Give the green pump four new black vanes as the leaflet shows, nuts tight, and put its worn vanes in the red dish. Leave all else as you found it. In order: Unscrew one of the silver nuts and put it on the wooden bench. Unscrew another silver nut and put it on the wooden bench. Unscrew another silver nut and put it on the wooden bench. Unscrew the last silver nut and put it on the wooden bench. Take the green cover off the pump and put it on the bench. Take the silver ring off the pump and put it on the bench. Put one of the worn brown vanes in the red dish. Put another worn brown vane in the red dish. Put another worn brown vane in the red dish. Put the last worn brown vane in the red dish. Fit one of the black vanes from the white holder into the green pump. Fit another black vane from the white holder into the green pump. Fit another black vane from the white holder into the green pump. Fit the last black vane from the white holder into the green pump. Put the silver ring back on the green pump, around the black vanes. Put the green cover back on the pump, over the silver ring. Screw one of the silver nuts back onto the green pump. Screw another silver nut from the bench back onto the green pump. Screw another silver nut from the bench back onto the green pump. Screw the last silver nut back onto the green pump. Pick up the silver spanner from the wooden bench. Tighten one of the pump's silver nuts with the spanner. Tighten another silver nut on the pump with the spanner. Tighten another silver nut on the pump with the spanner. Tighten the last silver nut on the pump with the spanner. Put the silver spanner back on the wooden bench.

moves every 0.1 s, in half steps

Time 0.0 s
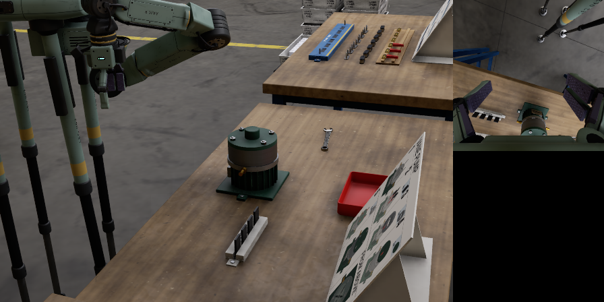C525 R421635620500600500506500600120e486606674

hold
B505501495
B518504481
B533508464
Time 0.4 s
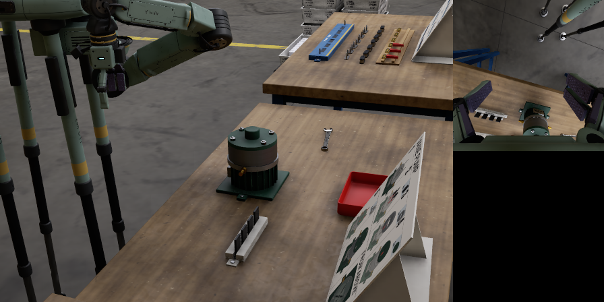C525 R422634619500600500509500600120e488606672

B544510453
B546511452
B538509460
B522506476
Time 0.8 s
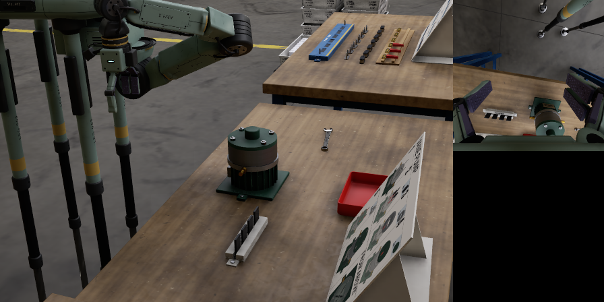C525 R429635613500600500522500598120e501606657

hold
hold
hold
hold
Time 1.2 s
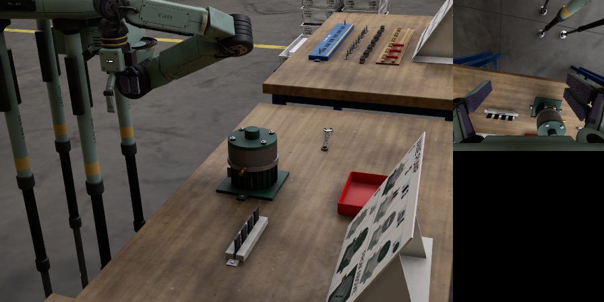C525 R429635613500600500522500598120e502606655

hold
hold
hold
R520502507500500500460
R543504514
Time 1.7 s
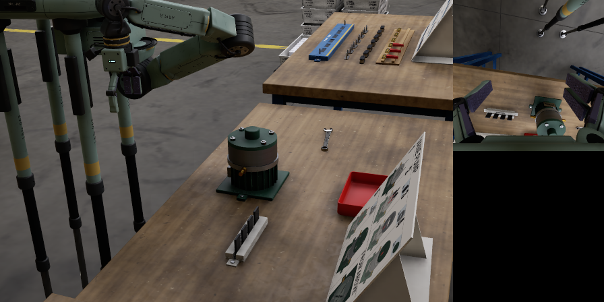C525 R431635614500600500522500598117e503606656

R571508522e534510573
R585510527e537508594
R594508532e534506610
R600510532e525504617
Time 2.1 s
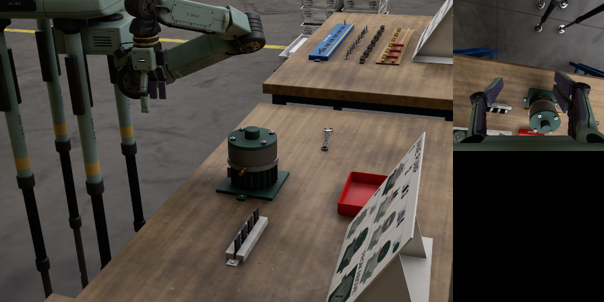C525 R449637620499600500522501597084e510609674

R603510535e515502620
R603510535e506500614
R601510533e497496609
R604510533e490496603
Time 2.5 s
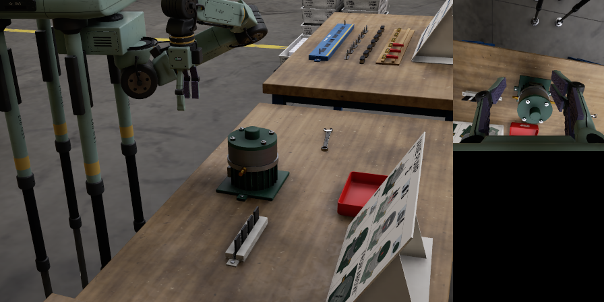C525 R471639627499600500522500597080e512610698

R601510533e482492593
R601510533e484500579
R594508529e482496566
R584508526e483498552
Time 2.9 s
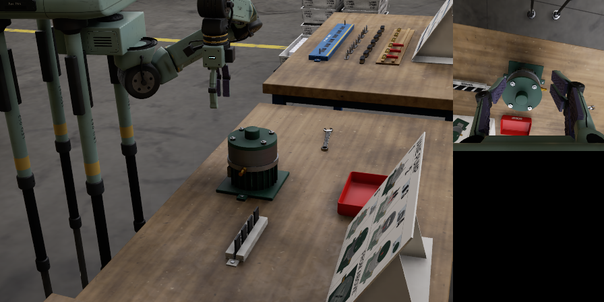C525 R491641633499600500522500597080e509610715

R565506520e489502533
R542504513
R520502507
hold
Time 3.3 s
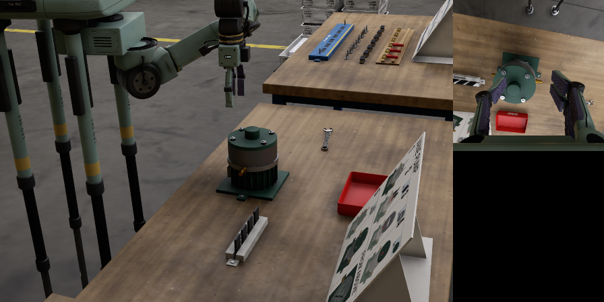C525 R499642636500600500522500597080e508611720

hold
hold
hold
hold
R507518495500508500460
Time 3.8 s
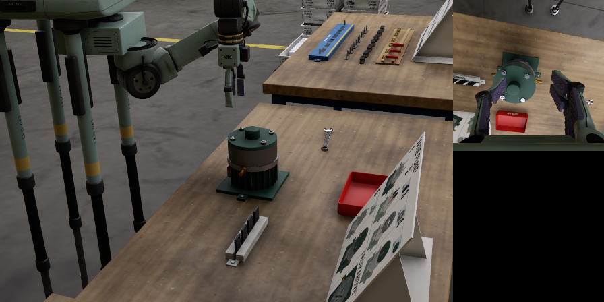C525 R499642636500600500523500597080e507611720

R515536492500516500460e503508503
R522554490500522500460e499504507
R524556491500522500460e503514505
R517550493500516500460
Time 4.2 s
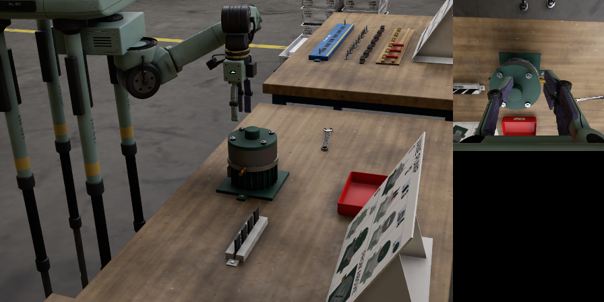C525 R503653634500600500537500593052e508613721

R508536497500508500468
R503518500
R499506502
hold
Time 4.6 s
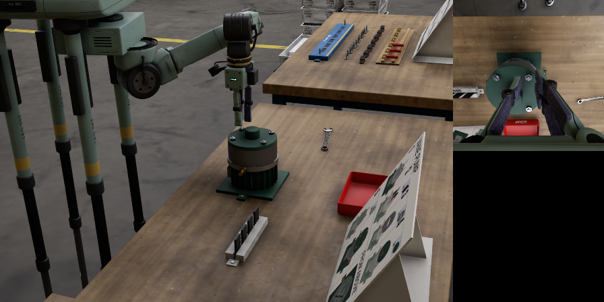C525 R503656634500600500539500592024e509616721

R500500500
hold
R500504500
R500510500
R500512500
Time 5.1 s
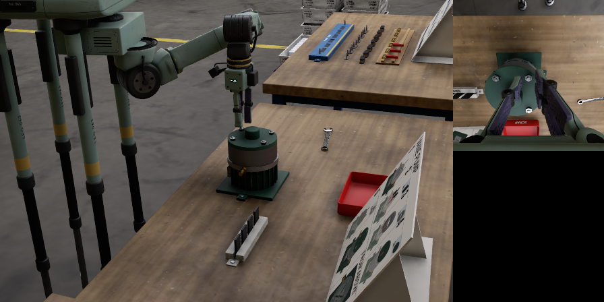C525 R504658634500600500539500592024e509617721

R500512500
R500512500
R500510500
R500510500
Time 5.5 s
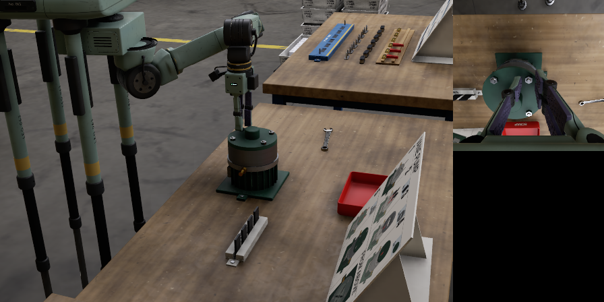C525 R504660634500600500539500592024e510618722

R500510500
R500510500
R500508500
R500508500
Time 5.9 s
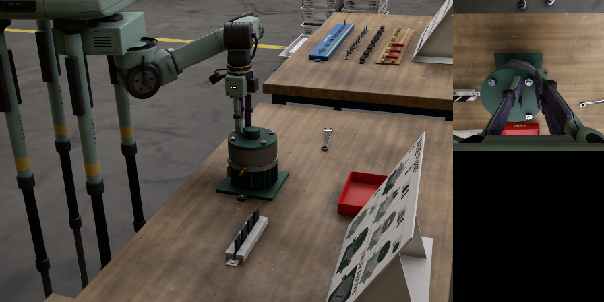C525 R504662634500600500539500592024e510619722

hold
R500500500
hold
hold
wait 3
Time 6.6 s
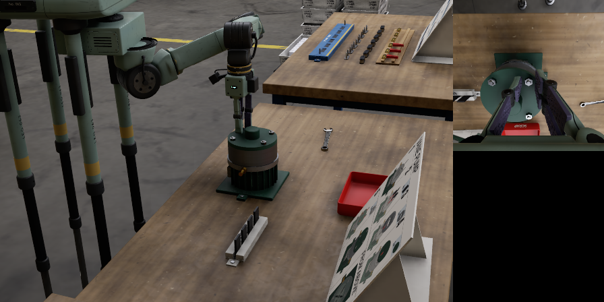C525 R504662634500600500539500592024e510619722

R500500500500502500476
R499498502
hold
R500500500498492499500
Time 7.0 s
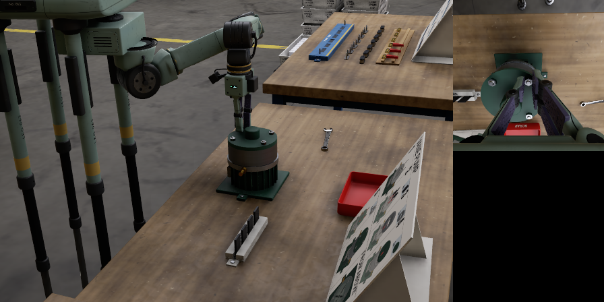C525 R503661634500600500539500592013e510619722

R500500500500452500500
R500500500500410500500
R502500501500388500500
R502500501500382500500e483466507
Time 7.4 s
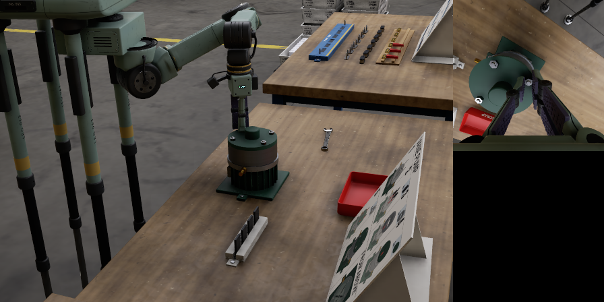C525 R503661634500600500476500597012e507613723

R502500501500380500500e489478504
R502500501500380500500e499498502
R502500501500382500500e499496502
R500500503500382500500e500502500
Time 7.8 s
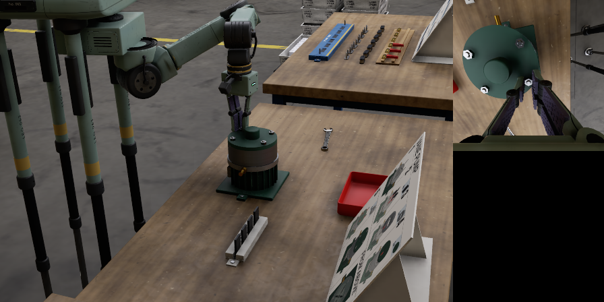C525 R504661634500600500411500545012e506610724

R500500503500380500500e500500500
R500500503500382500500e498498499
R499500502500382500500e500500500
R499500502500380500500e497496500
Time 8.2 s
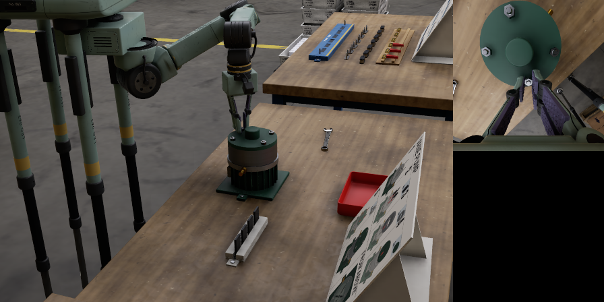C525 R504661634501600499407500462012e506610724

R499500502502382501500e501502498
R499500502500382500500e500500500
R499500502500382500500e500500500
R499500502500380500500e502502501
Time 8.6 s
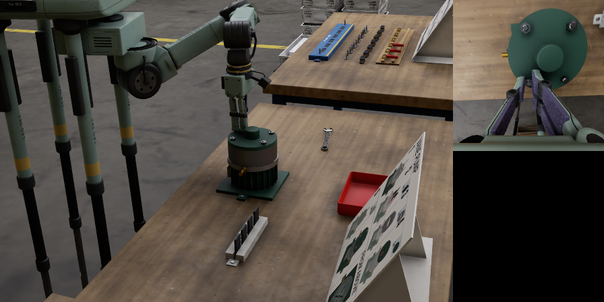C525 R504661634501600500458500409012e506609724

R499500502499382502500e500502503
R499500502499380502500e503506500
R499500502499382502500e503508500
R497500500502382501500e501500498
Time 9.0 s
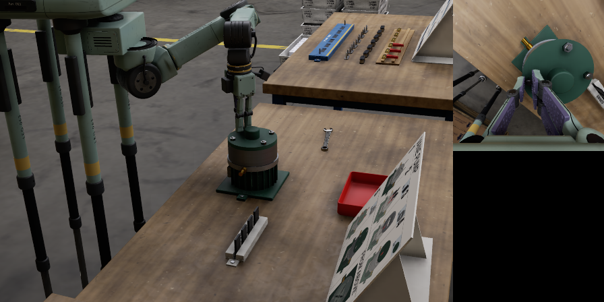C525 R504661634501600500540499408012e506610724

R497500500500382500500
R498500499500388500500e479458503
R500500500500428500500
R500500500500472500500
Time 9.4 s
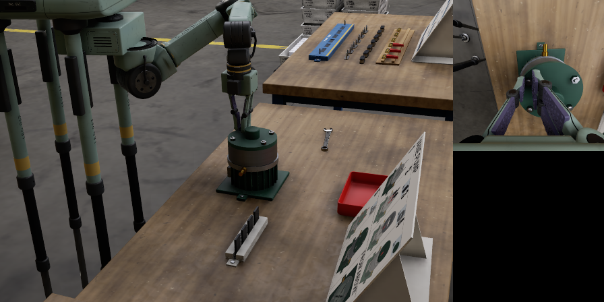C525 R504661634501600500591499460012e503604724

hold
hold
R500500500499500502510
R498500499500506503509
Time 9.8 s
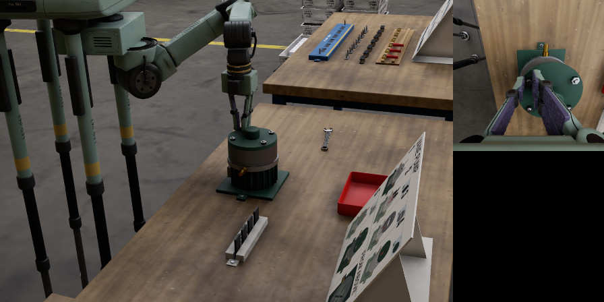C525 R503661634500600500592500460017e503604724

R500500500502548501500
R500500500500594500500
R500500500500618500500
R500500500500620500500e528558490
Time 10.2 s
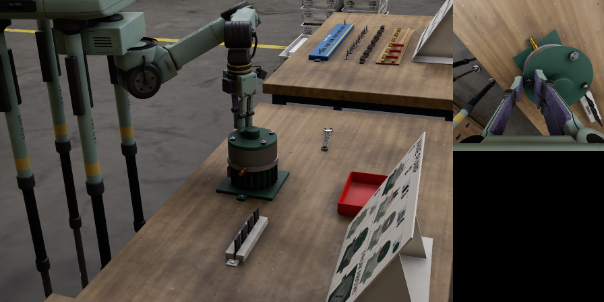C525 R503661634500600500558500419021e506611724

R500500500500622500500
R501502498500622500500e512528495
R500500500500622500500e505512497
R500500500500620500500e500498500
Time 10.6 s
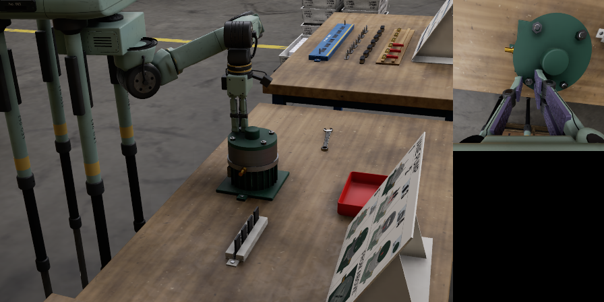C525 R503661634500600500465500406021e510618722

R500500500500622500500e499496502
R500500500500624500500e499498502
R500500500500622500500e497496503
R500500500500622500500e502504501
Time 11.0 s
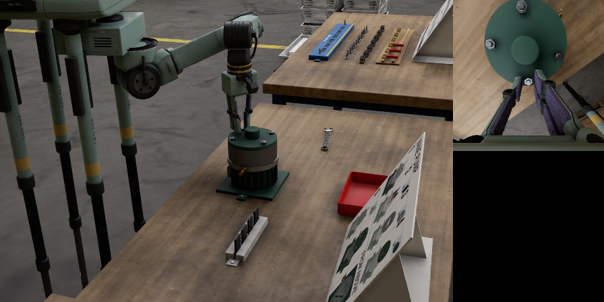C525 R504661634500600500405500467021e509618722

R500500500500622500500e502502501
R498500499499622502500e503506500
R500500500500620500500e497494503
R500500500500620500500e500500500
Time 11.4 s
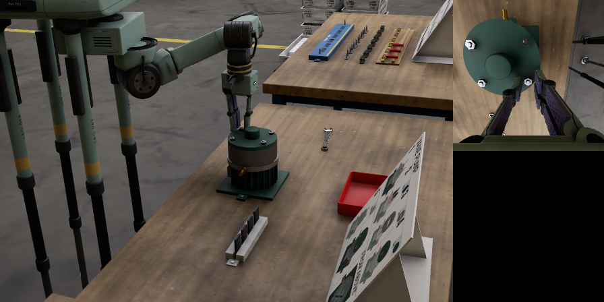C525 R503661634500600500409500542021e510618722

R500500500500620500500e499498502
R501500498499622502500e499496502
R500500500500622500500e500500500
R500500500500624500500e501502498
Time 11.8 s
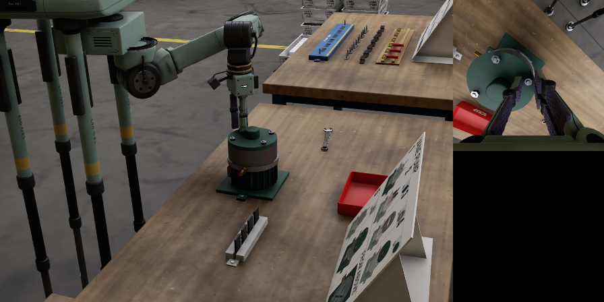C525 R503661634500600500485500599021e509618722

R500500500500620500500e503508500
R500500500500620500500e499496502
R500500500500622500500e500500500
R500500500500614500500e497492503
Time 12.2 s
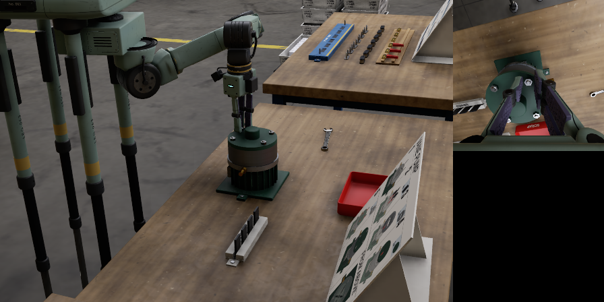C525 R503661634500600500556500583021e510618722

R500500500500574500500
R500500500500528500500
hold
hold
R500500500500498500487
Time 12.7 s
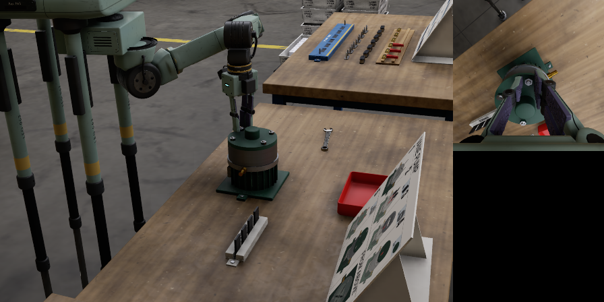C525 R503661634500600500580500560021e510618722

hold
hold
R500500500500492500500
R500500500500452500500e488474508
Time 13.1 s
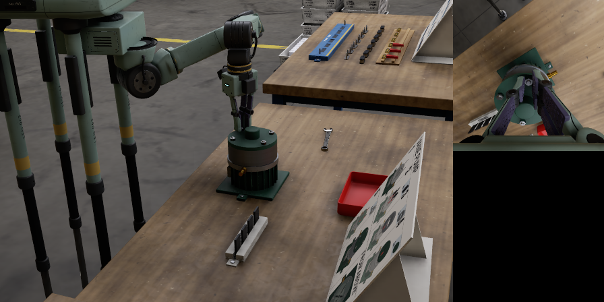C525 R503661634500600500580500560013e509618722

R500500500500408500500
R500500500500382500500
R500500500500382500500e488474505
R500500500500378500500e497492500
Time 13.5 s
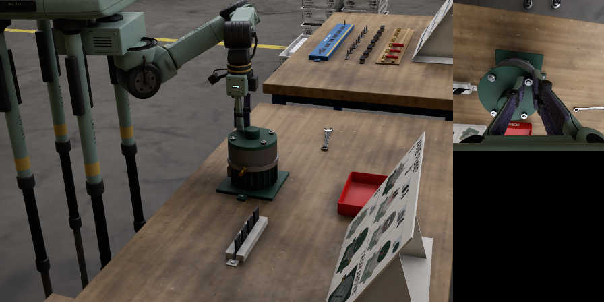C525 R503661634500600500527500596012e506610724

R500500500500378500500e500500500
R500500500500378500500e503506500
R500500500500378500500e500502500
R499500502500378500500e500500500
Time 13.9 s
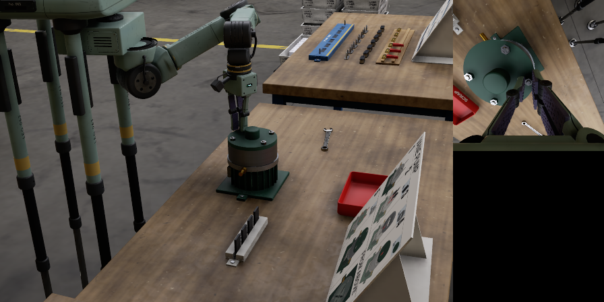C525 R504661634500600500443500582012e506610724

R499500502500380500500e500500500
R499500502500378500500e497494500
R499500502502376501500e500500500
R499500502500378503500e502504501
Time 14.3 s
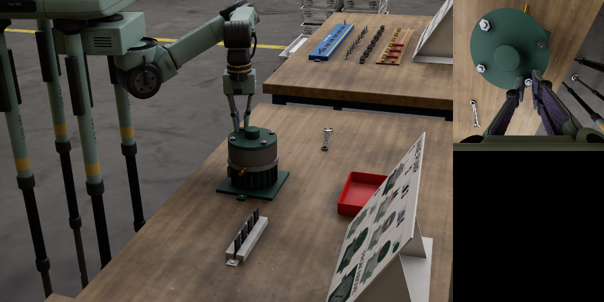C525 R504661634500600500400500498012e506609724

R499500502500380500500e502502501
R499500502500376500500e502504501
R499500502500378500500e497494500
R499500502500382500500e500500500
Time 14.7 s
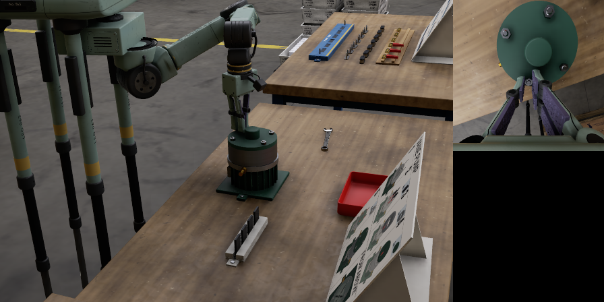C525 R504661634500600500436500423012e506610724

R499500502500378500500e503506500
R499500502502378501500e500500500
R499500502500376503500e501502498
R498500499500376500500e497494500
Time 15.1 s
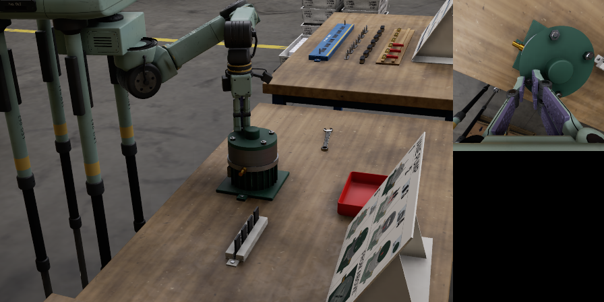C525 R504661634500600500519500402012e506610724

R498500499500380500500e500498500
R500500500500378500500e490482502
R500500500500386500500
R500500500500426500500
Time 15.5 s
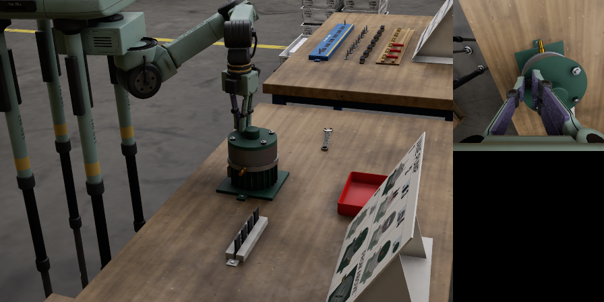C525 R504661634500600500586500449012e504606724

R500500500500470500500
hold
hold
R500500500500502500510
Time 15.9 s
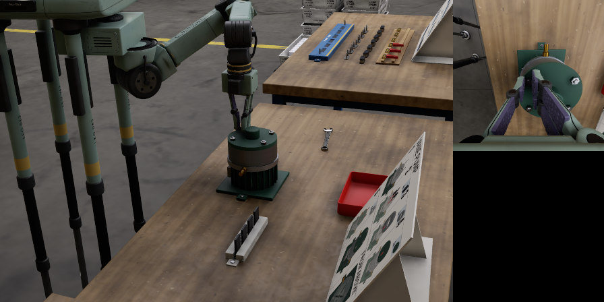C525 R504661634500600500592500461012e502604724

R500500500500510500508
R500500500500548500500e515528498
R500500500500592500500
R500500500500616500500
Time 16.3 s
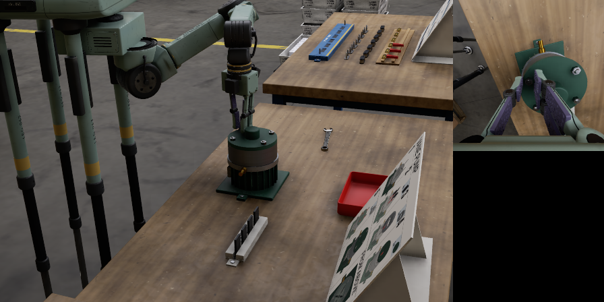C525 R503661634500600500574500433020e505609724

R500500500500620500500e528558490
R498500499500622500500
R501502498500620500500e511524494
R500500500501622498500e504508498
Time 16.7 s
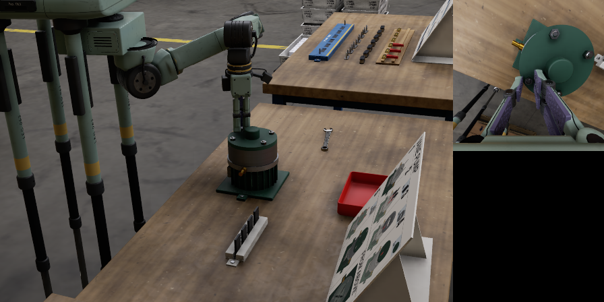C525 R504661634499600500497500400020e510618722

R500500500501622498500e500496500
R500500500500622500500e499496502
R500500500500620500500e499498502
R500500500500622500500e497496503
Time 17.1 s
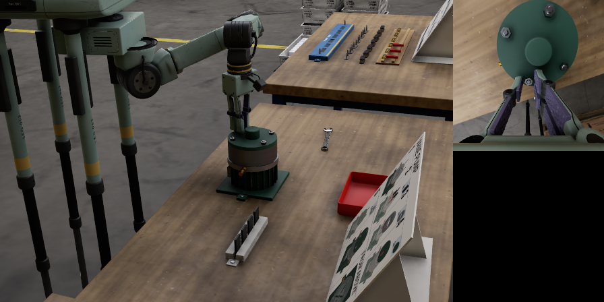C525 R504661634500600500429500430020e509618722

R500500500500624500500e501504498
R500500500500622500500e500502500
R500500500500622500500e503508500
R500500500500622500500e499496502
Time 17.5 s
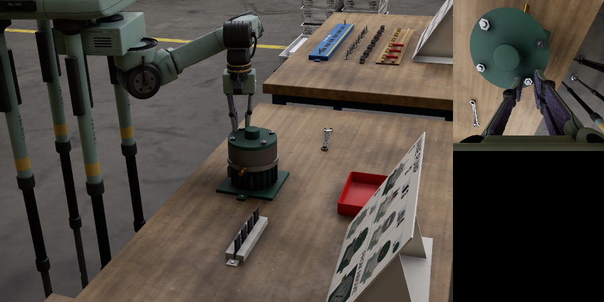C525 R503661634500600500402500519020e510618722

R500500500500624500500e500500500
R500500500500622500500e499498502
R500500500500622500500e499498502
R500500500500624500500e500500500
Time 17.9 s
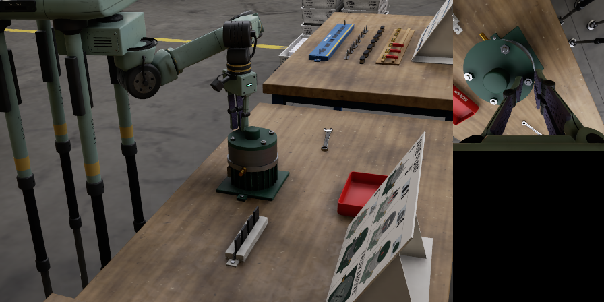C525 R504661634500600500453500588020e509618722

R500500500500622500500e500500500
R500500500500622500500e503506497
R500500500500622500500e498496499
R500500500500622500500e501502498
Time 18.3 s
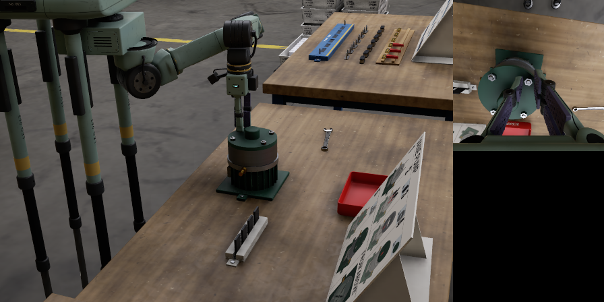C525 R503661634500600500526500596020e510618722

R500500500500614500500e497492500
R500500500500574500500
hold
hold
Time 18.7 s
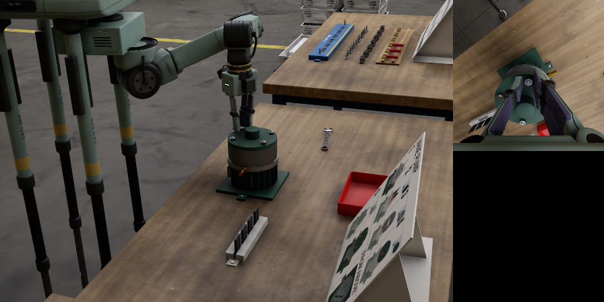C525 R503661634500600500580500560020e509618722

R500500500500500500500
hold
R500500500500500500488
hold
hold
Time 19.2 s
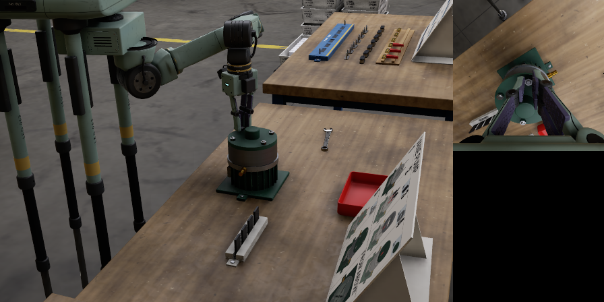C525 R503661634500600500580500560013e509618722

hold
R500500500500492500500
R500500500500452500496e489472504
R500500500500408500500
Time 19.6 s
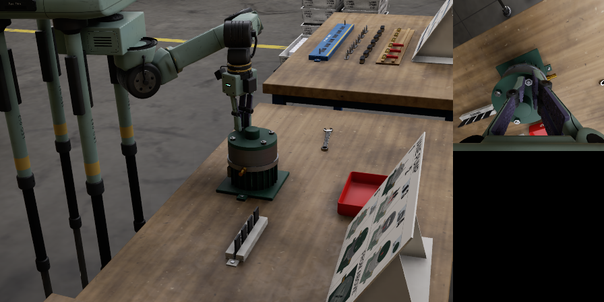C525 R503661634500600500565500576012e509616723

R500500500501382498500
R500500500501378498504e487472502
R502500501500378500500e496494502
R502500501499378502500e497498500
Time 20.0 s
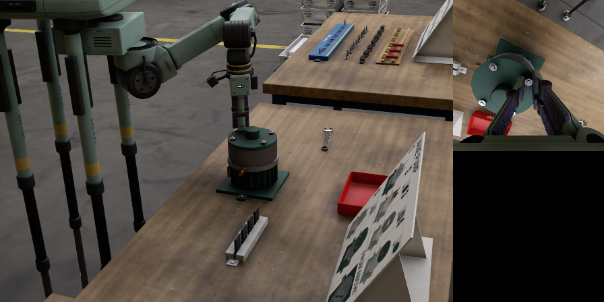C525 R503661634500600500484500599012e506610724

R502500501500376500500e500500500
R502500501500378500500e501502498
R502500501500378500500e501502498
R500500503500380500500e501504498
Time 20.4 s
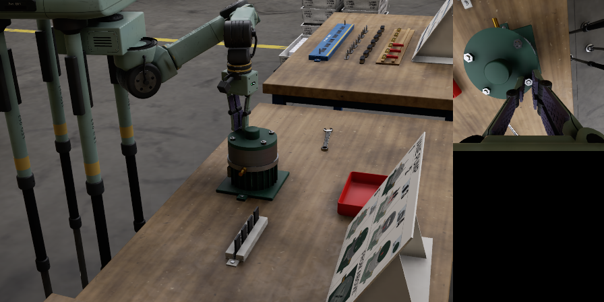C525 R504661634500600500414500551012e506610724

R499500502500378500500e497494500
R499500502500378500500e499498502
R499500502502378501500e501502498
R499500502502378501500e501504498
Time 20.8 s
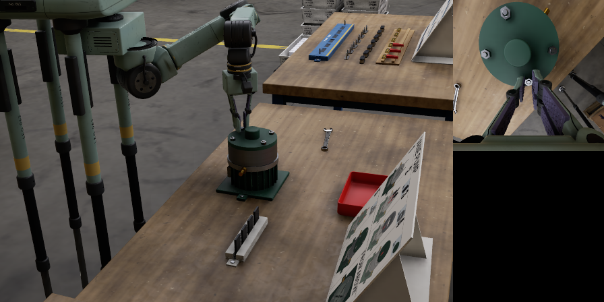C525 R504661634500600500406500467012e506610724

R499500502500376500500e501504498
R499500502500378500500e497494500
R499500502500378500500e500500500
R499500502500378500500e504506498
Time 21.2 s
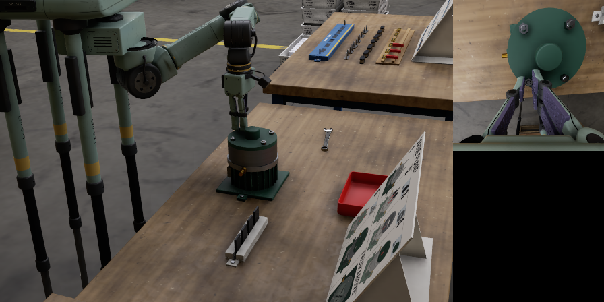C525 R504661634501600500465500406012e506609724

R499500502500376500500e500500500
R497500500500380500500e501502498
R498500499500378500500e497494500
R498500499499380502500e500500500
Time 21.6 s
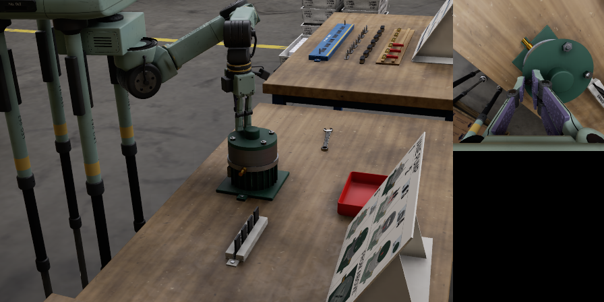C525 R504661634500600500549500413012e506609724

R498500499499380502500e490482505
R500500500500388500500
R500500500500426500500
hold
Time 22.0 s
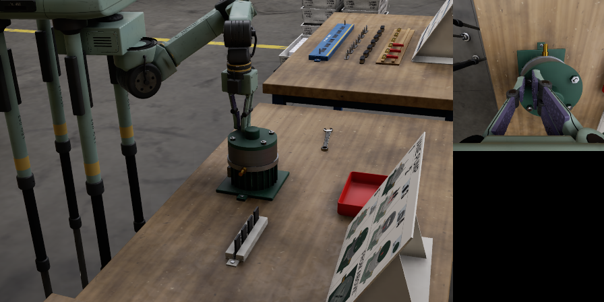C525 R503661634500600500591500459012e502604724

hold
R500500500500500500500
hold
R500500500500500500510
R500500500500500500509
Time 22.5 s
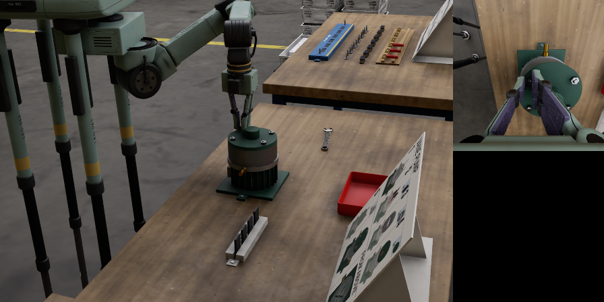C525 R503661634500600500592500461014e502603724

R500500500500508500500
R500500500500548500500e517530496
R500500500500592500500
R501500498500616500500
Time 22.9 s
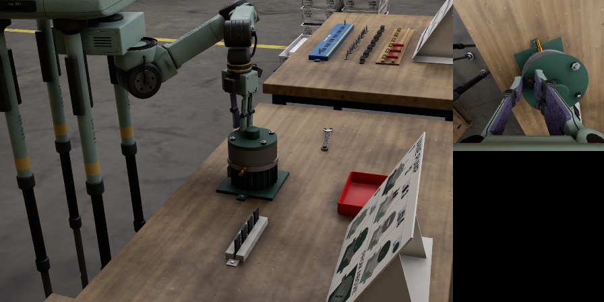C525 R504661634500600500567500426021e505609724

R500500500500624500500e528558490
R500500500500622500500
R500502500500622500500e510522495
R500502500501620498500
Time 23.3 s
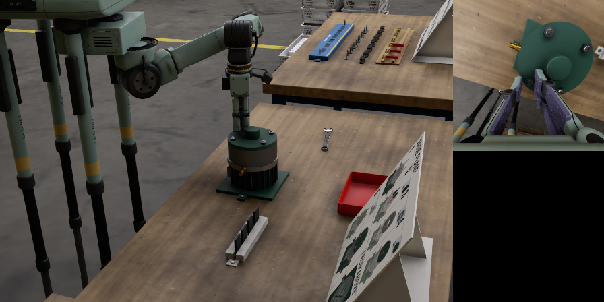C525 R504661634500600500486500401021e509618722

R500500500501620498500e501500496
R498500499500620500500e498496499
R500500500500620500500e499496502
R500500500500620500500e497494503
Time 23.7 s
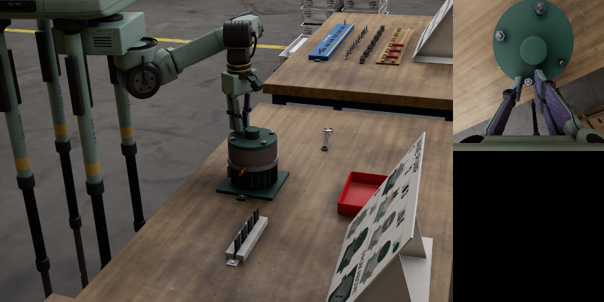C525 R503661634500600500421500438021e510618722

R500500500500622500500e500502500
R500500500500620500500e499498502
R500500500500622500500e500500500
R500500500500624500500e499496502
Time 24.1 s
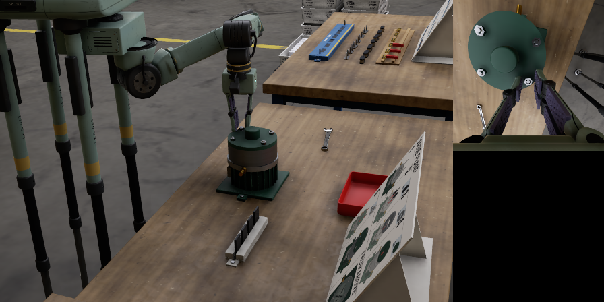C525 R503661634500600500405500531021e509618722

R500500500500622500500e501504498
R500500500500622500500e501502498
R500500500500622500500e499498502
R500500500500620500500e501504498
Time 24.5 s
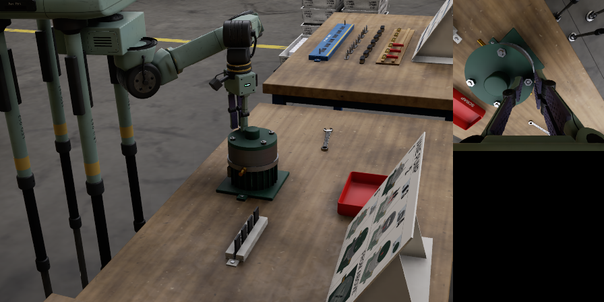C525 R503661634500600500463500593021e509618722

R500500500500620500500e498496499
R500500500500620500500e500500500
R500500500500620500500e498496499
R500500500500620500500e502506494
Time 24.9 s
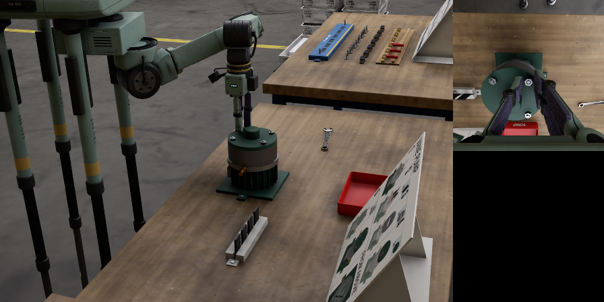C525 R503661634500600500537500593021e509618722

R500500500500614500500e498496499
R500500500500572500500
R500500500500528500500
hold
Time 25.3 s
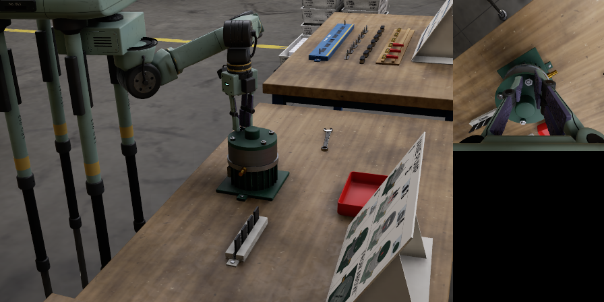C525 R503661634500600500580500560021e510618722

hold
R500500500500500500487
hold
hold
R500500500501492498500
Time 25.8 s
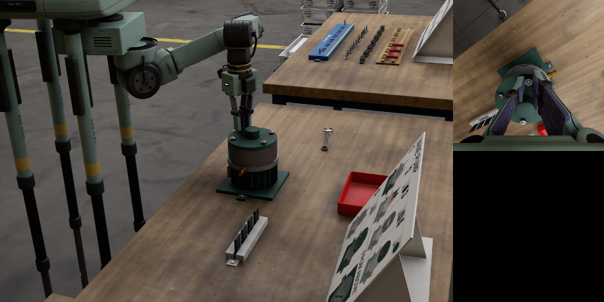C525 R503661634500600500580500560013e510618722

R500500500501452498500
R500500500500410500500e479454508
R502500501500386500500
R502500501500382500500e486470507
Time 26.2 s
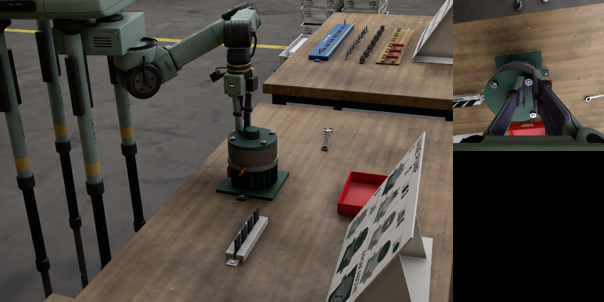C525 R503661634500600500539500592012e506611723

R502500501500380500500e493484502
R502500501500382500500e499498502
R500500503500380500500e504510498
R500500503500382500500e500502500
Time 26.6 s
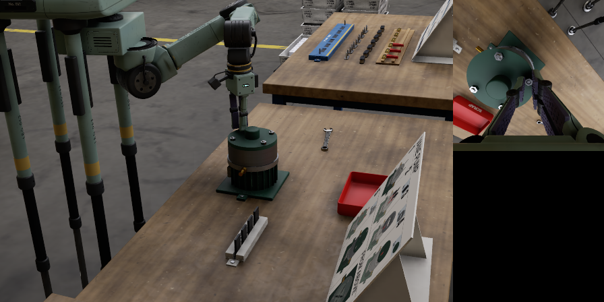C525 R504661634500600500456500590012e506610724

R499500502500380500500e501502498
R499500502500380500500e498498499
R499500502500382500500e500500500
R499500502500382500500e500502500
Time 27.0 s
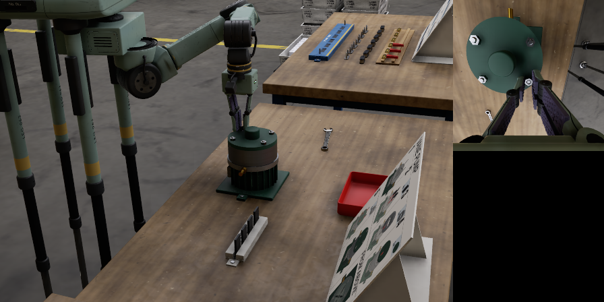C525 R504661634500600500403500525012e506609724

R499500502500382500500e497496500
R499500502500382500500e500500500
R499500502500384500500e499496502
R499500502499382502500e500500500
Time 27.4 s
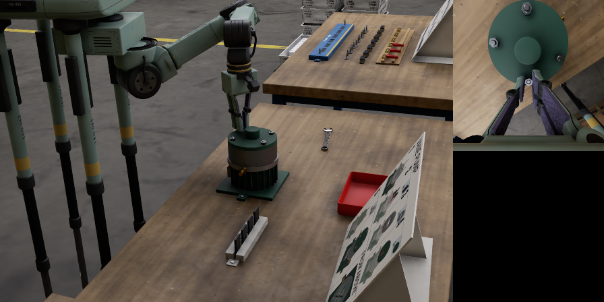C525 R504661634501600500417501444012e505609724

R499500502499380502500e503508500
R499498502500380500500e500500500
R498498499502384501500e503502497
R498498499500386500500e500496497
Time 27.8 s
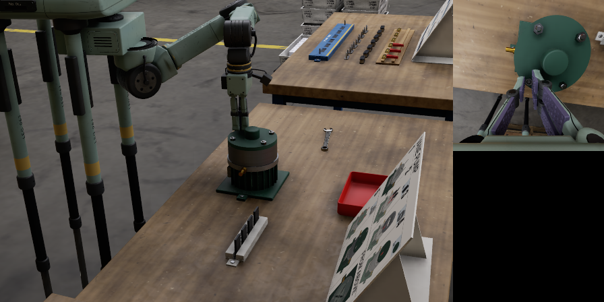C525 R504661634500600500488500401012e506609724

R500496500500384500500e500500500
R500492500500382500500e500500500
R500488500500382500500e496492502
R500484500500388500500e485470502
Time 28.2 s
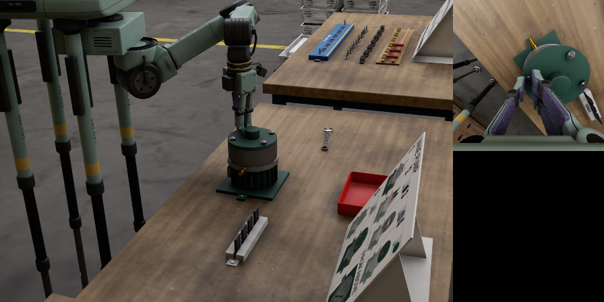C525 R504659634500600500565500424012e505608724

R500488500500428500500
hold
R500500500500496500500
hold
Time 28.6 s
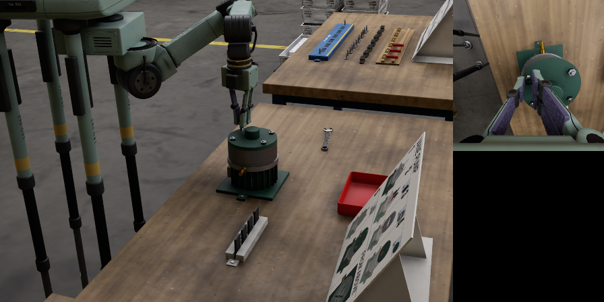C525 R504658634500600500586500449012e503605724

hold
R491488486500522500500
R483476471500546500500
R470476452500572500500
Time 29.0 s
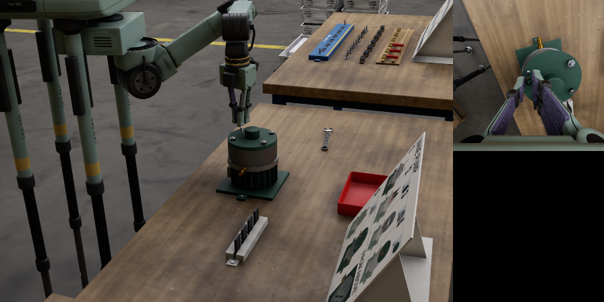C525 R502655631500600500577500436012e504605721

R461486439500590500500e535524427
R457500433500600500500e537534418
R457512430500604500500e533536414
R460524436500606500500e529542419
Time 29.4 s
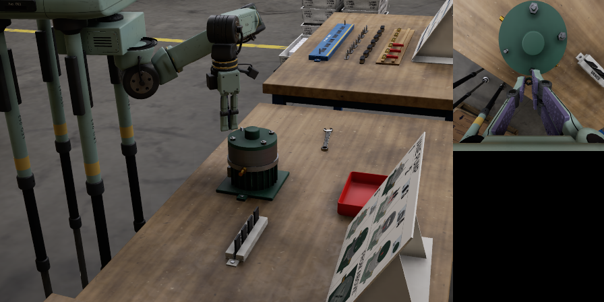C525 R493654618500600500518500402012e511611704

R464532444500604500500e525548426
R467540450499604502500
R469550454499608502500e509530447
R473558461500606500500e504520459
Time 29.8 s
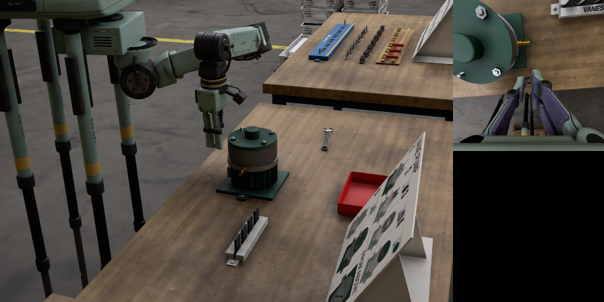C525 R486663607500600501445500416012e515619690

R478562467498606499500e508538464
R484566473497606500500
R486574477499608502500
R489578482500604500500
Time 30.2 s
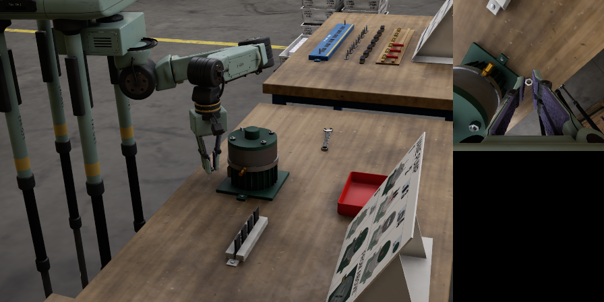C525 R483677601500600500403500477012e517629683

R491580486500602500500
R495574493500588500500
R497562497499568502500
R498546499499540502500
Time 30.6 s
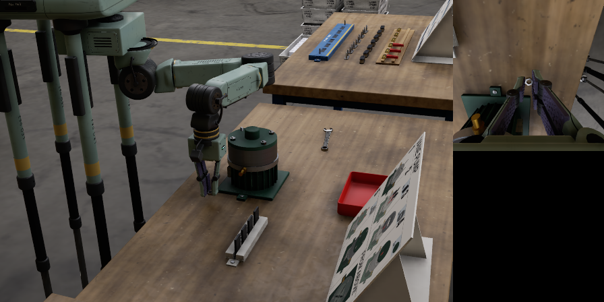C525 R481691599500600501406500535012e518640681

R500532500
R502516501
R500506500
R500500500
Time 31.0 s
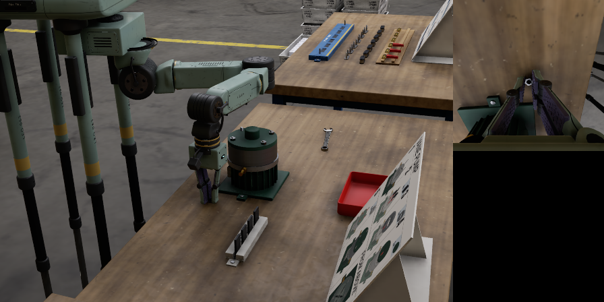C525 R481696599500600500411500545012e518642681

hold
R500500500500500500512
hold
hold
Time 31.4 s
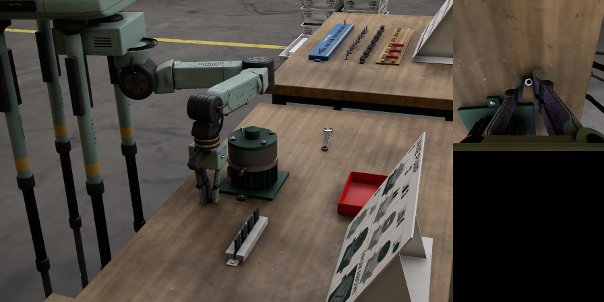C525 R481696599500600500411500545020e518642681

hold
R500496500
R500478500500508500500
R502456501500520500500
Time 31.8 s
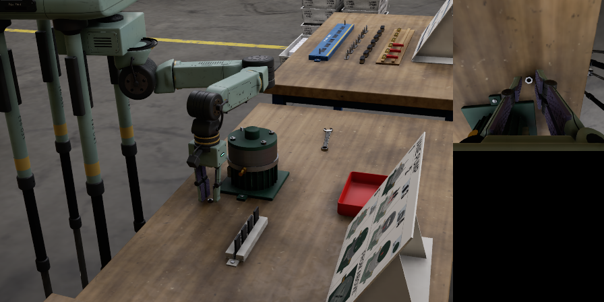C525 R481693599500600500413500549024e518641681

R502438501500550500500e498480496
R503426503500580500500e497460500
R503422505500598500500e495440506
R508424509500604500500e492432512
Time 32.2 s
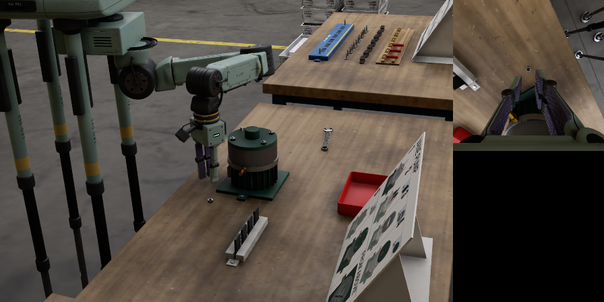C525 R482678600500600500453500588024e517632682

R509430511500604500500e492446515
R514432515500604500500e490444520
R515436519500606500500e492456525
R519438524500606500500e491458529
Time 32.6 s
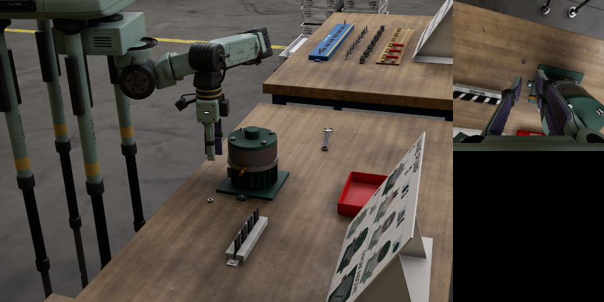C525 R484666603500600500517500599024e516621686

R526444531500606500500e492468536
R531450538501604498500e491470543
R538462547501604498500e496490550
R542478553502602501500e497496558
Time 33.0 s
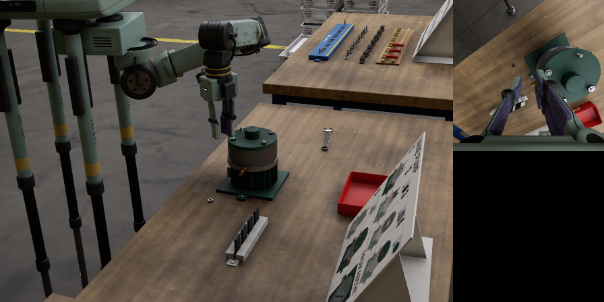C525 R492655612500600499585500552024e514616695

R540504548502588501500e502518552
R532524539501572498500e505534539
R517536520501542498500
R505534507
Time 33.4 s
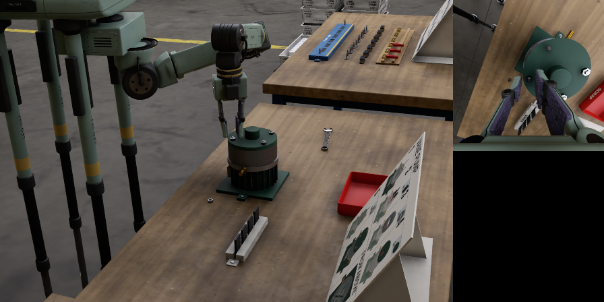C525 R497660619500600500599500512024e515622704

R500520500
R500506500500500500500
hold
hold
R501500498500498500476
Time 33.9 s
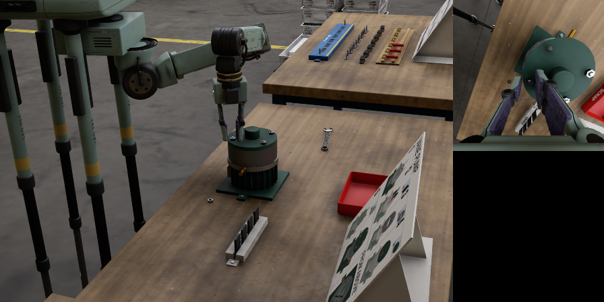C525 R497661619500600500599500512024e515623704

hold
hold
R500500500500494500500
R498500499500454500500
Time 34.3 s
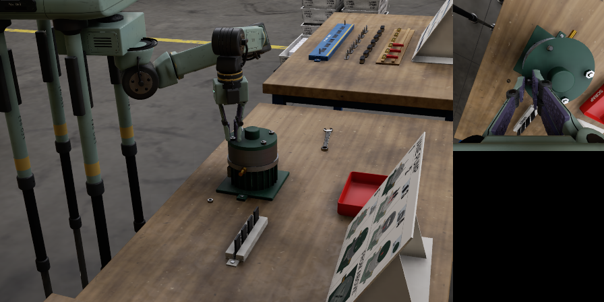C525 R497661618500600500598500518012e515623704

R498500499500408500500
R500500500500386500500
R500500500500382500500
R500500500500378500500
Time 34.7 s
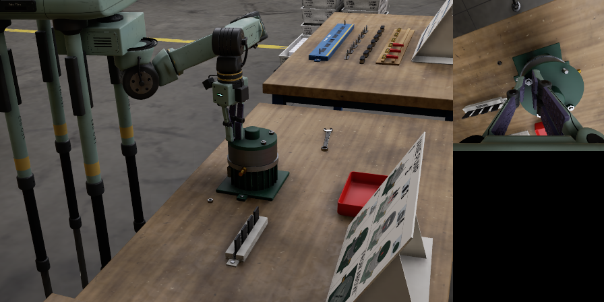C525 R497661618500600500555500584011e513615706

R499500502500380500500
R499500502500380500500e490476505
R499500502500382500500e500500500
R499500502500382500500e501502498
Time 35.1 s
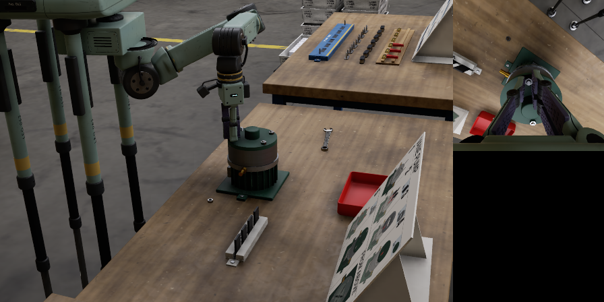C525 R497661618500600500472500596011e511610707

R499500502500382500500e503506497
R499500502500380500500e500500500
R497500500500382500500e501504498
R497500500500380500500e503504500
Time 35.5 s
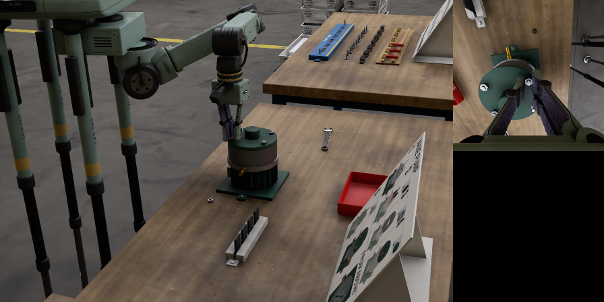C525 R497661618501600500414500551011e511610707

R497500500499380502500e502502501
R497500500499380502500e499496502
R497500500500382500500e497496500
R497500500500382500500e501506498
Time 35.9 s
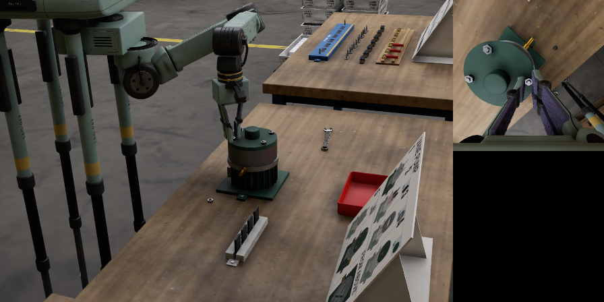C525 R497661618500600500409500458011e510609707

R497500500500378500500e500500500
R497500500500380500500e503504500
R497500500500378500500e501502498
R498500499500380500500e501504498
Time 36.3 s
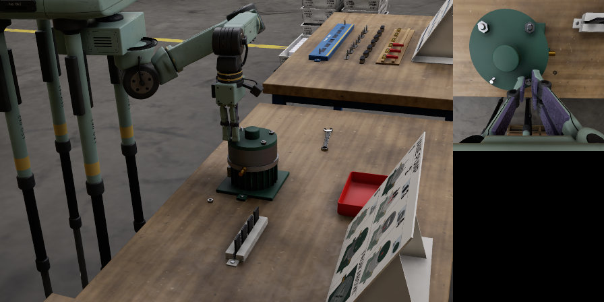C525 R497661619500600500474500403011e511610707

R498500499500382500500e503506500
R498500499500382500500e500500500
R498500499500380500500e500498500
R498500499500380500500e497492503
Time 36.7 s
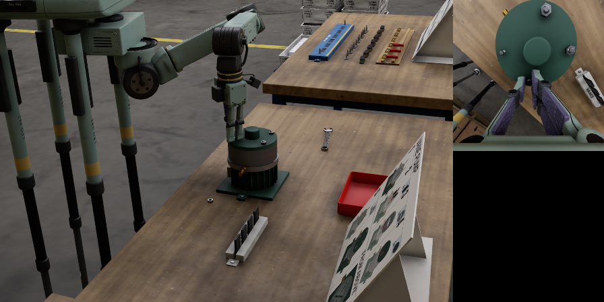C525 R497661619500600500547500412011e511610707

R498500499500388500500
R498500499500426500500
hold
R500500500500496500500
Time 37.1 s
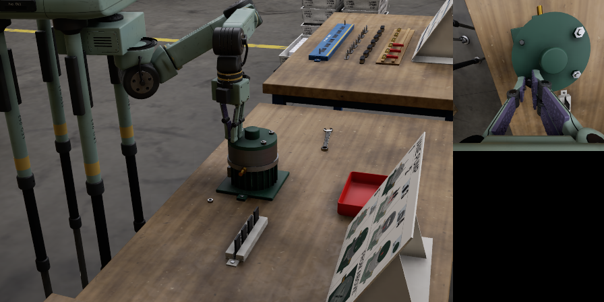C525 R497661618500600500585500448011e509605708

hold
R500500500500500500510
hold
R498500499500510500500e506512500
R500500500500550500500e514530496
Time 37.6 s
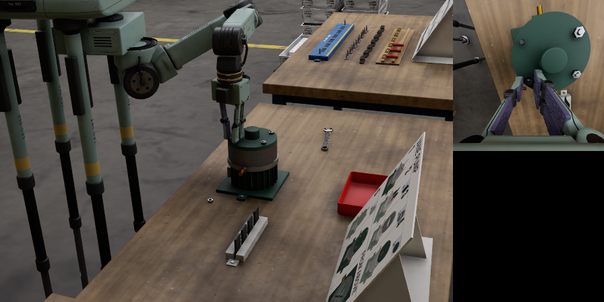C525 R497661618500600500584500446021e509606707

R500500500500592500500
R500500500500614500500
R500502500500622500500
R500500500500620500500
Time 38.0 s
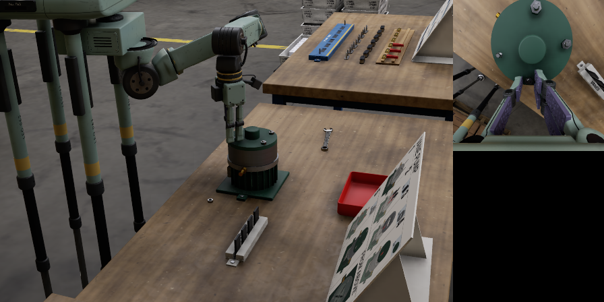C525 R497661618500600500525500403021e513615706

R500500500500620500500e508520494
R500500500500622500500e504512495
R500500500500624500500e500500500
R500502500500624500500e497494500
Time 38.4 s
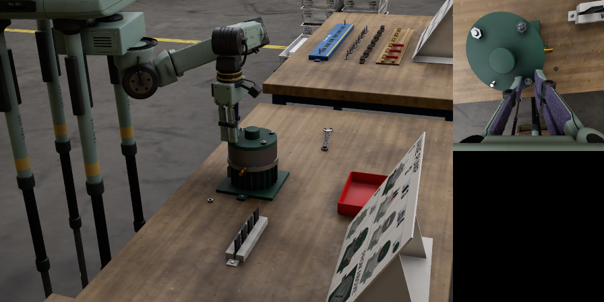C525 R497661618500600500443500418021e514619705

R500500500500622500500e497492500
R500500500500622500500e500500500
R500500500500620500500e501502498
R500500500500622500500e501502498
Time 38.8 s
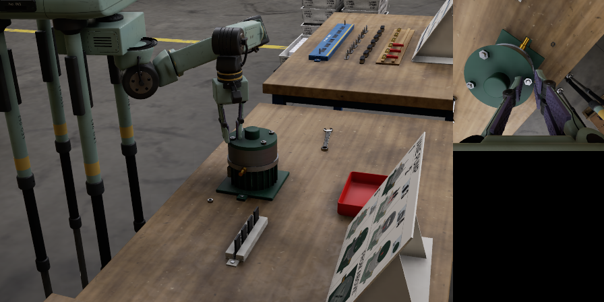C525 R497661618500600500402500480021e514618705

R500500500500624500500e500502500
R500500500500624500500e500502500
R500500500500622500500e500500500
R500500500500620500500e500500500
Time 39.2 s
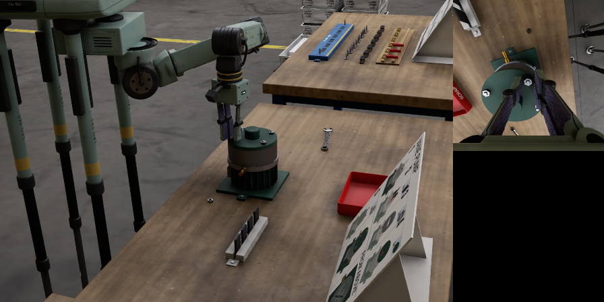C525 R497661618500600500430500571021e514618705

R500500500500620500500e501504498
R500500500500620500500e497494500
R501500498500622500500e500498500
R500500500500620500500e499496502
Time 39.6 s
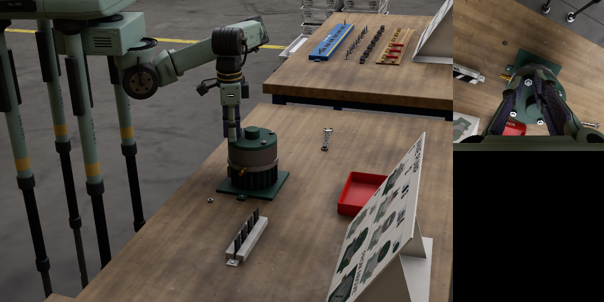C525 R497661618500600500509500600021e514618705

R500500500500622500500e501504498
R500500500500622500500e500500500
R500500500500612500500e501504498
R500500500500574500500
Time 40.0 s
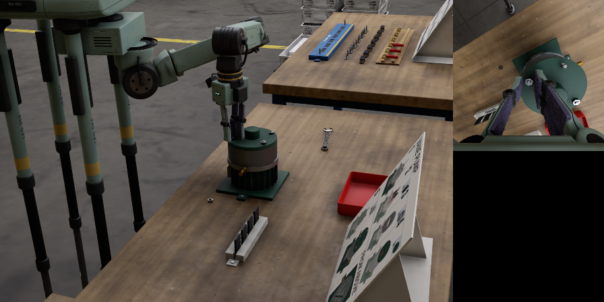C525 R497661618500600500581500559021e514619705

R500500500500530500500
hold
R500500500
R500500500500500500487
hold
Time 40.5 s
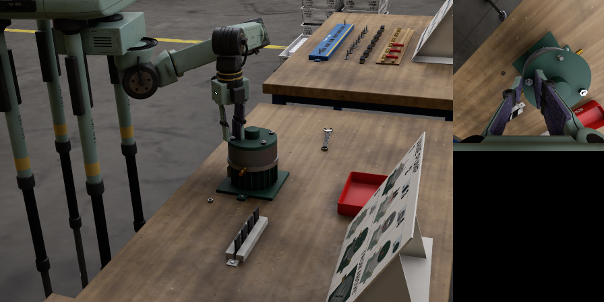C525 R497661618500600500588500547021e514620705

R500500500500498500500
hold
R500500500501492498500
R500500500500452500500
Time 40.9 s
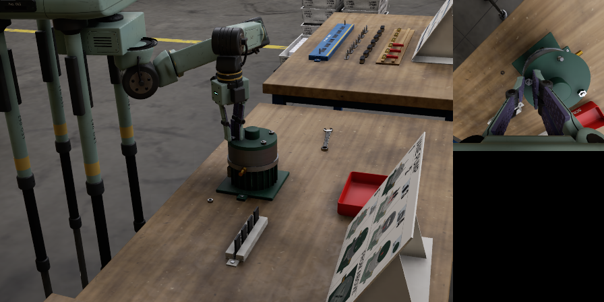C525 R497661618501600500585499552013e514619705

R500500500500408500500e485458511
R499500502500382500500
R499500502500380500500e482458508
R499500502500380500500e492482503
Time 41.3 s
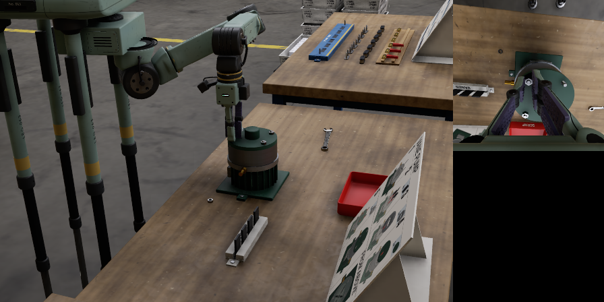C525 R497661618500600500529500596012e511610707

R499500502500380500500e500500500
R499500502500376500500e500498500
R497500500500378500500e501504498
R497500500500378500500e499498502
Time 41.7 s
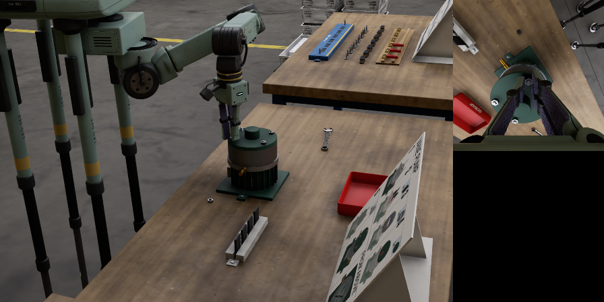C525 R497661618501600500437500577012e511610707

R497500500499378502500e502504501
R497500500499380502500e502504501
R497500500499376502500e500502500
R497500500500380500500e499496502
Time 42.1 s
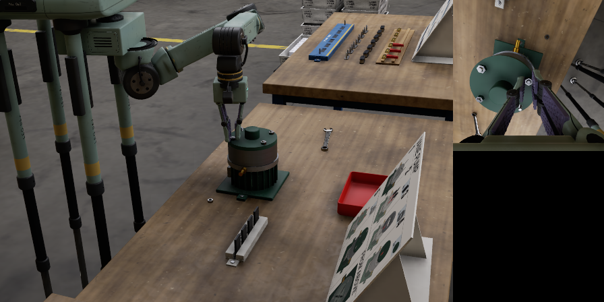C525 R497661618500600500400500500012e511610707

R497500500500380500500e499496502
R497500500500380500500e501502498
R497500500499380502500e499498502
R498500499499380502500e503506500
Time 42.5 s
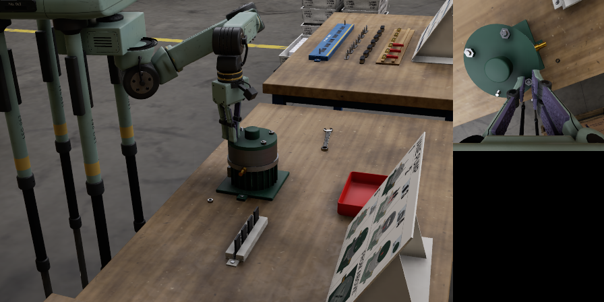C525 R497661619500600500435500424012e510609707

R498500499500380500500e501502498
R498500499500378500500e501502498
R498500499500380500500e501502498
R498500499500378500500e500498500
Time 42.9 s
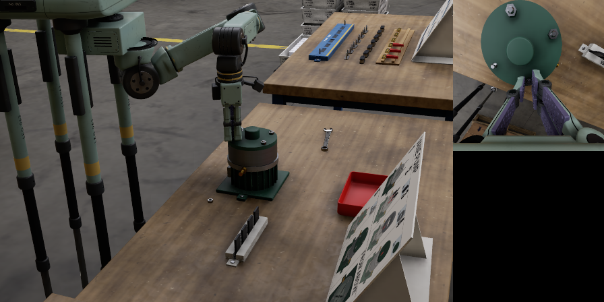C525 R497661618500600500505500400012e511610707

R498500499500376500500e503504500
R498500499500376500500e496492502
R498500499500386500500
R500500500500428500500
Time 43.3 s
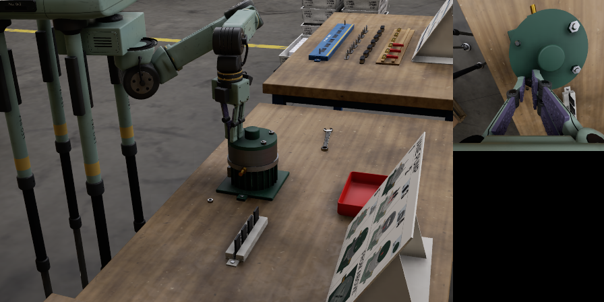C525 R497661618500600501584500445012e509607707

hold
hold
hold
R498500499500500500510
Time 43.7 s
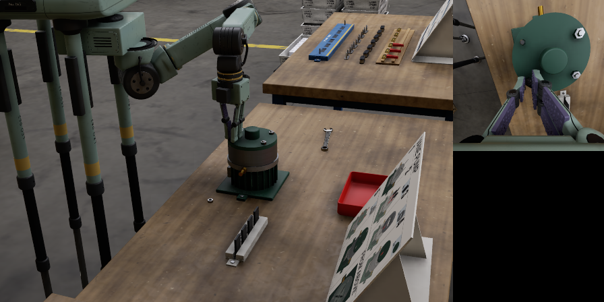C525 R497661618500600500586500449012e508605708

R500500500500506500509
R500500500500548500500e513526498
R500500500500594500500
R500500500499616502500
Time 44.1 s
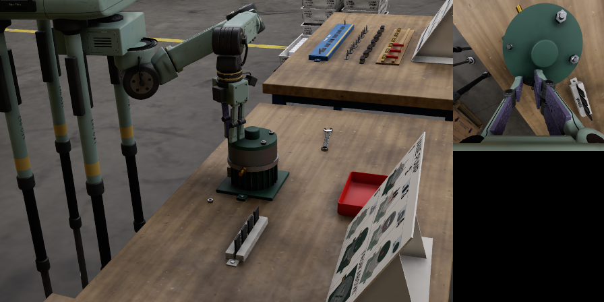C525 R497661618500600500556500417021e511610707

R500500500500618500500
R500500500500622500500e520552486
R500502500500622500500e509524492
R500502500500620500500e503508497
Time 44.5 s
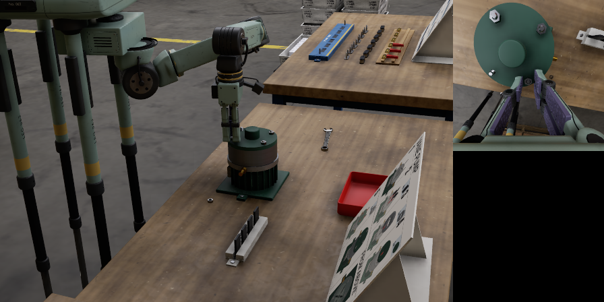C525 R497661618500600500473500404021e514618705

R500500500500622500500e499494502
R498500499500622500500e501504498
R500500500500618500500e499496502
R500500500500620500500e501504498
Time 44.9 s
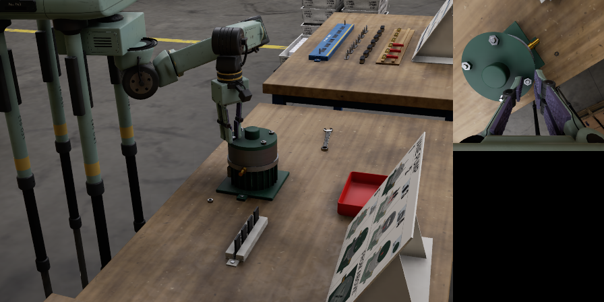C525 R497661618500600500414500449021e514618705

R500498500500622500500e500498500
R500500500500622500500e501504498
R502500501500622500500e499498502
R500500500500622500500e499496502
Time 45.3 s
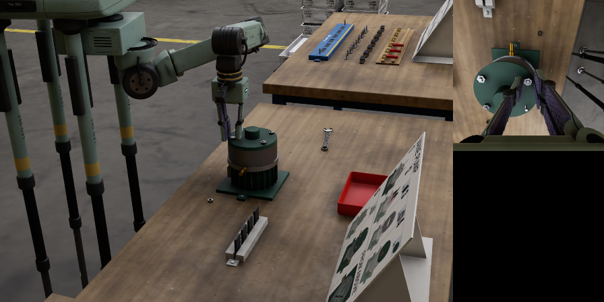C525 R497661618500600500406500533021e514618705

R500500500500622500500e499496502
R500500500500620500500e500500500
R500502500500620500500e500502500
R500500500500624500500e500502500
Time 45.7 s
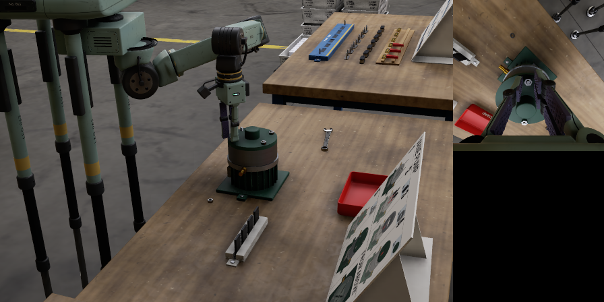C525 R497661618500600500476500597021e514618705

R500500500500620500500e501504498
R500500500500618500500e500500500
R500500500500622500500e500500500
R500500500500622500500e497492500
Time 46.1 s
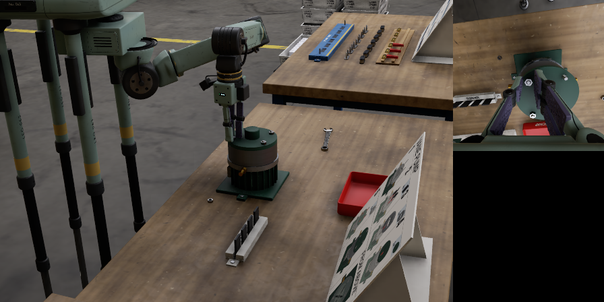C525 R497661618500600500558500581021e514618705

R500500500500616500500e498496499
R500500500500574500500
hold
hold
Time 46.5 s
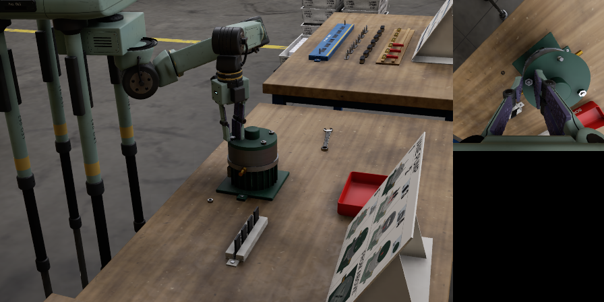C525 R497661618500600500587500549021e514619705

hold
R500500500500500500488
hold
hold
R500500500501492498500
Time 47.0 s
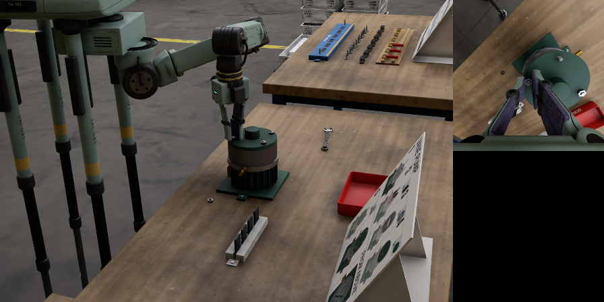C525 R497661618500600500587500550013e514619705

R498500499500452500500
R498500499500406500500
R500500500500384500496
R500500500500378500504
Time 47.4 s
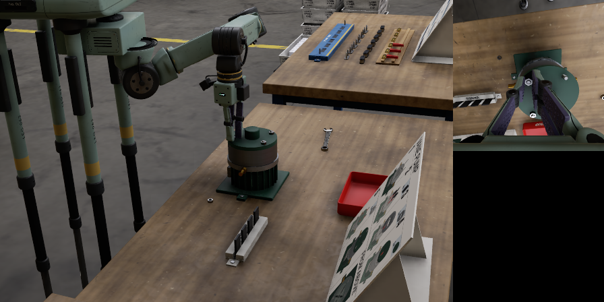C525 R497661618500600500539500592013e512612706

R500500500500380500500e490478505
R500500500500378500500e500500500
R500500500500378500500e500500500
R500500500500378500500e503504500
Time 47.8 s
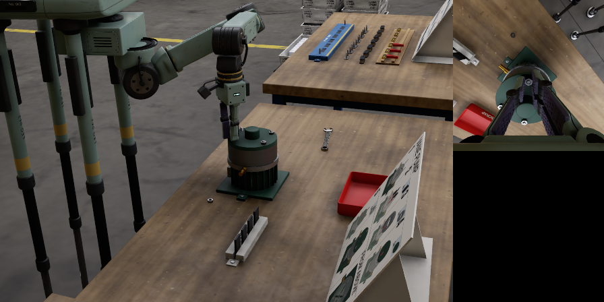C525 R497661618500600500455500589012e510609707

R499500502500378500500e499498502
R499500502500378500500e502502501
R499500502500378500500e502504501
R499500502500380500500e500500500
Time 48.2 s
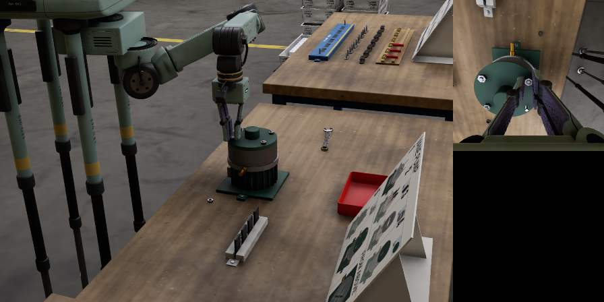C525 R497661618500600500402500522012e511610707

R499500502500378500500e500502500
R497500500500380500500e499496502
R497500500500376500500e501504498
R497500500500380500500e500500500
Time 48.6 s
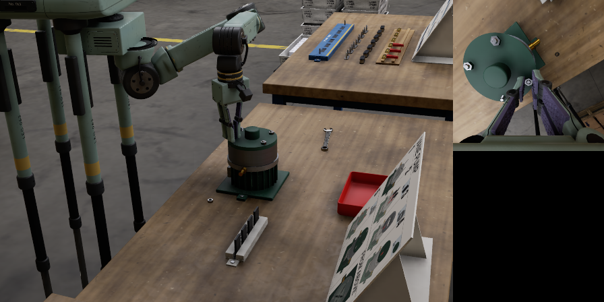C525 R497661618500600500421500439012e511609707

R497500500500378500500e500500500
R497500500500380500500e503504500
R497500500500378500500e500500500
R497500500500380500500e501504498
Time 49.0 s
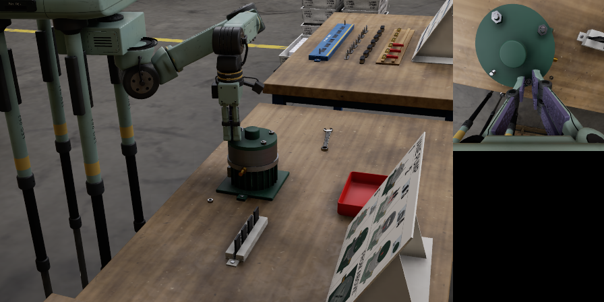C525 R497661618500600500495500400012e511610707

R497500500500380500500e499498502
R498500499500378500500e501502498
R498500499500380500500e495486503
R498500499499386502500
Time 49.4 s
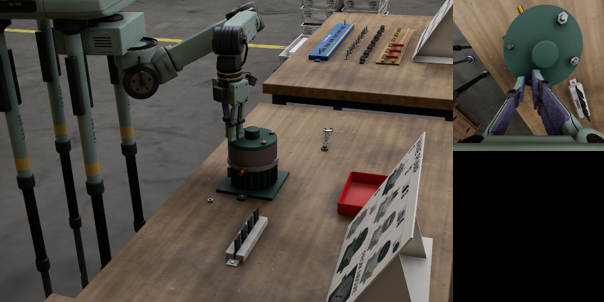C525 R497661618500600501566500425012e510609707

R498500499500428500500
R498500499500472500500
hold
hold
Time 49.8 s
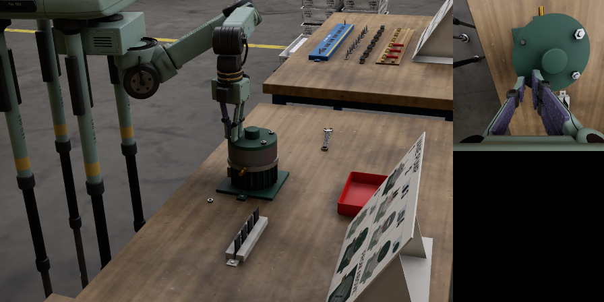C525 R497661618500600500587500450012e508604708

R498500499500502500510
R498500499500510500509
R500500500500548500500
R502500501500588500500e521546497
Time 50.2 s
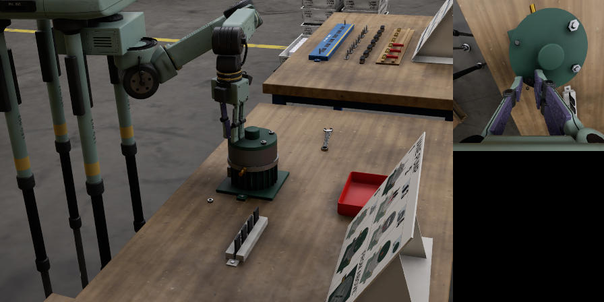C525 R497661618500600501573500432021e509606707

R500500500500610500500
R500500500500614500500
R500500500500618500500
R500500500500616500500e511528494
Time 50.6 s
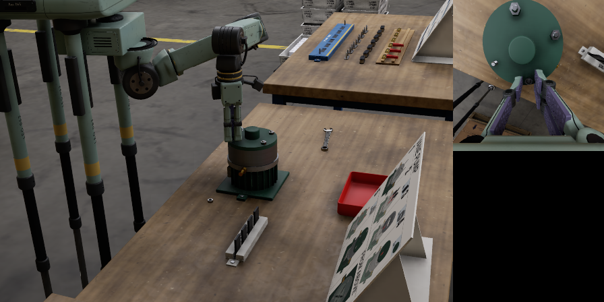C525 R497661618500600500500500400021e513616706

R500500500500618500500e507516495
R500500500500618500500e500500500
R500500500500614500500e500500497
R500500500500616500500e498498499
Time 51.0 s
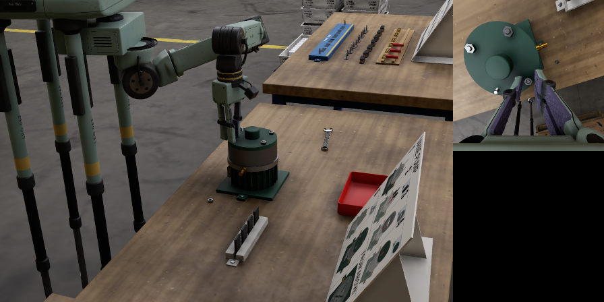C525 R497660618500600500426500433021e514618705

R500500500500614500500e501502498
R500502500500618500500e500500500
R500500500500618500500e500500500
R500500500500616500500e499496502
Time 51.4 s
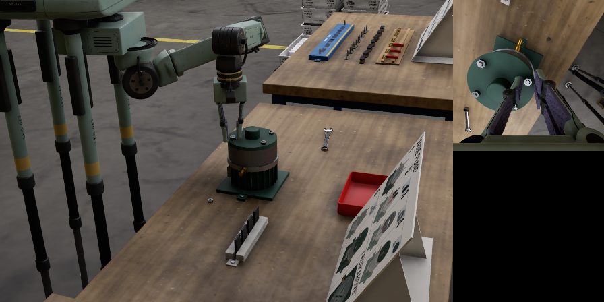C525 R497661618500600500401500511021e514618705

R500500500500618500500e500500500
R500500500500616500500e500500500
R500500500500616500500e501504498
R500500500500616500500e499496502
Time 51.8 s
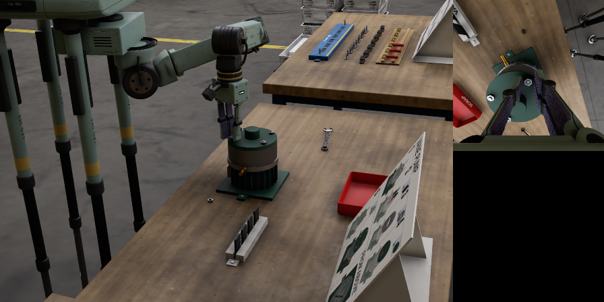C525 R497661618500600500442500582021e514618705

R500500500500616500500e500500500
R500500500500608500500e501504498
R500500500500572500500
hold
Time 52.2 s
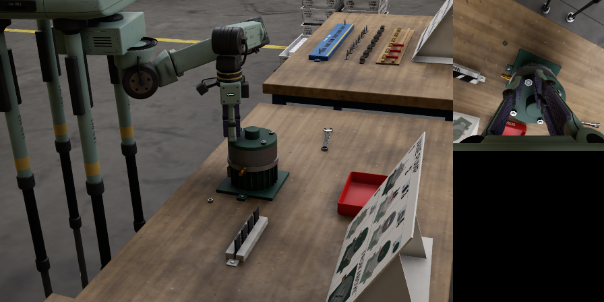C525 R497661618500600500500500600021e514619705

R500500500500504500500e499496502
hold
hold
R500500500500498500487
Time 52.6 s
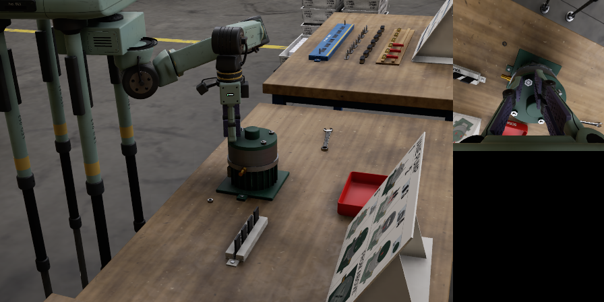C525 R497661618500600500500500600021e514618705

hold
hold
R500500500500494500500
R500500500500456500500
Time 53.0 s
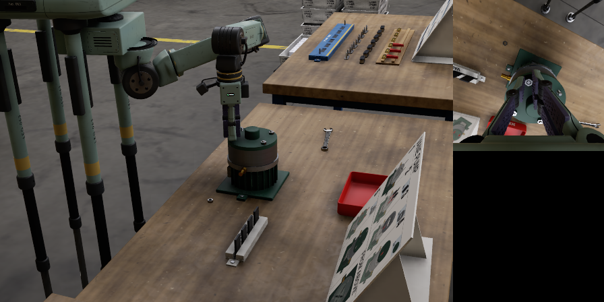C525 R497661618500600500495500600012e514618705

R500500500500412500500
R500500500500390500500
R502500501500386500500
R500500503500382500500e490480505
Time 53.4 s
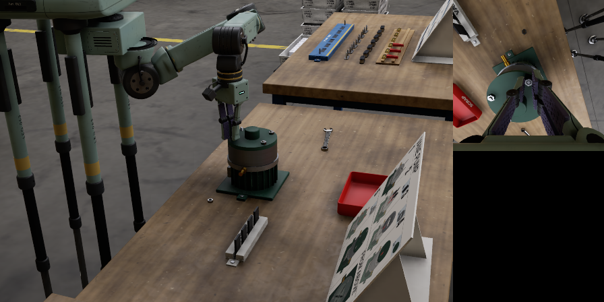C525 R497661618500600500426500567012e511610707

R499500502500384500500e501504498
R499500502502386501500e501502498
R499500502502384501500e500498500
R499500502500382500500e499496502
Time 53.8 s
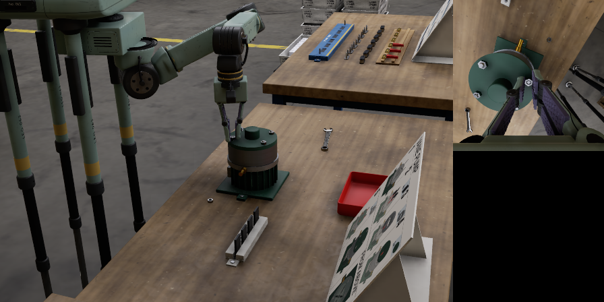C525 R497661618500600500401500490012e511609707

R497500503500384500500e503506500
R497500503500386500500e497496500
R496500502502386501500e500500497
R497500500502386501500e500500497
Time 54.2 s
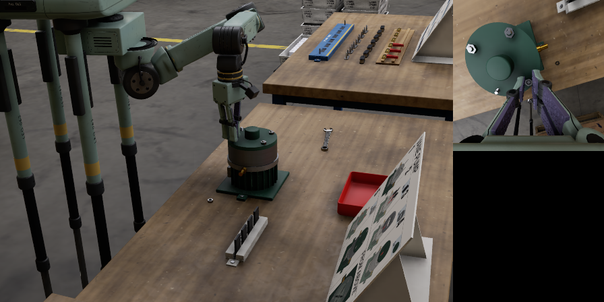C525 R498661618500600500440500420012e510609707

R497500500500386500500e503506497
R497498500500382500500e504508498
R497498500499382502500e500500500
R497496500499384502500e500498500
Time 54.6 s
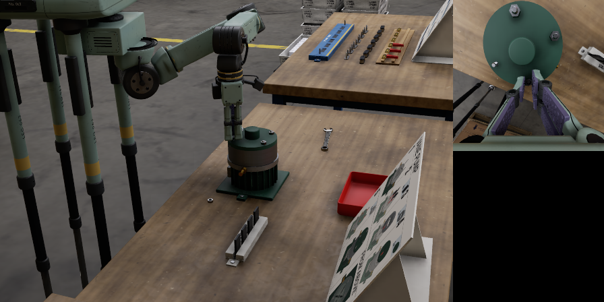C525 R497660619500600500520500402012e511610707

R497494500500386500500e497492500
R498488499500384500500
R498482499500390500500e492482501
R498486499500430500500e501502498
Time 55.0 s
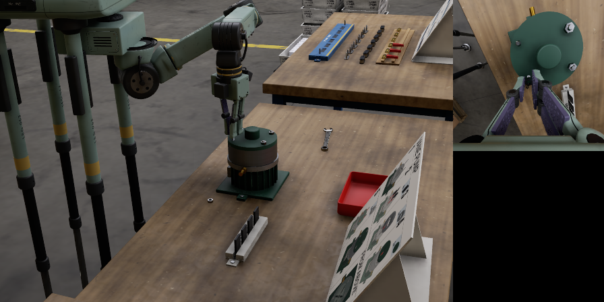C525 R497657618500600500583500445012e509606707

R500496500500472500500e504510498
hold
hold
R494486498500524500500
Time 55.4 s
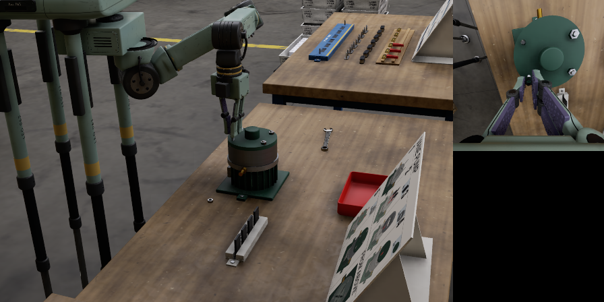C525 R497657618500600500585500448012e509607707

R486474495500548500500
R468484491500574500500
R454506486500590500500e519534466
R449526485502602501500e526550459
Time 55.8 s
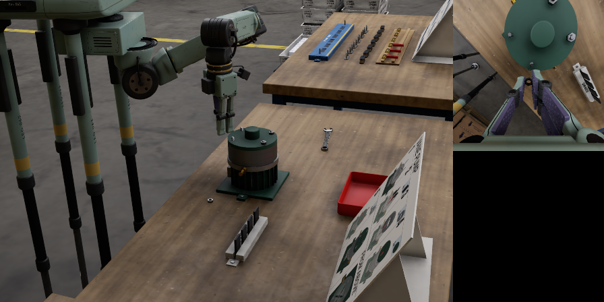C525 R490656616500600500545500410012e512611703

R454538483502608501500e526558459
R458544487500610500500e515538471
R464546490500608500500e509524478
R468546491500610500500e510532477
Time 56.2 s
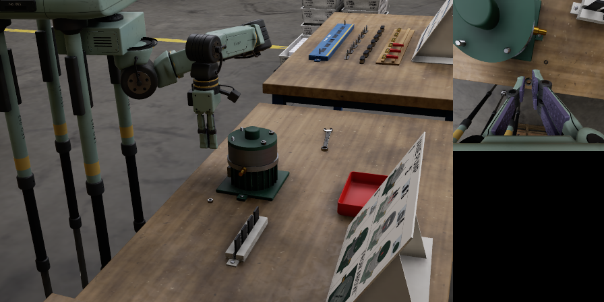C525 R481665613500600500467501406012e515619696

R471548491499610502500e506522484
R473550492499608502500e505522483
R474552493500610500500
R477556493500612500500
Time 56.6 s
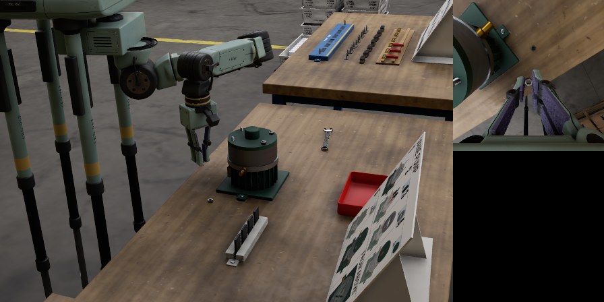C525 R476674612500600500415500447012e517625692

R481558494500612500500
R486558495500608500500
R487562497500606500500
R490560496499594502500
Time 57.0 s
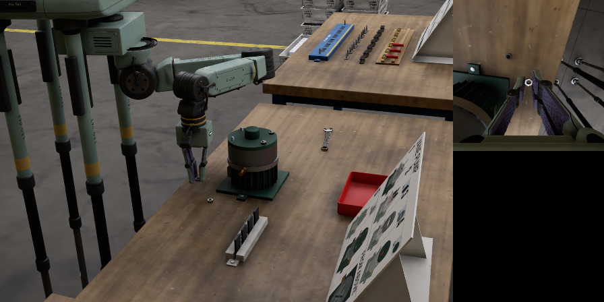C525 R473688611500600501405500531012e518637688

R494550498499574502500
R497542500500544500500e501534498
R500530500500516500500
R500516500
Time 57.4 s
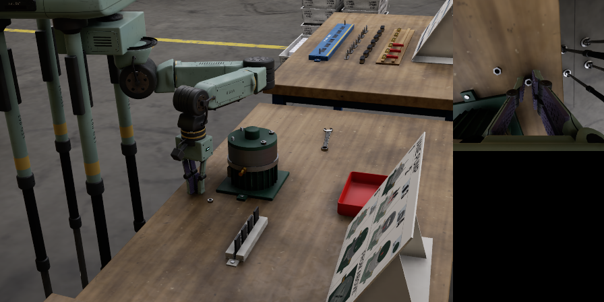C525 R472696611500600500417500556012e519644687

hold
hold
hold
R500500500500500500512
hold
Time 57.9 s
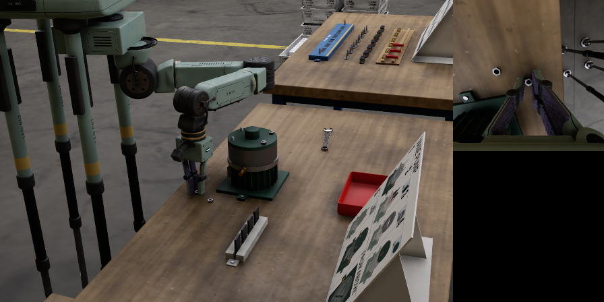C525 R472696611500600500417500556015e519644688

hold
hold
hold
hold
R500488500500502500500
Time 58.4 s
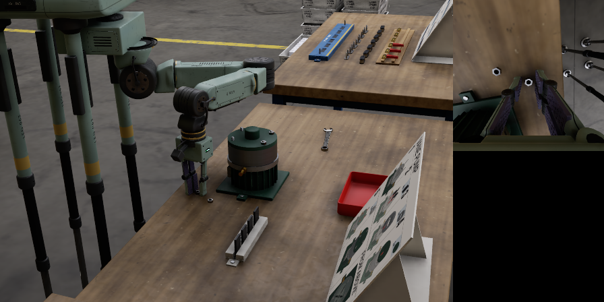C525 R472696611500600500417500556024e519644688

R500466500500506500500
R504438501500516500500
R513412503500530500500e495428509
R524400506500544500500e493418520
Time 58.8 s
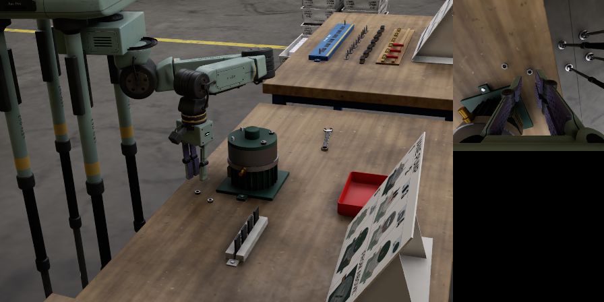C525 R474682611500600500427500568024e518637688

R536394510500552500500e488412532
R551404515500556500500e484424542
R564410519500558500500e483436546
R577420522502562501500e485454548
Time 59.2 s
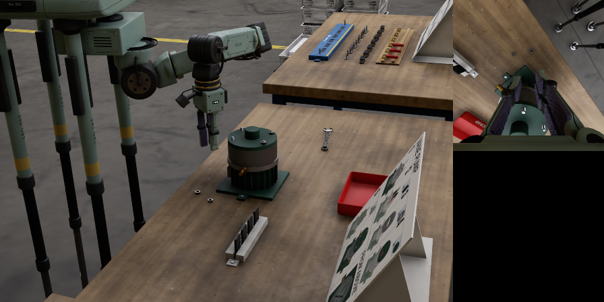C525 R483664614500600499455501589024e516620697

R585430524501562498500e486466543
R591446527501560498500e486472543
R598456528500560500500e488482540
R604472530500558500500e488484538
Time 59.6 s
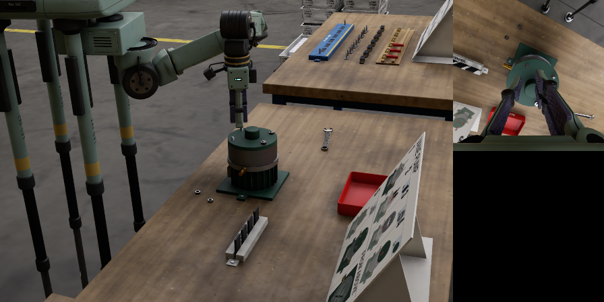C525 R505650620499600500503500600024e513615706

R607492530501556498500e492494533
R595518528501550498500e499512526
R571546520501542498500e500516524
R543558511500530497500e498510520
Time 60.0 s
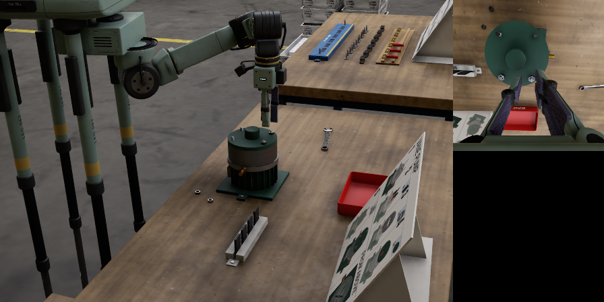C525 R522655625499600500536500593024e512616712

R517552505e499508513
R502534501500504500500
R500516500
hold
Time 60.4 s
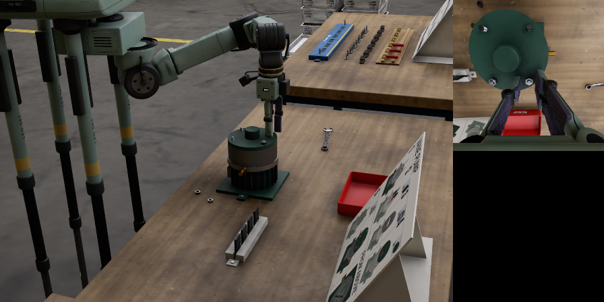C525 R523661626499600500539500592024e512617713

hold
hold
R499500502498498499475
R500500503
hold
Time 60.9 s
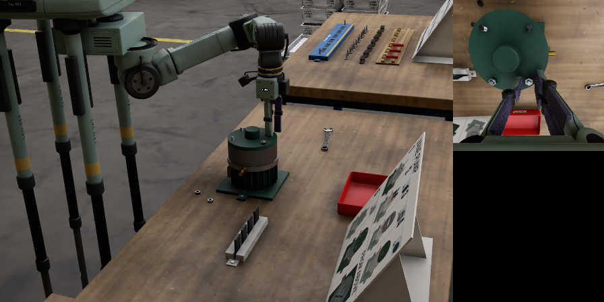C525 R523661626500600500538500592021e512617714

R500500500500492500500
R500500500500450500500
R500500500500406500500
R500500500502382501500
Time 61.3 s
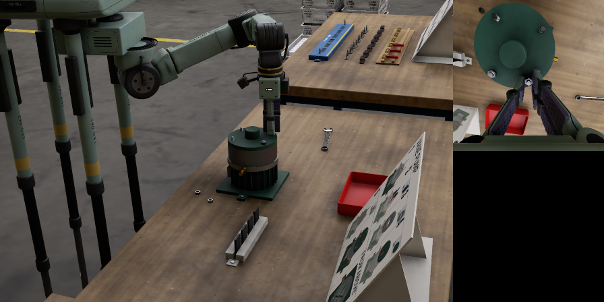C525 R523661626500600499516500599012e511615714

R500500500500376500500
R499500502500376500500e493482502
R499500502500378500500e496490502
R499500502500376500500e501504498
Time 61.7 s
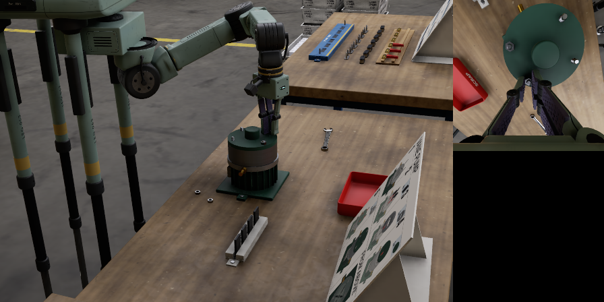C525 R523661626500600500426500567011e509610715

R499500502500378500500e498498499
R499500502500376500500e503506500
R499500502500376500500e500498500
R498500499499378502500e503506500
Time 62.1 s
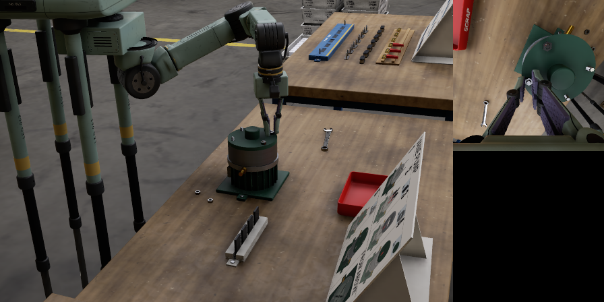C525 R523661626501600500400501495011e509610714

R498500499499378502500e499498502
R498500499500376500500e503506500
R498500499500376500500e499498502
R498500499500376500500e503506500
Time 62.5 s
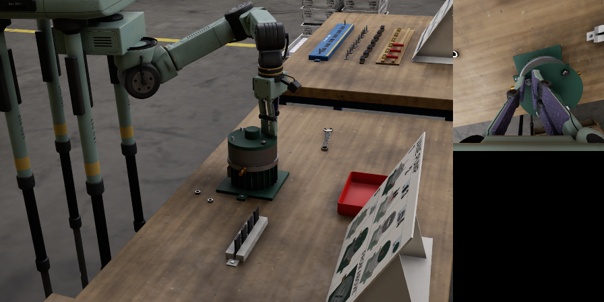C525 R523661626500600500450500413011e509610714

R498500499500378500500e499498502
R500500500500374500500e503506500
R500500500500374500500e499498502
R500500500500374500500e503506500
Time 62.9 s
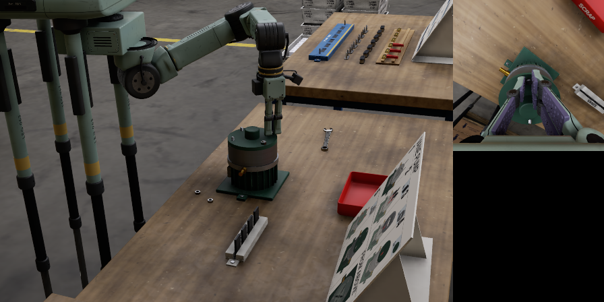C525 R523661626500600500524500403011e509610714

R500500500498376499500e497494500
R500500500498378499500
R500500500500386500500
R500500500500426500500
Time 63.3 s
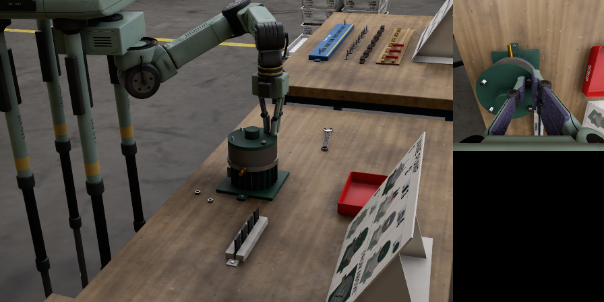C525 R523661626500600500591500458011e507606715

R500500500500472500500
hold
hold
R500500500500500500510
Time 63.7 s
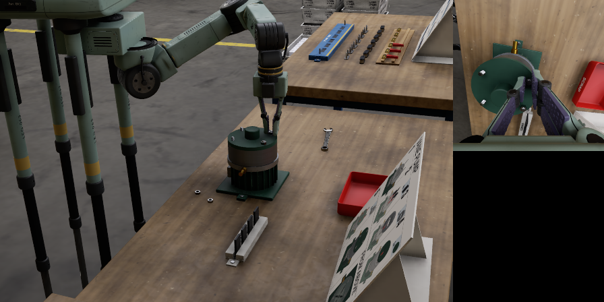C525 R523661626500600500598500479011e506604715

R500500500500510500500
R500500500500550500500
R500500500500592500500e518538497
R501500498500614500500
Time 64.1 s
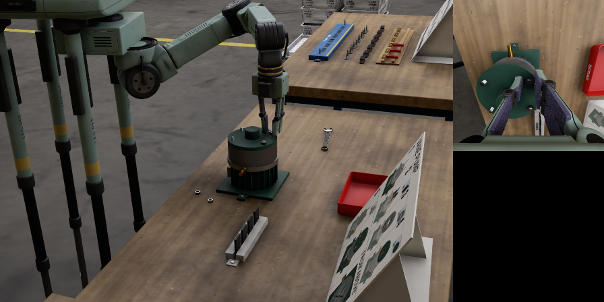C525 R523661626500600500586500448021e508608715

R501500498500620500500
R500500500501622498500
R499502502501622498500
R500502500500624500500e515542492
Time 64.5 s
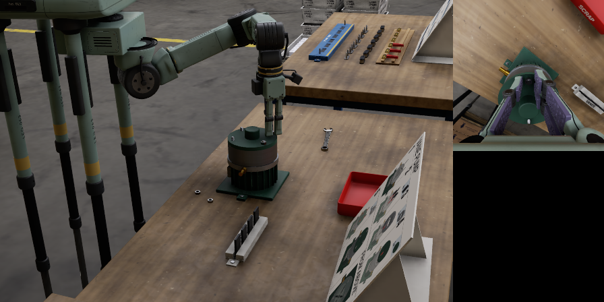C525 R523661626500600500515500401021e511616714

R500500500500620500500e505516497
R500500500500622500500
R500498500501622498500e501502498
R500500500500622500500e498494499
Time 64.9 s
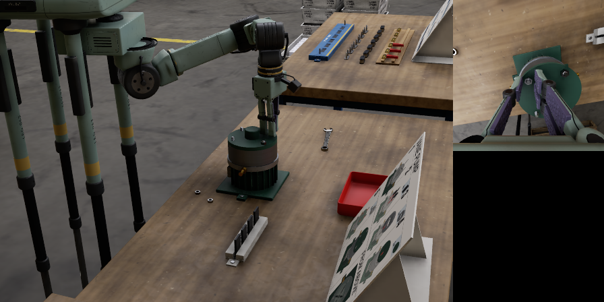C525 R523661626500600500434500425021e513619714

R500502500500620500500
R500500500500622500500e500498500
R500500500500622500500e500498497
R500500500501620498500e498496499
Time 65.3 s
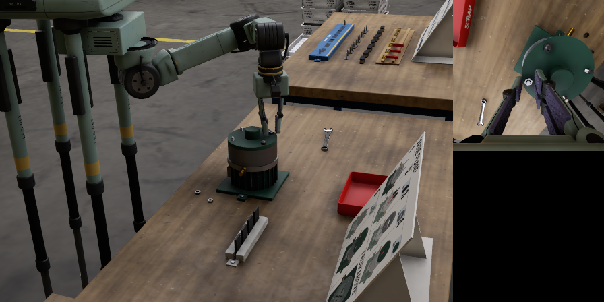C525 R523661626500600500400500491021e512619714

R500500500500622500500e500498497
R500500500500624500500
R500500500500620500500e499496502
R500502500500620500500
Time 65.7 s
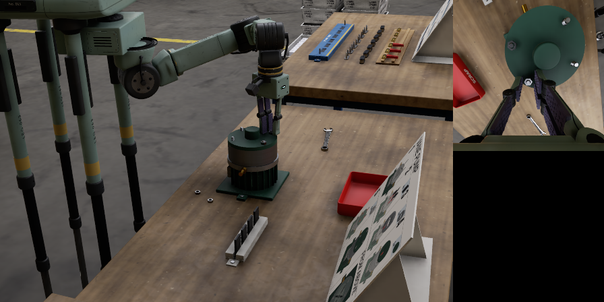C525 R523661626500600500437500577021e513619714

R500500500500622500500e497492500
R500500500500620500500e498494499
R500500500501622498500
R500500500500624500500e500498500
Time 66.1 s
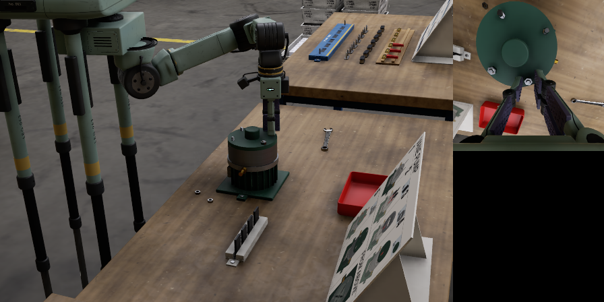C525 R523661626500600500519500598021e513619714

R500500500500614500500
R502498501500572500500
R498500499500530500500
hold
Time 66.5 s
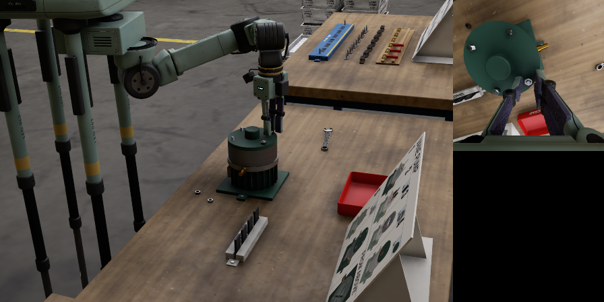C525 R523661626500600500566500575021e513620713

R500500500
R500500500500498500487
hold
R500500500
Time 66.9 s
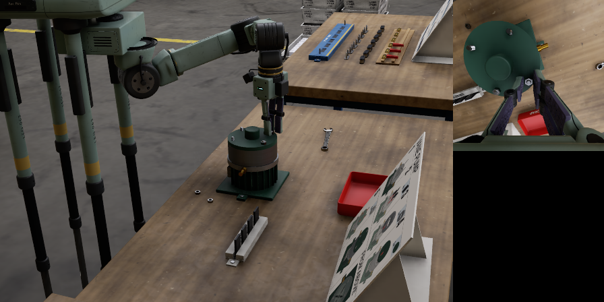C525 R523661626500600500567500574015e513620713

hold
R500500500500492500500
R500500500500452500500
R500500500500408500500e488466505
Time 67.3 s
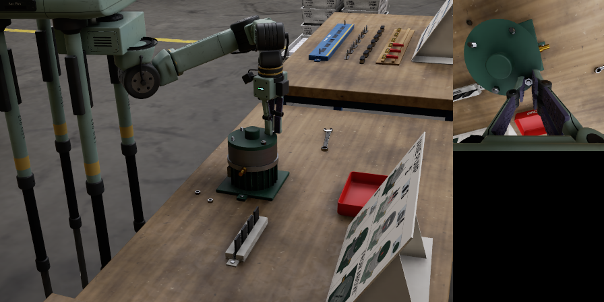C525 R523661626500600500563500578012e513619714

R500500500500384500500
R500500500500380500500
R500500500500376500500
R500500500500378500500e493482499
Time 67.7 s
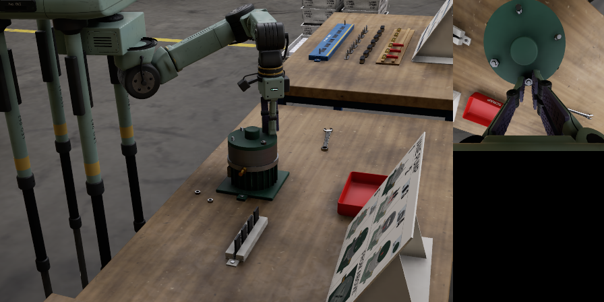C525 R523661626500600500474500597012e509611714

R500498500500382500500e496490499
R500498500500378500500e502504501
R499500502500380500500e500498500
R500500500500380500500e503506500
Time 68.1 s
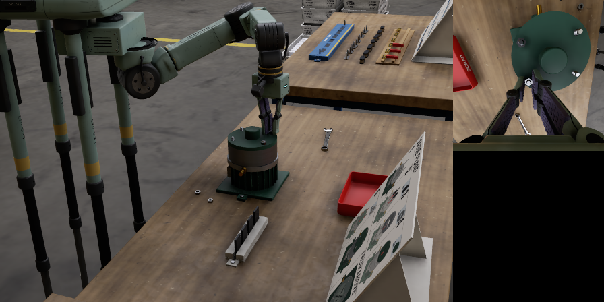C525 R523661626500600500415500553012e509610714

R500500500500378500500e499496502
R500500500500380500500e499500502
R500500500500380500500e497496503
R500500500500378500500e502504501
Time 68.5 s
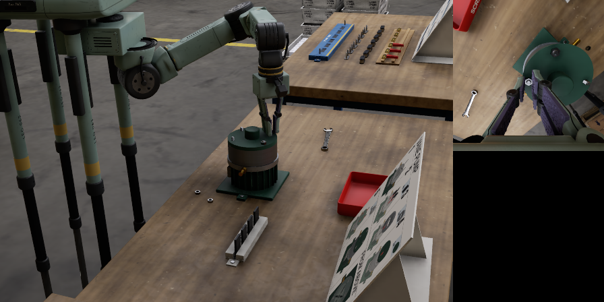C525 R523661626500600500408500460012e509610714

R498500499500376500500e500500503
R498500499498378499500e502504501
R498500499498380499500e499500502
R500500500500382500500e500502500
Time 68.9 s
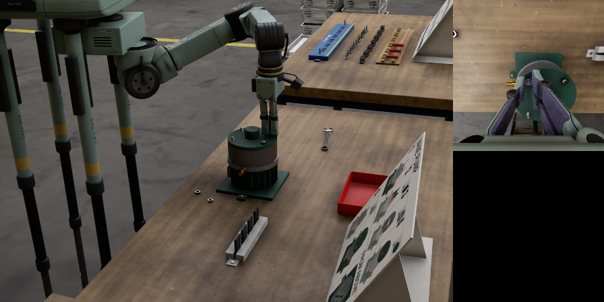C525 R523661626501600500463500407012e509610715

R500500500500380500500e500500500
R500498500500378500500e503504500
R500498500500378500500e500500500
R500498500500380500500
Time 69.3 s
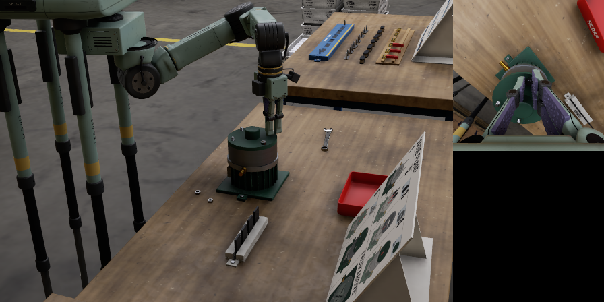C525 R523661626500600500556500417012e509610714

R500500500498380499500e497494500
R500500500498384499500
R500500500500428500500e498494499
hold
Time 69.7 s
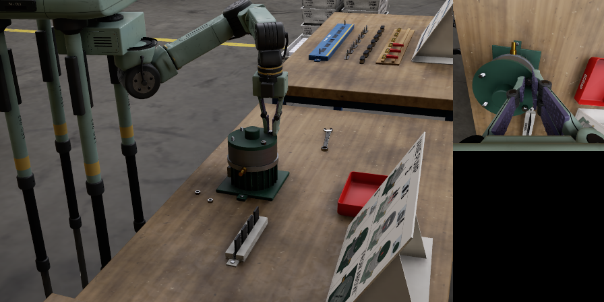C525 R523661626500600500597500477012e508608715

R500500500500496500500
hold
hold
R500500500500500500510
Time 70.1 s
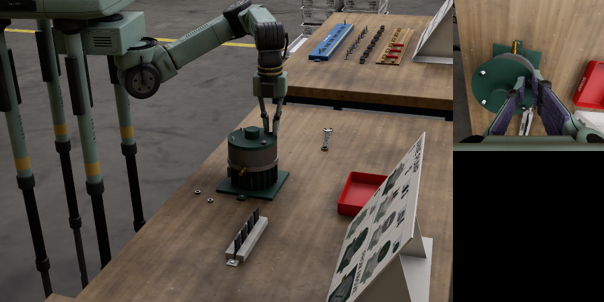C525 R523661626500600500598500479012e508608715

R500500500500508500509
R500500500500548500500
R500500500500594500500
R500500500500616500500
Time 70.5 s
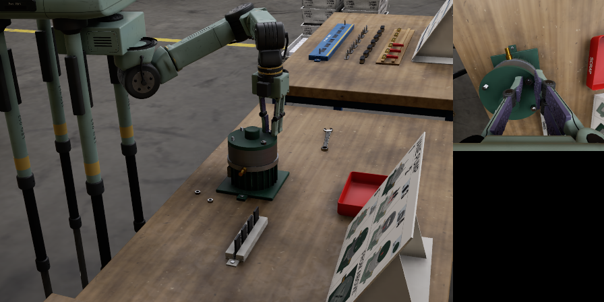C525 R523661626500600500579500439021e509611715

R500500500500618500500e517542493
R501500498500622500500
R500500500500620500500
R500500500501624498500e503504497
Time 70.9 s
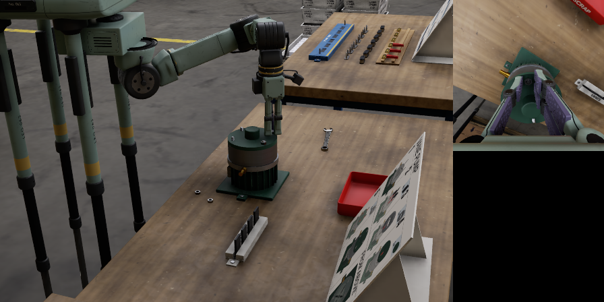C525 R523661626500600499504499400021e512619714

R500502500501622498500
R500500500501620498500e498494499
R500500500500622500500e500500500
R500500500500622500500e499498502
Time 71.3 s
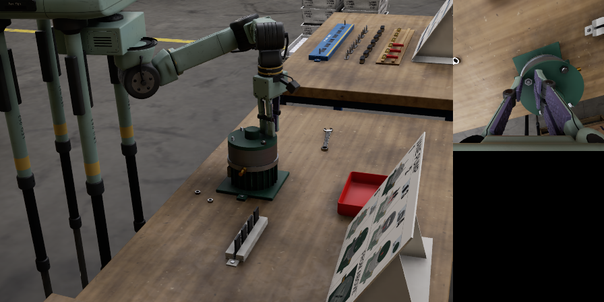C525 R523661626500600500427500432021e512619714

R500500500500620500500e499498502
R500500500500622500500
R500500500500620500500e498496499
R500500500502620501500
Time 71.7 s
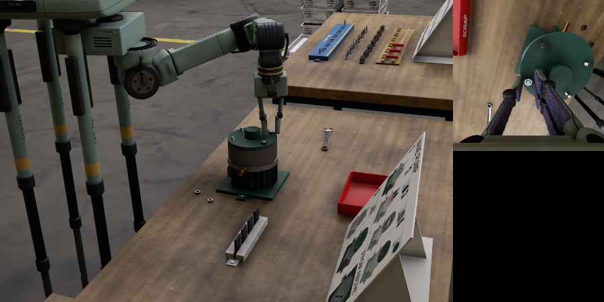C525 R523661626500600500401500512021e512619714

R502500501500620500500e497492500
R500500500500624500500e499494502
R500500500500620500500
R498500499500620500500e500500500
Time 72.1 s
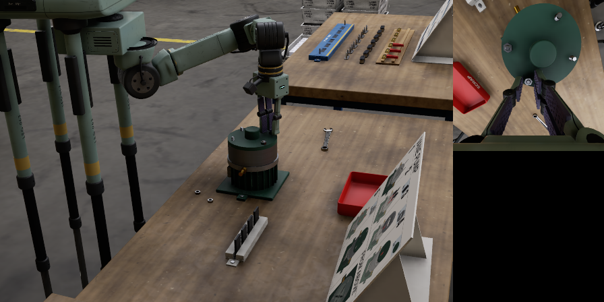C525 R523661626500600500438500578021e513619713

R500502500500620500500
R499500502500622500500e496490502
R500500500500622500500e498494499
R502500501500622500500
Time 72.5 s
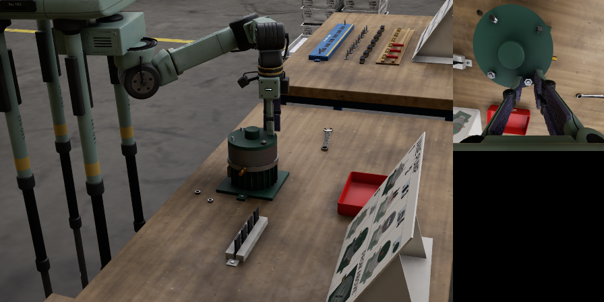C525 R523661626500600500530500595021e512618714

R500498500500614500500e499496502
R500500500500572500500
hold
R498500499500504500500
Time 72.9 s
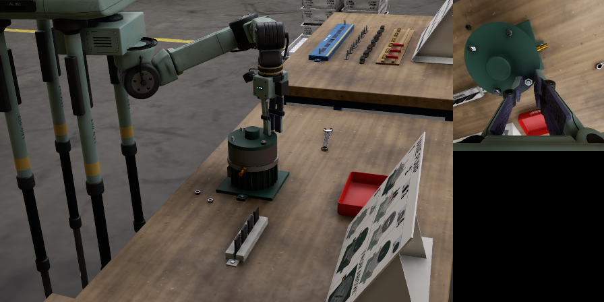C525 R523661626500600500567500574021e512618714

hold
R500500500500500500488
hold
hold
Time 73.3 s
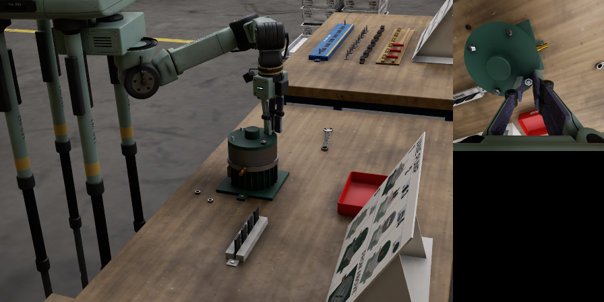C525 R523661626500600500568500574013e512618714

hold
R500500500500492500500
R500500500500452500500
R500500500500406500496
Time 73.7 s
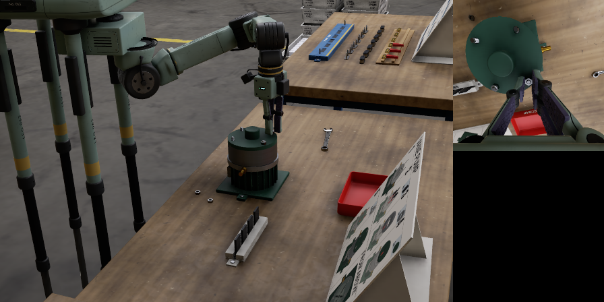C525 R523661626500600500549500587012e512617714

R500500500500384500500e483456504
R500500500500380500500
R500500500500378500500e492478501
R500500500500378500500e497492497
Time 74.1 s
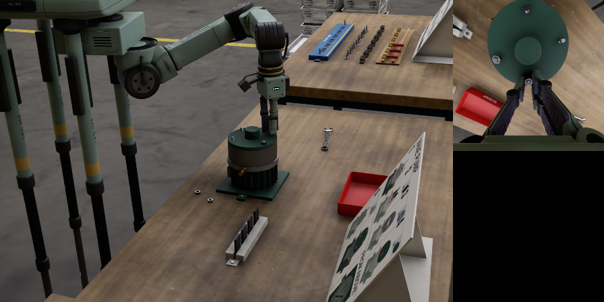C525 R523661626500600500466500594012e509610715

R500500500500380500500e501504498
R500500500500376500500e498498499
R500500500500378500500e503504500
R500500500500380500500e500498500
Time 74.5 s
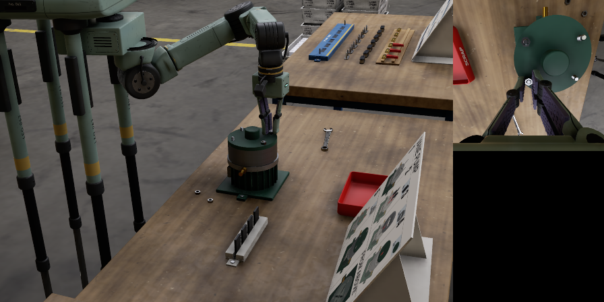C525 R523661626500600500406500534012e509610714

R500500500500378500500e503506500
R500500500500378500500e499500502
R500500500500380500500e502504501
R500500500500378500500e499498502
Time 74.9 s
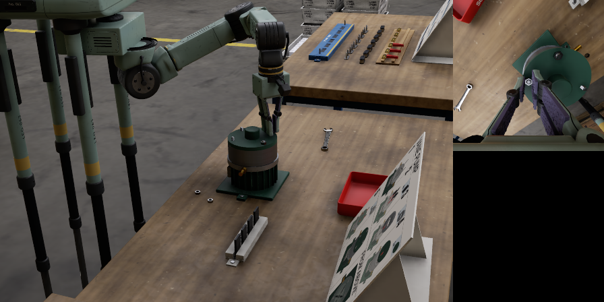C525 R523661626500600500414500449012e509610714

R498500499498380499500e499496502
R498500499498380499500e499498502
R498500499500378500500e500500500
R500500500500378500500e500502500
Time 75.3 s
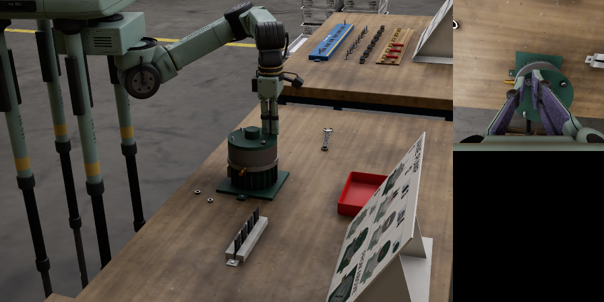C525 R523661626500600500472500404012e509610714

R500500500500378500500e500500500
R500500500500380500500e501502498
R500500500500378500500e501502498
R500500500500376500500e500500500
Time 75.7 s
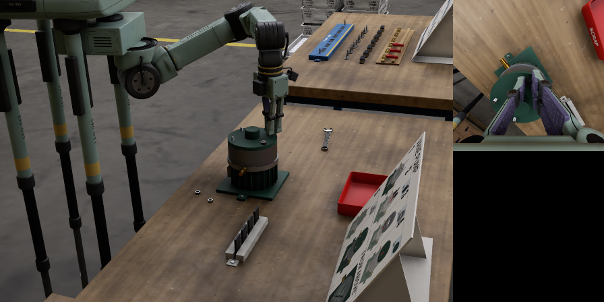C525 R523661626500600500565500424012e509610714

R500500500500376500500
R500500500500386500500e487472502
R500500500500426500500
R500500500500472500500
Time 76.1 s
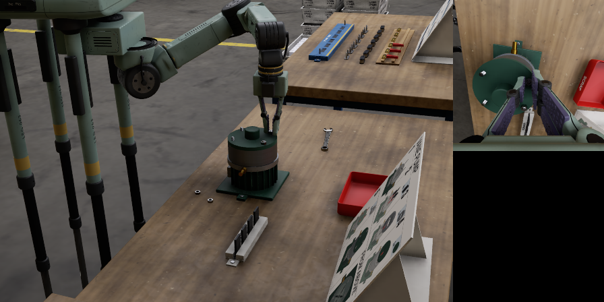C525 R523661626500600500598500478012e507606714

hold
hold
R500500500500502500510
R500500500500510500509
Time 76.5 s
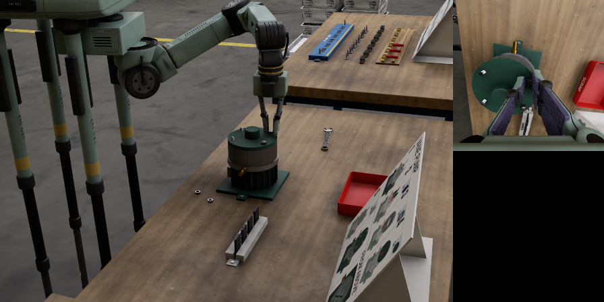C525 R523661626500600500598500479014e507606714

R500500500500548500500
R500500500500592500500
R501500498500616500500
R500500500500620500500
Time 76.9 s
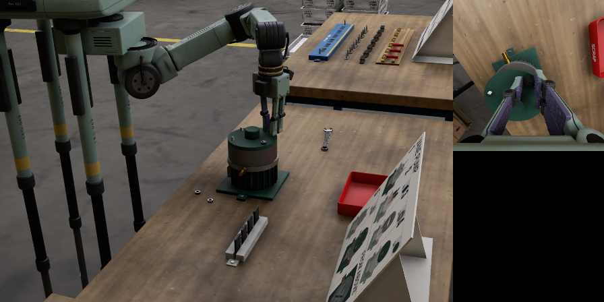C525 R523661626500600500573500432021e509611714

R500500500500624500500e517544496
R500502500500622500500
R500502500500620500500e508524497
R500500500500622500500e501502498
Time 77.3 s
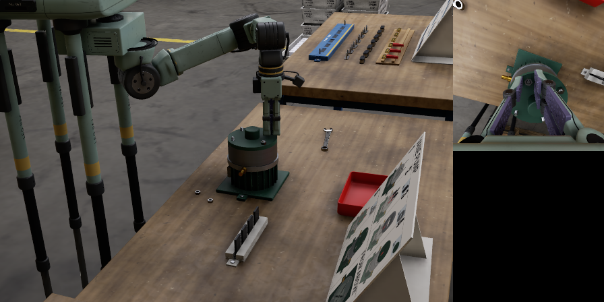C525 R523661626500600500483500402021e512618713

R500498500500622500500
R500500500500620500500e500498500
R500502500500624500500
R500500500500620500500e497494503
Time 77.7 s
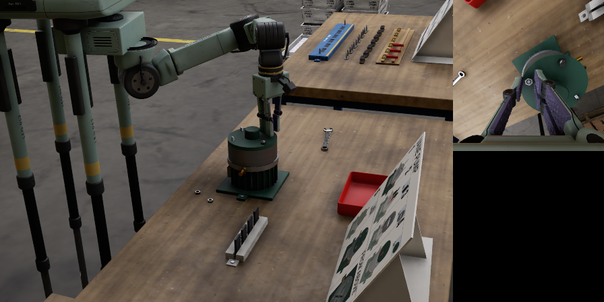C525 R523661626500600500420500440021e512619713

R498500499500622500500e499496502
R500500500500620500500
R500500500500622500500e500500500
R500500500500622500500
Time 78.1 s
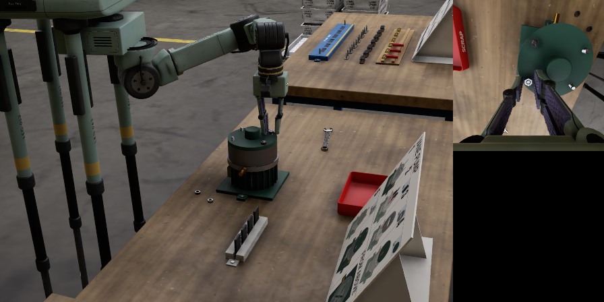C525 R523661626500600500403500524021e513619713

R500498500500620500500e496490502
R500500500500622500500e499496502
R502500501500620500500e502506501
R500500500500620500500e500500500
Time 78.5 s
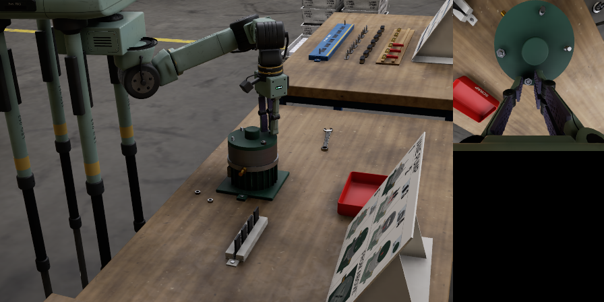C525 R523661626500600500465500594021e513619713

R500502500500620500500
R500500500500624500500e497492500
R500500500500622500500e498494499
R500498500501614498500
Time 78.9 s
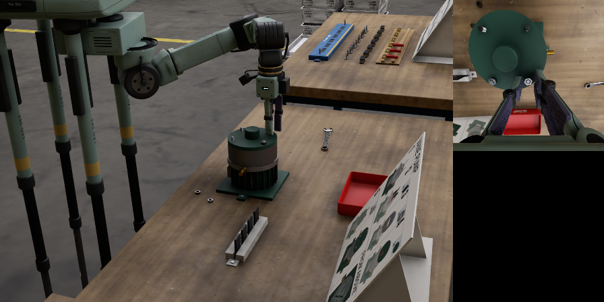C525 R523660626500600500549500587021e512618714

R498500499500574500500
hold
R500500500500504500500
hold
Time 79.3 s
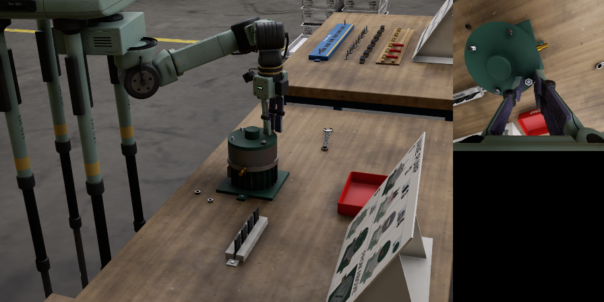C525 R523661626500600500567500574021e513620713

R500500500500500500488
hold
R502500501500498500500
hold
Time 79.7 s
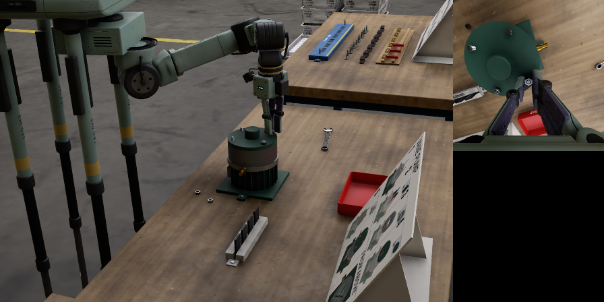C525 R523661626500600500567500574012e513620713

R500500500500492500500
R500500500500456500500
R500500500500414500496
R500500500500392500500
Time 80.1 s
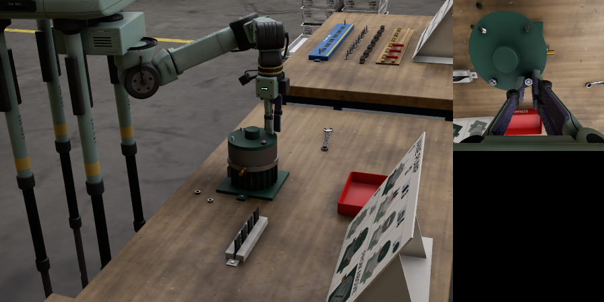C525 R523661626500600500531500595012e512618714

R500500500500388500500
R500500500500388500500
R500500500500386500500
R500500500500388500500e490476502
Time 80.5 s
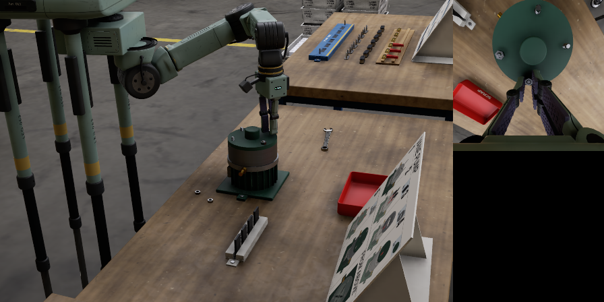C525 R523661626500600500462500592012e509611714

R500500500500388500500e494488500
R500500500500388500500e500502500
R500500500500386500500e502504501
R500500500500388500500e499496502
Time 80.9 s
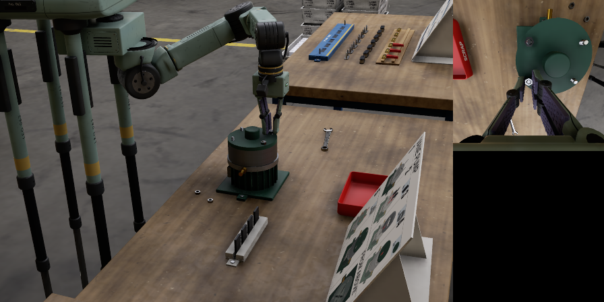C525 R523661626500600500404500527012e509610714

R500500500500386500500e500500500
R500500500500386500500e500500500
R500500500500386500500e503506500
R500500500500388500500
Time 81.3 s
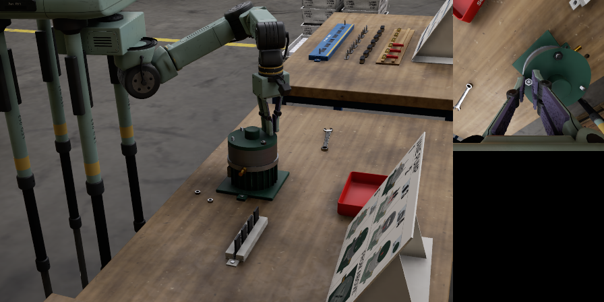C525 R523661626500600500414500448012e509610714

R500498500500386500500e502504501
R498500499498386499500e500502503
R498498499498386499500e504510498
R498498499500384500500
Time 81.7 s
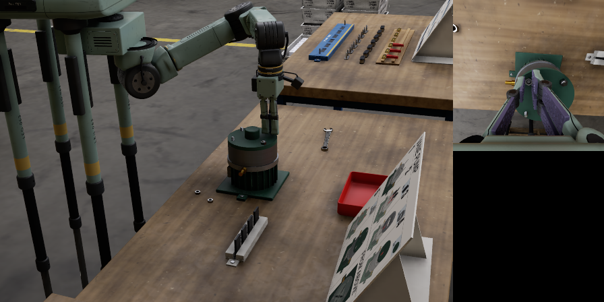C525 R523660626500600500479500402012e509610714

R500498500500384500500e498498499
R500496500500384500500e500498497
R500494500500382500500e503506500
R500488500500382500500e498494499
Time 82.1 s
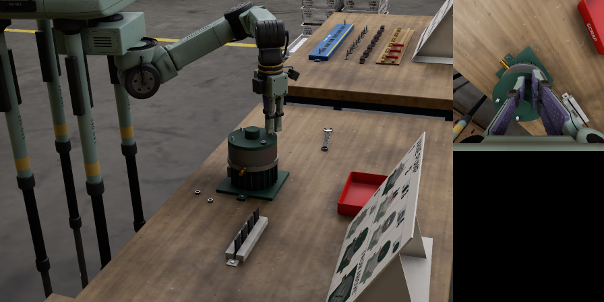C525 R523659626500600500559500419012e509610714

R500484500500392500500e491480498
R500488500500432500500
R500494500500472500500
hold
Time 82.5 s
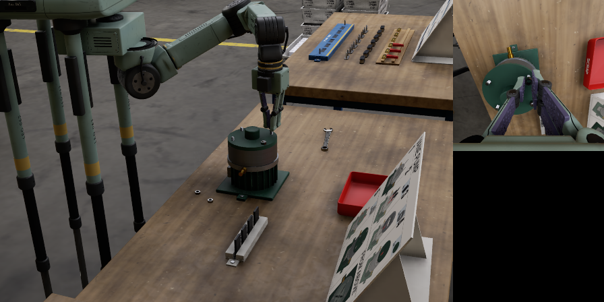C525 R523657626500600500586500450012e507606714

hold
R490484494500518500500
R477468487500540500500
R450466475500564500500
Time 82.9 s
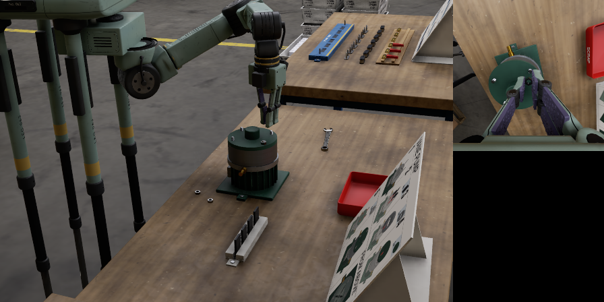C525 R520653624500600500575500434012e508606713

R428476463500582500500
R417492459500594500500e518518455
R414502456502600501500e522528448
R419514458502600501500e521530446
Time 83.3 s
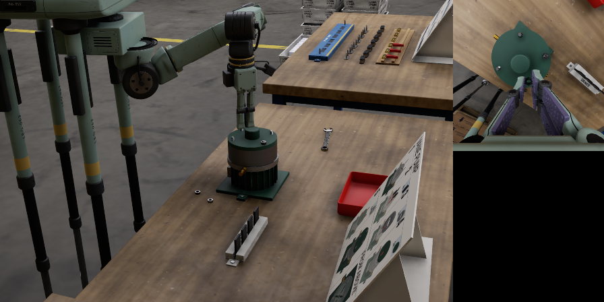C525 R505651617501600500527500404012e511609705

R421520460500602500500e520536443
R424526462500604500500
R428532463502600501500
R428540463500602503500e508524446
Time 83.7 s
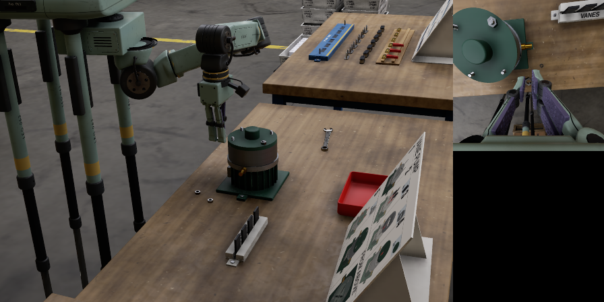C525 R487658607501600501447501415012e514616692

R434546466499600502500e503514452
R437554469499604502500
R443558471499602502500
R449568474500602500500
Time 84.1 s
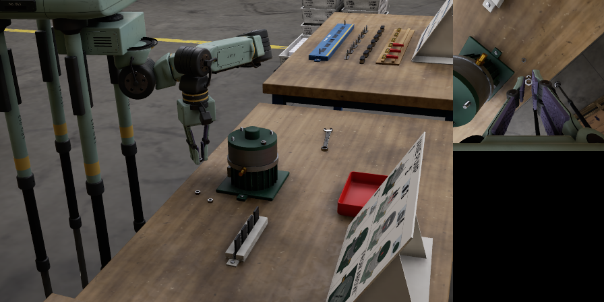C525 R475669601500600500404500473012e515622681

R455576476500600500500
R461588481500600500500
R471592485499596502500
R484580491499578502500
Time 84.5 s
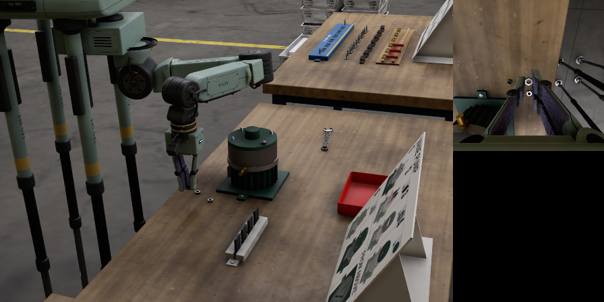C525 R467687597500600500409500542012e516634673

R491564498499558502500
R497546500500532500500
R500532500
R500516500
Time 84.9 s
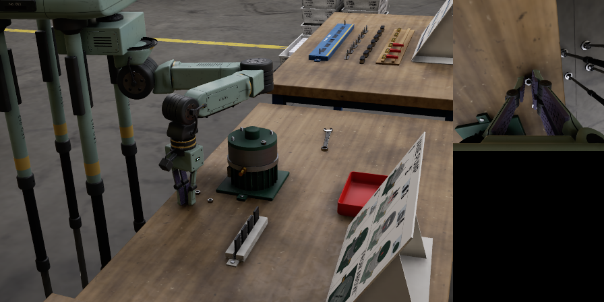C525 R467696597500600500419500559012e516640672

hold
hold
R500500500500500500500
R500500500500500500512
hold
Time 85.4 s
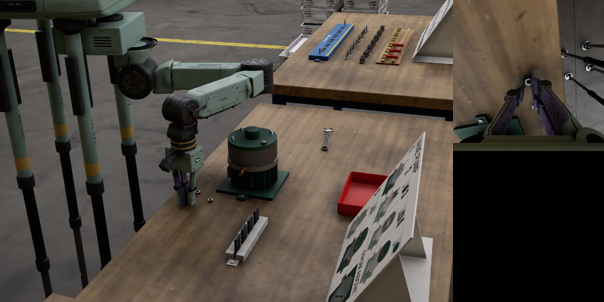C525 R467696597500600500419500559012e517641672

hold
hold
R501496498
R503480497500504500500e498498496
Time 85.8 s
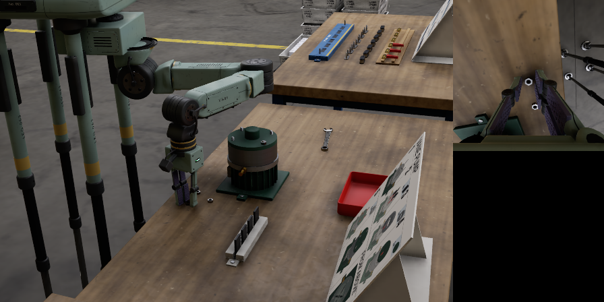C525 R467696597500600500419500559024e517641672

R505458494500508500500
R520440483500522500500
R539430471500536500500
R559428469500548500500e496454502
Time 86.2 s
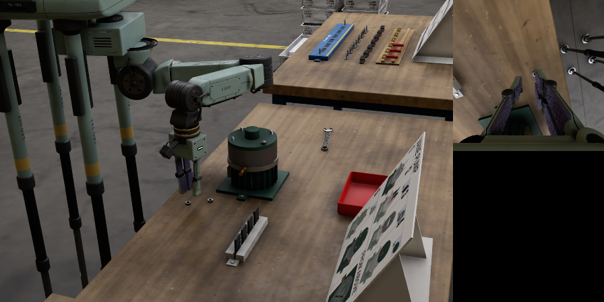C525 R471685594500600500429500570024e516636671

R571428477500554500500e497442516
R579428492500558500500e496438526
R581432505500560500500e497446534
R585436516500564500500e498460538
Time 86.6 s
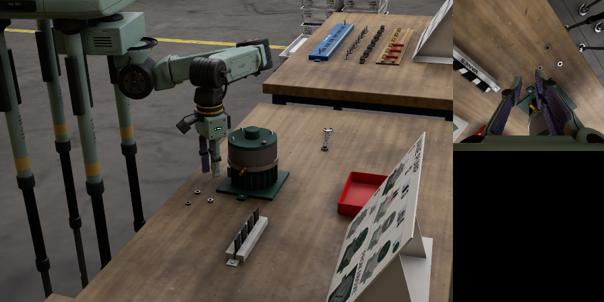C525 R487670591500600500463500593024e515625675

R587440526498564499500e496458547
R587446537498562499500e498466551
R581454547501560498500e499480552
R579462559501558498500e497478564
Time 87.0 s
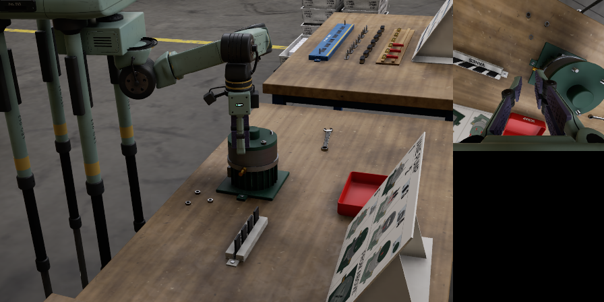C525 R504658599500600500506500600024e515618686

R571476562500550500500e496482565
R554496553500540500500
R538518539501528498500
R518532519501516498500
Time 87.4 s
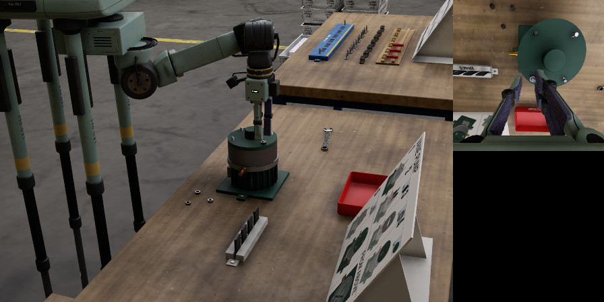C525 R515656609500600499534501594024e515618697

R506532508
R499520502
R500508500
hold
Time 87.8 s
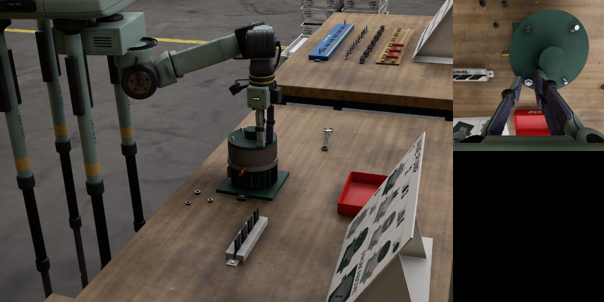C525 R517661610500600500538500592024e515620698

hold
R500500500500500500476
hold
hold
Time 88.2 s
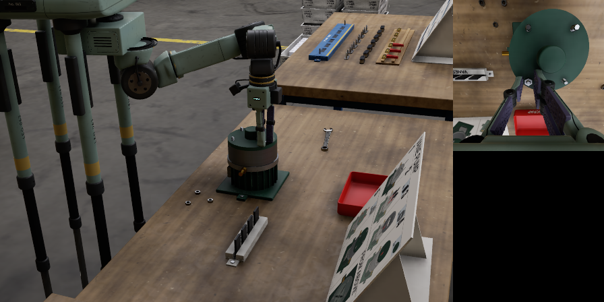C525 R517661610500600500538500592016e515620698

R500500500500492500500
R500500500500452500500
R502500501500408500500
R502498501500384500500
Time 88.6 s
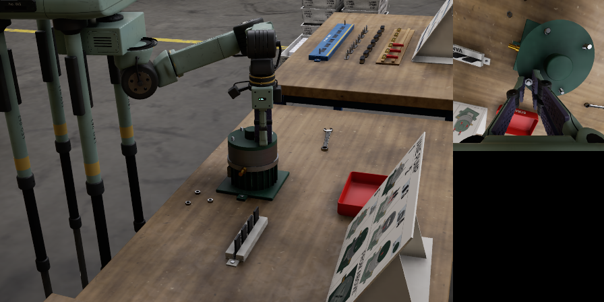C525 R517661610500600500495500600011e515618699

R502498501500378500500
R500498500500380500500
R500498500500376500500
R500498500500378500500e493482502
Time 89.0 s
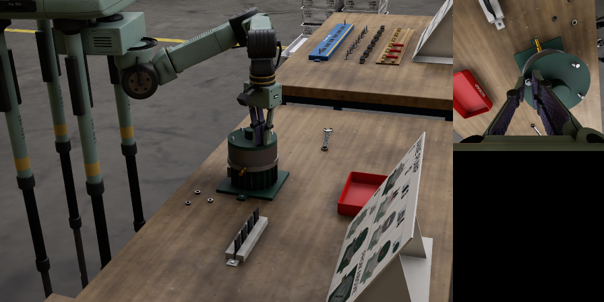C525 R517661610500600500420500560011e512611700

R499498502500380500500e497492500
R500498500500380500500e498496499
R500498500500378500500e500500500
R500498500500378500500
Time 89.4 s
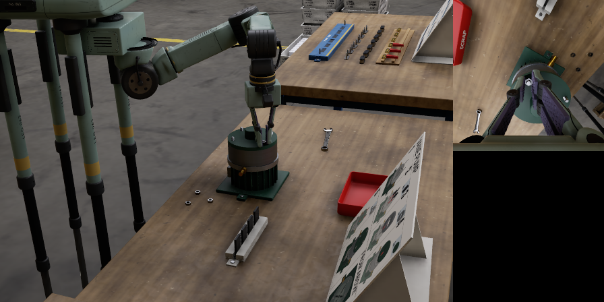C525 R517661610500600500402500480011e512610700

R500498500500378500500e500500500
R500498500500376500500e500502500
R500498500500380500500e504510498
R500498500500378500500
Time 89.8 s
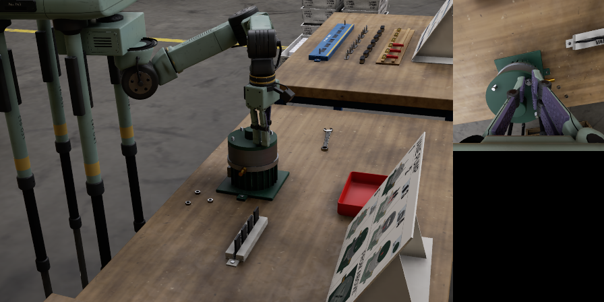C525 R517661611500600500454500411011e512610700

R500498500500378500500e501502498
R500498500500382500500e500500500
R500498500500382500500e501502498
R500498500500380500500e500498500
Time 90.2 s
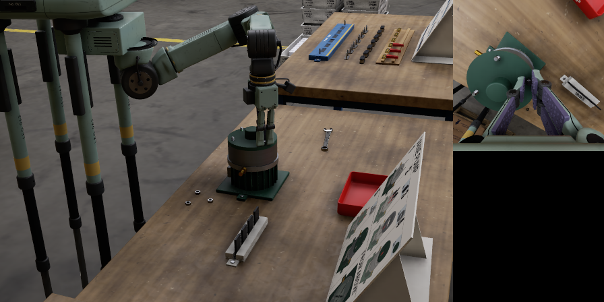C525 R517661611500600500538500407011e512610700

R500498500501380498500
R501498498501380498500e497494500
R501498498500386500500e498498499
R501498498498426499500
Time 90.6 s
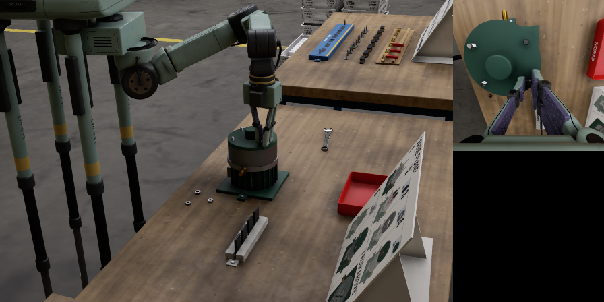C525 R517661610499600500593501463011e511609700

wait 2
R502498501500500500500
hold
R502498501500500500510
hold
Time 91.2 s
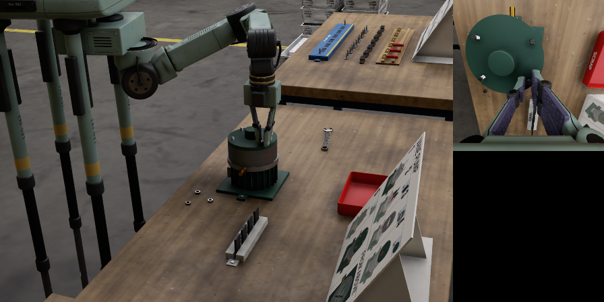C525 R517661610500600500595500469011e511608700

R501498498500510500500
R500500500500550500500
R500502500500592500500
R500502500500614500500e515540495
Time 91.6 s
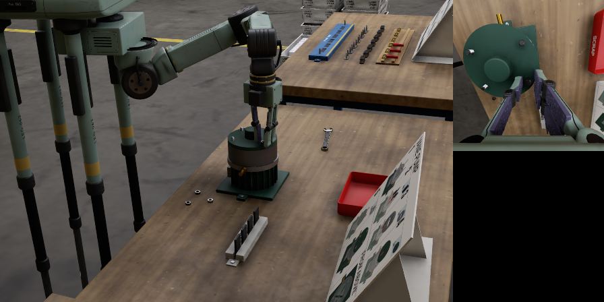C525 R517661611500600500580500440021e512611700

R498500499500622500500
R500500500501624498500
R500500500501622498500
R500500500500622500500e507520495
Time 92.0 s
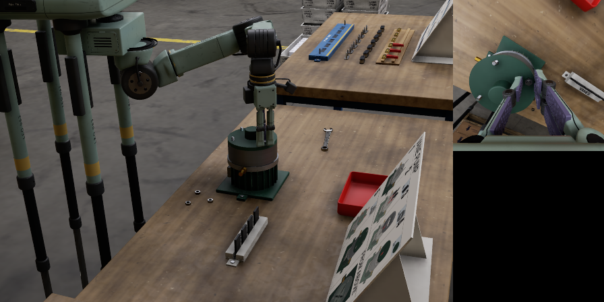C525 R517661611500600500505500400021e515618699

R500502500500622500500e503506500
R500500500500622500500
R500500500500620500500e499496502
R500502500500620500500e499496502
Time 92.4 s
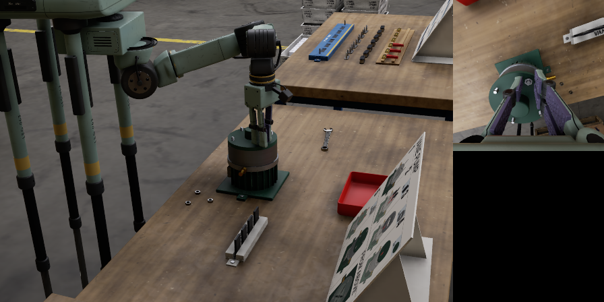C525 R517661610500600500434500424021e515619699

R500500500500620500500e500500500
R500500500500620500500e499496502
R500500500500620500500
R499500502500622500500e499496502
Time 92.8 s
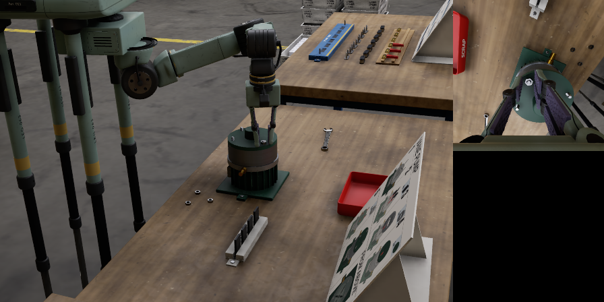C525 R517661610500600500401500512021e515619699

R500500500500622500500e498496499
R500500500500620500500
R500500500500620500500e500500500
R500500500500620500500e498494499
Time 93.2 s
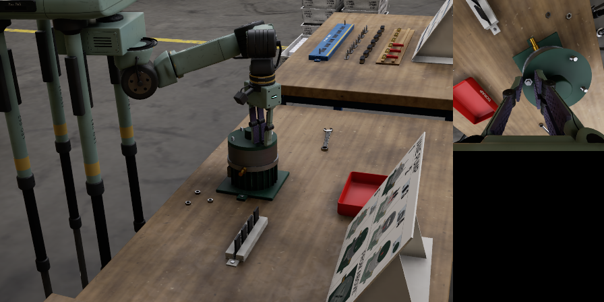C525 R517661610500600500446500584021e515619699

R500498500501620498500e500498500
R500500500500620500500e498496499
R500500500500622500500
R500500500500620500500e499496502
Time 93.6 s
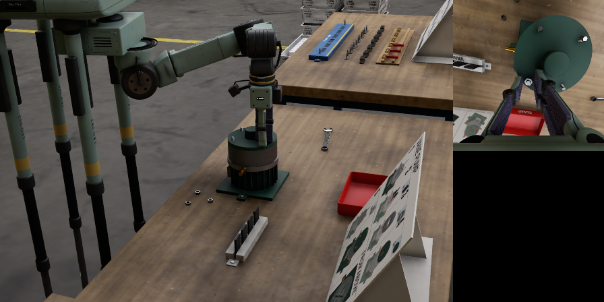C525 R517661610500600500519500598021e515619699

R500500500500614500500e498494499
R500500500500574500500
R500500500500530500500
hold
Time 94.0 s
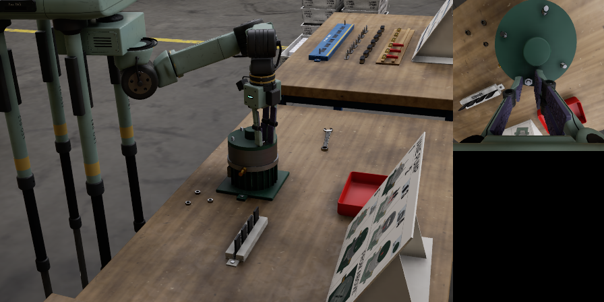C525 R517661610500600500575500566021e515619699

hold
R500500500500498500487
hold
hold
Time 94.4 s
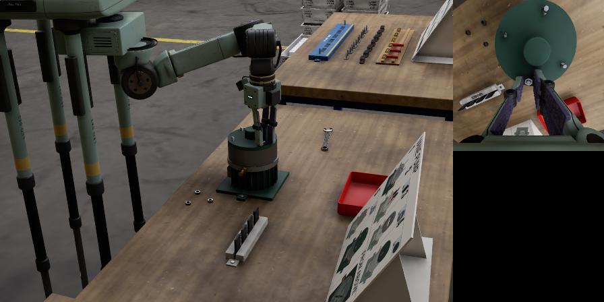C525 R517661610500600500575500567016e515619699

R500500500500492500500
R502500501500452500500
R502500501500408500500
R502500501501382498500
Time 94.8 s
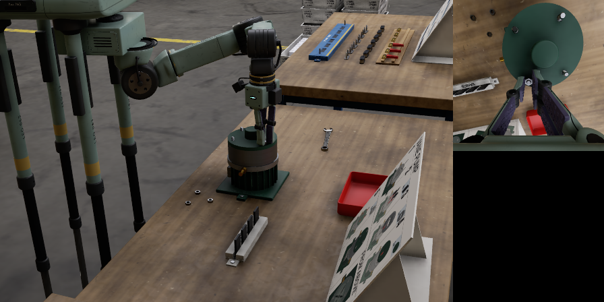C525 R517661610500600500550500587012e514616699

R500500500500376500500
R500500500500378500500
R502500501500378500500e493482502
R502500501500378500500
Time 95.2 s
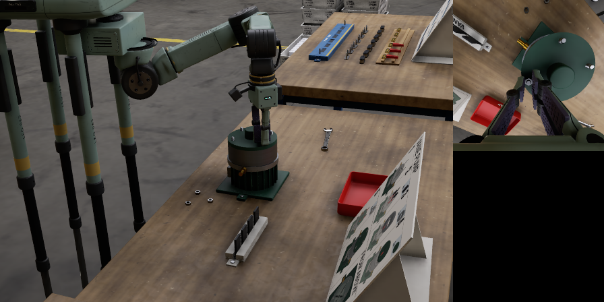C525 R517661610500600500475500597012e512610700

R500500500500380500500e500498500
R500500500500378500500e501502498
R500500500500376500500e504508498
R500500500500378500500e500502500
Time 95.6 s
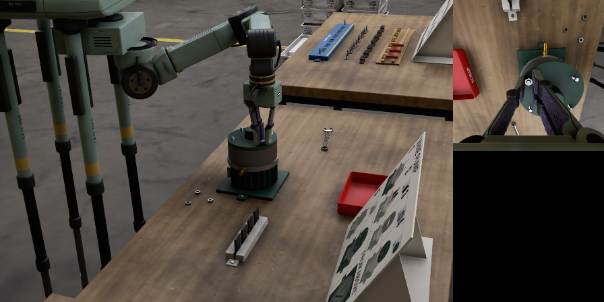C525 R517661610500600500406500533012e512610700

R500500500500378500500e497494500
R500500500500378500500e499498502
R500500500500376500500e500500503
R500500500500378500500e503508500
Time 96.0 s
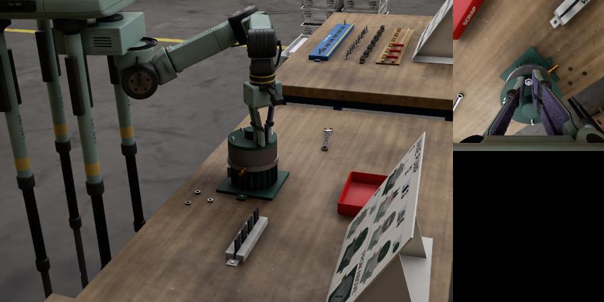C525 R517661610500600500414500448012e512610700

R500500500500380500500
R500500500500378500500e502502501
R500500500498378499500e499496502
R500500500500380500500e502504501
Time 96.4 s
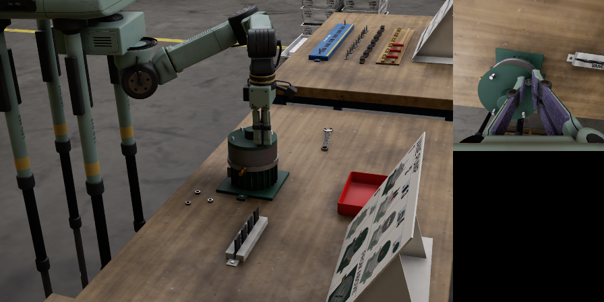C525 R517661611500600500485500401012e512610700

R500500500500380500500e498498499
R500500500500376500500e503506497
R500500500500378500500e501502498
R501500498500376500500
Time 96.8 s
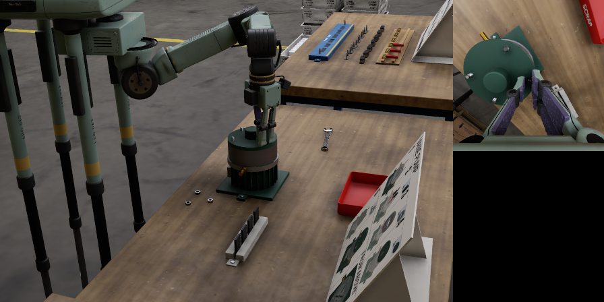C525 R517661611500600500566500425012e512610700

R500500500500388500500
R500500500501428498500
hold
hold
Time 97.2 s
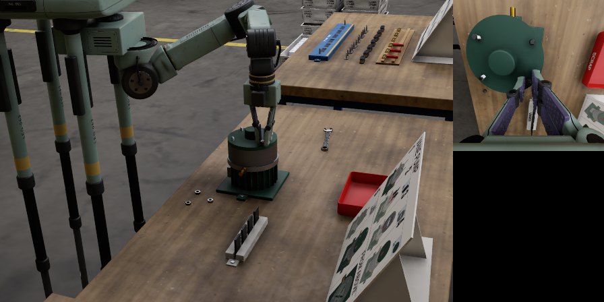C525 R517661610500600500595500470012e510605700

R502500501500500500500
R502500501500500500510
R502500501500500500509
R502500501500510500500
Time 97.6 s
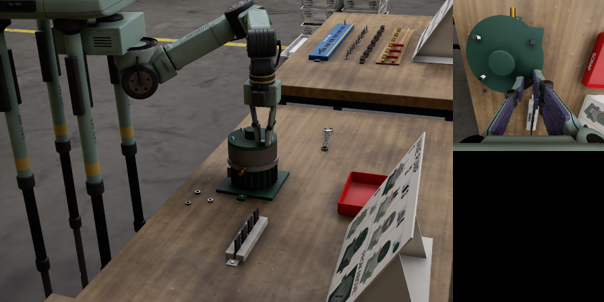C525 R517661611500600500595500469020e510605700

R500500500500550500500
R498500499500592500500e515536498
R498500499500614500500
R500500500500620500500
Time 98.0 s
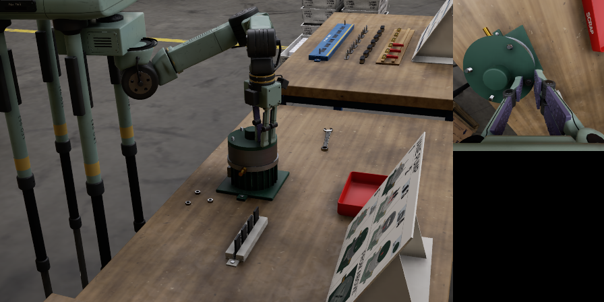C525 R517661611500600500565500424021e512611700

R500500500500620500500
R500502500500622500500
R500500500500620500500
R500500500500622500500
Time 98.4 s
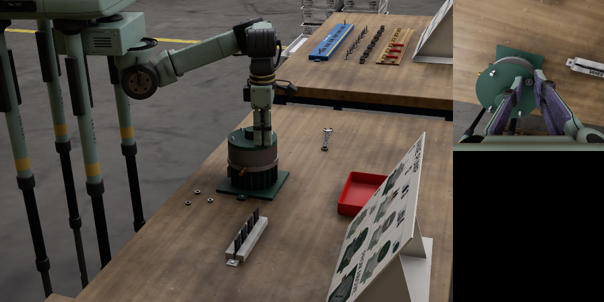C525 R517661611500600500474500403021e514618699

R500500500500622500500e503506497
R500500500501624498500
R500500500501620498500e498494499
R500502500500620500500e498496499
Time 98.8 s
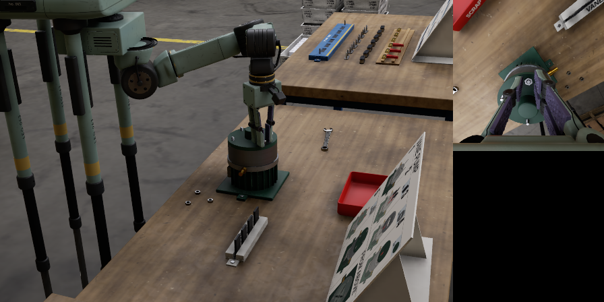C525 R517661610500600500409500459021e515619699

R500500500500622500500
R500500500500620500500e499496502
R500500500500620500500
R500498500500622500500e499494502
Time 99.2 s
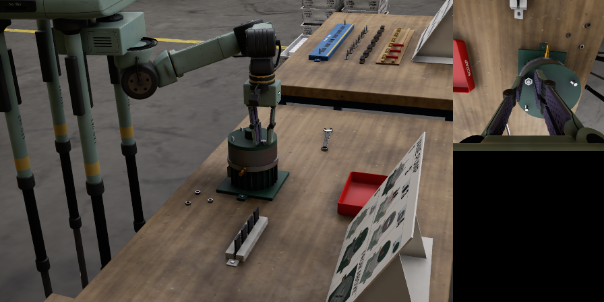C525 R517661611500600500409501542021e515619699

R500500500502622501500e498496499
R500500500500622500500
R500500500500620500500e500502500
R500500500500622500500e500498500
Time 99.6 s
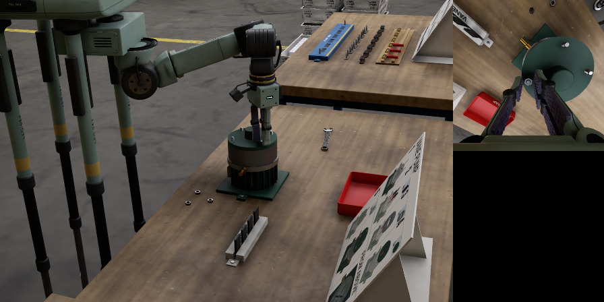C525 R517661611500600500474500597021e515619699

R500500500500620500500e501502498
R500500500500622500500e500498500
R500500500500624500500e500500500
R500500500500616500500e500500500
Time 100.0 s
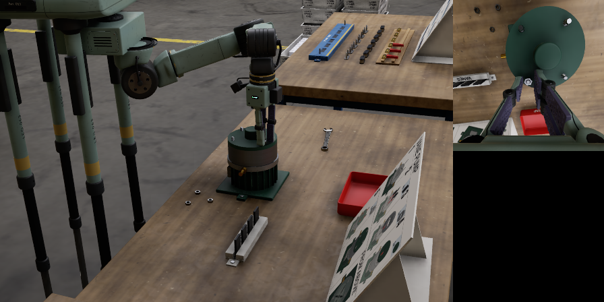C525 R517661611500600500557500582021e515619699

R500502500500572500500
R500500500500528500500
hold
hold
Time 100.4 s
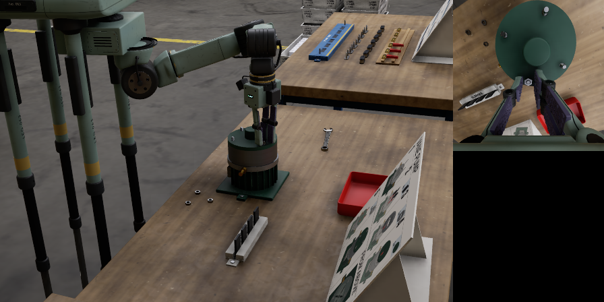C525 R517661611500600500574500567021e515619699

R500500500501500498488
hold
hold
R500500500500492500500
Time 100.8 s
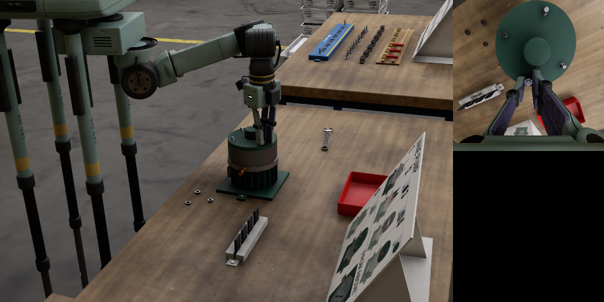C525 R517661610500600500574499567013e515619699

R500500500500452500500
R500500500500408500500
R502500501500384500496e488464508
R502500501500378500500
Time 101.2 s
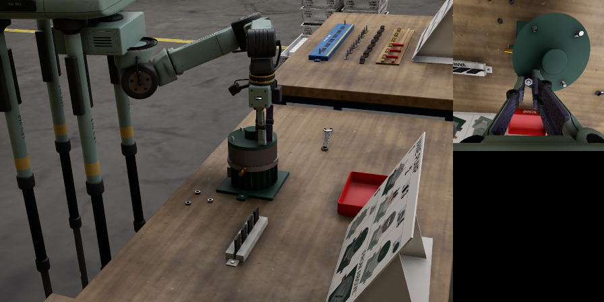C525 R517661610500600500528500596012e514615699

R502500501500380500500
R502500501500378500500e490478505
R502500501500380500500e496490502
R500500500500380500500e500502500
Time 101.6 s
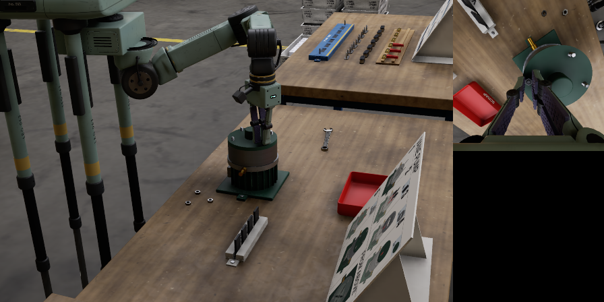C525 R517661610500600500435500576012e512610700

R500500500500380500500e500502500
R500500500500382500500e499498502
R500500500500378500500e502502501
R500500500500380500500e500500500
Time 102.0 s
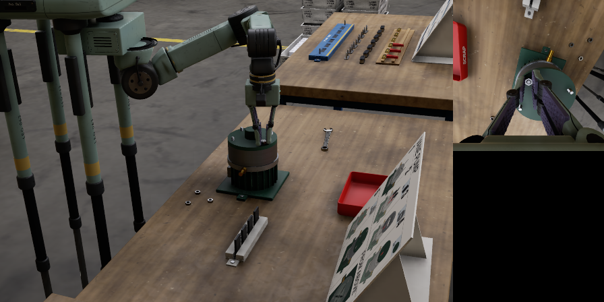C525 R517661610500600500401500512012e512610700

R500500500500378500500e502504501
R500500500500378500500e497494500
R500500500500380500500e501502498
R500500500500380500500e498496499
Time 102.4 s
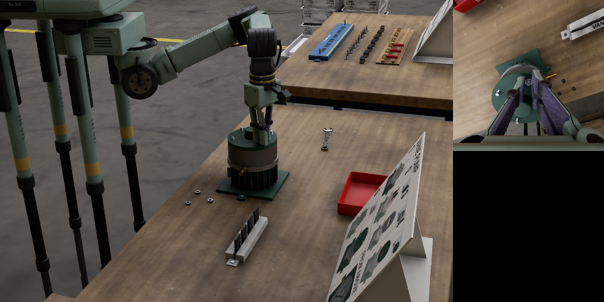C525 R517661610500600500428500431012e512610700

R500500500500380500500e501502498
R500500500500378500500e500498500
R500500500500378500500e503506500
R500500500500378500500e499498502
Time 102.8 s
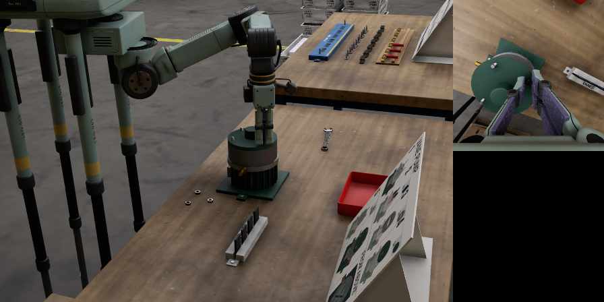C525 R517661611500600500517500401012e512610700

R500500500500378500500e498498499
R500500500500378500500e498498499
R500500500500380500500
R500500500500388500500e489474501
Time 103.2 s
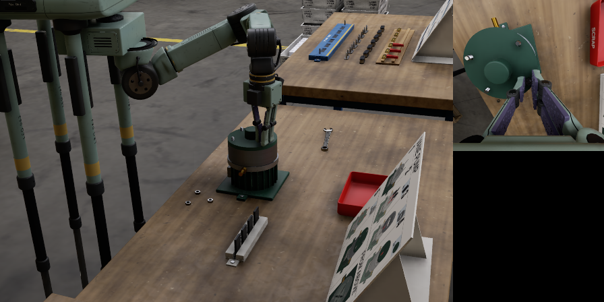C525 R517661610500600500586500448012e511609700

R500500500501426498500
R502500501500470500500
R502500501500494500500
hold
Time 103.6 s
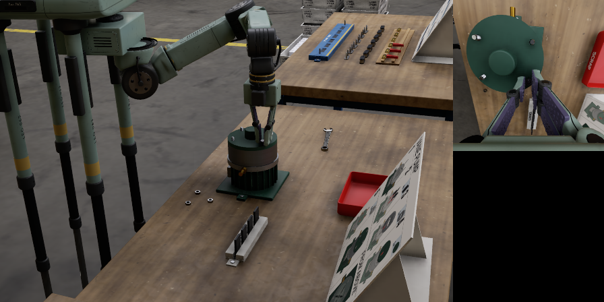C525 R517661610500600500595500469012e510606701

R502500501501500498510
R502500501500502500509
R500500500500510500500
R498500499500548500500
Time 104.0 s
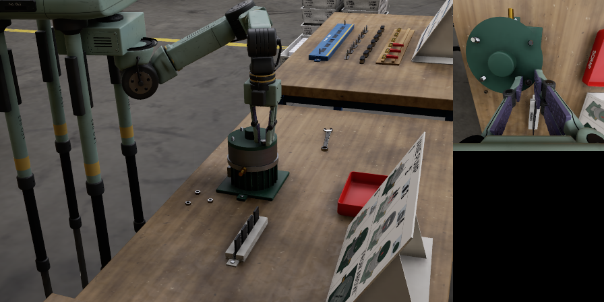C525 R517661611500600500593500463021e510606701

R498500499500592500500
R500500500500614500500
R502500501501622498500e517540493
R500500500500622500500
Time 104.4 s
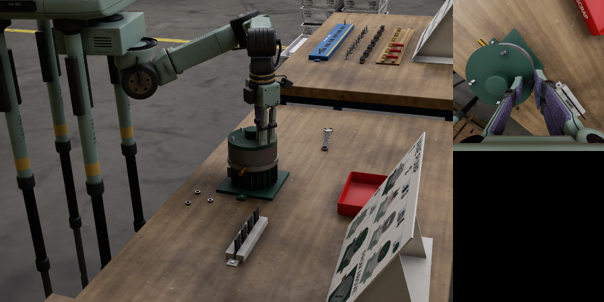C525 R517660611500600500537500407021e513613700

R500502497500622500500
R501502498500620500500
R498500499501624498500e505514494
R500500500501620498500e501502498
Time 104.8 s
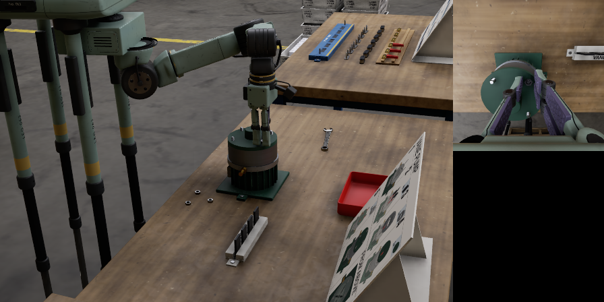C525 R517661610500600500462500407021e515619699

R499500502500620500500
R500500500502620501500e499496502
R500500500500620500500
R500498500500620500500e499496502
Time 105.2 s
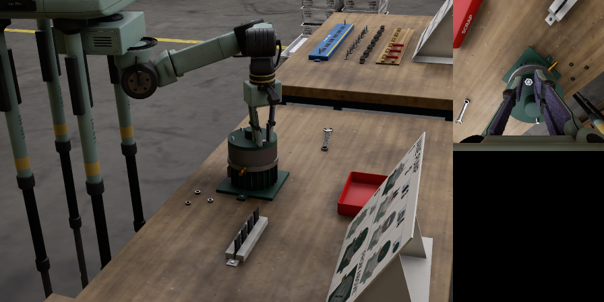C525 R517661610500600500402500480021e515619699

R500502500500624500500e499496502
R500500500500620500500
R500500500500620500500e499496502
R500500500500624500500
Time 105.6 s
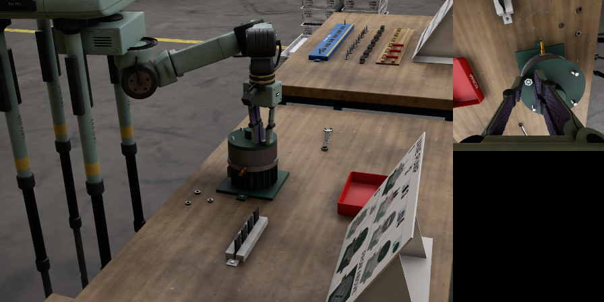C525 R517661610500600500422500563021e515619699

R500500500500620500500e503508497
R500500500500620500500e498496499
R500500500500622500500
R500500500500620500500e498496499
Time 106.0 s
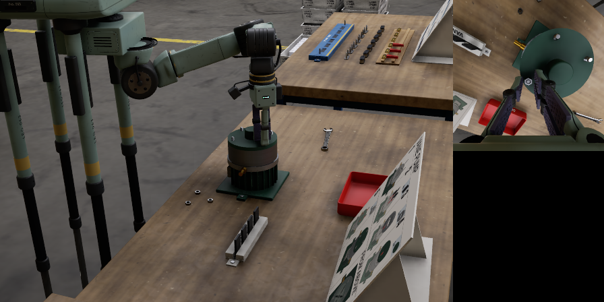C525 R517661611500600500497500600021e515619699

R500500500500622500500e499496502
R500500500500620500500
R500500500500612500500e497492500
R500500500500572500500
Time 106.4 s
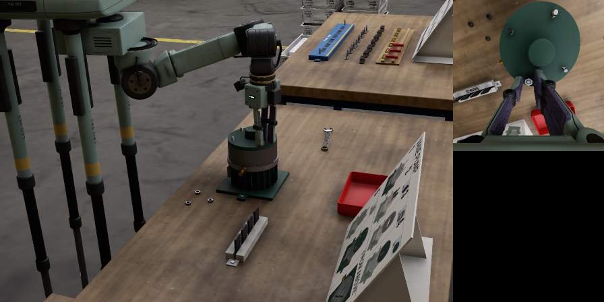C525 R517661610500600500571500570021e515619699

R502498501501528498500
R500500500
hold
R500500500500500500488
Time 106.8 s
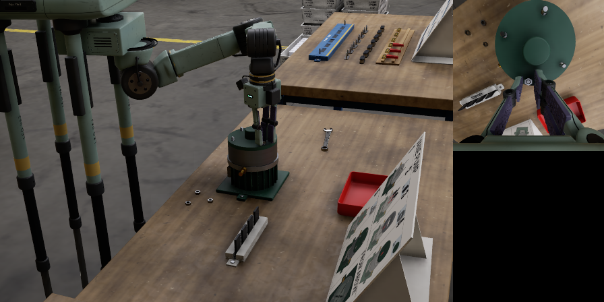C525 R517661610500600500575500567021e515618699

R500500500500498500500
hold
hold
R502500501500494500500
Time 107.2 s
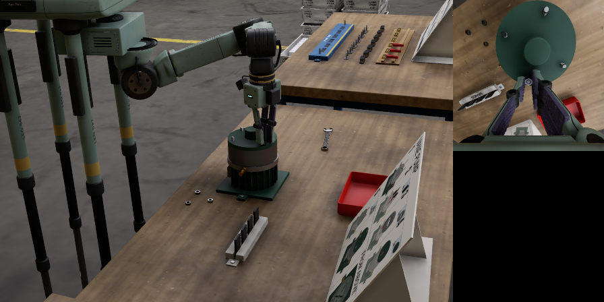C525 R517661610500600500574500567012e515618699

R502500501500454500500e493480505
R502500501500410500496
R502500501500386500500
R502500501500384500500
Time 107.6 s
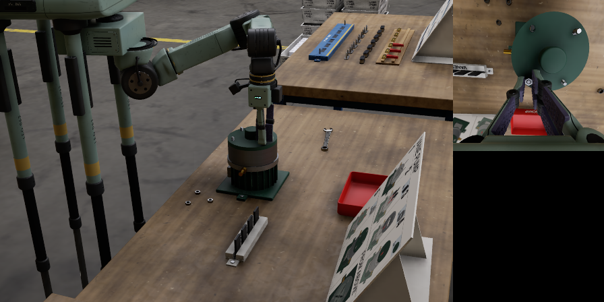C525 R517661610500600500522500598012e513613700

R502500501500382500500e492480503
R502500501500380500500e497490500
R502500501501382498500e497492500
R500500500501384498500e500500500
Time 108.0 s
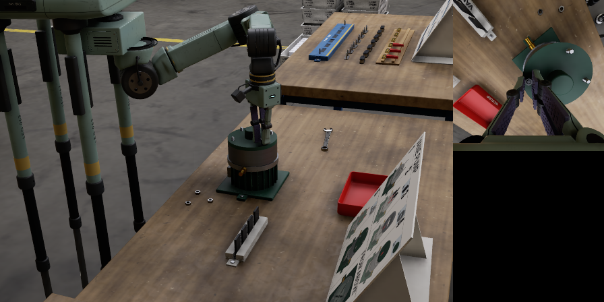C525 R517661610500600500441500581012e512610700

R500500500500382500500
R500500500500384500500e502504501
R499500502500382500500
R500500500500384500500e502502501
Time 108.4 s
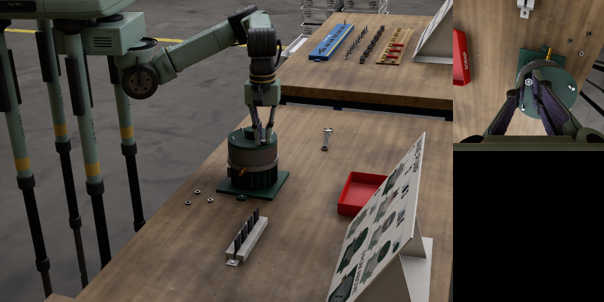C525 R517661610500600500401500511012e511609700

R500500500500384500500e502502501
R500500500500382500500e503508500
R500500500500382500500e502504501
R500500500500386500500e499496502
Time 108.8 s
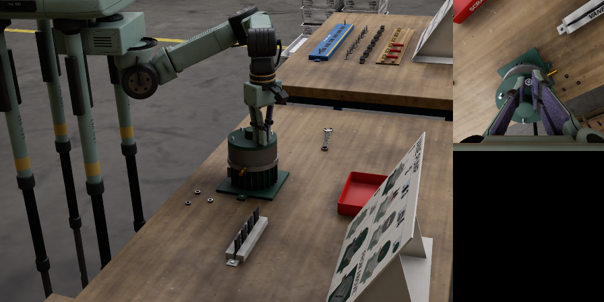C525 R517661611500600500426500433012e512610700

R500500500500384500500e500500500
R500500500500382500500e497494500
R500498500500382500500e501504498
R500498500500386500500e500500500
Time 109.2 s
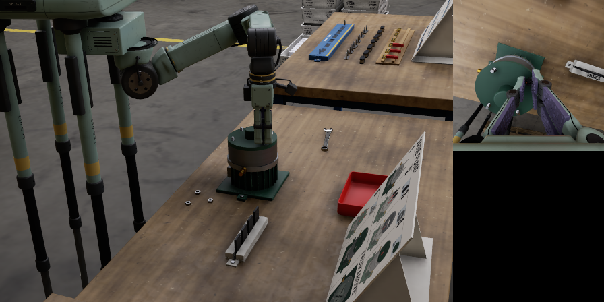C525 R517660610500600500500500400012e512610700

R500498500500386500500e503506500
R500494500501382498500e498496499
R500488500500384500500e493484499
R500484500500390500500e496490499
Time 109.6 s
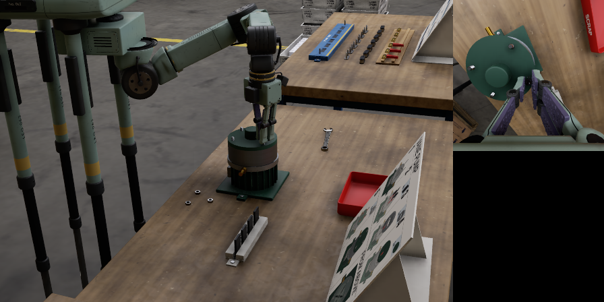C525 R517659611500600500574500433012e511609700

R500486500500430500500e501502498
R500496500500474500500
hold
hold
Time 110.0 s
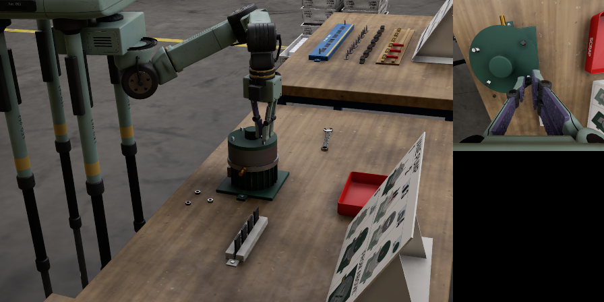C525 R517657611500600500586500450012e511609700

R489492491500520500500
R477484480500544500500
R461490466500570500500
R451502459500588500500
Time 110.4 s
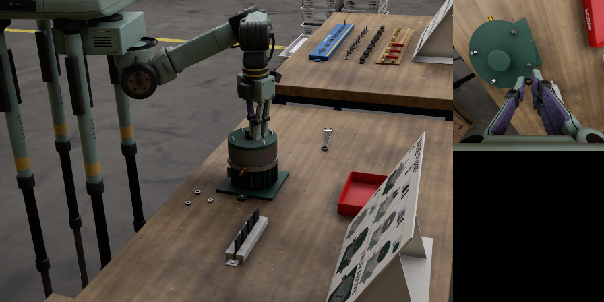C525 R513655607500600500569500428012e512609696

R448516457500598500500
R452524458500600500500
R453532459500604500500e512544450
R457536465500602500500
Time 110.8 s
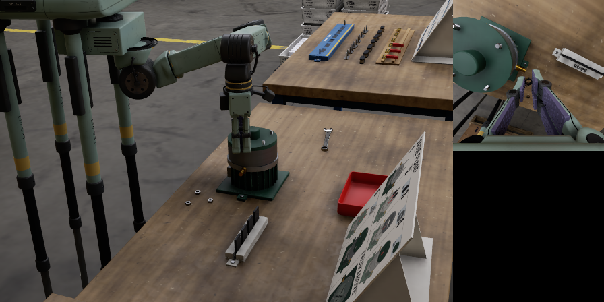C525 R501661597500600500495500400012e514616685

R461540468500602500500
R465546470500604500500
R468552472499606502500e503524473
R473554476499604502500e500514479
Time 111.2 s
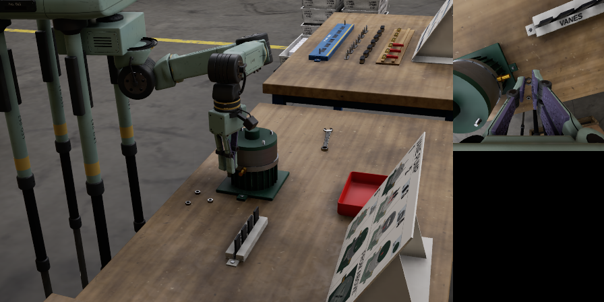C525 R494671591500600500427500431012e515623678

R478558483500602500500e503528481
R481562486500602500500
R485568487499604502500
R488570489499600502500
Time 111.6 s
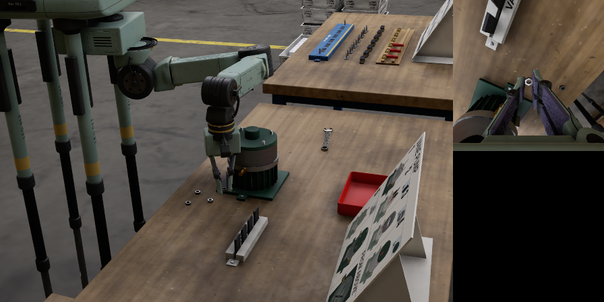C525 R490684588500600500400500498012e516631674

R494564495498584499500
R497554497498564499500
R498542499500536500500
R500532500500514500500
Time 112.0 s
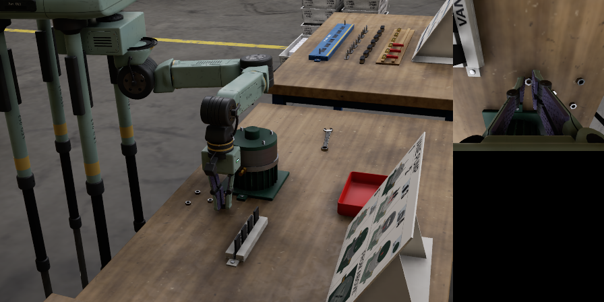C525 R490695587500600500407500536012e517638673

R500516500
R499504502500500500500
hold
R500500500
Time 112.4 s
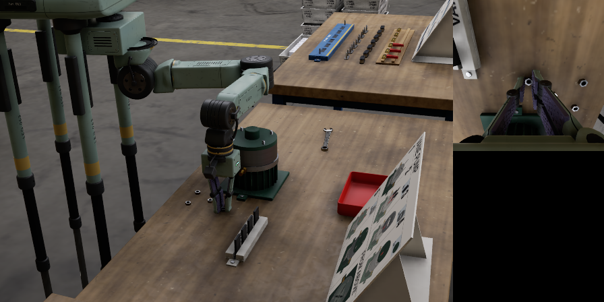C525 R490696587500600500407500537012e517639673

R501500498500500500540
R500500500500500500540
R500500500500500500540
R500500500500500500540
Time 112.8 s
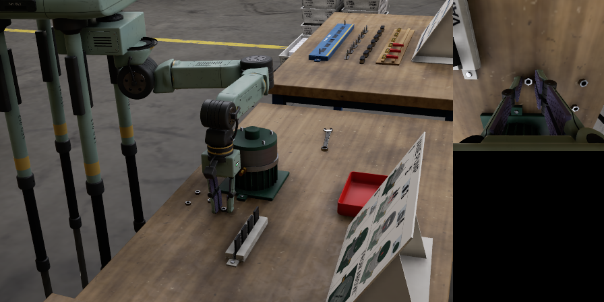C525 R490696587500600500407500537028e517639673

R500500500500500500536
R500500500
hold
hold
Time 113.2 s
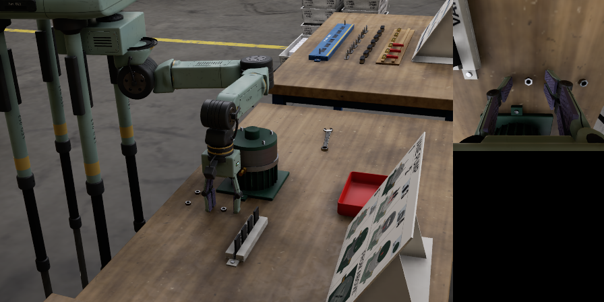C525 R490696587500600500407500537059e517639673

hold
hold
R500496500
R500478500500496500500
R502454501500488500500
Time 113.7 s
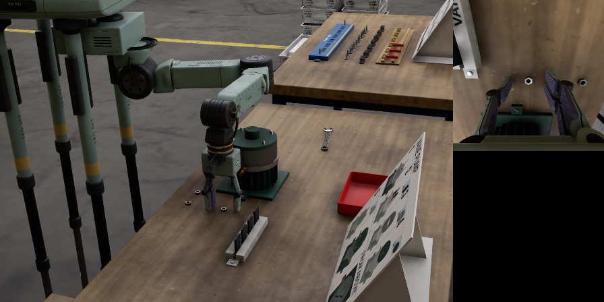C525 R490695587500600500407500536060e517638673

R502426504500470500500
R505406510500452500500
R510394516500436500500e495448514
R516394525500430500500
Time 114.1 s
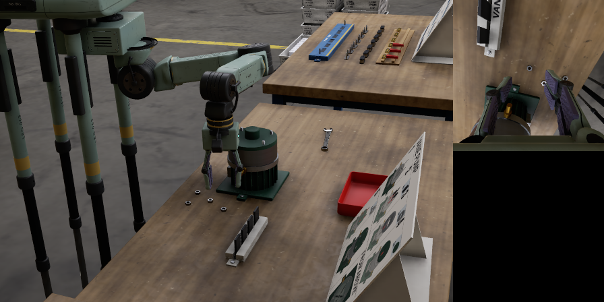C525 R490680589500600500401500512060e516629675

R522396535500424500500
R527404548502422501500
R537416561502422501500
R543432572500422500500
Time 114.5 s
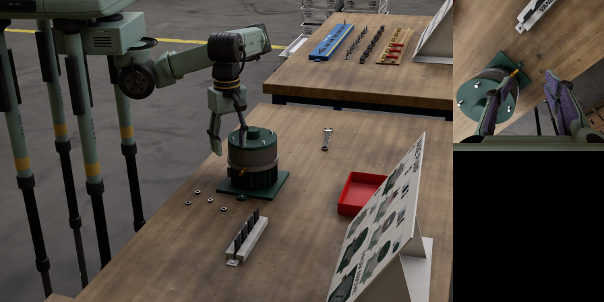C525 R496657599500600500412500453060e514616685

R549450583500424500500
R552468589502428501500
R549496583502438501500
R543518572503448500500
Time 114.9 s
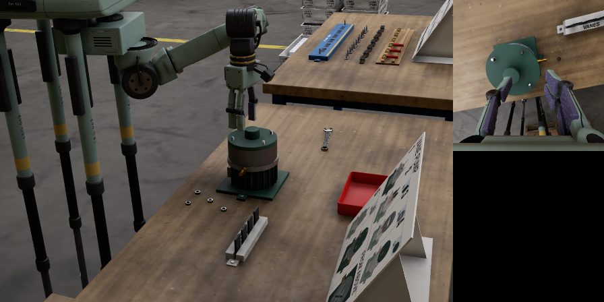C525 R507650616500600499447499415060e512611704

R527538545503466500500
R513548519500482500500e504524522
R502548504500494500500
R500536500
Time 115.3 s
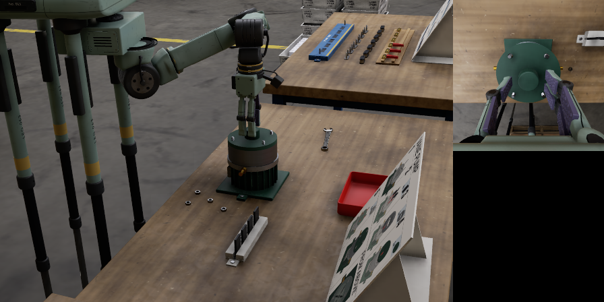C525 R510659622500600500462500407060e512614711

R500520500
hold
hold
R500500500
R500500500500500500460
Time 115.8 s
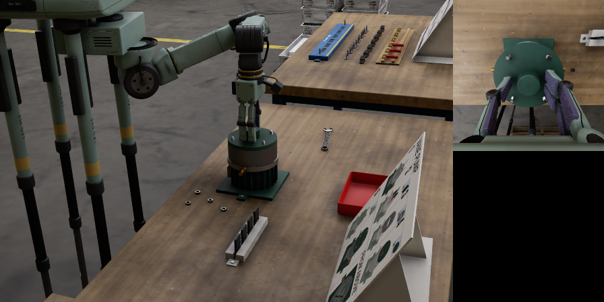C525 R510661622500600500462500407060e512615711

R500500500500500500460
R500500500500500500460
R500500500500500500460
R500500500500500500460
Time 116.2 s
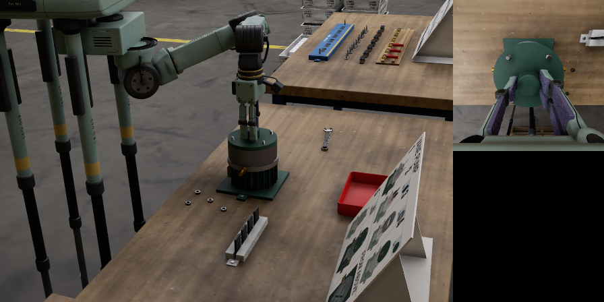C525 R510661622500600500462500407039e512615711

R500500500500500500461
hold
hold
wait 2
R500482500
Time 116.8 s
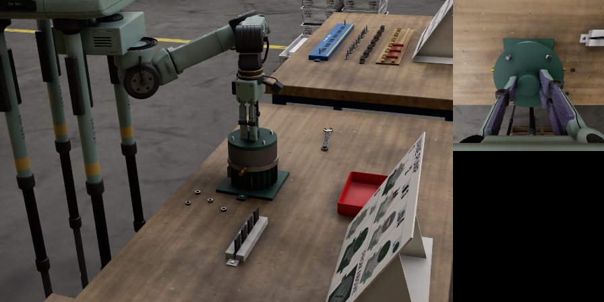C525 R510661622500600500462500407039e512615711

R500462500
R500446500
R503442505
R519442524
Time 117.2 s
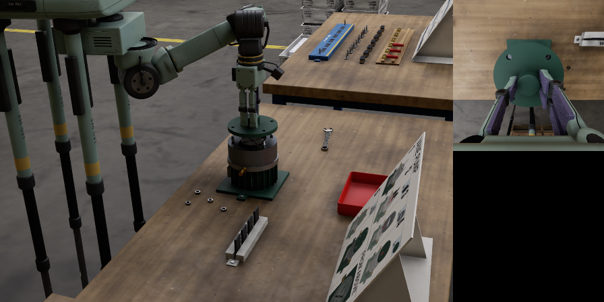C525 R511651623500600500462500407039e511611711

R537452549
R556478570
R562506581
R564532585
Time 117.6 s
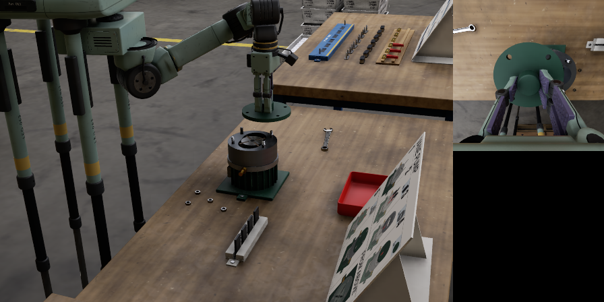C525 R522648638500600500462500407039e508612721

R562548581e478522571
R556562573e477520562
R552572567e481530555
R545582558
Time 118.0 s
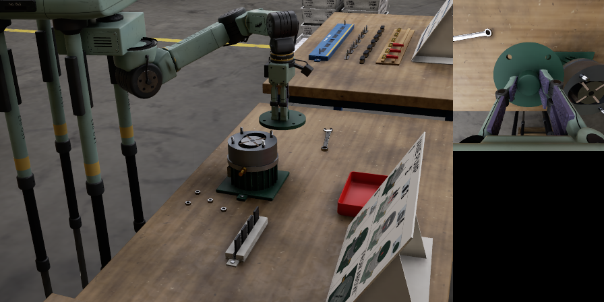C525 R533660651500600500462500407039e504618735

R537590549
R529598539
R520598528
R511588518
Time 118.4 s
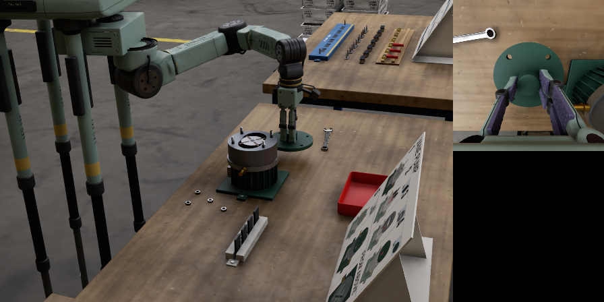C525 R539681660500600500462500407039e502629742

R505570507
R502550501
R500530500
R500512500
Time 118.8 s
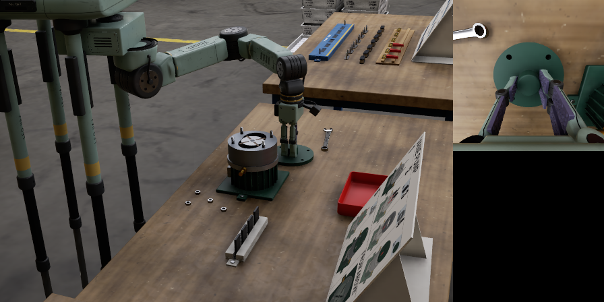C525 R540693661500600500462500407039e502635743

hold
hold
R499500502500500500515
hold
hold
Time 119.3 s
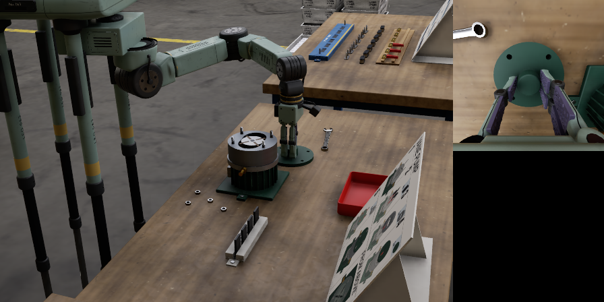C525 R540694661500600500462500407045e502635743

hold
hold
hold
R500498500
R501480498
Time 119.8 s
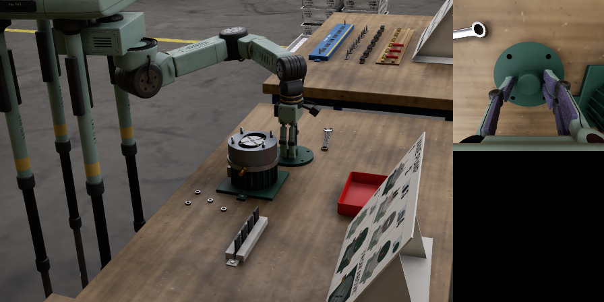C525 R540693661500600500462500407054e502635743

R501462498
R500458500
R500468500
R500480500
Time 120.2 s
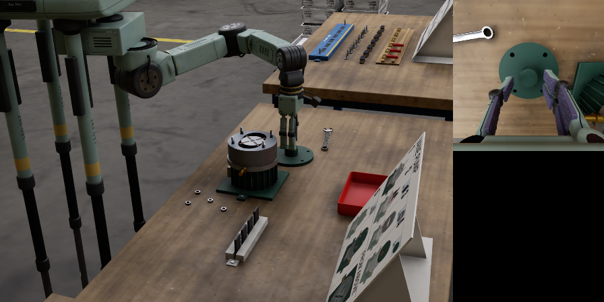C525 R540687661500600500462500407054e502631743

hold
hold
hold
R497480497500500500466
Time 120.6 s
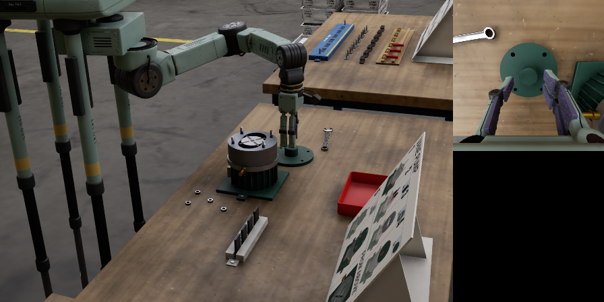C525 R540685661500600500462500407054e502631743

R495458493
R487434481
R478422467e508464475
R469420451e513462464
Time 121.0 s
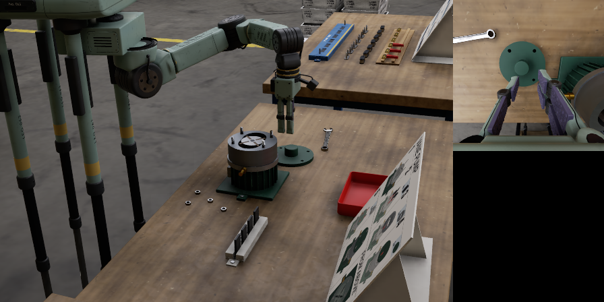C525 R538673657500600500462500407034e503625740

R459428440
R454440431
R450448427
R447456421
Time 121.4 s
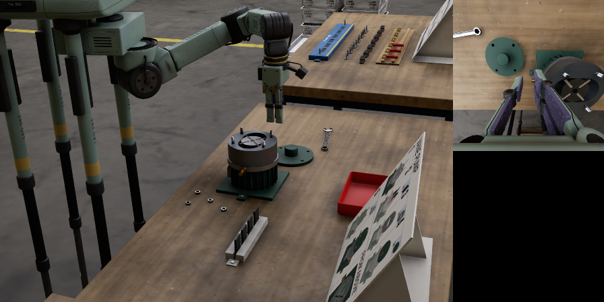C525 R527658641500600500462500407020e506616729

R444464419
R444472416
R444480416
R442490414
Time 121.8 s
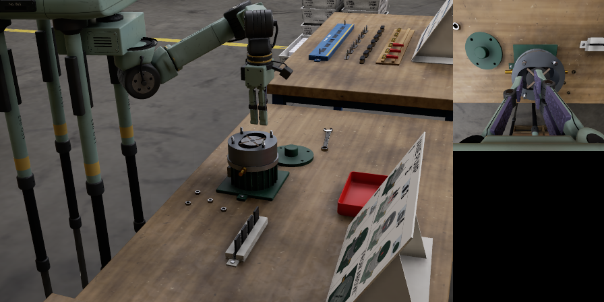C525 R515653624500600500462500407020e509609714

R442500414
R450516424
R461532442e511510445
R477538466
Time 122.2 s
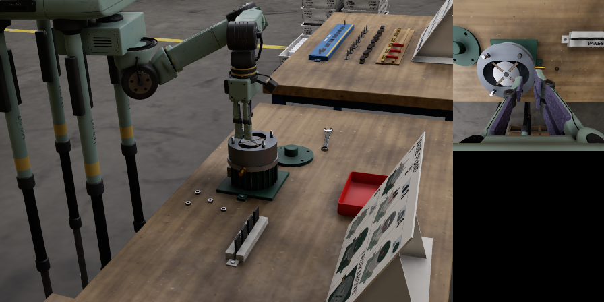C525 R505657609500600501462501407020e511607699

R492536488
R500520500
hold
R500500500
hold
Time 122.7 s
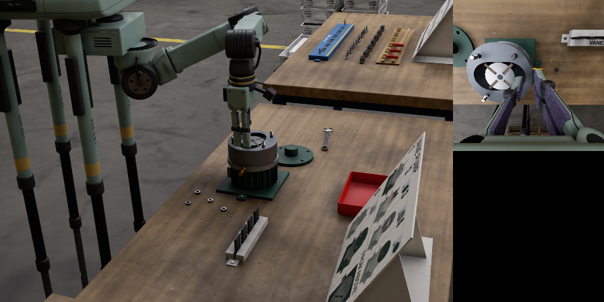C525 R505660609500600500462500407020e512610698

R500502500
R500516500
R500532500
R500542500
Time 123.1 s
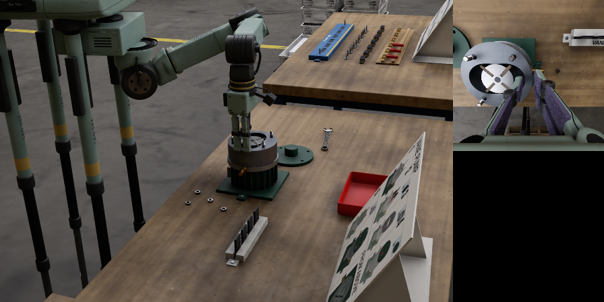C525 R505665609500600500462500407020e512611698

R500542500
R500536500
R500530500
R502518501
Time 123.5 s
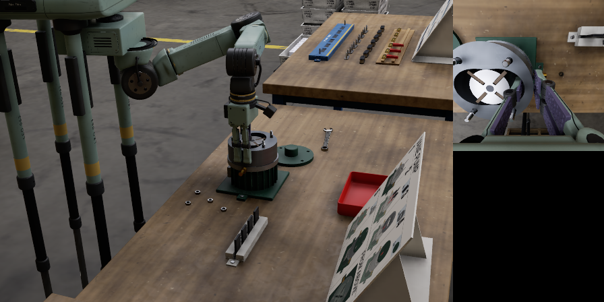C525 R505672609500600500462500407020e513614698

R500506500
R500500500
hold
R500500500500500500480
hold
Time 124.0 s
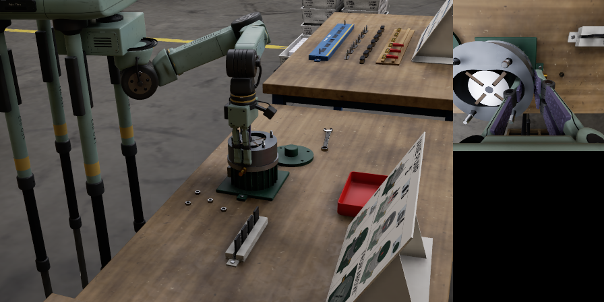C525 R505672609500600500462500407019e514615699

hold
hold
hold
hold
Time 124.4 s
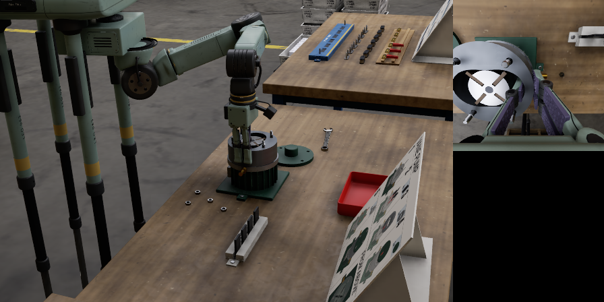C525 R505672609500600500462500407014e514615699

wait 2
R500496500505500497500
R500492500511500496500
R502476501
R502456501
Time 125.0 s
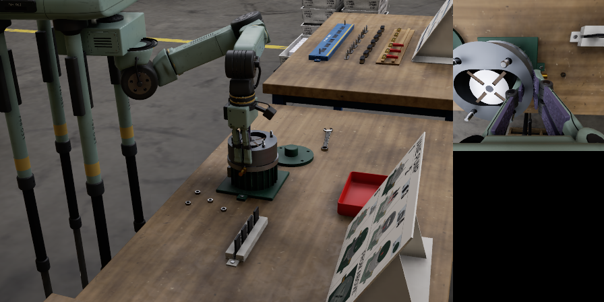C525 R505671609501600504462504408015e513613696

R499444502
R500436500
R500436500
R500438500
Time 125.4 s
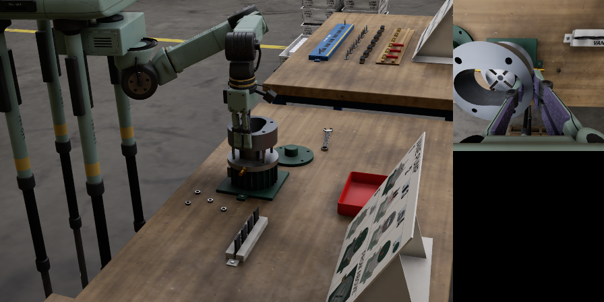C525 R505660609501600503462503407015e511608696

R497442497
R492444491
R478458470
R464472447e493486438
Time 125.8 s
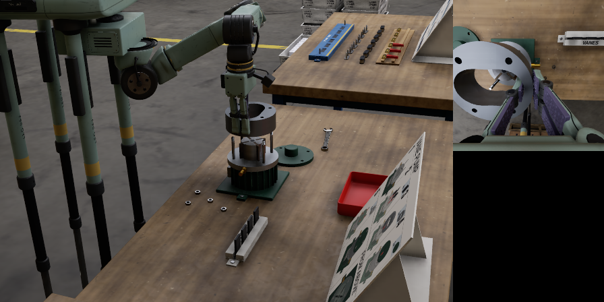C525 R504651607501600504462504407015e509603693

R453494432501500498500e498500424
R447508424e504524413
R447520424e501530411
R448524425501500498500
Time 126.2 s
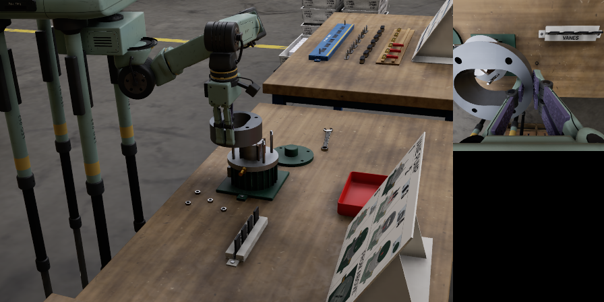C525 R493652591501600503462503407015e510607676

R450528430
R450532429498500499500
R452538431
R453542432500500500500
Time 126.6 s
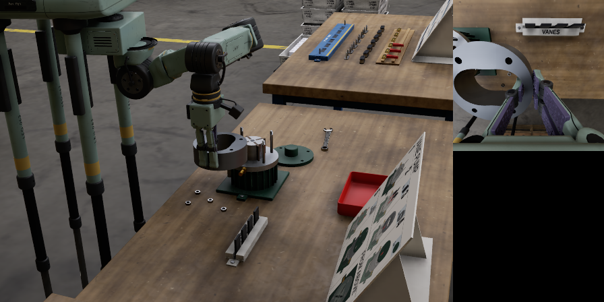C525 R484658577501600501463501407015e507610661

R456546435
R458548439501500498500
R461554442
R464560447500500500500
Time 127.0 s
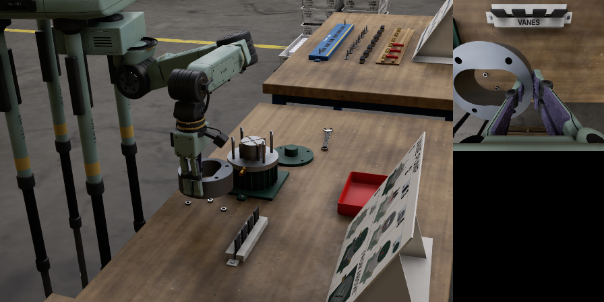C525 R474671562500600501462501407015e502616648

R467568452
R474572463
R481566476501500498500
R492554488
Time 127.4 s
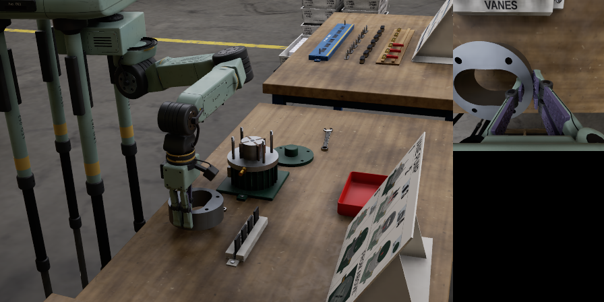C525 R468686554499600499462499407015e499623640

R498540496
R502526501
R502510501
hold
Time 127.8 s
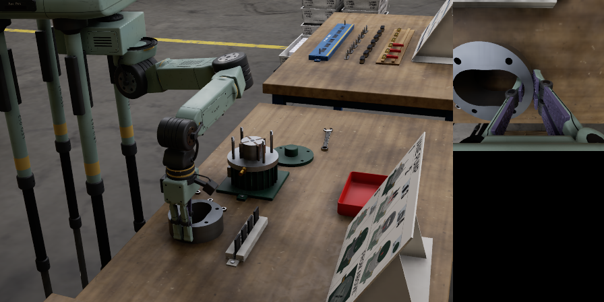C525 R468693553500600500462500407014e499627638

hold
hold
R500494500500500500500
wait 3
R500494500500500500500
hold
hold
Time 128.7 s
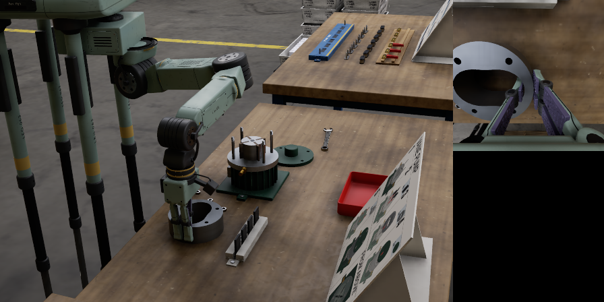C525 R468693553500600500463500407014e499626638

hold
hold
R500500500500500500510
hold
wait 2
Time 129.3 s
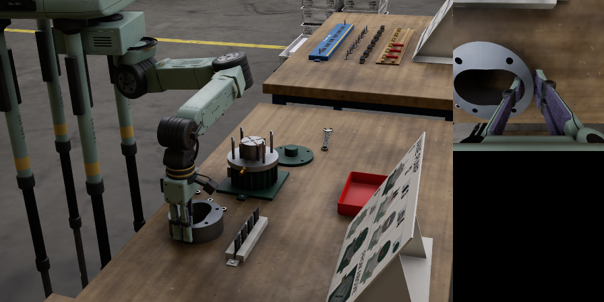C525 R468693553500600500463500407024e499626638

hold
hold
R499496502
R499484502
R500468500
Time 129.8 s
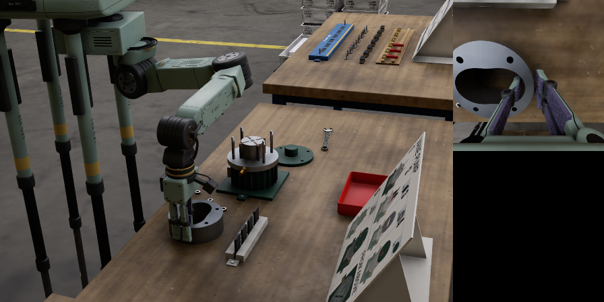C525 R468692553500600500463500407025e499626638

R500456500
R500458500
R500468500
R500480500
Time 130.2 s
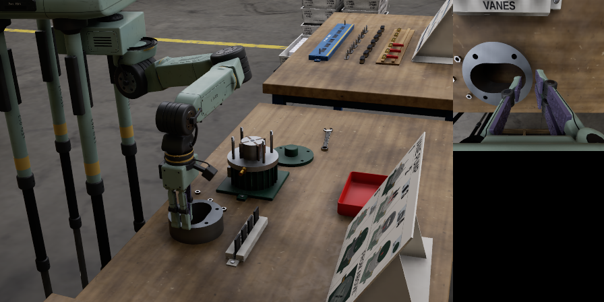C525 R468684553500600500463500407025e498622639

hold
hold
hold
R511492521501496496488
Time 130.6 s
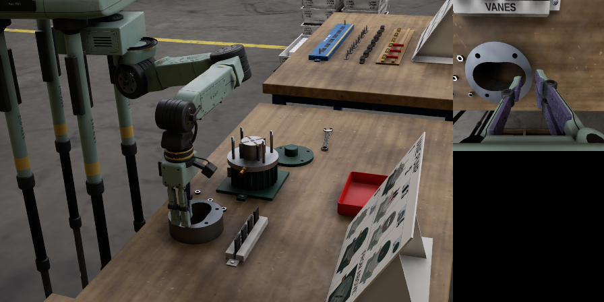C525 R468683553500600500463500407025e498621639

R523480544502490494500
R535466566504480490500
R543458581505474486500
R548454590505470483500e522452572
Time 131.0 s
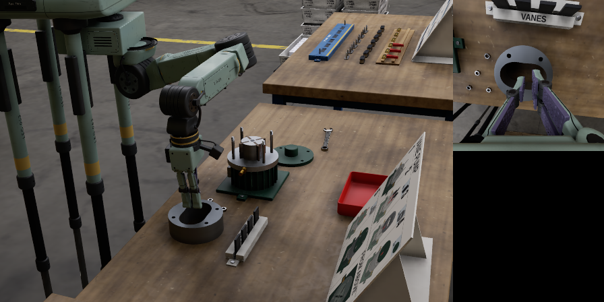C525 R474677566507600502475504403013e502614649

R551450596506466481500e526472573
R550448595504464480500e520474571
R551448596503464479500e510460573
R550450595503464479500e510468573
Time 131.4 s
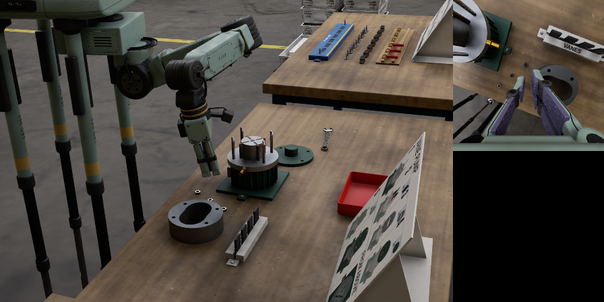C525 R483667583518598506497507400013e506607665

R550450597503464479500e512482574
R553456597500466479500e507478580
R551460596500468479500e497466585
R550470595499470480500e494470585
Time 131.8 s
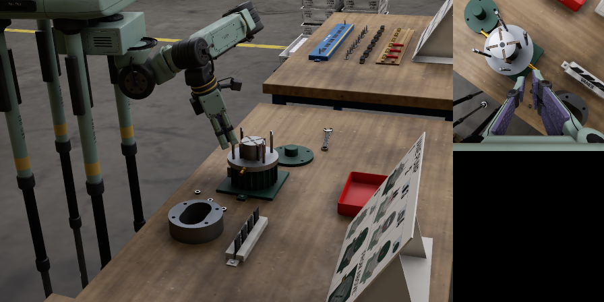C525 R495657606532594512525504403013e508601682

R545486585499476483500
R532512560499482489500
R518530531499488492500
R505538510
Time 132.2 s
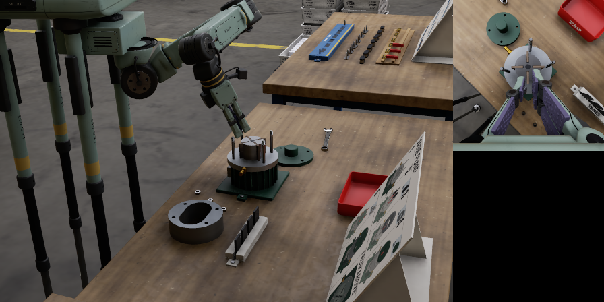C525 R502658618539591516538500408013e507600694

R502536501
R500530500
R500528500
R498516499
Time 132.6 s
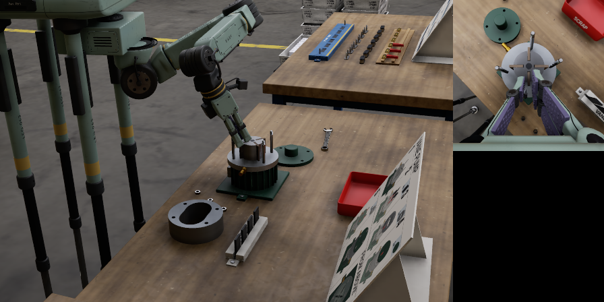C525 R502665619539591516539500408013e508602693

hold
R500504500
hold
R500504500500500500487
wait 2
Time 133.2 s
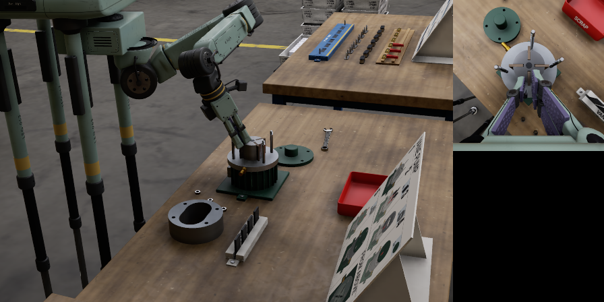C525 R502665619540590517539500408010e508602693

hold
hold
hold
hold
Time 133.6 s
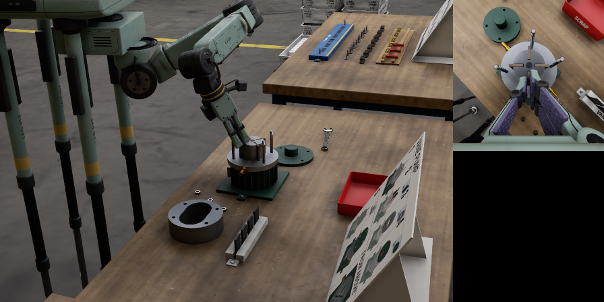C525 R502665619540590517539500408004e508602693

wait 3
R501482498
R501458498
R500438500
R502434501e489482506
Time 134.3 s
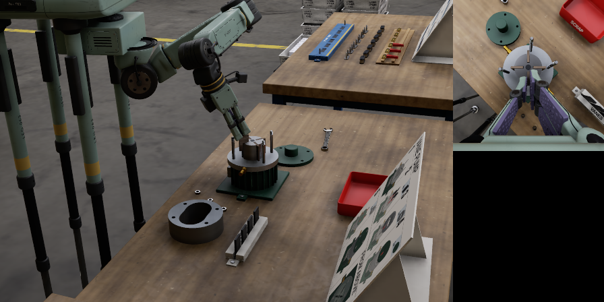C525 R502658619539591516539500408004e507599694

R511436496497498500500
R525442493493494502500
R556458482489488501500
R581482475484484500500
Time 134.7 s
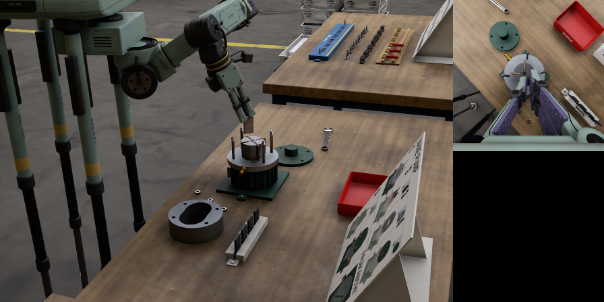C525 R507646617538592514543496410004e505597696

R599506470482482500500
R604520466479482500500
R601528467477482501500
R600534468476480500500e523546501
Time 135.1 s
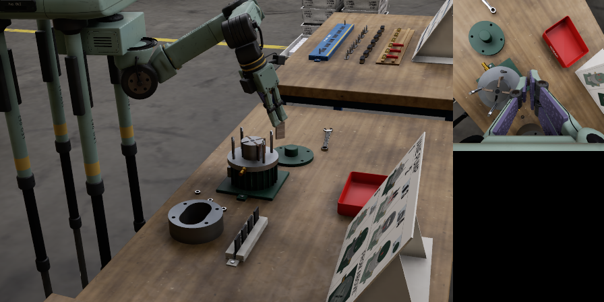C525 R528649610535593506555485418004e508602696

R600540468475480502500
R597542468476480503500
R597544468476478503500
R596546470476478503500
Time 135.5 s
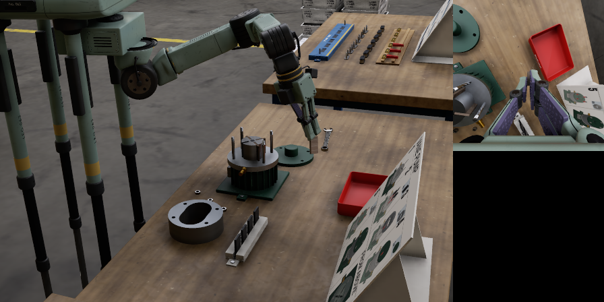C525 R549657604532595496567474431004e513612694

R596550470478480504500
R594552468478482504500
R587552470482484503500
R573550474485486502500
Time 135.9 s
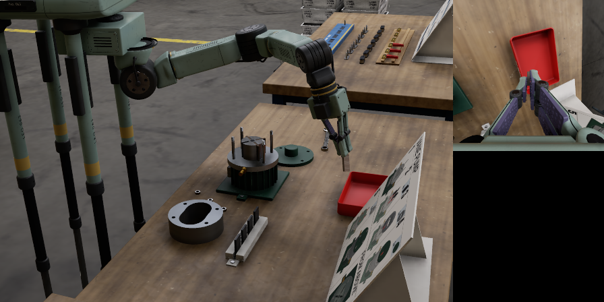C525 R568667598529595486577468445004e516622689

R553542482487488502500
R531532490492492501500
R512518495
R503508497
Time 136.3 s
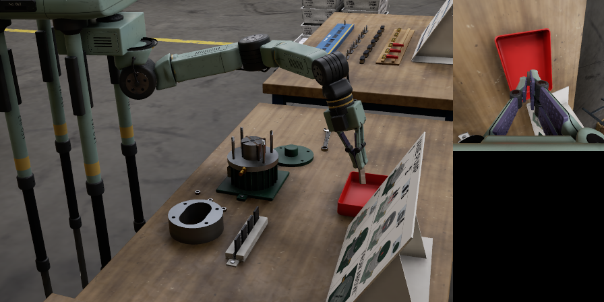C525 R576674596529594482580466451004e517627686

hold
hold
R511512502
R521524503
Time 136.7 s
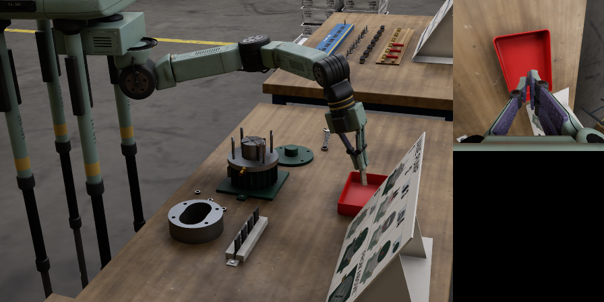C525 R577676596529594483580466451004e517628686

R519536503
R508540499
R502536501
R500530500
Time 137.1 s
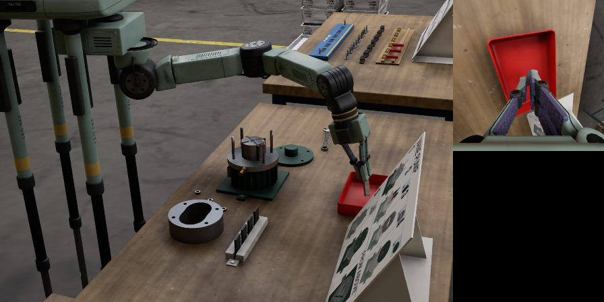C525 R579683596529594483580466451004e518632685

R500516500
hold
hold
R500500500500500500510
R500500500500500500507
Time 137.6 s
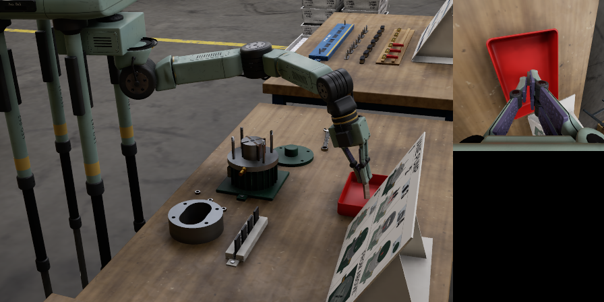C525 R579685596529594482580466451004e518633686

hold
hold
R499496502
R493480505
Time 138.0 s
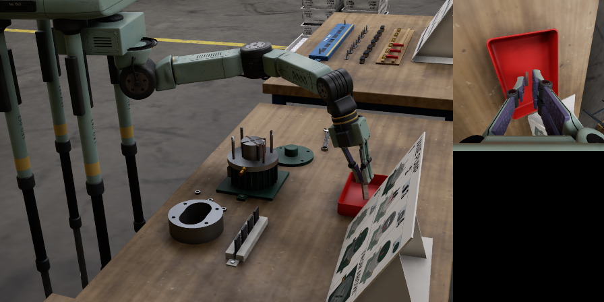C525 R579685596529594482580466451013e518633686

R485458508502504501500
R470440513511522502500
R453432517524546503500
R433432521533566505500
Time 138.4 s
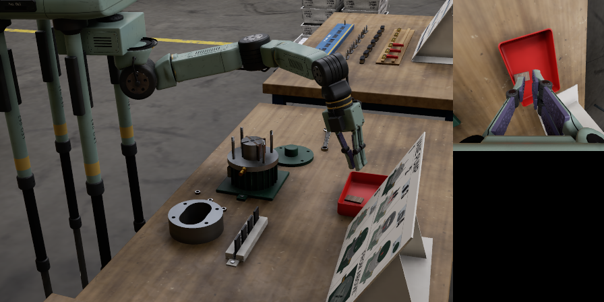C525 R573673599526596486571471436013e517626687

R419438522537578509500
R412444524539586513500
R407446524539592516500
R404450525535598520500
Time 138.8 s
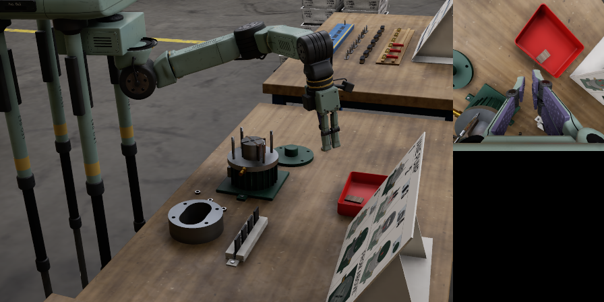C525 R555661603514599500522497403013e515617686

R402456523533598526500
R398462525530598529500
R398468525528596532500e491474486
R395474525524594537500e488472492
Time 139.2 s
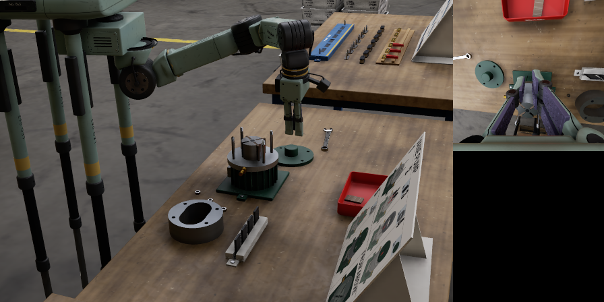C525 R535653609501599515454514412013e513612685

R395486525519588538500e490474494
R409512521515576537500e497496497
R429532517511562533500e500500494
R455544511509542526500e502508491
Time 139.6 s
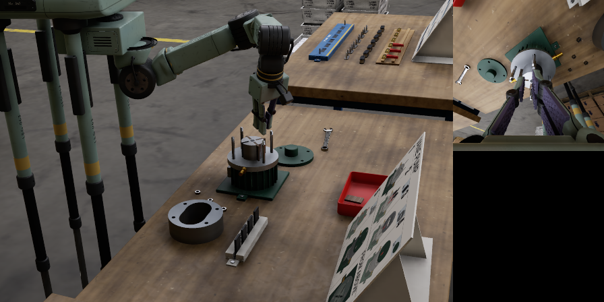C525 R516654613490595529412505452013e512609684

R482542505508522515500
R496538502508508509500
R500534500509502508500
R500530500509500505500e502510483
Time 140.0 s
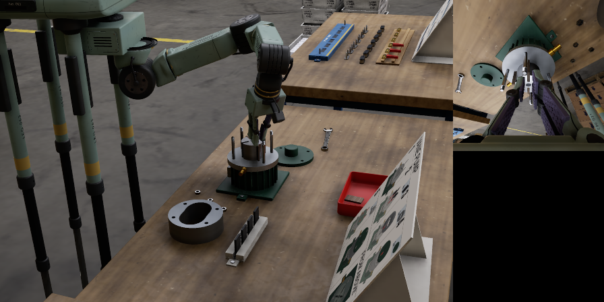C525 R514662614485592536408500461013e513613681

R500526500509500502500e498500487
Re498496493
R500504500
hold
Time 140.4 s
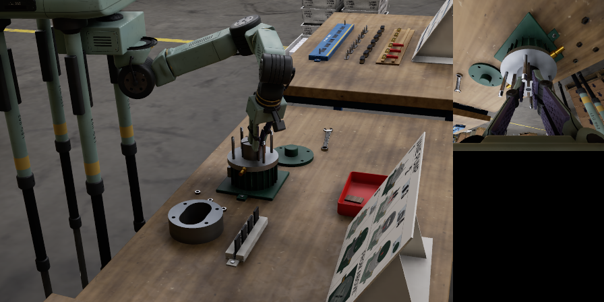C525 R514665614484591539408501461013e512612679

hold
R500504500499500502487
hold
hold
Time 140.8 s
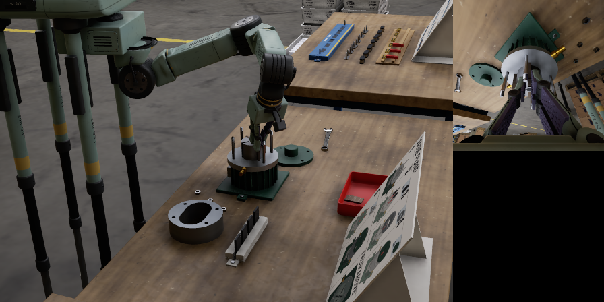C525 R514665614484591539408500461008e512613679

hold
hold
hold
hold
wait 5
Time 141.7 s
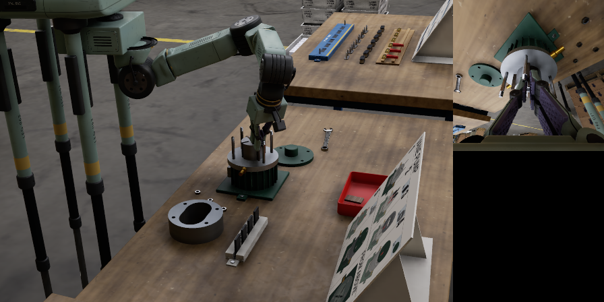C525 R514665614484591539408500461004e512613679

R497482503493500496500
R495460506484500494500
R495438509478500491500
R498434509478500491500
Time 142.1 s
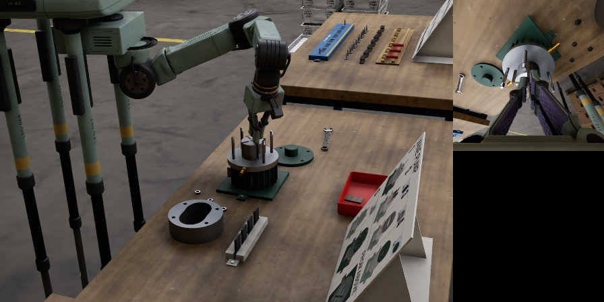C525 R513658615487594530408500462004e511608686

R505428504480506493500
R517430499484512494500
R545444491487520494500
R574470485487524494500
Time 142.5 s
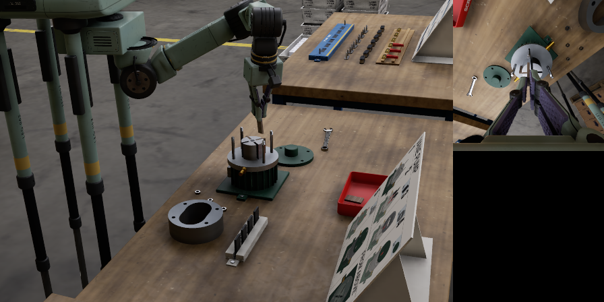C525 R516645615493598520406500467004e509603691

R595500480485530492500
R602526478485534490500
R605542478485536487500
R602548478486538485500
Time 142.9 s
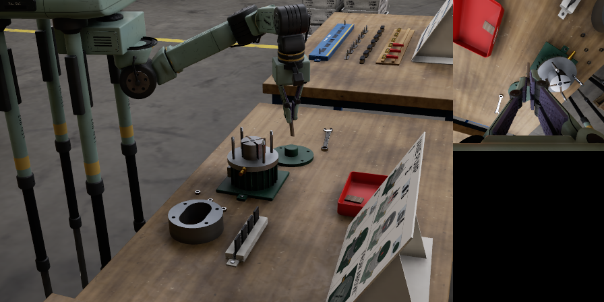C525 R538647610503600509400504491004e512608689

R602554478486540482500
R601556477486540482500
R596556478489538482500
R595556480489538482500
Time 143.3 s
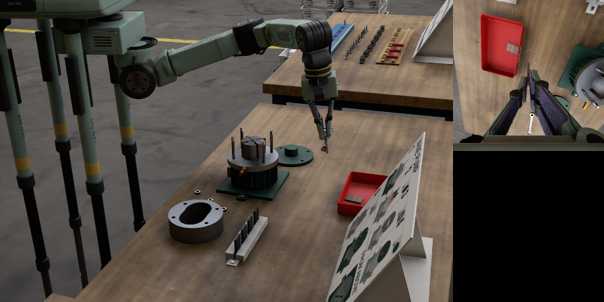C525 R556657607513599499402513515004e515616689

R596558478490538481500
R596556478490534481500
R591552479493530481500
R582546482495526482500
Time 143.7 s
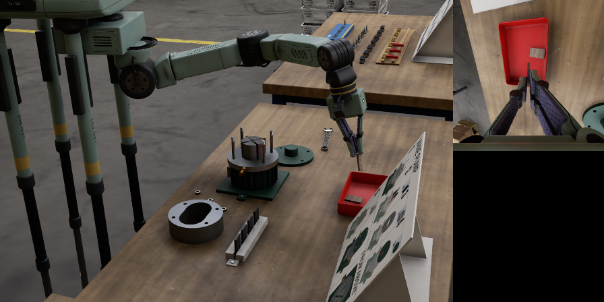C525 R576668602523597488411526538004e517625686

R563532486496518486500
R543520490497512492500
R522510496
R507504498500502497500
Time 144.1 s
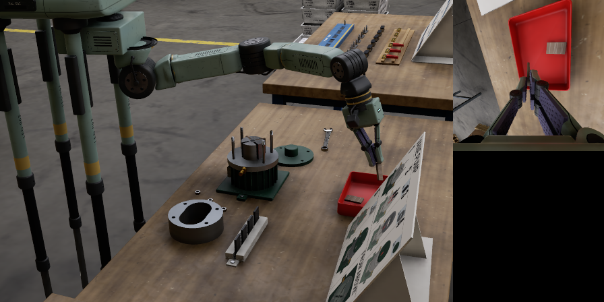C525 R588674600529594482419534548004e517629682

hold
hold
R500514500
R500530497
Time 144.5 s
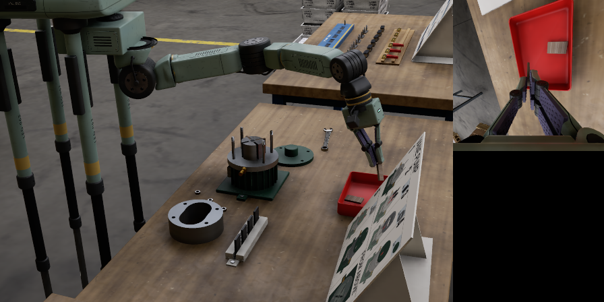C525 R588675600530594482419534548004e517629683

R500540497
R500540497
R500532497
R500528497
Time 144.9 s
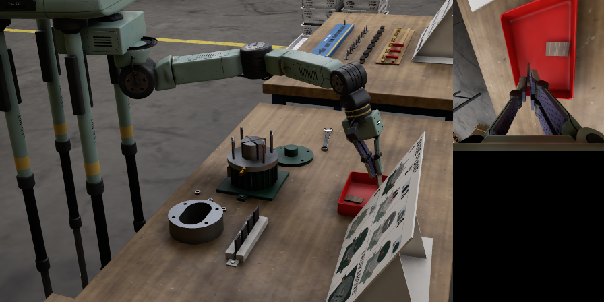C525 R588682599530594483419534548004e518633683

R498516499
hold
hold
hold
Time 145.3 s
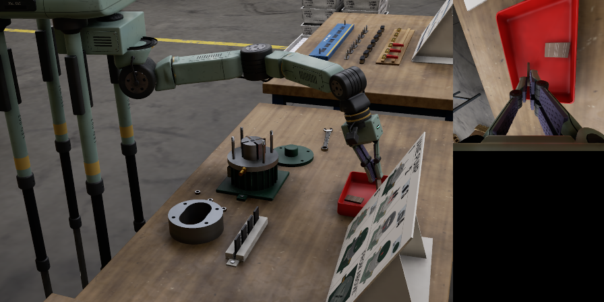C525 R588685599530594483419534548004e518634683

R500500500500500500510
R500500500500500500507
hold
hold
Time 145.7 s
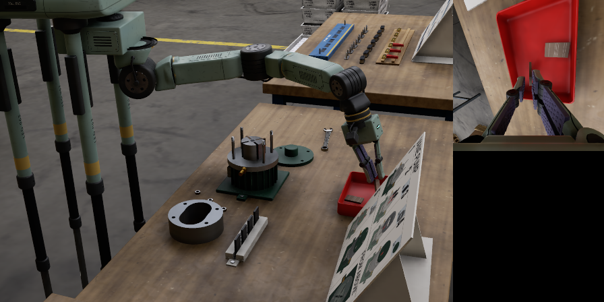C525 R588685599530594483419534548013e518634683

R500496500
R495478503
R485458508
R466442518503508505500
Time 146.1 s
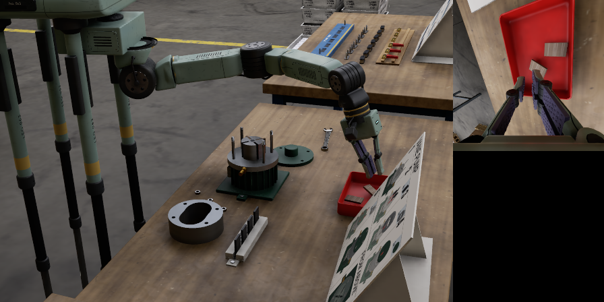C525 R587680600530594482419535548013e518631685

R446436525505516512500
R428436530505522518500
R416444532507524519500
R407450536507528522500
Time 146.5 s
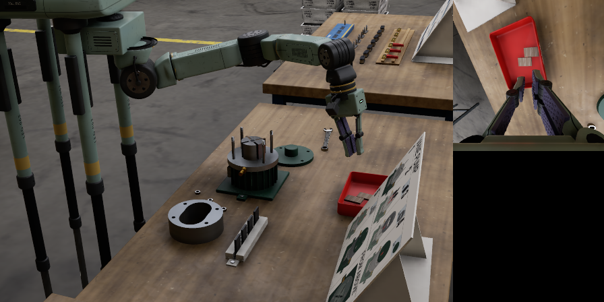C525 R573667605518597483424525560013e517625693

R403456537506528524500
R401460540504530525500
R399462539503532527500
R398466538503532527500
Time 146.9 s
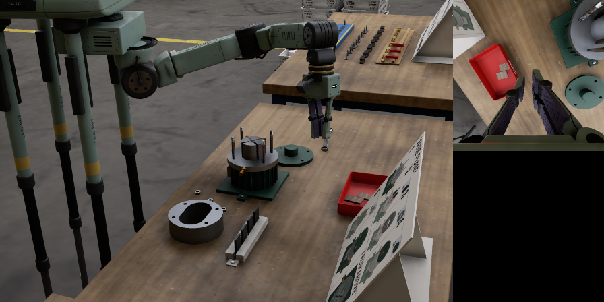C525 R552659613499599484435512575013e515622702

R398472538502530525500
R395478541499530526500e493500542
R398484541497528524500e489494546
R405498536497524521500e491504543
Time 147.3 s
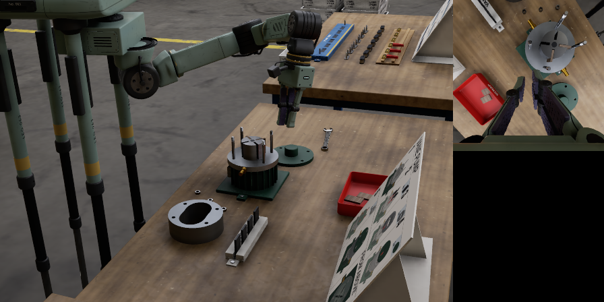C525 R532654621480597485451503587013e514621711

R414512531498522520500
R445528521498516517500
R474538509498508514500
R490540502497504513500
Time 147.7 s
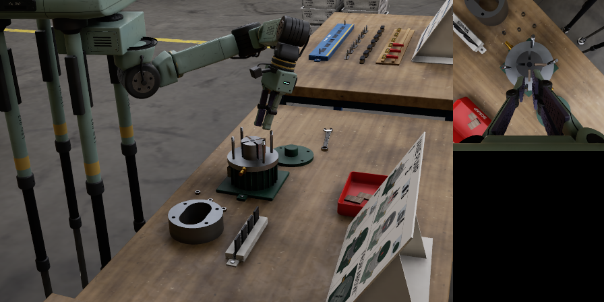C525 R519658626468594486461500592013e513626717

R497534500495502512500
R500530500495500509500
R500524500496500507500
R500516500499500504500
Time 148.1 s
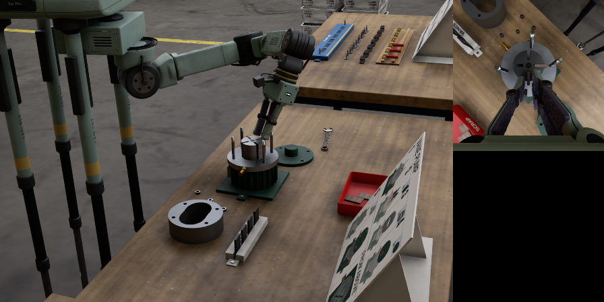C525 R519665626462591484461500592013e514633718

R500506500
hold
hold
R500504500500500500487
hold
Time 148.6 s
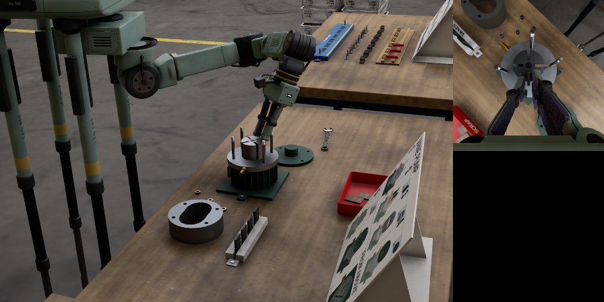C525 R519665626461591483461501592012e514633718

hold
hold
hold
hold
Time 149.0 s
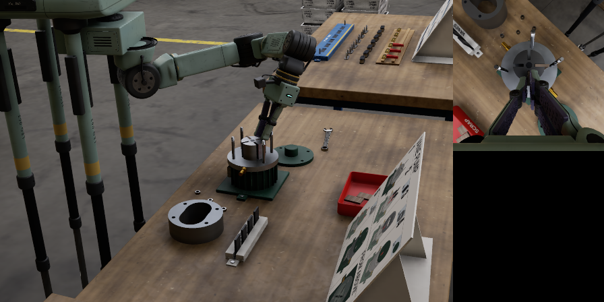C525 R519665626461590483461501592004e514633718

R499502502
hold
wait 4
R497482500504500493500
R493460499509500484500
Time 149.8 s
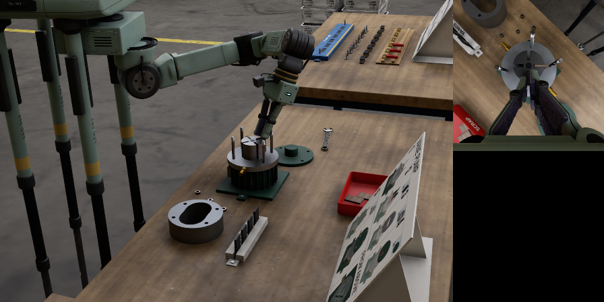C525 R519663626464592484461500592004e514632718

R490440496510500480500
R491432495510500477500
R500428494507496480500
R512430489506492484500
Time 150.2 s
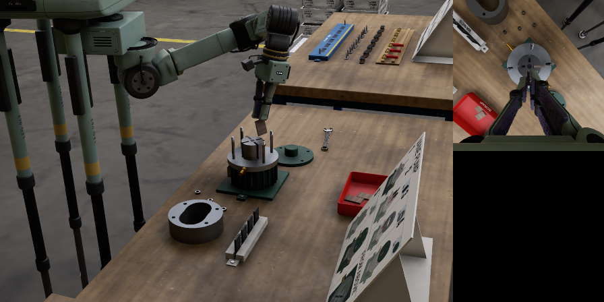C525 R517651625478597490460500592004e512619715

R537446474503486487500
R562470456501482487500
R580500445499478486500
R588524442499476483500
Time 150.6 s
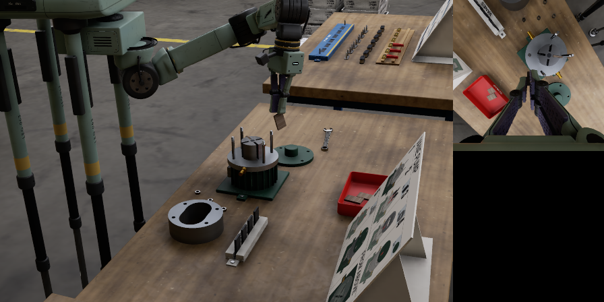C525 R531644616489599489448503585004e512612706

R590540440499474480500
R588548442497474479500
R587554443494472479500
R587556443494472479500
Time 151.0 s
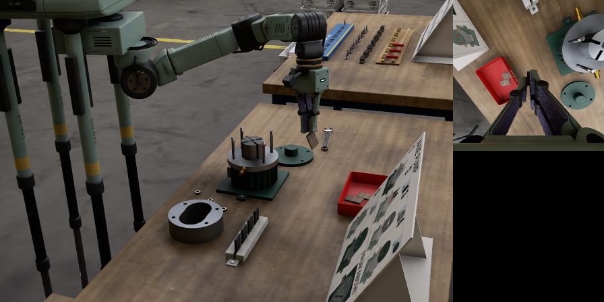C525 R549654604504599487433512574004e514614694

R583556445493474481500
R583558445492474479500
R586560445490474481500
R584558444492476482500
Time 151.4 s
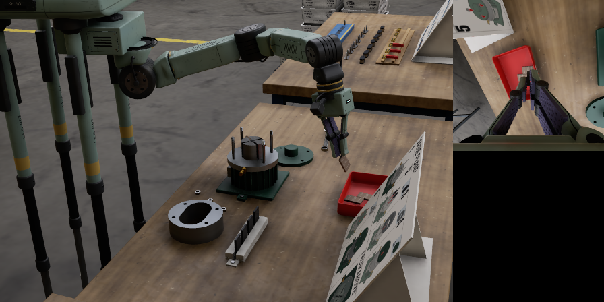C525 R566665592518597484423524560004e515619683

R577552448492478485500
R571544453492482485500
R556532464494486489500
R538520475497492492500
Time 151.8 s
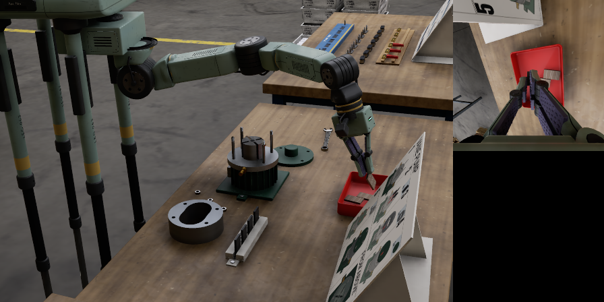C525 R579673583528595483419532549004e514625671

R519510487497496495500
R507506495
R502502501
hold
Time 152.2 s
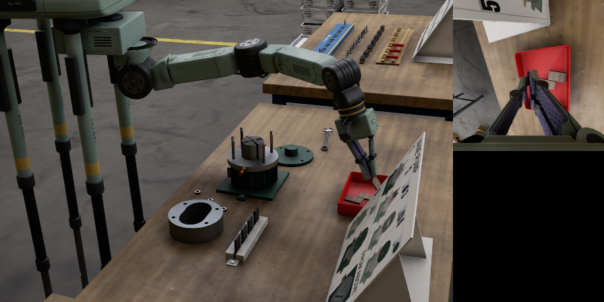C525 R581674582530594482419534548004e514626669

R500504500
R500514500
R500528500
R500538500
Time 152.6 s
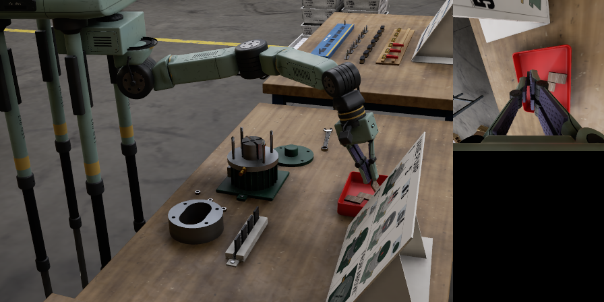C525 R581678582530594482419534548004e514627669

R500540500
R498534499
R498524499
R500514500
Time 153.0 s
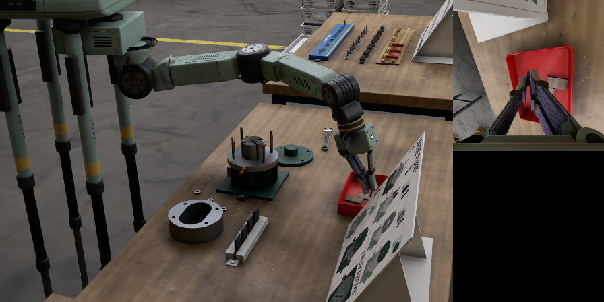C525 R581684582530594482419534548004e515630670

hold
R500502500
hold
R500500500500500500510
R500500500500500500507
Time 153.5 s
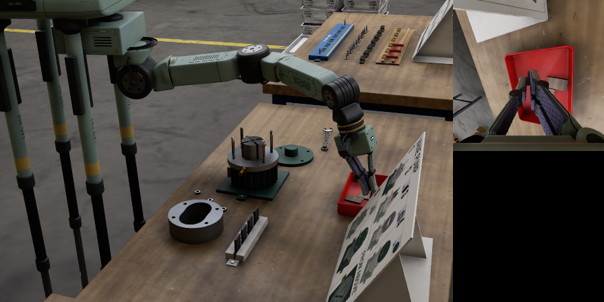C525 R581685582530594482419534548005e515631670

hold
R500500500
R499496502
R493478505
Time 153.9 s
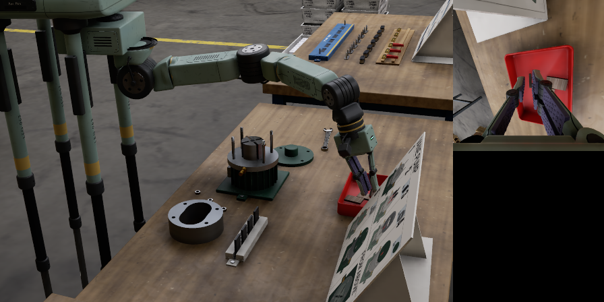C525 R580684583530594482419534548013e515631670

R484458510500504500500
R467442522504520498500
R450436533510540495500
R431440546512558492500
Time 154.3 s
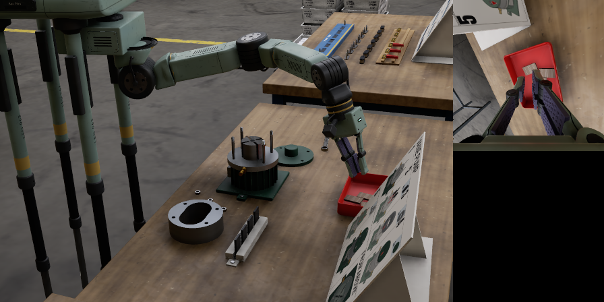C525 R572672588529594481431534564013e516624678

R418446553514568491500
R416456556512572489500
R412460558513578488500
R412464558515580486500
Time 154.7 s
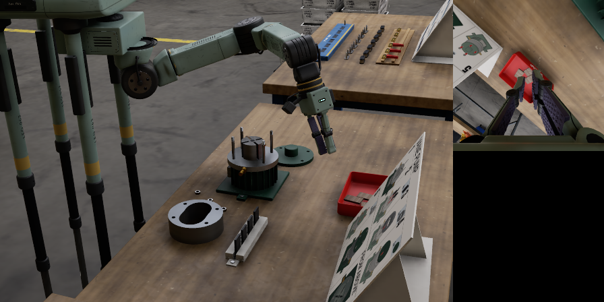C525 R554663599526593475477532592013e515618699

R409466558513582485500
R407468560513582485500
R409472561513582482500
R407476560512582481500
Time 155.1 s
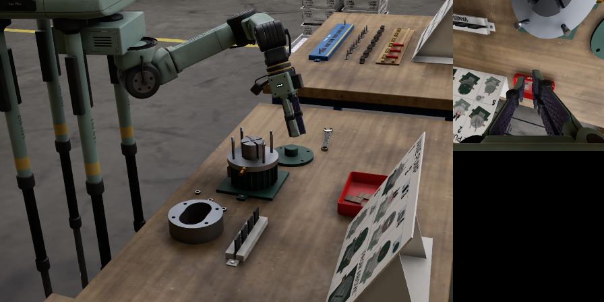C525 R535656612523592469536522591013e510616717

R407480560510580480500
R407484560510576480500
R406490561509572481500
R412500558507564483500
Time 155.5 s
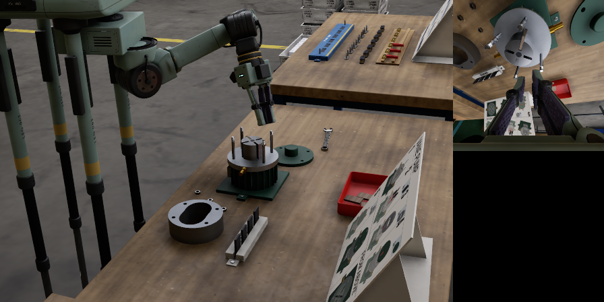C525 R516653624519591463579508561013e505619733

R423514552506556484500
R448528534505540488500
R475536516502524494500
R492538503
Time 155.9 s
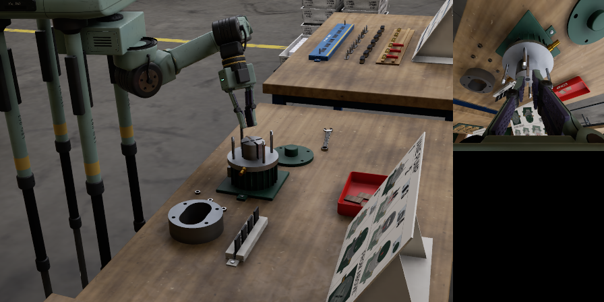C525 R507659630517590461592500539013e502626741

R497536500
R499532502
R499526502
R500514500
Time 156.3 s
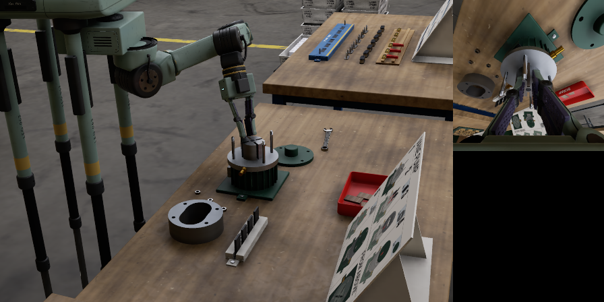C525 R507665631516591461592500539013e502630742

hold
hold
R500502500500500500487
hold
hold
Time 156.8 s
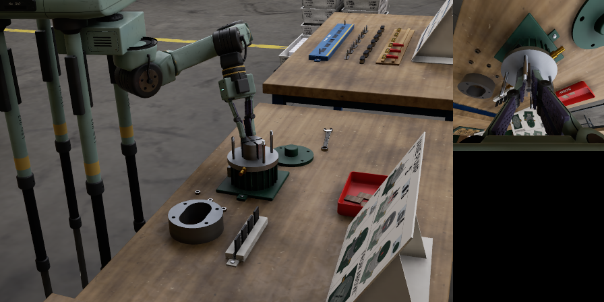C525 R507665631516591461592500539011e502630743

R503502500
hold
hold
hold
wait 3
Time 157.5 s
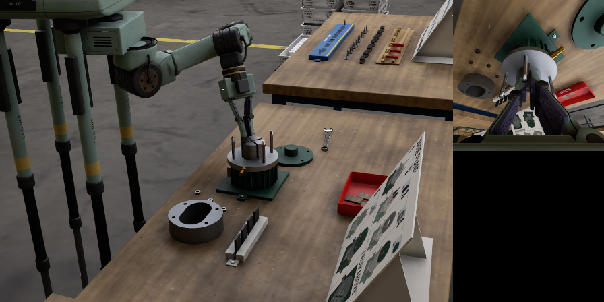C525 R507665631516591461592500539004e502630743

R503480500
R503456500
R500438500
R501434498
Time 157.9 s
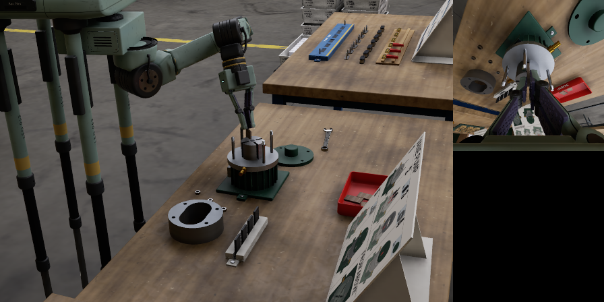C525 R507658631516591461592500539004e502626742

R511442491500490503500
R524452481498476509500
R547478464497460513500
R571500450495446517500
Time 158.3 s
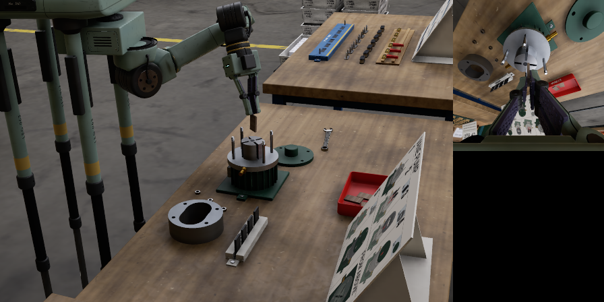C525 R512648627517591463584506553004e503618736

R583518439494434522500
R585530436491426522500
R587536438490420520500
R588538436490416520500
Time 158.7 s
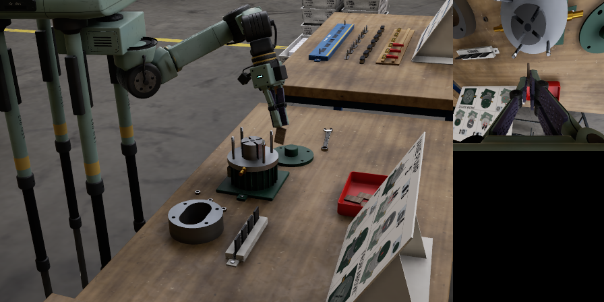C525 R530653614520593468545520587004e508614722

R587540438488414519500
R588542436487412518500
R587544438485412517500
R587544438485414517500
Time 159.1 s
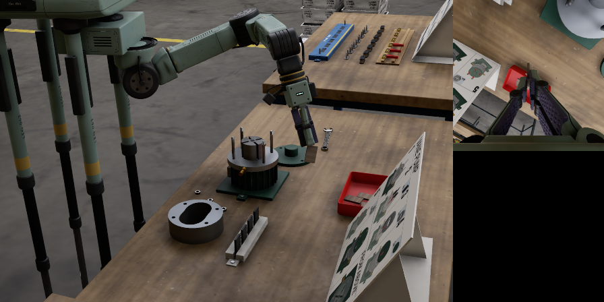C525 R547662601524594475484529594004e513614704

R587544438485416514500
R585542439485420511500
R583540439486426509500
R573536447489440506500
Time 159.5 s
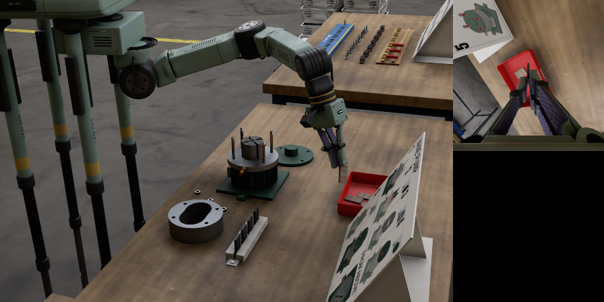C525 R565670588527594480434533567004e515618684

R557526460492456503500
R537518474494472500500
R519508487496486499500
hold
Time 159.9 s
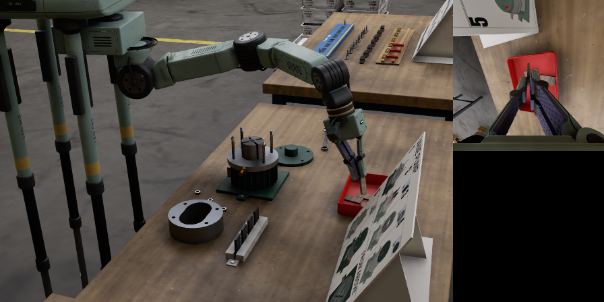C525 R573674582529594483420533549004e514622673

hold
R500502500
R501504498
R501516498
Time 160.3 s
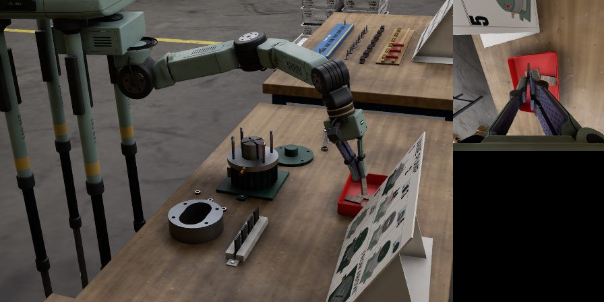C525 R574674582529594482419534548004e514622673

R501528498
R501538498
R503538500
R503534500
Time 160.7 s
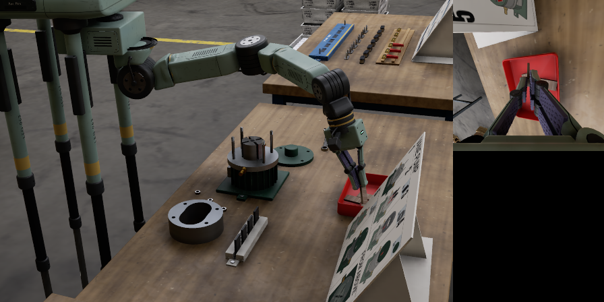C525 R574681582529594482419534549004e515626673

R503526500
R500514500
R500504500
hold
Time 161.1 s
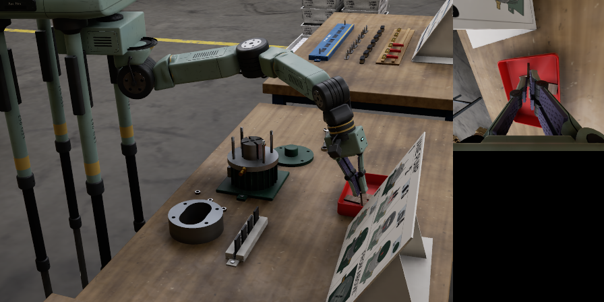C525 R575685582529594482419534548004e515627673

hold
R500500500500500500510
hold
hold
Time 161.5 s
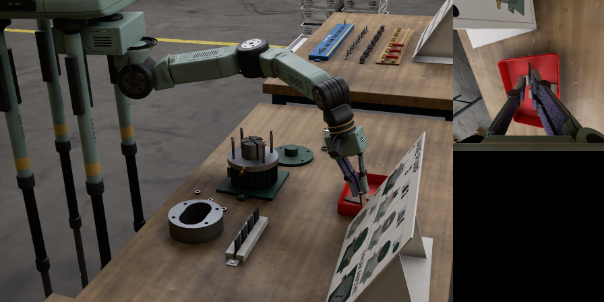C525 R575685582529594482419534548013e515627673

hold
R497496500
R492478503
R483458507
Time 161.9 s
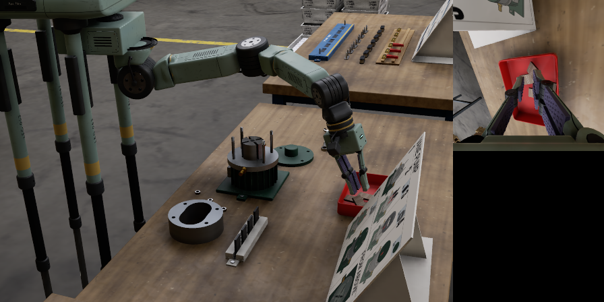C525 R574682582529594482420534548016e515626674

R466446497500498503500
R445448484503496505500
R423460464505496510500
R408468451506496511500
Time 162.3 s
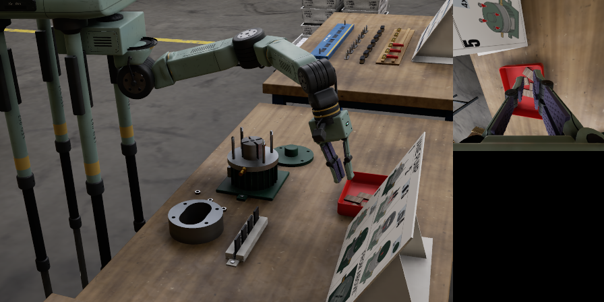C525 R561672578525596485417530547016e513620672

R400478441505496512500
R403486441505494512500
R401492437507494514500
R401494437508494512500
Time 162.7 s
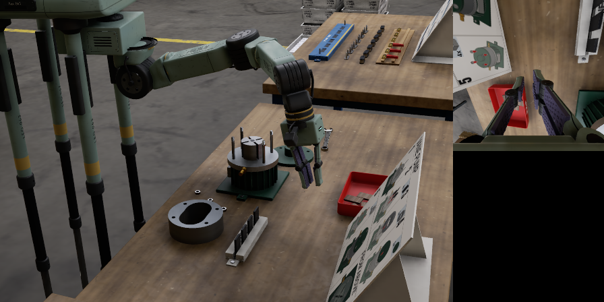C525 R540669565517598490413520545016e509617661

R401498437508494512500
R404502437505494512500
R404506437505496512500
R402510435505496512500
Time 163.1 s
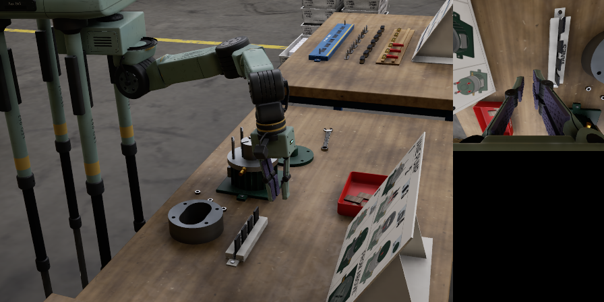C525 R520670552509599495410511542016e502618646

R402514435506494511500
R405522438506494511500
R418532444505496510500
R432542453503496508500
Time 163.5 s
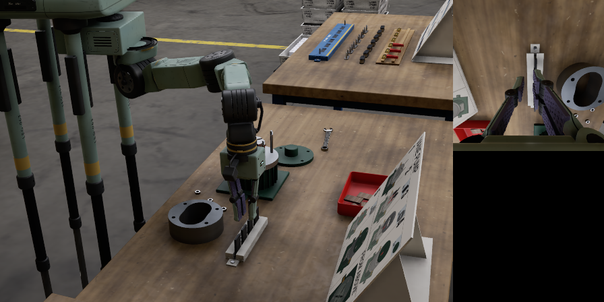C525 R501675539502600499408502539016e491622631

R458544471
R482538487
R497522497500500500500
R500508500
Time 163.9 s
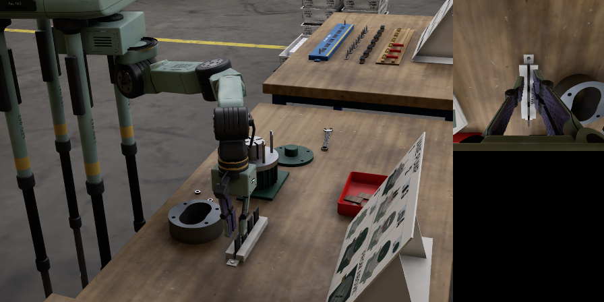C525 R497682537500600500408500538016e488627626

hold
hold
hold
R500508503
R499518504
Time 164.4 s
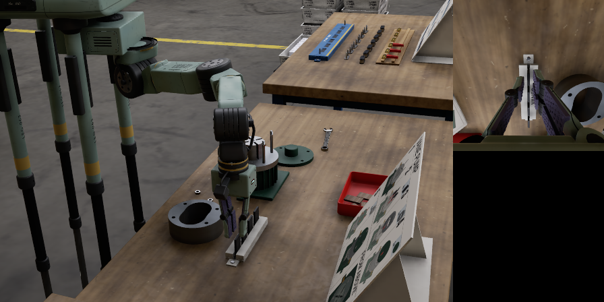C525 R497682537500600500408500538016e489627627

R502522504
R500518503
R499512502
hold
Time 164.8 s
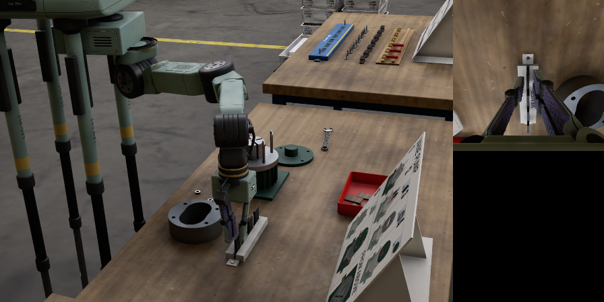C525 R497686538500600500408500538016e490628628

hold
hold
R500500500499500502484
hold
hold
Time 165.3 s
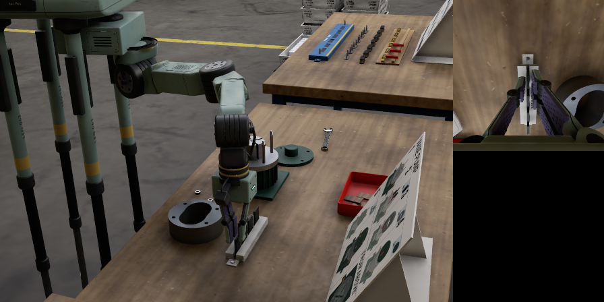C525 R497686538500600499408500538007e491629628

hold
hold
hold
hold
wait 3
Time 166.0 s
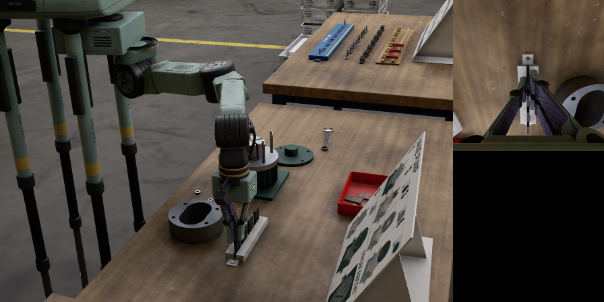C525 R497686538500600499408500538004e491629628

R500478500
R499452502
R491426508500494500500
R480416517503488500500
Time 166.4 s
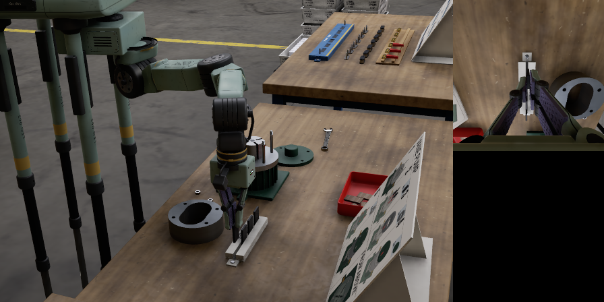C525 R496675539500600499407500536004e490624628

R472410534503484500500
R472410550500480500500
R476416567500478500500
R484426579502478501500
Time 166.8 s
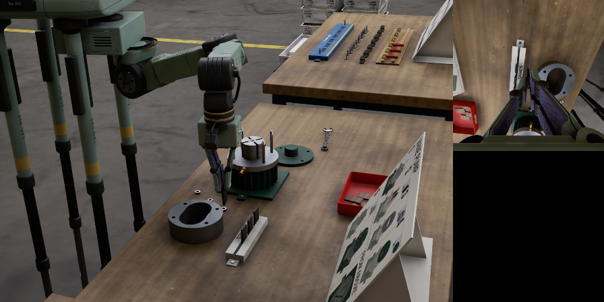C525 R491657550501600499402501522004e494613637

R489438589503478503500
R495446597503476503500
R501456602502476501500
R505462606502474501500e539488592
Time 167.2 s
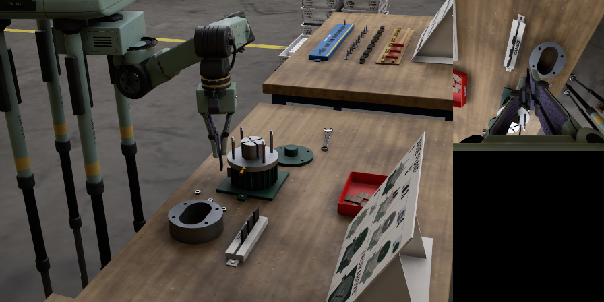C525 R490646570501600499400501505004e501604655

R513470607503476503500e537500594
R517476605503476503500
R521482609502474501500
R524486609502476501500
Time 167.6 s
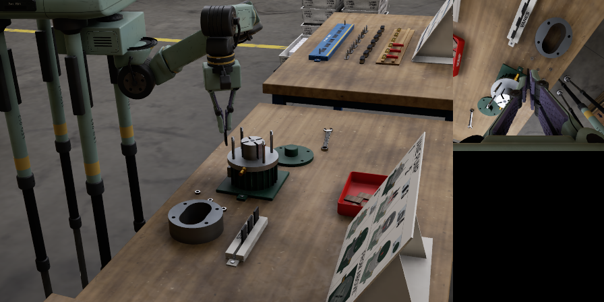C525 R494641592501600499401501487004e507602676

R528494607502476501500
R532500606503478503500
R539506604502478501500
R545512601502478501500
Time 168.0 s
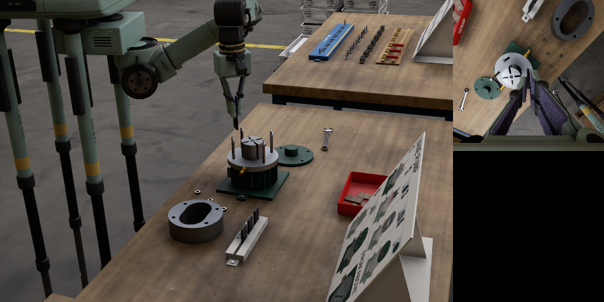C525 R501642614501600499404500471004e508602699

R547522592502480501500
R542532577502484501500
R529540549502490501500
R513544525502494501500
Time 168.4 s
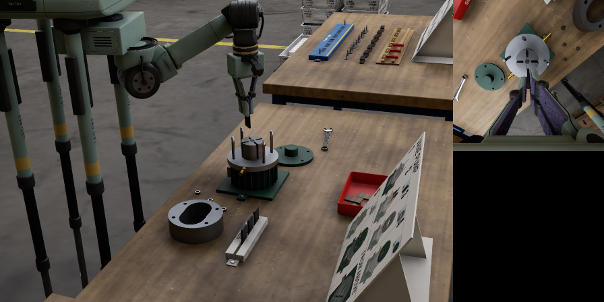C525 R508648627499600500407499462004e507606715

R505540507
R502532501
R500518500
hold
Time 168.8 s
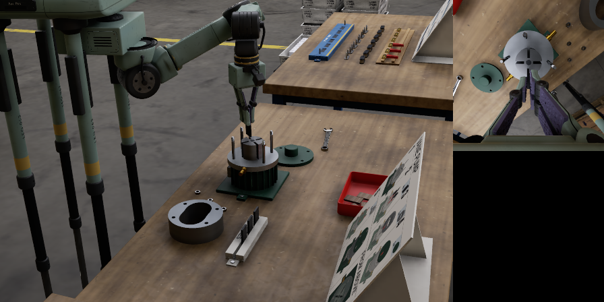C525 R508654628499600500408500461004e508609717

hold
R500498500
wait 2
R498502499
R498506499
R498508499
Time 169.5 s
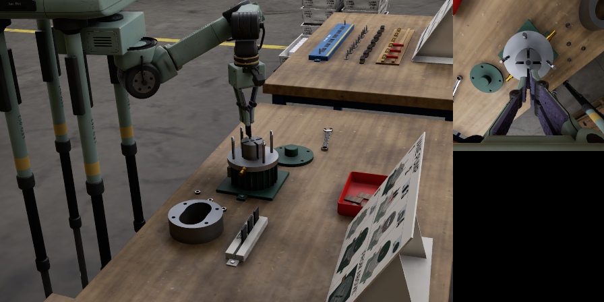C525 R508654628499600500408500461004e508609717

R500510500
R500510500
R499510502
R499512502
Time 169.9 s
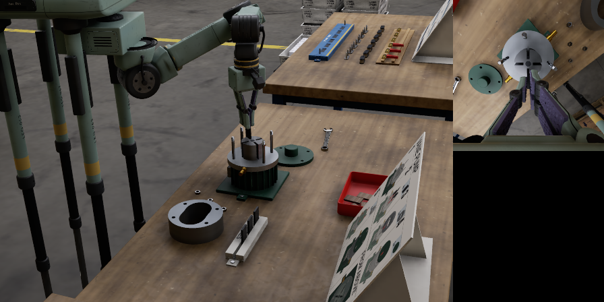C525 R508656628499600500408499461004e508610717

R500512500
R500512500
R500512500
R500512500
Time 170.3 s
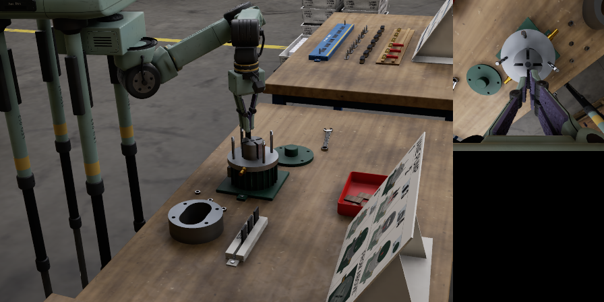C525 R508659628499600500408500461004e509611717

R501512498e506512500
R501510498
R500510500
R500512500
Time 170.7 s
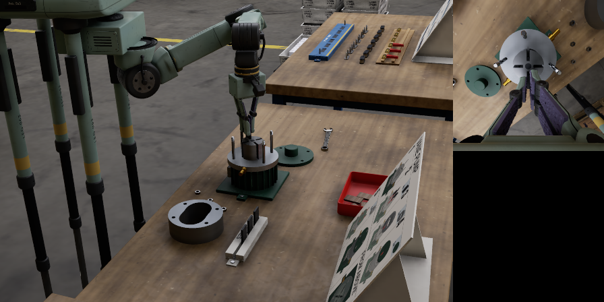C525 R508661628499600500408499461004e509613717

R500512500
R500512500
R500512500
R500510500
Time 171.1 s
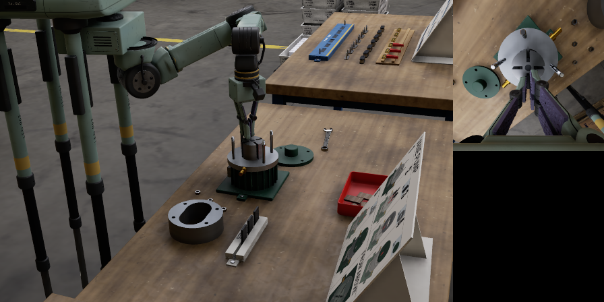C525 R508664628499600500408500461004e510614717

hold
hold
hold
R500500500500500500510
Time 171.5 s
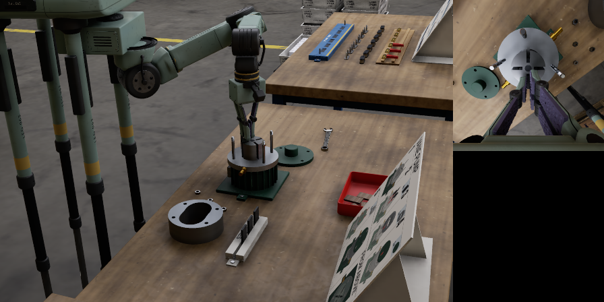C525 R508665628499600500408500461004e510614717

R500500500500500500503
hold
hold
hold
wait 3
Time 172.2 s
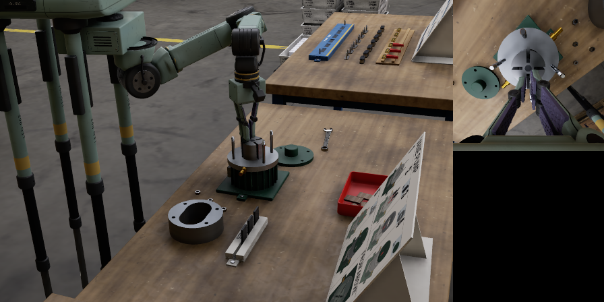C525 R508665628499600500408500461008e510614717

R500478500500500500508
R500456497
R499448480498506499500
R497458455500512500500
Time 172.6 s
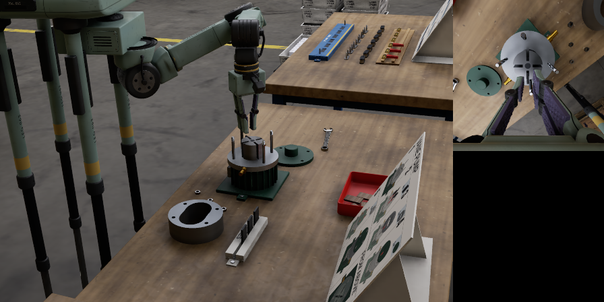C525 R508657626500600499407500463016e509611716

R495476424501518498500
R492492403501524498500
R490504390500528500500
R490512387500530500500
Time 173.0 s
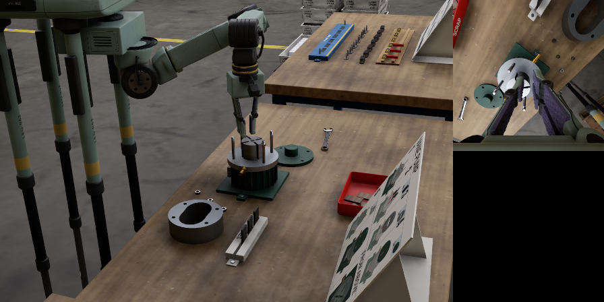C525 R507654611500600501403500476016e512609696

R491520389498530499500
R491524386498532499500
R491528389498532499500
R491532389498532499500
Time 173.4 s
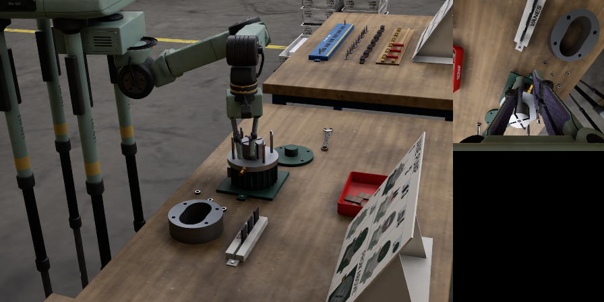C525 R505659584500600501400500500016e511612672

R492536391497532500500
R490538393497532500500
R492544394497530497500
R492550397497528497500
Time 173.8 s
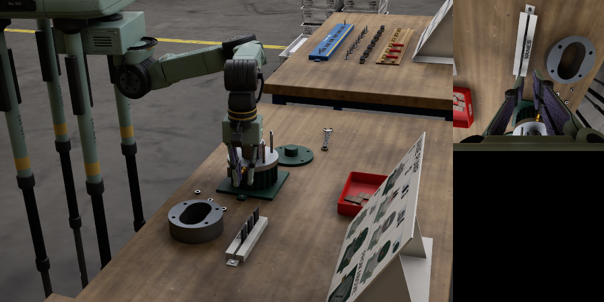C525 R503665565499600501402499520016e505619651

R493558408498526499500
R495562427498522499500
R499556459497514497500
R499544483497508497500
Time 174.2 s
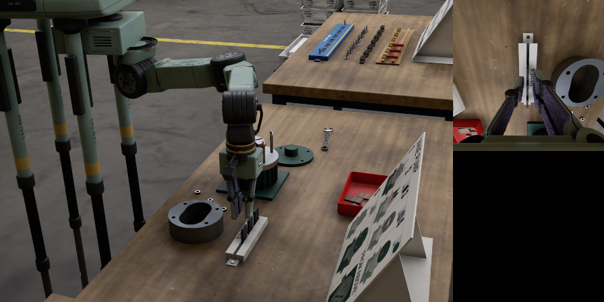C525 R501678547500600501407499537016e498626636

R503524497
hold
hold
R500502500
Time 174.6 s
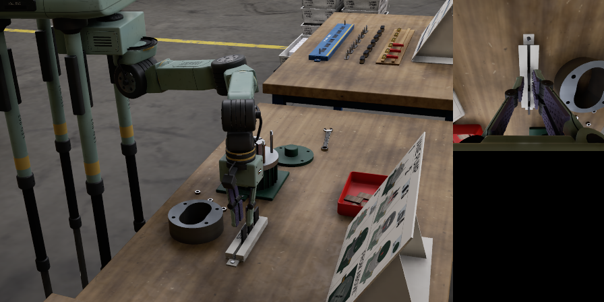C525 R502681547500600500408500539016e498627636

hold
hold
R500510503
R499518504
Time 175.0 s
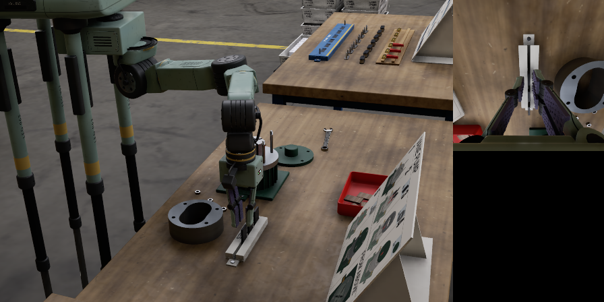C525 R502682547501600500408500539016e498628637

R500524506
R500518503
R502510501
R500504500
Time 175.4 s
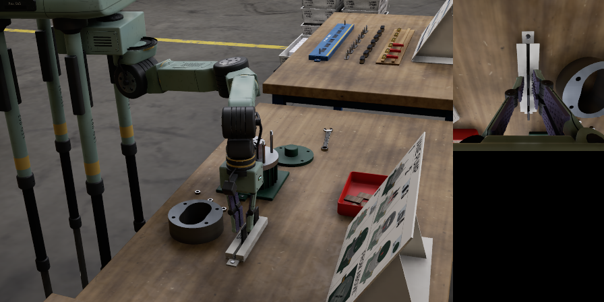C525 R502686547500600500408500539016e499629638

hold
hold
R500500500500500500484
hold
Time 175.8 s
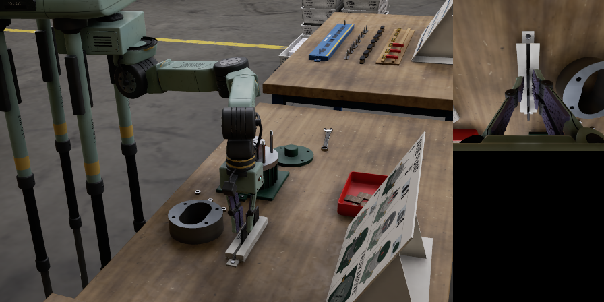C525 R502686547500600500408500538016e499629638

hold
hold
hold
hold
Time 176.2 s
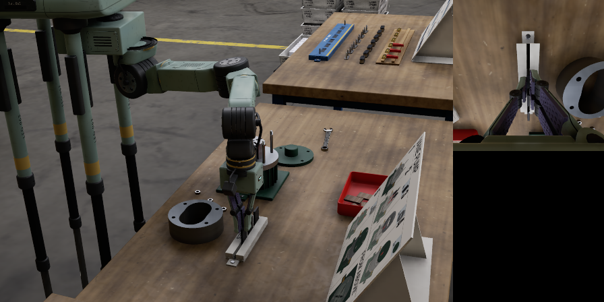C525 R502686547500600500408500538004e499629638

hold
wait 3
R500476500
R497450503500496500500
R487424515500474500500
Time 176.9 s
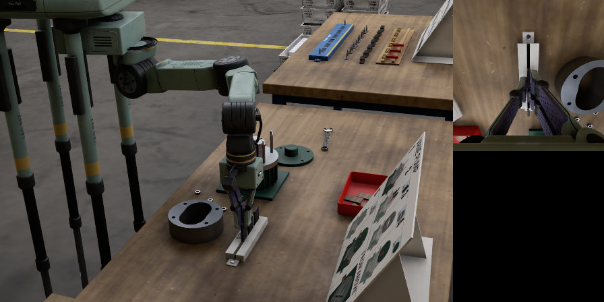C525 R501681548501600500407501538004e499627638

R477416533502450501500
R472414556500434500500
R475418577502426501500
R483428592500420503500
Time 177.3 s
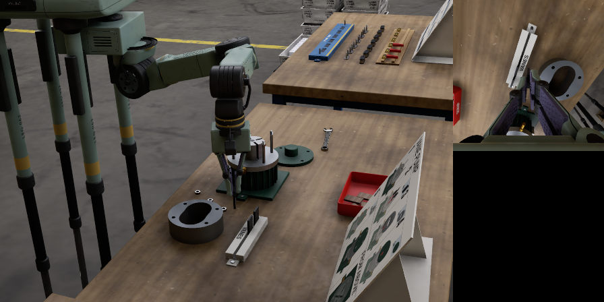C525 R497666556501600499400501502004e502616648

R492438597500416503500
R502446603502412501500
R510450607503410503500e515456598
R518458607503410503500e519482597
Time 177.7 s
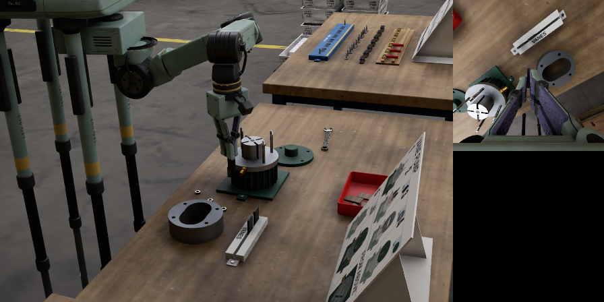C525 R496652579501600499421500439004e507606668

R525462610503408503500e516488602
R531470607502410501500e512492601
R538474608502412501500e509500601
R547482608502414501500e501500605
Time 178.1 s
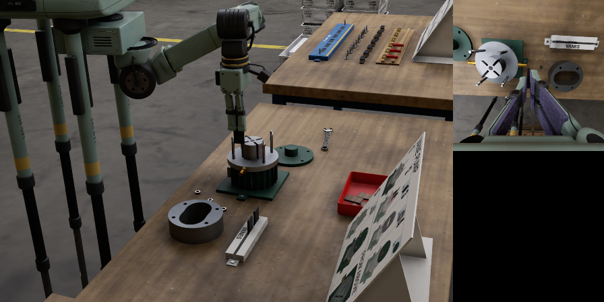C525 R501646598501600499466500406004e510604689

R554490606502418501500e490492603
R557500596502426501500
R556514584502434501500
R540530557502454501500
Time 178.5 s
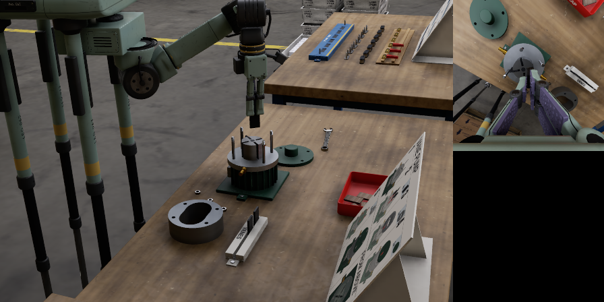C525 R512644619500600499522499402004e507603709

R520542528502474501500
R506540508501488498500
R503534503
R502518501500500500500
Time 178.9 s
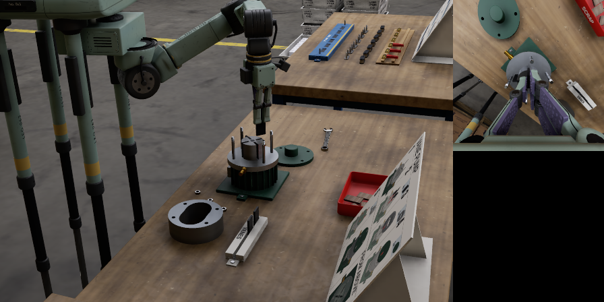C525 R516653625500600500539500408004e507605713

R500506500
hold
hold
R500502500
R498506499
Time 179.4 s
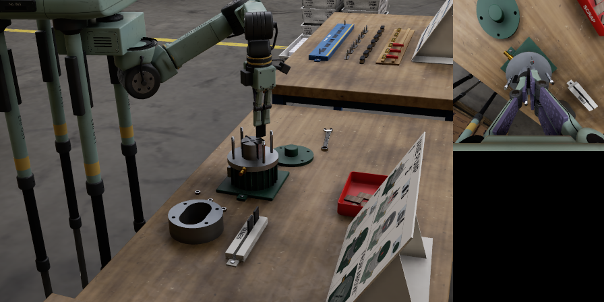C525 R516654625500600500539500408004e507605714

R498508499
R500510500
R500510500
R500512500
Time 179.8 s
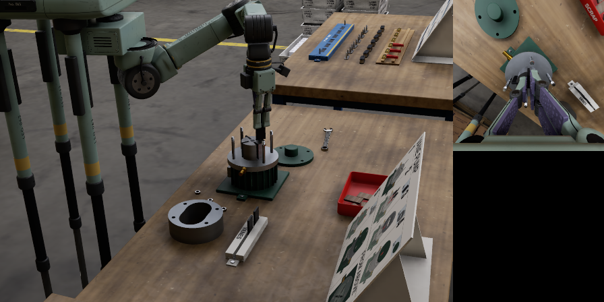C525 R516656625500600500539500408004e507606714

R500512500
R500512500
R500510500
R500512500
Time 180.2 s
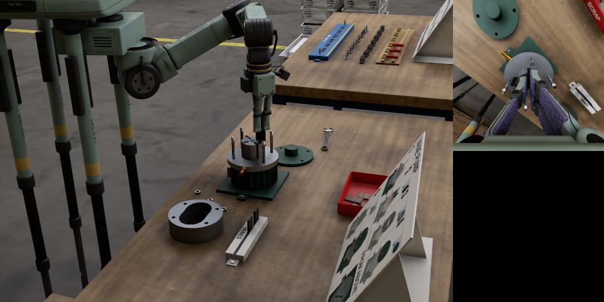C525 R516658624500600500539500408004e508607714

R500512500
R500512500
R500512500
R500512500
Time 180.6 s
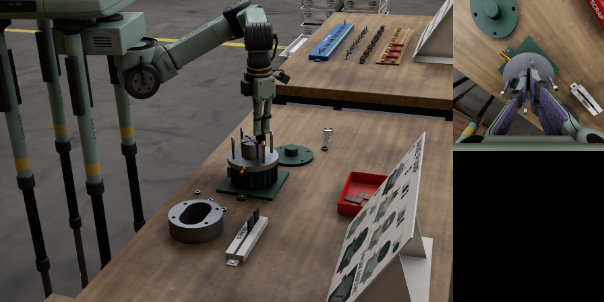C525 R516661624500600500539500408004e508608714

R500510500
R500510500
R497512500
R497512500
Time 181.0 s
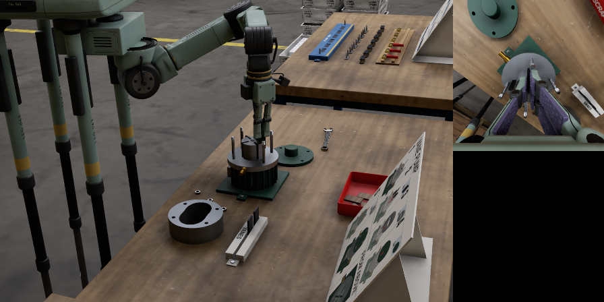C525 R516663624500600500539500408004e509609714

R500510500
hold
hold
hold
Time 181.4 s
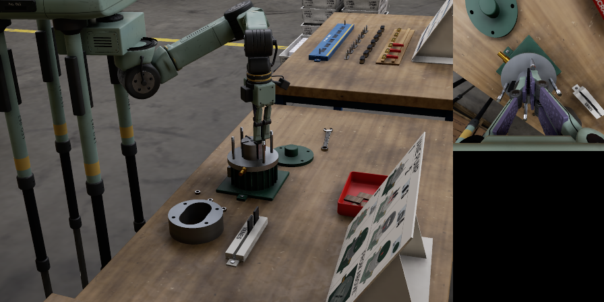C525 R516665624500600500539500408004e509609714

R500500500500500500510
R500500500500500500503
hold
hold
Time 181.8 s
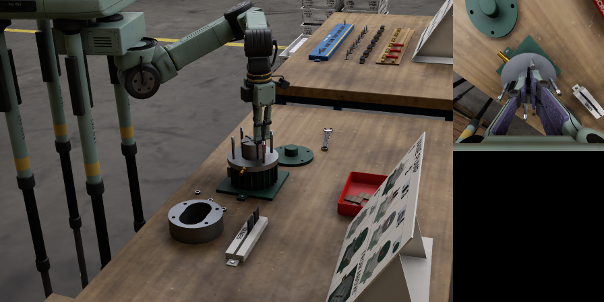C525 R516665624500600500539500408008e509609714

hold
hold
R500478500500500500508
R498456496500504500500
R496448478500522500500
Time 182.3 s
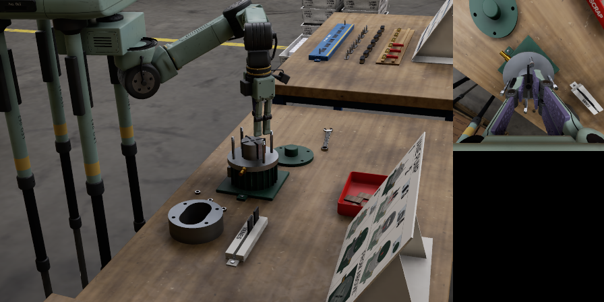C525 R516660624500600500538500407015e508608714

R493456454500544500500
R489476424500568500500e522514421
R485496402500584500500e526528401
R484512390500596500500
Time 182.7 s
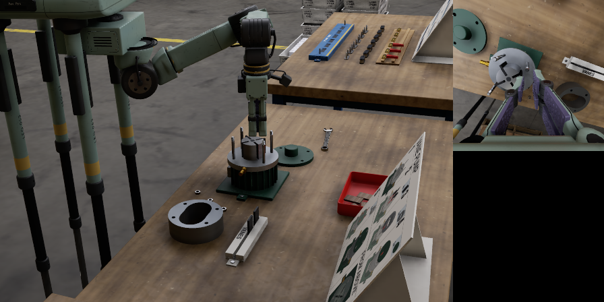C525 R513655607499600500486500401016e512609699

R483520389498602499500
R483526389498608499500
R485532393498608499500
R483536395498608499500
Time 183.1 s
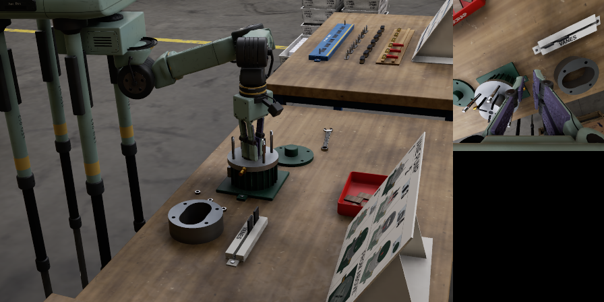C525 R510659587499600501427500432016e513617675

R485540396498608499500
R485548396498606499500
R487554400497602500500
R489562416497590500500
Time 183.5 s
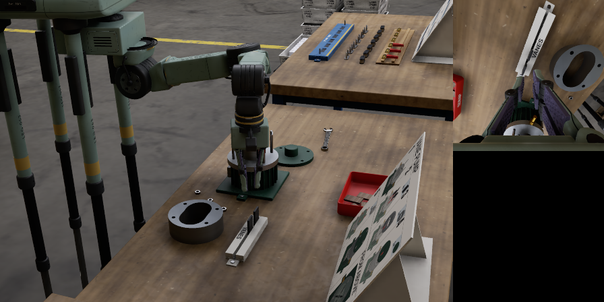C525 R506670564499600501400499509016e508624654

R491566431498576499500
R496556459497548497500
R499542483497524497500
R503524497
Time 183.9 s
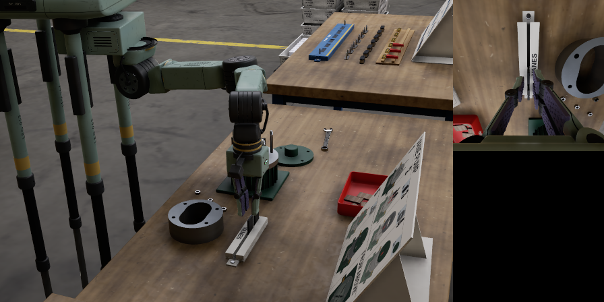C525 R505680556500600501407500538016e505630645

hold
hold
hold
hold
R500510503
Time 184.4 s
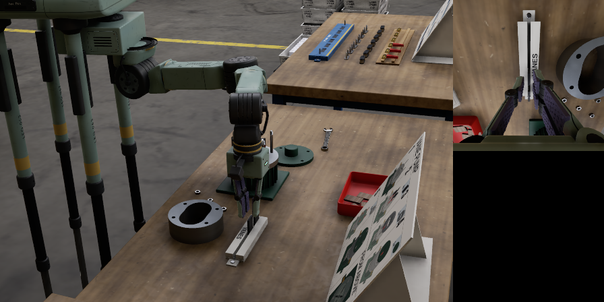C525 R505681556500600500408500538016e505631646

R499520504
R499524504
R500518503
R500512503
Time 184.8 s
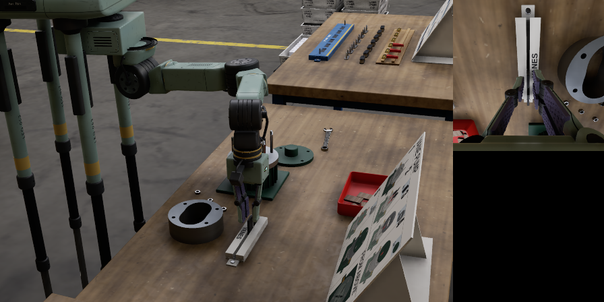C525 R505686557500600500408500538016e506633647

hold
hold
hold
R500500500500500500484
hold
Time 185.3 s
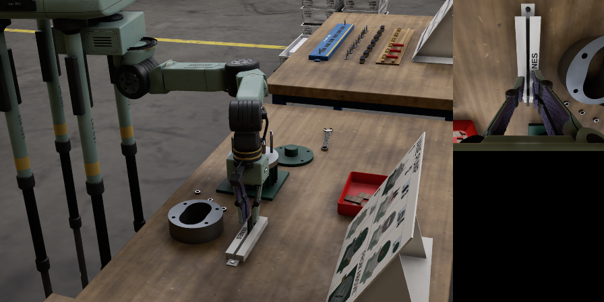C525 R505686557500600500408500538011e506633647

hold
hold
hold
hold
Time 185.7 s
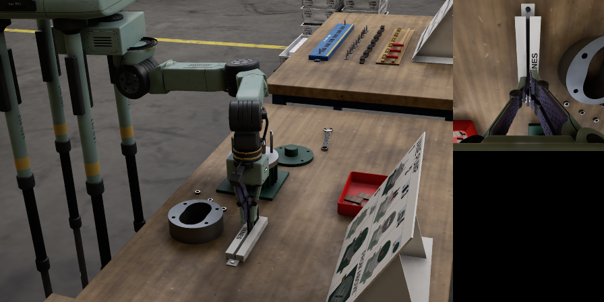C525 R505686557500600500408500538004e506633647

hold
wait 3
R500476500
R499454502
R487434512500492500500
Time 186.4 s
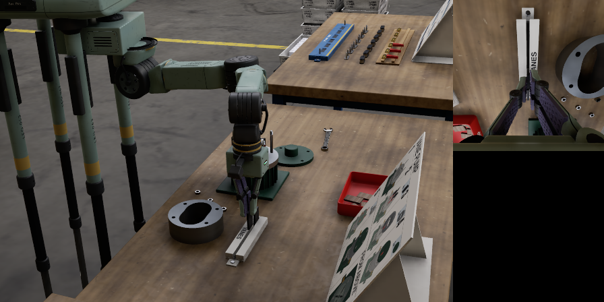C525 R505681557500600500408500538004e506631647

R472428526500482500500
R465422549500474500500
R466426566500472503500e519470554
R476428582500468503500
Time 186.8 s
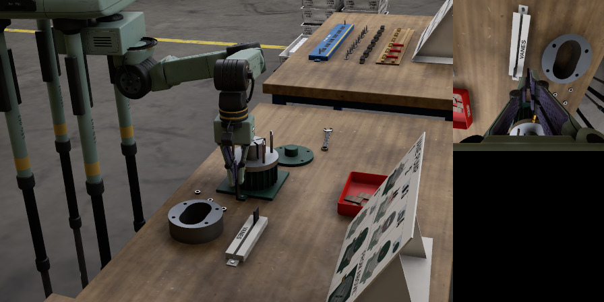C525 R499666566501600499403501523004e508623655

R487436587503466503500
R497440594503464503500
R506446596502464501500
R518450601502464501500
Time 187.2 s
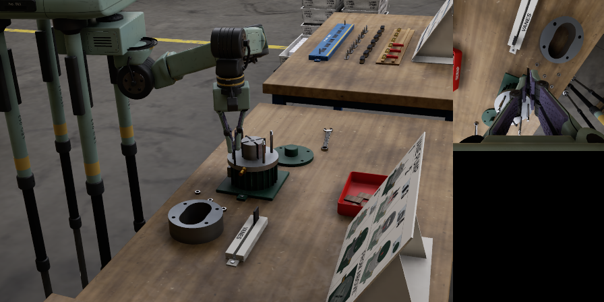C525 R498653585501600499400501498004e512616672

R526458600502466501500
R538464600502466501500
R547472598502466501500
R554488587503470503500
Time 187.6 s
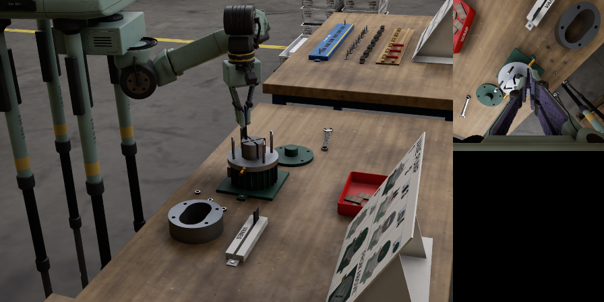C525 R506645608500600499404500471004e513612692

R552506575502476501500
R537526549502484501500
R518538521503492500500e500510527
R506538505503496500500e498498514
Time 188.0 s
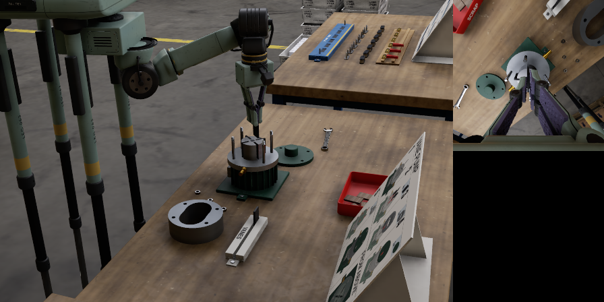C525 R513651617500600500408500462004e513614703

R500530500e495490512
R500518500
hold
hold
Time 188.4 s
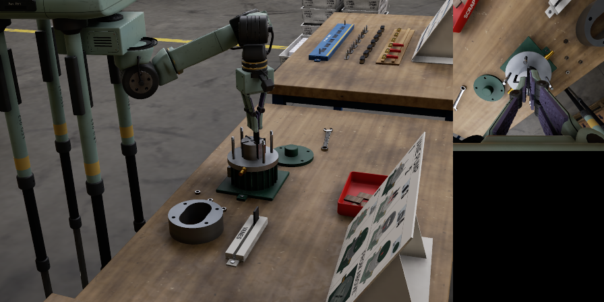C525 R513654617500600500408500461004e513613704

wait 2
R500504500
R500508500
R500510500
R500508500
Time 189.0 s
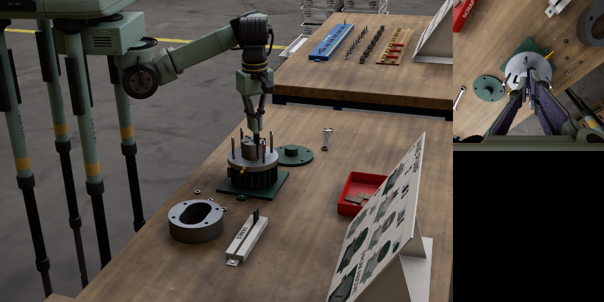C525 R513655616500600500408500461004e513614704

R500510500
R500512500
R500512500
R500512500
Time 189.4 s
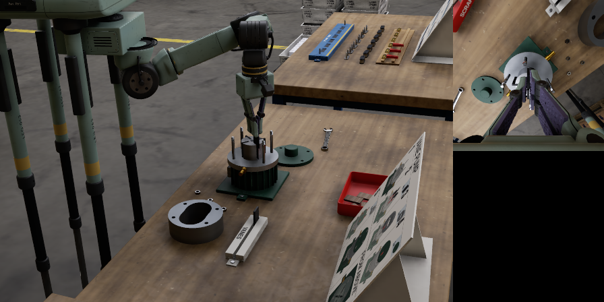C525 R513657616500600500408500461004e513615705

R500512500
R500512500
R500510500
R500510500
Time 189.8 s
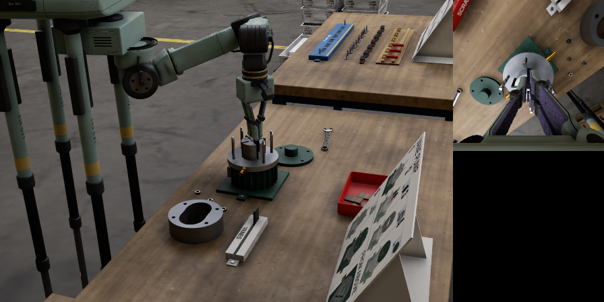C525 R513660616500600500408500461004e513616705

R500512500
R500512500
R500512500
R500512500
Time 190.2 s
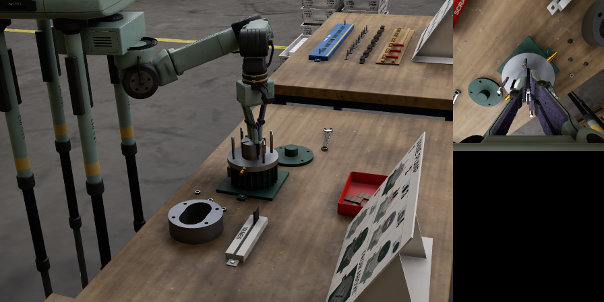C525 R513662616500600500408500461004e514617705

R502512501
R502510501
R500506500
R500504500498500499500
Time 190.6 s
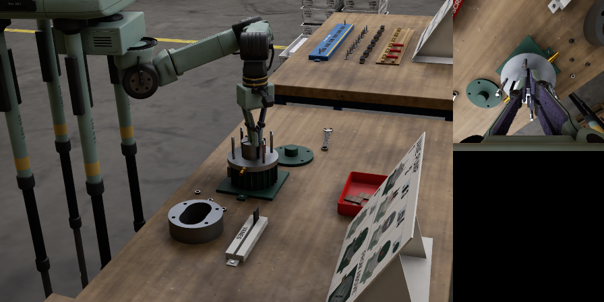C525 R513664617499600500408500461004e514618705

hold
hold
R500498500500500500510
R500500500500500500503
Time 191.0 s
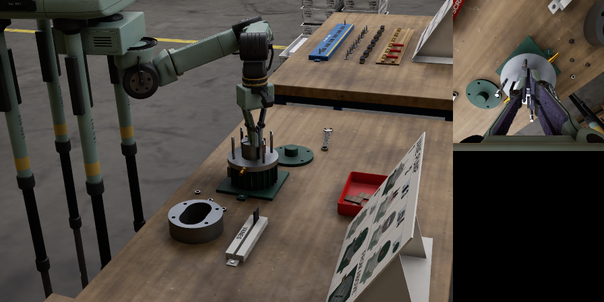C525 R513665617500600500408500461005e514618706

hold
hold
R500500500
hold
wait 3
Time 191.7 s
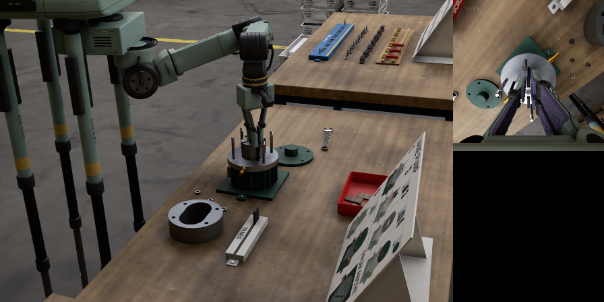C525 R513665617500600500408500461008e514618706

R500480500500500500508
R500460497500502500500
R498452485500508500500
R498462466500514500500
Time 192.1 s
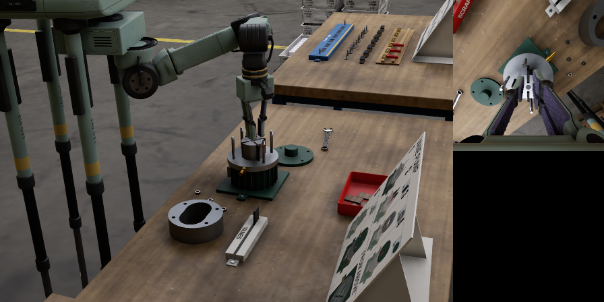C525 R513658616500600499407500463016e513615704

R496484438500524500500
R494504412501532498500
R494522401501540498500
R495532397500544500500
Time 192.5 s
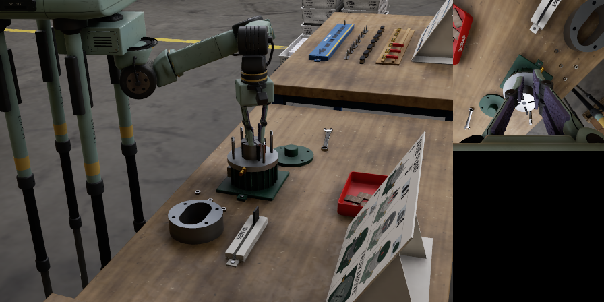C525 R512657602500600500402500480016e514615688

R493540398500544500500
R494544401498544499500
R493550406498544499500
R496556408498544499500
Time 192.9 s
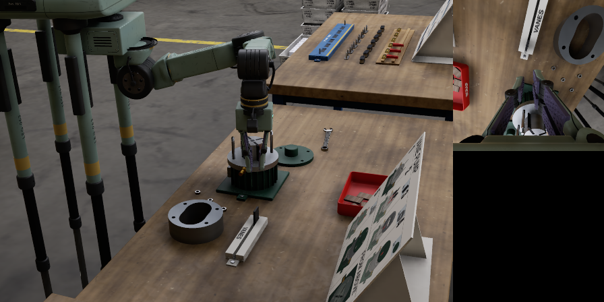C525 R510666579499600501401499516016e512621667

R496564422498538499500
R496564441498530499500
R498554466497520500500
R501540487
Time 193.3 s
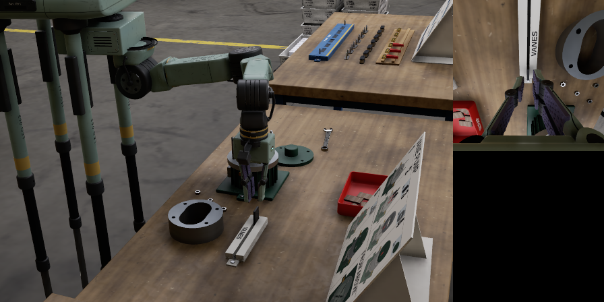C525 R509678566499600501407499537016e510628655

R501522498
R500508500498500499500
hold
hold
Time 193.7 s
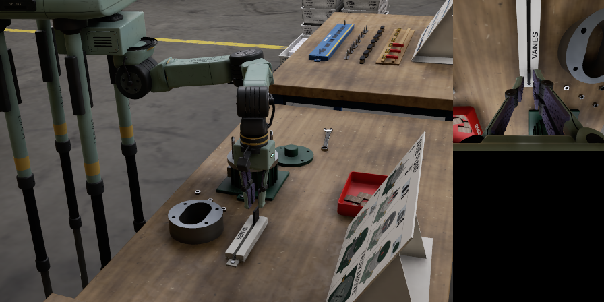C525 R509681566500600500408500538016e510629656

R500510503
R499520504
R500524506
R500518503
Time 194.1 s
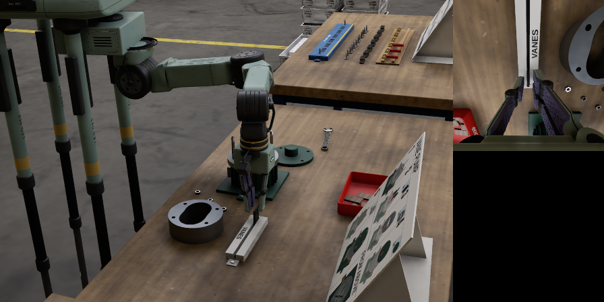C525 R509685567500600500408500538016e511631657

R500510500
R500504500
hold
hold
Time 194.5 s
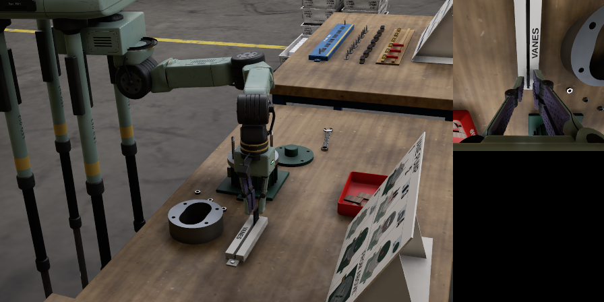C525 R509686567500600500408500538016e511631657

R500500500500500500484
hold
hold
hold
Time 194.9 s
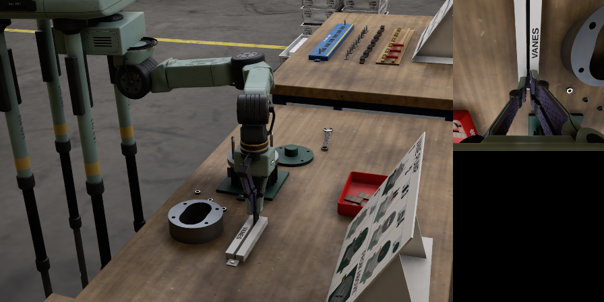C525 R509686567500600500408500538005e511631657

hold
hold
hold
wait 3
R500476500
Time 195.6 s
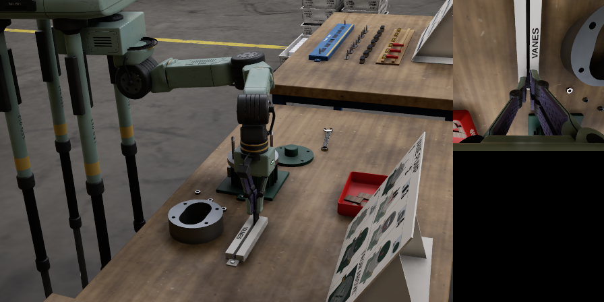C525 R509686567500600500408500538004e511631657

R500452503500502500500
R497432519500512500500
R497426540500522500500
R497422561500530500500
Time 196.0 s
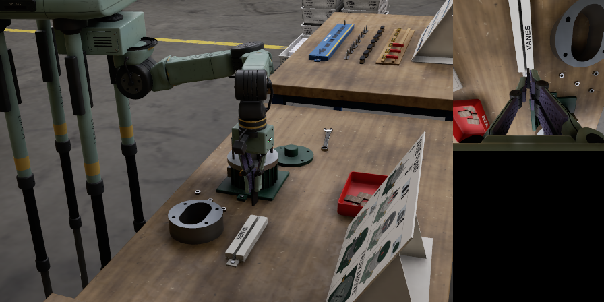C525 R509671572500600499412501548004e511625660

R494426577502534501500e514472563
R491434586502538501500e514480571
R492436591502542501500e508464582
R492440594502542501500e501452586
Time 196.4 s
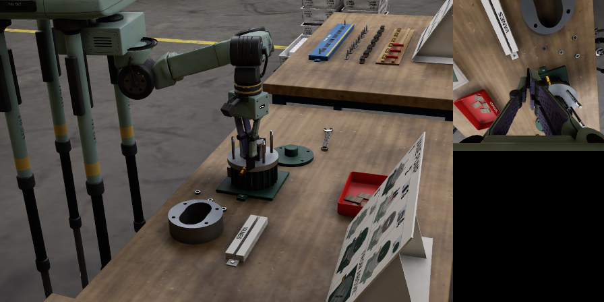C525 R507657590501600499429501570004e514619676

R491442596502540501500
R489450597502540501500
R491458598503538503500
R492472594504534501500e494494583
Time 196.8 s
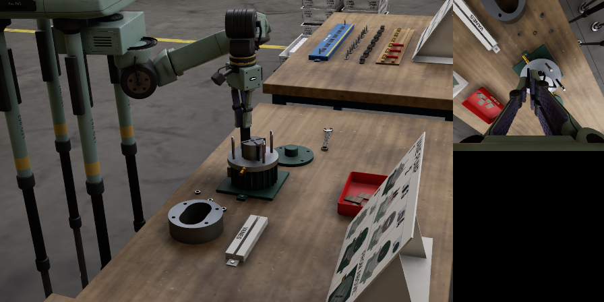C525 R505647610500600499451501587004e514614694

R494488583503526500500e485482580
R495512551502516501500e489490557
R497532524502510501500
R499540507
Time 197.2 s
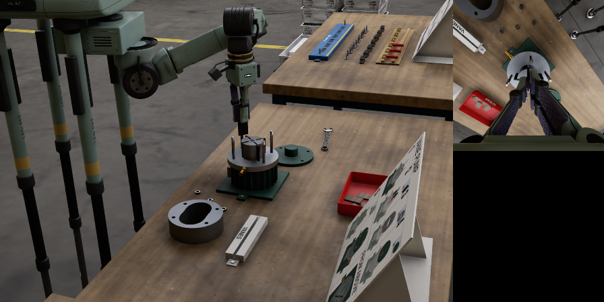C525 R504650620500600500461500592004e512613706

R502532501
R500516500
R500506500
hold
hold
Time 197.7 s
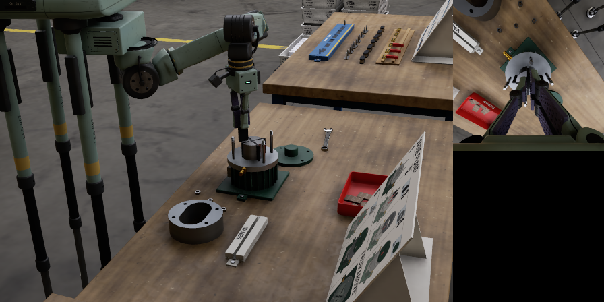C525 R504654620500600500461500592004e513615707

hold
R502504501
R502508501
R502510501
R500510500
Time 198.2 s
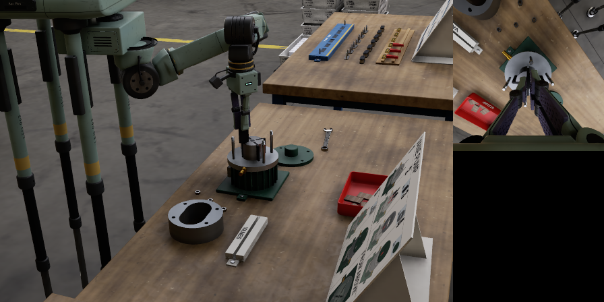C525 R505655620500600500461500592004e513615707

R500510500
R500512500
R500512500
R500512500
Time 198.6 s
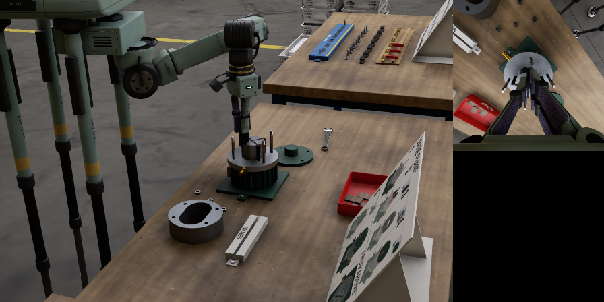C525 R505658620500600500461500592004e513617708

R500512500
R500512500
R500510500
R500510500
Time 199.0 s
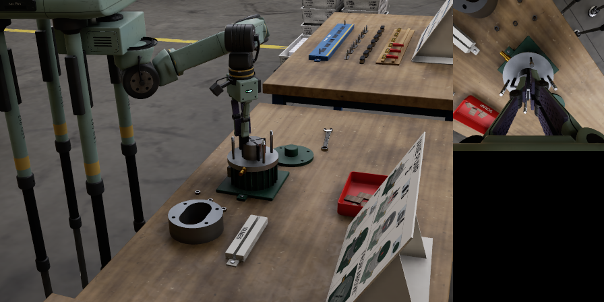C525 R505660620500600500461500592004e513618708

R500512500
R500512500
R500512500
R500512500
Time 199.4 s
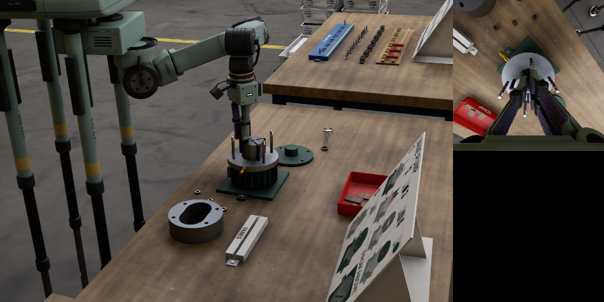C525 R505662620500600500461500592004e514619708

R500512500
R502510501
R502506501
R500502500
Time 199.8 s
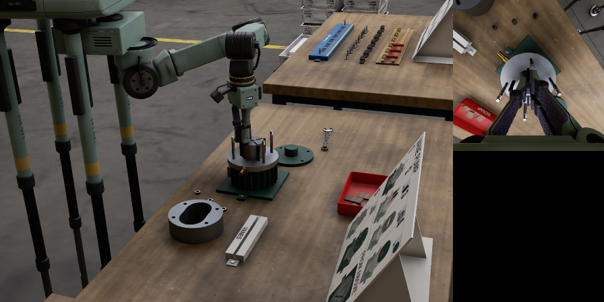C525 R505664620500600500461500592004e514620708

hold
hold
R500500500499500502510
R500500500499500502503
R500500500500500500500
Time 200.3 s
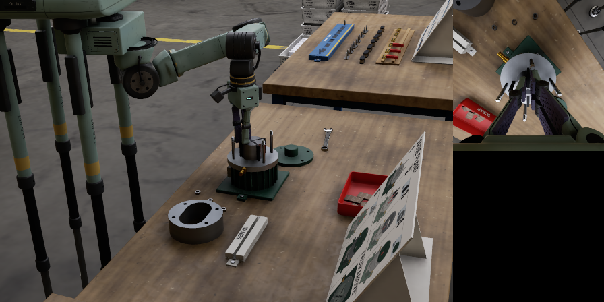C525 R505665620500600500461500592006e514620709

hold
R500500500
hold
hold
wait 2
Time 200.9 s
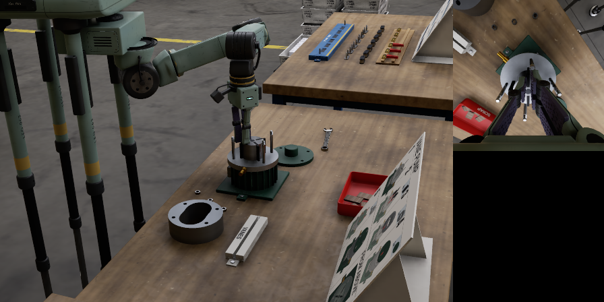C525 R505665620500600500461500592008e514620708

R500478500500500500537
R502456501500494500500
R509450508500464500500
R520458517500430500500
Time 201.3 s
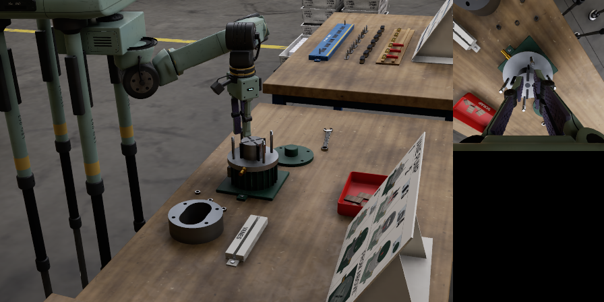C525 R506658621500600500452500588022e513616709

R527466521500412500500
R527470521500412500500
R521478518500432500500
R515484513500456500500
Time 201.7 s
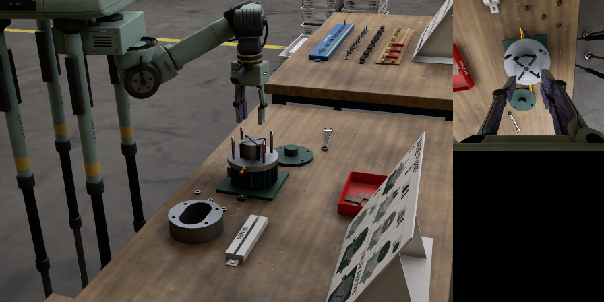C525 R511651625500600500412500547045e508608713

R509492508500476500500
hold
hold
hold
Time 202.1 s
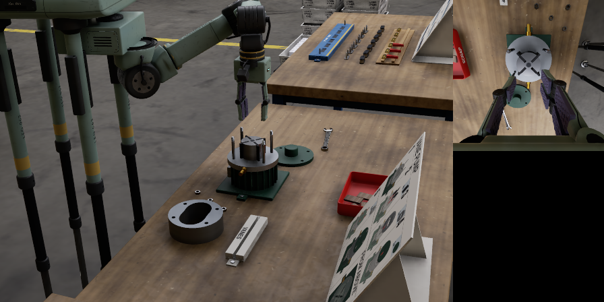C525 R512650626500600500407500537045e507606714

R489506482500492500475
R476512463500482500500
R464518441500472500500e518510444
R456522426500462500500e519512426
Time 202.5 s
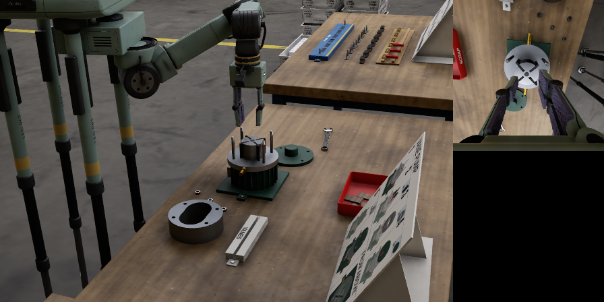C525 R509652621500600500404500530038e509606708

R449524415500454500500e519516415
R448522414500450500500e511512411
R445522411499446502500e503502409
R448524411498442499500e498506408
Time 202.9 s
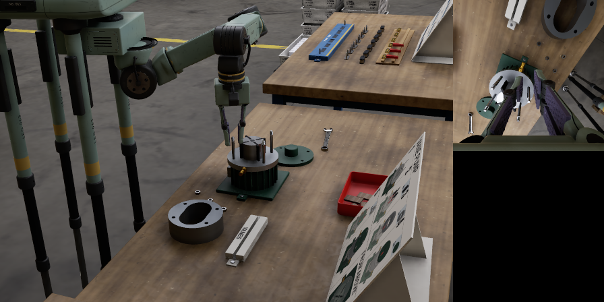C525 R497657601499600501400500491020e511608689

R448522411498442499500e497514407
R446524413498442499500e490510409
R448524414498442499500e482502412
R446526413497442500500e481520406
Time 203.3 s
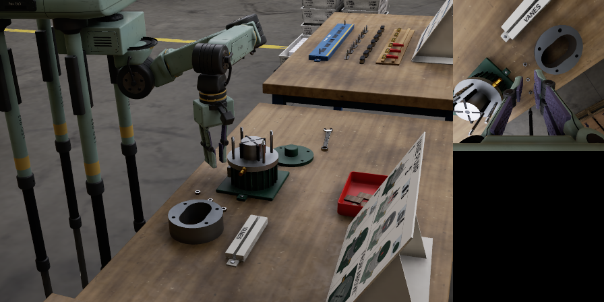C525 R487662585500600501410501456020e509610669

R448528414499444502500e479526409
R448532414499444502500e469518411
R448534414498446499500e462510416
R451540420498450499500
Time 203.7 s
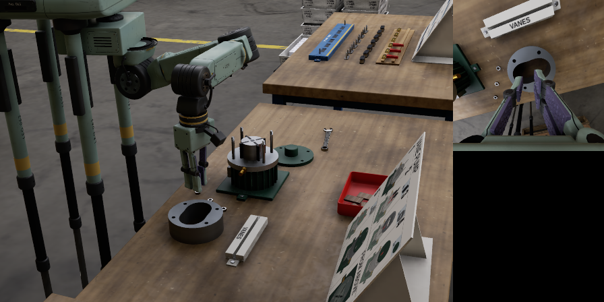C525 R475669565500600501439501421020e503614650

R459548432497456500500
R468556445497462500500
R484548470498478499500
R494538489498490499500
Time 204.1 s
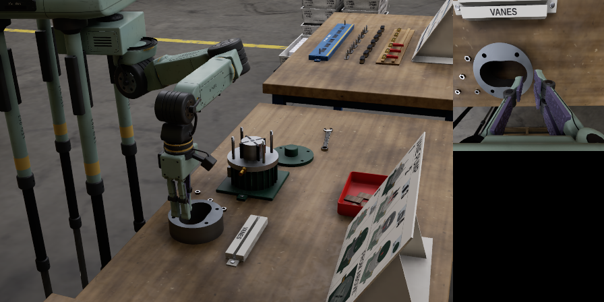C525 R468679554500600501461501408020e497618639

R501520498
hold
hold
hold
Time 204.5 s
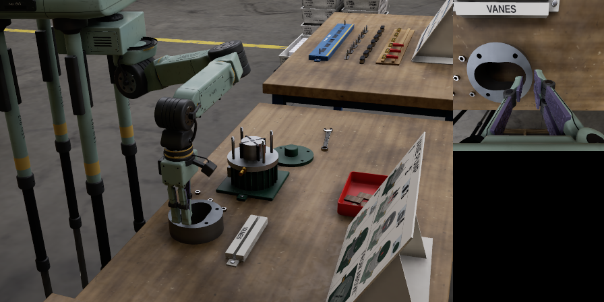C525 R468682553500600500462500407020e497619639

R500516500
R500532500
R500542500
R500542500
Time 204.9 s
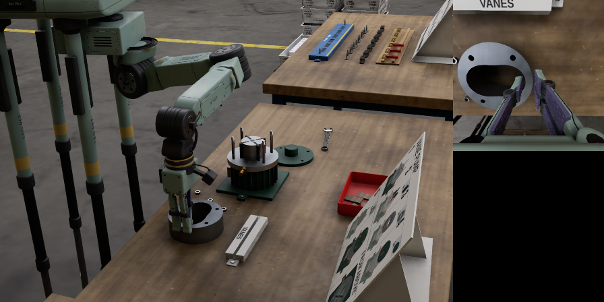C525 R468688553500600500462500407020e498621638

R500538500
R498532499
R500518500500498500500
hold
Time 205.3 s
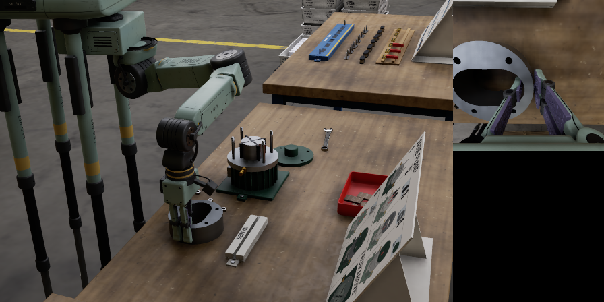C525 R468693553500600500463500407020e498624638

R500500500
hold
R500500500500500500480
hold
hold
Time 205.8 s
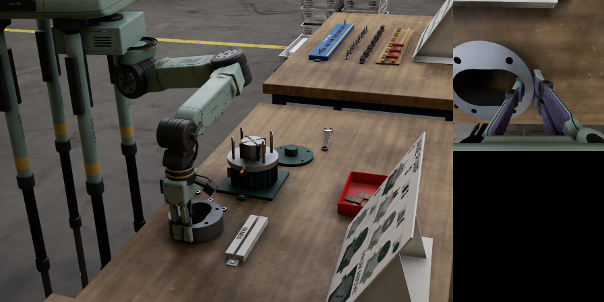C525 R468694553500600500463500407015e498624638

hold
hold
hold
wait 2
R500480500
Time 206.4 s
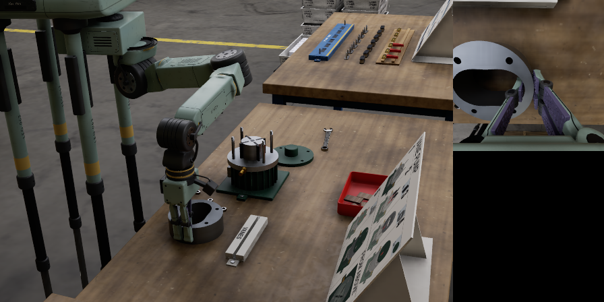C525 R468693553500600500463500407014e498624638

R502460501
R508434512
R517420526
R527414539
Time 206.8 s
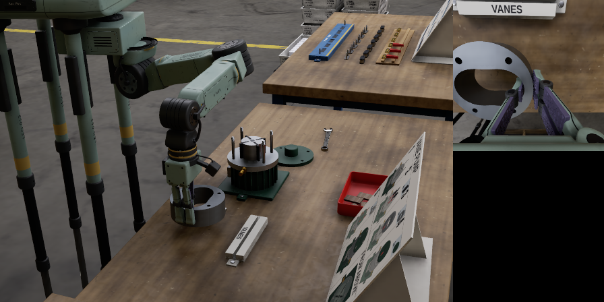C525 R469683556500600499463499407015e500619642

R531418549
R536428556506502500500
R538436560507502498500
R542440561
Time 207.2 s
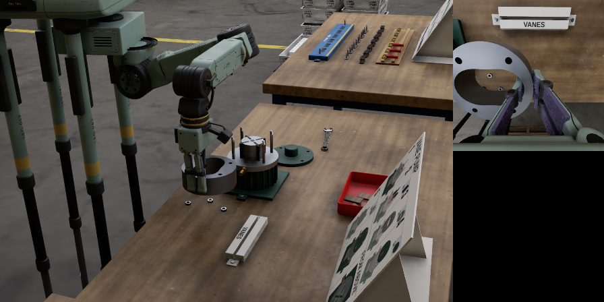C525 R478667568500600500463500407015e503611653

R542442564e516480557
R544446568e523502555
R544450568506500500500e522506554
R546452569507500498500e516496557
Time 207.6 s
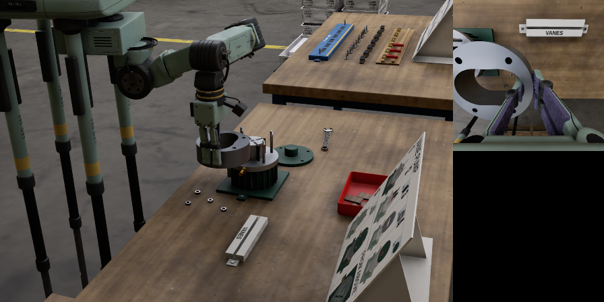C525 R487657582500600500462500407015e508610667

R546454569e509486559
R546458569e507484562
R549462572e505486563
R550468573e504490565
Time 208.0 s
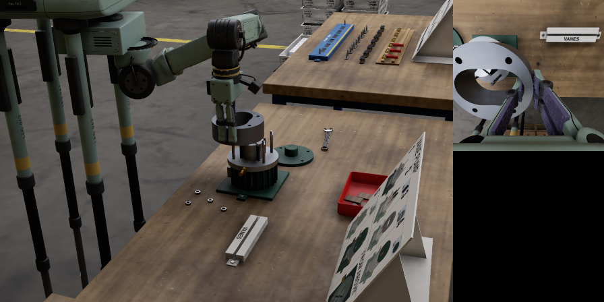C525 R496650595500600501462501407015e511608681

R547478574507500498500
R539498561
R530514545
R517524526
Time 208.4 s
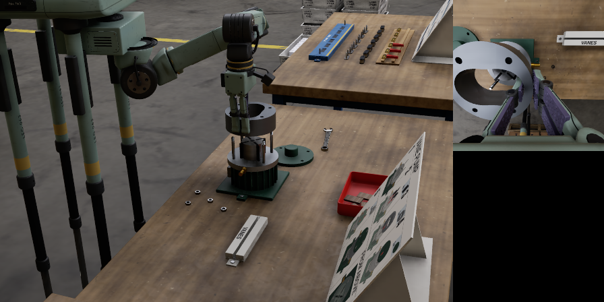C525 R505651608501600502462502407015e512609694

R506522511
R499512502
hold
hold
hold
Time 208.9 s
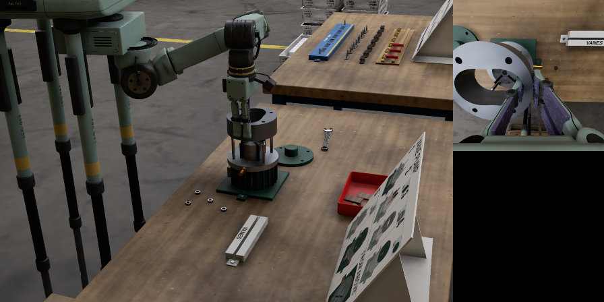C525 R505654609501600502462502407015e513611695

R500496500505500497500
R498502499507502495500
R498506499
R497506500
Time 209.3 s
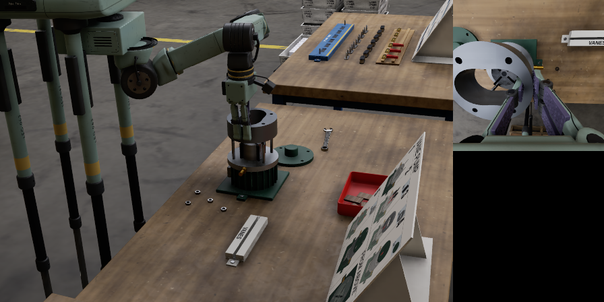C525 R505656609502600504462504408015e513611694

R499504502503500497500
R499504502
R499506502
R500506500504500498500
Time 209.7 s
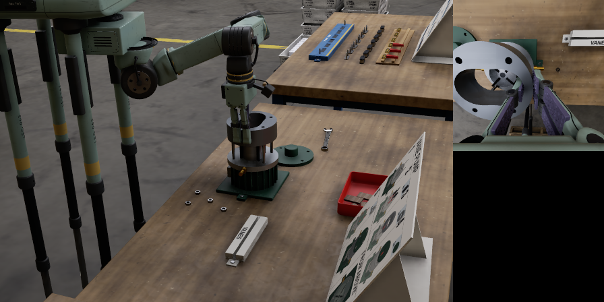C525 R505658609503600504462504408015e513612695

R500506500
R500506500
R499506502
R499506502
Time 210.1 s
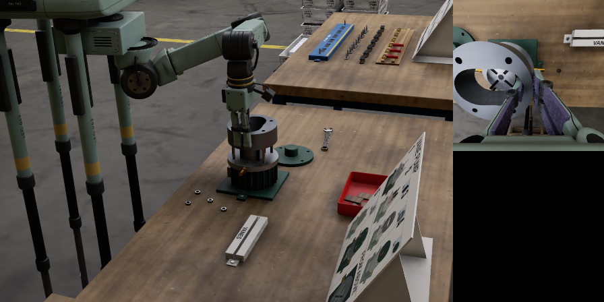C525 R505661609503600504462505408015e513613695

R499504502
R499504502
R500506500
R500510500
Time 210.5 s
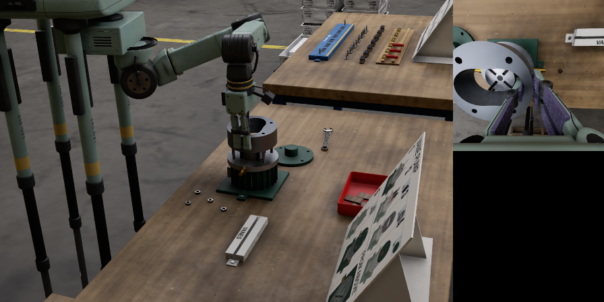C525 R505663608503600505461506408015e514613694

R500492500503500500500
hold
R499490502501500498500
hold
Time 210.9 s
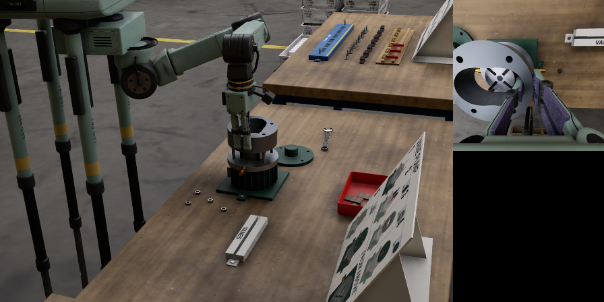C525 R505662609503600505461505408015e514614695

hold
hold
R500494503500498500500
hold
R499496504
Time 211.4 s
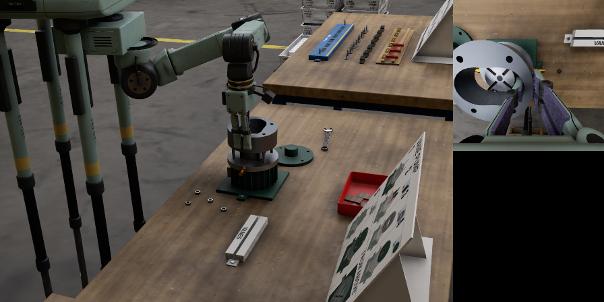C525 R505662609503600503462503408015e514614696

R497494503503500500500
hold
R497494500
hold
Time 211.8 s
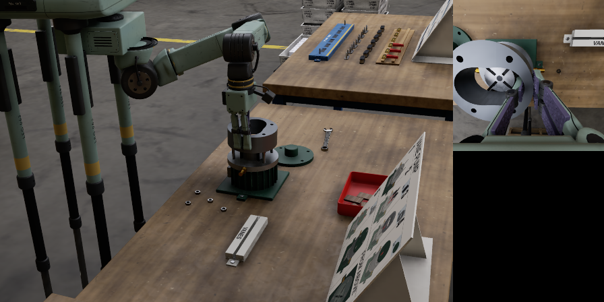C525 R505662609502600502462503408015e514614696

hold
R500494500
hold
hold
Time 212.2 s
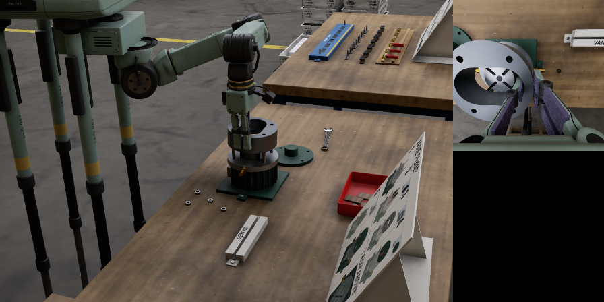C525 R505662609502600503462503408015e514614696

hold
R500494503
hold
hold
R500492500504498498500
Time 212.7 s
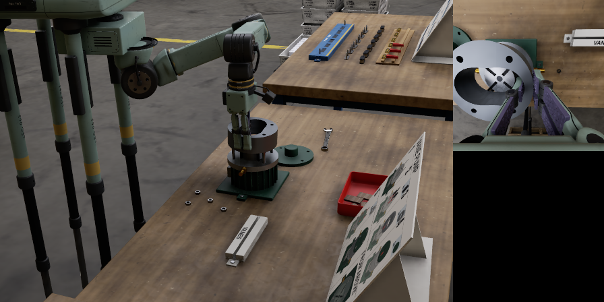C525 R505662609502600502462503408015e514614696

hold
R499494502
R499498502
R499502502504500498500
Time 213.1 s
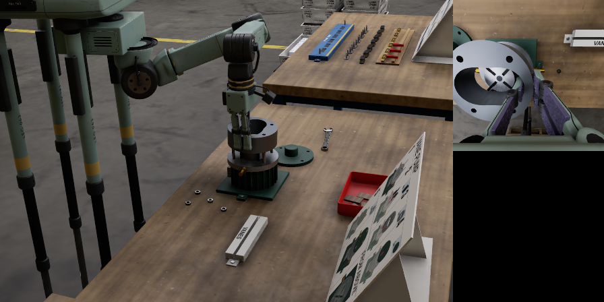C525 R505662609502600502462503407015e514614696

R499506502
R497506500
R499506502
R499504502
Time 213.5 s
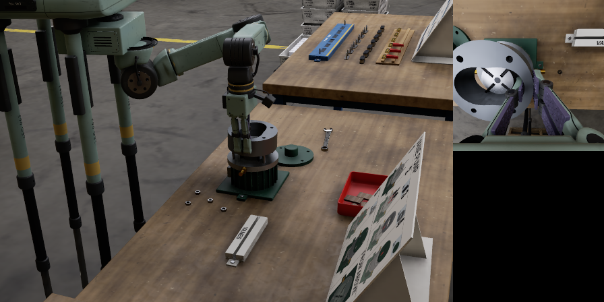C525 R505665609502600503462503407015e514615696

R499504502
R499504502
R499506502
R499506502
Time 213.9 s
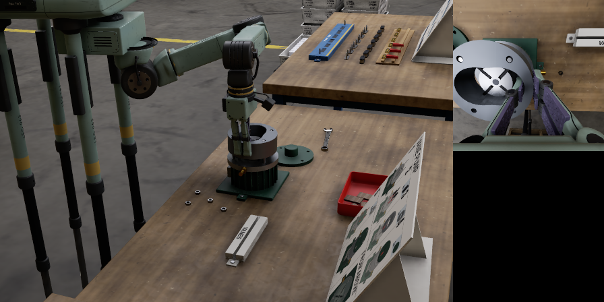C525 R505667609503600503462503407015e514616696

R499506502
R500504500
R500506500
R499506502
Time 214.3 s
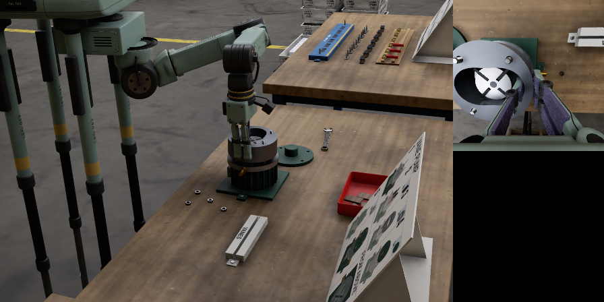C525 R505669609502600503462503408015e515617696

R499506502
R497504500
R498504499
R497504500
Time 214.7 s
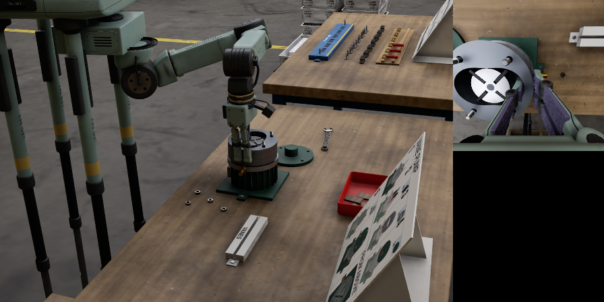C525 R505672609502600503462504408015e515618696

hold
R499498502
R500498500
hold
R500494500
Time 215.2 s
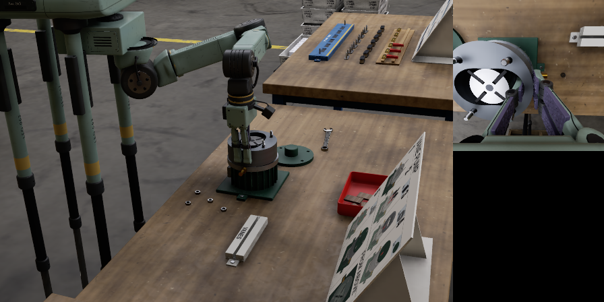C525 R504672609503600503462503407015e515618696

hold
hold
hold
R499500502498500499510
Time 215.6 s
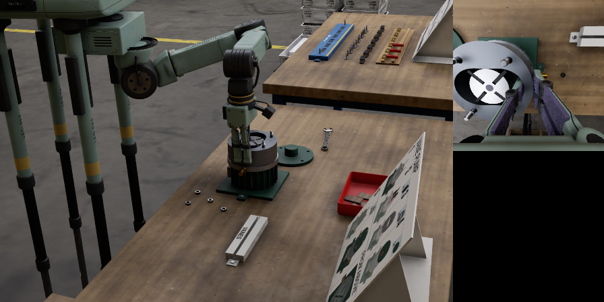C525 R505672609502600503462503407015e515618696

R499500502498500499507
hold
hold
R501500498503500500500
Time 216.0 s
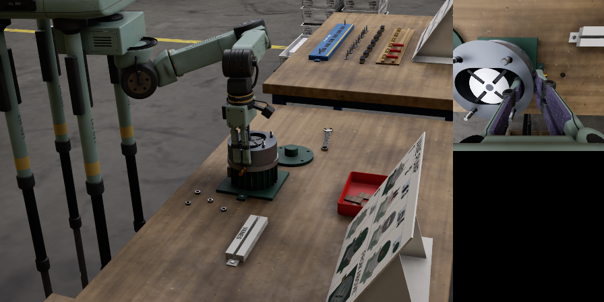C525 R504672609503600502462503407022e515618697

R500488500502500501500
R500472500
R500452503
R502442501
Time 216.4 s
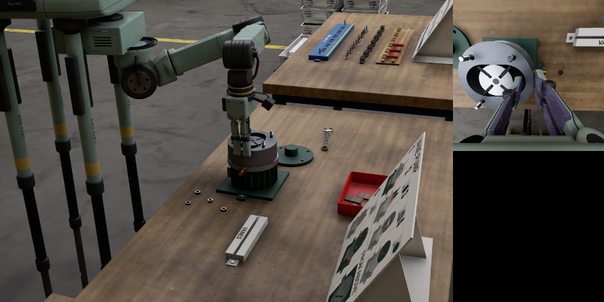C525 R504666609502600502462503407022e514616696

R500448500
R500462500
R500480500
hold
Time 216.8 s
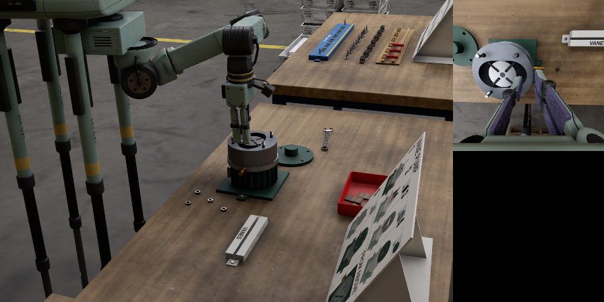C525 R505658609502600502462503407022e513612696

hold
hold
R509490514500500500538
R522480530
R534478552
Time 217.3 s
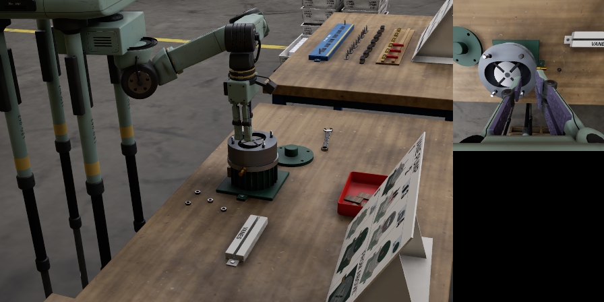C525 R507656612502600502462503407028e512611699

R545486567499500502500
R553494579
R558500583e491522577
R559506584e489528576
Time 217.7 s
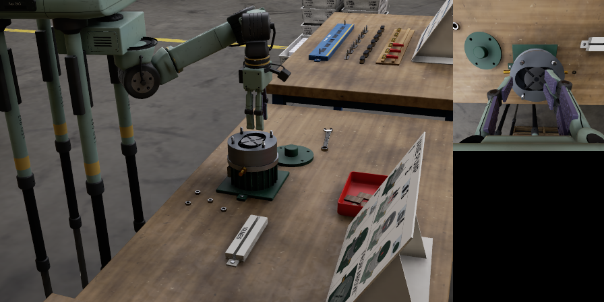C525 R517654627502600501462502407059e511614714

R561514585499500502500e483522573
R558522586e471500576
R555530583e469500571
R553540579500500500500
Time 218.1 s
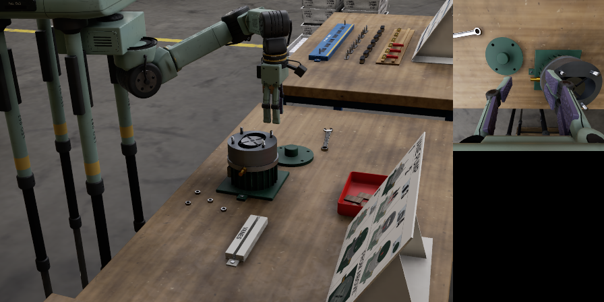C525 R529658645501600501462501407060e506616729

R553552573
R545566564499500502500
R534576552
R524582537
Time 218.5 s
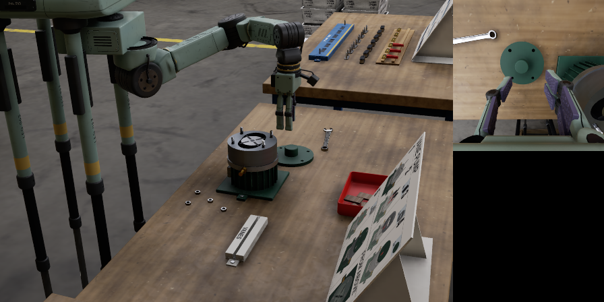C525 R538671658499600500462499407060e503625740

R514578520
R506562508
R502540501
R500520500
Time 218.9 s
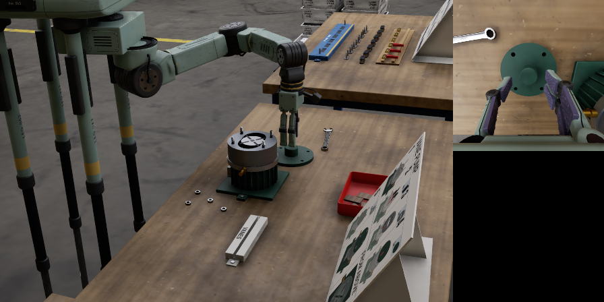C525 R540685661500600500462500407060e502631742

hold
hold
hold
R500510500
R500522500
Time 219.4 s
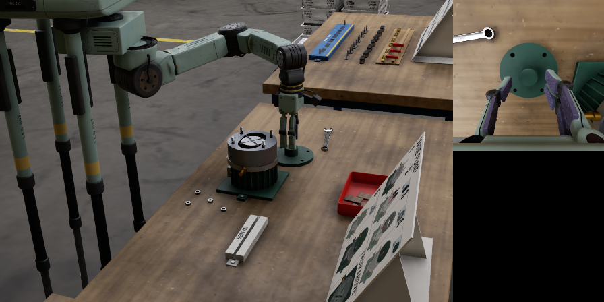C525 R540686661500600500462500407060e502632743

R500530500
R500530500
R500526500
R500520500
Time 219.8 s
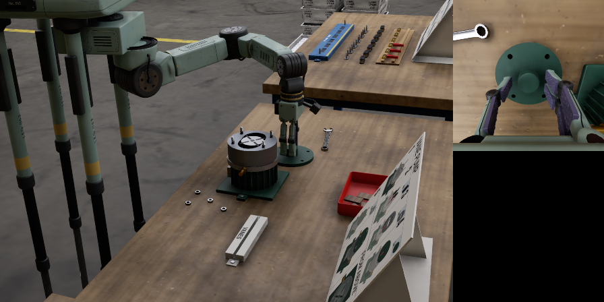C525 R540692661500600500462500407060e502635743

R500512500
hold
hold
hold
R500498500500500500460
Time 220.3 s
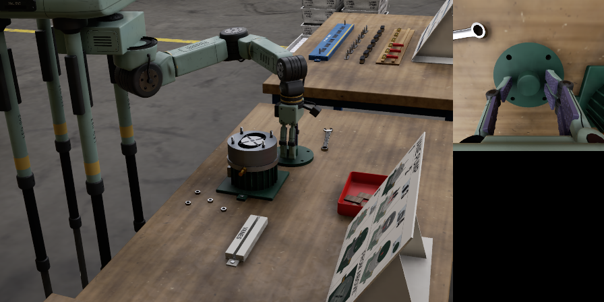C525 R540694661500600500462500407060e502635743

R500500500500500500460
R500500500500500500460
R500500500500500500460
R500500500500500500460
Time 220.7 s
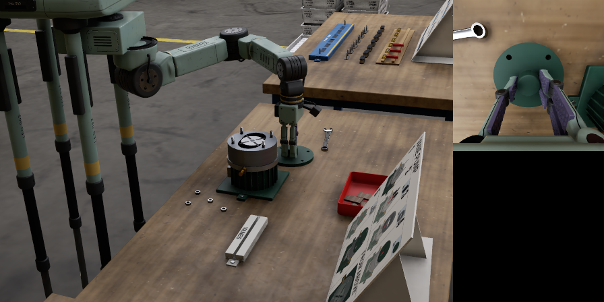C525 R540694661500600500462500407039e502635743

R500500500500500500461
hold
hold
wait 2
R500480500
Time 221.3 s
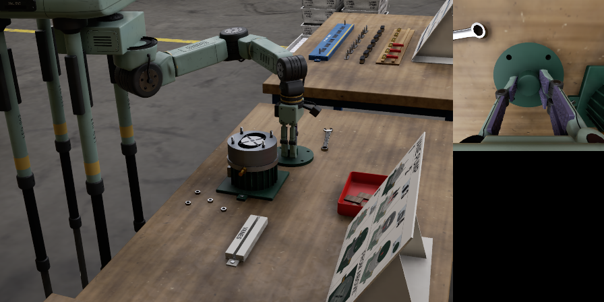C525 R540694661500600500462500407039e502635743

R498458499
R497432497
R494416492e501466490
R486402482
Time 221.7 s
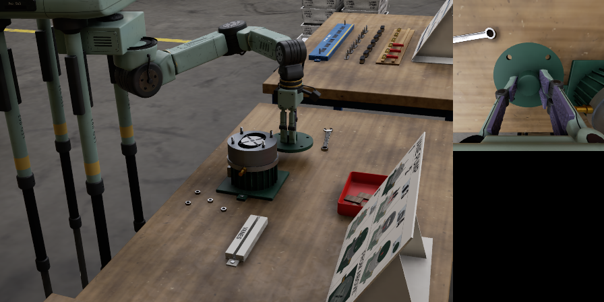C525 R539679660500600500462499407039e502630742

R478396470
R469402459
R461408450
R452420439
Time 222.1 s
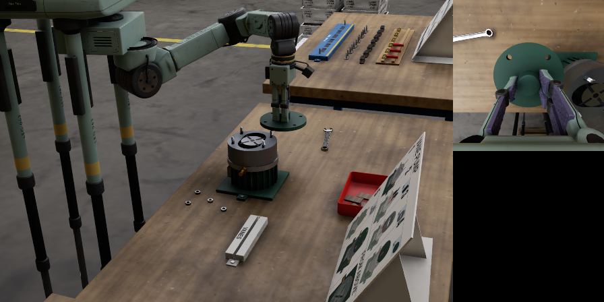C525 R532660651500600500462500407039e503619736

R447428430
R440440423
R438452419
R437472418
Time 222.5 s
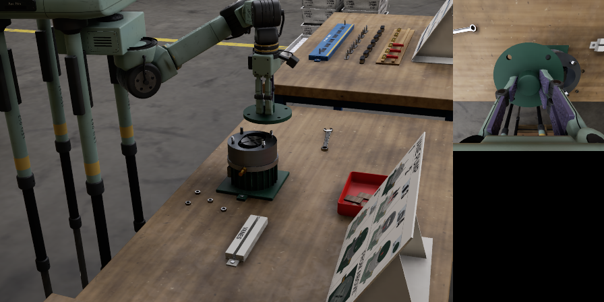C525 R522649637500600500462500407039e506609723

R440488420
R451510438
R465524456
R482530479e513518485
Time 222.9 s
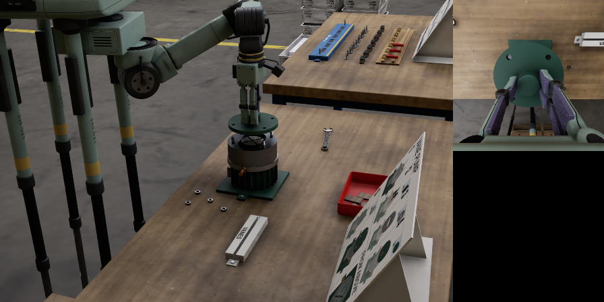C525 R511651623500600500462500407039e508606712

R494528492e511520496
R500516500e505512504
Re500502503
hold
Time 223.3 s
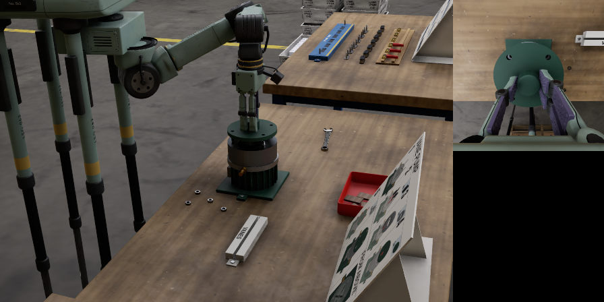C525 R510655622500600500462500407039e509609712

hold
R500498500
R500502500
R498506499
R498508499
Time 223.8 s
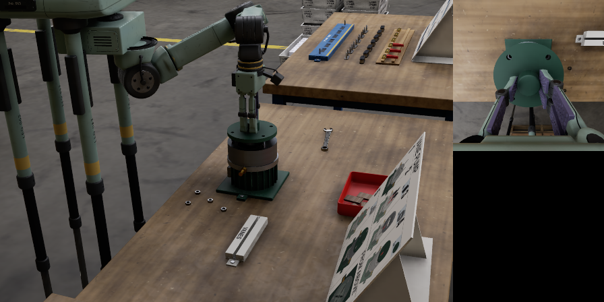C525 R510656622500600500462500407039e510609711

R500508500
R500508500
R500508500
R500508500
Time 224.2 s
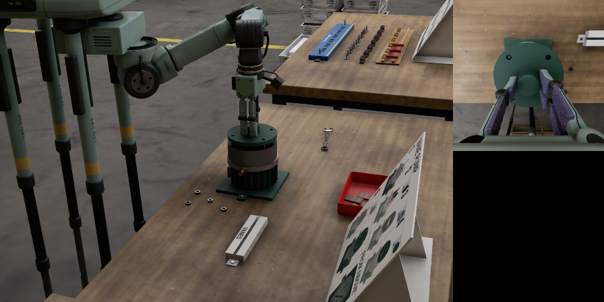C525 R510658622500600500462500407039e510610712

R500508500
R500508500
R500508500
R500508500
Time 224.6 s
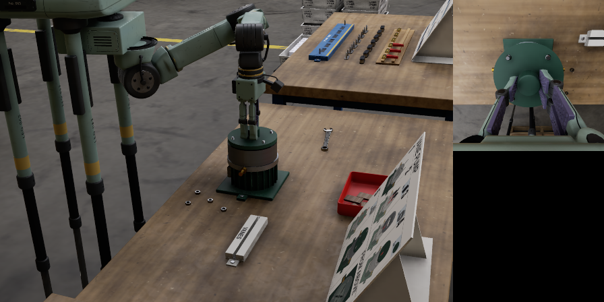C525 R510661622500600500462500408039e510611712

R500508500
hold
R500498500
hold
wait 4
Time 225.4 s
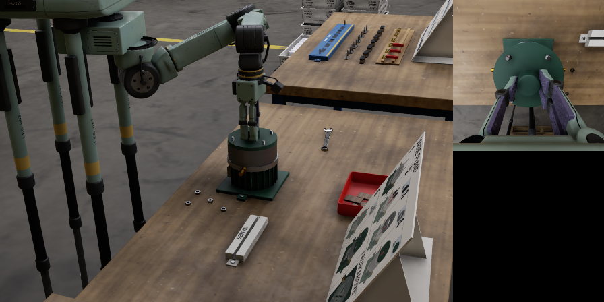C525 R510661622500600500462500407039e510611712

R500500500500500500515
hold
hold
hold
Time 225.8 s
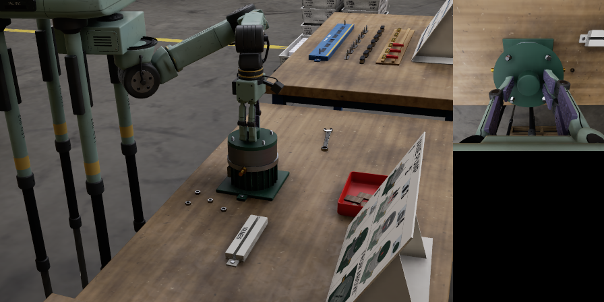C525 R510661622500600500462500407054e510611712

hold
R499486502
R499468502
R500460500
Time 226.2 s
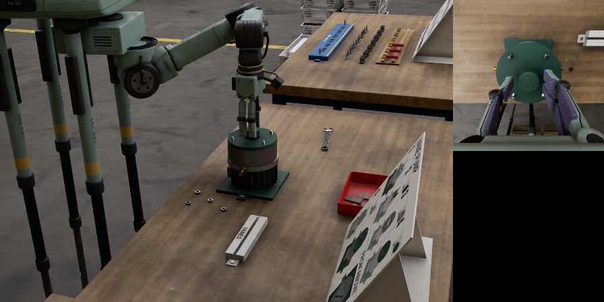C525 R510657622500600500462500407054e510610712

R500464500
R500478500
hold
hold
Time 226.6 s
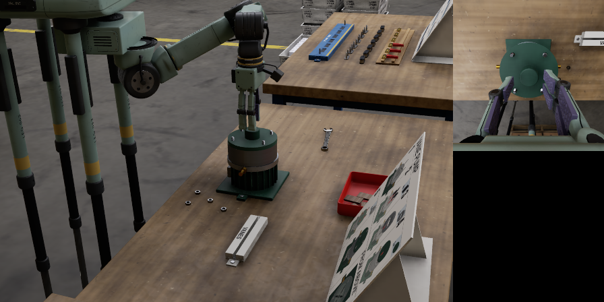C525 R510653622500600500462500407054e509608711

R486486488500516500470
R469474475500534500500
R443478455500558497500
R424498441501578498500
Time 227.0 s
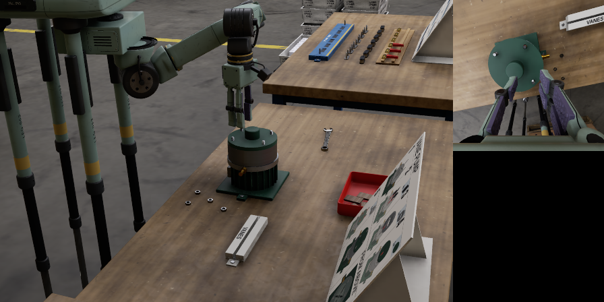C525 R504650617500600500442500419040e510607706

R418524436500590500500
R424548438500596500500
R433572446500602500500
R445588457500604500500e521574436
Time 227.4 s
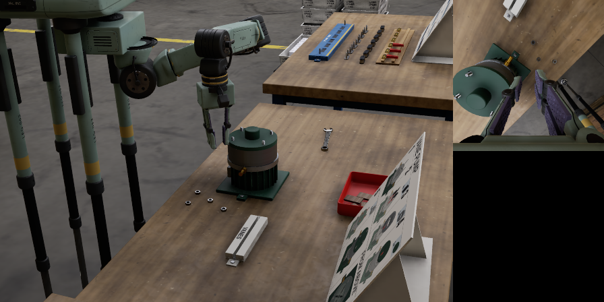C525 R488658605501600500404501474024e514614689

R458602469502604501500
R472606478500598500500
R482604487499586502500
R490594494499572502500
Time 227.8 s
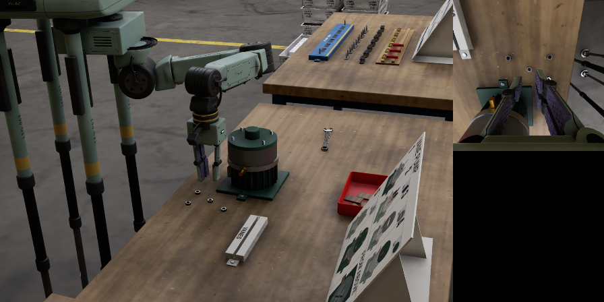C525 R482680599501600500409500542024e517630681

R495574496500548500500
R498548499500522500500
R500524500
R502508501499502502500
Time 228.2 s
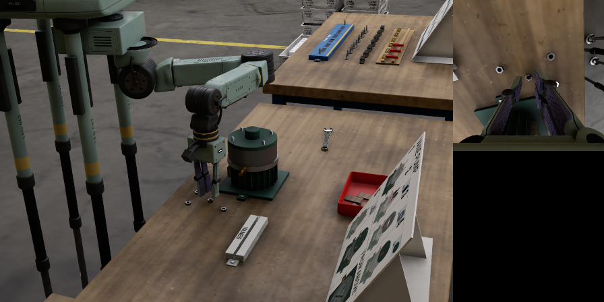C525 R481692599500600500421500561024e518637681

hold
hold
R500512500
R500522500500502500500
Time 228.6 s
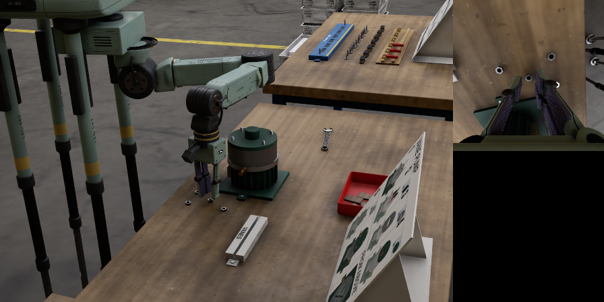C525 R481693599500600500421500562024e518638681

R499526502
R499520502500502500500
R500512500500502500500
hold
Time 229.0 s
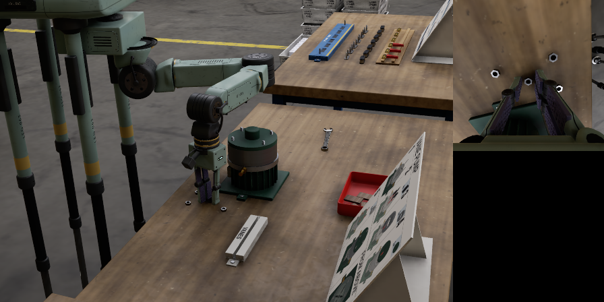C525 R481697599500600500423500563024e518640681

hold
hold
R500500500500500500485
hold
hold
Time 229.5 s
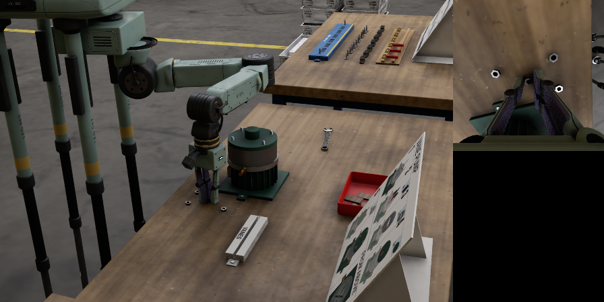C525 R481697599500600500423500563014e518640681

hold
hold
hold
R500500500500500500496
R500500500500500500504
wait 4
R496478505500488500500
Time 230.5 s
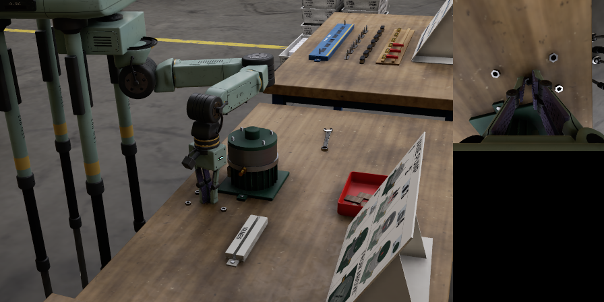C525 R481696599500600500422500563012e518640681

R491454511500470500500
R482434527500440500500
R477428541500414500500e497456527
R483426552500398500500
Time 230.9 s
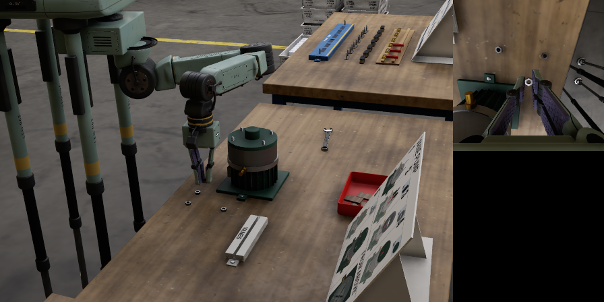C525 R477683605500600499402501520012e518632685

R493430553502394501500
R506432556502388501500
R516436554502390501500
R528440554502390501500
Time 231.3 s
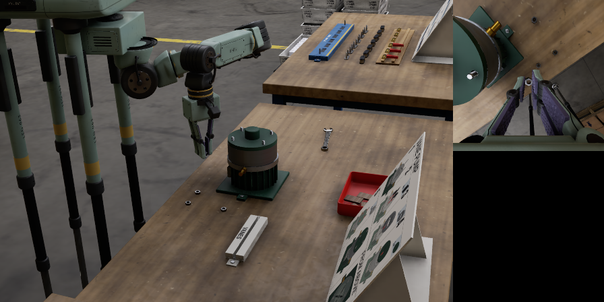C525 R479669617501600499417500444012e515620698

R537444551502390501500e473446573
R544450550502392501500e471450573
R553452546500392500500e465450570
R564456543500392500500e474476560
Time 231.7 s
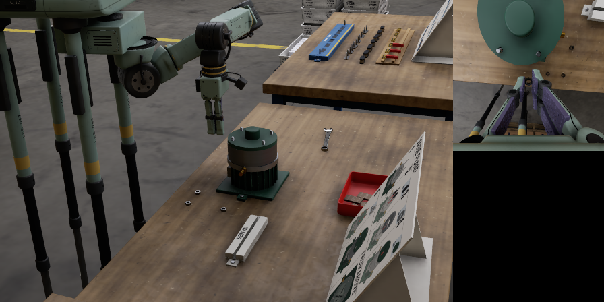C525 R489658627500600499481499402012e509609713

R572462542500392500500e477488554
R570480535502406501500e479486542
R561496527501424498500e479482532
R538516515501456498500e490494518
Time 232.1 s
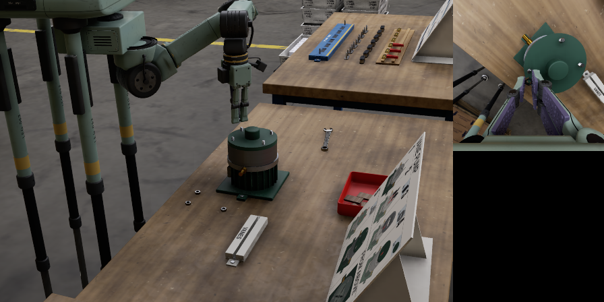C525 R501654633500600500538500408012e505606723

R516528506501480498500
R503522500
hold
R500500500
hold
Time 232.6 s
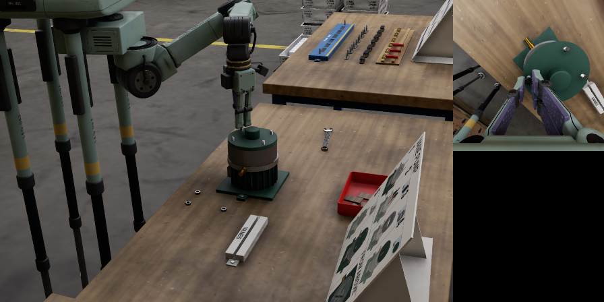C525 R503658634500600500546500411012e504606724

hold
R500504500
R500508500
R500510500
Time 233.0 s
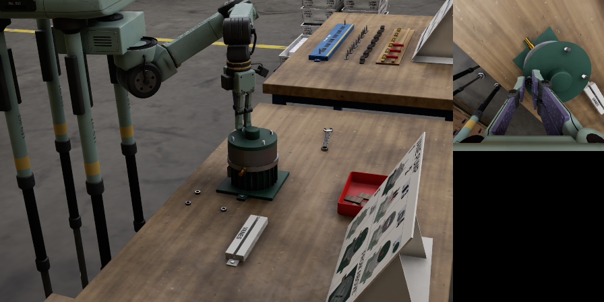C525 R503659634500600500546500411012e504607724

R500510500
R500512500
R500510500
R500506500
R500500500
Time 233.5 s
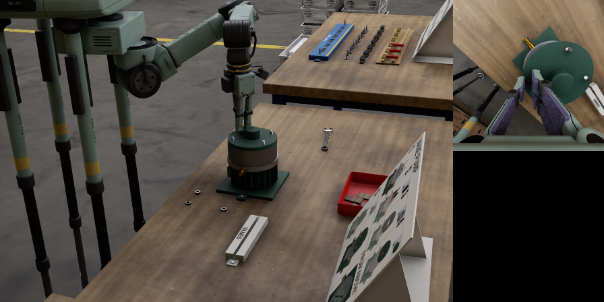C525 R504661634500600500546500411012e505607724

hold
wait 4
R500500500499546502500
R500502500499592502500
R500502500499616502500
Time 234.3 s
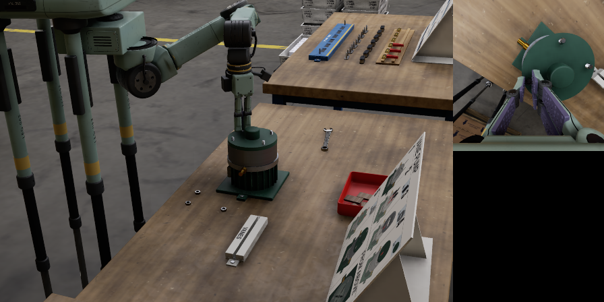C525 R504661634500600500526500403012e507611724

R500502500500614500500
R500502500500616500500e511526496
R499502502500616500500
R499502502500616500500e502506501
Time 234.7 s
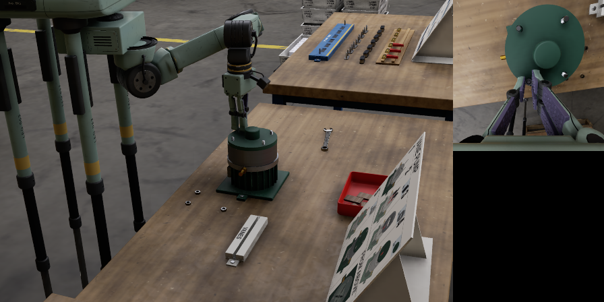C525 R504661634500600500439500421012e510618722

R499502502500620500500e499498502
R499502502500618500500e496492502
R499502502500616500500e501504498
R499502502500616500500e500502500
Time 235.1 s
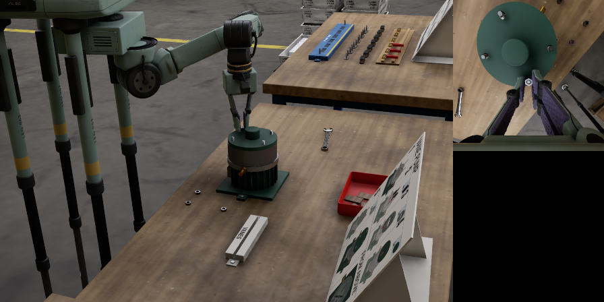C525 R504661634500600499401500485012e509618723

R499502502500616500500e497494500
R499502502500618500500e500502500
R499502502500616500500e500500497
R499502502501618498500e503504497
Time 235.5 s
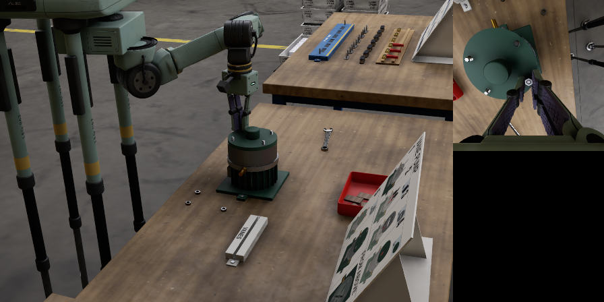C525 R504661634500600499429501570012e509618723

R499502502501618498500e498494499
R499502502500616500500e501504498
R499502502502616501500e500498500
R499502502500616500500e503508497
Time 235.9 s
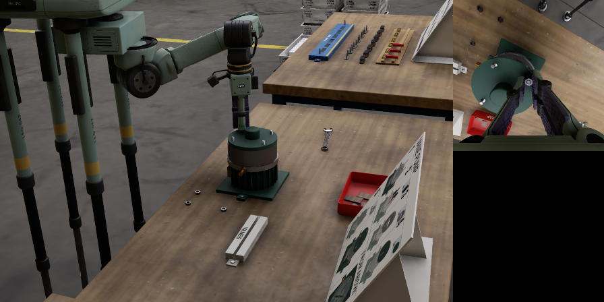C525 R504661634500600499505501600012e510618722

R499502502500616500500e499498502
R499502502501616498500e501502498
R499502502501618498500e498494499
R499502502500618500500e504512498
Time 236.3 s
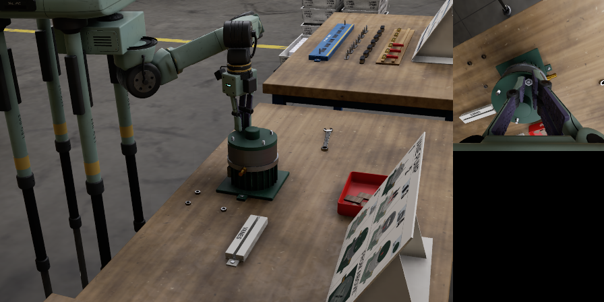C525 R503661634500600499578500562012e510618722

R499502502500608500500
R499502502500572500500
hold
hold
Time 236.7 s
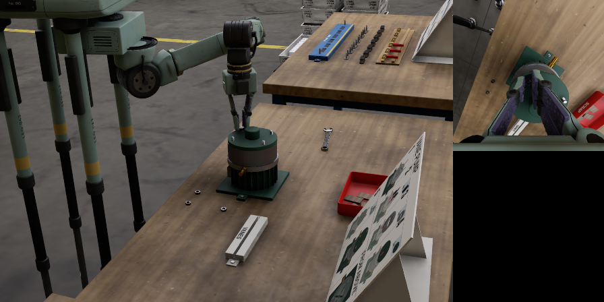C525 R503661634500600499599500515012e511623721

hold
R500502500500500500510
R500502500502494501509
R500500500502452501500
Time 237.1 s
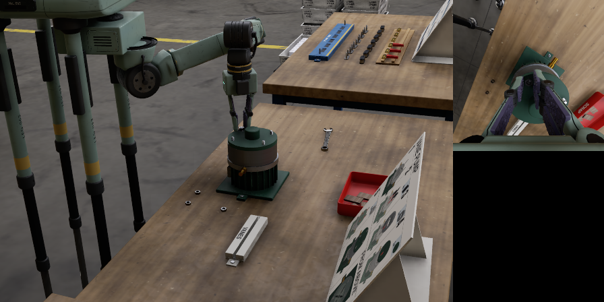C525 R503661634499600500598501519020e511623721

R500498500501406498500
R500498500501384498500e478444513
R499500502500378500500
R502500501499378502500
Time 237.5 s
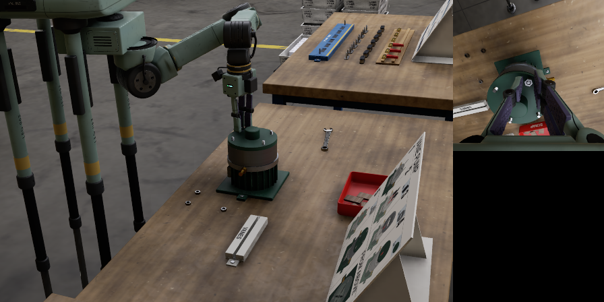C525 R503661634500600500561500579021e507613723

R502500501499380502500e488478508
R500498500500380500500e499496502
R500500500500378500500e500500500
R500500500500378500500e503506500
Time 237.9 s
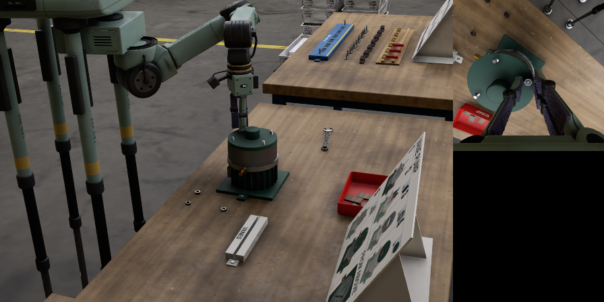C525 R503661634500600500479500598021e506609724

R500500500500378500500e500502500
R500500500500380500500e500500500
R500500500500378500500e500502500
R500500500500378500500e497496500
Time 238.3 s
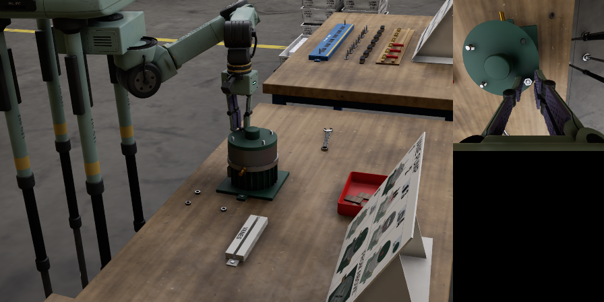C525 R503661634500600500407500537021e506610724

R500500500500376500500e500500500
R500500500500378500500e503504500
R500500500500378500500e501502498
R500500500500378500500e501504498
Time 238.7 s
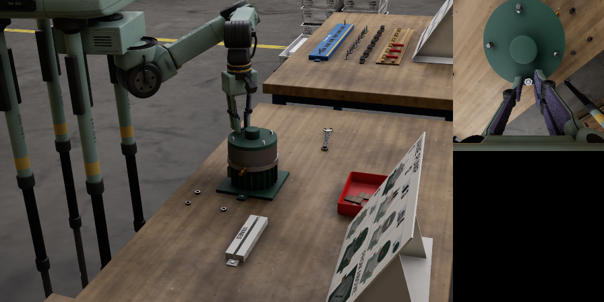C525 R503661634500600500408500461021e506610724

R500500500500380500500e497494500
R500500500500380500500e500500500
R500500500500380500500e498496499
R500500500500380500500e500498500
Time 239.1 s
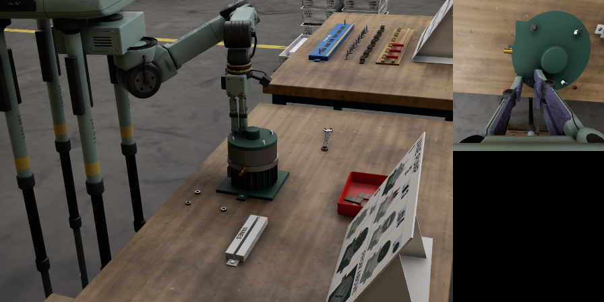C525 R503661634500600500481500402021e506610724

R500500500500380500500e504506498
R500500500500380500500e500502500
R500500500500384500500e503506497
R500500500500428500500
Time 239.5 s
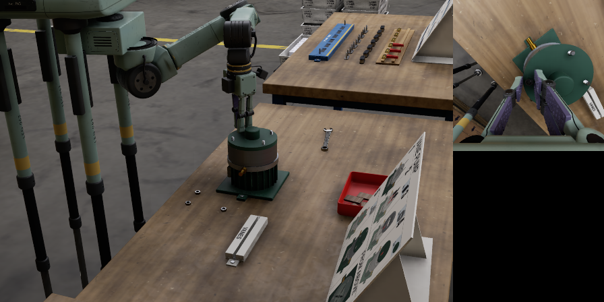C525 R504661634500600500552500415021e506610724

R500500500499472502500
hold
R500500500
R500500500500502500488
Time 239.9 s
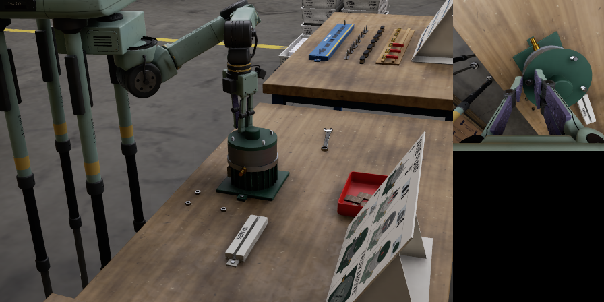C525 R504661634500600499562500422021e506610724

hold
R500500500
hold
R500500500501508498500
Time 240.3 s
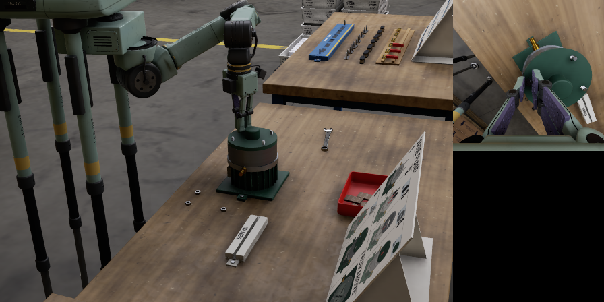C525 R504661634500600499562500422012e506610724

R500500500501548498500
R500500500500592500496e521546492
R500500500500618500500
R500500500500622500500e510524495
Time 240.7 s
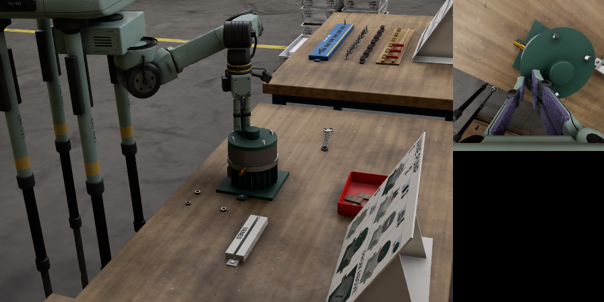C525 R504661634500600500501500400012e509617722

R500500500500622500500e505512497
R500500500500620500500e500500500
R500500500500620500500e500500500
R499500502500622500500e498498499
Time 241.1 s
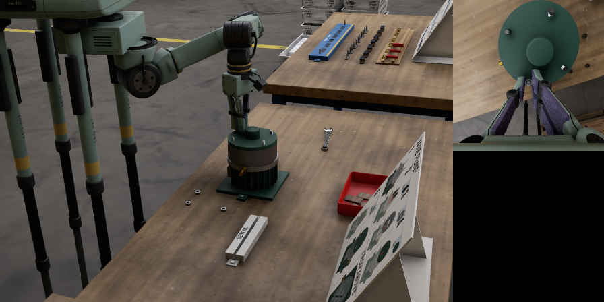C525 R504661634500600500424500435012e510618722

R499500502500620500500e497494500
R499500502502624501500e501502498
R499500502502624501500e498494499
R499500502500622500500e503506497
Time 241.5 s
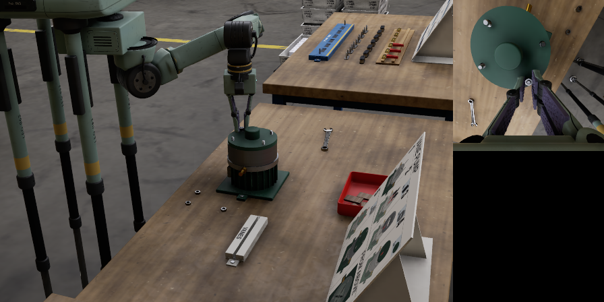C525 R504661634500600500401500517012e510618722

R499500502500624500500e500500500
R499500502500622500500e500502500
R499500502502620501500e498496499
R499500502502620501500e498494499
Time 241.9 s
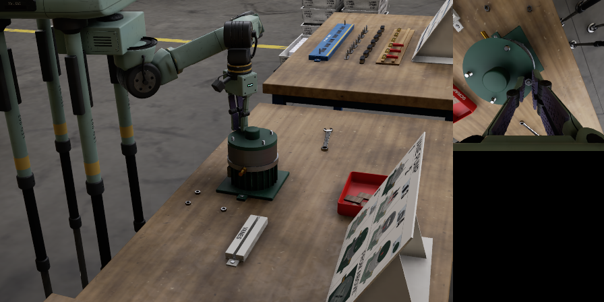C525 R504661634500600500450500586012e510618722

R499500502500624500500e500500500
R499500502500622500500e500500500
R499500502500622500500e503506497
R499500502500620500500e499496502
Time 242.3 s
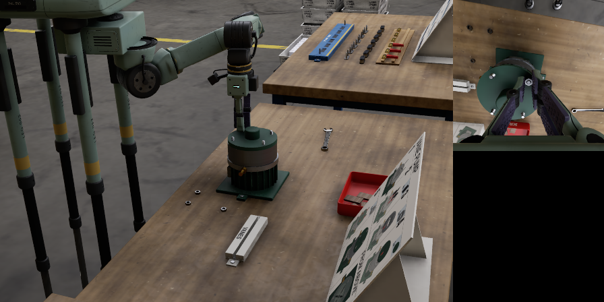C525 R504661634500600500534501594012e510619722

R499500502500622500500e500500500
R499500502501622498500e498496499
R499500502501624498500e505514497
R499500502500614500500
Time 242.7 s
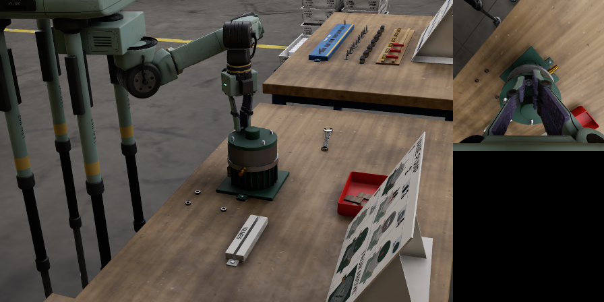C525 R503661634500600500594500533012e510619722

R500500500500574500500
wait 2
R500500500500500500500
hold
R500500500500500500510
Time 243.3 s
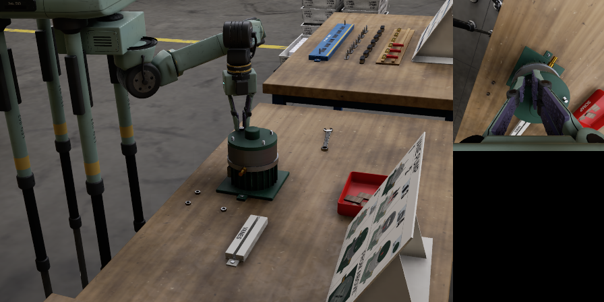C525 R503661634500600500599500512012e511623721

R500500500500500500509
R500500500500494500500
R500500500500452500500
R502500501500406500500e484458512
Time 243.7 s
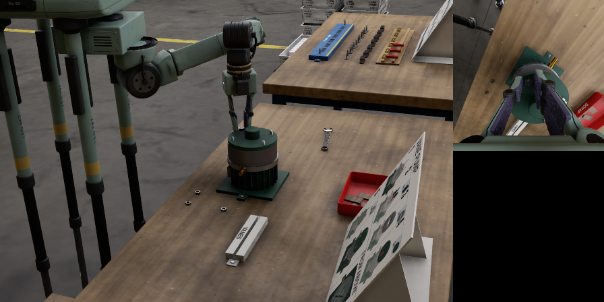C525 R503661634500600500597500525021e511622721

R502500501500382500500
R499500502500380500500
R500500500500380500500
R500500500500378500500e488472505
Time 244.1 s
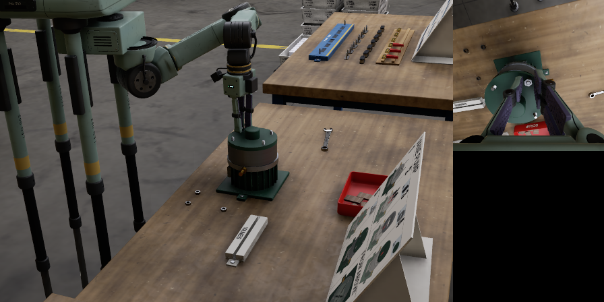C525 R503661634500600500545500589021e507611723

R500498500500378500500e496492502
R500500500499378502500e499500502
R500500500500378500500e500502503
R500500500500378500500e497494500
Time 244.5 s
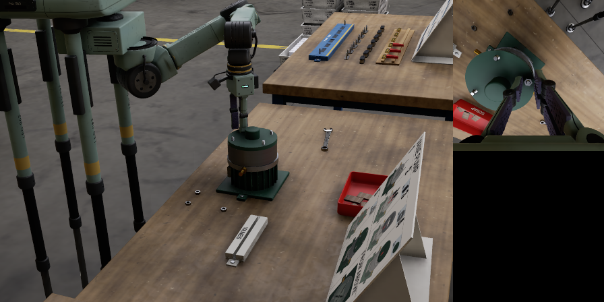C525 R504661634500600500461500592021e506610724

R500500500500378500500e500500500
R500500500500378500500e503506500
R500500500500380500500e500502500
R500500500500380500500e500502500
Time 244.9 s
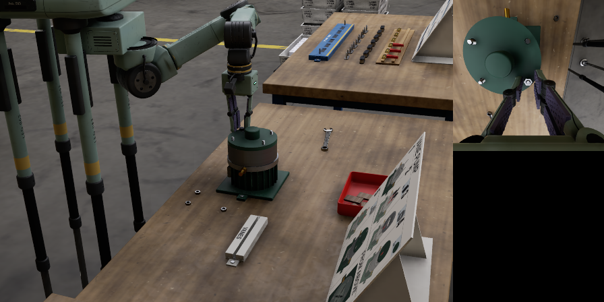C525 R503661634500600500404500528021e506610724

R500500500500380500500e499496502
R500500500500380500500e500500500
R500500500500380500500e500500500
R500500500500380500500e498498499
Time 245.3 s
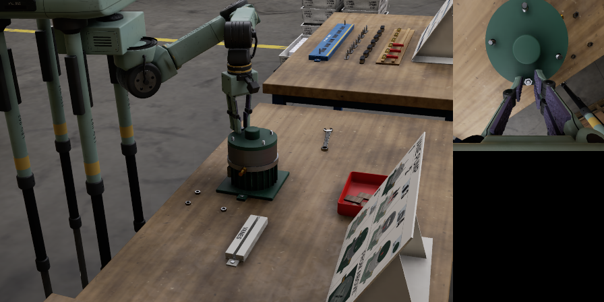C525 R503661634500600500417500445021e506610724

R500500500501380498500e501500498
R500500500501380498500e501502498
R500500500500378500500e500500500
R500500500500378500500e502502501
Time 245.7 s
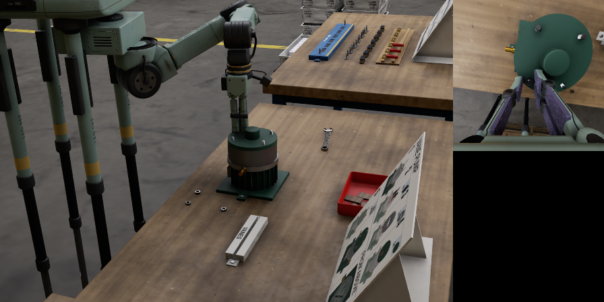C525 R503661634500600500489500401021e506610724

R500500500500380500500e499496502
R500500500500386500500e503506500
R500500500500426500500e506512500
R500500500500472500500
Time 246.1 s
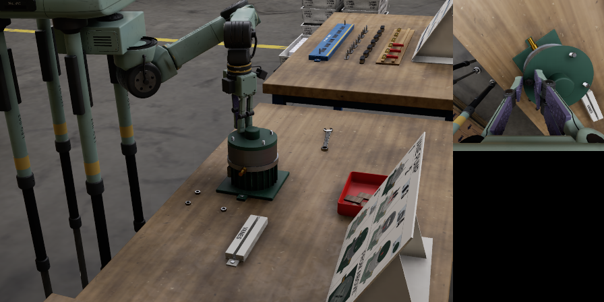C525 R504661634500600500559500419021e506611724

hold
hold
R500500500500502500488
hold
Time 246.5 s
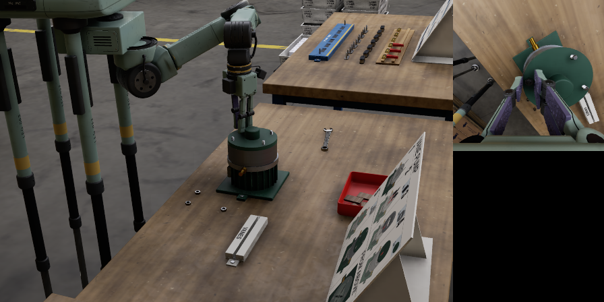C525 R503661634500600500560500420021e506611724

hold
R500500500500508500500
R500500500500548500500
R500500500500592500500
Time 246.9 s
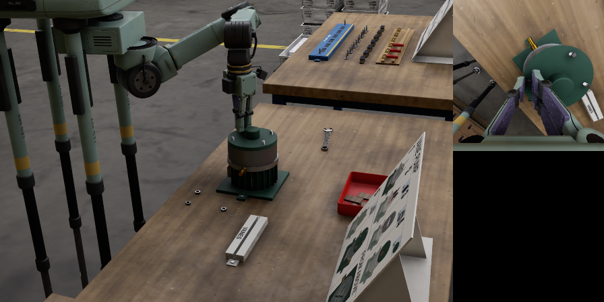C525 R504661634500600500549500413012e507612723

R500500500500616500496
R500500500500620500500e510524495
R500500500500620500500e503508500
R500500500500624500500e500502500
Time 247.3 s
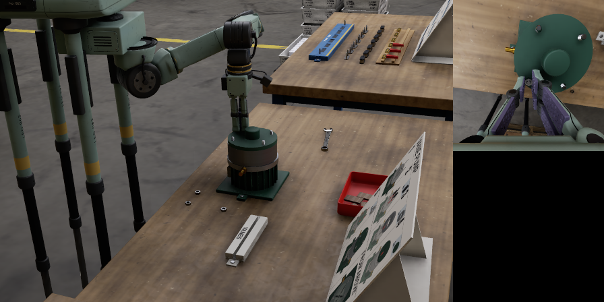C525 R504661634500600500467500406012e510618722

R499500502500622500500e497494503
R499500502500622500500e500502500
R499500502502620501500e500500500
R499500502502620501500e503506497
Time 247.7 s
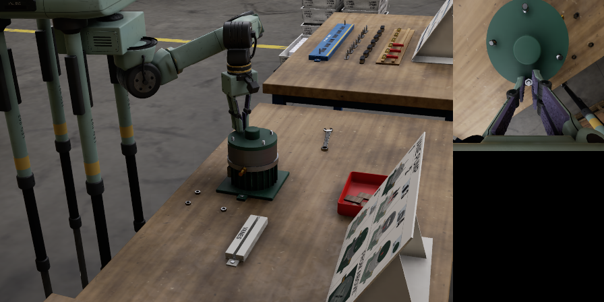C525 R504661634500600500407500464012e510618722

R499500502502624501500e499496502
R499500502500620500500e499498502
R499500502500622500500e499498502
R499500502502624501500e503506500
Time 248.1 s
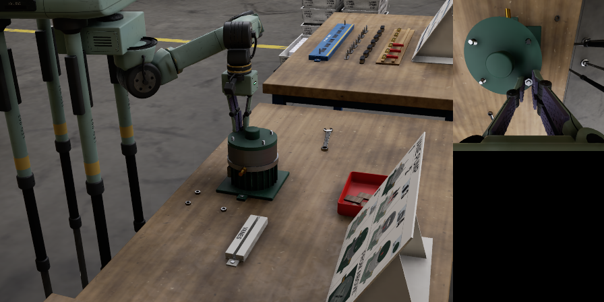C525 R504661634501600500412501548012e510618722

R499500502502624501500e501502498
R499500502502620501500e499496502
R499500502500618500500e500500500
R499500502500622500500e497494503
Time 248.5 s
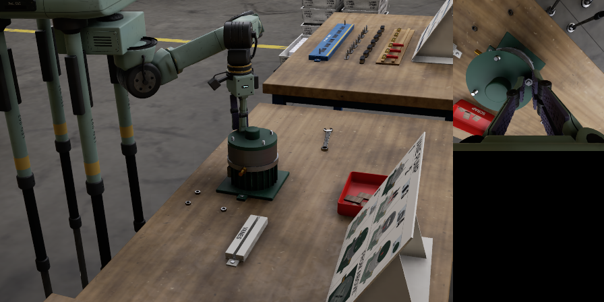C525 R504661634500600500482500598012e510618722

R499500502500620500500e501504498
R499500502500624500500e499498502
R499500502501622498500e503504497
R499500502501620498500e498494499
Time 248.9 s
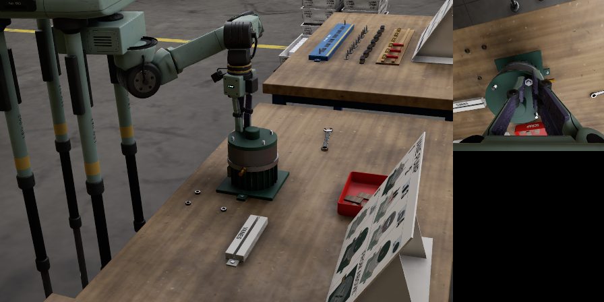C525 R503661634500600499564500577012e510618722

R499500502502620501500
R499500502502614501500e511528491
R500500500500572500500
R500500500500530500500
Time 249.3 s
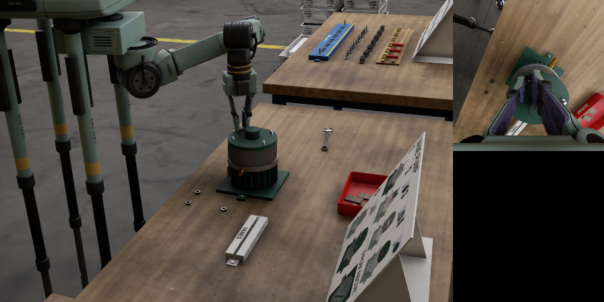C525 R503662634500600500599500514012e511622721

hold
hold
R502500501500498500510
R502500501500490500509
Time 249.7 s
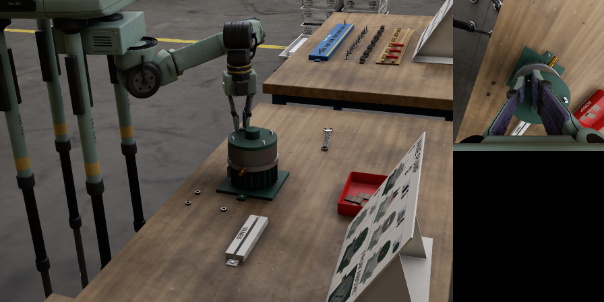C525 R503662634500600500599500512012e511622721

R502500501500450500500
R500500500500408500500
R498500499500386500500
R497500500500380500500
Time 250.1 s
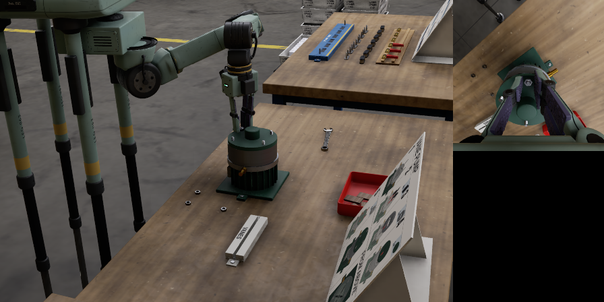C525 R503662634500600500578500562021e509616723

R500500500500380500500
R502500501500378500500e488472505
R502498501500378500500e496492502
R500500500500378500500e499498502
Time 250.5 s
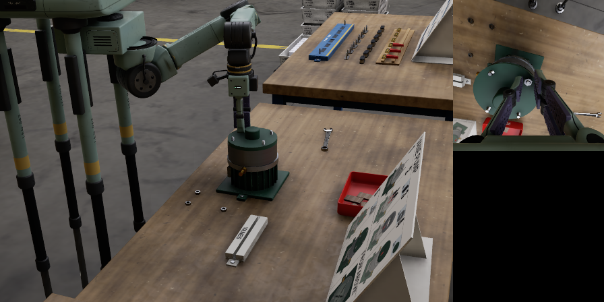C525 R504662634500600500504500600021e506610724

R500500500500378500500e500502500
R500500500500380500500e496492502
R500500500500380500500e500500500
R500500500500380500500e499498502
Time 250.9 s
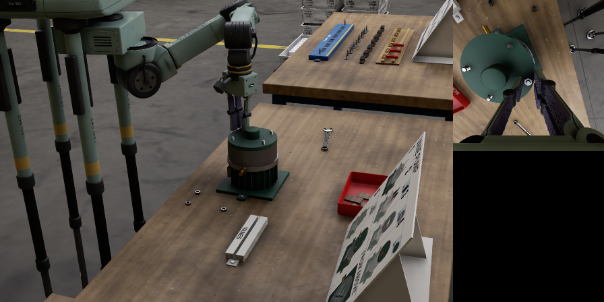C525 R504661634500600500425500566021e506609724

R500500500500380500500e500502503
R500500500500380500500e503508500
R500500500500380500500e500502500
R500500500500380500500e500500500
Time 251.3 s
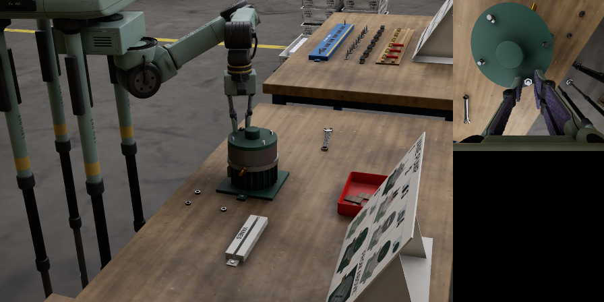C525 R503662634499600500401499487021e506610724

R500500500501376498500e500498500
R500500500501378498500e500498500
R500500500500378500500e500500500
R500500500500378500500e497494503
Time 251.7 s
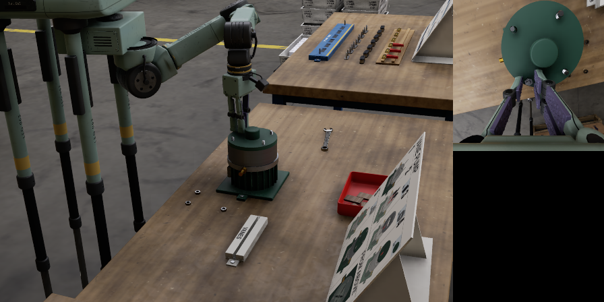C525 R504661634500600500448500414021e506610724

R500500500500380500500e500500500
R500500500500380500500e504508498
R500500500500380500500e500502500
R500500500500388500500e503506500
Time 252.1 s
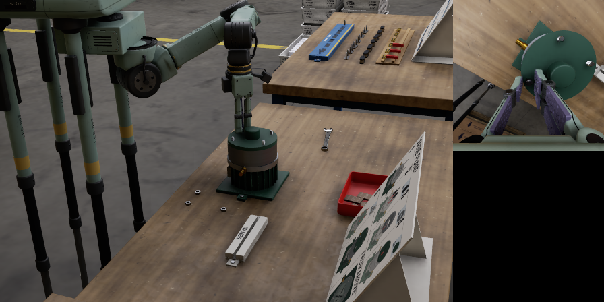C525 R504662634500600500531500405021e506610724

R500500500500426500500e506512500
R500500500500472500500
hold
hold
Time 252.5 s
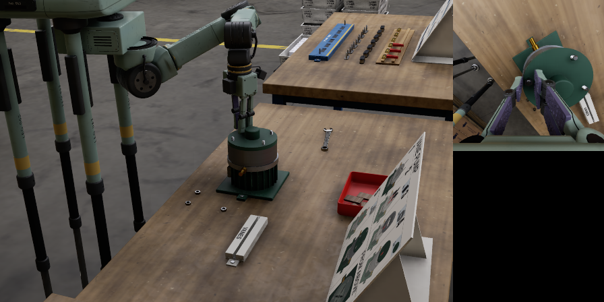C525 R504662634500600500560500420021e507611724

R500500500500502500479
hold
R500500500500500500500
R500500500500506500500
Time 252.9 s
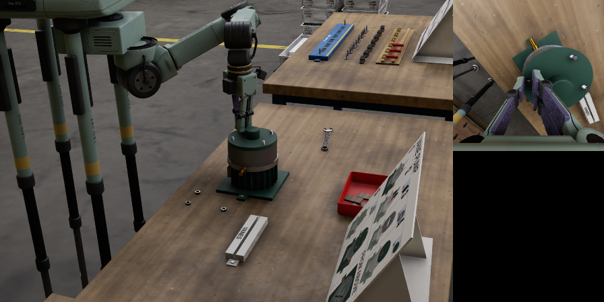C525 R504662634500600500560500420013e507611724

R499500502500544500500
R499500502500586500500e518542492
R500500500500608500500
R500500500500610500500e508520497
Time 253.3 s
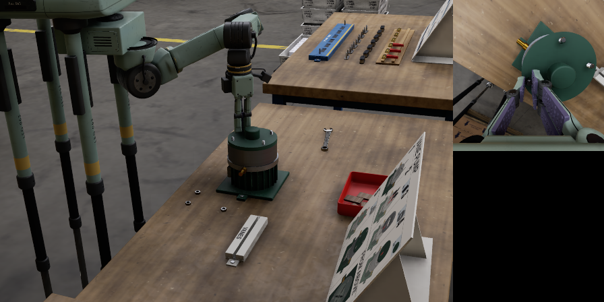C525 R504662634500600500514500401011e509618722

R500500500500614500500
R500500500500612500500e500498500
R500500500500610500500e501502498
R499500502500612500500e496492502
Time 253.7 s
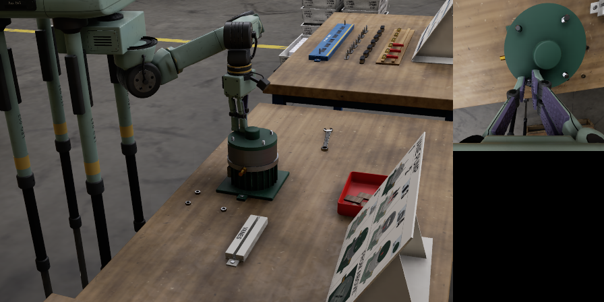C525 R504662634500600500438500421011e510619722

R499500502500612500500e501506498
R499500502502612501500e498496499
R499500502502614501500e500498500
R499500502500610500500e496492502
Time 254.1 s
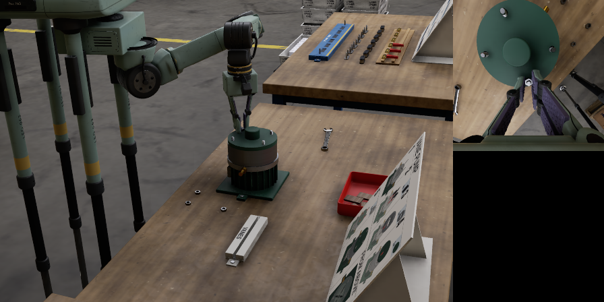C525 R504662634500600500401500490011e510618722

R499500502500614500500e500500500
R499500502500610500500e498496499
R499500502502610501500e501502498
R499500502502614501500e500498500
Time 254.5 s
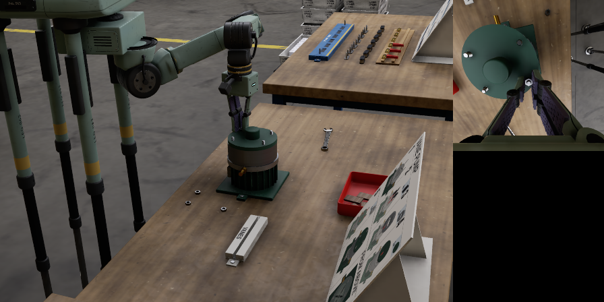C525 R504662634500600500423500564011e510618722

R499500502500614500500e501504498
R499500502500612500500e500500500
R499500502500612500500e501504498
R499500502500614500500e498496499
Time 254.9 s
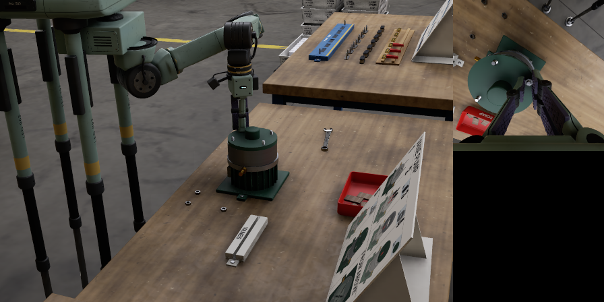C525 R503662634500600499494501600012e510619722

R500500503501614498500e501502498
R503500500500460500500e500500500
hold
hold
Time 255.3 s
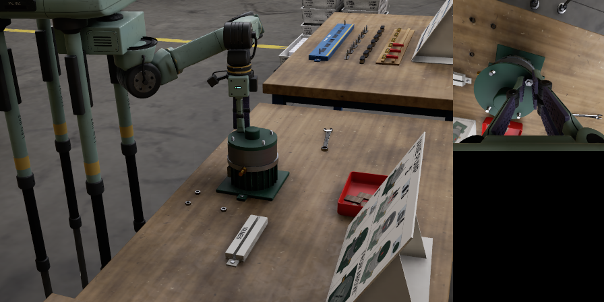C525 R503662634500600499503501600012e510619722

hold
hold
R500500500500500500512
hold
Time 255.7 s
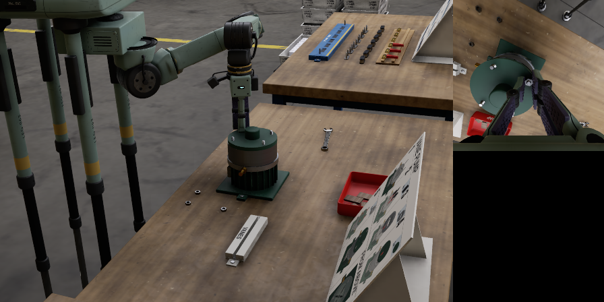C525 R504662634500600499496501600012e510619722

hold
hold
hold
hold
R500490500500498500500
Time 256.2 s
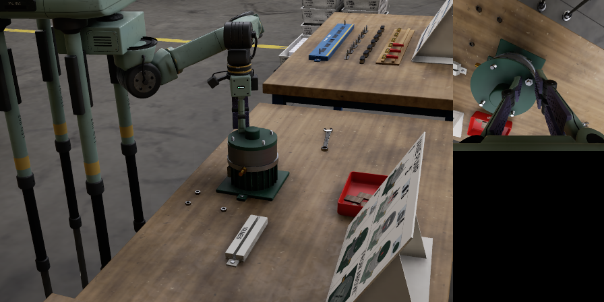C525 R504662634500600499496501600024e510619722

R497474500
R485462490500492500500
R467464474500484500500
R445478457500474500500
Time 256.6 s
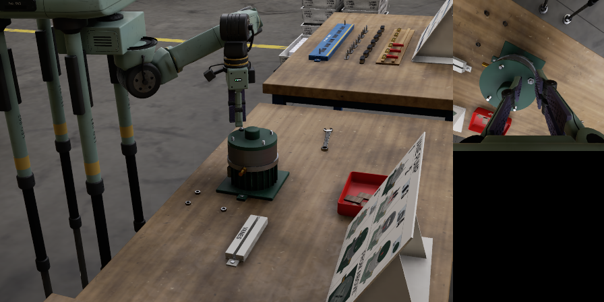C525 R500655631500600499490501599024e509614719

R429498448500468500500
R423520443502462501500
R423538443500460500500e515498425
R430554449500458500500e518514428
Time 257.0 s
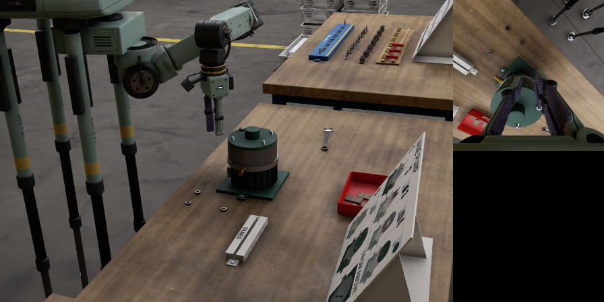C525 R485658620501600500465500594024e510608706

R440570456499458502500e520530432
R454582465499460502500e520540443
R461592471499462502500e517540451
R475592480500464500500e512532465
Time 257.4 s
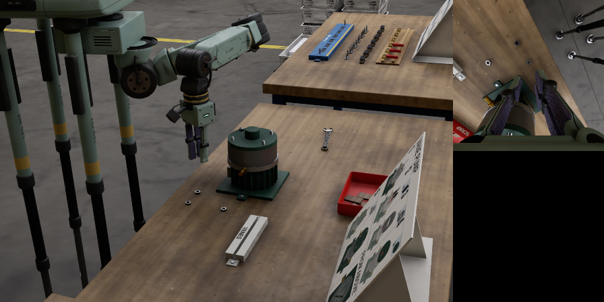C525 R475675612500600501439500580024e514614693

R485588490498468499500e509526478
R494572495497478500500e506522490
R497552500499488502500
R499528502
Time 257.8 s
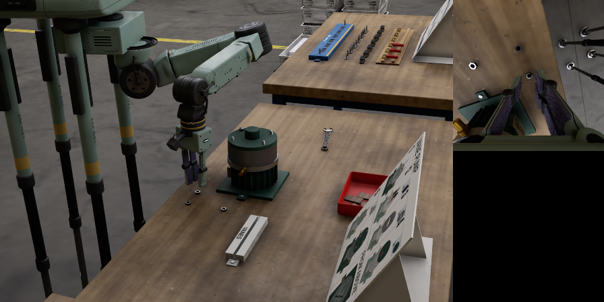C525 R472690611500600500427500568024e515619689

R502512501
hold
hold
hold
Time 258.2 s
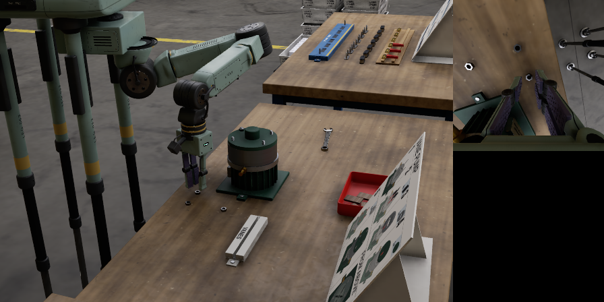C525 R473692611500600500427500568024e516620689

R500510500
R499520502498498499500
R499524502498496499500
R499520502500496500500
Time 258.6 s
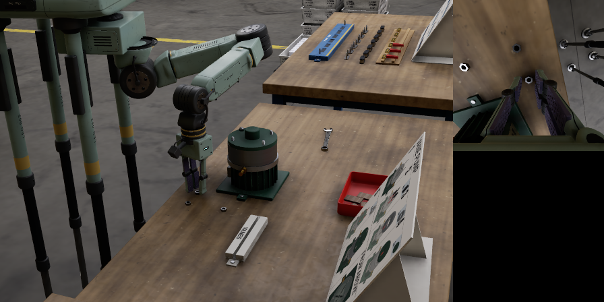C525 R472695611500600500425500567024e516621689

R497512500
hold
hold
hold
R502500501500500500484
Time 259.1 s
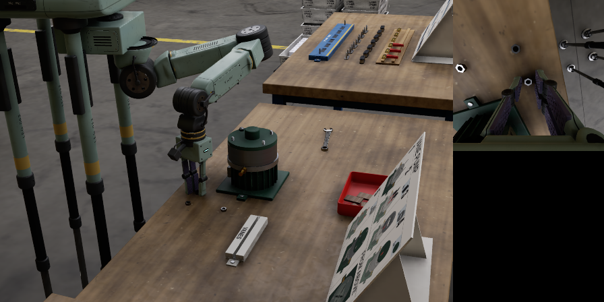C525 R472696611500600500425500566024e516622689

hold
hold
hold
hold
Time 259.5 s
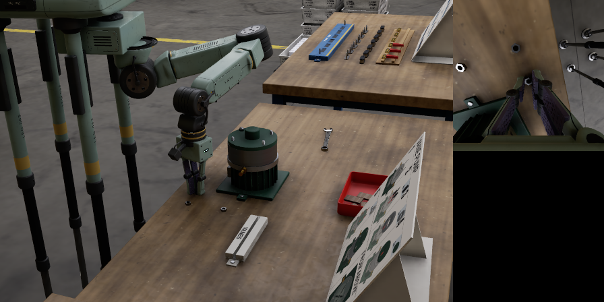C525 R472696611500600500425500566012e516622689

hold
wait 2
R500480500500488500500
R500460500500470500500
R504440501500440500500
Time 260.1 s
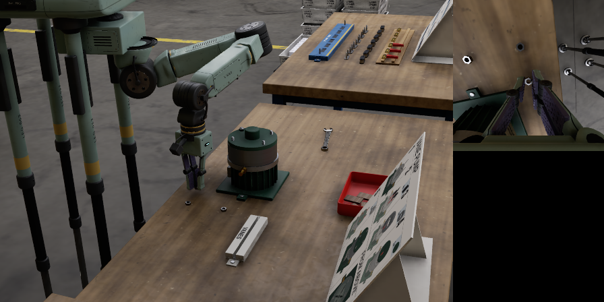C525 R472691611500600500416500555012e515619690

R509434502500416500500e491470516
R516432503500400500500e493480517
R520438504500396500500e497492519
R523440507500392500500e496488520
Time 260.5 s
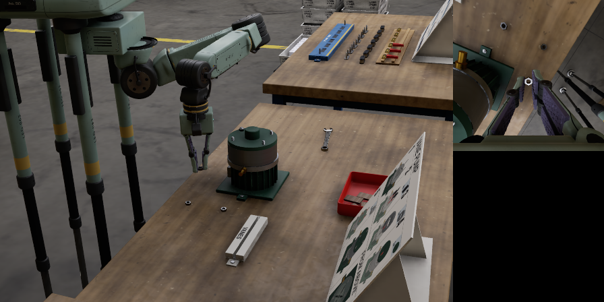C525 R475679612500600499400500496012e514614693

R525442508500392500500e496490520
R527446508502392501500e494486519
R533450508502394501500e494488519
R536452510500394500500e493486523
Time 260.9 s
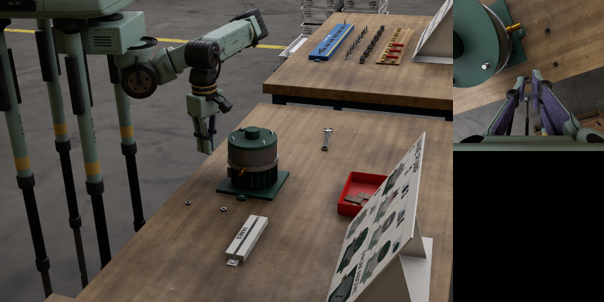C525 R482666614500600500439500421012e513611698

R539452513500392500500e489480525
R545454513500394500500e492486525
R549456514500396500500e487478523
R553466515501402498500e494494522
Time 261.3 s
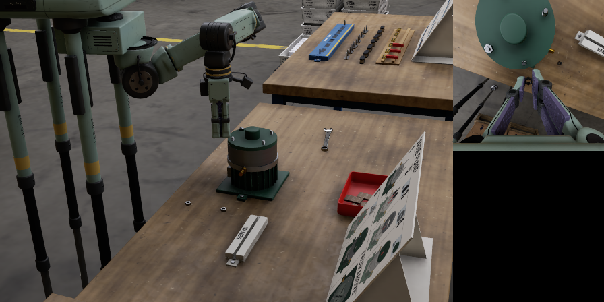C525 R491656617500600500511499401012e511608704

R551480515501416498500e497500519
R532506509500448500500e500506516
R513522503500474500500e501506508
R502520501
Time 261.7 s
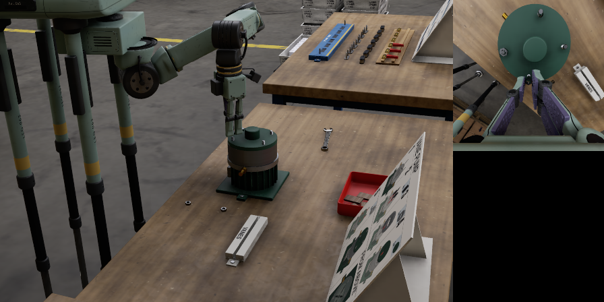C525 R497658618500600500543500410012e510609707

R500508500
hold
hold
R498502499
R498506499
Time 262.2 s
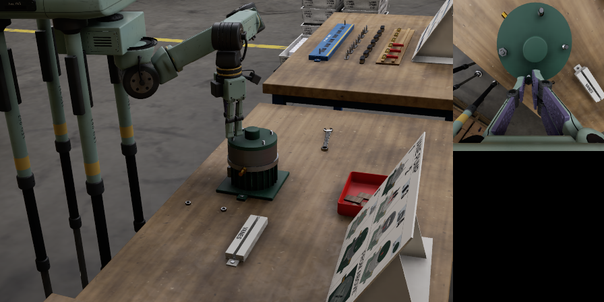C525 R497658618500600500543500410012e511609707

R500510497
R501510498
R500510500
R500498500
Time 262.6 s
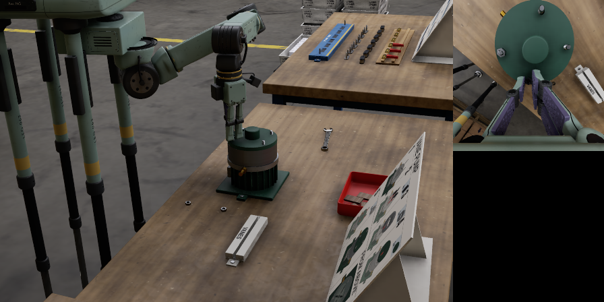C525 R497660618500600500543500410013e511610707

hold
hold
R498492499
hold
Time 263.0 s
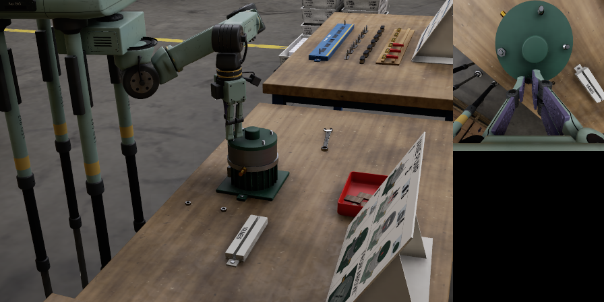C525 R497659618500600500543500410013e511610707

hold
R500502500502498501500
R502504501502496501500
R502504501500502500500
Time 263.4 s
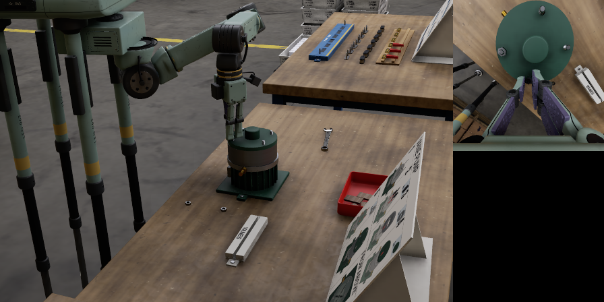C525 R497659618500600500544500410012e511609706

R499502502500508500500
R497500500500502500500
R498500499500492500500
R498500499500494500500
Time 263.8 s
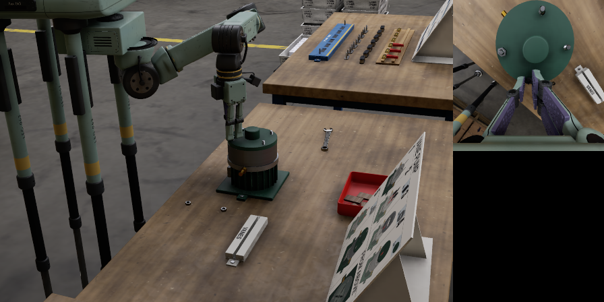C525 R497660618500600500544500410012e511609707

R498500499500502500500
R501500498500506500500
hold
R501500498500498500500
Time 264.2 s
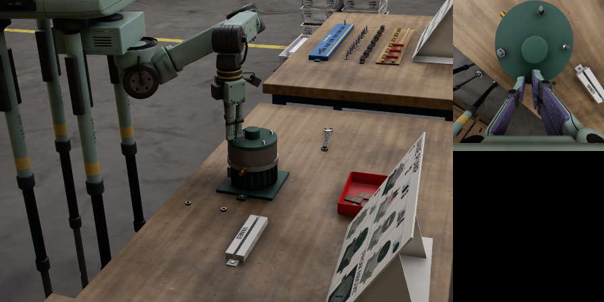C525 R497660618500600500542500409012e511609706

R500500500500492500500
R500500500500492500500
hold
hold
hold
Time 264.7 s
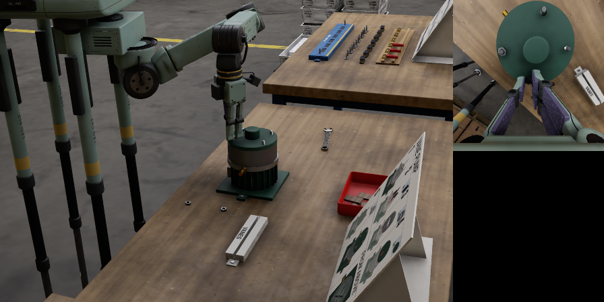C525 R497660618500600501546500411012e510609707

R500502500500504500500
R500506500499506502500
R500508500499506502500
R500500500500500500500
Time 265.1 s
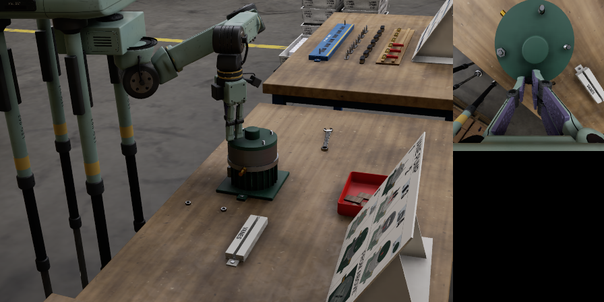C525 R497660618500600500543500410012e511610707

hold
R500500500500500500500
hold
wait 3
R500502500
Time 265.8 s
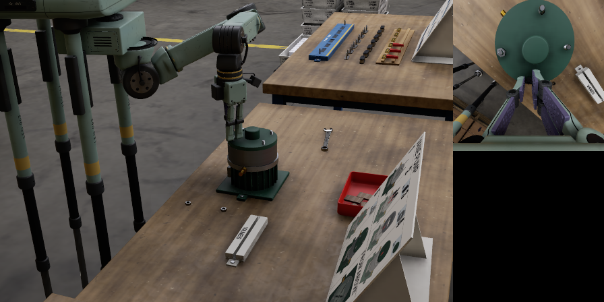C525 R497660618500600500543500410012e511610707

R500502500500498497500
R500504500500504497500
R500504500500508500500
R500504500500502503500
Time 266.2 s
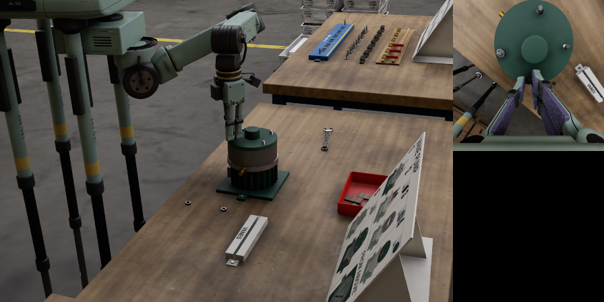C525 R497660618500600500541500409012e511609707

R498502499500492500500
R498502499500494500500
R498504499500504500500
R501502498
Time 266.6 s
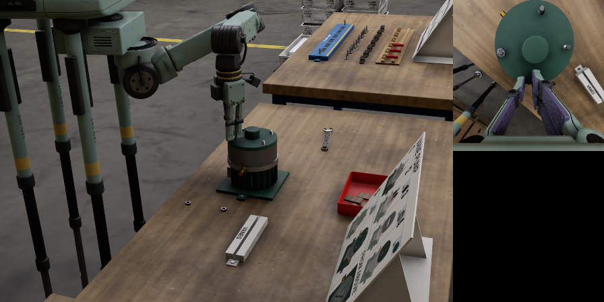C525 R497660618501600500542500409012e511609707

hold
R501502498500496500500
R503502500500492500500
hold
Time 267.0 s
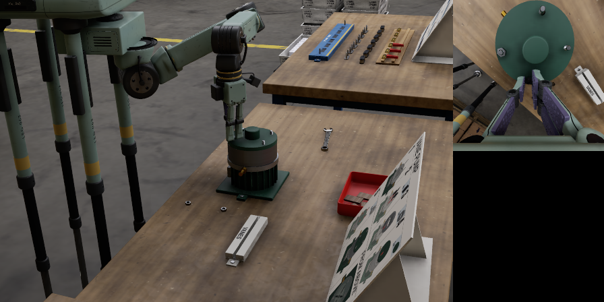C525 R497660618501600500545500411012e510609707

hold
R500502500499498502500
R499504502
R499504502500504500500
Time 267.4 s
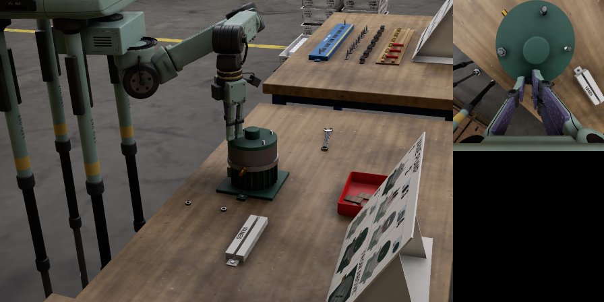C525 R497660618500600500546500411012e510609707

R497504500500508500500
R498504499500508500500
hold
R500504497500496500500
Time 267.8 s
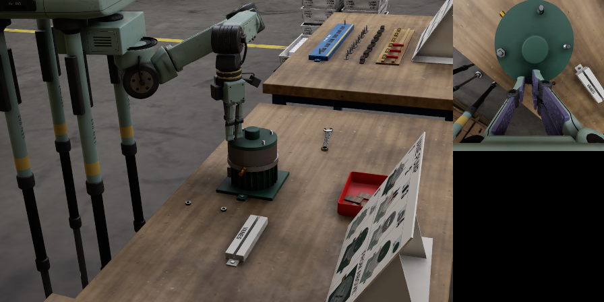C525 R497660618501600500542500409012e511609707

R500504497500492500500
R501504498500500500500
R501504498499510502500
R503504500499504502500
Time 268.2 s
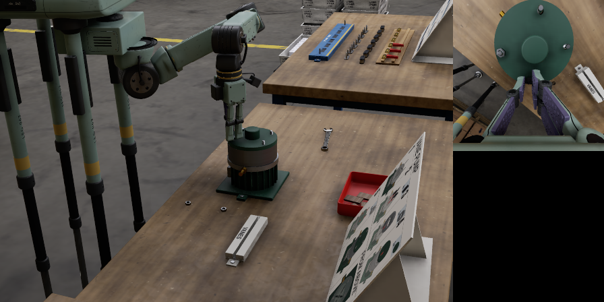C525 R497660618500600500541500409012e511609707

R502504501500496500500
R502504501500494500500
hold
hold
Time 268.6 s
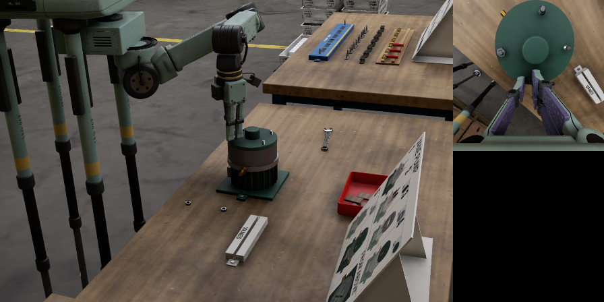C525 R497660618500600499544499410012e510609707

R500504500502502501500
R499504502502504501500
R497504500500500500500
R497504500500494500500
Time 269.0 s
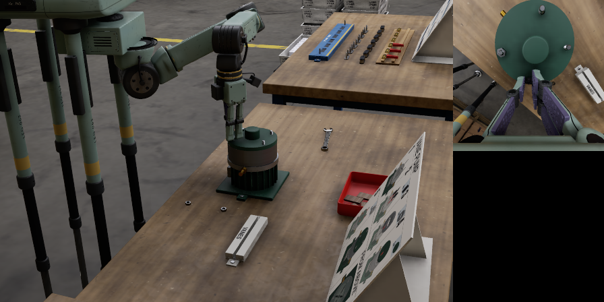C525 R497660618500600499544499410012e510609707

R498504499500500500500
R500504497502510501500
R500504497500506500500
R501504498500496500500
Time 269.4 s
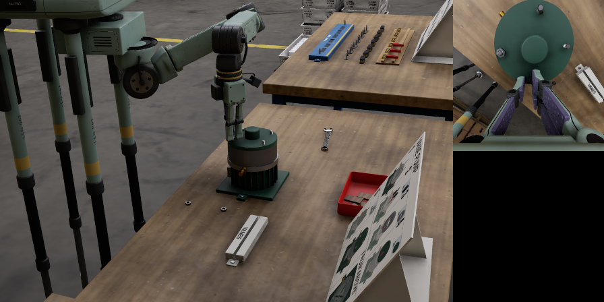C525 R497660618500600500542500409012e511609707

hold
R503504500
R502504501500504500500
R502504501500508500500
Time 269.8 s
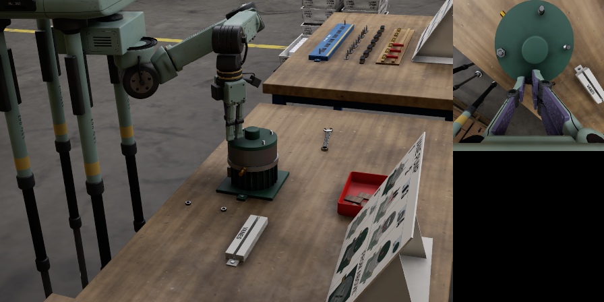C525 R497660618500600500543500410012e510609707

hold
hold
R499504502
R497504500
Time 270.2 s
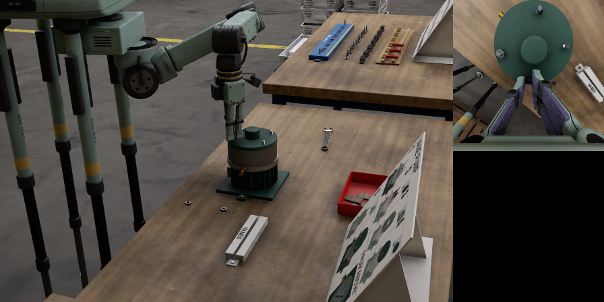C525 R497660618500600500540500408012e510609707

R497504500500496500500
R497504497500492500500e503504497
R500504497
hold
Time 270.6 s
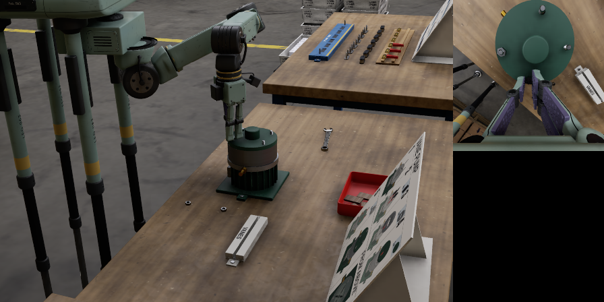C525 R497660618501600500544500410012e511609707

R503504497499504502500
R504504498499506502500
R503504500500500500500
R502504501500492500500
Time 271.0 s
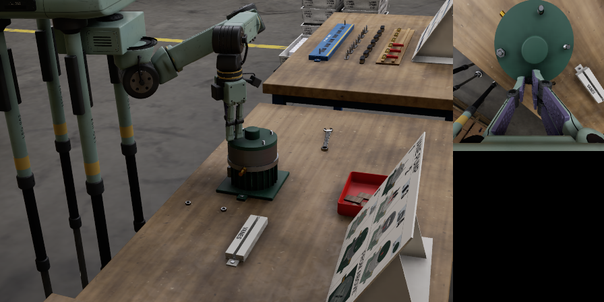C525 R497660618500600500543500410012e511610707

R500504503500496500500
R500504503500506500500
R500504503500508500500
hold
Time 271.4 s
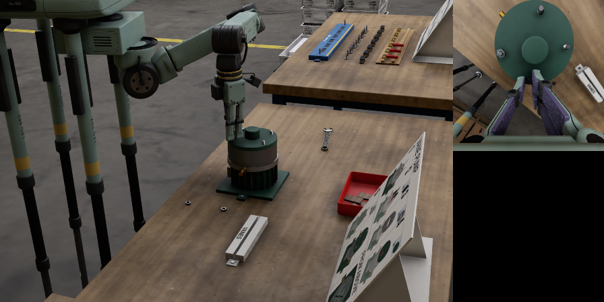C525 R497660618500600500541500409012e511610707

hold
hold
R500508500502498501500
R498510499502496501500
R500500500500502500500
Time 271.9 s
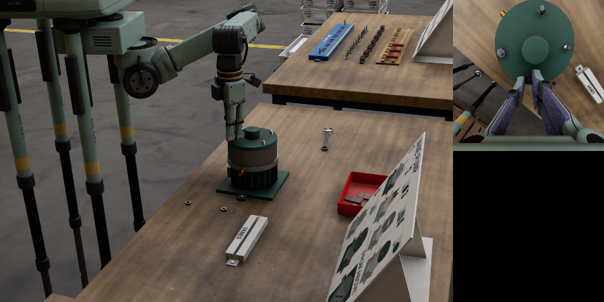C525 R497660618500600500543500409013e511610707

R500500503
hold
hold
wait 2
R499502502503546500500
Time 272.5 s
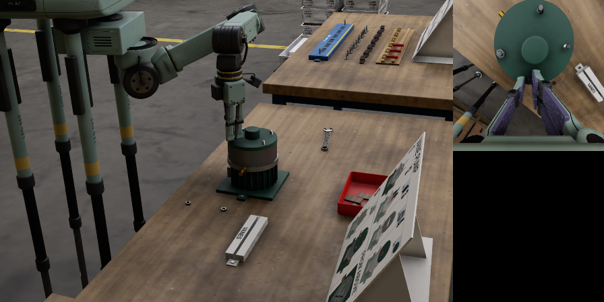C525 R497660618500600499541499409012e511610708

R499504502503592500500
R500504500503616500500
R499504502502618501500e512530492
R499504502502620501500e507520495
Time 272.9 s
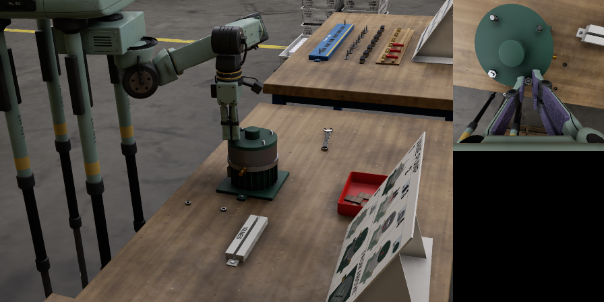C525 R497660619500600501469501405012e514616705

R499504502502618501500e502506501
R499504502502620501500e502506501
R499504502500622503500e500502503
R499504502500620503500e502506501
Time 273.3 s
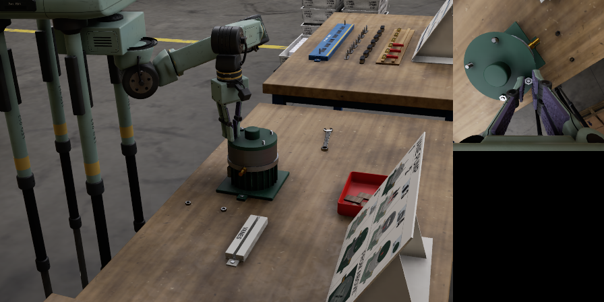C525 R497660619501600500408501460012e514617705

R499504502502620501500e502502501
R499504502502622501500e501502498
R499504502502624501500e500500500
R499504502502622501500e501506498
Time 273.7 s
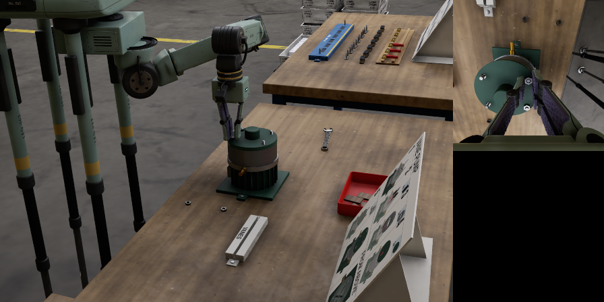C525 R497660619501600500406501533012e514617705

R499504502502620501500e499496502
R499504502503622503500e501502498
R499504502503620503500e498494499
R499504502502620501500
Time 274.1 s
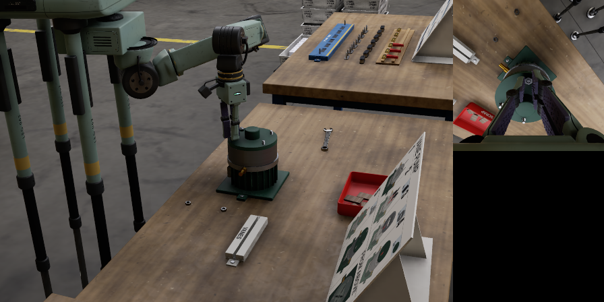C525 R498660618500600500473500596012e514617705

R497504503502620501500e500500500
R497504503502620501500e501504498
R497504503502622501500e497492500
R499502502502622501500e501504496
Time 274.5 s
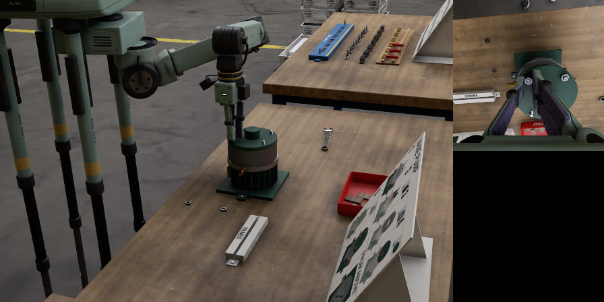C525 R498661618500600500545500589012e514618705

R497502503502622501500e498496499
R497502503503622500500e503506497
R497502503503612500500
R500502503502572501500
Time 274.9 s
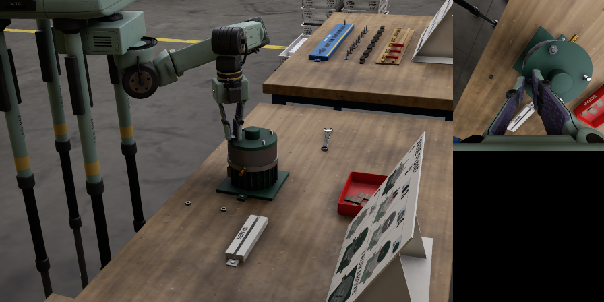C525 R497661618501600500599499515012e515620704

R500502503502528501500
hold
hold
R500500500500500500500
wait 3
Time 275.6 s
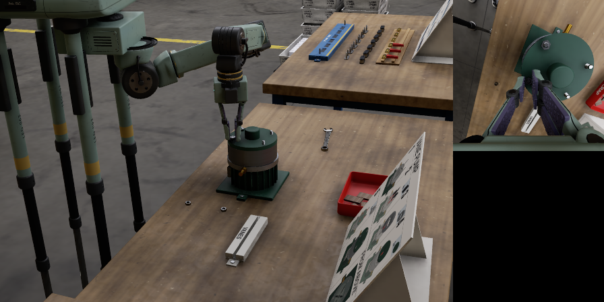C525 R497661618500600500600500503012e515621704

R500502503500502500510
R500502503500494500508
R500502503500452500500
R499500502500408500500
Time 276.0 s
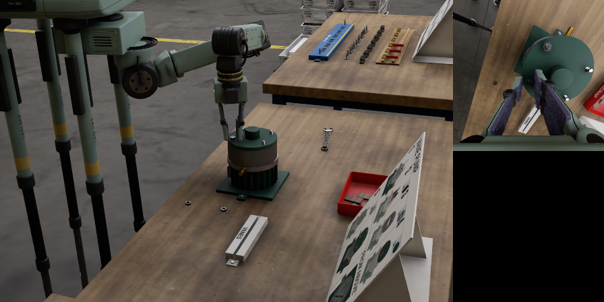C525 R497661618500600500600500507020e515620704

R499498502500382500500
R500498500501378498500
R500498500500380500500
R500500500500380500500e489476506
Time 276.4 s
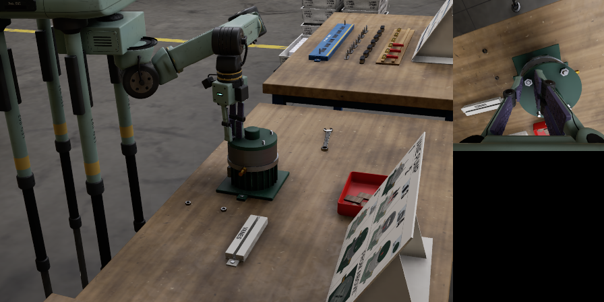C525 R497661619500600501554499584021e511611707

R500500500498380499500e493484505
R500500500500378500500e499496502
R500500500500376500500e500500500
R500502500500378500500e500502500
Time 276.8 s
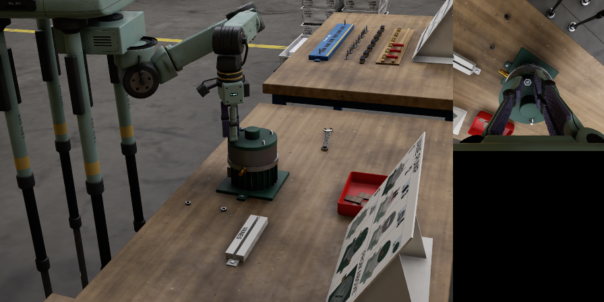C525 R497661619500600501481499598021e511609707

R500500500500378497500e501504498
R500500500500380497500e499496502
R500500500500380500500e501502498
R500500500500378500500e500498500
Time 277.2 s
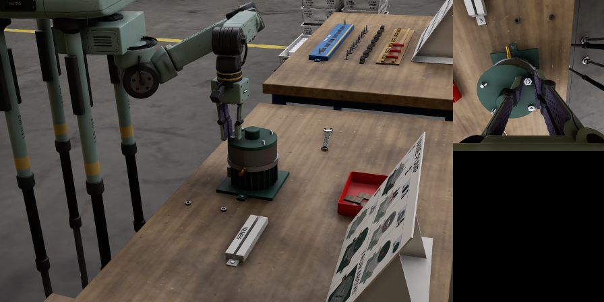C525 R497661619500600501408500538021e511609707

R500500500500378500500e500502500
R500500500500378497500e502504501
R500500500498378499500e499498502
R500500500500378500500e501502498
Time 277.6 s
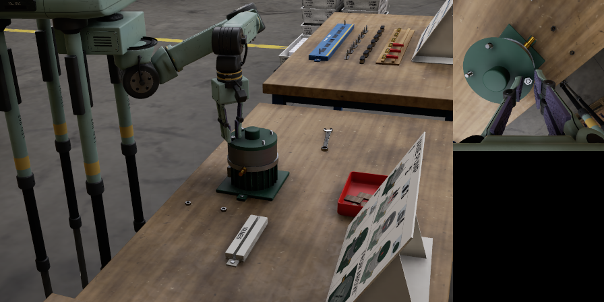C525 R497661619500600500411500454021e511609707

R500500500500380500500e498498499
R500500500500378500500e501504498
R500500500501376498500e500500500
R500500500501378498500e500500500
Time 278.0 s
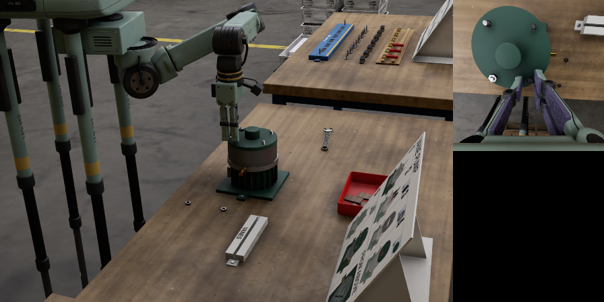C525 R497661619500600501479501402021e511609707

R500500500501380498500e501502498
R500500500498388499500e499498502
R500500500498428499500
R500500500500470500500
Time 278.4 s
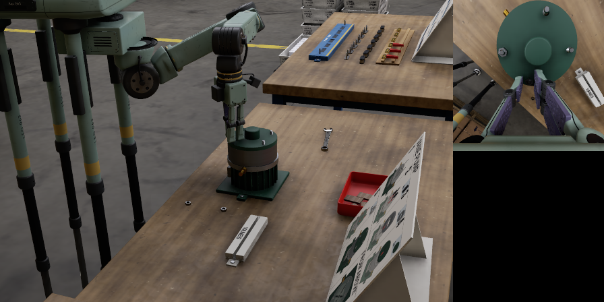C525 R497661619500600500547500412021e510608707

hold
hold
R500500500500502500488
hold
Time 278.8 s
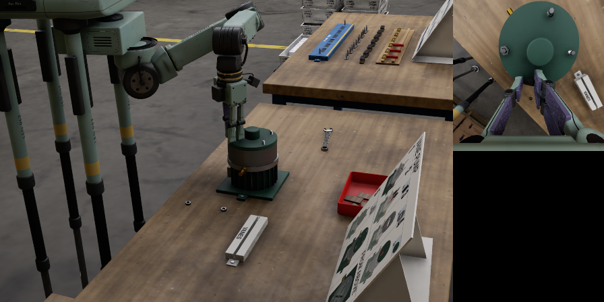C525 R497661619500600501552501415021e510608707

hold
R500500500500508500500
R500500500500550500500
R500500500500594500500e519544493
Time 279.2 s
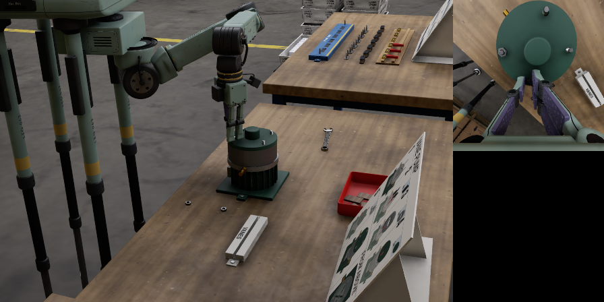C525 R497661618500600501540500408012e511610707

R500500500499616502496
R500500500499620502500
R497500500500624500500e507518495
R497500500500620500500e501502498
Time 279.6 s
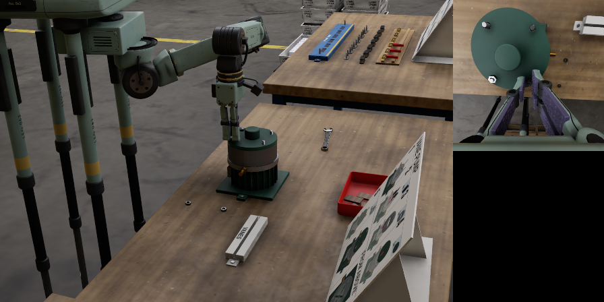C525 R497661618500600500457500410012e514618705

R497500500502622501500e499496502
R499500502502624501500e501504498
R497500500502622501500e500500500
R497500500500622503500e502504501
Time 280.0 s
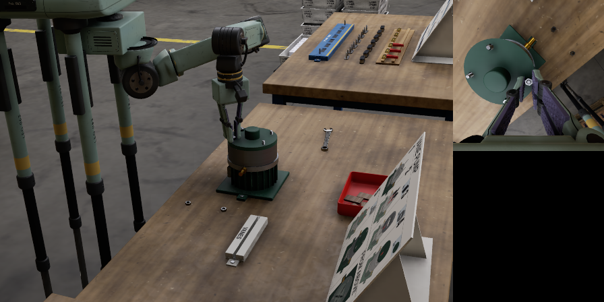C525 R497661618501600500403501474012e514618705

R497500500500624503500e499498502
R499500502502624501500e497492503
R499500502500622500500e499496502
R499500502500622500500e499496502
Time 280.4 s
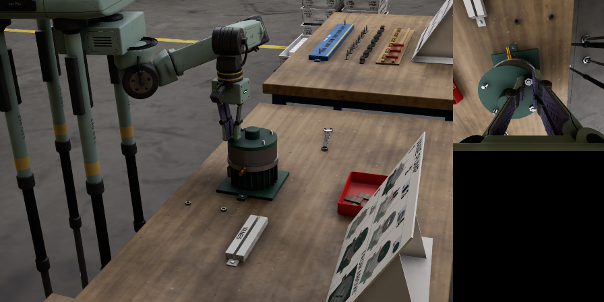C525 R497661618500600500413500550012e514618705

R499500502502620501500e501504498
R499500502502622501500e500500500
R499500502502622501500e501504498
R499500502502622501500e500498500
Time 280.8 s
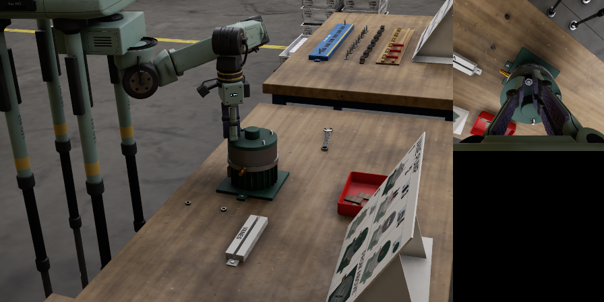C525 R497661618500600500494500600012e514618705

R499500502502620501500e501502498
R499500502500622500500e497492503
R499500502500620500500e500502500
R499500502500622500500e500500500
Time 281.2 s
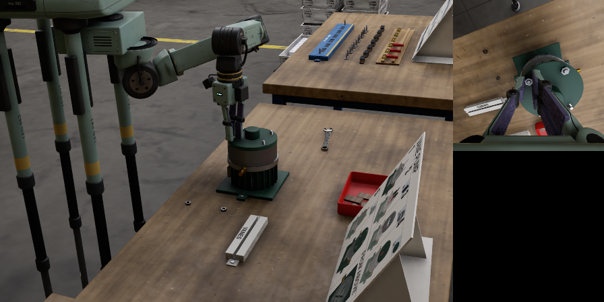C525 R497661618500600500564500577012e514618705

R499500502502620501500e501504498
R499500502502612501500
R500500500500572500500
R500500500500530500500
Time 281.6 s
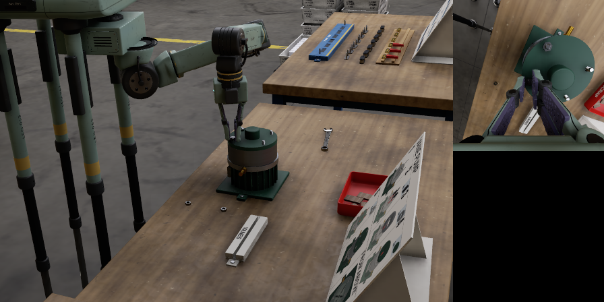C525 R497661618500600500600500503012e515621704

hold
R500500500500500500504
R500500500500500500510
R500500500500498500509
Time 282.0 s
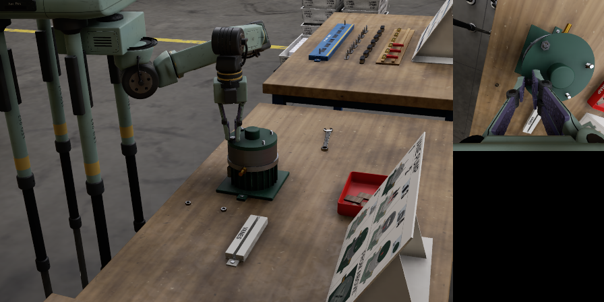C525 R497661618500600500600500500012e515621704

R500500500500490500500
R500500500500450500500
R500500500500408500500
R500500500500386500500e482450514
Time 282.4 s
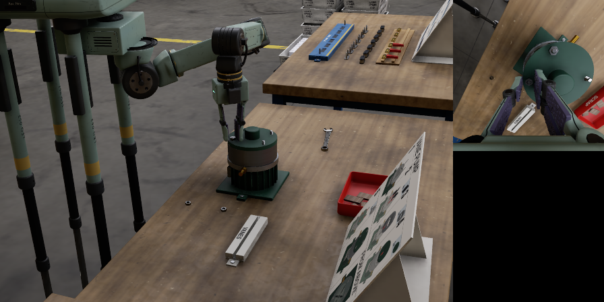C525 R497661618500600500594500533021e514618705

R502500501500380500500
R500498500500378500500
R500500500500378500500e492480506
R500500500500380500500e500500503
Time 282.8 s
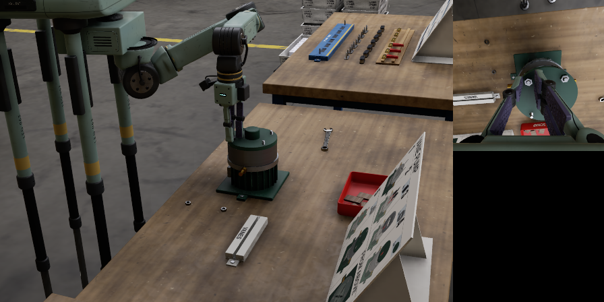C525 R497661619500600501536499593021e510609707

R500500500498378499500e502504501
R500500500498380499500e502504501
R500500500500378500500e499498502
R500500500500376500500e501504498
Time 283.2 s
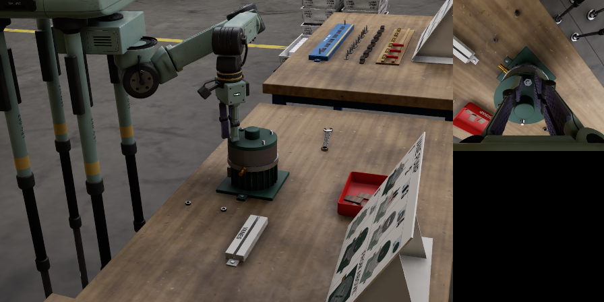C525 R497661619500600500462500592021e511610707

R500500500500378500500e500500500
R500500500500378500500e501502498
R500500500500378500500e501504498
R500500500500378500500e500500500
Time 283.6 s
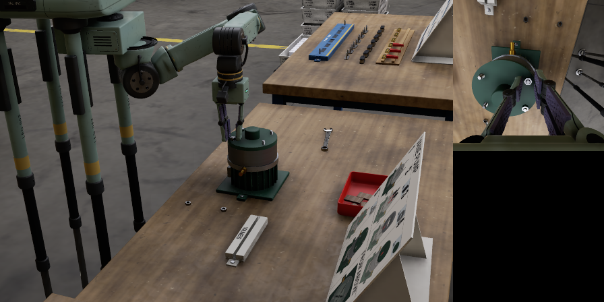C525 R497661619500600500402500519021e511610707

R500500500500378500500e499496502
R500500500500380500500e496490502
R500500500501382498500e501502498
R500500500501380498500e498498499
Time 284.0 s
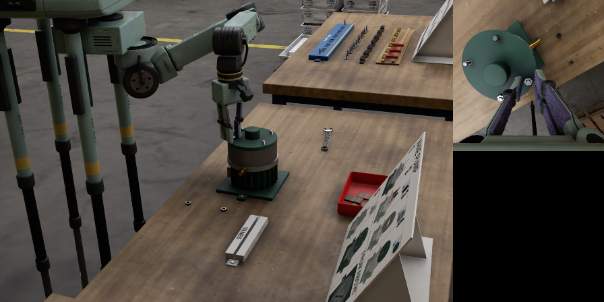C525 R497661619500600500423500437021e511609707

R500500500500380500500e501504498
R500500500500378500500e502502501
R500500500500378500500e500500500
R500500500500376500500e501504498
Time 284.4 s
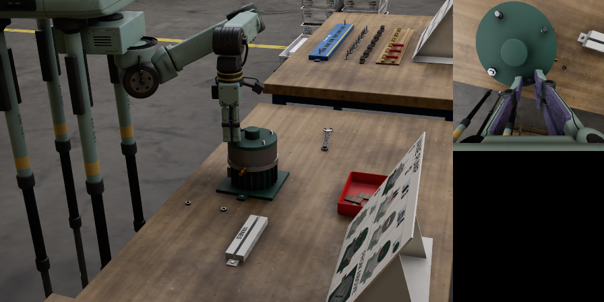C525 R497661618500600500499500400021e511609707

R500500500500388500500e499498502
R500500500500428500500
hold
R500500500500496500500
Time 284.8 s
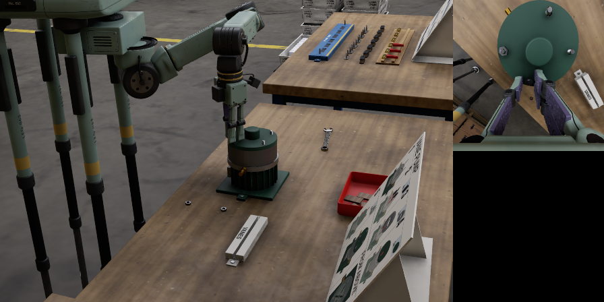C525 R497661619500600500551500414021e510608707

R500500500
R500500500500500500487
hold
hold
hold
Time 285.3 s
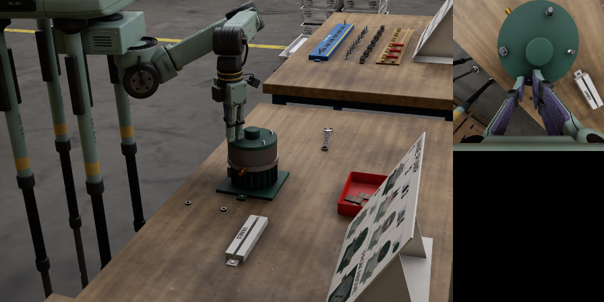C525 R497661619500600500551500414013e510608707

R500500500500508500500
R500500500500548500500
R500500500500592500500e519544490
R500500500500616500500
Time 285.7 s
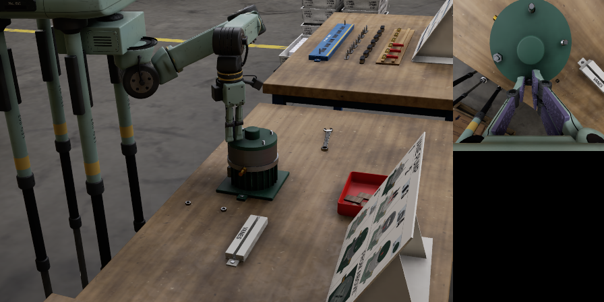C525 R497661619500600500530500405012e512612706

R498500499500620500500
R498500499500620500500e507520495
R498500499499622502500e501506498
R498500499499622502500e497496503
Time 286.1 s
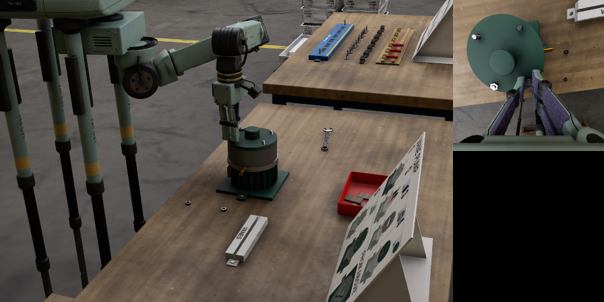C525 R497661619500600501439501421012e514618705

R498500499499622502500e500502500
R497500500500622500500e500500500
R497500500502624501500e501502498
R497500500502622501500e500498500
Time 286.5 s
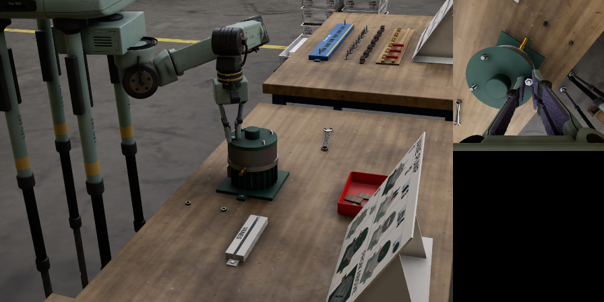C525 R498661618501600500401501486012e514618705

R497500500500620503500e501504498
R497500500500620503500e500500500
R497500500502620501500e500500500
R497500500500622500500e499498502
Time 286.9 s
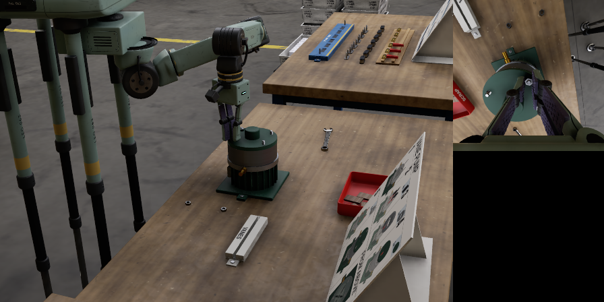C525 R497661618500600500425500566012e514618705

R499500502500624500500e502504501
R499500502502622501500e500498500
R499500502502622501500e497492503
R499500502502620501500e499496502
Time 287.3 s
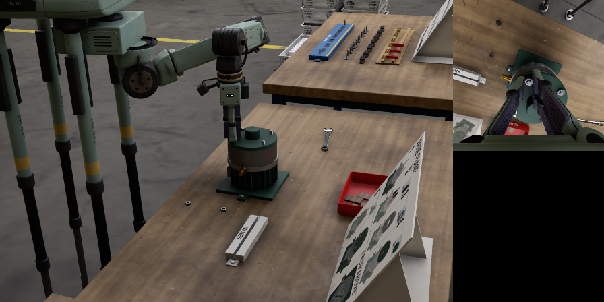C525 R497661618500600500513500599012e514618705

R499500502500622500500e499498502
R499500502500624500500e501504498
R499500502500624500500e503508497
R499500502502620501500e501502498
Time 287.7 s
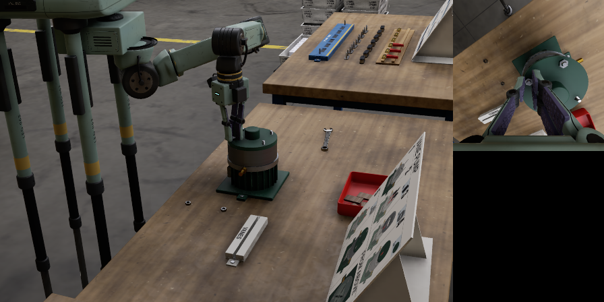C525 R497661618500600500585500553012e514619705

R500500500502612501500
R500500500500572500500
R500500500500530500500
hold
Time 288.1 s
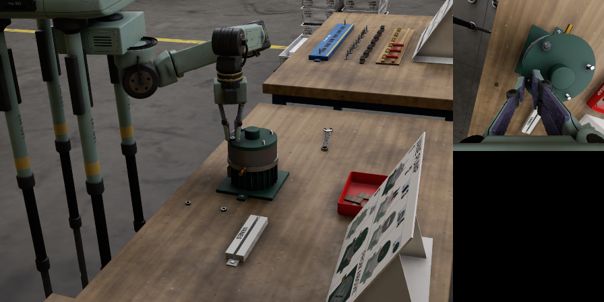C525 R497661618500600500600500501012e515621704

hold
R500500500500498500510
R500500500500490500509
R500500500500452500500
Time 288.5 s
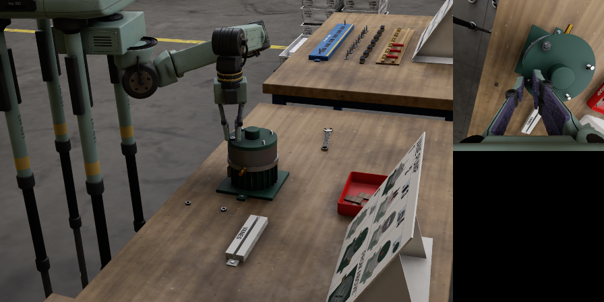C525 R497661618500600500600500504018e515621704

R500500500500408500500e485458514
R502500501498384499500
R500498500498380499500
R500500500500378500500e486466507
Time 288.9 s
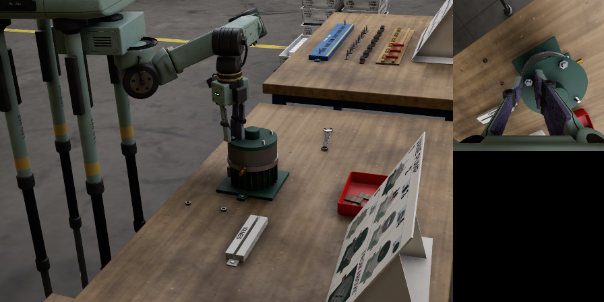C525 R497661618500600500571500571021e512612707

R500500500500378500500e493482502
R500500500500378500500e502502501
R500500500500380500500e499498502
R500500500500380500500e502504501
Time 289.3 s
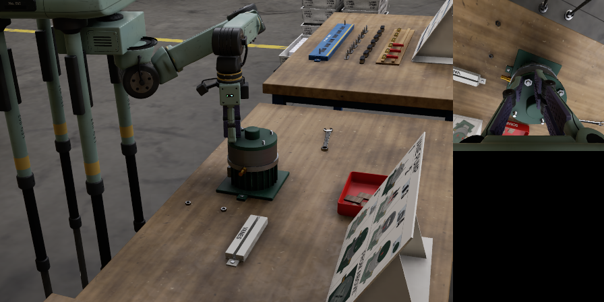C525 R497661618500600500493500600021e511610707

R500500500500376500500e500500500
R500500500500380500500e502504501
R500500500500380500500e497494503
R500500500498378499500e499498502
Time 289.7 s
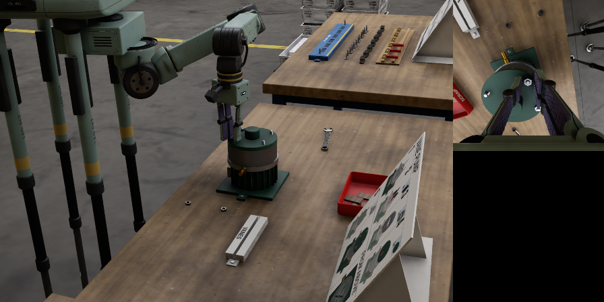C525 R497661618500600500418500557021e511610707

R500500500500380500500e500500500
R500500500500378500500e500500500
R500500500500378500500e501504498
R500500500500378500500e500500500
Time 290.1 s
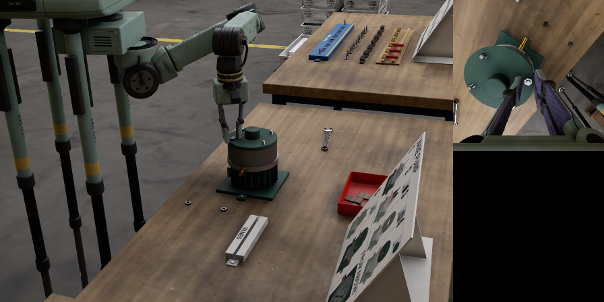C525 R497661618500600500404500474021e511610707

R500500500500380500500e501502498
R500500500500378500500e501502498
R500500500500378500500e500500500
R500500500500380500500e501504498
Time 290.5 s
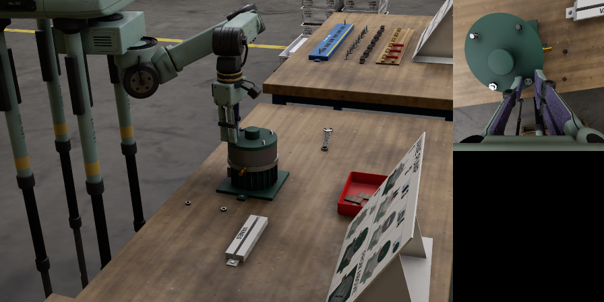C525 R497661618500600500457500410021e511610707

R500500500500376500500e497494500
R500500500500380500500e498498499
R502500501501386498500e497494500
R500500500500428500500
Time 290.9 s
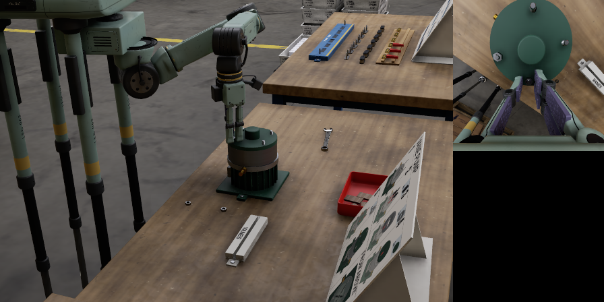C525 R497661619500600500540500409021e511609707

R500500500500472500500
hold
hold
R500500500500502500479
hold
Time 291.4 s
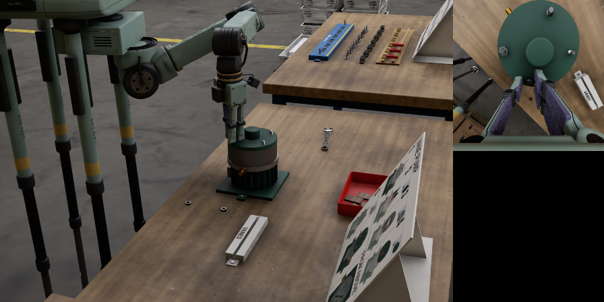C525 R497661619500600500551500414021e510608707

R500500500500500500500
R500500500500506500500
R498500499500544500500
R498500499500586500500
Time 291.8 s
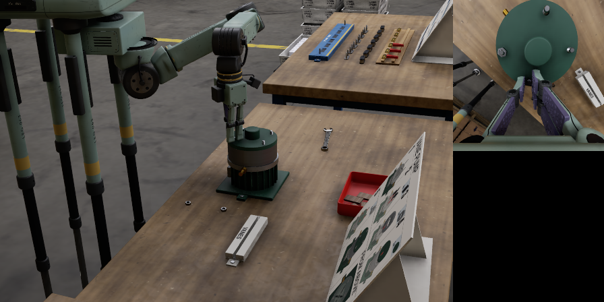C525 R497661619500600500540500408012e511610707

R498500499500606500500
R498500499500612500500e519550487
R498500499500612503500e512532492
R498500499500614503500e505514497
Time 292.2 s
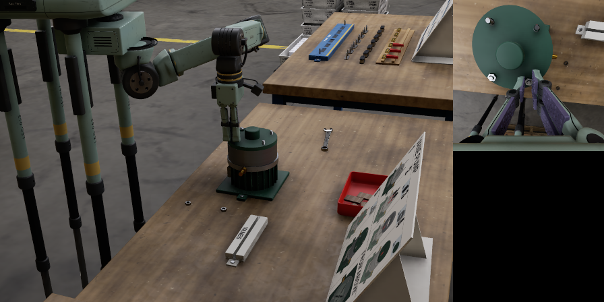C525 R497661619500600500464501407012e514618705

R498500499499612502500e500500500
R498500499500612500500e500500500
R498500499500614500500e503506497
R497500500499614502500e500502500
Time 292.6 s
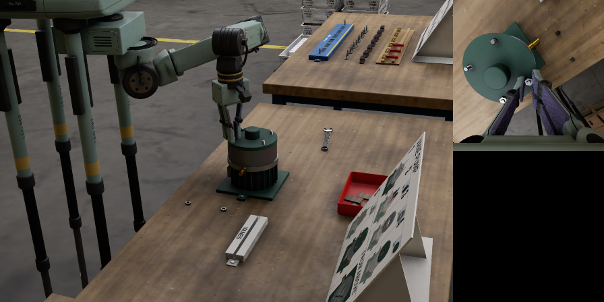C525 R498661619500600501412501452012e514618705

R497500500499614502500e500502500
R497500500502614501500e499496502
R497500500502612501500e500500497
R497500500502612501500e499494502
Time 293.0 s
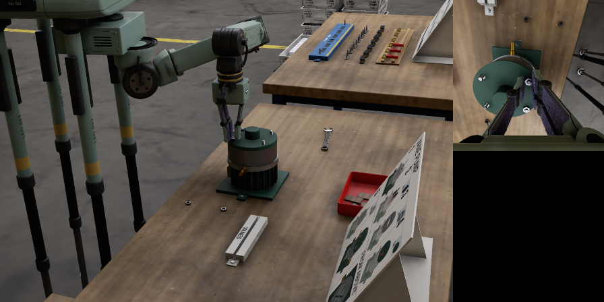C525 R498661618501600500408500540012e514618705

R497500500500612503500
R497500500502612501500e500498500
R497500500502614501500e500500500
R499500502500614500500e496490505
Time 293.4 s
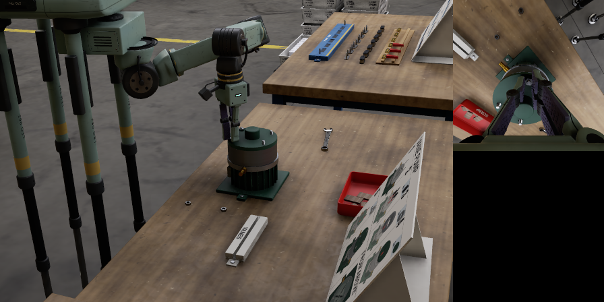C525 R497661618500600500465500594012e514618705

R499500502502612501500e502504501
R499500502502612501500e499494502
R499500502502614501500e501504498
R499500502500614500500e500500500
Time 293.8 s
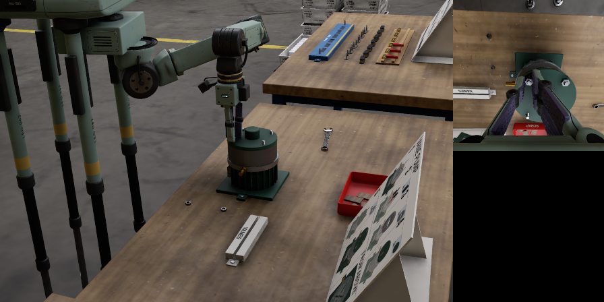C525 R497662618500600500535500594012e514618705

R499500502500612500500e501504498
R499500502500610500500
R499500502500582500500
R500500500500556500500
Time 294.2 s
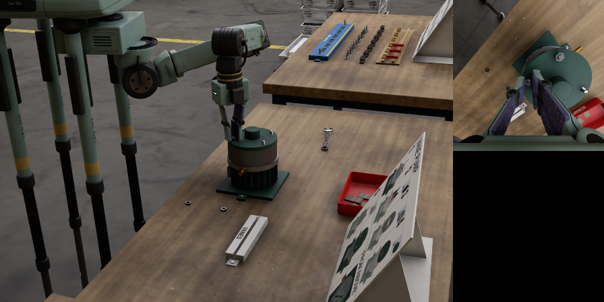C525 R497661618500600500592500538012e515621704

R500500500500540500500e497492500
R500500500500486500500e499494502
hold
hold
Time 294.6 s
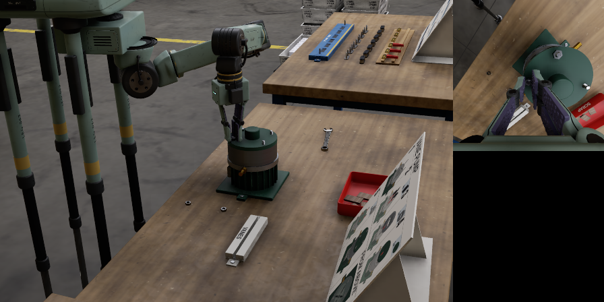C525 R497662618500600500593500537012e515621704

hold
hold
R500500500500500500512
hold
hold
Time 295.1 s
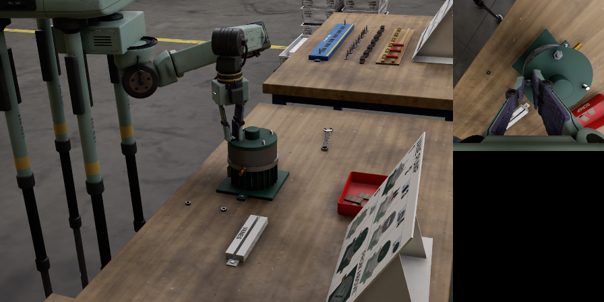C525 R497661618500600500593500537017e515621704

hold
hold
hold
R500490500500498500500e496486502
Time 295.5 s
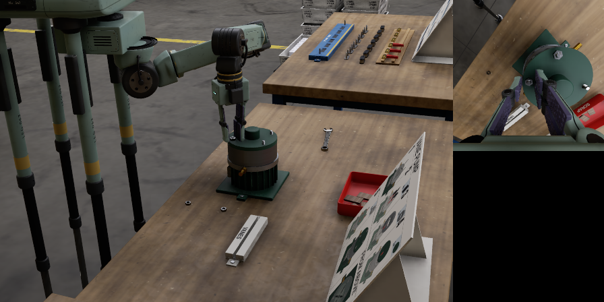C525 R497661618500600500593500537024e515621704

R498470499500492500500e489464504
R488460492500478500500
R472470481500458500500
R455494469500436500500
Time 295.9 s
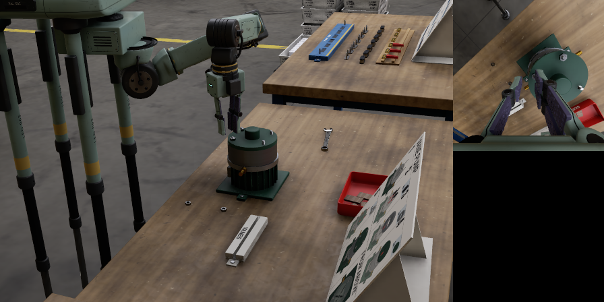C525 R494655617500600500586500552024e513614703

R444522461500418500500
R439540457500406500500e498484453
R439550457499398502500e506510444
R444556461499394502500e512530441
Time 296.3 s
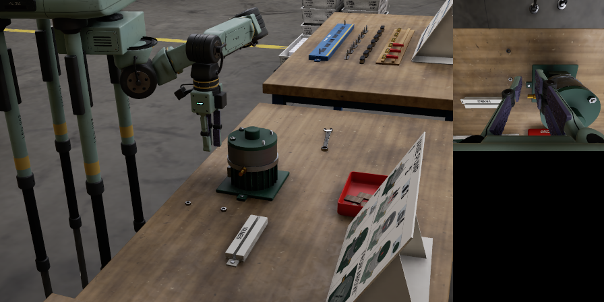C525 R483662608500600500538500593024e512610693

R447560464500394500500e509524447
R451562465498396499500e502514449
R452566466497394500500e502524446
R458572471499400502500e501524450
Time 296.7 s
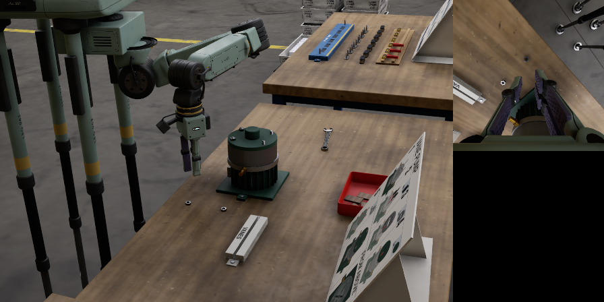C525 R471677600500600500455500589024e513614681

R466576475499408502500e499514459
R475572483500426500500
R488554492498456499500
R498532499497482500500
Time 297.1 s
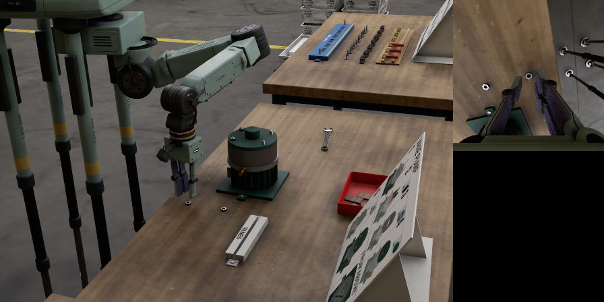C525 R467690597501600501421500561024e513617673

R500514500
hold
R500500500500500500500
hold
R500504500
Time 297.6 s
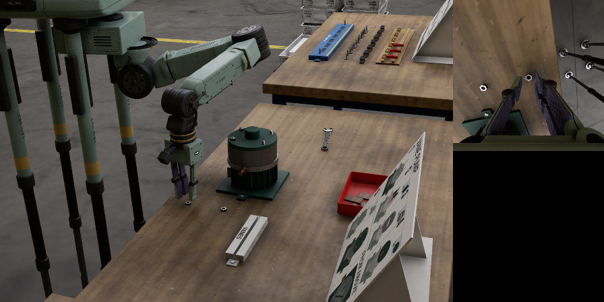C525 R467691597500600500421500561024e513618674

R499516502500498500500
R499524502
R499522502500498500500
R500516500
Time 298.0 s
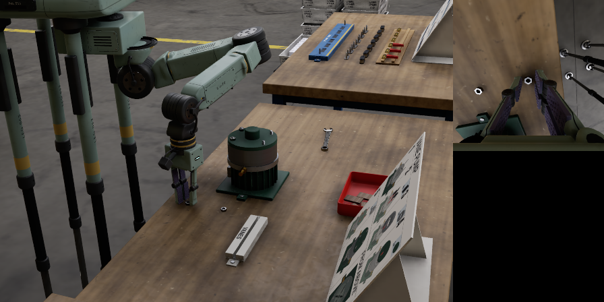C525 R466695597500600500420500560024e513619673

R500508500
hold
hold
R500500500500500500485
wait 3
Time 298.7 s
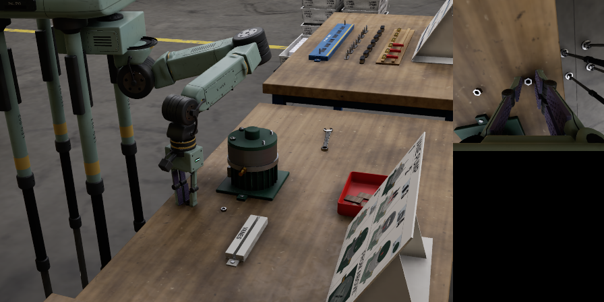C525 R466696597500600500420500560023e514620673

hold
hold
hold
hold
R500500500500500500496
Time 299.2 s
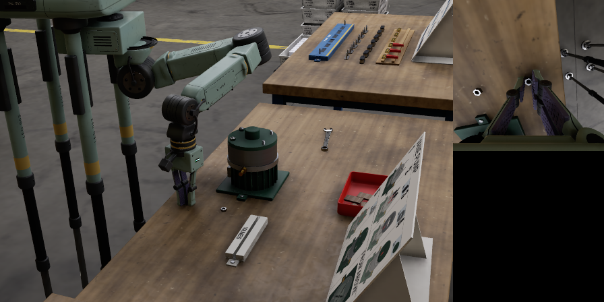C525 R466696597500600500420500560012e514620673

hold
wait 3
R500478500500492500500
R503456503500480500500
R510430506500458500500
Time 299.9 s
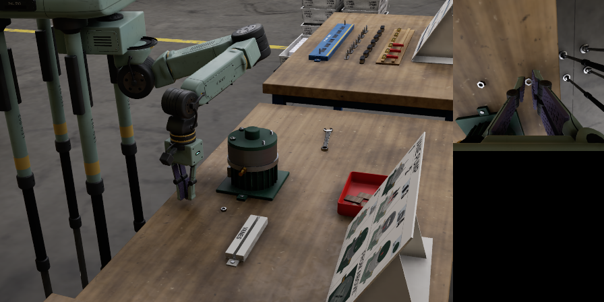C525 R467692597500600500416500555012e513617674

R520416510500436500500e498478530
R535408518502418501500e504492541
R548414524502408501500e504496546
R560420529502402501500e496476555
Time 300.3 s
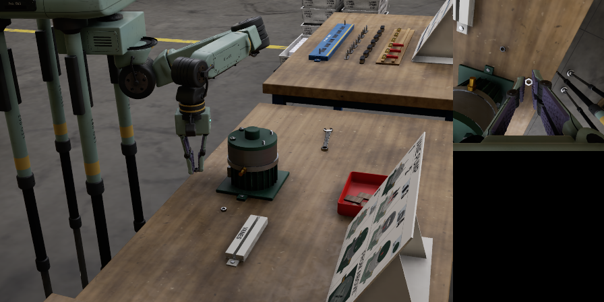C525 R475672601500600499400500495012e513613682

R567428533501398498500e499486555
R573436538501398498500e497484558
R575446539501400498500e490474560
R579450540502398501500e492486557
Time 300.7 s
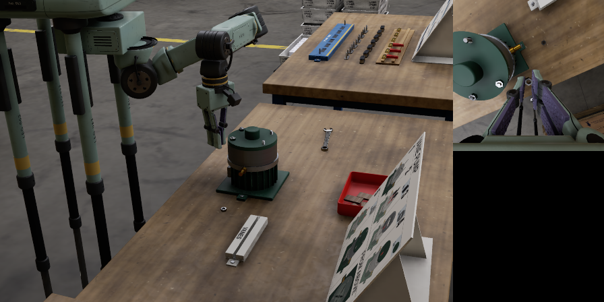C525 R490659609500600500429500429012e512609695

R582456540500400500500e492492552
R588464543500400500500e485482553
R588470545501402498500e478468552
R591478548501404498500e489492543
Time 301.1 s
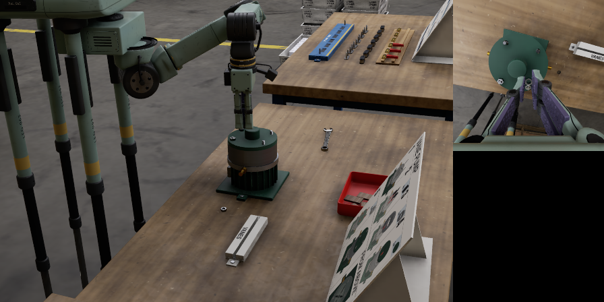C525 R505652617500600500485500401012e509606706

R591490545501410498500e497510537
R579512540500422500500
R560528532500438500500
R534536516501464498500
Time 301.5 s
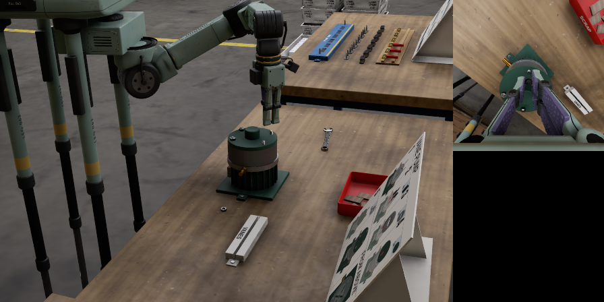C525 R523654626499600500544500410012e508607714

R512534505501486498500
R500520500
hold
hold
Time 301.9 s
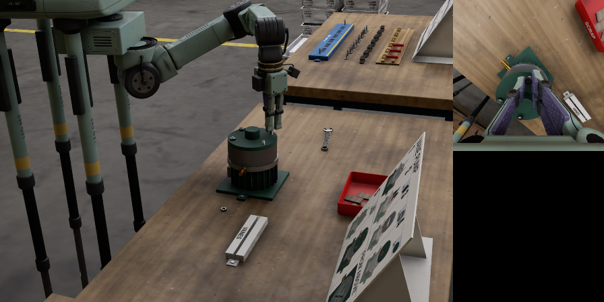C525 R523658626500600500547500411012e508608715

hold
R500502497
R500504497
R501508498
R500510500
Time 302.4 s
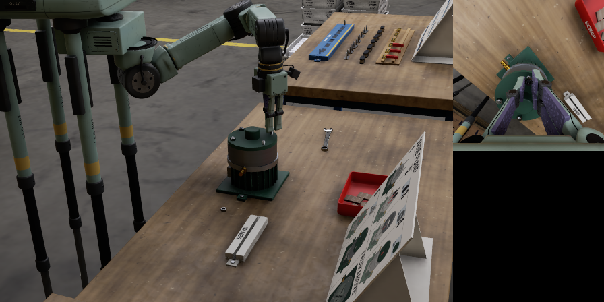C525 R523659626500600500546500411012e509609714

R500510500
R500510500
R500510500
hold
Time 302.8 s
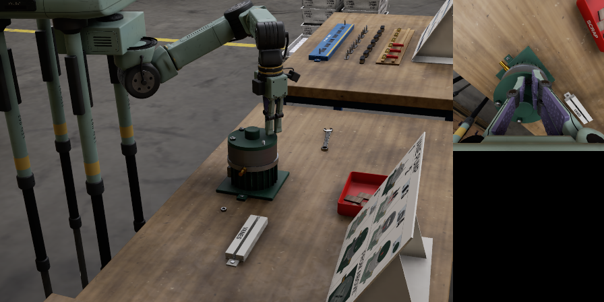C525 R523660626500600500546500411012e509609714

R500500500
hold
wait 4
R500500500500548500500
R501502498500598500500
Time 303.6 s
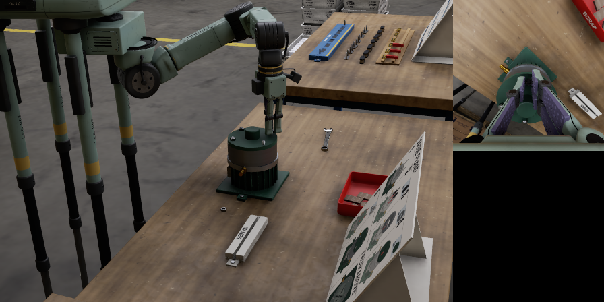C525 R523661626500600500526500403012e509610714

R501502498500620500500
R501502498499622502500
R500502500499624502500
R500502500500626500500e504514501
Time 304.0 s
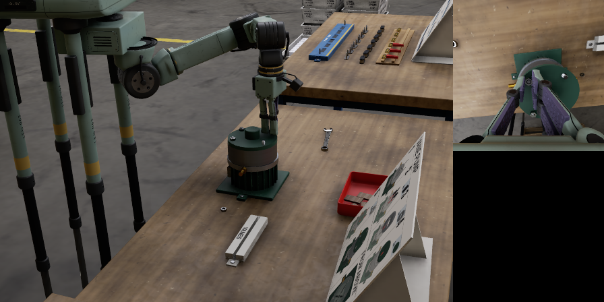C525 R523661626500600500451500413012e512618714

R498502499500624500500
R498502499500624500500e500500500
R498502499500626500500e500500500
R498502499500624500500e500500500
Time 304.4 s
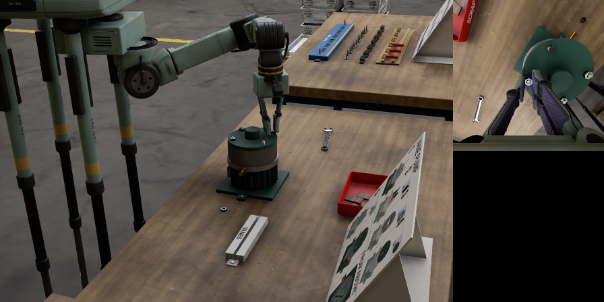C525 R523661626500600500400500494012e512618714

R498502499500622500500e499498502
R498502499500626500500
R498502499500626500500e500500500
R500502500502624501500e500500500
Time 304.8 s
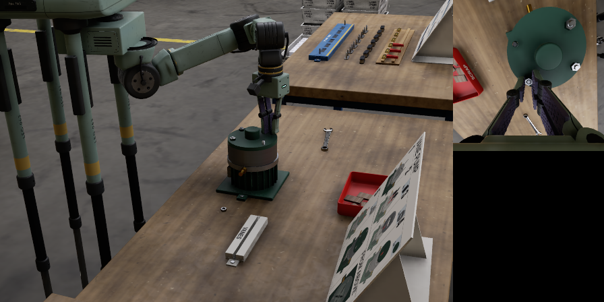C525 R523661626500600500424500565012e513619713

R500502500502624501500e499496502
R500502500500626500500e500498500
R500502500500626500500e502504501
R500502500500622500500e499496502
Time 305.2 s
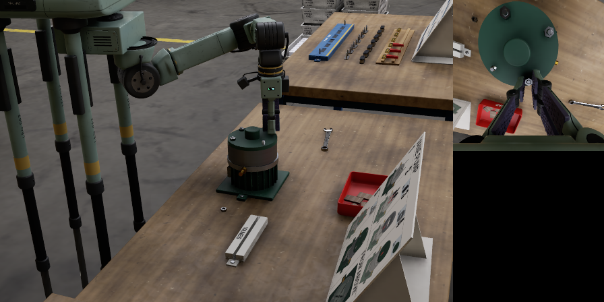C525 R523661626500600500514500599012e513619714

R500502500500624500500
R500502500500624500500e503510500
R500502500500622500500e500500500
R500502500500614500500
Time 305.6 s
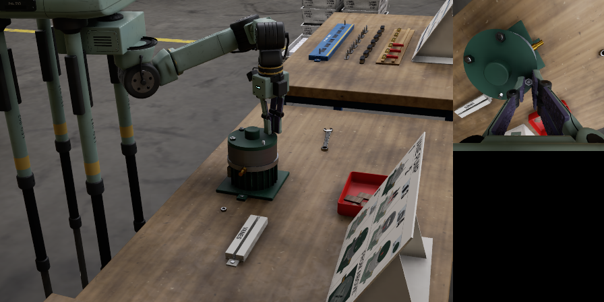C525 R523661626500600500580500560012e513619713

R500502500500574500500
R500502500500530500500
hold
hold
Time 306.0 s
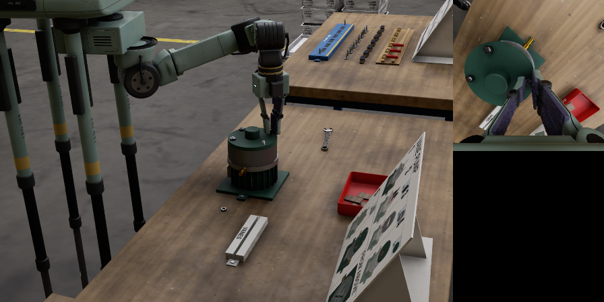C525 R523661626500600500595500531012e513621713

R500502500500498500510
R500502500500490500509
R500500500500450500500
R500498500500408500500e488466505
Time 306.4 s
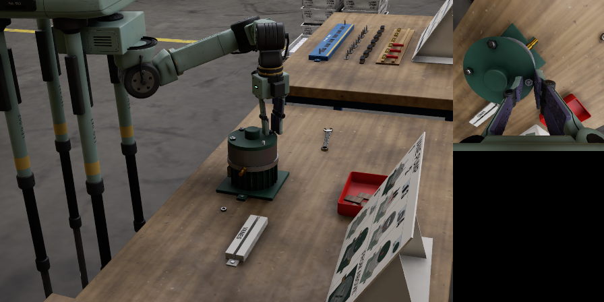C525 R523661626500600500586500552021e513620713

R500498500500382500500
R500498500500378500500
R502498501500380500500
R502500501500378500500
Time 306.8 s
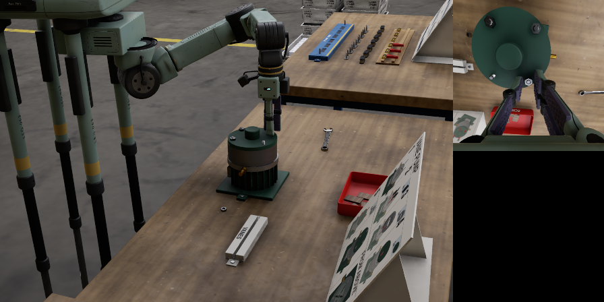C525 R523661626500600500526500597021e510611714

R500500500500380500500e496490502
R501500498500378500500e500500500
R501500498500380500500e504508498
R500500500500378500500e500500500
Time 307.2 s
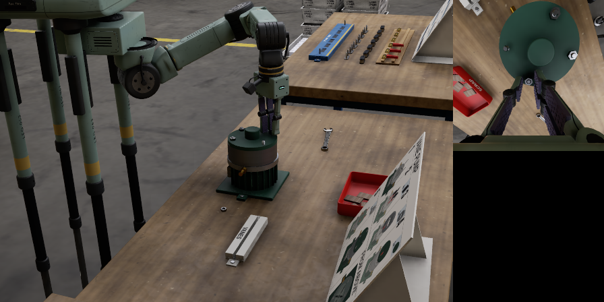C525 R523661626500600500434500575021e509610714

R500500500500380500500e502504501
R500500500500380500500
R500500500500380500500e500500500
R499500502500380500500e499498502
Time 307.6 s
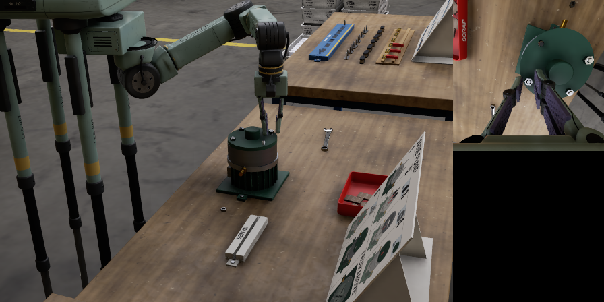C525 R523661626500600500400500498021e509609714

R500500500500380500500e503508503
R500500500501380498500e499496502
R498500499500380500500e503506500
R500500500500380500500e499498502
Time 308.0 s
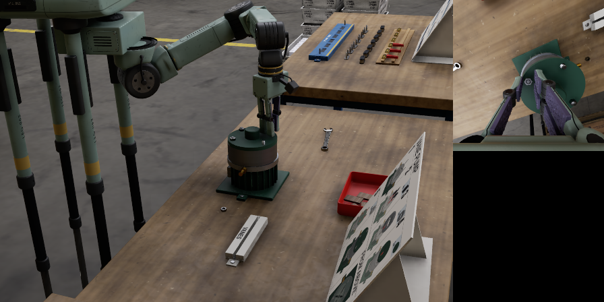C525 R523661626500600500437500423021e509609714

R500500500500378500500e503506500
R500500500500378500500e498496499
R500500500500378500500e503506500
R502500501500378500500e498496499
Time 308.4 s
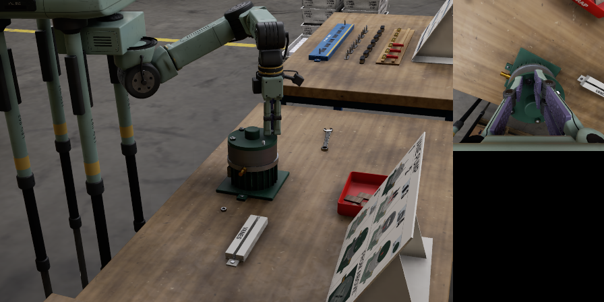C525 R523661626500600500518500402021e509610715

R500500500500378500500e503506500
R500500500500386500500e498498499
R498500499500428500500
R500500500500470500500
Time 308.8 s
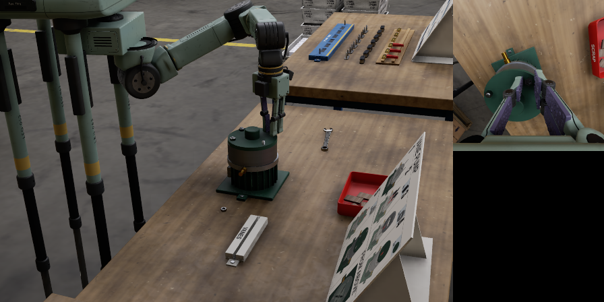C525 R523661626500600500574500433021e509609715

hold
hold
R500500500500502500488
R500500500
hold
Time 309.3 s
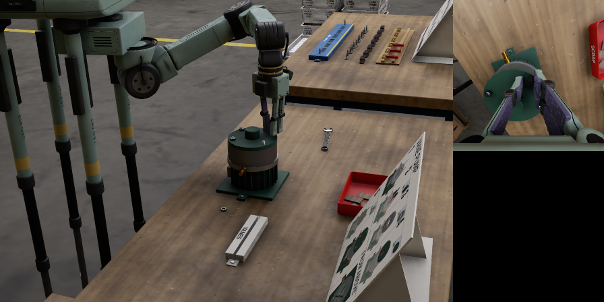C525 R523661626500600500574500433019e509609715

R500500500500508500500
R500500500500548500500
R500500500500592500500
R500500500500616500496
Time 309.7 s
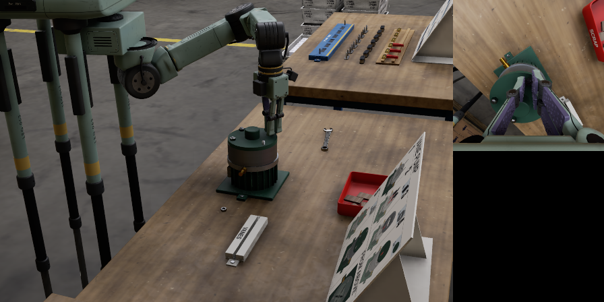C525 R523661626500600500557500418012e510612714

R500500500500620500500
R500500500500620500500e517544493
R500500500500620500500e507516495
R500500500500620500500e501504498
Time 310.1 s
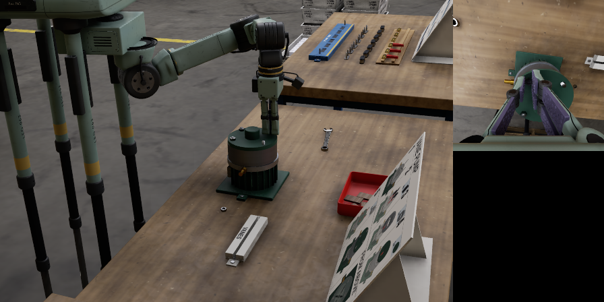C525 R523661626500600500475500403012e512618713

R500500500500620500500e501504498
R500500500500620500500e500498500
R500500500500620500500
R500500500500620500500e497492500
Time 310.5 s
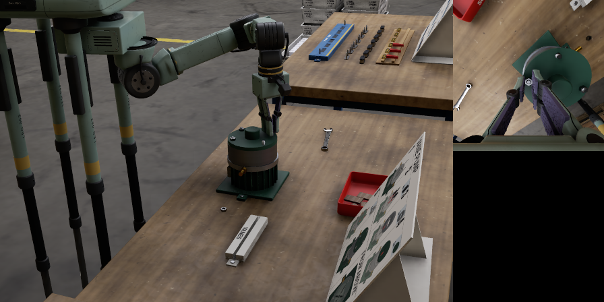C525 R523661626500600500410500457012e513619714

R500500500502622501500
R500500500500622500500e500500500
R500500500500622500500e500500500
R500500500500622500500e500500500
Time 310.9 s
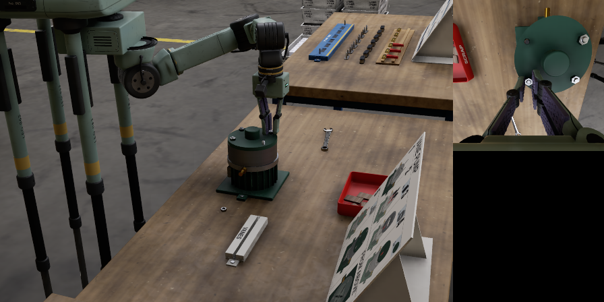C525 R523661626500600500414500551012e512619714

R500500500502622501500e497494503
R500500500502620501500
R500500500500622500500e500500500
R500500500500624500500e499498502
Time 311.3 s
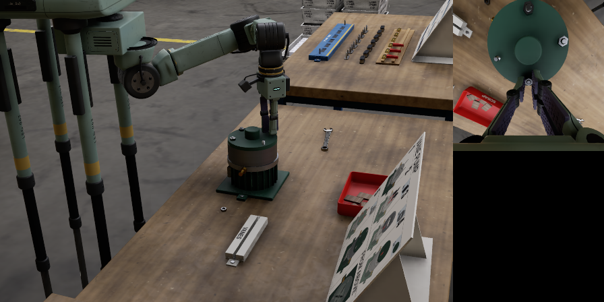C525 R523661626500600500484500599012e513619713

R500500500500622500500e499498502
R500500500500620500500e499496502
R500500500500622500500
R500500500500620500500
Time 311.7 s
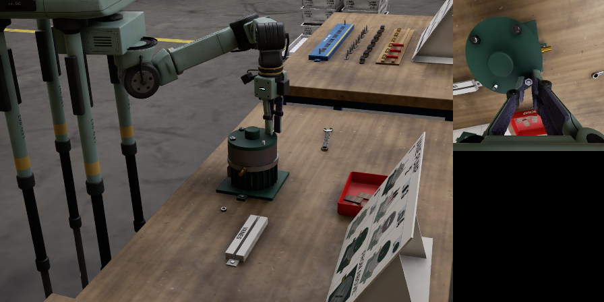C525 R523661626500600500556500583012e513619713

R500500500500616500500
R500500500500572500500
R500500500500528500500
hold
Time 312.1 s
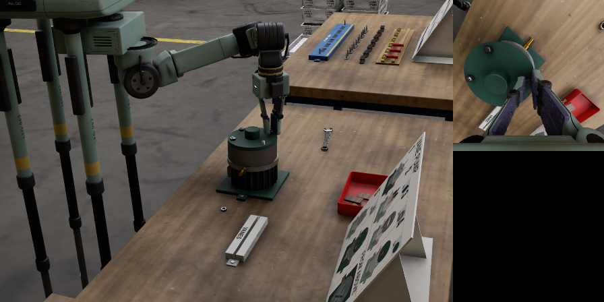C525 R523661626500600500595500531012e514623712

hold
R502500501500500500510
R502500501500490500509
R502500501498450499500e493482508
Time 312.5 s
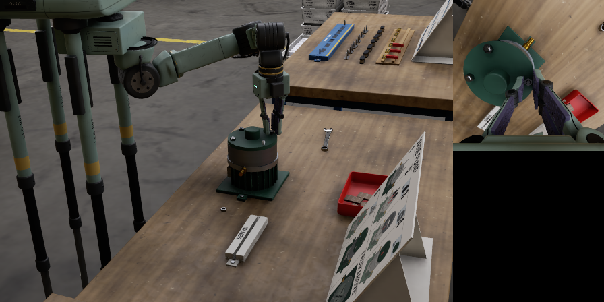C525 R523661626500600500593500536018e514623712

R500500500498408499500
R500500500500384500500
R498500499500378500500
R500500500500380500500
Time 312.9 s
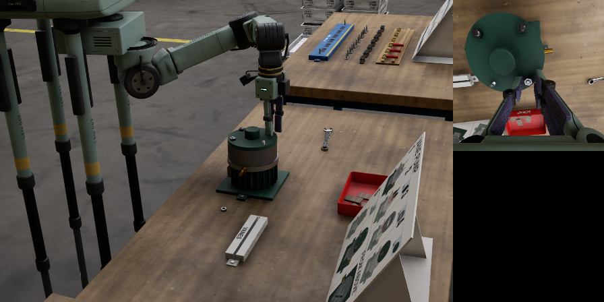C525 R523661626500600500537500593021e512617714

R500498500500380500500
R500500500500378500500
R500500500500378500500e492482503
R500500500498380499500
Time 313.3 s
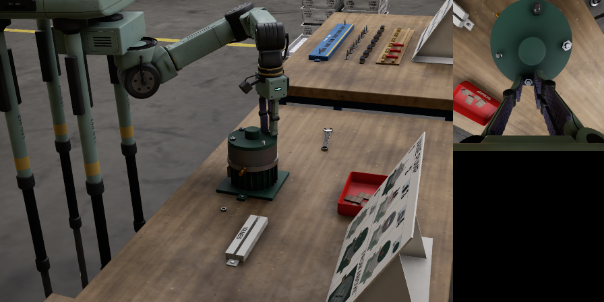C525 R523661626500600500453500588021e509610714

R500500500498378499500e497496503
R500500500500380500500e500500503
R500500500499378502500e504508501
R501500498500378500500e500500500
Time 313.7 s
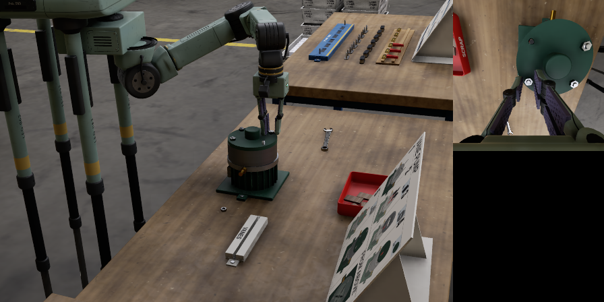C525 R523661626500600500405500531021e509610714

R500500500500378500500e502504501
R500500500500376500500e500500500
R500500500500378500500e502504501
R500500500500380500500e500500500
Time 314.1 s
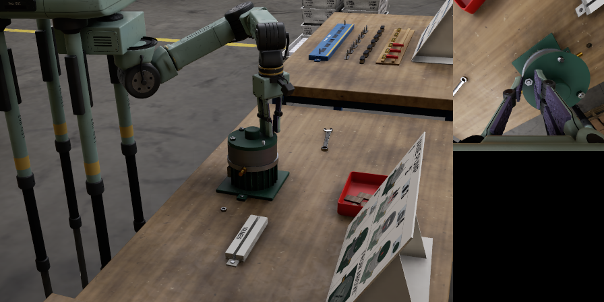C525 R523661626500600500421500438021e509610714

R500500500500380500500e497494500
R500500500500378500500e499498502
R500500500500378500500e499498502
R500500500500378500500e501504498
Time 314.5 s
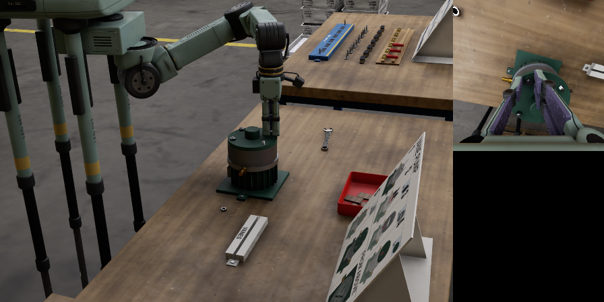C525 R523661626500600500497500400021e509610715

R500500500500380500500e500500500
R500500500500380500500e501504498
R500500500500388500500
R500500500500426500500
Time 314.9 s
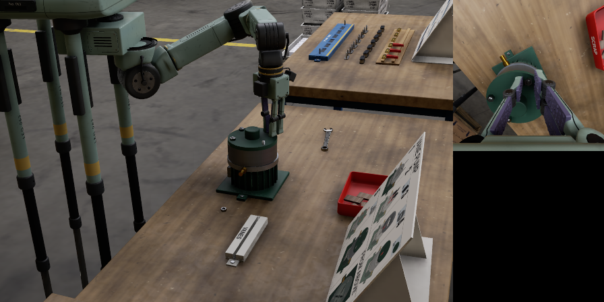C525 R523661626500600500571500429021e509609715

R500498500500472500500
hold
hold
R500500500500502500488
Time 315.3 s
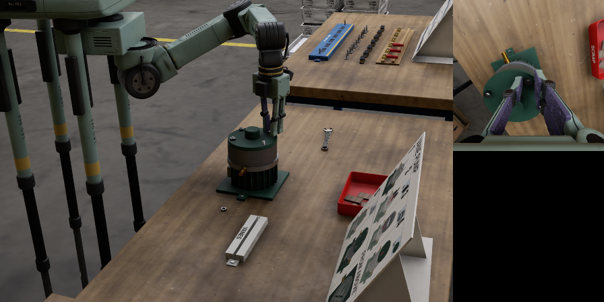C525 R523661626500600500574500433021e508608715

hold
hold
R500500500500508500500
R500500500500548500500e511522496
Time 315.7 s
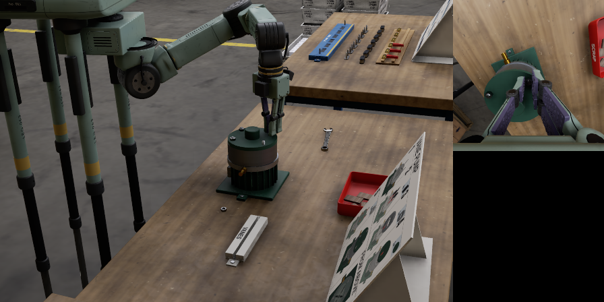C525 R523661626500600500570500429012e508608715

R500500500500592500500
R500500500500616500496
R500500500500622500500
R500500500500622500500
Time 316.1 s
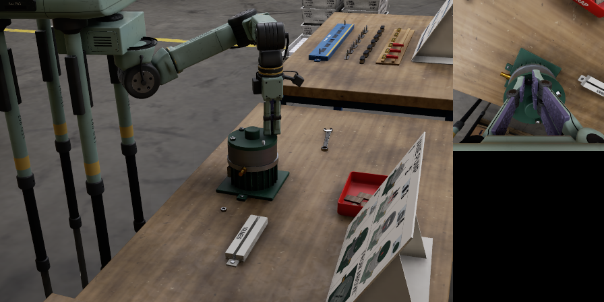C525 R523661626500600500496500400012e511615714

R500500500500620500500
R500500500500620500500e504510498
R500500500500624500500
R500500500500620500500e497492500
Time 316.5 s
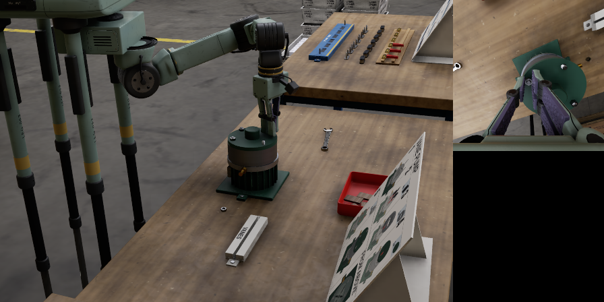C525 R523661626500600500421500439012e513619713

R500500500500622500500
R500500500500620500500e500500500
R500500500502622501500e499496502
R500500500502620501500
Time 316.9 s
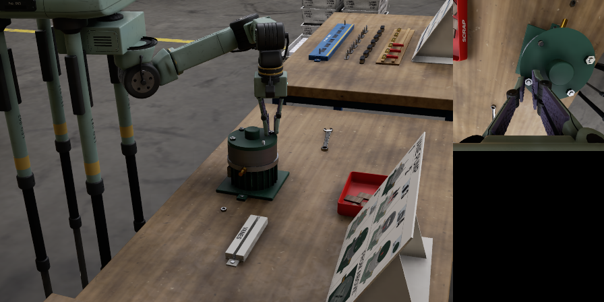C525 R523661626500600500400500510012e512618714

R500500500500622500500e497494500
R500500500500624500500
R500500500500622500500e499496502
R500500500502622501500e500498500
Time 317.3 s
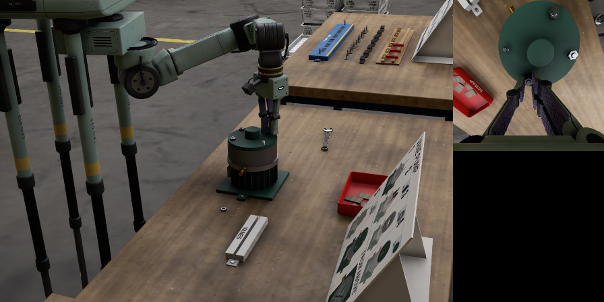C525 R523661626500600500444500583012e512619714

R500500500500620500500
R500500500500620500500e500500500
R500500500500622500500e500498500
R500500500500622500500e496488502
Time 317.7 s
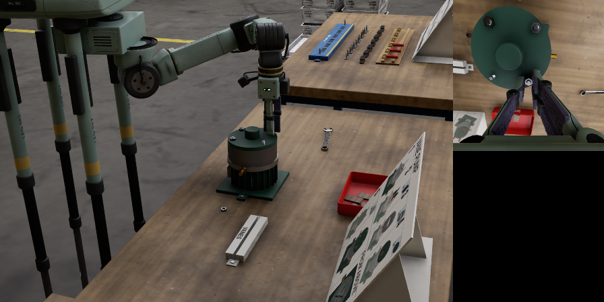C525 R523661626500600500538500593012e513619714

R500500500500620500500e499498502
R500500500500620500500
R500500500500614500500
R500500500500574500500
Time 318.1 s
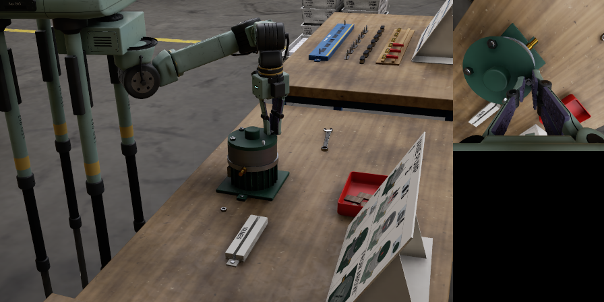C525 R523661626500600500590500544012e513621713

hold
hold
hold
R502500501500500500510
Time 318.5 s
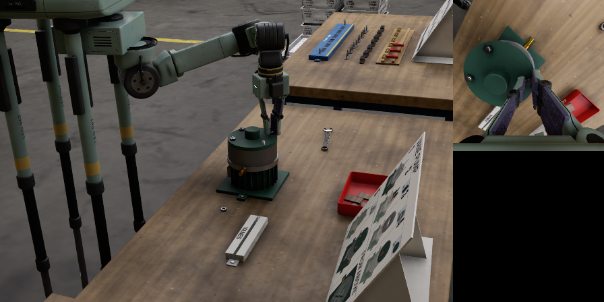C525 R523661626500600500595500532012e514622713

R502500501500492500509
R500500500500452500500
R500500500500408500500
R500500500500384500500
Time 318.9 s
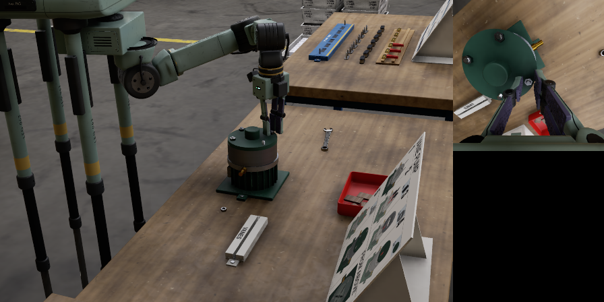C525 R523661626500600500573500568021e513620713

R500500500500378500500e485458508
R500500500500376500500
R500500500500380500500
R500500500500380500500
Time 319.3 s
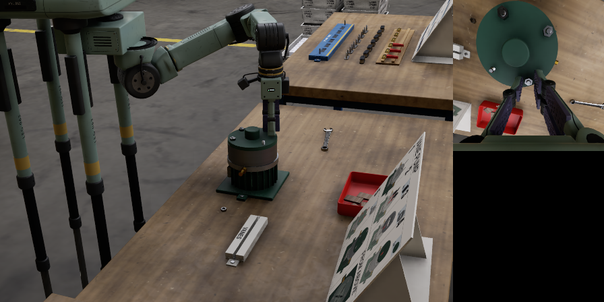C525 R523661626500600500493500600021e510612714

R500500500500378500500e494488500
R500500500500380500500e499498502
R500500500500378500500e503508500
R500500500500378500500e499498502
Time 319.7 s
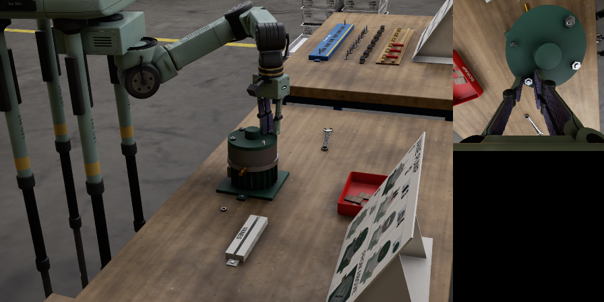C525 R523661626500600500420500560021e509610714

R500500500500380500500e503506500
R500500500500376500500e500498500
R500500500500380500500e503506500
R500500500501380498500
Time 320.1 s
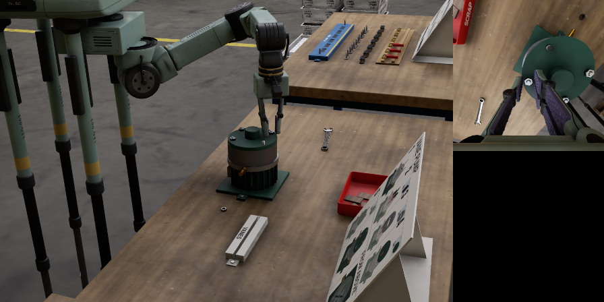C525 R523661626500600500403500477021e509610714

R500500500500378500500e500502500
R500500500500376500500e499498502
R500500500500380500500e503508503
R500500500501380498500e499496502
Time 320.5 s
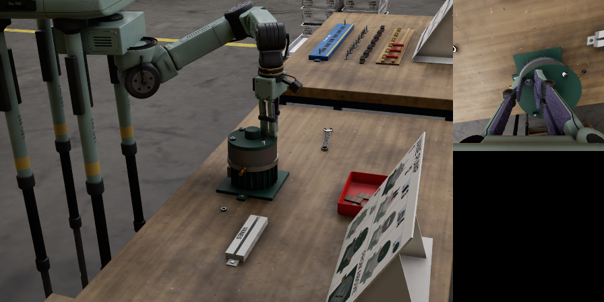C525 R523661626500600500456500410021e509610714

R500500500500378500500e503506500
R500500500500380500500e499498502
R500500500500378500500e503508500
R500500500500380500500e498496499
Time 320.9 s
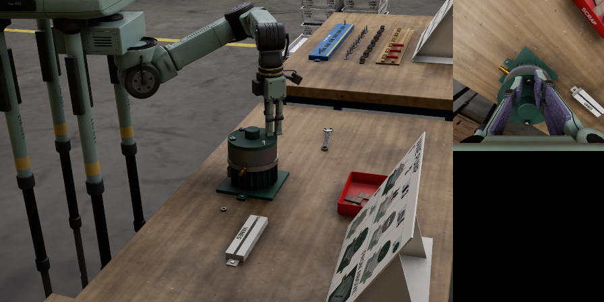C525 R523661626500600500541500409021e509610715

R500500500500388500500e497494500
R500500500500428500500
R500500500500470500500
hold
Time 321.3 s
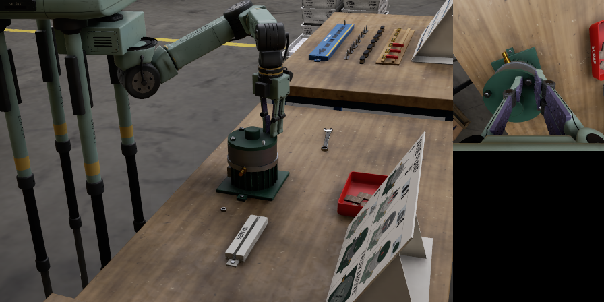C525 R523661626500600500575500434021e509609715

hold
R500500500500502500479
hold
hold
R500500500500506500500
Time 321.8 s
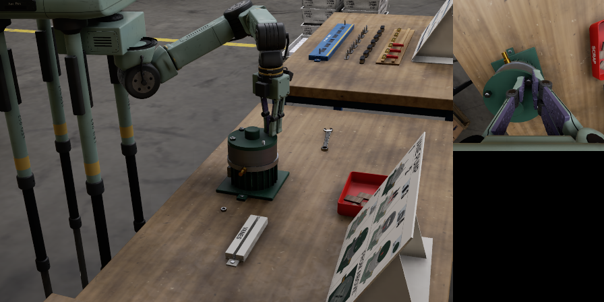C525 R523661626500600500575500434013e509609715

R500500500500544500500e510520498
R500500500500586500500
R500500500500608500500
R500500500500610500500
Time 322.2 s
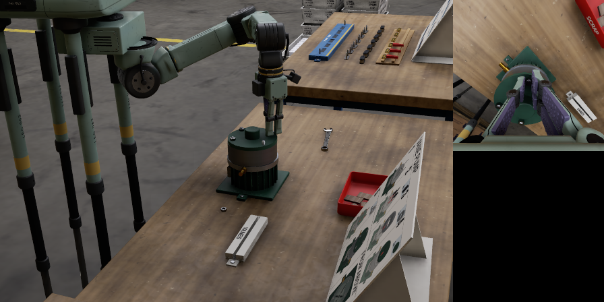C525 R523661626500600500542500409011e511614714

R500500500500610500500
R500500500500614500500
R500500500500614500500e503510500
R500500500500612500500
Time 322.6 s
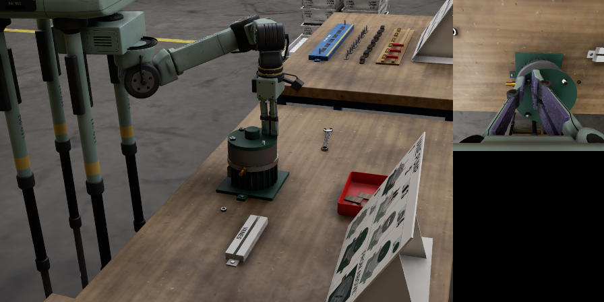C525 R523661626500600500464500407011e513619713

R500500500500612500500e499498502
R500500500500612500500e497494503
R498500499500610500500
R500500500500612500500e498494499
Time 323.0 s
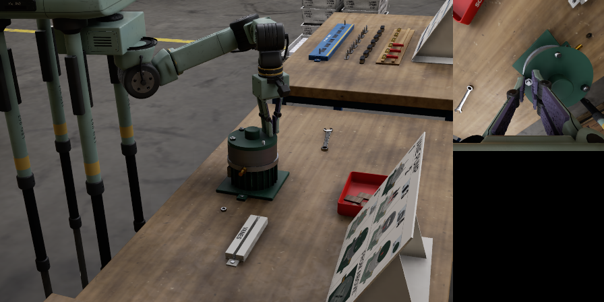C525 R523661626500600500408500461011e513619714

R500500500502614501500
R500500500502612501500e501504498
R500500500500614500500e499496502
R500500500500612500500
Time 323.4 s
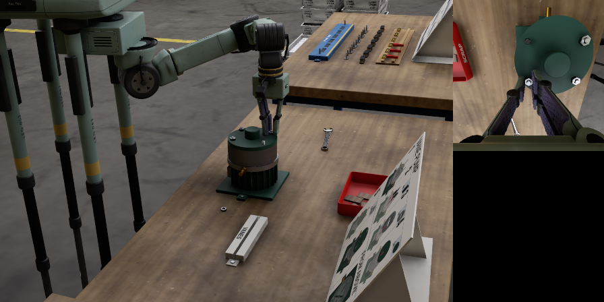C525 R523661626500600500413500549011e512619714

R500500500500610500500e500500500
R500500500502612501500e499498502
R499500502502612501500
R500500500500612500500e499496502
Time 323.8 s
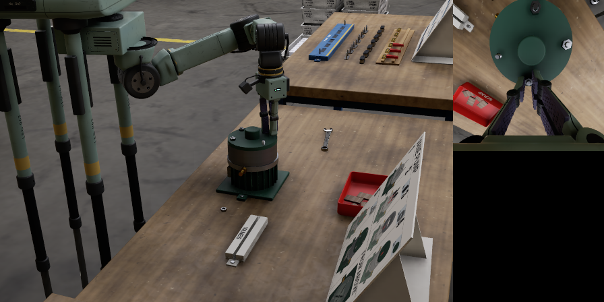C525 R523662626500600500475500597011e513620713

R500500500500612500500
R502500501500606500500e501504498
R501500498500458500500e500500500
hold
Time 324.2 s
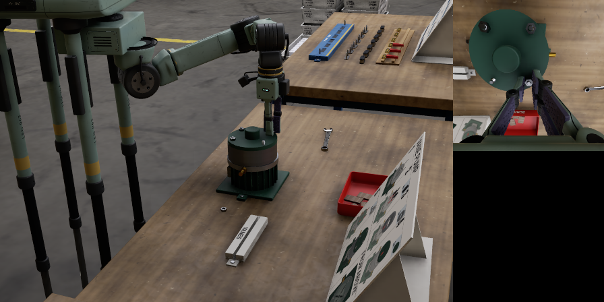C525 R523662626499600500523500597012e513620713

hold
hold
hold
R500500500500500500512
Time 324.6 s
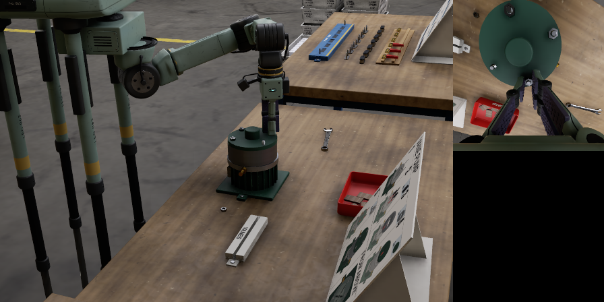C525 R523662626500600500496500600012e513619714

hold
hold
hold
hold
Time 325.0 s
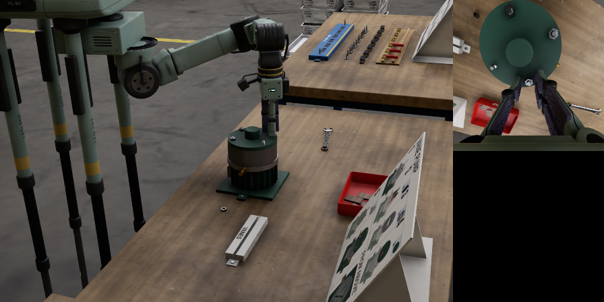C525 R523662626500600500497500600024e513619714

hold
R498488499
R498468499500496500500
R489450488500488500500
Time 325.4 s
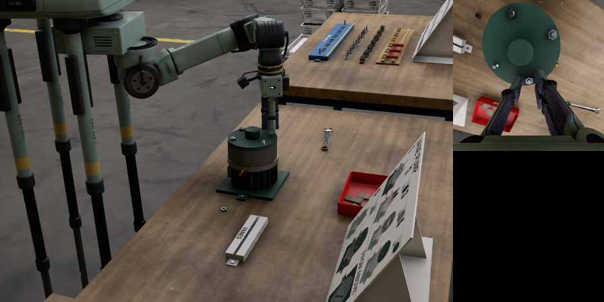C525 R523660625500600500496500600024e512618713

R470442468500476500500
R453452445500466500500
R439478430500460500500
R433502422500456500500
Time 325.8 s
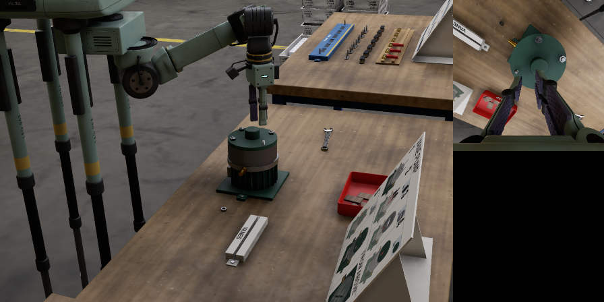C525 R514650615500600500473500596024e511609703

R433520422500452500500
R434536426500450500500e503500430
R437552429499450502500e510522429
R443566434499450502500e507524434
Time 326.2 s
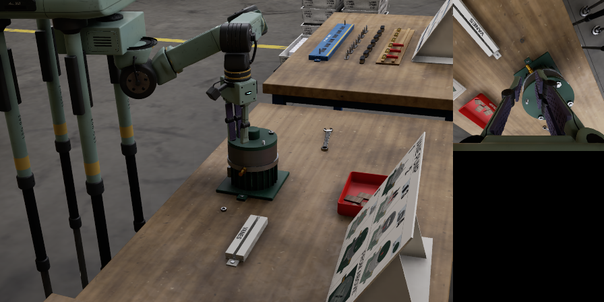C525 R501656600500600500442500582024e512609688

R450576442499450502500e502518443
R457584455500452500500e501518453
R465594464500454500500
R477594475498458499500
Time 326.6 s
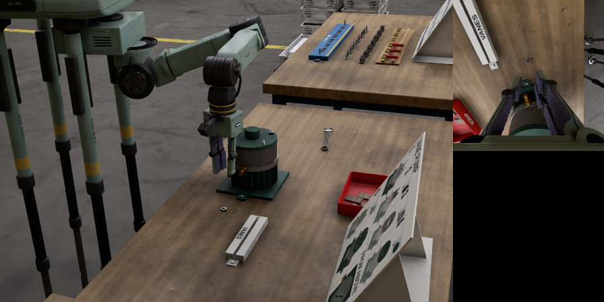C525 R491673590500600501418499557024e512612677

R485594484497462500500
R494576492497474500500
R500556497499486502500
R500532500500494500500
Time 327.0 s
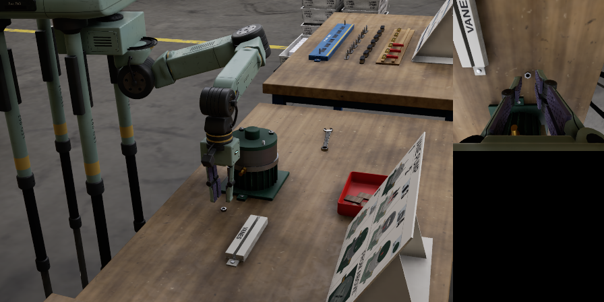C525 R489689587500600500408500540024e513618674

hold
hold
R500500500
hold
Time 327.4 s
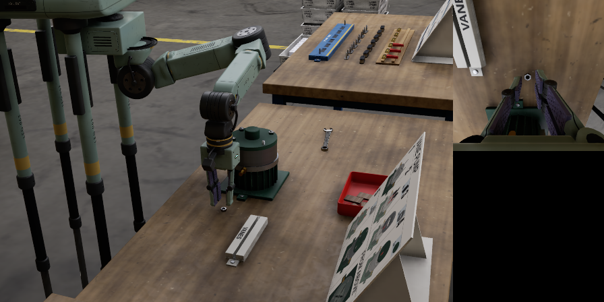C525 R489691587500600500408500539024e513619673

R500508500
R502518501
R502524501
R501522498498498499500
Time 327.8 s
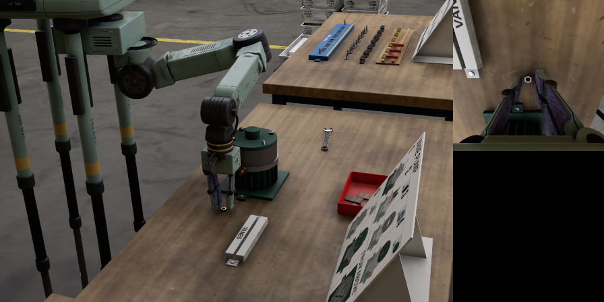C525 R490695587500600500408500539024e514620673

R501516498
R500508500
hold
hold
hold
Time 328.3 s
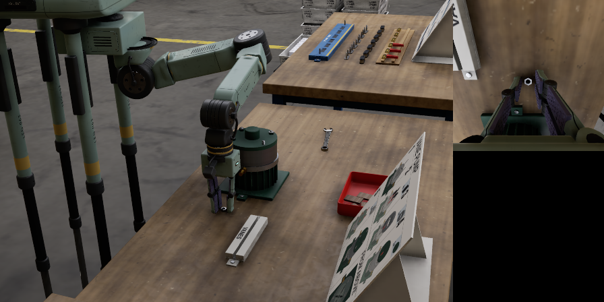C525 R490696587500600500407500538024e514621673

R500500500500500500484
hold
hold
hold
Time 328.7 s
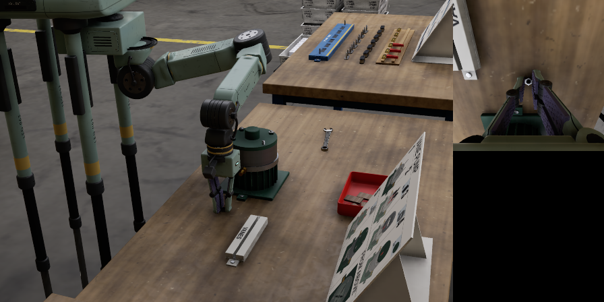C525 R490696587500600500407500538013e514621673

hold
hold
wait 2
R500480500500490500500
R502458501500474500500
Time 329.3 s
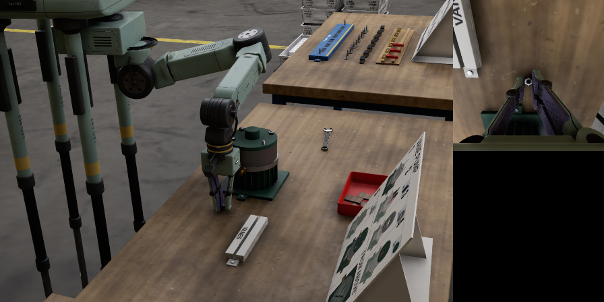C525 R490694587500600500406501534012e514620673

R505436504500446500500
R506428505500420500500e494470513
R511426509500404500500e495478517
R514430512502400501500e501494517
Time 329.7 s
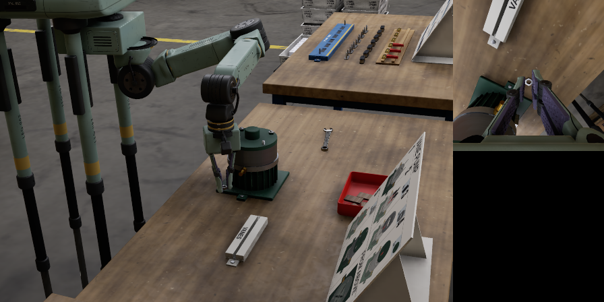C525 R491679589501600500403501476012e512614676

R521432516502396501500e501494520
R524438518500398500500e503498521
R527442524500398500500e497482527
R530446526500398500500e496482529
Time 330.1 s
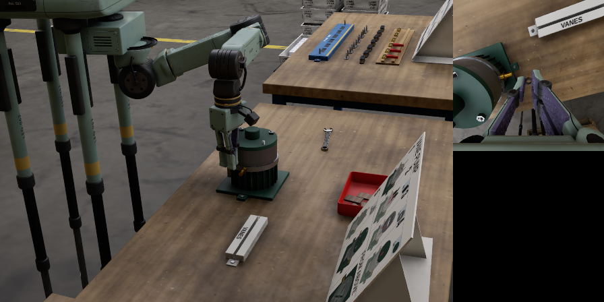C525 R496666593500600499444500417012e512612681

R534448528502396501500e498486530
R537454530502398501500e494478532
R542458534500398500500e498488533
R545462540500396500500e497490540
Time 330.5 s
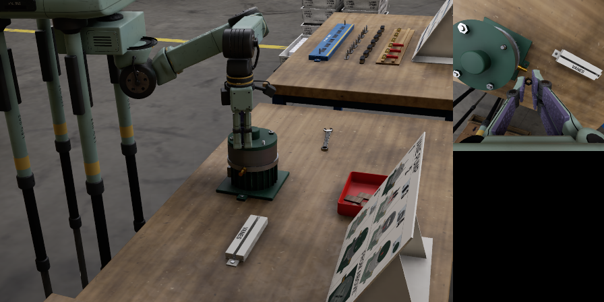C525 R504656600500600499515499401012e512609688

R552472543500398500500e491480543
R554480545502402501500e493486542
R549494541502414501500e502508537
R542512534500428500500e503512532
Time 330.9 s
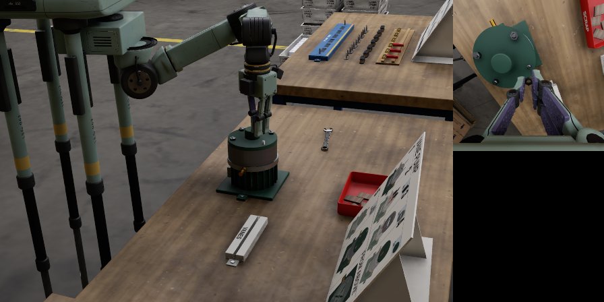C525 R515654609499600499573500432012e511607697

R524526521501454498500
R508528509501480498500
R500518500
R501508498
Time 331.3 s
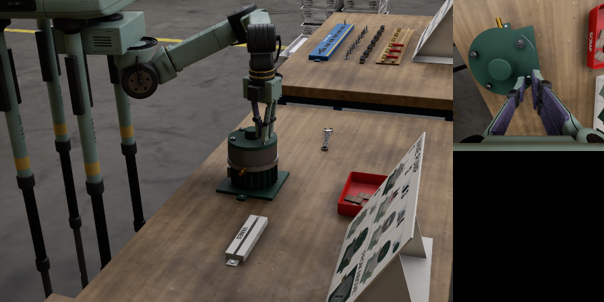C525 R517658610500600500582500443012e511609700

hold
R500500500
hold
R500504500
R500508500
R500510500
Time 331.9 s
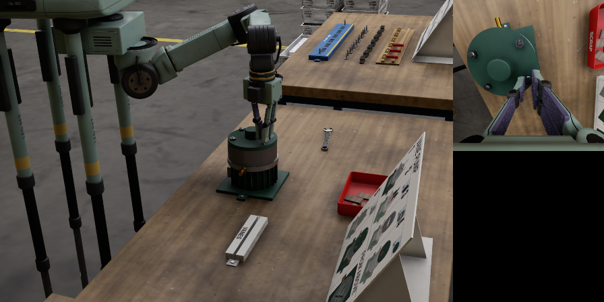C525 R517659610500600500582500443012e512609700

R500510500
R500510500
R500510500
R500500500
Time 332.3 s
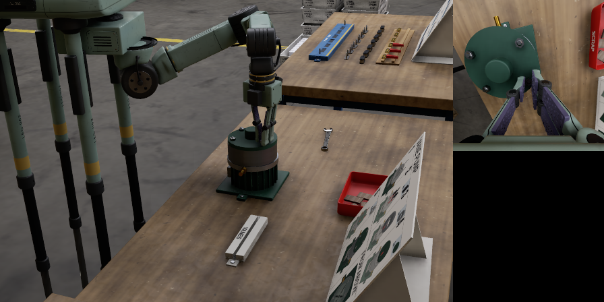C525 R517660611500600500582500443012e512610700

hold
hold
hold
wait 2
R500502500500546500500
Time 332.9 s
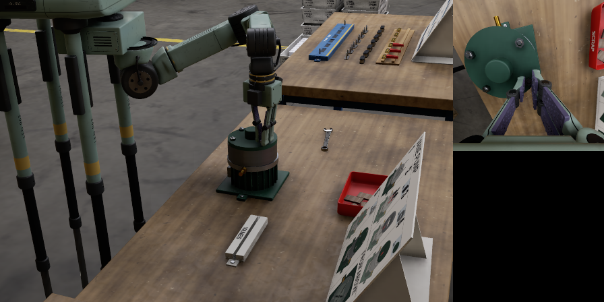C525 R517660611500600500582500443012e512610700

R500502500500594500500
R501502498500616500500
R500502500500618500500
R500502500500616500500e512536492
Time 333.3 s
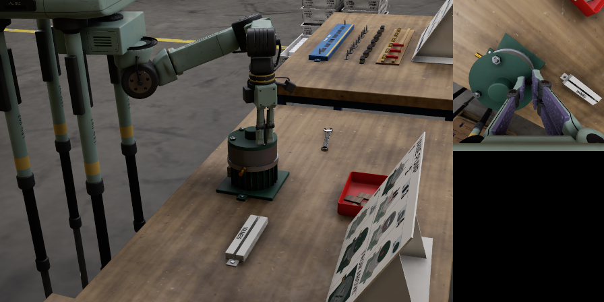C525 R517661611500600500523500403012e514615699

R500502500500618500500
R500502500502616501500e501504498
R500502500500614500500
R500502500500616500500e500502500
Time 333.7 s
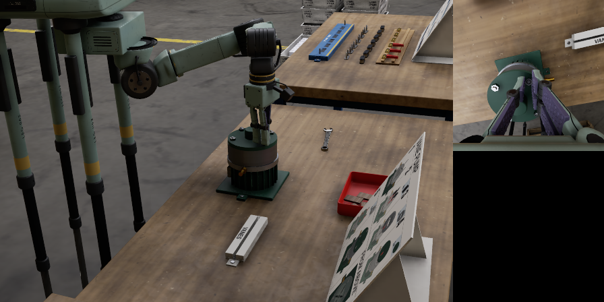C525 R517661611500600500435500424012e515618699

R500502500500616500500e500500500
R500502500502618501500
R500502500500618500500e499494502
R500502500500618500500e499496502
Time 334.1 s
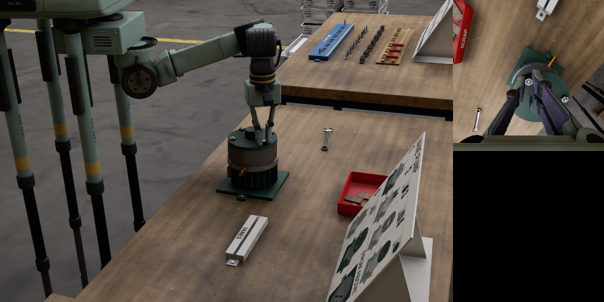C525 R517661610500600500401500488012e515619699

R500502500500618500500
R500502500502618501500e500500500
R500502500502616501500e499496502
R500502500500616500500
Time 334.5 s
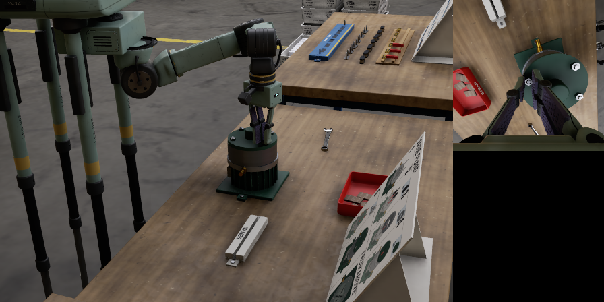C525 R517661610500600500425500566012e515618699

R502502501500618500500e499498502
R502502501500616500500
R500502500500616500500e499494502
R502502501500616500500e499494502
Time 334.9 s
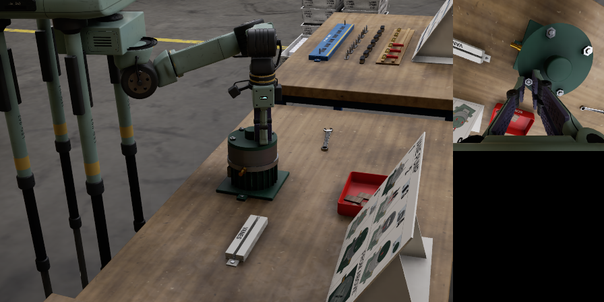C525 R517661610500600500511500599012e515619699

R502502501500616500500
R502502501500616500500e500500500
R502502501500616500500e499494502
R502502501500614500500
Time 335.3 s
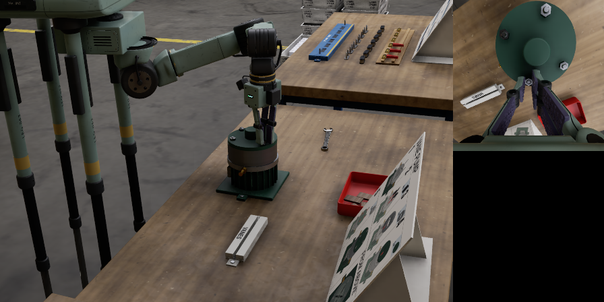C525 R517661610499600500581501559012e515618699

R502502501501608498500
R502502501500570500500
R501502498500528500500
hold
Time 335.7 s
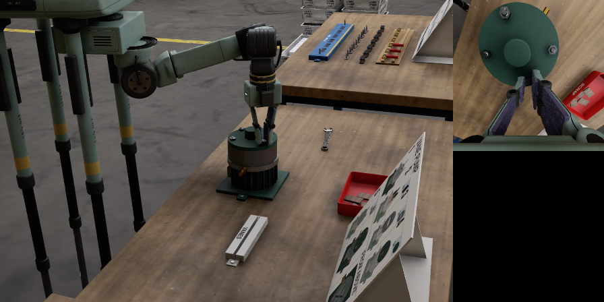C525 R517661610499600500598501521012e516622698

hold
R502502501498498499510
R502502501498490499509
R502502501500450500500
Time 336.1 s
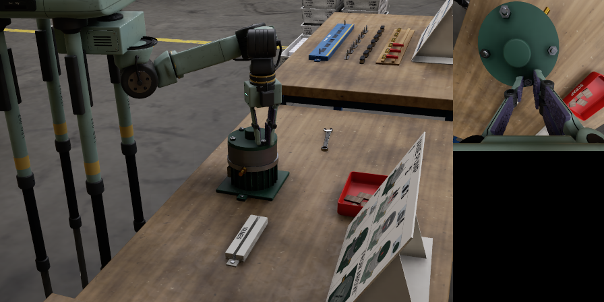C525 R517661611500600500597500523018e516622698

R500498500500406500500
R500498500500382500500
R500498500500380500500
R500500500500380500500
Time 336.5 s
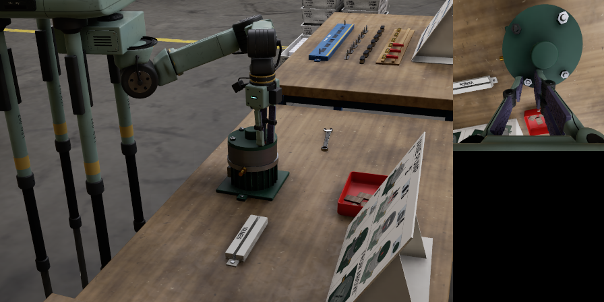C525 R517661611500600500546500589021e514616699

R500498500500378500500
R500500500500380500500e483458504
R500500500500378500500e493482502
R500500500500378500500
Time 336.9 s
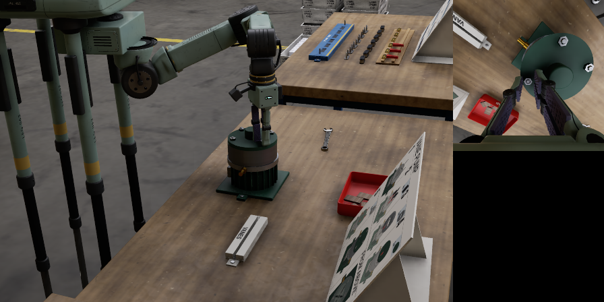C525 R517661611500600500461500592021e512610700

R500500500499380502500e500502500
R500498500498382499500e500502500
R500500500500382500500e503508500
R500500500500378500500e501502498
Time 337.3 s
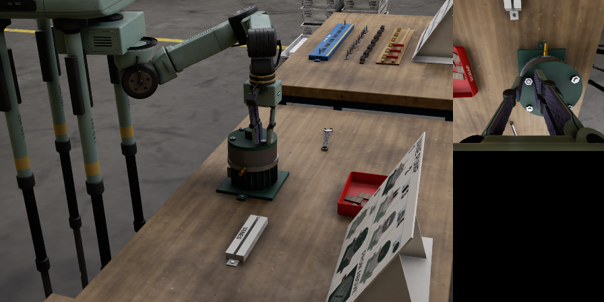C525 R517661611500600500405500531021e512610700

R500500500500378500500e500498500
R500500500500376500500e500500500
R500500500500378500500
R500502500500380500500e500502500
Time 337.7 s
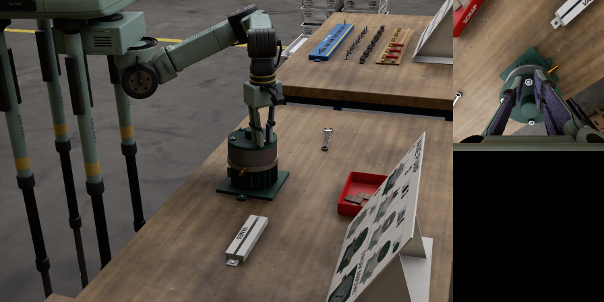C525 R517661610500600500416500446021e511609700

R500500500500380500500e501502498
R500500500500380500500e506512500
R500498500500378500500
R498500499500380500500e500502500
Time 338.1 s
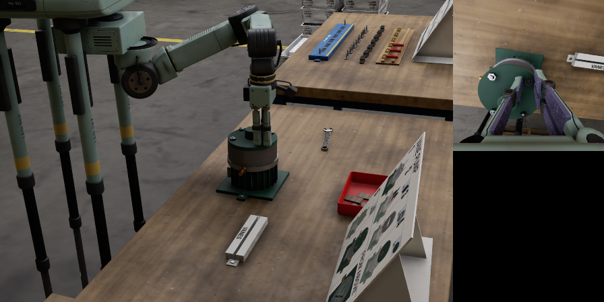C525 R517661611500600500487500401021e512610700

R500500500500376500500e500500500
R500502500500378500500e500502500
R500500500500386500500e500500500
R500500500500430500500
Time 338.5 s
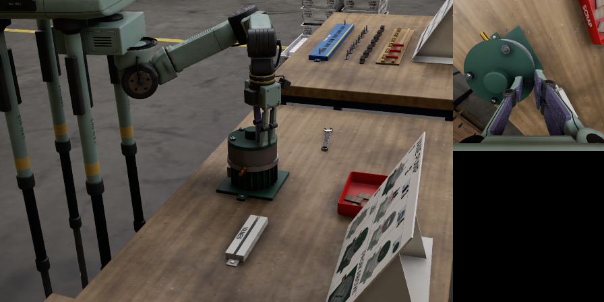C525 R517661611500600500558500418021e512610700

R500500500500472500500
R500500500
hold
R500500500500500500488
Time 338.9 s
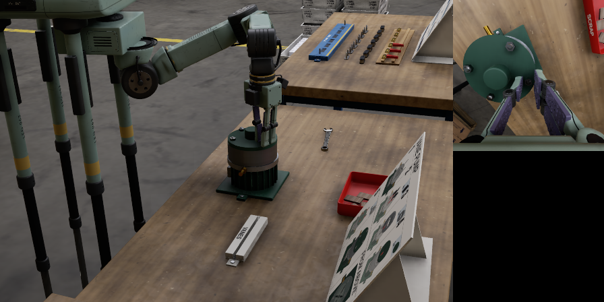C525 R517661610500600500568500426021e512609700

R500500500500502500500
hold
hold
R500500500500508500500
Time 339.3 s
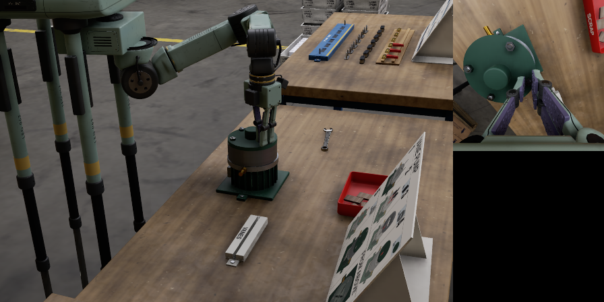C525 R517661610500600500567500426012e512609700

R500500500500548500500
R501500498500592500496
R501500498500616500500e515540495
R500500500500620500500
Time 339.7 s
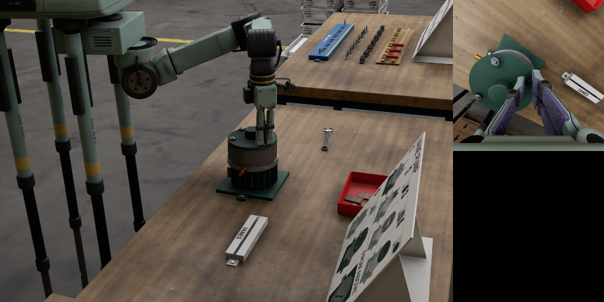C525 R517661611500600500508500400012e513614699

R500500500500622500500
R500500500500622500500e504514498
R500500500500622500500e500502500
R500500500500622500500
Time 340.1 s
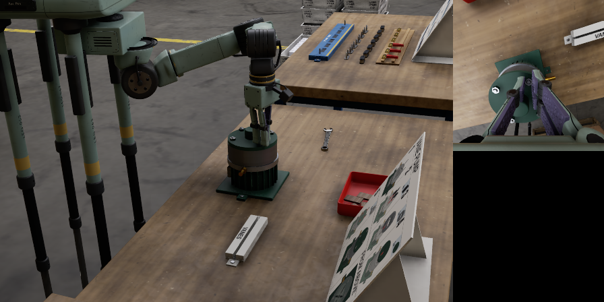C525 R517661610500600500437500422012e515618699

R500500500500622500500e502504501
R500500500500622500500e500498500
R500500500500622500500
R500500500500622500500e499496502
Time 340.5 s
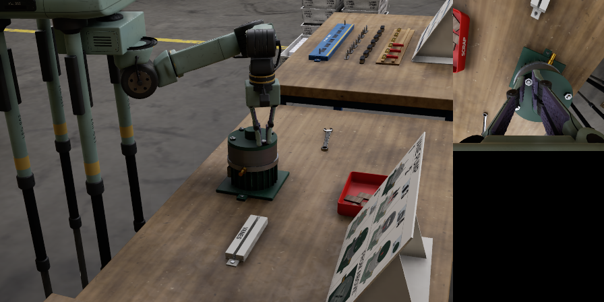C525 R517661610500600500400500509012e515619699

R500500500502620501500
R500500500502622501500e497492500
R500500500500622500500e499496502
R500500500500620500500
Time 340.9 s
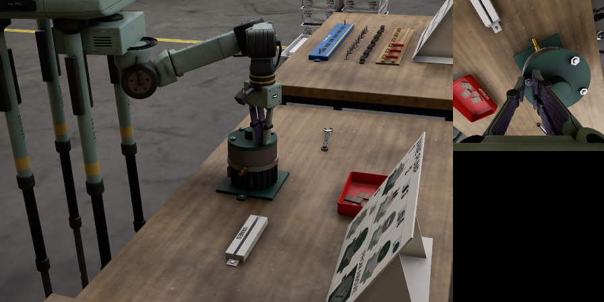C525 R517661610500600500434500575012e515618699

R502500501500624500500e500500500
R502500501500624500500e499496502
R502500501500620500500
R502500501501622498500e498494499
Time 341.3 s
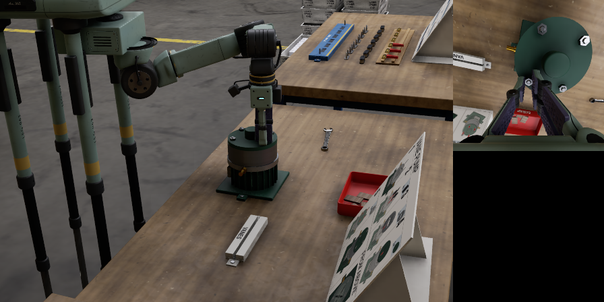C525 R517661610500600500527500596012e515620699

R502500501501622498500
R502500501500620500500
R502500501500622500500
R502500501500612500500e499494502
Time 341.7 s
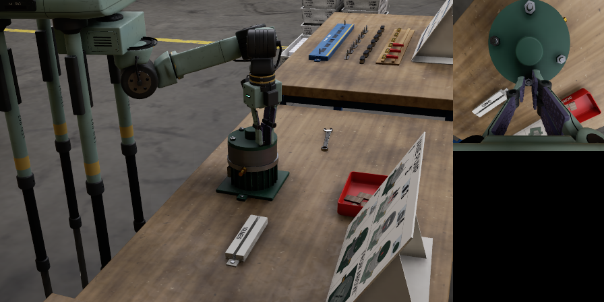C525 R517661610500600500591500541012e516622698

R502500501501572498500
R502500501501528498500e495482503
hold
hold
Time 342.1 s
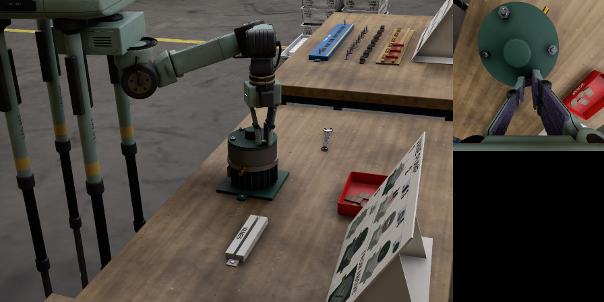C525 R517661610500600500598500520012e515619699

R500500500500500500500
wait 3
R502500501500498500510
R502500501500490500509
R502500501500450500500
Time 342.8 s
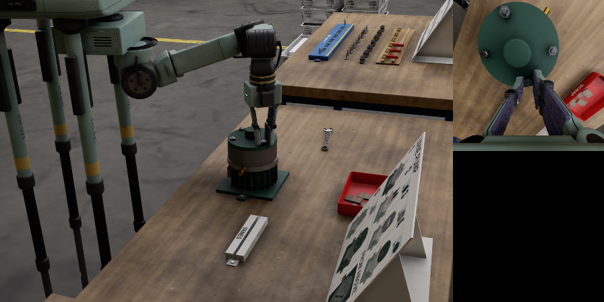C525 R517661611500600500597500526020e515619699

R500500500500408500500
R500500500500384500500
R500500500500380500500
R500500500500380500500
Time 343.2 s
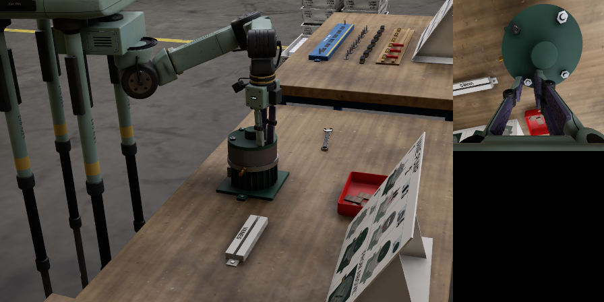C525 R517661611500600500547500588021e513614700

R500500500500378500500
R500498500500378500500e494486500
R500498500500378500500
R500500497500380500500e503506500
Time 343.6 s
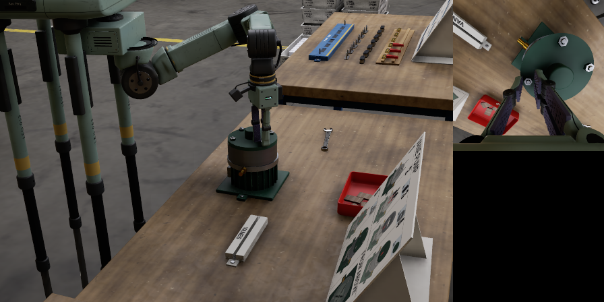C525 R517661611500600500462500593021e512609700

R500500500498380499500
R500502500498378499500e502504501
R500500500500378500500e500500500
R500500500500382500500e504512498
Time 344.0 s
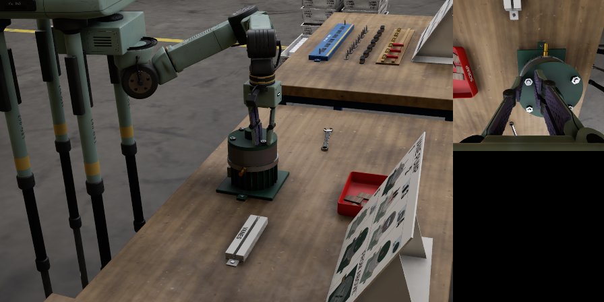C525 R517661610500600500405500531021e512610700

R500500500500380500500e500502500
R500500500500378500500e500500500
R500498500500380500500e500498500
R500500500500376500500e499494502
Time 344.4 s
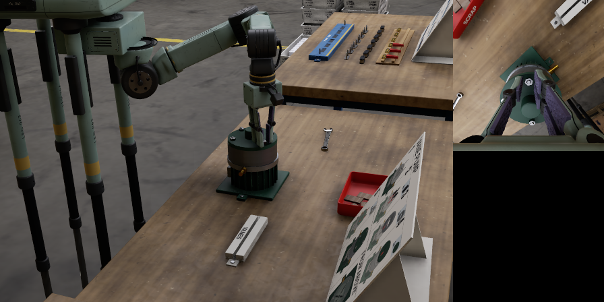C525 R517661610500600500415500447021e512610700

R500500500500378500500e500502500
R500500500500378500500e499498502
R500502500500380500500e503508500
R500500500500378500500
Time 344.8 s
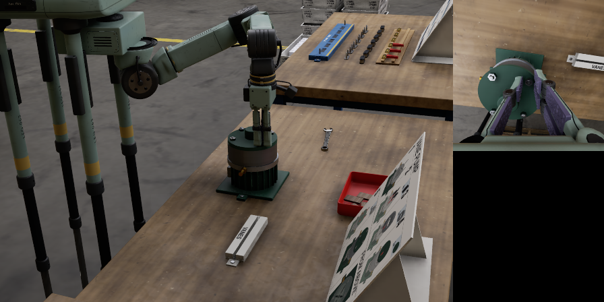C525 R517661611500600500486500401021e512610700

R500500500500378500500e502504501
R500498500500378500500e500498500
R500500500500386500500e500500500
R500500500500426500500
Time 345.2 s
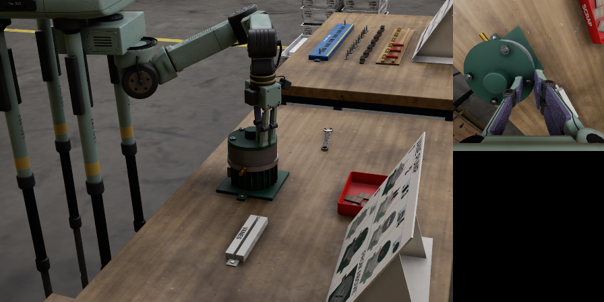C525 R517661610500600500563500422021e512609700

R500500500500472500500
hold
hold
R500500500500500500488
hold
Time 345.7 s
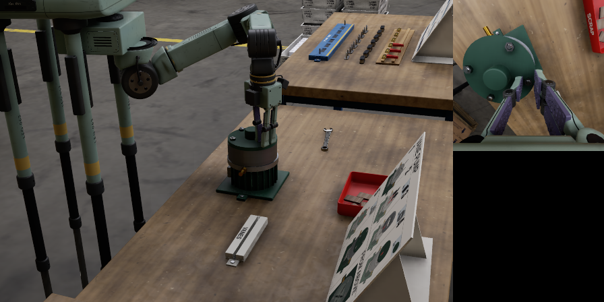C525 R517661610500600500567500426020e511609700

hold
R500500500500508500500
R500500500500548500500
R500500500500592500500e514534496
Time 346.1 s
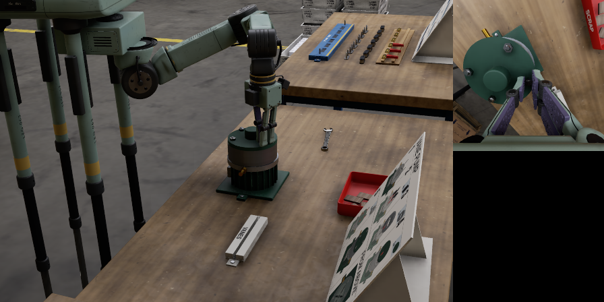C525 R517661611500600500563500423013e512610700

R500502500500618500496
R500502500500620500504
R500502500500620500500
R500502500500622500500
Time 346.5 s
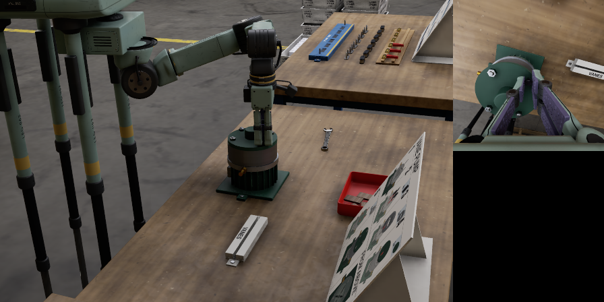C525 R517661610500600500476500403013e515617699

R500502500500622500500e502506501
R500500500500620500500
R499500502500622500500e500502503
R499500502500622500500e499496502
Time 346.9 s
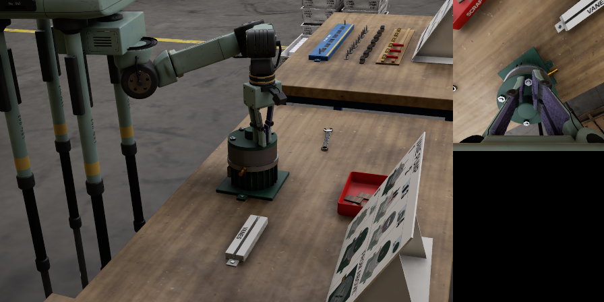C525 R517661610500600500410500456013e515619699

R500502500500622500500
R502502501502622501500e499496502
R502502501502620501500
R502502501500622500500e500500500
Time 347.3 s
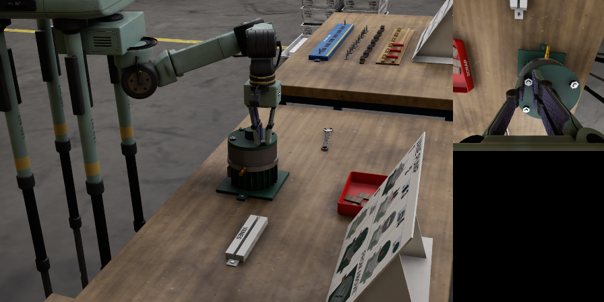C525 R517661610500600500409500541013e515619699

R502500501500620500500e497492503
R502502501500622500500
R502502501501620498500e501504498
R502502501501620498500e499494502
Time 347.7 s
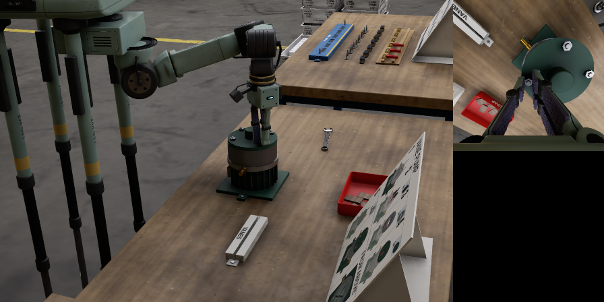C525 R517661610500600500473500596013e515619699

R502502501500620500500
R502502501500620500500e499496502
R502500501500620500500e498496499
R502502501500622500500
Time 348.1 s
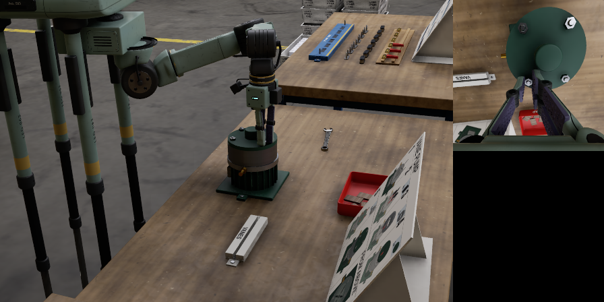C525 R517661611500600500556500583013e515619699

R503500500501620498500
R501500498500614500500
R501500498500572500500
hold
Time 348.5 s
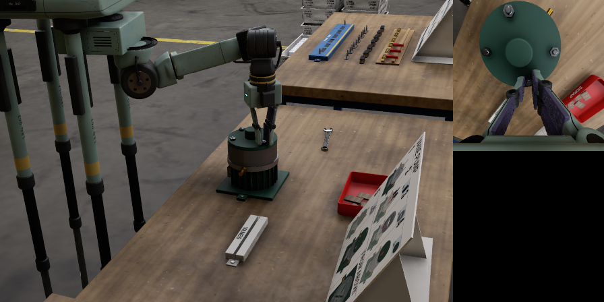C525 R517661611500600500597500524013e516624698

hold
hold
R500500500498498499510
R500500500498490499508
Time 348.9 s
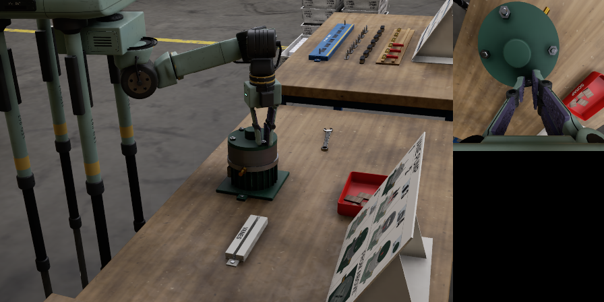C525 R517661611500600500597500523014e516624698

R500500500500452500500
R500500500500408500500
R501500498500382500500
R500500500500380500500
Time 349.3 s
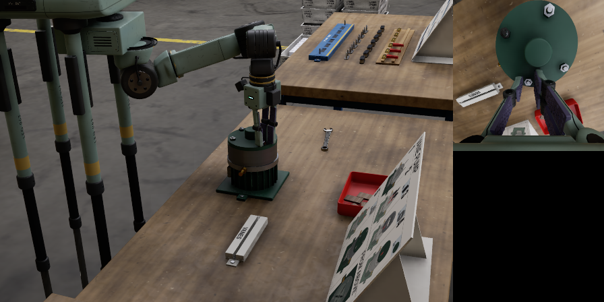C525 R517661610500600500563500577021e515620699

R500500500500380500500
R499500502500380500500
R500500500500380500500e486460507
R500500500500380500500
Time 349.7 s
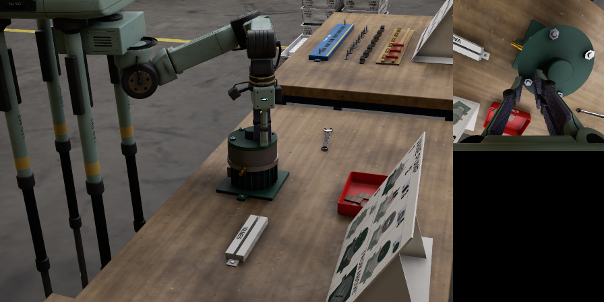C525 R517662611500600501483499598021e513613700

R500500500500378500500e492480503
R500500500498378499500e497496503
R500500500498380499500e500502503
R500498500500378500500e502502501
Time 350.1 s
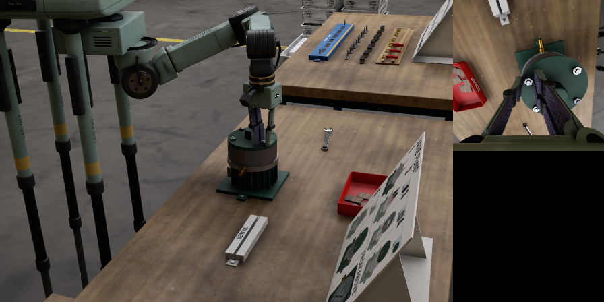C525 R517661611500600500413500550021e512610700

R500500500499378502500
R501500498500380500500e500502500
R500500500500380500500
R500500500500378500500e503506500
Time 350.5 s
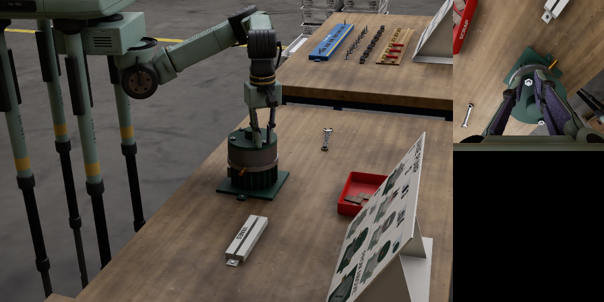C525 R517661610500600500406500465021e512610700

R500500500500378500500e499496502
R500500500500380500500e504510498
R500500500500380500500e500500500
R500500500500378500500e502502501
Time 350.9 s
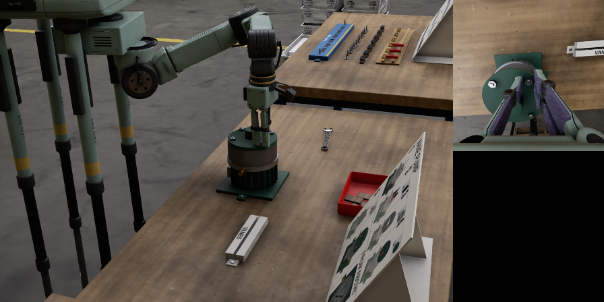C525 R517661610500600500456500410021e512610700

R500500500500378500500e499498502
R500500500500378500500e502506501
R500500500500380500500e500502500
R500500500500388500500
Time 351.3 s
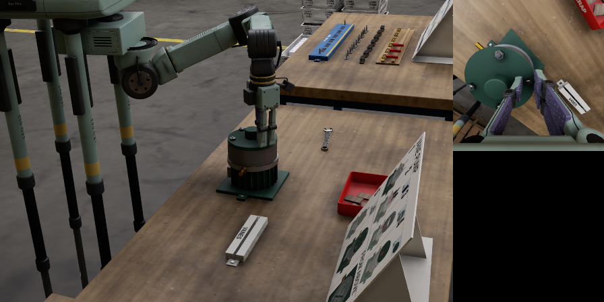C525 R517661610500600500550500413021e512610700

R500500500500428500500
R500500500500472500500
R500500500
hold
R500500500500500500479
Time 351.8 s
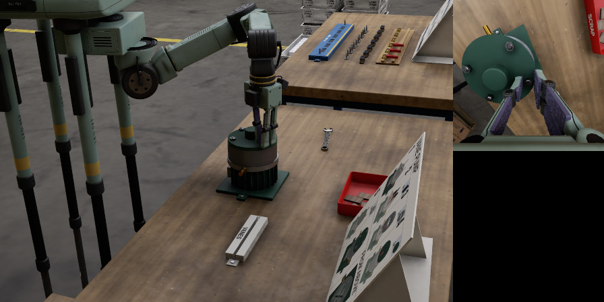C525 R517661610500600500568500426021e511608700

R500500500
R500500500500502500500
hold
R500500500500508500500
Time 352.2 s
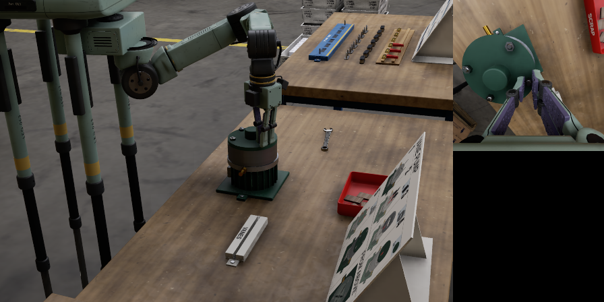C525 R517662610500600500567500426013e511608700

R500500500501544498500
R500500500501584498500e513530498
R500500500500608500500
R500500500499610502500
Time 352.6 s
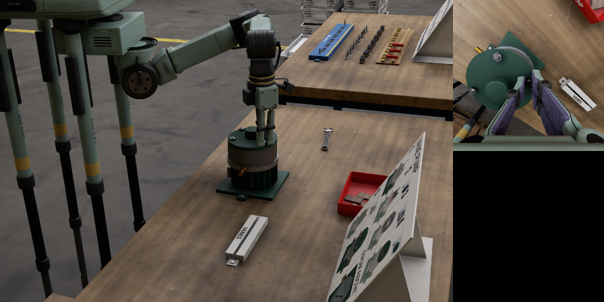C525 R517662611500600500523500403011e513613700

R500500500500612500500
R500500500500610500500
R500500500500612500500
R500500500500612500500e503508497
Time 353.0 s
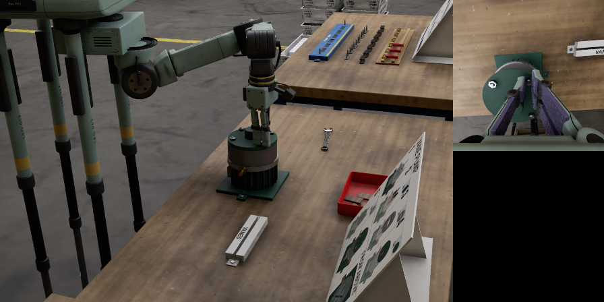C525 R517662611500600500455500411011e515619699

R500500500500612500500
R500500500502612501500
R500500500502614501500e498494499
R500500500500610500500
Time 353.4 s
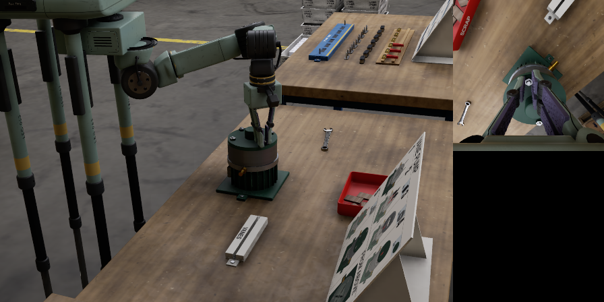C525 R517662610500600500402500481011e515620699

R500500500500610500500e499496502
R500500500500612500500e497492503
R500500500502612501500
R499500502502610501500e503508497
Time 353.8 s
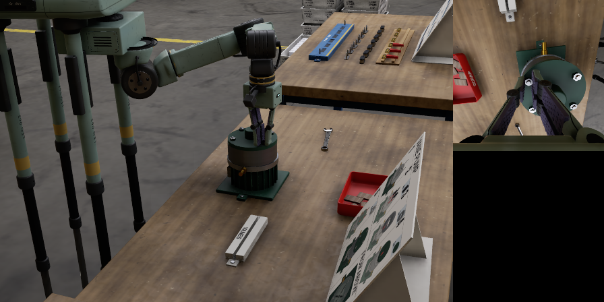C525 R517662610500600500418500557011e515619699

R499500502500612500500e499494502
R499500502500614500500
R500500503500612500500e501506498
R500500500500476500500e499496502
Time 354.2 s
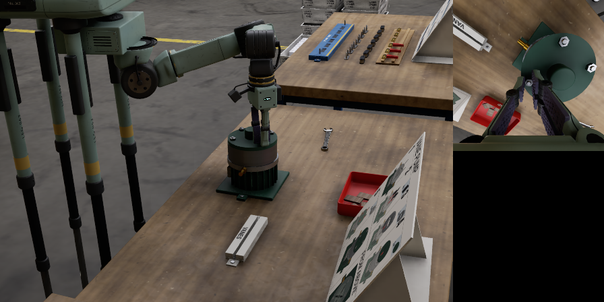C525 R517662610500600499474501597013e515620699

hold
hold
hold
hold
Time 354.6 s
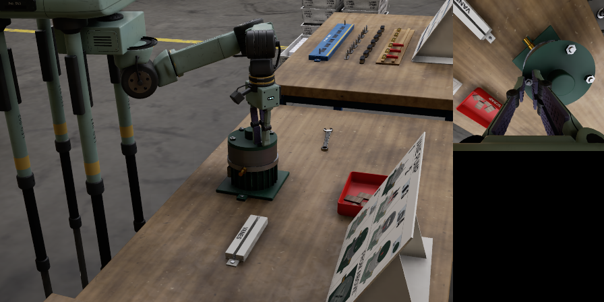C525 R517662610501600499455501589012e515619699

R500500500500500500516
hold
hold
hold
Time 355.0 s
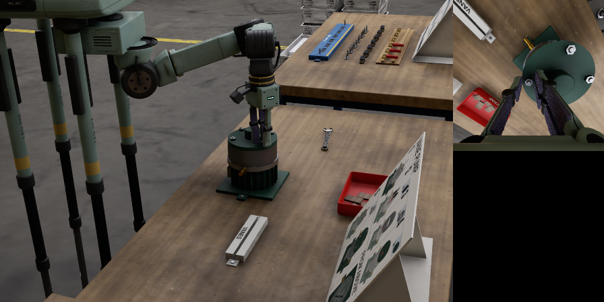C525 R517662610501600499455501589023e515618699

hold
hold
R500496500
R500478500500494500500
R505456507500482500500
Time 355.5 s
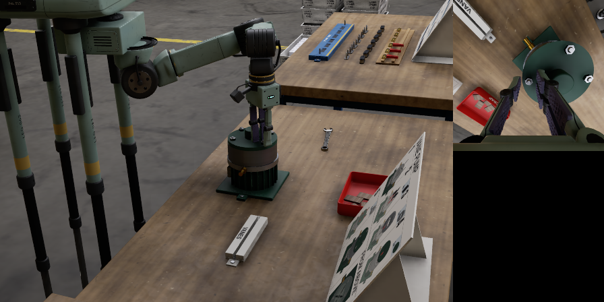C525 R517661610501600499455501589028e515618699

R519444527500456500500
R534446549500430500500
R548464569499410502500
R558486583499400502500
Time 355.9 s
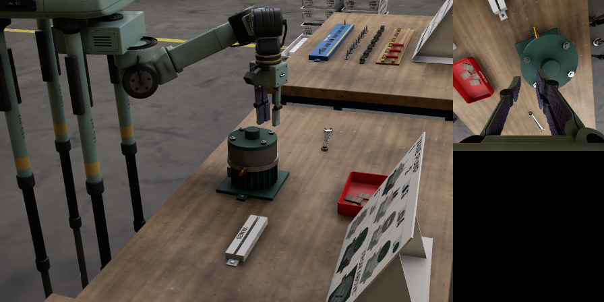C525 R523650619501600499420501560028e511610706

R561506585502398501500
R558514583502398501500
R555520577500398500500
R553524576500398500500
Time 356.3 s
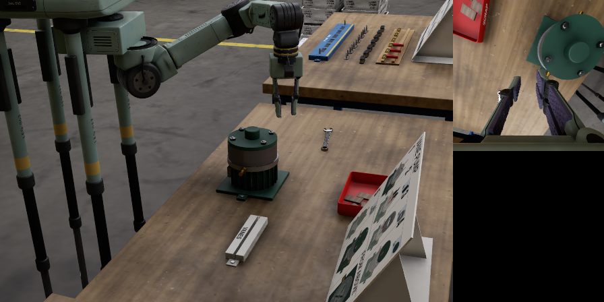C525 R535652636500600499400500491028e506608721

R552526575500396500500e479498548
R549526572500398500500e489518543
R549530572500396500500e487516542
R550534571502396501500e484506536
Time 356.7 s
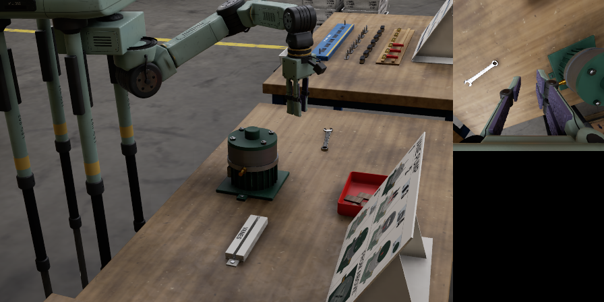C525 R546658652500600499434499425028e503609730

R548534569502396501500
R548536569501396498500e491520532
R550538571501396498500e494530532
R550542573500396500500
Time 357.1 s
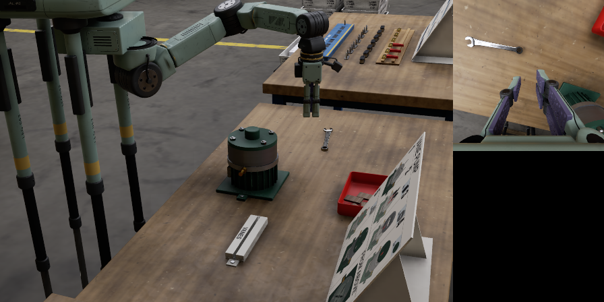C525 R556665666500600500503500400028e500613737

R549544572500398500500
R549548572501396498500
R551554572503398500500
R550558571500402500500
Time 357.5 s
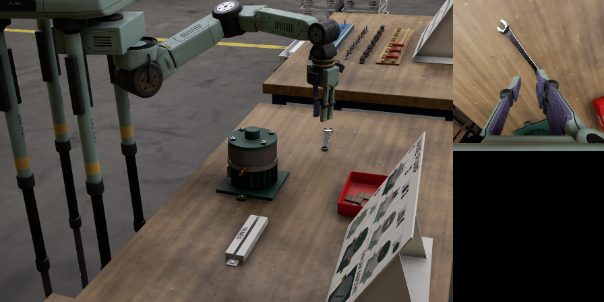C525 R566675681499600500569500428028e499615741

R545562564500410500500
R533562550501426498500
R517552526501454498500
R508538509501478498500
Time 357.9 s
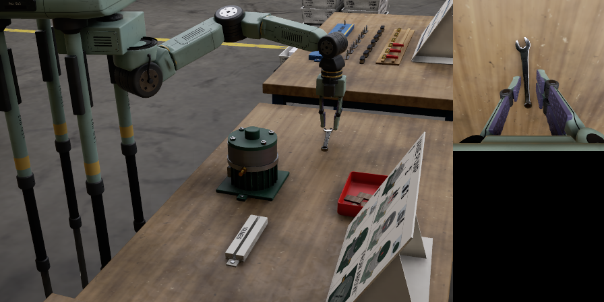C525 R573688692499600500596501473028e499619742

R502518501
hold
hold
R498500499
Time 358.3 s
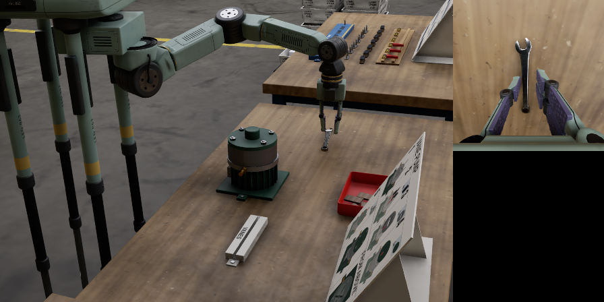C525 R574690692500600500597500475028e500620742

R497504500
R492514501
R487524502500498500500
R490530502
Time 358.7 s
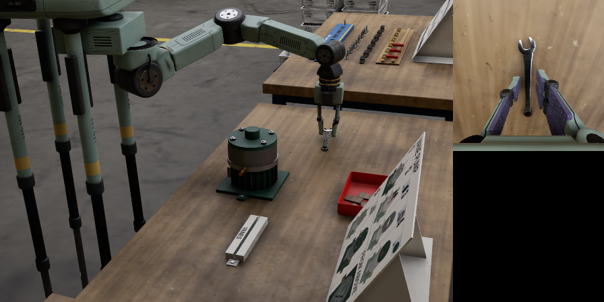C525 R572694692500600500597500476028e499621743

R496526499
R500516500
R500506500
hold
hold
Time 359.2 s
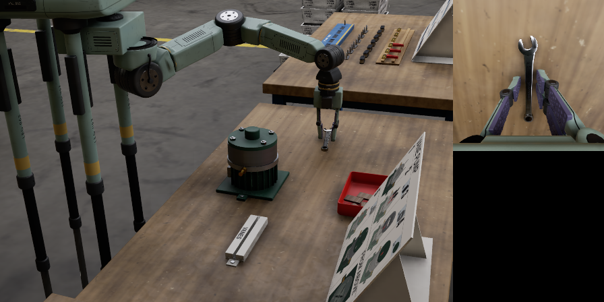C525 R572697692500600500597500476028e499622744

R500502500500500500482
hold
hold
hold
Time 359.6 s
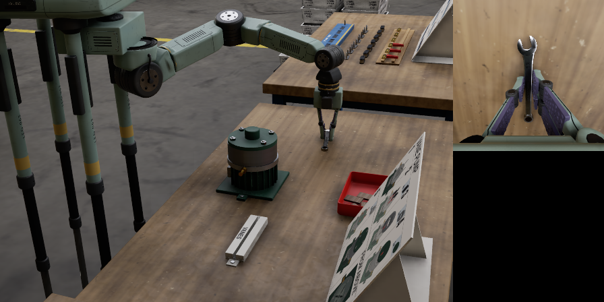C525 R572697692500600500597500476014e499622744

R500502500
hold
R500502500500500500496
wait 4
R500478500
R497452497500502500500
R488422489500506500500
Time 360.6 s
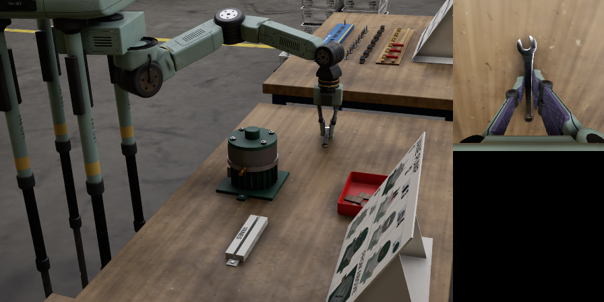C525 R571692692500600500597500476014e498620744

R476408476500510500500
R462408461500512500500e486462498
R450414448499512502500e493486502
R441426440499514502500e496488499
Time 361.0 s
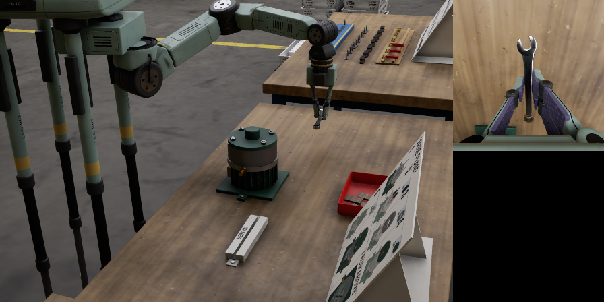C525 R564674685501600500595499468014e496613744

R435434435502514501500e497480492
R430444431502514501500e505492488
R426448424499514502500e509496487
R424456423499516502500e509488481
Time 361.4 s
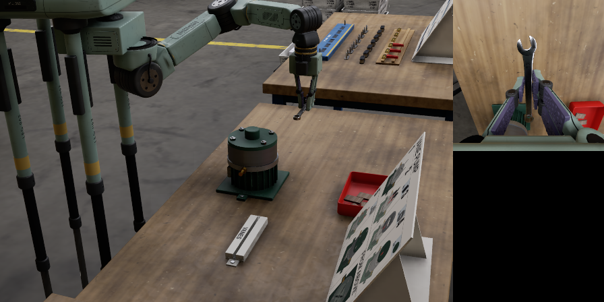C525 R550661670501600500591499458014e496610742

R426460424499516502500
R423464421500516503500
R423470421500514503500e513480464
R421474420499514502500e527506460
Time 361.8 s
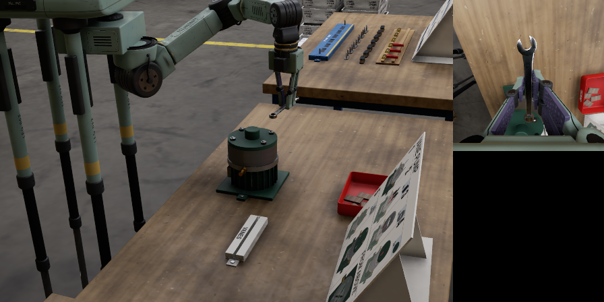C525 R534654655500600500586500449014e497605736

R420476419499516502500e531510455
R420480419500516500500e526496449
R420484419500516500500
R418488420499516502500
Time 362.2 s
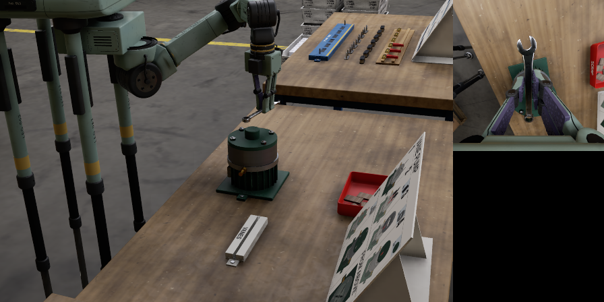C525 R517650638501600500579500439014e503604725

R421490420499514502500e517484432
R418494417499514502500e530508420
R421500420500514500500e530512417
R421508420499514502500e519502415
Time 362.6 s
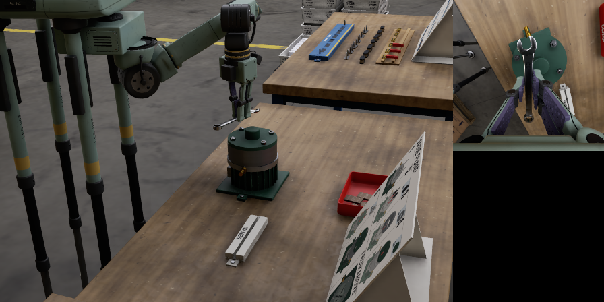C525 R501648621500600500573500431014e508604709

R420514422499512502500e509492414
R429526429500510500500
R442538441500510500500
R464542463
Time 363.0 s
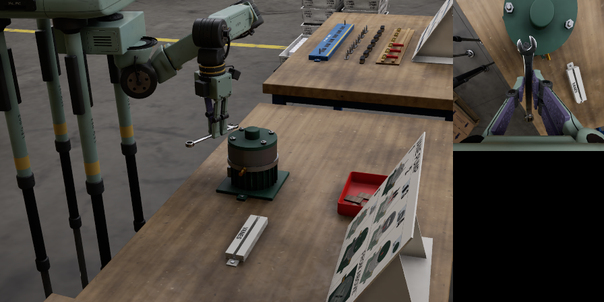C525 R486654606500600501567501426014e509602692

R485536484497504500500
R495522496
hold
hold
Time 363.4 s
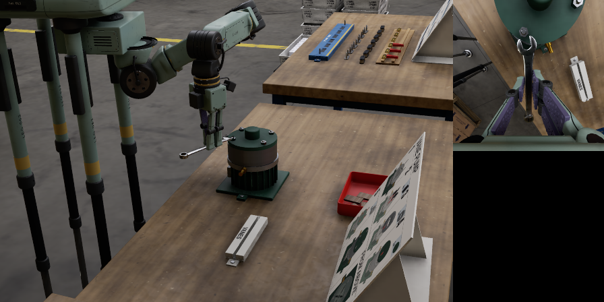C525 R483659604500600500565500424014e510604690

hold
R502502501500500500490
R503506500
R503510500
R503510500
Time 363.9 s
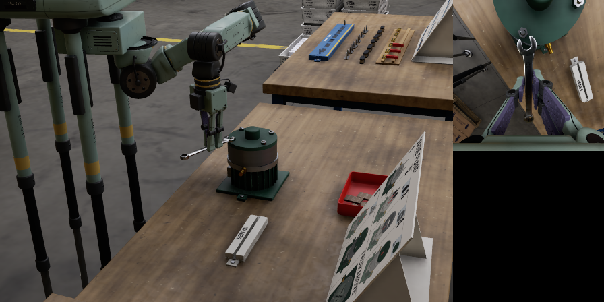C525 R484660604500600500565500424014e510604690

R502508501
R502504504
R505502507
R506500508
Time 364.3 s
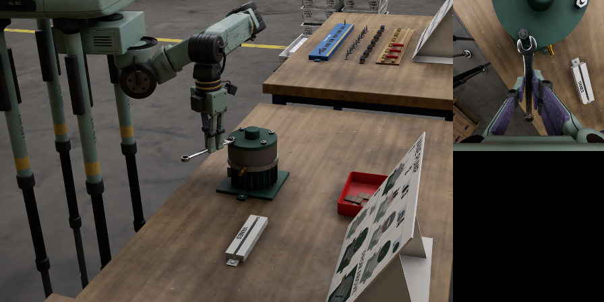C525 R484661604500600500565500424013e510605691

R508500509
R506500511
R505498510
R506498511
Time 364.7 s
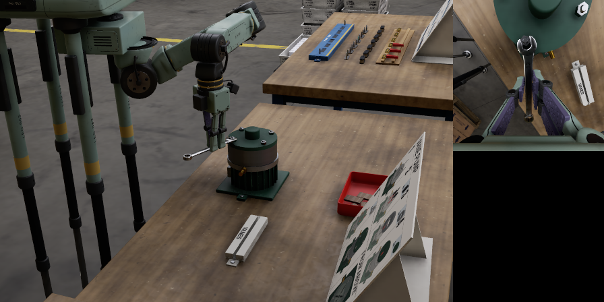C525 R485661607500600500566500424013e510605693

hold
R502500504
hold
hold
R495500509502514501500
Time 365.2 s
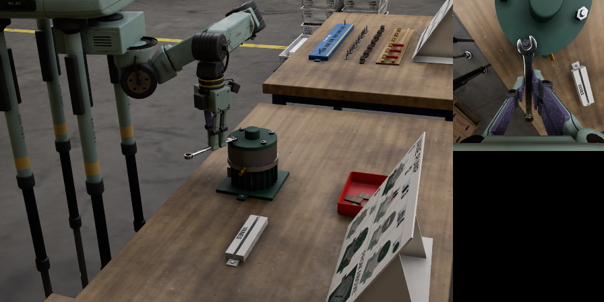C525 R486661607500600500565499424013e510605694

R490500515502532501500e509520508
R486500522500544500500
R486500528500552500500
R487500533502560501500
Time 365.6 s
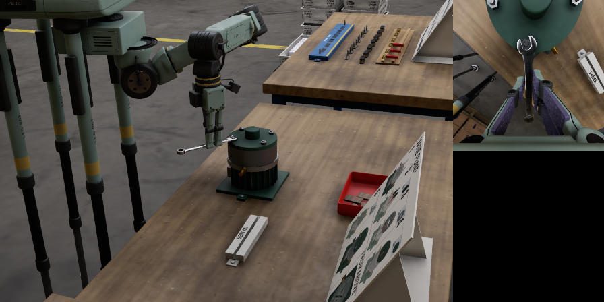C525 R483661611500600499542499409014e512609697

R490500536502564501500
R494500540503570500500e513538525
R499500544503574500500e513544525
R504500546503578500500e504526535
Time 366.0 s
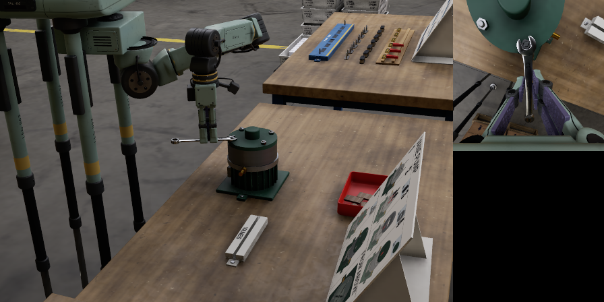C525 R482661618500600498495498400014e514617702

R510500546503580500500e496508541
R517500547503582500500e490498547
R523500544504582498500e493502544
R528500541504580498500e490500542
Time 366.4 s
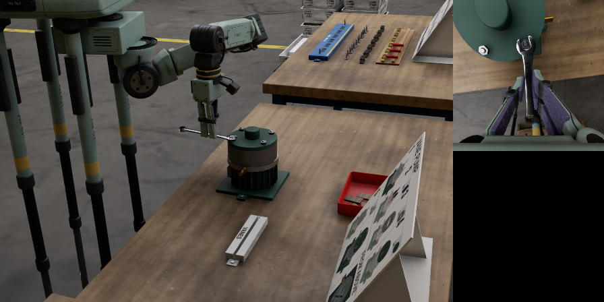C525 R484661626499600498444498417014e513618711

R534500538503578497500e490502539
R538500533503576497500e487494539
R540500527503572497500e489494530
R541500520502566494500e491496522
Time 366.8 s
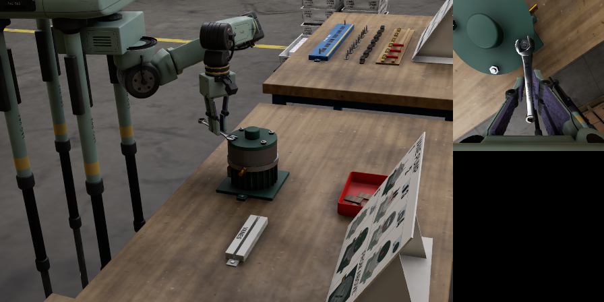C525 R489661632498600499411497455015e511618719

R541500517502562494500e490490518
R540500512502556494500e494494513
R537500509502546494500
R530500505501530493500
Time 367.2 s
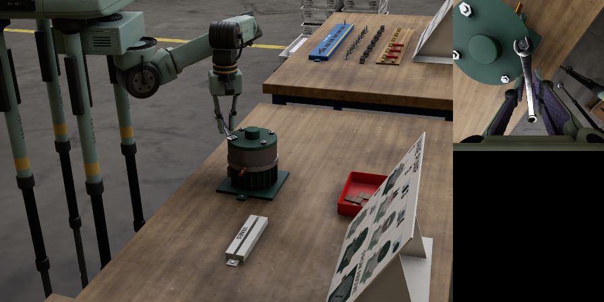C525 R493661634497600500401497486016e510619721

R523500504
hold
hold
R511500502500494494500
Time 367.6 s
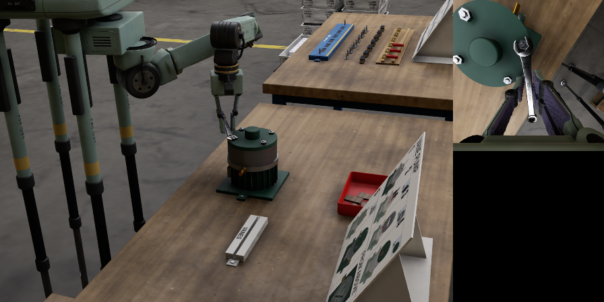C525 R494661634497600500400497493016e510619721

R503500503500484494500
R499500502501484496500
R494500500500488497493
R494500500500490497493
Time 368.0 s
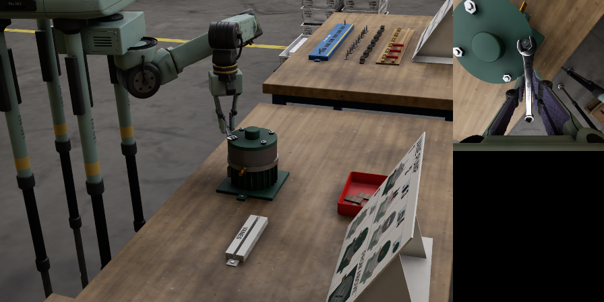C525 R494661634499600500401499483013e510617721

R497500503500496497493
R496500507
R494500513
R488498519
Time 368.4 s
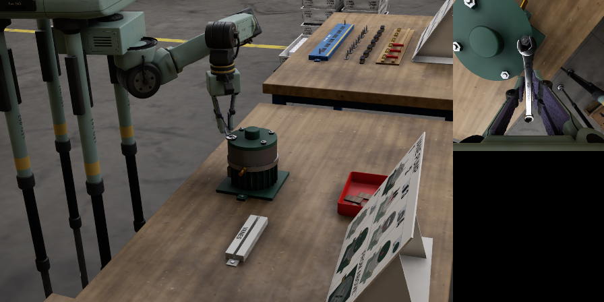C525 R493661635500600500402500481013e509616723

R484494521502494501500
R473488506502470501500
R461484487500444500500
R457490473500430500500e488446474
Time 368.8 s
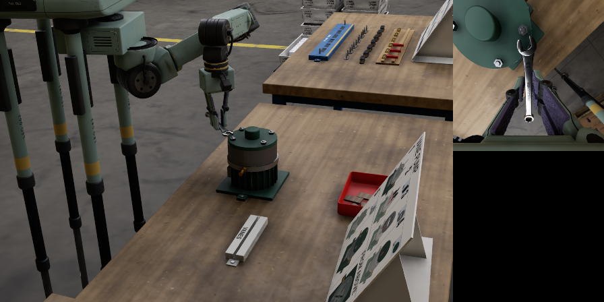C525 R489660637500600500406500467013e506611724

R460496467499428502500e503474460
R464500463499428502500e517498451
R469500459499428502500e518504444
R477500453500426500500e517504441
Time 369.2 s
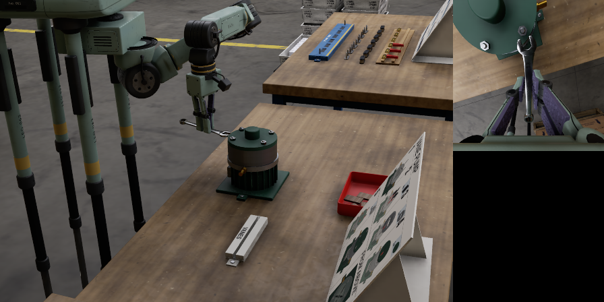C525 R480659629500600500439500420013e508608714

R487498454500432500500e516506445
R494500471500458500500e511506467
R498500490500482500500e505504488
hold
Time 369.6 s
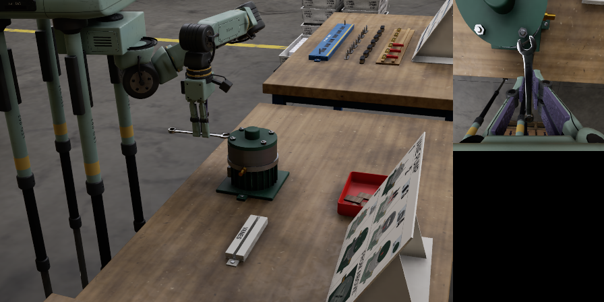C525 R478659623500600500468500405013e510608706

hold
hold
R500504500
R500508500
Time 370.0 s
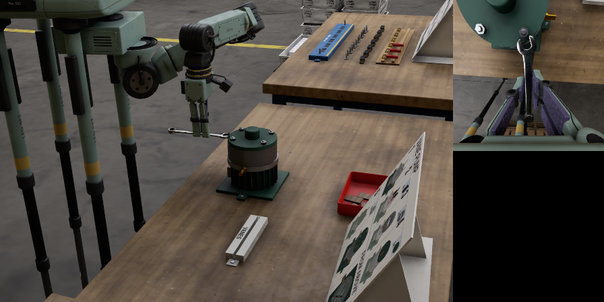C525 R478659623500600500469500405013e510609706

R501510498
R503510500
R504506501
R506502500
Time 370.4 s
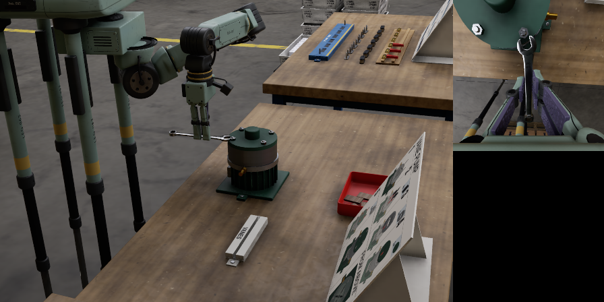C525 R478661623500600500468500405013e511609706

R508500499
R511500499
R513500501
R511500499
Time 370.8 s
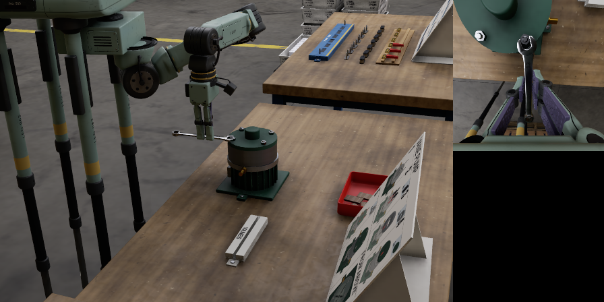C525 R481661623500600500468500405013e511610707

R510500501
R510500501
R507500501
R503500500500500500500
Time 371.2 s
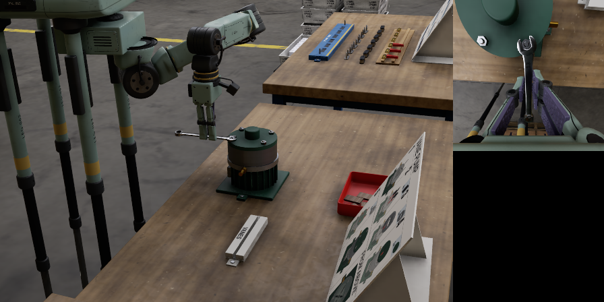C525 R482661623500600500468500405013e511610708

hold
hold
R505500507500508500500
R508500515500518500500
R513500522500532500500
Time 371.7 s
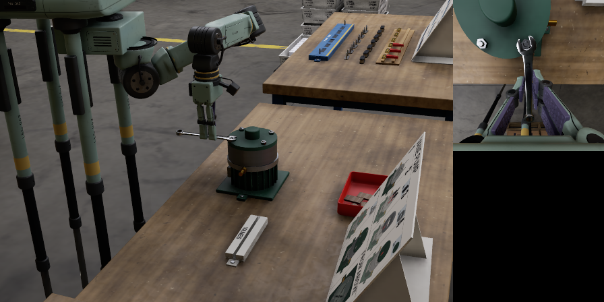C525 R482661623499600499461498408014e511612709

R516498530501546498500
R521498537504554498492
R525498538505556497492
R526498534507550495492e500512521
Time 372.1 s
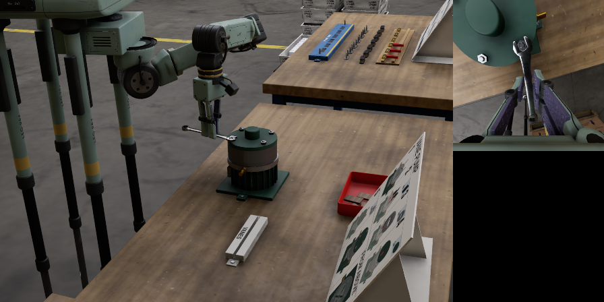C525 R484661627498600497433496426017e512618713

R528498532507542495500e492492522
R523498525505528494500e490484518
Re492486512
hold
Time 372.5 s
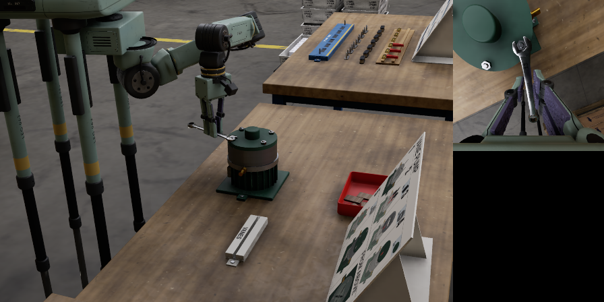C525 R485661629498600497424496436017e511618716

hold
R511498512507492495500
R503498505507482495500
R500498500507478495500
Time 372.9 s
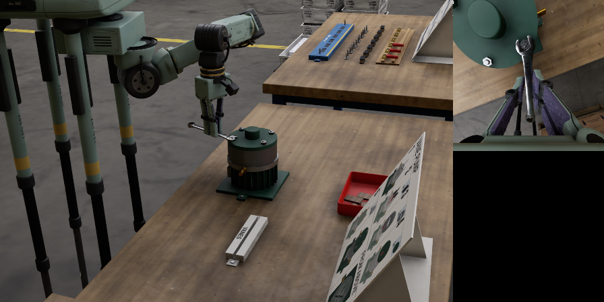C525 R485661629499600499430498428014e511616716

R497498497504482495493
R497498497503490497493
R497500500501496499493
R493500505
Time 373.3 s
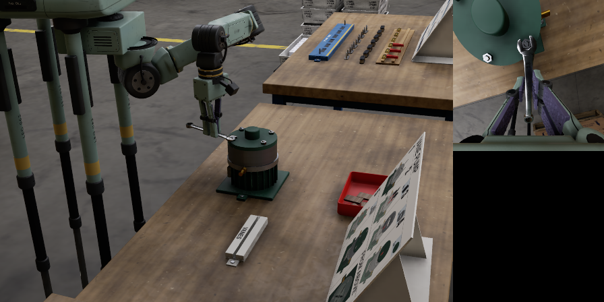C525 R485661628500600500435500424013e510613714

R486498507
R479496511
R477494511
R485484508500494500500
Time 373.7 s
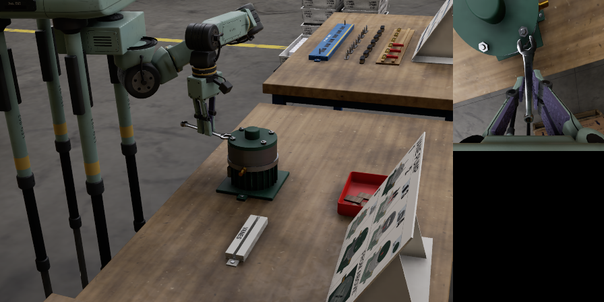C525 R480660630500600500435500424013e510612715

R497476503500484500500
R508480507502458501500
R513490509502436501500e483474520
R515496510500428500500e495500517
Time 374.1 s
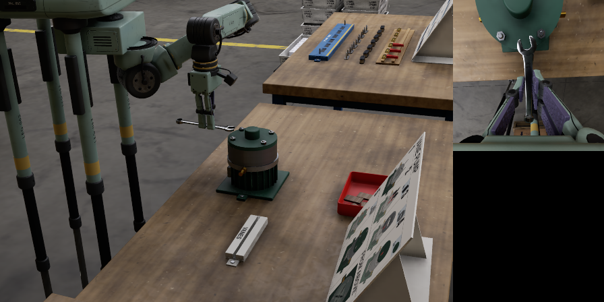C525 R482657632500600500464500407013e507607717

R513502509500432500500e498506517
R509508508500454500500e495500512
R505512504500474500500
R502508501500490500500
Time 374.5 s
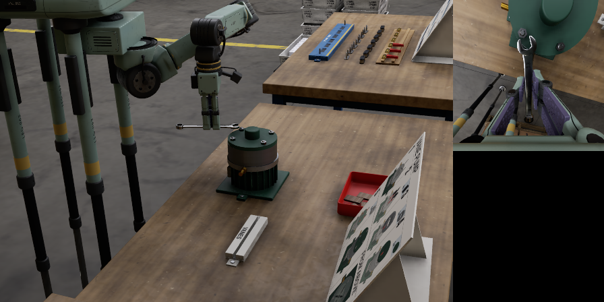C525 R484659633500600500493500400013e506607720

hold
hold
hold
R500504500
R500508500
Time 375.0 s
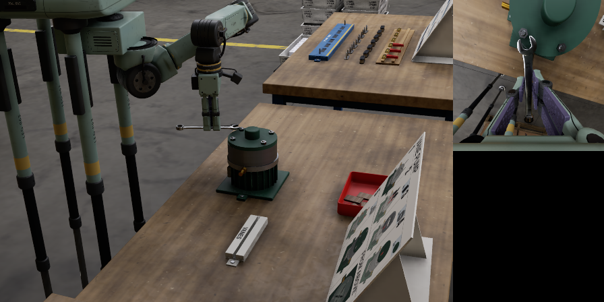C525 R484659633500600500494500400013e506607720

R500510500
R500510500
R503508500
R506504500
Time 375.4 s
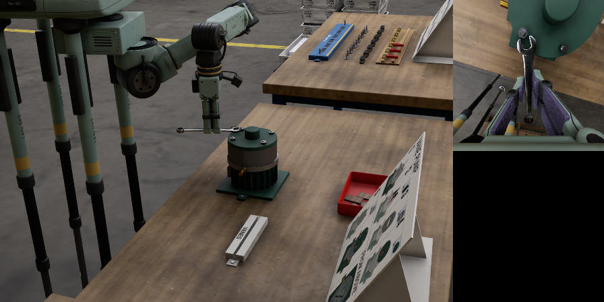C525 R484661633500600500494500400013e506608720

R509500502
R510498504
R513500503
R513500503
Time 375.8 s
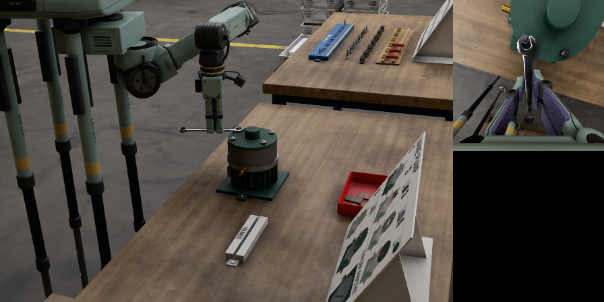C525 R486661634500600500493500400013e506609721

R511500502
R511498502
hold
hold
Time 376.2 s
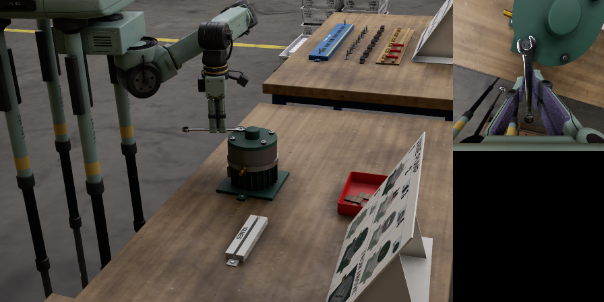C525 R488661634499600500494500400013e506609722

R502500510498514499500
R503500518498530499500
R506500524501542498500
R509500526501548498500
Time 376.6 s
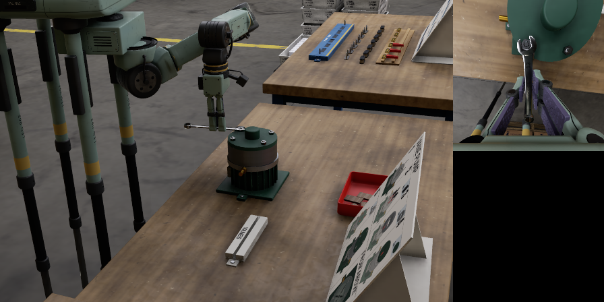C525 R488661637500600499472499404013e507613725

R512500529501552498500
R516500530501558498500
R520498531503562500500e493516526
R525498530503566500500e482492532
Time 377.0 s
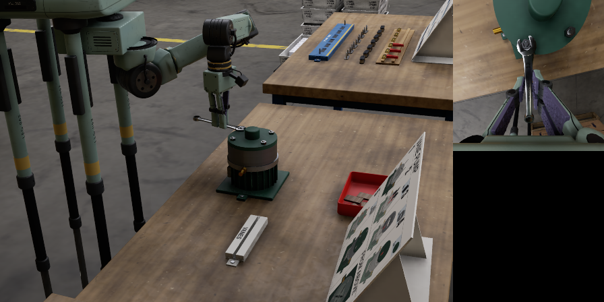C525 R491661643499600499435499424013e507619730

R530500529501570498500e479490532
R533500526501572496500e482494529
R541498523501576496500e487502521
R542498519501578496500e490500515
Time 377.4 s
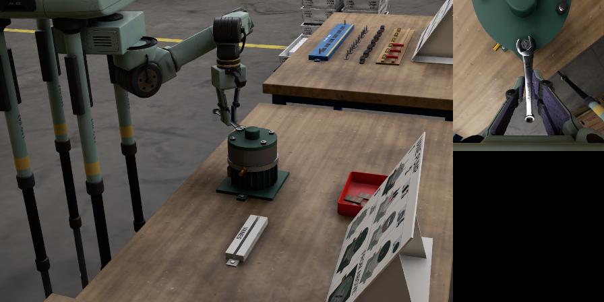C525 R496661648499600499409498458014e503619736

R548498513501580496500e494498510
R550498507501580496500e495492506
R551498500500580494500e498494499
R551498494498582496500e505502491
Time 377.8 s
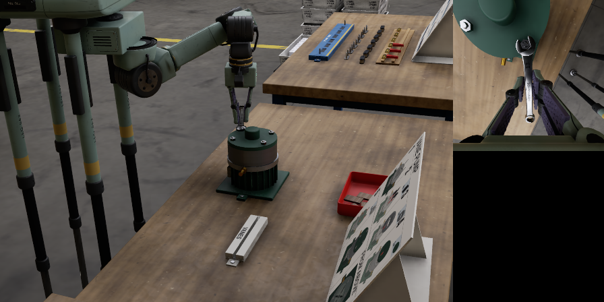C525 R505661650498600500401498517014e502619738

R549498487498580496500e505494488
R548498481497578495500e509498484
R545498476497576495500e514504478
R542498470497574495500e511494478
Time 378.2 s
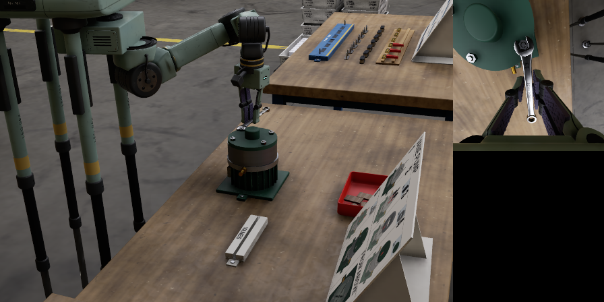C525 R512661647497600502422497563015e504619735

R538498466495570493500e510492477
R535498464494568495500
R532498461494562495500
R527498460494558495500
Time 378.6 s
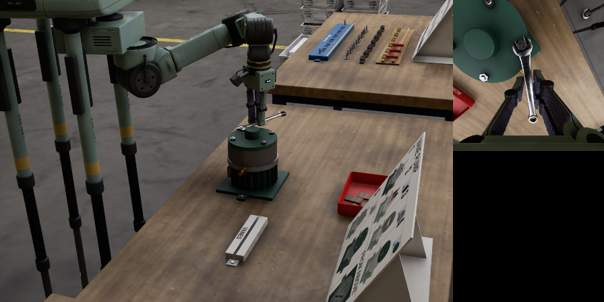C525 R516661643498600503454496589017e507619729

R523498459491552495500e510498477
R519498461491546495500e502482483
R513498467491530495500e499484489
hold
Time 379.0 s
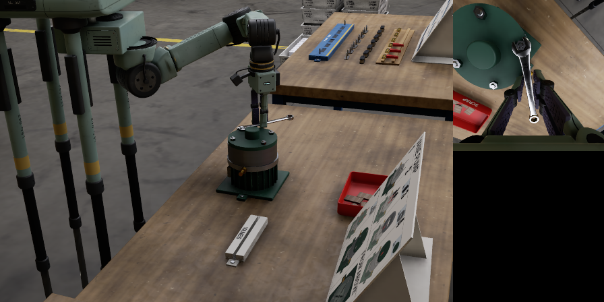C525 R518661641498600504474496597017e508616726

hold
R508498485491494495500
R504498495491482495500
R502498501493478496500
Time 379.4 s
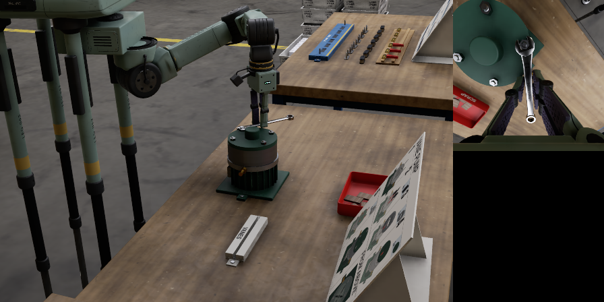C525 R518661641500600501465499594014e506616728

R499498504496482499492
R499498504498488499493
R500498503498496499493
R506500505498500499493
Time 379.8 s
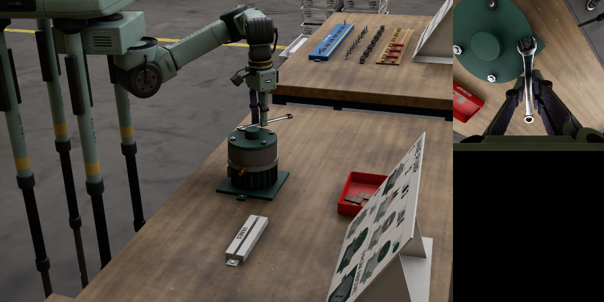C525 R518661641500600500458500591013e505615730

R511500509
R517498515
R518494516
R513478509
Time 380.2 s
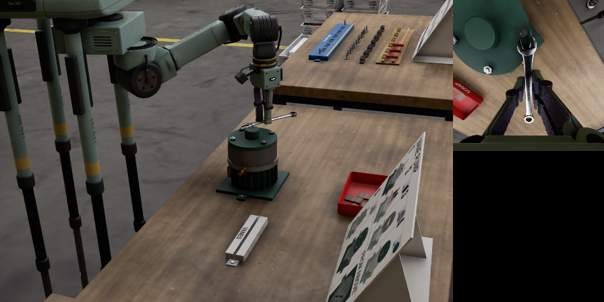C525 R521660644500600499458501591013e504616732

R510464495
R516456469502502501500
R530460444
R542472422500504500500
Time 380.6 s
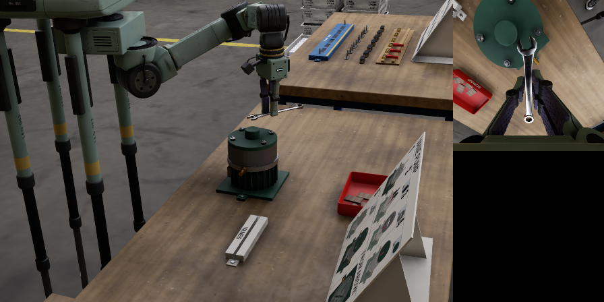C525 R526652637499600500459500591013e506612725

R545486412
R543510418500504497500
R537532431
R523542459
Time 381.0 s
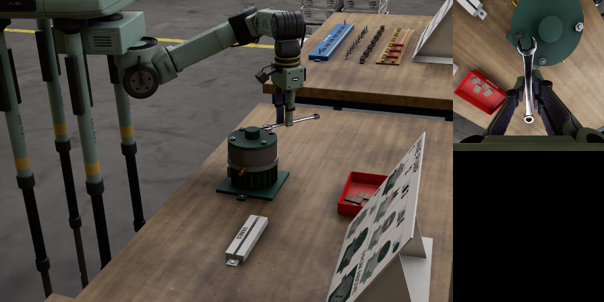C525 R534655621499600501461499592013e512612707

R509536484
R501520498
R500508500
hold
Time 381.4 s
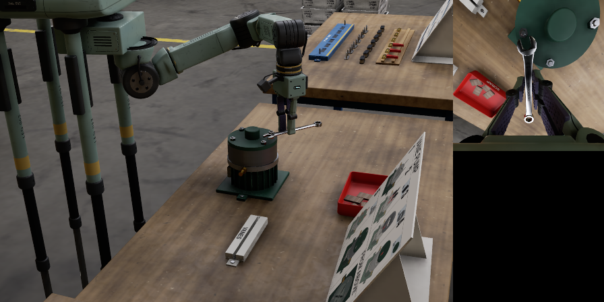C525 R535659620500600500461500592013e513614706

hold
hold
R499504502
R499508502
R499512502
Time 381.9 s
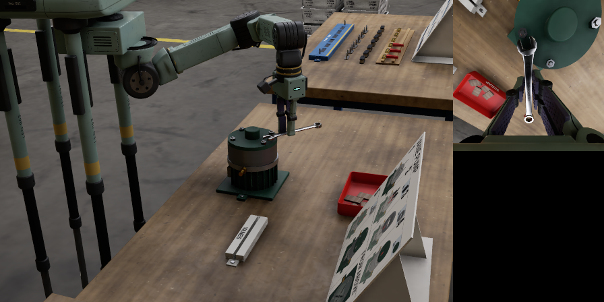C525 R534660620500600500461500592013e513615706

R500510500
R497506497
R495502496
R494500495
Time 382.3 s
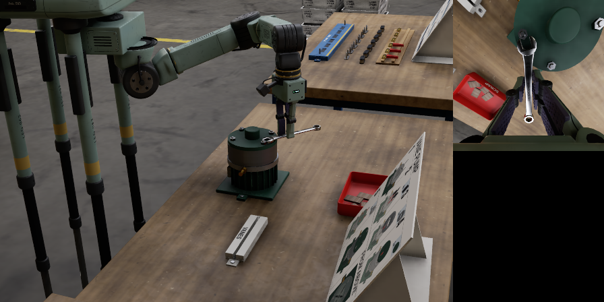C525 R534661620500600500461500592013e513615706

R492500493
R489500491
R486500488499500502500
R488500489
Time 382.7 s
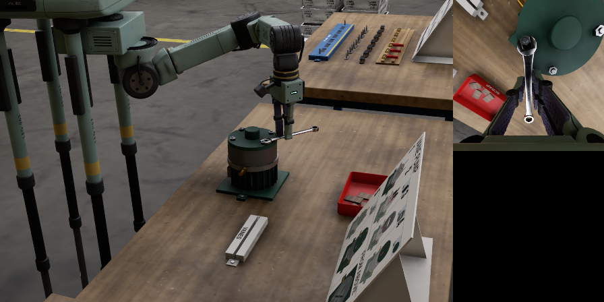C525 R532661618500600500461500592013e513615705

R491498492
R494498495
hold
R498500499
hold
R500500497500502500500
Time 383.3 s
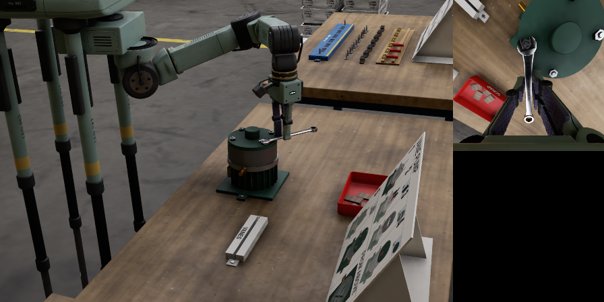C525 R531661617500600500461500592013e513615705

R502500491500516500500
R505500483500532500500
R505500473500546500500
R504500469500556500500
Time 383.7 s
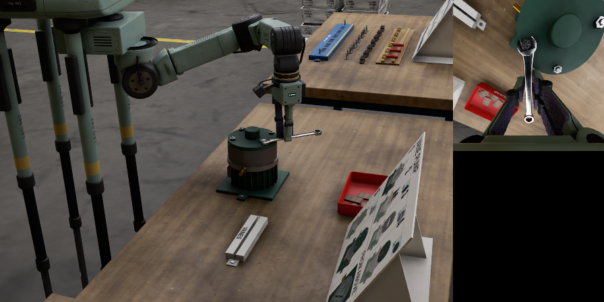C525 R532661615500600501479499598013e514616701

R500500463498564499500
R497500460497568500500
R492500458497574500500
R485498457497578500500
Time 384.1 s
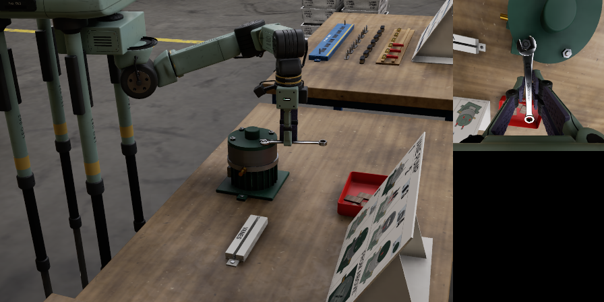C525 R533661608500600501525499597013e515619693

R479498457497580500500
R473498461497580500500
R468498464497580500500
R464498468497578503500
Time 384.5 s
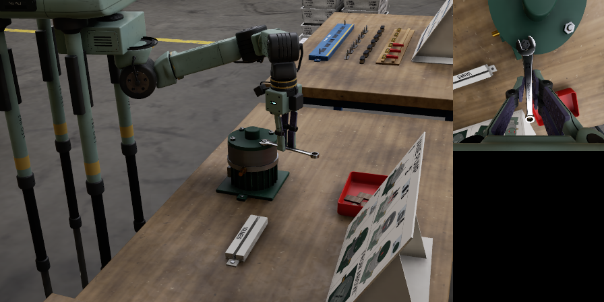C525 R530661601501600501566499575014e516621687

R462498474497572503500
R460498478499566504500
R461498484500558503500
R462498488499550504500
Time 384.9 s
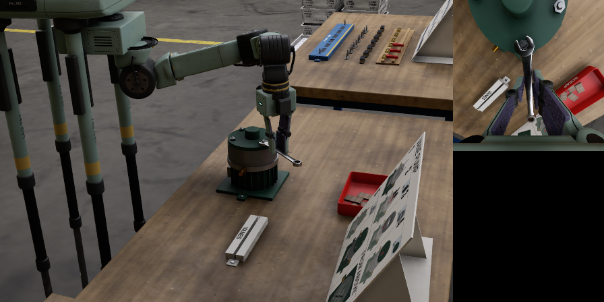C525 R525661597502600500592498540015e516622684

R470498492499534504500
hold
hold
hold
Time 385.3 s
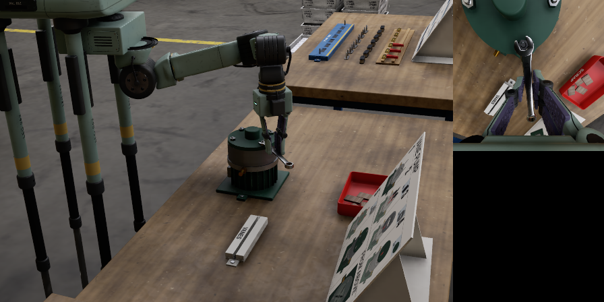C525 R523661596502600500597498525015e516622683

R489498498500498506500
R494498500500488506500
R500498503499486504500
R503498503500488503500
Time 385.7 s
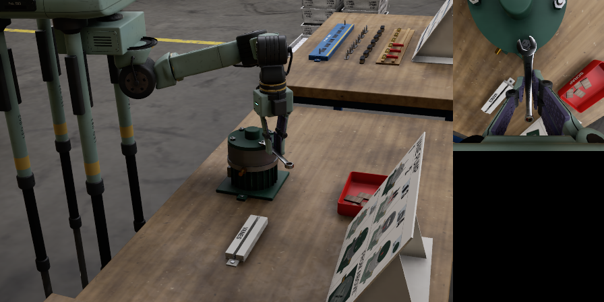C525 R523661596501600500595499532013e516623683

R504498501500490503500
R501498498
R505498494500498500500
R508500488
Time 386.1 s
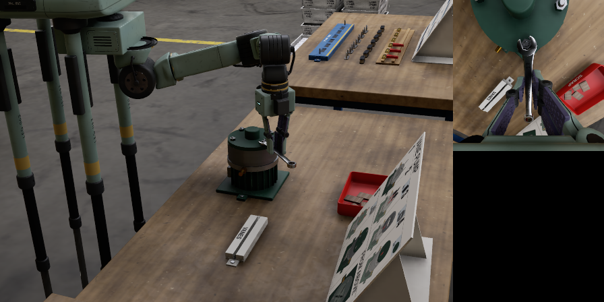C525 R524661596500600500593501536013e516623683

R513498482
R517496483500494500500
R528488498500470500500
R537486519500444500500
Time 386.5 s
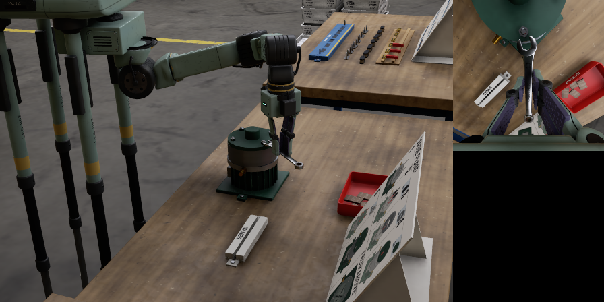C525 R528660593500600500590500544013e515622680

R539490534498432499500
R535496539498430499500
R530498542500428500500
R524498545502428501500
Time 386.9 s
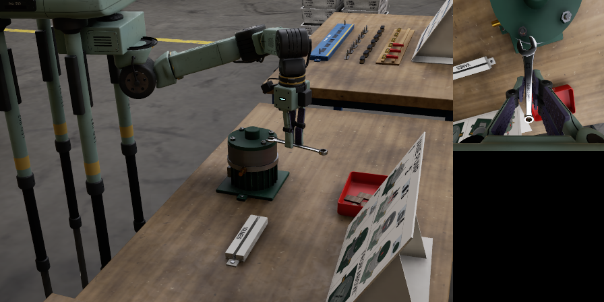C525 R534659600500600499563501578013e515620687

R514500547502430501500
R506500545500434500500
R500500530500456500500
hold
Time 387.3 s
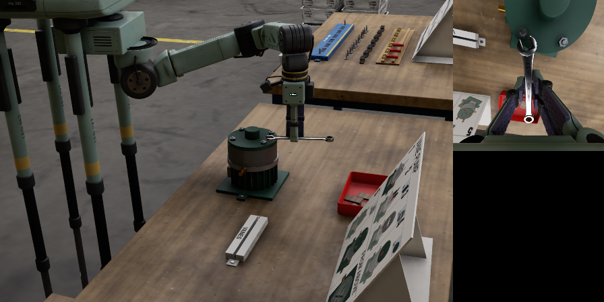C525 R537659609500600499517501599013e515618695

hold
hold
hold
R500504500500498500500
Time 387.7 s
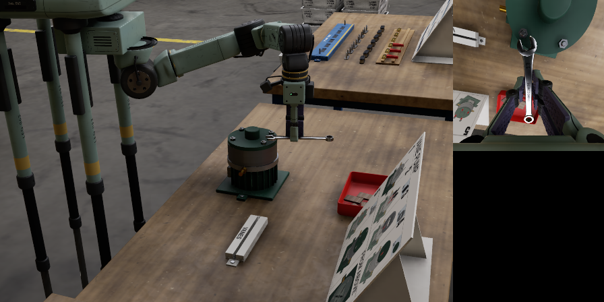C525 R537659609500600500516500599013e515618695

R500508500
R499510502
R499510502
R497506500
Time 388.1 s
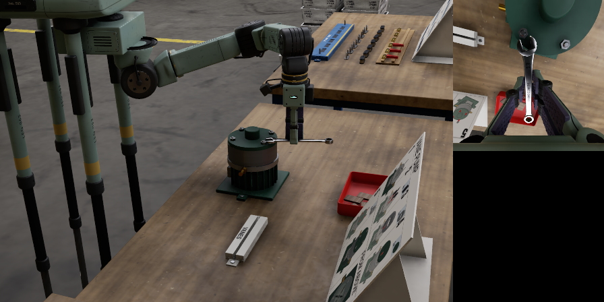C525 R537661609500600500515500599013e515619695

R494504500
R490500499
R490500499
R486500498500500500500
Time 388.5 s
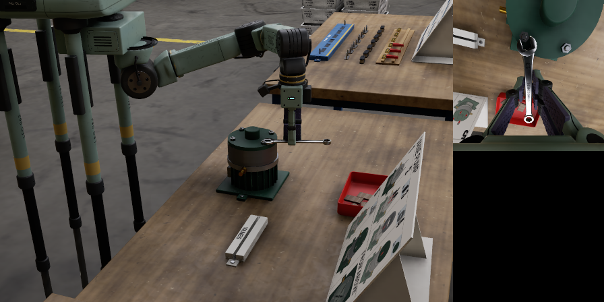C525 R535661609500600500515500599013e515619696

R487500499
R489498498
R490498499
R493498499
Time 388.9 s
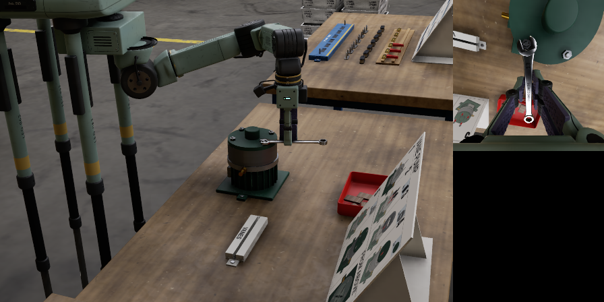C525 R533661609500600500515500599013e515619696

hold
hold
R497500492502512501500
R495500482502526501500
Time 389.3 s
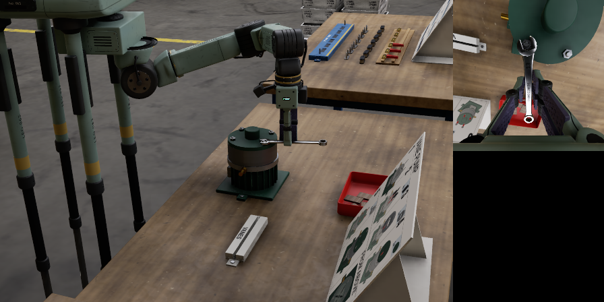C525 R533661609500600500518500598013e515619695

R491500474500542500500
R486498464497558500500
R479498455494572500492
R473500452496576502492
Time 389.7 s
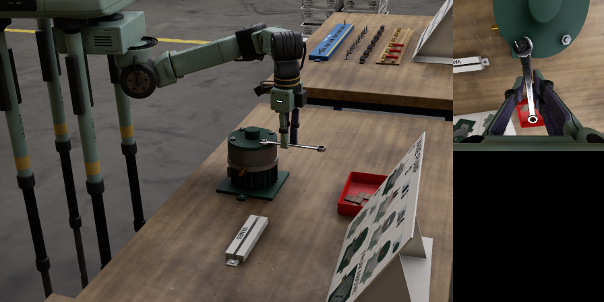C525 R531661604500600502553498585016e516620690

R466500454496576502492
R459498456495578503500
R454498459495576503500
R450498463495572506500
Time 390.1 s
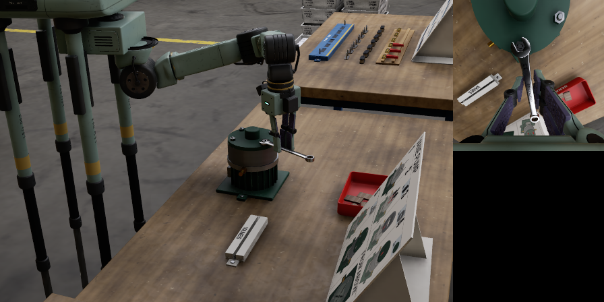C525 R528662599503600502586497551018e516621685

R449498471495564506500
R452498476496554507500
R456498480496536507500
R462498485498520509500
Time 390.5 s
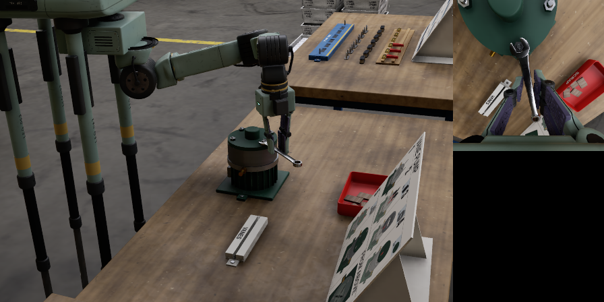C525 R525662597503600501596496529019e516622684

hold
R467498487498512509500
R468498488498508509500
R478498491496492507500
R488498495496476507500
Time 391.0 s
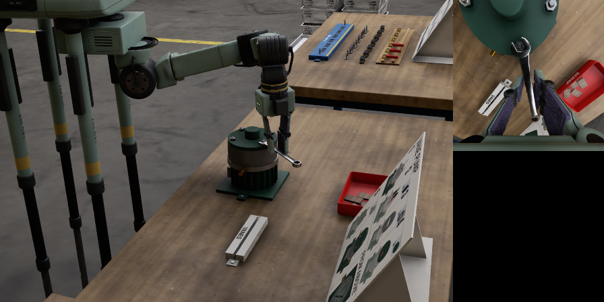C525 R525662597503600501595497532018e516622684

R497498497498472506491
R503498500498476506492
R504498501499486504493
R504498498500494503493
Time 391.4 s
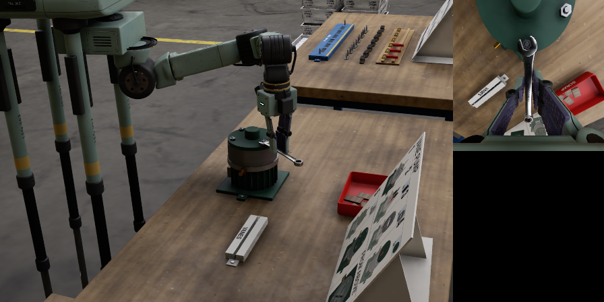C525 R525661597501600500587499549014e516622684

R504500493499500502493
R509500489499500502500
R515498483
R517492483500498500500
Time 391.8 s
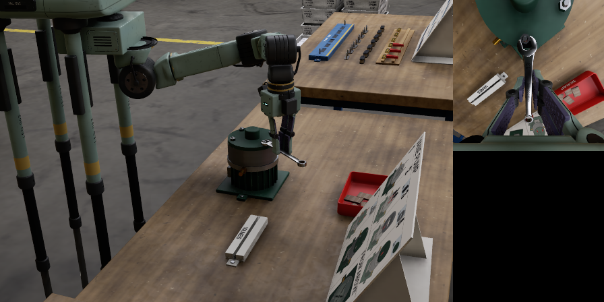C525 R527661595499600500587501549013e516622682

R514478491500490500500
R510464506498478499500
R515458529500450497500
R522462548501424498500
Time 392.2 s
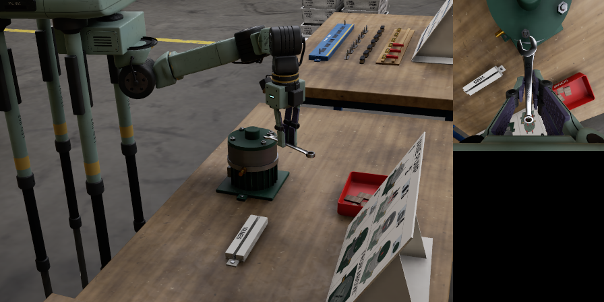C525 R530655596500600500577500564013e515618682

R520470563500406500500
R514480569499400502500
R506486572499394502500
R499488568502396501500
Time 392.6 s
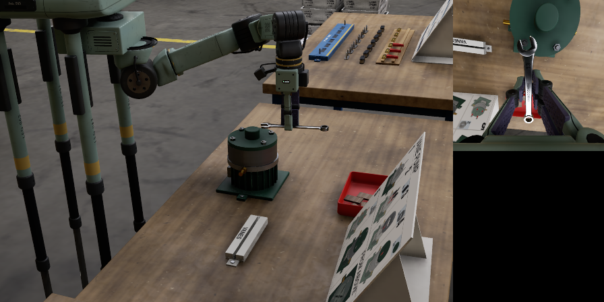C525 R533650610500600499516501599013e514614695

R493492566502396501500
R487496563502396501500
R480500565502392501500
R476502561500396500500
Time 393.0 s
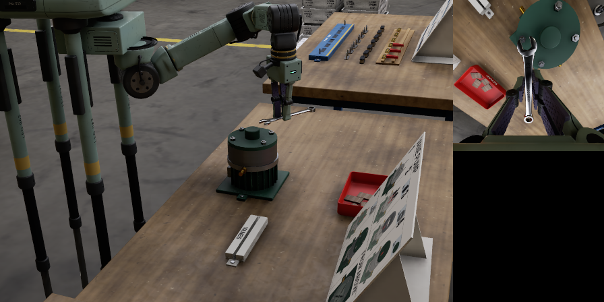C525 R531649624500600500444500583013e510608709

R468504560499394502500e473480567
R463506558499394502500e476492564
R458512554500396503500e481504558
R451516550502396501500e479504554
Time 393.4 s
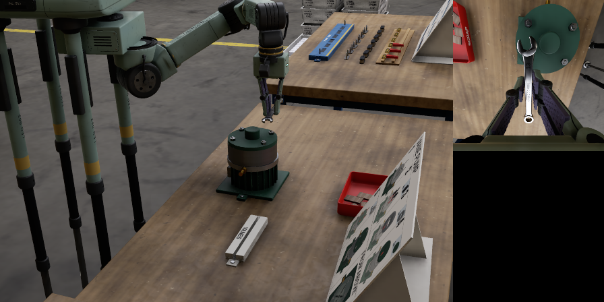C525 R523651636500600499402501522013e504606723

R447524542502402501500e486516546
R449528530502414501500e488514538
R466532518500438503500e492508525
R481528507499462502500e494502513
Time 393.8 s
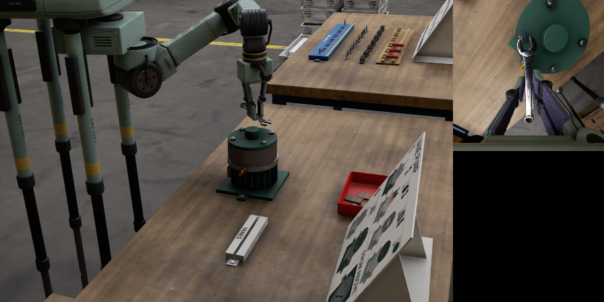C525 R513657642500600500408500462013e501607731

R493518502500484500500
hold
hold
hold
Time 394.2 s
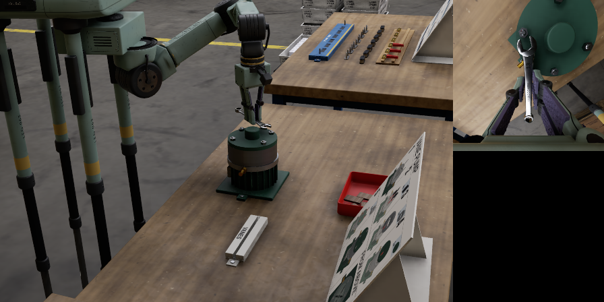C525 R513659643500600500410500455013e501608732

R500488500
R500482500
R500494500
R501510498500498500500
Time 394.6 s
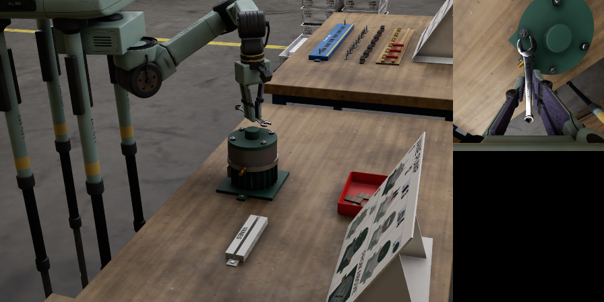C525 R513658643500600500411500455013e501607732

R501512498
hold
hold
R500500500
R500504500500502500500
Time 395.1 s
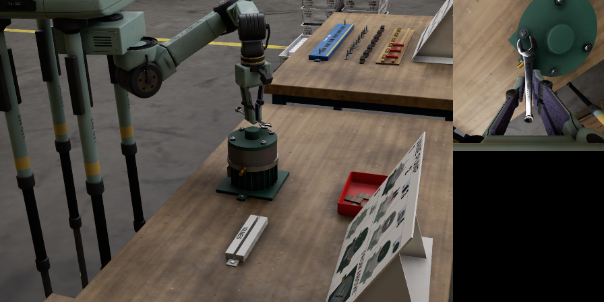C525 R513659643500600500411500455013e501607732

R500508500
R500510500
R500510500
R503506497
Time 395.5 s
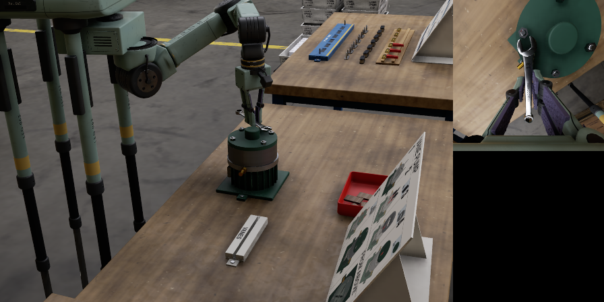C525 R513661643500600500410500456013e501608732

R504502495
R505500494
R507500492
R508500491
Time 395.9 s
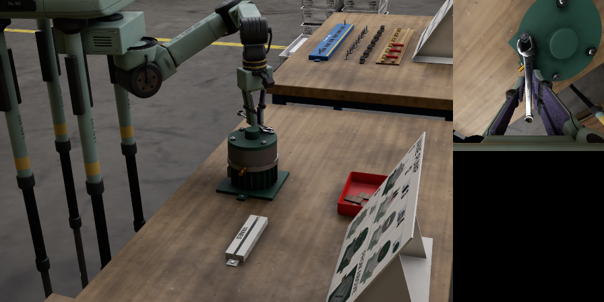C525 R514661641500600500410500455013e502608731

R508500491
R509500492
R508500494
R504500495
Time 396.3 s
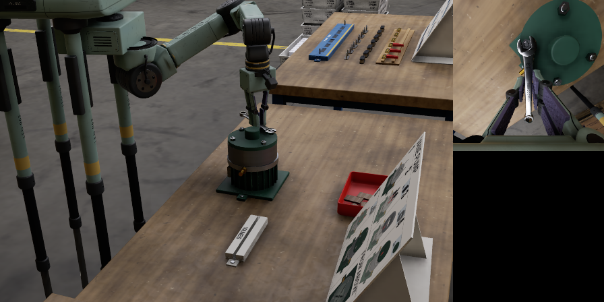C525 R516661640500600500410500456013e503608729

R501498498500500500500
R501498498
hold
R503500500500502500500
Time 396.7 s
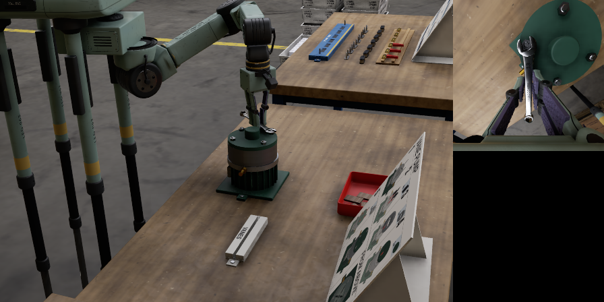C525 R516661640500600500410500456013e503608728

R509500502500514500500
R516500506498528499500
R523500507498540499500
R527500505498548499500
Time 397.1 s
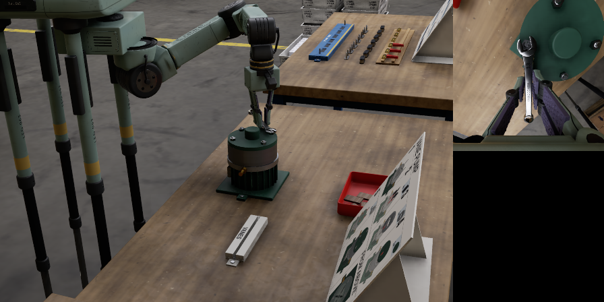C525 R519661641499600500403499477013e504611729

R530500502501552498500
R533500502500558497500
R537500498500562497500
R538500493498566499500
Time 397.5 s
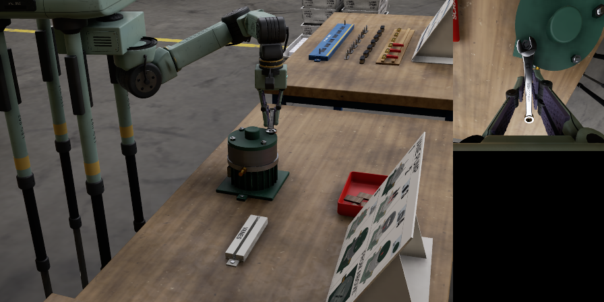C525 R525661641499600500402499519013e506616728

R539500486500570497500
R539500483500572497500e511506478
R537500476497576497500e508492475
R536500471497578497500e511498472
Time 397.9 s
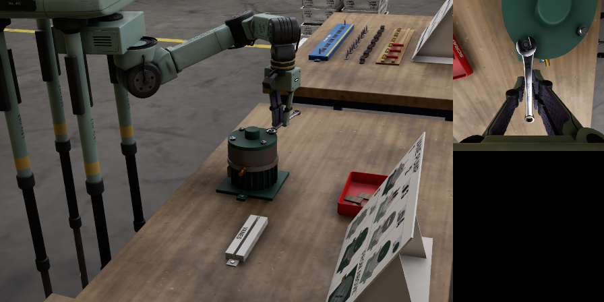C525 R532661639498600501423498564013e509618724

R533500465497582497500
R527500460497582497500
R523500456497580497500e508490464
R517500454495580496500e506484463
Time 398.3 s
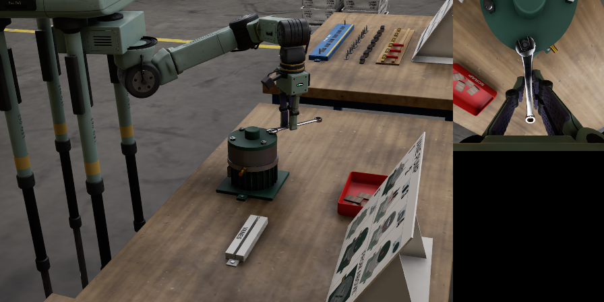C525 R538661632499600502466498594014e512619716

R510500450495580496500e509498463
R505500449496580499500
R499500446496580499500
R492500445494578500500
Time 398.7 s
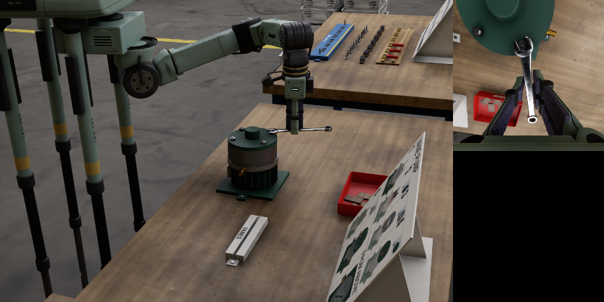C525 R539661626500600503517497599016e514619709

R485500447494574500500
R481500449493570502500e501488474
R477500450493566502500e499484477
R473498452493562502500e502496480
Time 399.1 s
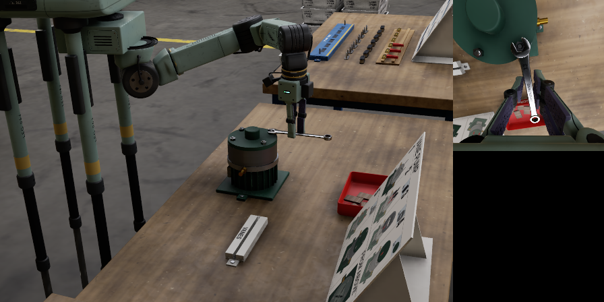C525 R538661620501600503555497583018e514617704

R470498455492556503500
R468498458492548503500
R469498465492534503500
R473498471493520505500
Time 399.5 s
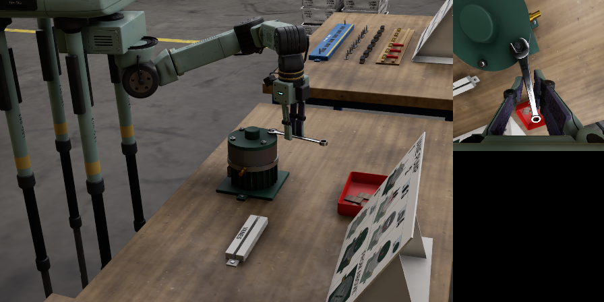C525 R536661618503600503572496570019e515618702

R476498473
hold
R477498475493508505500
R483498483493492505500
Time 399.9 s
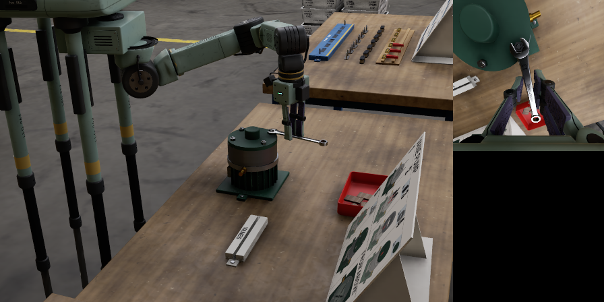C525 R536661618502600503570496571019e515618702

R491498492493476505500
R498498499493470505491
R500498503495472503492
R502498504496484502493
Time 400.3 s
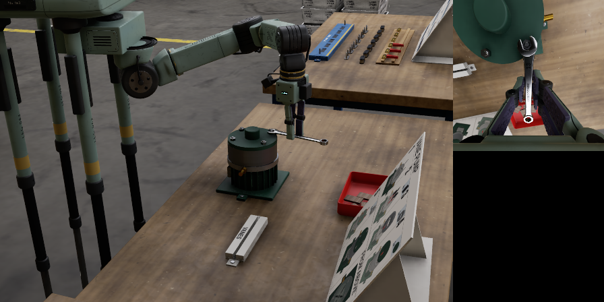C525 R537661618501600501555499583014e514618703

R500498500497496503493
R505498497499500502493
R512498495
R521498494
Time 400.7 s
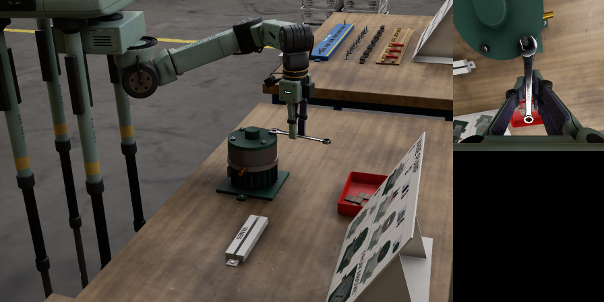C525 R539661618500600500553500585013e514618703

R524494494500498500500
R517478499500490500500
R511464509500476500500
R512468532500448500500
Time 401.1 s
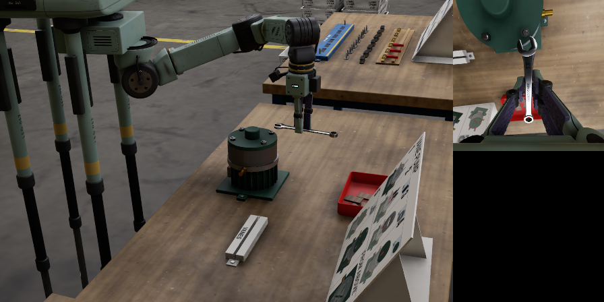C525 R542656618500600500542500591013e514616701

R522484554500422500500
R527500566500404500500
R527510569500394500500
R525516565500392500500
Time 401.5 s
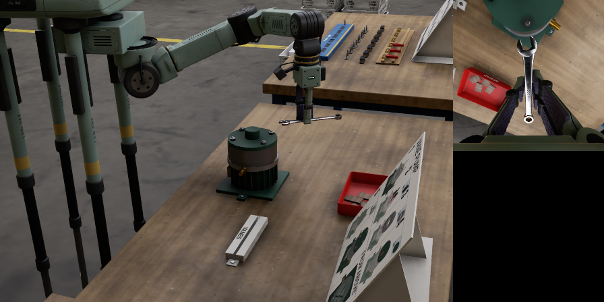C525 R547656630500600500484500599013e511613711

R527518563500392500500
R524520561502392501500
R524522561502388501500e478482540
R524522558500390500500e480488538
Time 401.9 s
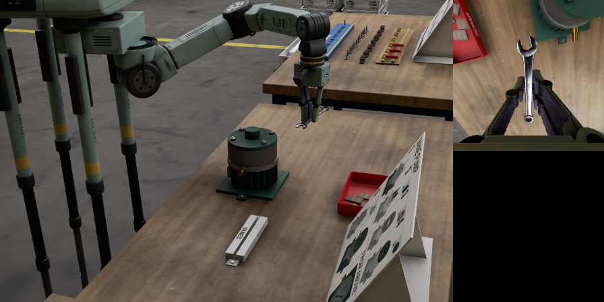C525 R553661645500600500413500550013e507610721

R522522557500392500500e487510539
R522524557500390500500e490516539
R522526554501392498500
R522524554501392498500
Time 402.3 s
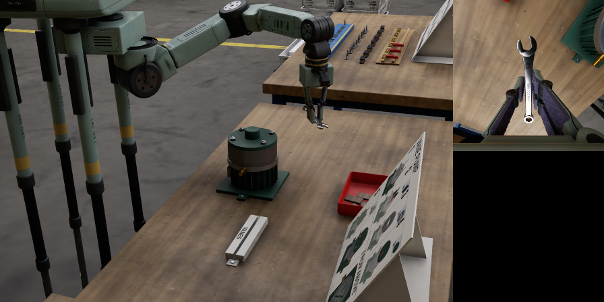C525 R557666656500600500403500474013e505611728

R520526553500390500500e491516532
R522526554500390500500e491520532
R520530553500392500500
R520528553501390498500
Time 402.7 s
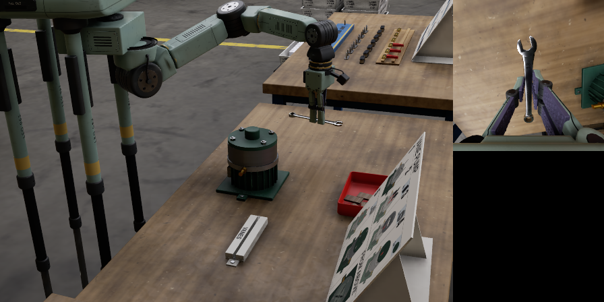C525 R562672667500600500451500413013e502613734

R521530555500390500500
R522532554500392500500e490512523
R522534557500390500500e493524526
R522536554500392500500e493520523
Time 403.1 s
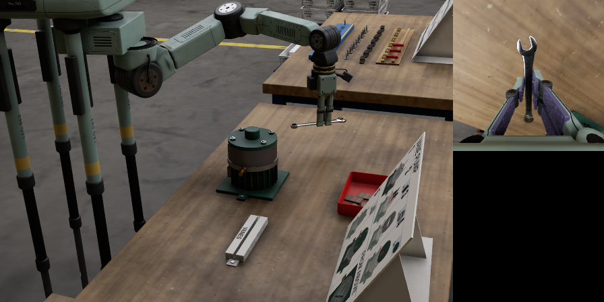C525 R566679679500600500527500404013e500615739

R522540557500390500500e491510519
R522544554501392498500
R522550554501392498500
R517548541500408500500
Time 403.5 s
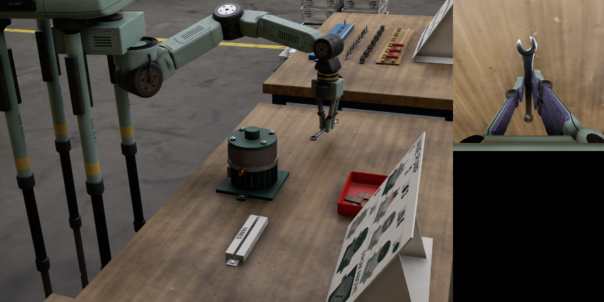C525 R571689690500600500587500450013e498617742

R510546528500430500500
R504540514500460500500
R500532506500484500500
R500516500
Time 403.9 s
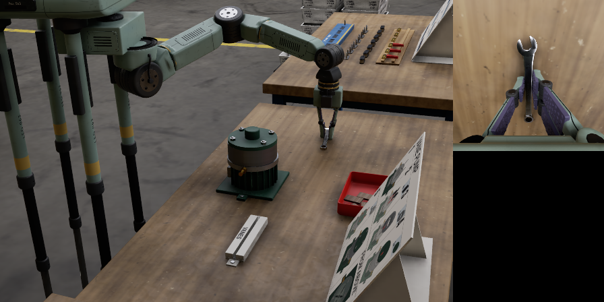C525 R572697693500600500596500473013e499620743

R500504500501500498500
hold
hold
R500500500499500502526
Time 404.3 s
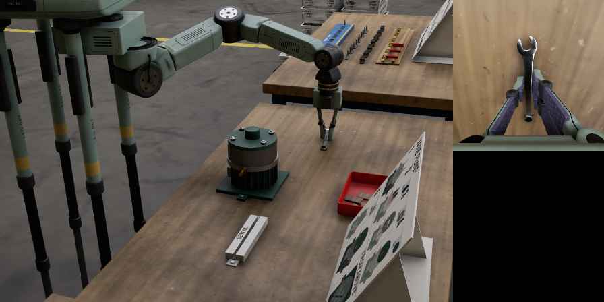C525 R572697693500600500596500473013e499620743

hold
hold
hold
hold
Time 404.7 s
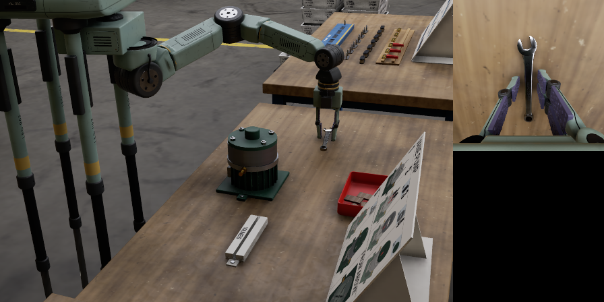C525 R571697693500600500596500473032e499620743

hold
R500498500
R500480500
R500456500
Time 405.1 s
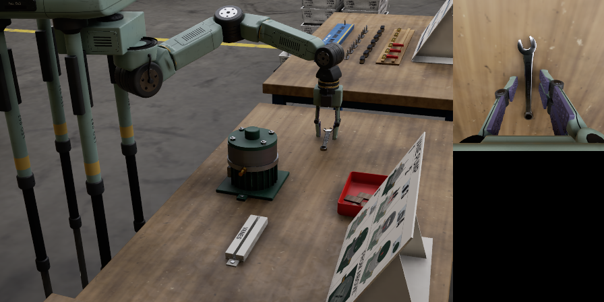C525 R572694693500600500596500473039e498619743

R490432505
R479418508e475464513
R470408513e470476525
R464406514e472492529
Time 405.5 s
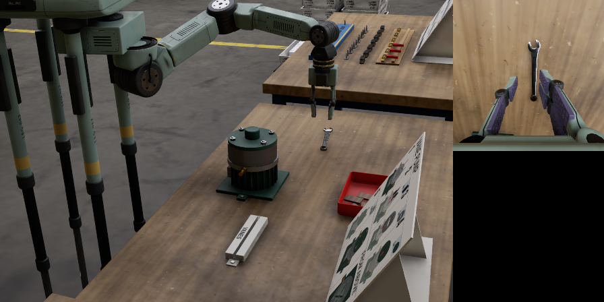C525 R568679694500600500596500473039e494613746

R464408516e473494527
R466416515e474482517
R475436510e481476507
R483456507e487480502
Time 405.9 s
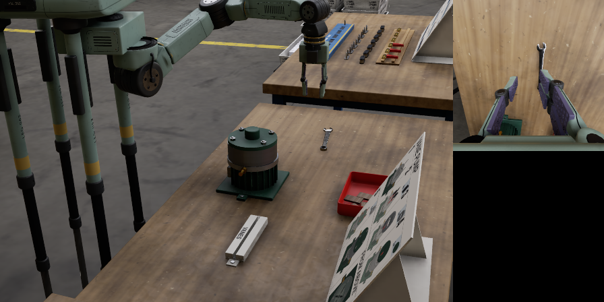C525 R561662697500600500596500473039e488609750

R493480505e494490500
Re498498499
hold
hold
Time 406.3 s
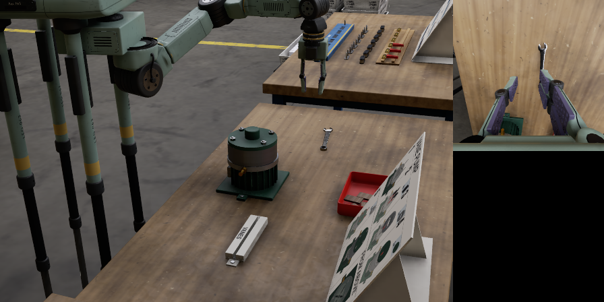C525 R560659698500600500596500473039e488608750

hold
R500500500
hold
hold
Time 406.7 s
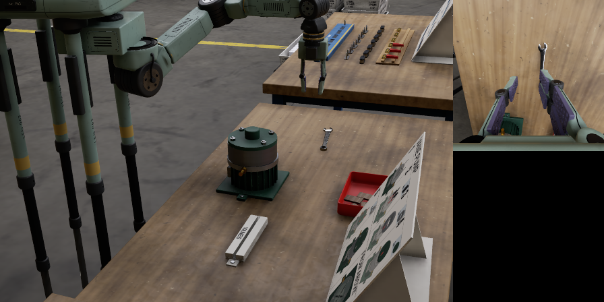C525 R560659698500600500596500473039e488608750

hold
hold
hold
hold
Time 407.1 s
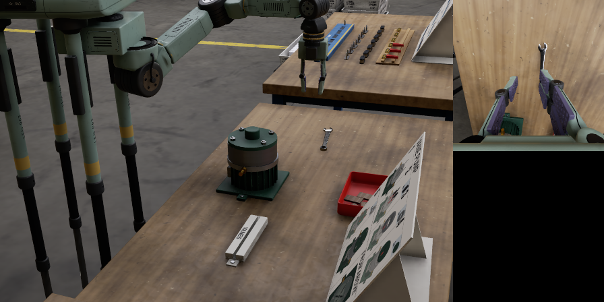C525 R560659698500600500596500473039e488608750

done
